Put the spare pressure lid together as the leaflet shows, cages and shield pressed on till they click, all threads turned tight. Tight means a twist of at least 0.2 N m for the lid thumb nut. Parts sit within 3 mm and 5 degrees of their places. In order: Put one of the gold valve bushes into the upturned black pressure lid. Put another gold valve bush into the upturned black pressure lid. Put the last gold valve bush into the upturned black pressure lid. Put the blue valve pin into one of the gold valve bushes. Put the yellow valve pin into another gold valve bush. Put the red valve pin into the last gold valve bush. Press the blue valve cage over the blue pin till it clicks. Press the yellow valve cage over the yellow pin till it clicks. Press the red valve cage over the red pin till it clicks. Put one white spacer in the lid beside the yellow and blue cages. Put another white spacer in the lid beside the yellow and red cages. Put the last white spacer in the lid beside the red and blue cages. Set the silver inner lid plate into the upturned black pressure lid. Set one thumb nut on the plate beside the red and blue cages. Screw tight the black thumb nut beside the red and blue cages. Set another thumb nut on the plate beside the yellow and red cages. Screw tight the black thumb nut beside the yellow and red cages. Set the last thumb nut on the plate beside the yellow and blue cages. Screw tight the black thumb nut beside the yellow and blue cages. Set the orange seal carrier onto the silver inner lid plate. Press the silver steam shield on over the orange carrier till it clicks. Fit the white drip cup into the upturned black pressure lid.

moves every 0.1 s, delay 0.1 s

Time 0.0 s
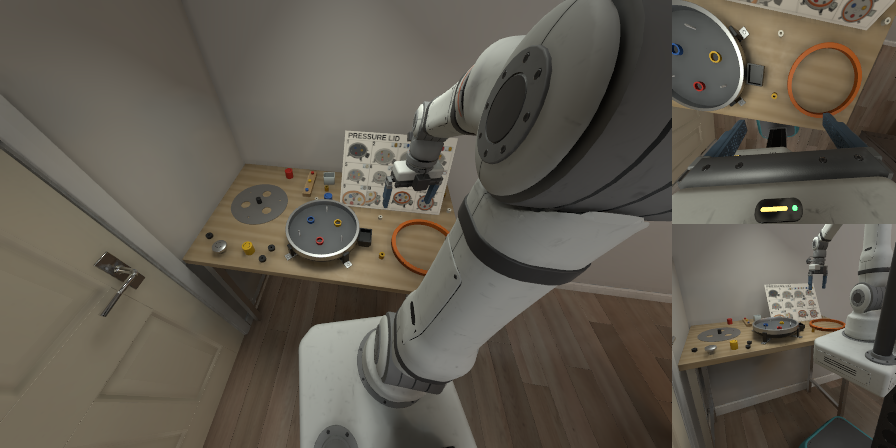C551 R548614361500600499599500512110e534513280

hold
B501500495
B504500482
B507500462
R501501501 B510500442
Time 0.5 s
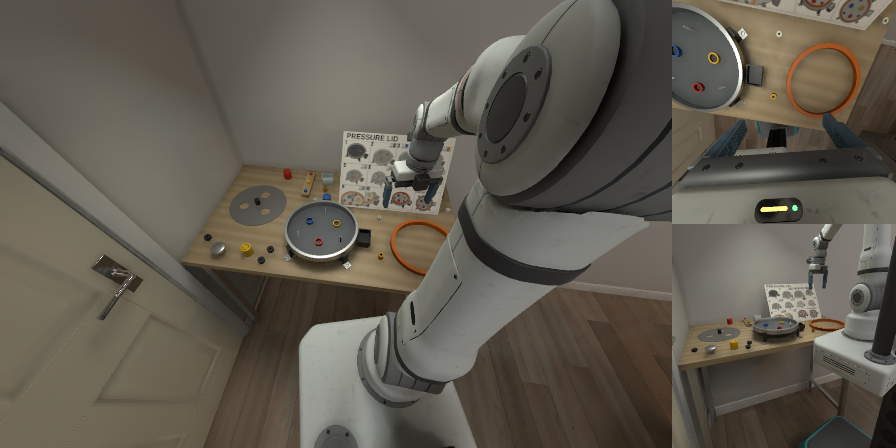C551 R548614362500600499599500512110e534513279

B512499425
R501500500 B513499414
R501500500 B513498410
B512498412
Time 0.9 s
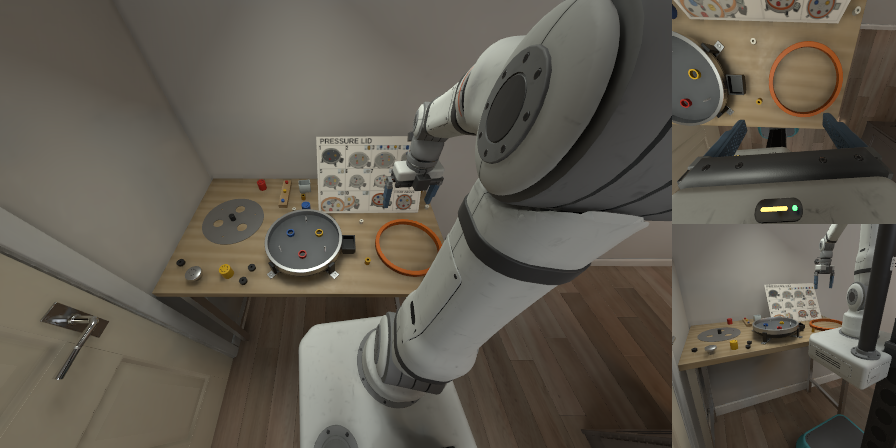C551 R549614361500600499599501512110e534513279

B510497421
B507496438
B504495461
R499499499
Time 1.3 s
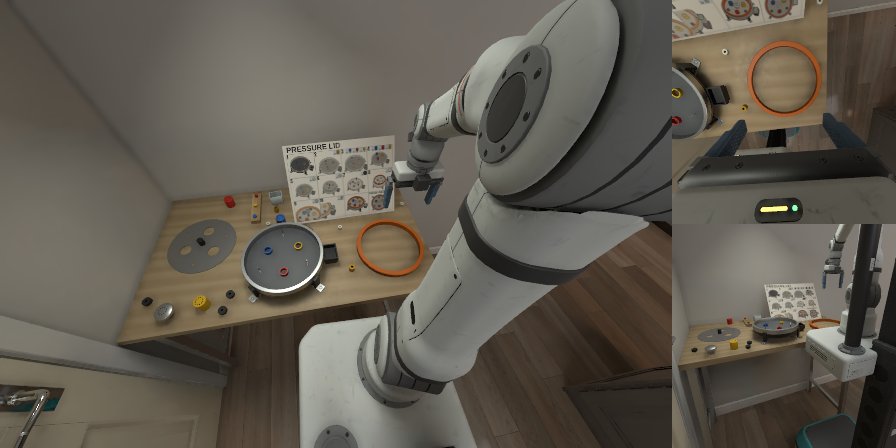C551 R549614361499600499599501512110e534513279

hold
R499500500
hold
hold
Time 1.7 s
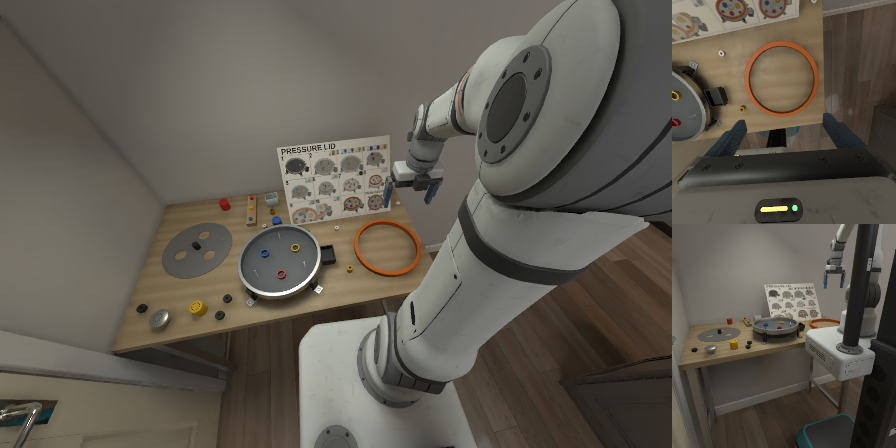C551 R548614361500600499599501512110e534513279

hold
R492499496500500500460 B500500500
R483500491500500500460
R476512486500500500460
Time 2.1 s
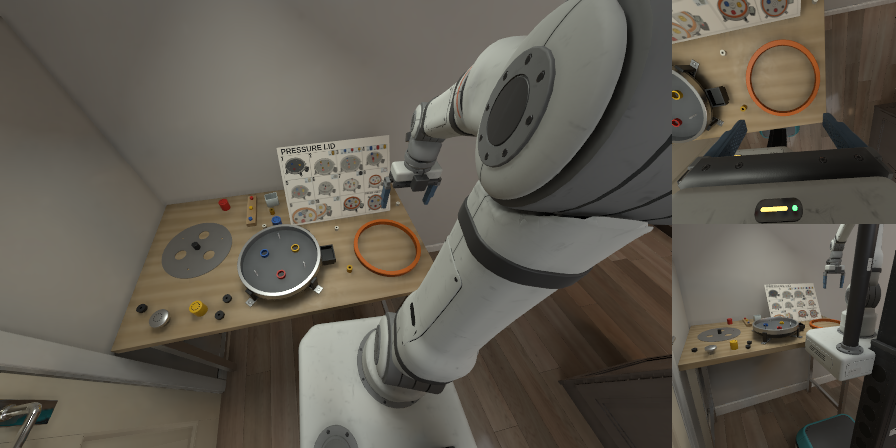C551 R546614360500600499599500512110e534513279

R473527486
R472536487500500500460
R473539487500500500460
R475540486501500501460
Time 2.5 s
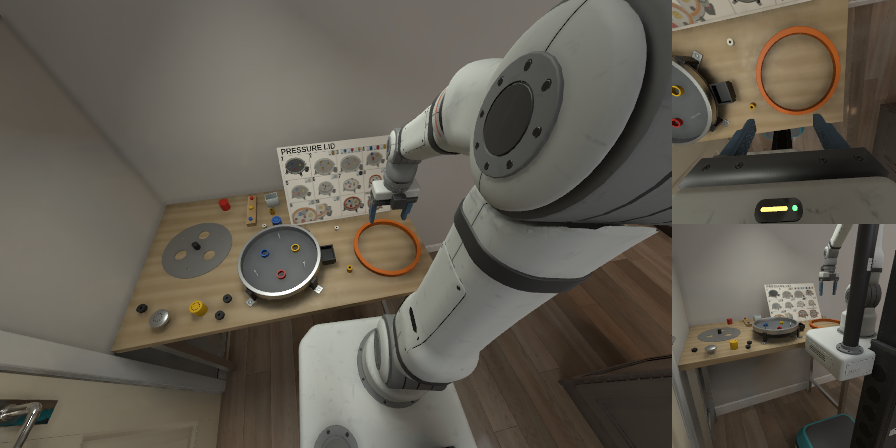C551 R535626354500600499599500512078e533513278

R476540487501500501463
R476539487
R475539487
R475540487
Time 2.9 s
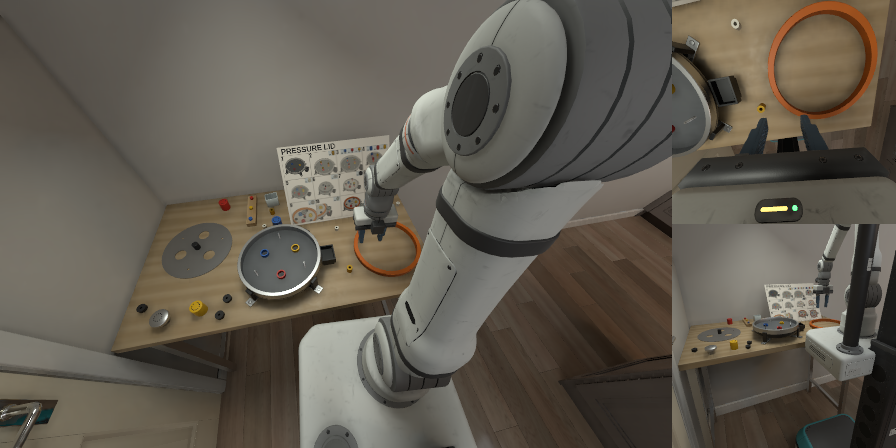C551 R524643348500600500599500512042e531514286

R476540488
R478536489
R481531490
R487524492
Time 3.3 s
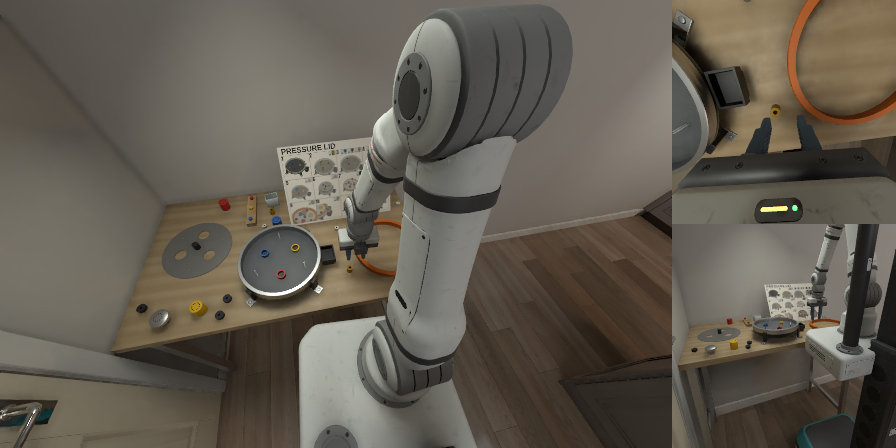C551 R515658344500600500599500512036e525517300

R492516496
R496508498
hold
hold
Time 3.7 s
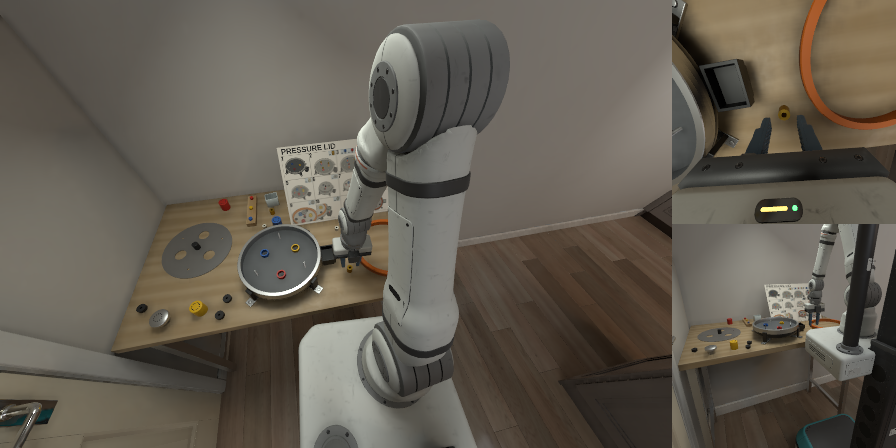C551 R511666341500600500599500512036e521521308

R500499500
R500501500
R500510500
R501519500
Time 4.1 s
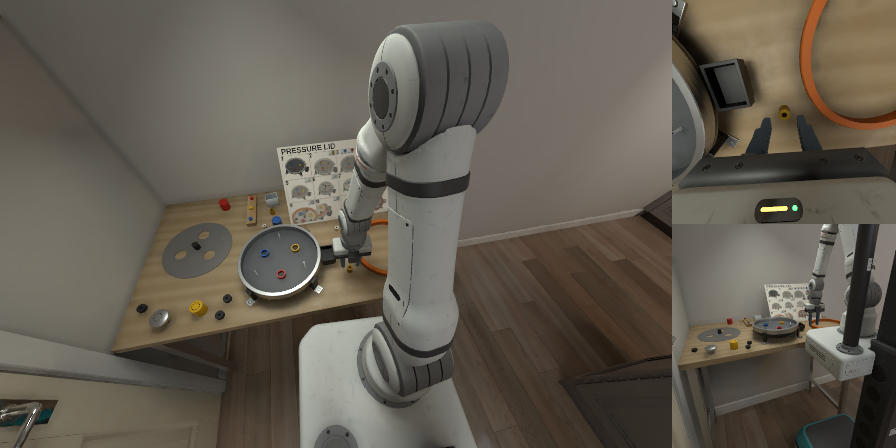C551 R511666341500600500599500512036e521521308

R500518500
R500512500
R500506500
hold
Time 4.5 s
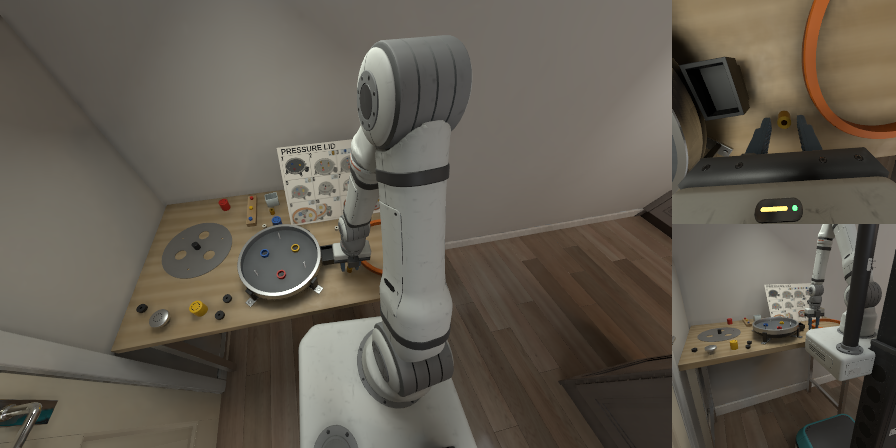C551 R511673341500600500599500512036e519525316

hold
R500499499500500500464
hold
hold
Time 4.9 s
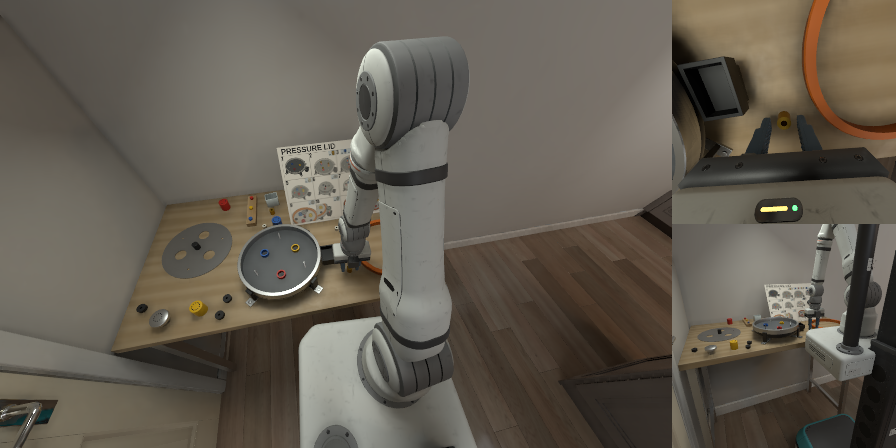C551 R511673341500600500599500512034e519525316

hold
hold
hold
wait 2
R500492500
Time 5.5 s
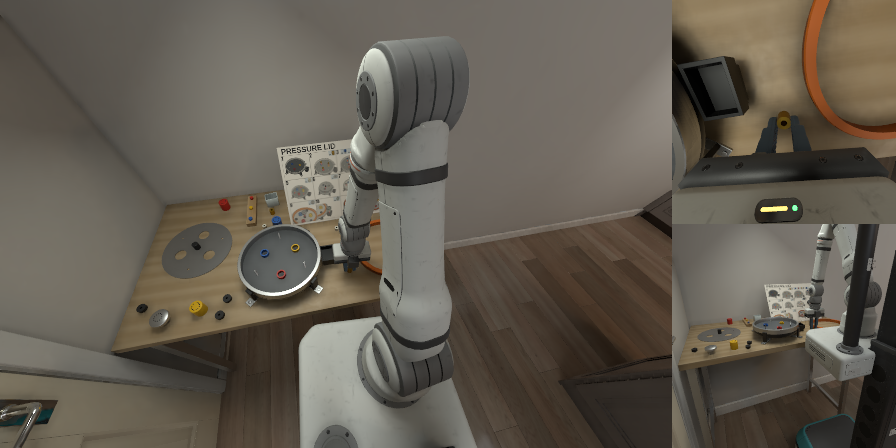C551 R511673341500600500599500512019e519525316

R499483501500499500500
R491473502500496500500
R481467505500492500500
R470464509500488500500
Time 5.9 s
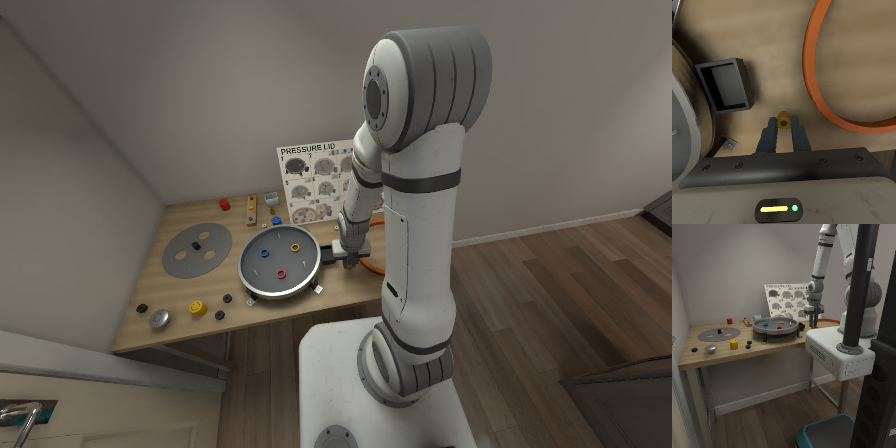C551 R510669342500600500599500513019e520521309

R462466511500486500500
R456473513500485500500
R452482514500485501500
R450490515499485501500
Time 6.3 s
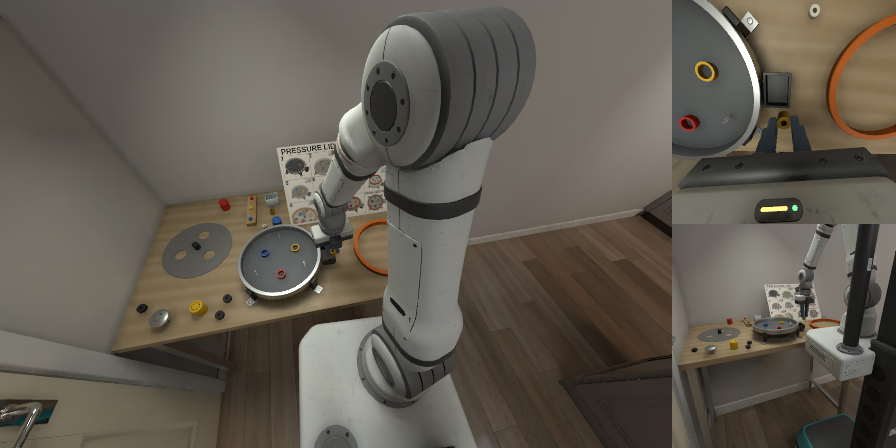C551 R497654346501600500595499531019e518518298

R450496515500485500500
R453502514500487500500
R459506511500489501500
R472509508500492501500
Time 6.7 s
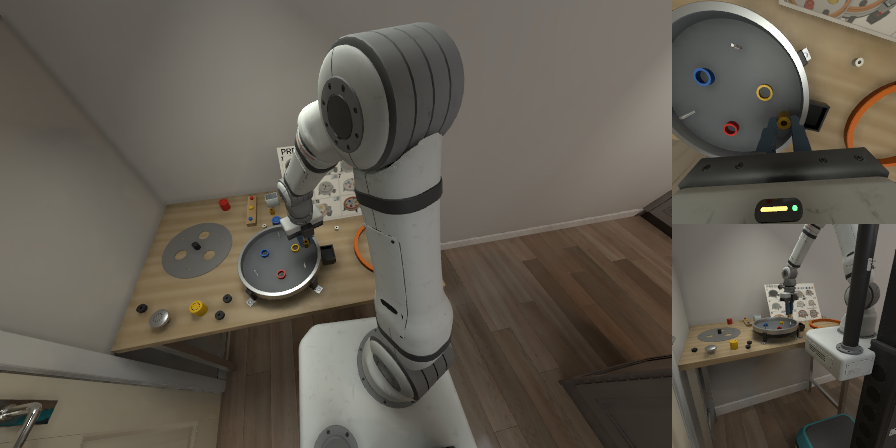C551 R475650352501600500586499551019e509521303

R484510505500495501500
R493506502
R498502501
hold
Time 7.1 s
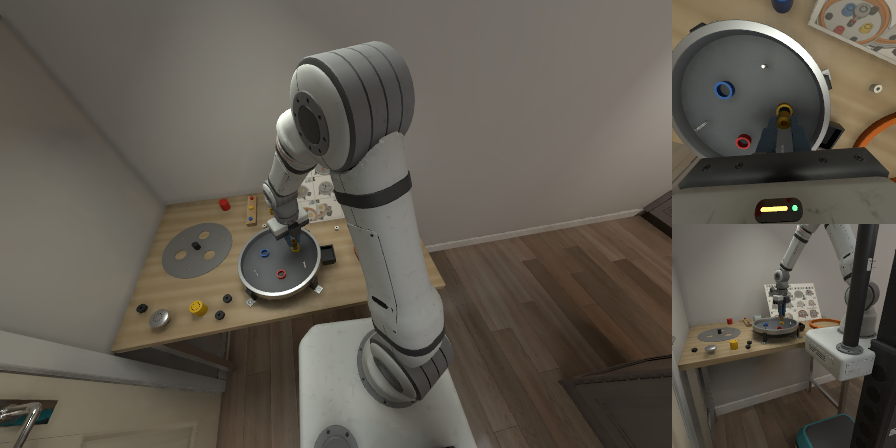C551 R464654355500600500580500560019e503525307

hold
R500501500
R501503500
R501504500
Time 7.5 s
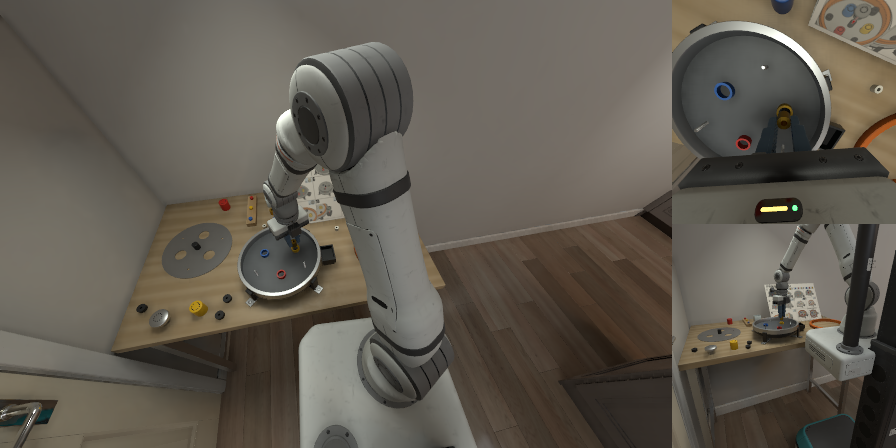C551 R464655355500600500580500560019e503525307

R501505500
R501505500
R500504500
R500504500
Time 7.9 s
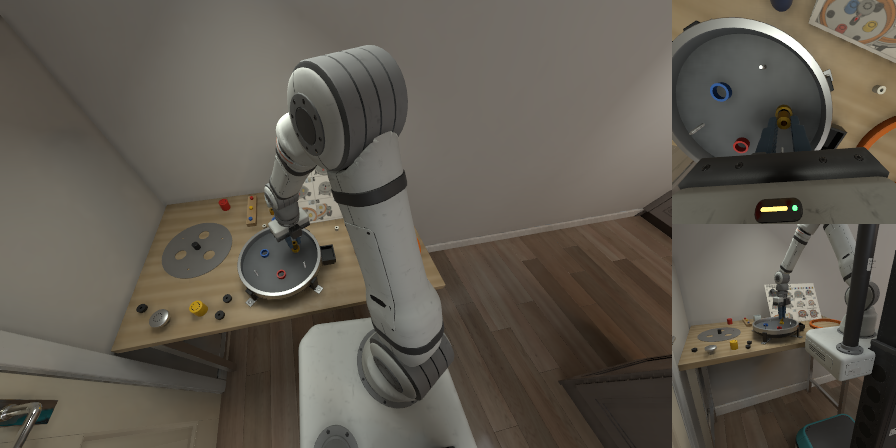C551 R465657355500600500580500560019e502525309

R500504500
R500504500
R500504500
R500504500
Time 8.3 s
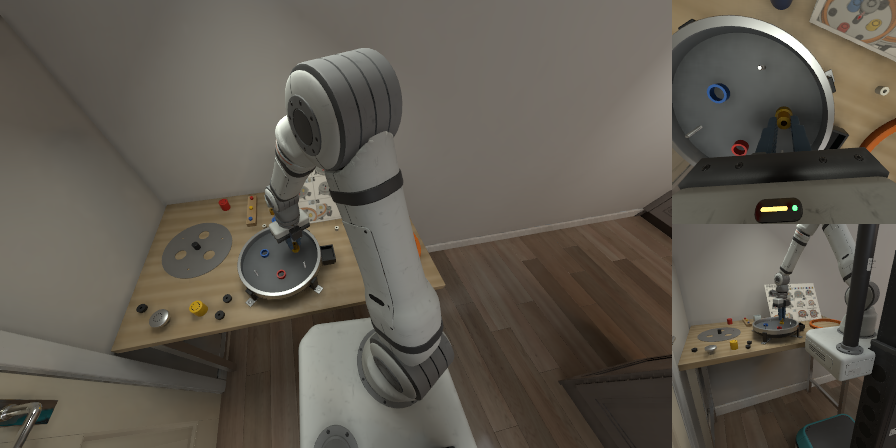C551 R464659355500600500580500560019e501526310

R500504500
R500504500
R500504500
R500503500
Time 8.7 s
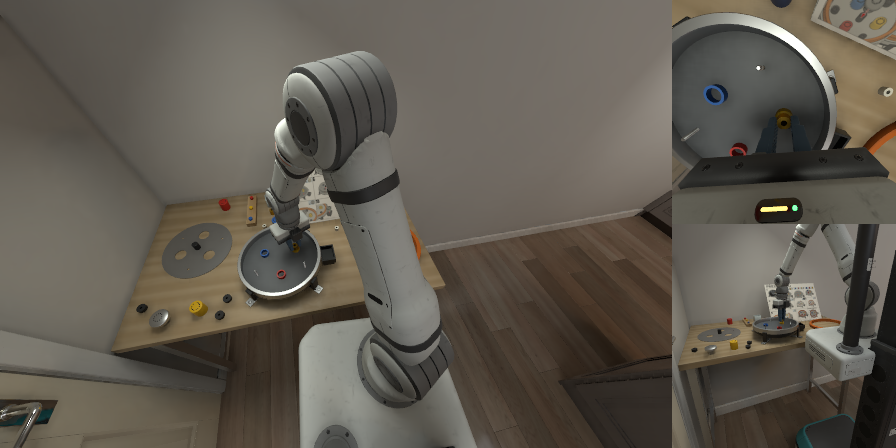C551 R464661355500600500580500560019e500527311

R500502500
hold
hold
R500501499500500500510
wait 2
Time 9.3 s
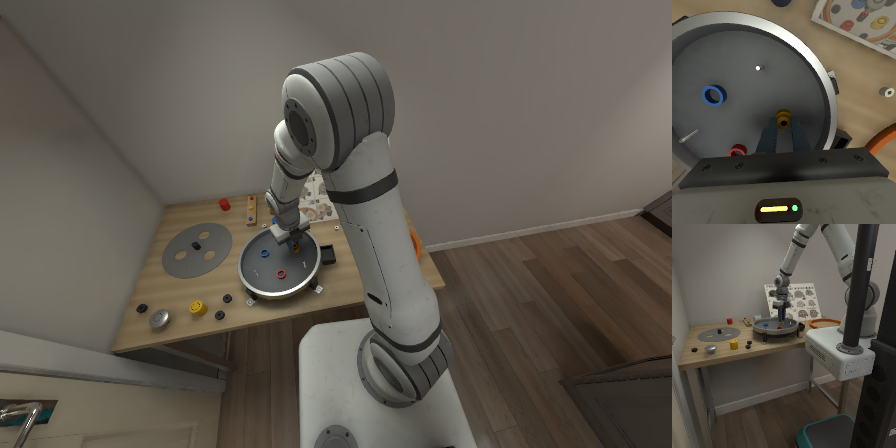C551 R464661355500600500580500560019e500527311

hold
hold
hold
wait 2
R501489500
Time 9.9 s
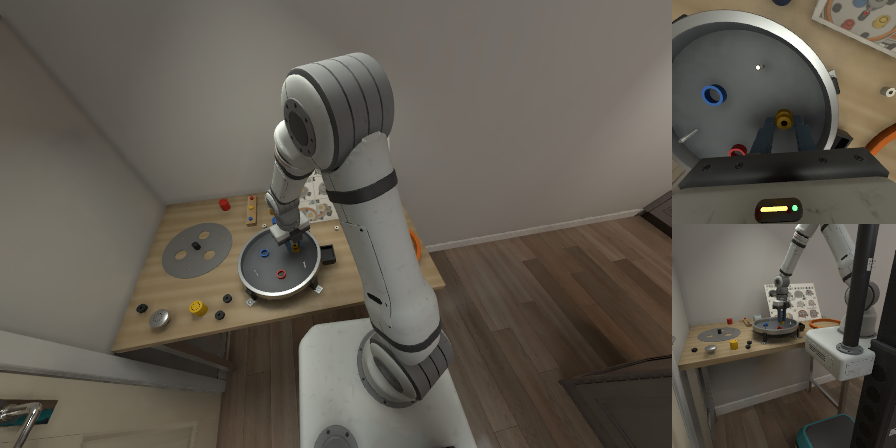C551 R464662355500600500580500560029e500528311

R498478502
R486475512500503500500
R472478523500506500507
R462489531500507500500
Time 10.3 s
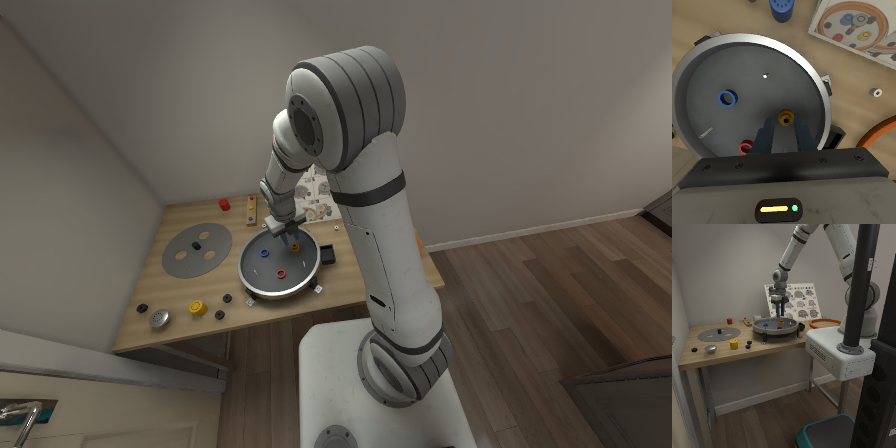C551 R460653359500600500582500557029e501526309

R459498534500508500500
R461503538500509500500
R465505542500509500500
R471506546500509500500
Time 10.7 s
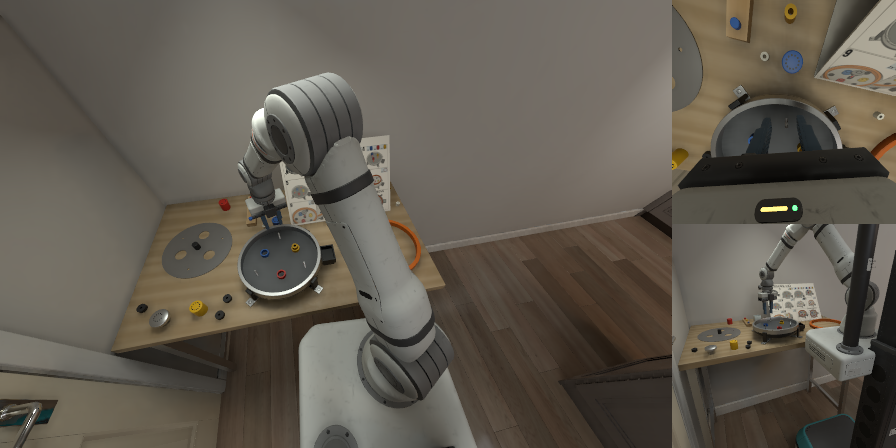C551 R444652374500600500588500547036e493534317

R478507549501509500500
R484509551501509501500
R488513551501509501500
R491519544501508500500
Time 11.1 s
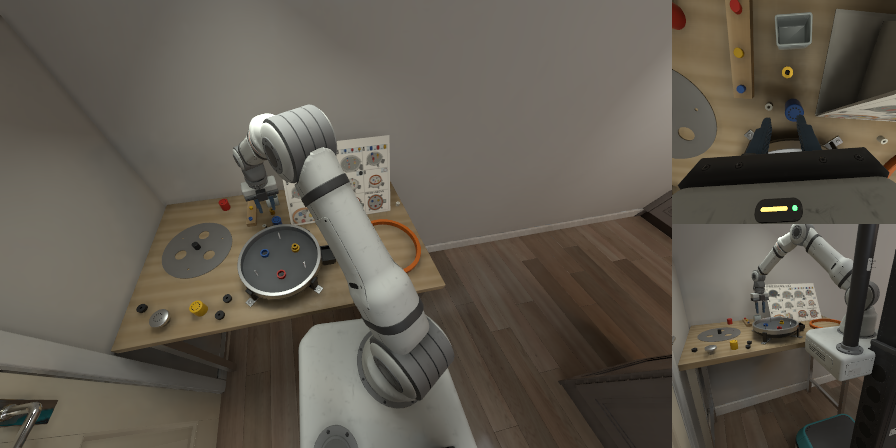C551 R434656395500600500594500534036e485548330

R493524534500507500500
R495522522500505501500
R498517513501503501500
R499508506
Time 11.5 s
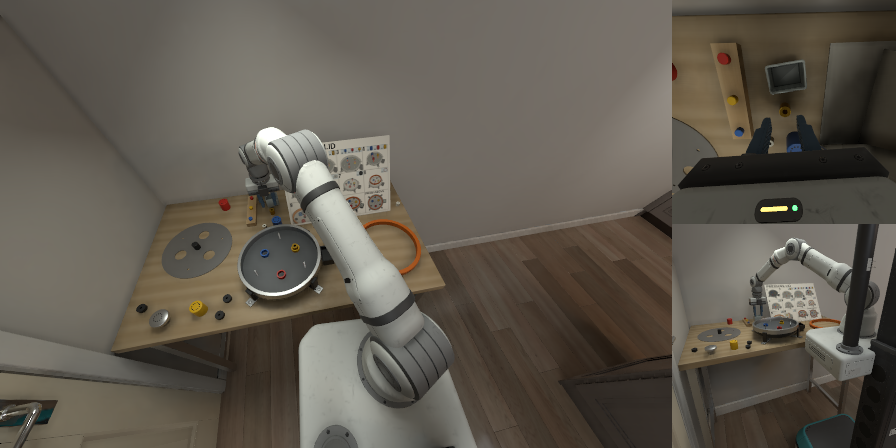C551 R432665408500600499597500526036e481563340

hold
hold
hold
hold
R501505498
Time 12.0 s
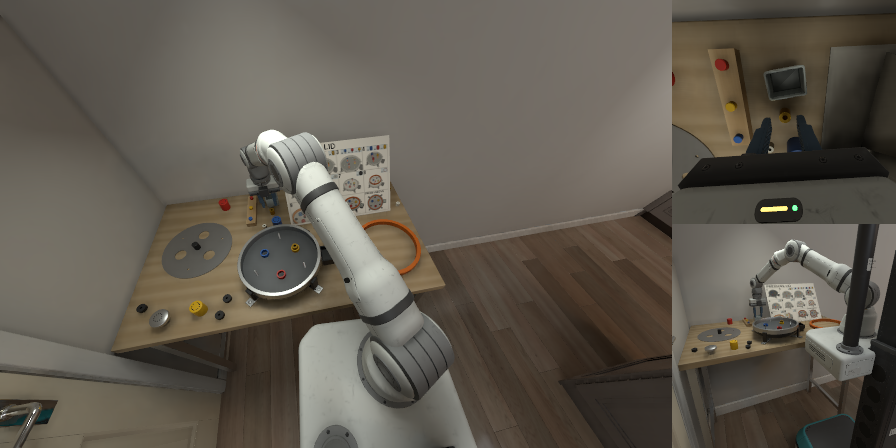C551 R431667409500600500597500525036e481565341

R503510497
R502513497
R501513498
R500512499
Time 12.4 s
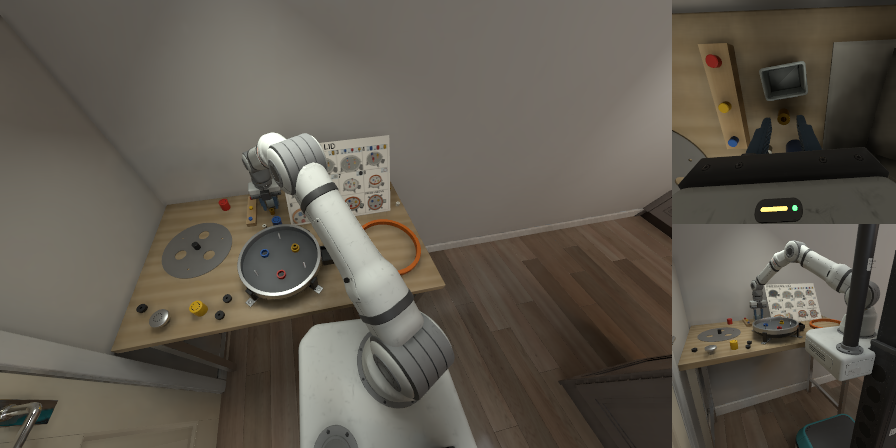C551 R432671408500600500597500525036e480566342

R500510500
R500505500
hold
R500500500500500500464
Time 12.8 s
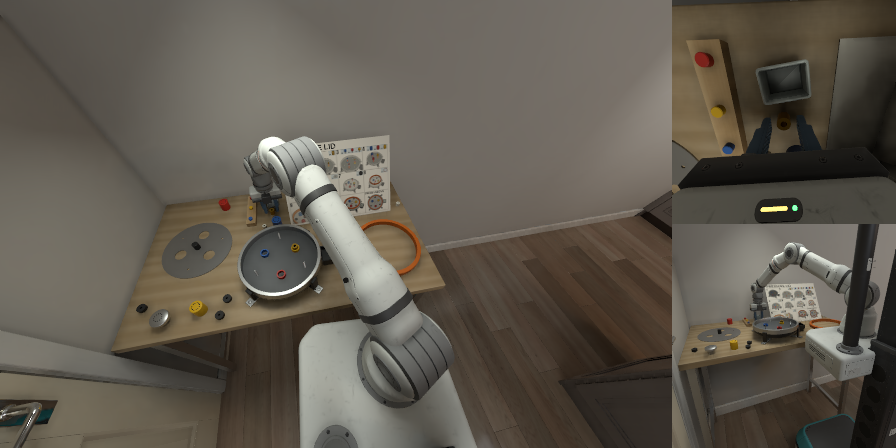C551 R432674408500600500597500525036e480568342

hold
hold
hold
hold
hold
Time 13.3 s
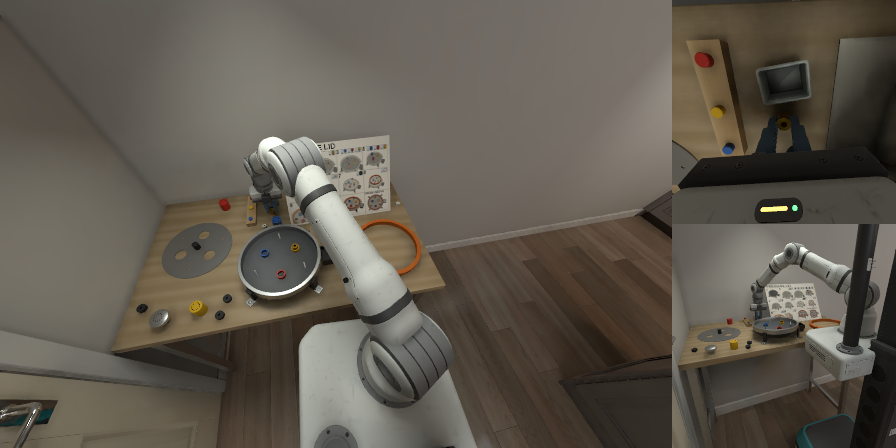C551 R432675408500600500597500525018e480568343

hold
hold
R500497500
R501494499
R501485493500498500500
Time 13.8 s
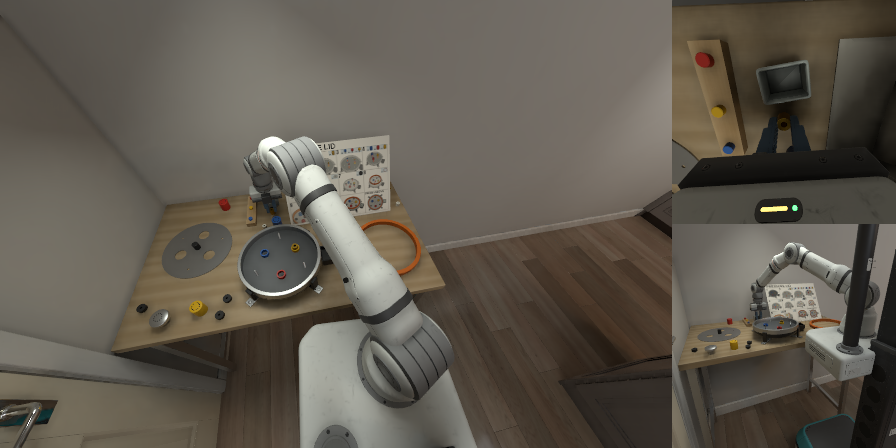C551 R432674408500600500597500525018e480568342

R502475486500495500500
R503465475500491500500
R504461466500489499500
R505465457500488499500
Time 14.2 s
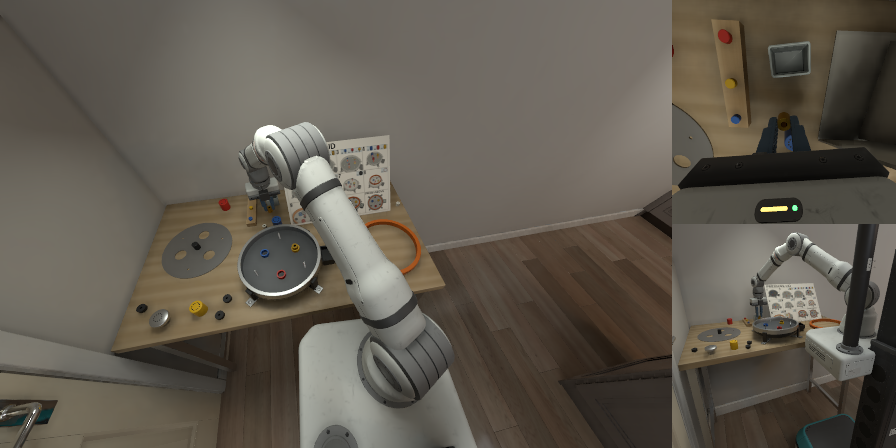C551 R433662400500600500594500534018e482558337

R505473452499487500500
R506482449499487500500
R506490446500487500500
R506498444500487500500
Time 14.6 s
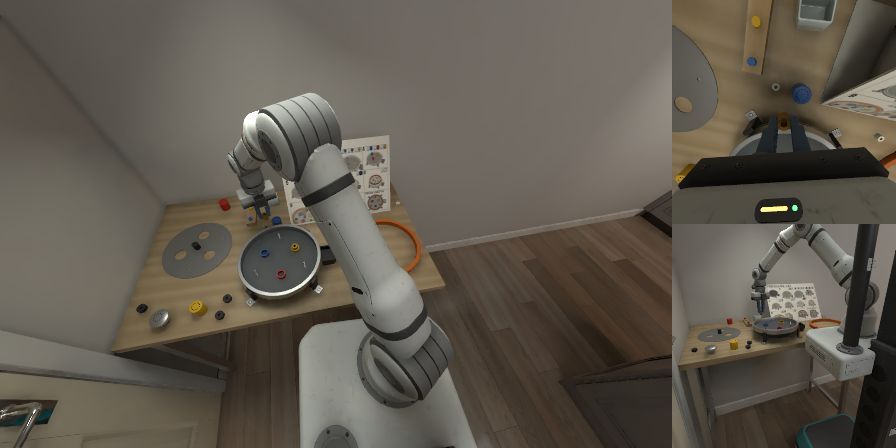C551 R436652379500600500586500551018e486541323

R506503445499487499500
R505507451499488499500
R504511458499490500500
R503512470500493500500
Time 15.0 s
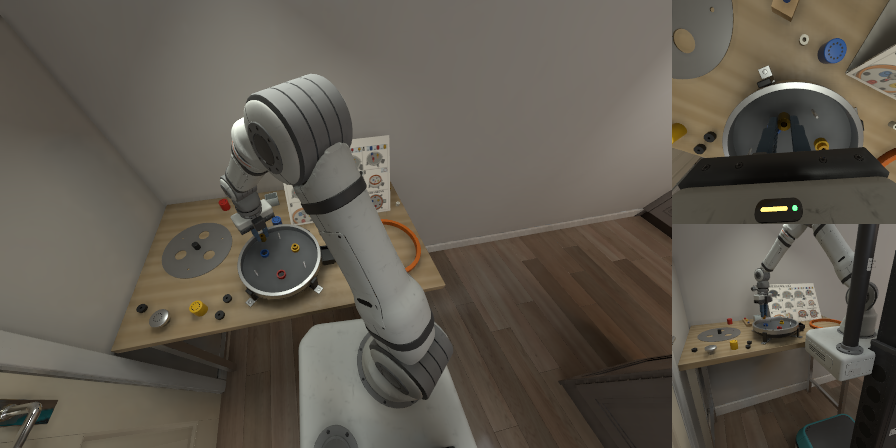C551 R438654357500600500575500566018e489532311

R502511483500496500500
R501507493
hold
hold
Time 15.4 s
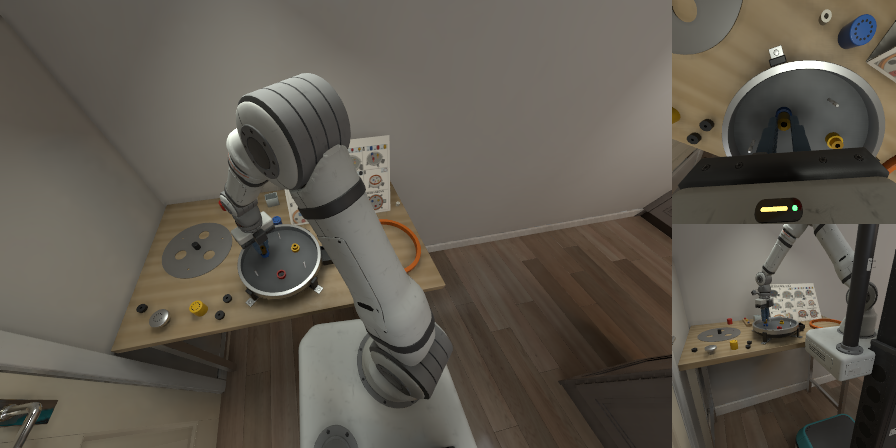C551 R439658350500600500571500570018e488531308

hold
R500501500
R500502499
R500503499
R500503500
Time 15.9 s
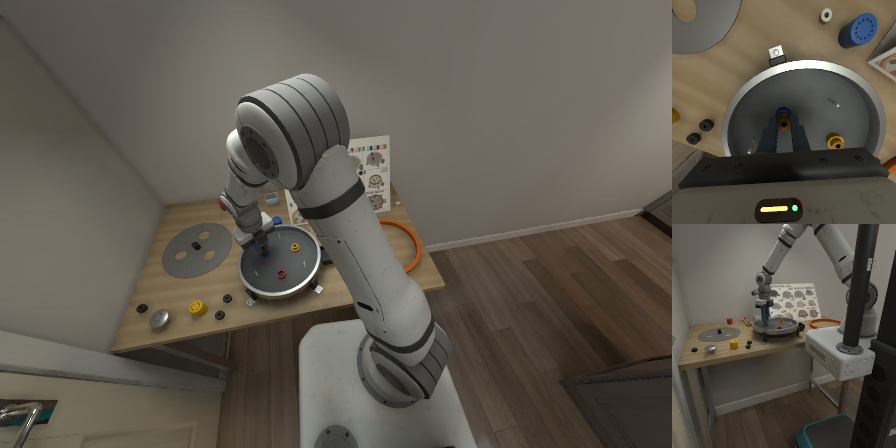C551 R439658350500600500571500570018e488531308

R501504500
R501504500
R500504500
R500504500
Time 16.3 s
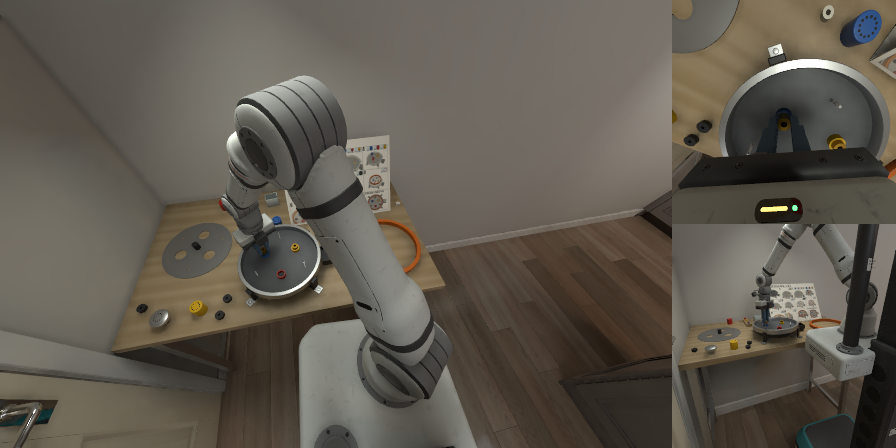C551 R439660350500600500571500570018e487532309

R500504500
R500505500
hold
R500500500
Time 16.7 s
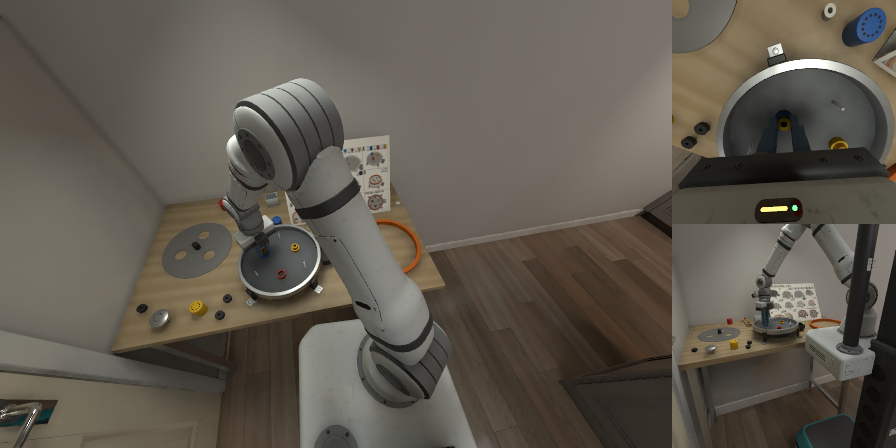C551 R439662350500600500571500570018e486533310

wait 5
R500500500500500500510
hold
hold
hold
hold
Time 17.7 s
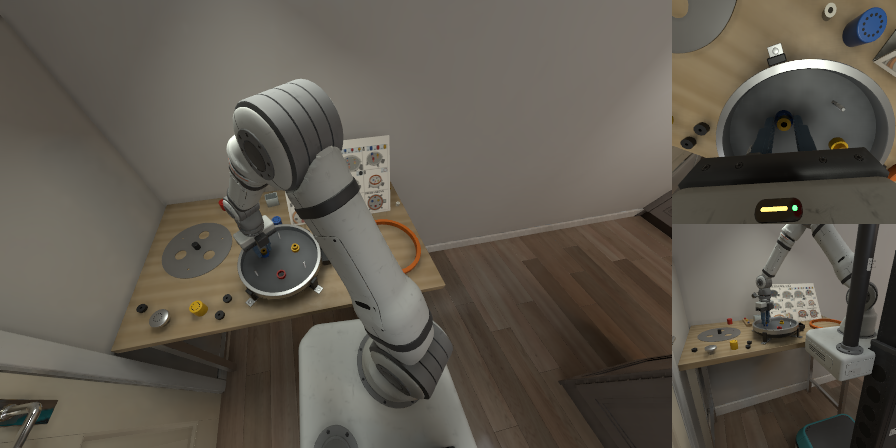C551 R439662350500600500571500570028e486533310

hold
R500489499
R503479500
R517475507501498501500
R533479514501495501508
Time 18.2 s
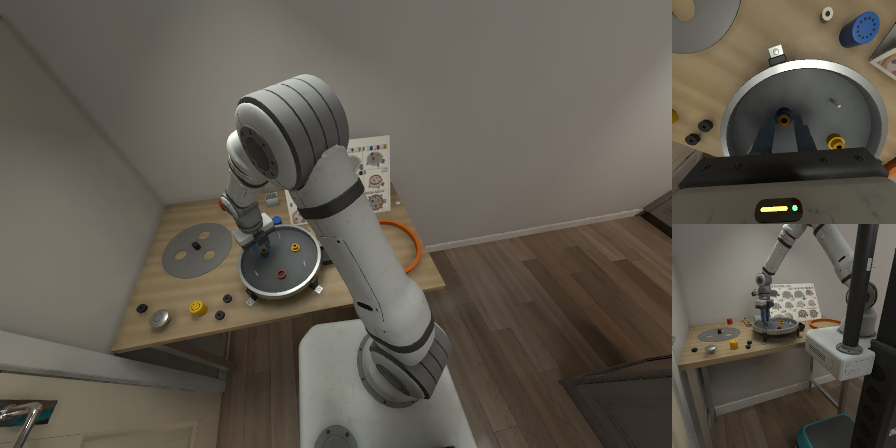C551 R439657350500600500571500570028e489531308

R544485519501494501500
R548491520501493501500
R548495520501493501500
R549497520502493501500
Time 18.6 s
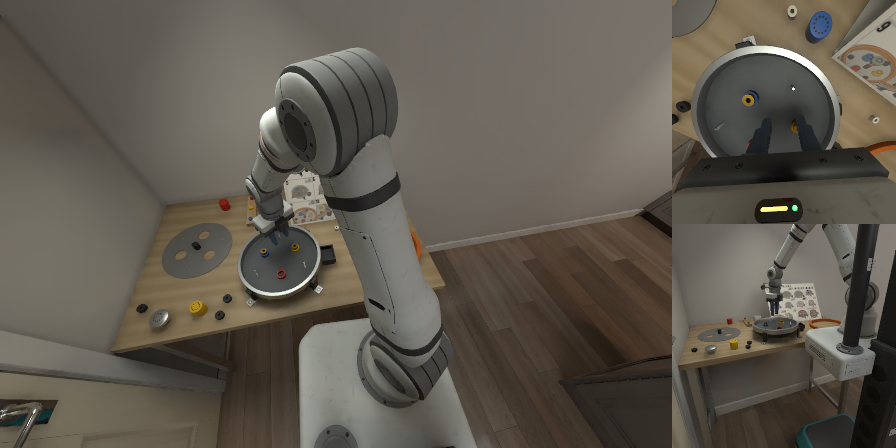C551 R456651358498600502565500576036e501525307

R549498521502493501500
R549499520502493501500
R548500521501493501500
R549500521501493501500
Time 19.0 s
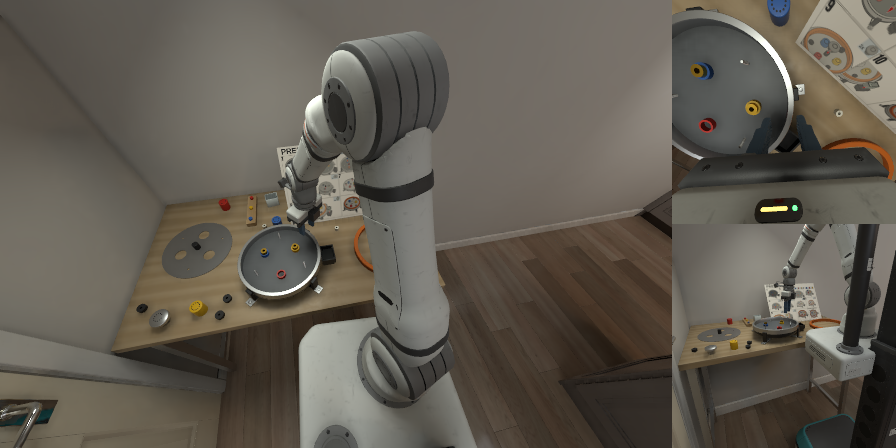C551 R475650366495600503558500582036e511523308

R549500520501493501500
R549499520502493501500
R548499520502493501500
R548499520501493501500
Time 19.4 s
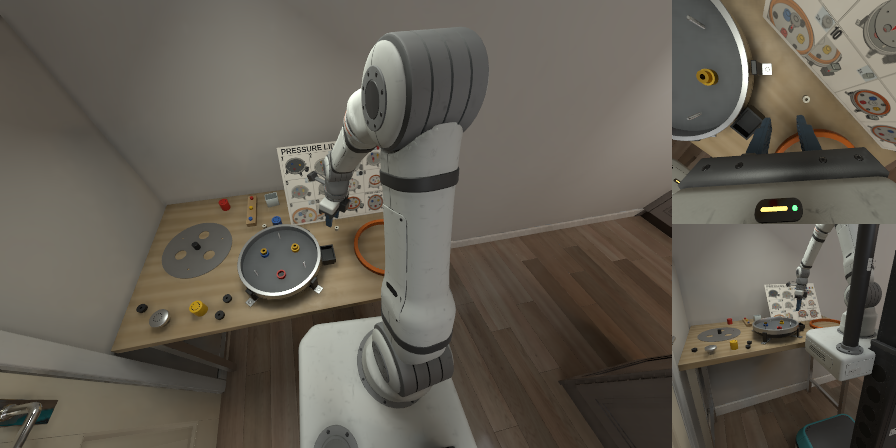C551 R498649376491600504548500588036e521522312

R549500521501493501500
R549500521501493501500
R549499520501493501500
R548499520501493501500
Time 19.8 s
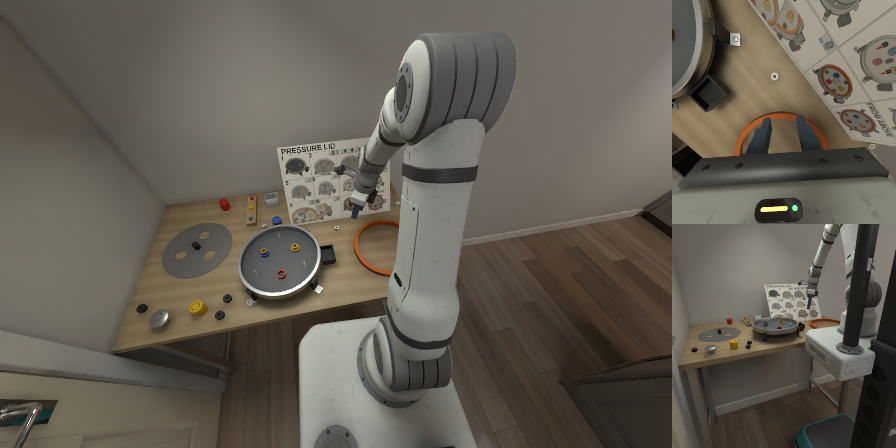C551 R519649385488599505538500593036e530524316

R548499521501493502500
R548499522501493502500
R547499523501493501500
R545500526500493501500
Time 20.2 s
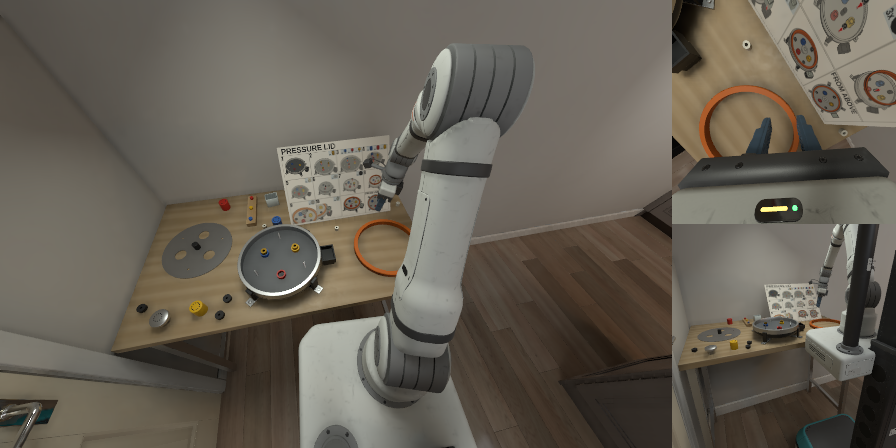C551 R540649394484599504528500596036e540528323

R542499531500493501500
R538499536501493502500
R530499541501493502500
R522499546501493502500
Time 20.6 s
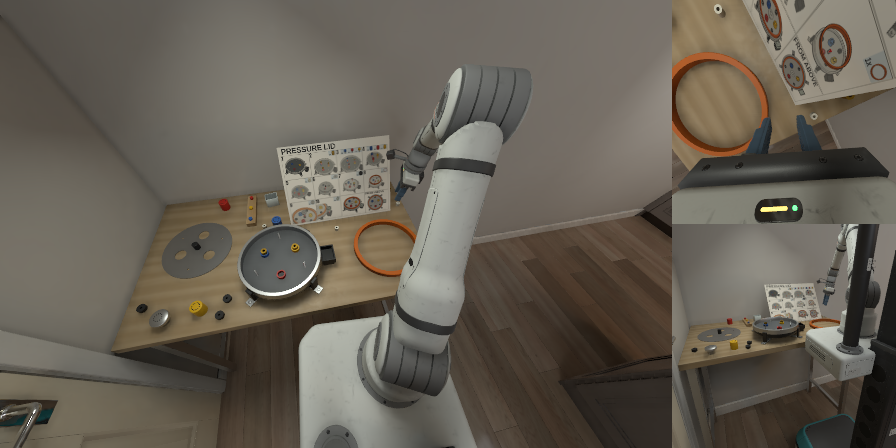C551 R557649405482598503519500598036e550536332

R511499550500493502500
R503500551500493502500
R499504547501494501500
R499507541501495501500
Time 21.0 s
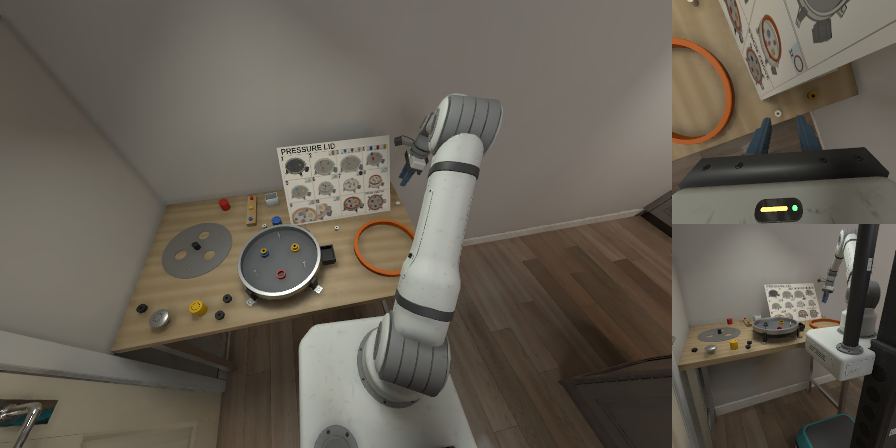C551 R564648425478597501508501600036e554551346

R500509529501497501500
R500509517501498501500
R500505507
R500501502
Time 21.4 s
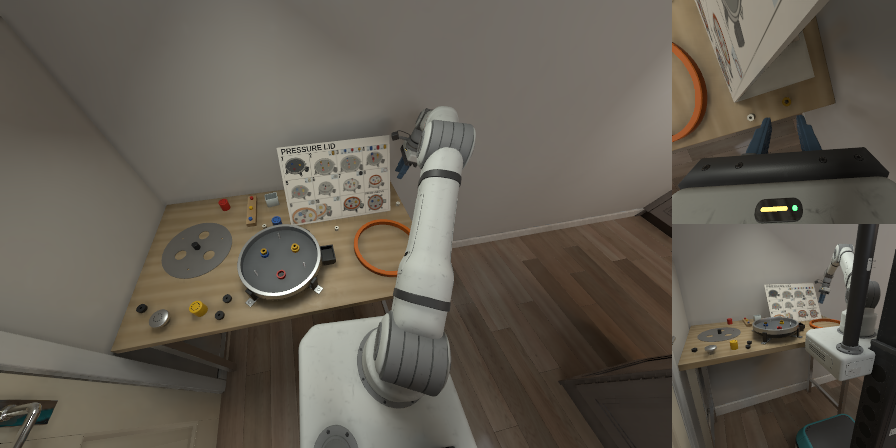C551 R564652440476597500501501600036e556566355

hold
hold
R495509501500500502500
R491519501500500505500
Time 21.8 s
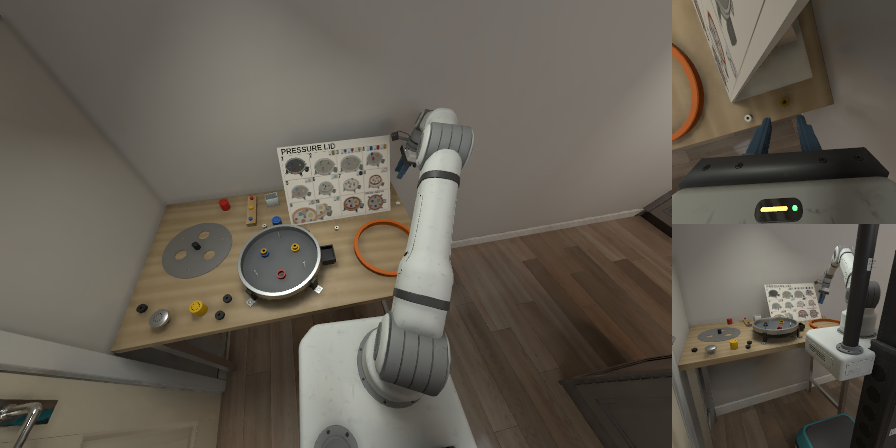C551 R564653442476597500500500600036e556566356

R489528501500500507500
R489530501500500507500
R491525501500500506500
R494517500
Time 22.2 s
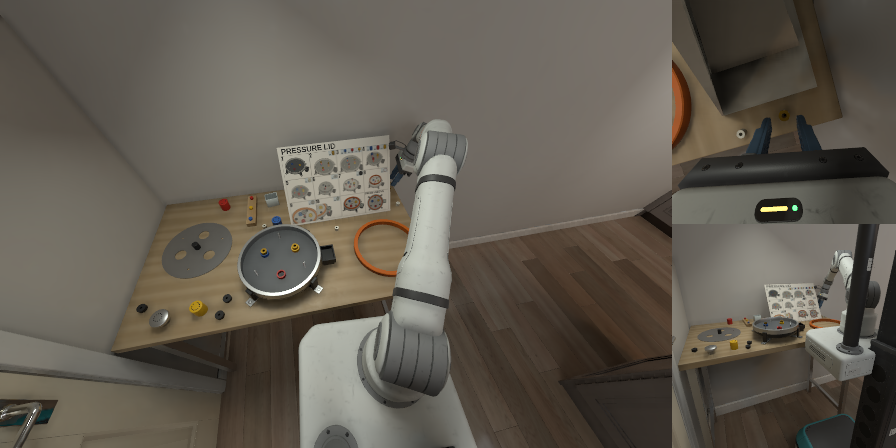C551 R560663442467595500500500600036e557572359

R497508499
hold
hold
hold
R501499500500500501500
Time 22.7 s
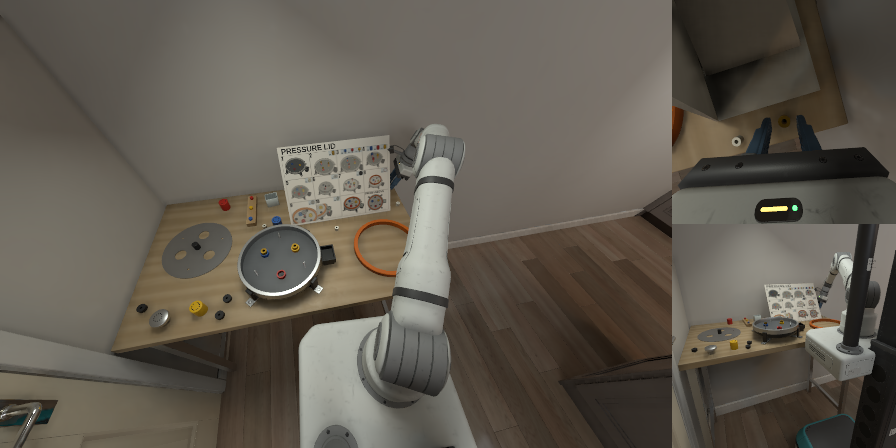C551 R558668442465594500500500600036e557575360

R500501500
R500507500
R500512500
R500513500
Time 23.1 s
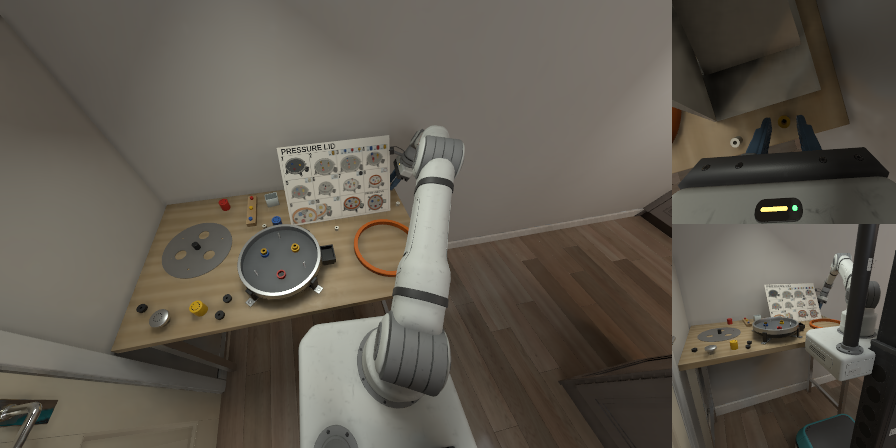C551 R558670442464593500500500600036e557576360

R500511499
R500506499
hold
hold
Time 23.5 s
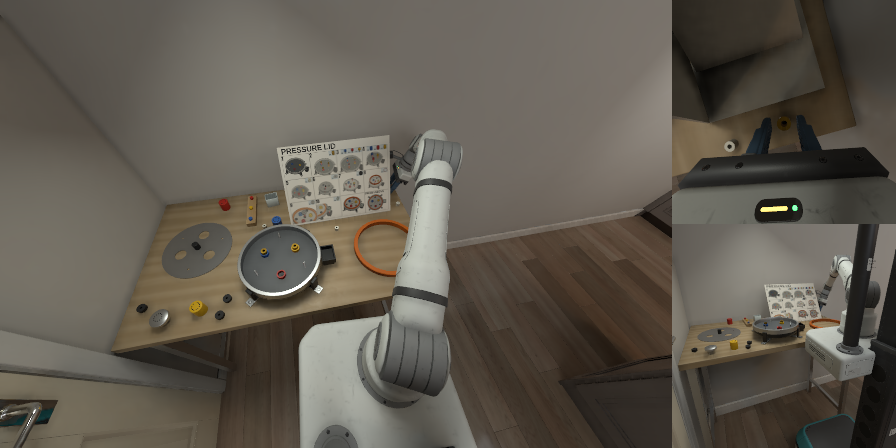C551 R558674442464593500500500600036e557578361

R500499500500500500464
hold
hold
hold
hold
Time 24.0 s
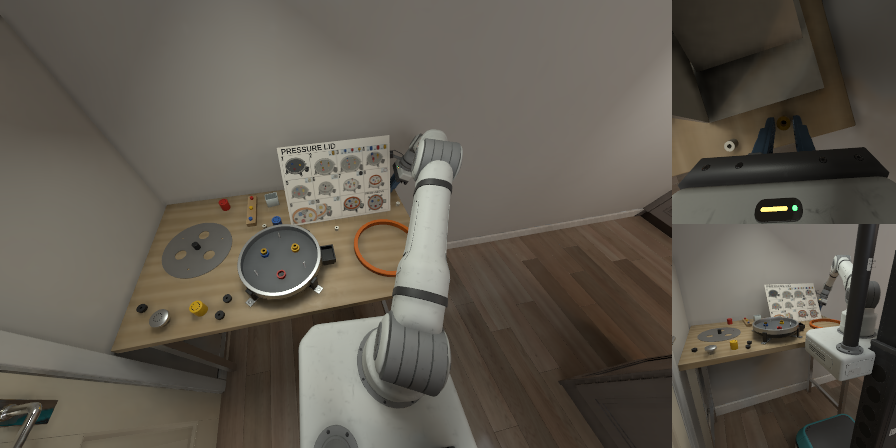C551 R558674442464593500500500600025e557578361

hold
hold
hold
R500492499
R501483498
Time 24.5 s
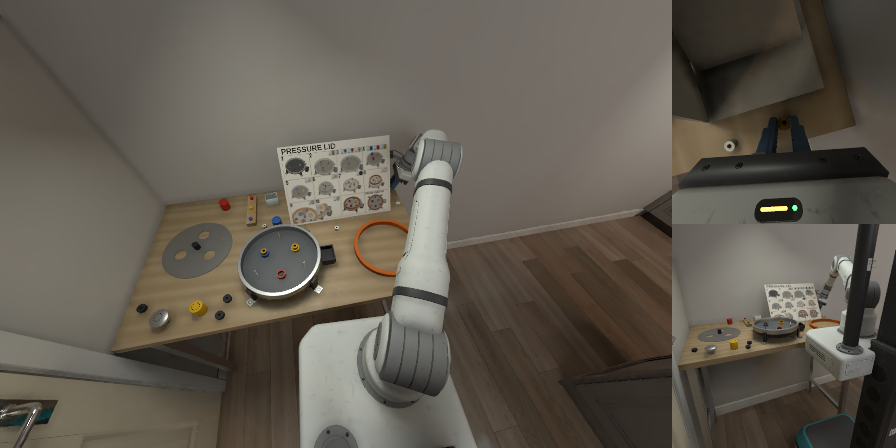C551 R558674442464593500500500600018e557578361

R502471492500502500500
R502463483500503500500
R503457474500504500500
R504457467500506500500
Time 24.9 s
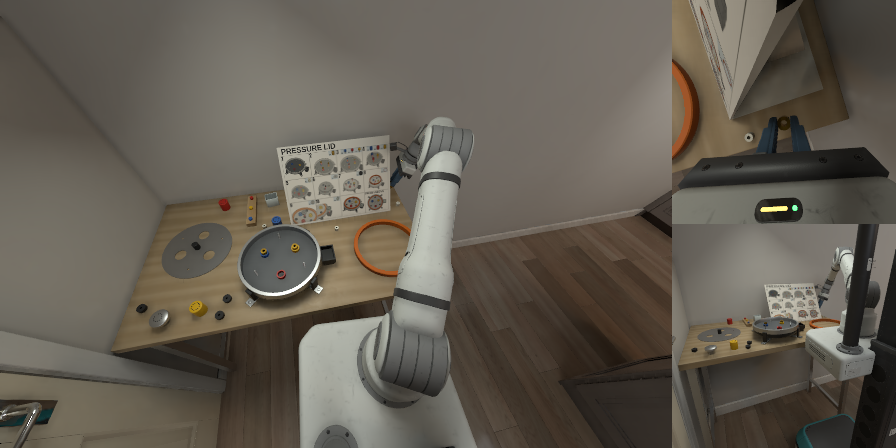C551 R559663438464593501503500600018e557568356

R506464460500506500500
R505474453500505500500
R501486449499506500500
R493495448499506500500
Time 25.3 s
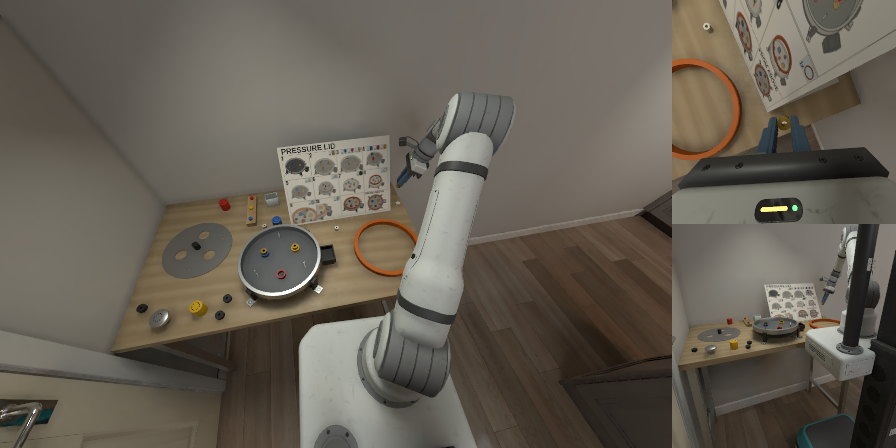C551 R561647419464593505513499599018e556547342

R482500450499505500500
R472500454500505500500
R464500459500506500500
R459500462499506500500
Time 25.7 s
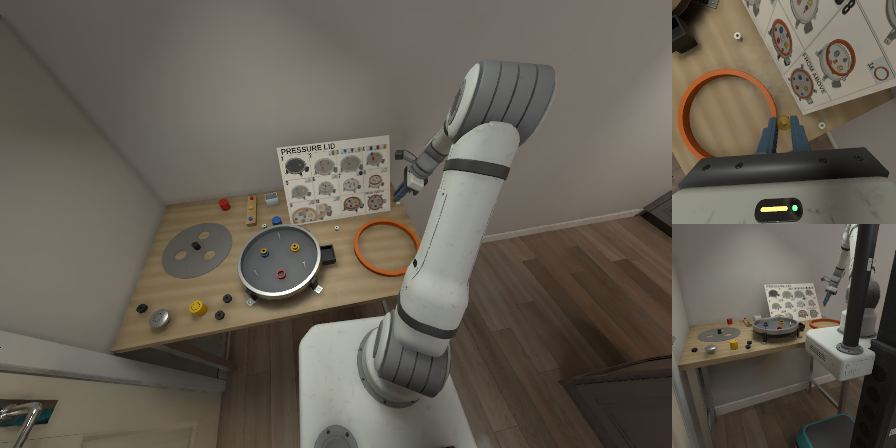C551 R552646398465593508521499598018e552532327

R457500465499505500500
R456500468500505500500
R455500469500506500500
R454500469500506501500
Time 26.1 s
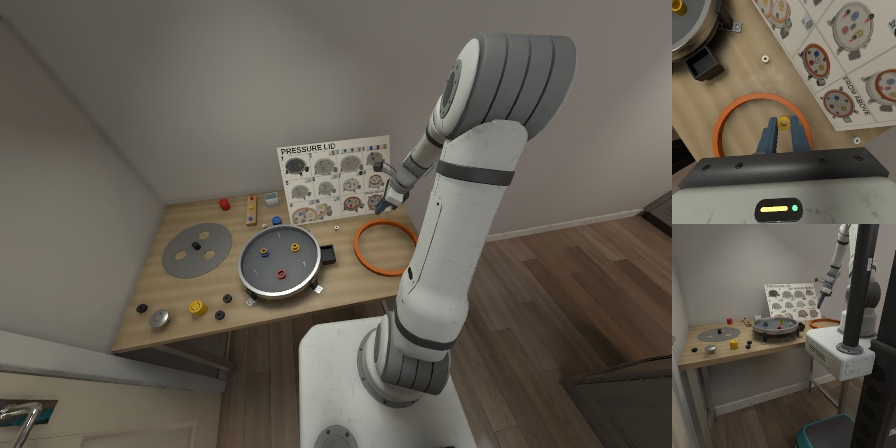C551 R536646385466594511529500596018e542524315

R454499469500506501500
R454499469499506501500
R454500469499505500500
R454500470500505500500
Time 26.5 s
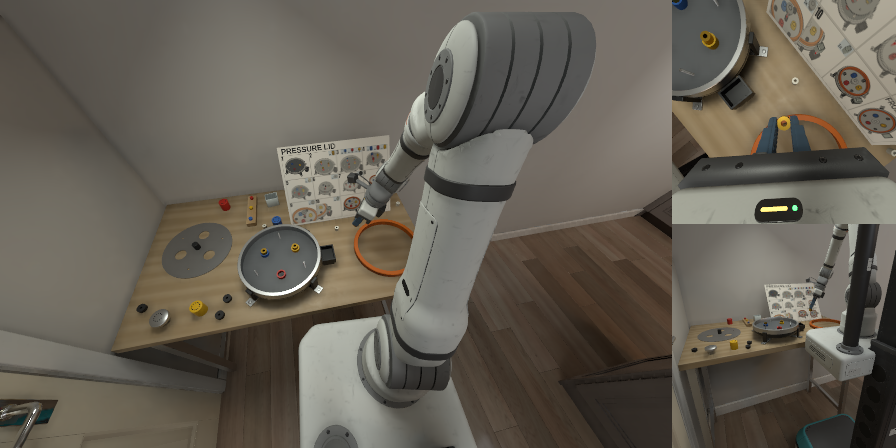C551 R513646370468594514539500592018e534519305

R454499469500506501500
R455499469500506501500
R455499469500506501500
R454500470500505501500
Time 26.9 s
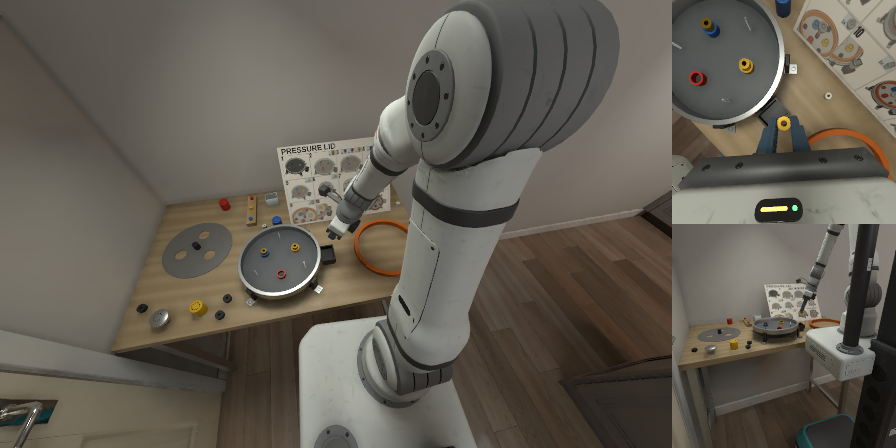C551 R494646356469594517547499588018e527516295

R453501470500505501500
R453502470499506501500
R454504470499506501500
R455508470500505501500
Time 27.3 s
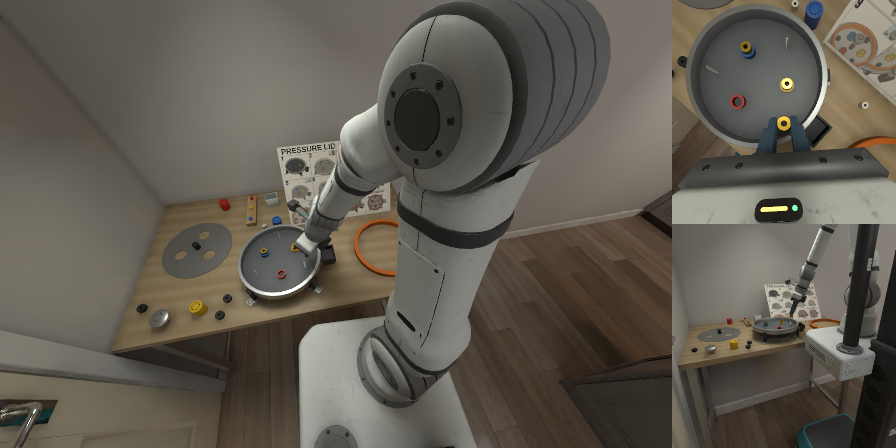C551 R474647343471594519555500584018e521515289

R459512474500505501500
R465515478499504501500
R476515485499503500500
R486512492
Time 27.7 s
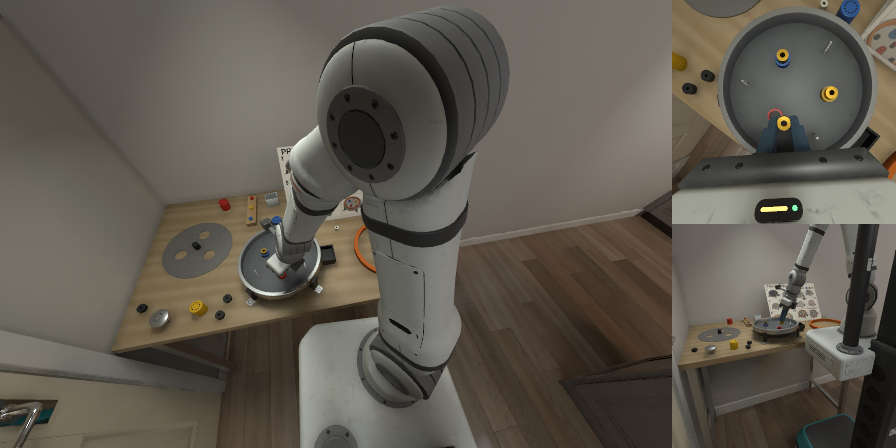C551 R459654332472594521560500580018e511517289

R493506497500501500500
R497502499
hold
hold
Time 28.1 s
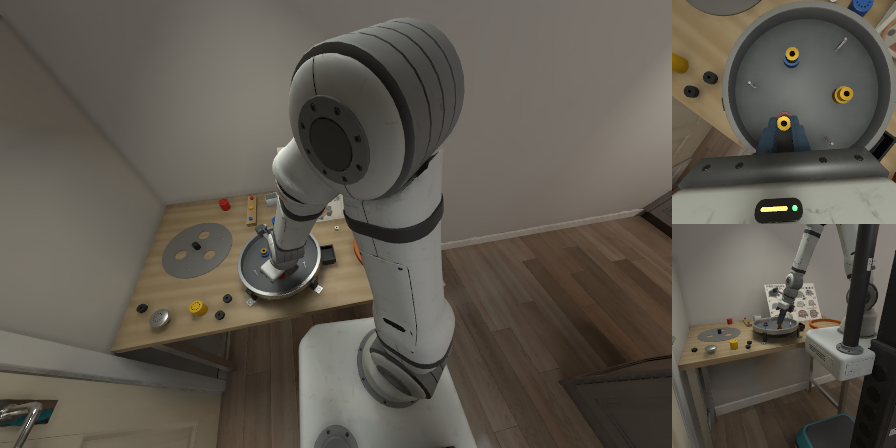C551 R456656331472594521561500579018e506518291

hold
R500501500
R500502501
R500503501
R500502500
R500503500500500500500
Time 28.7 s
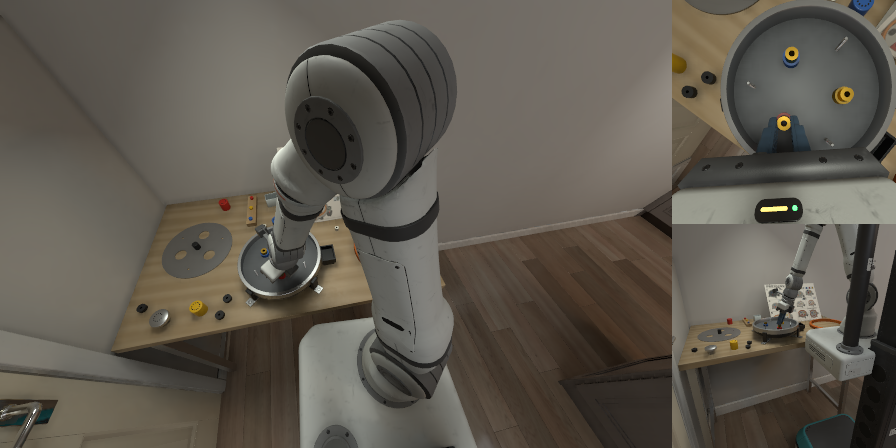C551 R456657331472594521561500579018e505519292

R500504500
R500504500
R500504499
R500505499
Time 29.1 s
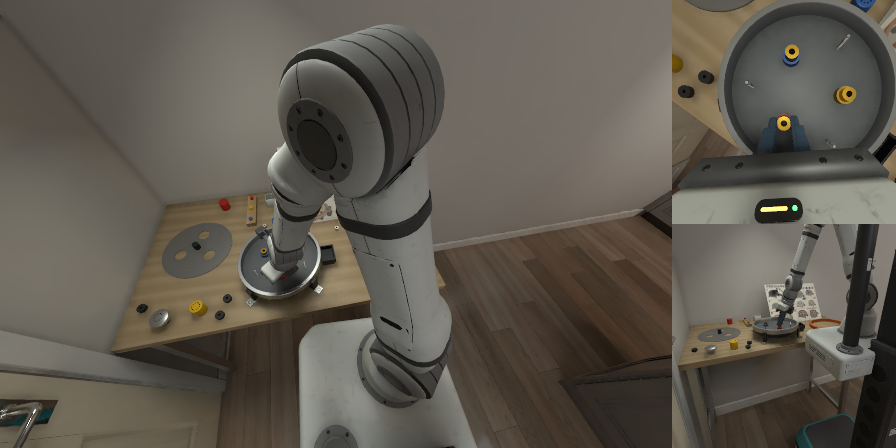C551 R456659331473594522561499579018e504519293

R500505500
hold
hold
hold
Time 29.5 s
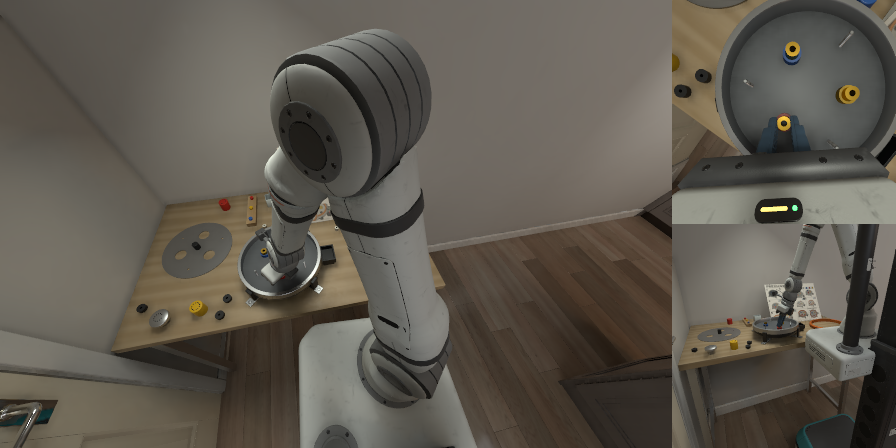C551 R456660331474594522562499579018e502520294

hold
hold
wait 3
R501500500
hold
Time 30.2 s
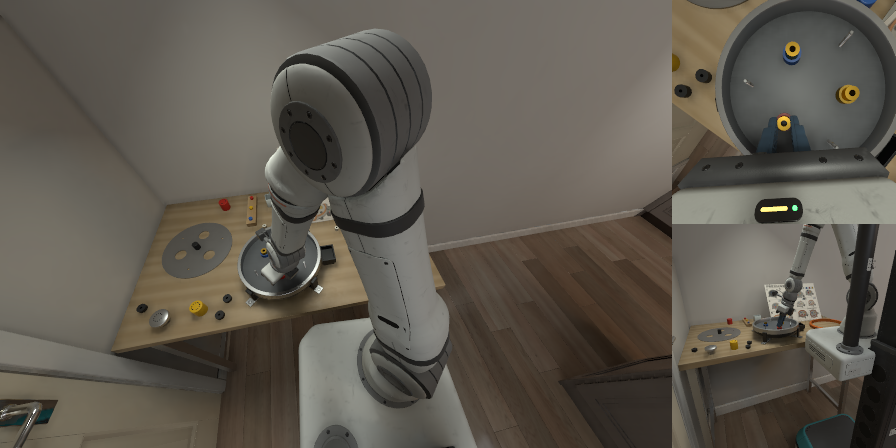C551 R456660331473594522562499579018e502520294

hold
hold
R500500500499500501511
hold
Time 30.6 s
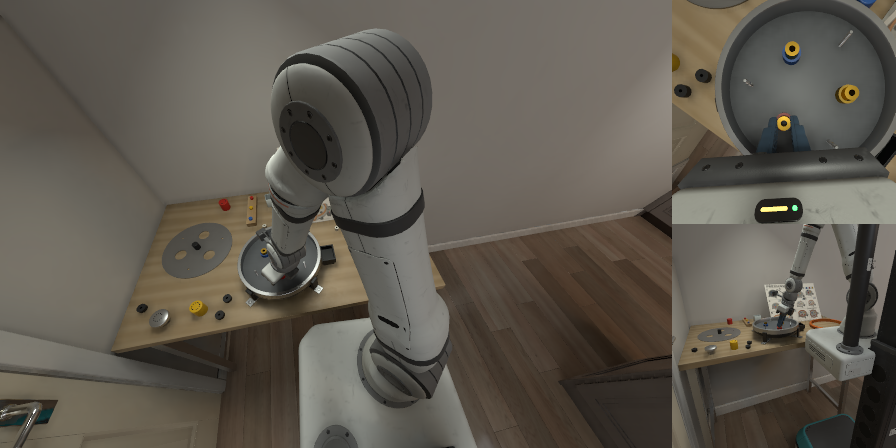C551 R456660331473594522562499579018e502520294

hold
hold
hold
hold
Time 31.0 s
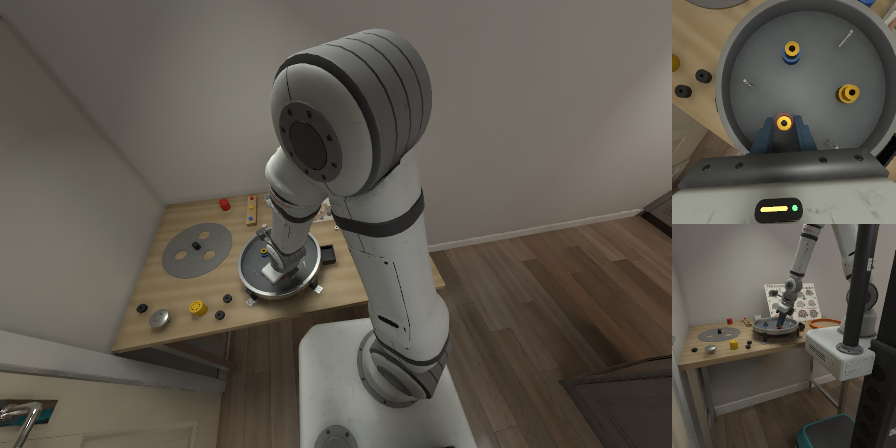C551 R456660331473594522562499579029e502520294

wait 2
R499489499495500495500
R498479501492500491500
R495475509494500493500
R490478517497500496503
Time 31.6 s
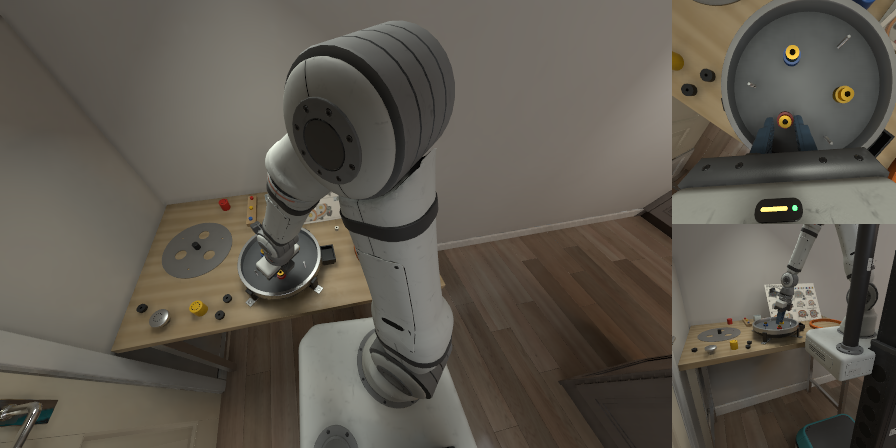C551 R455655331481597515562500579029e505519292

R482484529498500497500
R476491538498500497500
R472497542498500497500
R472500543498501497500
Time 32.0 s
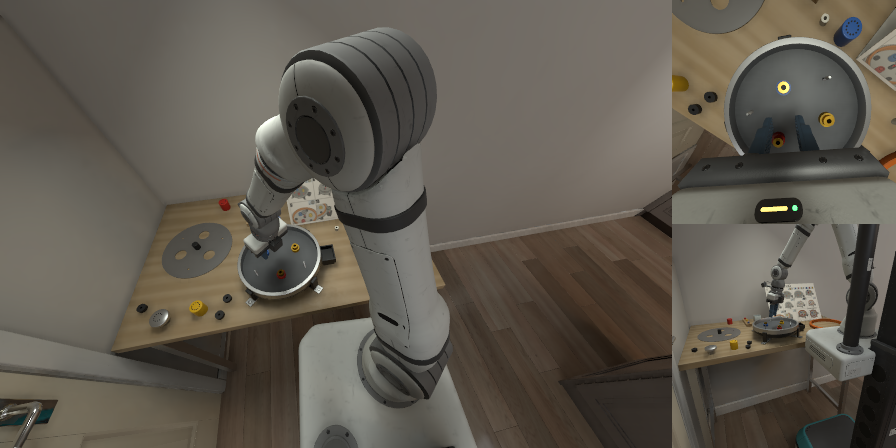C551 R447649345485598511562500579032e503520295

R473501542498501497500
R473502543497500496500
R473503543497500496500
R472503543498500497500
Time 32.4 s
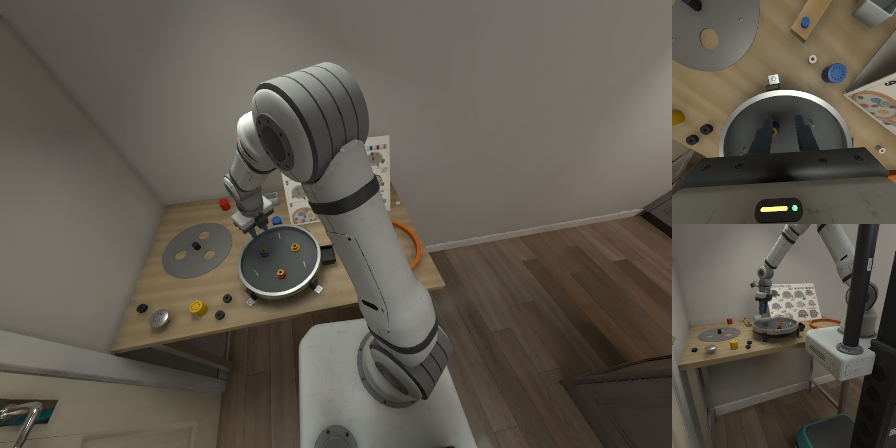C551 R435650363491599507562500578032e493529308

R473505542499500497500
R474508541498500497500
R474515540498500497500
R475521538498500497500
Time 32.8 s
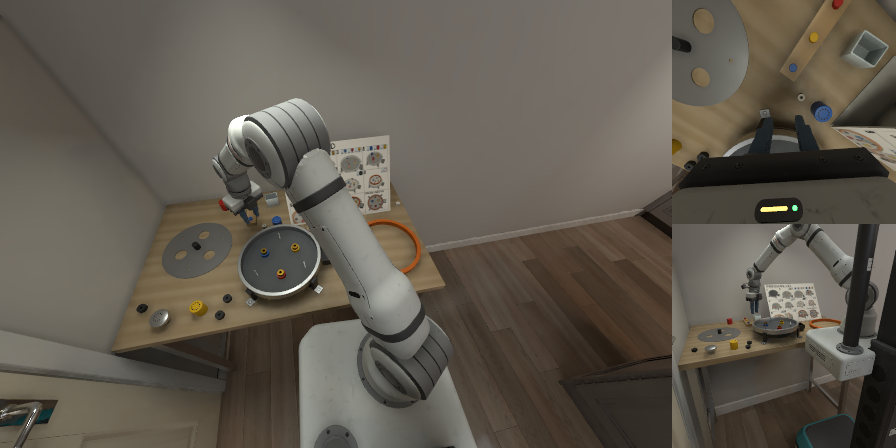C551 R423653381496600503562500578032e483542321

R480525531498500497500
R485526525499500498500
R490522516500500499500
R494516509
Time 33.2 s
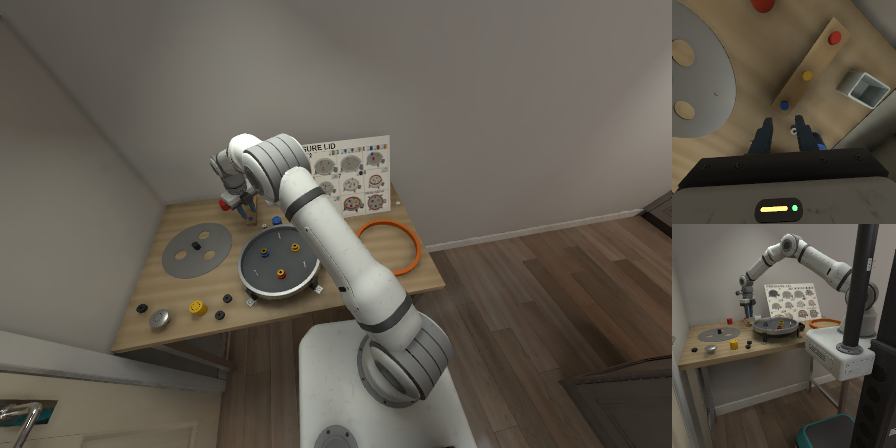C551 R415664393500600500562500578032e473561332

R497508504500500500500
hold
hold
hold
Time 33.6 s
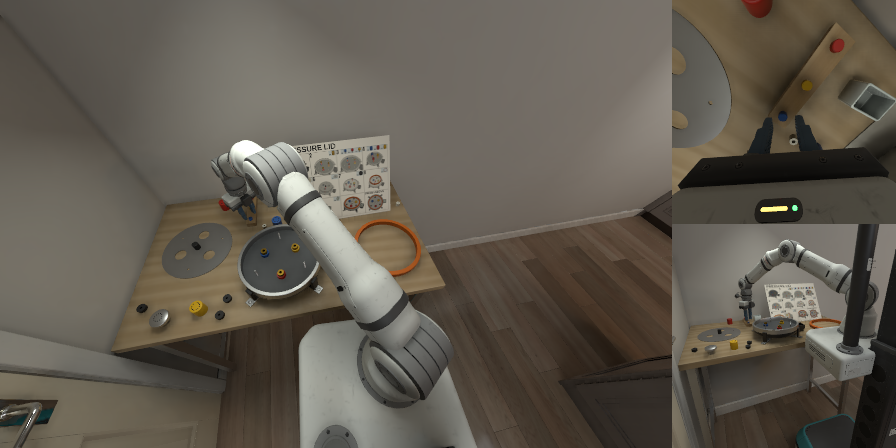C551 R414667395501600500562500578032e471566334

hold
hold
hold
R499499499
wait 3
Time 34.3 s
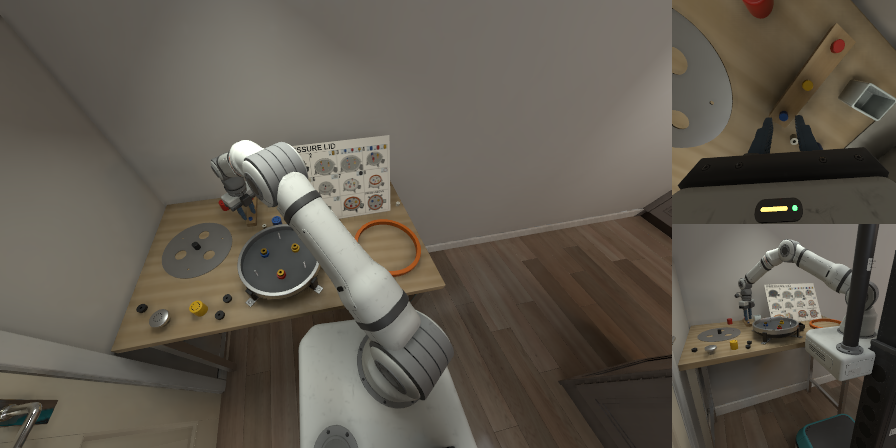C551 R414667395501600500562500578032e471566334

R500507500
R500513500
R500515500
R500511500
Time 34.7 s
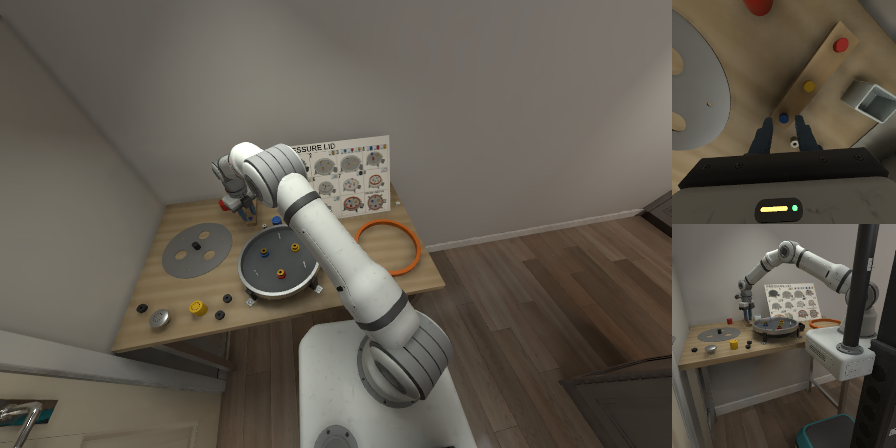C551 R414670395501600500562500578032e471568335

R500506499
hold
R500500500
R500500500500500500468
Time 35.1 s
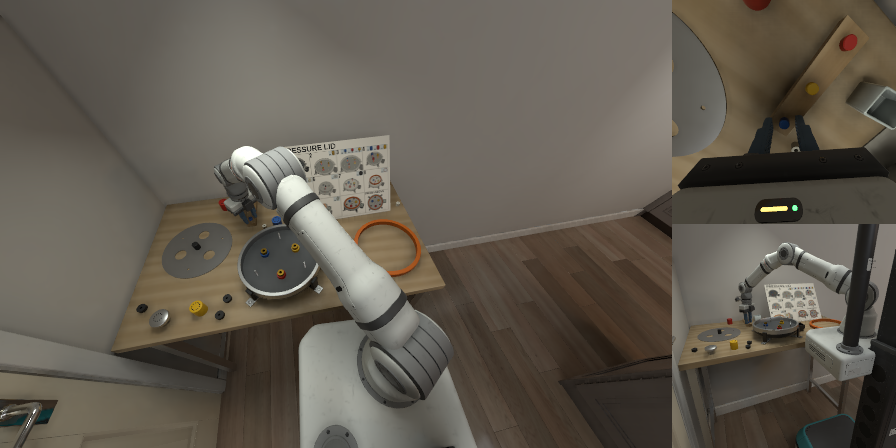C551 R414673395501600500562499578032e470569335

R500500500
hold
hold
hold
hold
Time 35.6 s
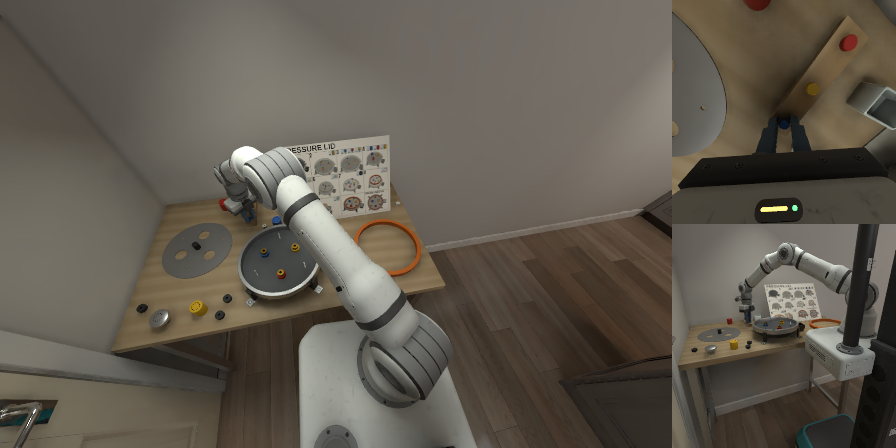C551 R414673395501600500562500578014e470569335

hold
hold
R500484500
R501468498
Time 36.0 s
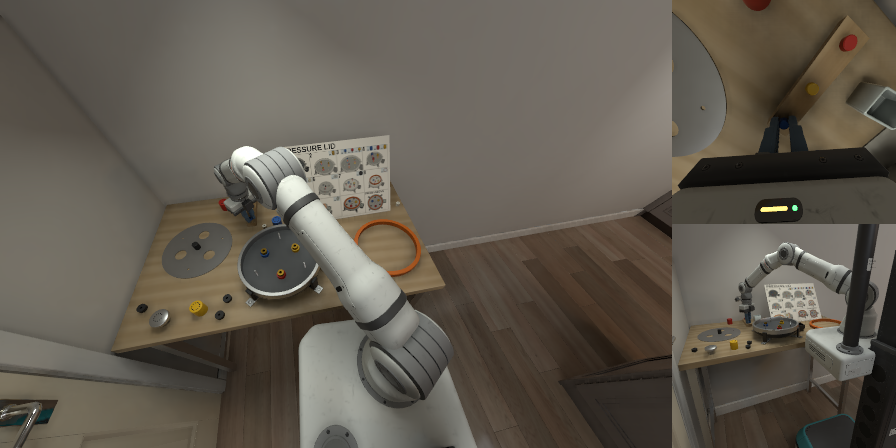C551 R414673395501600500562500578013e470569335

R507460487
R514462475
R519468466
R523476460
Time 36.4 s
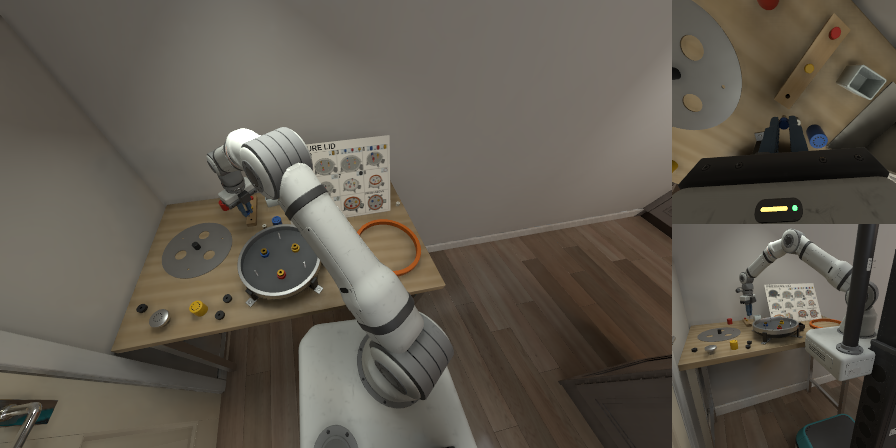C551 R417656388500600501562499578013e475557330

R524485457
R524491455
R525496455
R525500455499500500500
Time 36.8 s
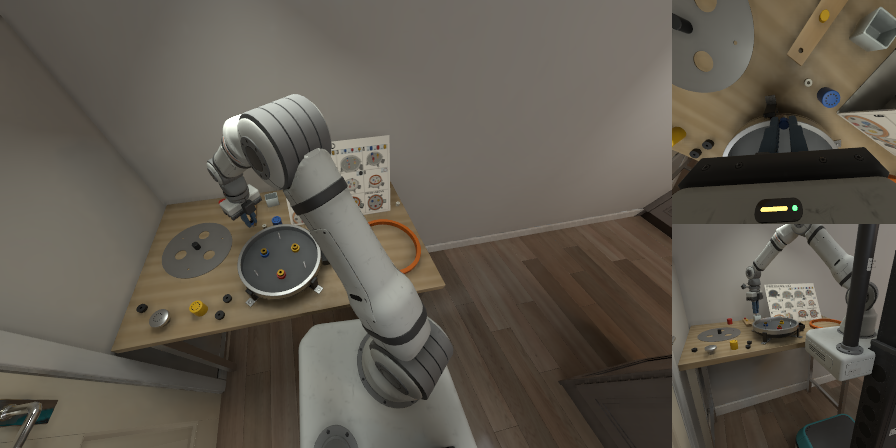C551 R428650369500600501562499578013e483540317

R523504459
R520506465
R514509476
R508509485
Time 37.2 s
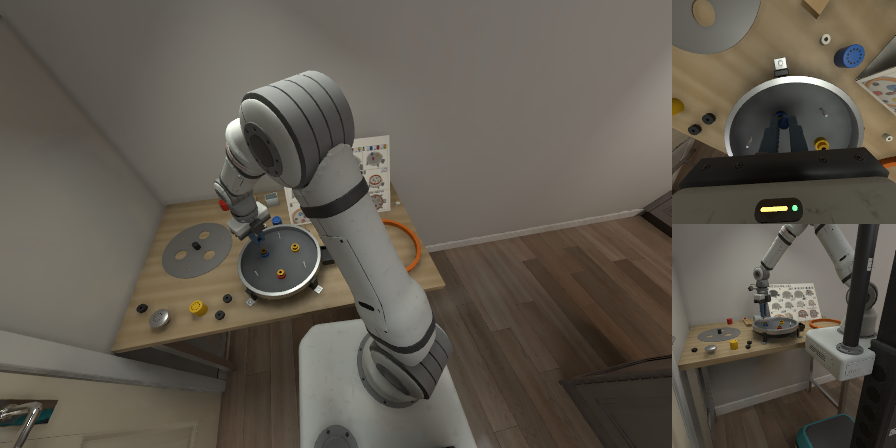C551 R436652354500600500562500578013e489531308

R503506494
R501502498
hold
hold
hold
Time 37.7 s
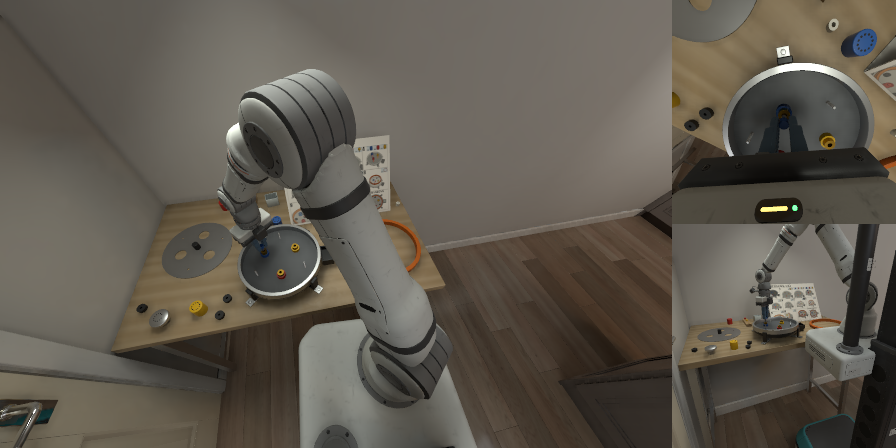C551 R439654350500600500562500578013e490530307

R500501500
R500503500
R500505500
R500506500
R500505499
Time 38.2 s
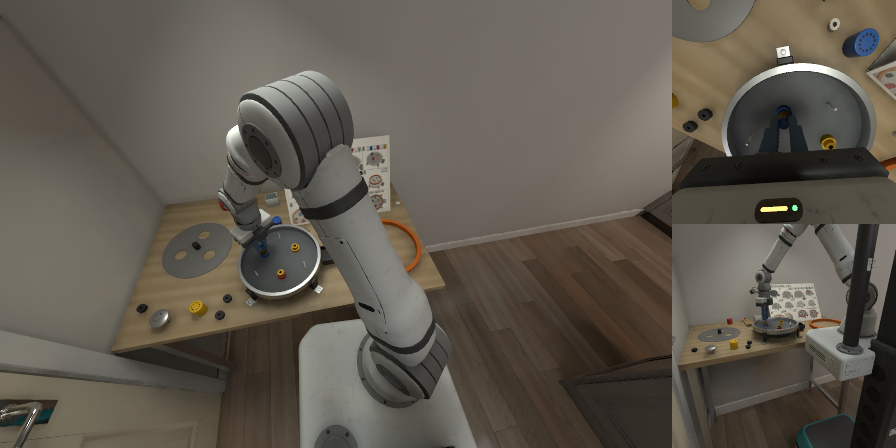C551 R439656350500600500562500578013e489531307

R500505499
R500505500
R500505500
R500505500
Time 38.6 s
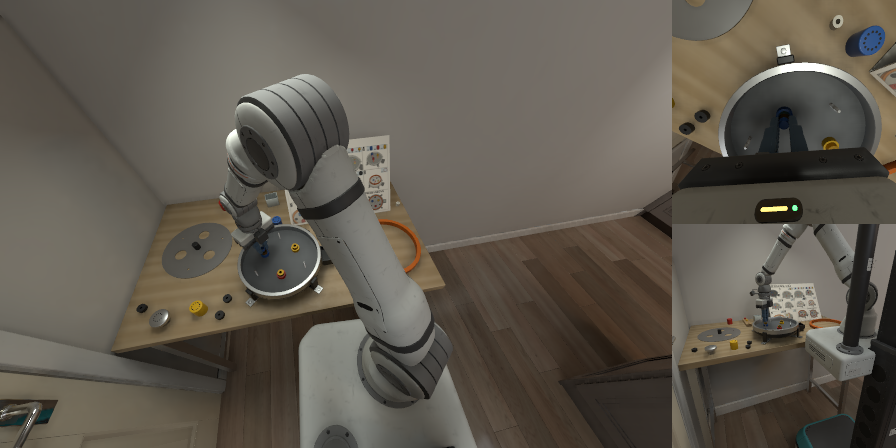C551 R439658350500600500562500578013e488532308

R500505500
hold
hold
R501501500500500500510
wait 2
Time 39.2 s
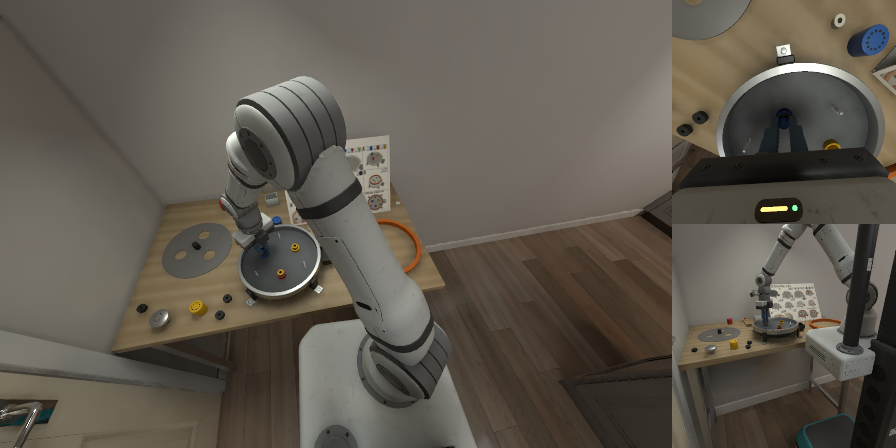C551 R439659350500600500562500578013e487532309

R500501500
hold
hold
hold
R500489500
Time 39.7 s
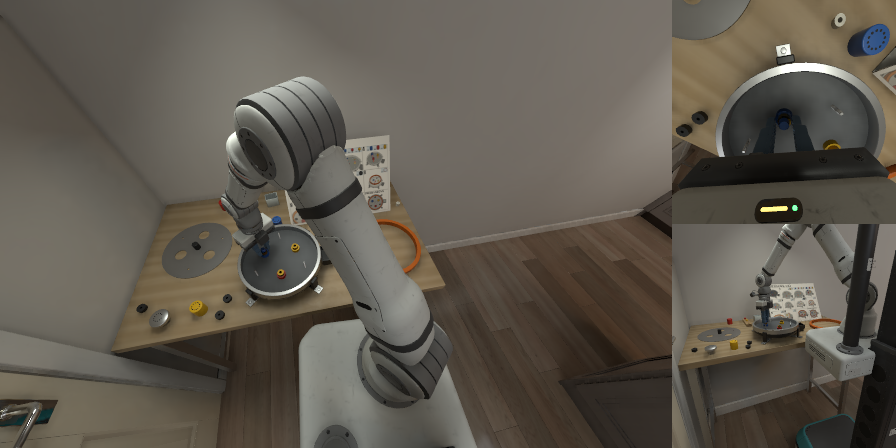C551 R439660350500600500562500578023e487532309

R499478503
R492475517
R485480534500500500508
R479490546
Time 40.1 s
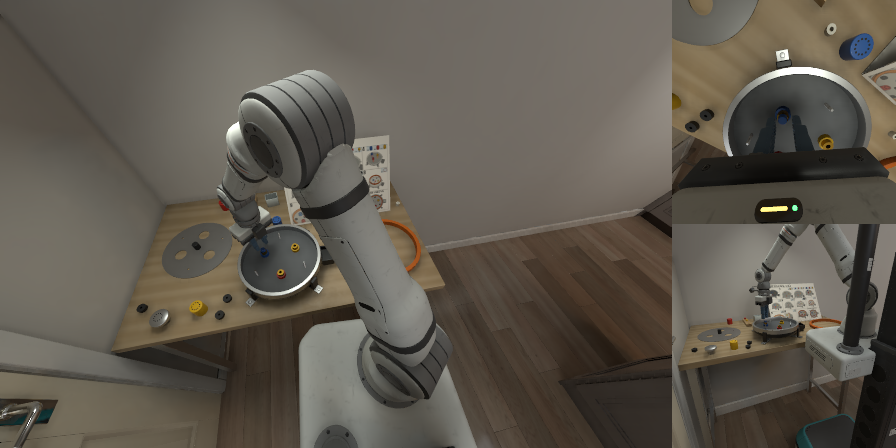C551 R437652353500600500562500578023e489531308

R477497549
R477502549
R477505549
R477507550
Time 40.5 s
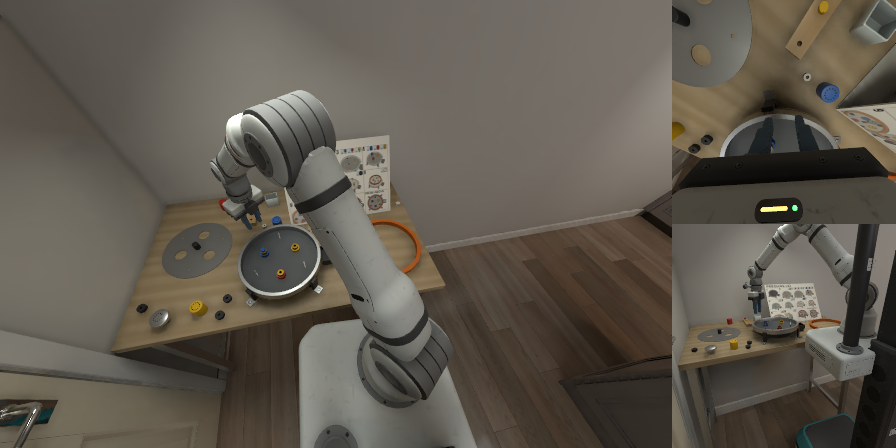C551 R429650371500600499562500578031e483540319

R477509549
R478513548
R479518546
R482523539
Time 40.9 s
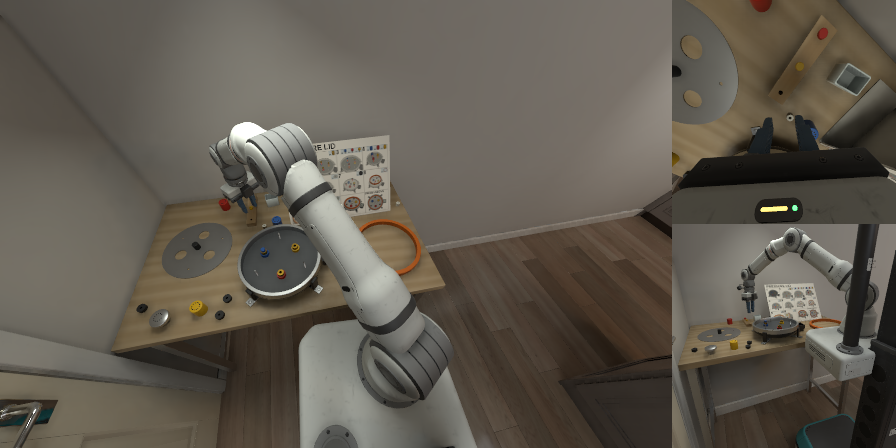C551 R418654395500600499562500578031e476558332

R485526531
R490522520
R494516512
R497508505
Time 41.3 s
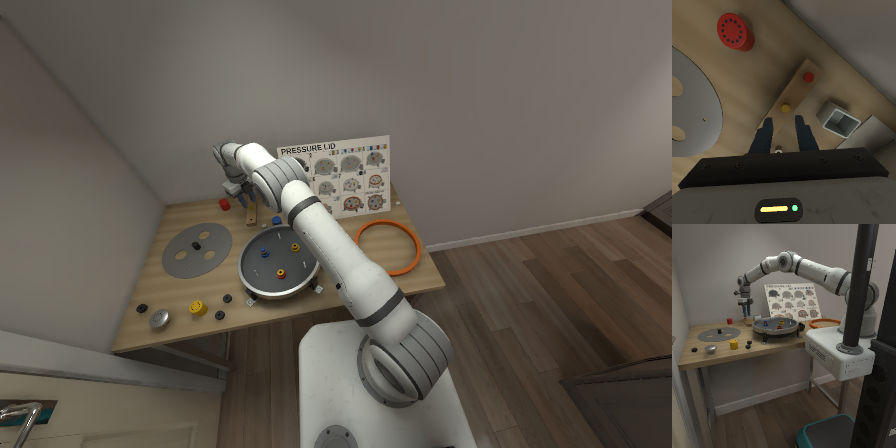C551 R412665408500600499562500578031e471579341

hold
hold
hold
R500506500
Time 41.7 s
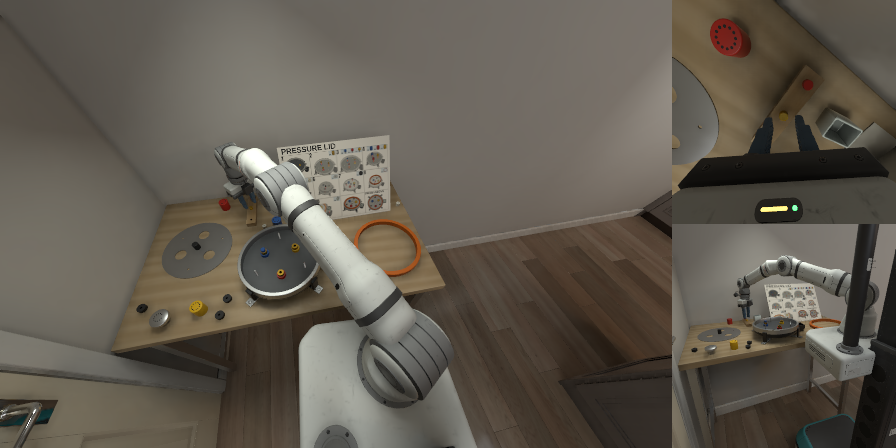C551 R411667410500600500562500578031e470582342

R499512500
R499514500
R500512500
R500507500
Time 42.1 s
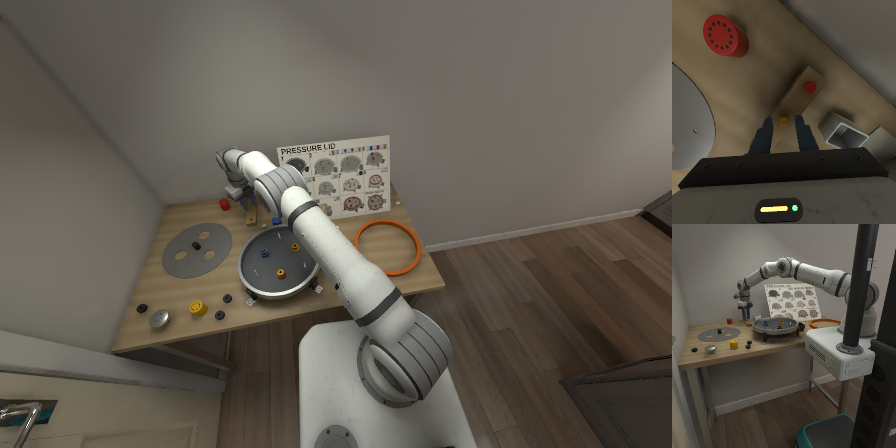C551 R411671410500600500562500578031e469585342

hold
hold
R500499500500500500469
hold
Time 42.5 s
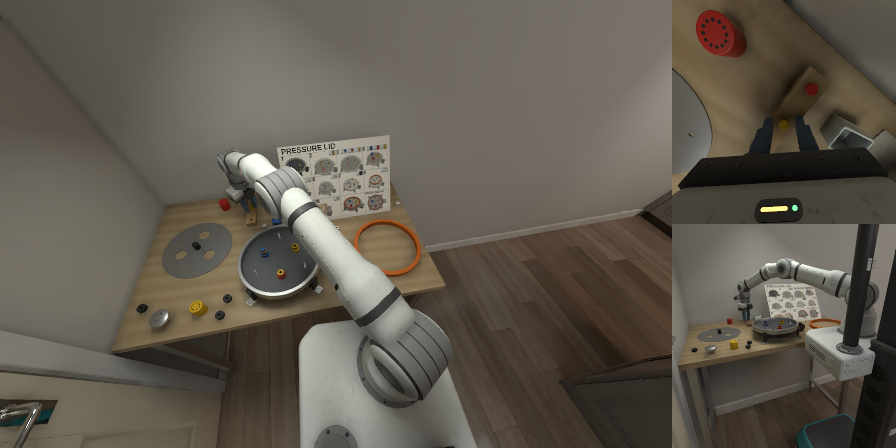C551 R411673410500600500562500578031e469586343

hold
hold
hold
hold
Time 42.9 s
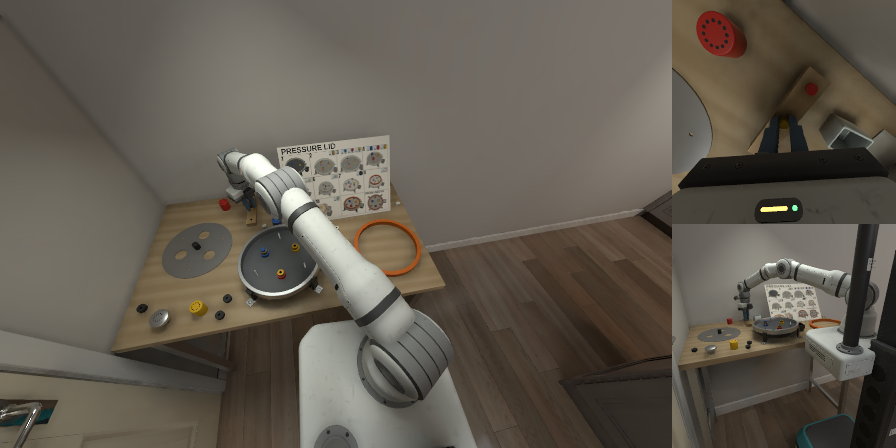C551 R411673410500600500562500578013e469586343

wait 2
R501485499
R502469498
R510459489500501500500
R520461479500502500500
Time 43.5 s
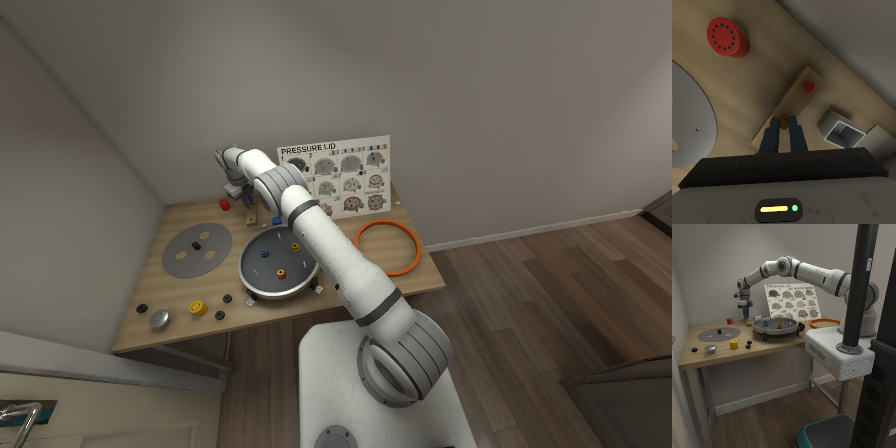C551 R411666409500600500562500578013e470582342

R529467470500503500500
R534476465
R535485463500502499500
R536491462499503499500
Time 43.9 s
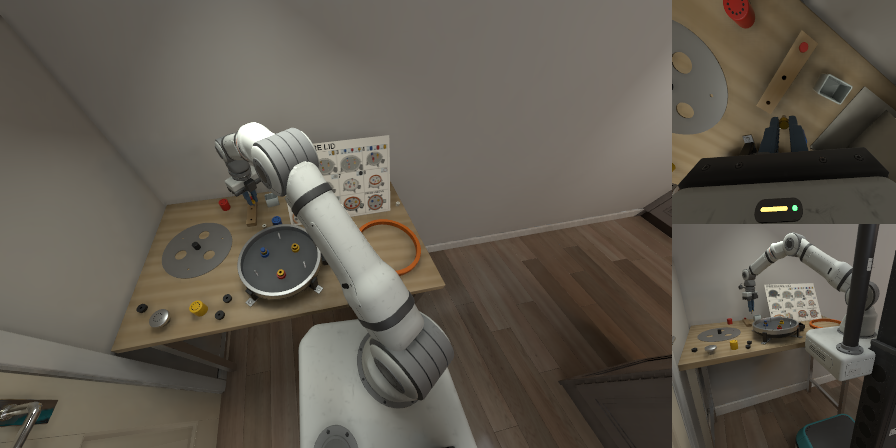C551 R420653400500600500564500576013e478557333

R537495462499503500500
R538498462499503500500
R538499461
R538499461500502499500
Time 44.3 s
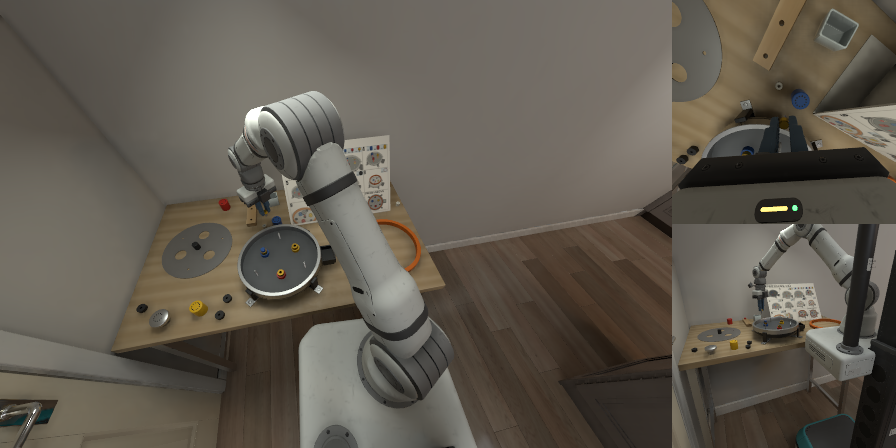C551 R436650384499600500567500574013e489539322

R538499461500503499500
R537501462499503500500
R533504466499502500500
R528507471499502499500
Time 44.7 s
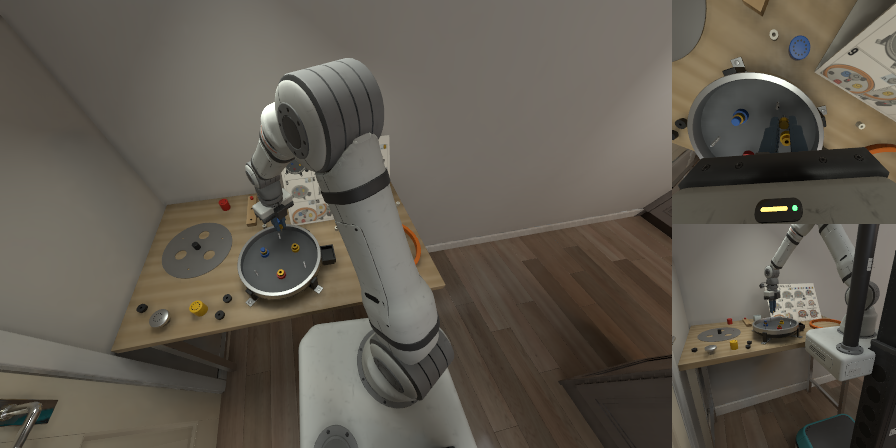C551 R454650365500600500571500571013e499528311

R520509479
R512510487
R506506494500500500500
hold
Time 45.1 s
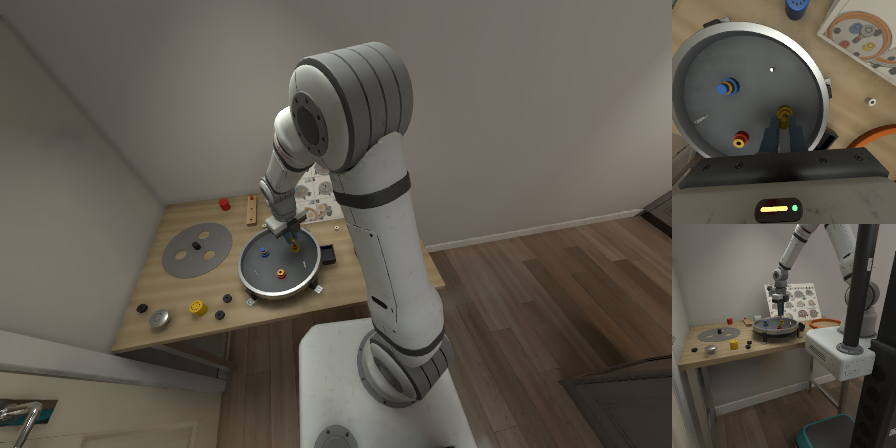C551 R463653356500600500572500570013e503525307

R500500500
hold
hold
hold
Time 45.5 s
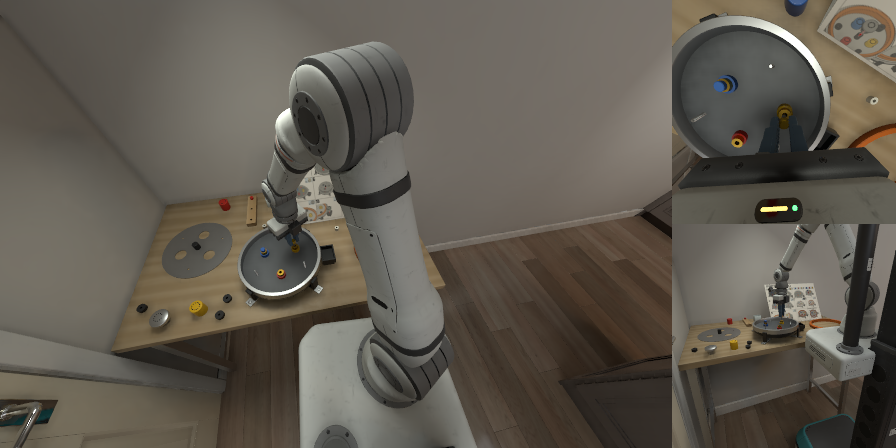C551 R464654355500600500572500570013e503525307

R500501500
R500503501
R500504501
R500505500
R500505500
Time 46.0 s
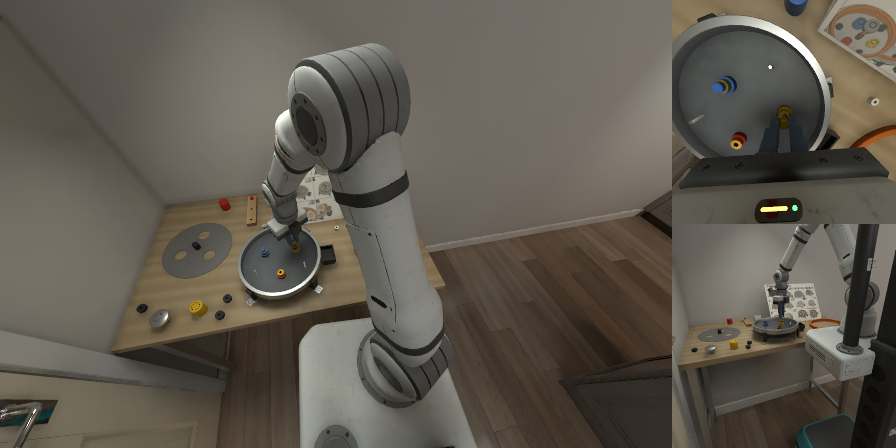C551 R464655355500600500572500570013e502525308

R500505500
R500506500
R500506500
R500505500
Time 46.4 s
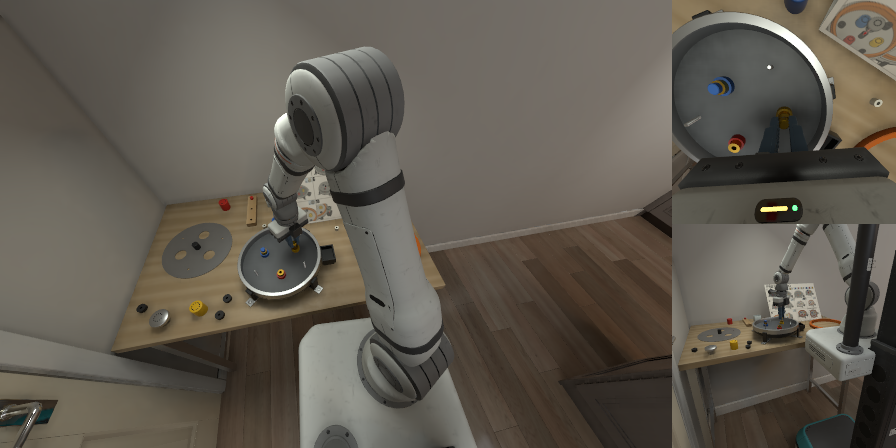C551 R464657355500600500572500570013e501526309

R500504500
R500503500
R500502500
hold
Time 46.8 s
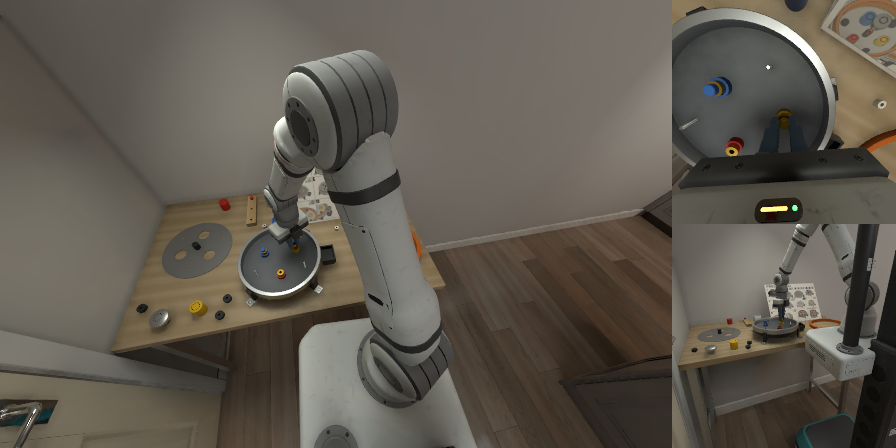C551 R464659355500600500572500570013e500527310

hold
R500501500500500500510
hold
hold
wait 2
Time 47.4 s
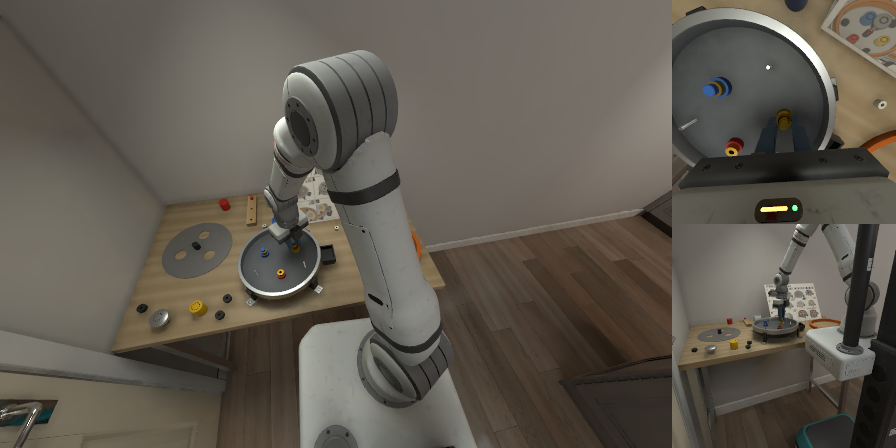C551 R464659355500600500572500570023e500527310

hold
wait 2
R500494500
R499489501
R491484510501500501500
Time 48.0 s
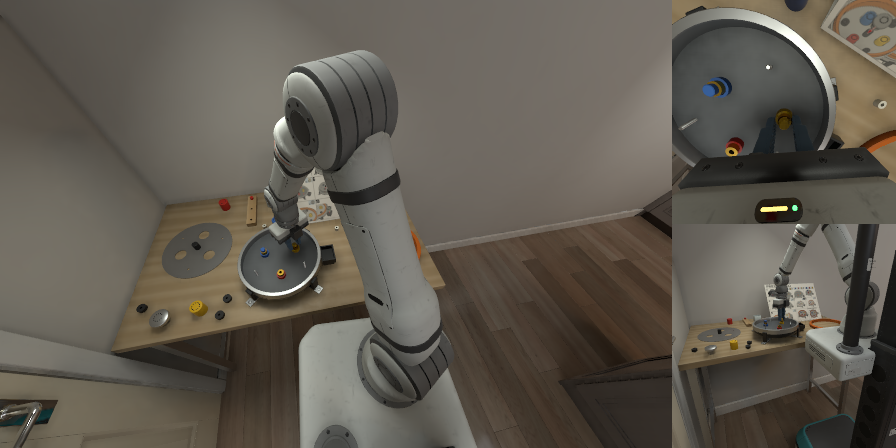C551 R464659355500600500572500570023e501527310

R482484522501500501508
R474489533502500502500
R468495540503500503500
R466500542503500503500
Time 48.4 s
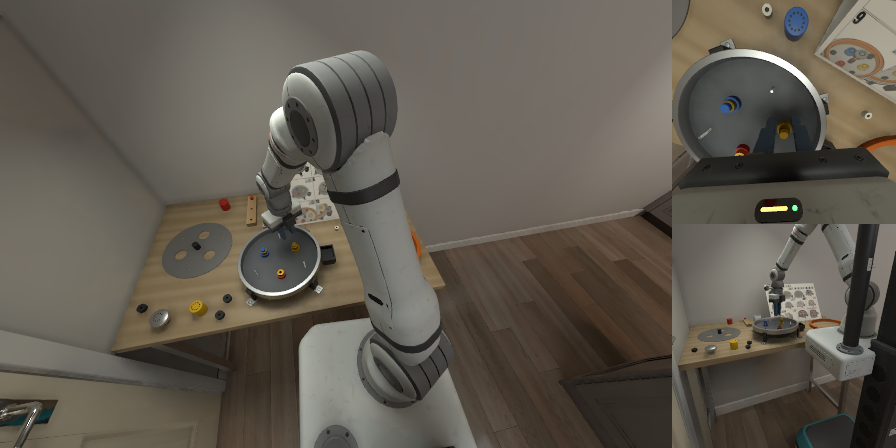C551 R457653364498600502572500570025e499528311

R466504542503500503500
R466505542504500503500
R466505542504500503500
R466505542504500504500
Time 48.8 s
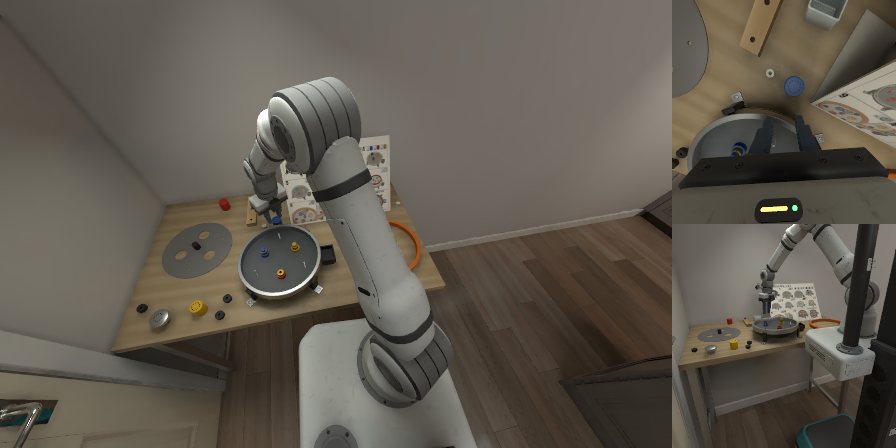C551 R442654382494600506572500570031e492537321

R465506543504500504500
R466506543504500503500
R466506542504500503500
R466506542503500504500
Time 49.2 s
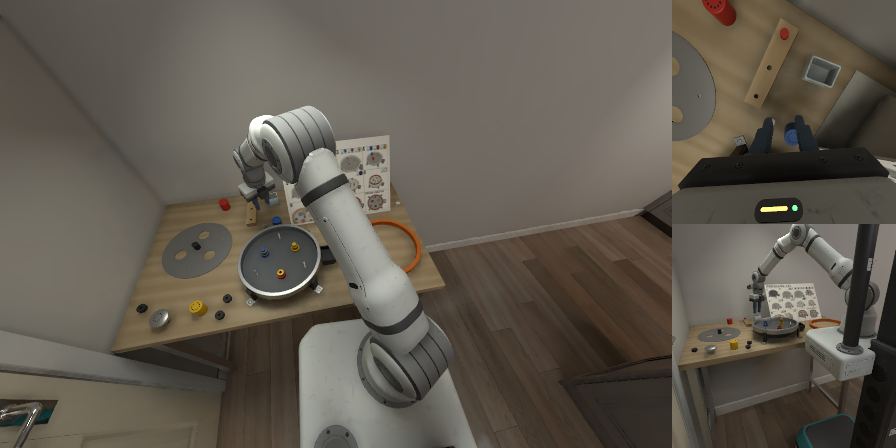C551 R427656401490599511572500570031e484550331

R466507541503500504500
R470510538504500503500
R474512532504500503500
R481512523
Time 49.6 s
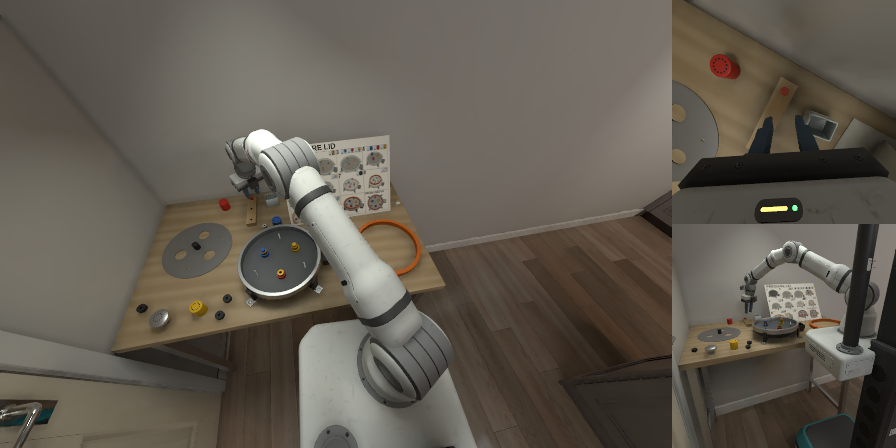C551 R413660418485598515572500570031e476569340

R489511514
R495506506
hold
R500499500
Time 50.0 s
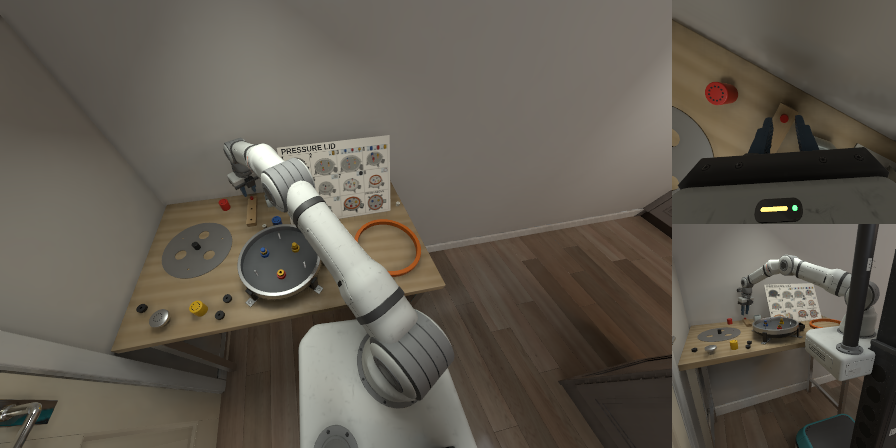C551 R407665425484597517572500570031e473582344

hold
R500502500
R501510500
R501519499
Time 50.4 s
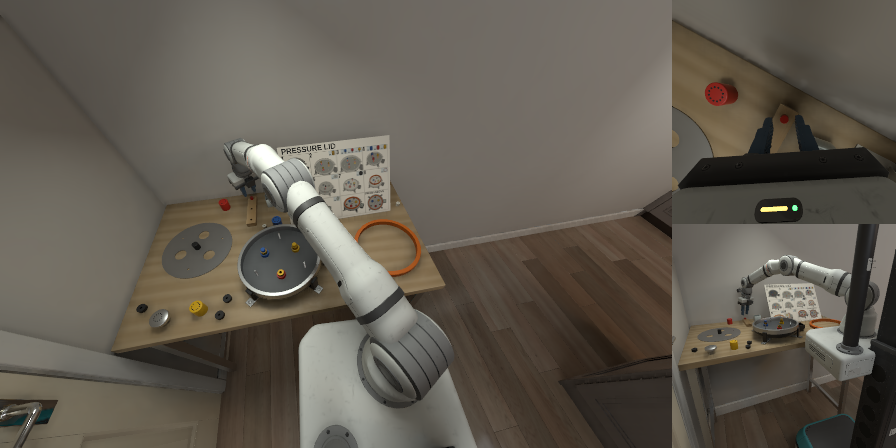C551 R407665425484597517572500570031e473582344

R501519499
R500514499
R500506500
hold
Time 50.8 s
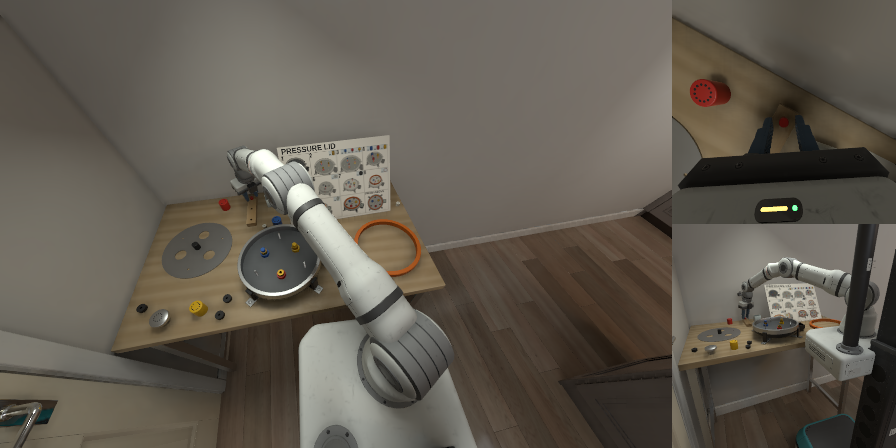C551 R408672424484597517572500570031e473585345

hold
R501500499500500500469
R500500500
hold
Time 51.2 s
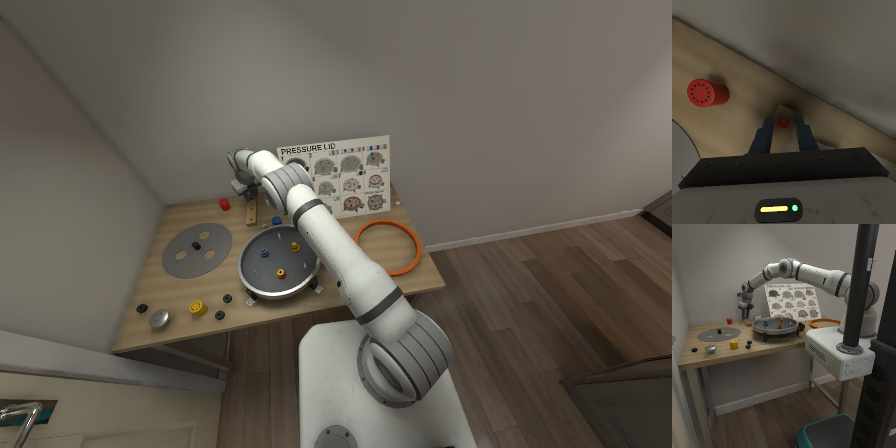C551 R408672425484597517572500570031e472585345

hold
hold
hold
hold
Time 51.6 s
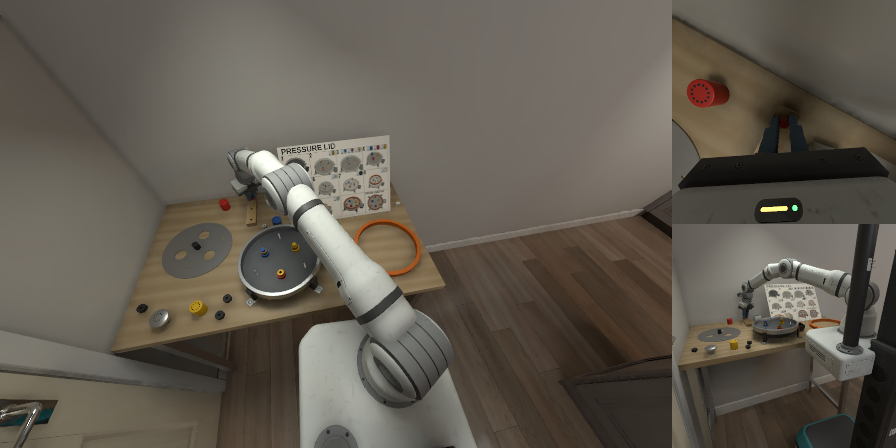C551 R408672425484597517572500570014e472585345

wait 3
R500487499
R501475499
R501469499
R502472497500501500500
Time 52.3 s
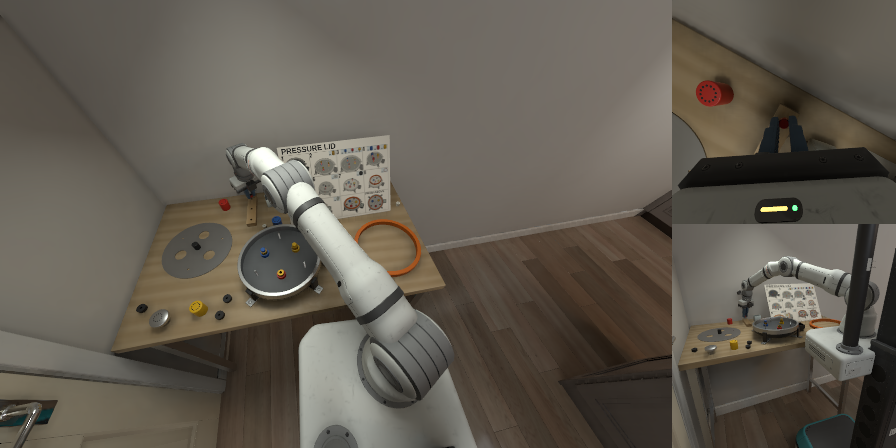C551 R408669424483597517572500570013e473582344

R508473483500504500500
R517474466500508500500
R523479455500511500500
R524489451500511500500
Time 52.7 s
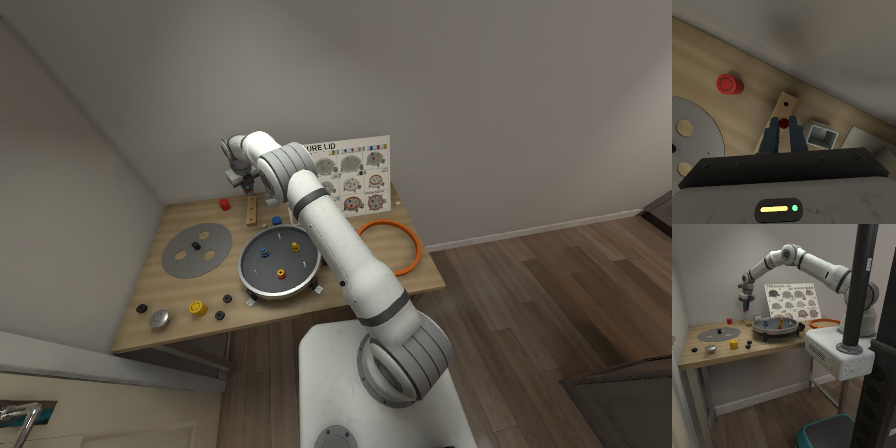C551 R411656417484597519576500565013e476566338

R525496451499511500500
R525497451499512500500
R525497450499512499500
R525498451499512499500
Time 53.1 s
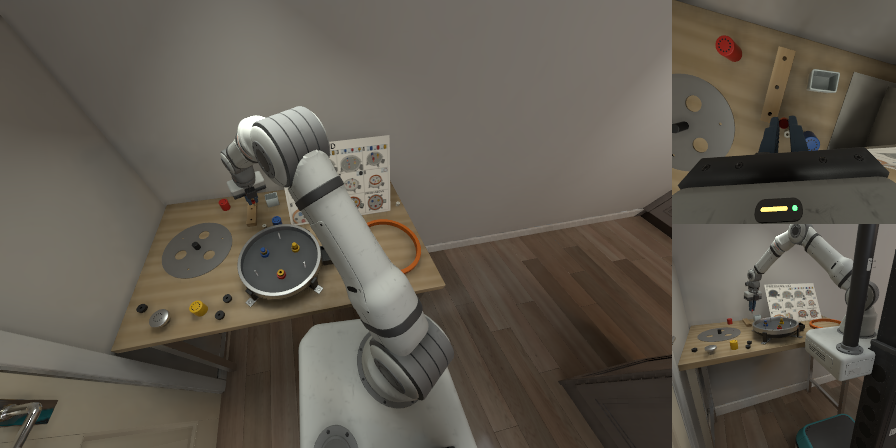C551 R422652397487597521586500551013e483545325

R525498451500512499500
R526497451500512500500
R525497451499511500500
R525498451499511500500
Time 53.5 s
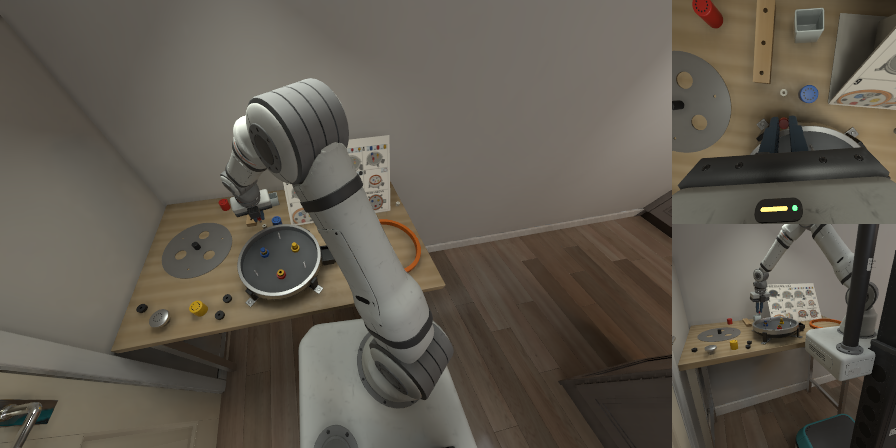C551 R432651378491597523593499537013e489533312

R524498451499512499500
R525497451499512499500
R525498451499512500500
R525500452500512500500
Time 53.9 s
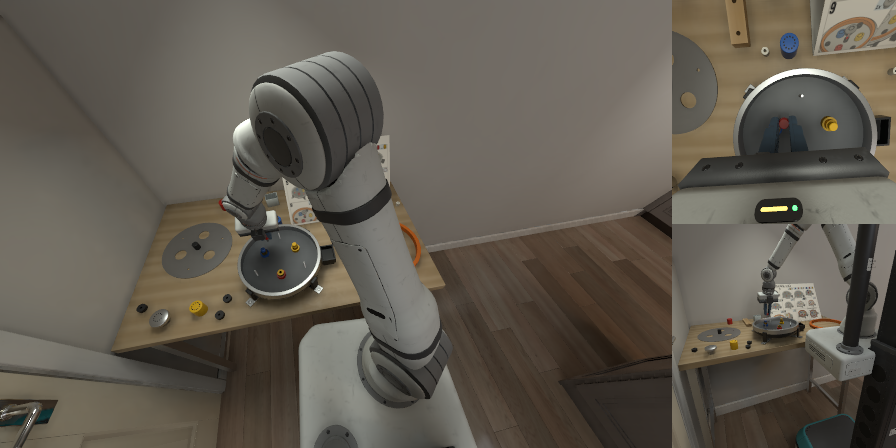C551 R442650357496597524598499520013e496524300

R522504456500511500500
R519507462499509500500
R513509473499506500500
R508509484499504500500
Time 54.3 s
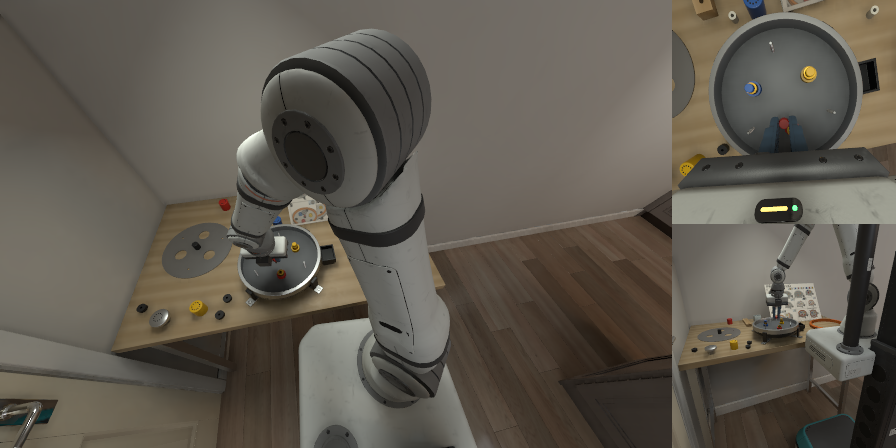C551 R454651335500597525600500502013e502519290

R503506492
R501502498
hold
hold
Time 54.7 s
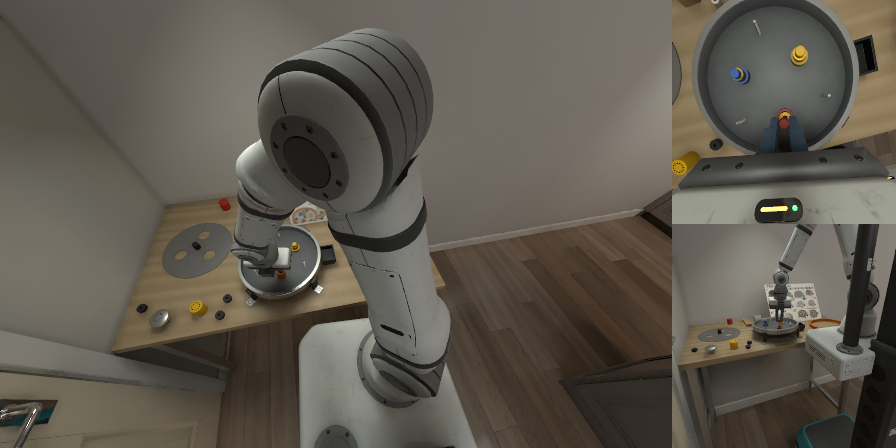C551 R456653331501597524600500498013e501519289

hold
R501502501
R501504501
R501504500
R500502500
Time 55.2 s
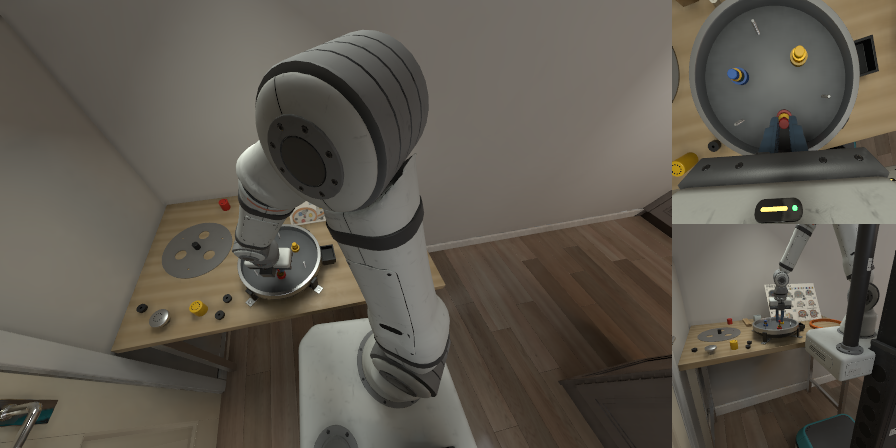C551 R456654331501597524600499498013e501520289

R500501500
hold
hold
R499500500
hold
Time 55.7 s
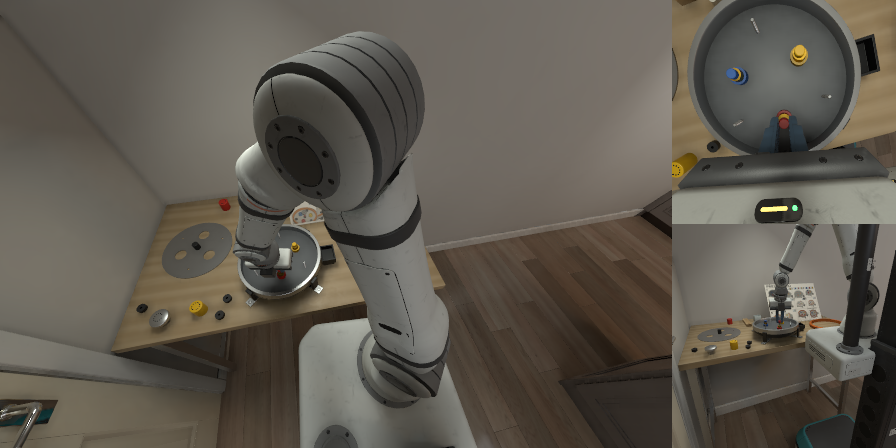C551 R456655331501597524600500498013e500520290

R500500499
hold
R501500499
hold
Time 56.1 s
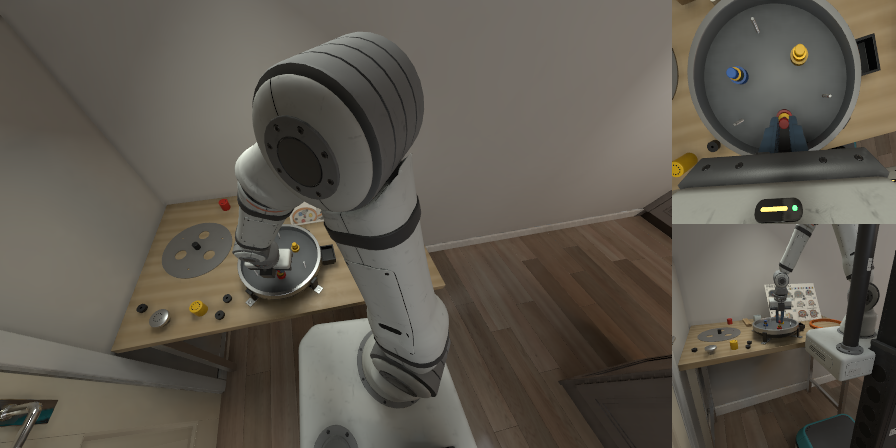C551 R456655331501597524600500498013e500520290

R501500500
R501501501
hold
hold
R499500500
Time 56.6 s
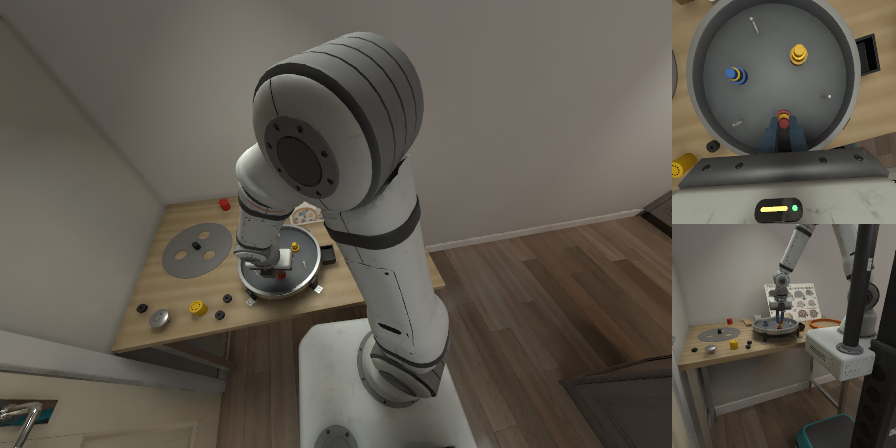C551 R456655331501597524600500498013e500520290

R499502500
R500505500
R500506500
R500505500
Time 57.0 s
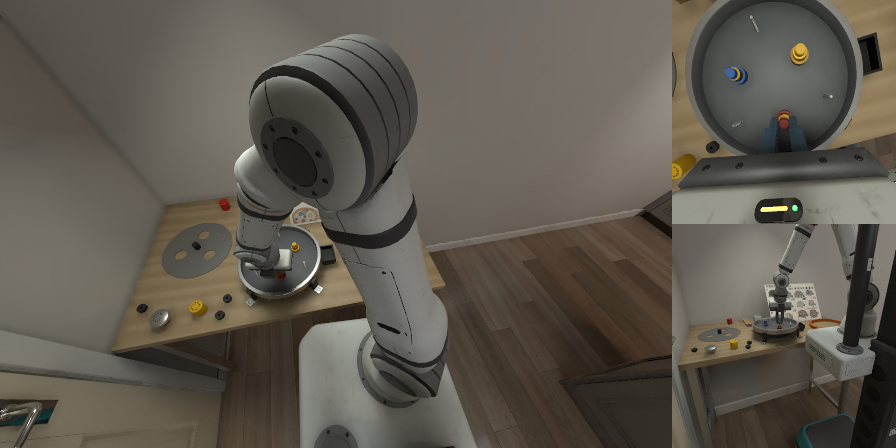C551 R456656331501597524600500498013e499521291

R500505500
R500505500
R500503500
hold
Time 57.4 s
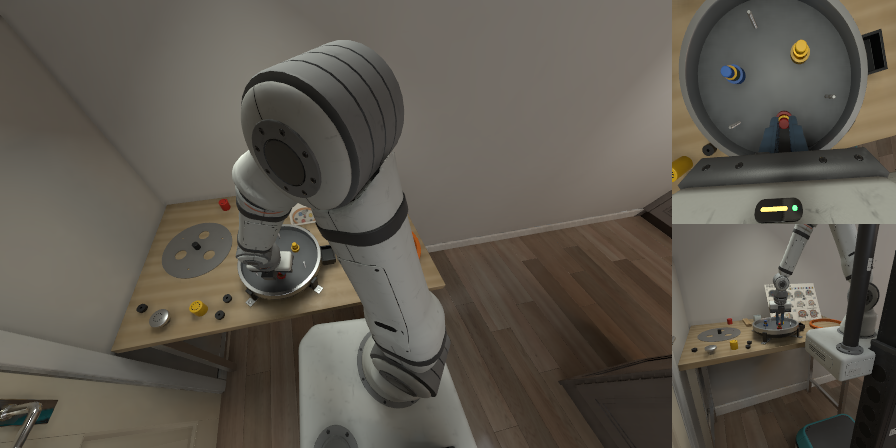C551 R456659331501597524600500498013e497521292

hold
R500501500500500500510
hold
hold
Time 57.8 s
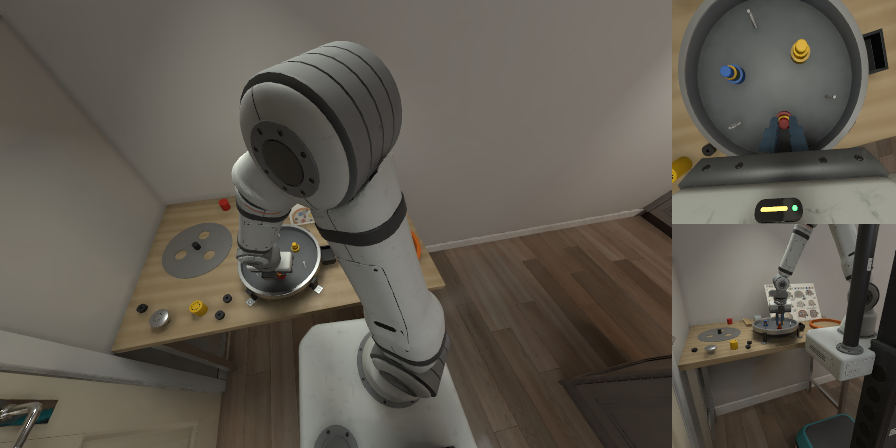C551 R456659331501597524600500498018e497522292

hold
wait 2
R500494500
R500488501
R498483509499503500500
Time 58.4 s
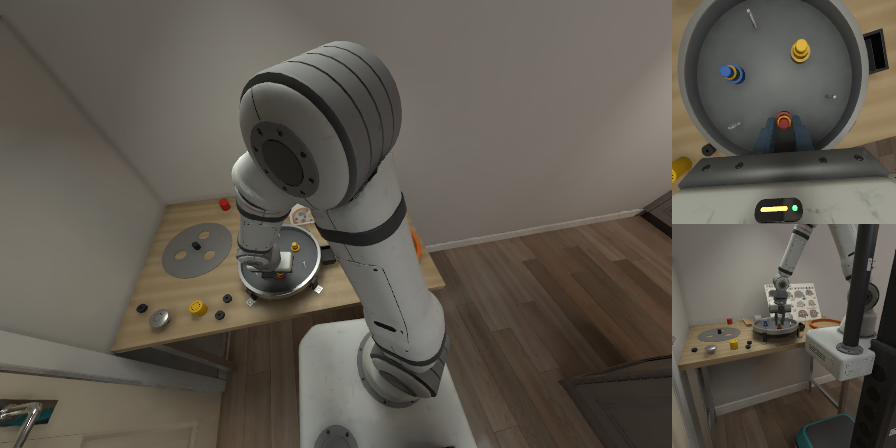C551 R456658331501597524600499498023e498521291

R495481521498505500530
R492485534496508500500
R490491543496510500500
R488496547496510501500
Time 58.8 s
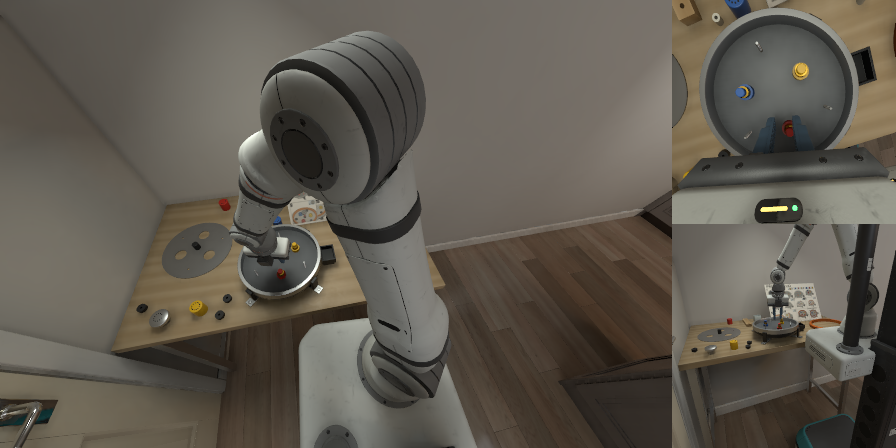C551 R454651339502598521600499491024e500521293

R488498548495510501500
R489499548495511501500
R488500547496511501500
R488501547496510502500
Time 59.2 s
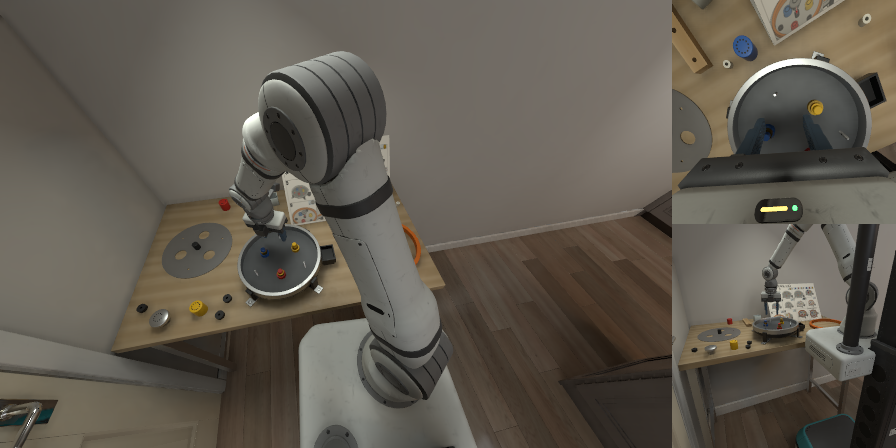C551 R449650360504599512597499475053e495527306

R488503547496510502500
R488508546496511502500
R489514543496511502500
R491522534497510502500
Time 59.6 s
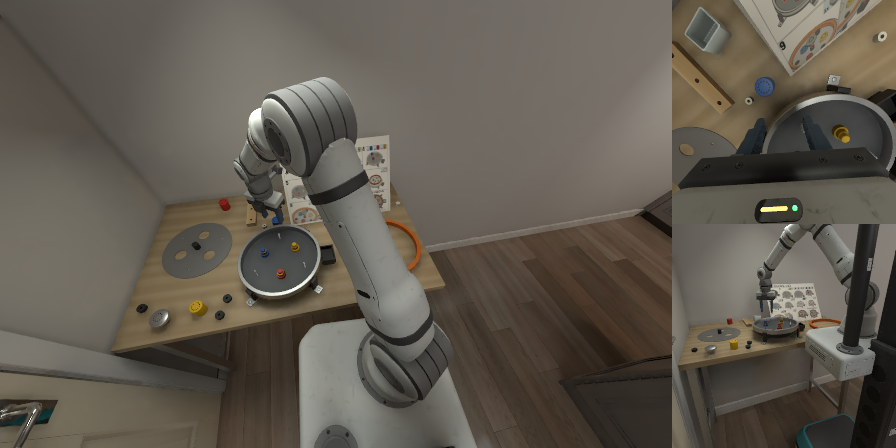C551 R443652380503600505592499460053e490537320

R494527523498508502500
R496524512498505502500
R498518504499503501500
R500509501
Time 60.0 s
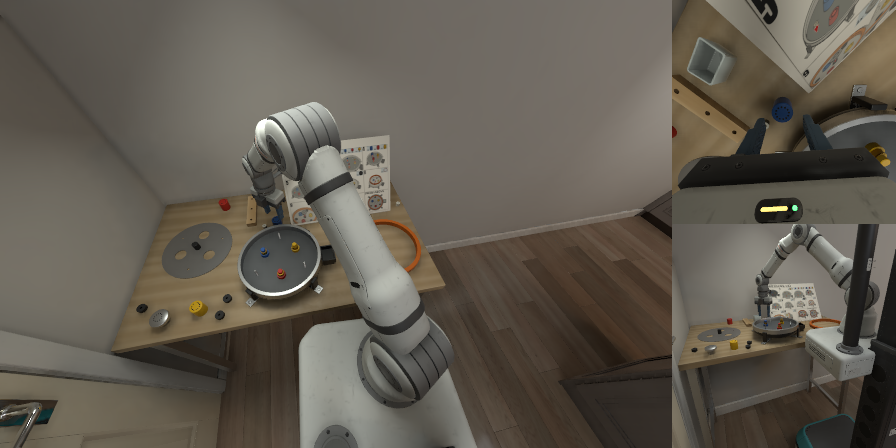C551 R441662391501600500586499450053e486548331

hold
hold
R500507499
R500514500
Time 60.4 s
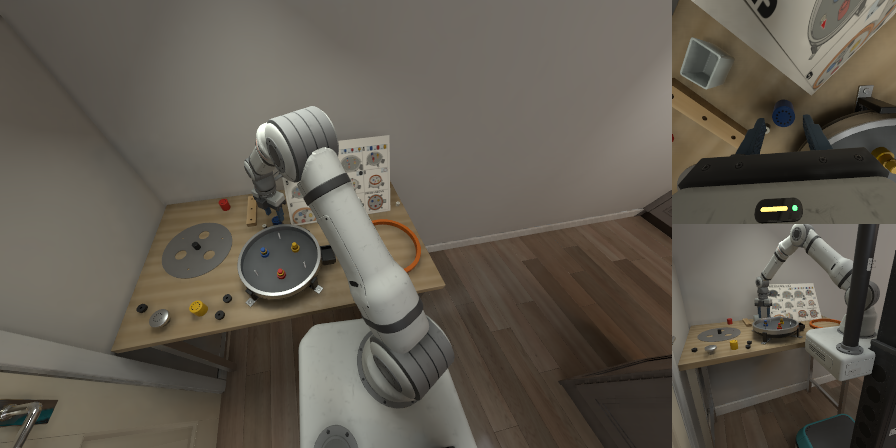C551 R441664391500600500586500449053e486549332

R500519500
R500519500
R500514500
R500508500
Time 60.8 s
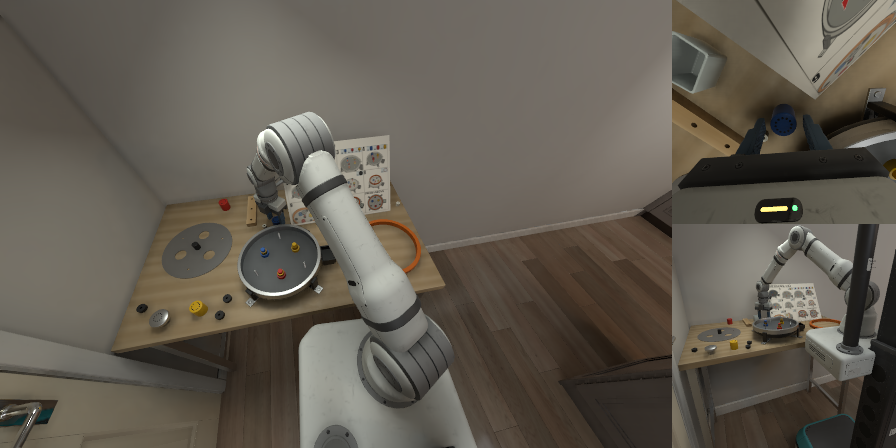C551 R441671391501600500586500449053e484553334

R500503500
hold
hold
R500500500500500500460
R500500500500500500460
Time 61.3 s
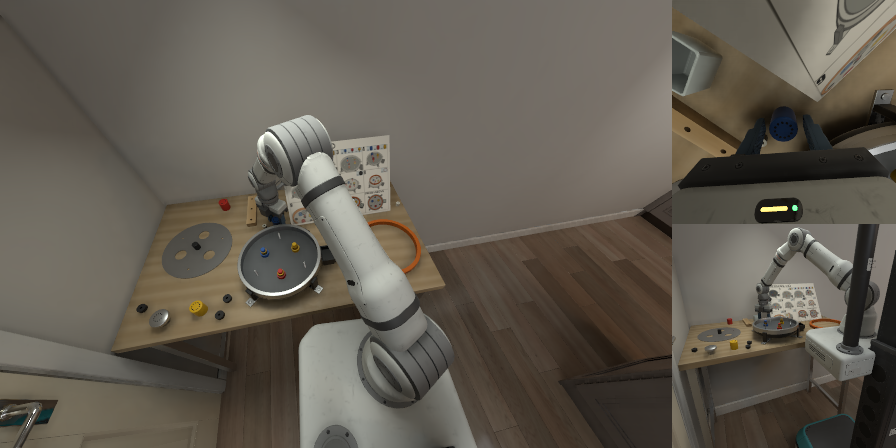C551 R441674391501600500586500449053e483554335

R500500500500500500460
R500499500500500500460
R500499500500500500460
R500500500500500500490
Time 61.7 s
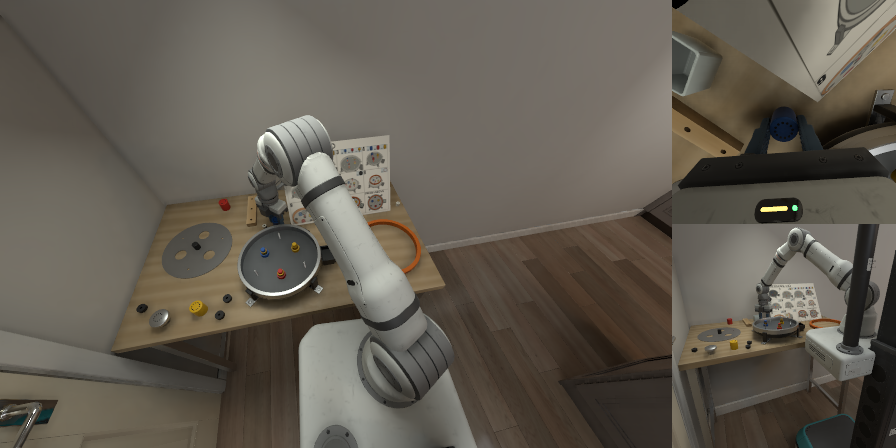C551 R441674391501600500586500449037e483554335

R500500499500500500490
R500500499500500500490
hold
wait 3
R500492500
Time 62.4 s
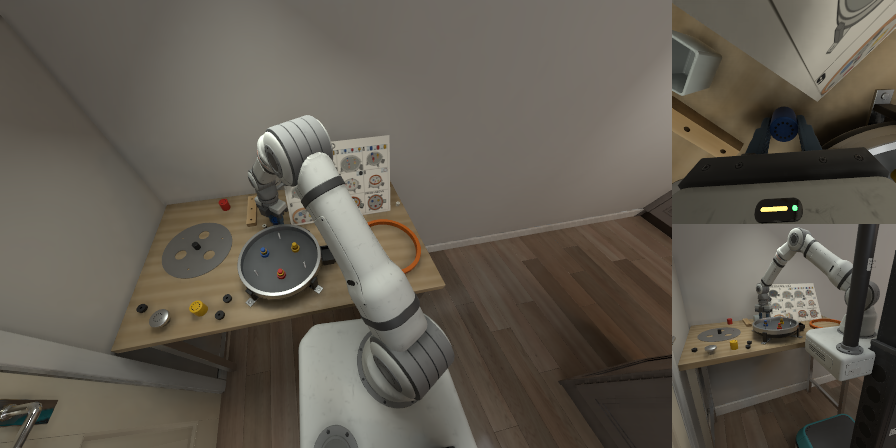C551 R440674391501600500586499449036e483554335

R500482499500499500500
R497470494500490500500
R493462488500480500500
R489456481500471500500
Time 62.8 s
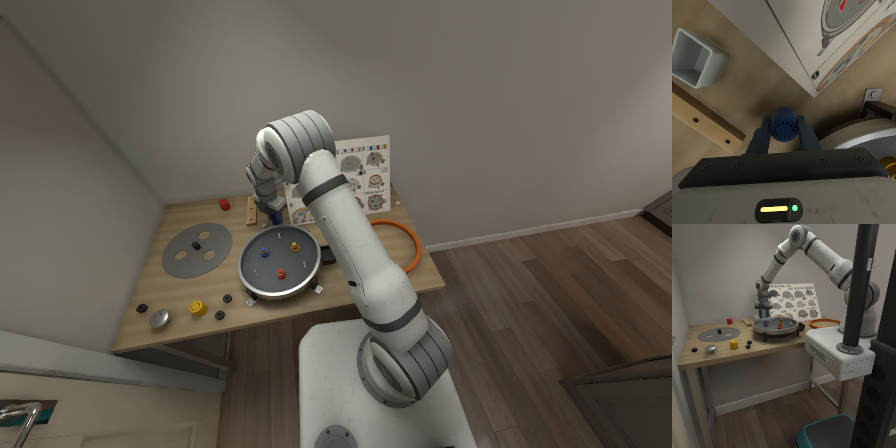C551 R440667390500600500589500454036e485550332

R486457474500465500500
R482469464500463500500
R482483456499463499500
R493492450499463499500
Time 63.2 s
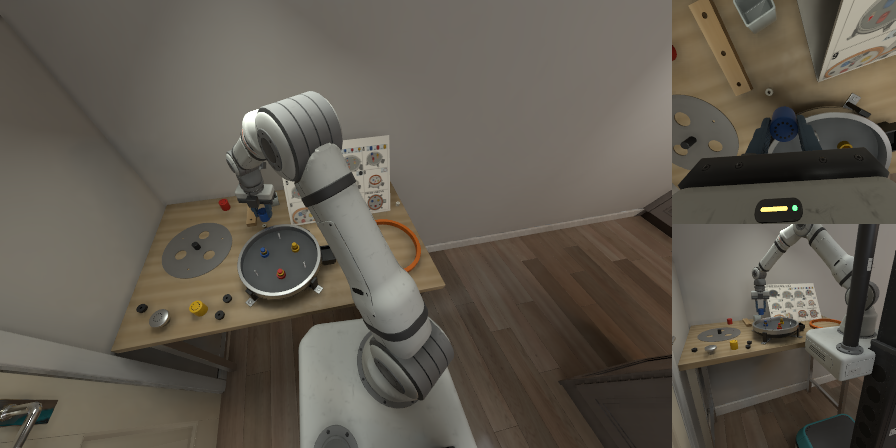C551 R434650379500600501600500501036e486540321

R507496449500463500500
R516500453500466500500
R517505461499471499500
R513510475499480499500
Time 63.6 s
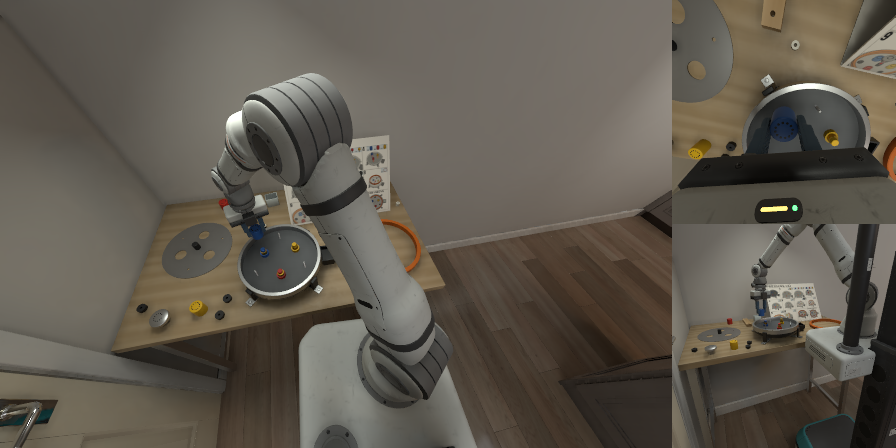C551 R435648358500600501585500553036e489531309

R508511485500488500500
R504507493500495500500
hold
hold
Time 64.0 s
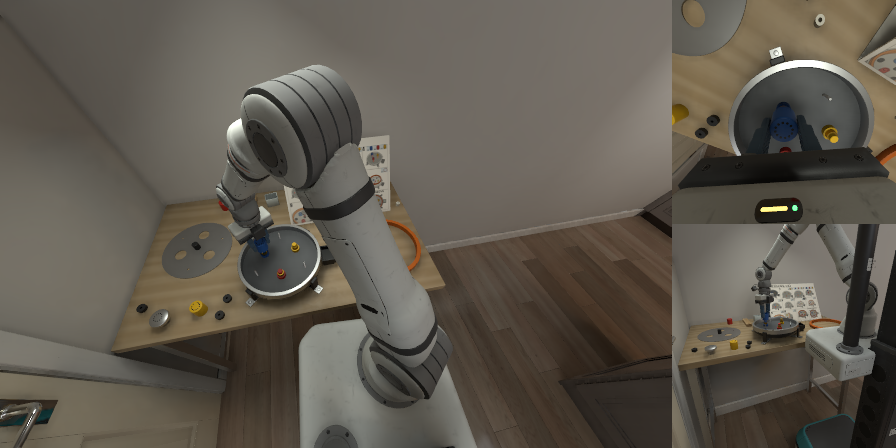C551 R439652350500600500572500569036e491529306

hold
R500500500
R499502500
R499504500
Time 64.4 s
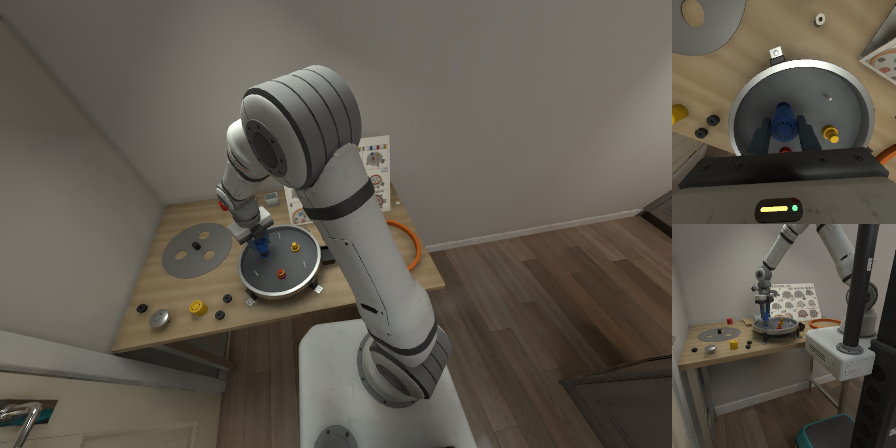C551 R439652350500600500572500569036e491529306

R499504500
R500504500
R500504500
R500505500
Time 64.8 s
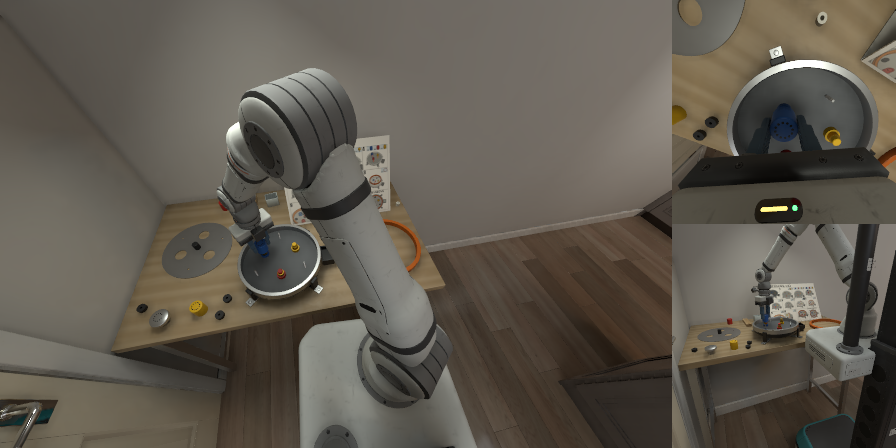C551 R439654350500600500572500569036e490530306

R500505500
R500504500
R500504500
R500505499
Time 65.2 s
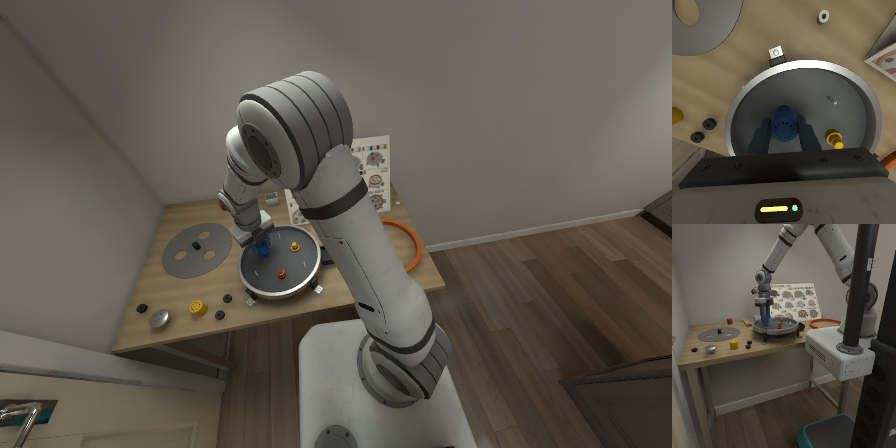C551 R439656350500600500572500569036e489531307

R500505499
R500504500
R500503500
R500502500
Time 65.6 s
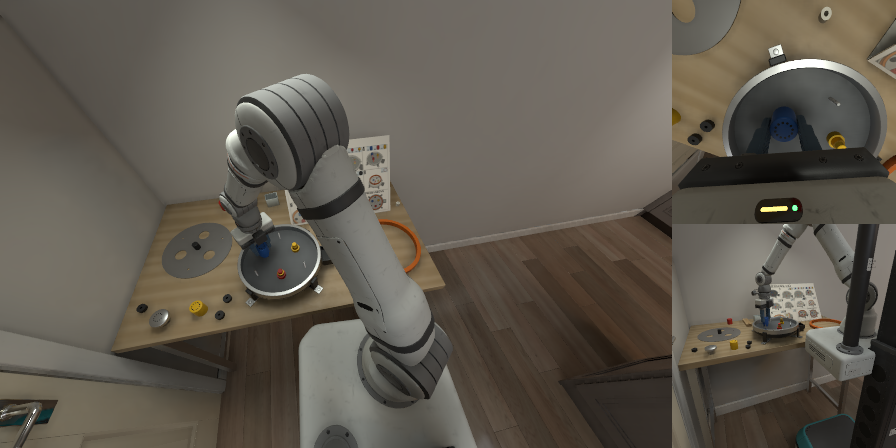C551 R439658350500600500572500569036e488531308

R500501500
hold
R500501500
R499501500
R500501499
hold
R501502499
hold
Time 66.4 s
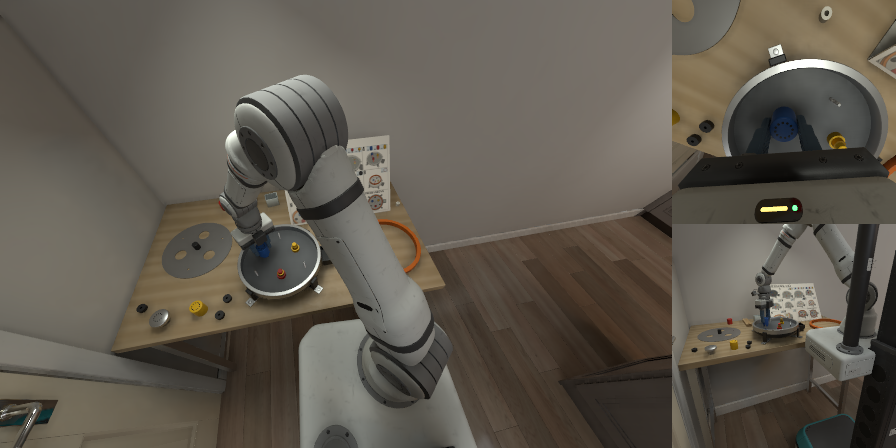C551 R439658350501600500572499569036e488532308

R502502500
hold
R501502501
R499500501
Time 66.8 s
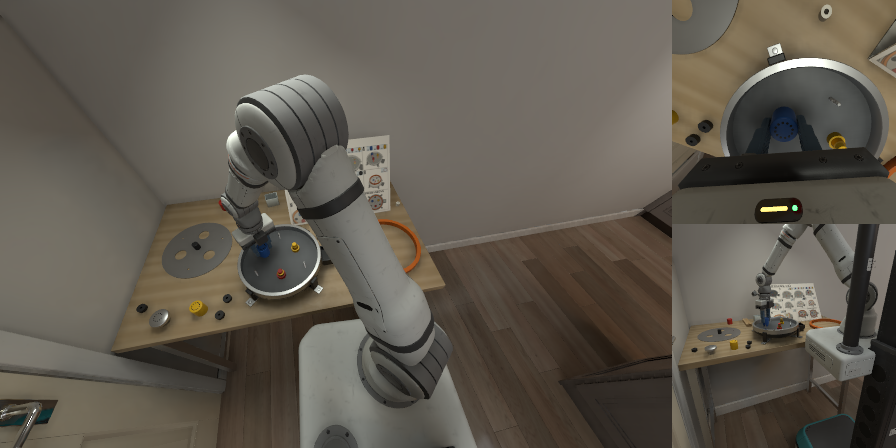C551 R439659350500600500572500569036e488532308

R499500500
hold
R500502499
R500504500
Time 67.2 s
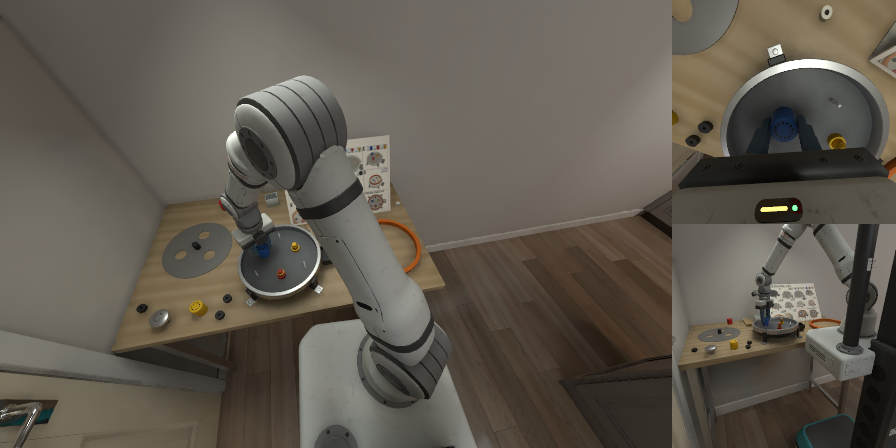C551 R439659350500600500572500569036e487532309

R500505500
R500505500
hold
hold
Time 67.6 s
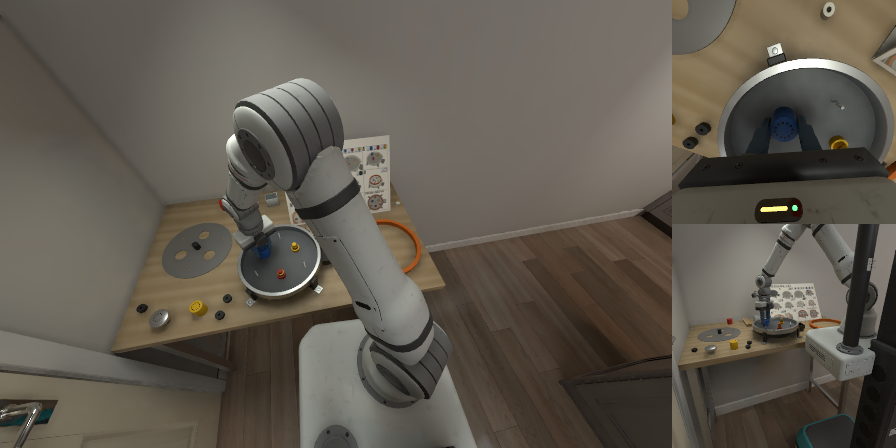C551 R439661350500600500572500569036e486533309

hold
R500505500
R500509500
R500512500
R500515500
hold
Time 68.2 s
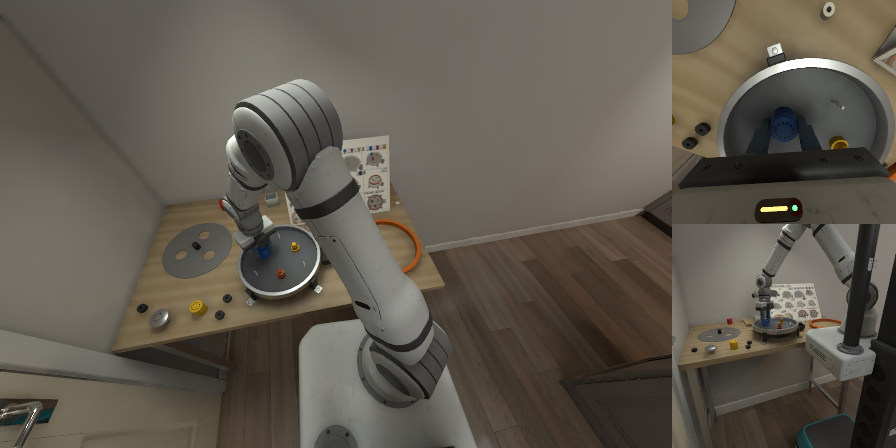C551 R438662351500600500572500569036e486533310

R499512500
R499506500
R500500499
R500497499
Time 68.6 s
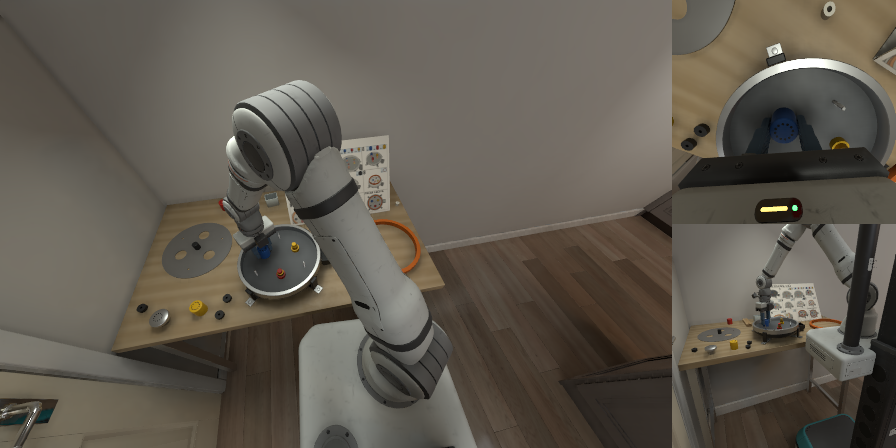C551 R438662351500600501572500569036e486533310

R500496500
R499495500
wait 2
R500500500500500500500
hold
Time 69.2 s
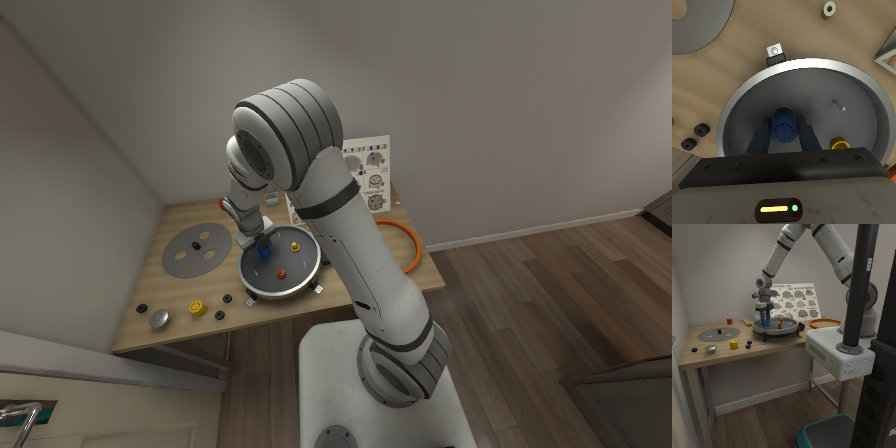C551 R439662350500600500572500569036e486533309

hold
hold
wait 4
R500500500500500500510
R500500500500500500509
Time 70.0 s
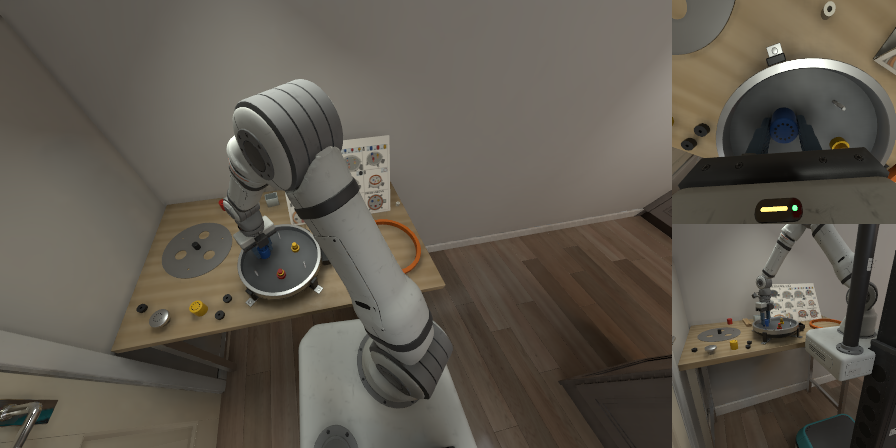C551 R439662350500600500572500569036e486533310

hold
hold
hold
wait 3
R500488500
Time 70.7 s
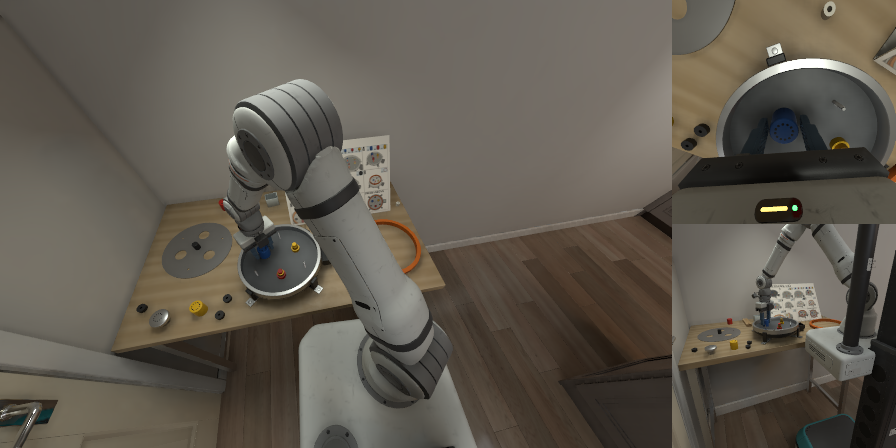C551 R439662350500600500572500569045e486533310

R500478500
R500475499
R498477497
R488479489499500499500
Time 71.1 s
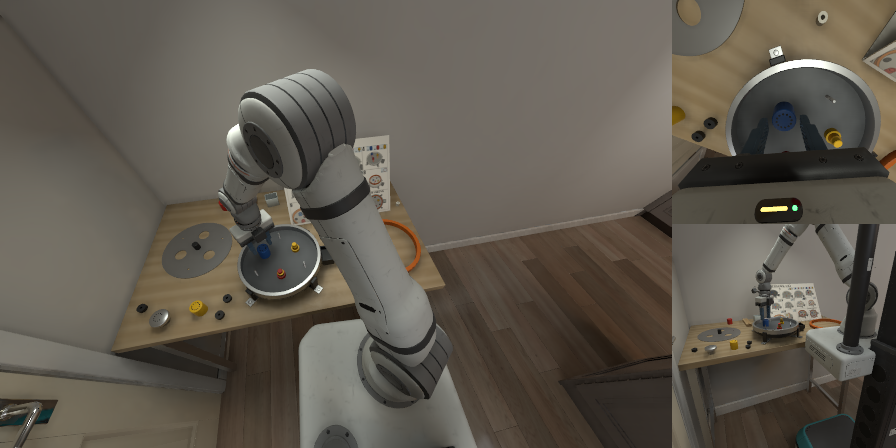C551 R439654350500600500572500569045e489530307

R477482478499500499508
R469489469
R465496465
R464502464
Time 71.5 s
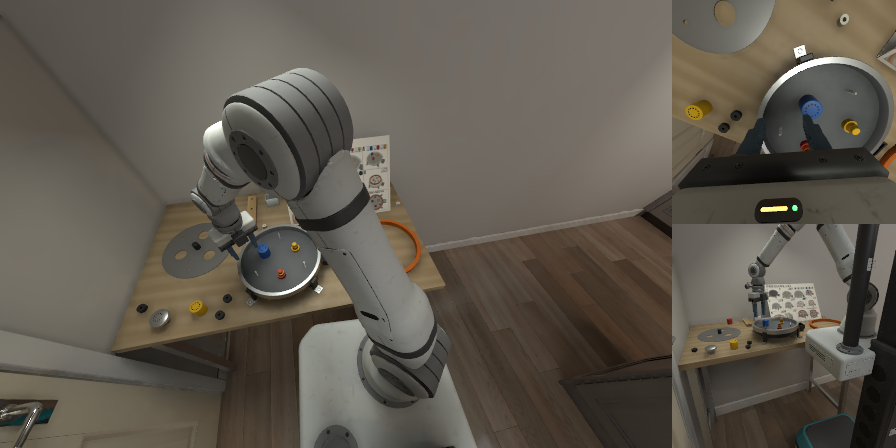C551 R428647340501600500572499569053e489528301

R464505463
R464506463
R464507464
R465510465
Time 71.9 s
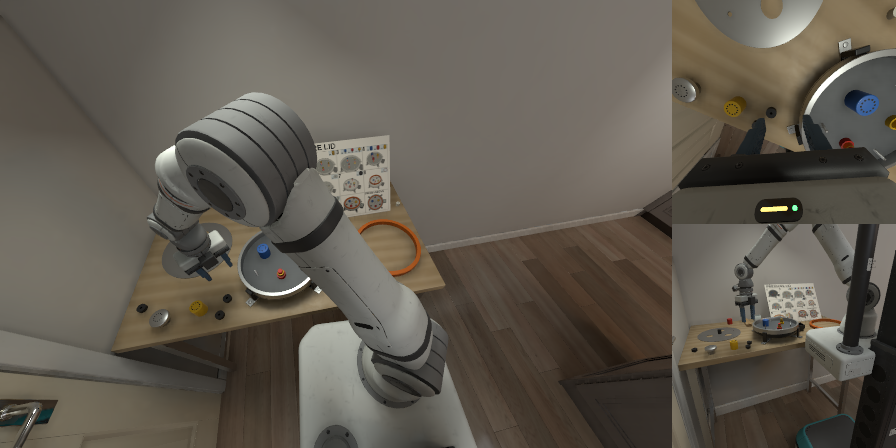C551 R415649326501600500572499569053e480531295

R466514466
R470518470
R475520476
R484518484
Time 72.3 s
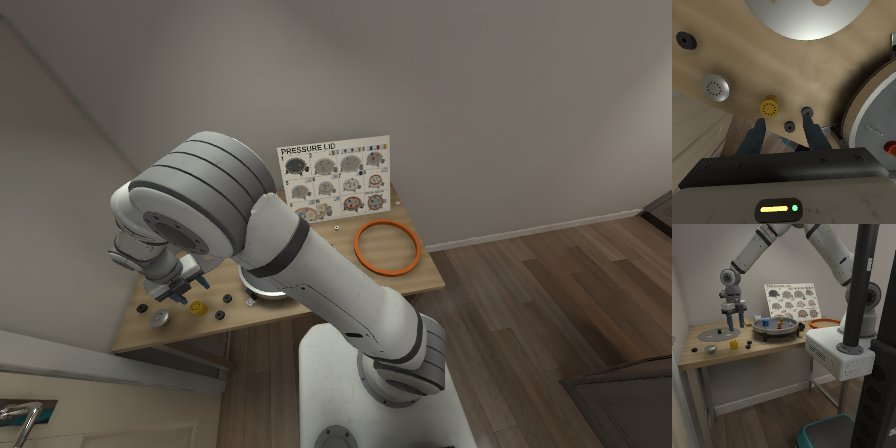C551 R399656310501600500572499569053e469537290

R491514491
R496507496
hold
hold
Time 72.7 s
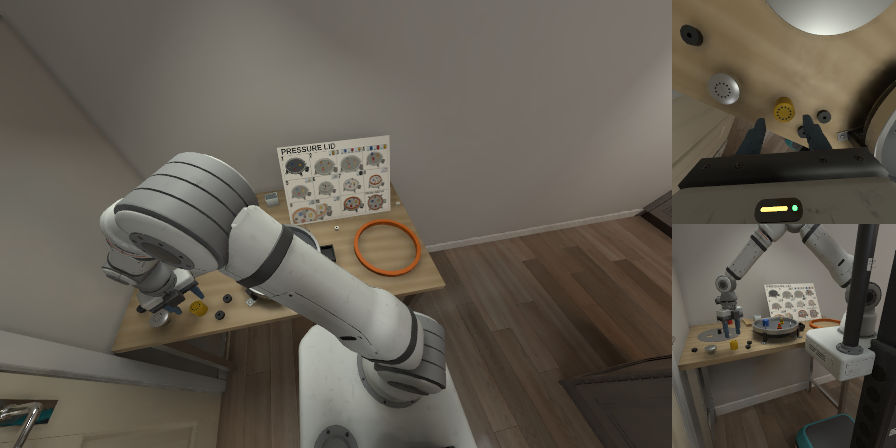C551 R395661306501600500572499569053e464542288

hold
hold
R500513501500500501500
R500526502
R499529502
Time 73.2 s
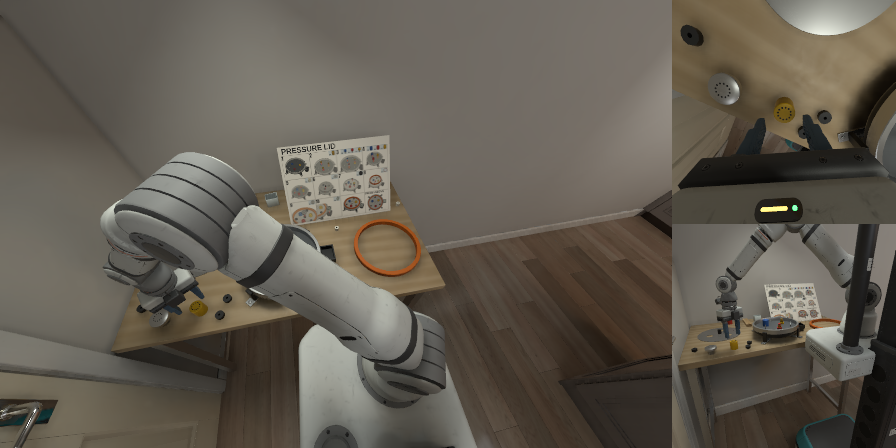C551 R395661306501600500572500569053e463543288

R499523501
R500514500
R500507500
R500503500
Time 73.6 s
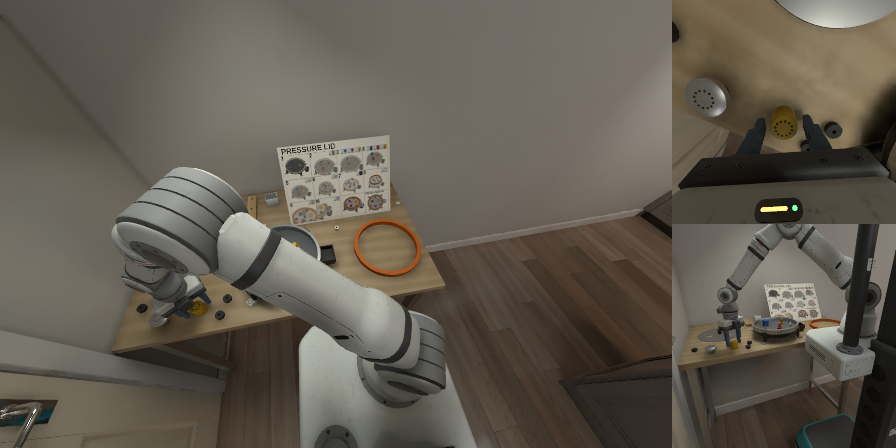C551 R395673307500600500572500569053e459548290

hold
R500500499500500501460
R500500500500500501460
R500500500500499500460
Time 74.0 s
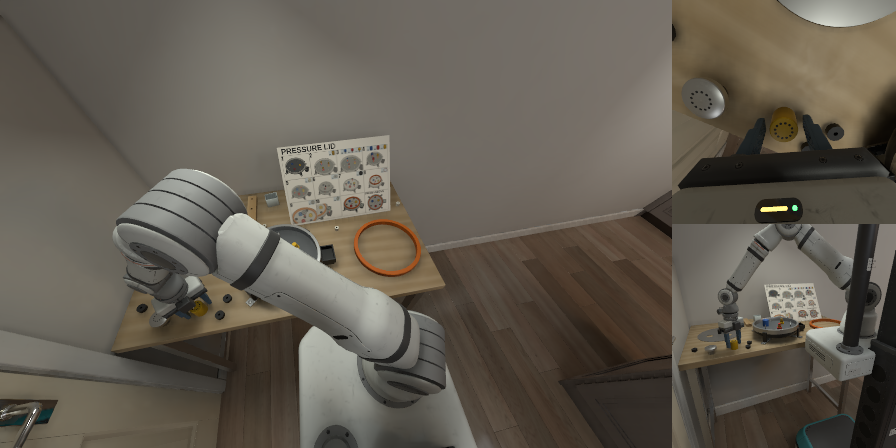C551 R395674307500600500572500569053e459548290

R501500500500500500460
R501500500500500500460
hold
R500500500
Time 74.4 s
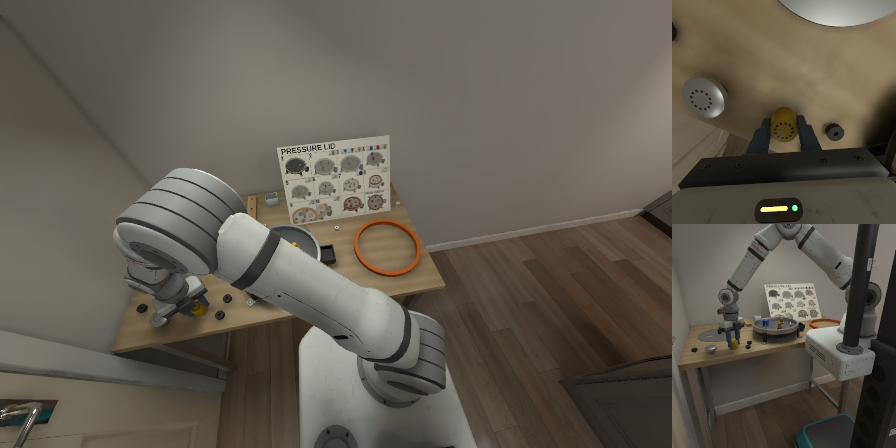C551 R395674307499600500572501569036e459548290

hold
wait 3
R500498500
R501494500
R505486503
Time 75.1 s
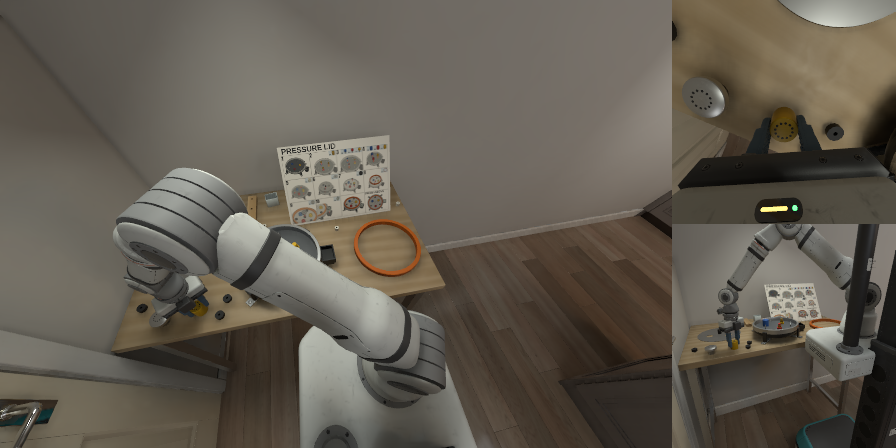C551 R396673307499600500572500570035e459548290

R510477507
R517467512
R523462516
R529464520
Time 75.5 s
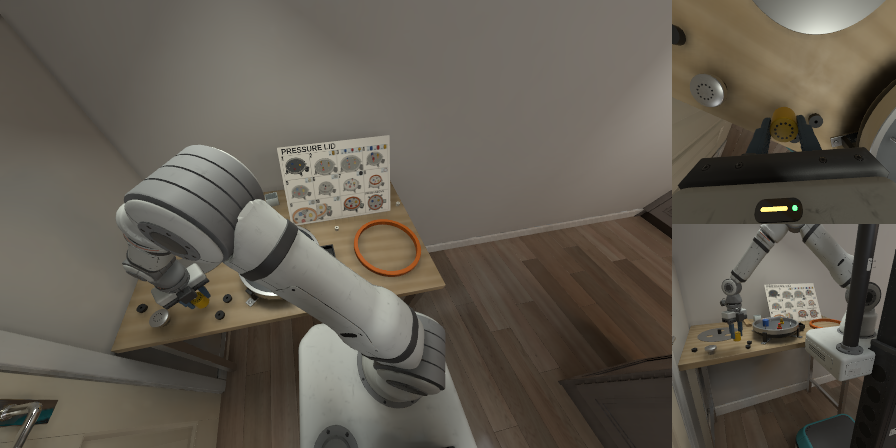C551 R400664310499600500572501570035e465541290

R533470523
R536477526
R539483527
R541490528
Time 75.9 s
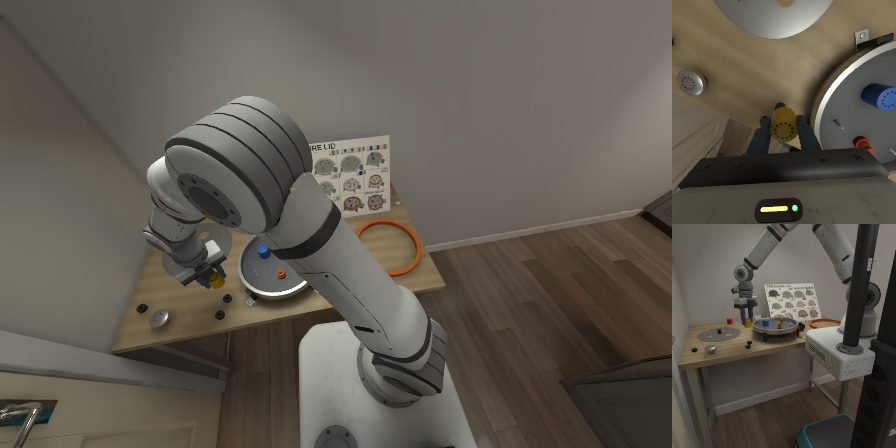C551 R415650321499600500572501570035e479531292

R541495529
R541498530
R542499529
R542499529
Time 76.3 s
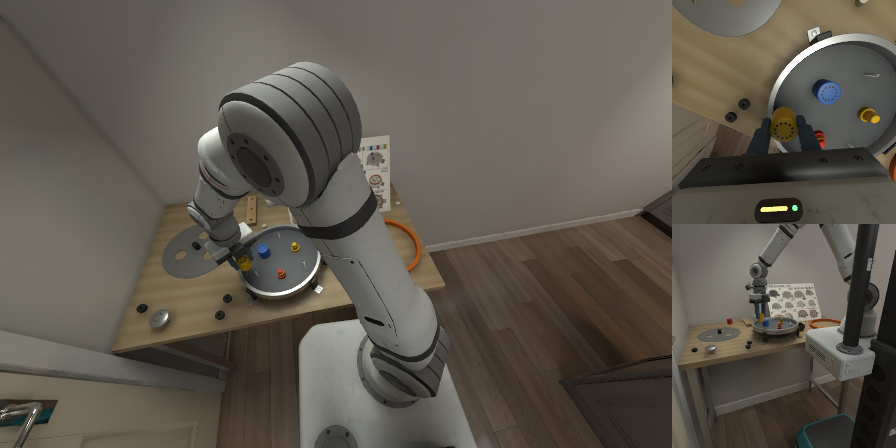C551 R433648334499600499572501570035e490526296

R542499529
R541500529
R541502529
R537504527
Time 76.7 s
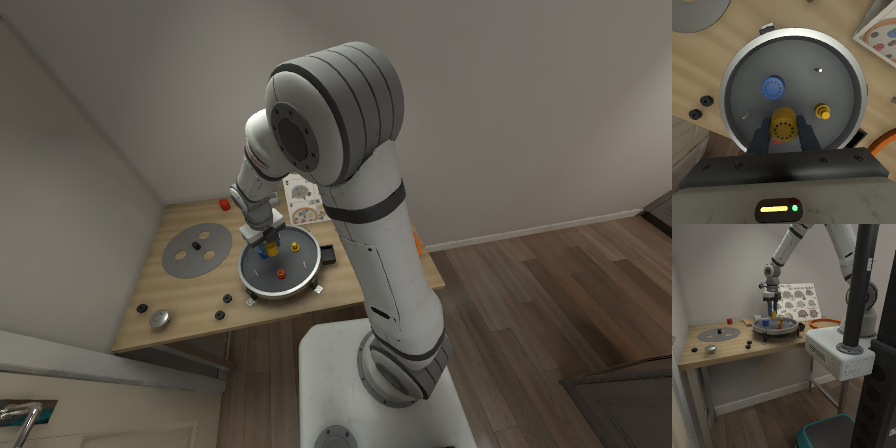C551 R451648346499600499572502570035e499523300

R532507523
R522509516
R514509509
R506506504
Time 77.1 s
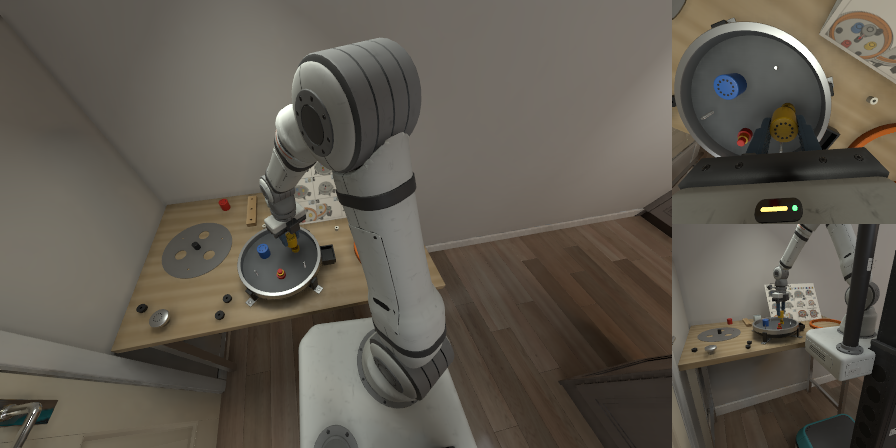C551 R463651355499600499572501570035e504524305

R502502501
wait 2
R500500499
R500501499
R500503499
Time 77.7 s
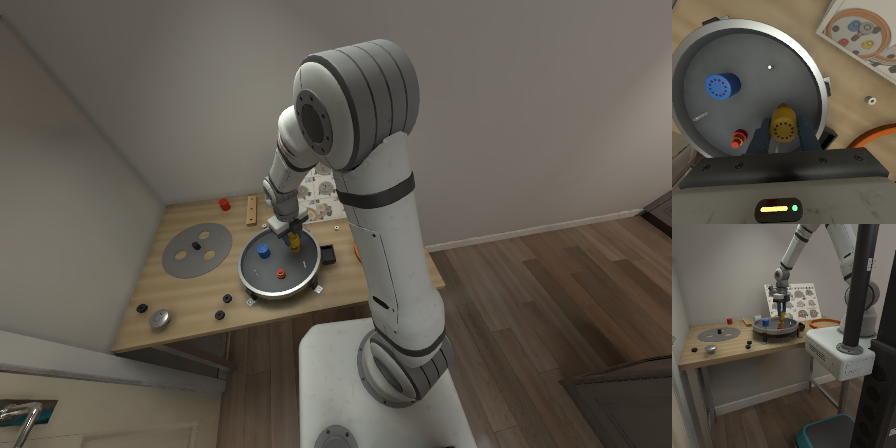C551 R464652356499600499572501570035e504524307

R500504499
R500504500
R500504500
R500505500
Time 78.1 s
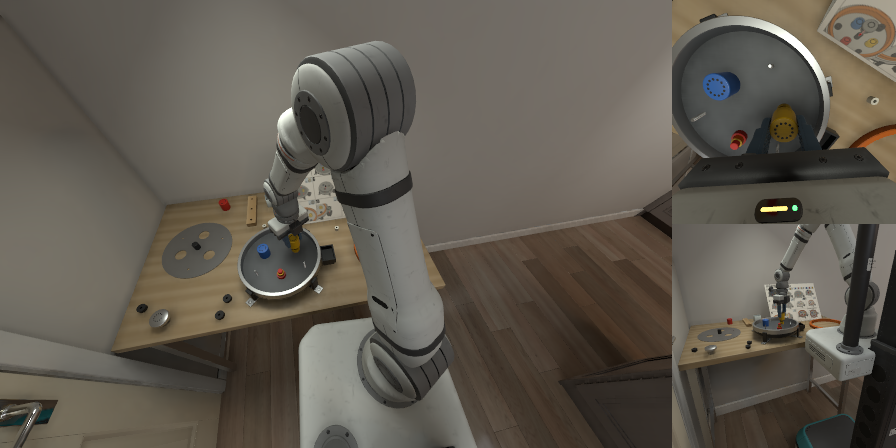C551 R464654355499600499572501570035e503525307

R500505500
R500504500
R500504500
R500504500
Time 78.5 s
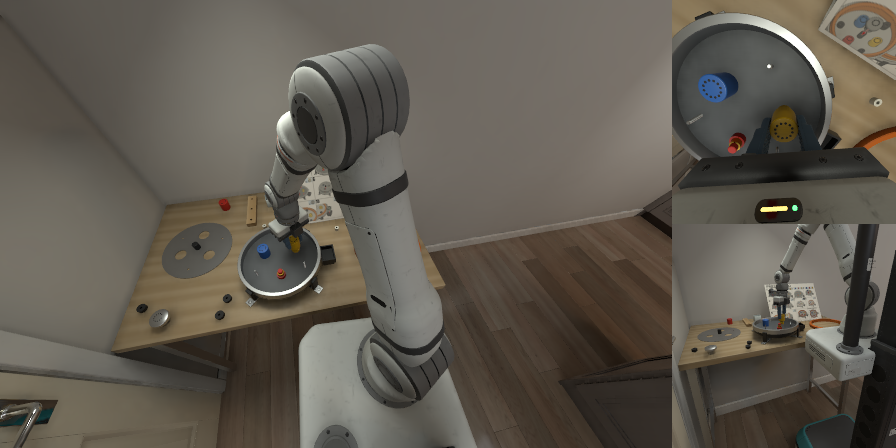C551 R464656355499600499572501570035e502525308

R500505500
R500504500
R500503500
hold
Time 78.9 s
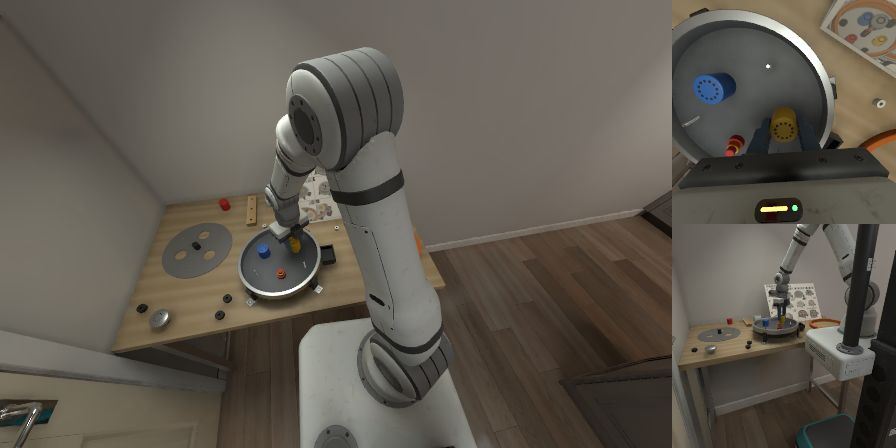C551 R464658355499600499572501570035e501526310

hold
R500500500
hold
R499500499
R500500499
R501500499
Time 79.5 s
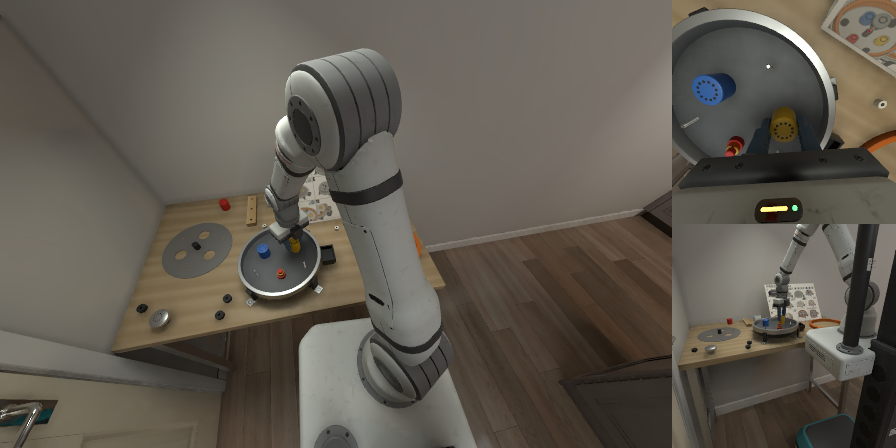C551 R464659355499600500572501570035e501526310

hold
R501500500
R501500501
hold
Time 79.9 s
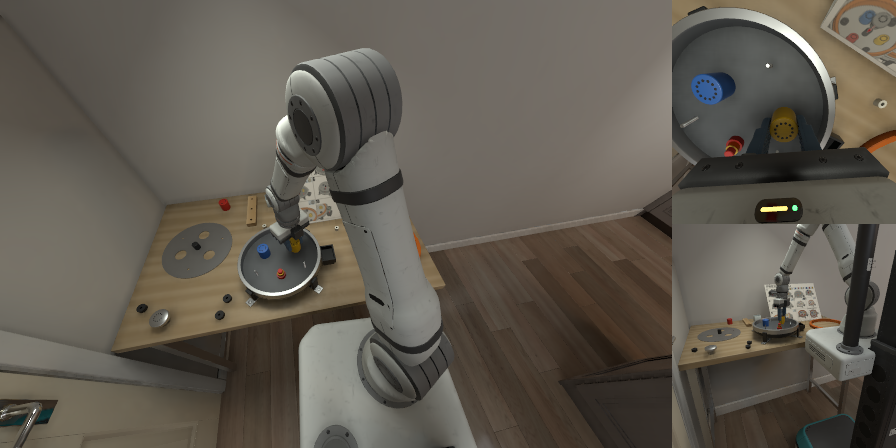C551 R464659355499600500572501570035e501526310

R500500501
R500501501
R500501500
R500501500
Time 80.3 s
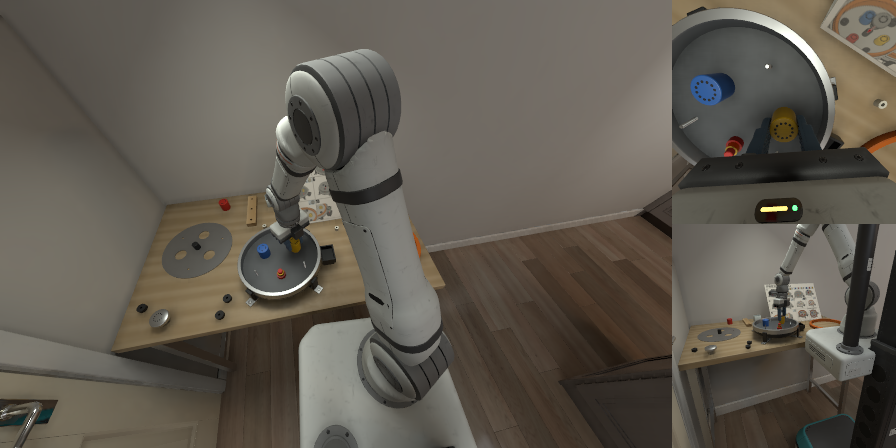C551 R464659356499600499572501570035e501527310

R500503500
R500505500
R500505500
R500504500
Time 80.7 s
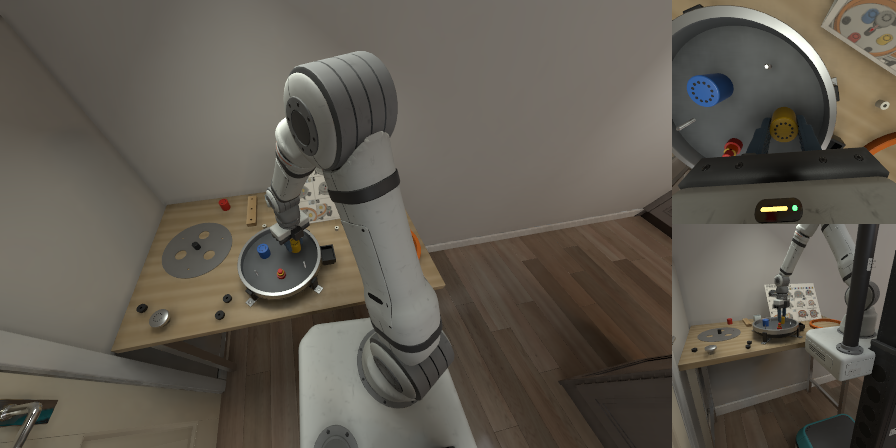C551 R464661355499600499572501570035e500527311

hold
hold
R500505500
R500509500
R500512500
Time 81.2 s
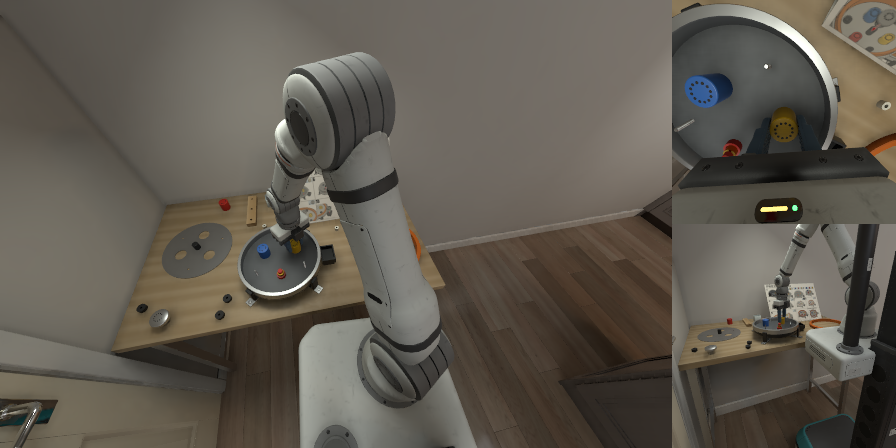C551 R464661356499600500572501569035e500528312

R500515500
hold
hold
R500508500
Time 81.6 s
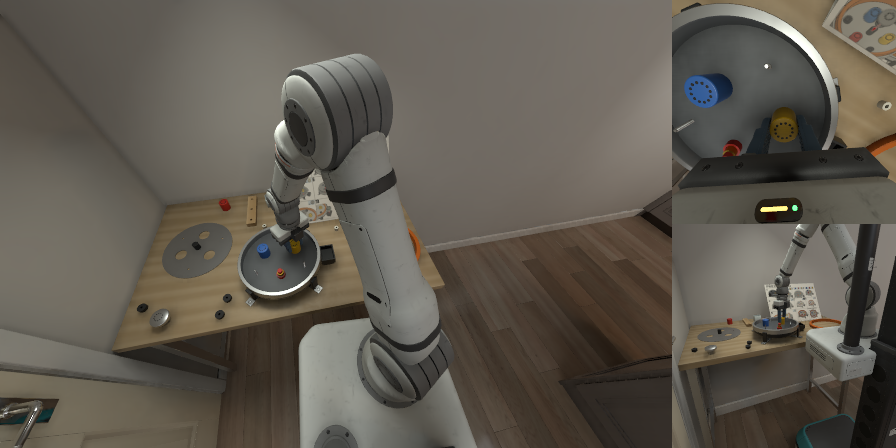C551 R464662356499600500572501569035e499528313

R500503500
R500500500
R500498500
hold
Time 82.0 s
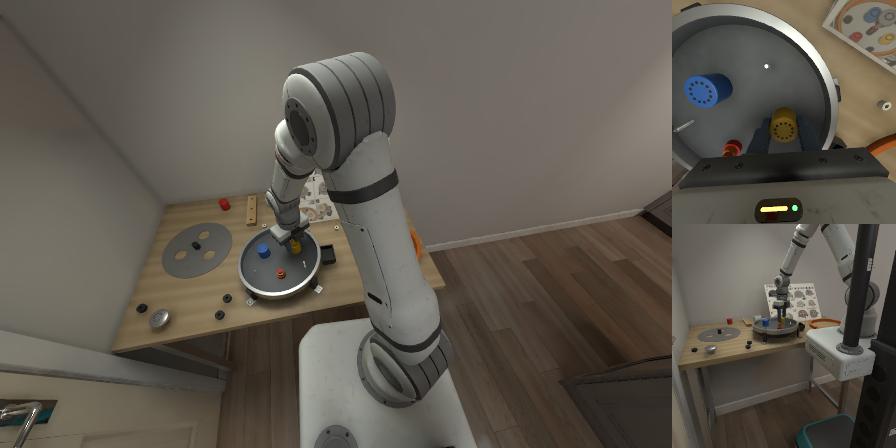C551 R464661355499600500572501569035e500527311

hold
R500500500500500500500
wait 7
R500500500500500500510
hold
hold
hold
hold
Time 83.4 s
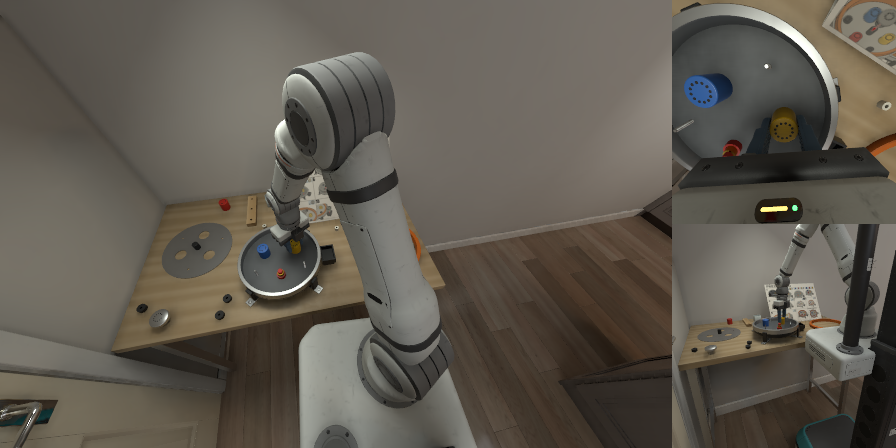C551 R464661355499600500572501569035e500528311

hold
hold
hold
R500490500
R500480500
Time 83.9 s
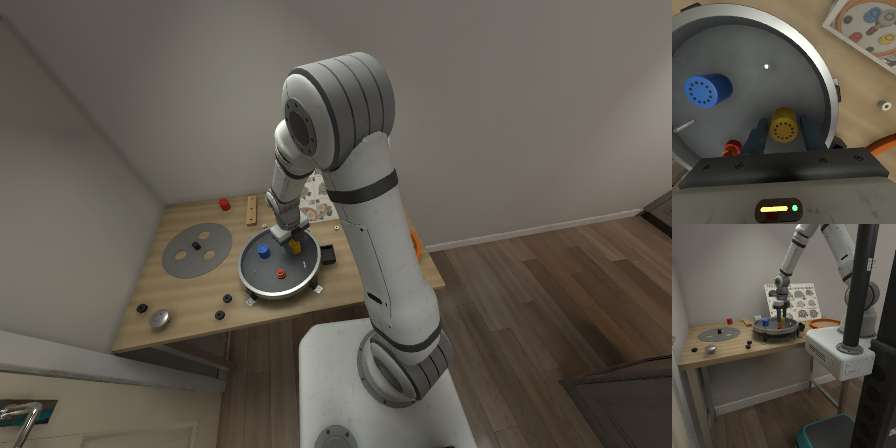C551 R464661355499600500572501569045e500528311

R501476500
R498478501
R485479511501500501500
R471481520503500503508
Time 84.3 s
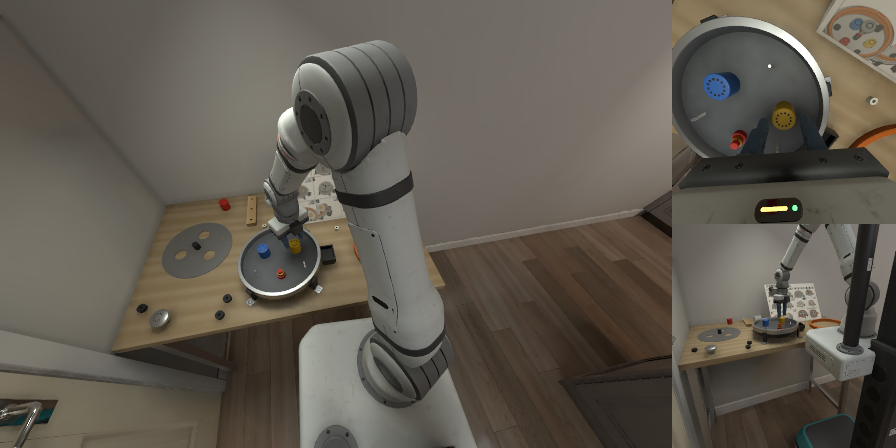C551 R464652356499600500572501570045e504524306

R461488528504500504500
R457494531505500504500
R454499533506500505500
R454502533506500506500
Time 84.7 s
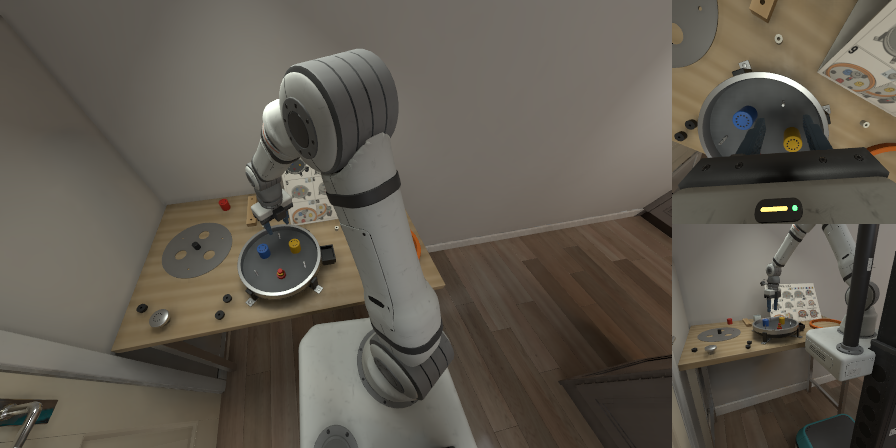C551 R451647365495600504572501570053e499527309

R454503533506500506500
R454503534506500506500
R454503533505500505500
R454503533505500505500
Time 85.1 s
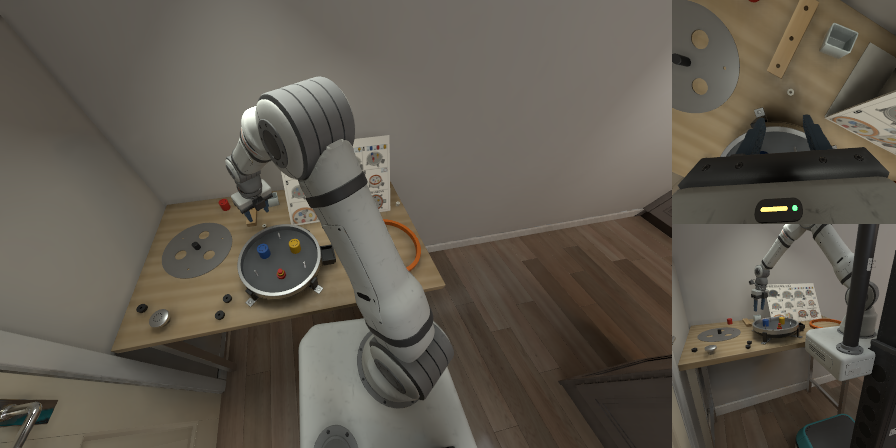C551 R431648379487598513572500570053e489536317

R454504533506500506500
R454504533506500506500
R454504533506500506500
R454506533506500506500
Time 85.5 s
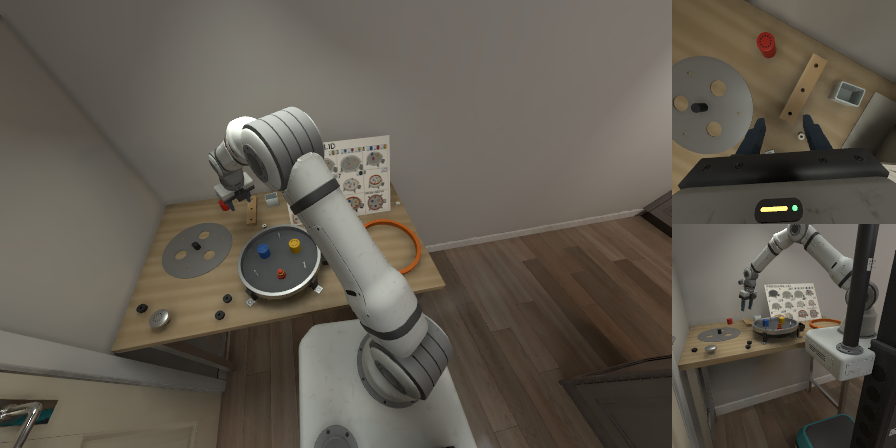C551 R409649395479596521572500570053e479548324

R455511532506500506500
R457516531506500505500
R464522527506500505500
R471525521505500505500
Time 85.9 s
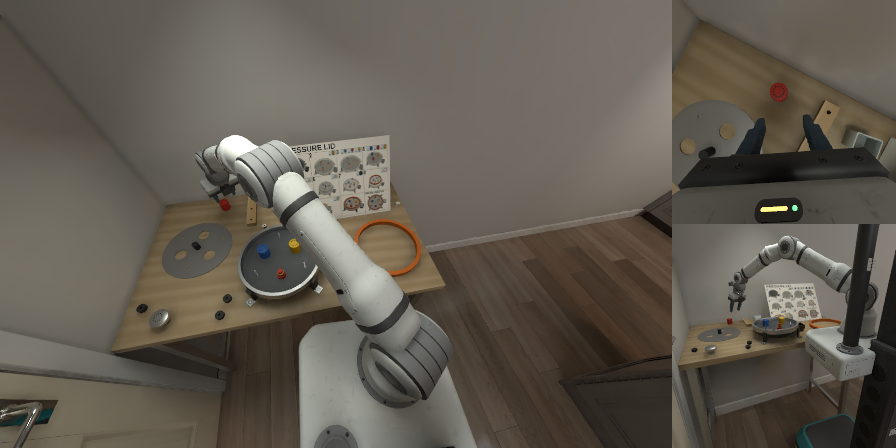C551 R392653407473592527572500570053e469566332

R481522514504500504500
R489516508
R495508503
hold
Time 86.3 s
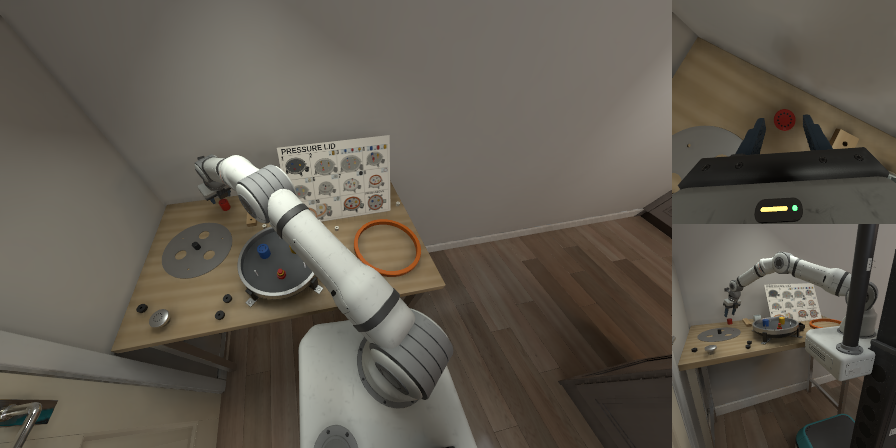C551 R381663415468589533572500570053e464580335

R500500500
hold
R500501500
R501506501
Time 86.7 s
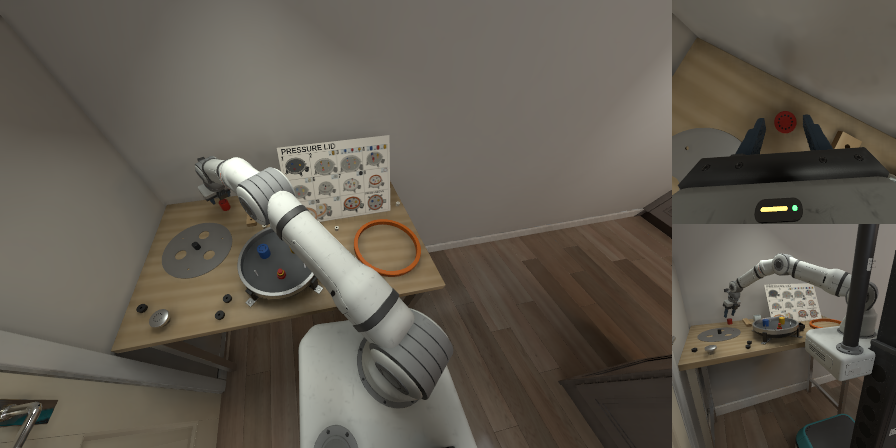C551 R380664415468589533572500570053e463581335

R501513501
R500518501
R500519500
R500515500
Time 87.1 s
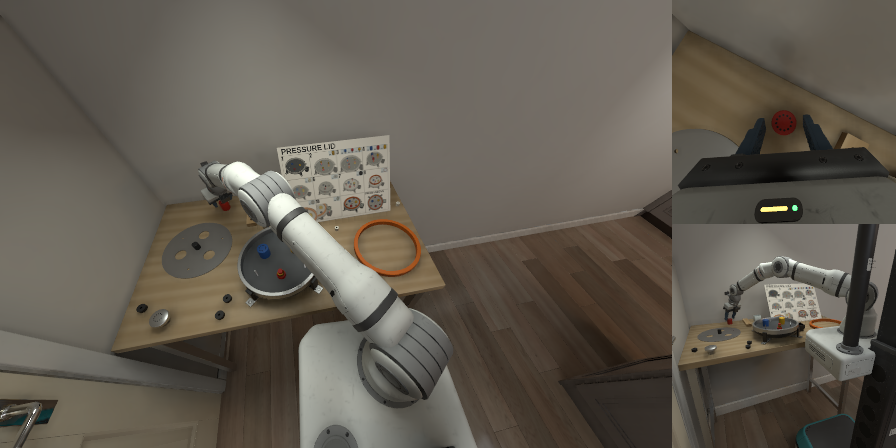C551 R380670416468589533572500570053e463584336

R500508500
R500503500
hold
R500500500501500500460
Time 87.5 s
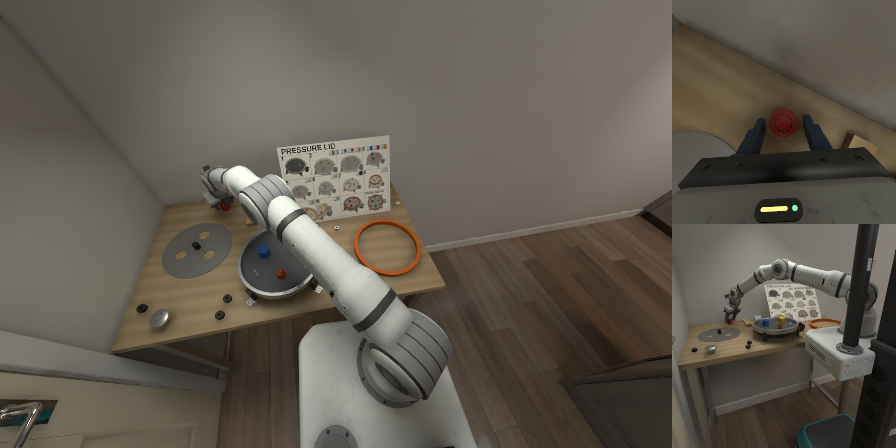C551 R380673416468589533572500570053e462587337

R500500500501500500460
R500500499500500500460
R500499500500500500460
R500499500500500500463
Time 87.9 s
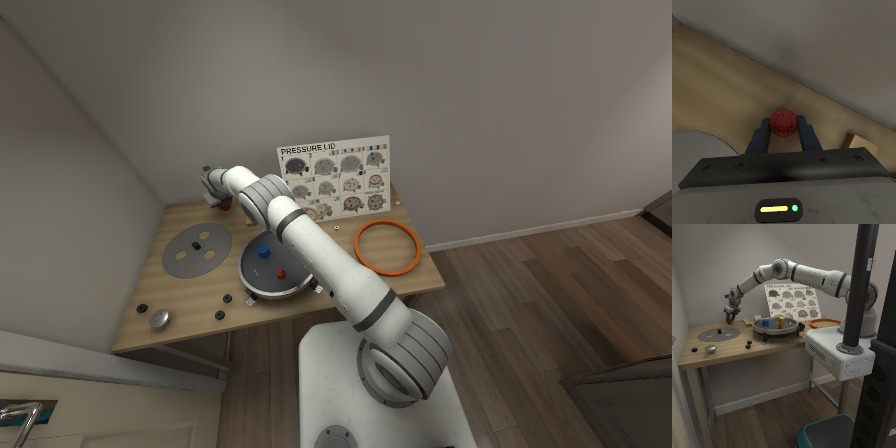C551 R380674416468588534572500570037e462586336

hold
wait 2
R501498500
R501494499
R504485495500502500500
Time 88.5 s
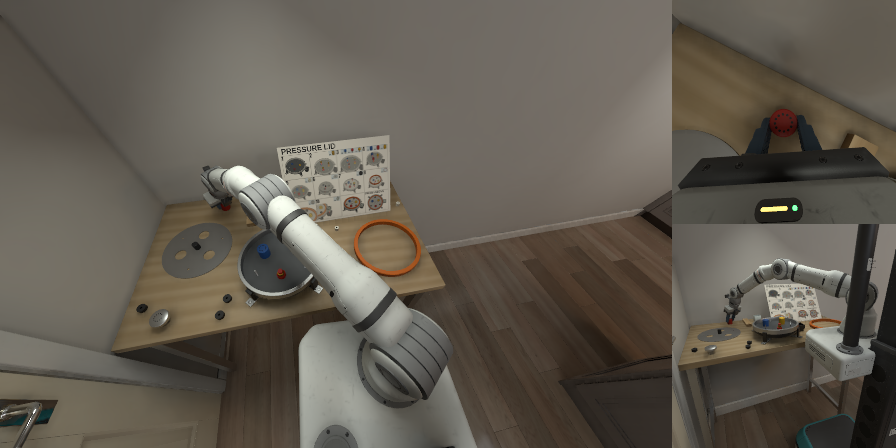C551 R380673416468588534572500570036e462586336

R508476490500505500500
R515465484500508500500
R520460478500510500500
R525461472500511500500
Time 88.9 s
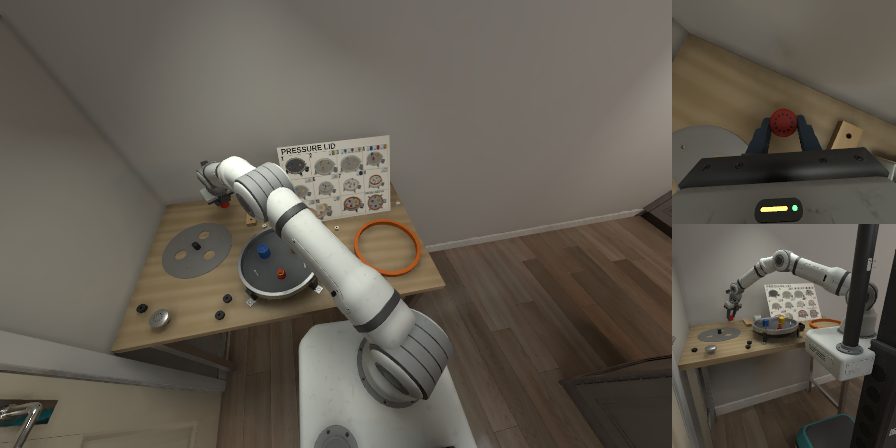C551 R384664412470588536576500565036e465574333

R529468468499512500500
R531476464499512500500
R534484461500512499500
R535492460500512499500
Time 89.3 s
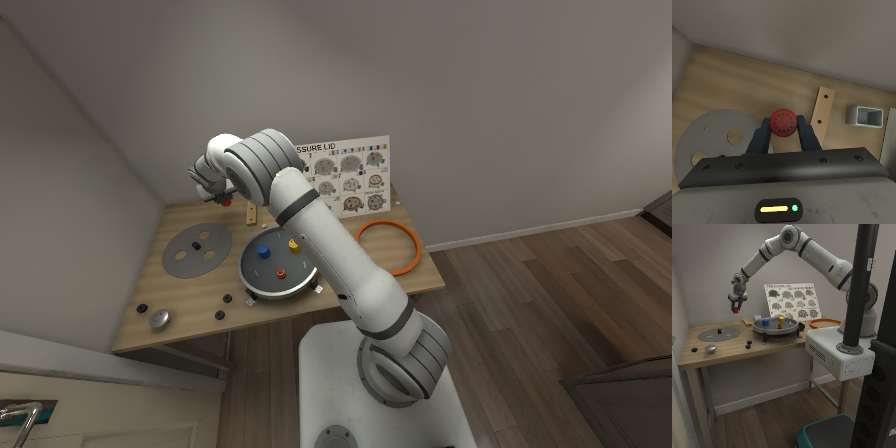C551 R396649399476588541586500550036e472552322

R536497459499512500500
R536499459499512500500
R536499459500512499500
R536500458500512499500
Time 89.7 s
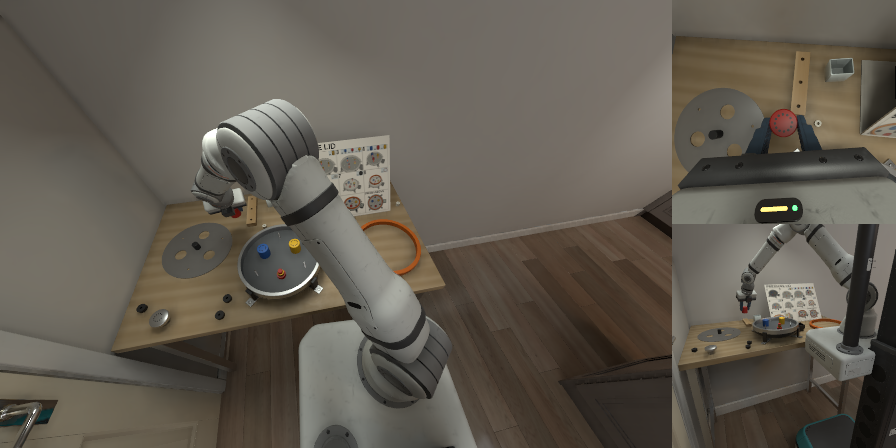C551 R409647384483588544593500536036e480538310

R536500458499512499500
R536500459499512500500
R536500459500512500500
R536500459500512499500
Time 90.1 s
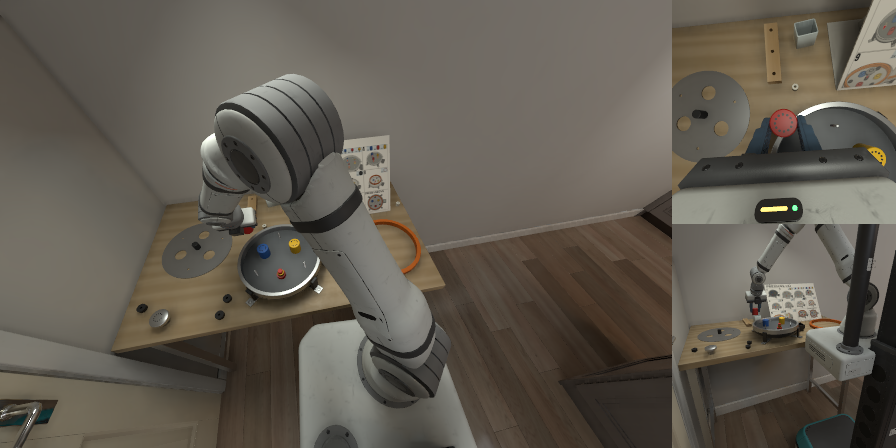C551 R427646364492588547598500517036e487528300

R536500459499512499500
R536501459499512500500
R536503459499511500500
R532505462500510499500
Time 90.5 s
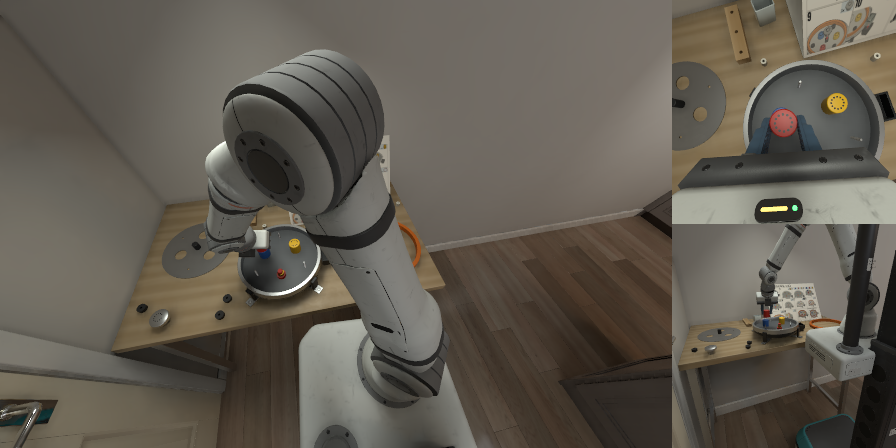C551 R442646346500588548600500500036e495522290

R527508468500510499500
R519510478499507499500
R512510486499504500500
R506507494
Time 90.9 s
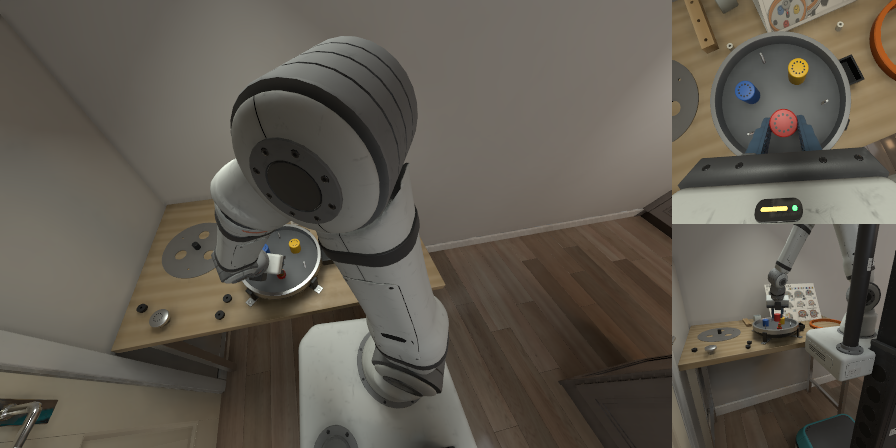C551 R454648333507588547599499487036e498520284

hold
hold
hold
R500501500
R501503501
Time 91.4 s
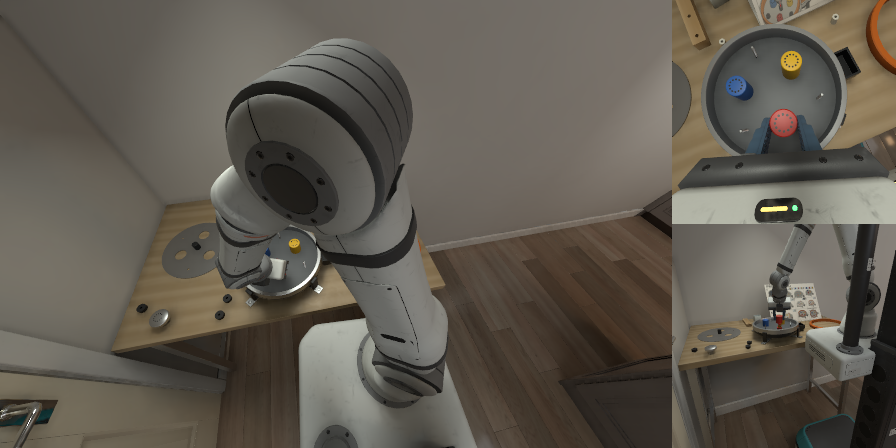C551 R456651331508588547599499485036e498520284

R502505501
R501505501
R500504501
R500504500
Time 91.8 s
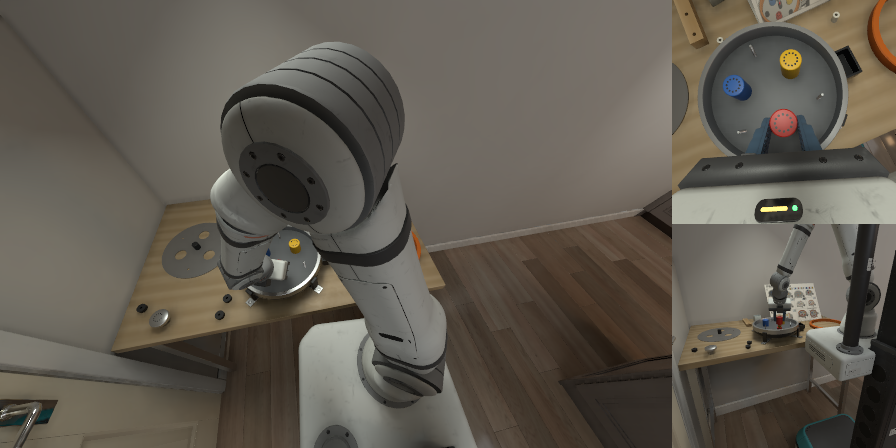C551 R456652331507588547599499485036e496520285

R500505500
R500505500
R500505500
R500504500
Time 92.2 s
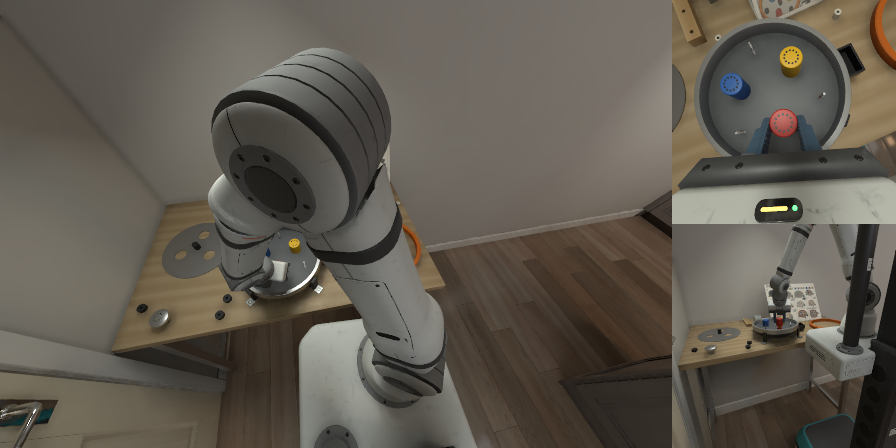C551 R456654331508588547599499485036e495521286

R500504500
R500505500
R500504500
R500503500
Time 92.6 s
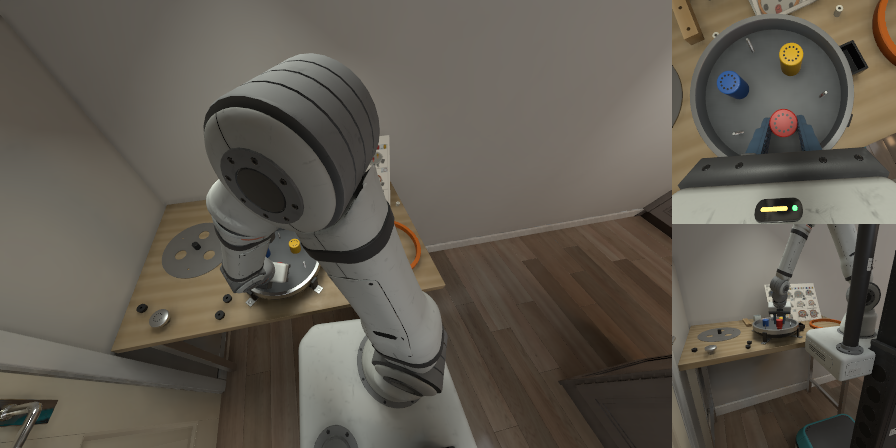C551 R456656331508588547599499485036e493522287

hold
R501501500
hold
R500502500
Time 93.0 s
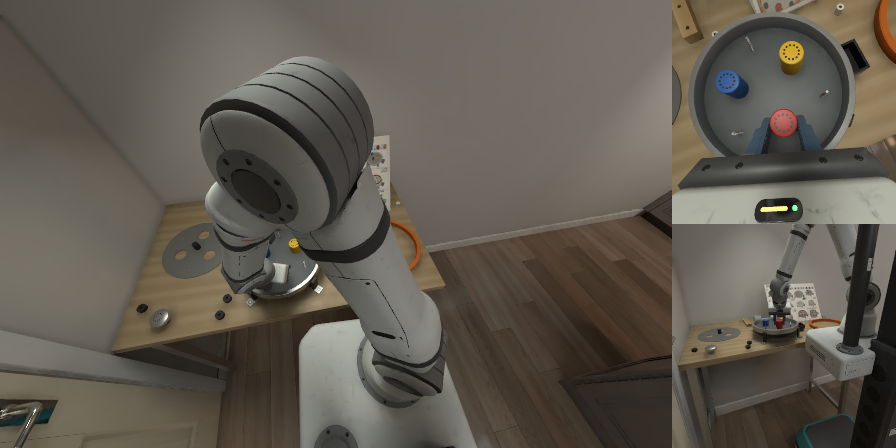C551 R456657331507588547599499485036e492523287

hold
hold
R500499499
hold
R500500499
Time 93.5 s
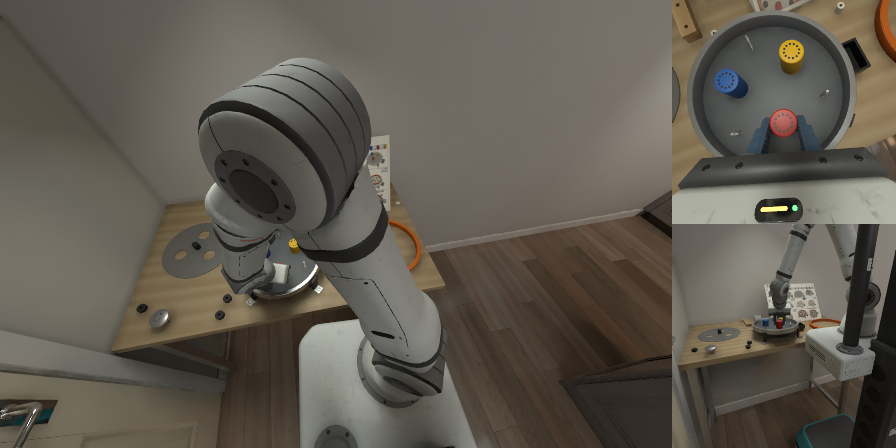C551 R456658331508588547599499485036e492523287

R501500499
hold
R501500500
R501501501
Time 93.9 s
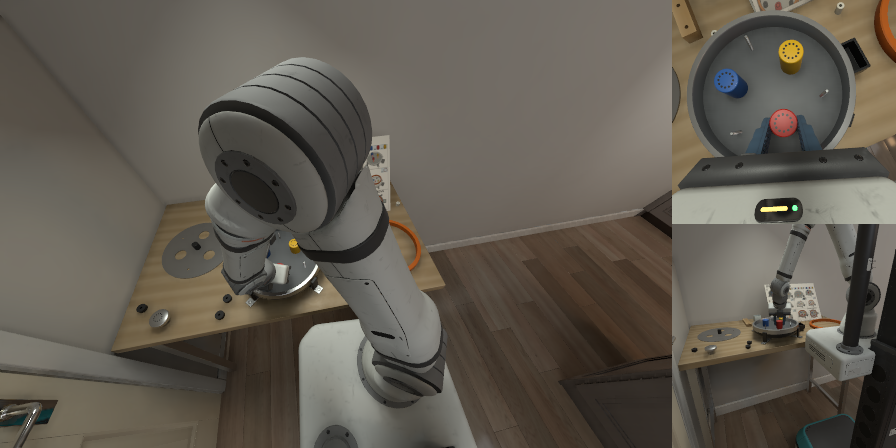C551 R456658331507588547599500485036e492523287

R500501500
R499501500
R499502500
R500504500
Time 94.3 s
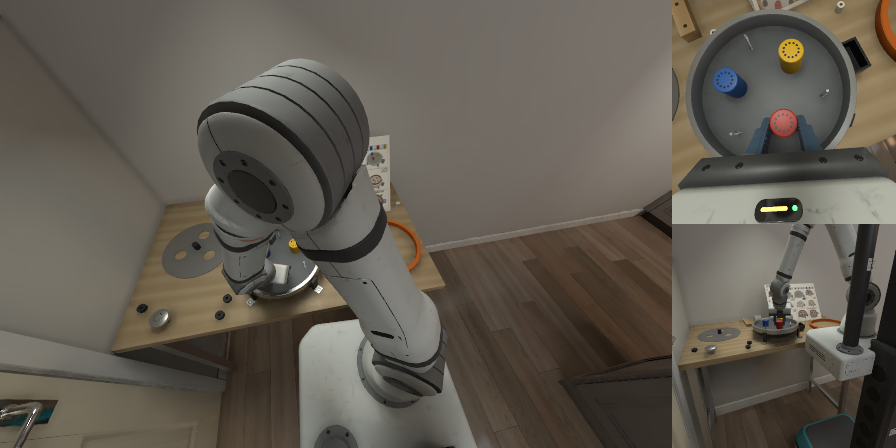C551 R456658331508588547599499485036e491523287

R500505500
R500505500
hold
hold
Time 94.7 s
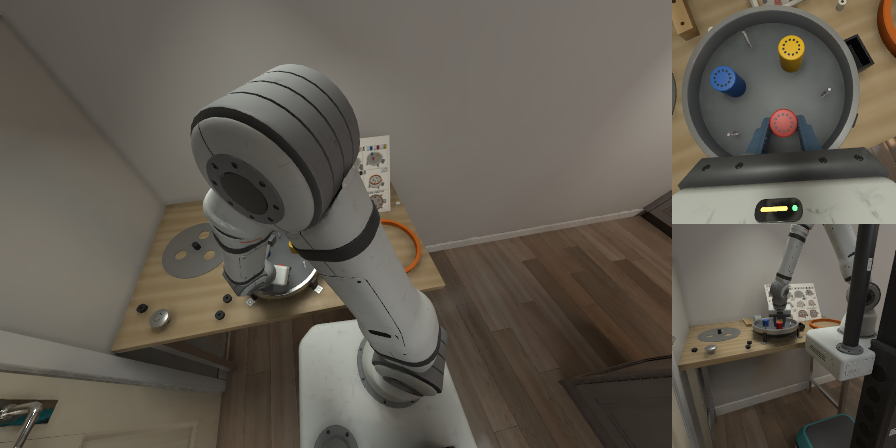C551 R456660331508588547599499485036e489524288

R500506500
R500510500
R500513500
R500514499
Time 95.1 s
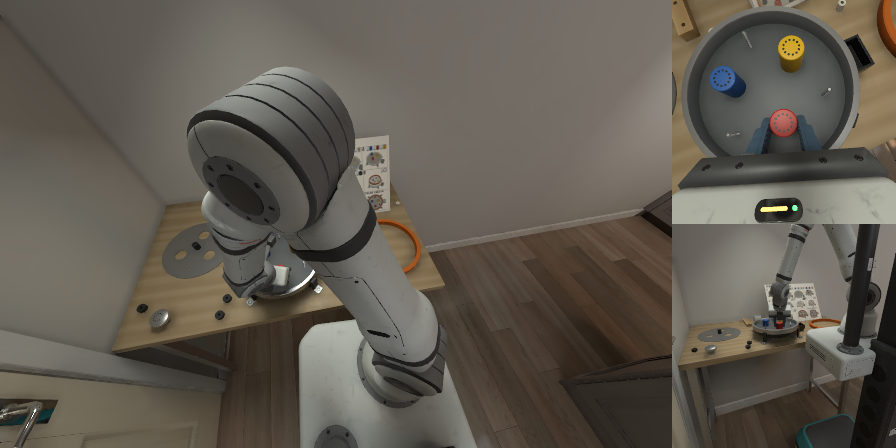C551 R456660331508587548599499485036e488525288

R500515499
R500514499
R500508499
R500502499
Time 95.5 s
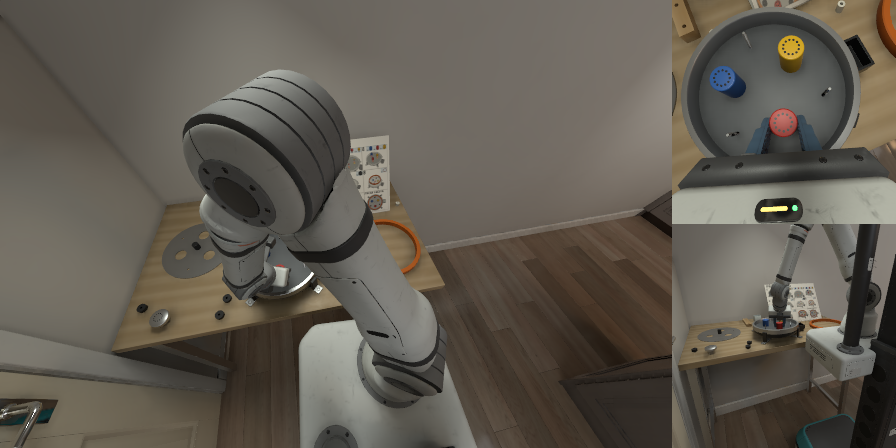C551 R456661331508587549599500485036e487525288

R500499499
R500497499
hold
hold
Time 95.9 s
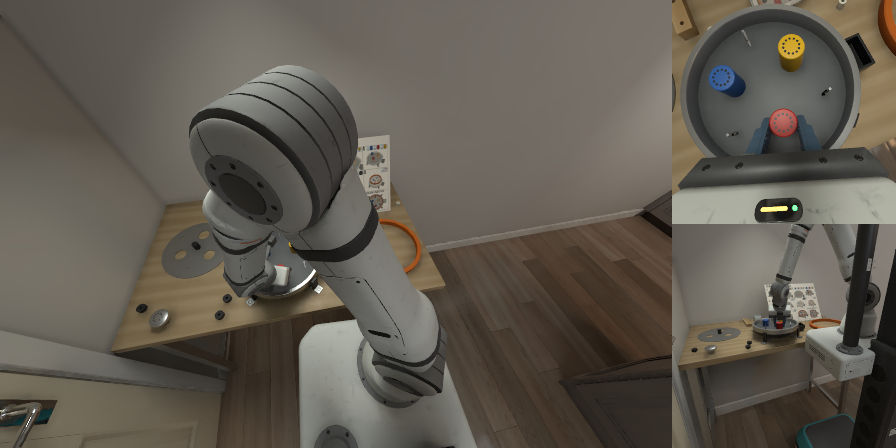C551 R456660331508588547599500485036e489524288

R500500500500500500500
hold
hold
hold
R500500500500500500510
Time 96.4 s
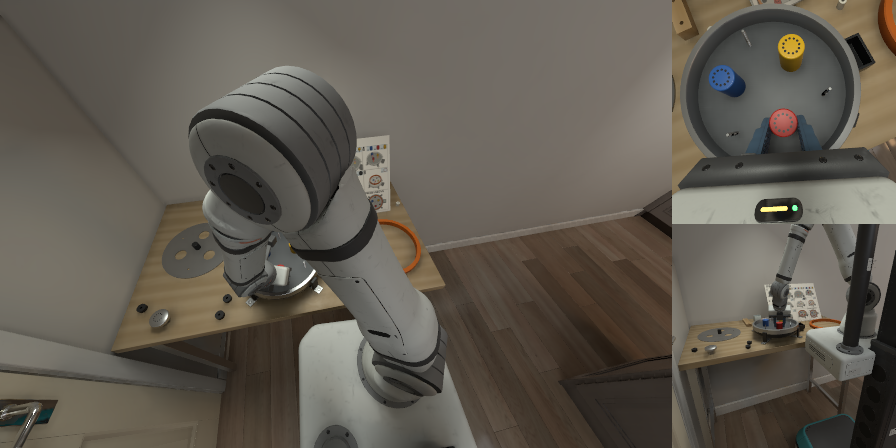C551 R456661331508588547599499485036e489524288

R500500500500500500509
hold
hold
hold
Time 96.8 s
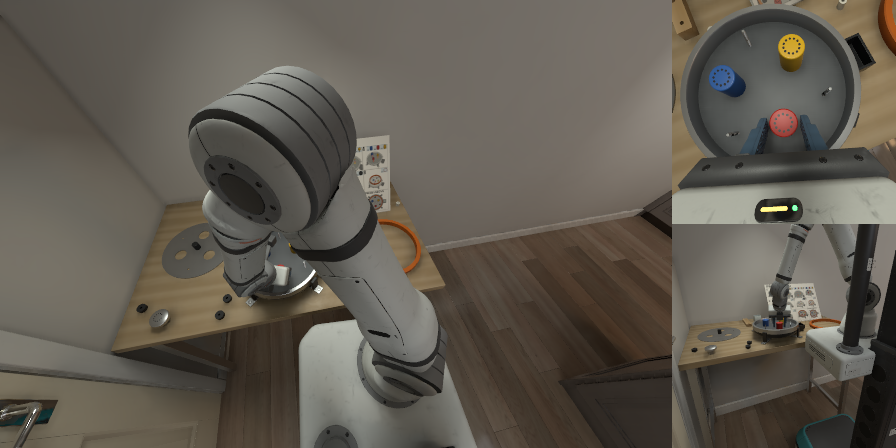C551 R456661331508588547599500485045e489524288

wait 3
R501489499
R501479500
R501476500
R499478503499500500500
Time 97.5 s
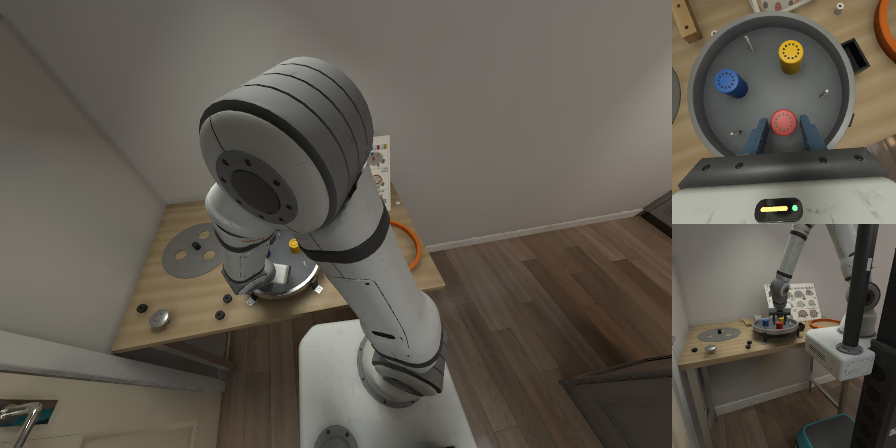C551 R456656331508588547599500485045e493522286

R493479514497500500500
R487481527495500500487
R481489539492500501500
R478498545491500501500
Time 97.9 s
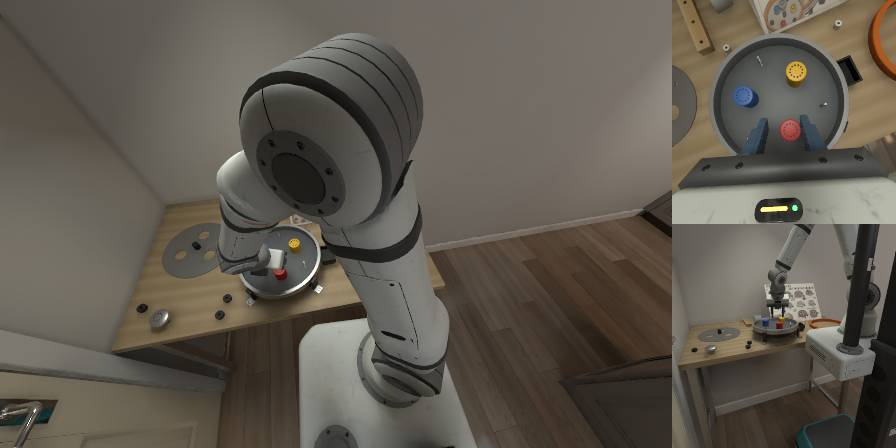C551 R453647337507590543599499485042e499520287

R478503547491500502500
R478505547491500502500
R478505547491499502500
R477506547491499501500
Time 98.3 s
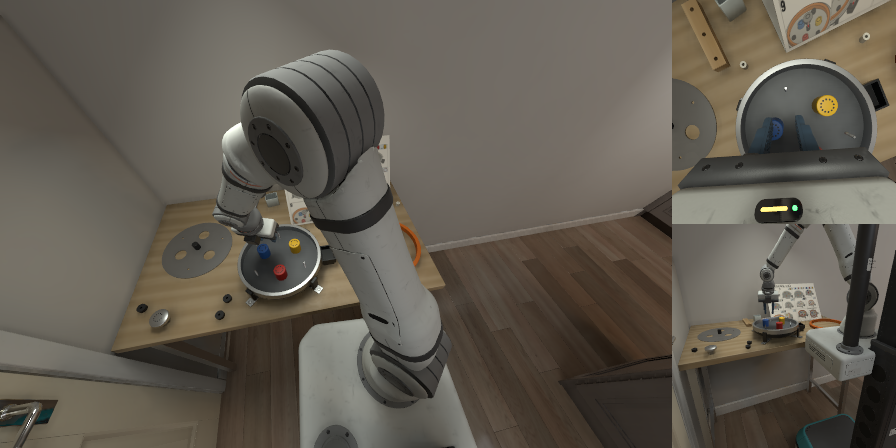C551 R444648357505595530599499484032e494525299

R477508546491500501500
R478511545491500502500
R480520541491500502500
R483528536491500502500
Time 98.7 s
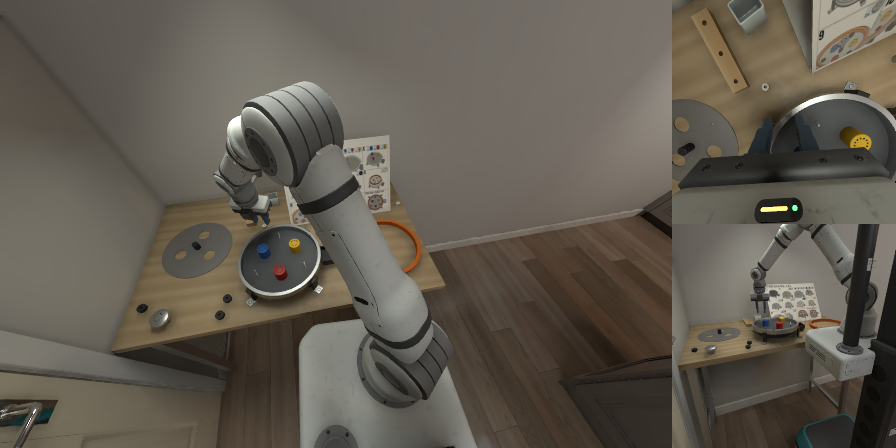C551 R434651377503599515599499485032e486537315

R487535525492500502500
R492536515493500502500
R496529506495500501500
R499520502
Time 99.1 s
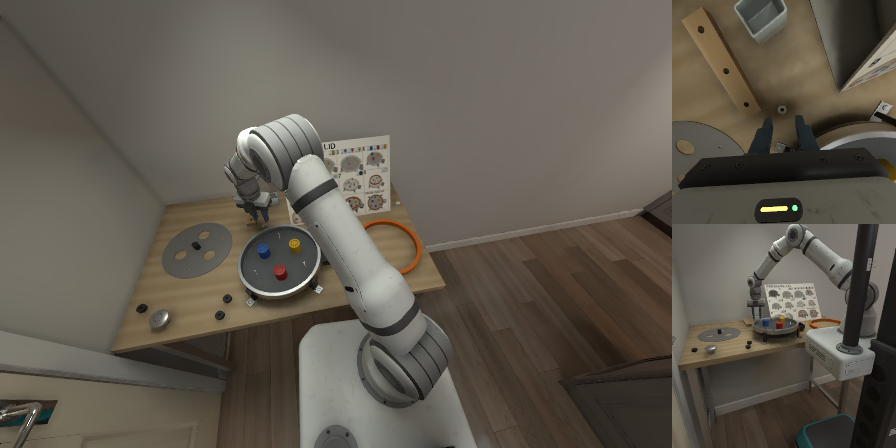C551 R428663387501600504599500485032e479553329

R500510500
hold
hold
hold
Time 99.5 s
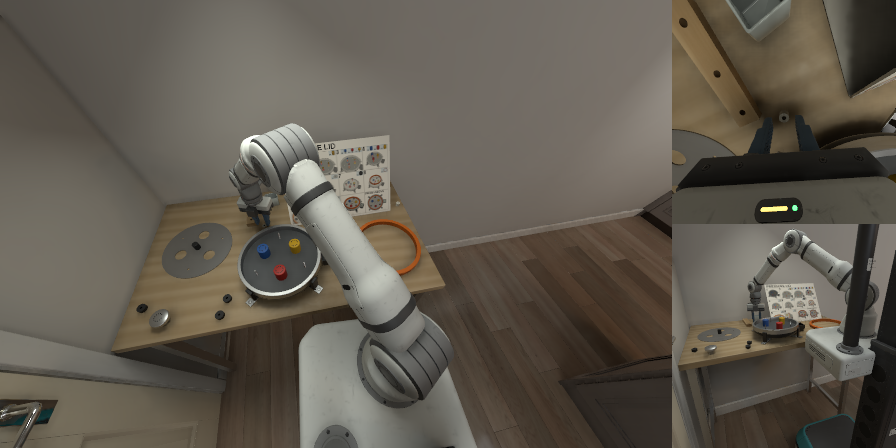C551 R428671389500600500599500485032e478556332

R500506500499499501500
R500513500
R500516500500500500500
R500514499
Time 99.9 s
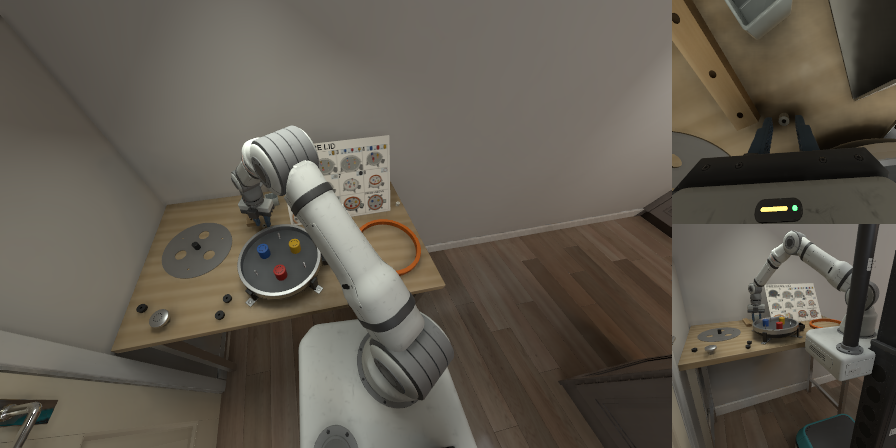C551 R428675389500600500599500486032e477558333

R500508499
hold
hold
R500499500500500500468
hold
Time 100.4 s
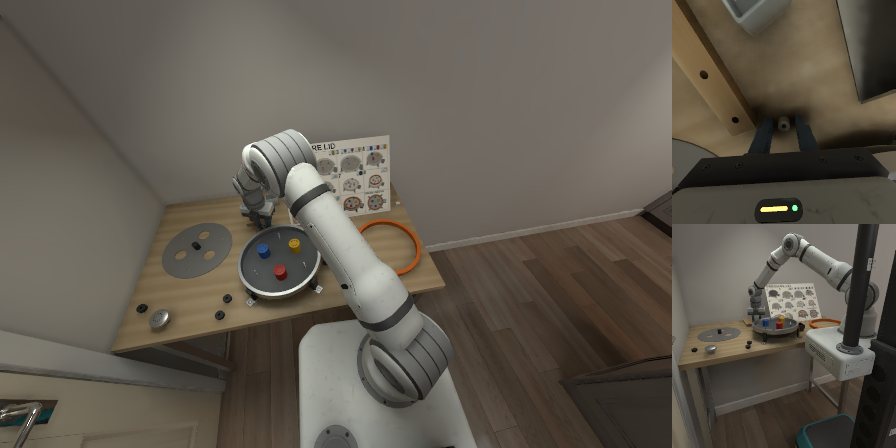C551 R428678388500600500599500485032e476560334

hold
hold
hold
hold
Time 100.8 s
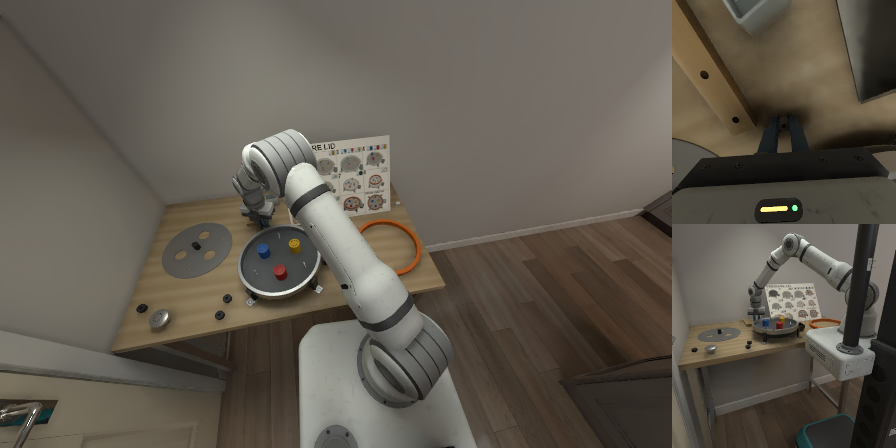C551 R428677389500600500599500485015e476560334

hold
hold
R500492500
R501483499500499500500
R506472495500493500500
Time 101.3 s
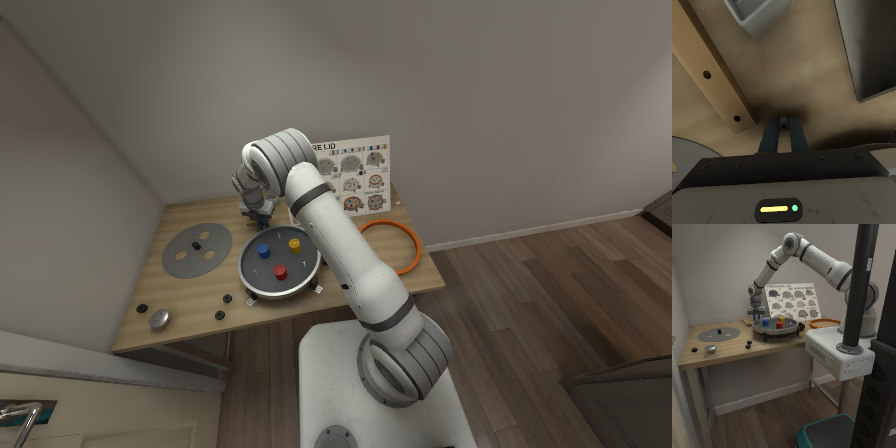C551 R428675389500600500599500486015e477559333

R511465489500485500500
R515460484500478500500
R519460480500473500500
R525467475500471499500
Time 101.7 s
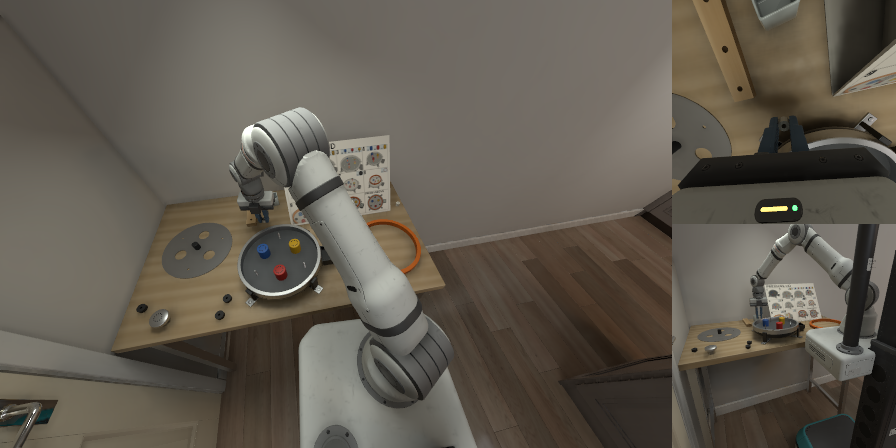C551 R433660383499600500599501511015e482548328

R529477471500472499500
R529491470499474499500
R526502472499478499500
R519509481500484500500
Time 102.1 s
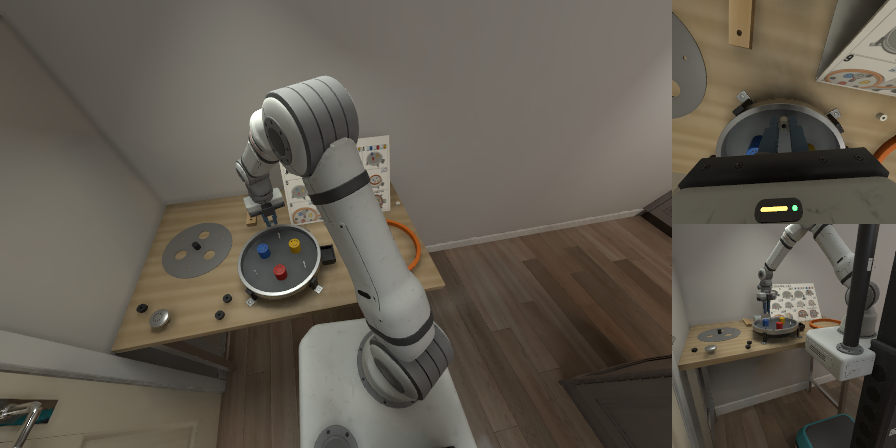C551 R445652372500600500587500549015e491535318

R511510489500491500500
R505507495
R501503499
R500500500500500500500
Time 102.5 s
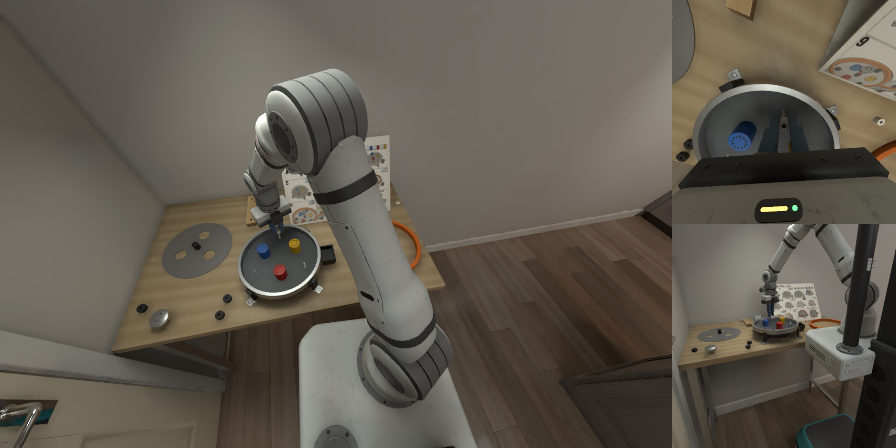C551 R449655367500600500581500559015e494532315

hold
R500500500
R499502500
R498504500
R498505500
R499505500
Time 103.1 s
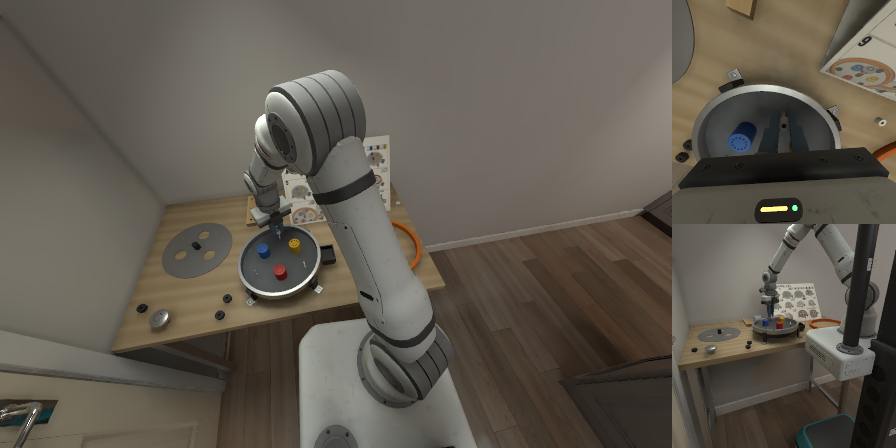C551 R449656367500600500581500559015e493533316

R500505500
R500505500
R500505500
R500505500
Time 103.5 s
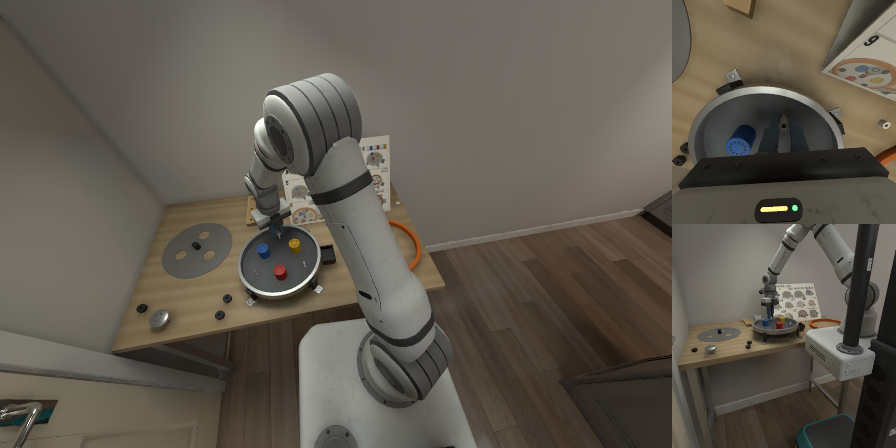C551 R448659367500600500581500559015e492534317

R500506500
R500506500
R500505500
R500505500
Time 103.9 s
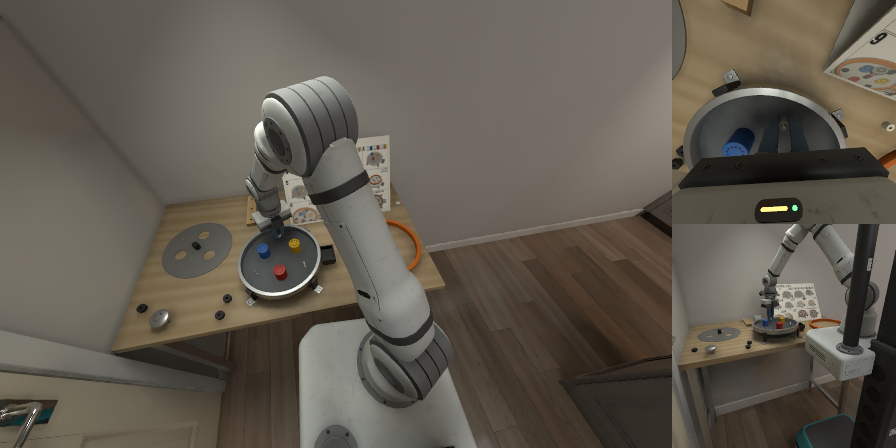C551 R449661367500600500581500559015e491535318

R500505500
R500505500
R500505500
R500505500
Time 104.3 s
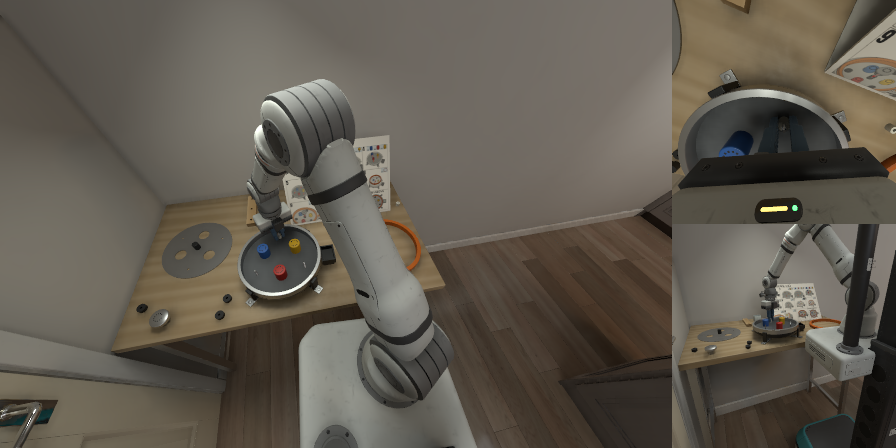C551 R449664367500600500581500559015e490536319

R500504500
hold
hold
R500500500
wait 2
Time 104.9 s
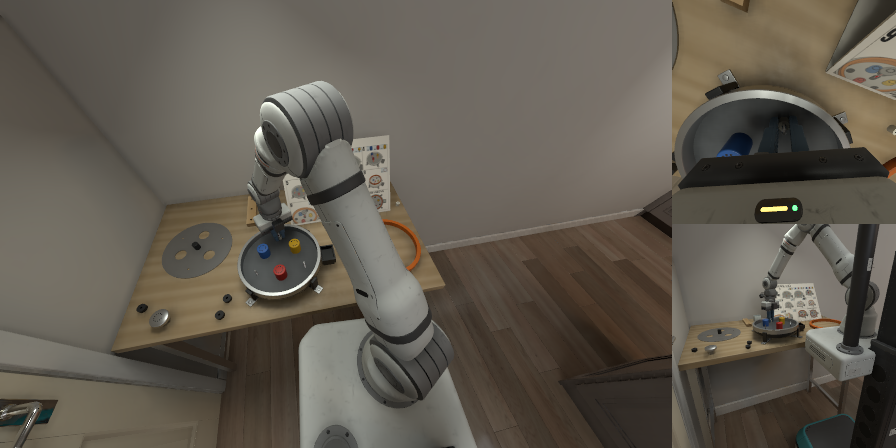C551 R449665367500600500581500559015e490537319

hold
R500500500500500500510
hold
hold
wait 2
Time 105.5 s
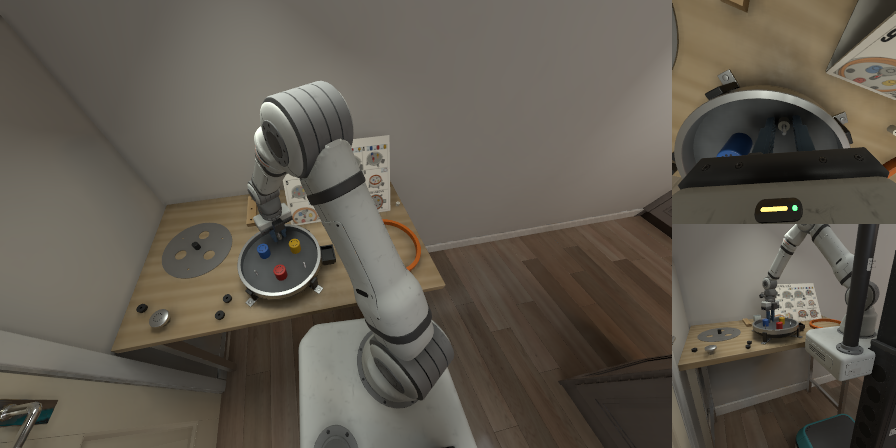C551 R449665367500600500581500559025e490537319

hold
R500490500
R500481500
R500476499
R503476500
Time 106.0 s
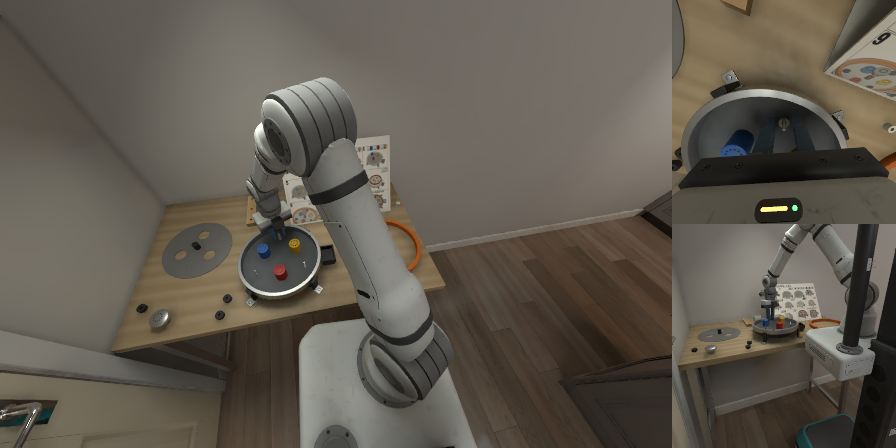C551 R449661367500600500581500559025e492535318

R515478506
R529482511500500500507
R539489515
R543497516
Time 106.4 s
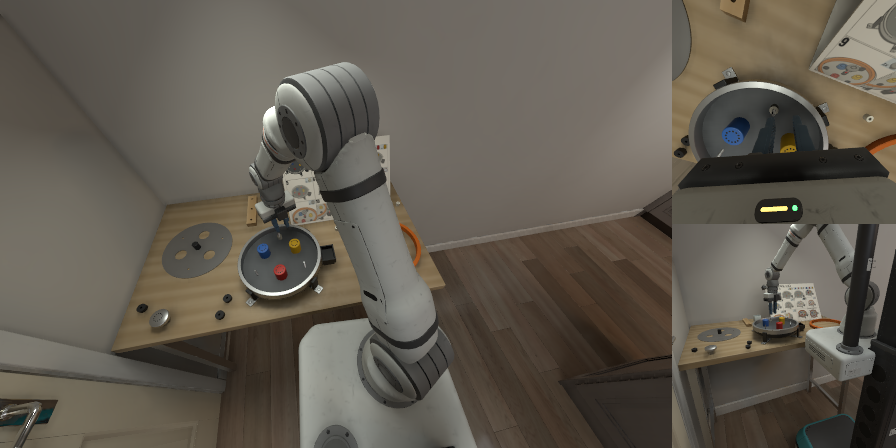C551 R453652369500600500581500559025e498530315

R544503517
R544506517
R543509517
R542512516
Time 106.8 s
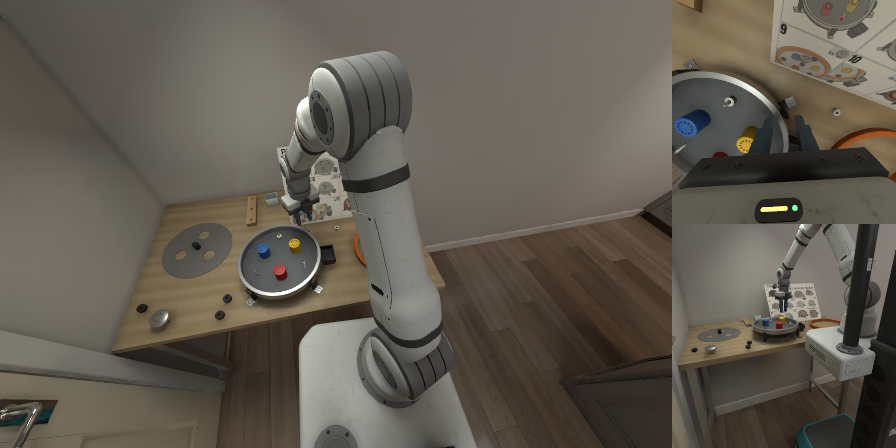C551 R471652376499600500581501559032e507528317

R541517515
R538522515
R532525513500500499500
R525525510
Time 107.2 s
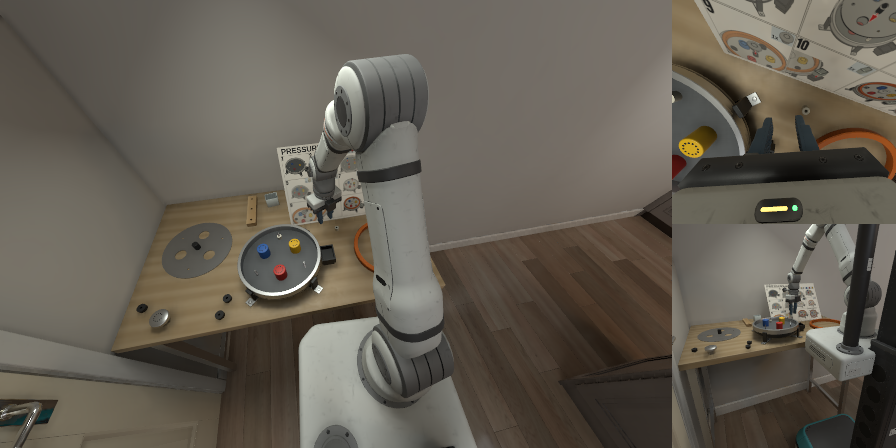C551 R491659384499600500581501559032e513531325

R516520506
R510514503
R505508501
hold
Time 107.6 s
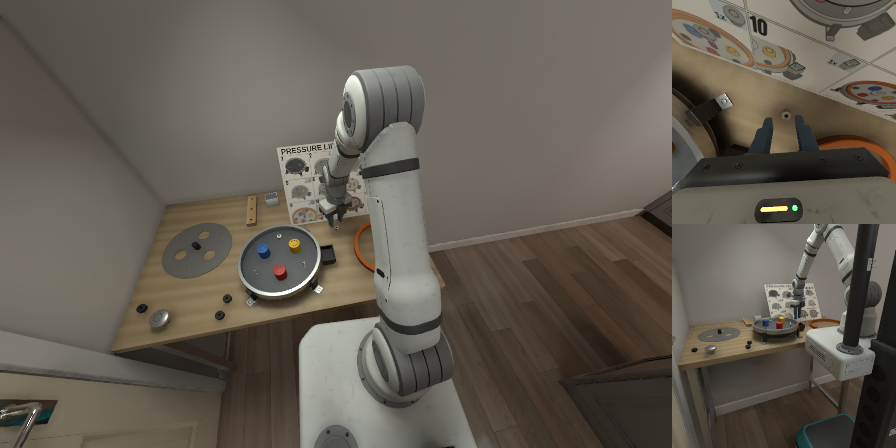C551 R499668387500600499581501559032e515536331

hold
R499499500
R499501500
R500510499
R502519499
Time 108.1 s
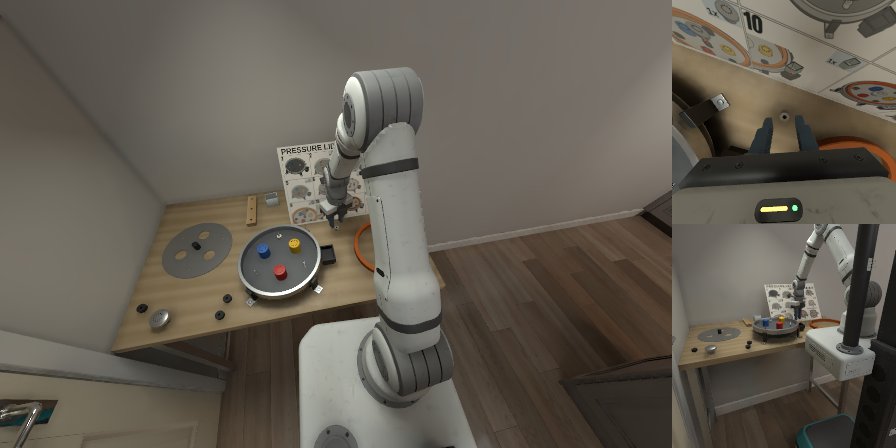C551 R499669387500600500581500559032e515536332

R502520499
R500515500
R500508499
R500502500
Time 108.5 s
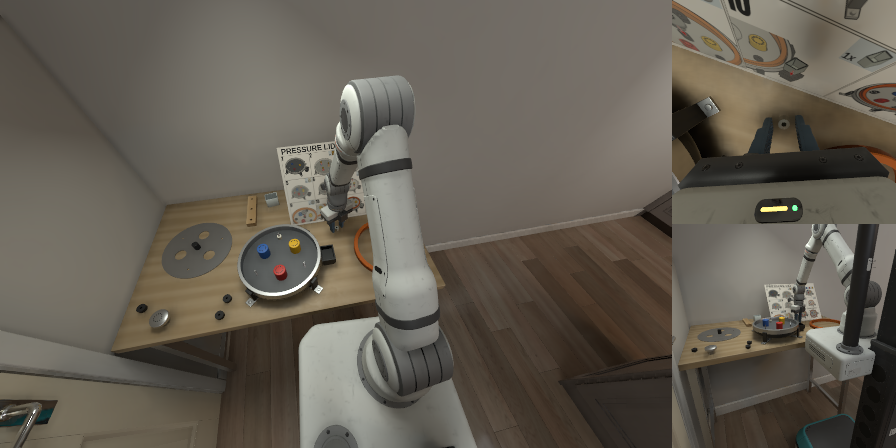C551 R500676386500600499581501559032e514540336

hold
R500499500501500500468
hold
hold
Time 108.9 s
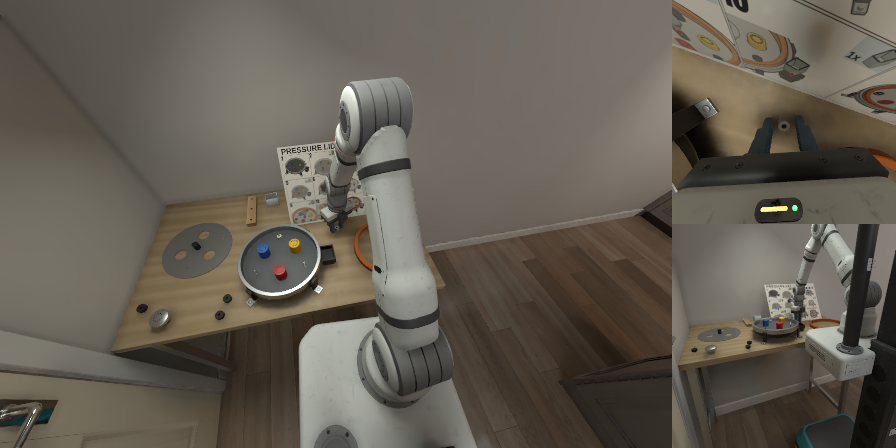C551 R500677386500600500581500559032e514540337

R500500500
hold
hold
hold
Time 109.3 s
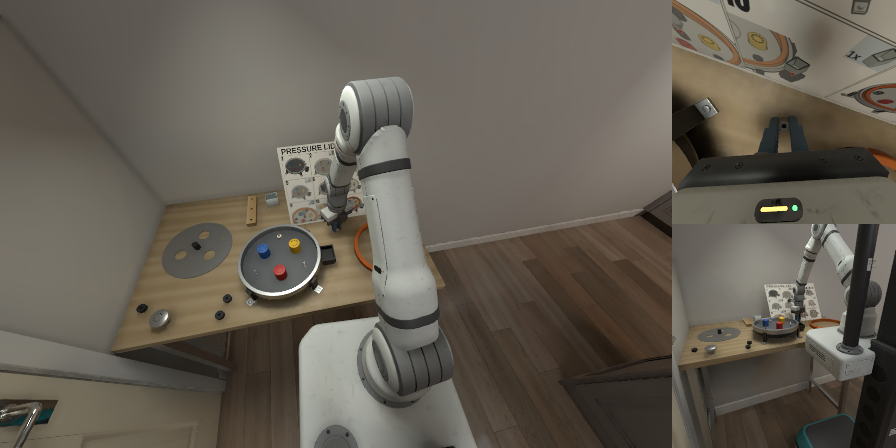C551 R500677387500600500581500559014e514540336

hold
R500498500
R499494499
R497485494
R494476488
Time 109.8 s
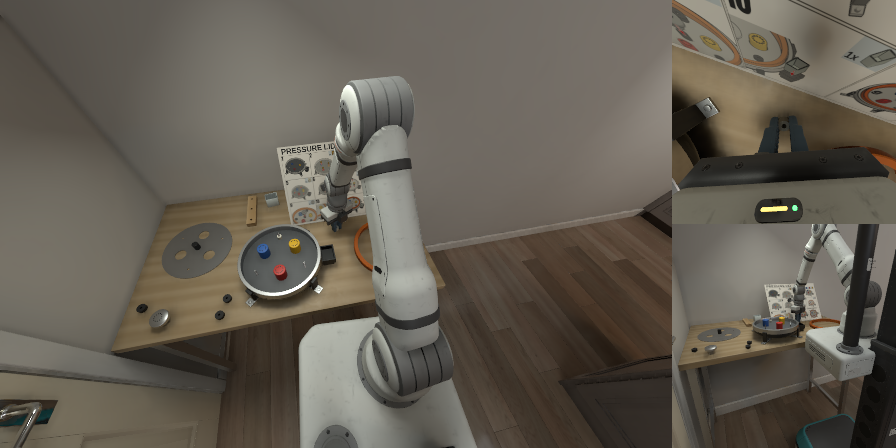C551 R500677386500600500581500559014e514539336

R490466481
R486461474
R482462467
R480468462
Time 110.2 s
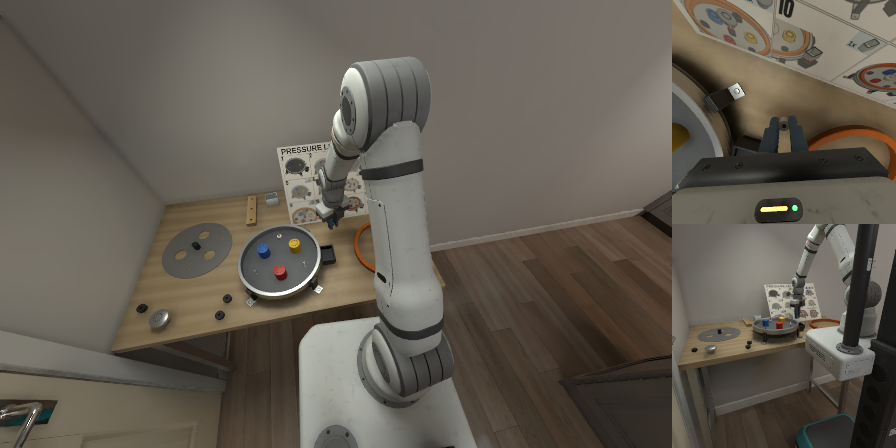C551 R496665380500600501581500559014e514530323

R478477458
R476485455
R474493454
R474498454
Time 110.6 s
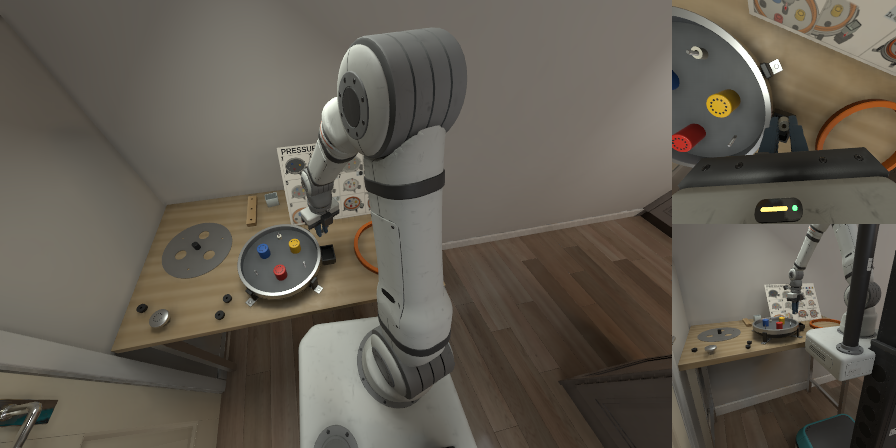C551 R487652364500600501581499559014e514521307

R477503457
R480507463
R486510474
R491510485
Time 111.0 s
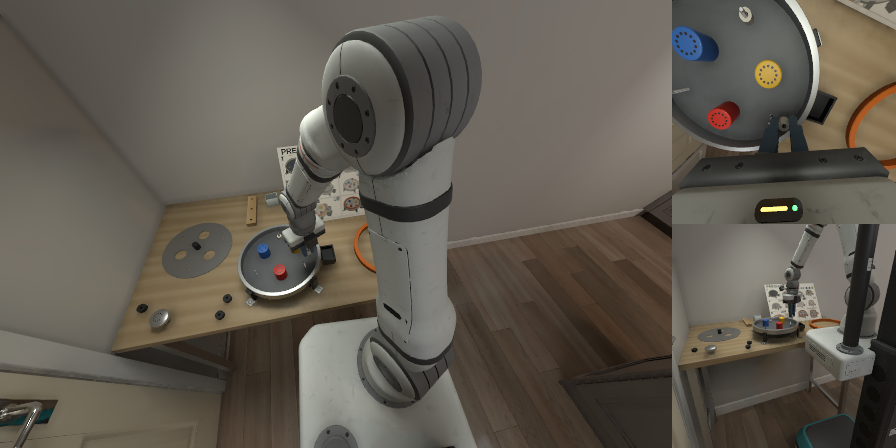C551 R476652343500600501581499559014e511519298

R496506493
R499502498
hold
hold
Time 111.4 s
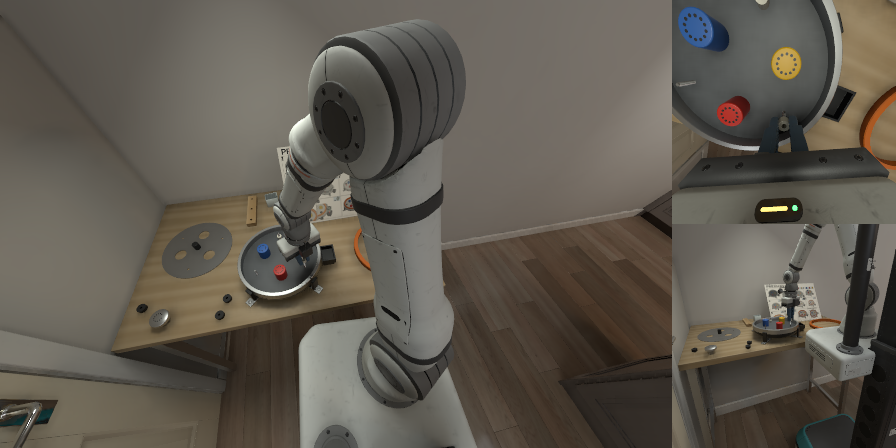C551 R474655338500600500581500559014e509519298

hold
R500502500
R500504500
R500505500
R500505500
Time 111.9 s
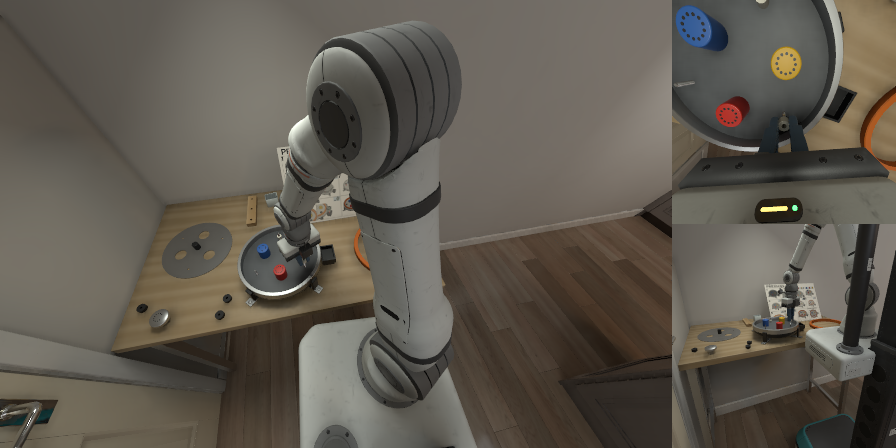C551 R474656339500600500581500559014e508520299

R500506499
R500506499
R500505500
R500505500
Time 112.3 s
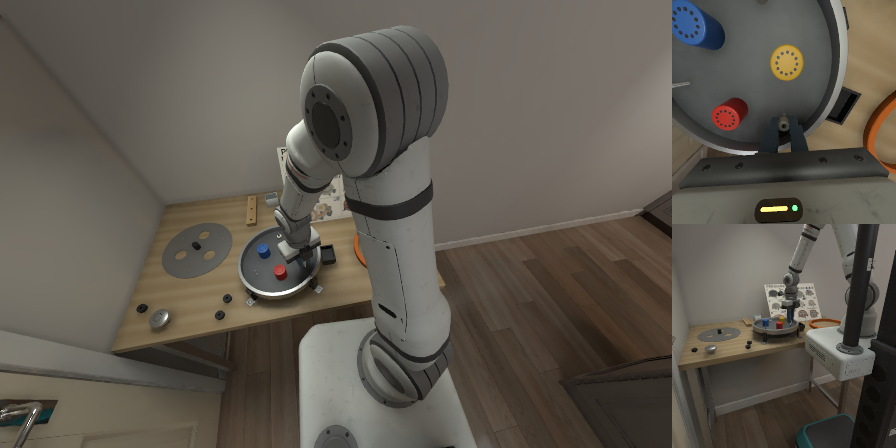C551 R474658338500600500581500559014e507521300

R500505500
R500505500
R500505500
R500506500
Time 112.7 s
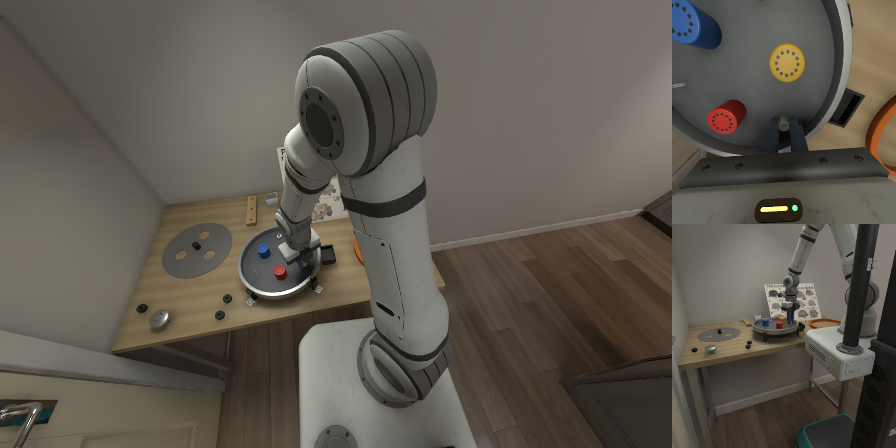C551 R474661338500600501581500559014e505522302

R500506500
R500505500
R500505500
R500505500
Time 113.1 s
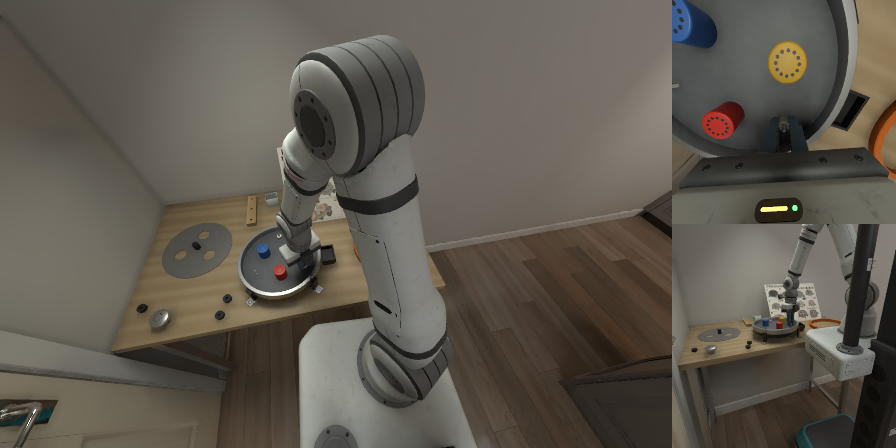C551 R474663338500600500581500559014e504523303

hold
hold
R500500500
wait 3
R500500500500500500510
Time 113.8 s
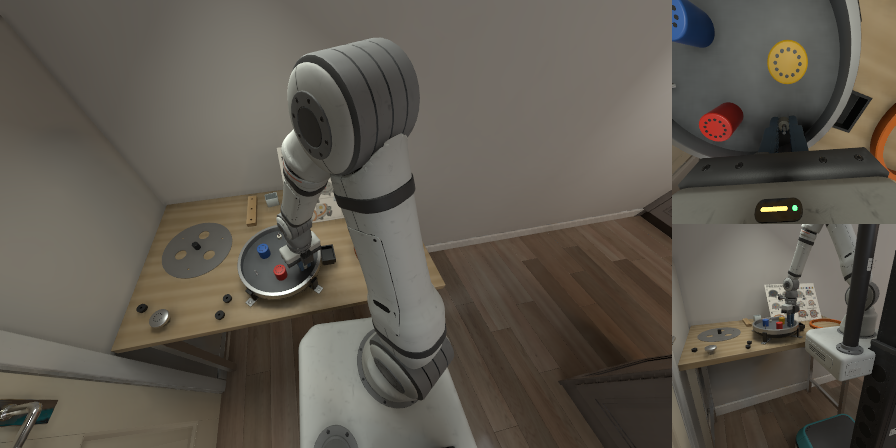C551 R474664338500600500581500559014e503523304

hold
hold
hold
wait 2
R500490500
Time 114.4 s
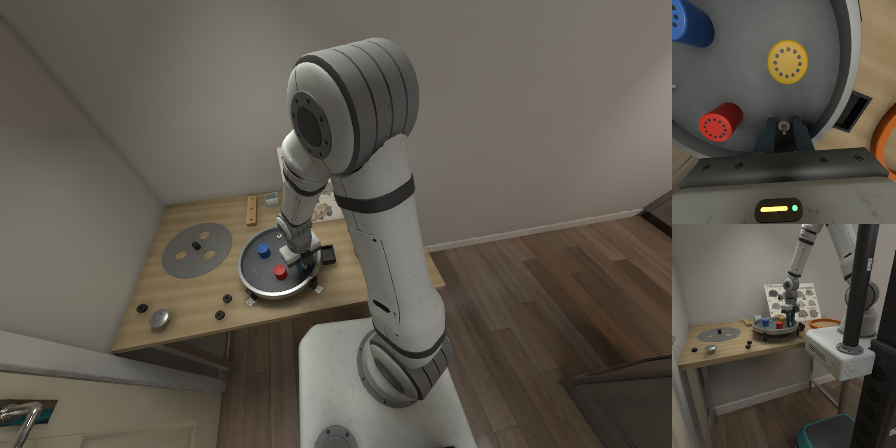C551 R474664338500600500581500559024e503523304

R500481500
R501476500
R503476502500501500500
R515478511500507500500
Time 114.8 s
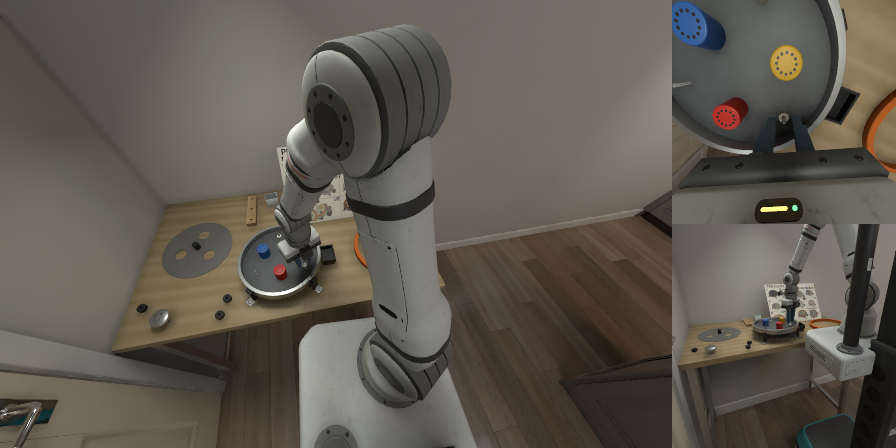C551 R474658339500600501581500559024e507520300

R530481520500514500508
R539487527500520500500
R543492530500523500500
R544497531500524500500
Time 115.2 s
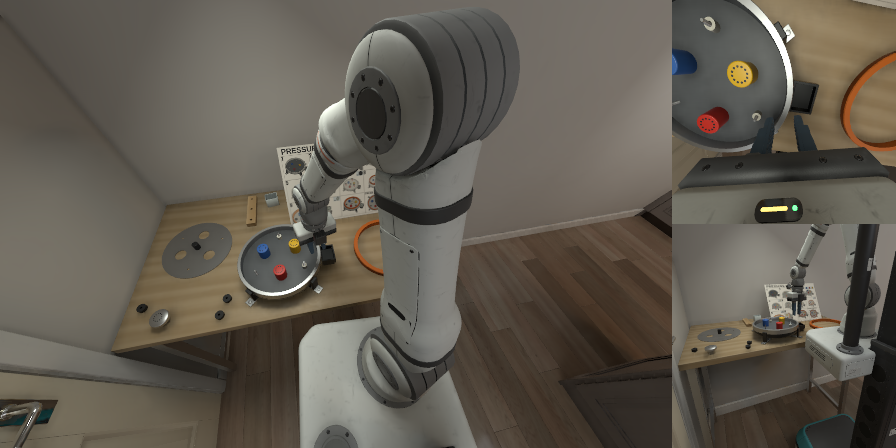C551 R484650346500600501590500543028e516518297

R545499531500524500500
R545501531500524499500
R545501532500524499500
R545502532500524499500
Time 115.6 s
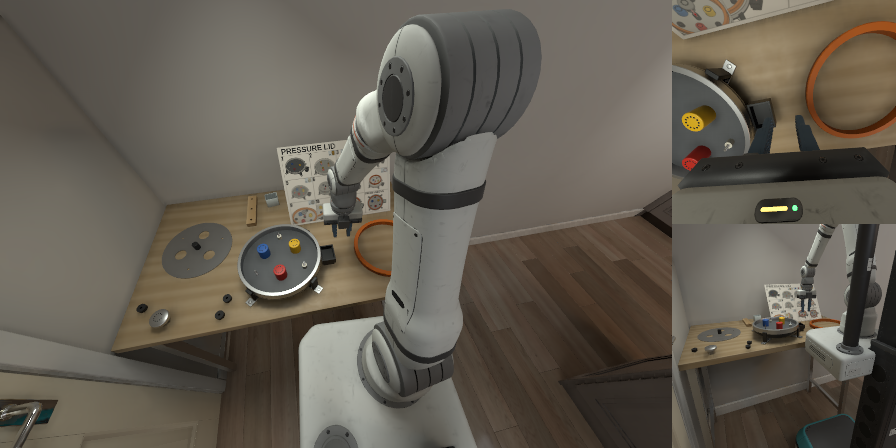C551 R506649361500600500600500505032e522518302

R545502532500524500500
R544502532501524500500
R545502531500524499500
R545502531500523499500
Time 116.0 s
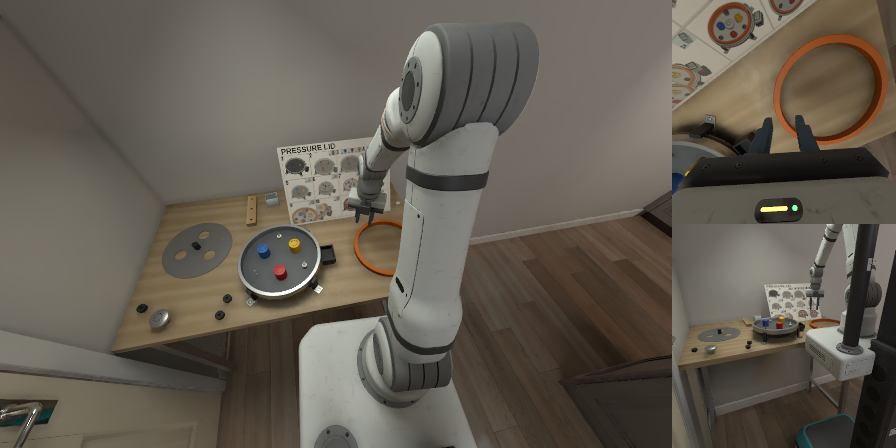C551 R523649373499600500596501474032e529521310

R544502532501523499500
R544501531500524500500
R544501532500524500500
R543502533500524499500
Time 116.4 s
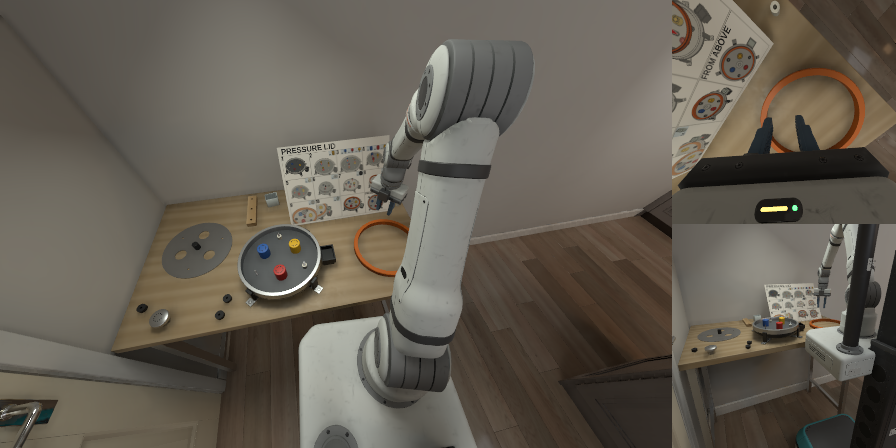C551 R544650388499600499579500438032e537526320

R542503534501523499500
R539504536501523500500
R535506539500524500500
R521515541500524500500
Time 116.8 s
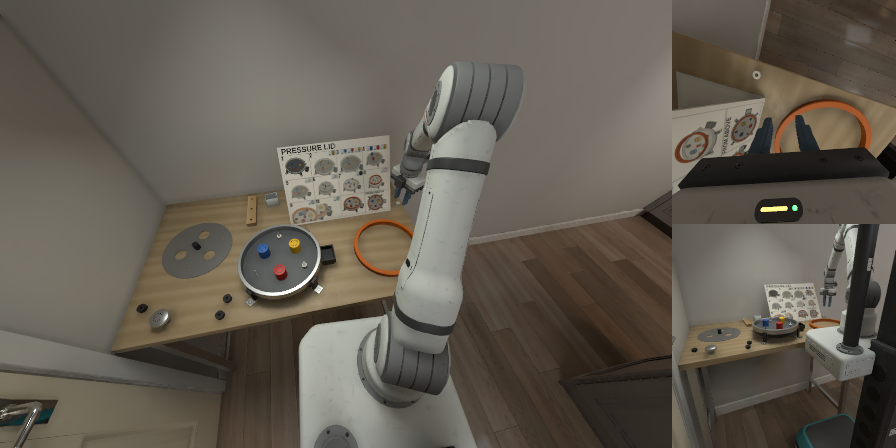C551 R562652404500600500552500415032e545534330

R508525539501523500500
R500533530501521499500
R499536520501518499500
R499530512501512500500
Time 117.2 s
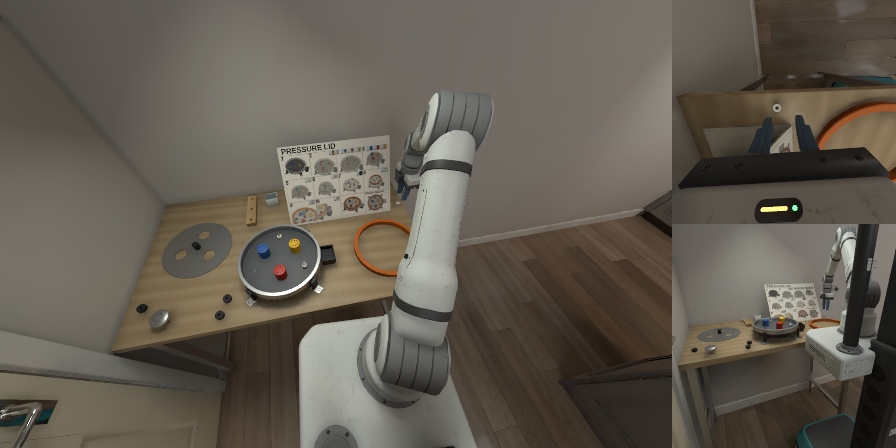C551 R566661417500600500524500403032e549547344

R499520507501507500500
R499509502
R499503500500501500500
hold
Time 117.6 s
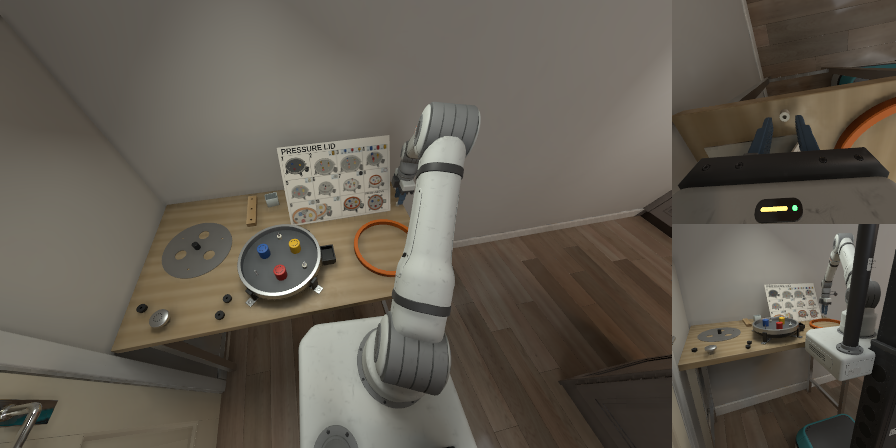C551 R565671421500600500512500401032e550554349

hold
R501506499
R501512499
R501515499
R500514500
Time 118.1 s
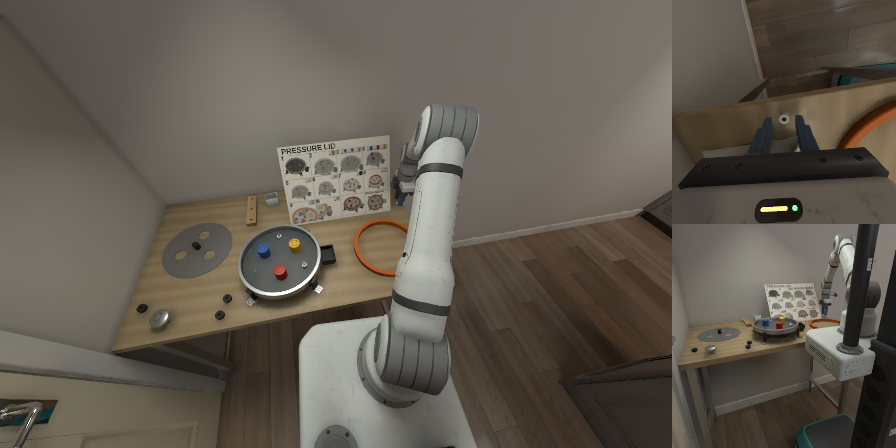C551 R566673421500600500511500401032e550555350

R500508500
R500502500
hold
R500500499500500500468
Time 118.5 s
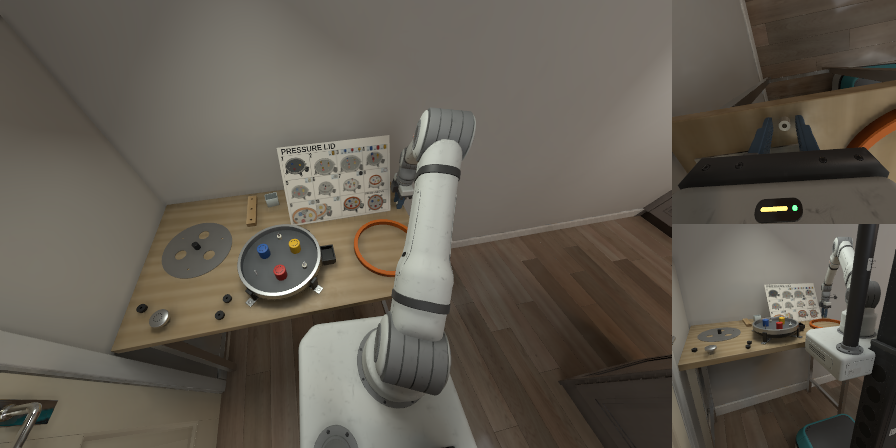C551 R566677421500600500511500401032e550557351

R500500500
hold
hold
hold
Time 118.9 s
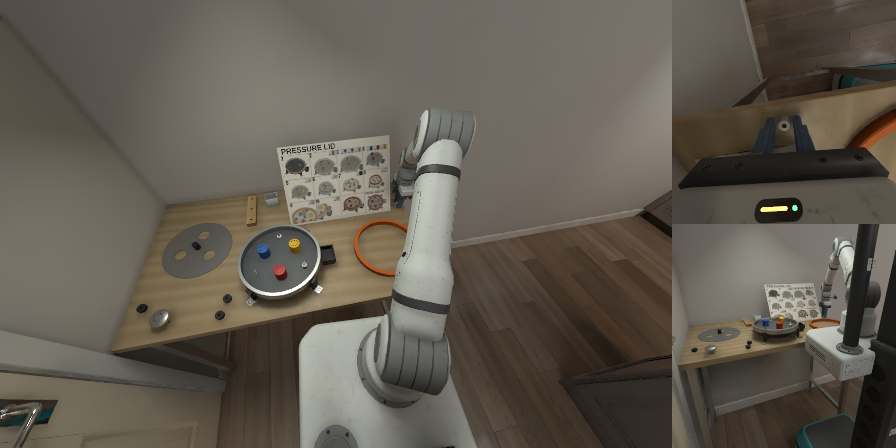C551 R566677421500600500511500401020e551557351

hold
hold
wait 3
R500484500
R500469500
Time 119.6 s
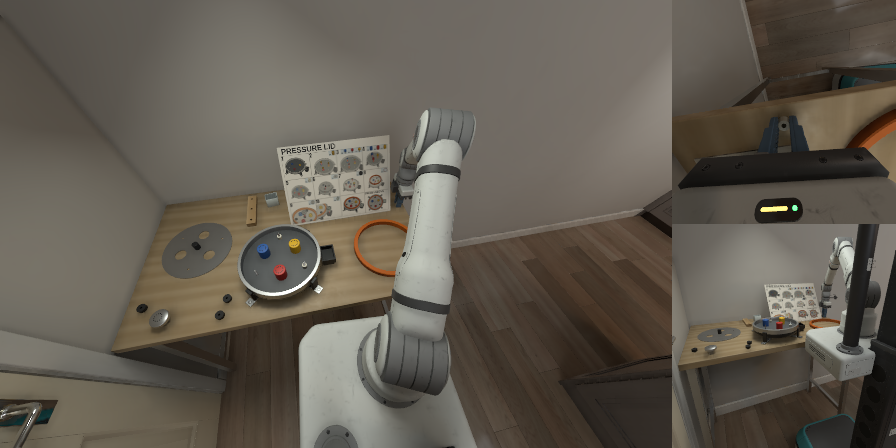C551 R566677421500600500511500401015e551557351

R500461499
R498463497500499500500
R486466490500492500500
R472470481500485500500
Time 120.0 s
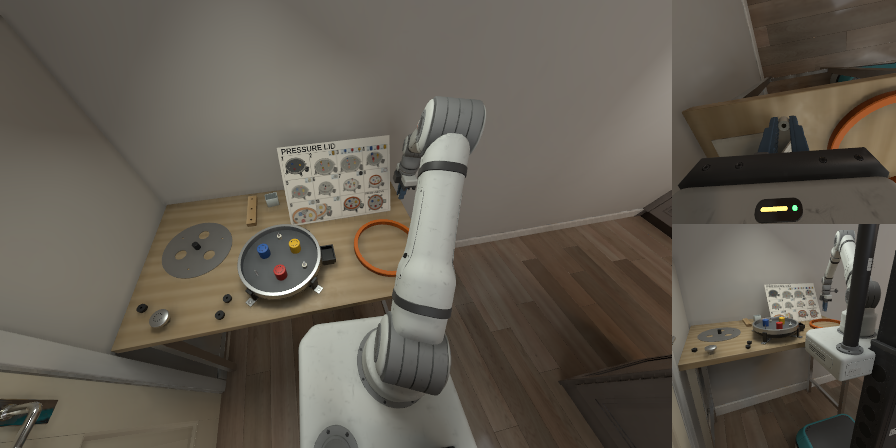C551 R565663420500600500512500401015e549549346

R462477474500480500500
R458486471499478500500
R457494470499478500500
R457498470499478500500
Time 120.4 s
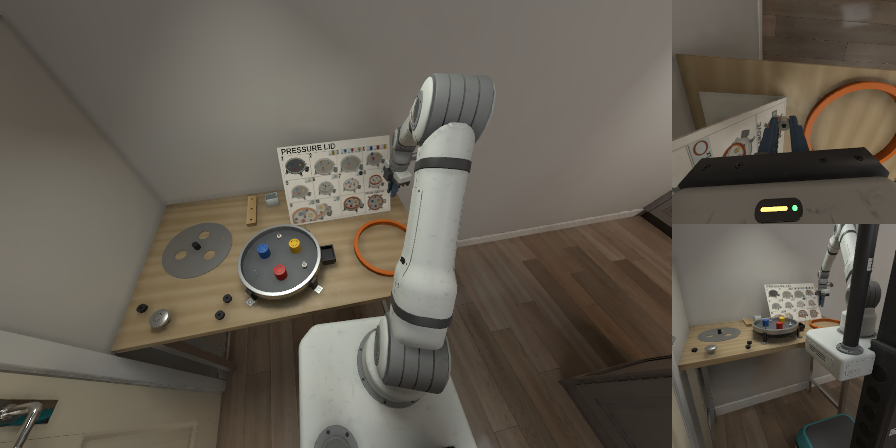C551 R551653410500600501538500408015e541538336

R457499470500477500500
R457499470500477501500
R457499470499477501500
R457499470499478500500
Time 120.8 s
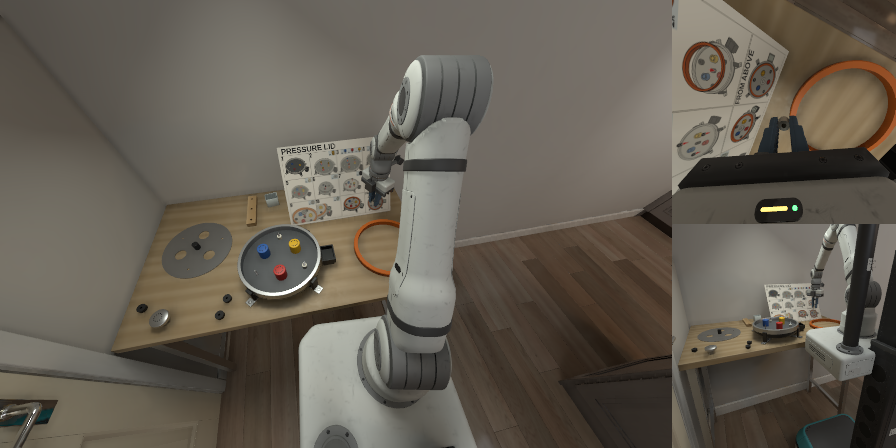C551 R534652399501600501564500423015e532530327

R456500470499478500500
R456500470500478500500
R457499470500478500500
R457499470500477501500
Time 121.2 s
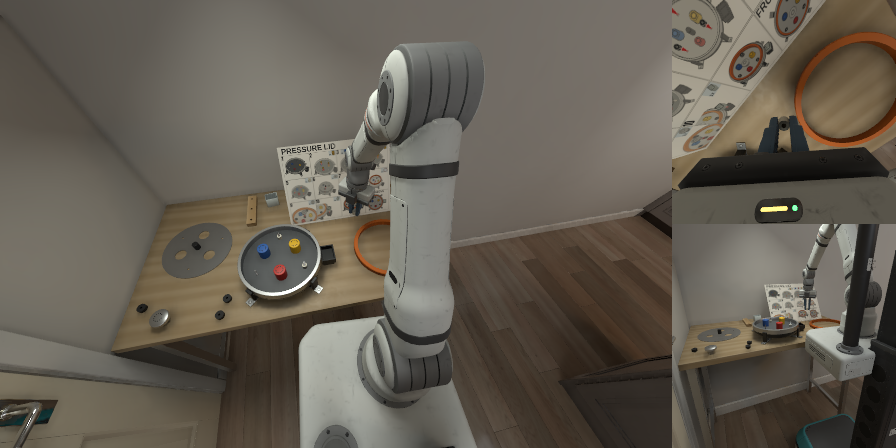C551 R513652384501600500588499452015e524526320

R457499470499477501500
R457499471499478500500
R456500470499478500500
R456499470500478501500
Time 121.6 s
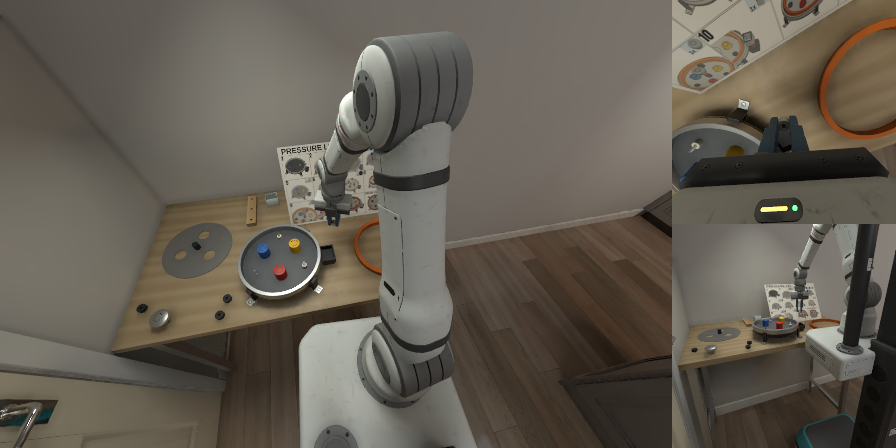C551 R495652371501600500599499485015e517523312

R457499470500478501500
R457499470499477500500
R456500470499477500500
R456499471500478500500
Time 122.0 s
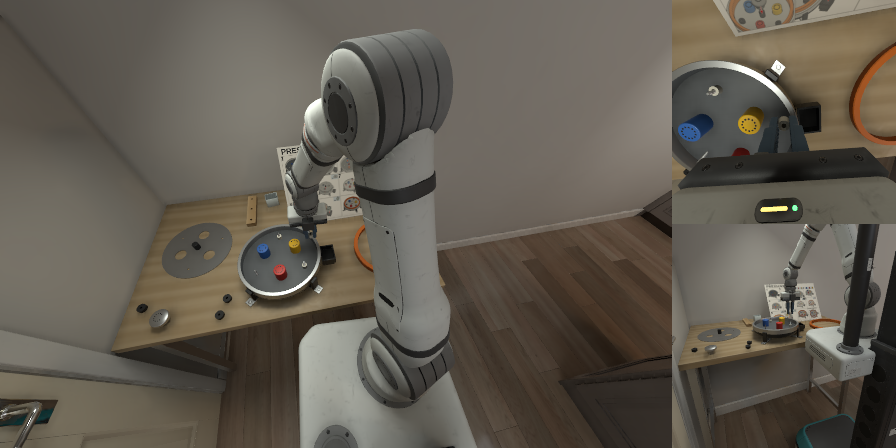C551 R476651358501600500598499519015e509522306

R457499471500478501500
R457499470499478501500
R457501470499478500500
R457502471500478500500
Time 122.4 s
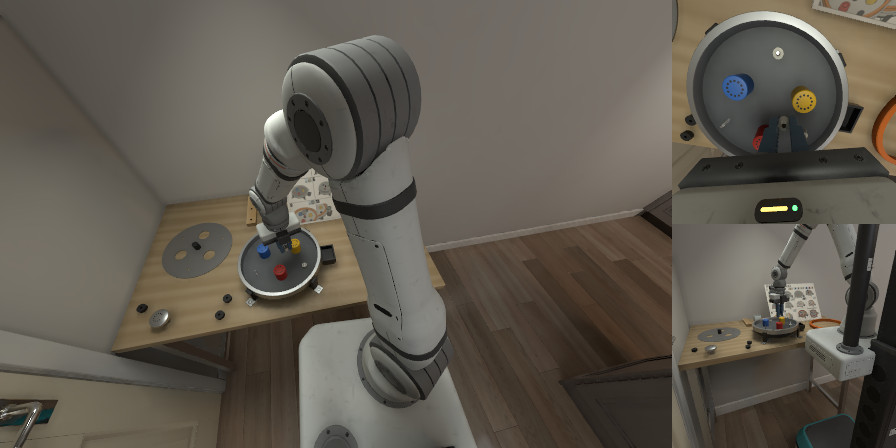C551 R457651345500600500587500550015e501523301

R461505474500479501500
R467507477499482501500
R476510484499488500500
R485509491500493500500
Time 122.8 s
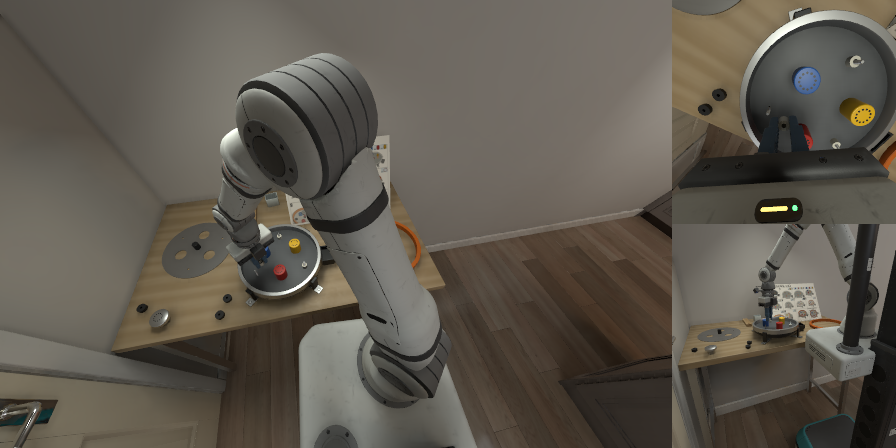C551 R441653333501600500567500574015e492525298

R494506496
hold
hold
hold
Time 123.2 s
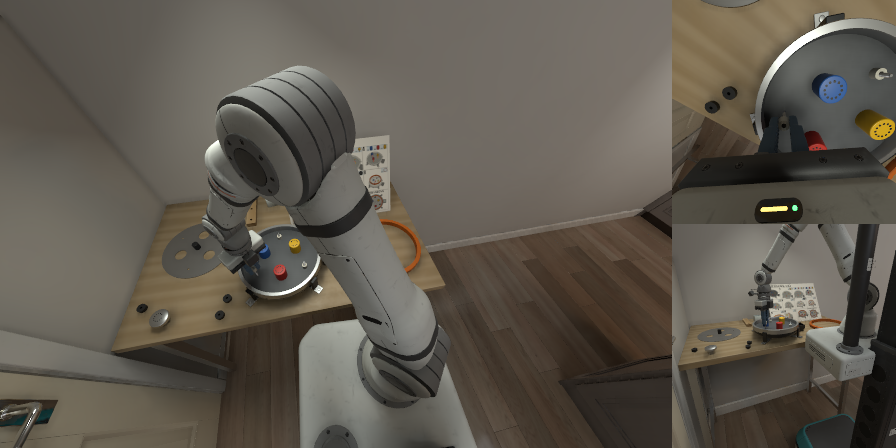C551 R437656331501600500562500578015e489527298

R500501500
R500503500
R500504500
R500505500
R500505500
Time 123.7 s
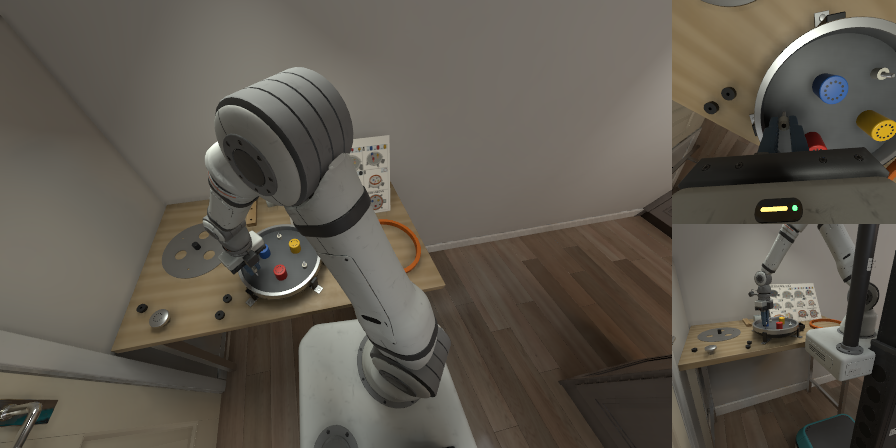C551 R437657331501600500562500578015e488527298

R500505500
R500505500
R500505500
R500506500
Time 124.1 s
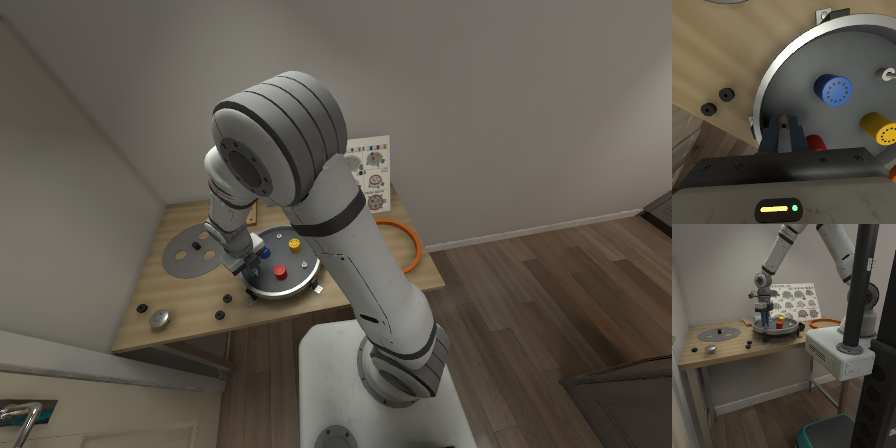C551 R437659331501600500562500578015e487528299

R500506500
R500505500
R500505500
R500505500
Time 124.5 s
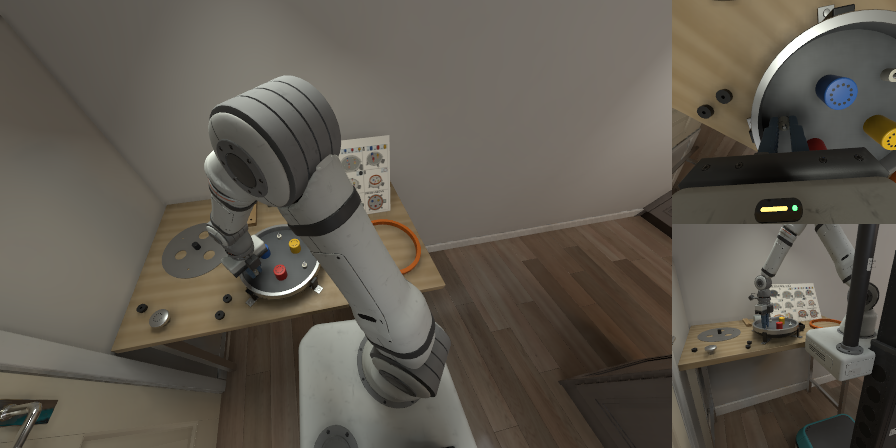C551 R437661331501600500562500578015e485529300

R500505500
R500505500
R500506499
hold
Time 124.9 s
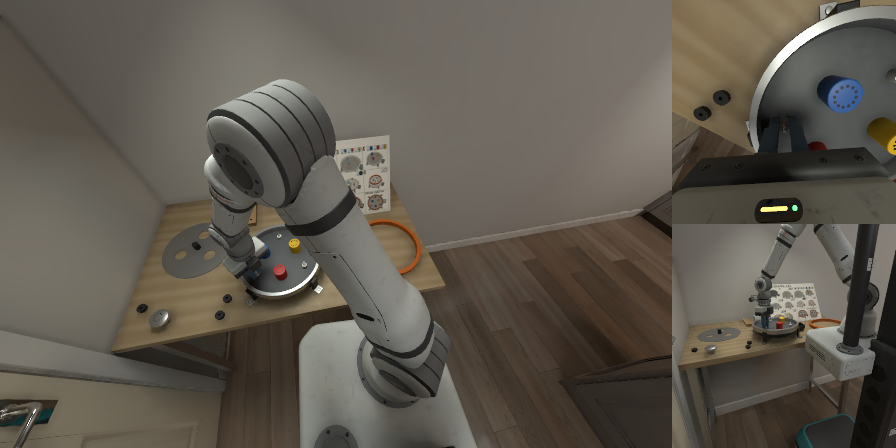C551 R437664331501600500562500578015e484531301

R500502500
hold
hold
R500500500
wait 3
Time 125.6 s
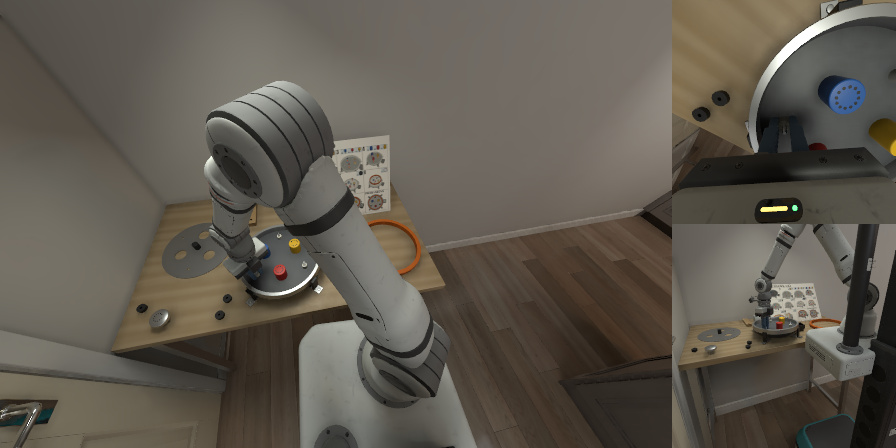C551 R437665331501600500562500578015e484531301

R500500500500500500510
R500500500500500500509
hold
hold
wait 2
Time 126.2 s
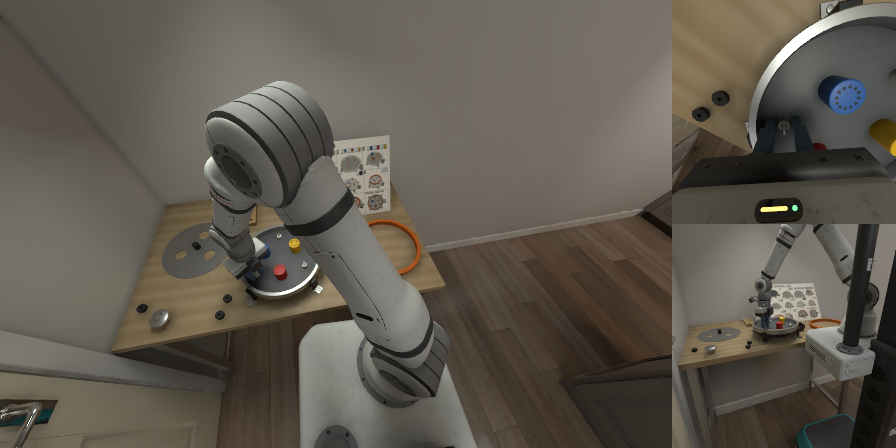C551 R437665331501600500562500578024e484531301

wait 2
R500491500
R500481500
R501476499
R498476501
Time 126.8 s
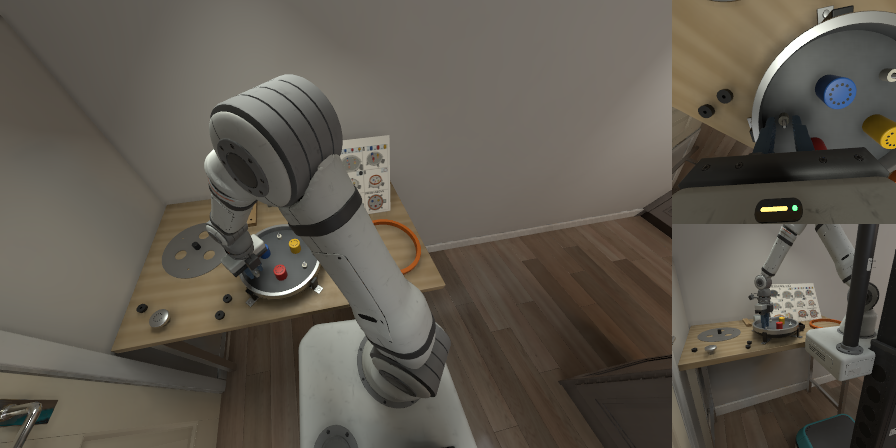C551 R436659331501600500562500578024e486529299

R484478508
R470481515500500500514
R459488520
R455496523
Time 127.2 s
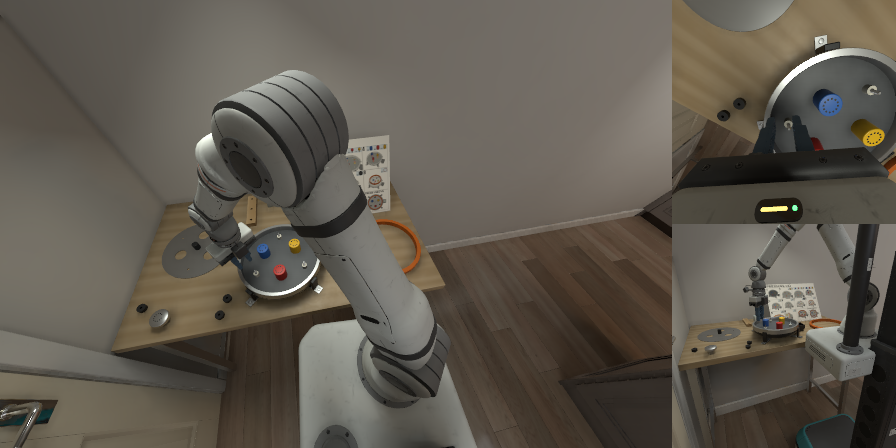C551 R428651335500600500562500578024e487528298

R454501524
R454504523
R454504523
R453505523
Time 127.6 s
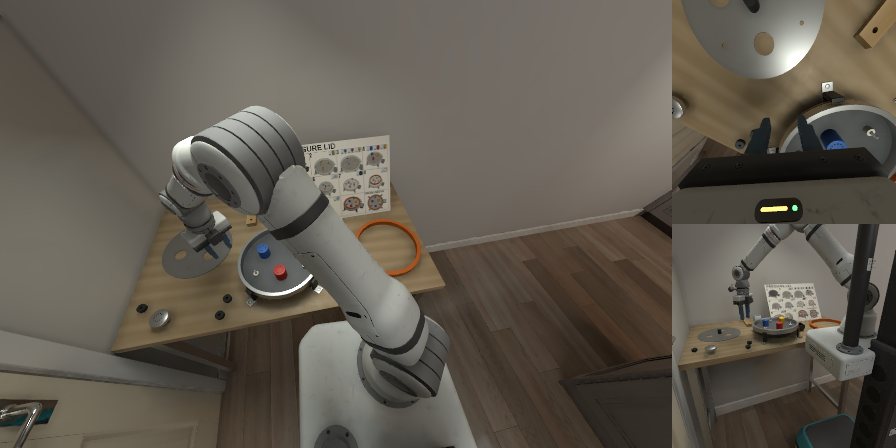C551 R408651345501600500562500578038e475538304

R453506523
R454507523
R455510522
R456514522
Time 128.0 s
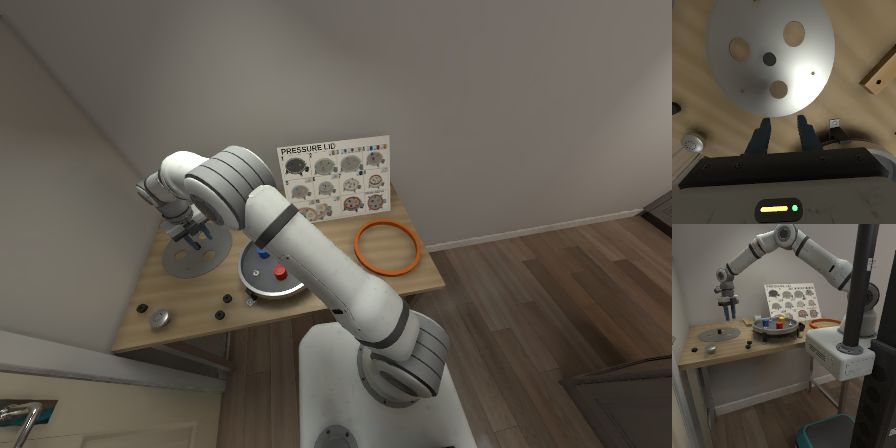C551 R388654355501600500562500578038e462554311

R462519519
R469521516
R479518511
R488514506
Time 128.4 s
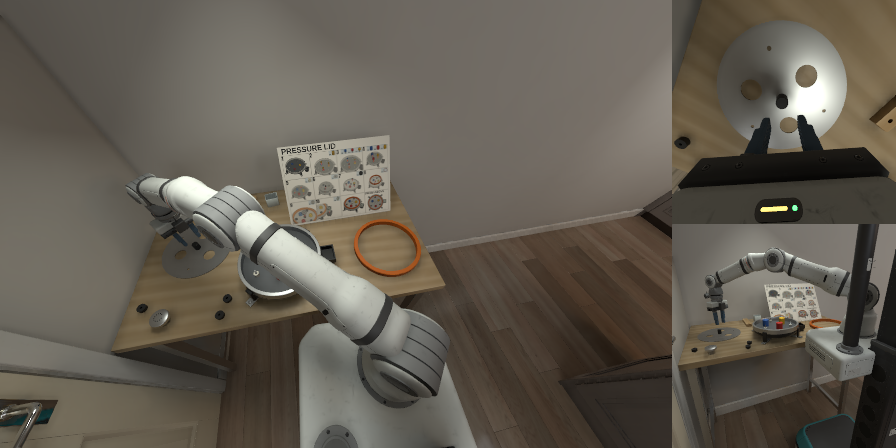C551 R373662362501600499562500578038e451578317

R495508503
hold
hold
hold
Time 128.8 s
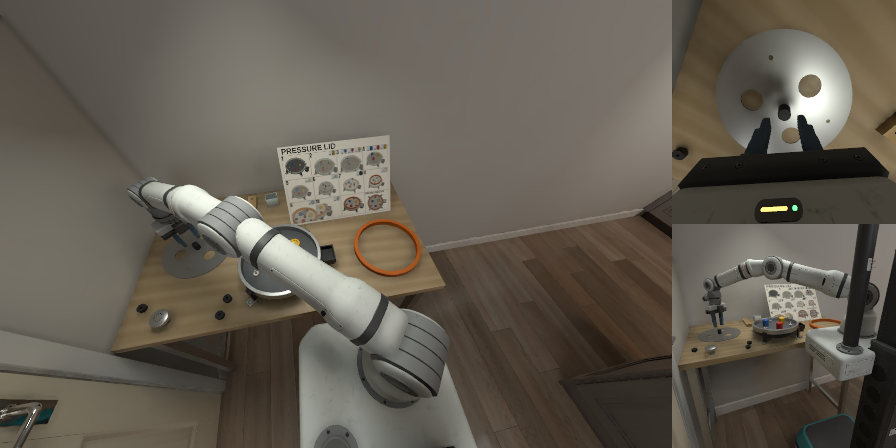C551 R371666363501600500562500578038e449585318

R499509501
R499519502
R499525501
R500522501
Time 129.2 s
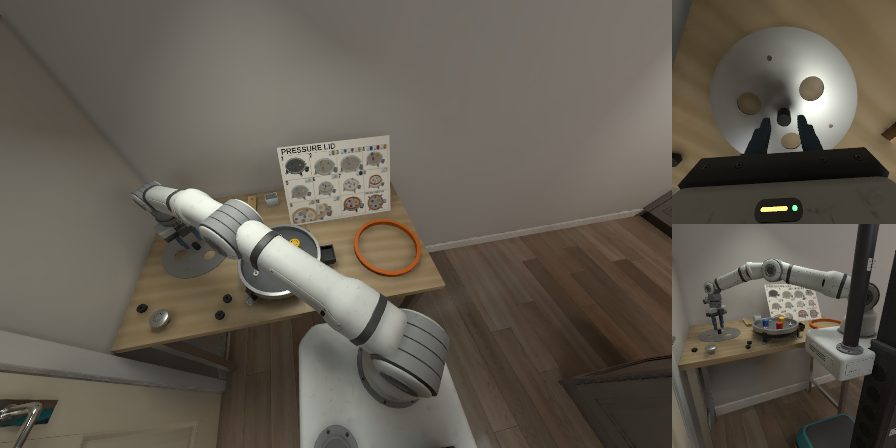C551 R370671364501600500562500578038e449588319

R500515500
R500508500
hold
R500501499
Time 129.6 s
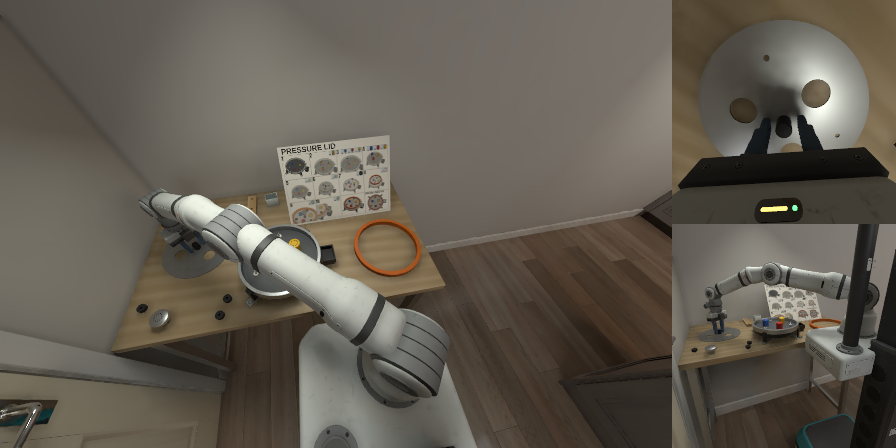C551 R370677364500600500562500578038e448592319

hold
R500500500500500501462
hold
R501499500500500500500
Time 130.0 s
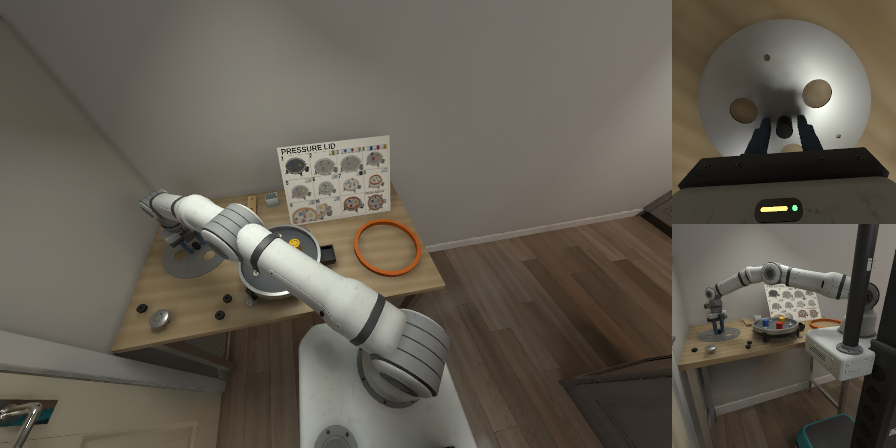C551 R370677364500600500562500578037e448591319

hold
hold
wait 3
R500498500
R501494500
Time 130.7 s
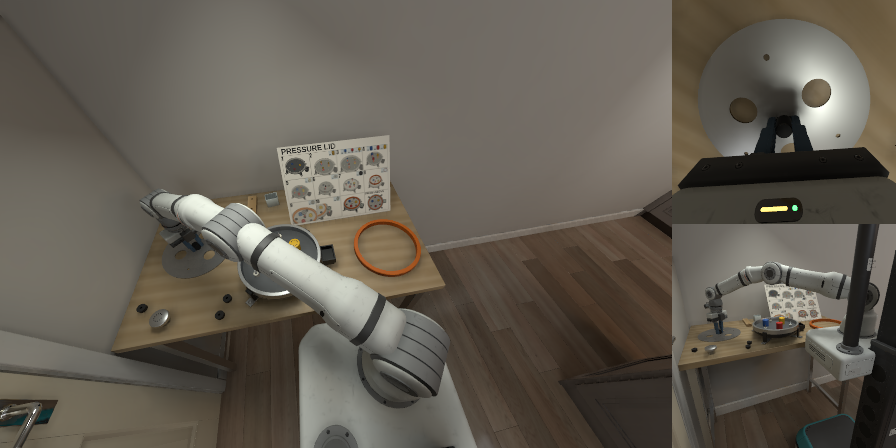C551 R370677364500600500562500578021e448591319

R505485499500502500500
R512474497500505500500
R520463495500509500500
R526457494500512500500
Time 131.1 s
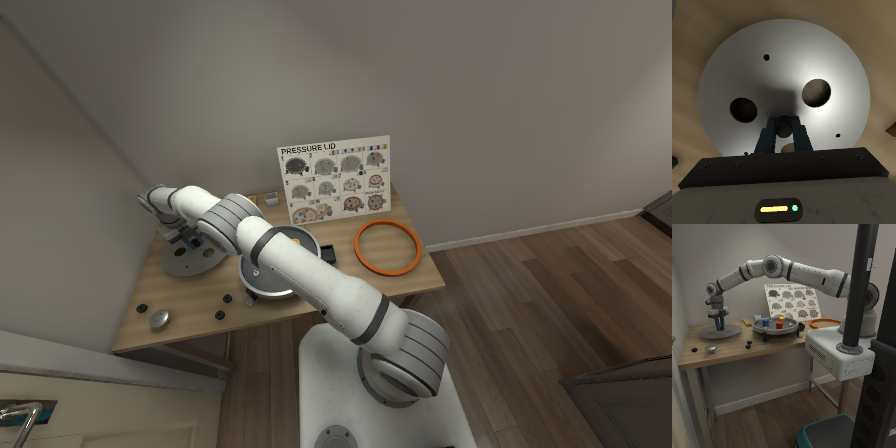C551 R374670363500600500566500575021e450584318

R533459492500513500500
R539465490500513500500
R543472490500513500500
R546479490500513499500
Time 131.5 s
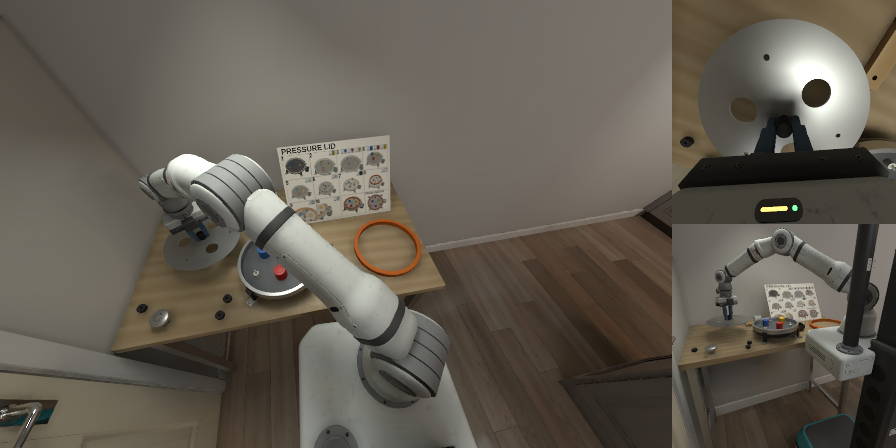C551 R389654360499600500580500560021e460560315

R549487489500513499500
R550493488500513500500
R551495488500514500500
R551497488499514499500
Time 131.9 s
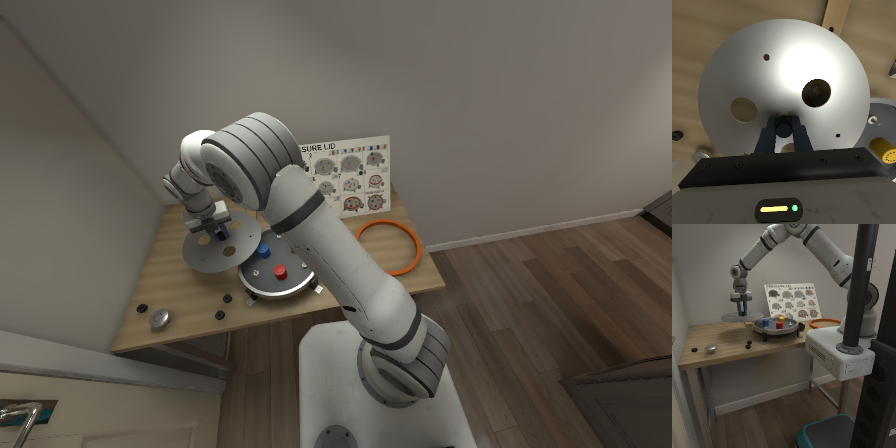C551 R410649355499600501590500543021e474542310

R551498488499513499500
R551498489500513500500
R551498489500513500500
R550500488500513499500
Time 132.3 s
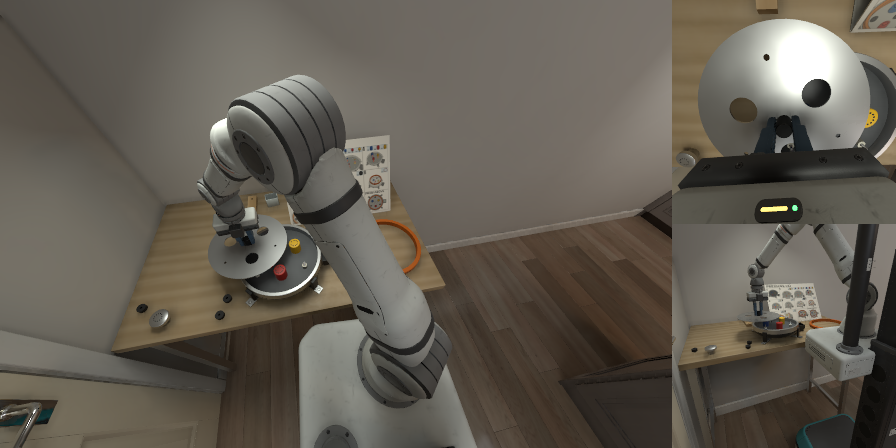C551 R429649351500600500597500526021e487531306

R545503489500512499500
R539506491500510500500
R528508494500507500500
R516508496500504499500
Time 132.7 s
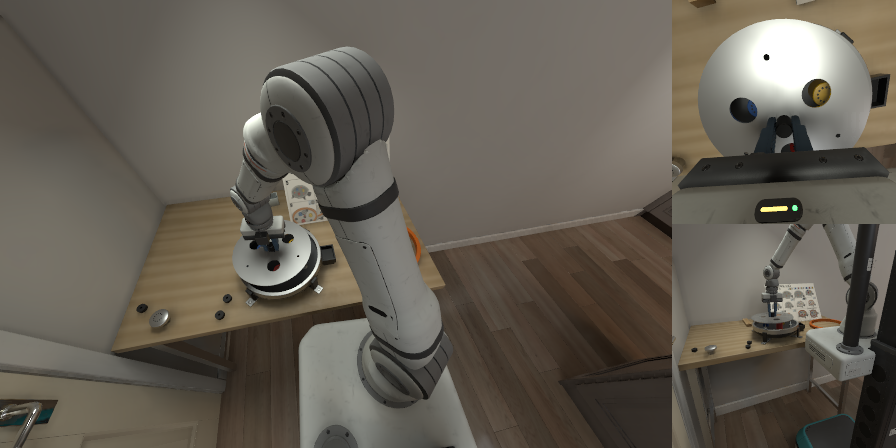C551 R450651346500600501600500507021e497525302

R507505498
hold
hold
hold
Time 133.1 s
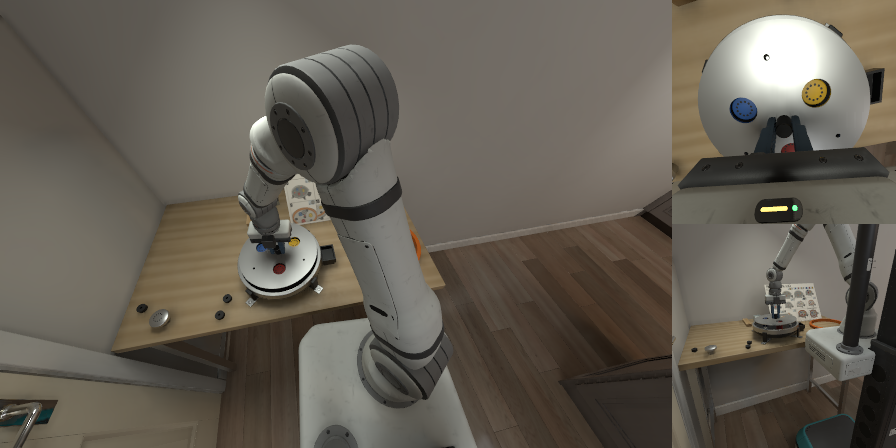C551 R453653345501600501600499505021e498524302

R499499500
R500501500
R501503500
R501504500
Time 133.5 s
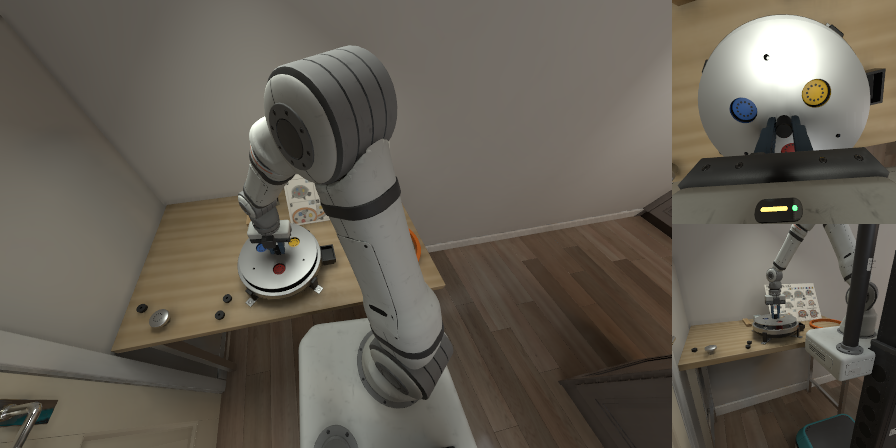C551 R453653345501600501600499505021e498524302

R500503500
R500503500
R500504500
R500504500
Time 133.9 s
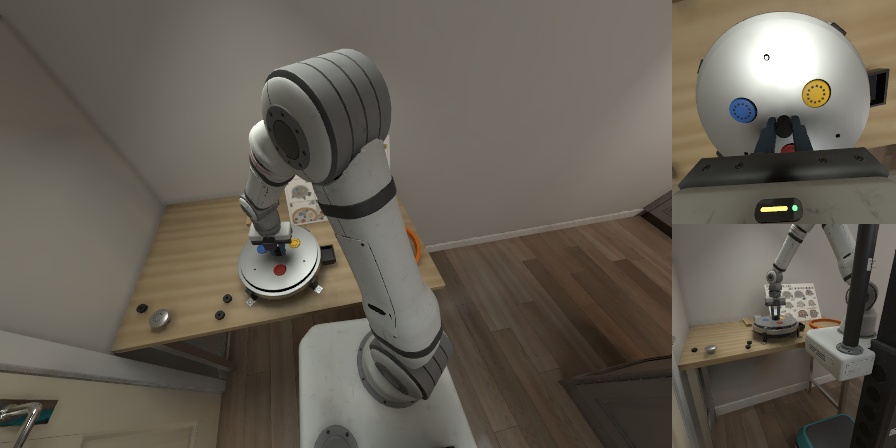C551 R453656345501600501600499505021e497525303

R500504500
R500504500
R500503500
R500503500
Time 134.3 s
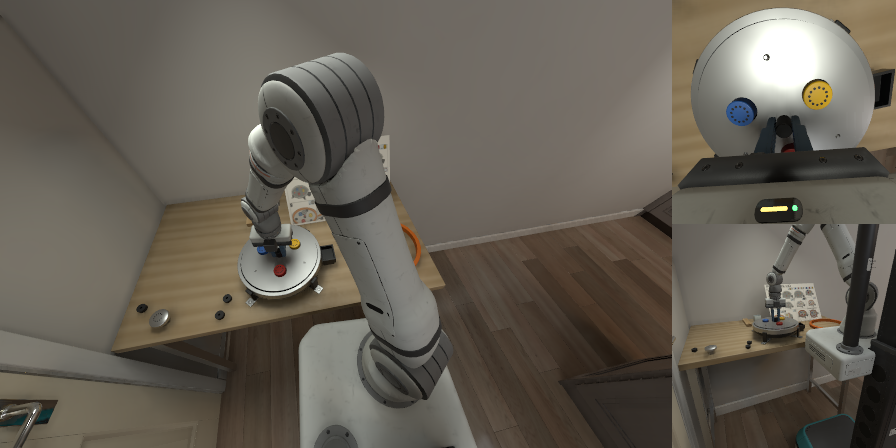C551 R453658346501600501600499505021e496526305

R500503500
R500504500
R500504500
hold
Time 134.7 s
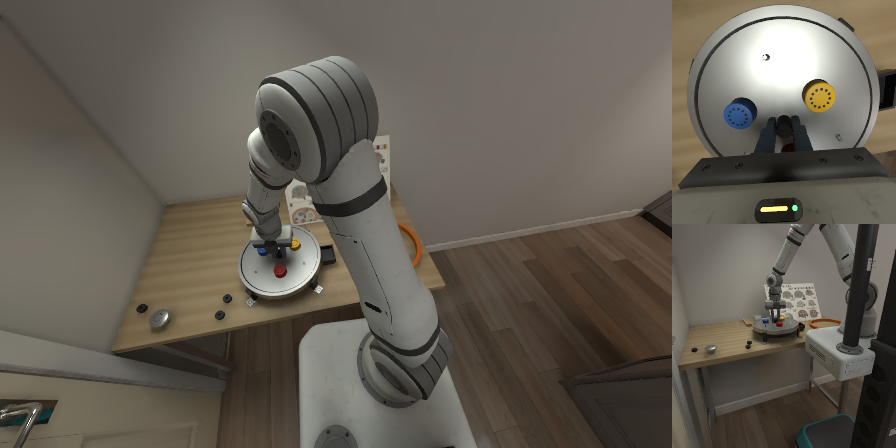C551 R453660346501600501600499505021e495527306

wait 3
R500501500500500500510
R500501500500500500509
hold
hold
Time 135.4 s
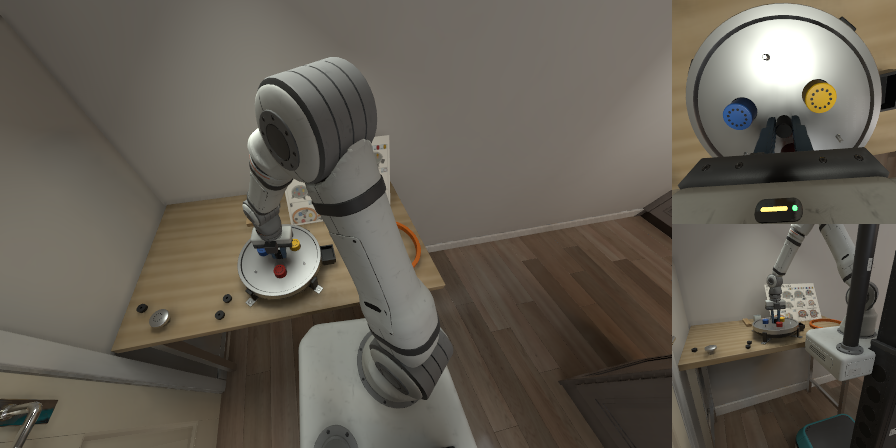C551 R453660346500600501600499505026e494527306

hold
hold
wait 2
R501490500
R501481499
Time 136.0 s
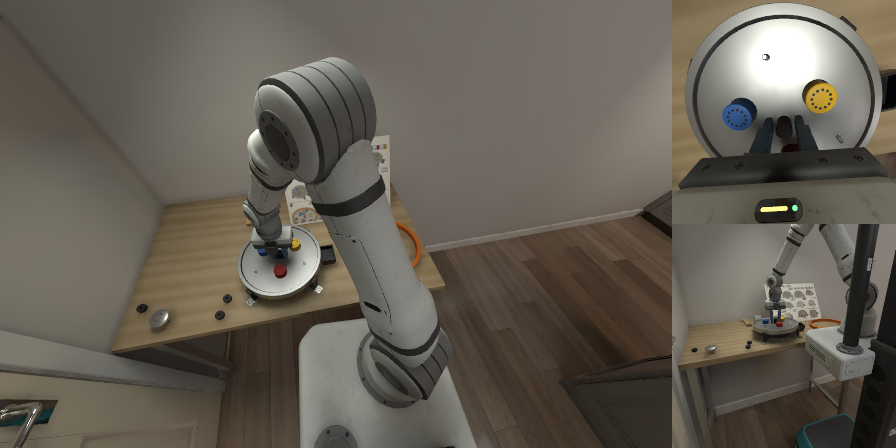C551 R453660346501600501600499505030e494527306

R501477499
R498478498
R488479492
R477482483499500500511
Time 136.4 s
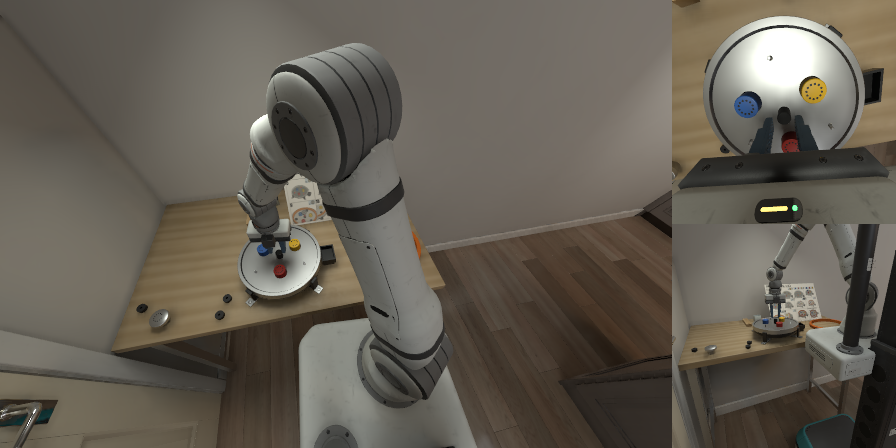C551 R452651345500600501600500505030e499524301

R468489475
R463498472
R461504470
R460506470
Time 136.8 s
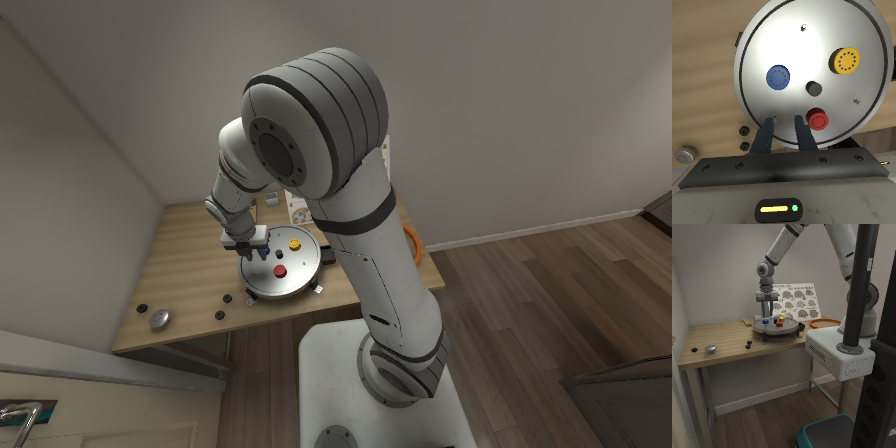C551 R438647334501600500600499505030e495524296

R461509471
R463513472
R467522474500500501500
R471530478
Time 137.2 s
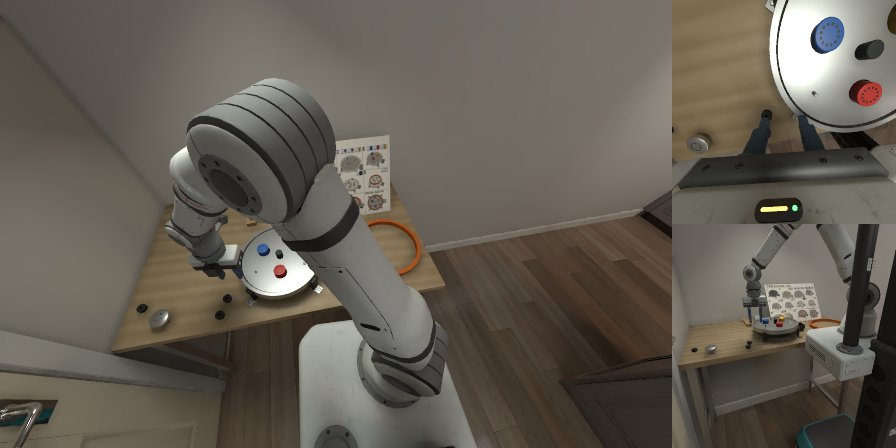C551 R422652322501600500600499505041e485528293

R479534485
R487534491
R494527496
R498518499
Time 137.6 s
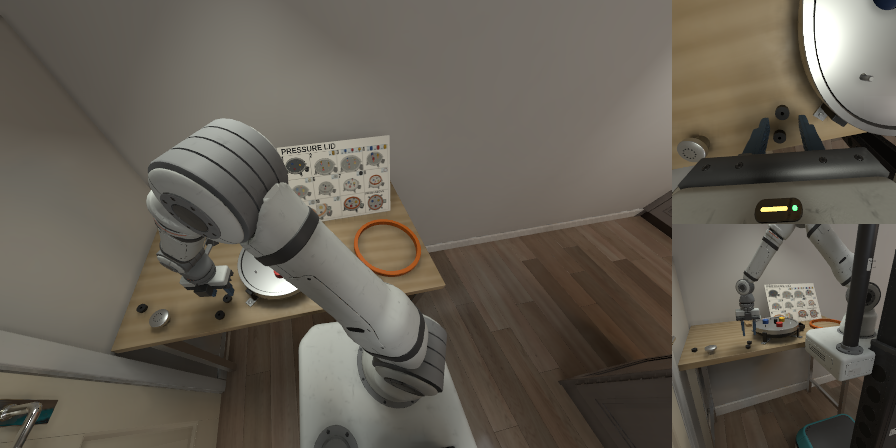C551 R415665316501600501600499505041e472536293

R500509500
hold
hold
hold
R500506500
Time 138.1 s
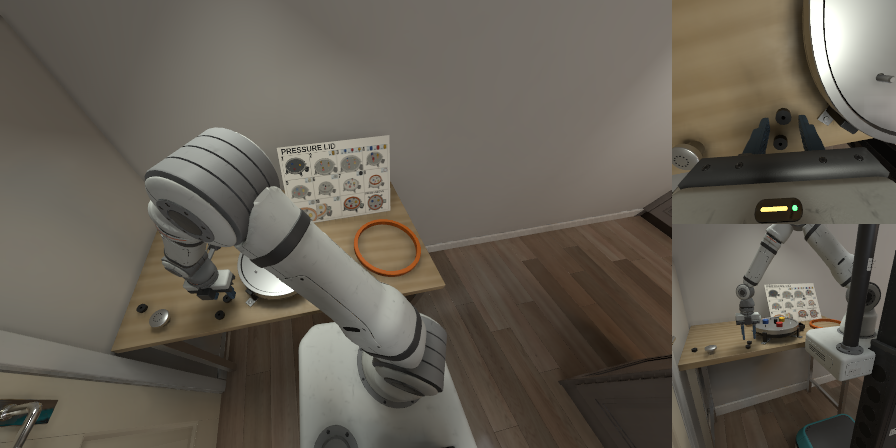C551 R414670315500600500600500505041e469539294

R500513500
R499516500
R500514500
R500509499
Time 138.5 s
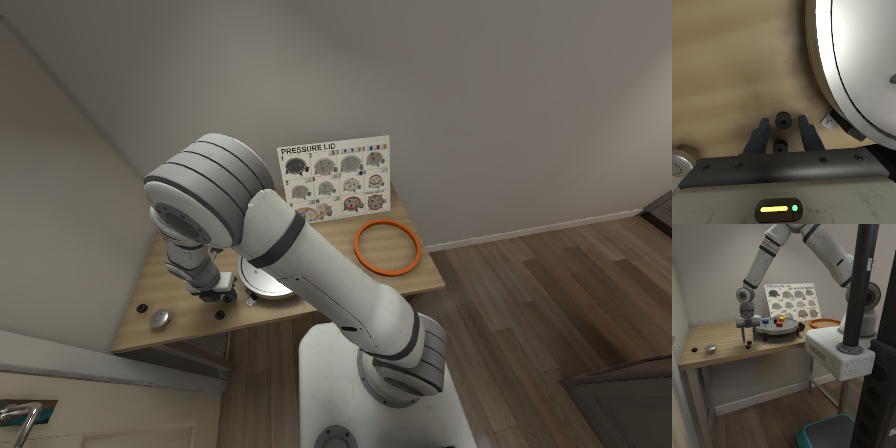C551 R414674315500600500600500505041e467541295

hold
R500500500
R501499500500500500460
hold
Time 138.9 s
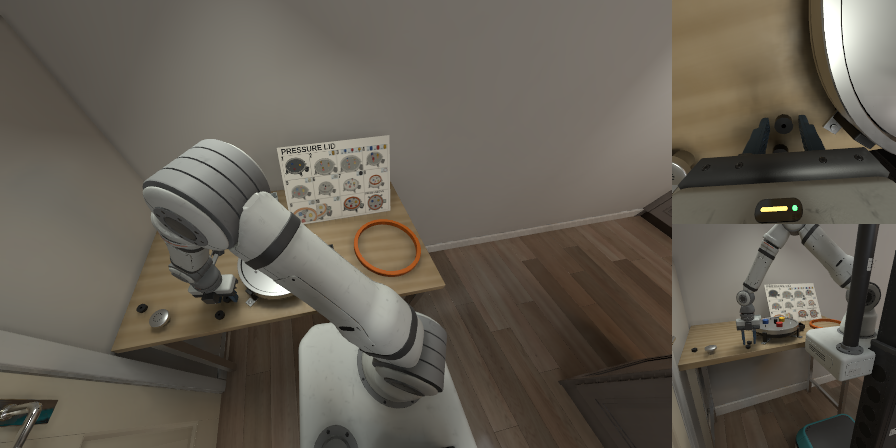C551 R414677315500600500600500505041e466543295

R500500500
hold
hold
hold
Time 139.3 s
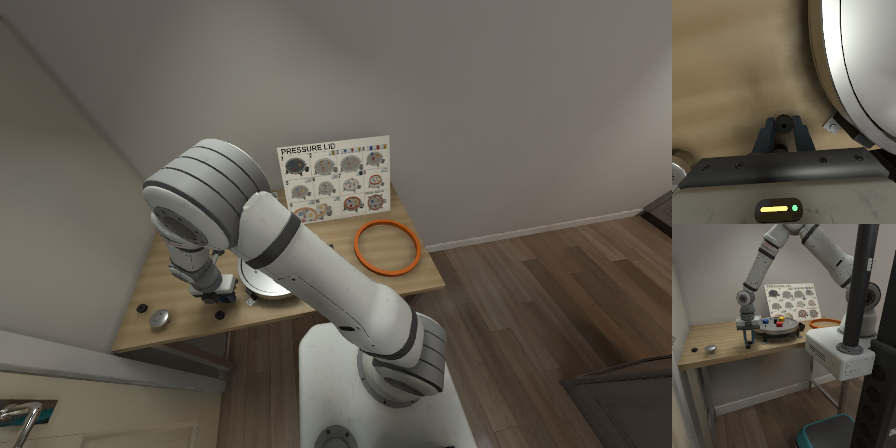C551 R414677315500600500600500505025e466543295

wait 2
R500498500
R500494500500498500500
R501485501500489500500
R503476502500479500500
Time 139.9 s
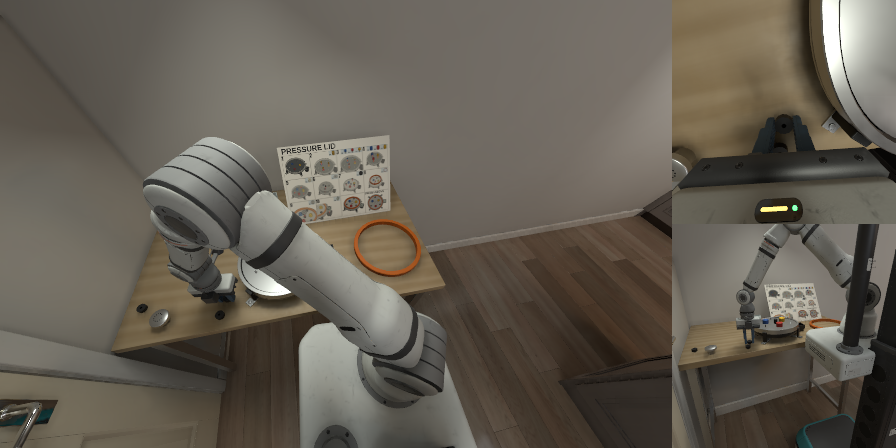C551 R414675315500600500600500508025e466542295

R504472502500469500500
R505473503500463500500
R507474504500461500500
R509474506500461500500
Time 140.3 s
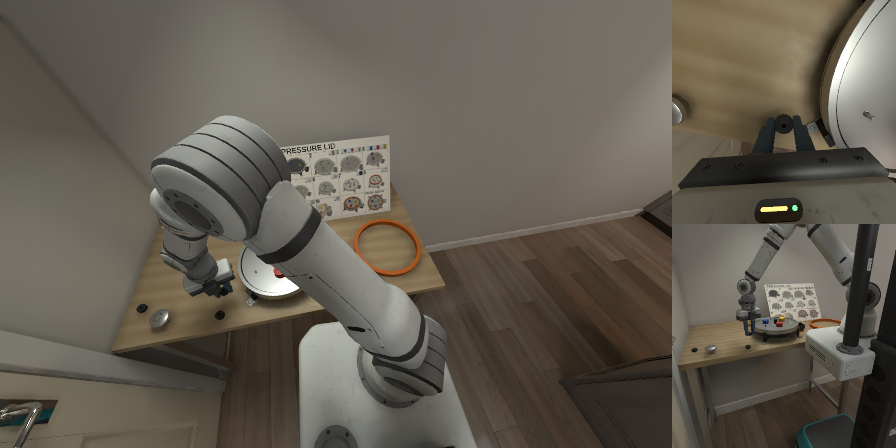C551 R415665316500600500588500547025e473536294

R512475507500461500500
R514478509501460500500
R517483512501460499500
R520488514500461499500
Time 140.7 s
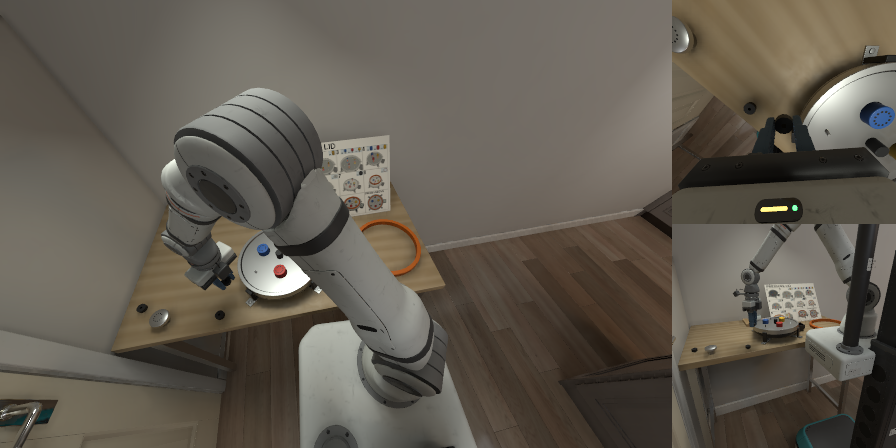C551 R420654320499600500547501588025e482529293

R522494515500461500500
R523498515500460500500
R524502515500460499500
R522505515501462499500
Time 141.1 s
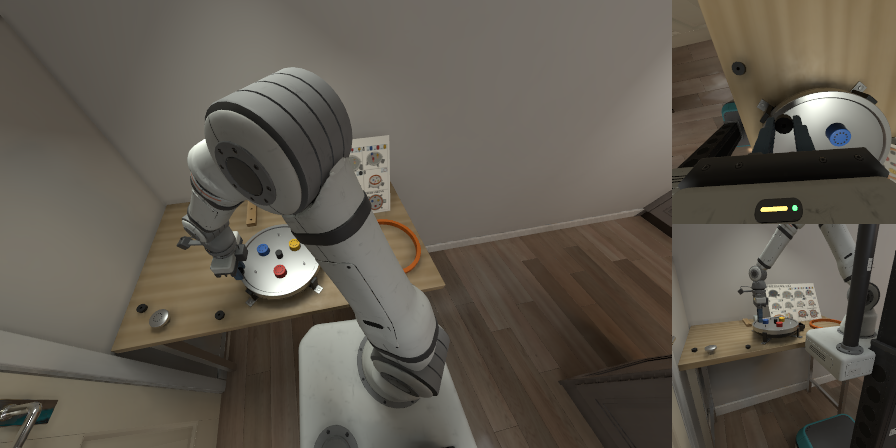C551 R430651327499600499483501598025e488526294

R516509512501470500500
R510510507500481500500
R505507503500491500500
hold
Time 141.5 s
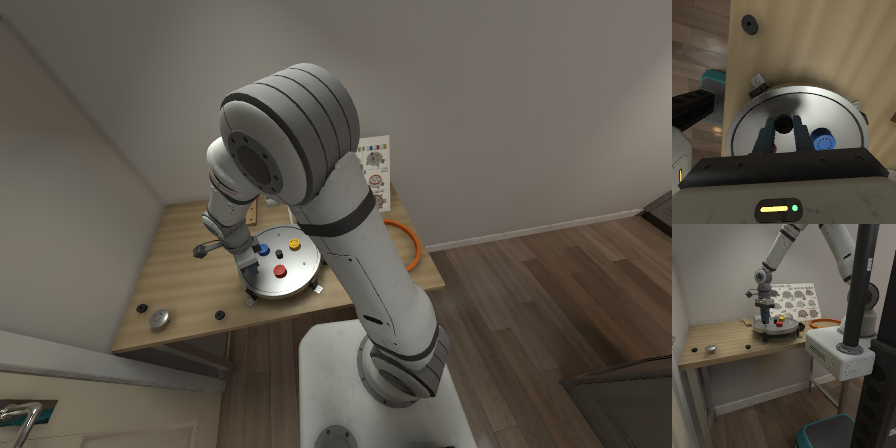C551 R437655331500600498447501585025e490526297

hold
hold
R500501500
R500502500
R500504499
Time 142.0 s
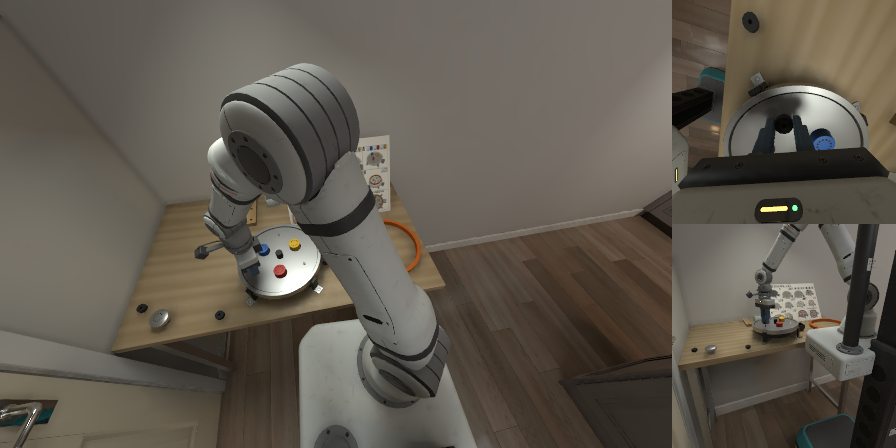C551 R437655331500600499447501585025e490527298

R499505499
R500505500
R500504500
R500505500
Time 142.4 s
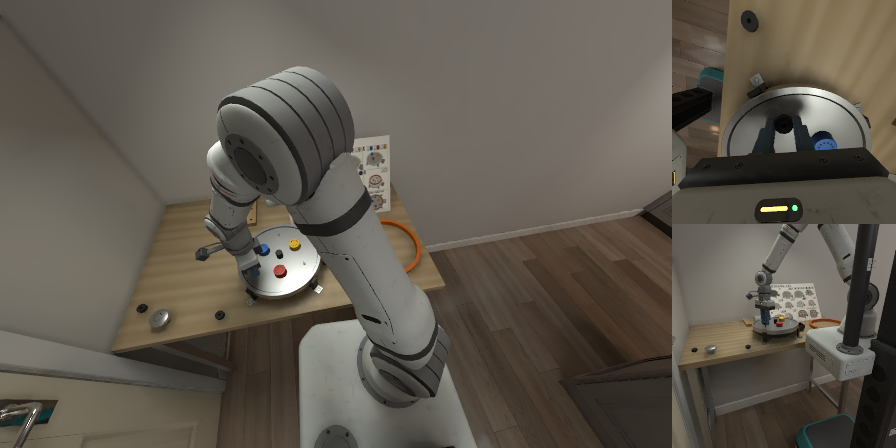C551 R437657331500600499447501585025e489527298

R500505499
R500504500
R500502499
R500501499
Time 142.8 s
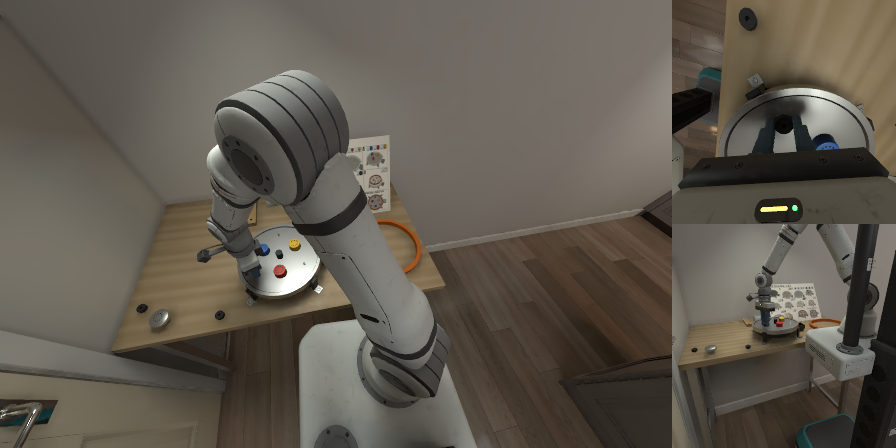C551 R437659331500600499447501585025e487528299

hold
hold
R500501499500522500500
R500501499499544499500
R500501499499553499500
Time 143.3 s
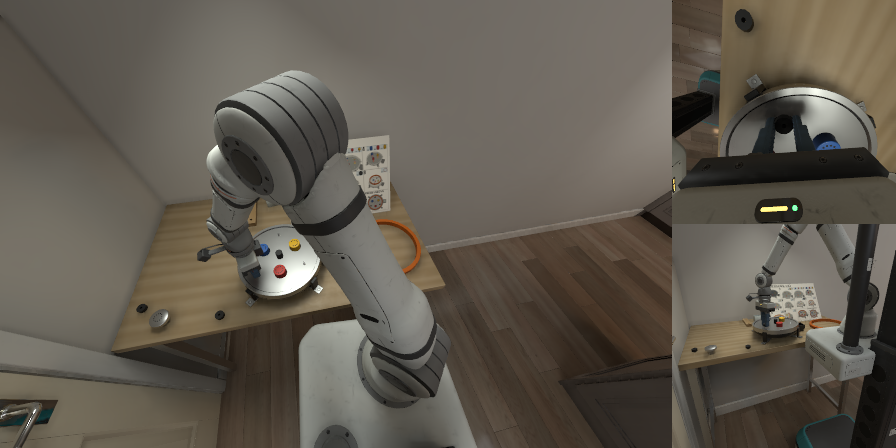C551 R437659331499600499457501590025e487528299

R500501499499555500500
R500501499499555500500
R500501499499555499500
R500501499499555500500
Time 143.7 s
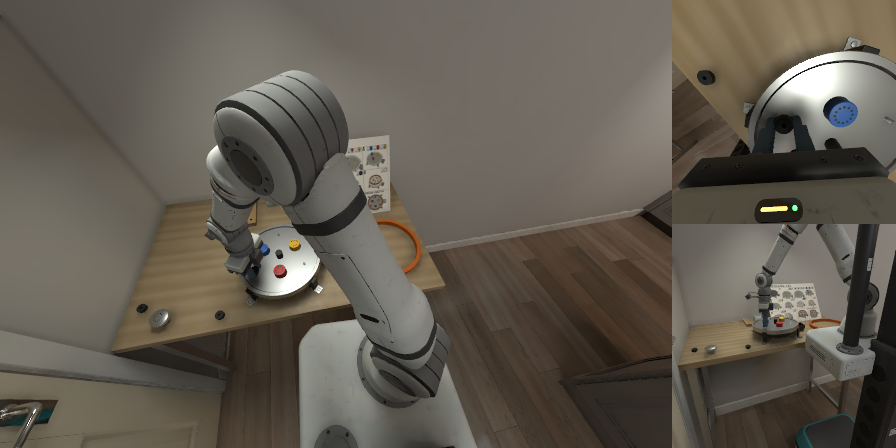C551 R437659331499600499525501597025e487528299

R500501499499555500500
R499501499498555500500
R499501499498555500500
R499501499499555500500
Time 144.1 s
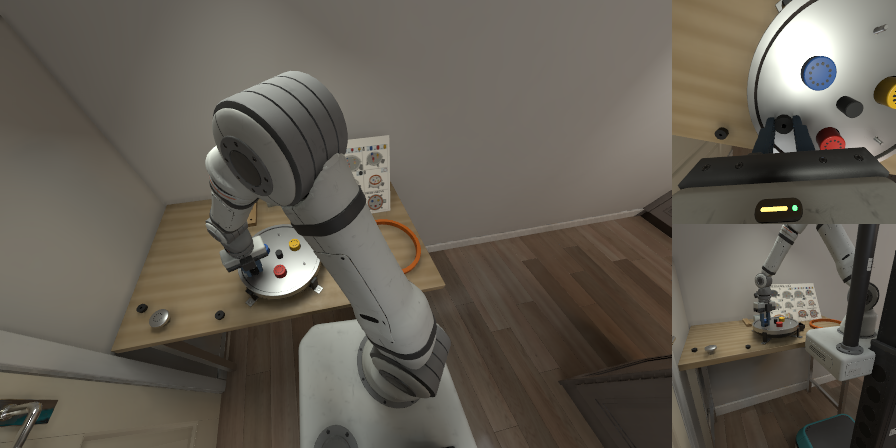C551 R437659331500600500587500549025e487528299

R499501499499555500500
R499501500499555500500
R499501500499555500500
R500501500499555500500
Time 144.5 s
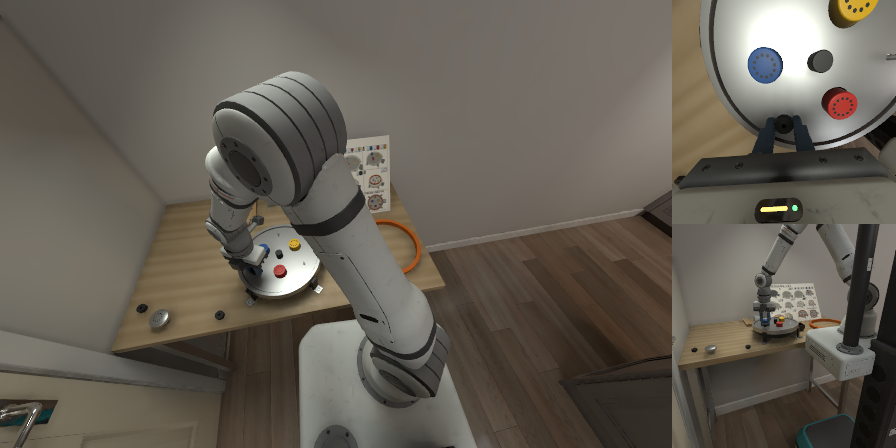C551 R436659331500600499592499460025e487528299

R500501500499555500500
R500501500499555500500
R500501500499555500500
R500501500499555499500
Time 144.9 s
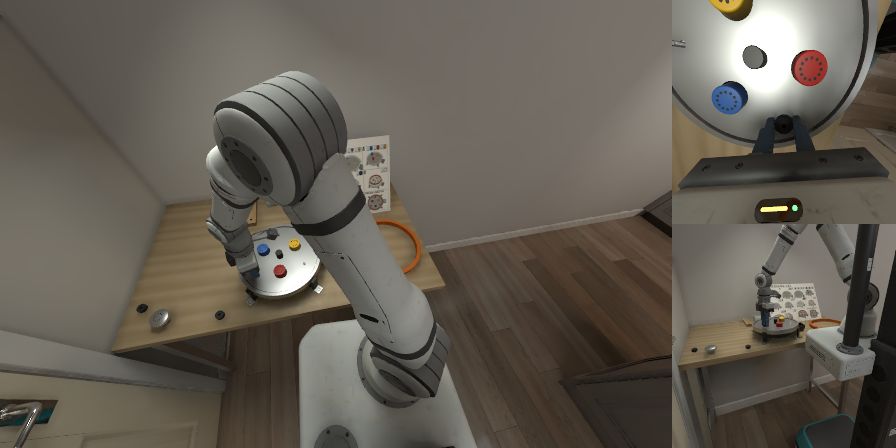C551 R436659331500600499535499406025e487528299

R500501500499547499510
R500501500499509500507
R500501500500469500500
R500500500500449500500
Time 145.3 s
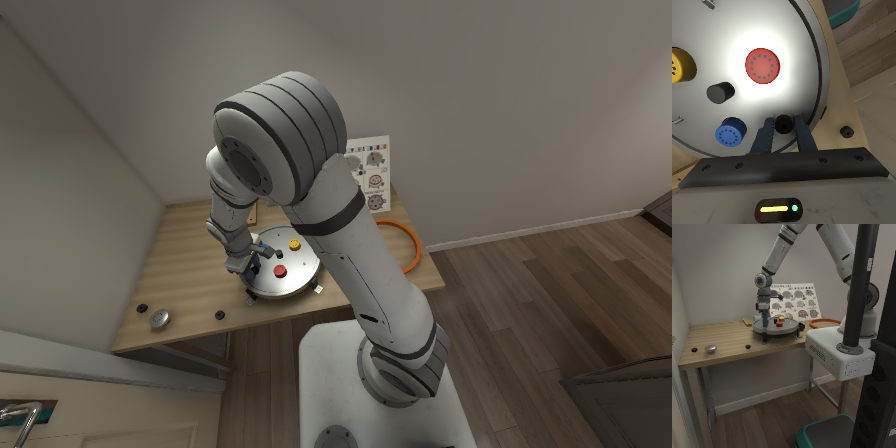C551 R436659331500600499477499403029e487528299

R500499499500445500500
R500499500500445500500
R500500500500445501500
R500500500500444501500
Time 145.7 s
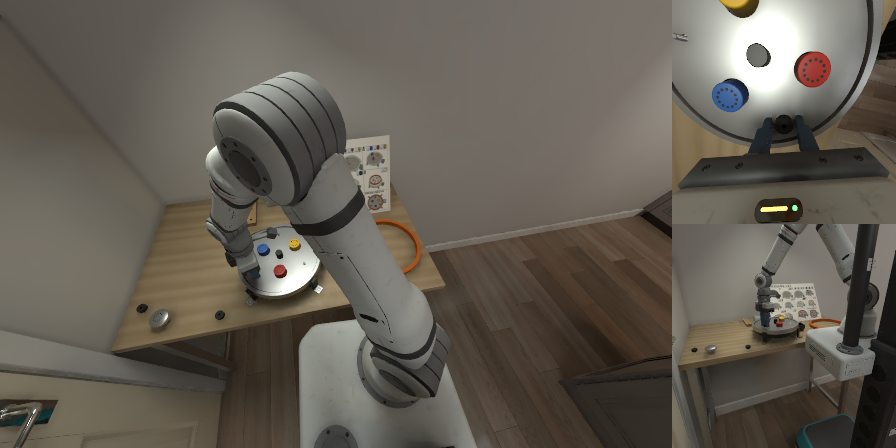C551 R436659331500600499557499418032e487529299

R501500500501444500500
R500499500501445500500
R500500499500445500500
R500500500500445501500
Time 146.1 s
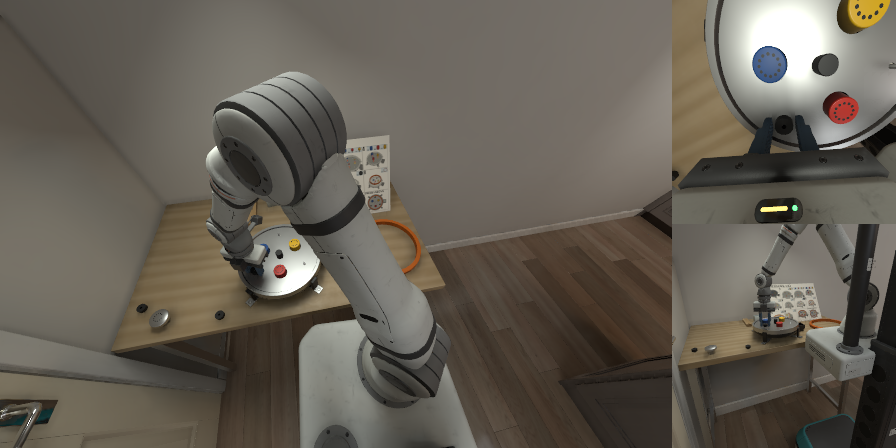C551 R437659331500600499597500477032e487528299

R500500500500445501500
R500499500501444500500
R500500500501444500500
R500500500500445500500
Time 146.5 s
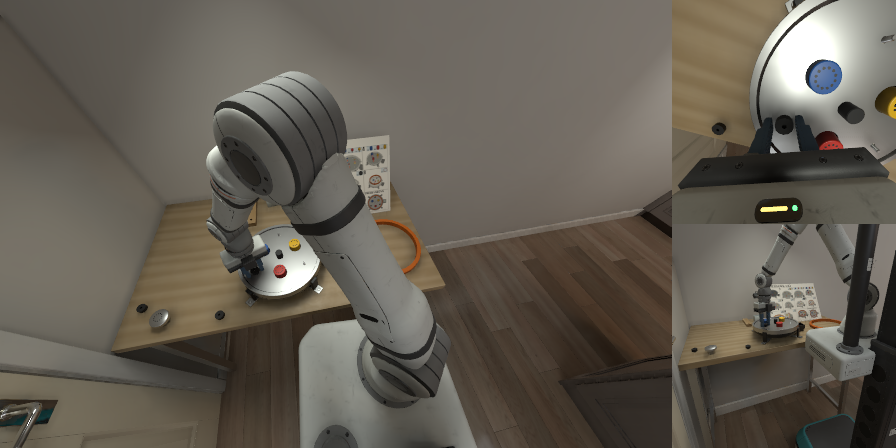C551 R436659331500600499577501564032e487528299

R501500500500445500500
R500500500501445501500
R500500500501445501500
R500499500500444500500
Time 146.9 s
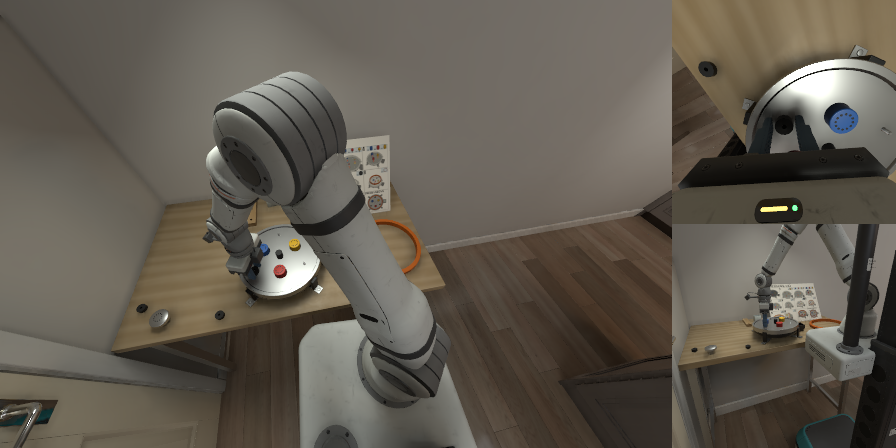C551 R436659331500600499505501600032e487528299

R500499500500444500500
R500500500501445500500
R500500499501445501500
R500500499500445501500
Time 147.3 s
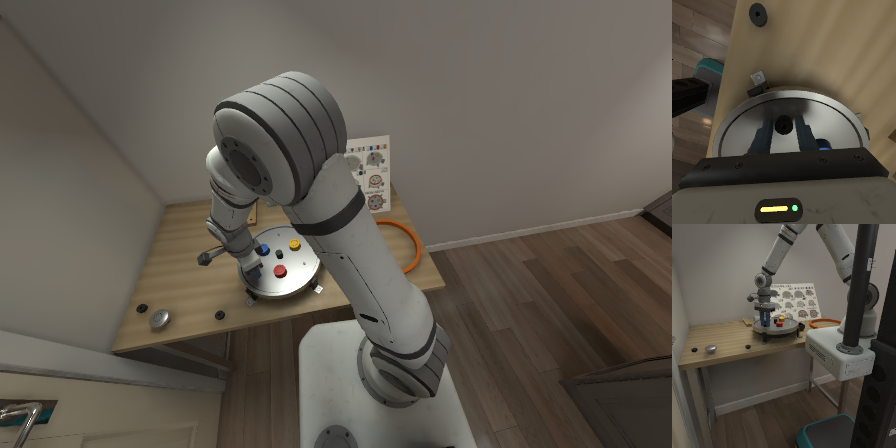C551 R436659331500600499430501571032e487528299

R501500500500445500500
R500500501501445500500
R500500500501444501500
R500500500500444501500
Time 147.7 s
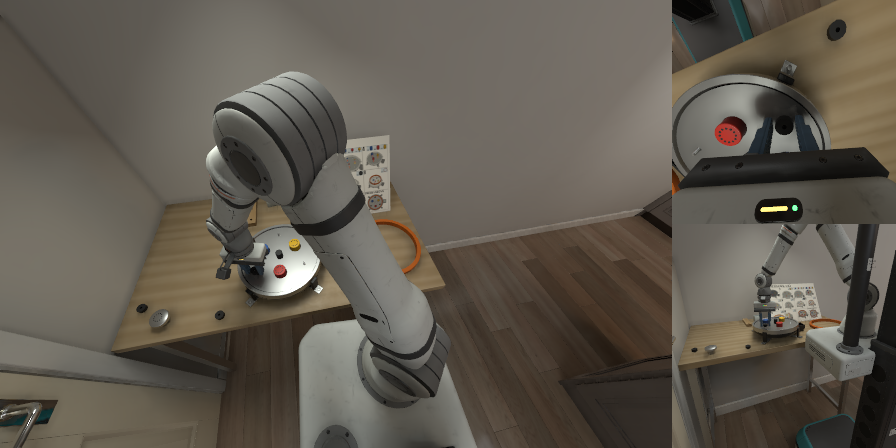C551 R437659331500600499400500497032e487528299

R500499500500452500468
R500500500500491500500
R500500500500532500500
R500500500500552500500
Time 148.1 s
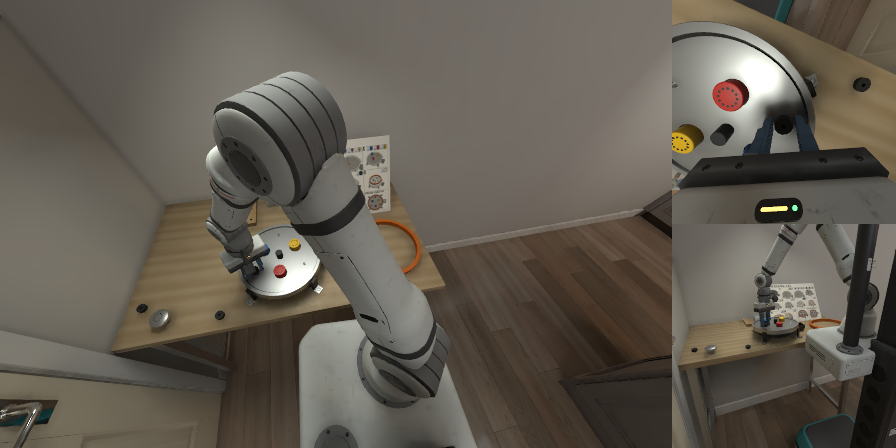C551 R436659331500600498420499441031e487528299

R500500499500555499500
R500500499499555499500
R500500499499556500500
R500500499500556500500
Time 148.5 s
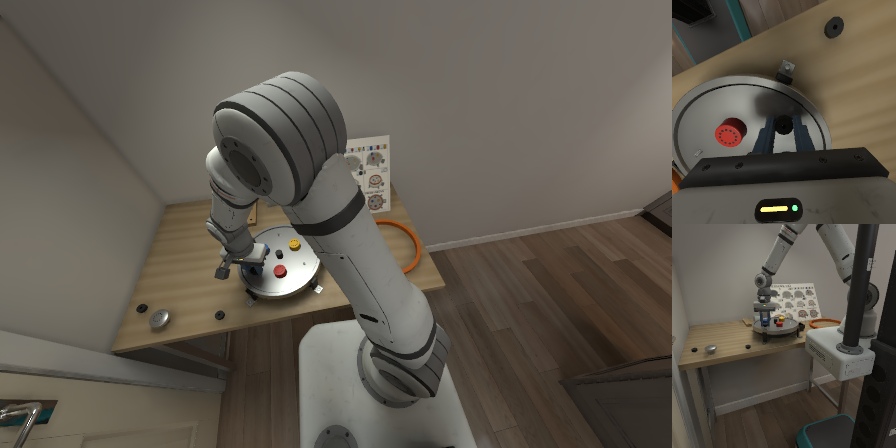C551 R437659331500600499402500520025e487528299

R500500499499555499500
R500500499499555500500
R500500499499556500500
R500500499499556499500
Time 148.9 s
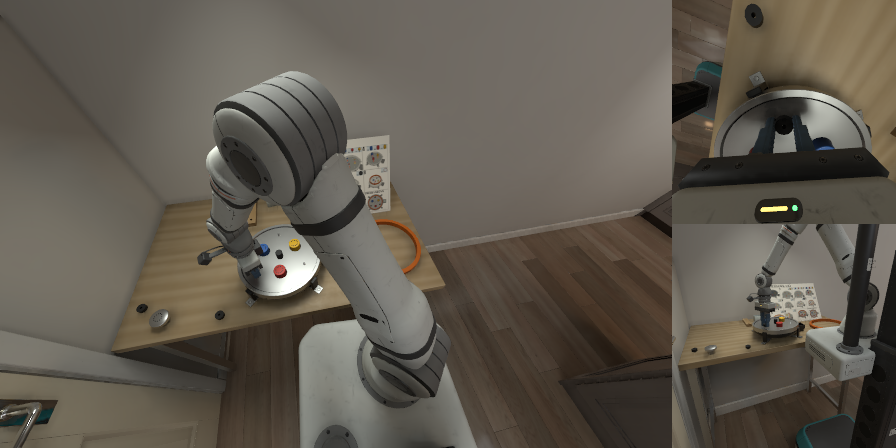C551 R437659331499600499449500586025e487528299

R500500499499555499500
R500500499499555500500
R500500499499556500500
R500500499498556500500
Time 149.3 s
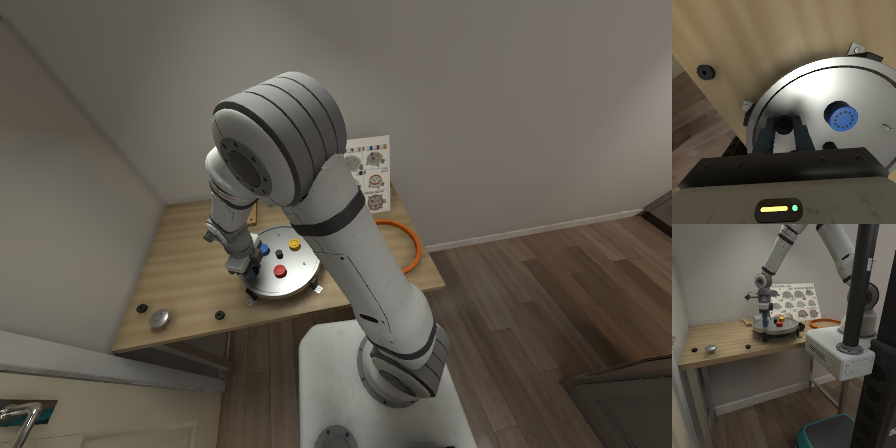C551 R437659331500600500519500598025e487528299

R500500499498555500500
R500500499499555500500
R500500499499556500500
R500500499499556500500
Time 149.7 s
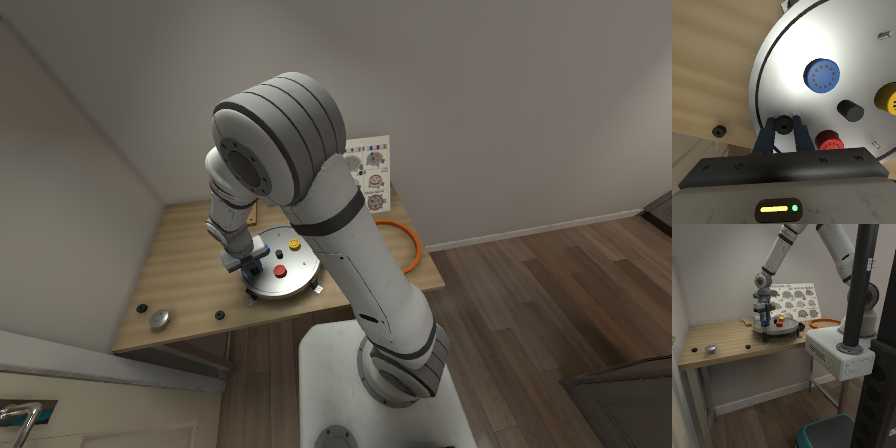C551 R437659331500600499590500544025e487528299

R500500499499555500500
R500500499499555500500
R500500499499556500500
R500500499499556500500
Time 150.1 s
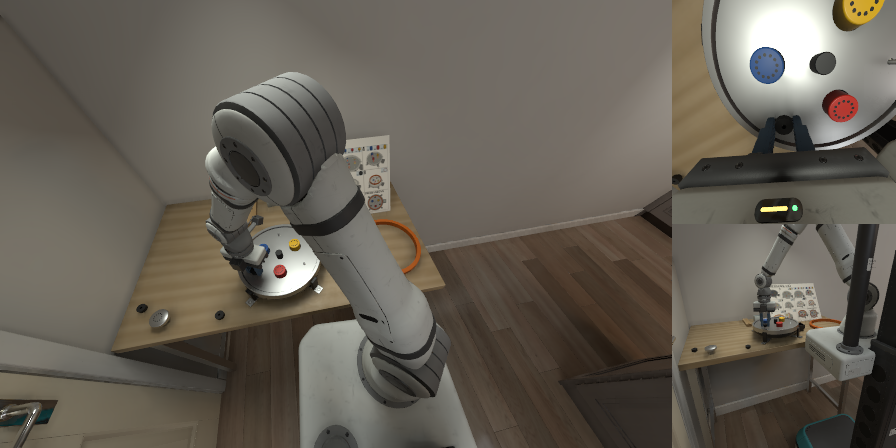C551 R437660331500600499596499473025e487529299

R500500499499555500500
R500500499499555500500
R500500499499556500500
R500500499499556500500
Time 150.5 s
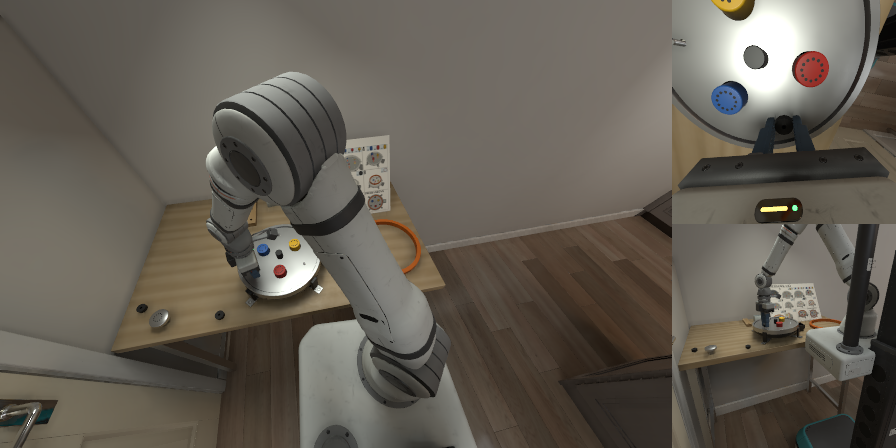C551 R437660331500600499536499407025e487529299

R500500499499552500500
R500500499499532500500
R500500499499511500500
R500500499499502500500
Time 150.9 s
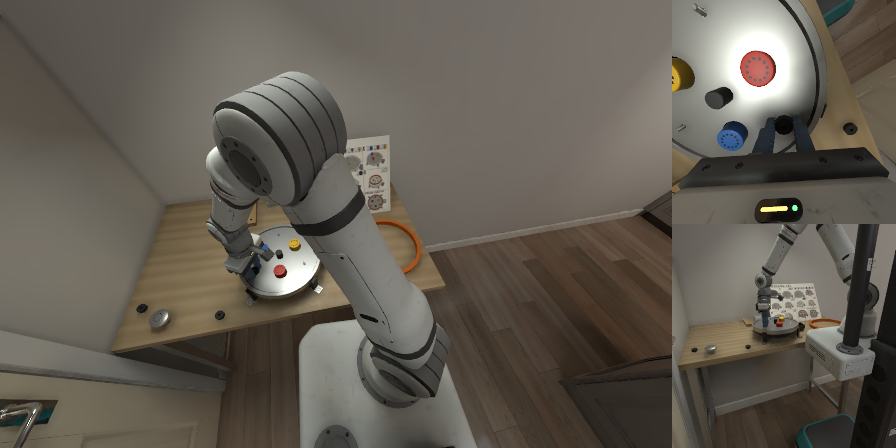C551 R437660331500600499470499404025e487528299

hold
hold
R500500499499477500510
R500500499500454500507
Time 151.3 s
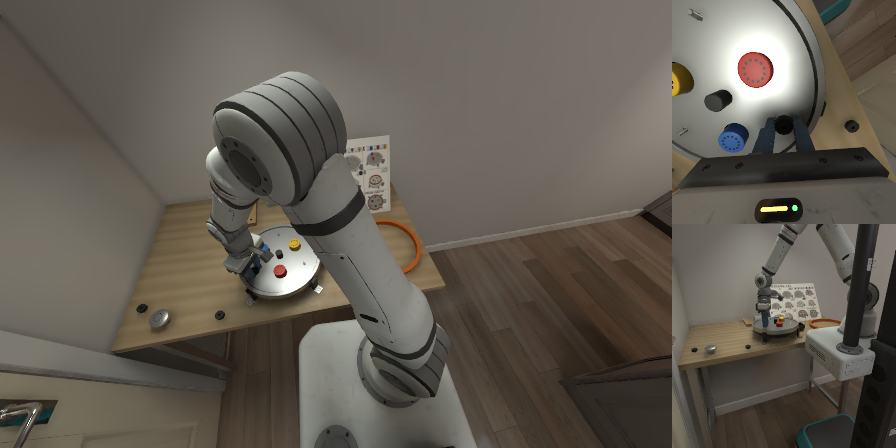C551 R437660331500600499466499406025e487528299

R500500499500445500500
R500500500500444500500
R500500501500444500500
R500500500500444500500
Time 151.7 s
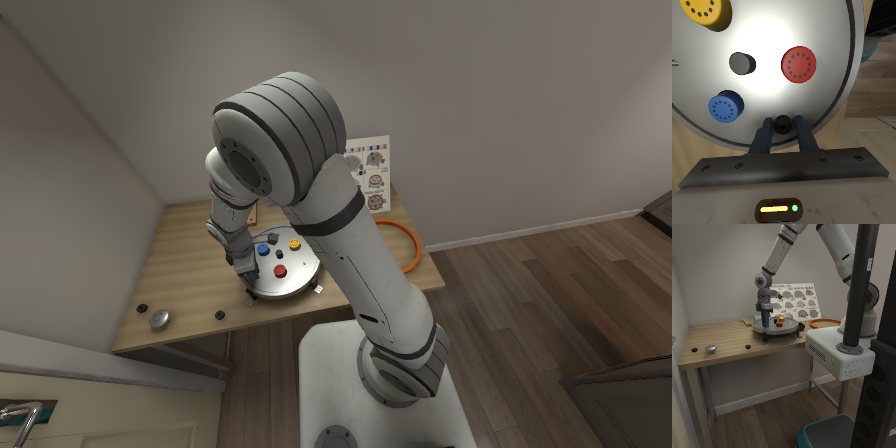C551 R437660331500600499539499408032e487528299

R500499500500445500500
R500499500500445500500
R500500500500445501500
R500500500500444501500
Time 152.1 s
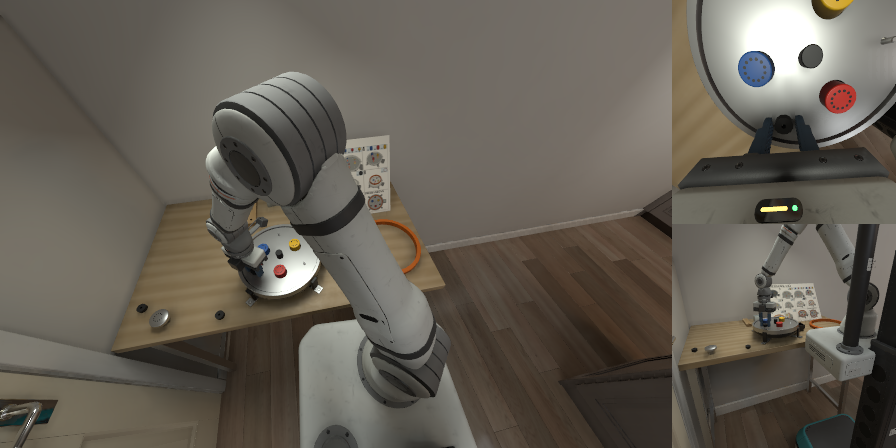C551 R437660331500600499590500457032e487528299

R500500500500444500500
R500499500501445500500
R500500500501445500500
R500500500500444500500
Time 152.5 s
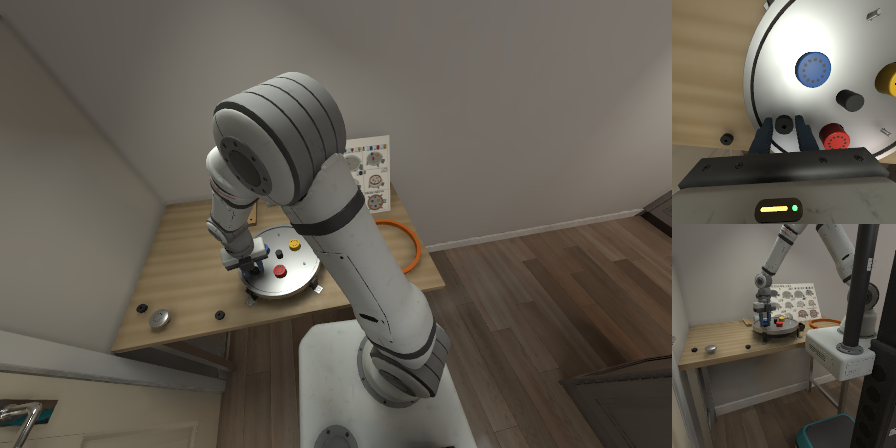C551 R437660331500600499588501547032e487528299

R500500500500444500500
R500500500500445501500
R500499500501445501500
R500499500501445500500
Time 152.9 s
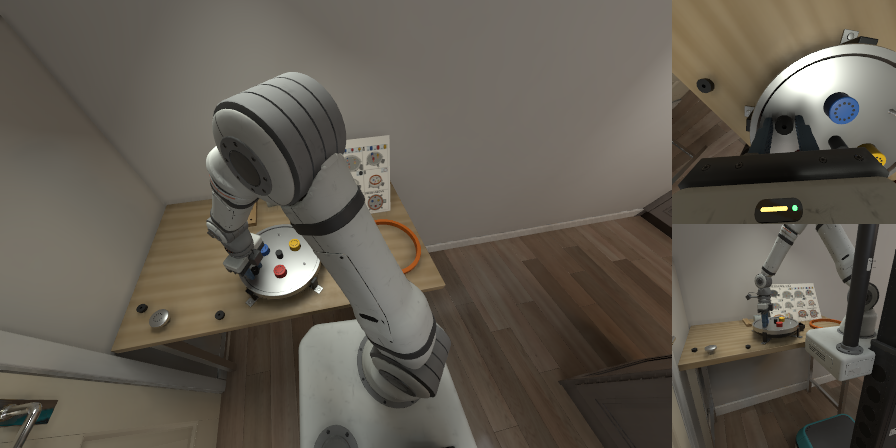C551 R437660331500600498525502597032e487529299

R500500500501444500500
R500500500500444500500
R500500500500445500500
R500500500500445501500
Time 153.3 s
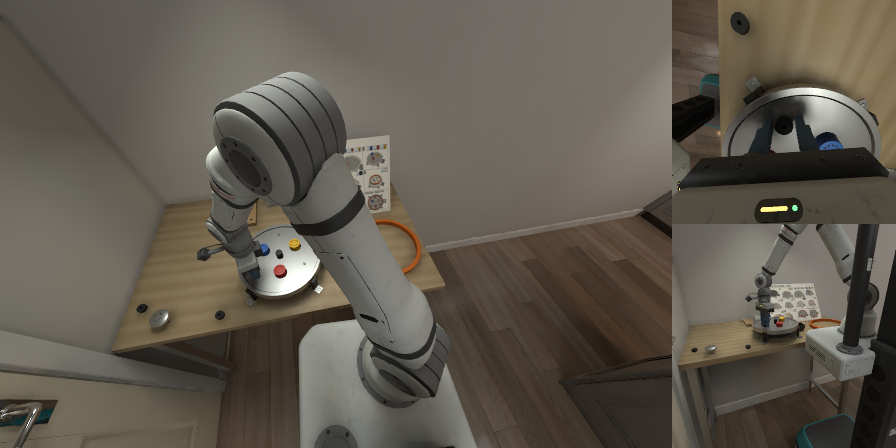C551 R437660331500600499454501589032e487529299

R500500500501444501500
R500500500501444501500
R500500499501445500500
R500500500500445500500
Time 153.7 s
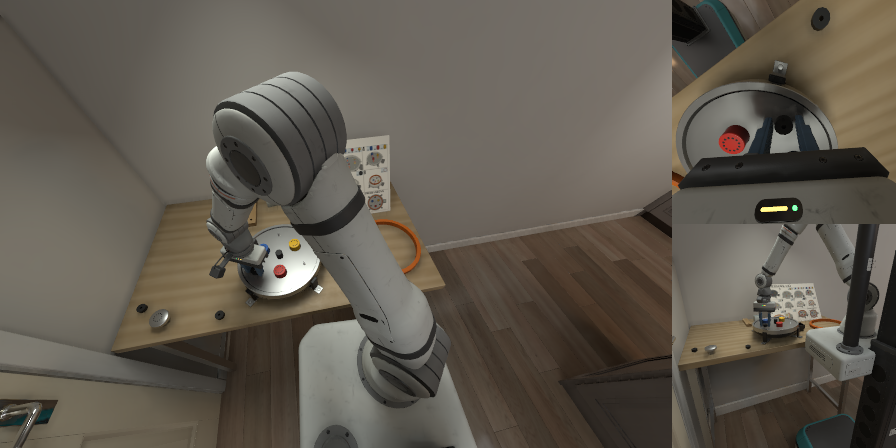C551 R436660331500600499403500526032e487529299

R500499500500445500500
R500499500500452501468
R500500500500490500500
R500500500500532500500
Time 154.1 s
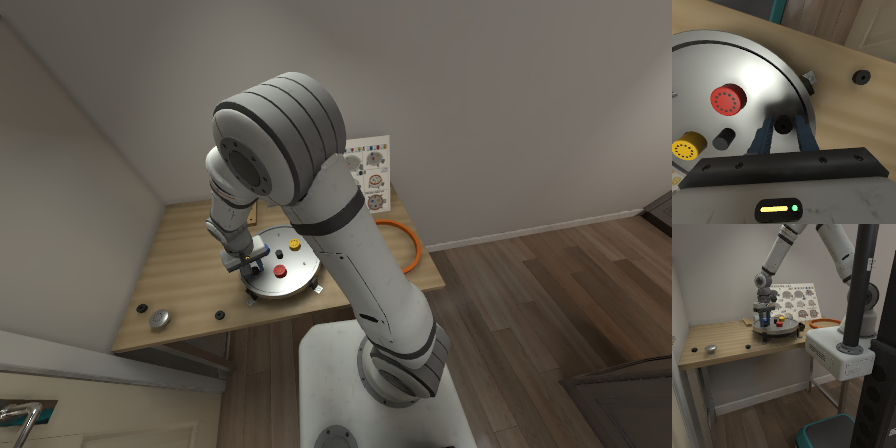C551 R436659331500600498419499442032e487529299

R500500500500552500500
R500500499500555500500
R500500499499555500500
R500500499499556500500
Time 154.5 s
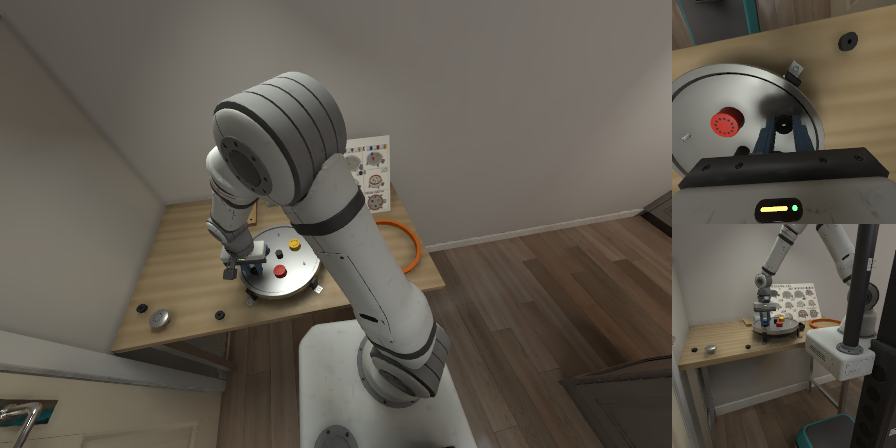C551 R436660331500600499401500489023e487528299

R499500499499556499500
R499500499499556499500
R499500499499555500500
R499500499499555500500
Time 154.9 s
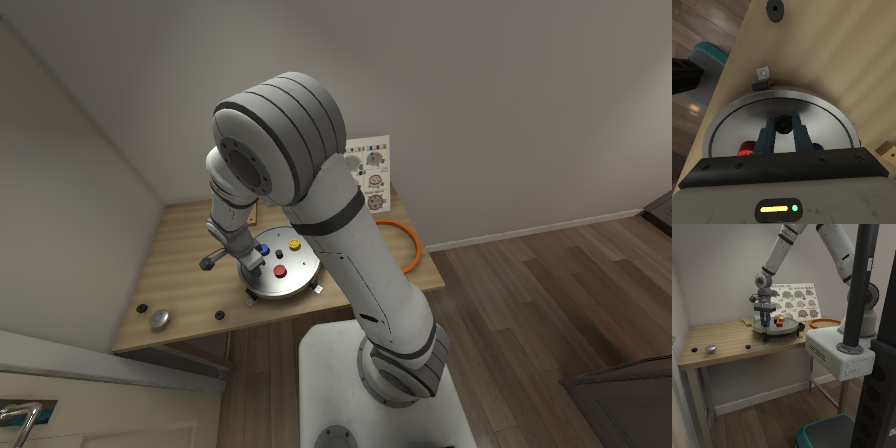C551 R436660331500600499432501573023e487529299

R499500499499556500500
R499500499499556500500
R499500499499555500500
R499500500498555500500
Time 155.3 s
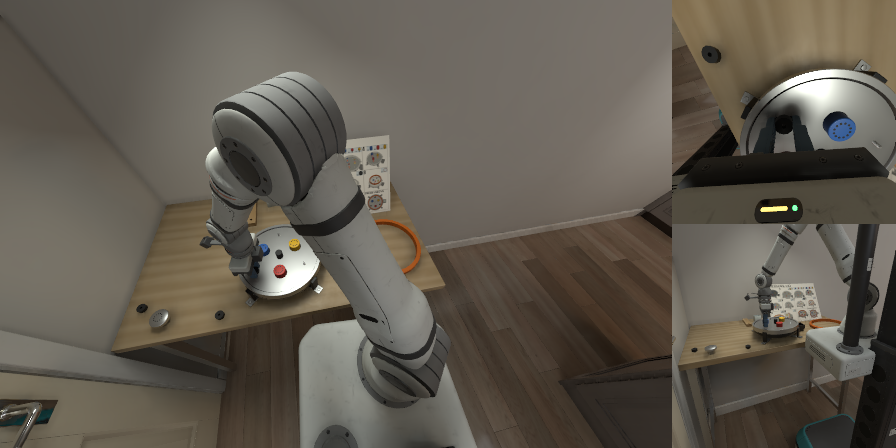C551 R437660331500600500498500600023e487528299

R499500500498556500500
R499500500499556500500
R499500500499555500500
R499500500499555500500
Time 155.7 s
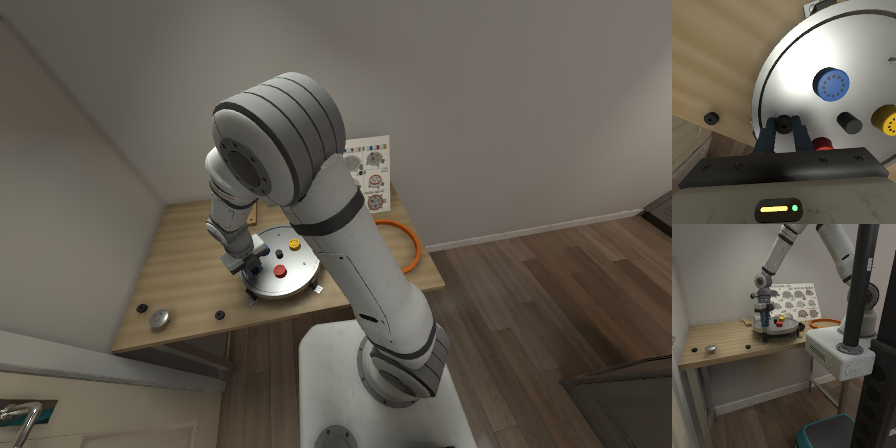C551 R437660331500600499572500569023e487529299

R499500500499556500500
R499500500499556500500
R499500500499555500500
R500500500499555500500
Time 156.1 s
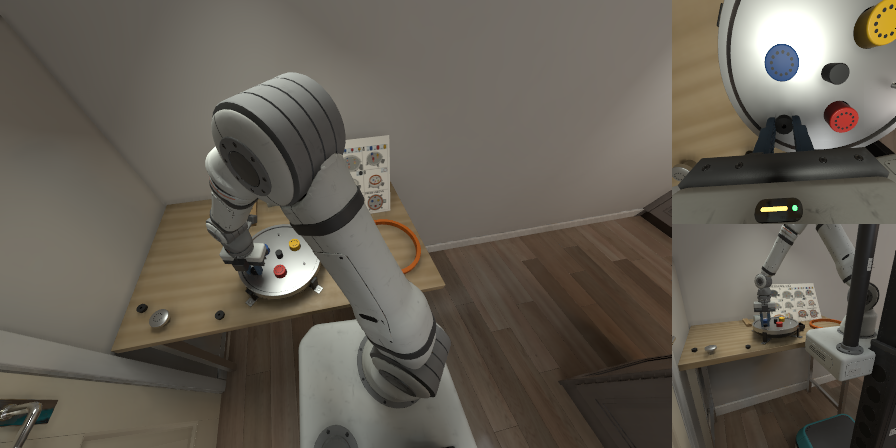C551 R436660331500600499599500484023e487529299

R500500500499556500500
R500500500499556500500
R500500500499555500500
R500500500499555500500
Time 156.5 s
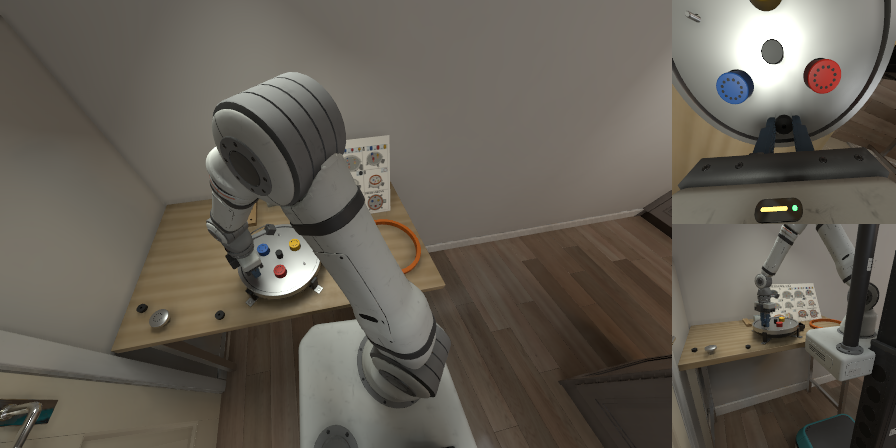C551 R436660331500600499563499422023e487529299

R500500500499555500500
R500500500499552500500
R500500499499533500500
R500500499499512500500
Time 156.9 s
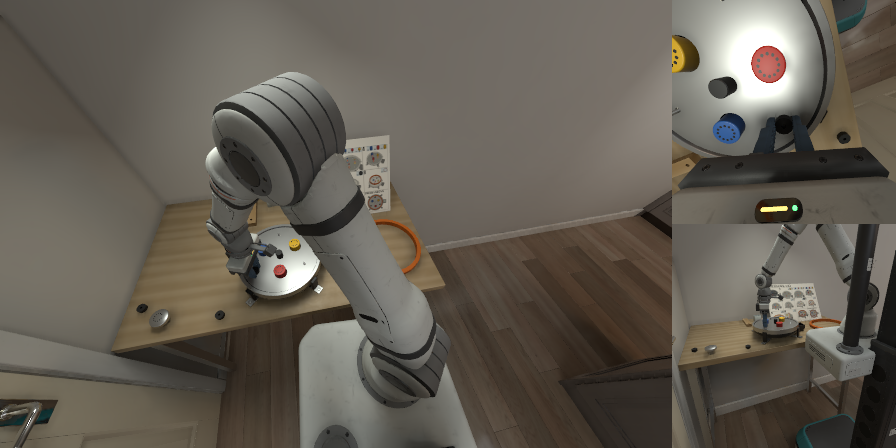C551 R436660331500600500487500401023e487529299

hold
hold
R500500499499477500510
R500500499499454500509
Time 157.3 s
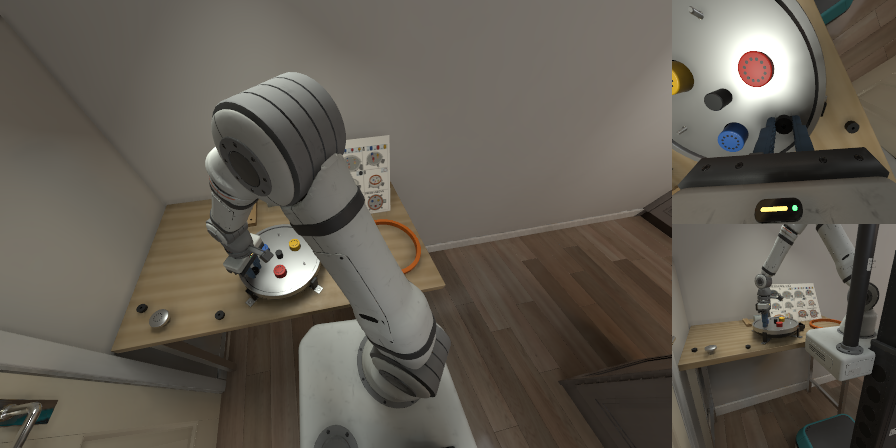C551 R436660331500600500467500405023e487529299

R500500499499445500500
R500500500500445500500
R500500501500445501500
R500500500500444501500
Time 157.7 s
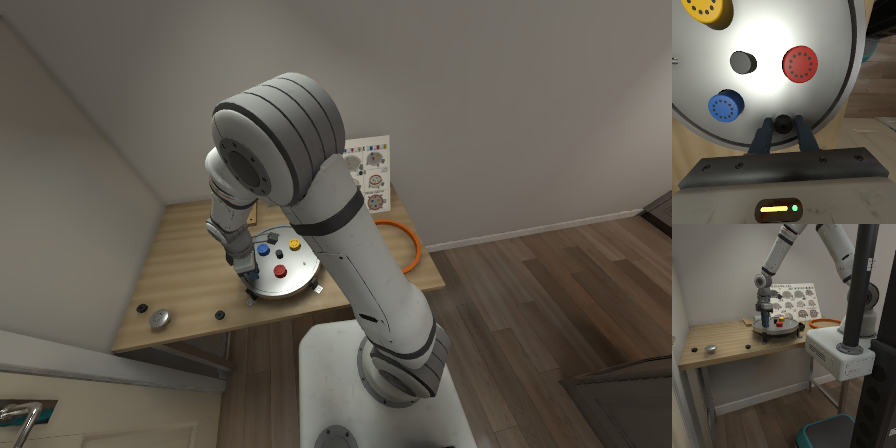C551 R436660331500600499540499408032e487529299

R500500500500444500500
R500500500501444500500
R500500500500445500500
R501499500500445500500
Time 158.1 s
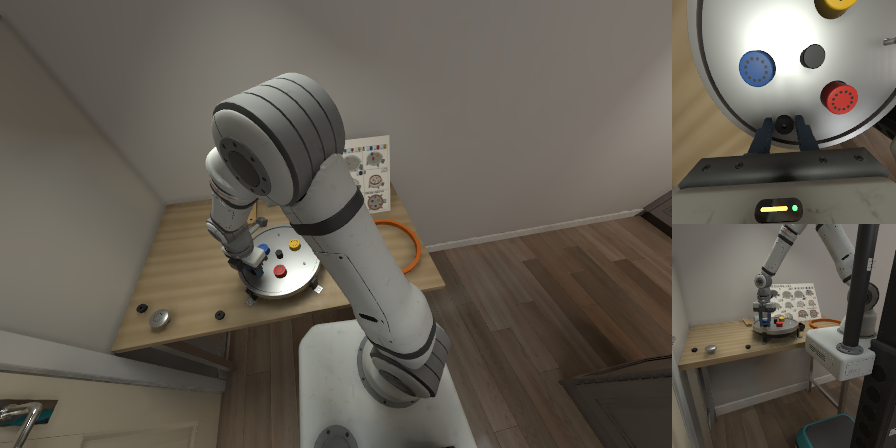C551 R436660331500600499591499458032e487529299

R501500500500445501500
R500500500500444501500
R500500500501444500500
R500500500501445500500
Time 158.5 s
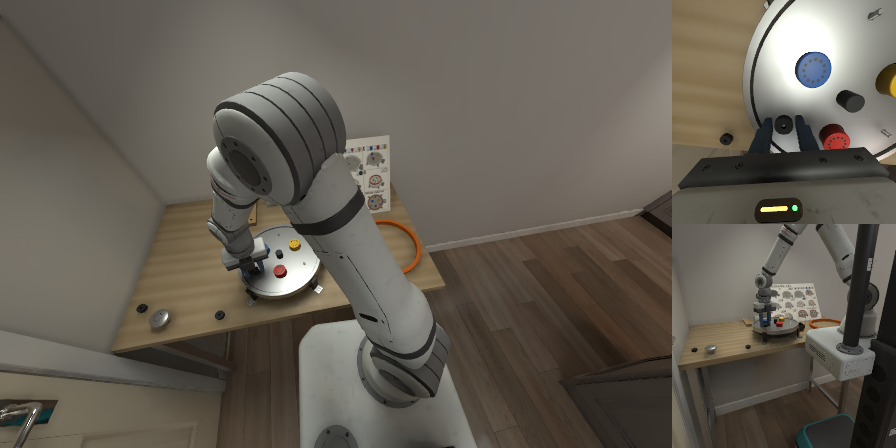C551 R437660331500600498588501548032e487529300

R500500499500445500500
R500499500500445500500
R500500500501444501500
R500500500501444501500
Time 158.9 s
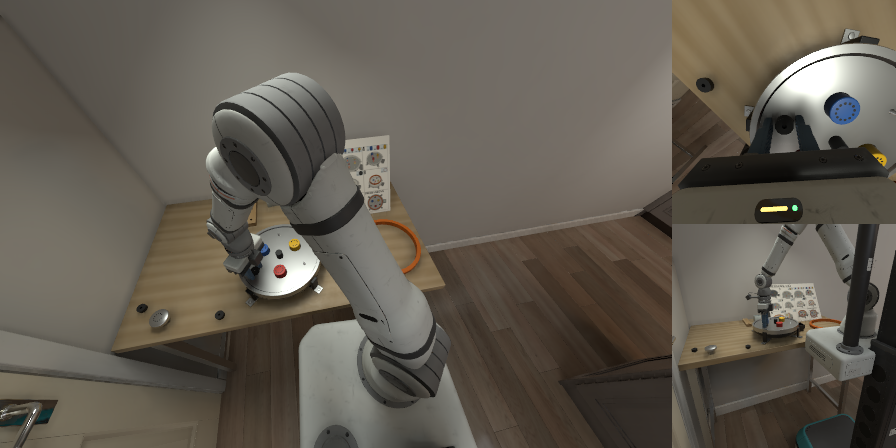C551 R437660331500600498524501597032e487529299

R500500500500445500500
R500500500500445500500
R500500500501445500500
R501499500501445501500
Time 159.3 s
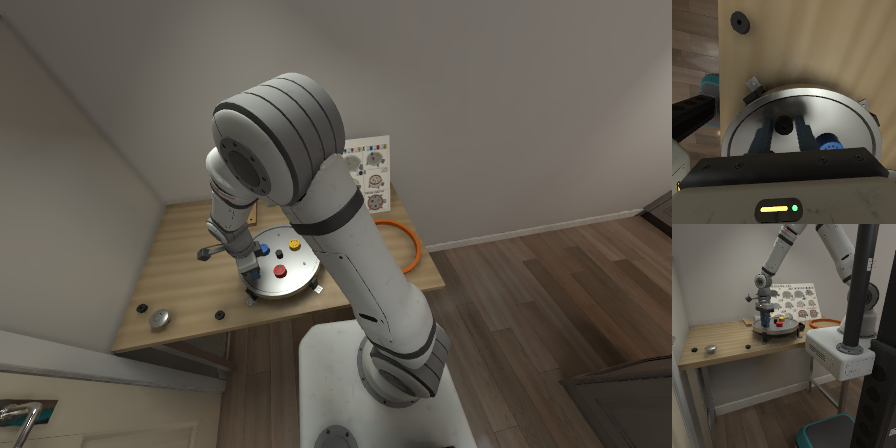C551 R436660331500600498454501589032e487529300

R500499500500444501500
R500500500500444500500
R500500500501445500500
R500500500501445501500
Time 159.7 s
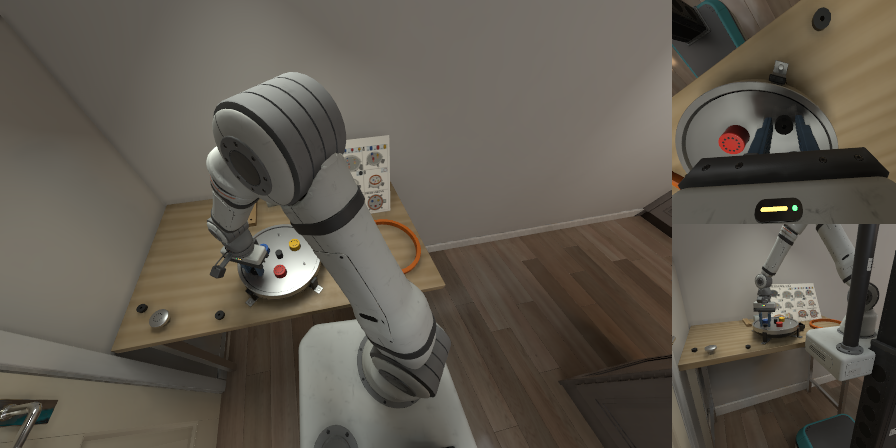C551 R437660331500600498401500515032e487529299

R500500500500445501500
R500500500500452500468
R500500500500490500500
R500500500500532500500
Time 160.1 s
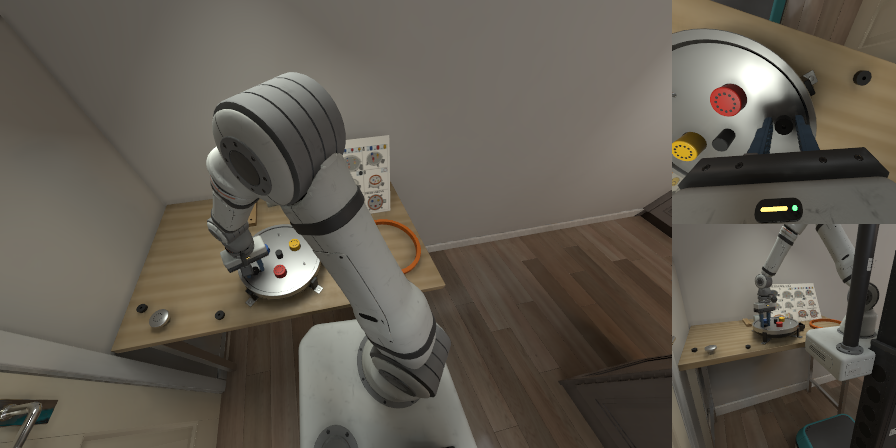C551 R437660331500600498419499441032e487529299

R500500500500552500500
R500500500500555499500
R500500500499555499500
R500500500499556500500
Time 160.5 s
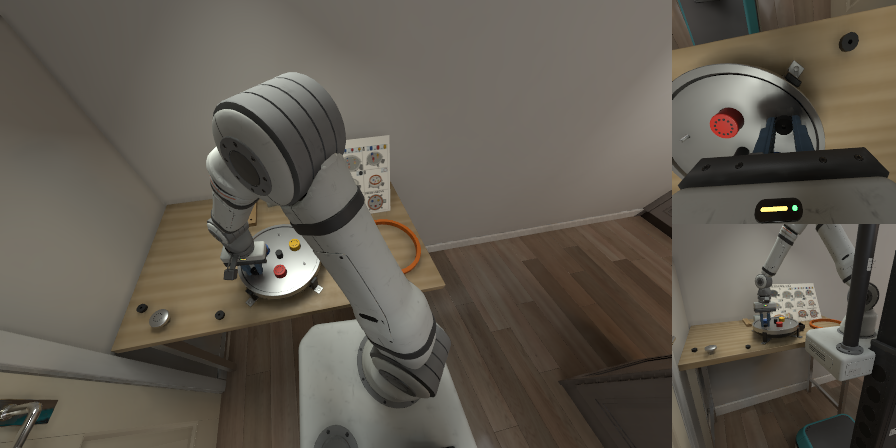C551 R437660331500600499400500499023e487529299

R500500500499556500500
R500500500499555500500
R500500500499555500500
R500500500499556500500
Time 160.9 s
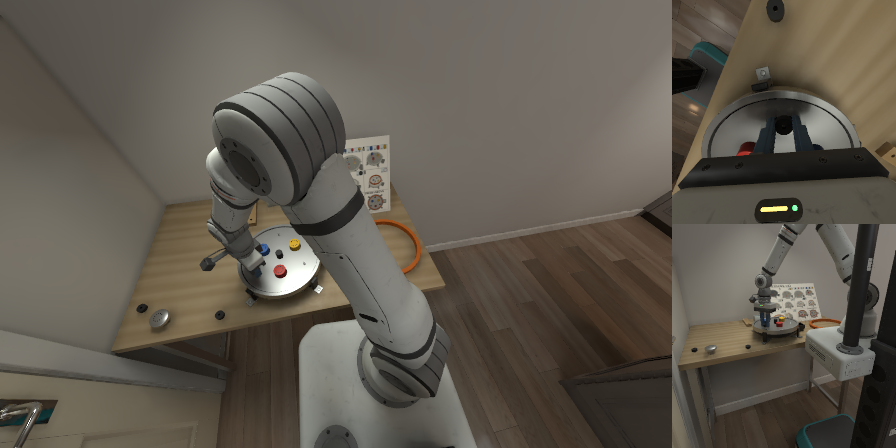C551 R437660331500600499424500566023e487529299

R500500500499556500500
R500500500498555500500
R500500500498555500500
R500500500499556500500
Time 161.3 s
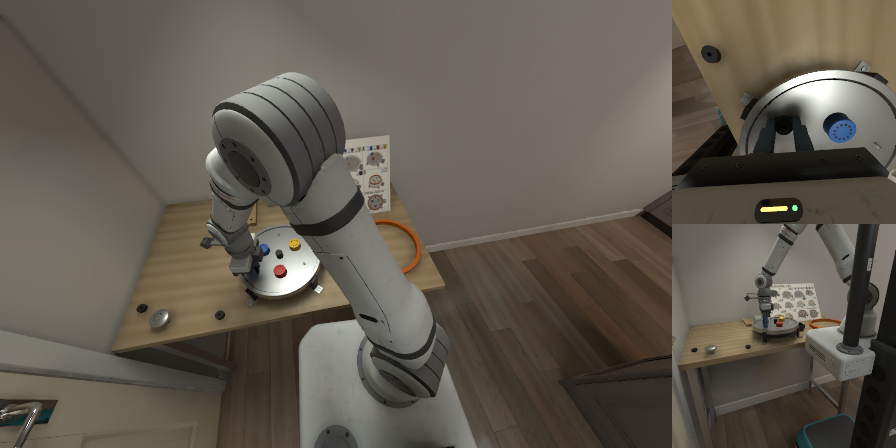C551 R437660331500600500497500600023e487529299

R500500500499556500500
R500500500498555500500
R500500500498555500500
R500500500499556500500
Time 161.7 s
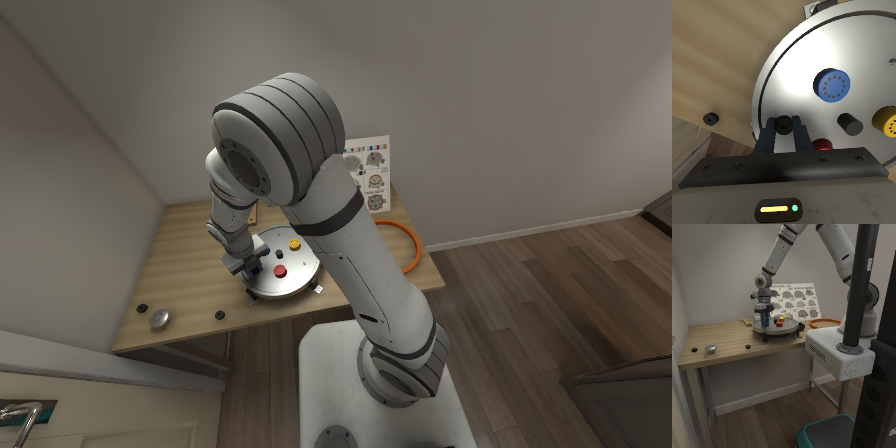C551 R437660331500600500572500570023e487529299

R500500500499556500500
R500500500499555500500
R500500500499555500500
R500500500499555500500
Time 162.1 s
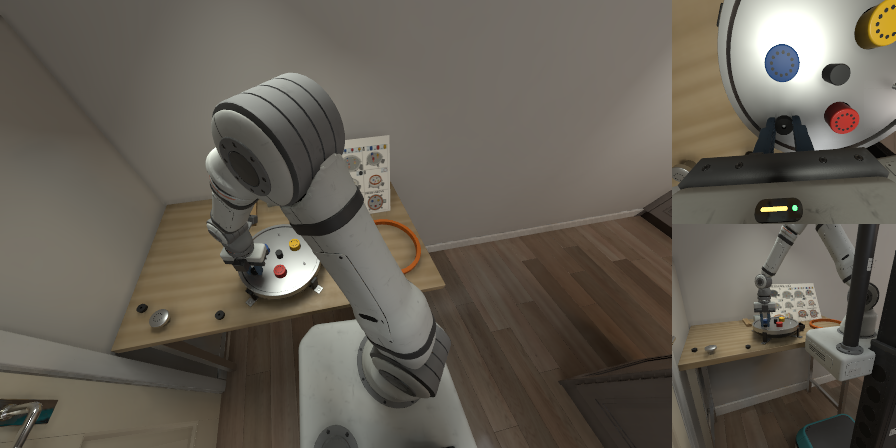C551 R437660331500600499599500484023e487529300

R500500500499555500500
R500500500499556500500
R500500500499556500500
R500500500499555500500
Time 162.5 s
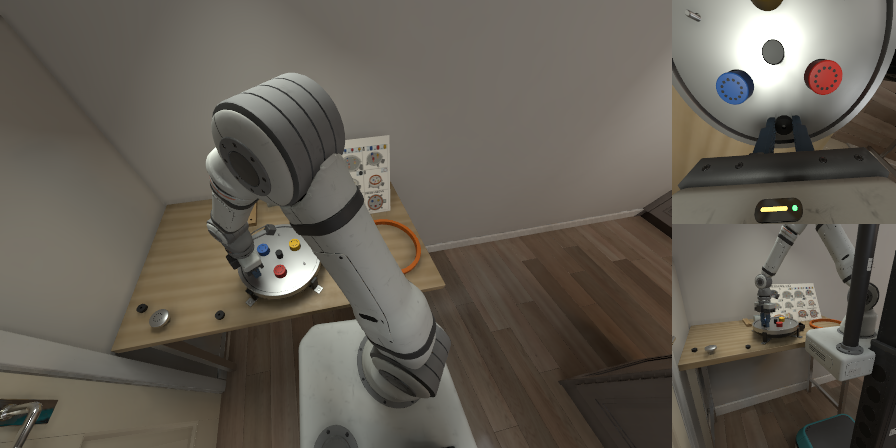C551 R437660331500600499555499417023e487529300

R500500500499555500500
R500500500499552500500
R500500500499533500500
hold
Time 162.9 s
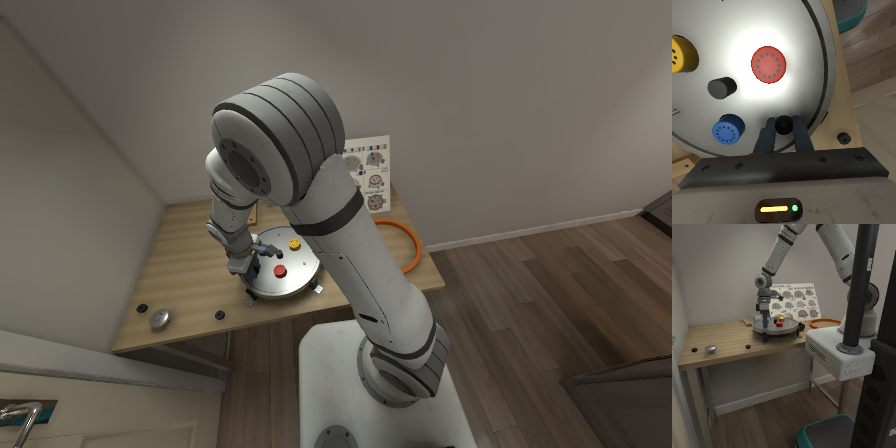C551 R437660331500600500478500402023e487529299

hold
hold
R500500500499477500510
R500500500499454500509
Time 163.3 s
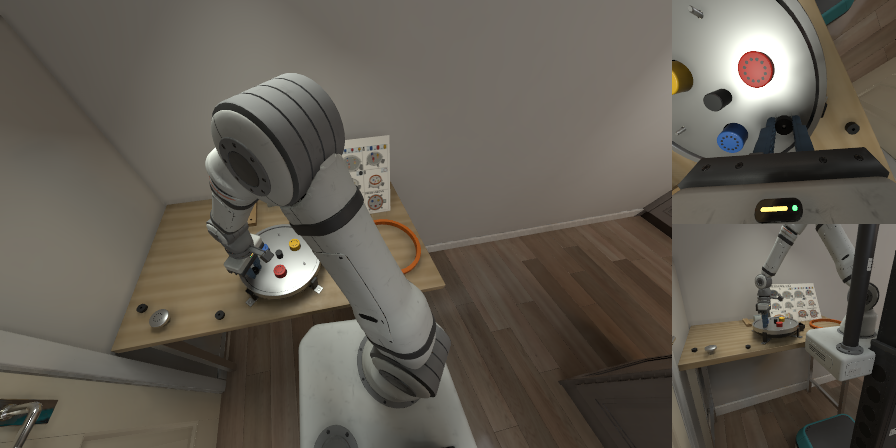C551 R437660331500600500468500405023e486529299

R500500500499445500500
R500500500500445501500
R500500499500445501500
R500499499500445500500
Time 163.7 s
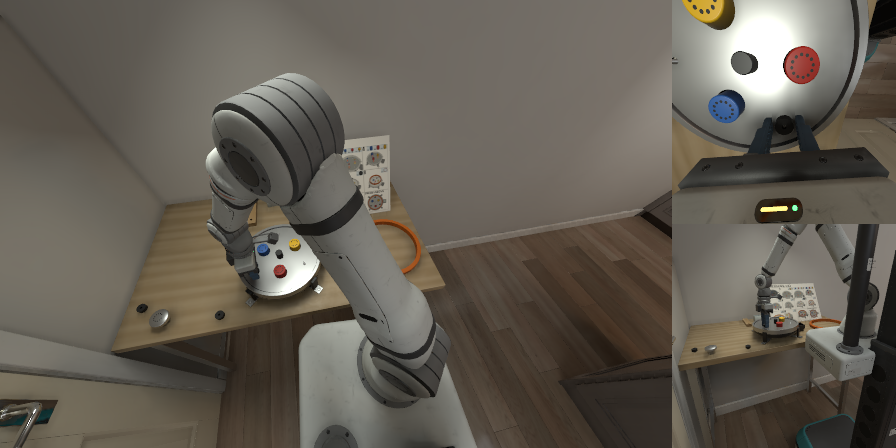C551 R437660331500600499541499409032e487529299

R500499500500444500500
R500500500500444500500
R501500500501445500500
R500500500501445500500
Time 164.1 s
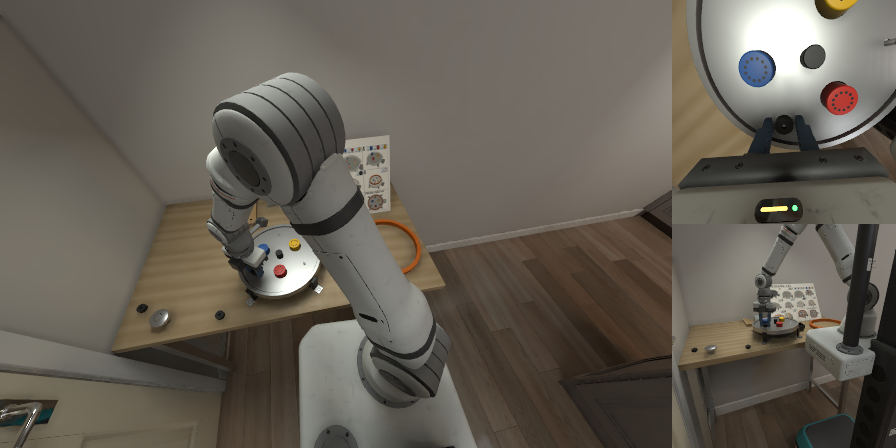C551 R437660331500600498595500468032e487529300

R500500500500445500500
R500500500500444500500
R500499500500444501500
R500499500500445501500
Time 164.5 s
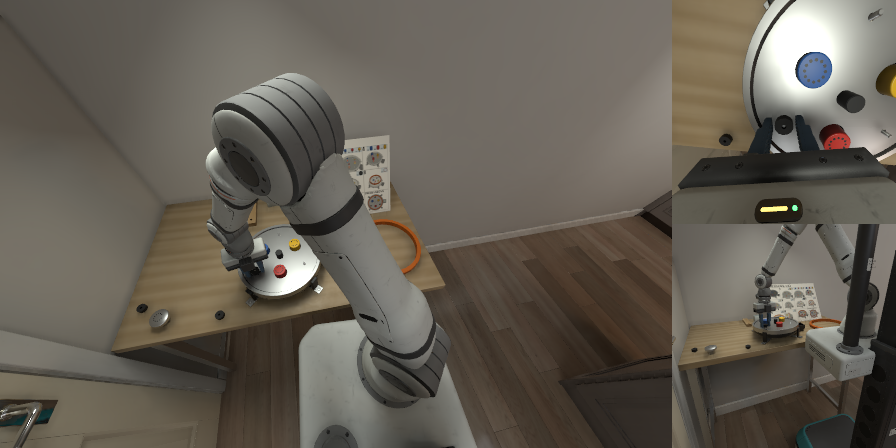C551 R437660331500600499588500548032e486529300

R500500500501445500500
R500500500501445500500
R500500500500445500500
R501500500500444500500
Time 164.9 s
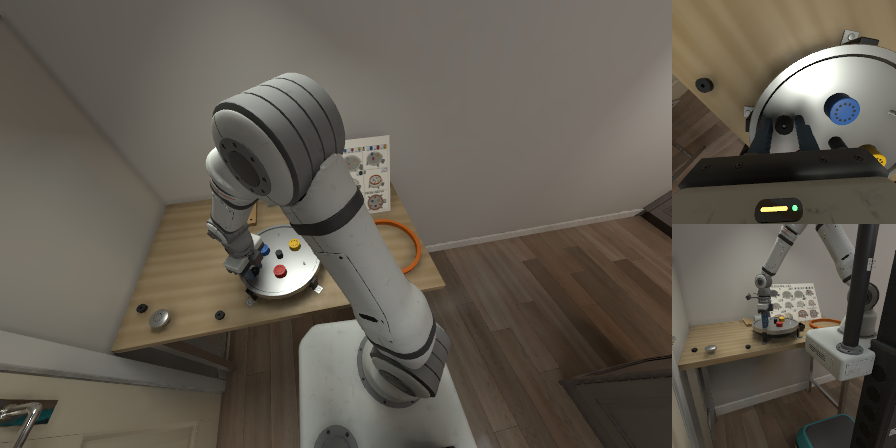C551 R436660331500600499534501594032e487529299

R500500500501444501500
R500499500501445501500
R500499500500445500500
R500500500500445500500
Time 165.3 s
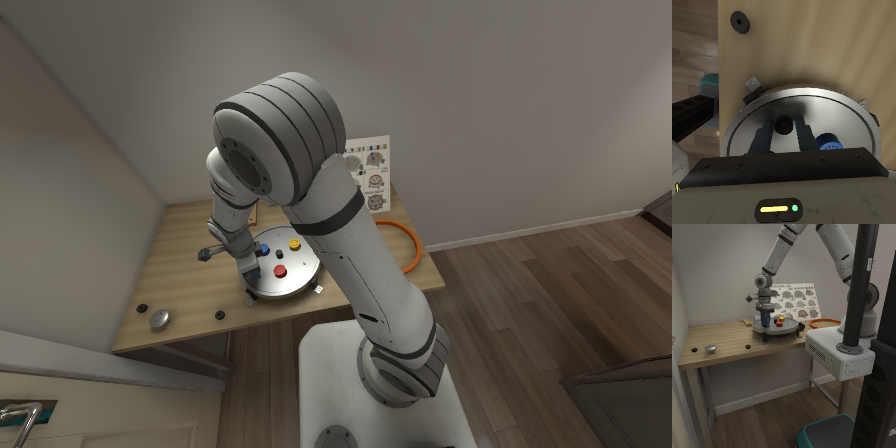C551 R437660331499600499445501583032e487529300

R500500500501445500500
R500500500501444501500
R500500499500444501500
R500500500500445500500
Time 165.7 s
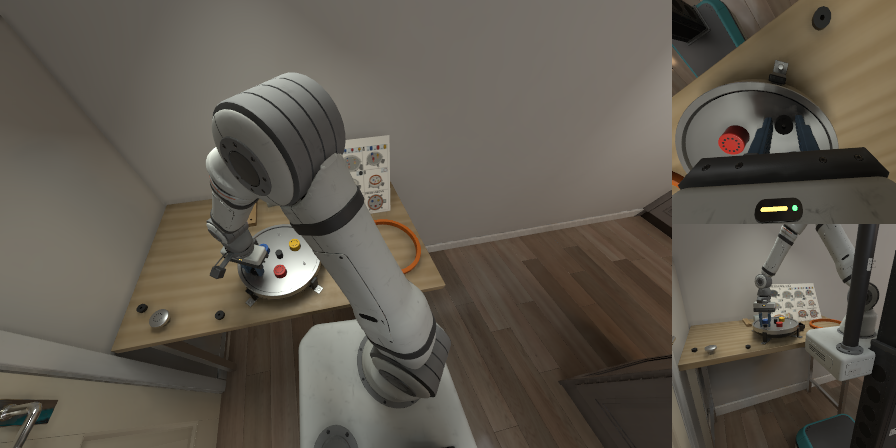C551 R437660331500600499403500526032e487529299

R500500500501445500500
R500500500501452501468
R500500500500490500500
R500500500499532500500
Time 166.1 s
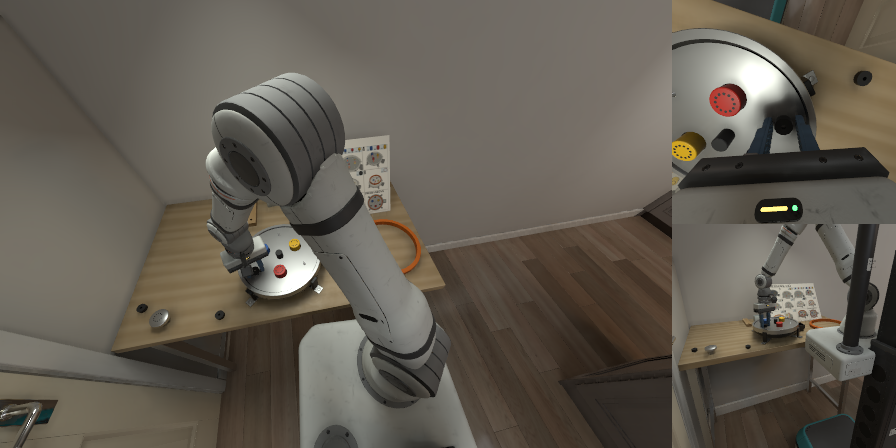C551 R437660331500600499415499447032e487529299

R500500500499552500500
R500500500500555500500
R500500500500555499500
R500500500499556499500
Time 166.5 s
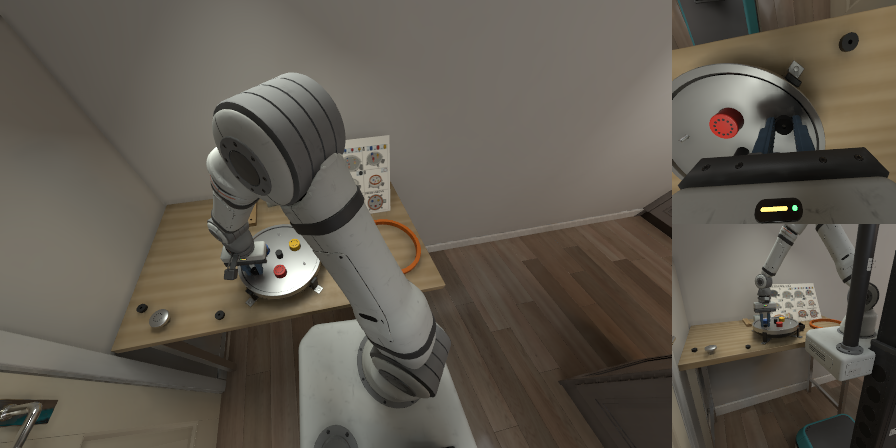C551 R437660331499600499400499499025e487529300

R500500500499556500500
R500500500499555500500
R500500500499555499500
R500500500499556499500
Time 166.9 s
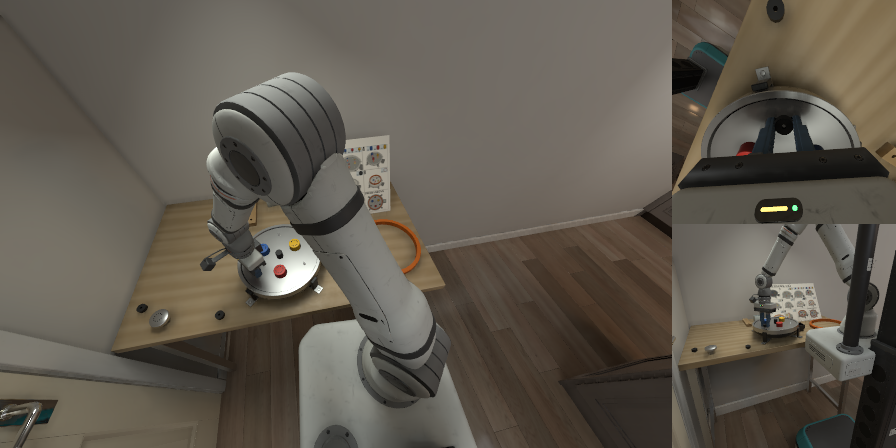C551 R437660331499600499431500573025e487529300

R500500500499556499500
R500500500499555500500
R500500500499555500500
R500500500499556500500
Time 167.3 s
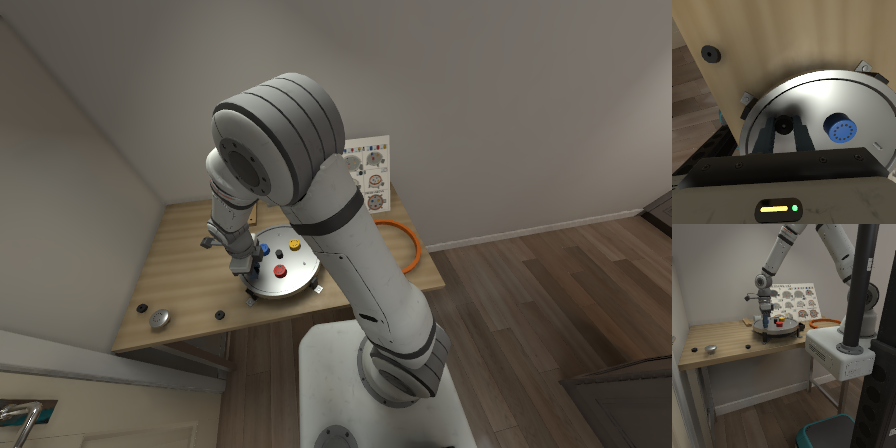C551 R437660331500600499497501600025e487529300

R500500500499556500500
R500500500498555500500
R500500500498555500500
R500500500499556500500
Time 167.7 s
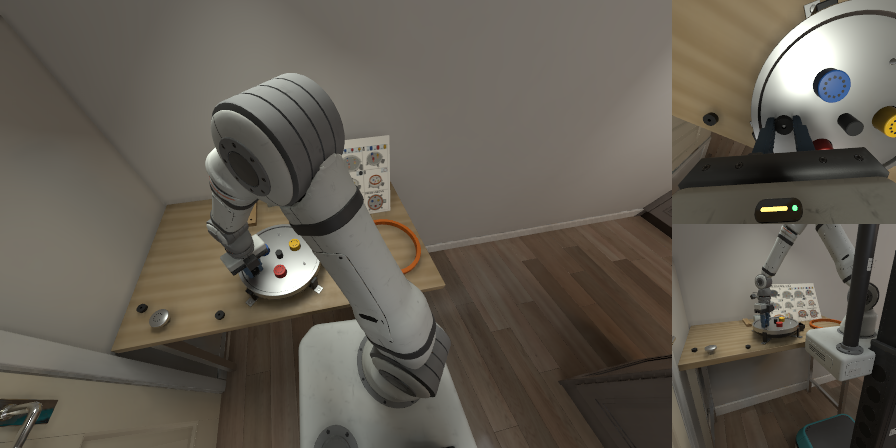C551 R437660331500600499578500562025e486529300

R500500500500556500500
R500500500500555500500
R500500500499555500500
R500500500499555500500
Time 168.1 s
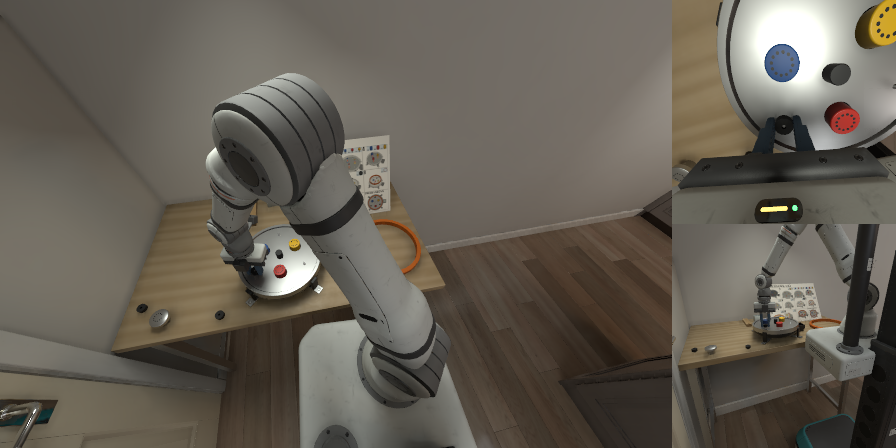C551 R437660331500600499599500484025e486529300

R500500500499555500500
R500500500499555499500
R500500500499556499500
R500500500499556499500
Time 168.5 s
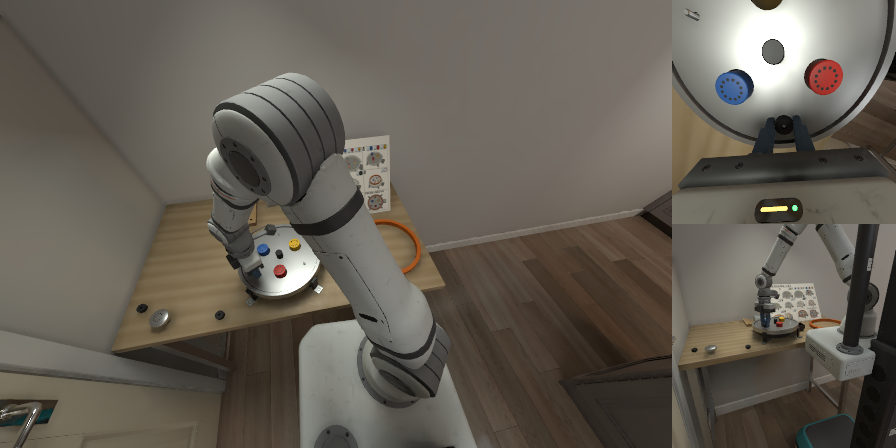C551 R437660331500600499556499417025e486529300

R500500500499556500500
R500500500500498500500
hold
hold
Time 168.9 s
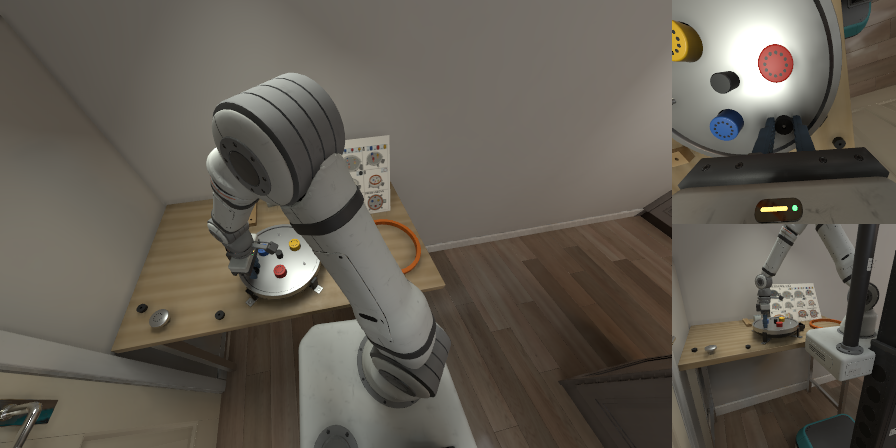C551 R437660331500600499509499400025e486529300

hold
hold
R500500500500510500500
R500500500500519500500
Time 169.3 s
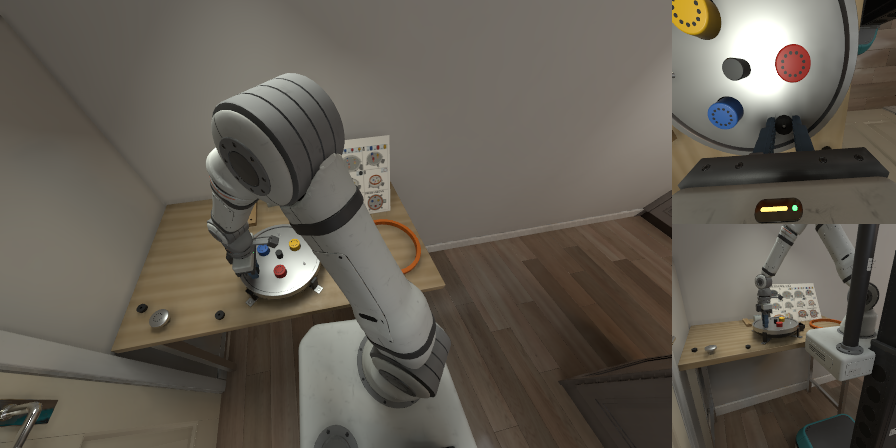C551 R437660331500600499518499402023e486529300

R500500500500524500500
R500500500500524500500
R500500500500516500500
hold
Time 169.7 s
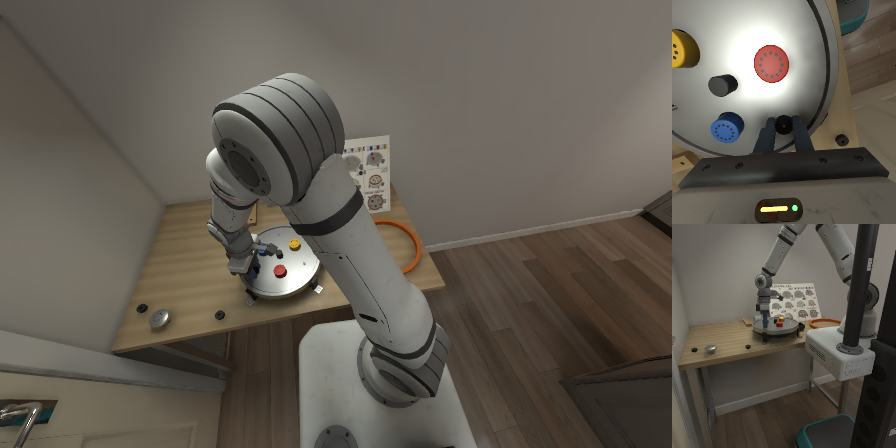C551 R436660331500600499488499401023e486529300

hold
R500500500500502500510
hold
hold
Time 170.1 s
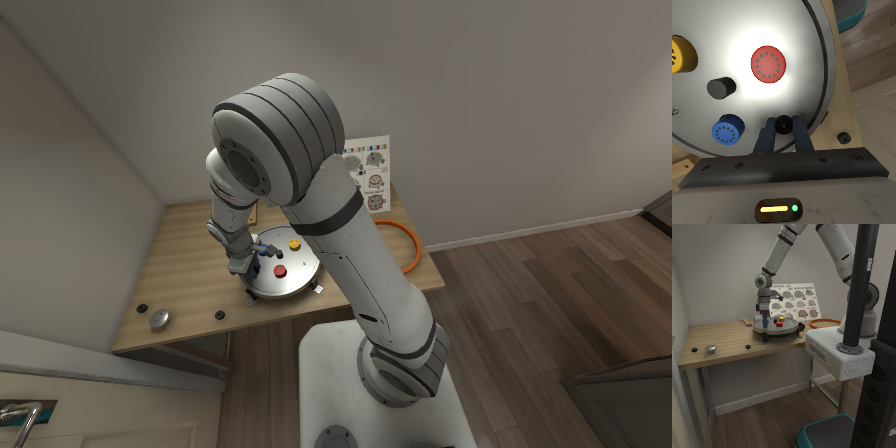C551 R436660331500600499486499401023e486529300

hold
hold
hold
R501487500
R499475499500498500500
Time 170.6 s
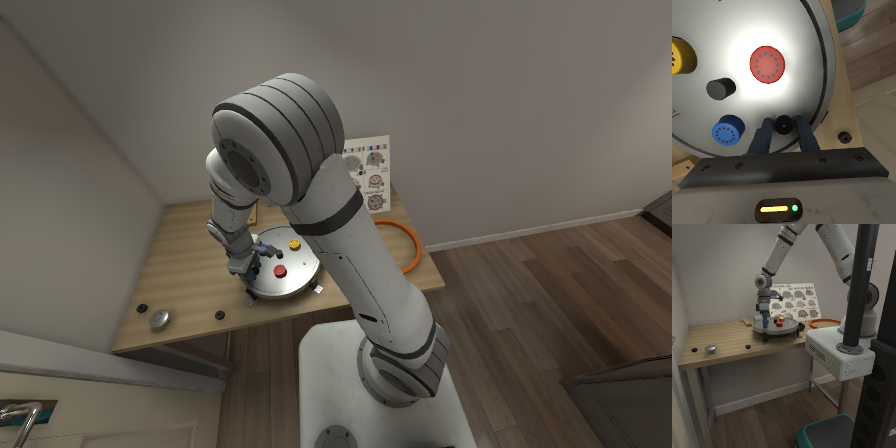C551 R436660331500600499485499401033e486529300

R493473491500489500500
R486480483500478500508
R480490478500469500500
R478498476500465500500
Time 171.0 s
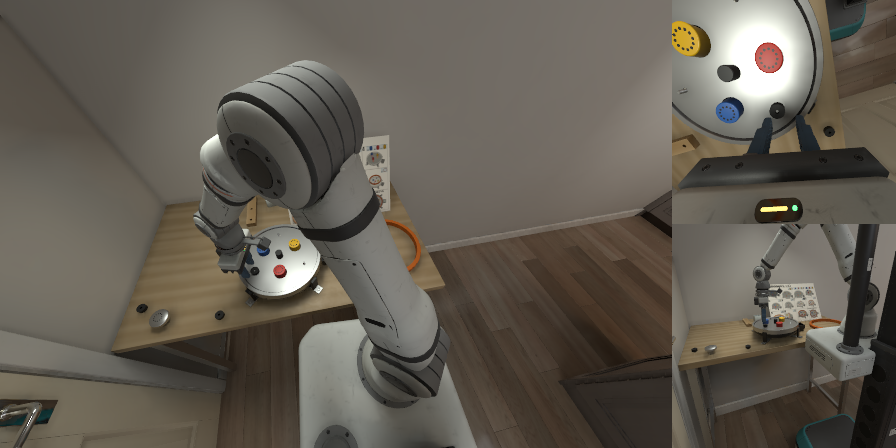C551 R434651328500600499496499400033e490525295

R478504475500463500500
R478508475500462500500
R480512476500463500500
R481516478500463500500
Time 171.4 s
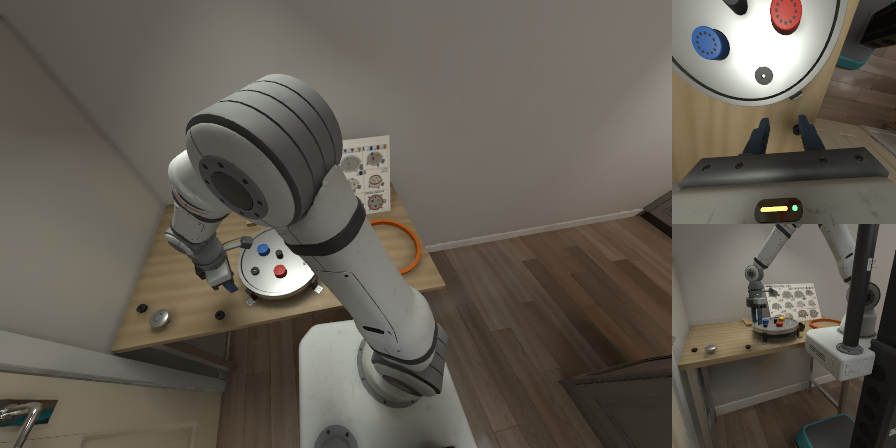C551 R424652317500600499554499416041e485527291

R482520480500463500500
R483523482500463500500
R485525484500462501500
R488525486500464501500
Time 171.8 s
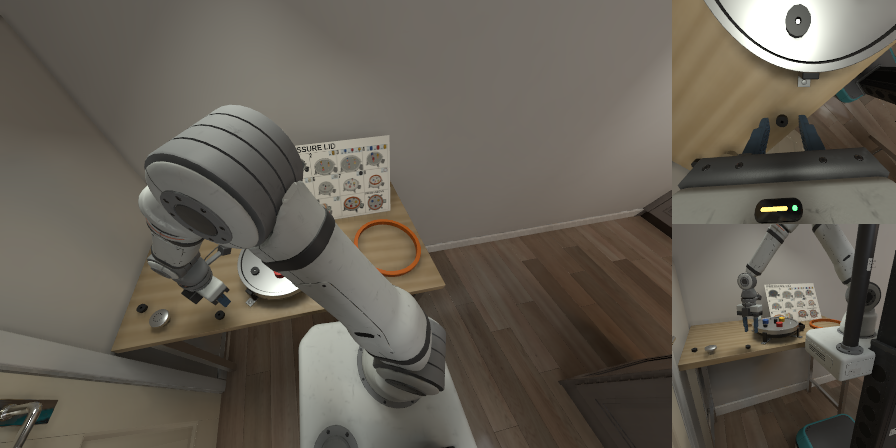C551 R417659309501600500587499451041e476532288

R491521489500474500500
R494515493500484500500
R497508497
R499502499500498501500
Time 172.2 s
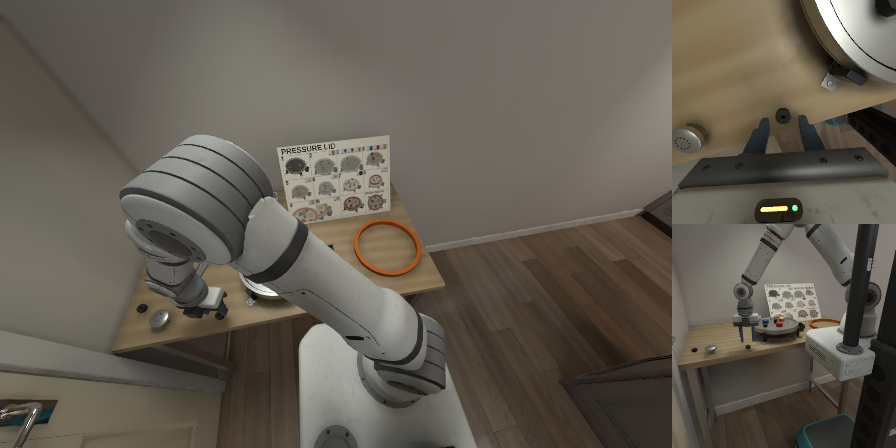C551 R412669303500600500600499494041e469537288

hold
hold
R500507500
R500514500
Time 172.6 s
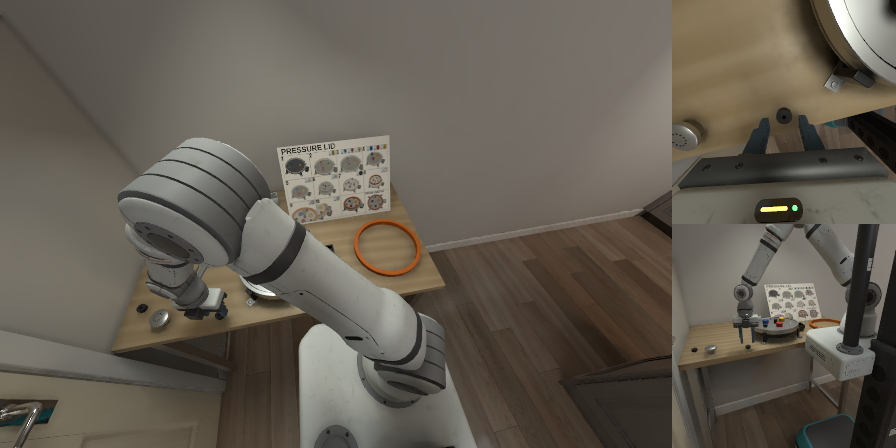C551 R412670303500600500600500498041e468538288

R500516500
R500514500
R500509500
hold
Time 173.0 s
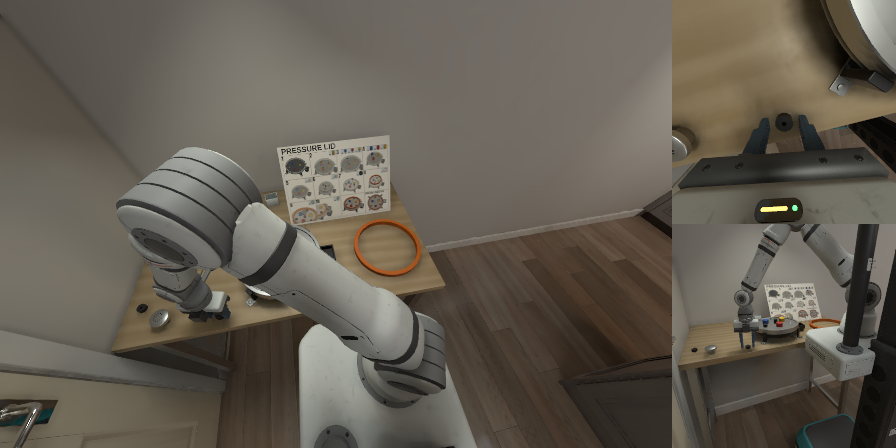C551 R412675303500600500600500498041e465541288

hold
R501499500500500500460
hold
hold
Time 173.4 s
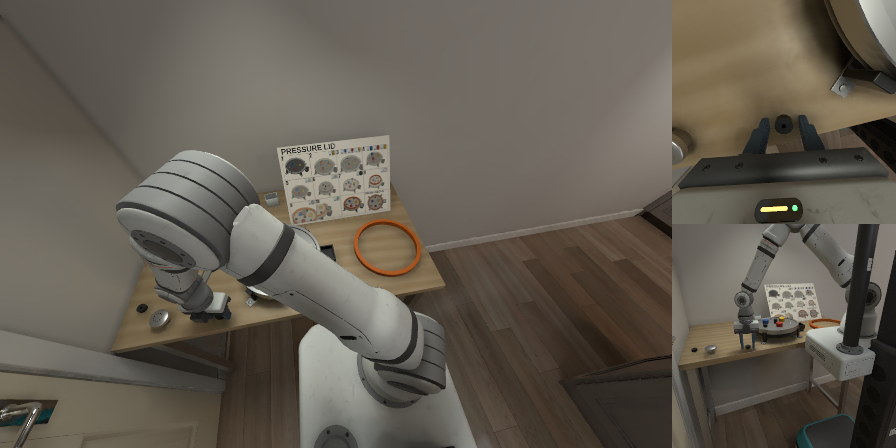C551 R412677303500600500600500498041e464542289

hold
hold
hold
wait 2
R500498500
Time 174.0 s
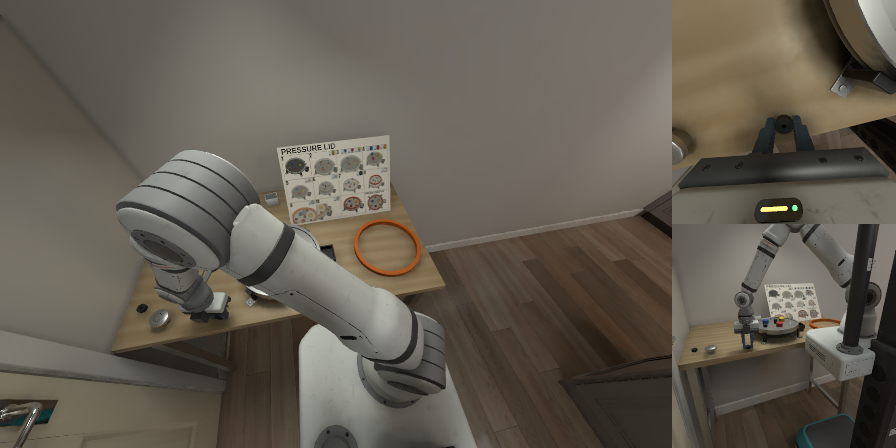C551 R412677303500600500600500498025e464542289

R500494501
R505486503500495500500
R510477506500488500500
R517467509500479500500
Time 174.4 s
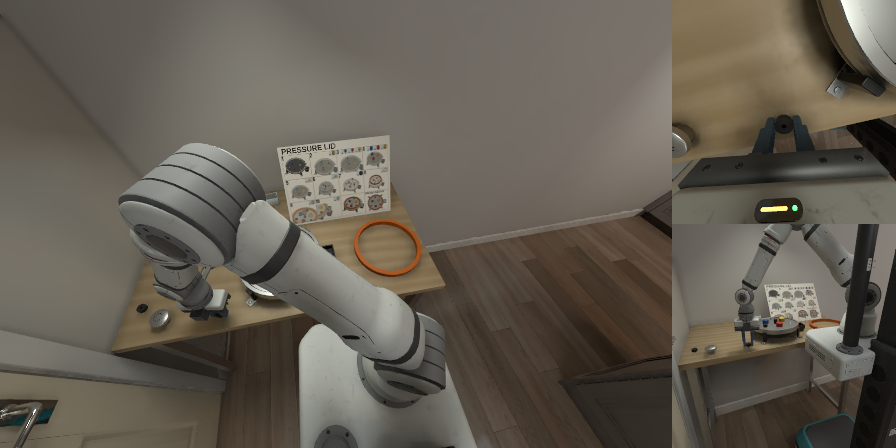C551 R413673304500600500600500503025e467540288

R523460512500471499500
R529461515501468499500
R533466519501467500500
R537473521500467500500
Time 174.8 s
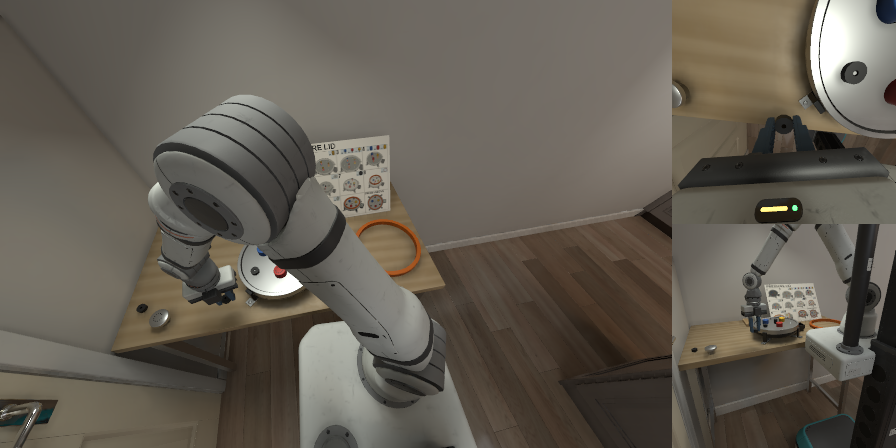C551 R422658308500600500592500539025e480529288

R541480523500467499500
R543488524501467499500
R544494525501467499500
R544498525500467499500
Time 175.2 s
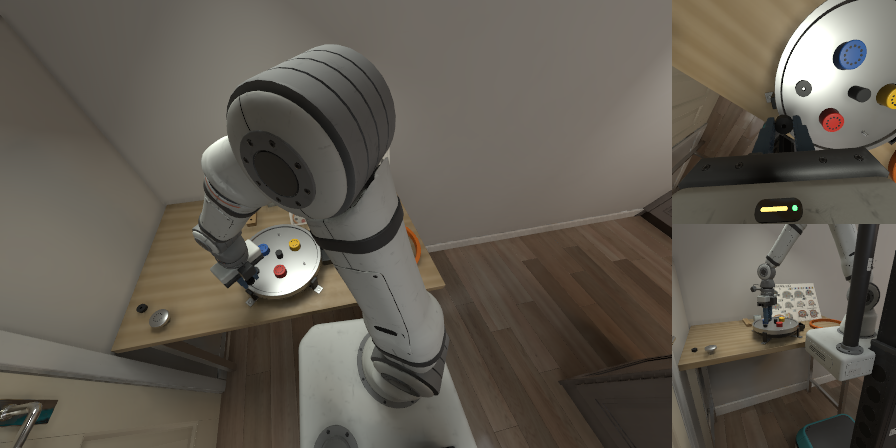C551 R441649319499600499558501582025e496522289

R545500526500467499500
R545503526501466499500
R544505525501467500500
R540508522500470499500
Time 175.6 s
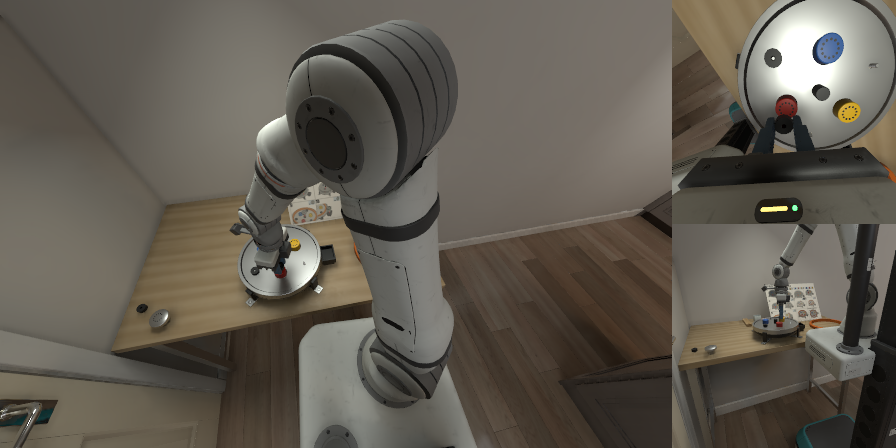C551 R458649329500600499518501598025e505519292

R534511519500474499500
R523512514501482499500
R514511508501489500500
R506507504
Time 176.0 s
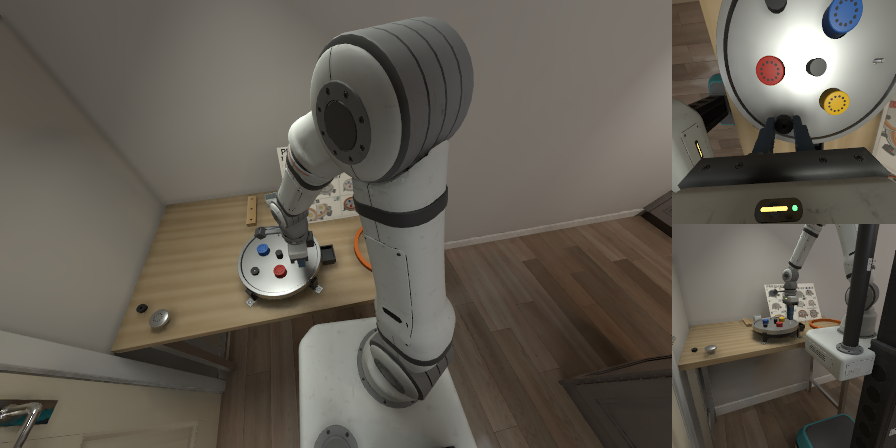C551 R473654338500600499479501598025e509519296

hold
hold
hold
R500500500
R499502501
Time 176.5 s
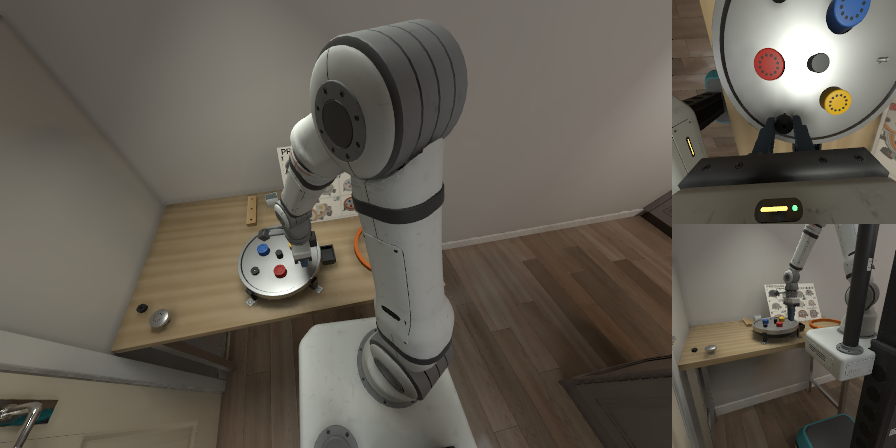C551 R474655338500600499477501597025e509519298

R499504501
R500505501
R500505500
R500505500
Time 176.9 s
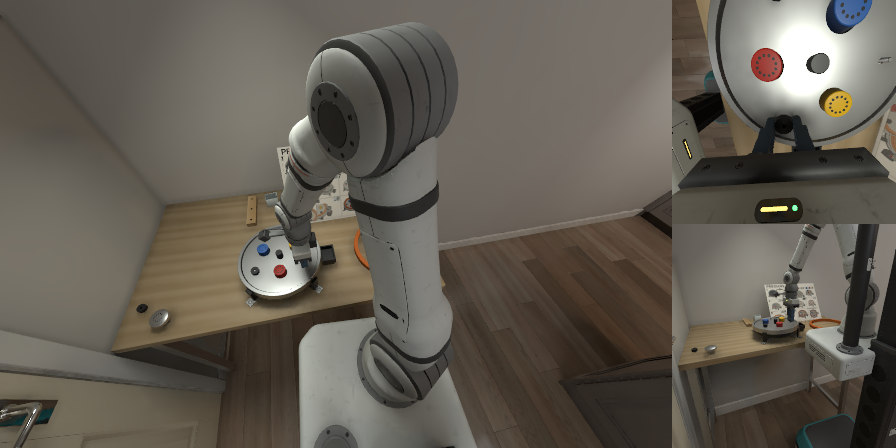C551 R474656339500600499477501597025e508520299

R500505500
R500504500
R500504500
hold
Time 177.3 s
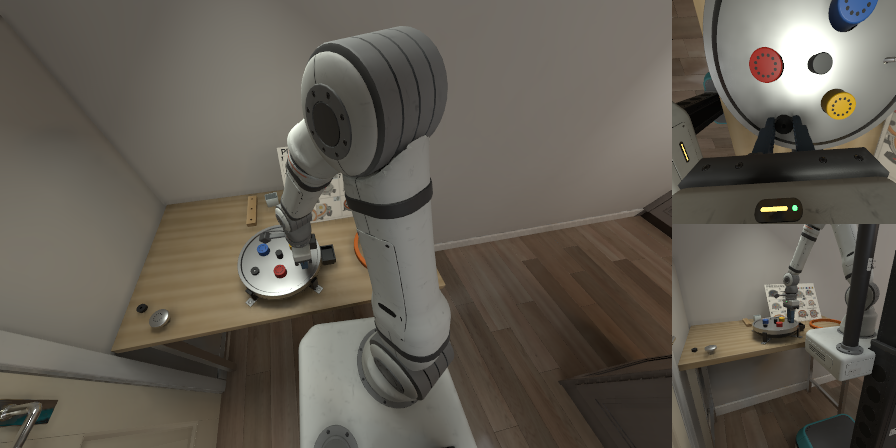C551 R474659339500600499477501597025e507521301

R500501500
hold
hold
R500501500500522500500
R500501500500544499500
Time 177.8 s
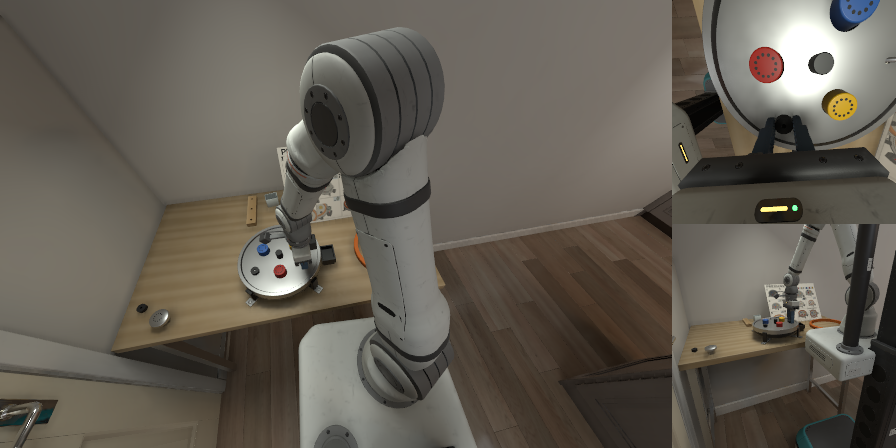C551 R474659339500600499477501597025e506521301

R500501500500553499500
R500501500500554500500
R500501500500555500500
R500501500500555500500
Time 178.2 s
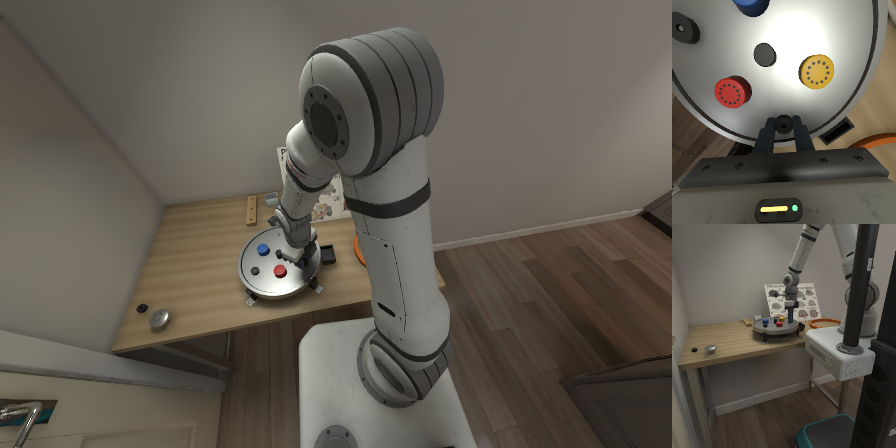C551 R474659338500600499555501584024e506521301

R500501500500554500500
R500501500500554500500
R500501500500554500500
R500501500499555500500
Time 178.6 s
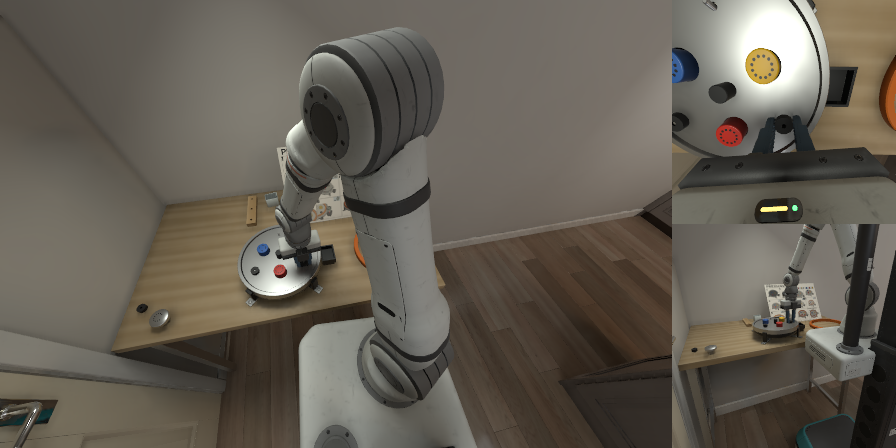C551 R474659338500600499598500519024e506521301

R500501500499555500500
R500501500500554500500
R500501500500554499500
R500501500500555499500
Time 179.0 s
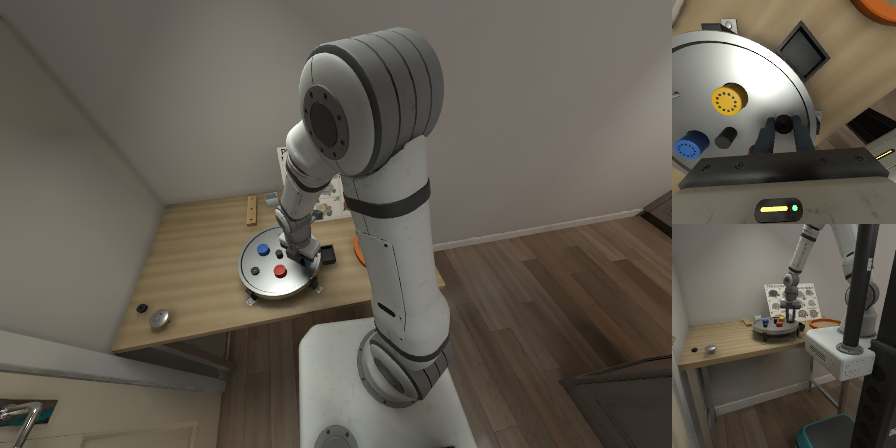C551 R474659338500600499582499443024e506521301

R500501500500555500500
R500501500500554500500
R500501500499554500500
R500501500499554500500
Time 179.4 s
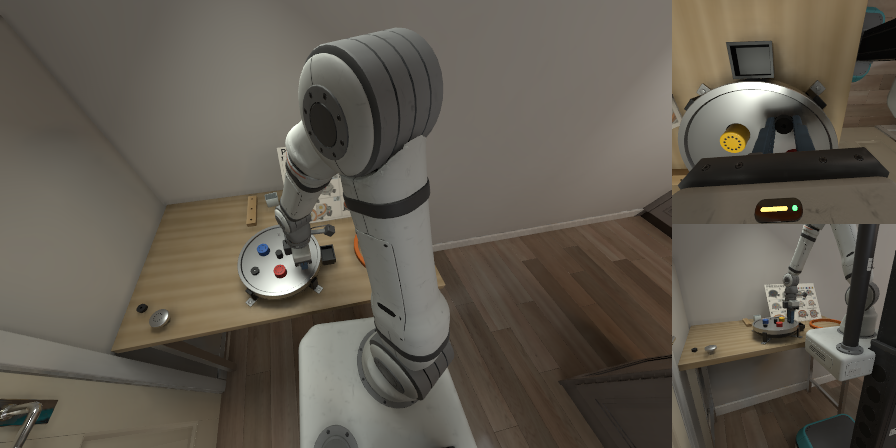C551 R474659338500600499515499401024e506521301

R500501500500554500500
R500501500500547500510
R500501500499509500508
R500501500499469500500
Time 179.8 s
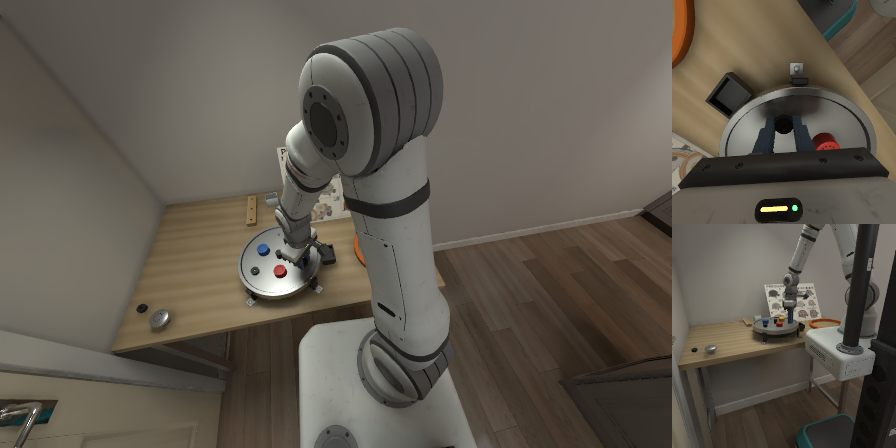C551 R474659339500600499451499413024e506521301

R501500500500449500500
R501499499500445500500
R500499499500444500500
R500500500500444500500
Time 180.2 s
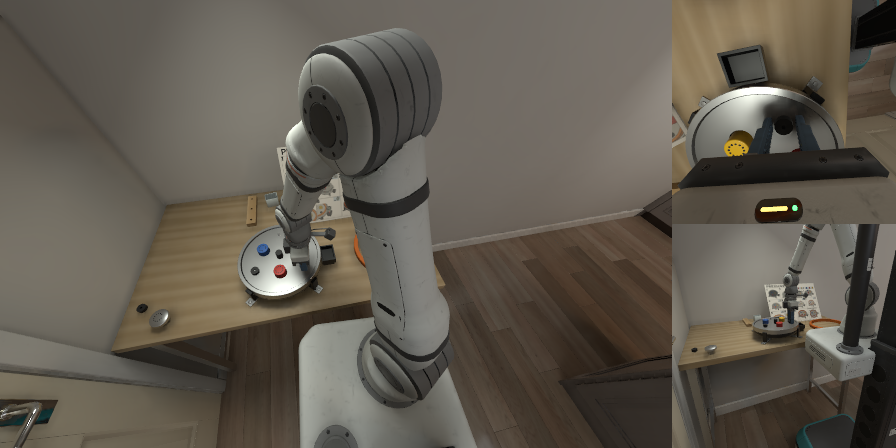C551 R474659338500600499511499401032e506521301

R500500501500445501500
R500500500500445501500
R500500500500445500500
R500499500500445500500
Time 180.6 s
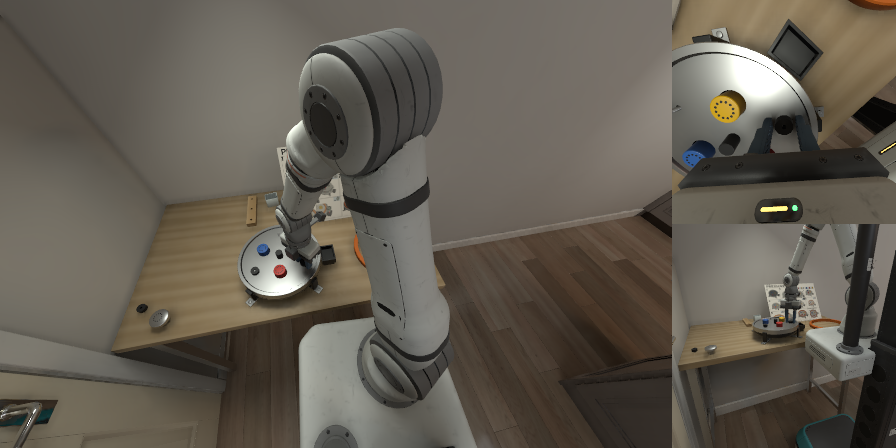C551 R474659338500600499586499449032e506521301

R500499500500444500500
R501500500500444500500
R500500500500445500500
R500500500500445500500
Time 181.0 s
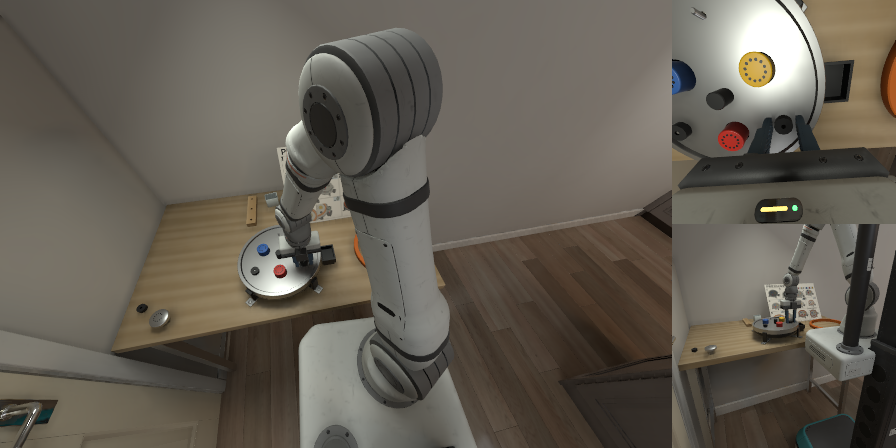C551 R474659338501600499596500530032e506521301

R500499500500445501500
R500500500500445501500
R500500500500445500500
R500500500500444500500
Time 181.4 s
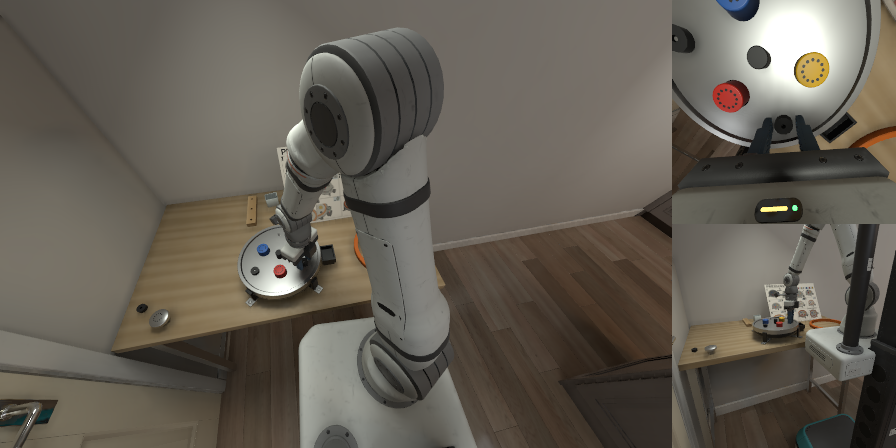C551 R474659339500600499543501590032e506521301

R500500500500444500500
R501500500500445500500
R500500500500445500500
R500499500500445501500
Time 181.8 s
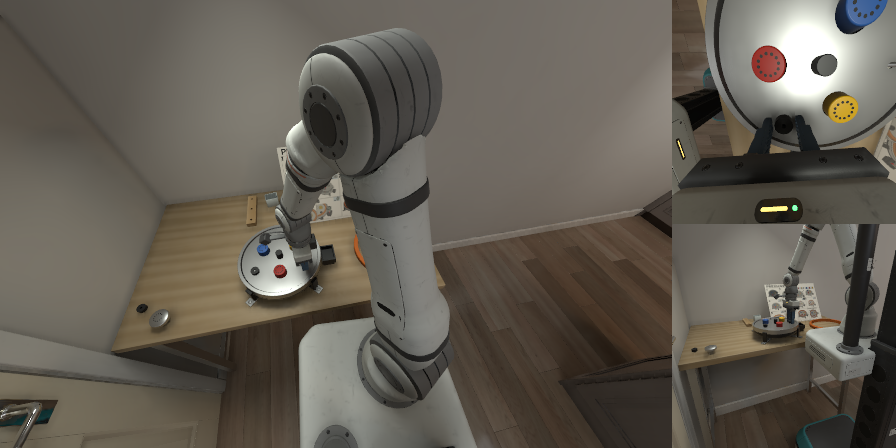C551 R474659338501600498463502593032e506521301

R500499500500444501500
R500500500501444500500
R500500500501445500500
R500500499500445500500
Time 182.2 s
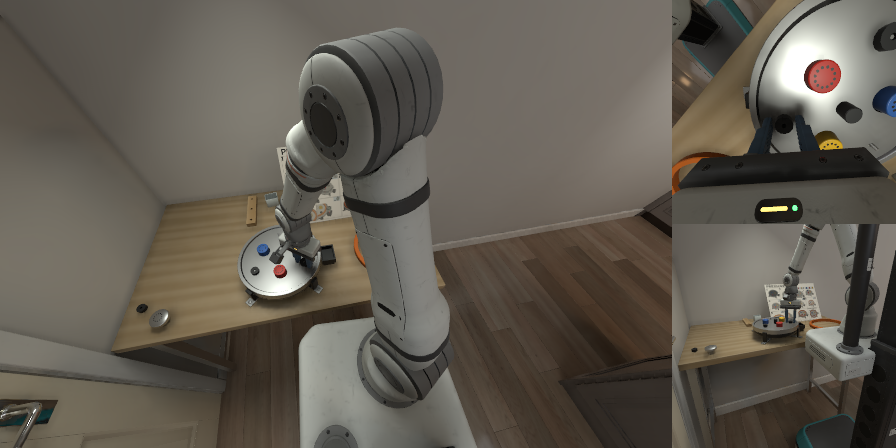C551 R474659339500600499410501544032e506521301

R500500500500445500500
R500500500500452501468
R500500500500490500500
R501500500500532500500
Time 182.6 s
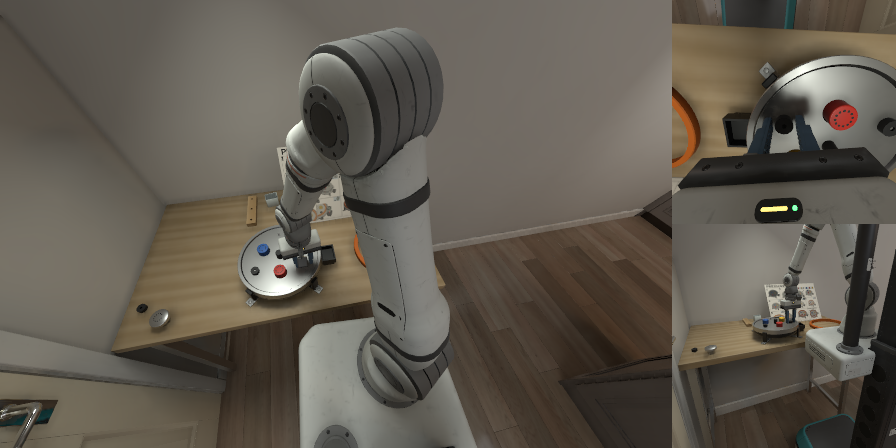C551 R474659338500600499406500466032e506521301

R500500500500552500500
R501500500500555500500
R501500500500555500500
R500500500499556500500
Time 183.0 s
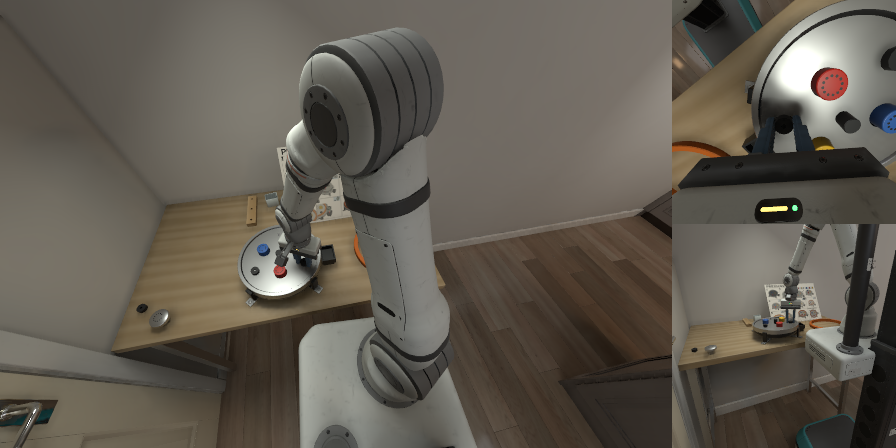C551 R474659339500600499408500539025e506521301

R500500500499556500500
R500500500500555499500
R500500500500555499500
R500500500499556500500
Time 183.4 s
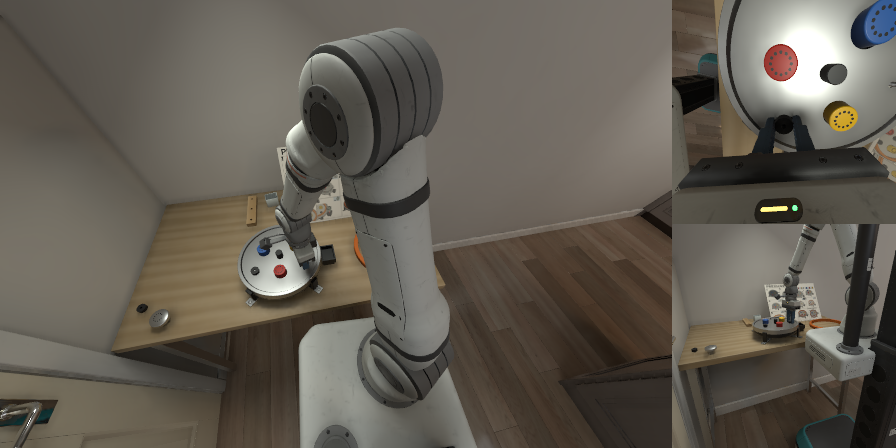C551 R474659338500600499466501594025e506521301

R500500500499556500500
R500500500500555500500
R500500500500555500500
R500500500499556500500
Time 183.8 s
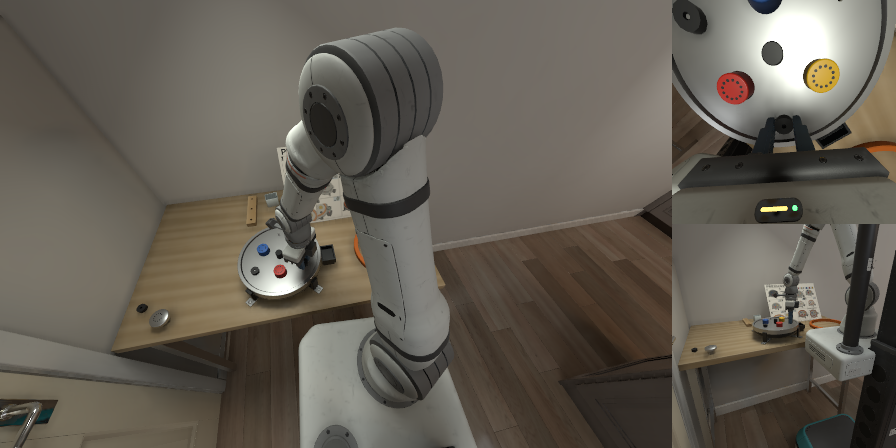C551 R474659338500600499546500589025e506521301

R500500500499556500500
R500500500500555500500
R500500500500555500500
R500500500499555500500
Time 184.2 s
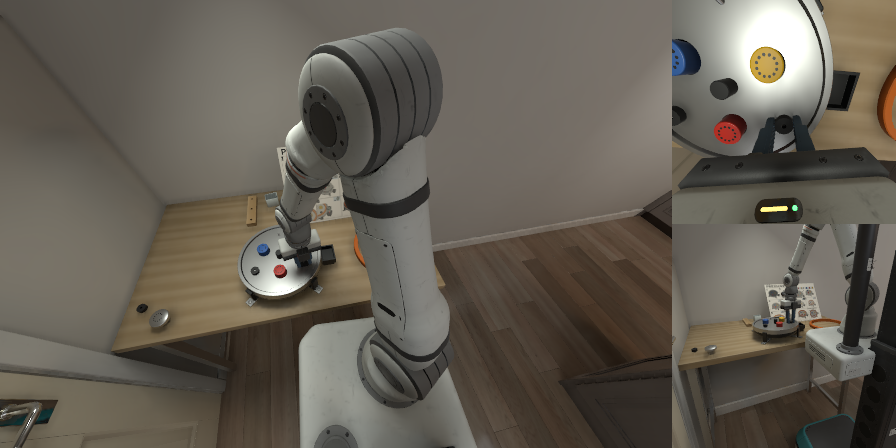C551 R474659338500600499597500526025e506521301

R500500500500556500500
R501500500500556500500
R501500500500555500500
R501500500500555500500
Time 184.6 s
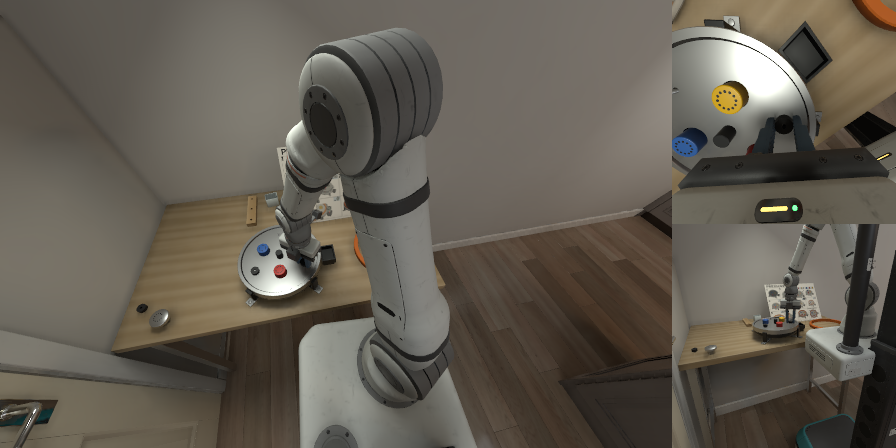C551 R474659338500600499584499446025e506521301

R501500500500555500500
R501500500500555499500
R501500500499556499500
R501500500499556500500
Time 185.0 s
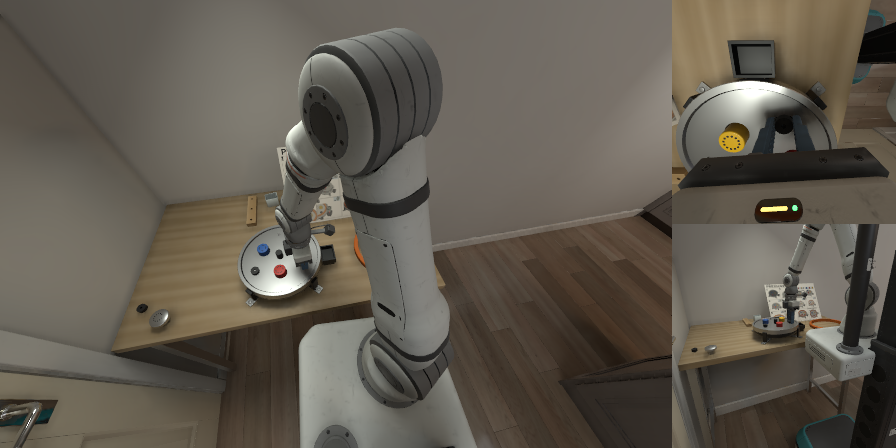C551 R474659338500600499528499404025e506521301

R501500500500555500500
R501500500500551500500
R501500500499532500500
R501500500499512500500
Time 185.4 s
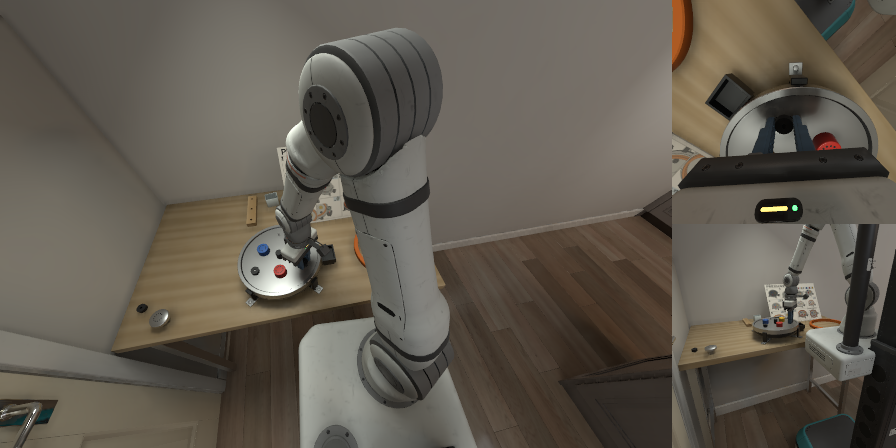C551 R474659338500600499444499417025e506521301

hold
hold
R500500500500500500500
hold
hold
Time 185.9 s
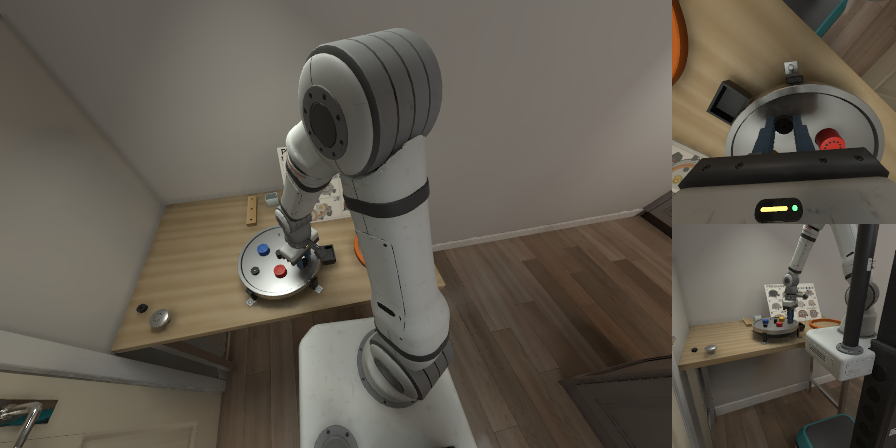C551 R474659338500600499440499420025e506521301

hold
R501500500500476500510
R501500500500453500507
R501500500500445500500
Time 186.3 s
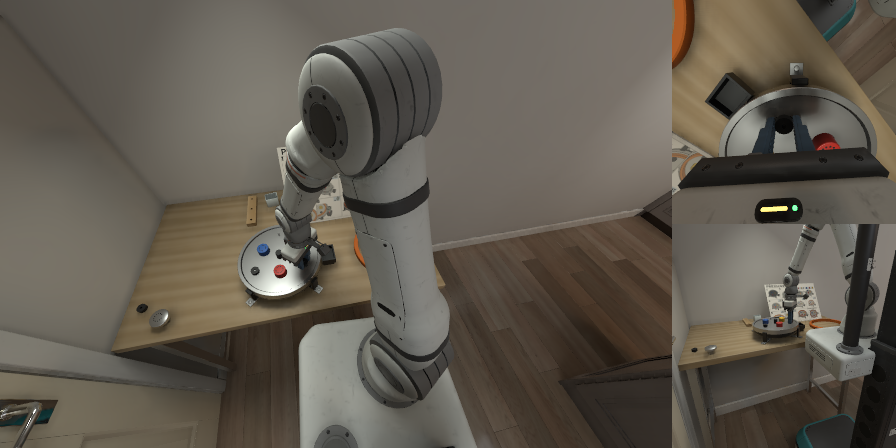C551 R474659339500600499460499408025e506521301

R501500500500444500500
R500500500500444500500
R500500499500445500500
R500500499500445500500
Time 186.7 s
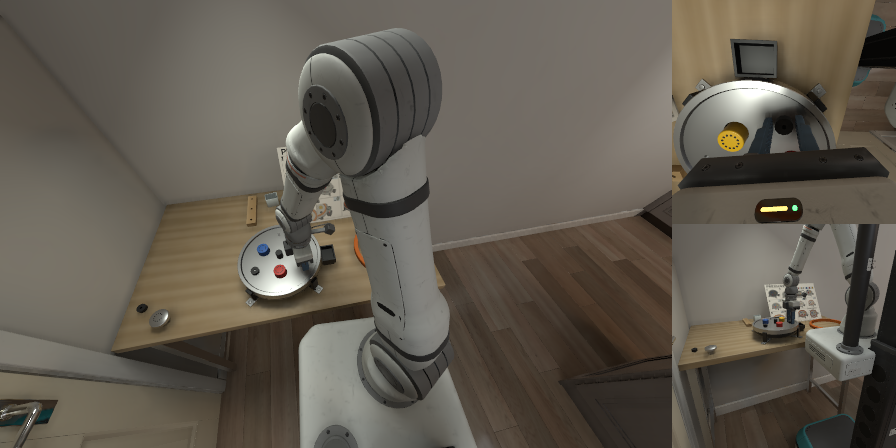C551 R474659338500600499541499409032e506521301

R500500500500444500500
R500500500500444500500
R500500500500445500500
R500500500500445500500
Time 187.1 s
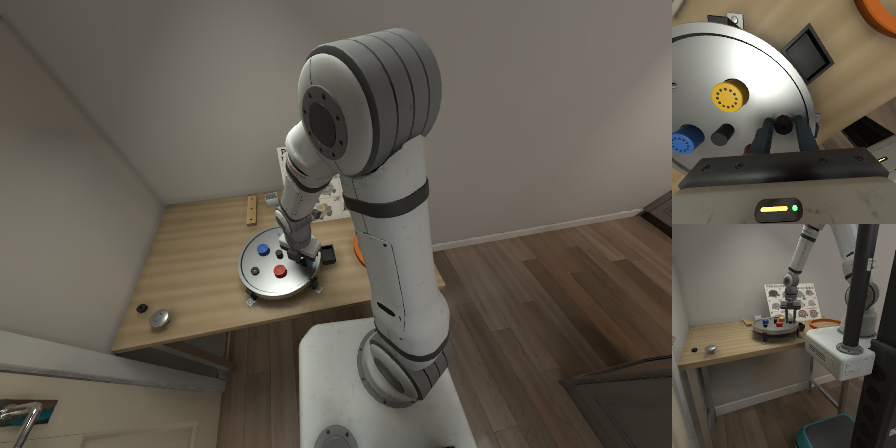C551 R474659338501600499595499469032e506521301

R500500500500445500500
R500500500500445500500
R500499500500444500500
R500499499500444500500
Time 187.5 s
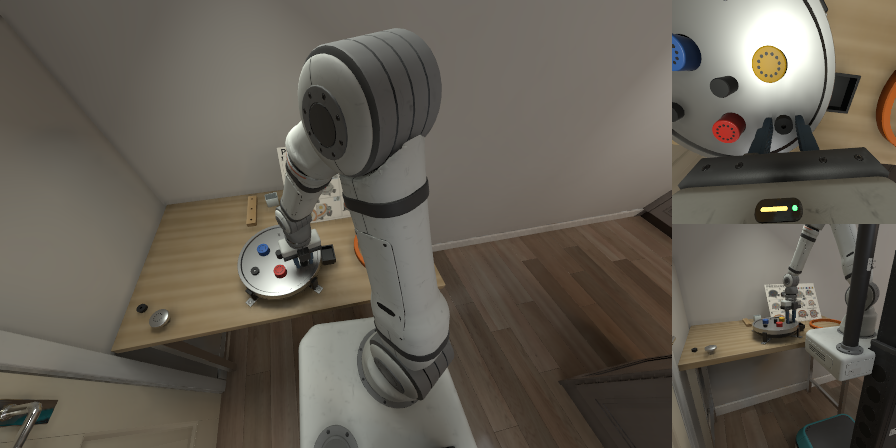C551 R474659338500600499588500548032e506521301

R500500500500445500500
R500500500500445500500
R500500500500445500500
R500500500500444500500
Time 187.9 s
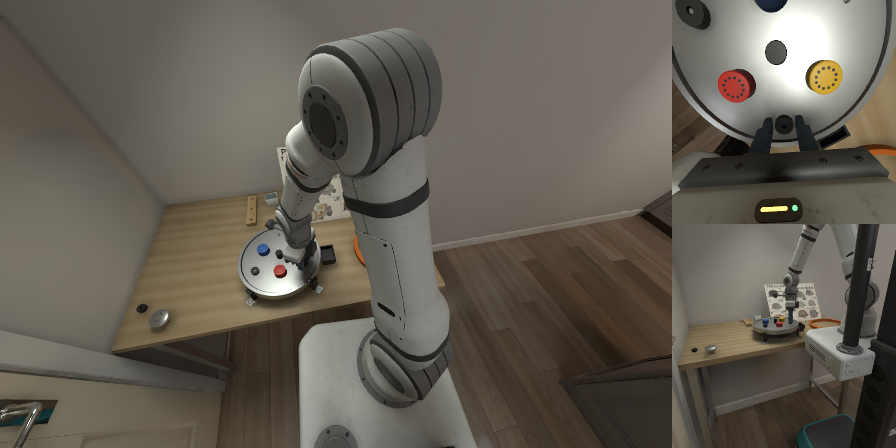C551 R474659338500600499533501594032e506521301

R500500500500444500500
R500500500500445500500
R500500500500445500500
R500500500500445500500
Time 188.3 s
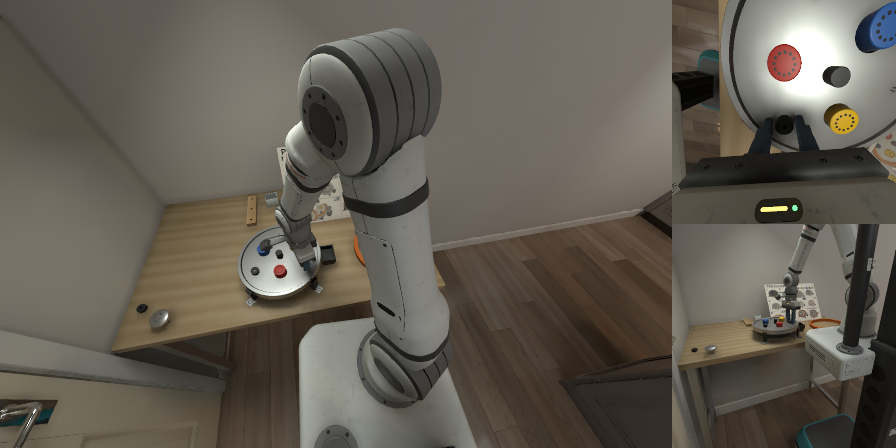C551 R474659338500600499453501588032e506521301

R500500500500445500500
R500499500500444500500
R500499500500444501500
R500500500500445501500
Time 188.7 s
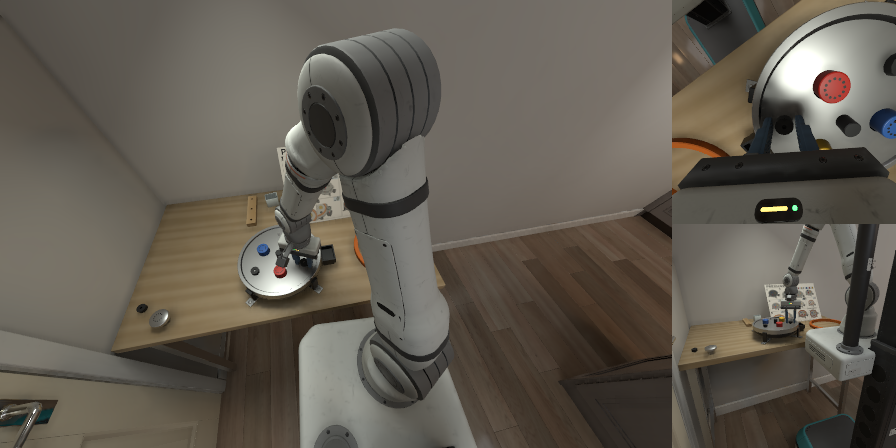C551 R474659338501600499401501515032e506521301

R501500500500452500468
R500500500500490500500
R500500500500532500500
R500500500500552500500
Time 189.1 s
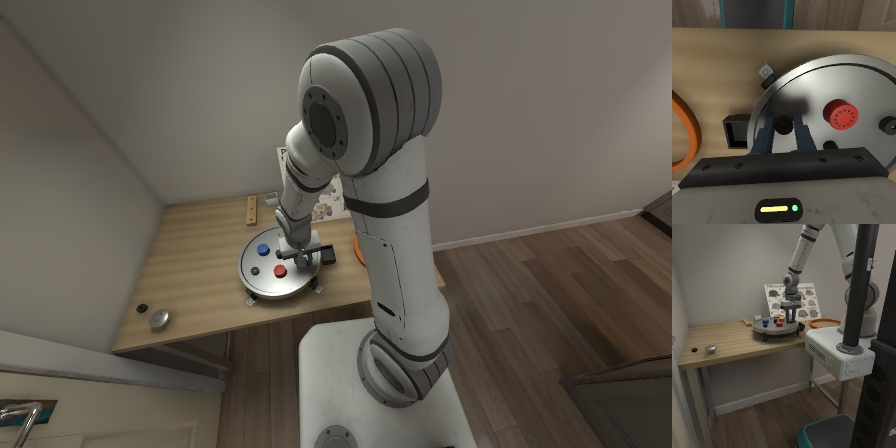C551 R474659338500600499402500478026e506521301

R501500500500555500500
R501500500500555499500
R501500500499556499500
R501500500500556500500
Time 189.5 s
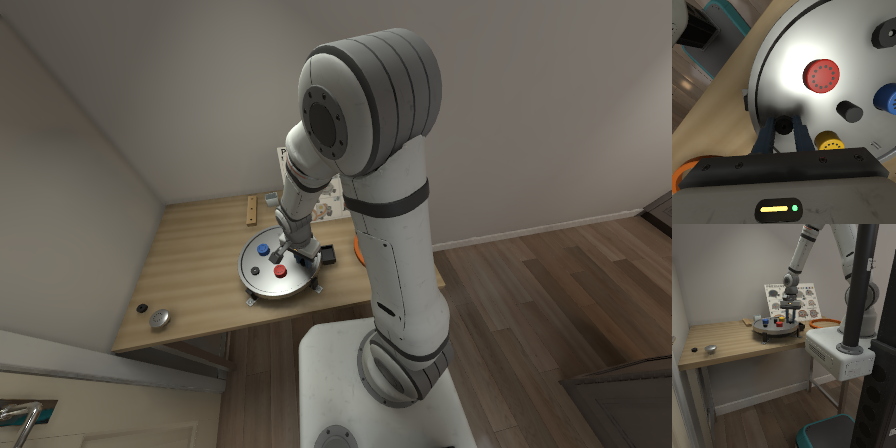C551 R474659338500600499417501556025e506521301

R501500500500555499500
R501500499499555499500
R501500499500556500500
R501500499499556500500
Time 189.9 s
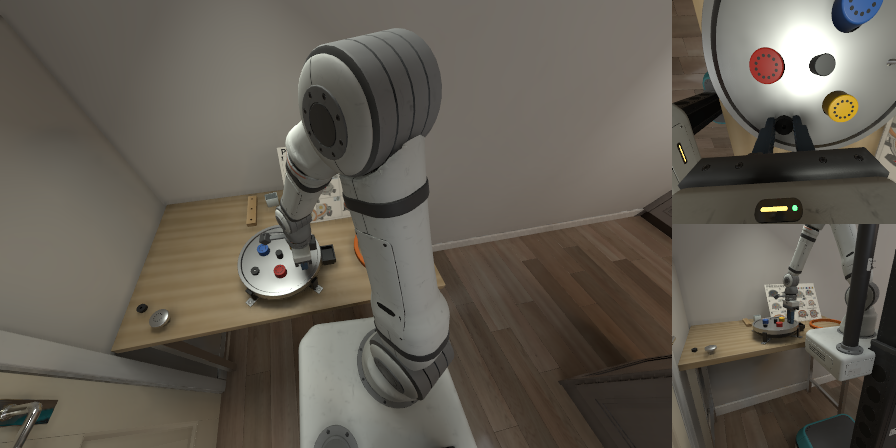C551 R474659338500600499486501599024e506521301

R501500499499555500500
R501500499499555499500
R501500499499555499500
R501500499499555500500
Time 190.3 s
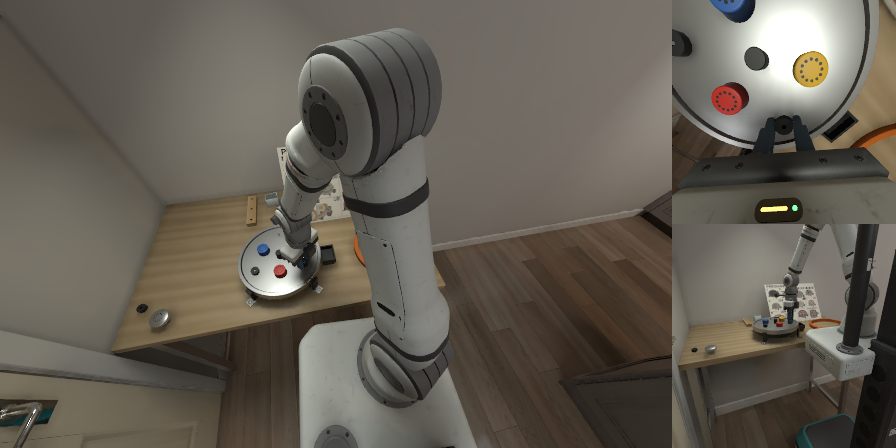C551 R474659338500600499563500577024e506521301

R501500499499556500500
R501500499499556500500
R501500499499555500500
R501500499499555500500
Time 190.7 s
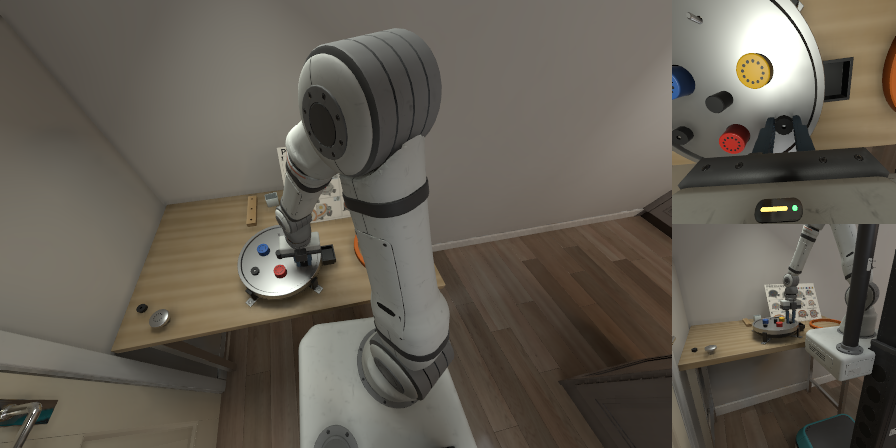C551 R474660338500600499599500516024e506521301

R501500499500556500500
R500500499500556499500
R500500499499555500500
R500500499499555500500
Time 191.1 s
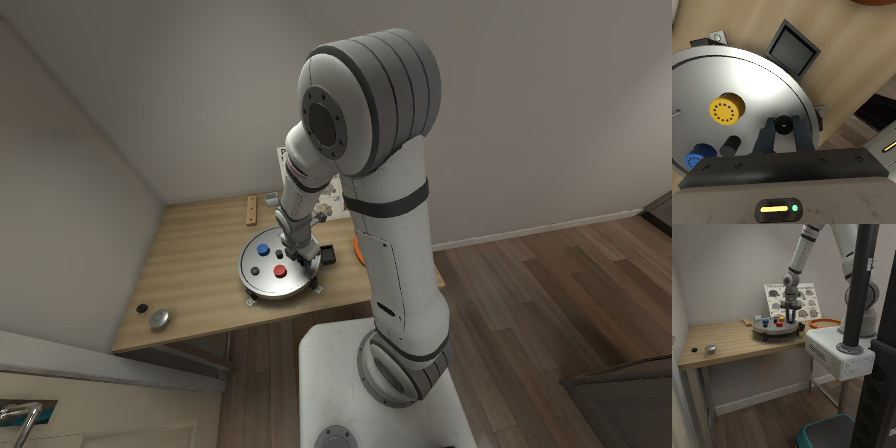C551 R474660338500600499572499430024e506521301

R500500499500555499500
R500500499500555499500
R500500499499556500500
R500500499499556500500
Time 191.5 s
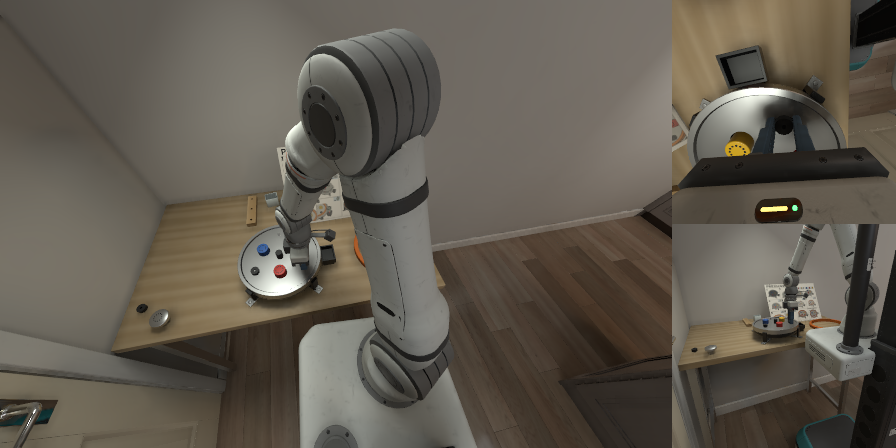C551 R474660338500600499497499400024e506521301

R500500499499552500500
R500500499500532500500
R500500499500512500500
hold
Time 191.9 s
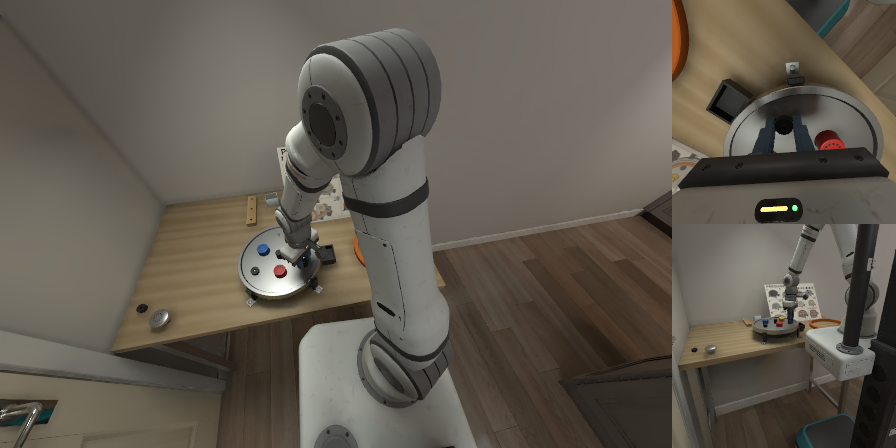C551 R474660338500600499442499419024e506521301

hold
R500500499499476500510
R500500499500453500508
R500500499500445500500
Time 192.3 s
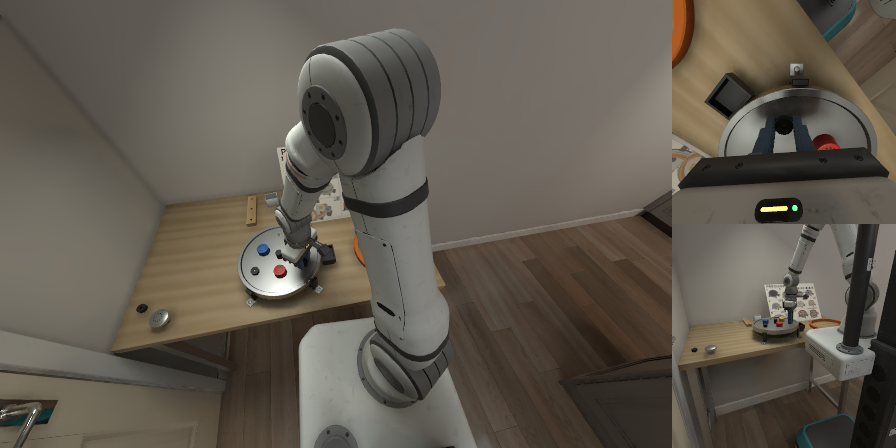C551 R474660338500600499461499408025e506521301

R500500500500445500500
R500500501499444500500
R500500501499444500500
R500500500500445501500
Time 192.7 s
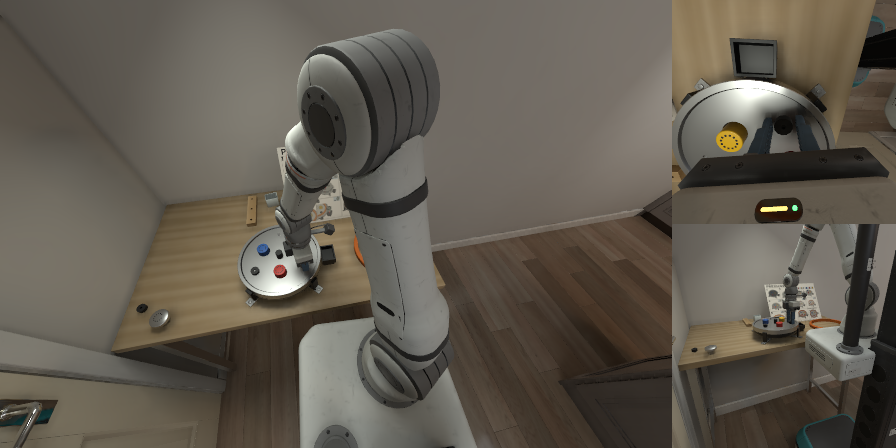C551 R474660338501600499532499405032e506521301

R500500500500445501500
R500500500500444500500
R500500500500444500500
R500500500500445500500
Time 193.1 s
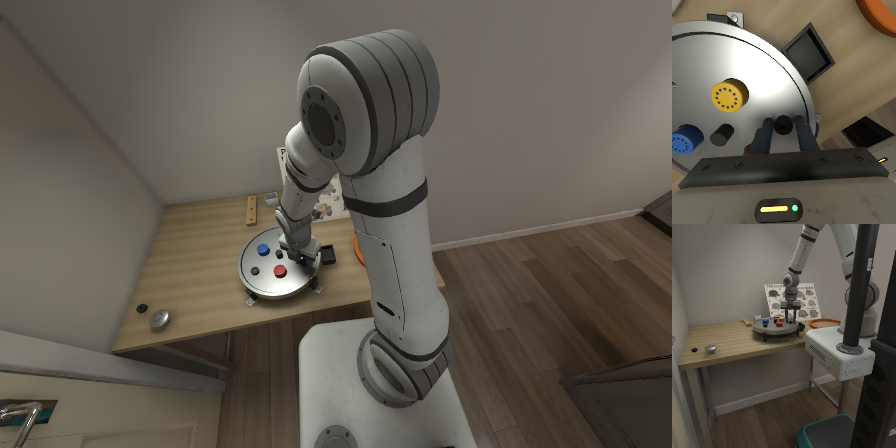C551 R474660338500600499591499460032e506521302

R500499500500445500500
R500499500500444500500
R500500500500444501500
R500500500500445501500
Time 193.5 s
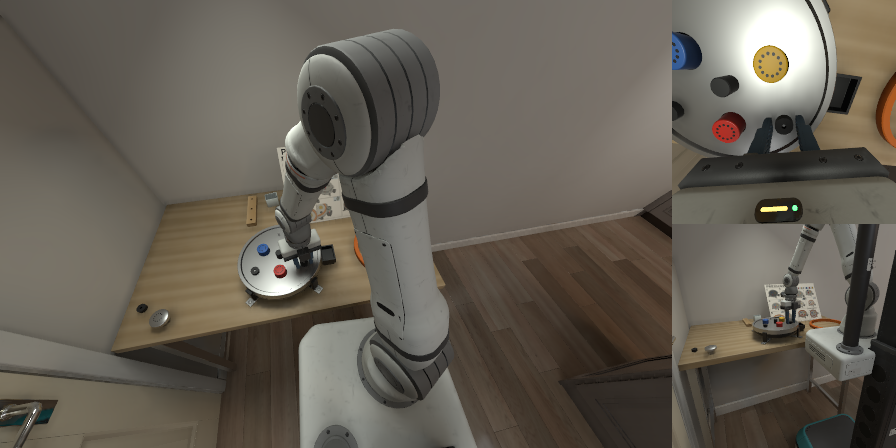C551 R474660338501600499592500540032e506521301

R500500500500445500500
R500500500500444500500
R500500500500444500500
R501500500500445500500
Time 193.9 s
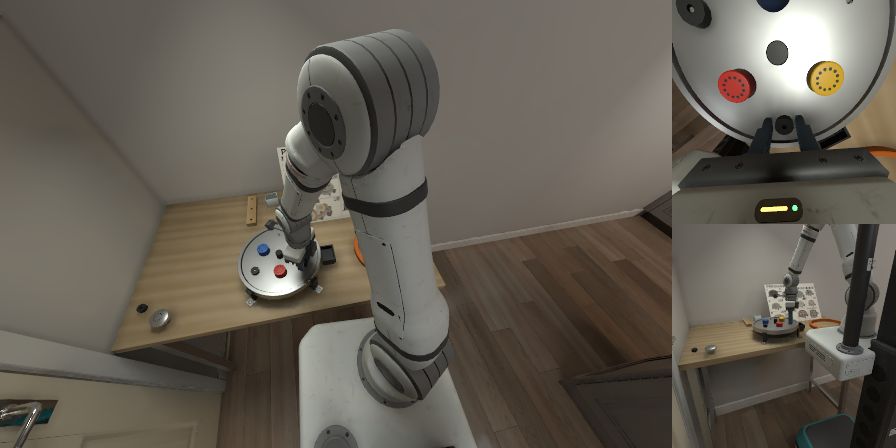C551 R474660338500600498522502598032e506521302

R500500500500445500500
R500500500500445501500
R500499500500444501500
R500499500501444500500
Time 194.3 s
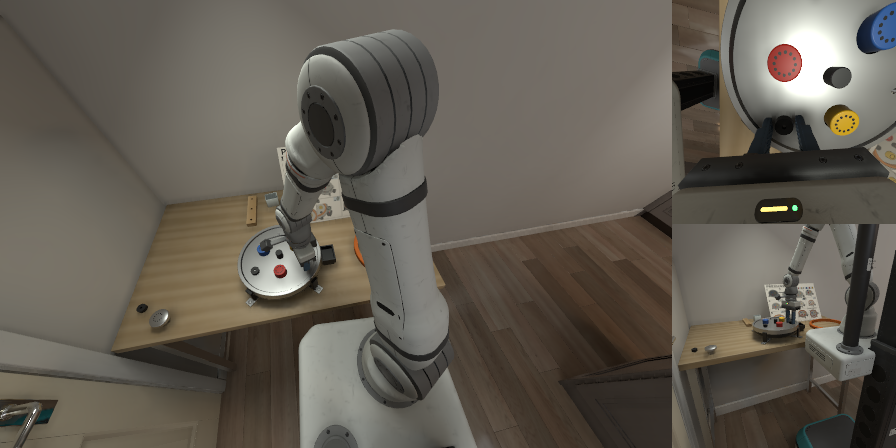C551 R474660338500600498443502582032e506522302

R500500500501445500500
R500500500500445500500
R500500500500445500500
R500500500500445501500
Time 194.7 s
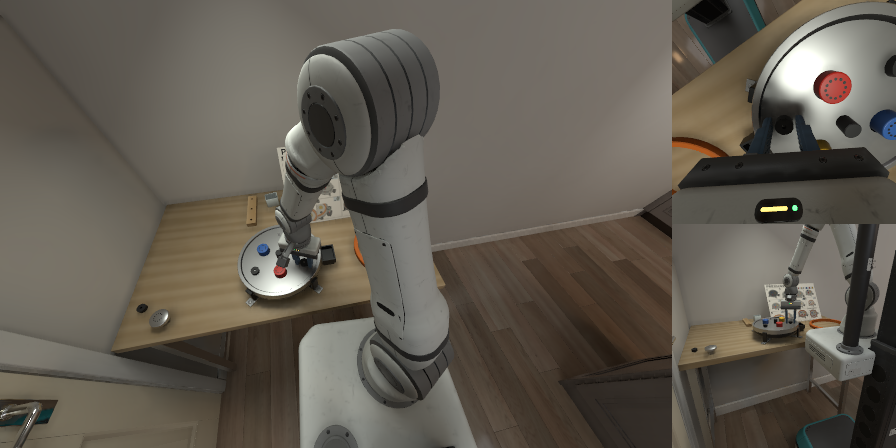C551 R474660338501600499401501514032e506521301

R500500499500452501468
R501500500500490500500
R500500500500531499500
R500500500500552500500
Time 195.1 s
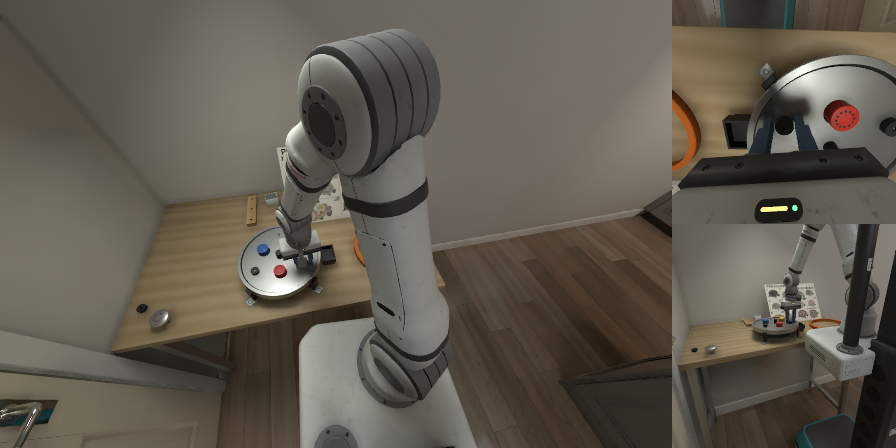C551 R474660338500600499403500477026e506521301

R500500500500556500500
R501500500500556500500
R501500500500556500500
R501500500500555500500
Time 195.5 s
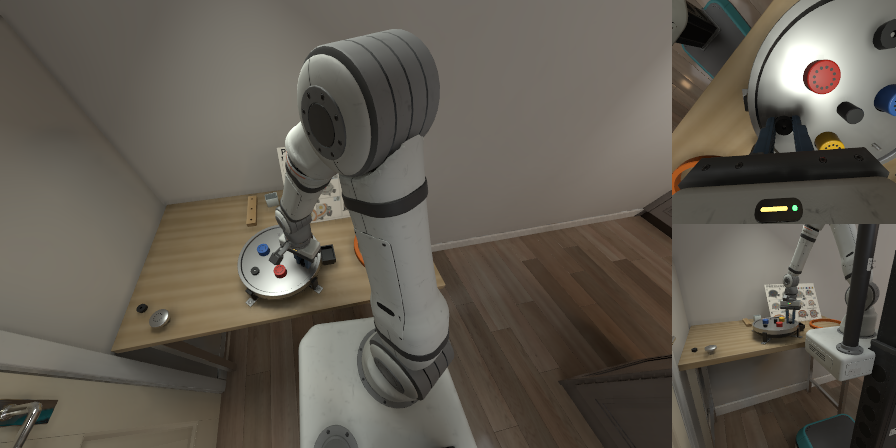C551 R474660338500600499417501556023e506521301

R501500500500555500500
R501500500500555500500
R501500500499556500500
R501500500499556500500
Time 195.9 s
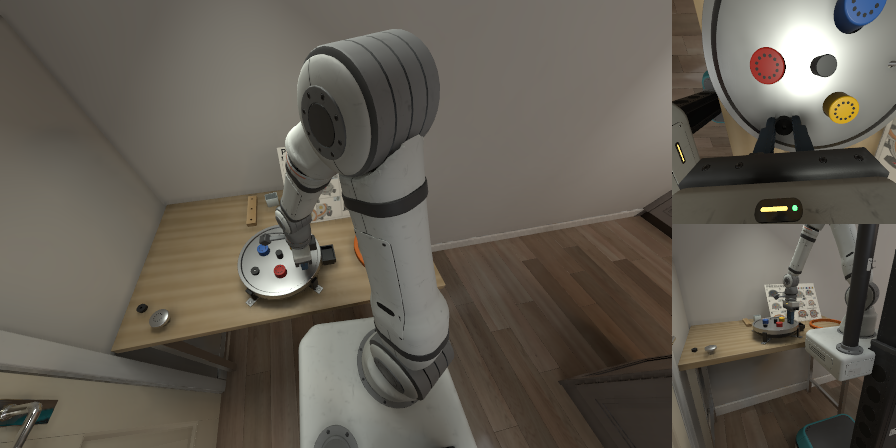C551 R474660338500600499485501599023e506521301

R501500500499555500500
R501500500499555499500
R501500499499555499500
R501500499499556500500
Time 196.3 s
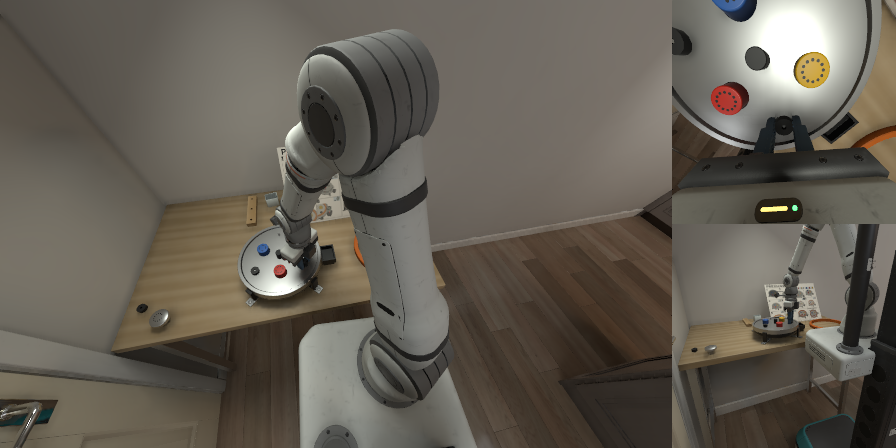C551 R474660339500600499562501578023e506521302

R501500499499556500500
R501500499499555500500
R501500499499555500500
R501500499499555500500
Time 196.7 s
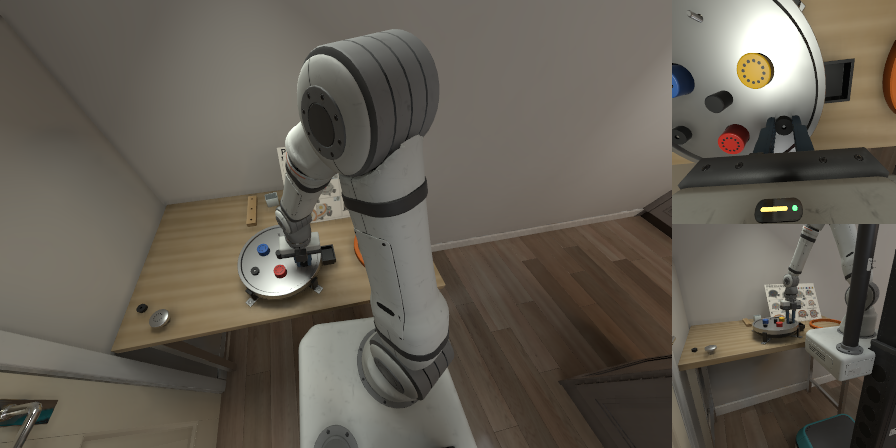C551 R474660339500600499600500507023e506521301

R500500499499556500500
R500500499499556500500
R500500499499555500500
R500500499499555500500
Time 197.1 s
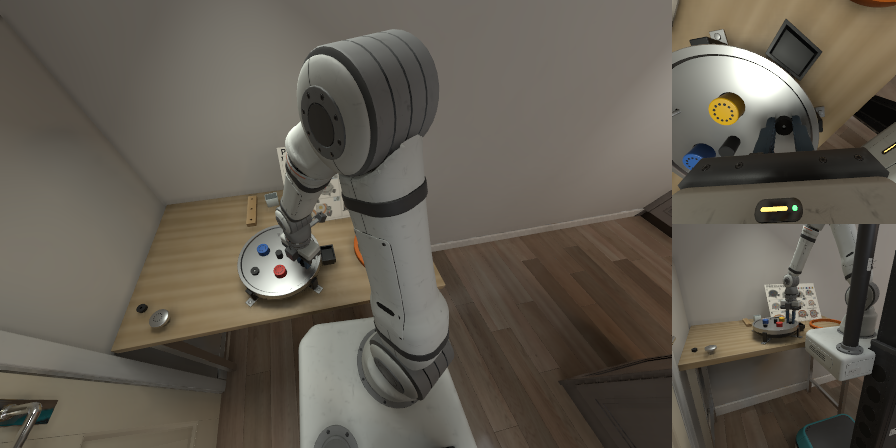C551 R474660338500600499572499431023e506522301

R500500499499555500500
R500500499499556500500
R500500499499556500500
R500500500499555500500
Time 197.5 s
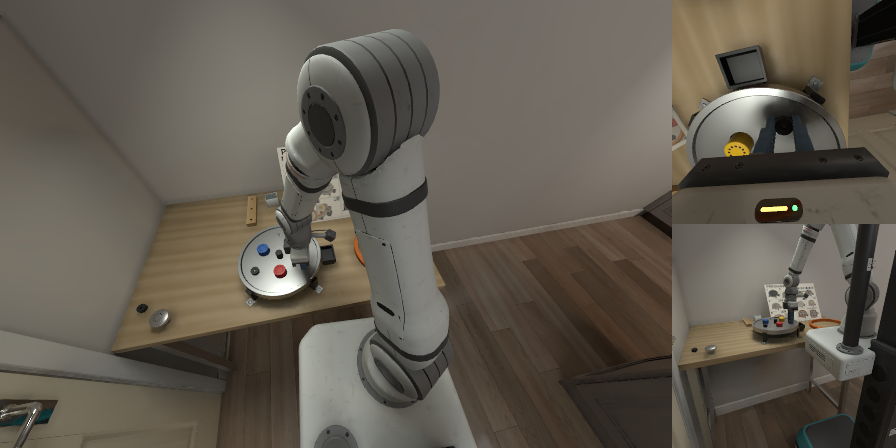C551 R474660338500600499498499400023e506521301

R500500500499551500500
R500500500499533500500
hold
hold
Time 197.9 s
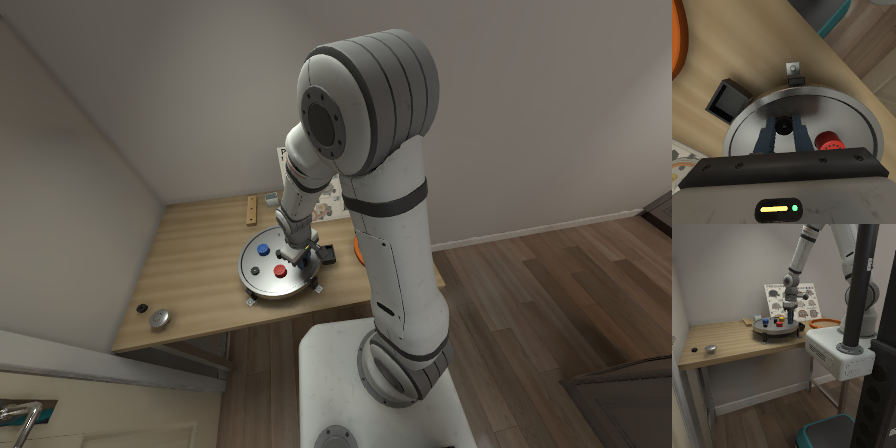C551 R474660338500600499443499418023e506521302

hold
R500500500500477500510
R500500500500454500509
R500500500499445500500
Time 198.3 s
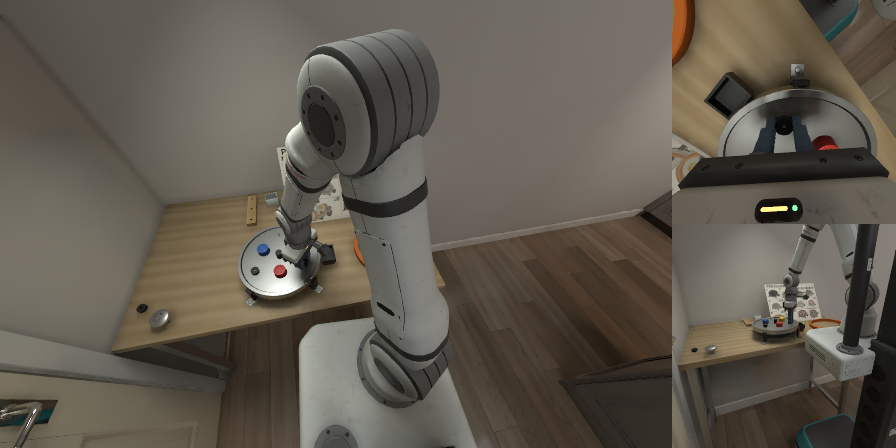C551 R474660338500600499462499407023e506521301

R500500500500445500500
R500500500500445500500
R500500500500445500500
R500500500500445500500
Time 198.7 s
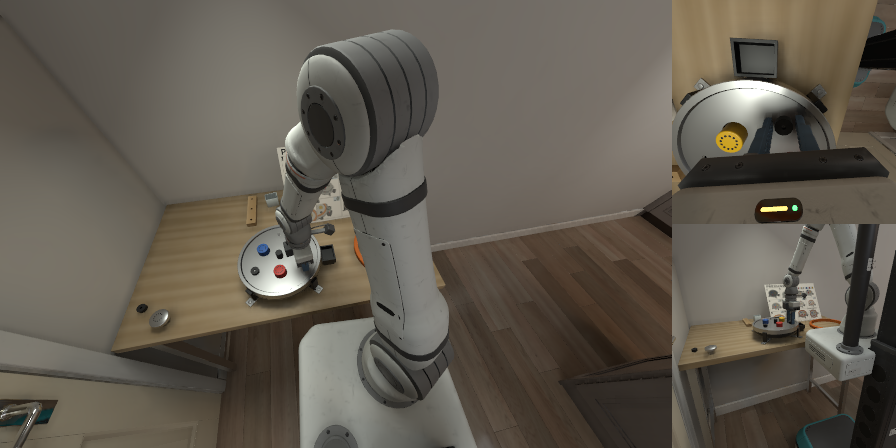C551 R474660338501600499542499409032e506522302

R500499500500444500500
R500499499500444500500
R499500500500445501500
R500500500500445500500
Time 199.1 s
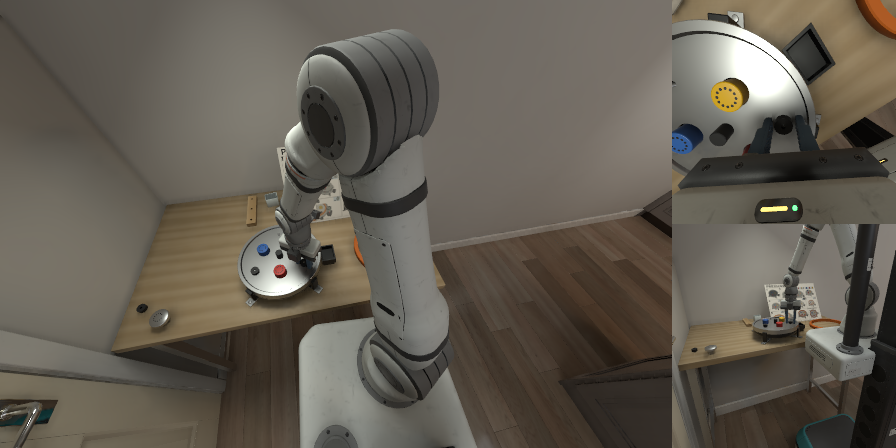C551 R474660338500600499595499470032e506521301

R500500500500445500500
R500499500500445500500
R500500500500445500500
R500500500500445500500
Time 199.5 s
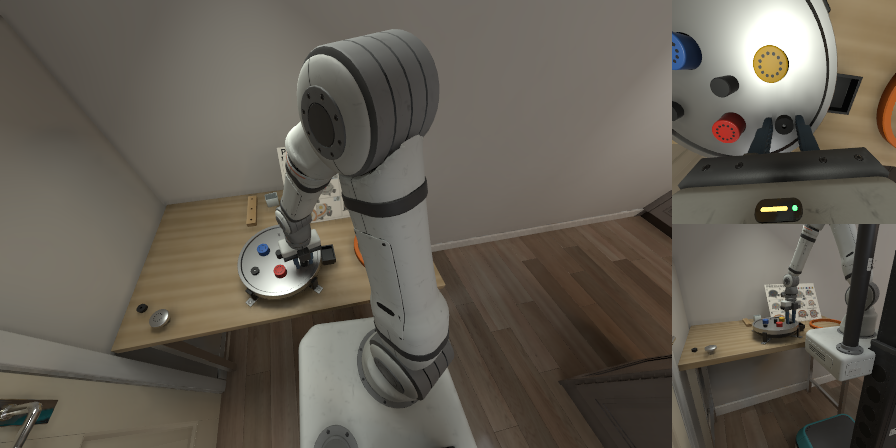C551 R474660338500600499587500549032e506521301

R500500500500444500500
R500500500500444500500
R500500500500445500500
R500500500500445500500
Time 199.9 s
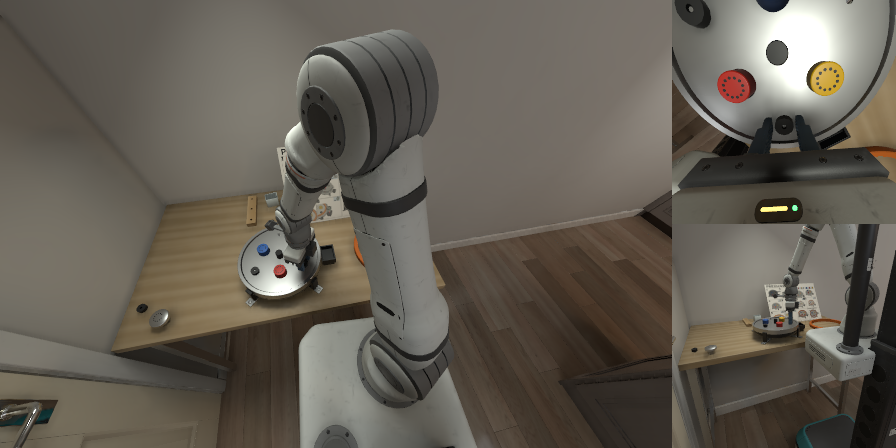C551 R474660338500600499522501597032e506522302

R500499500500445500500
R500499500500445500500
R500500500500445501500
R500500500500445501500
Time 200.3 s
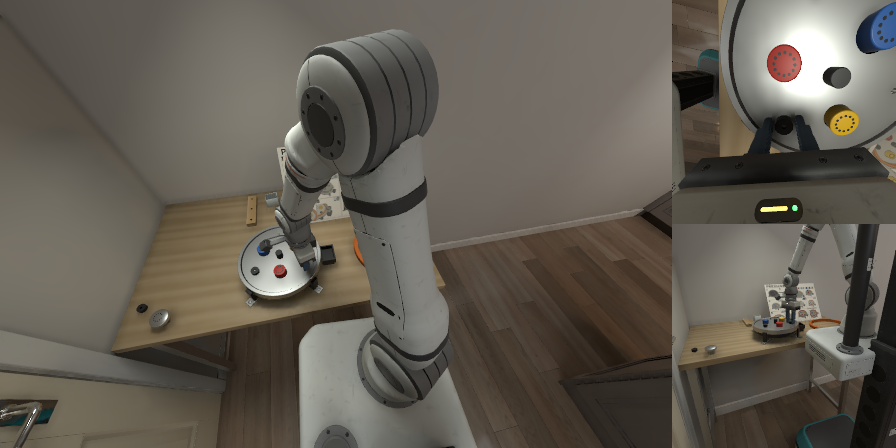C551 R474660338500600499444501583032e506522302

R500500500500445500500
R500500500500444500500
R500500500500444500500
R501500500500445500500
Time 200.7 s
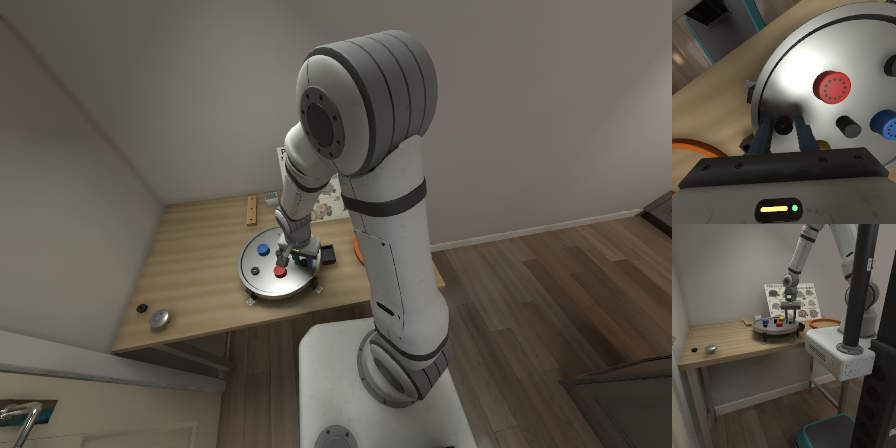C551 R474660338500600498401501514032e506522302

R500500500500453501468
R500500500500491501500
R500499500500532500500
R500499500500551499500
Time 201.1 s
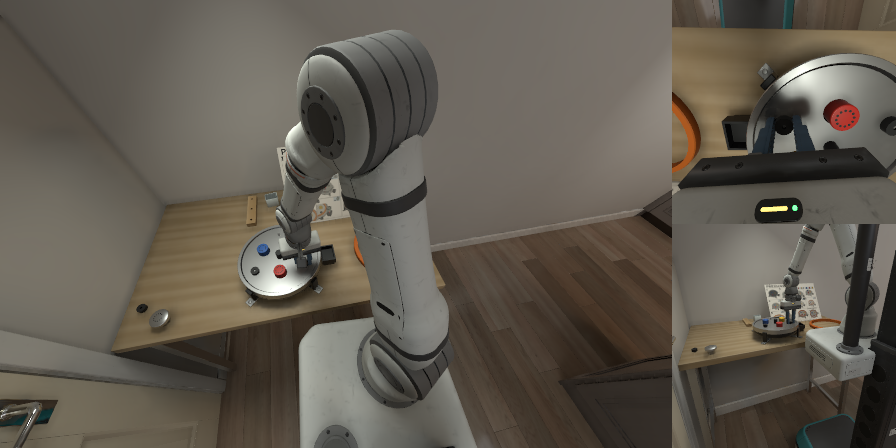C551 R474660338500600498402500478024e506522302

R500499500500555499500
R500500500500556500500
R500500500500556500500
R500500500500555499500
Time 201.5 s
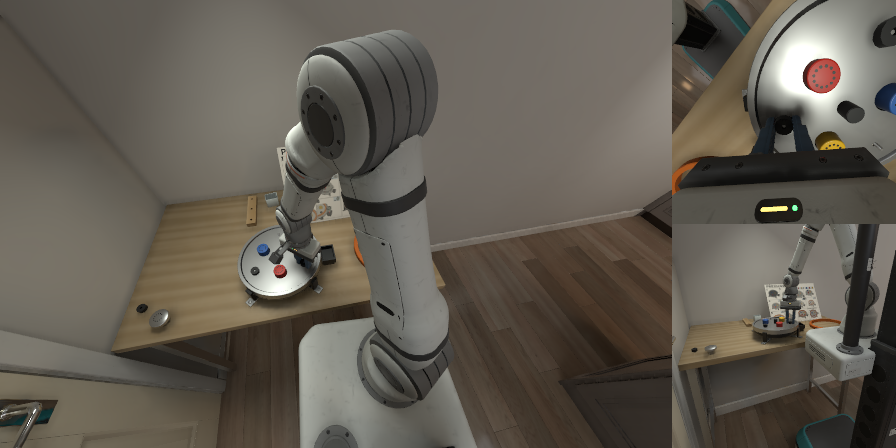C551 R474660338500600499412501548024e506522302

R500500500500555499500
R500500500500556500500
R500500500500556500500
R500500500500555500500
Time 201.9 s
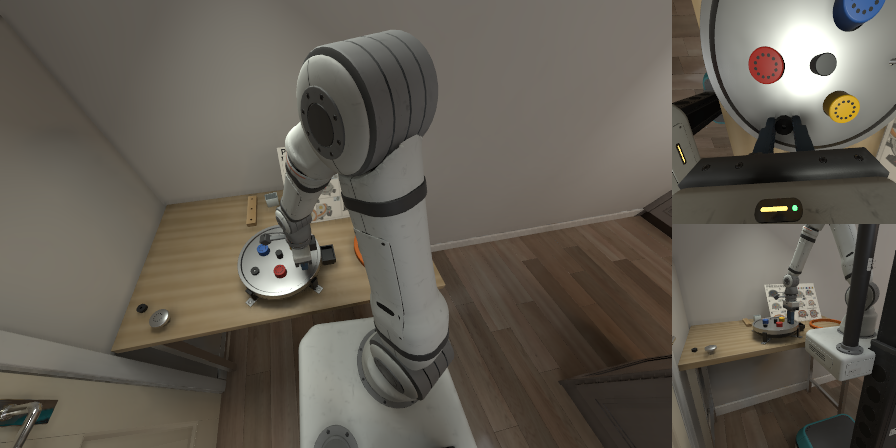C551 R474660338500600499486501599024e506522302

R500500500500555500500
R500500500500556500500
R500500500500556500500
R500500500500555500500
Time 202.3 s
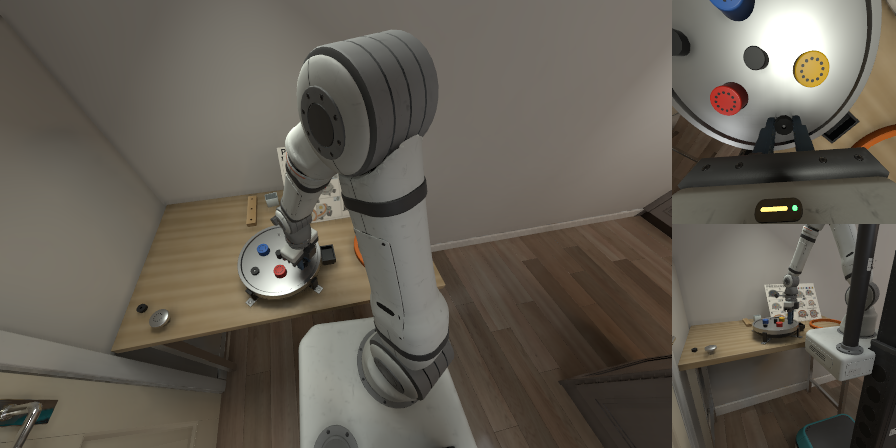C551 R474660338500600499555501583024e506522302

R500500500499555500500
R500500500499555500500
R500500500500556499500
R500500500500556499500
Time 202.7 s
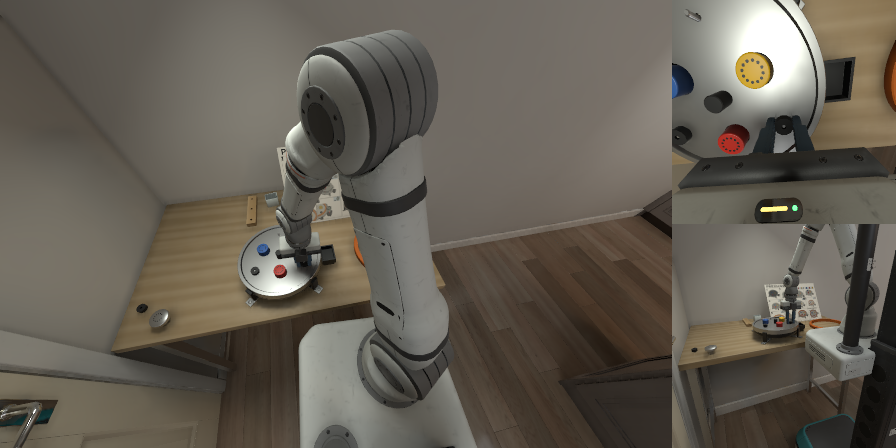C551 R474660338500600499599500516024e506522302

R500500500500555500500
R500500500500555500500
R500500500500555500500
R500500500500556500500
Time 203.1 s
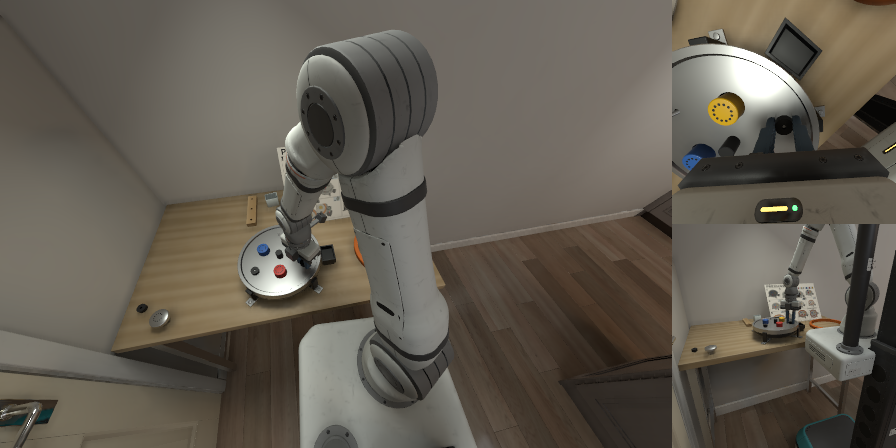C551 R474660338500600499572499431023e506522302

R500500500500556500500
R500500500500555500500
R500500500499555500500
R500500500499556500500
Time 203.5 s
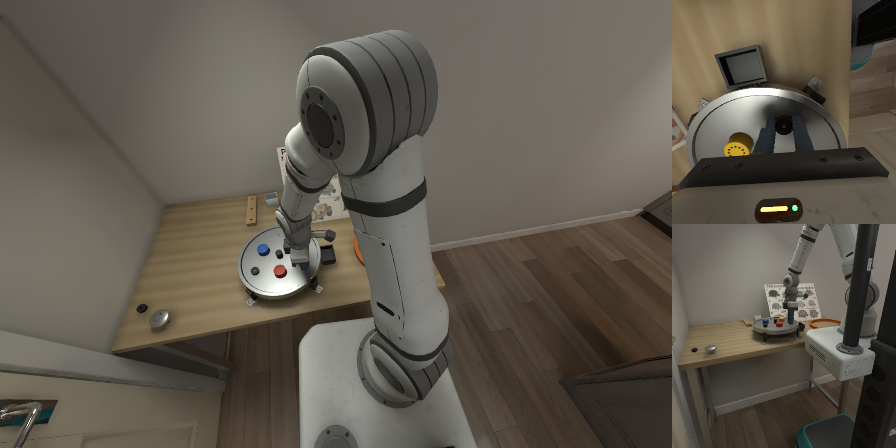C551 R474660338500600499498499400023e506522302

R500500500500495500500
hold
hold
hold
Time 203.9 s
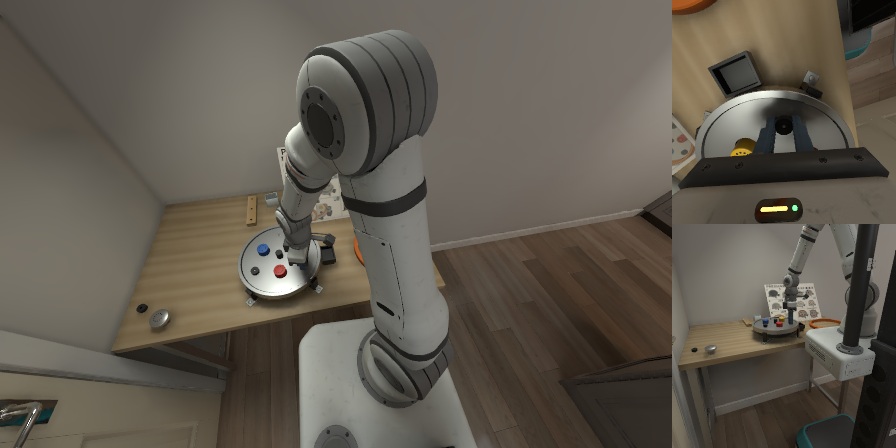C551 R474660338500600499492499400023e506522302

hold
R500500500500510500500
R500500500500519500500
R500500500500524500500
R500500500500523500500
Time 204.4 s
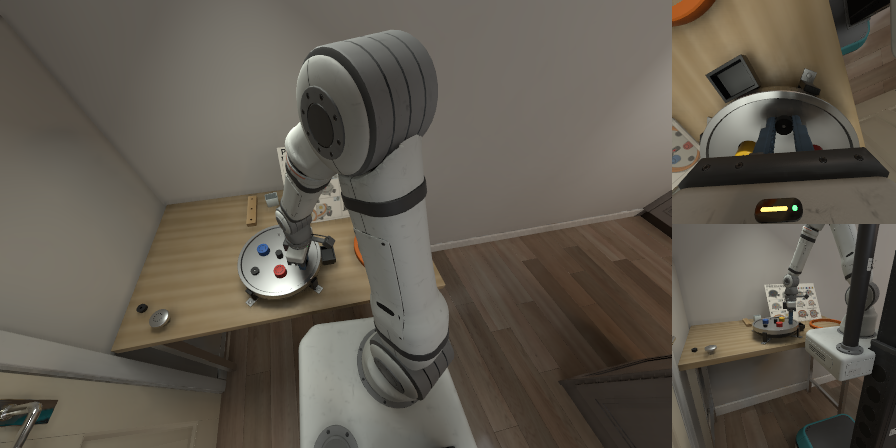C551 R474660338500600499483499401023e505522302

R500500500500515500500
hold
hold
R500500500500502500510
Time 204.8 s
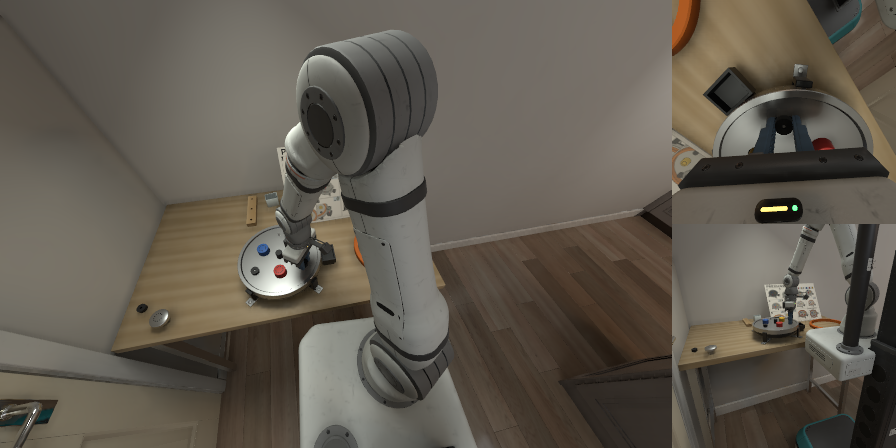C551 R474660338500600499460499408023e506522302

hold
hold
hold
hold
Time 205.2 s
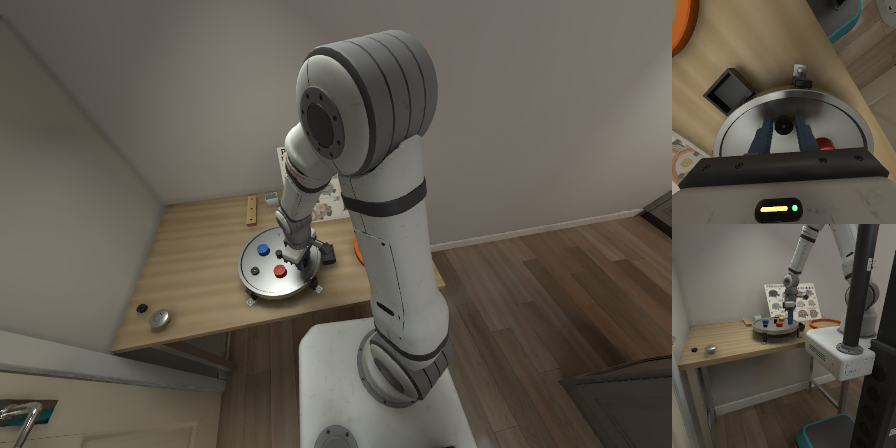C551 R474660338500600499459499409033e505522302

hold
R501487500
R497475499500498500500
R481472494500487500500
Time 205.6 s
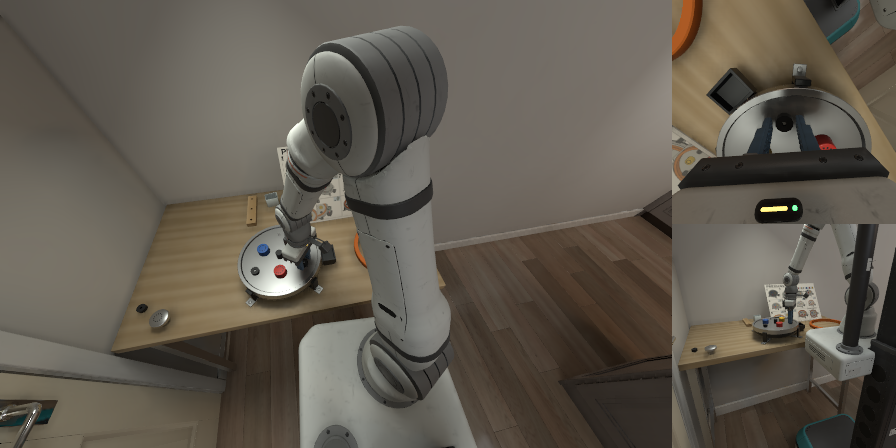C551 R474657338500600499459499409033e507521300

R461477490500474500508
R449486488500466500500
R446495487500463500500
R446500487500461500500
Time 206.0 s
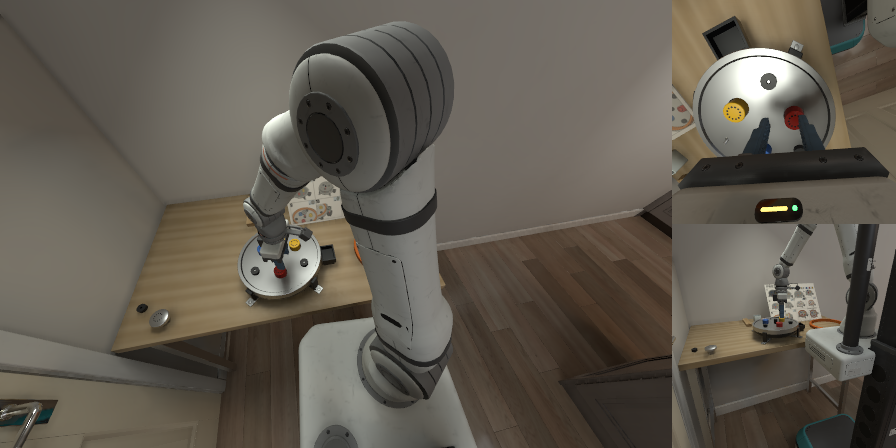C551 R457648334500600500497500400041e506519294

R445502487500461500500
R445503487500461500500
R446503486500461500500
R446503486500462500500
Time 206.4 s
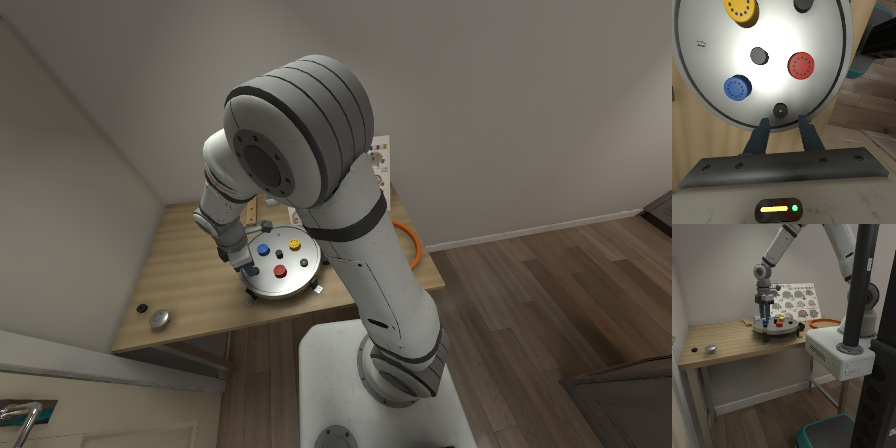C551 R433649328501600500553499415041e492524294

R445503487500462501500
R445503487499462501500
R446503487500462500500
R446503487500462500500
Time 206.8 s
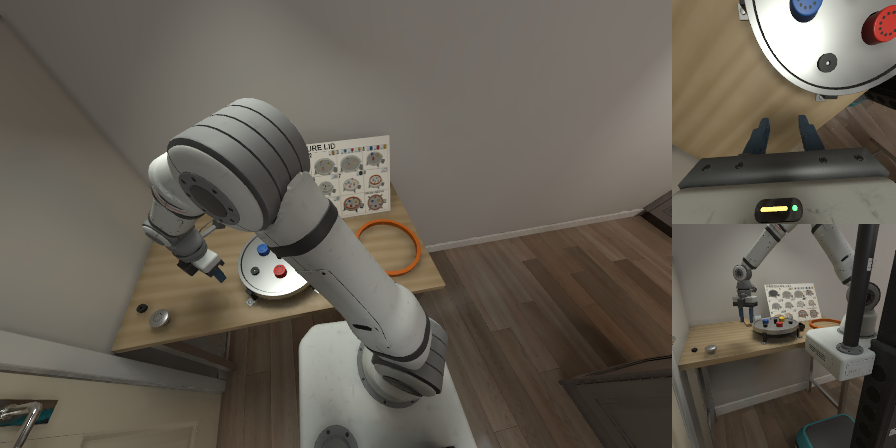C551 R410651322501600500591499458041e478532294

R446502487500461501500
R446502487500461501500
R446503486500462500500
R446505486500462500500
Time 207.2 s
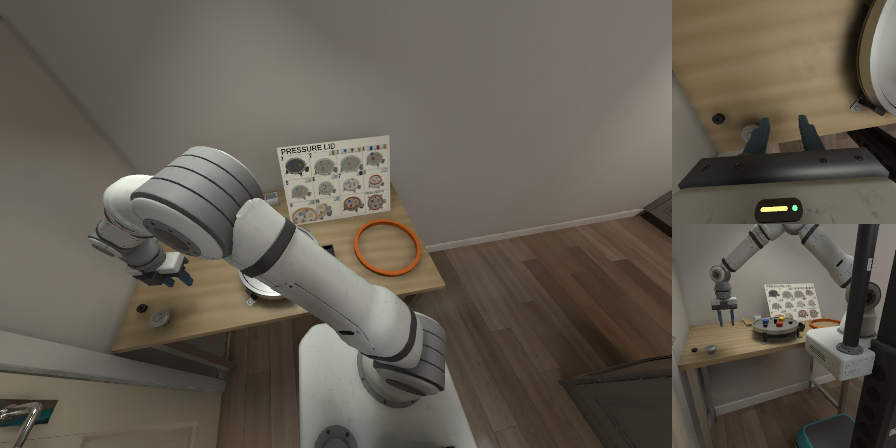C551 R389652317500600500600500508041e464543292

R446507487500462501500
R448512488500462501500
R451519488500462500500
R458525490500465500500
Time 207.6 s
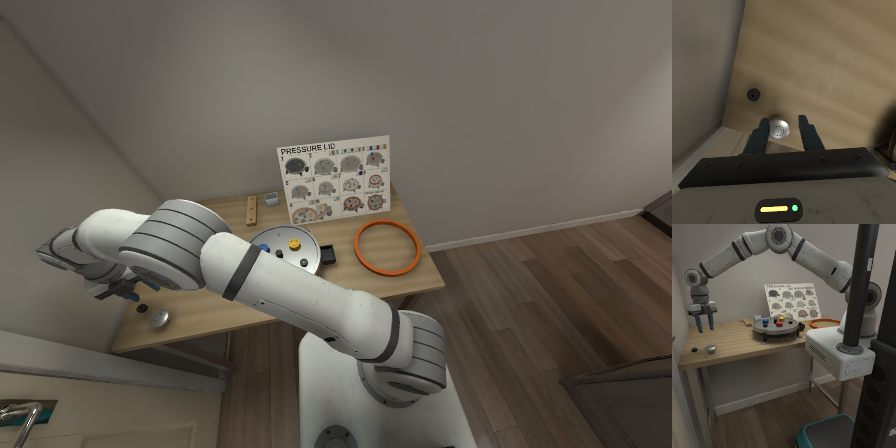C551 R363656311501600500575500566041e450560291

R467527493500470501500
R478523495500479501500
R487517497500488501500
R494509499500494501500
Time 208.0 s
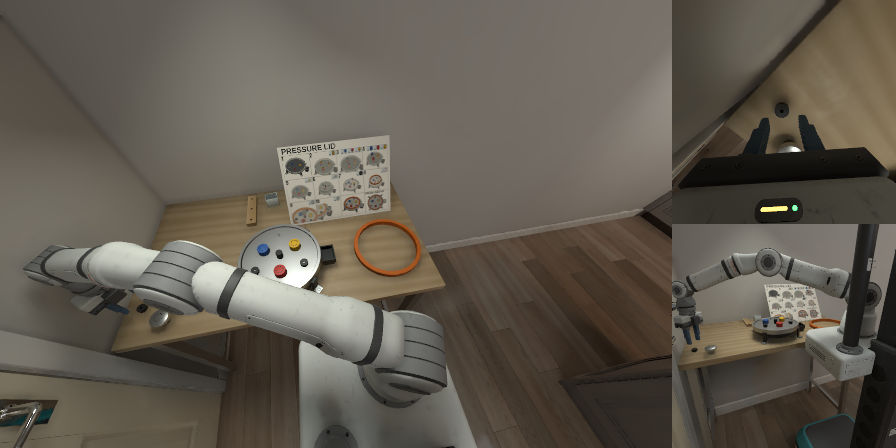C551 R351667308501600500544500590041e439582289

hold
hold
hold
hold
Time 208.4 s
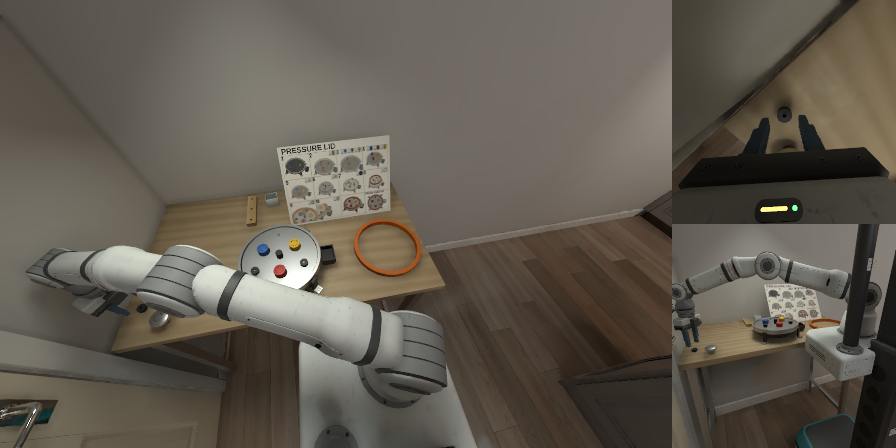C551 R350668307500600500541500591041e438585289

R501511500
R501521500
R500522500
R500516500
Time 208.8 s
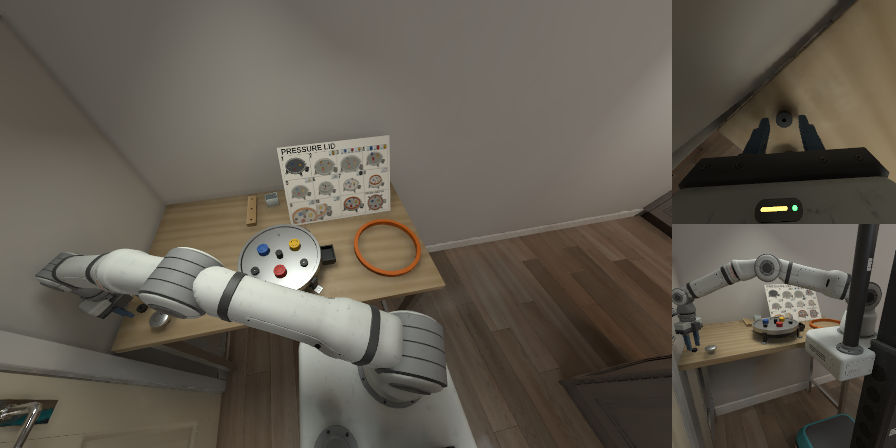C551 R350674307500600500541500591041e438586290

R501509500
hold
hold
R500499500500500500460
hold
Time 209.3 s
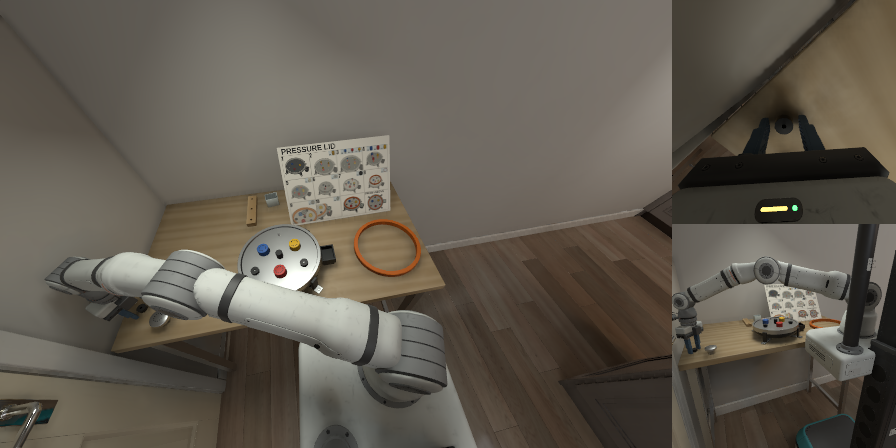C551 R350677307500600500541500591041e437589290

R500500500
hold
hold
hold
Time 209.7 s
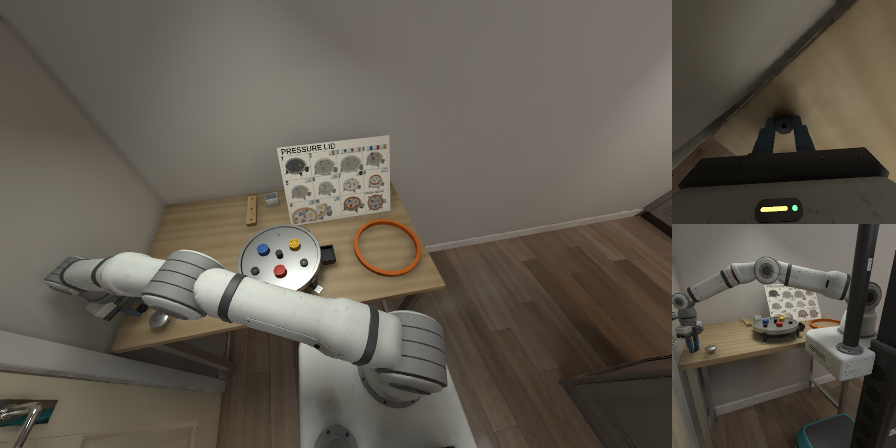C551 R350677307500600500541500591024e437589290

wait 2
R500498500
R501495501
R505485503500499500500
R511475506500496500500
R519465511500493500500
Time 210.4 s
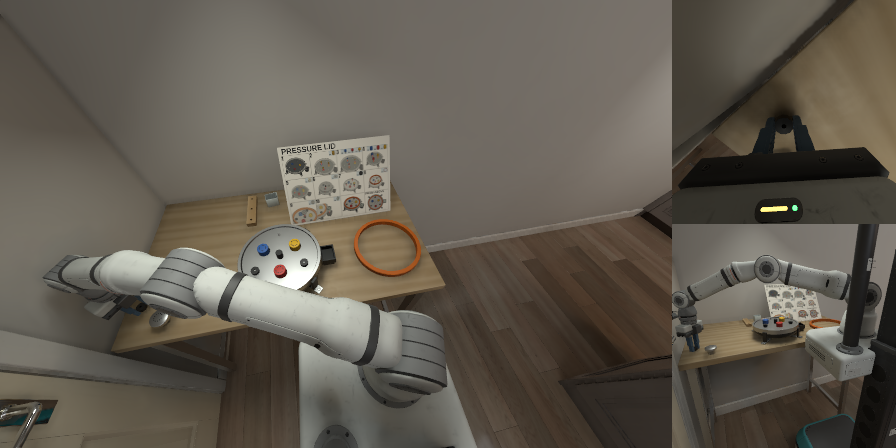C551 R351676308500600500541500591024e438586290

R527460516500491500500
R534462520500491500500
R539469523500490499500
R542478525500490499500
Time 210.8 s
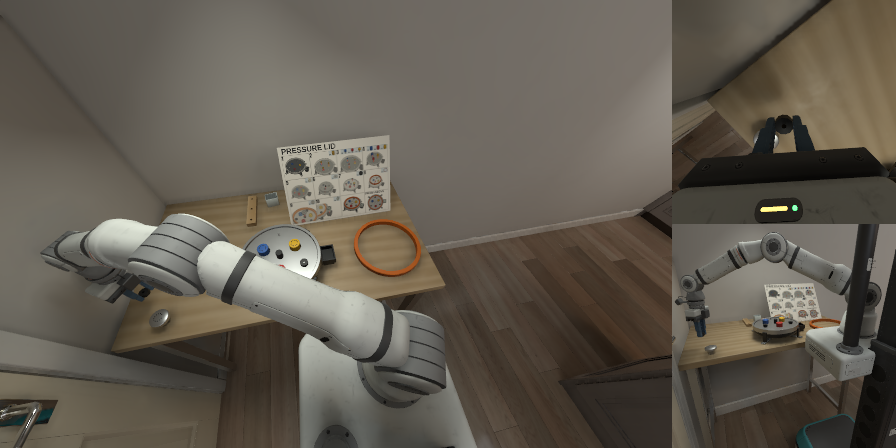C551 R360661313499600500531500595024e447566293

R545486527500490500500
R547492527500490500500
R547496528500490499500
R546499528500490499500
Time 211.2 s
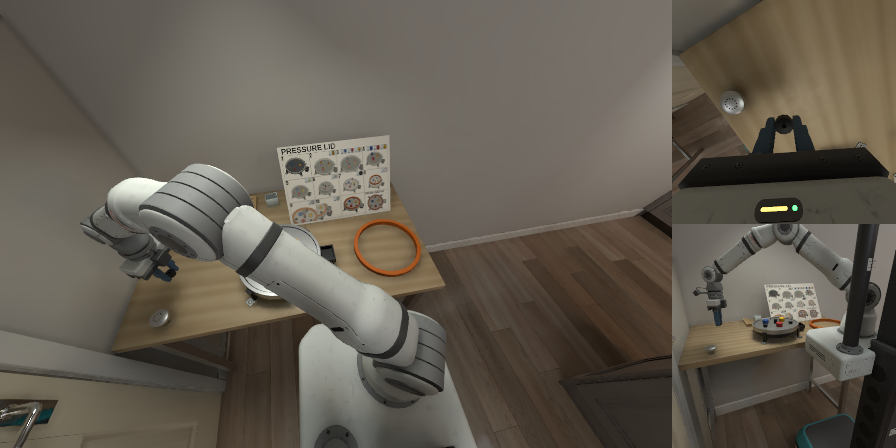C551 R381652326499600499515501599024e459550297

R547499528500490500500
R547498528501490500500
R547498528501490499500
R547499528500490499500
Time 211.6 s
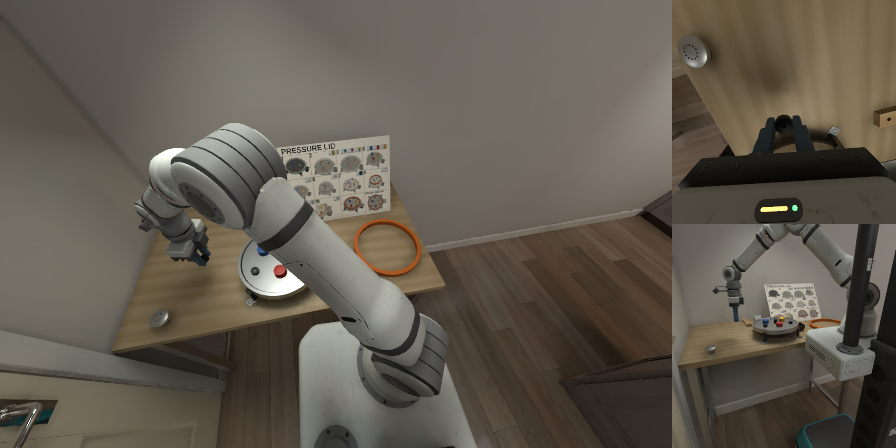C551 R401651338499600499499501600024e471541302

R547499528500490500500
R547499528500490500500
R547499528500490499500
R547500528500491499500
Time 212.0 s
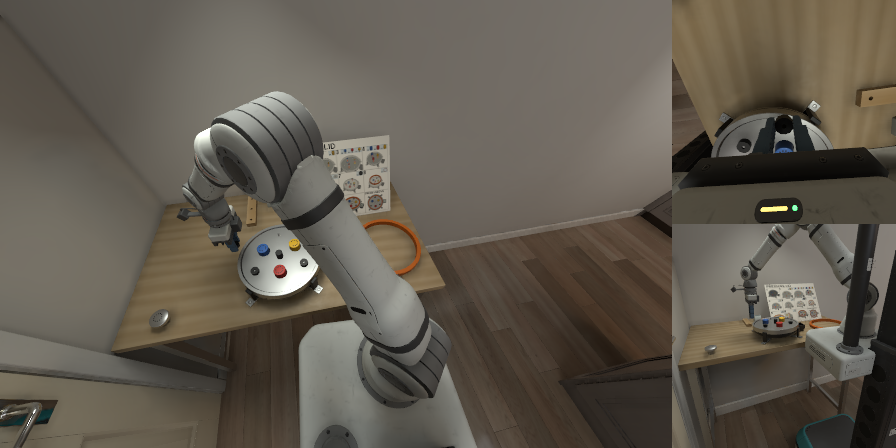C551 R421651351499600499484501599024e482535307

R546501527500491499500
R542504525500491500500
R536507522501492500500
R526509515501494499500
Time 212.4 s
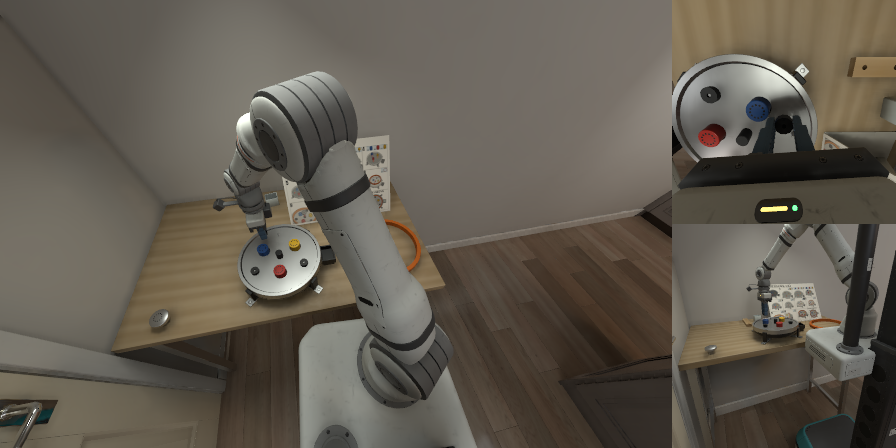C551 R441652362499600498470501596024e491532312

R516509509
R506507504500499500500
hold
hold
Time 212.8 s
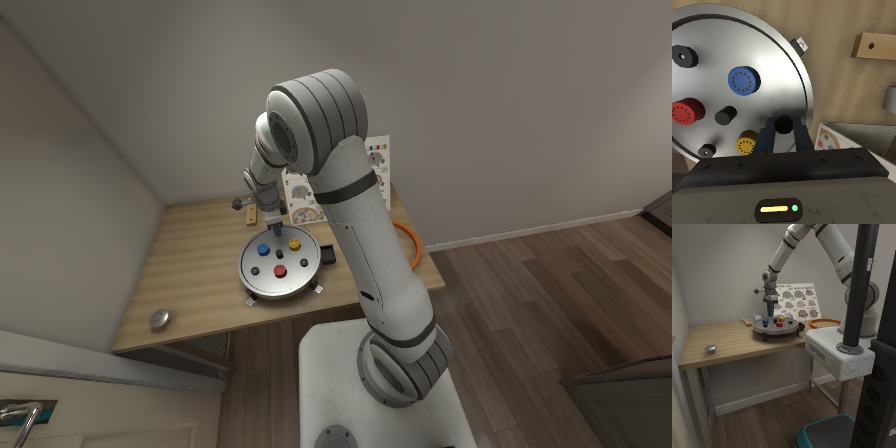C551 R449655367499600499465501594024e494532316

hold
R500500500
R500503500
R500504500
R500505500
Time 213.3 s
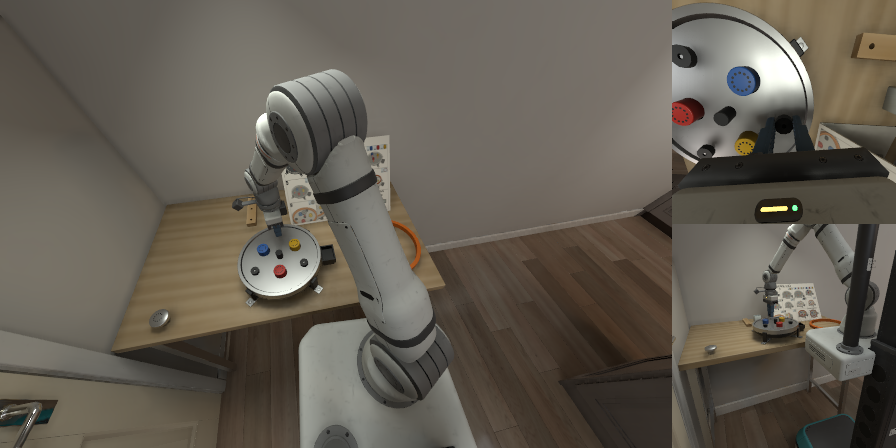C551 R449656367499600499465501594024e493533316

R500504500
R500505500
R500505500
R500504500
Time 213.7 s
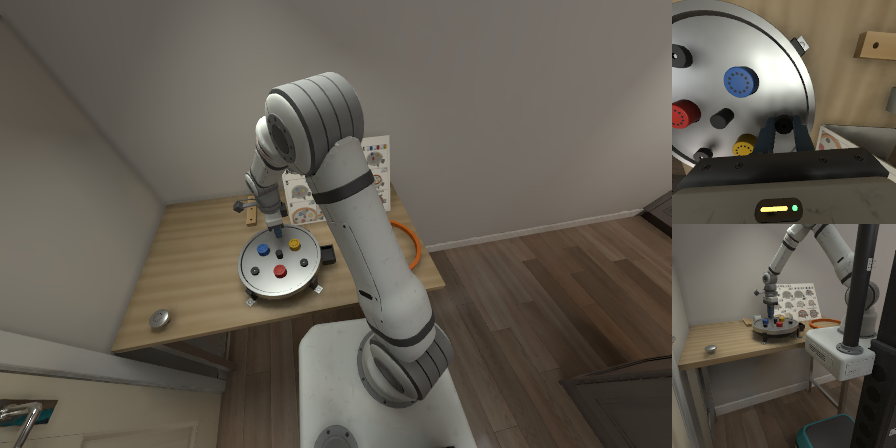C551 R449658367499600499465501594024e493534317

R500503500
hold
hold
R500501500500523500500
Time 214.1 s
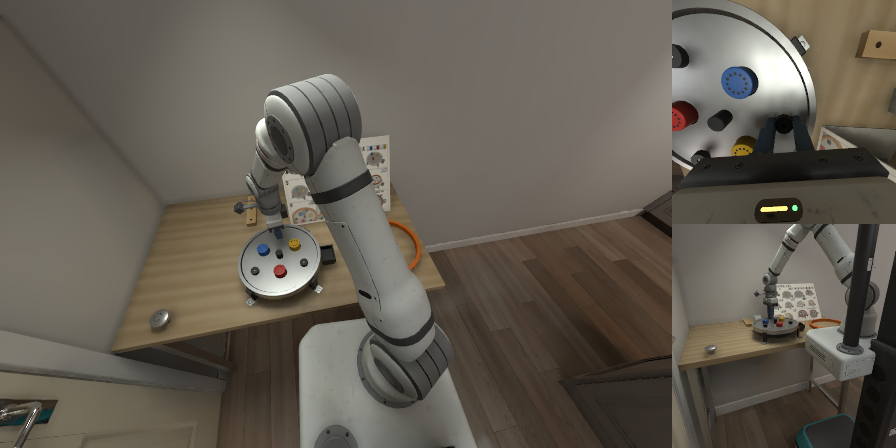C551 R449659367499600499465501594024e492534318

R500501500500546499500
R500501500499555499500
R500501500499555500500
R500501501499556500500
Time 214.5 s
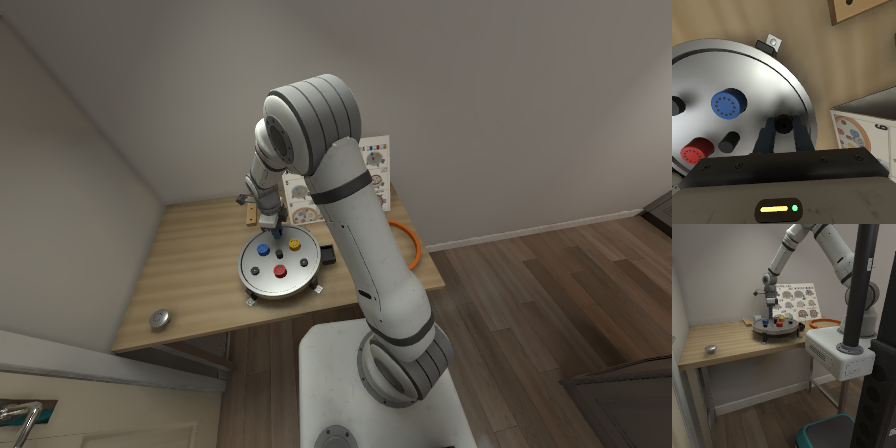C551 R449659367500600499518501598024e492534317

R501501501499556500500
R501501501500556500500
R501501501500556500500
R502501500499556500500
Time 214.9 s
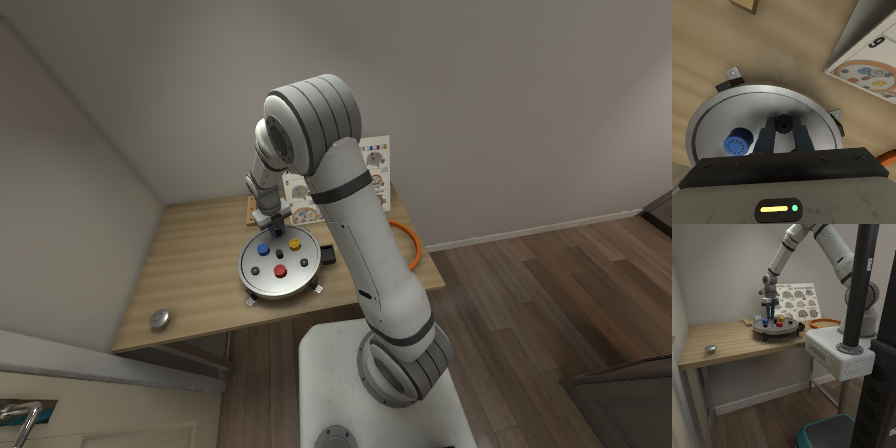C551 R449659367499600499584501554024e492534317

R502501500499556500500
R502501500499556500500
R502501500499556499500
R502501499499556499500
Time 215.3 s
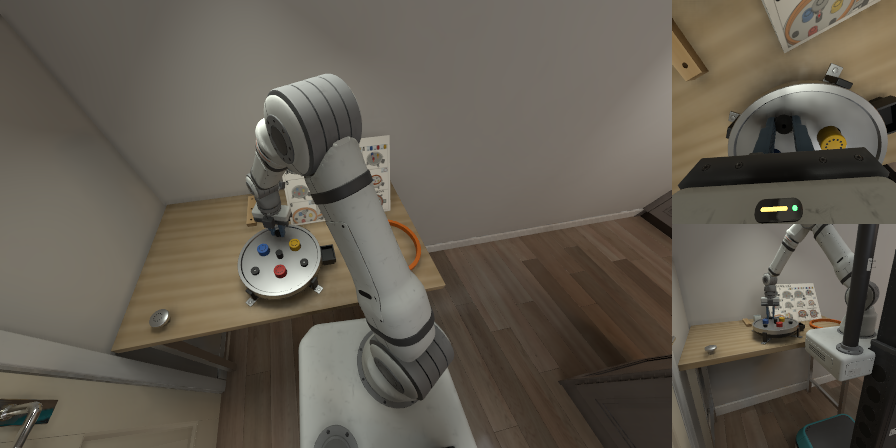C551 R449659367499600499599501484023e493534317

R502501499499555499500
R502501499499555499500
R502501499499556500500
R502502499499556500500
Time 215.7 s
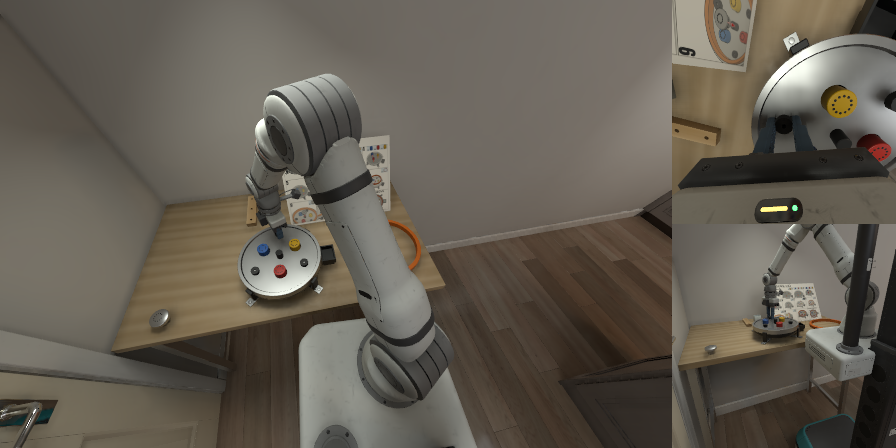C551 R449659367499600499556500417023e492534317

R502502499498556500500
R501502498498556499500
R501502498498548499510
R501501498499510500509
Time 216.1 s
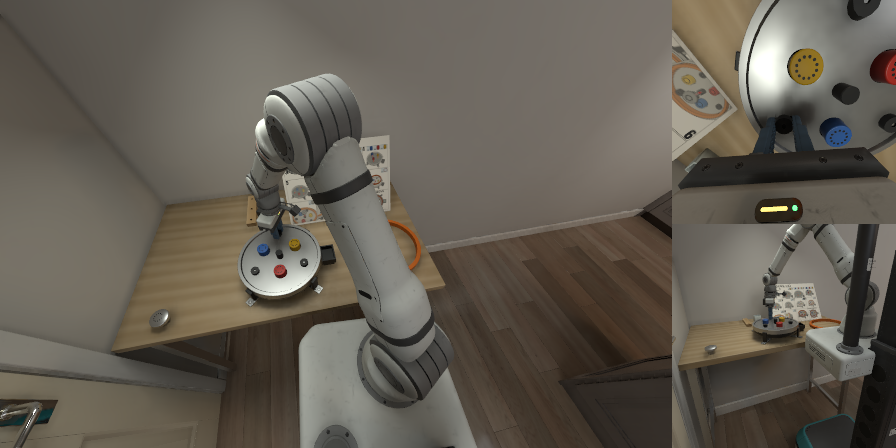C551 R449659367499600499466499406023e492534317

R501501498500469500500
R501501499500449500500
R500500500500445500500
R500499500500444500500
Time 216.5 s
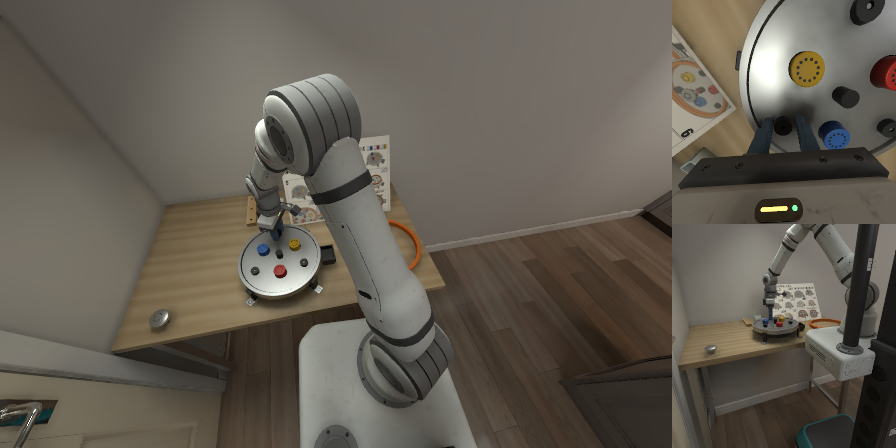C551 R449660367499600499490499401033e492534317

R500499500500444500500
R500500500500445500500
R500500500500445500500
R500499500501445501500
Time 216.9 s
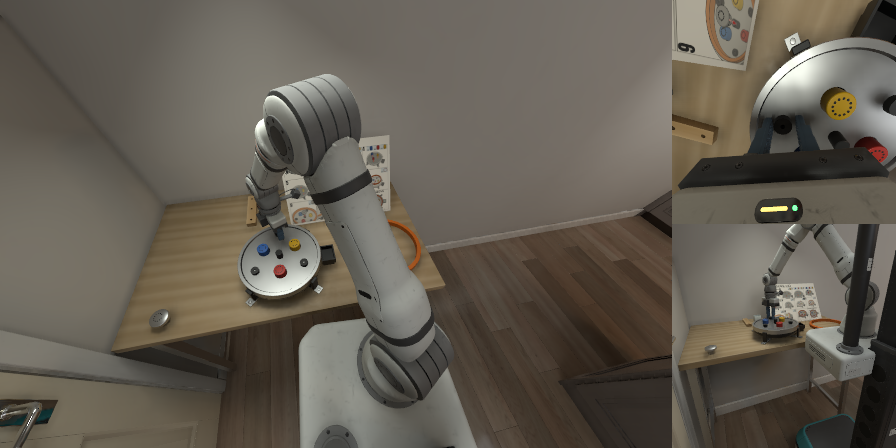C551 R449660367500600499566499425032e492534317

R500499500501445501500
R500500500500444500500
R500500501500444500500
R500500500501445500500
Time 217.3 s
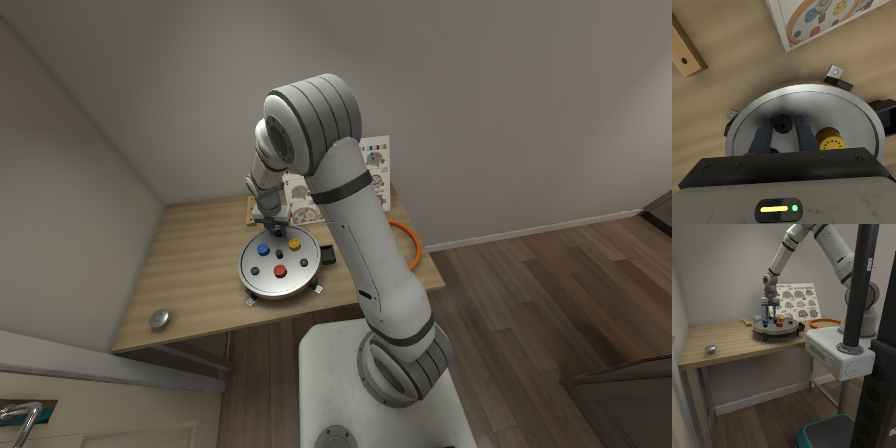C551 R449659367499600499600501498032e492534317

R501499500501445500500
R500499500501445500500
R500500500500445500500
R500500500500444500500
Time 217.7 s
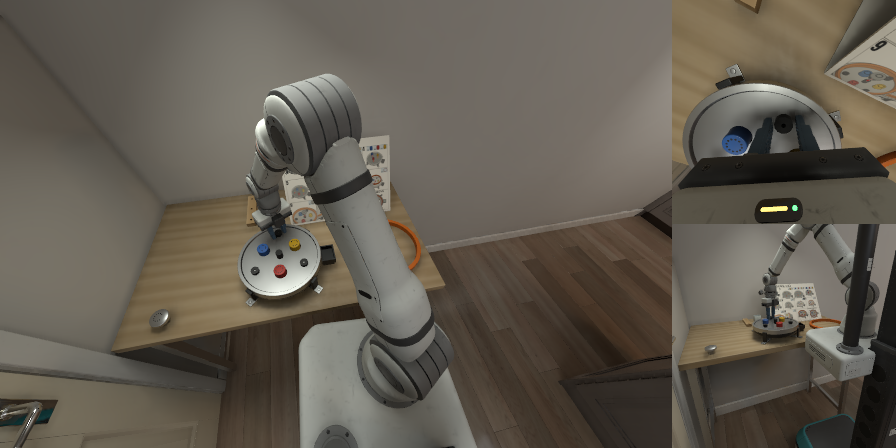C551 R449659367499600499569501572032e492534317

R500500500501444500500
R500500500501445500500
R500500499500445500500
R500500500500445500500
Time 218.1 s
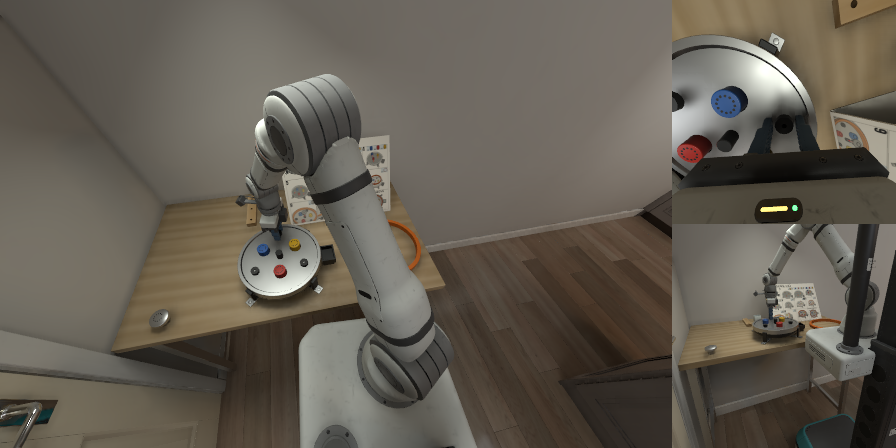C551 R449659367500600499493501600032e492534317

R500500500500445501500
R500499500501444501500
R500499500501444500500
R500500500501445500500
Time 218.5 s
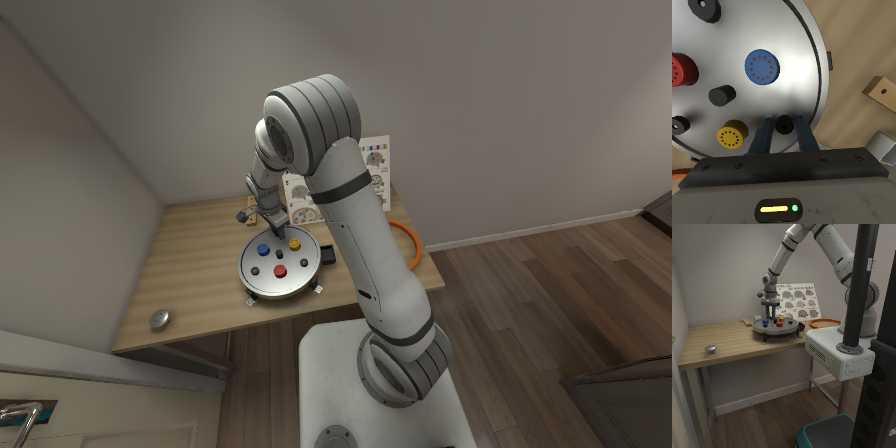C551 R449659367499600498429501570032e492534317

R500500500500445500500
R501500500500445500500
R500500500500452501468
R500500500500490501500
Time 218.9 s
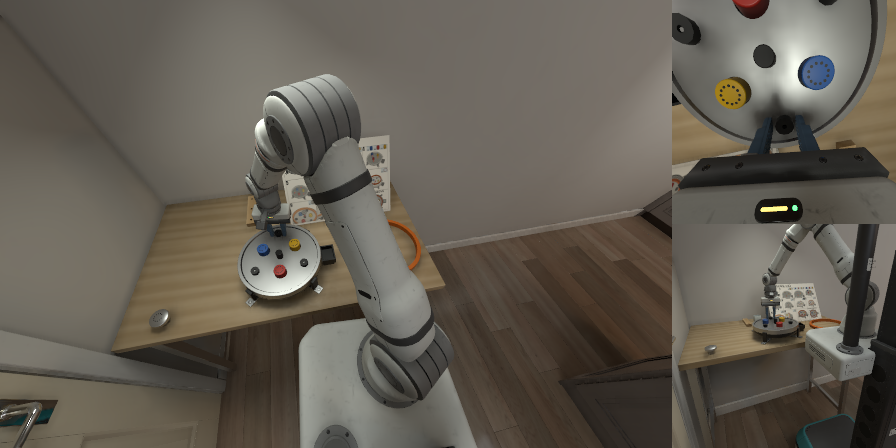C551 R449659367500600499401500485032e492534317

R500500500500532500500
R501500500500552499500
R501500500500556499500
R501500500499556500500
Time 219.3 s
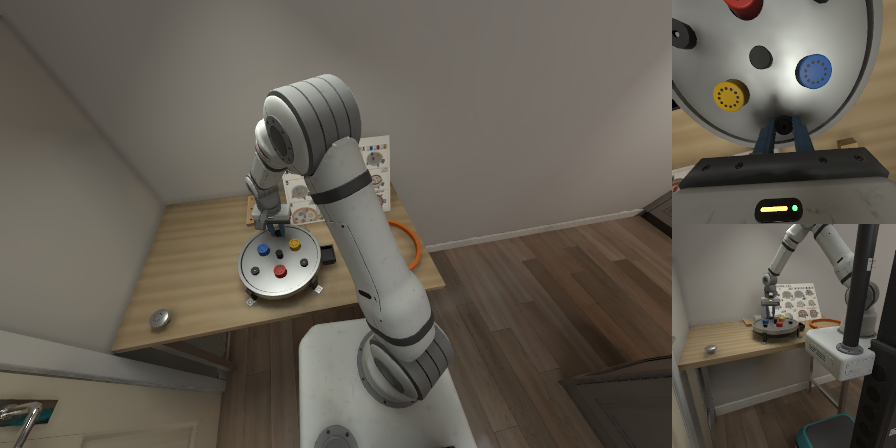C551 R449659367499600499400499509023e492534317

R501500500499555500500
R501500500499555499500
R501500500499555499500
R501500500499555500500
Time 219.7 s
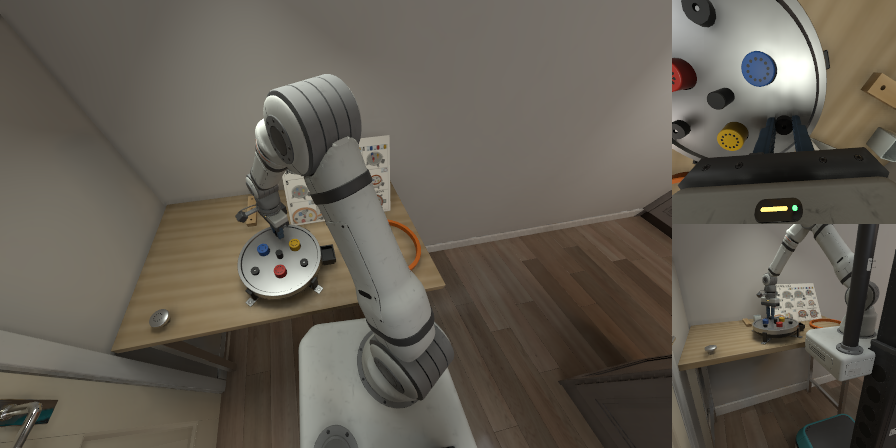C551 R449659367499600499432500573023e492534317

R501500499499556500500
R501500499499556500500
R501500499498555500500
R501500499498555500500
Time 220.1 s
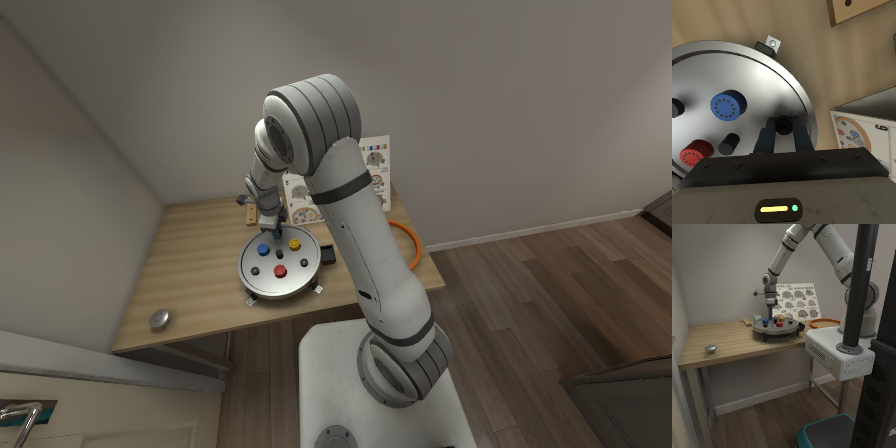C551 R449659367499600500518500598023e492534317

R501500499498556500500
R501500499498556500500
R501500499498555500500
R501500499498555500500
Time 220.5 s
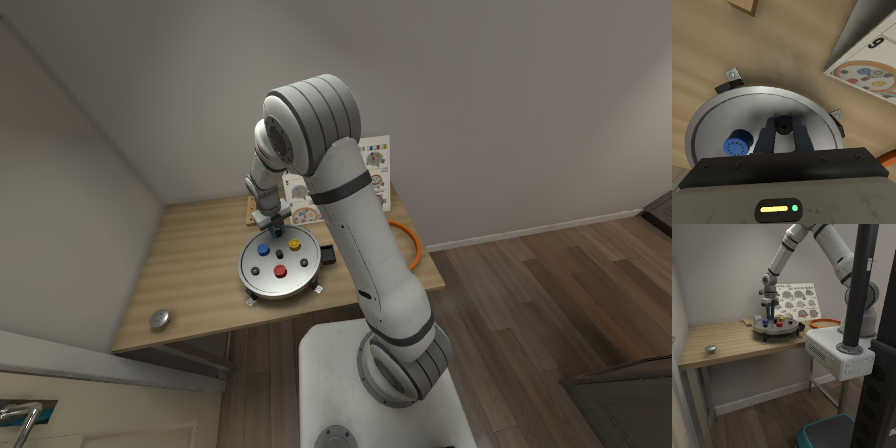C551 R449660367499600500579501562023e492534317

R501500499499555500500
R501500499499556500500
R501500499499556500500
R501500499499555500500
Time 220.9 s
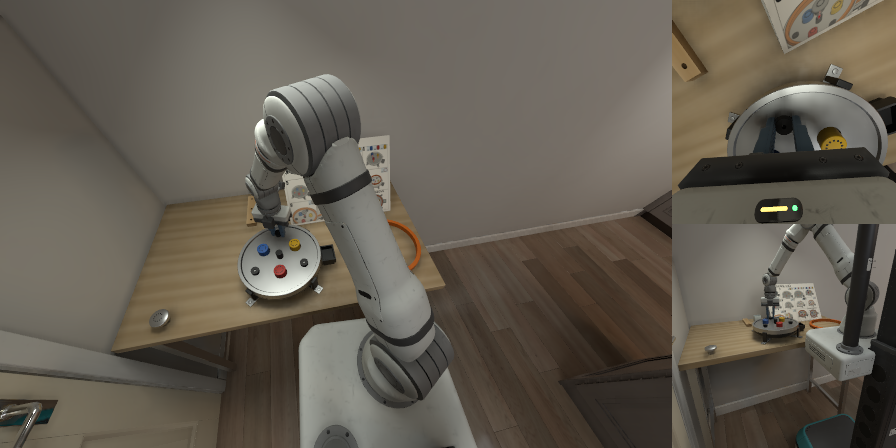C551 R449660367500600499597500474023e492534317

R501500499499555501500
R500500499499556501500
R500500499499556500500
R500500499499555500500
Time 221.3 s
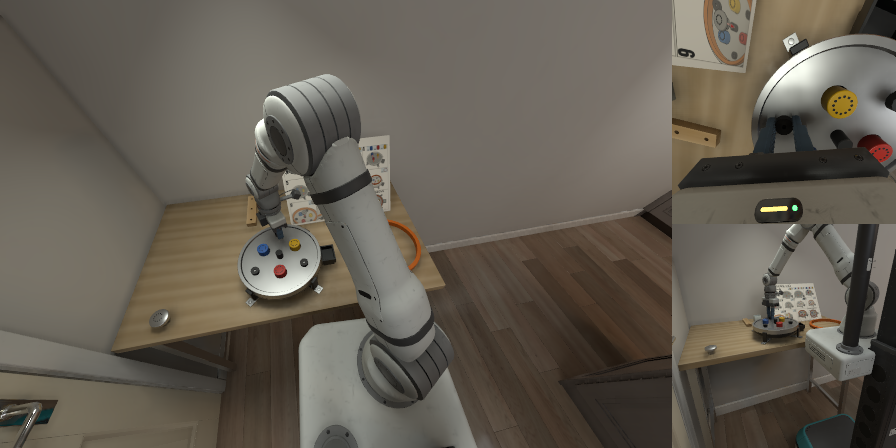C551 R449660367500600499546500411023e492534317

R500500499499555500500
R500500499499555500500
R500500499499552501500
R500500499499533501500
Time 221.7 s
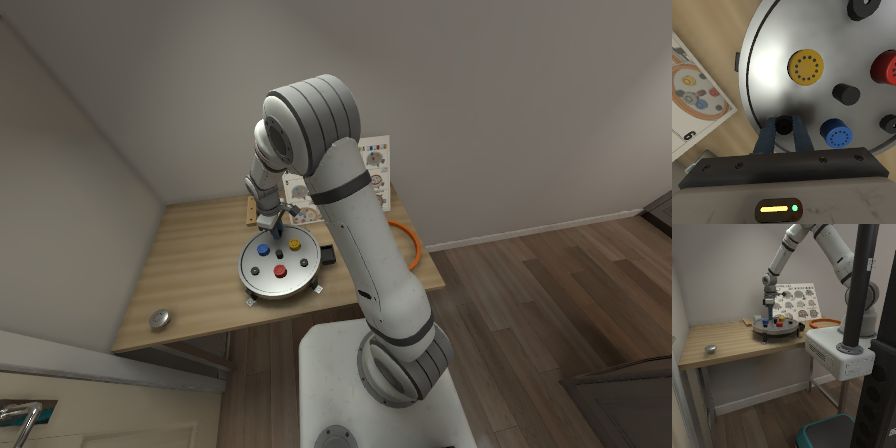C551 R449660367500600500466500406023e492534317

R500500500499512500500
hold
hold
R500500500499477500510
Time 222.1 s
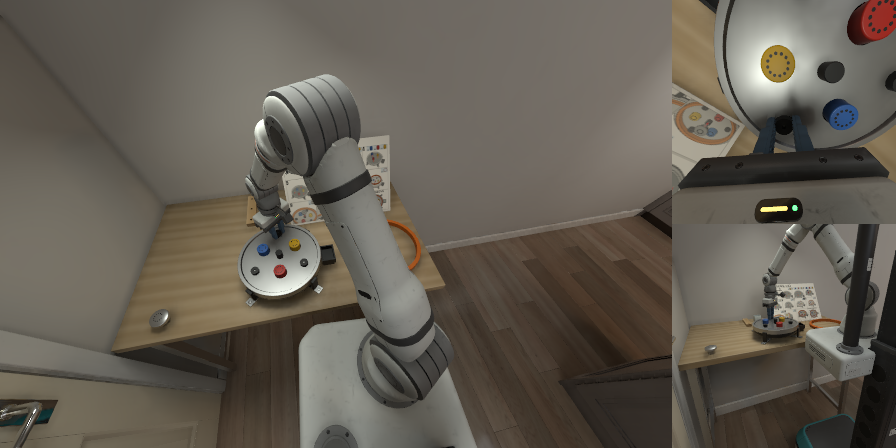C551 R449660367500600500440499420023e492534317

R500500500499454500509
R500500499500445501500
R500500499500444501500
R501500500500444500500
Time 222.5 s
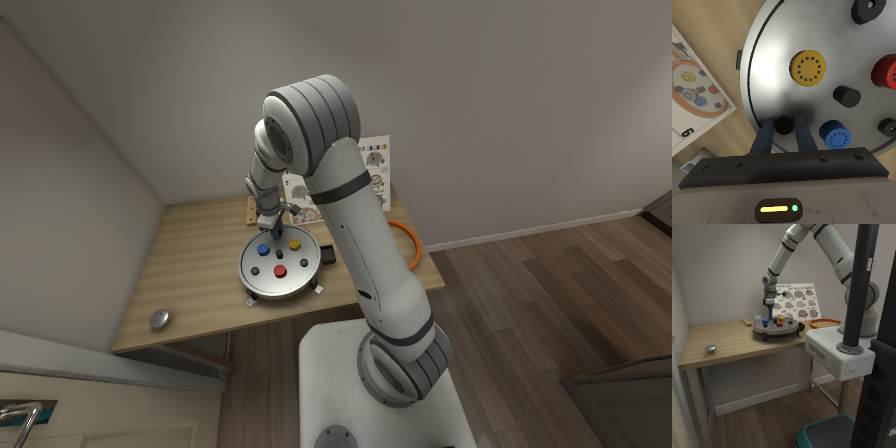C551 R449660367499600499490499401032e492534317

R500500501500445500500
R500500500500445500500
R500499500501444500500
R500499500501444500500
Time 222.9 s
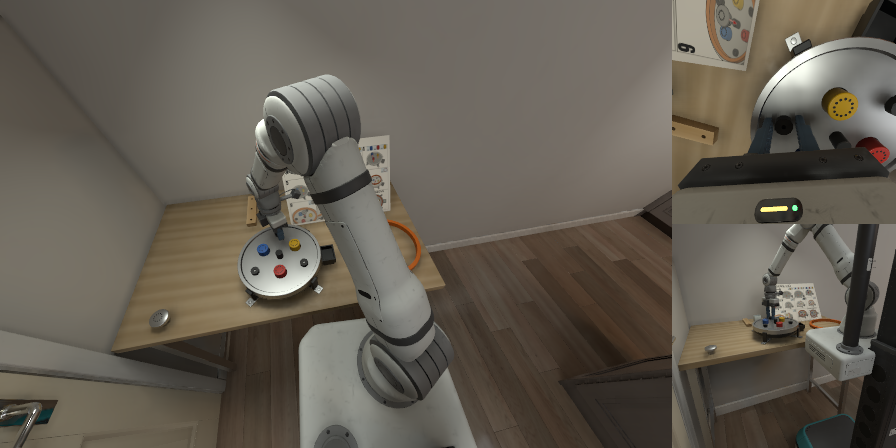C551 R449660367499600499566499425032e492534317

R500500500500444500500
R500500500500445500500
R500500500500445500500
R500500499501444501500
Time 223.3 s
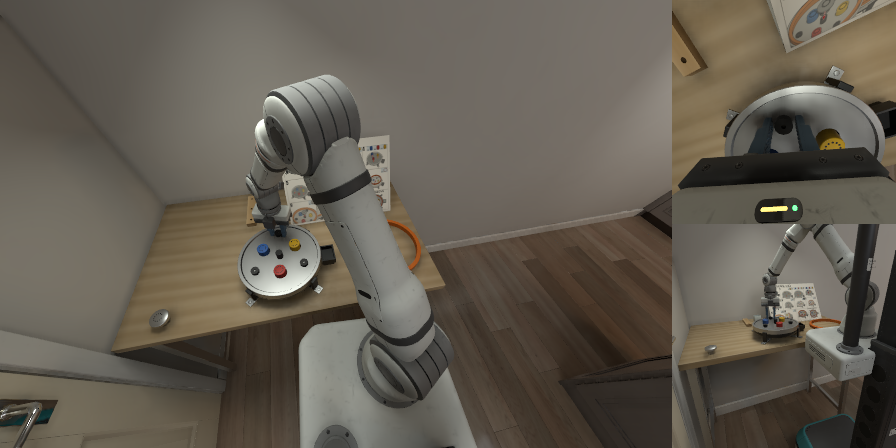C551 R449660367500600499599500489032e492534317

R500500499501444501500
R501499500501445500500
R500500500500445500500
R500500500500444500500
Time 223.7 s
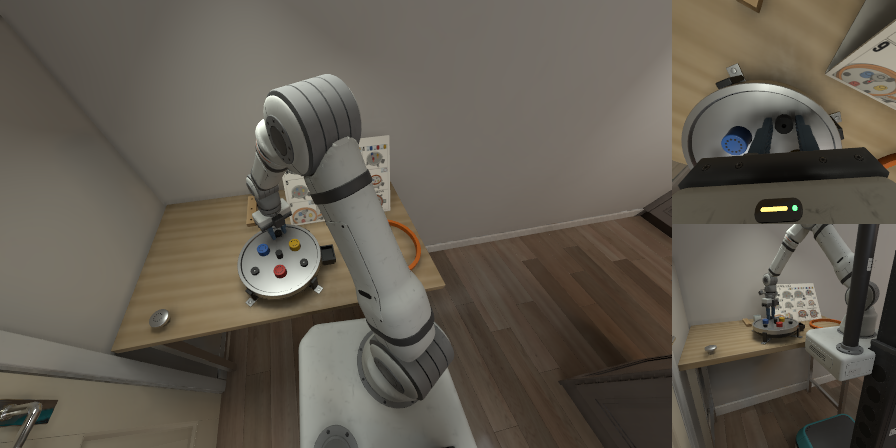C551 R449660367499600499568501573032e492534317

R500500500501444500500
R500499500501445500500
R500500500501445500500
R500500500500444500500
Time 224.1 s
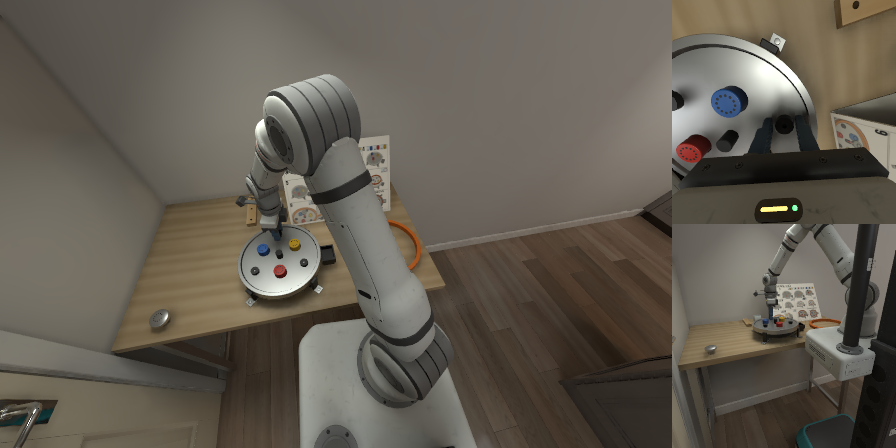C551 R449660367499600499502501600032e492534317

R500500500500444500500
R500500500501445501500
R500500500501445501500
R501499500501444500500
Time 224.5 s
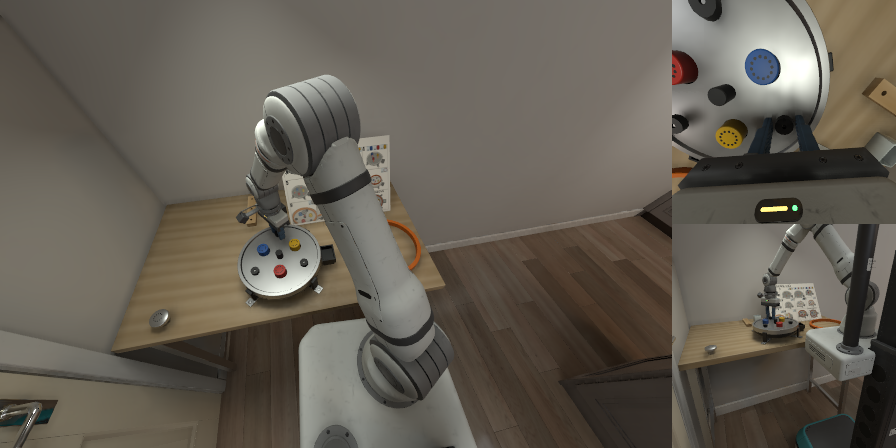C551 R449660367499600499421500561032e492534317

R500499500501444500500
R500500500500445500500
R500500500500452500468
R500500500500490500500
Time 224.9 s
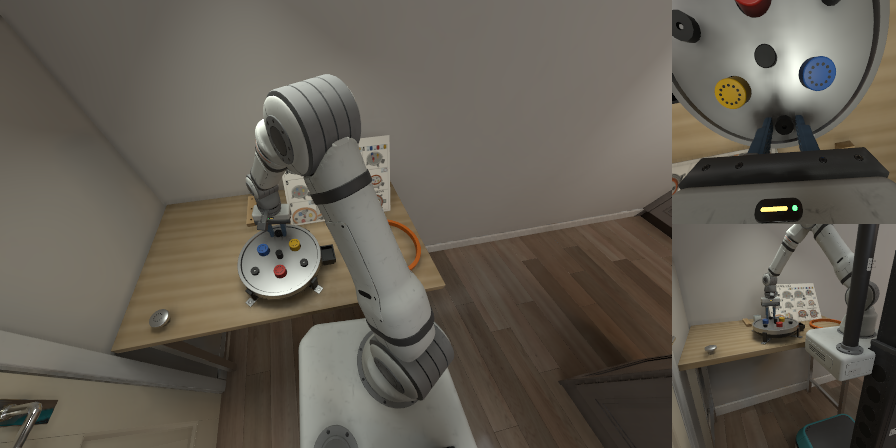C551 R449660367500600499401499483032e492534317

R500500499500532500500
R500500499500552500500
R501500500499555500500
R501500500499555500500
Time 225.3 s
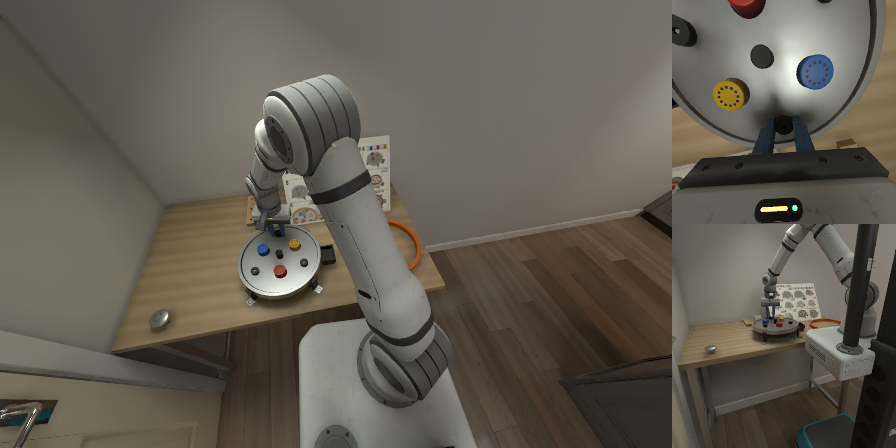C551 R449660367499600499400500508024e492534317

R501500500499556500500
R501500500499556499500
R501500500499556499500
R501500499499555499500
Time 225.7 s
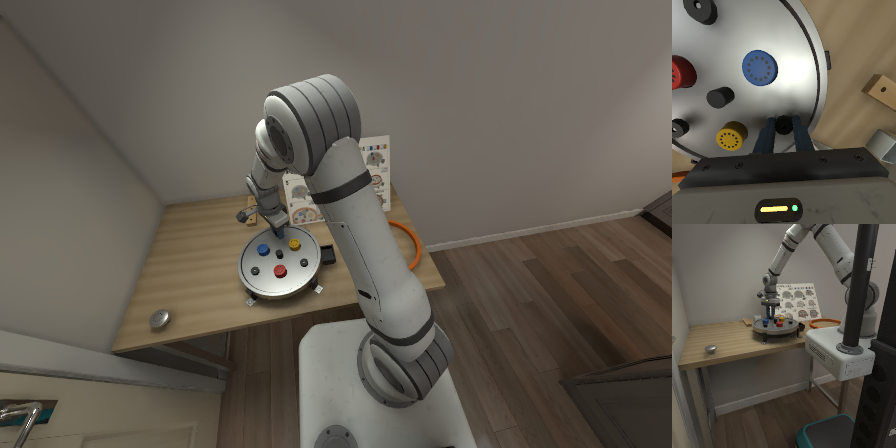C551 R449660367499600499438500579024e492534317

R501500499499555499500
R501500499499555500500
R501500499499556500500
R501500499499556500500
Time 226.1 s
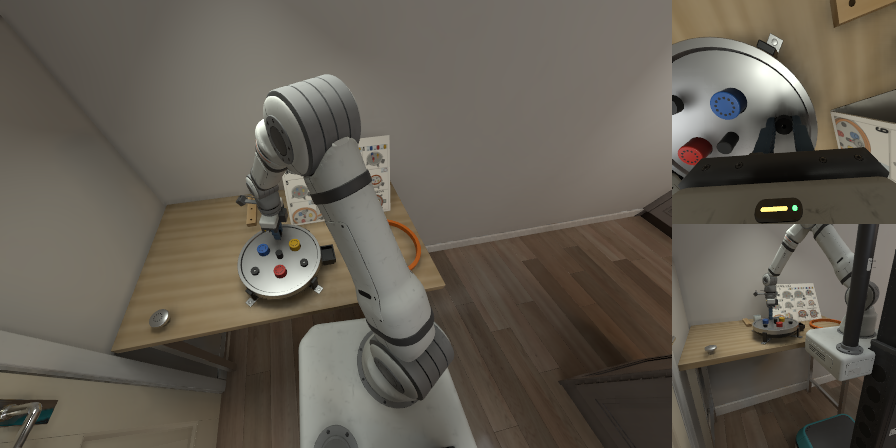C551 R449660367499600499516501599023e492534317

R501500499499555500500
R501500499499555500500
R501500499498556500500
R501500499498556500500
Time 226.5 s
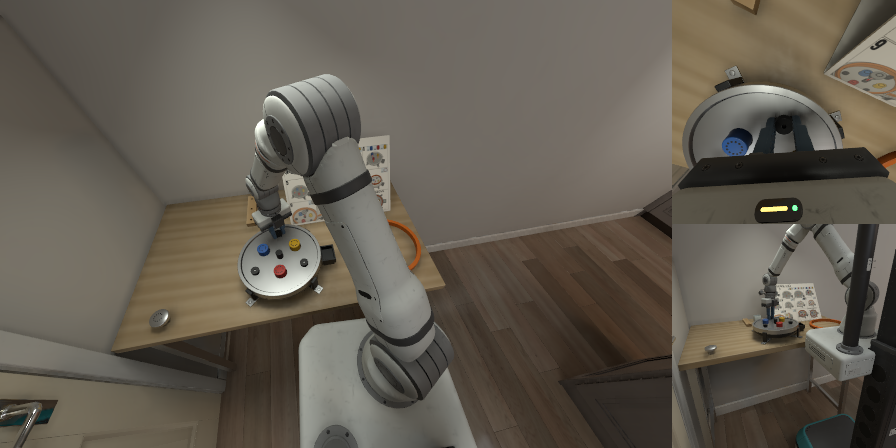C551 R449660367500600500583500555023e492534317

R501500499499555500500
R501500500499555500500
R501500500499556500500
R501500500499556500500
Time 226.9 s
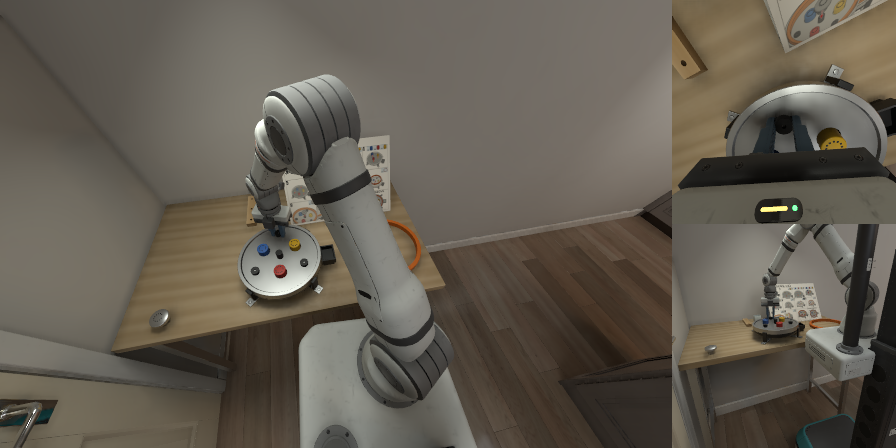C551 R449660367500600499597500476023e492534317

R501500500499555500500
R501500499499555500500
R501500499499555500500
R501500499499556500500
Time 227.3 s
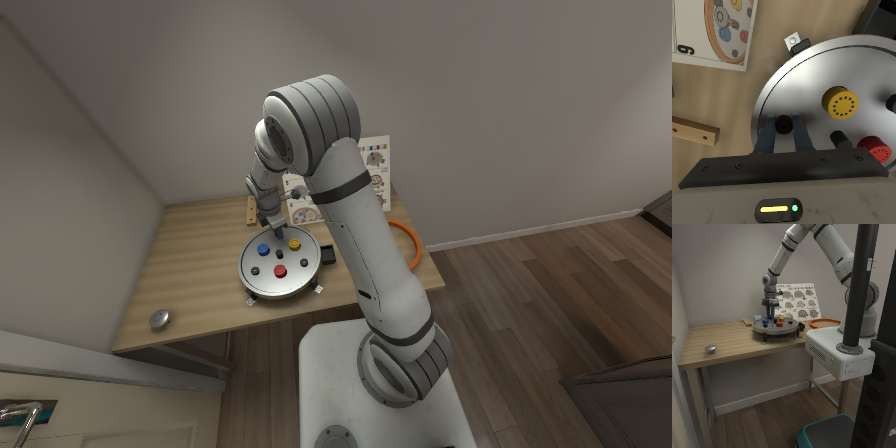C551 R449660367499600499557500418023e492534317

R501500499499556500500
R501500499498555500500
R501500499498551500500
R501500499499533500500
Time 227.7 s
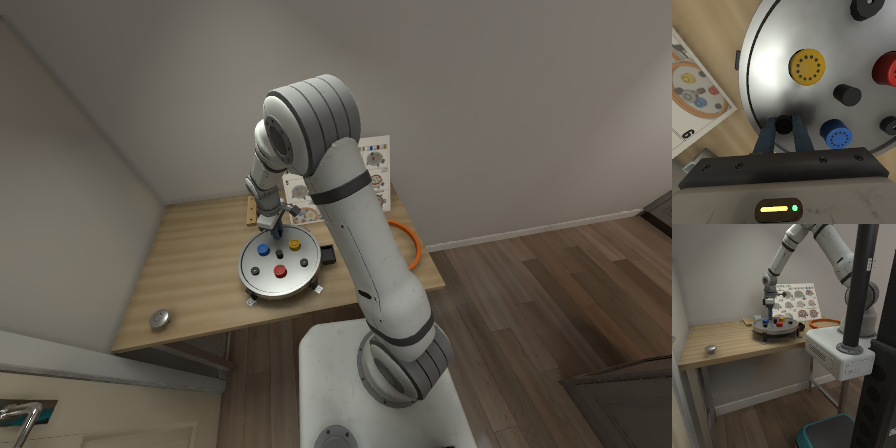C551 R449660367499600500478500403023e492534317

hold
R501500499499502500500
hold
R501500499499496500510
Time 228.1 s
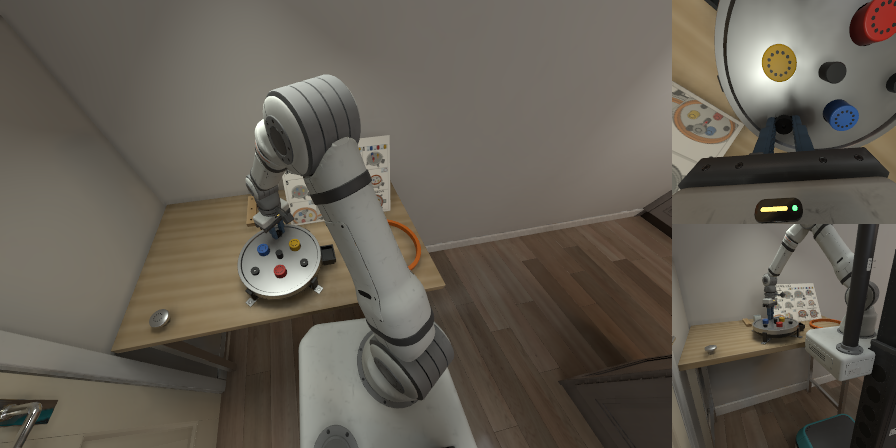C551 R449660367499600499442499419023e492534317

R501500499499476500509
R501500499500456500500
R500500500500446500500
R500500500500445500500
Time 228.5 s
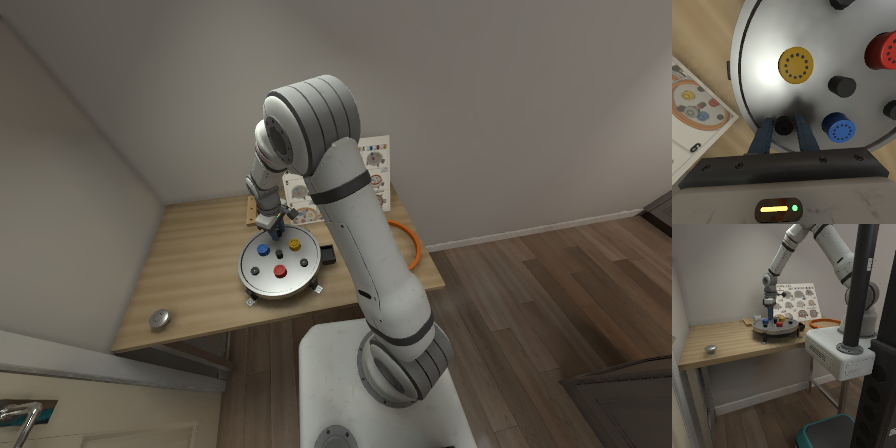C551 R449660367500600499471499404032e492534317

R500500500500445501500
R500500500500445501500
R500500500501444500500
R500500500501444500500
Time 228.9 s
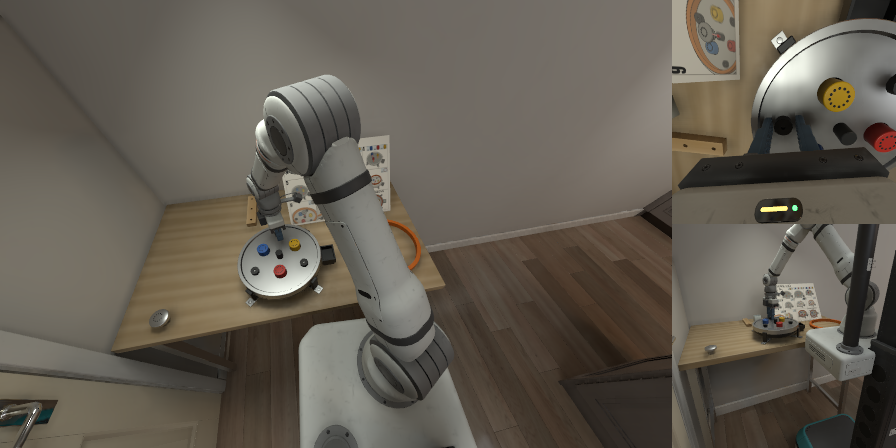C551 R449660367499600499542499409032e492534318

R500499500500445500500
R500499500500445500500
R500500500500445500500
R500500500501445500500
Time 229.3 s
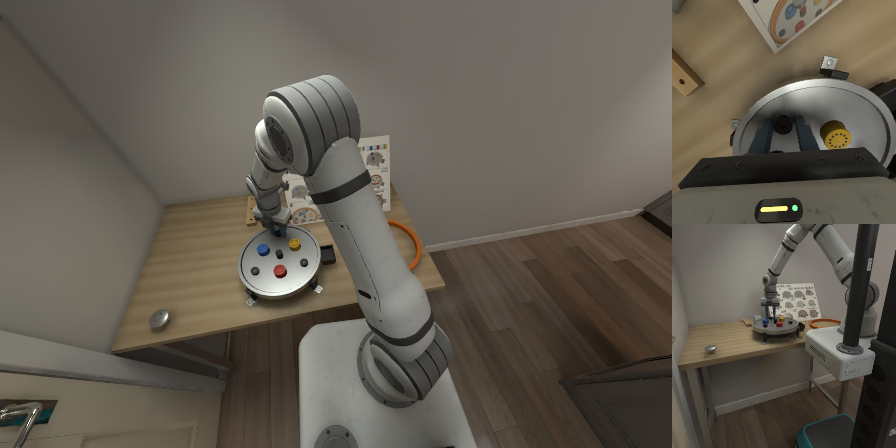C551 R449660367500600499598500479032e492534318

R500500500501445501500
R500500499500444501500
R500500500500444500500
R500500500501445500500
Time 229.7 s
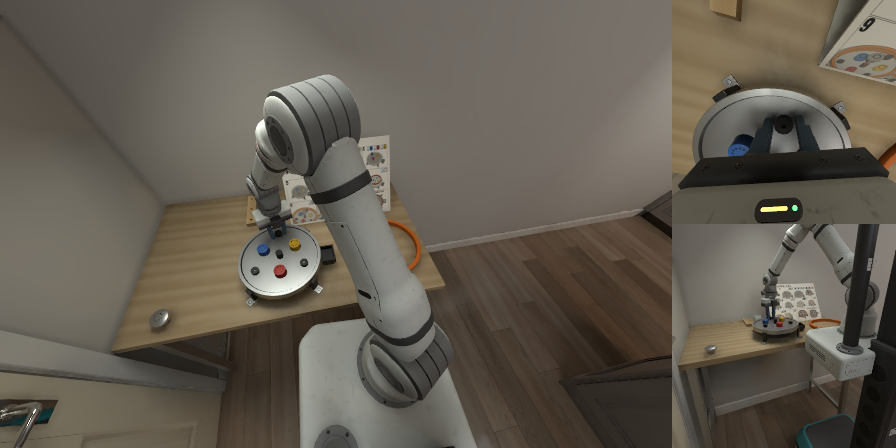C551 R449660367499600499581502558032e492534318

R500500500501445500500
R500499500501445500500
R500500500500445500500
R500500500500445500500
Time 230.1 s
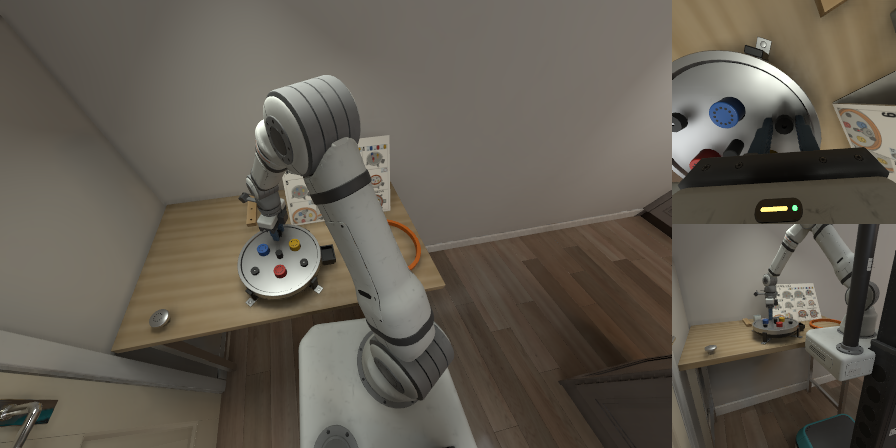C551 R449660367499600499522501597032e492534318

R500500500501444500500
R500499500501444501500
R500499499500445501500
R501500500500445500500
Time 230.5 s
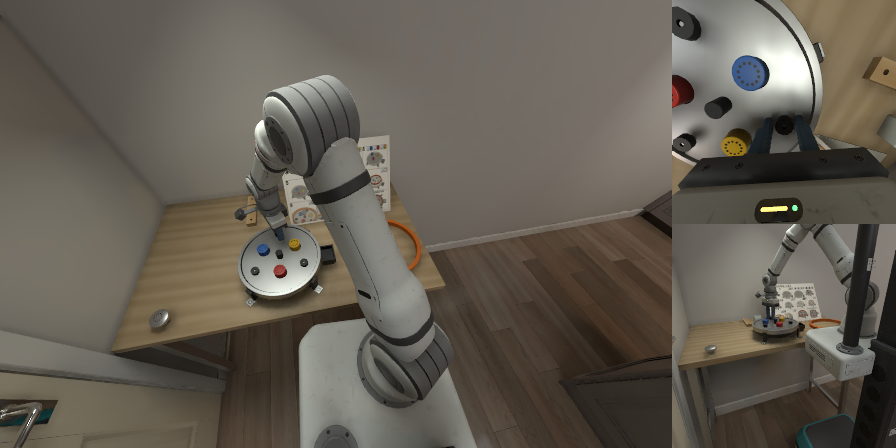C551 R449660367499600499435501576032e492534318

R500500500501445500500
R500500500501445500500
R500500500501445500500
R500500500500452501468
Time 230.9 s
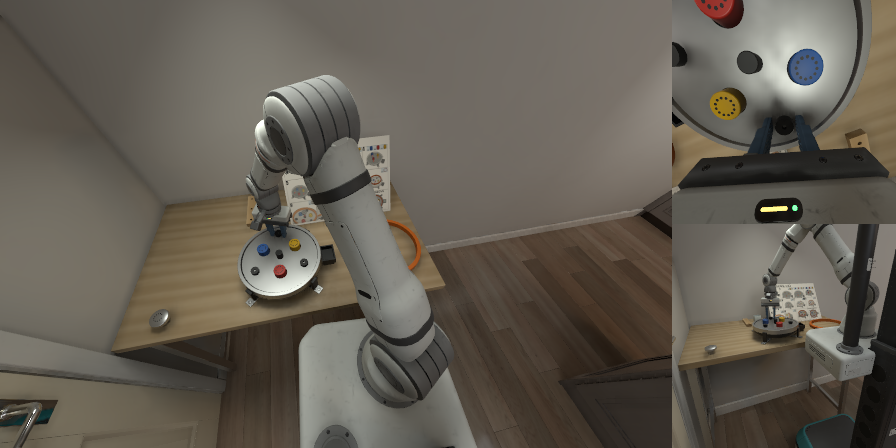C551 R449660367500600499401500514032e492534317

R500500500500490501500
R501500500500532500500
R501500500500552499500
R501500500499556500500
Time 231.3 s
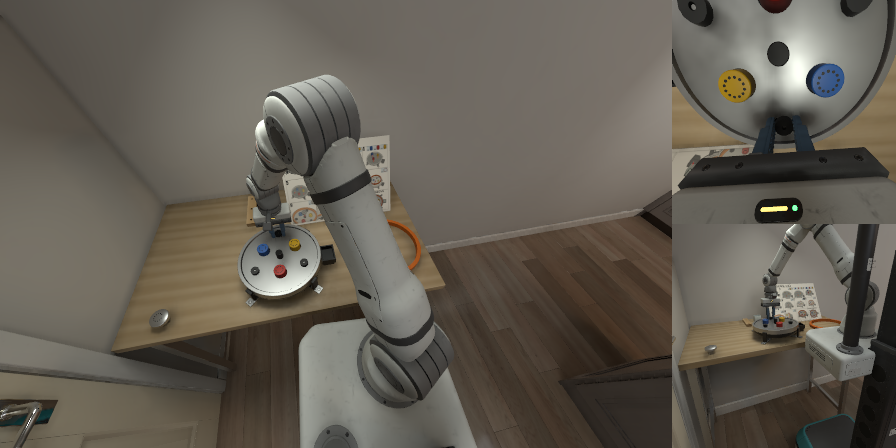C551 R449660367499600499403499478024e492534318

R501500500499556500500
R501500500499556499500
R501500500499556499500
R502500500499556499500
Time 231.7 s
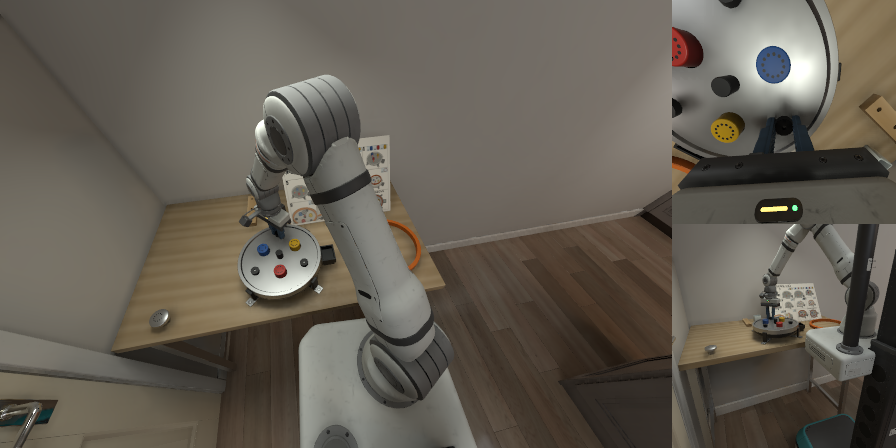C551 R449660367499600499423500564023e492534317

R502500500499556500500
R502500500498556500500
R502500499498556500500
R502500499498556499500
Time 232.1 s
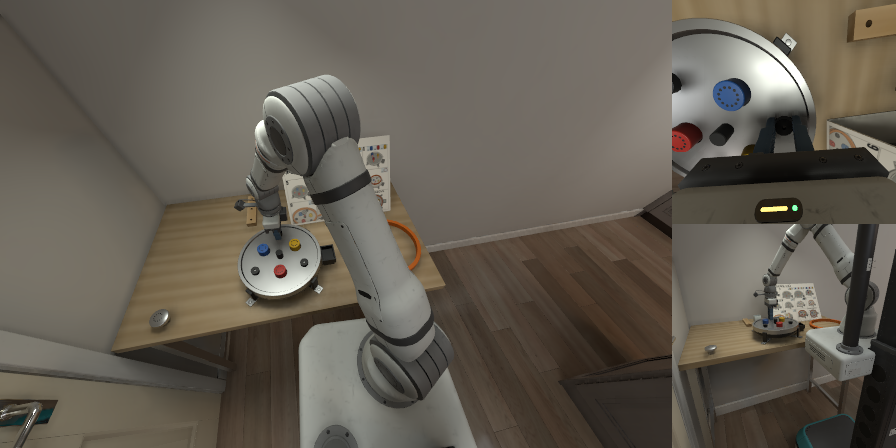C551 R449660367499600499495500600023e492534317

R502500499498556499500
R502500499498556500500
R502500499498556500500
R502500499498556500500
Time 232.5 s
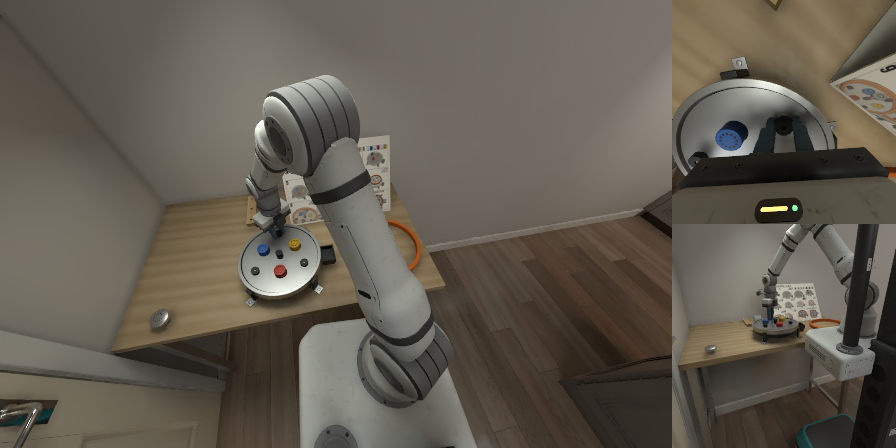C551 R449660367499600500563501578023e492534317

R501500498498556500500
R501500498499556500500
R501500498499556500500
R501500498499556500500
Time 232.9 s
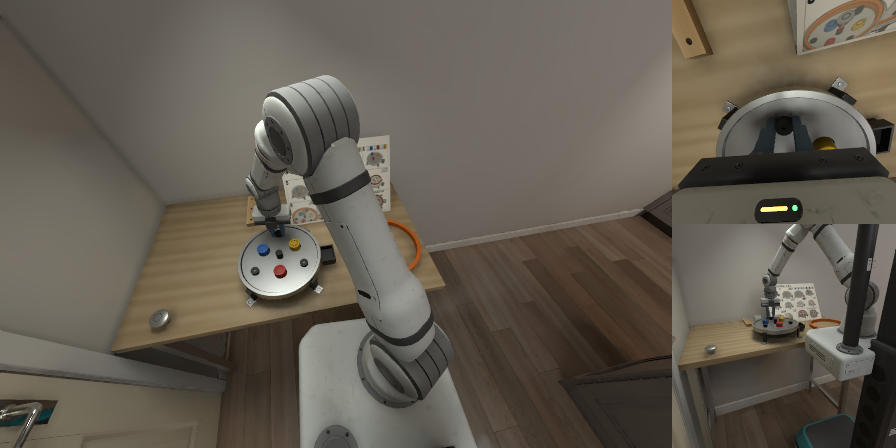C551 R449660367500600500600500497023e492535317

R501500498498556500500
R500500498498556501500
R500500498499556500500
R500500499499556500500
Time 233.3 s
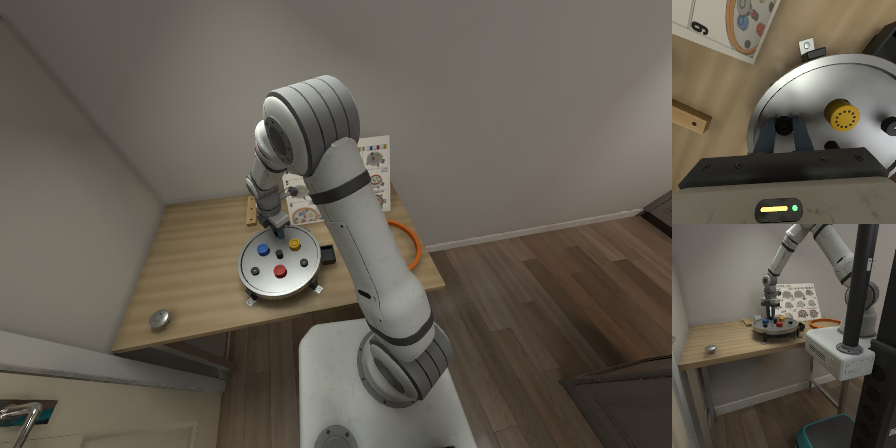C551 R449660367500600499573500431023e492535318

R500500499499556500500
R500500499499556500500
R500500499499556500500
R500500499499552500500
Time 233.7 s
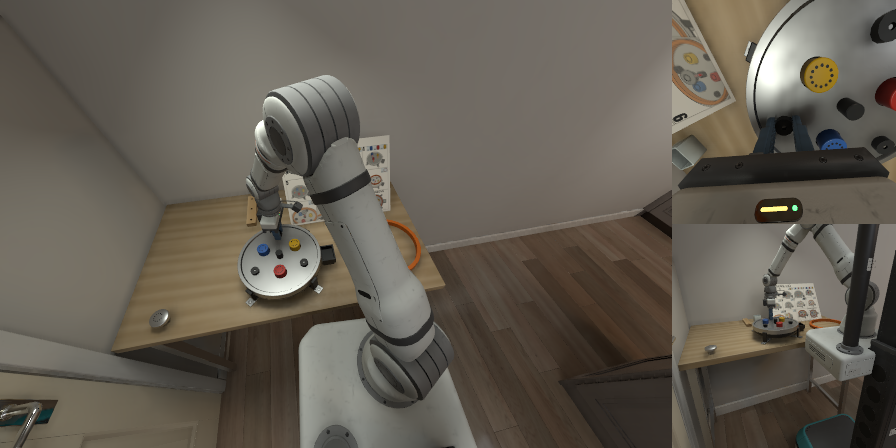C551 R449660367500600500498500400023e492534317

R500500499499533500500
hold
hold
R500500500499500501500
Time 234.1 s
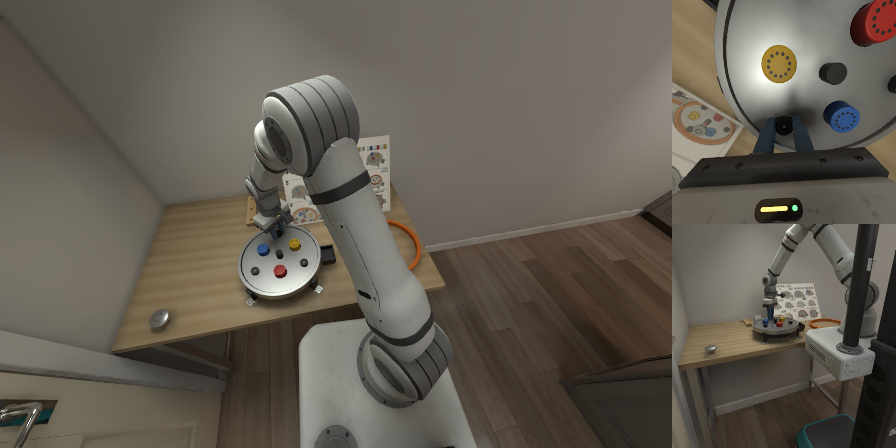C551 R449660367500600500442500419023e492534317

hold
hold
R500500500499477501510
R500500500499454500509
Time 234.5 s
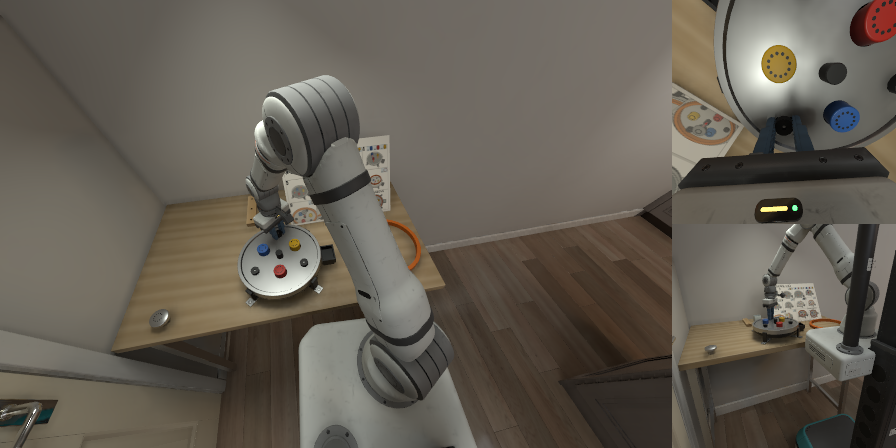C551 R449660367500600500441500419023e492535318

R500500500500445500500
R500500500500445501500
R500499499500445501500
R500499500500444500500
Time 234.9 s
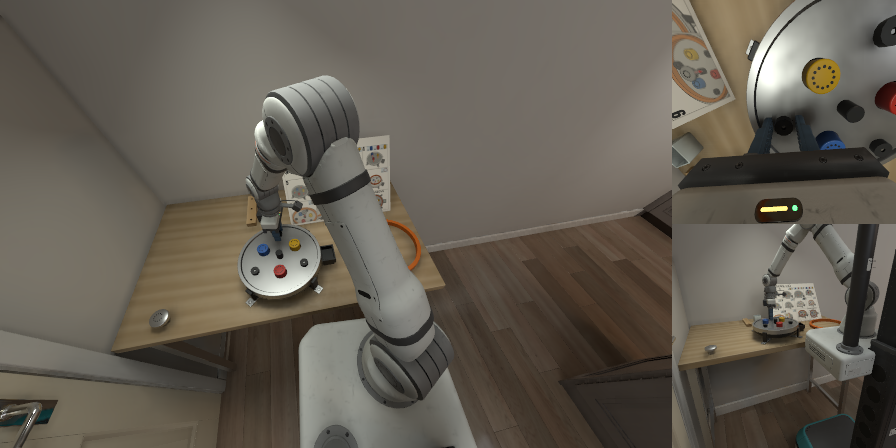C551 R449660367500600499512499401032e492535318

R500500500500444500500
R500500500500445500500
R500499500500445501500
R500499500501444501500
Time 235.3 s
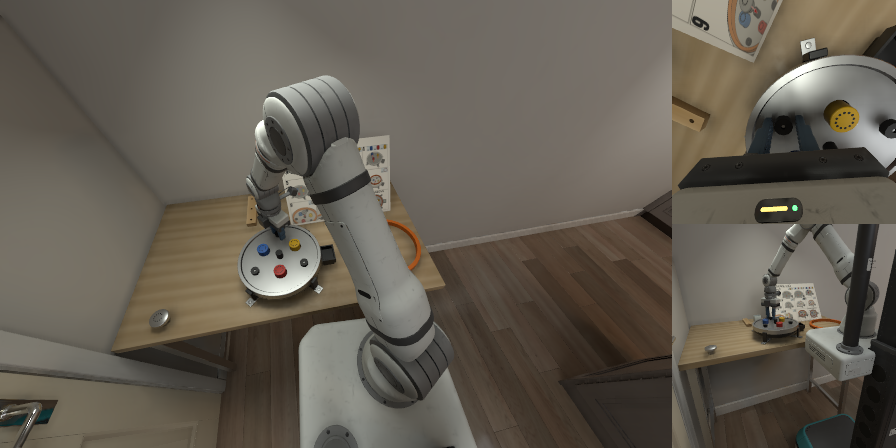C551 R449660367500600499581499442032e492535318

R500500500501444500500
R500500500501445500500
R500500500500445500500
R501500500500445500500
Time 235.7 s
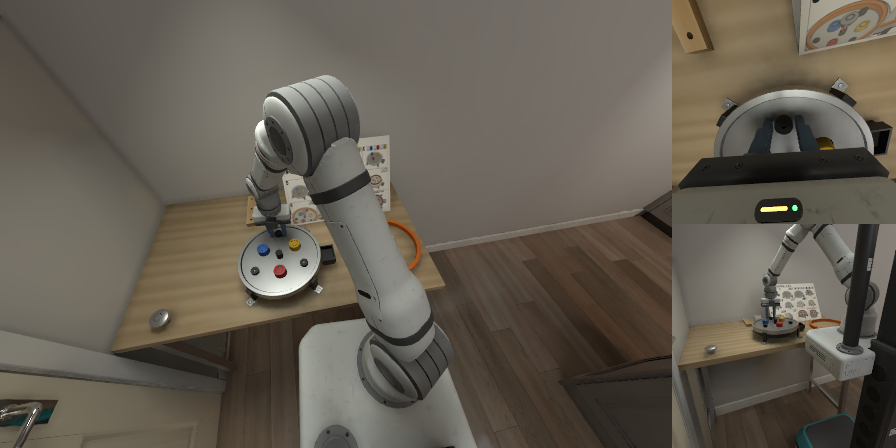C551 R449660367499600499598501520032e492535318

R500500500501444500500
R500500500501444500500
R500499499500445500500
R500499500500445500500
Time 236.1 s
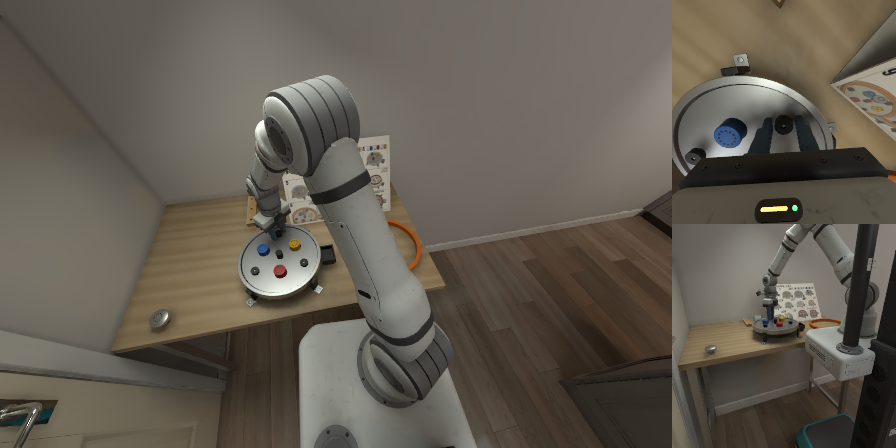C551 R449660367500600499551501586032e492535318

R500500500501445501500
R500500500501445501500
R500500500501444500500
R500500500501444500500
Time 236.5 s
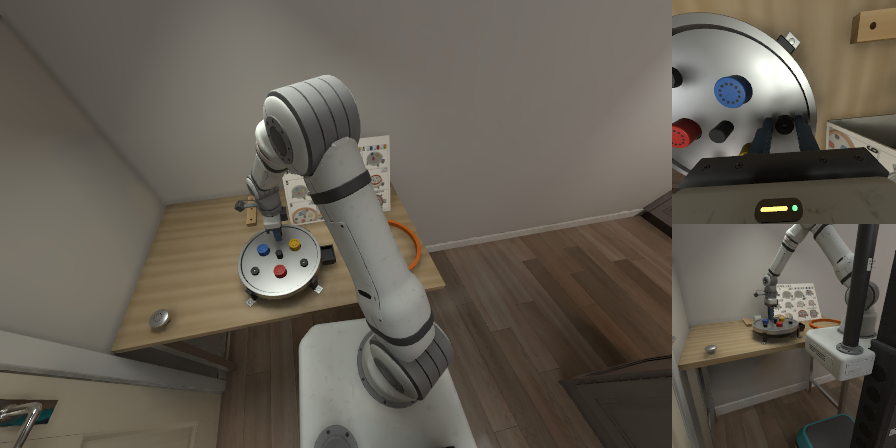C551 R449660367499600499482501598032e492534318

R500500500500445500500
R501499500500445500500
R500500500501445500500
R500500499501445500500
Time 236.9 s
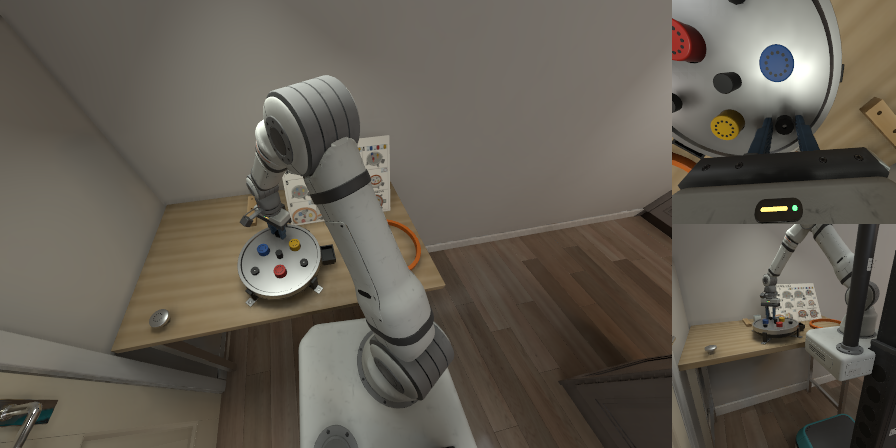C551 R449660367499600498410500544032e492535318

R500500499500444500500
R500499500500452501468
R500500501500491501500
R500500500500532500500
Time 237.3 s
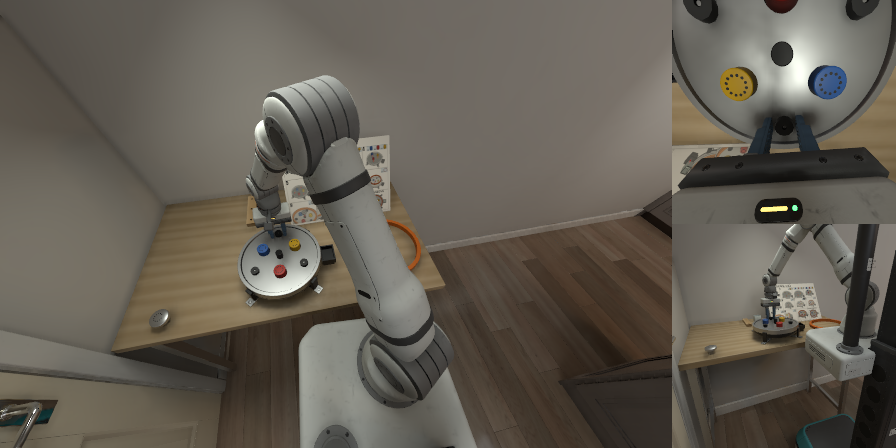C551 R449660367499600498406499467032e492535318

R500500500500551499500
R501500500499555499500
R501500500499555500500
R501500500499555500500
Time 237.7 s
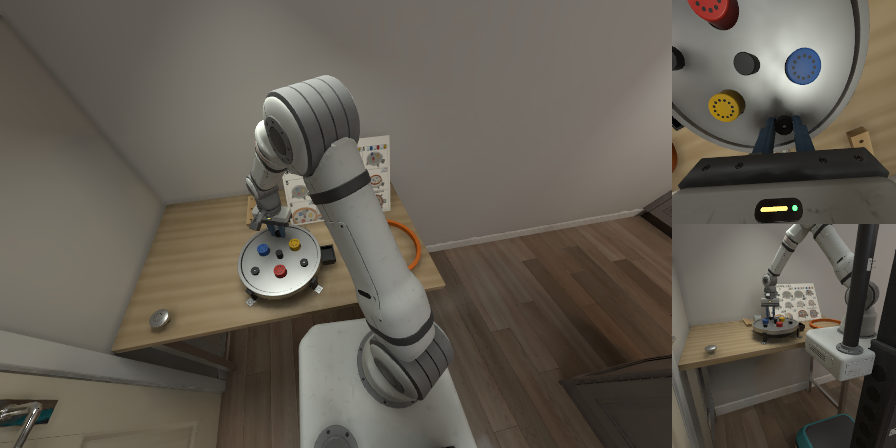C551 R449660367499600499402500518024e492535318

R501500500499556499500
R501500500499556499500
R501500499499555499500
R501500499499555499500
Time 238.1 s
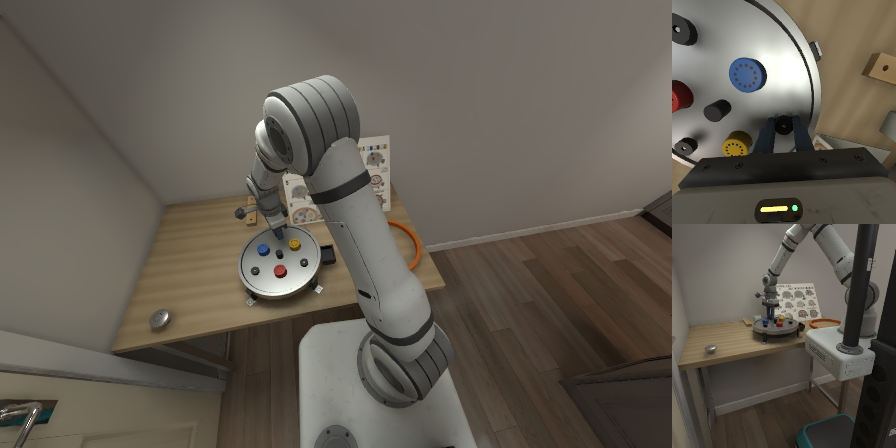C551 R449660367499600499456501590024e492535318

R501500499499556499500
R501500499499556500500
R501500499499555500500
R501500499499555500500
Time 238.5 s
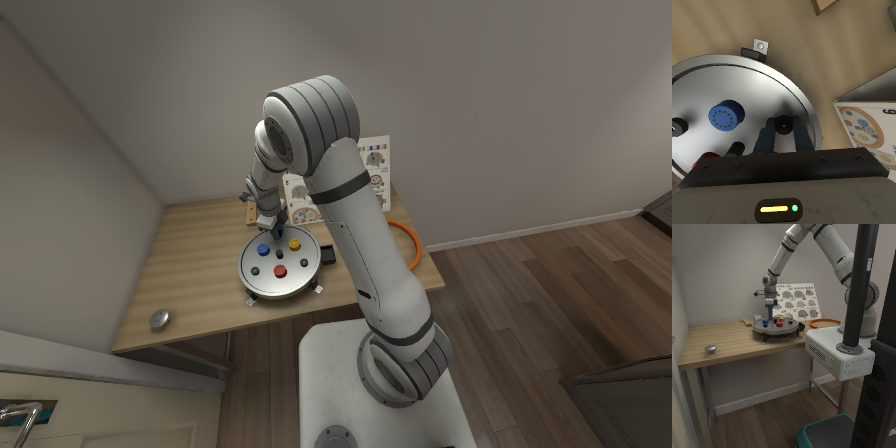C551 R449660367499600499536501593023e492535318

R501500499499555500500
R501500499499556500500
R501500500499556500500
R501500500498555500500
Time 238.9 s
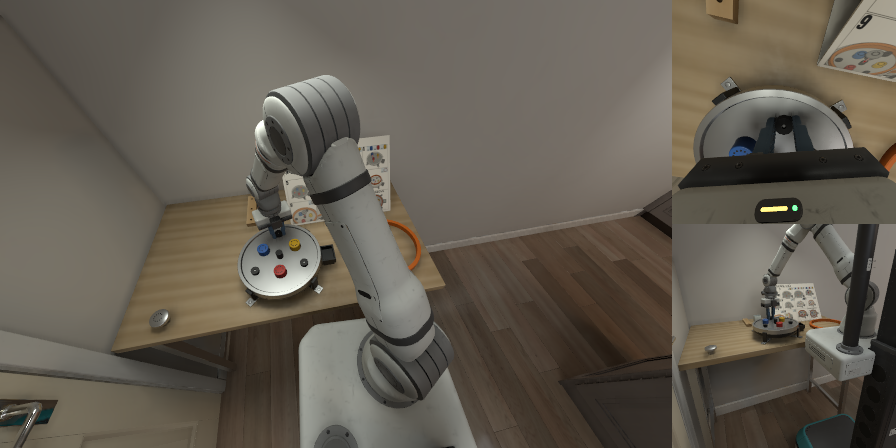C551 R449660367499600500589501546023e492534317

R501500500499555500500
R501500500499556500500
R501500500499556500500
R501500500499555500500
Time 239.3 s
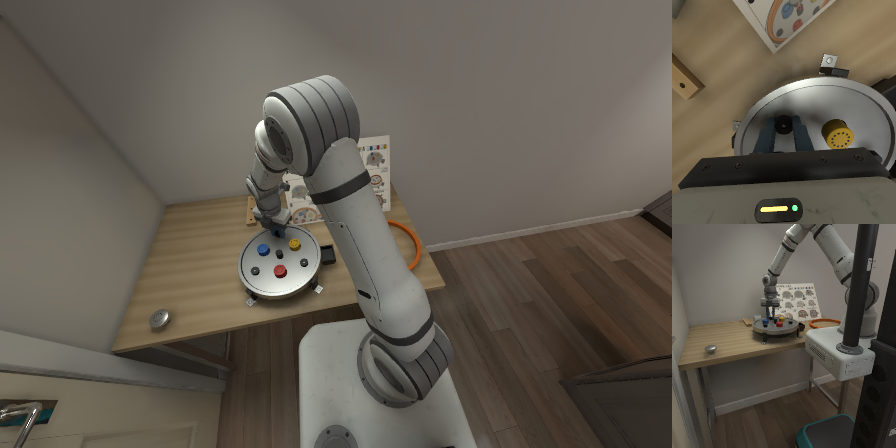C551 R449660367499600499590500456023e492535318

R501500500499555499500
R501500499499554499500
R500500500500486500500
hold
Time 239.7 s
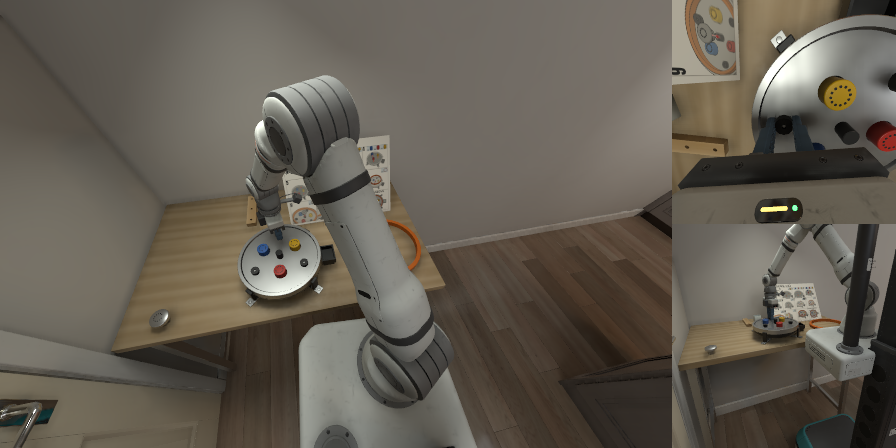C551 R449660367500600499531500405023e492535318

hold
hold
hold
R500500500500509500500
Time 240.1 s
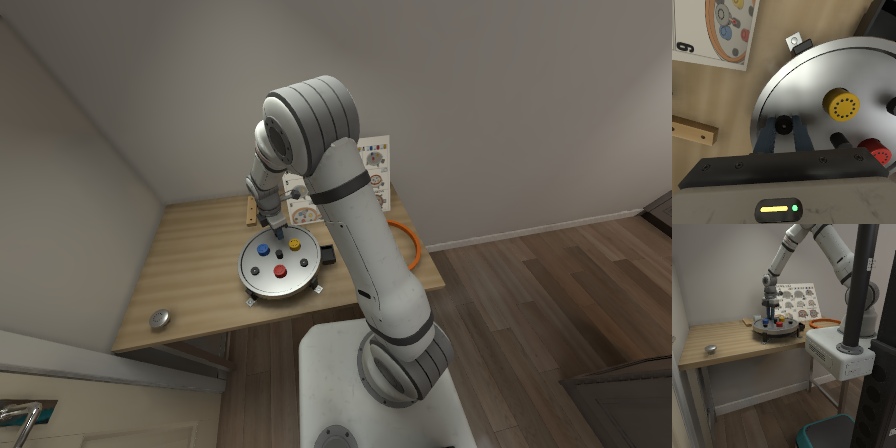C551 R449660367499600499559500419023e492535318

R500500500500519500500
R500500500500524500500
R500500500500523501500
R500500500500515501500
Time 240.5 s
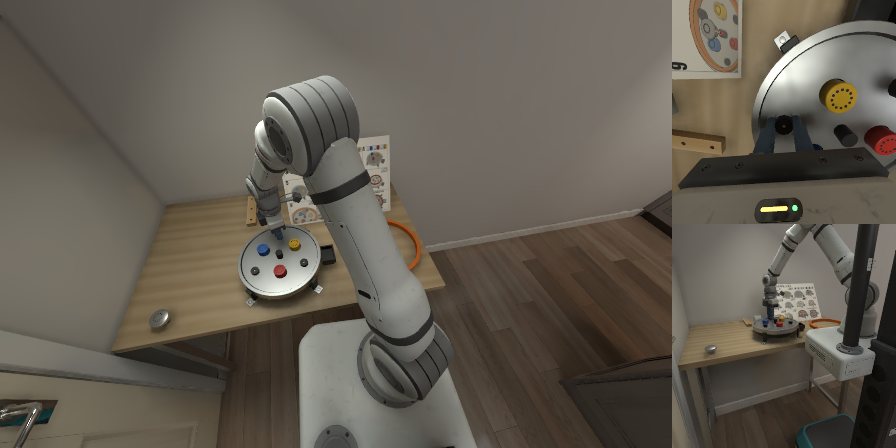C551 R449660367500600499541499409023e492535318

R500500500500507500500
hold
hold
R500500500500502500510
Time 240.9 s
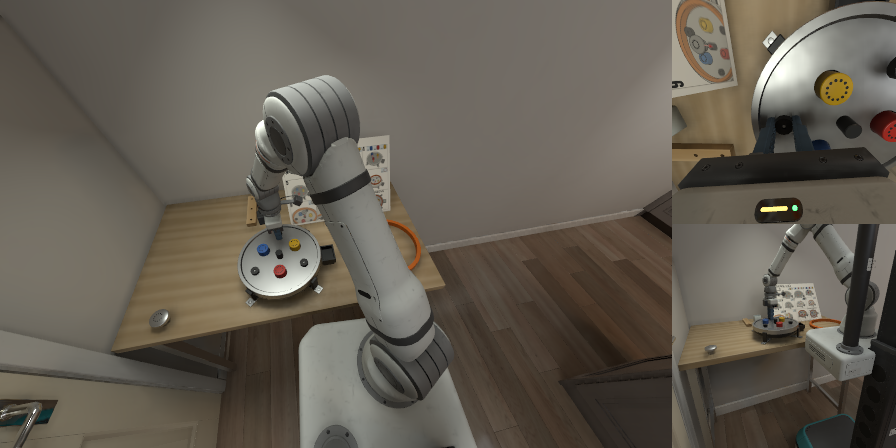C551 R449660367499600499529499404023e492535318

hold
hold
hold
hold
hold
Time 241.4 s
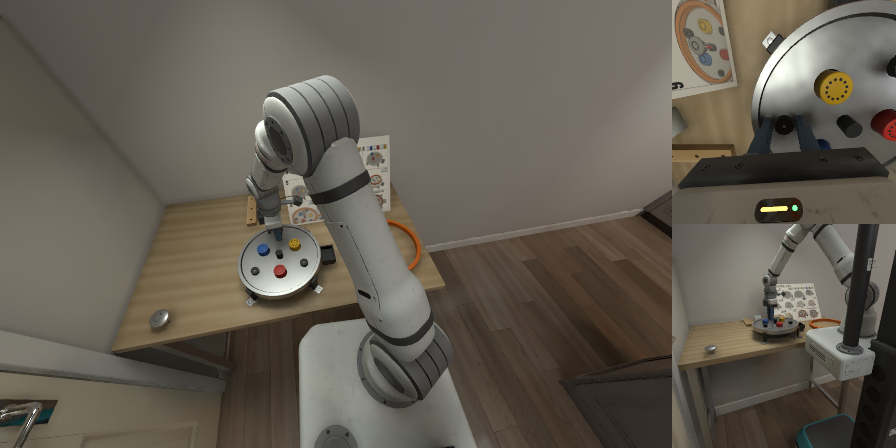C551 R449660367499600499528499404033e492535318

R500487500
R504474499
R521471495500498500500
R539478490500497500500
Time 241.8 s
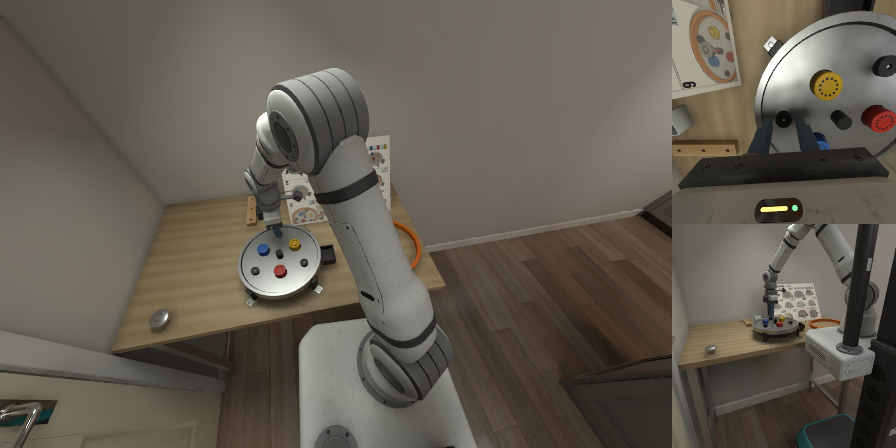C551 R450654367499600499528500404033e494532315

R550487488500497500500
R553495487500497500500
R554501487500497499500
R554503488500496499500
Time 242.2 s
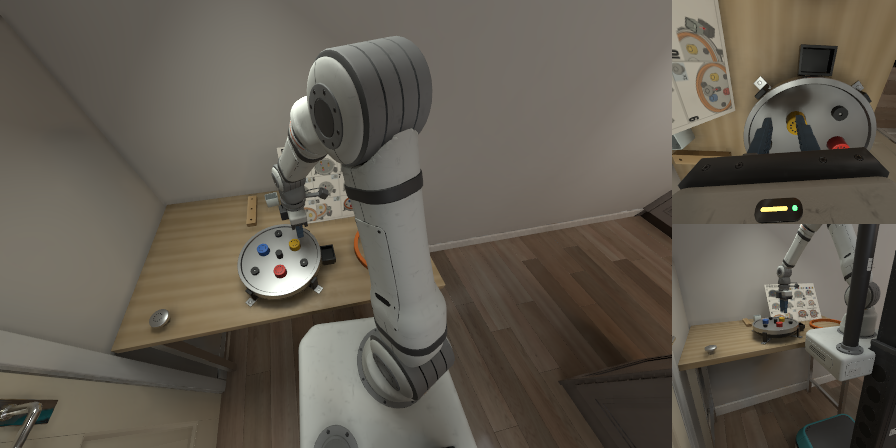C551 R471649362498600499533500405033e507524308

R554503488500496499500
R554503487500497499500
R554503487500497499500
R554504487500496499500
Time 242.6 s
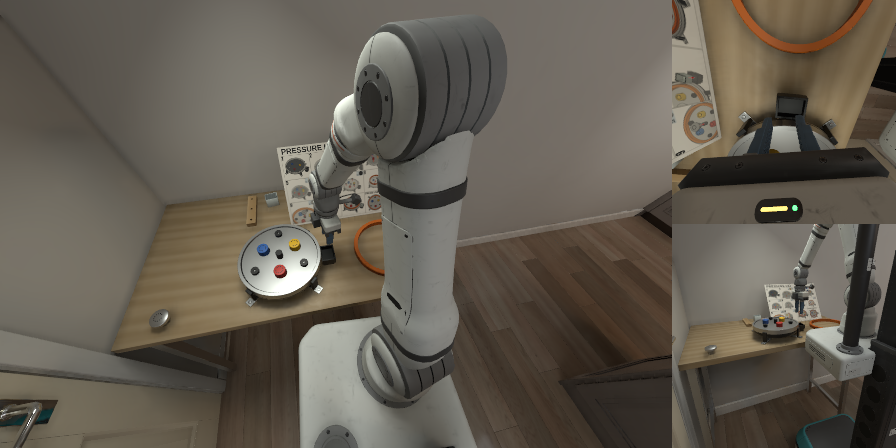C551 R492650357499600499537500407033e518519303

R554504488500496499500
R554503488500496499500
R554503488500497499500
R554504488500497499500
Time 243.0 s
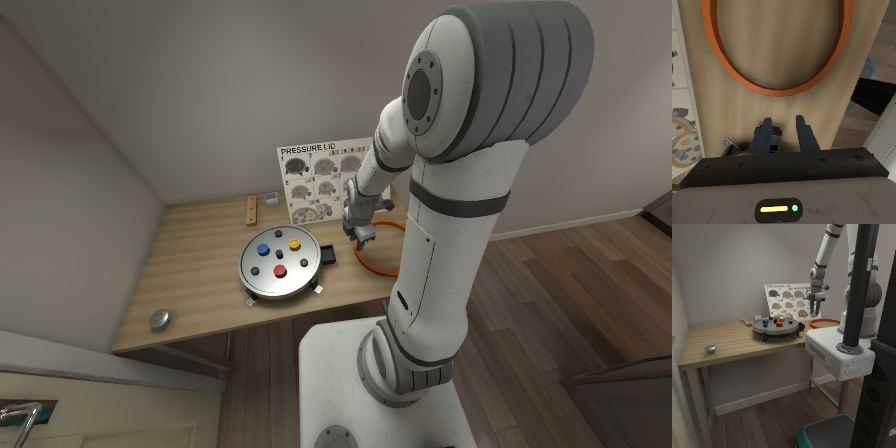C551 R518652351499600500543500410033e527517298

R554505488500496499500
R554506488500496499500
R554511488500497499500
R551516489500497499500
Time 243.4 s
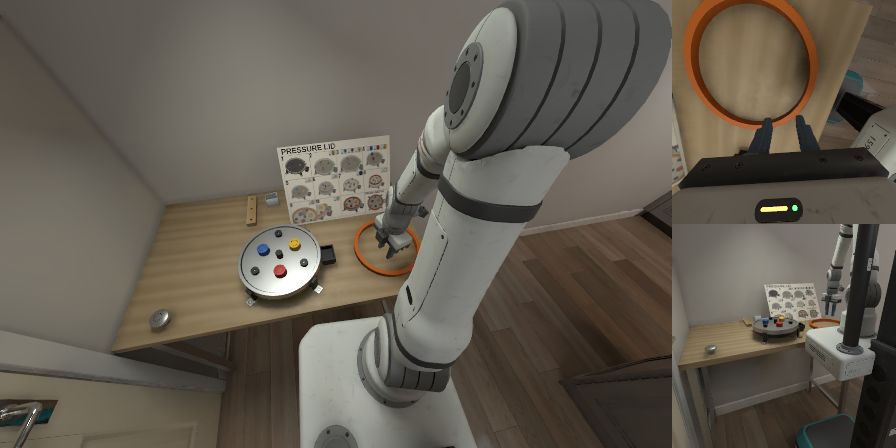C551 R538654346499600500547500412033e535516296

R544522491500497499500
R535525493500497499500
R523523495
R513517498500499499500
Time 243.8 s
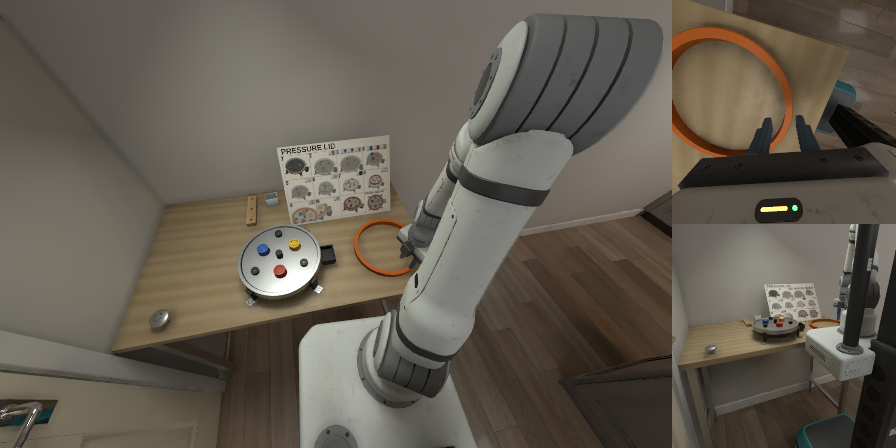C551 R557662342499600500551501414033e545519304

R506509499
hold
hold
hold
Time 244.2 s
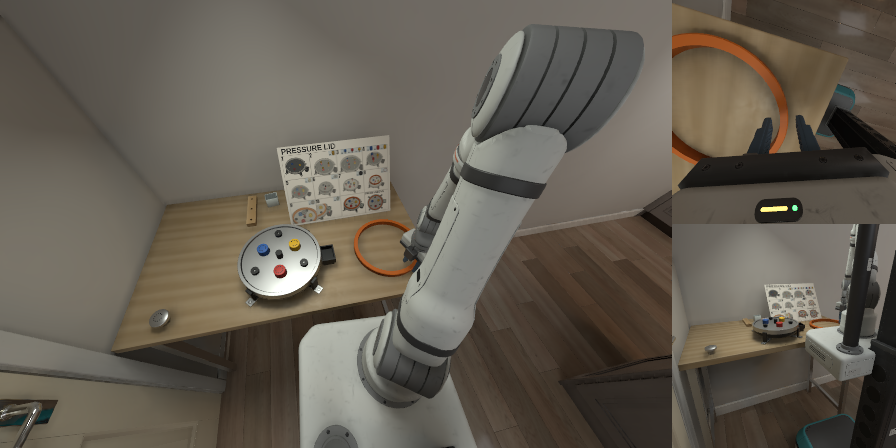C551 R561667341499600500552500414033e548521308

R501511501
R501520501
R501522501
R501517500
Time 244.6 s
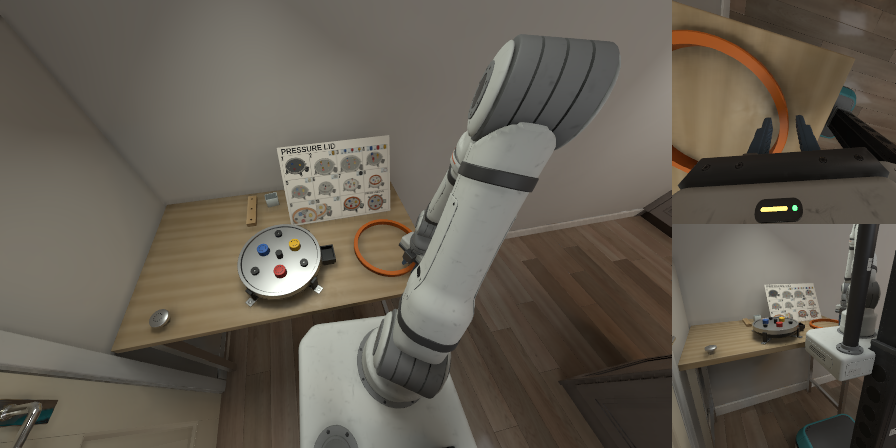C551 R561673341499600500552500414033e550524313

R500509499
R500503500
hold
R500499500500500500467
hold
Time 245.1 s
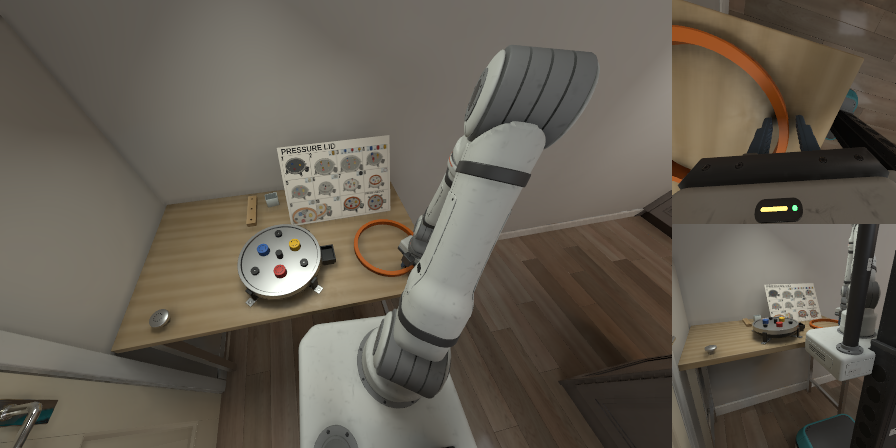C551 R561676341500600500552500414033e552527318

R500500500
hold
hold
hold
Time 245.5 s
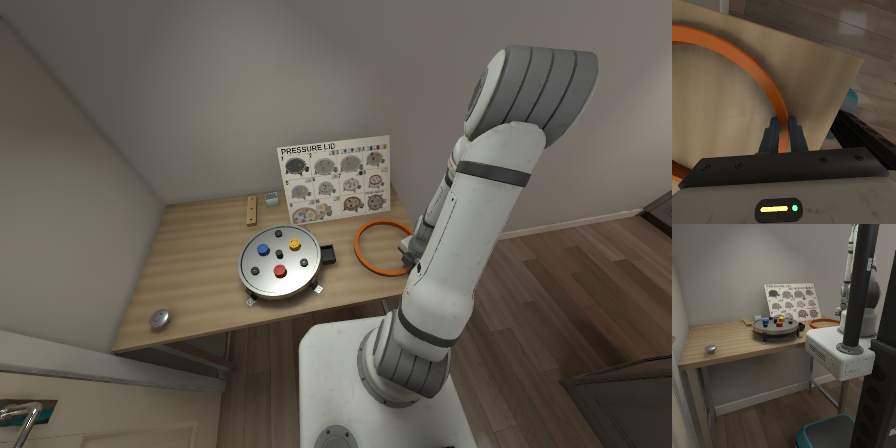C551 R561676341500600500552500414013e552527318

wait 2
R500498500
R500494500
R502484501501498500500
R503473502501495500500
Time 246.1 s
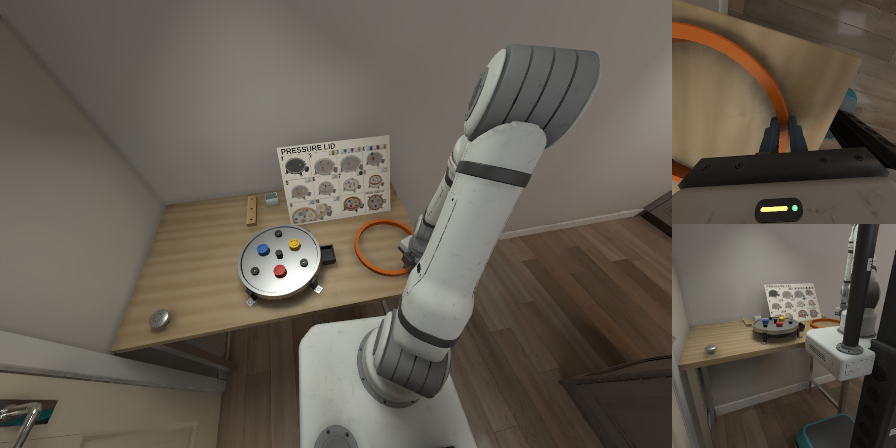C551 R561675341500600499552500414013e552526317

R503461504501491500500
R500453505500489500500
R490454503500488500500
R480462502500487500500
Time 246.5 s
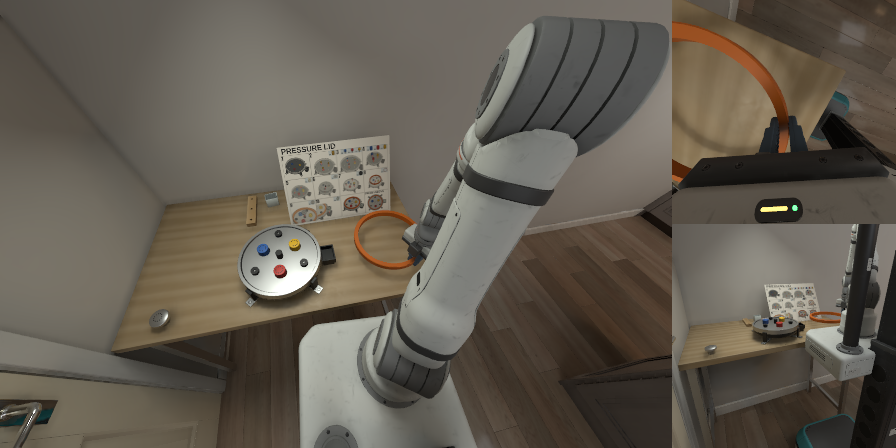C551 R562660343500600500562500421013e545519302

R470474500500486500500
R463484500500487501500
R459493499501487501500
R457498500501487501500
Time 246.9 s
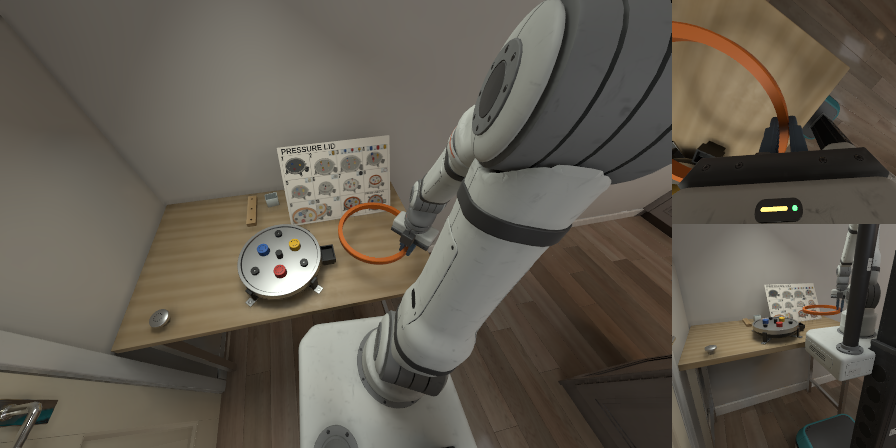C551 R550647343501600499576499436013e537514288

R456500501500487501500
R455500501500487501500
R455500501500487502500
R455500501500487502500
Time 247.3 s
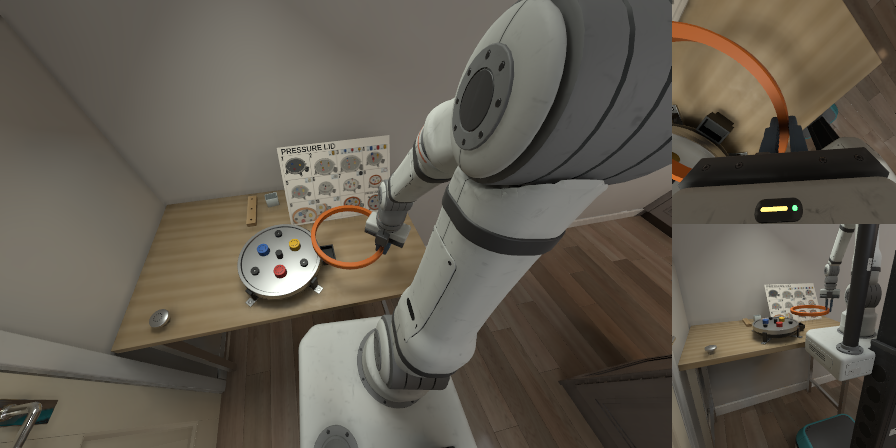C551 R534647343501600499587498450013e532514286

R454500501500487501500
R453500502500487501500
R452500502500487502500
R452501502500487502500
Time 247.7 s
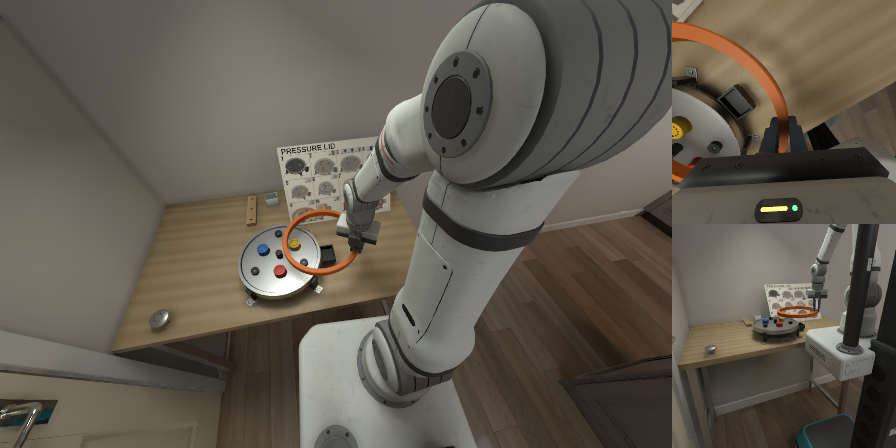C551 R512647343502600499596498471013e527514288

R451503503501487501500
R451507503500487501500
R457514503500489502500
R466519504500490502500
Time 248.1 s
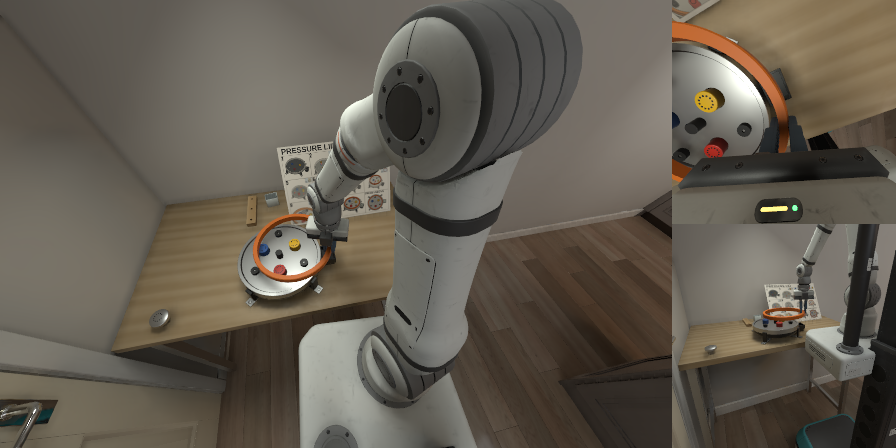C551 R492648344502600500600498491013e520516293

R480520504500493501500
R491517503500496501500
R497510502
hold
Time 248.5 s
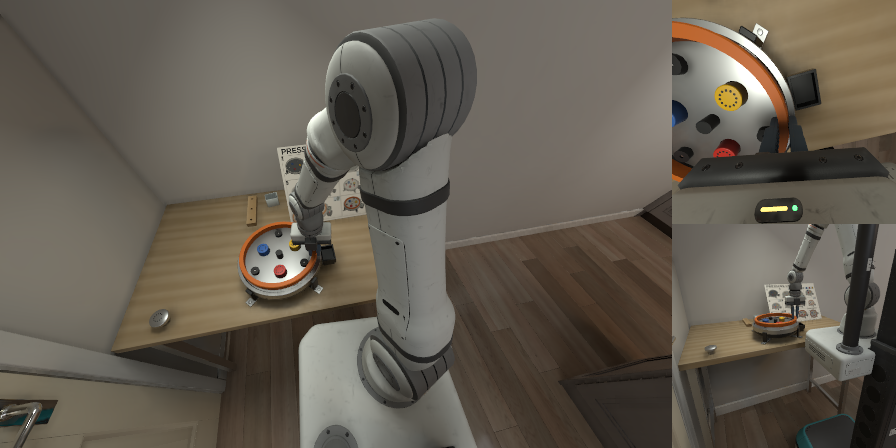C551 R482656345501600499600499502013e511520301

hold
hold
R500500499
R500501499
R500503499
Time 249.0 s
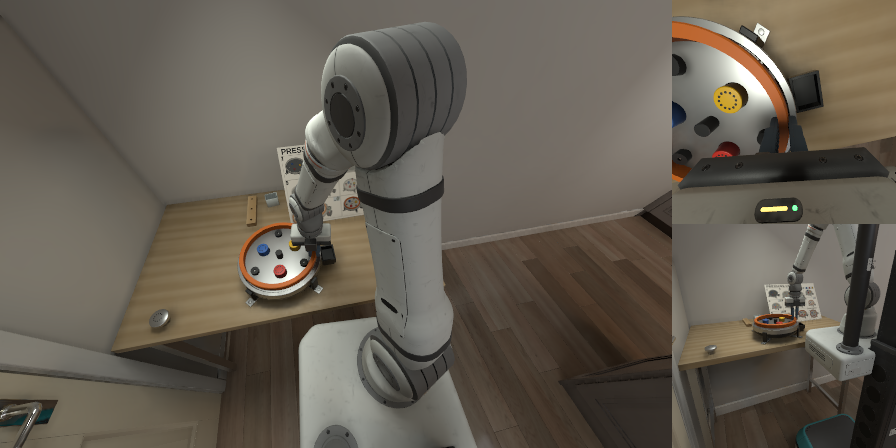C551 R482657345501600500600499502013e511520302

R500503500
R500503500
R500503500
R500502500500500501500
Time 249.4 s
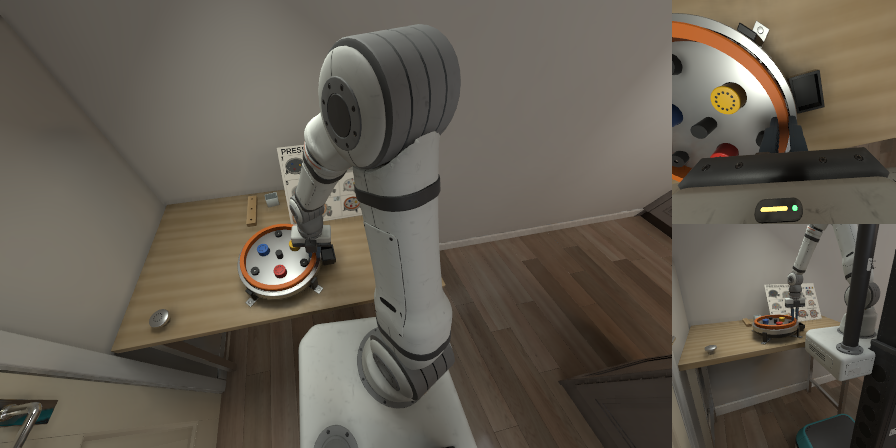C551 R482658345501600500600499502013e510521303

hold
hold
R500500499500500500510
R500500500500500500509
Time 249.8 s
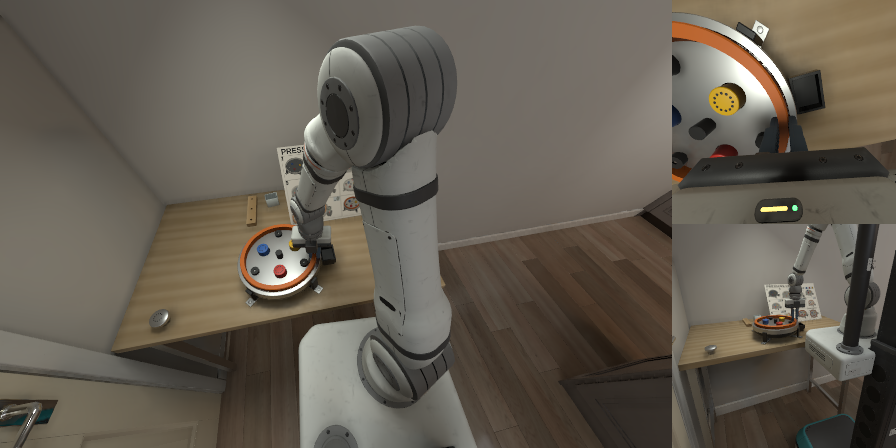C551 R482659345500600500600500502013e510521304

R500500500
hold
hold
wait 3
R500486500
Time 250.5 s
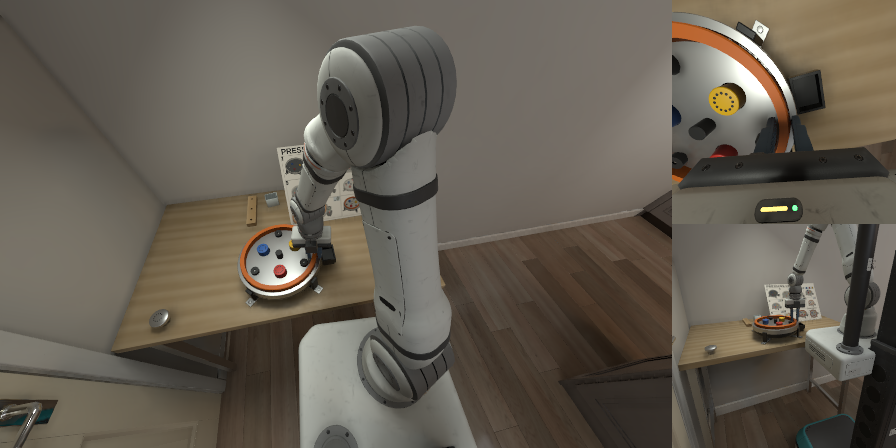C551 R482659345500600500600500502022e510521304

R497474498
R482472492500498500500
R466477486500496500540
R455487482500496500540
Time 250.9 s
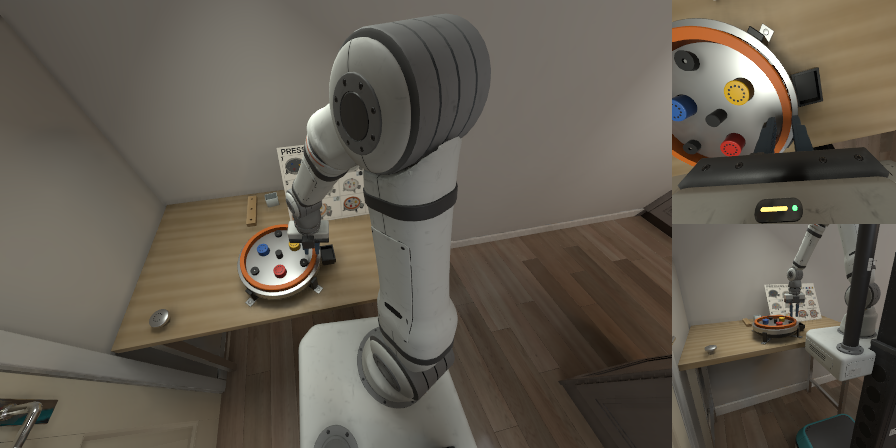C551 R478651344500600500600500503022e512519298

R452494480500496500540
R451500480500495500540
R451502480499495501535
R451503480499495501500
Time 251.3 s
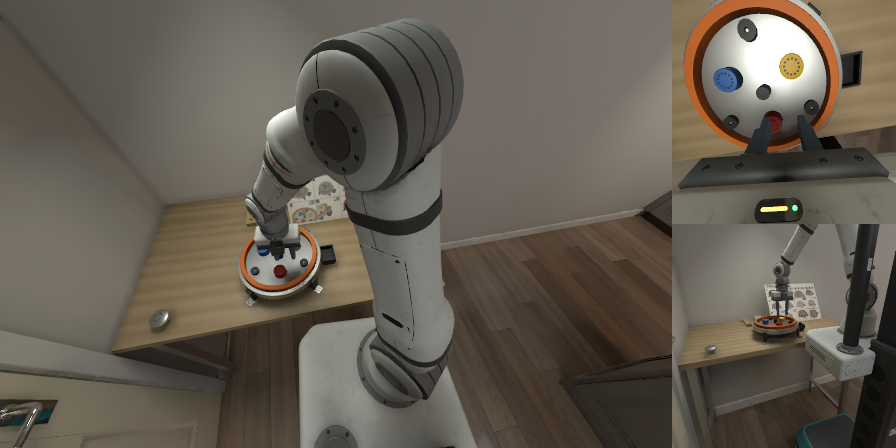C551 R461647337501600500600499509038e505519294

R451503480500495501500
R451503479500495501500
R451503480500495501500
R451503480500495500500
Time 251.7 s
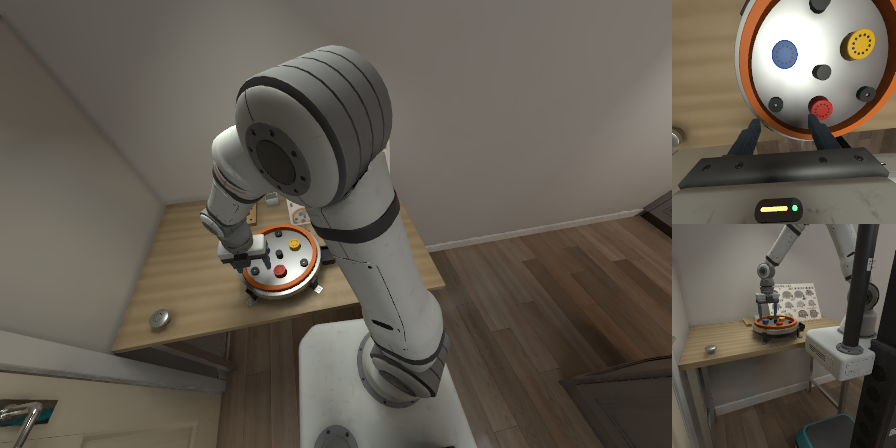C551 R440648328501600500599499516068e494523293

R451504480499495500500
R451503480499496501500
R452503480500496501500
R452503480500495501500
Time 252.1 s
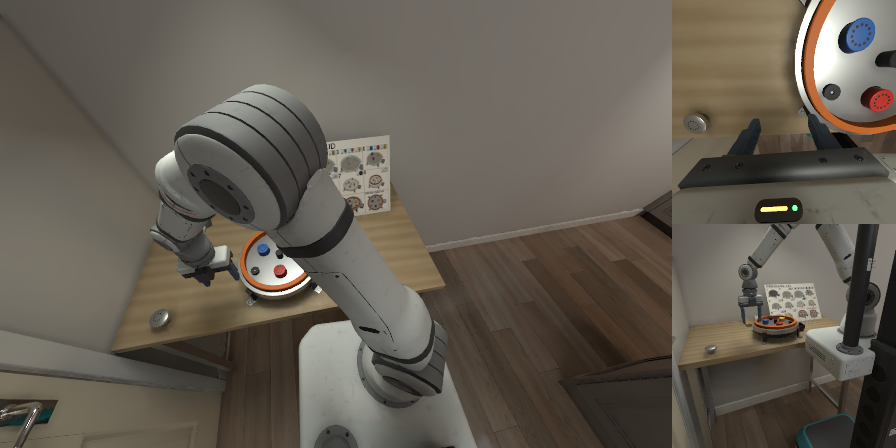C551 R416650318501600500597499524068e481529291

R451503480500495501500
R451504481500495500500
R452506480500495500500
R453511480500495501500
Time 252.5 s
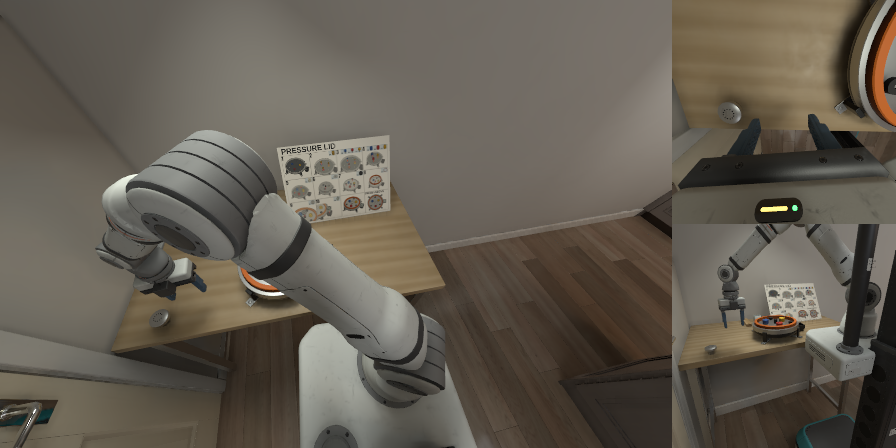C551 R395651309501600500595499531068e468538288

R456516482500495501500
R462522485500496501500
R470525488500497501500
R480522492500497501500
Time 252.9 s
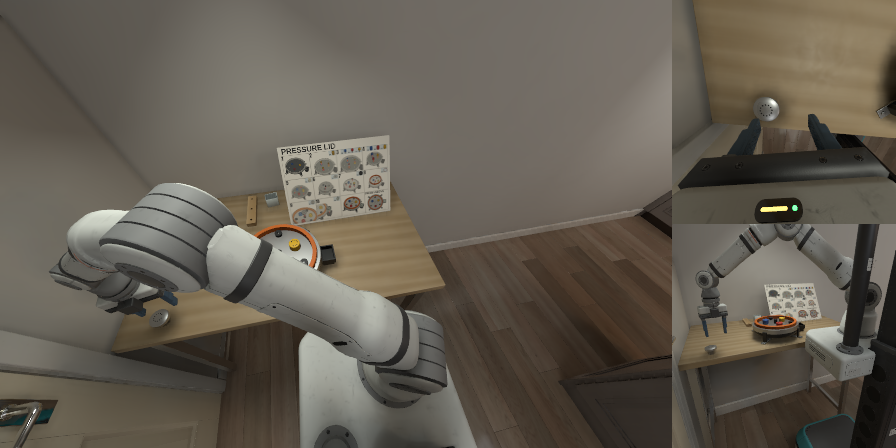C551 R378657302500600500593499537068e455551285

R489516495
R495508498
hold
hold
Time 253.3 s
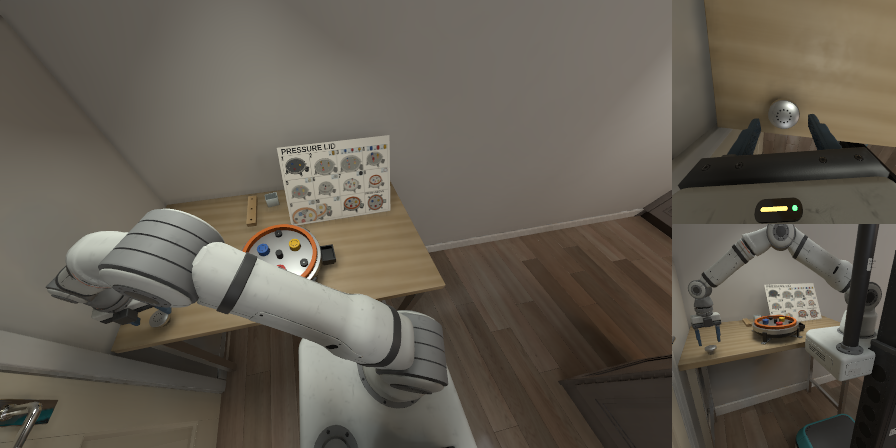C551 R371665299500600500592500540068e450558285

hold
R500507501
R500514502
R500516501
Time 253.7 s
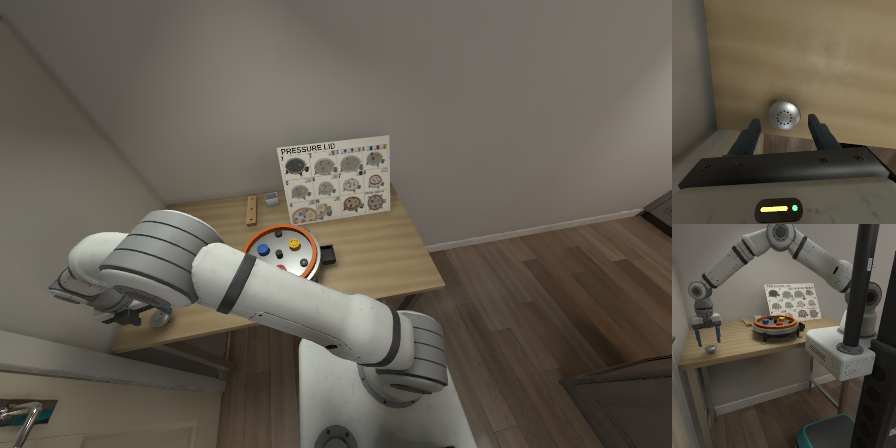C551 R370667299500600500592500540068e449559285

R500513500
R500510500
R500507500
R500503500
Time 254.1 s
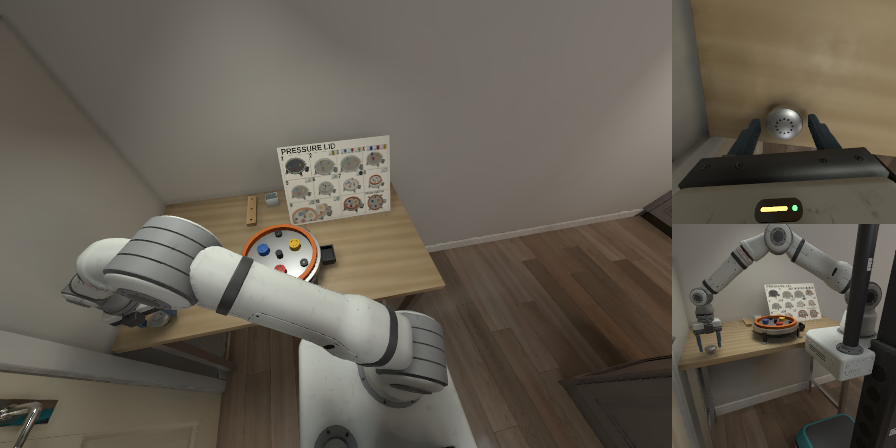C551 R370673299500600500592500540068e448562285

hold
R500500500500500500460
R500500500500500500460
R500499500500500500460
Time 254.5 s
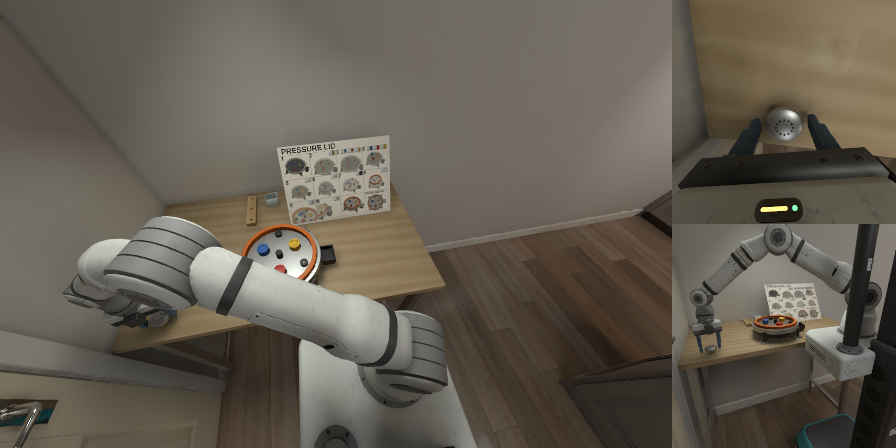C551 R370673299500600500592500540062e447562285

R500499500500500500460
R500500500500500500460
R500500500500500500490
R500500500500500500490
R500500500500500500490
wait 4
R500498500
R501494501
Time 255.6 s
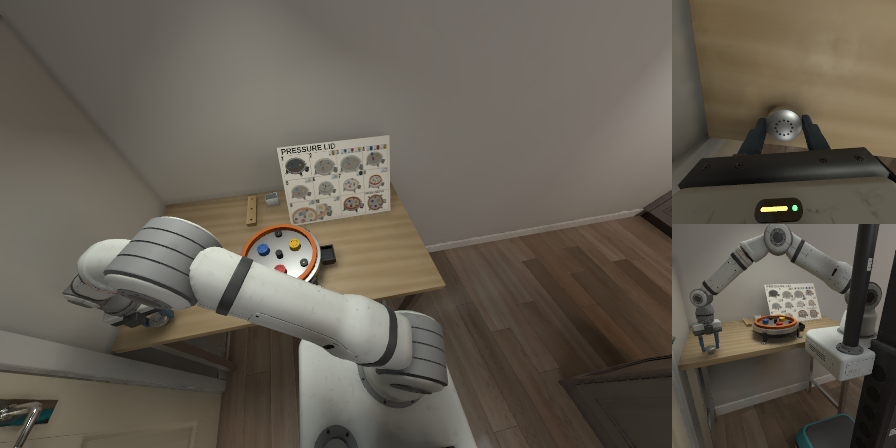C551 R370673299500600500592500540050e447562285

R505485503
R511476506500499500500
R517466509500497500500
R523460512500496499500
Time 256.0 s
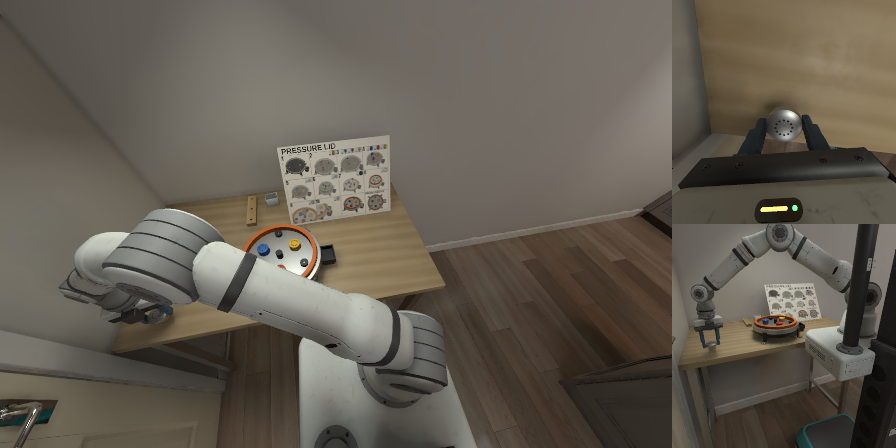C551 R373668300499600500591500541050e450558286

R528460515500496499500
R533465518500497500500
R537472521500497500500
R541479522500496499500
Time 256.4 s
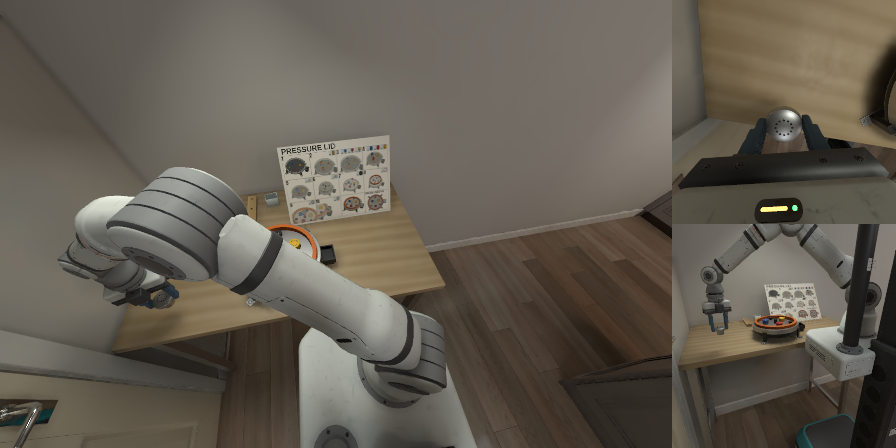C551 R384651307499600500589501546050e462544287

R543487523500496499500
R545492525500496499500
R545496526500497500500
R545498525500497500500
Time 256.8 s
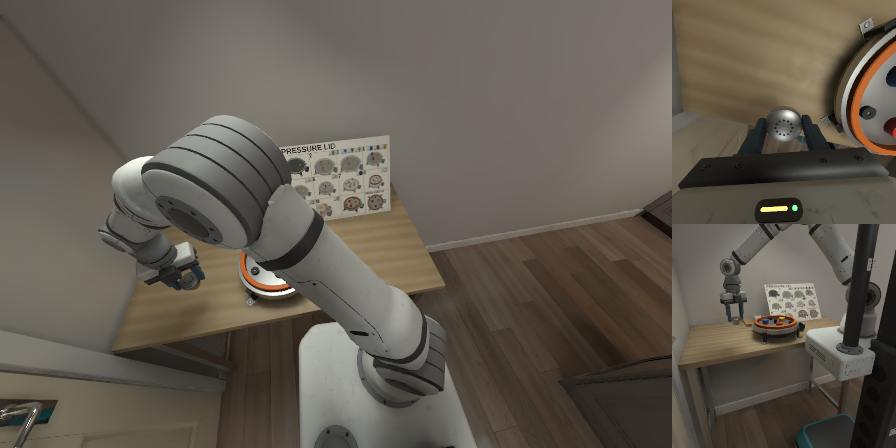C551 R402645317500600500586500551050e475533291

R545499525501496499500
R545498525501496499500
R545498525500496499500
R546499525500496500500
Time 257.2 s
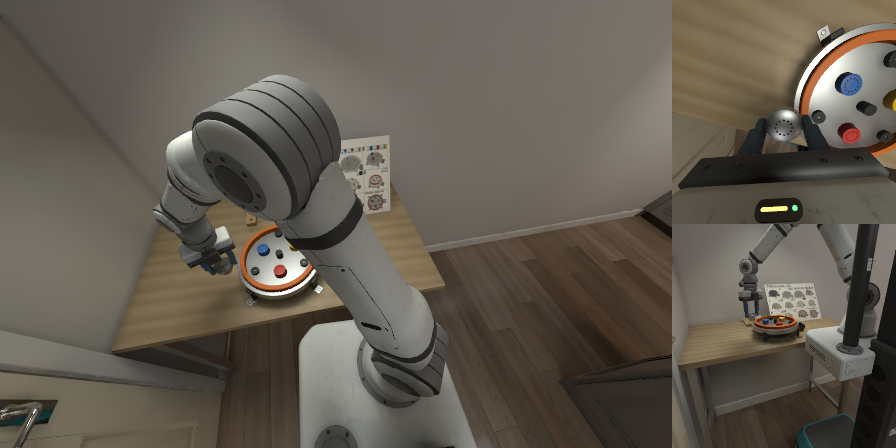C551 R422644328499600500583500555050e487527294

R545500525500497500500
R544501524501497499500
R540504522501497499500
R534507519500497499500
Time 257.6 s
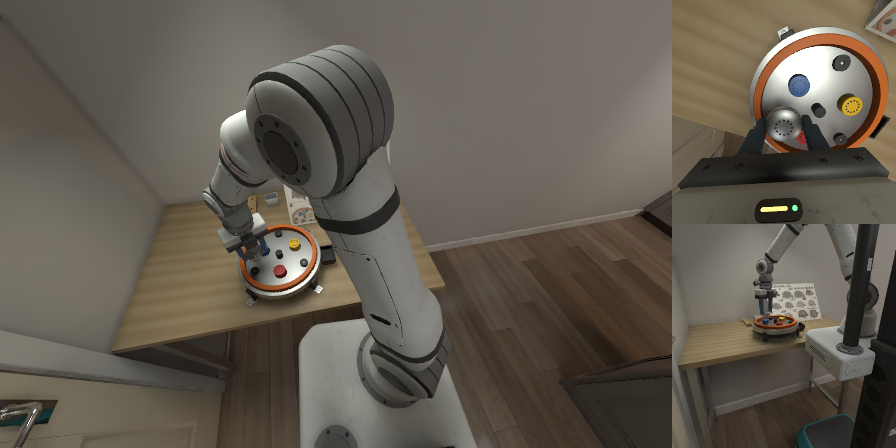C551 R439644338499600500581501559050e497523297

R525509514500498499500
R515510509
R506506504
hold
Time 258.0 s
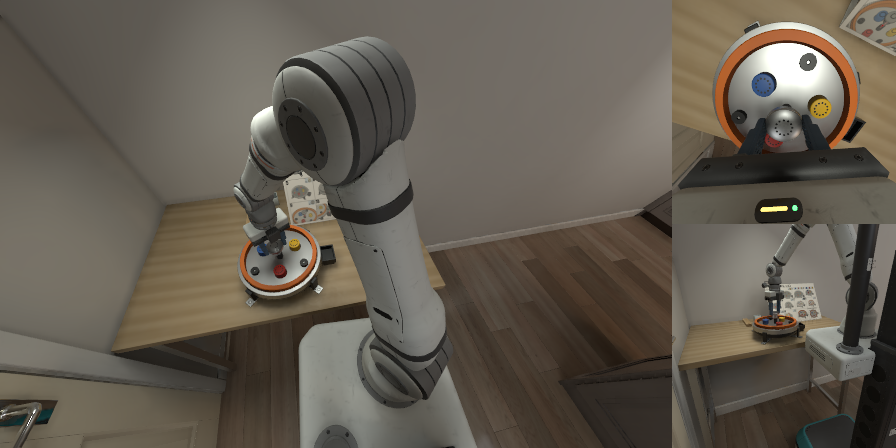C551 R452647345500600500578500562050e501522300

hold
R500500499
hold
R500502500
R500504500
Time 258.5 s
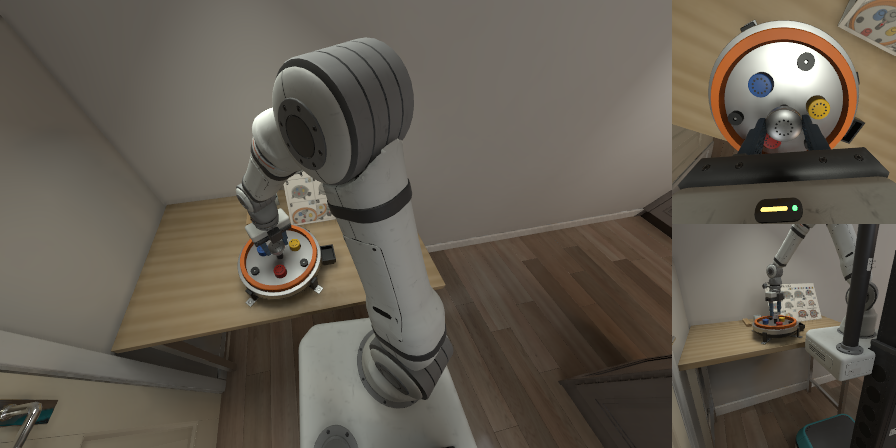C551 R453648346500600500578500562050e501523300

R500505500
R500505500
R500505500
R500505500
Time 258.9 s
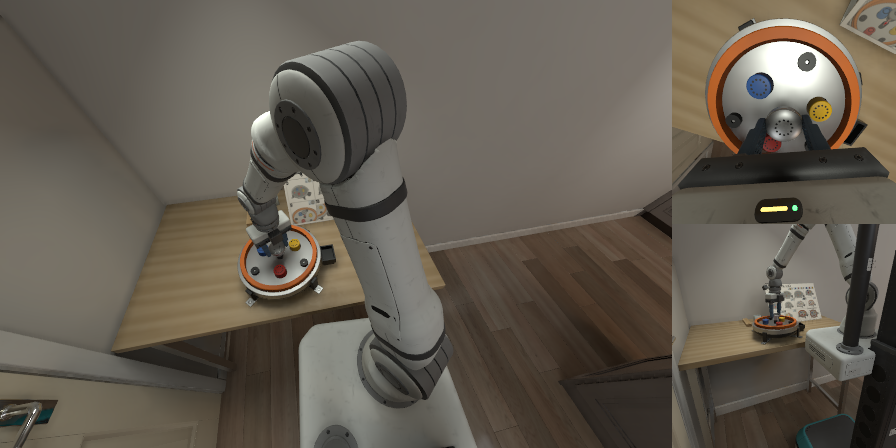C551 R453651346500600500578500562050e500523301

R500504500
R500504500
R500505500
R500506500
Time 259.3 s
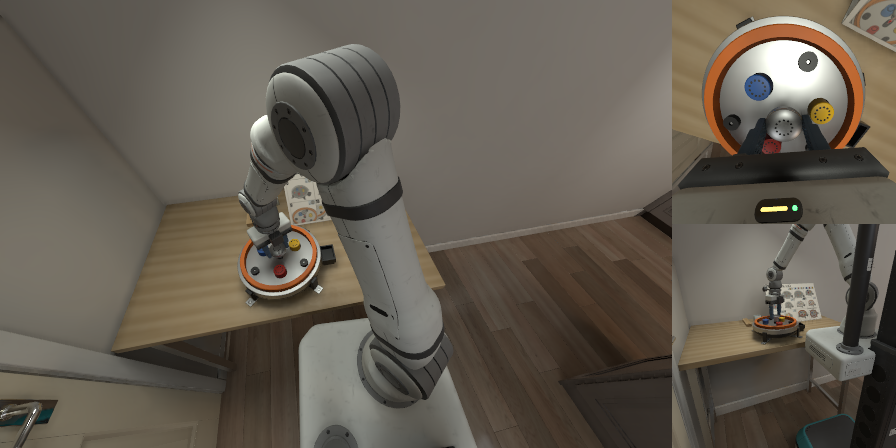C551 R453652346500600500578500562050e499524302

R500505500
R500504500
hold
R500501500
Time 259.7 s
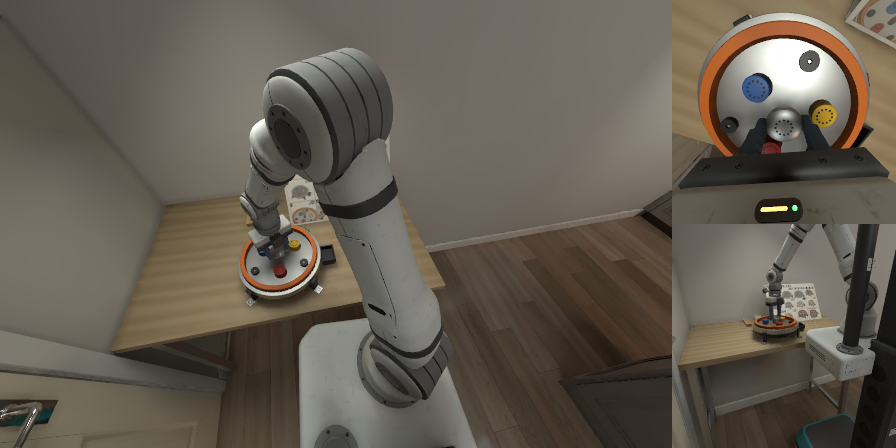C551 R453655346500600500578500562050e497525303

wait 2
R500505500
R500509500
R500512500
R499513500500499500500
R499514500
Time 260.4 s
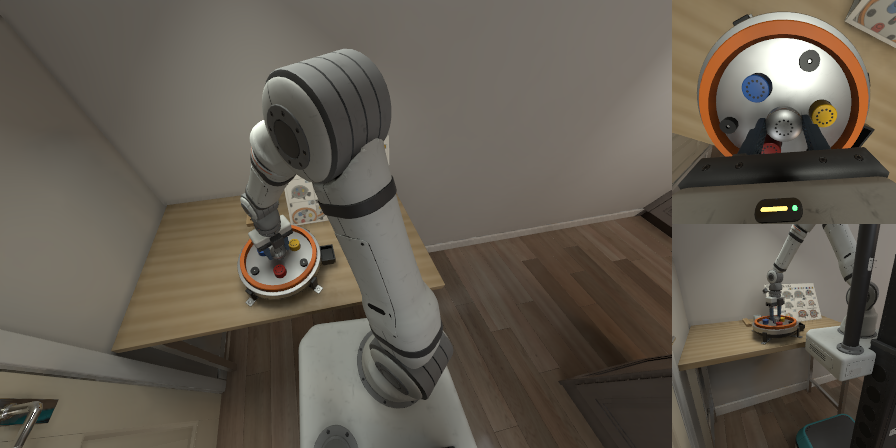C551 R453655346499600500578500562050e497525304

R499513500
R499507500
R500502500
R500499500
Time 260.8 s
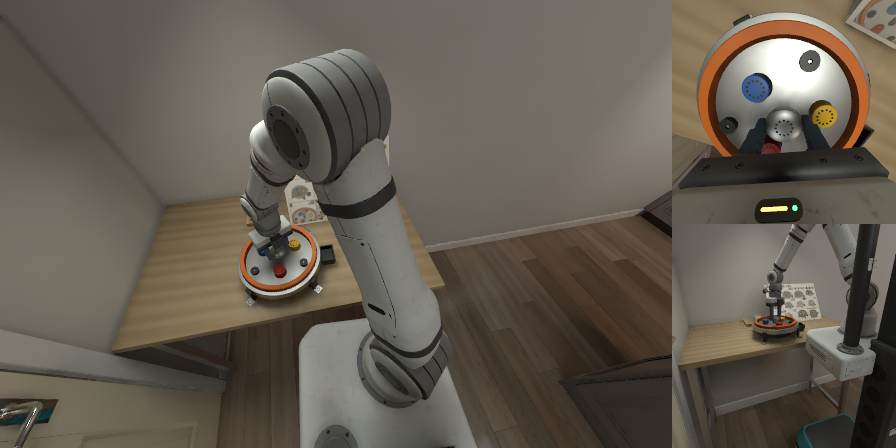C551 R453655346499600501578500562050e497525304

R500497500
hold
hold
R500500500500500500500
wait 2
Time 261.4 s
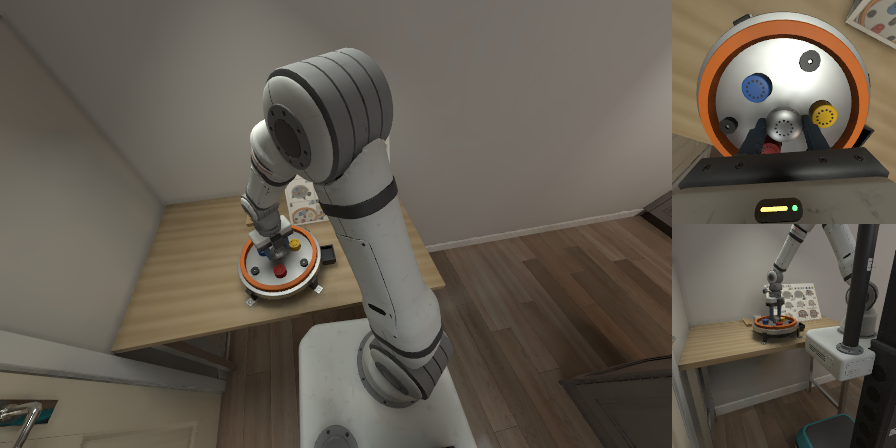C551 R453655346500600501578500562050e497525303

hold
R500500500500500500510
hold
hold
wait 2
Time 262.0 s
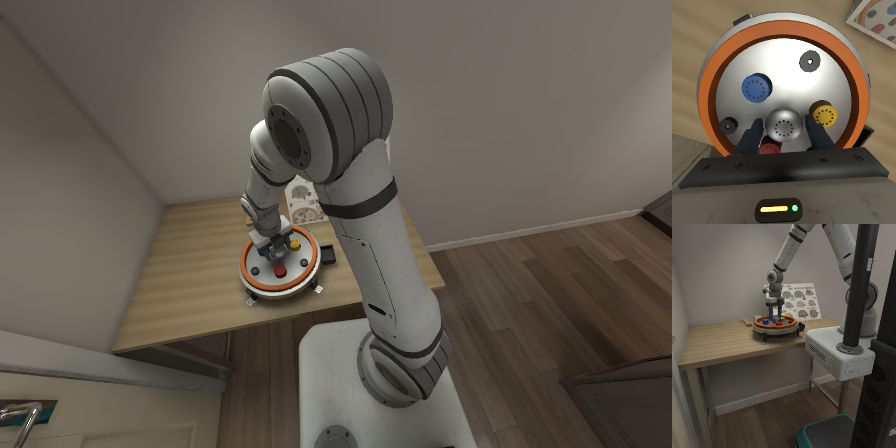C551 R453655346500600501578500562060e497525303

hold
R500484499
R498469502
R490467516500502500500
R481476531499504500508
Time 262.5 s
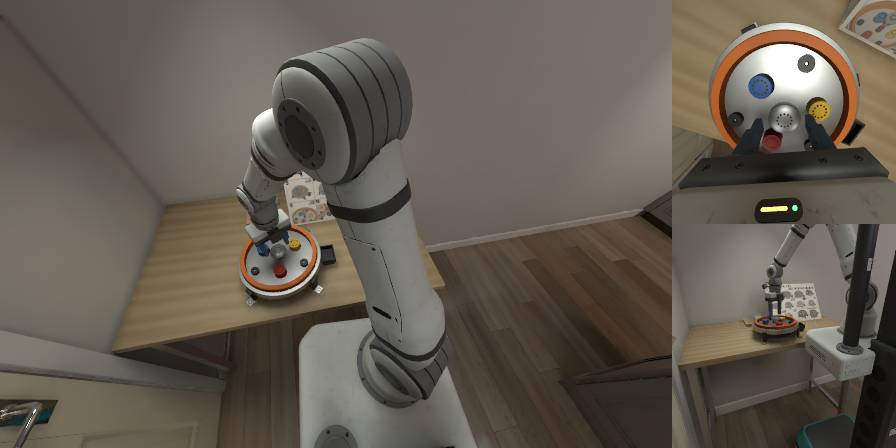C551 R452647347499600501578500562060e500523301

R474488541499505500500
R473496543500506500500
R474501544500506500500
R475504546500505500500
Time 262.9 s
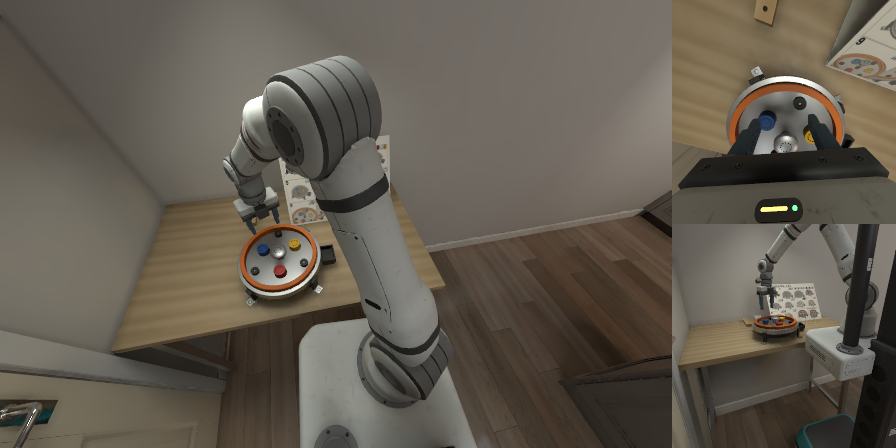C551 R441642364500600500583500556068e496527308

R478505547501506500500
R482504548501506500500
R486504549500505500500
R490505551500505500500
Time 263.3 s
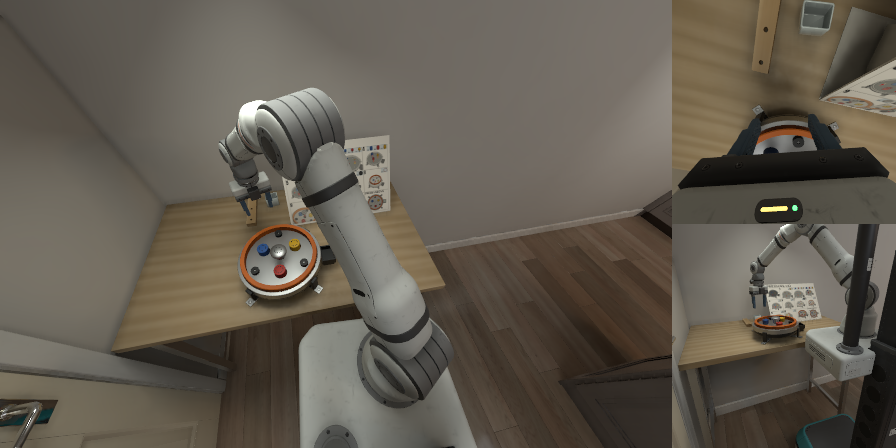C551 R432644385500600500587500549068e487539321

R495507551501506501500
R498509550501506501500
R499516547501506500500
R499525544500505500500
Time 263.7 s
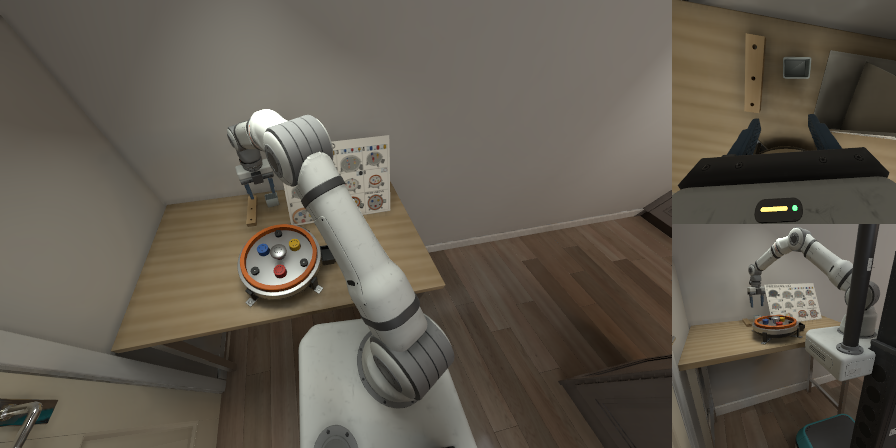C551 R430648406500600500591500541068e483554335

R499530536500505500500
R500529527501504500500
R500523518501503500500
R500516511
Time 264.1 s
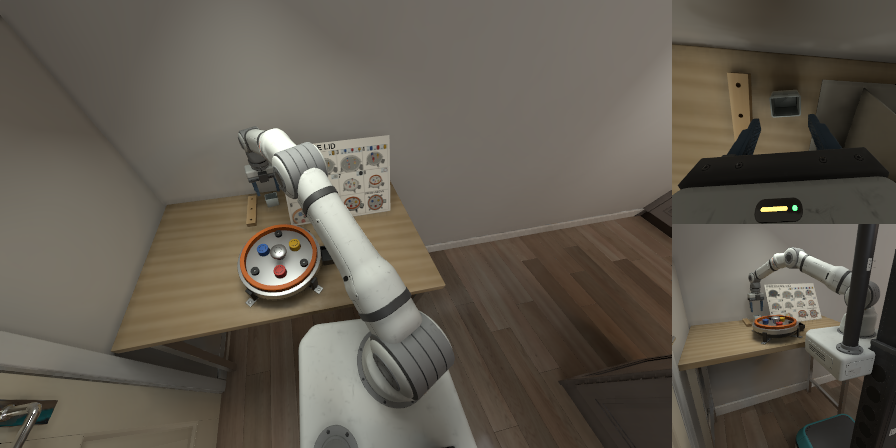C551 R430659419500600499594500535068e481573346

R499509505
hold
hold
hold
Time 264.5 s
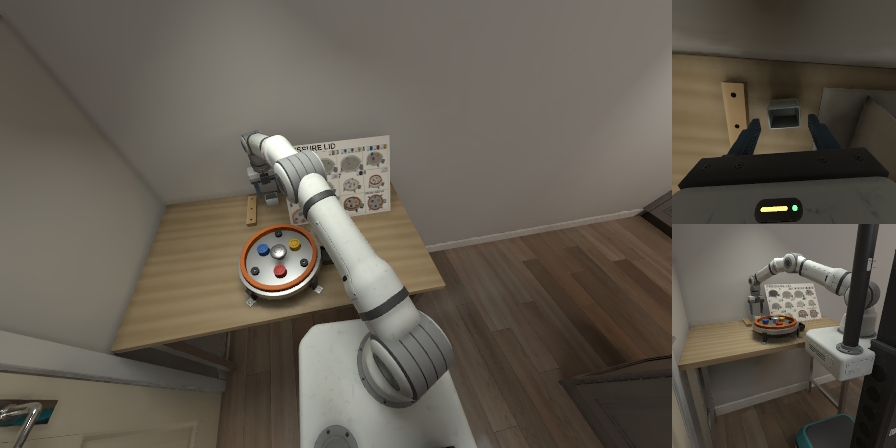C551 R430663422500600500594500534068e480579348

R500506500
R500513499
R500517499
R500516500
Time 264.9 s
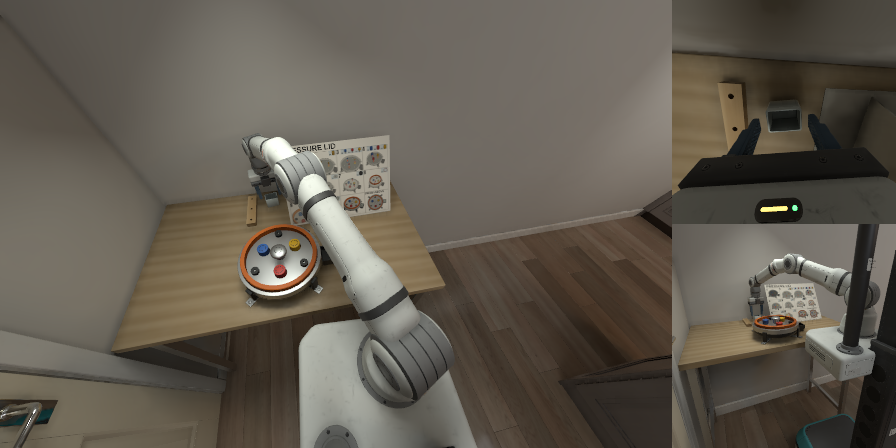C551 R430666422500600500594500534068e480580348

R500512500
R500507500
hold
hold
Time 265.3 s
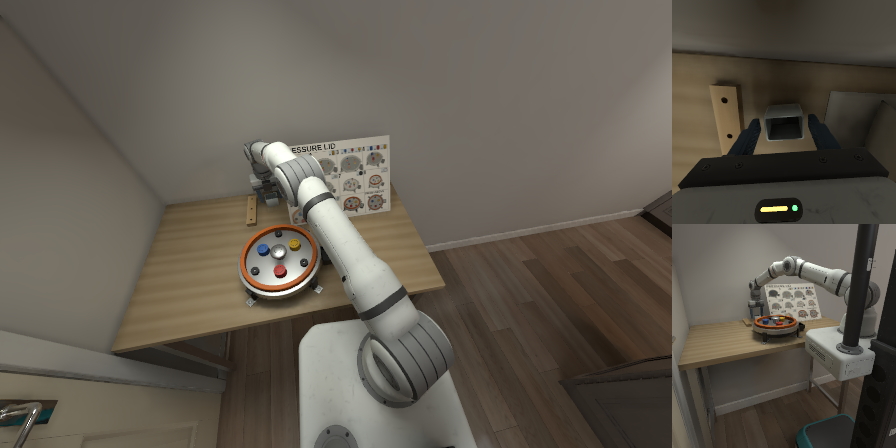C551 R430671422500600500594500534068e479582349

R500500500500501500460
R500500500500501500460
R501500500500500500460
R501500499500499500460
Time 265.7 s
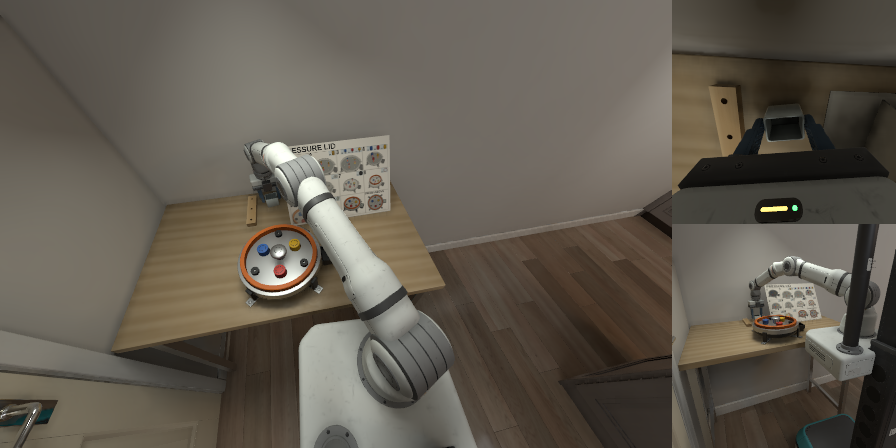C551 R430672422500600500594500533053e479583349

R500500499500500500490
R499500500500500500490
R500500500500500500490
hold
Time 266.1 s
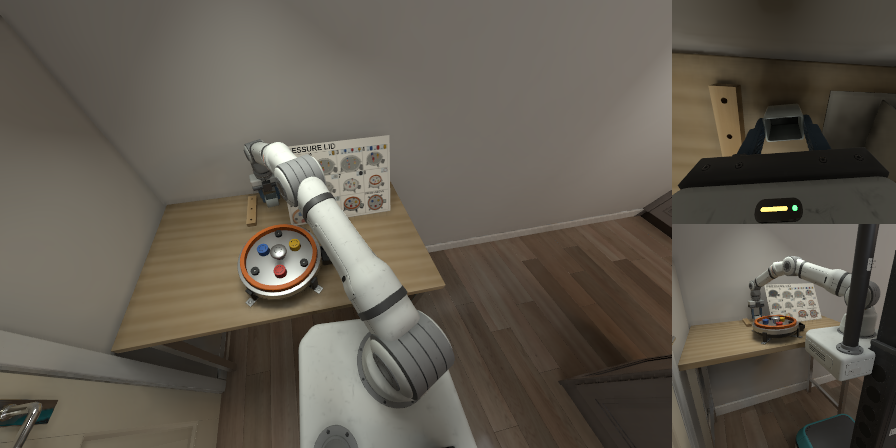C551 R430672422500600500594500534051e479582349

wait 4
R500498500
R500494500
R500483498501504501500
R501471495501508501500
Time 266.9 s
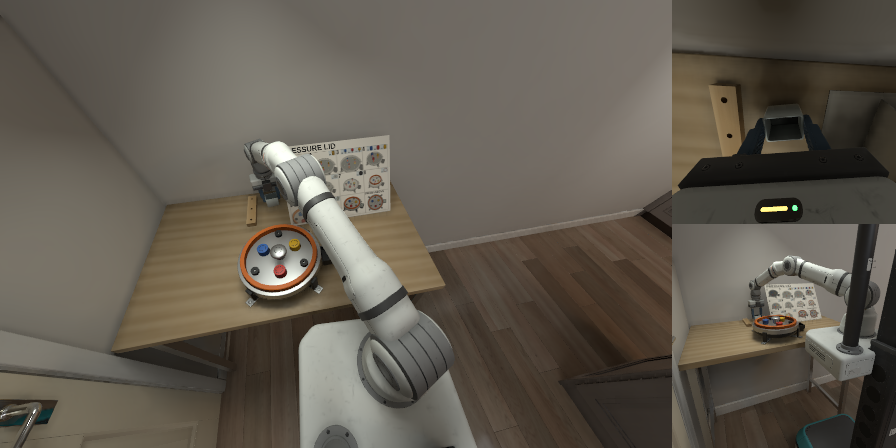C551 R430671422500600500594500534051e479582349

R501458490500514500500
R502451485499519500500
R503450478499522500500
R505454470500522500500
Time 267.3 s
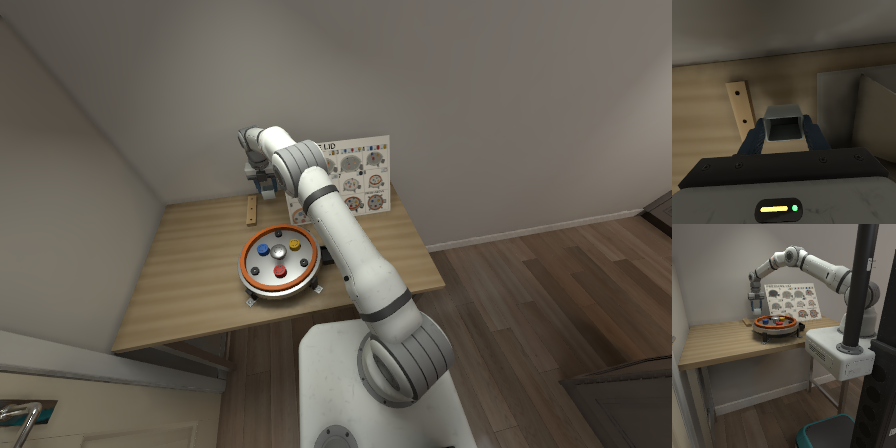C551 R430655418500600500599500514051e482569344

R506464461500522500500
R507475453500522500500
R509487448499521500500
R514495447499521500500
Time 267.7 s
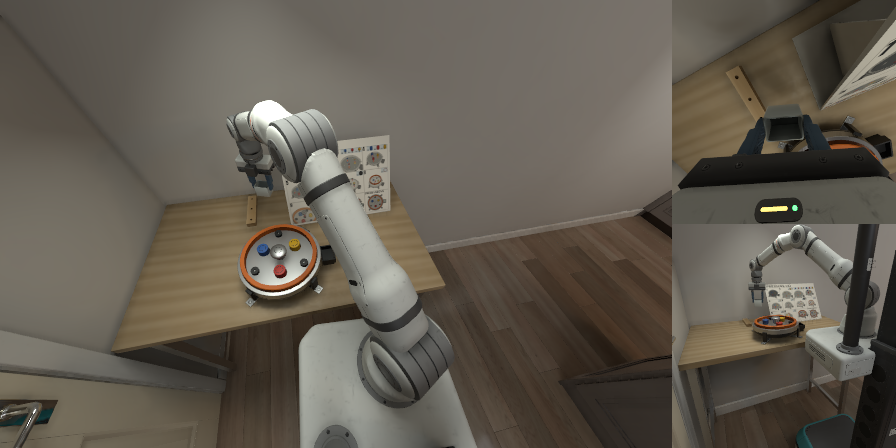C551 R433639403500600501598501481051e486549331

R521500449499522500500
R529500453499522500500
R537500458499522500500
R542500464499522499500
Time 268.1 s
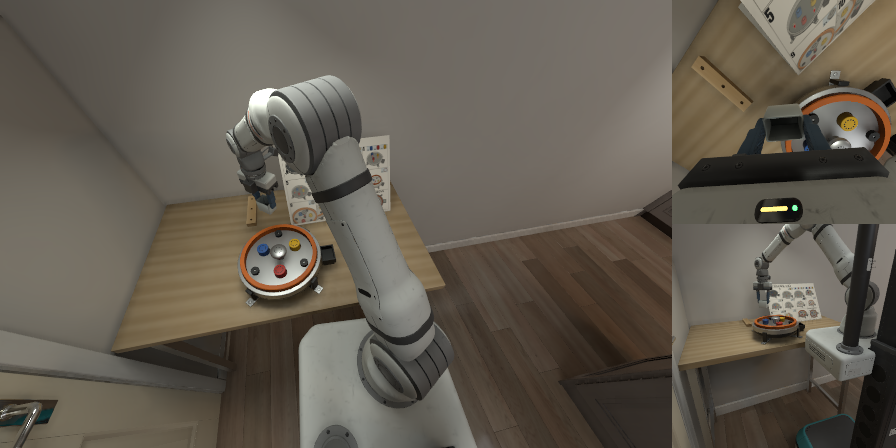C551 R440638383500600501589500454051e494533317

R546500469499522499500
R548501473500521500500
R550502475500521500500
R551503477499522499500
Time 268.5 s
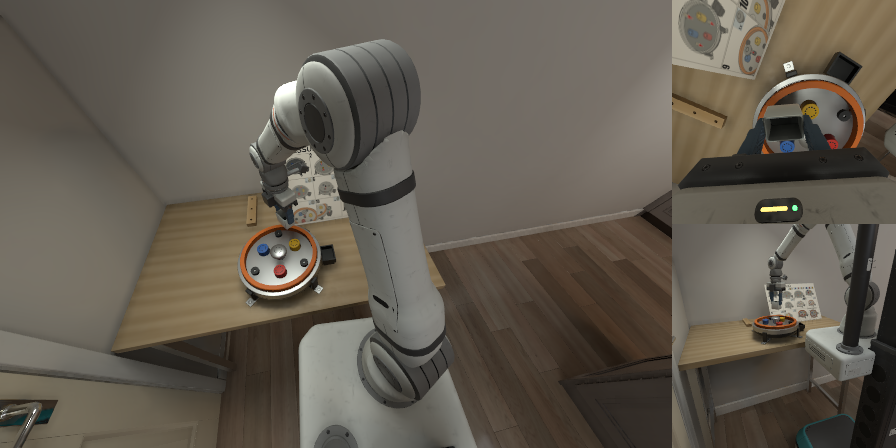C551 R461638367500600500566500425051e506523306

R550508478499522499500
R548514479500521500500
R541520482500520500500
R532524486499517499500
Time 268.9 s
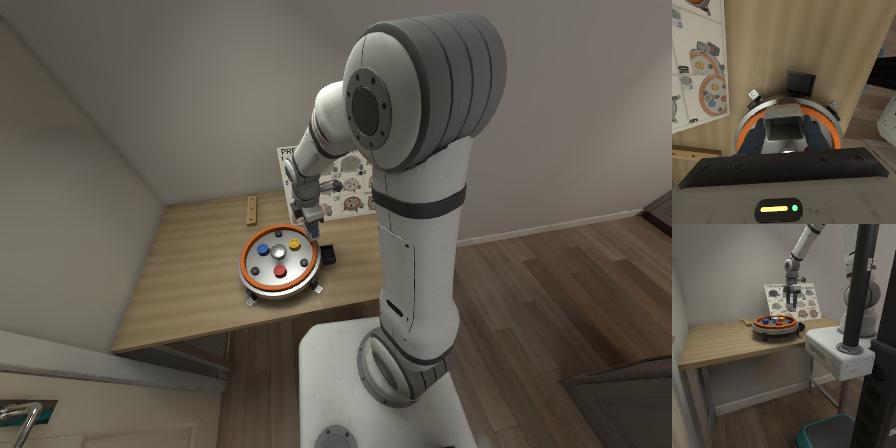C551 R480640358500600500542500409051e516518298

R519523492499512499500
R509520497500507500500
R503518499
R500518500
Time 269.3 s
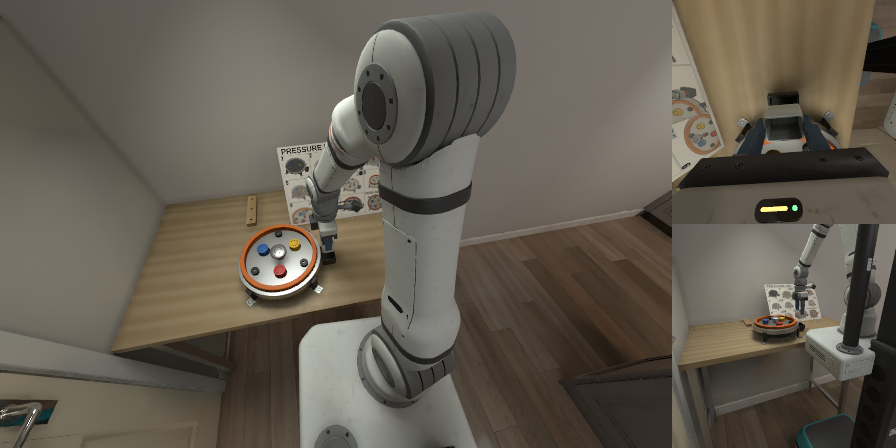C551 R492650353501600499521499402051e517519301

R499517501
R500515500
R500508500
hold
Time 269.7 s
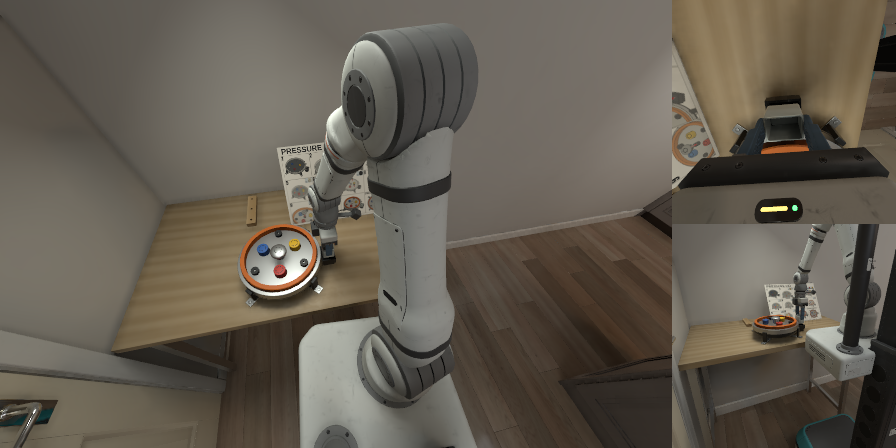C551 R492658353501600499520499402051e515521307

R500500500
hold
hold
R500501500
R500502500
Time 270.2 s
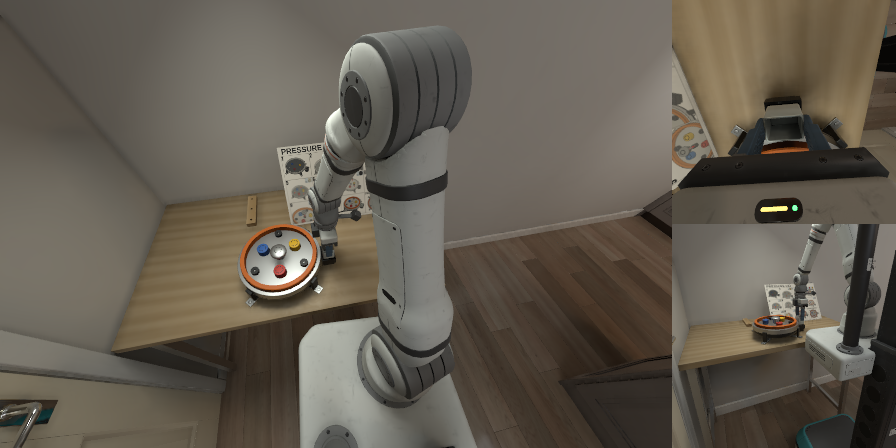C551 R492659353501600499520499402051e514522308

R500503500
hold
R500501499
R500501500
hold
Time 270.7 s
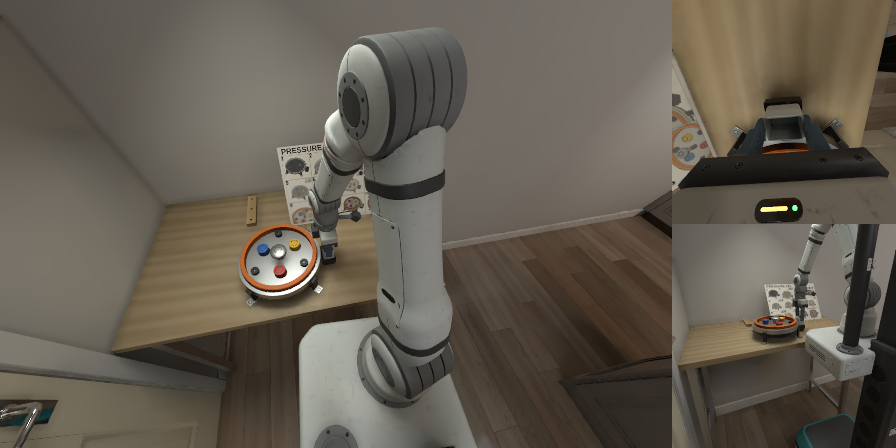C551 R492660353501600499520499402051e514522309

R500501501
hold
R499501501
R499501500
R499502499
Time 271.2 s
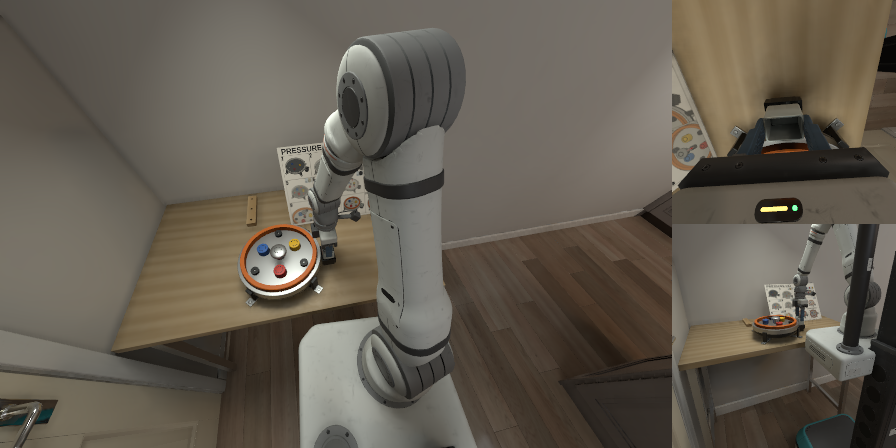C551 R492660353501600499520499402051e514522309

R500501498
hold
R501500499
hold
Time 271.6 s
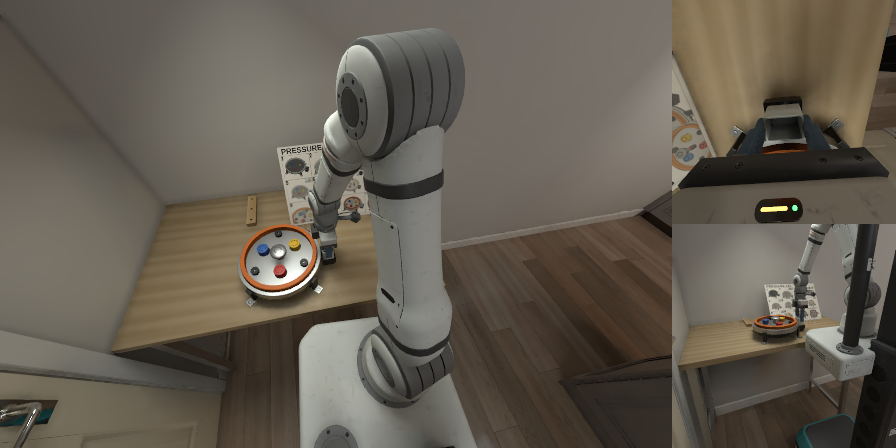C551 R492661353501600500520500402051e514522309

hold
R500500500
R500502500
R500504500
R500505500
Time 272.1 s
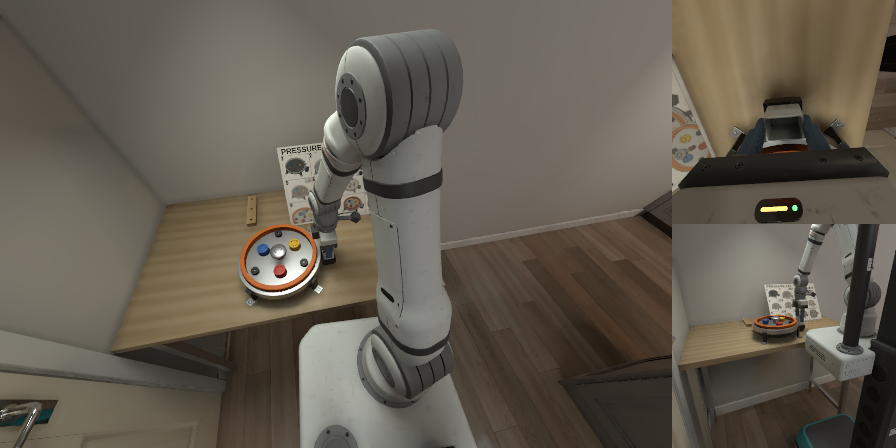C551 R492661353500600499520499402051e513523309

R500505500
R500505500
R500504500
R500504500
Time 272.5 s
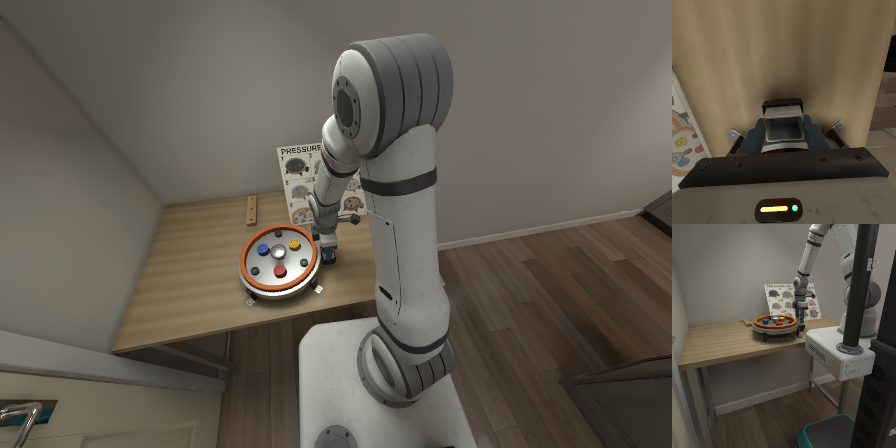C551 R492664353501600499520499402051e512524311

R501504500
R501503500
hold
hold
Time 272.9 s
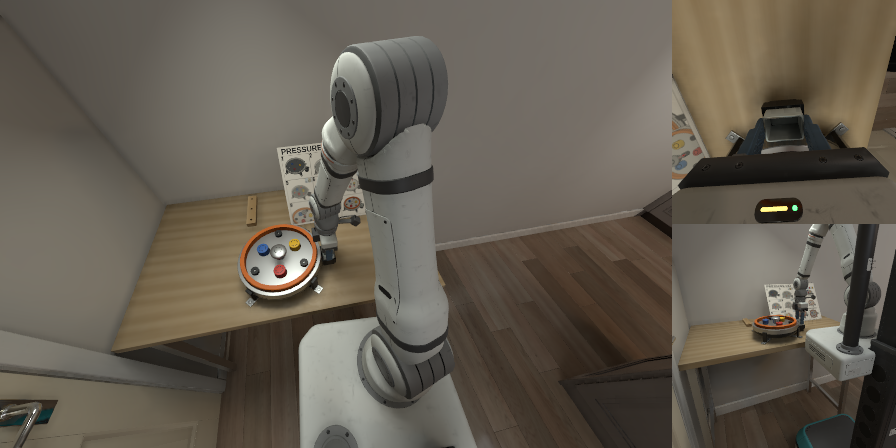C551 R492665353500600499520499402051e512524312

R500500500500500500510
R500500500500500500509
hold
hold
hold
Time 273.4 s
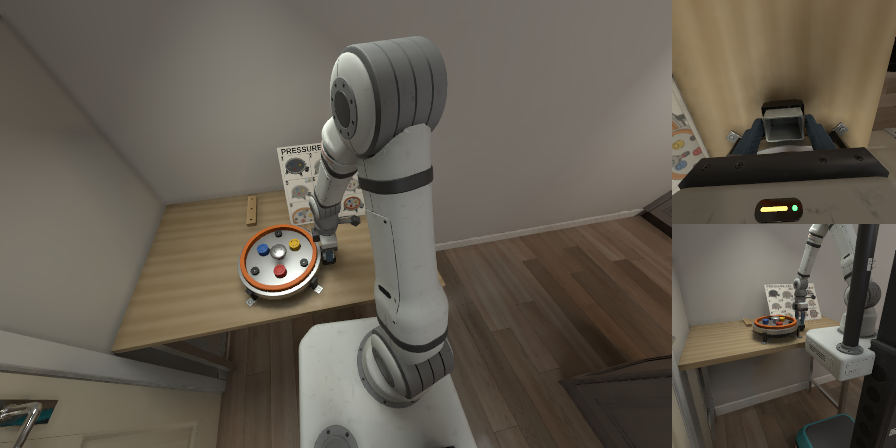C551 R492665353500600499520499402060e512524313

hold
R500490499
R501479498
R502469495
R503463493
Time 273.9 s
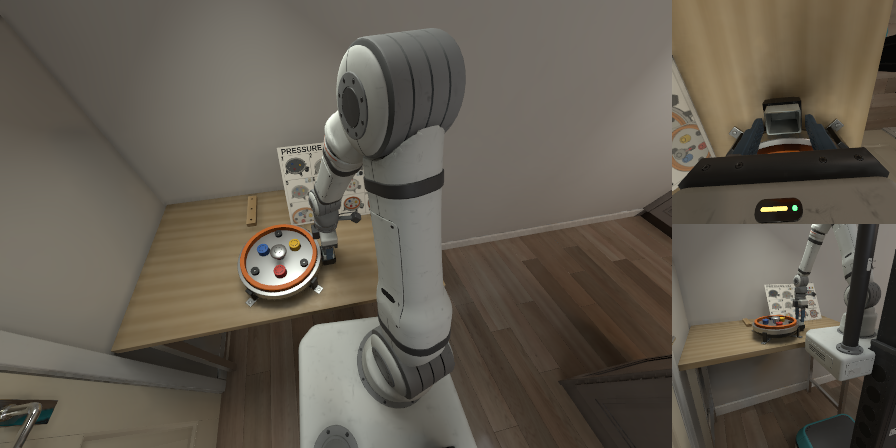C551 R492659353500600499520499402060e514522309

R504460491
R505459490
R504463490
R504468491
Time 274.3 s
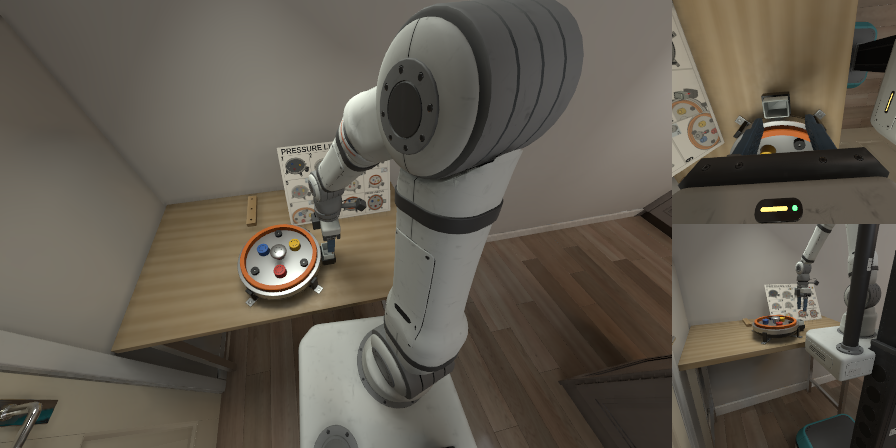C551 R494642349500600500520500402060e521516293

R503477493500500499500
R502484496
R501492498
hold
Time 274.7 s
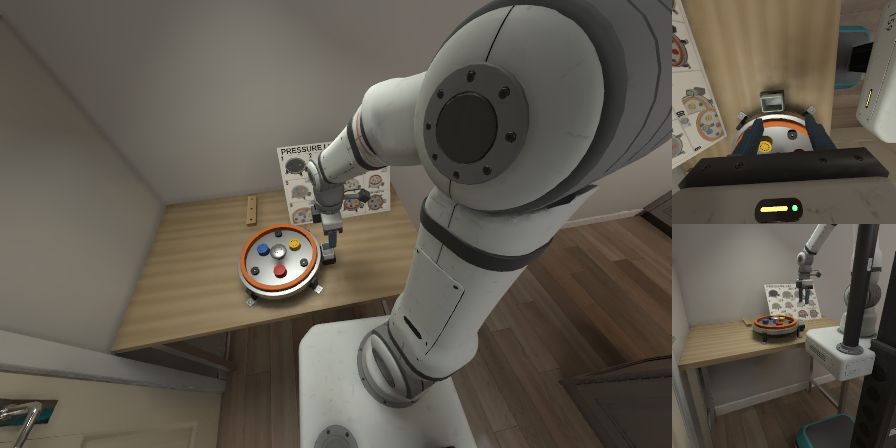C551 R495632346501600500520500402060e526513283

hold
hold
hold
hold
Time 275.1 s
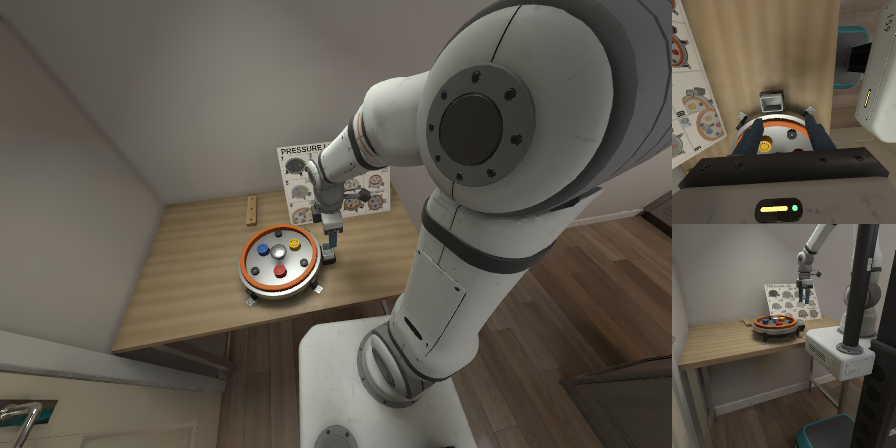C551 R495632346501600500520499402060e527513282

hold
hold
hold
hold
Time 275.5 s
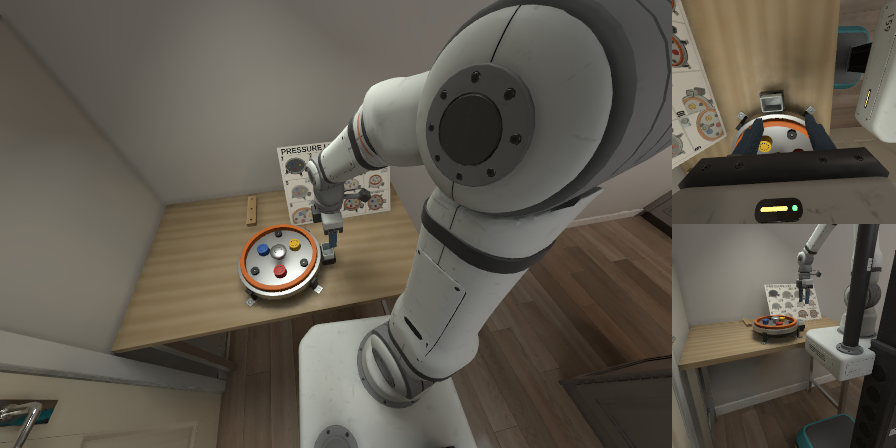C551 R495632346501600500520499402060e527513282

done
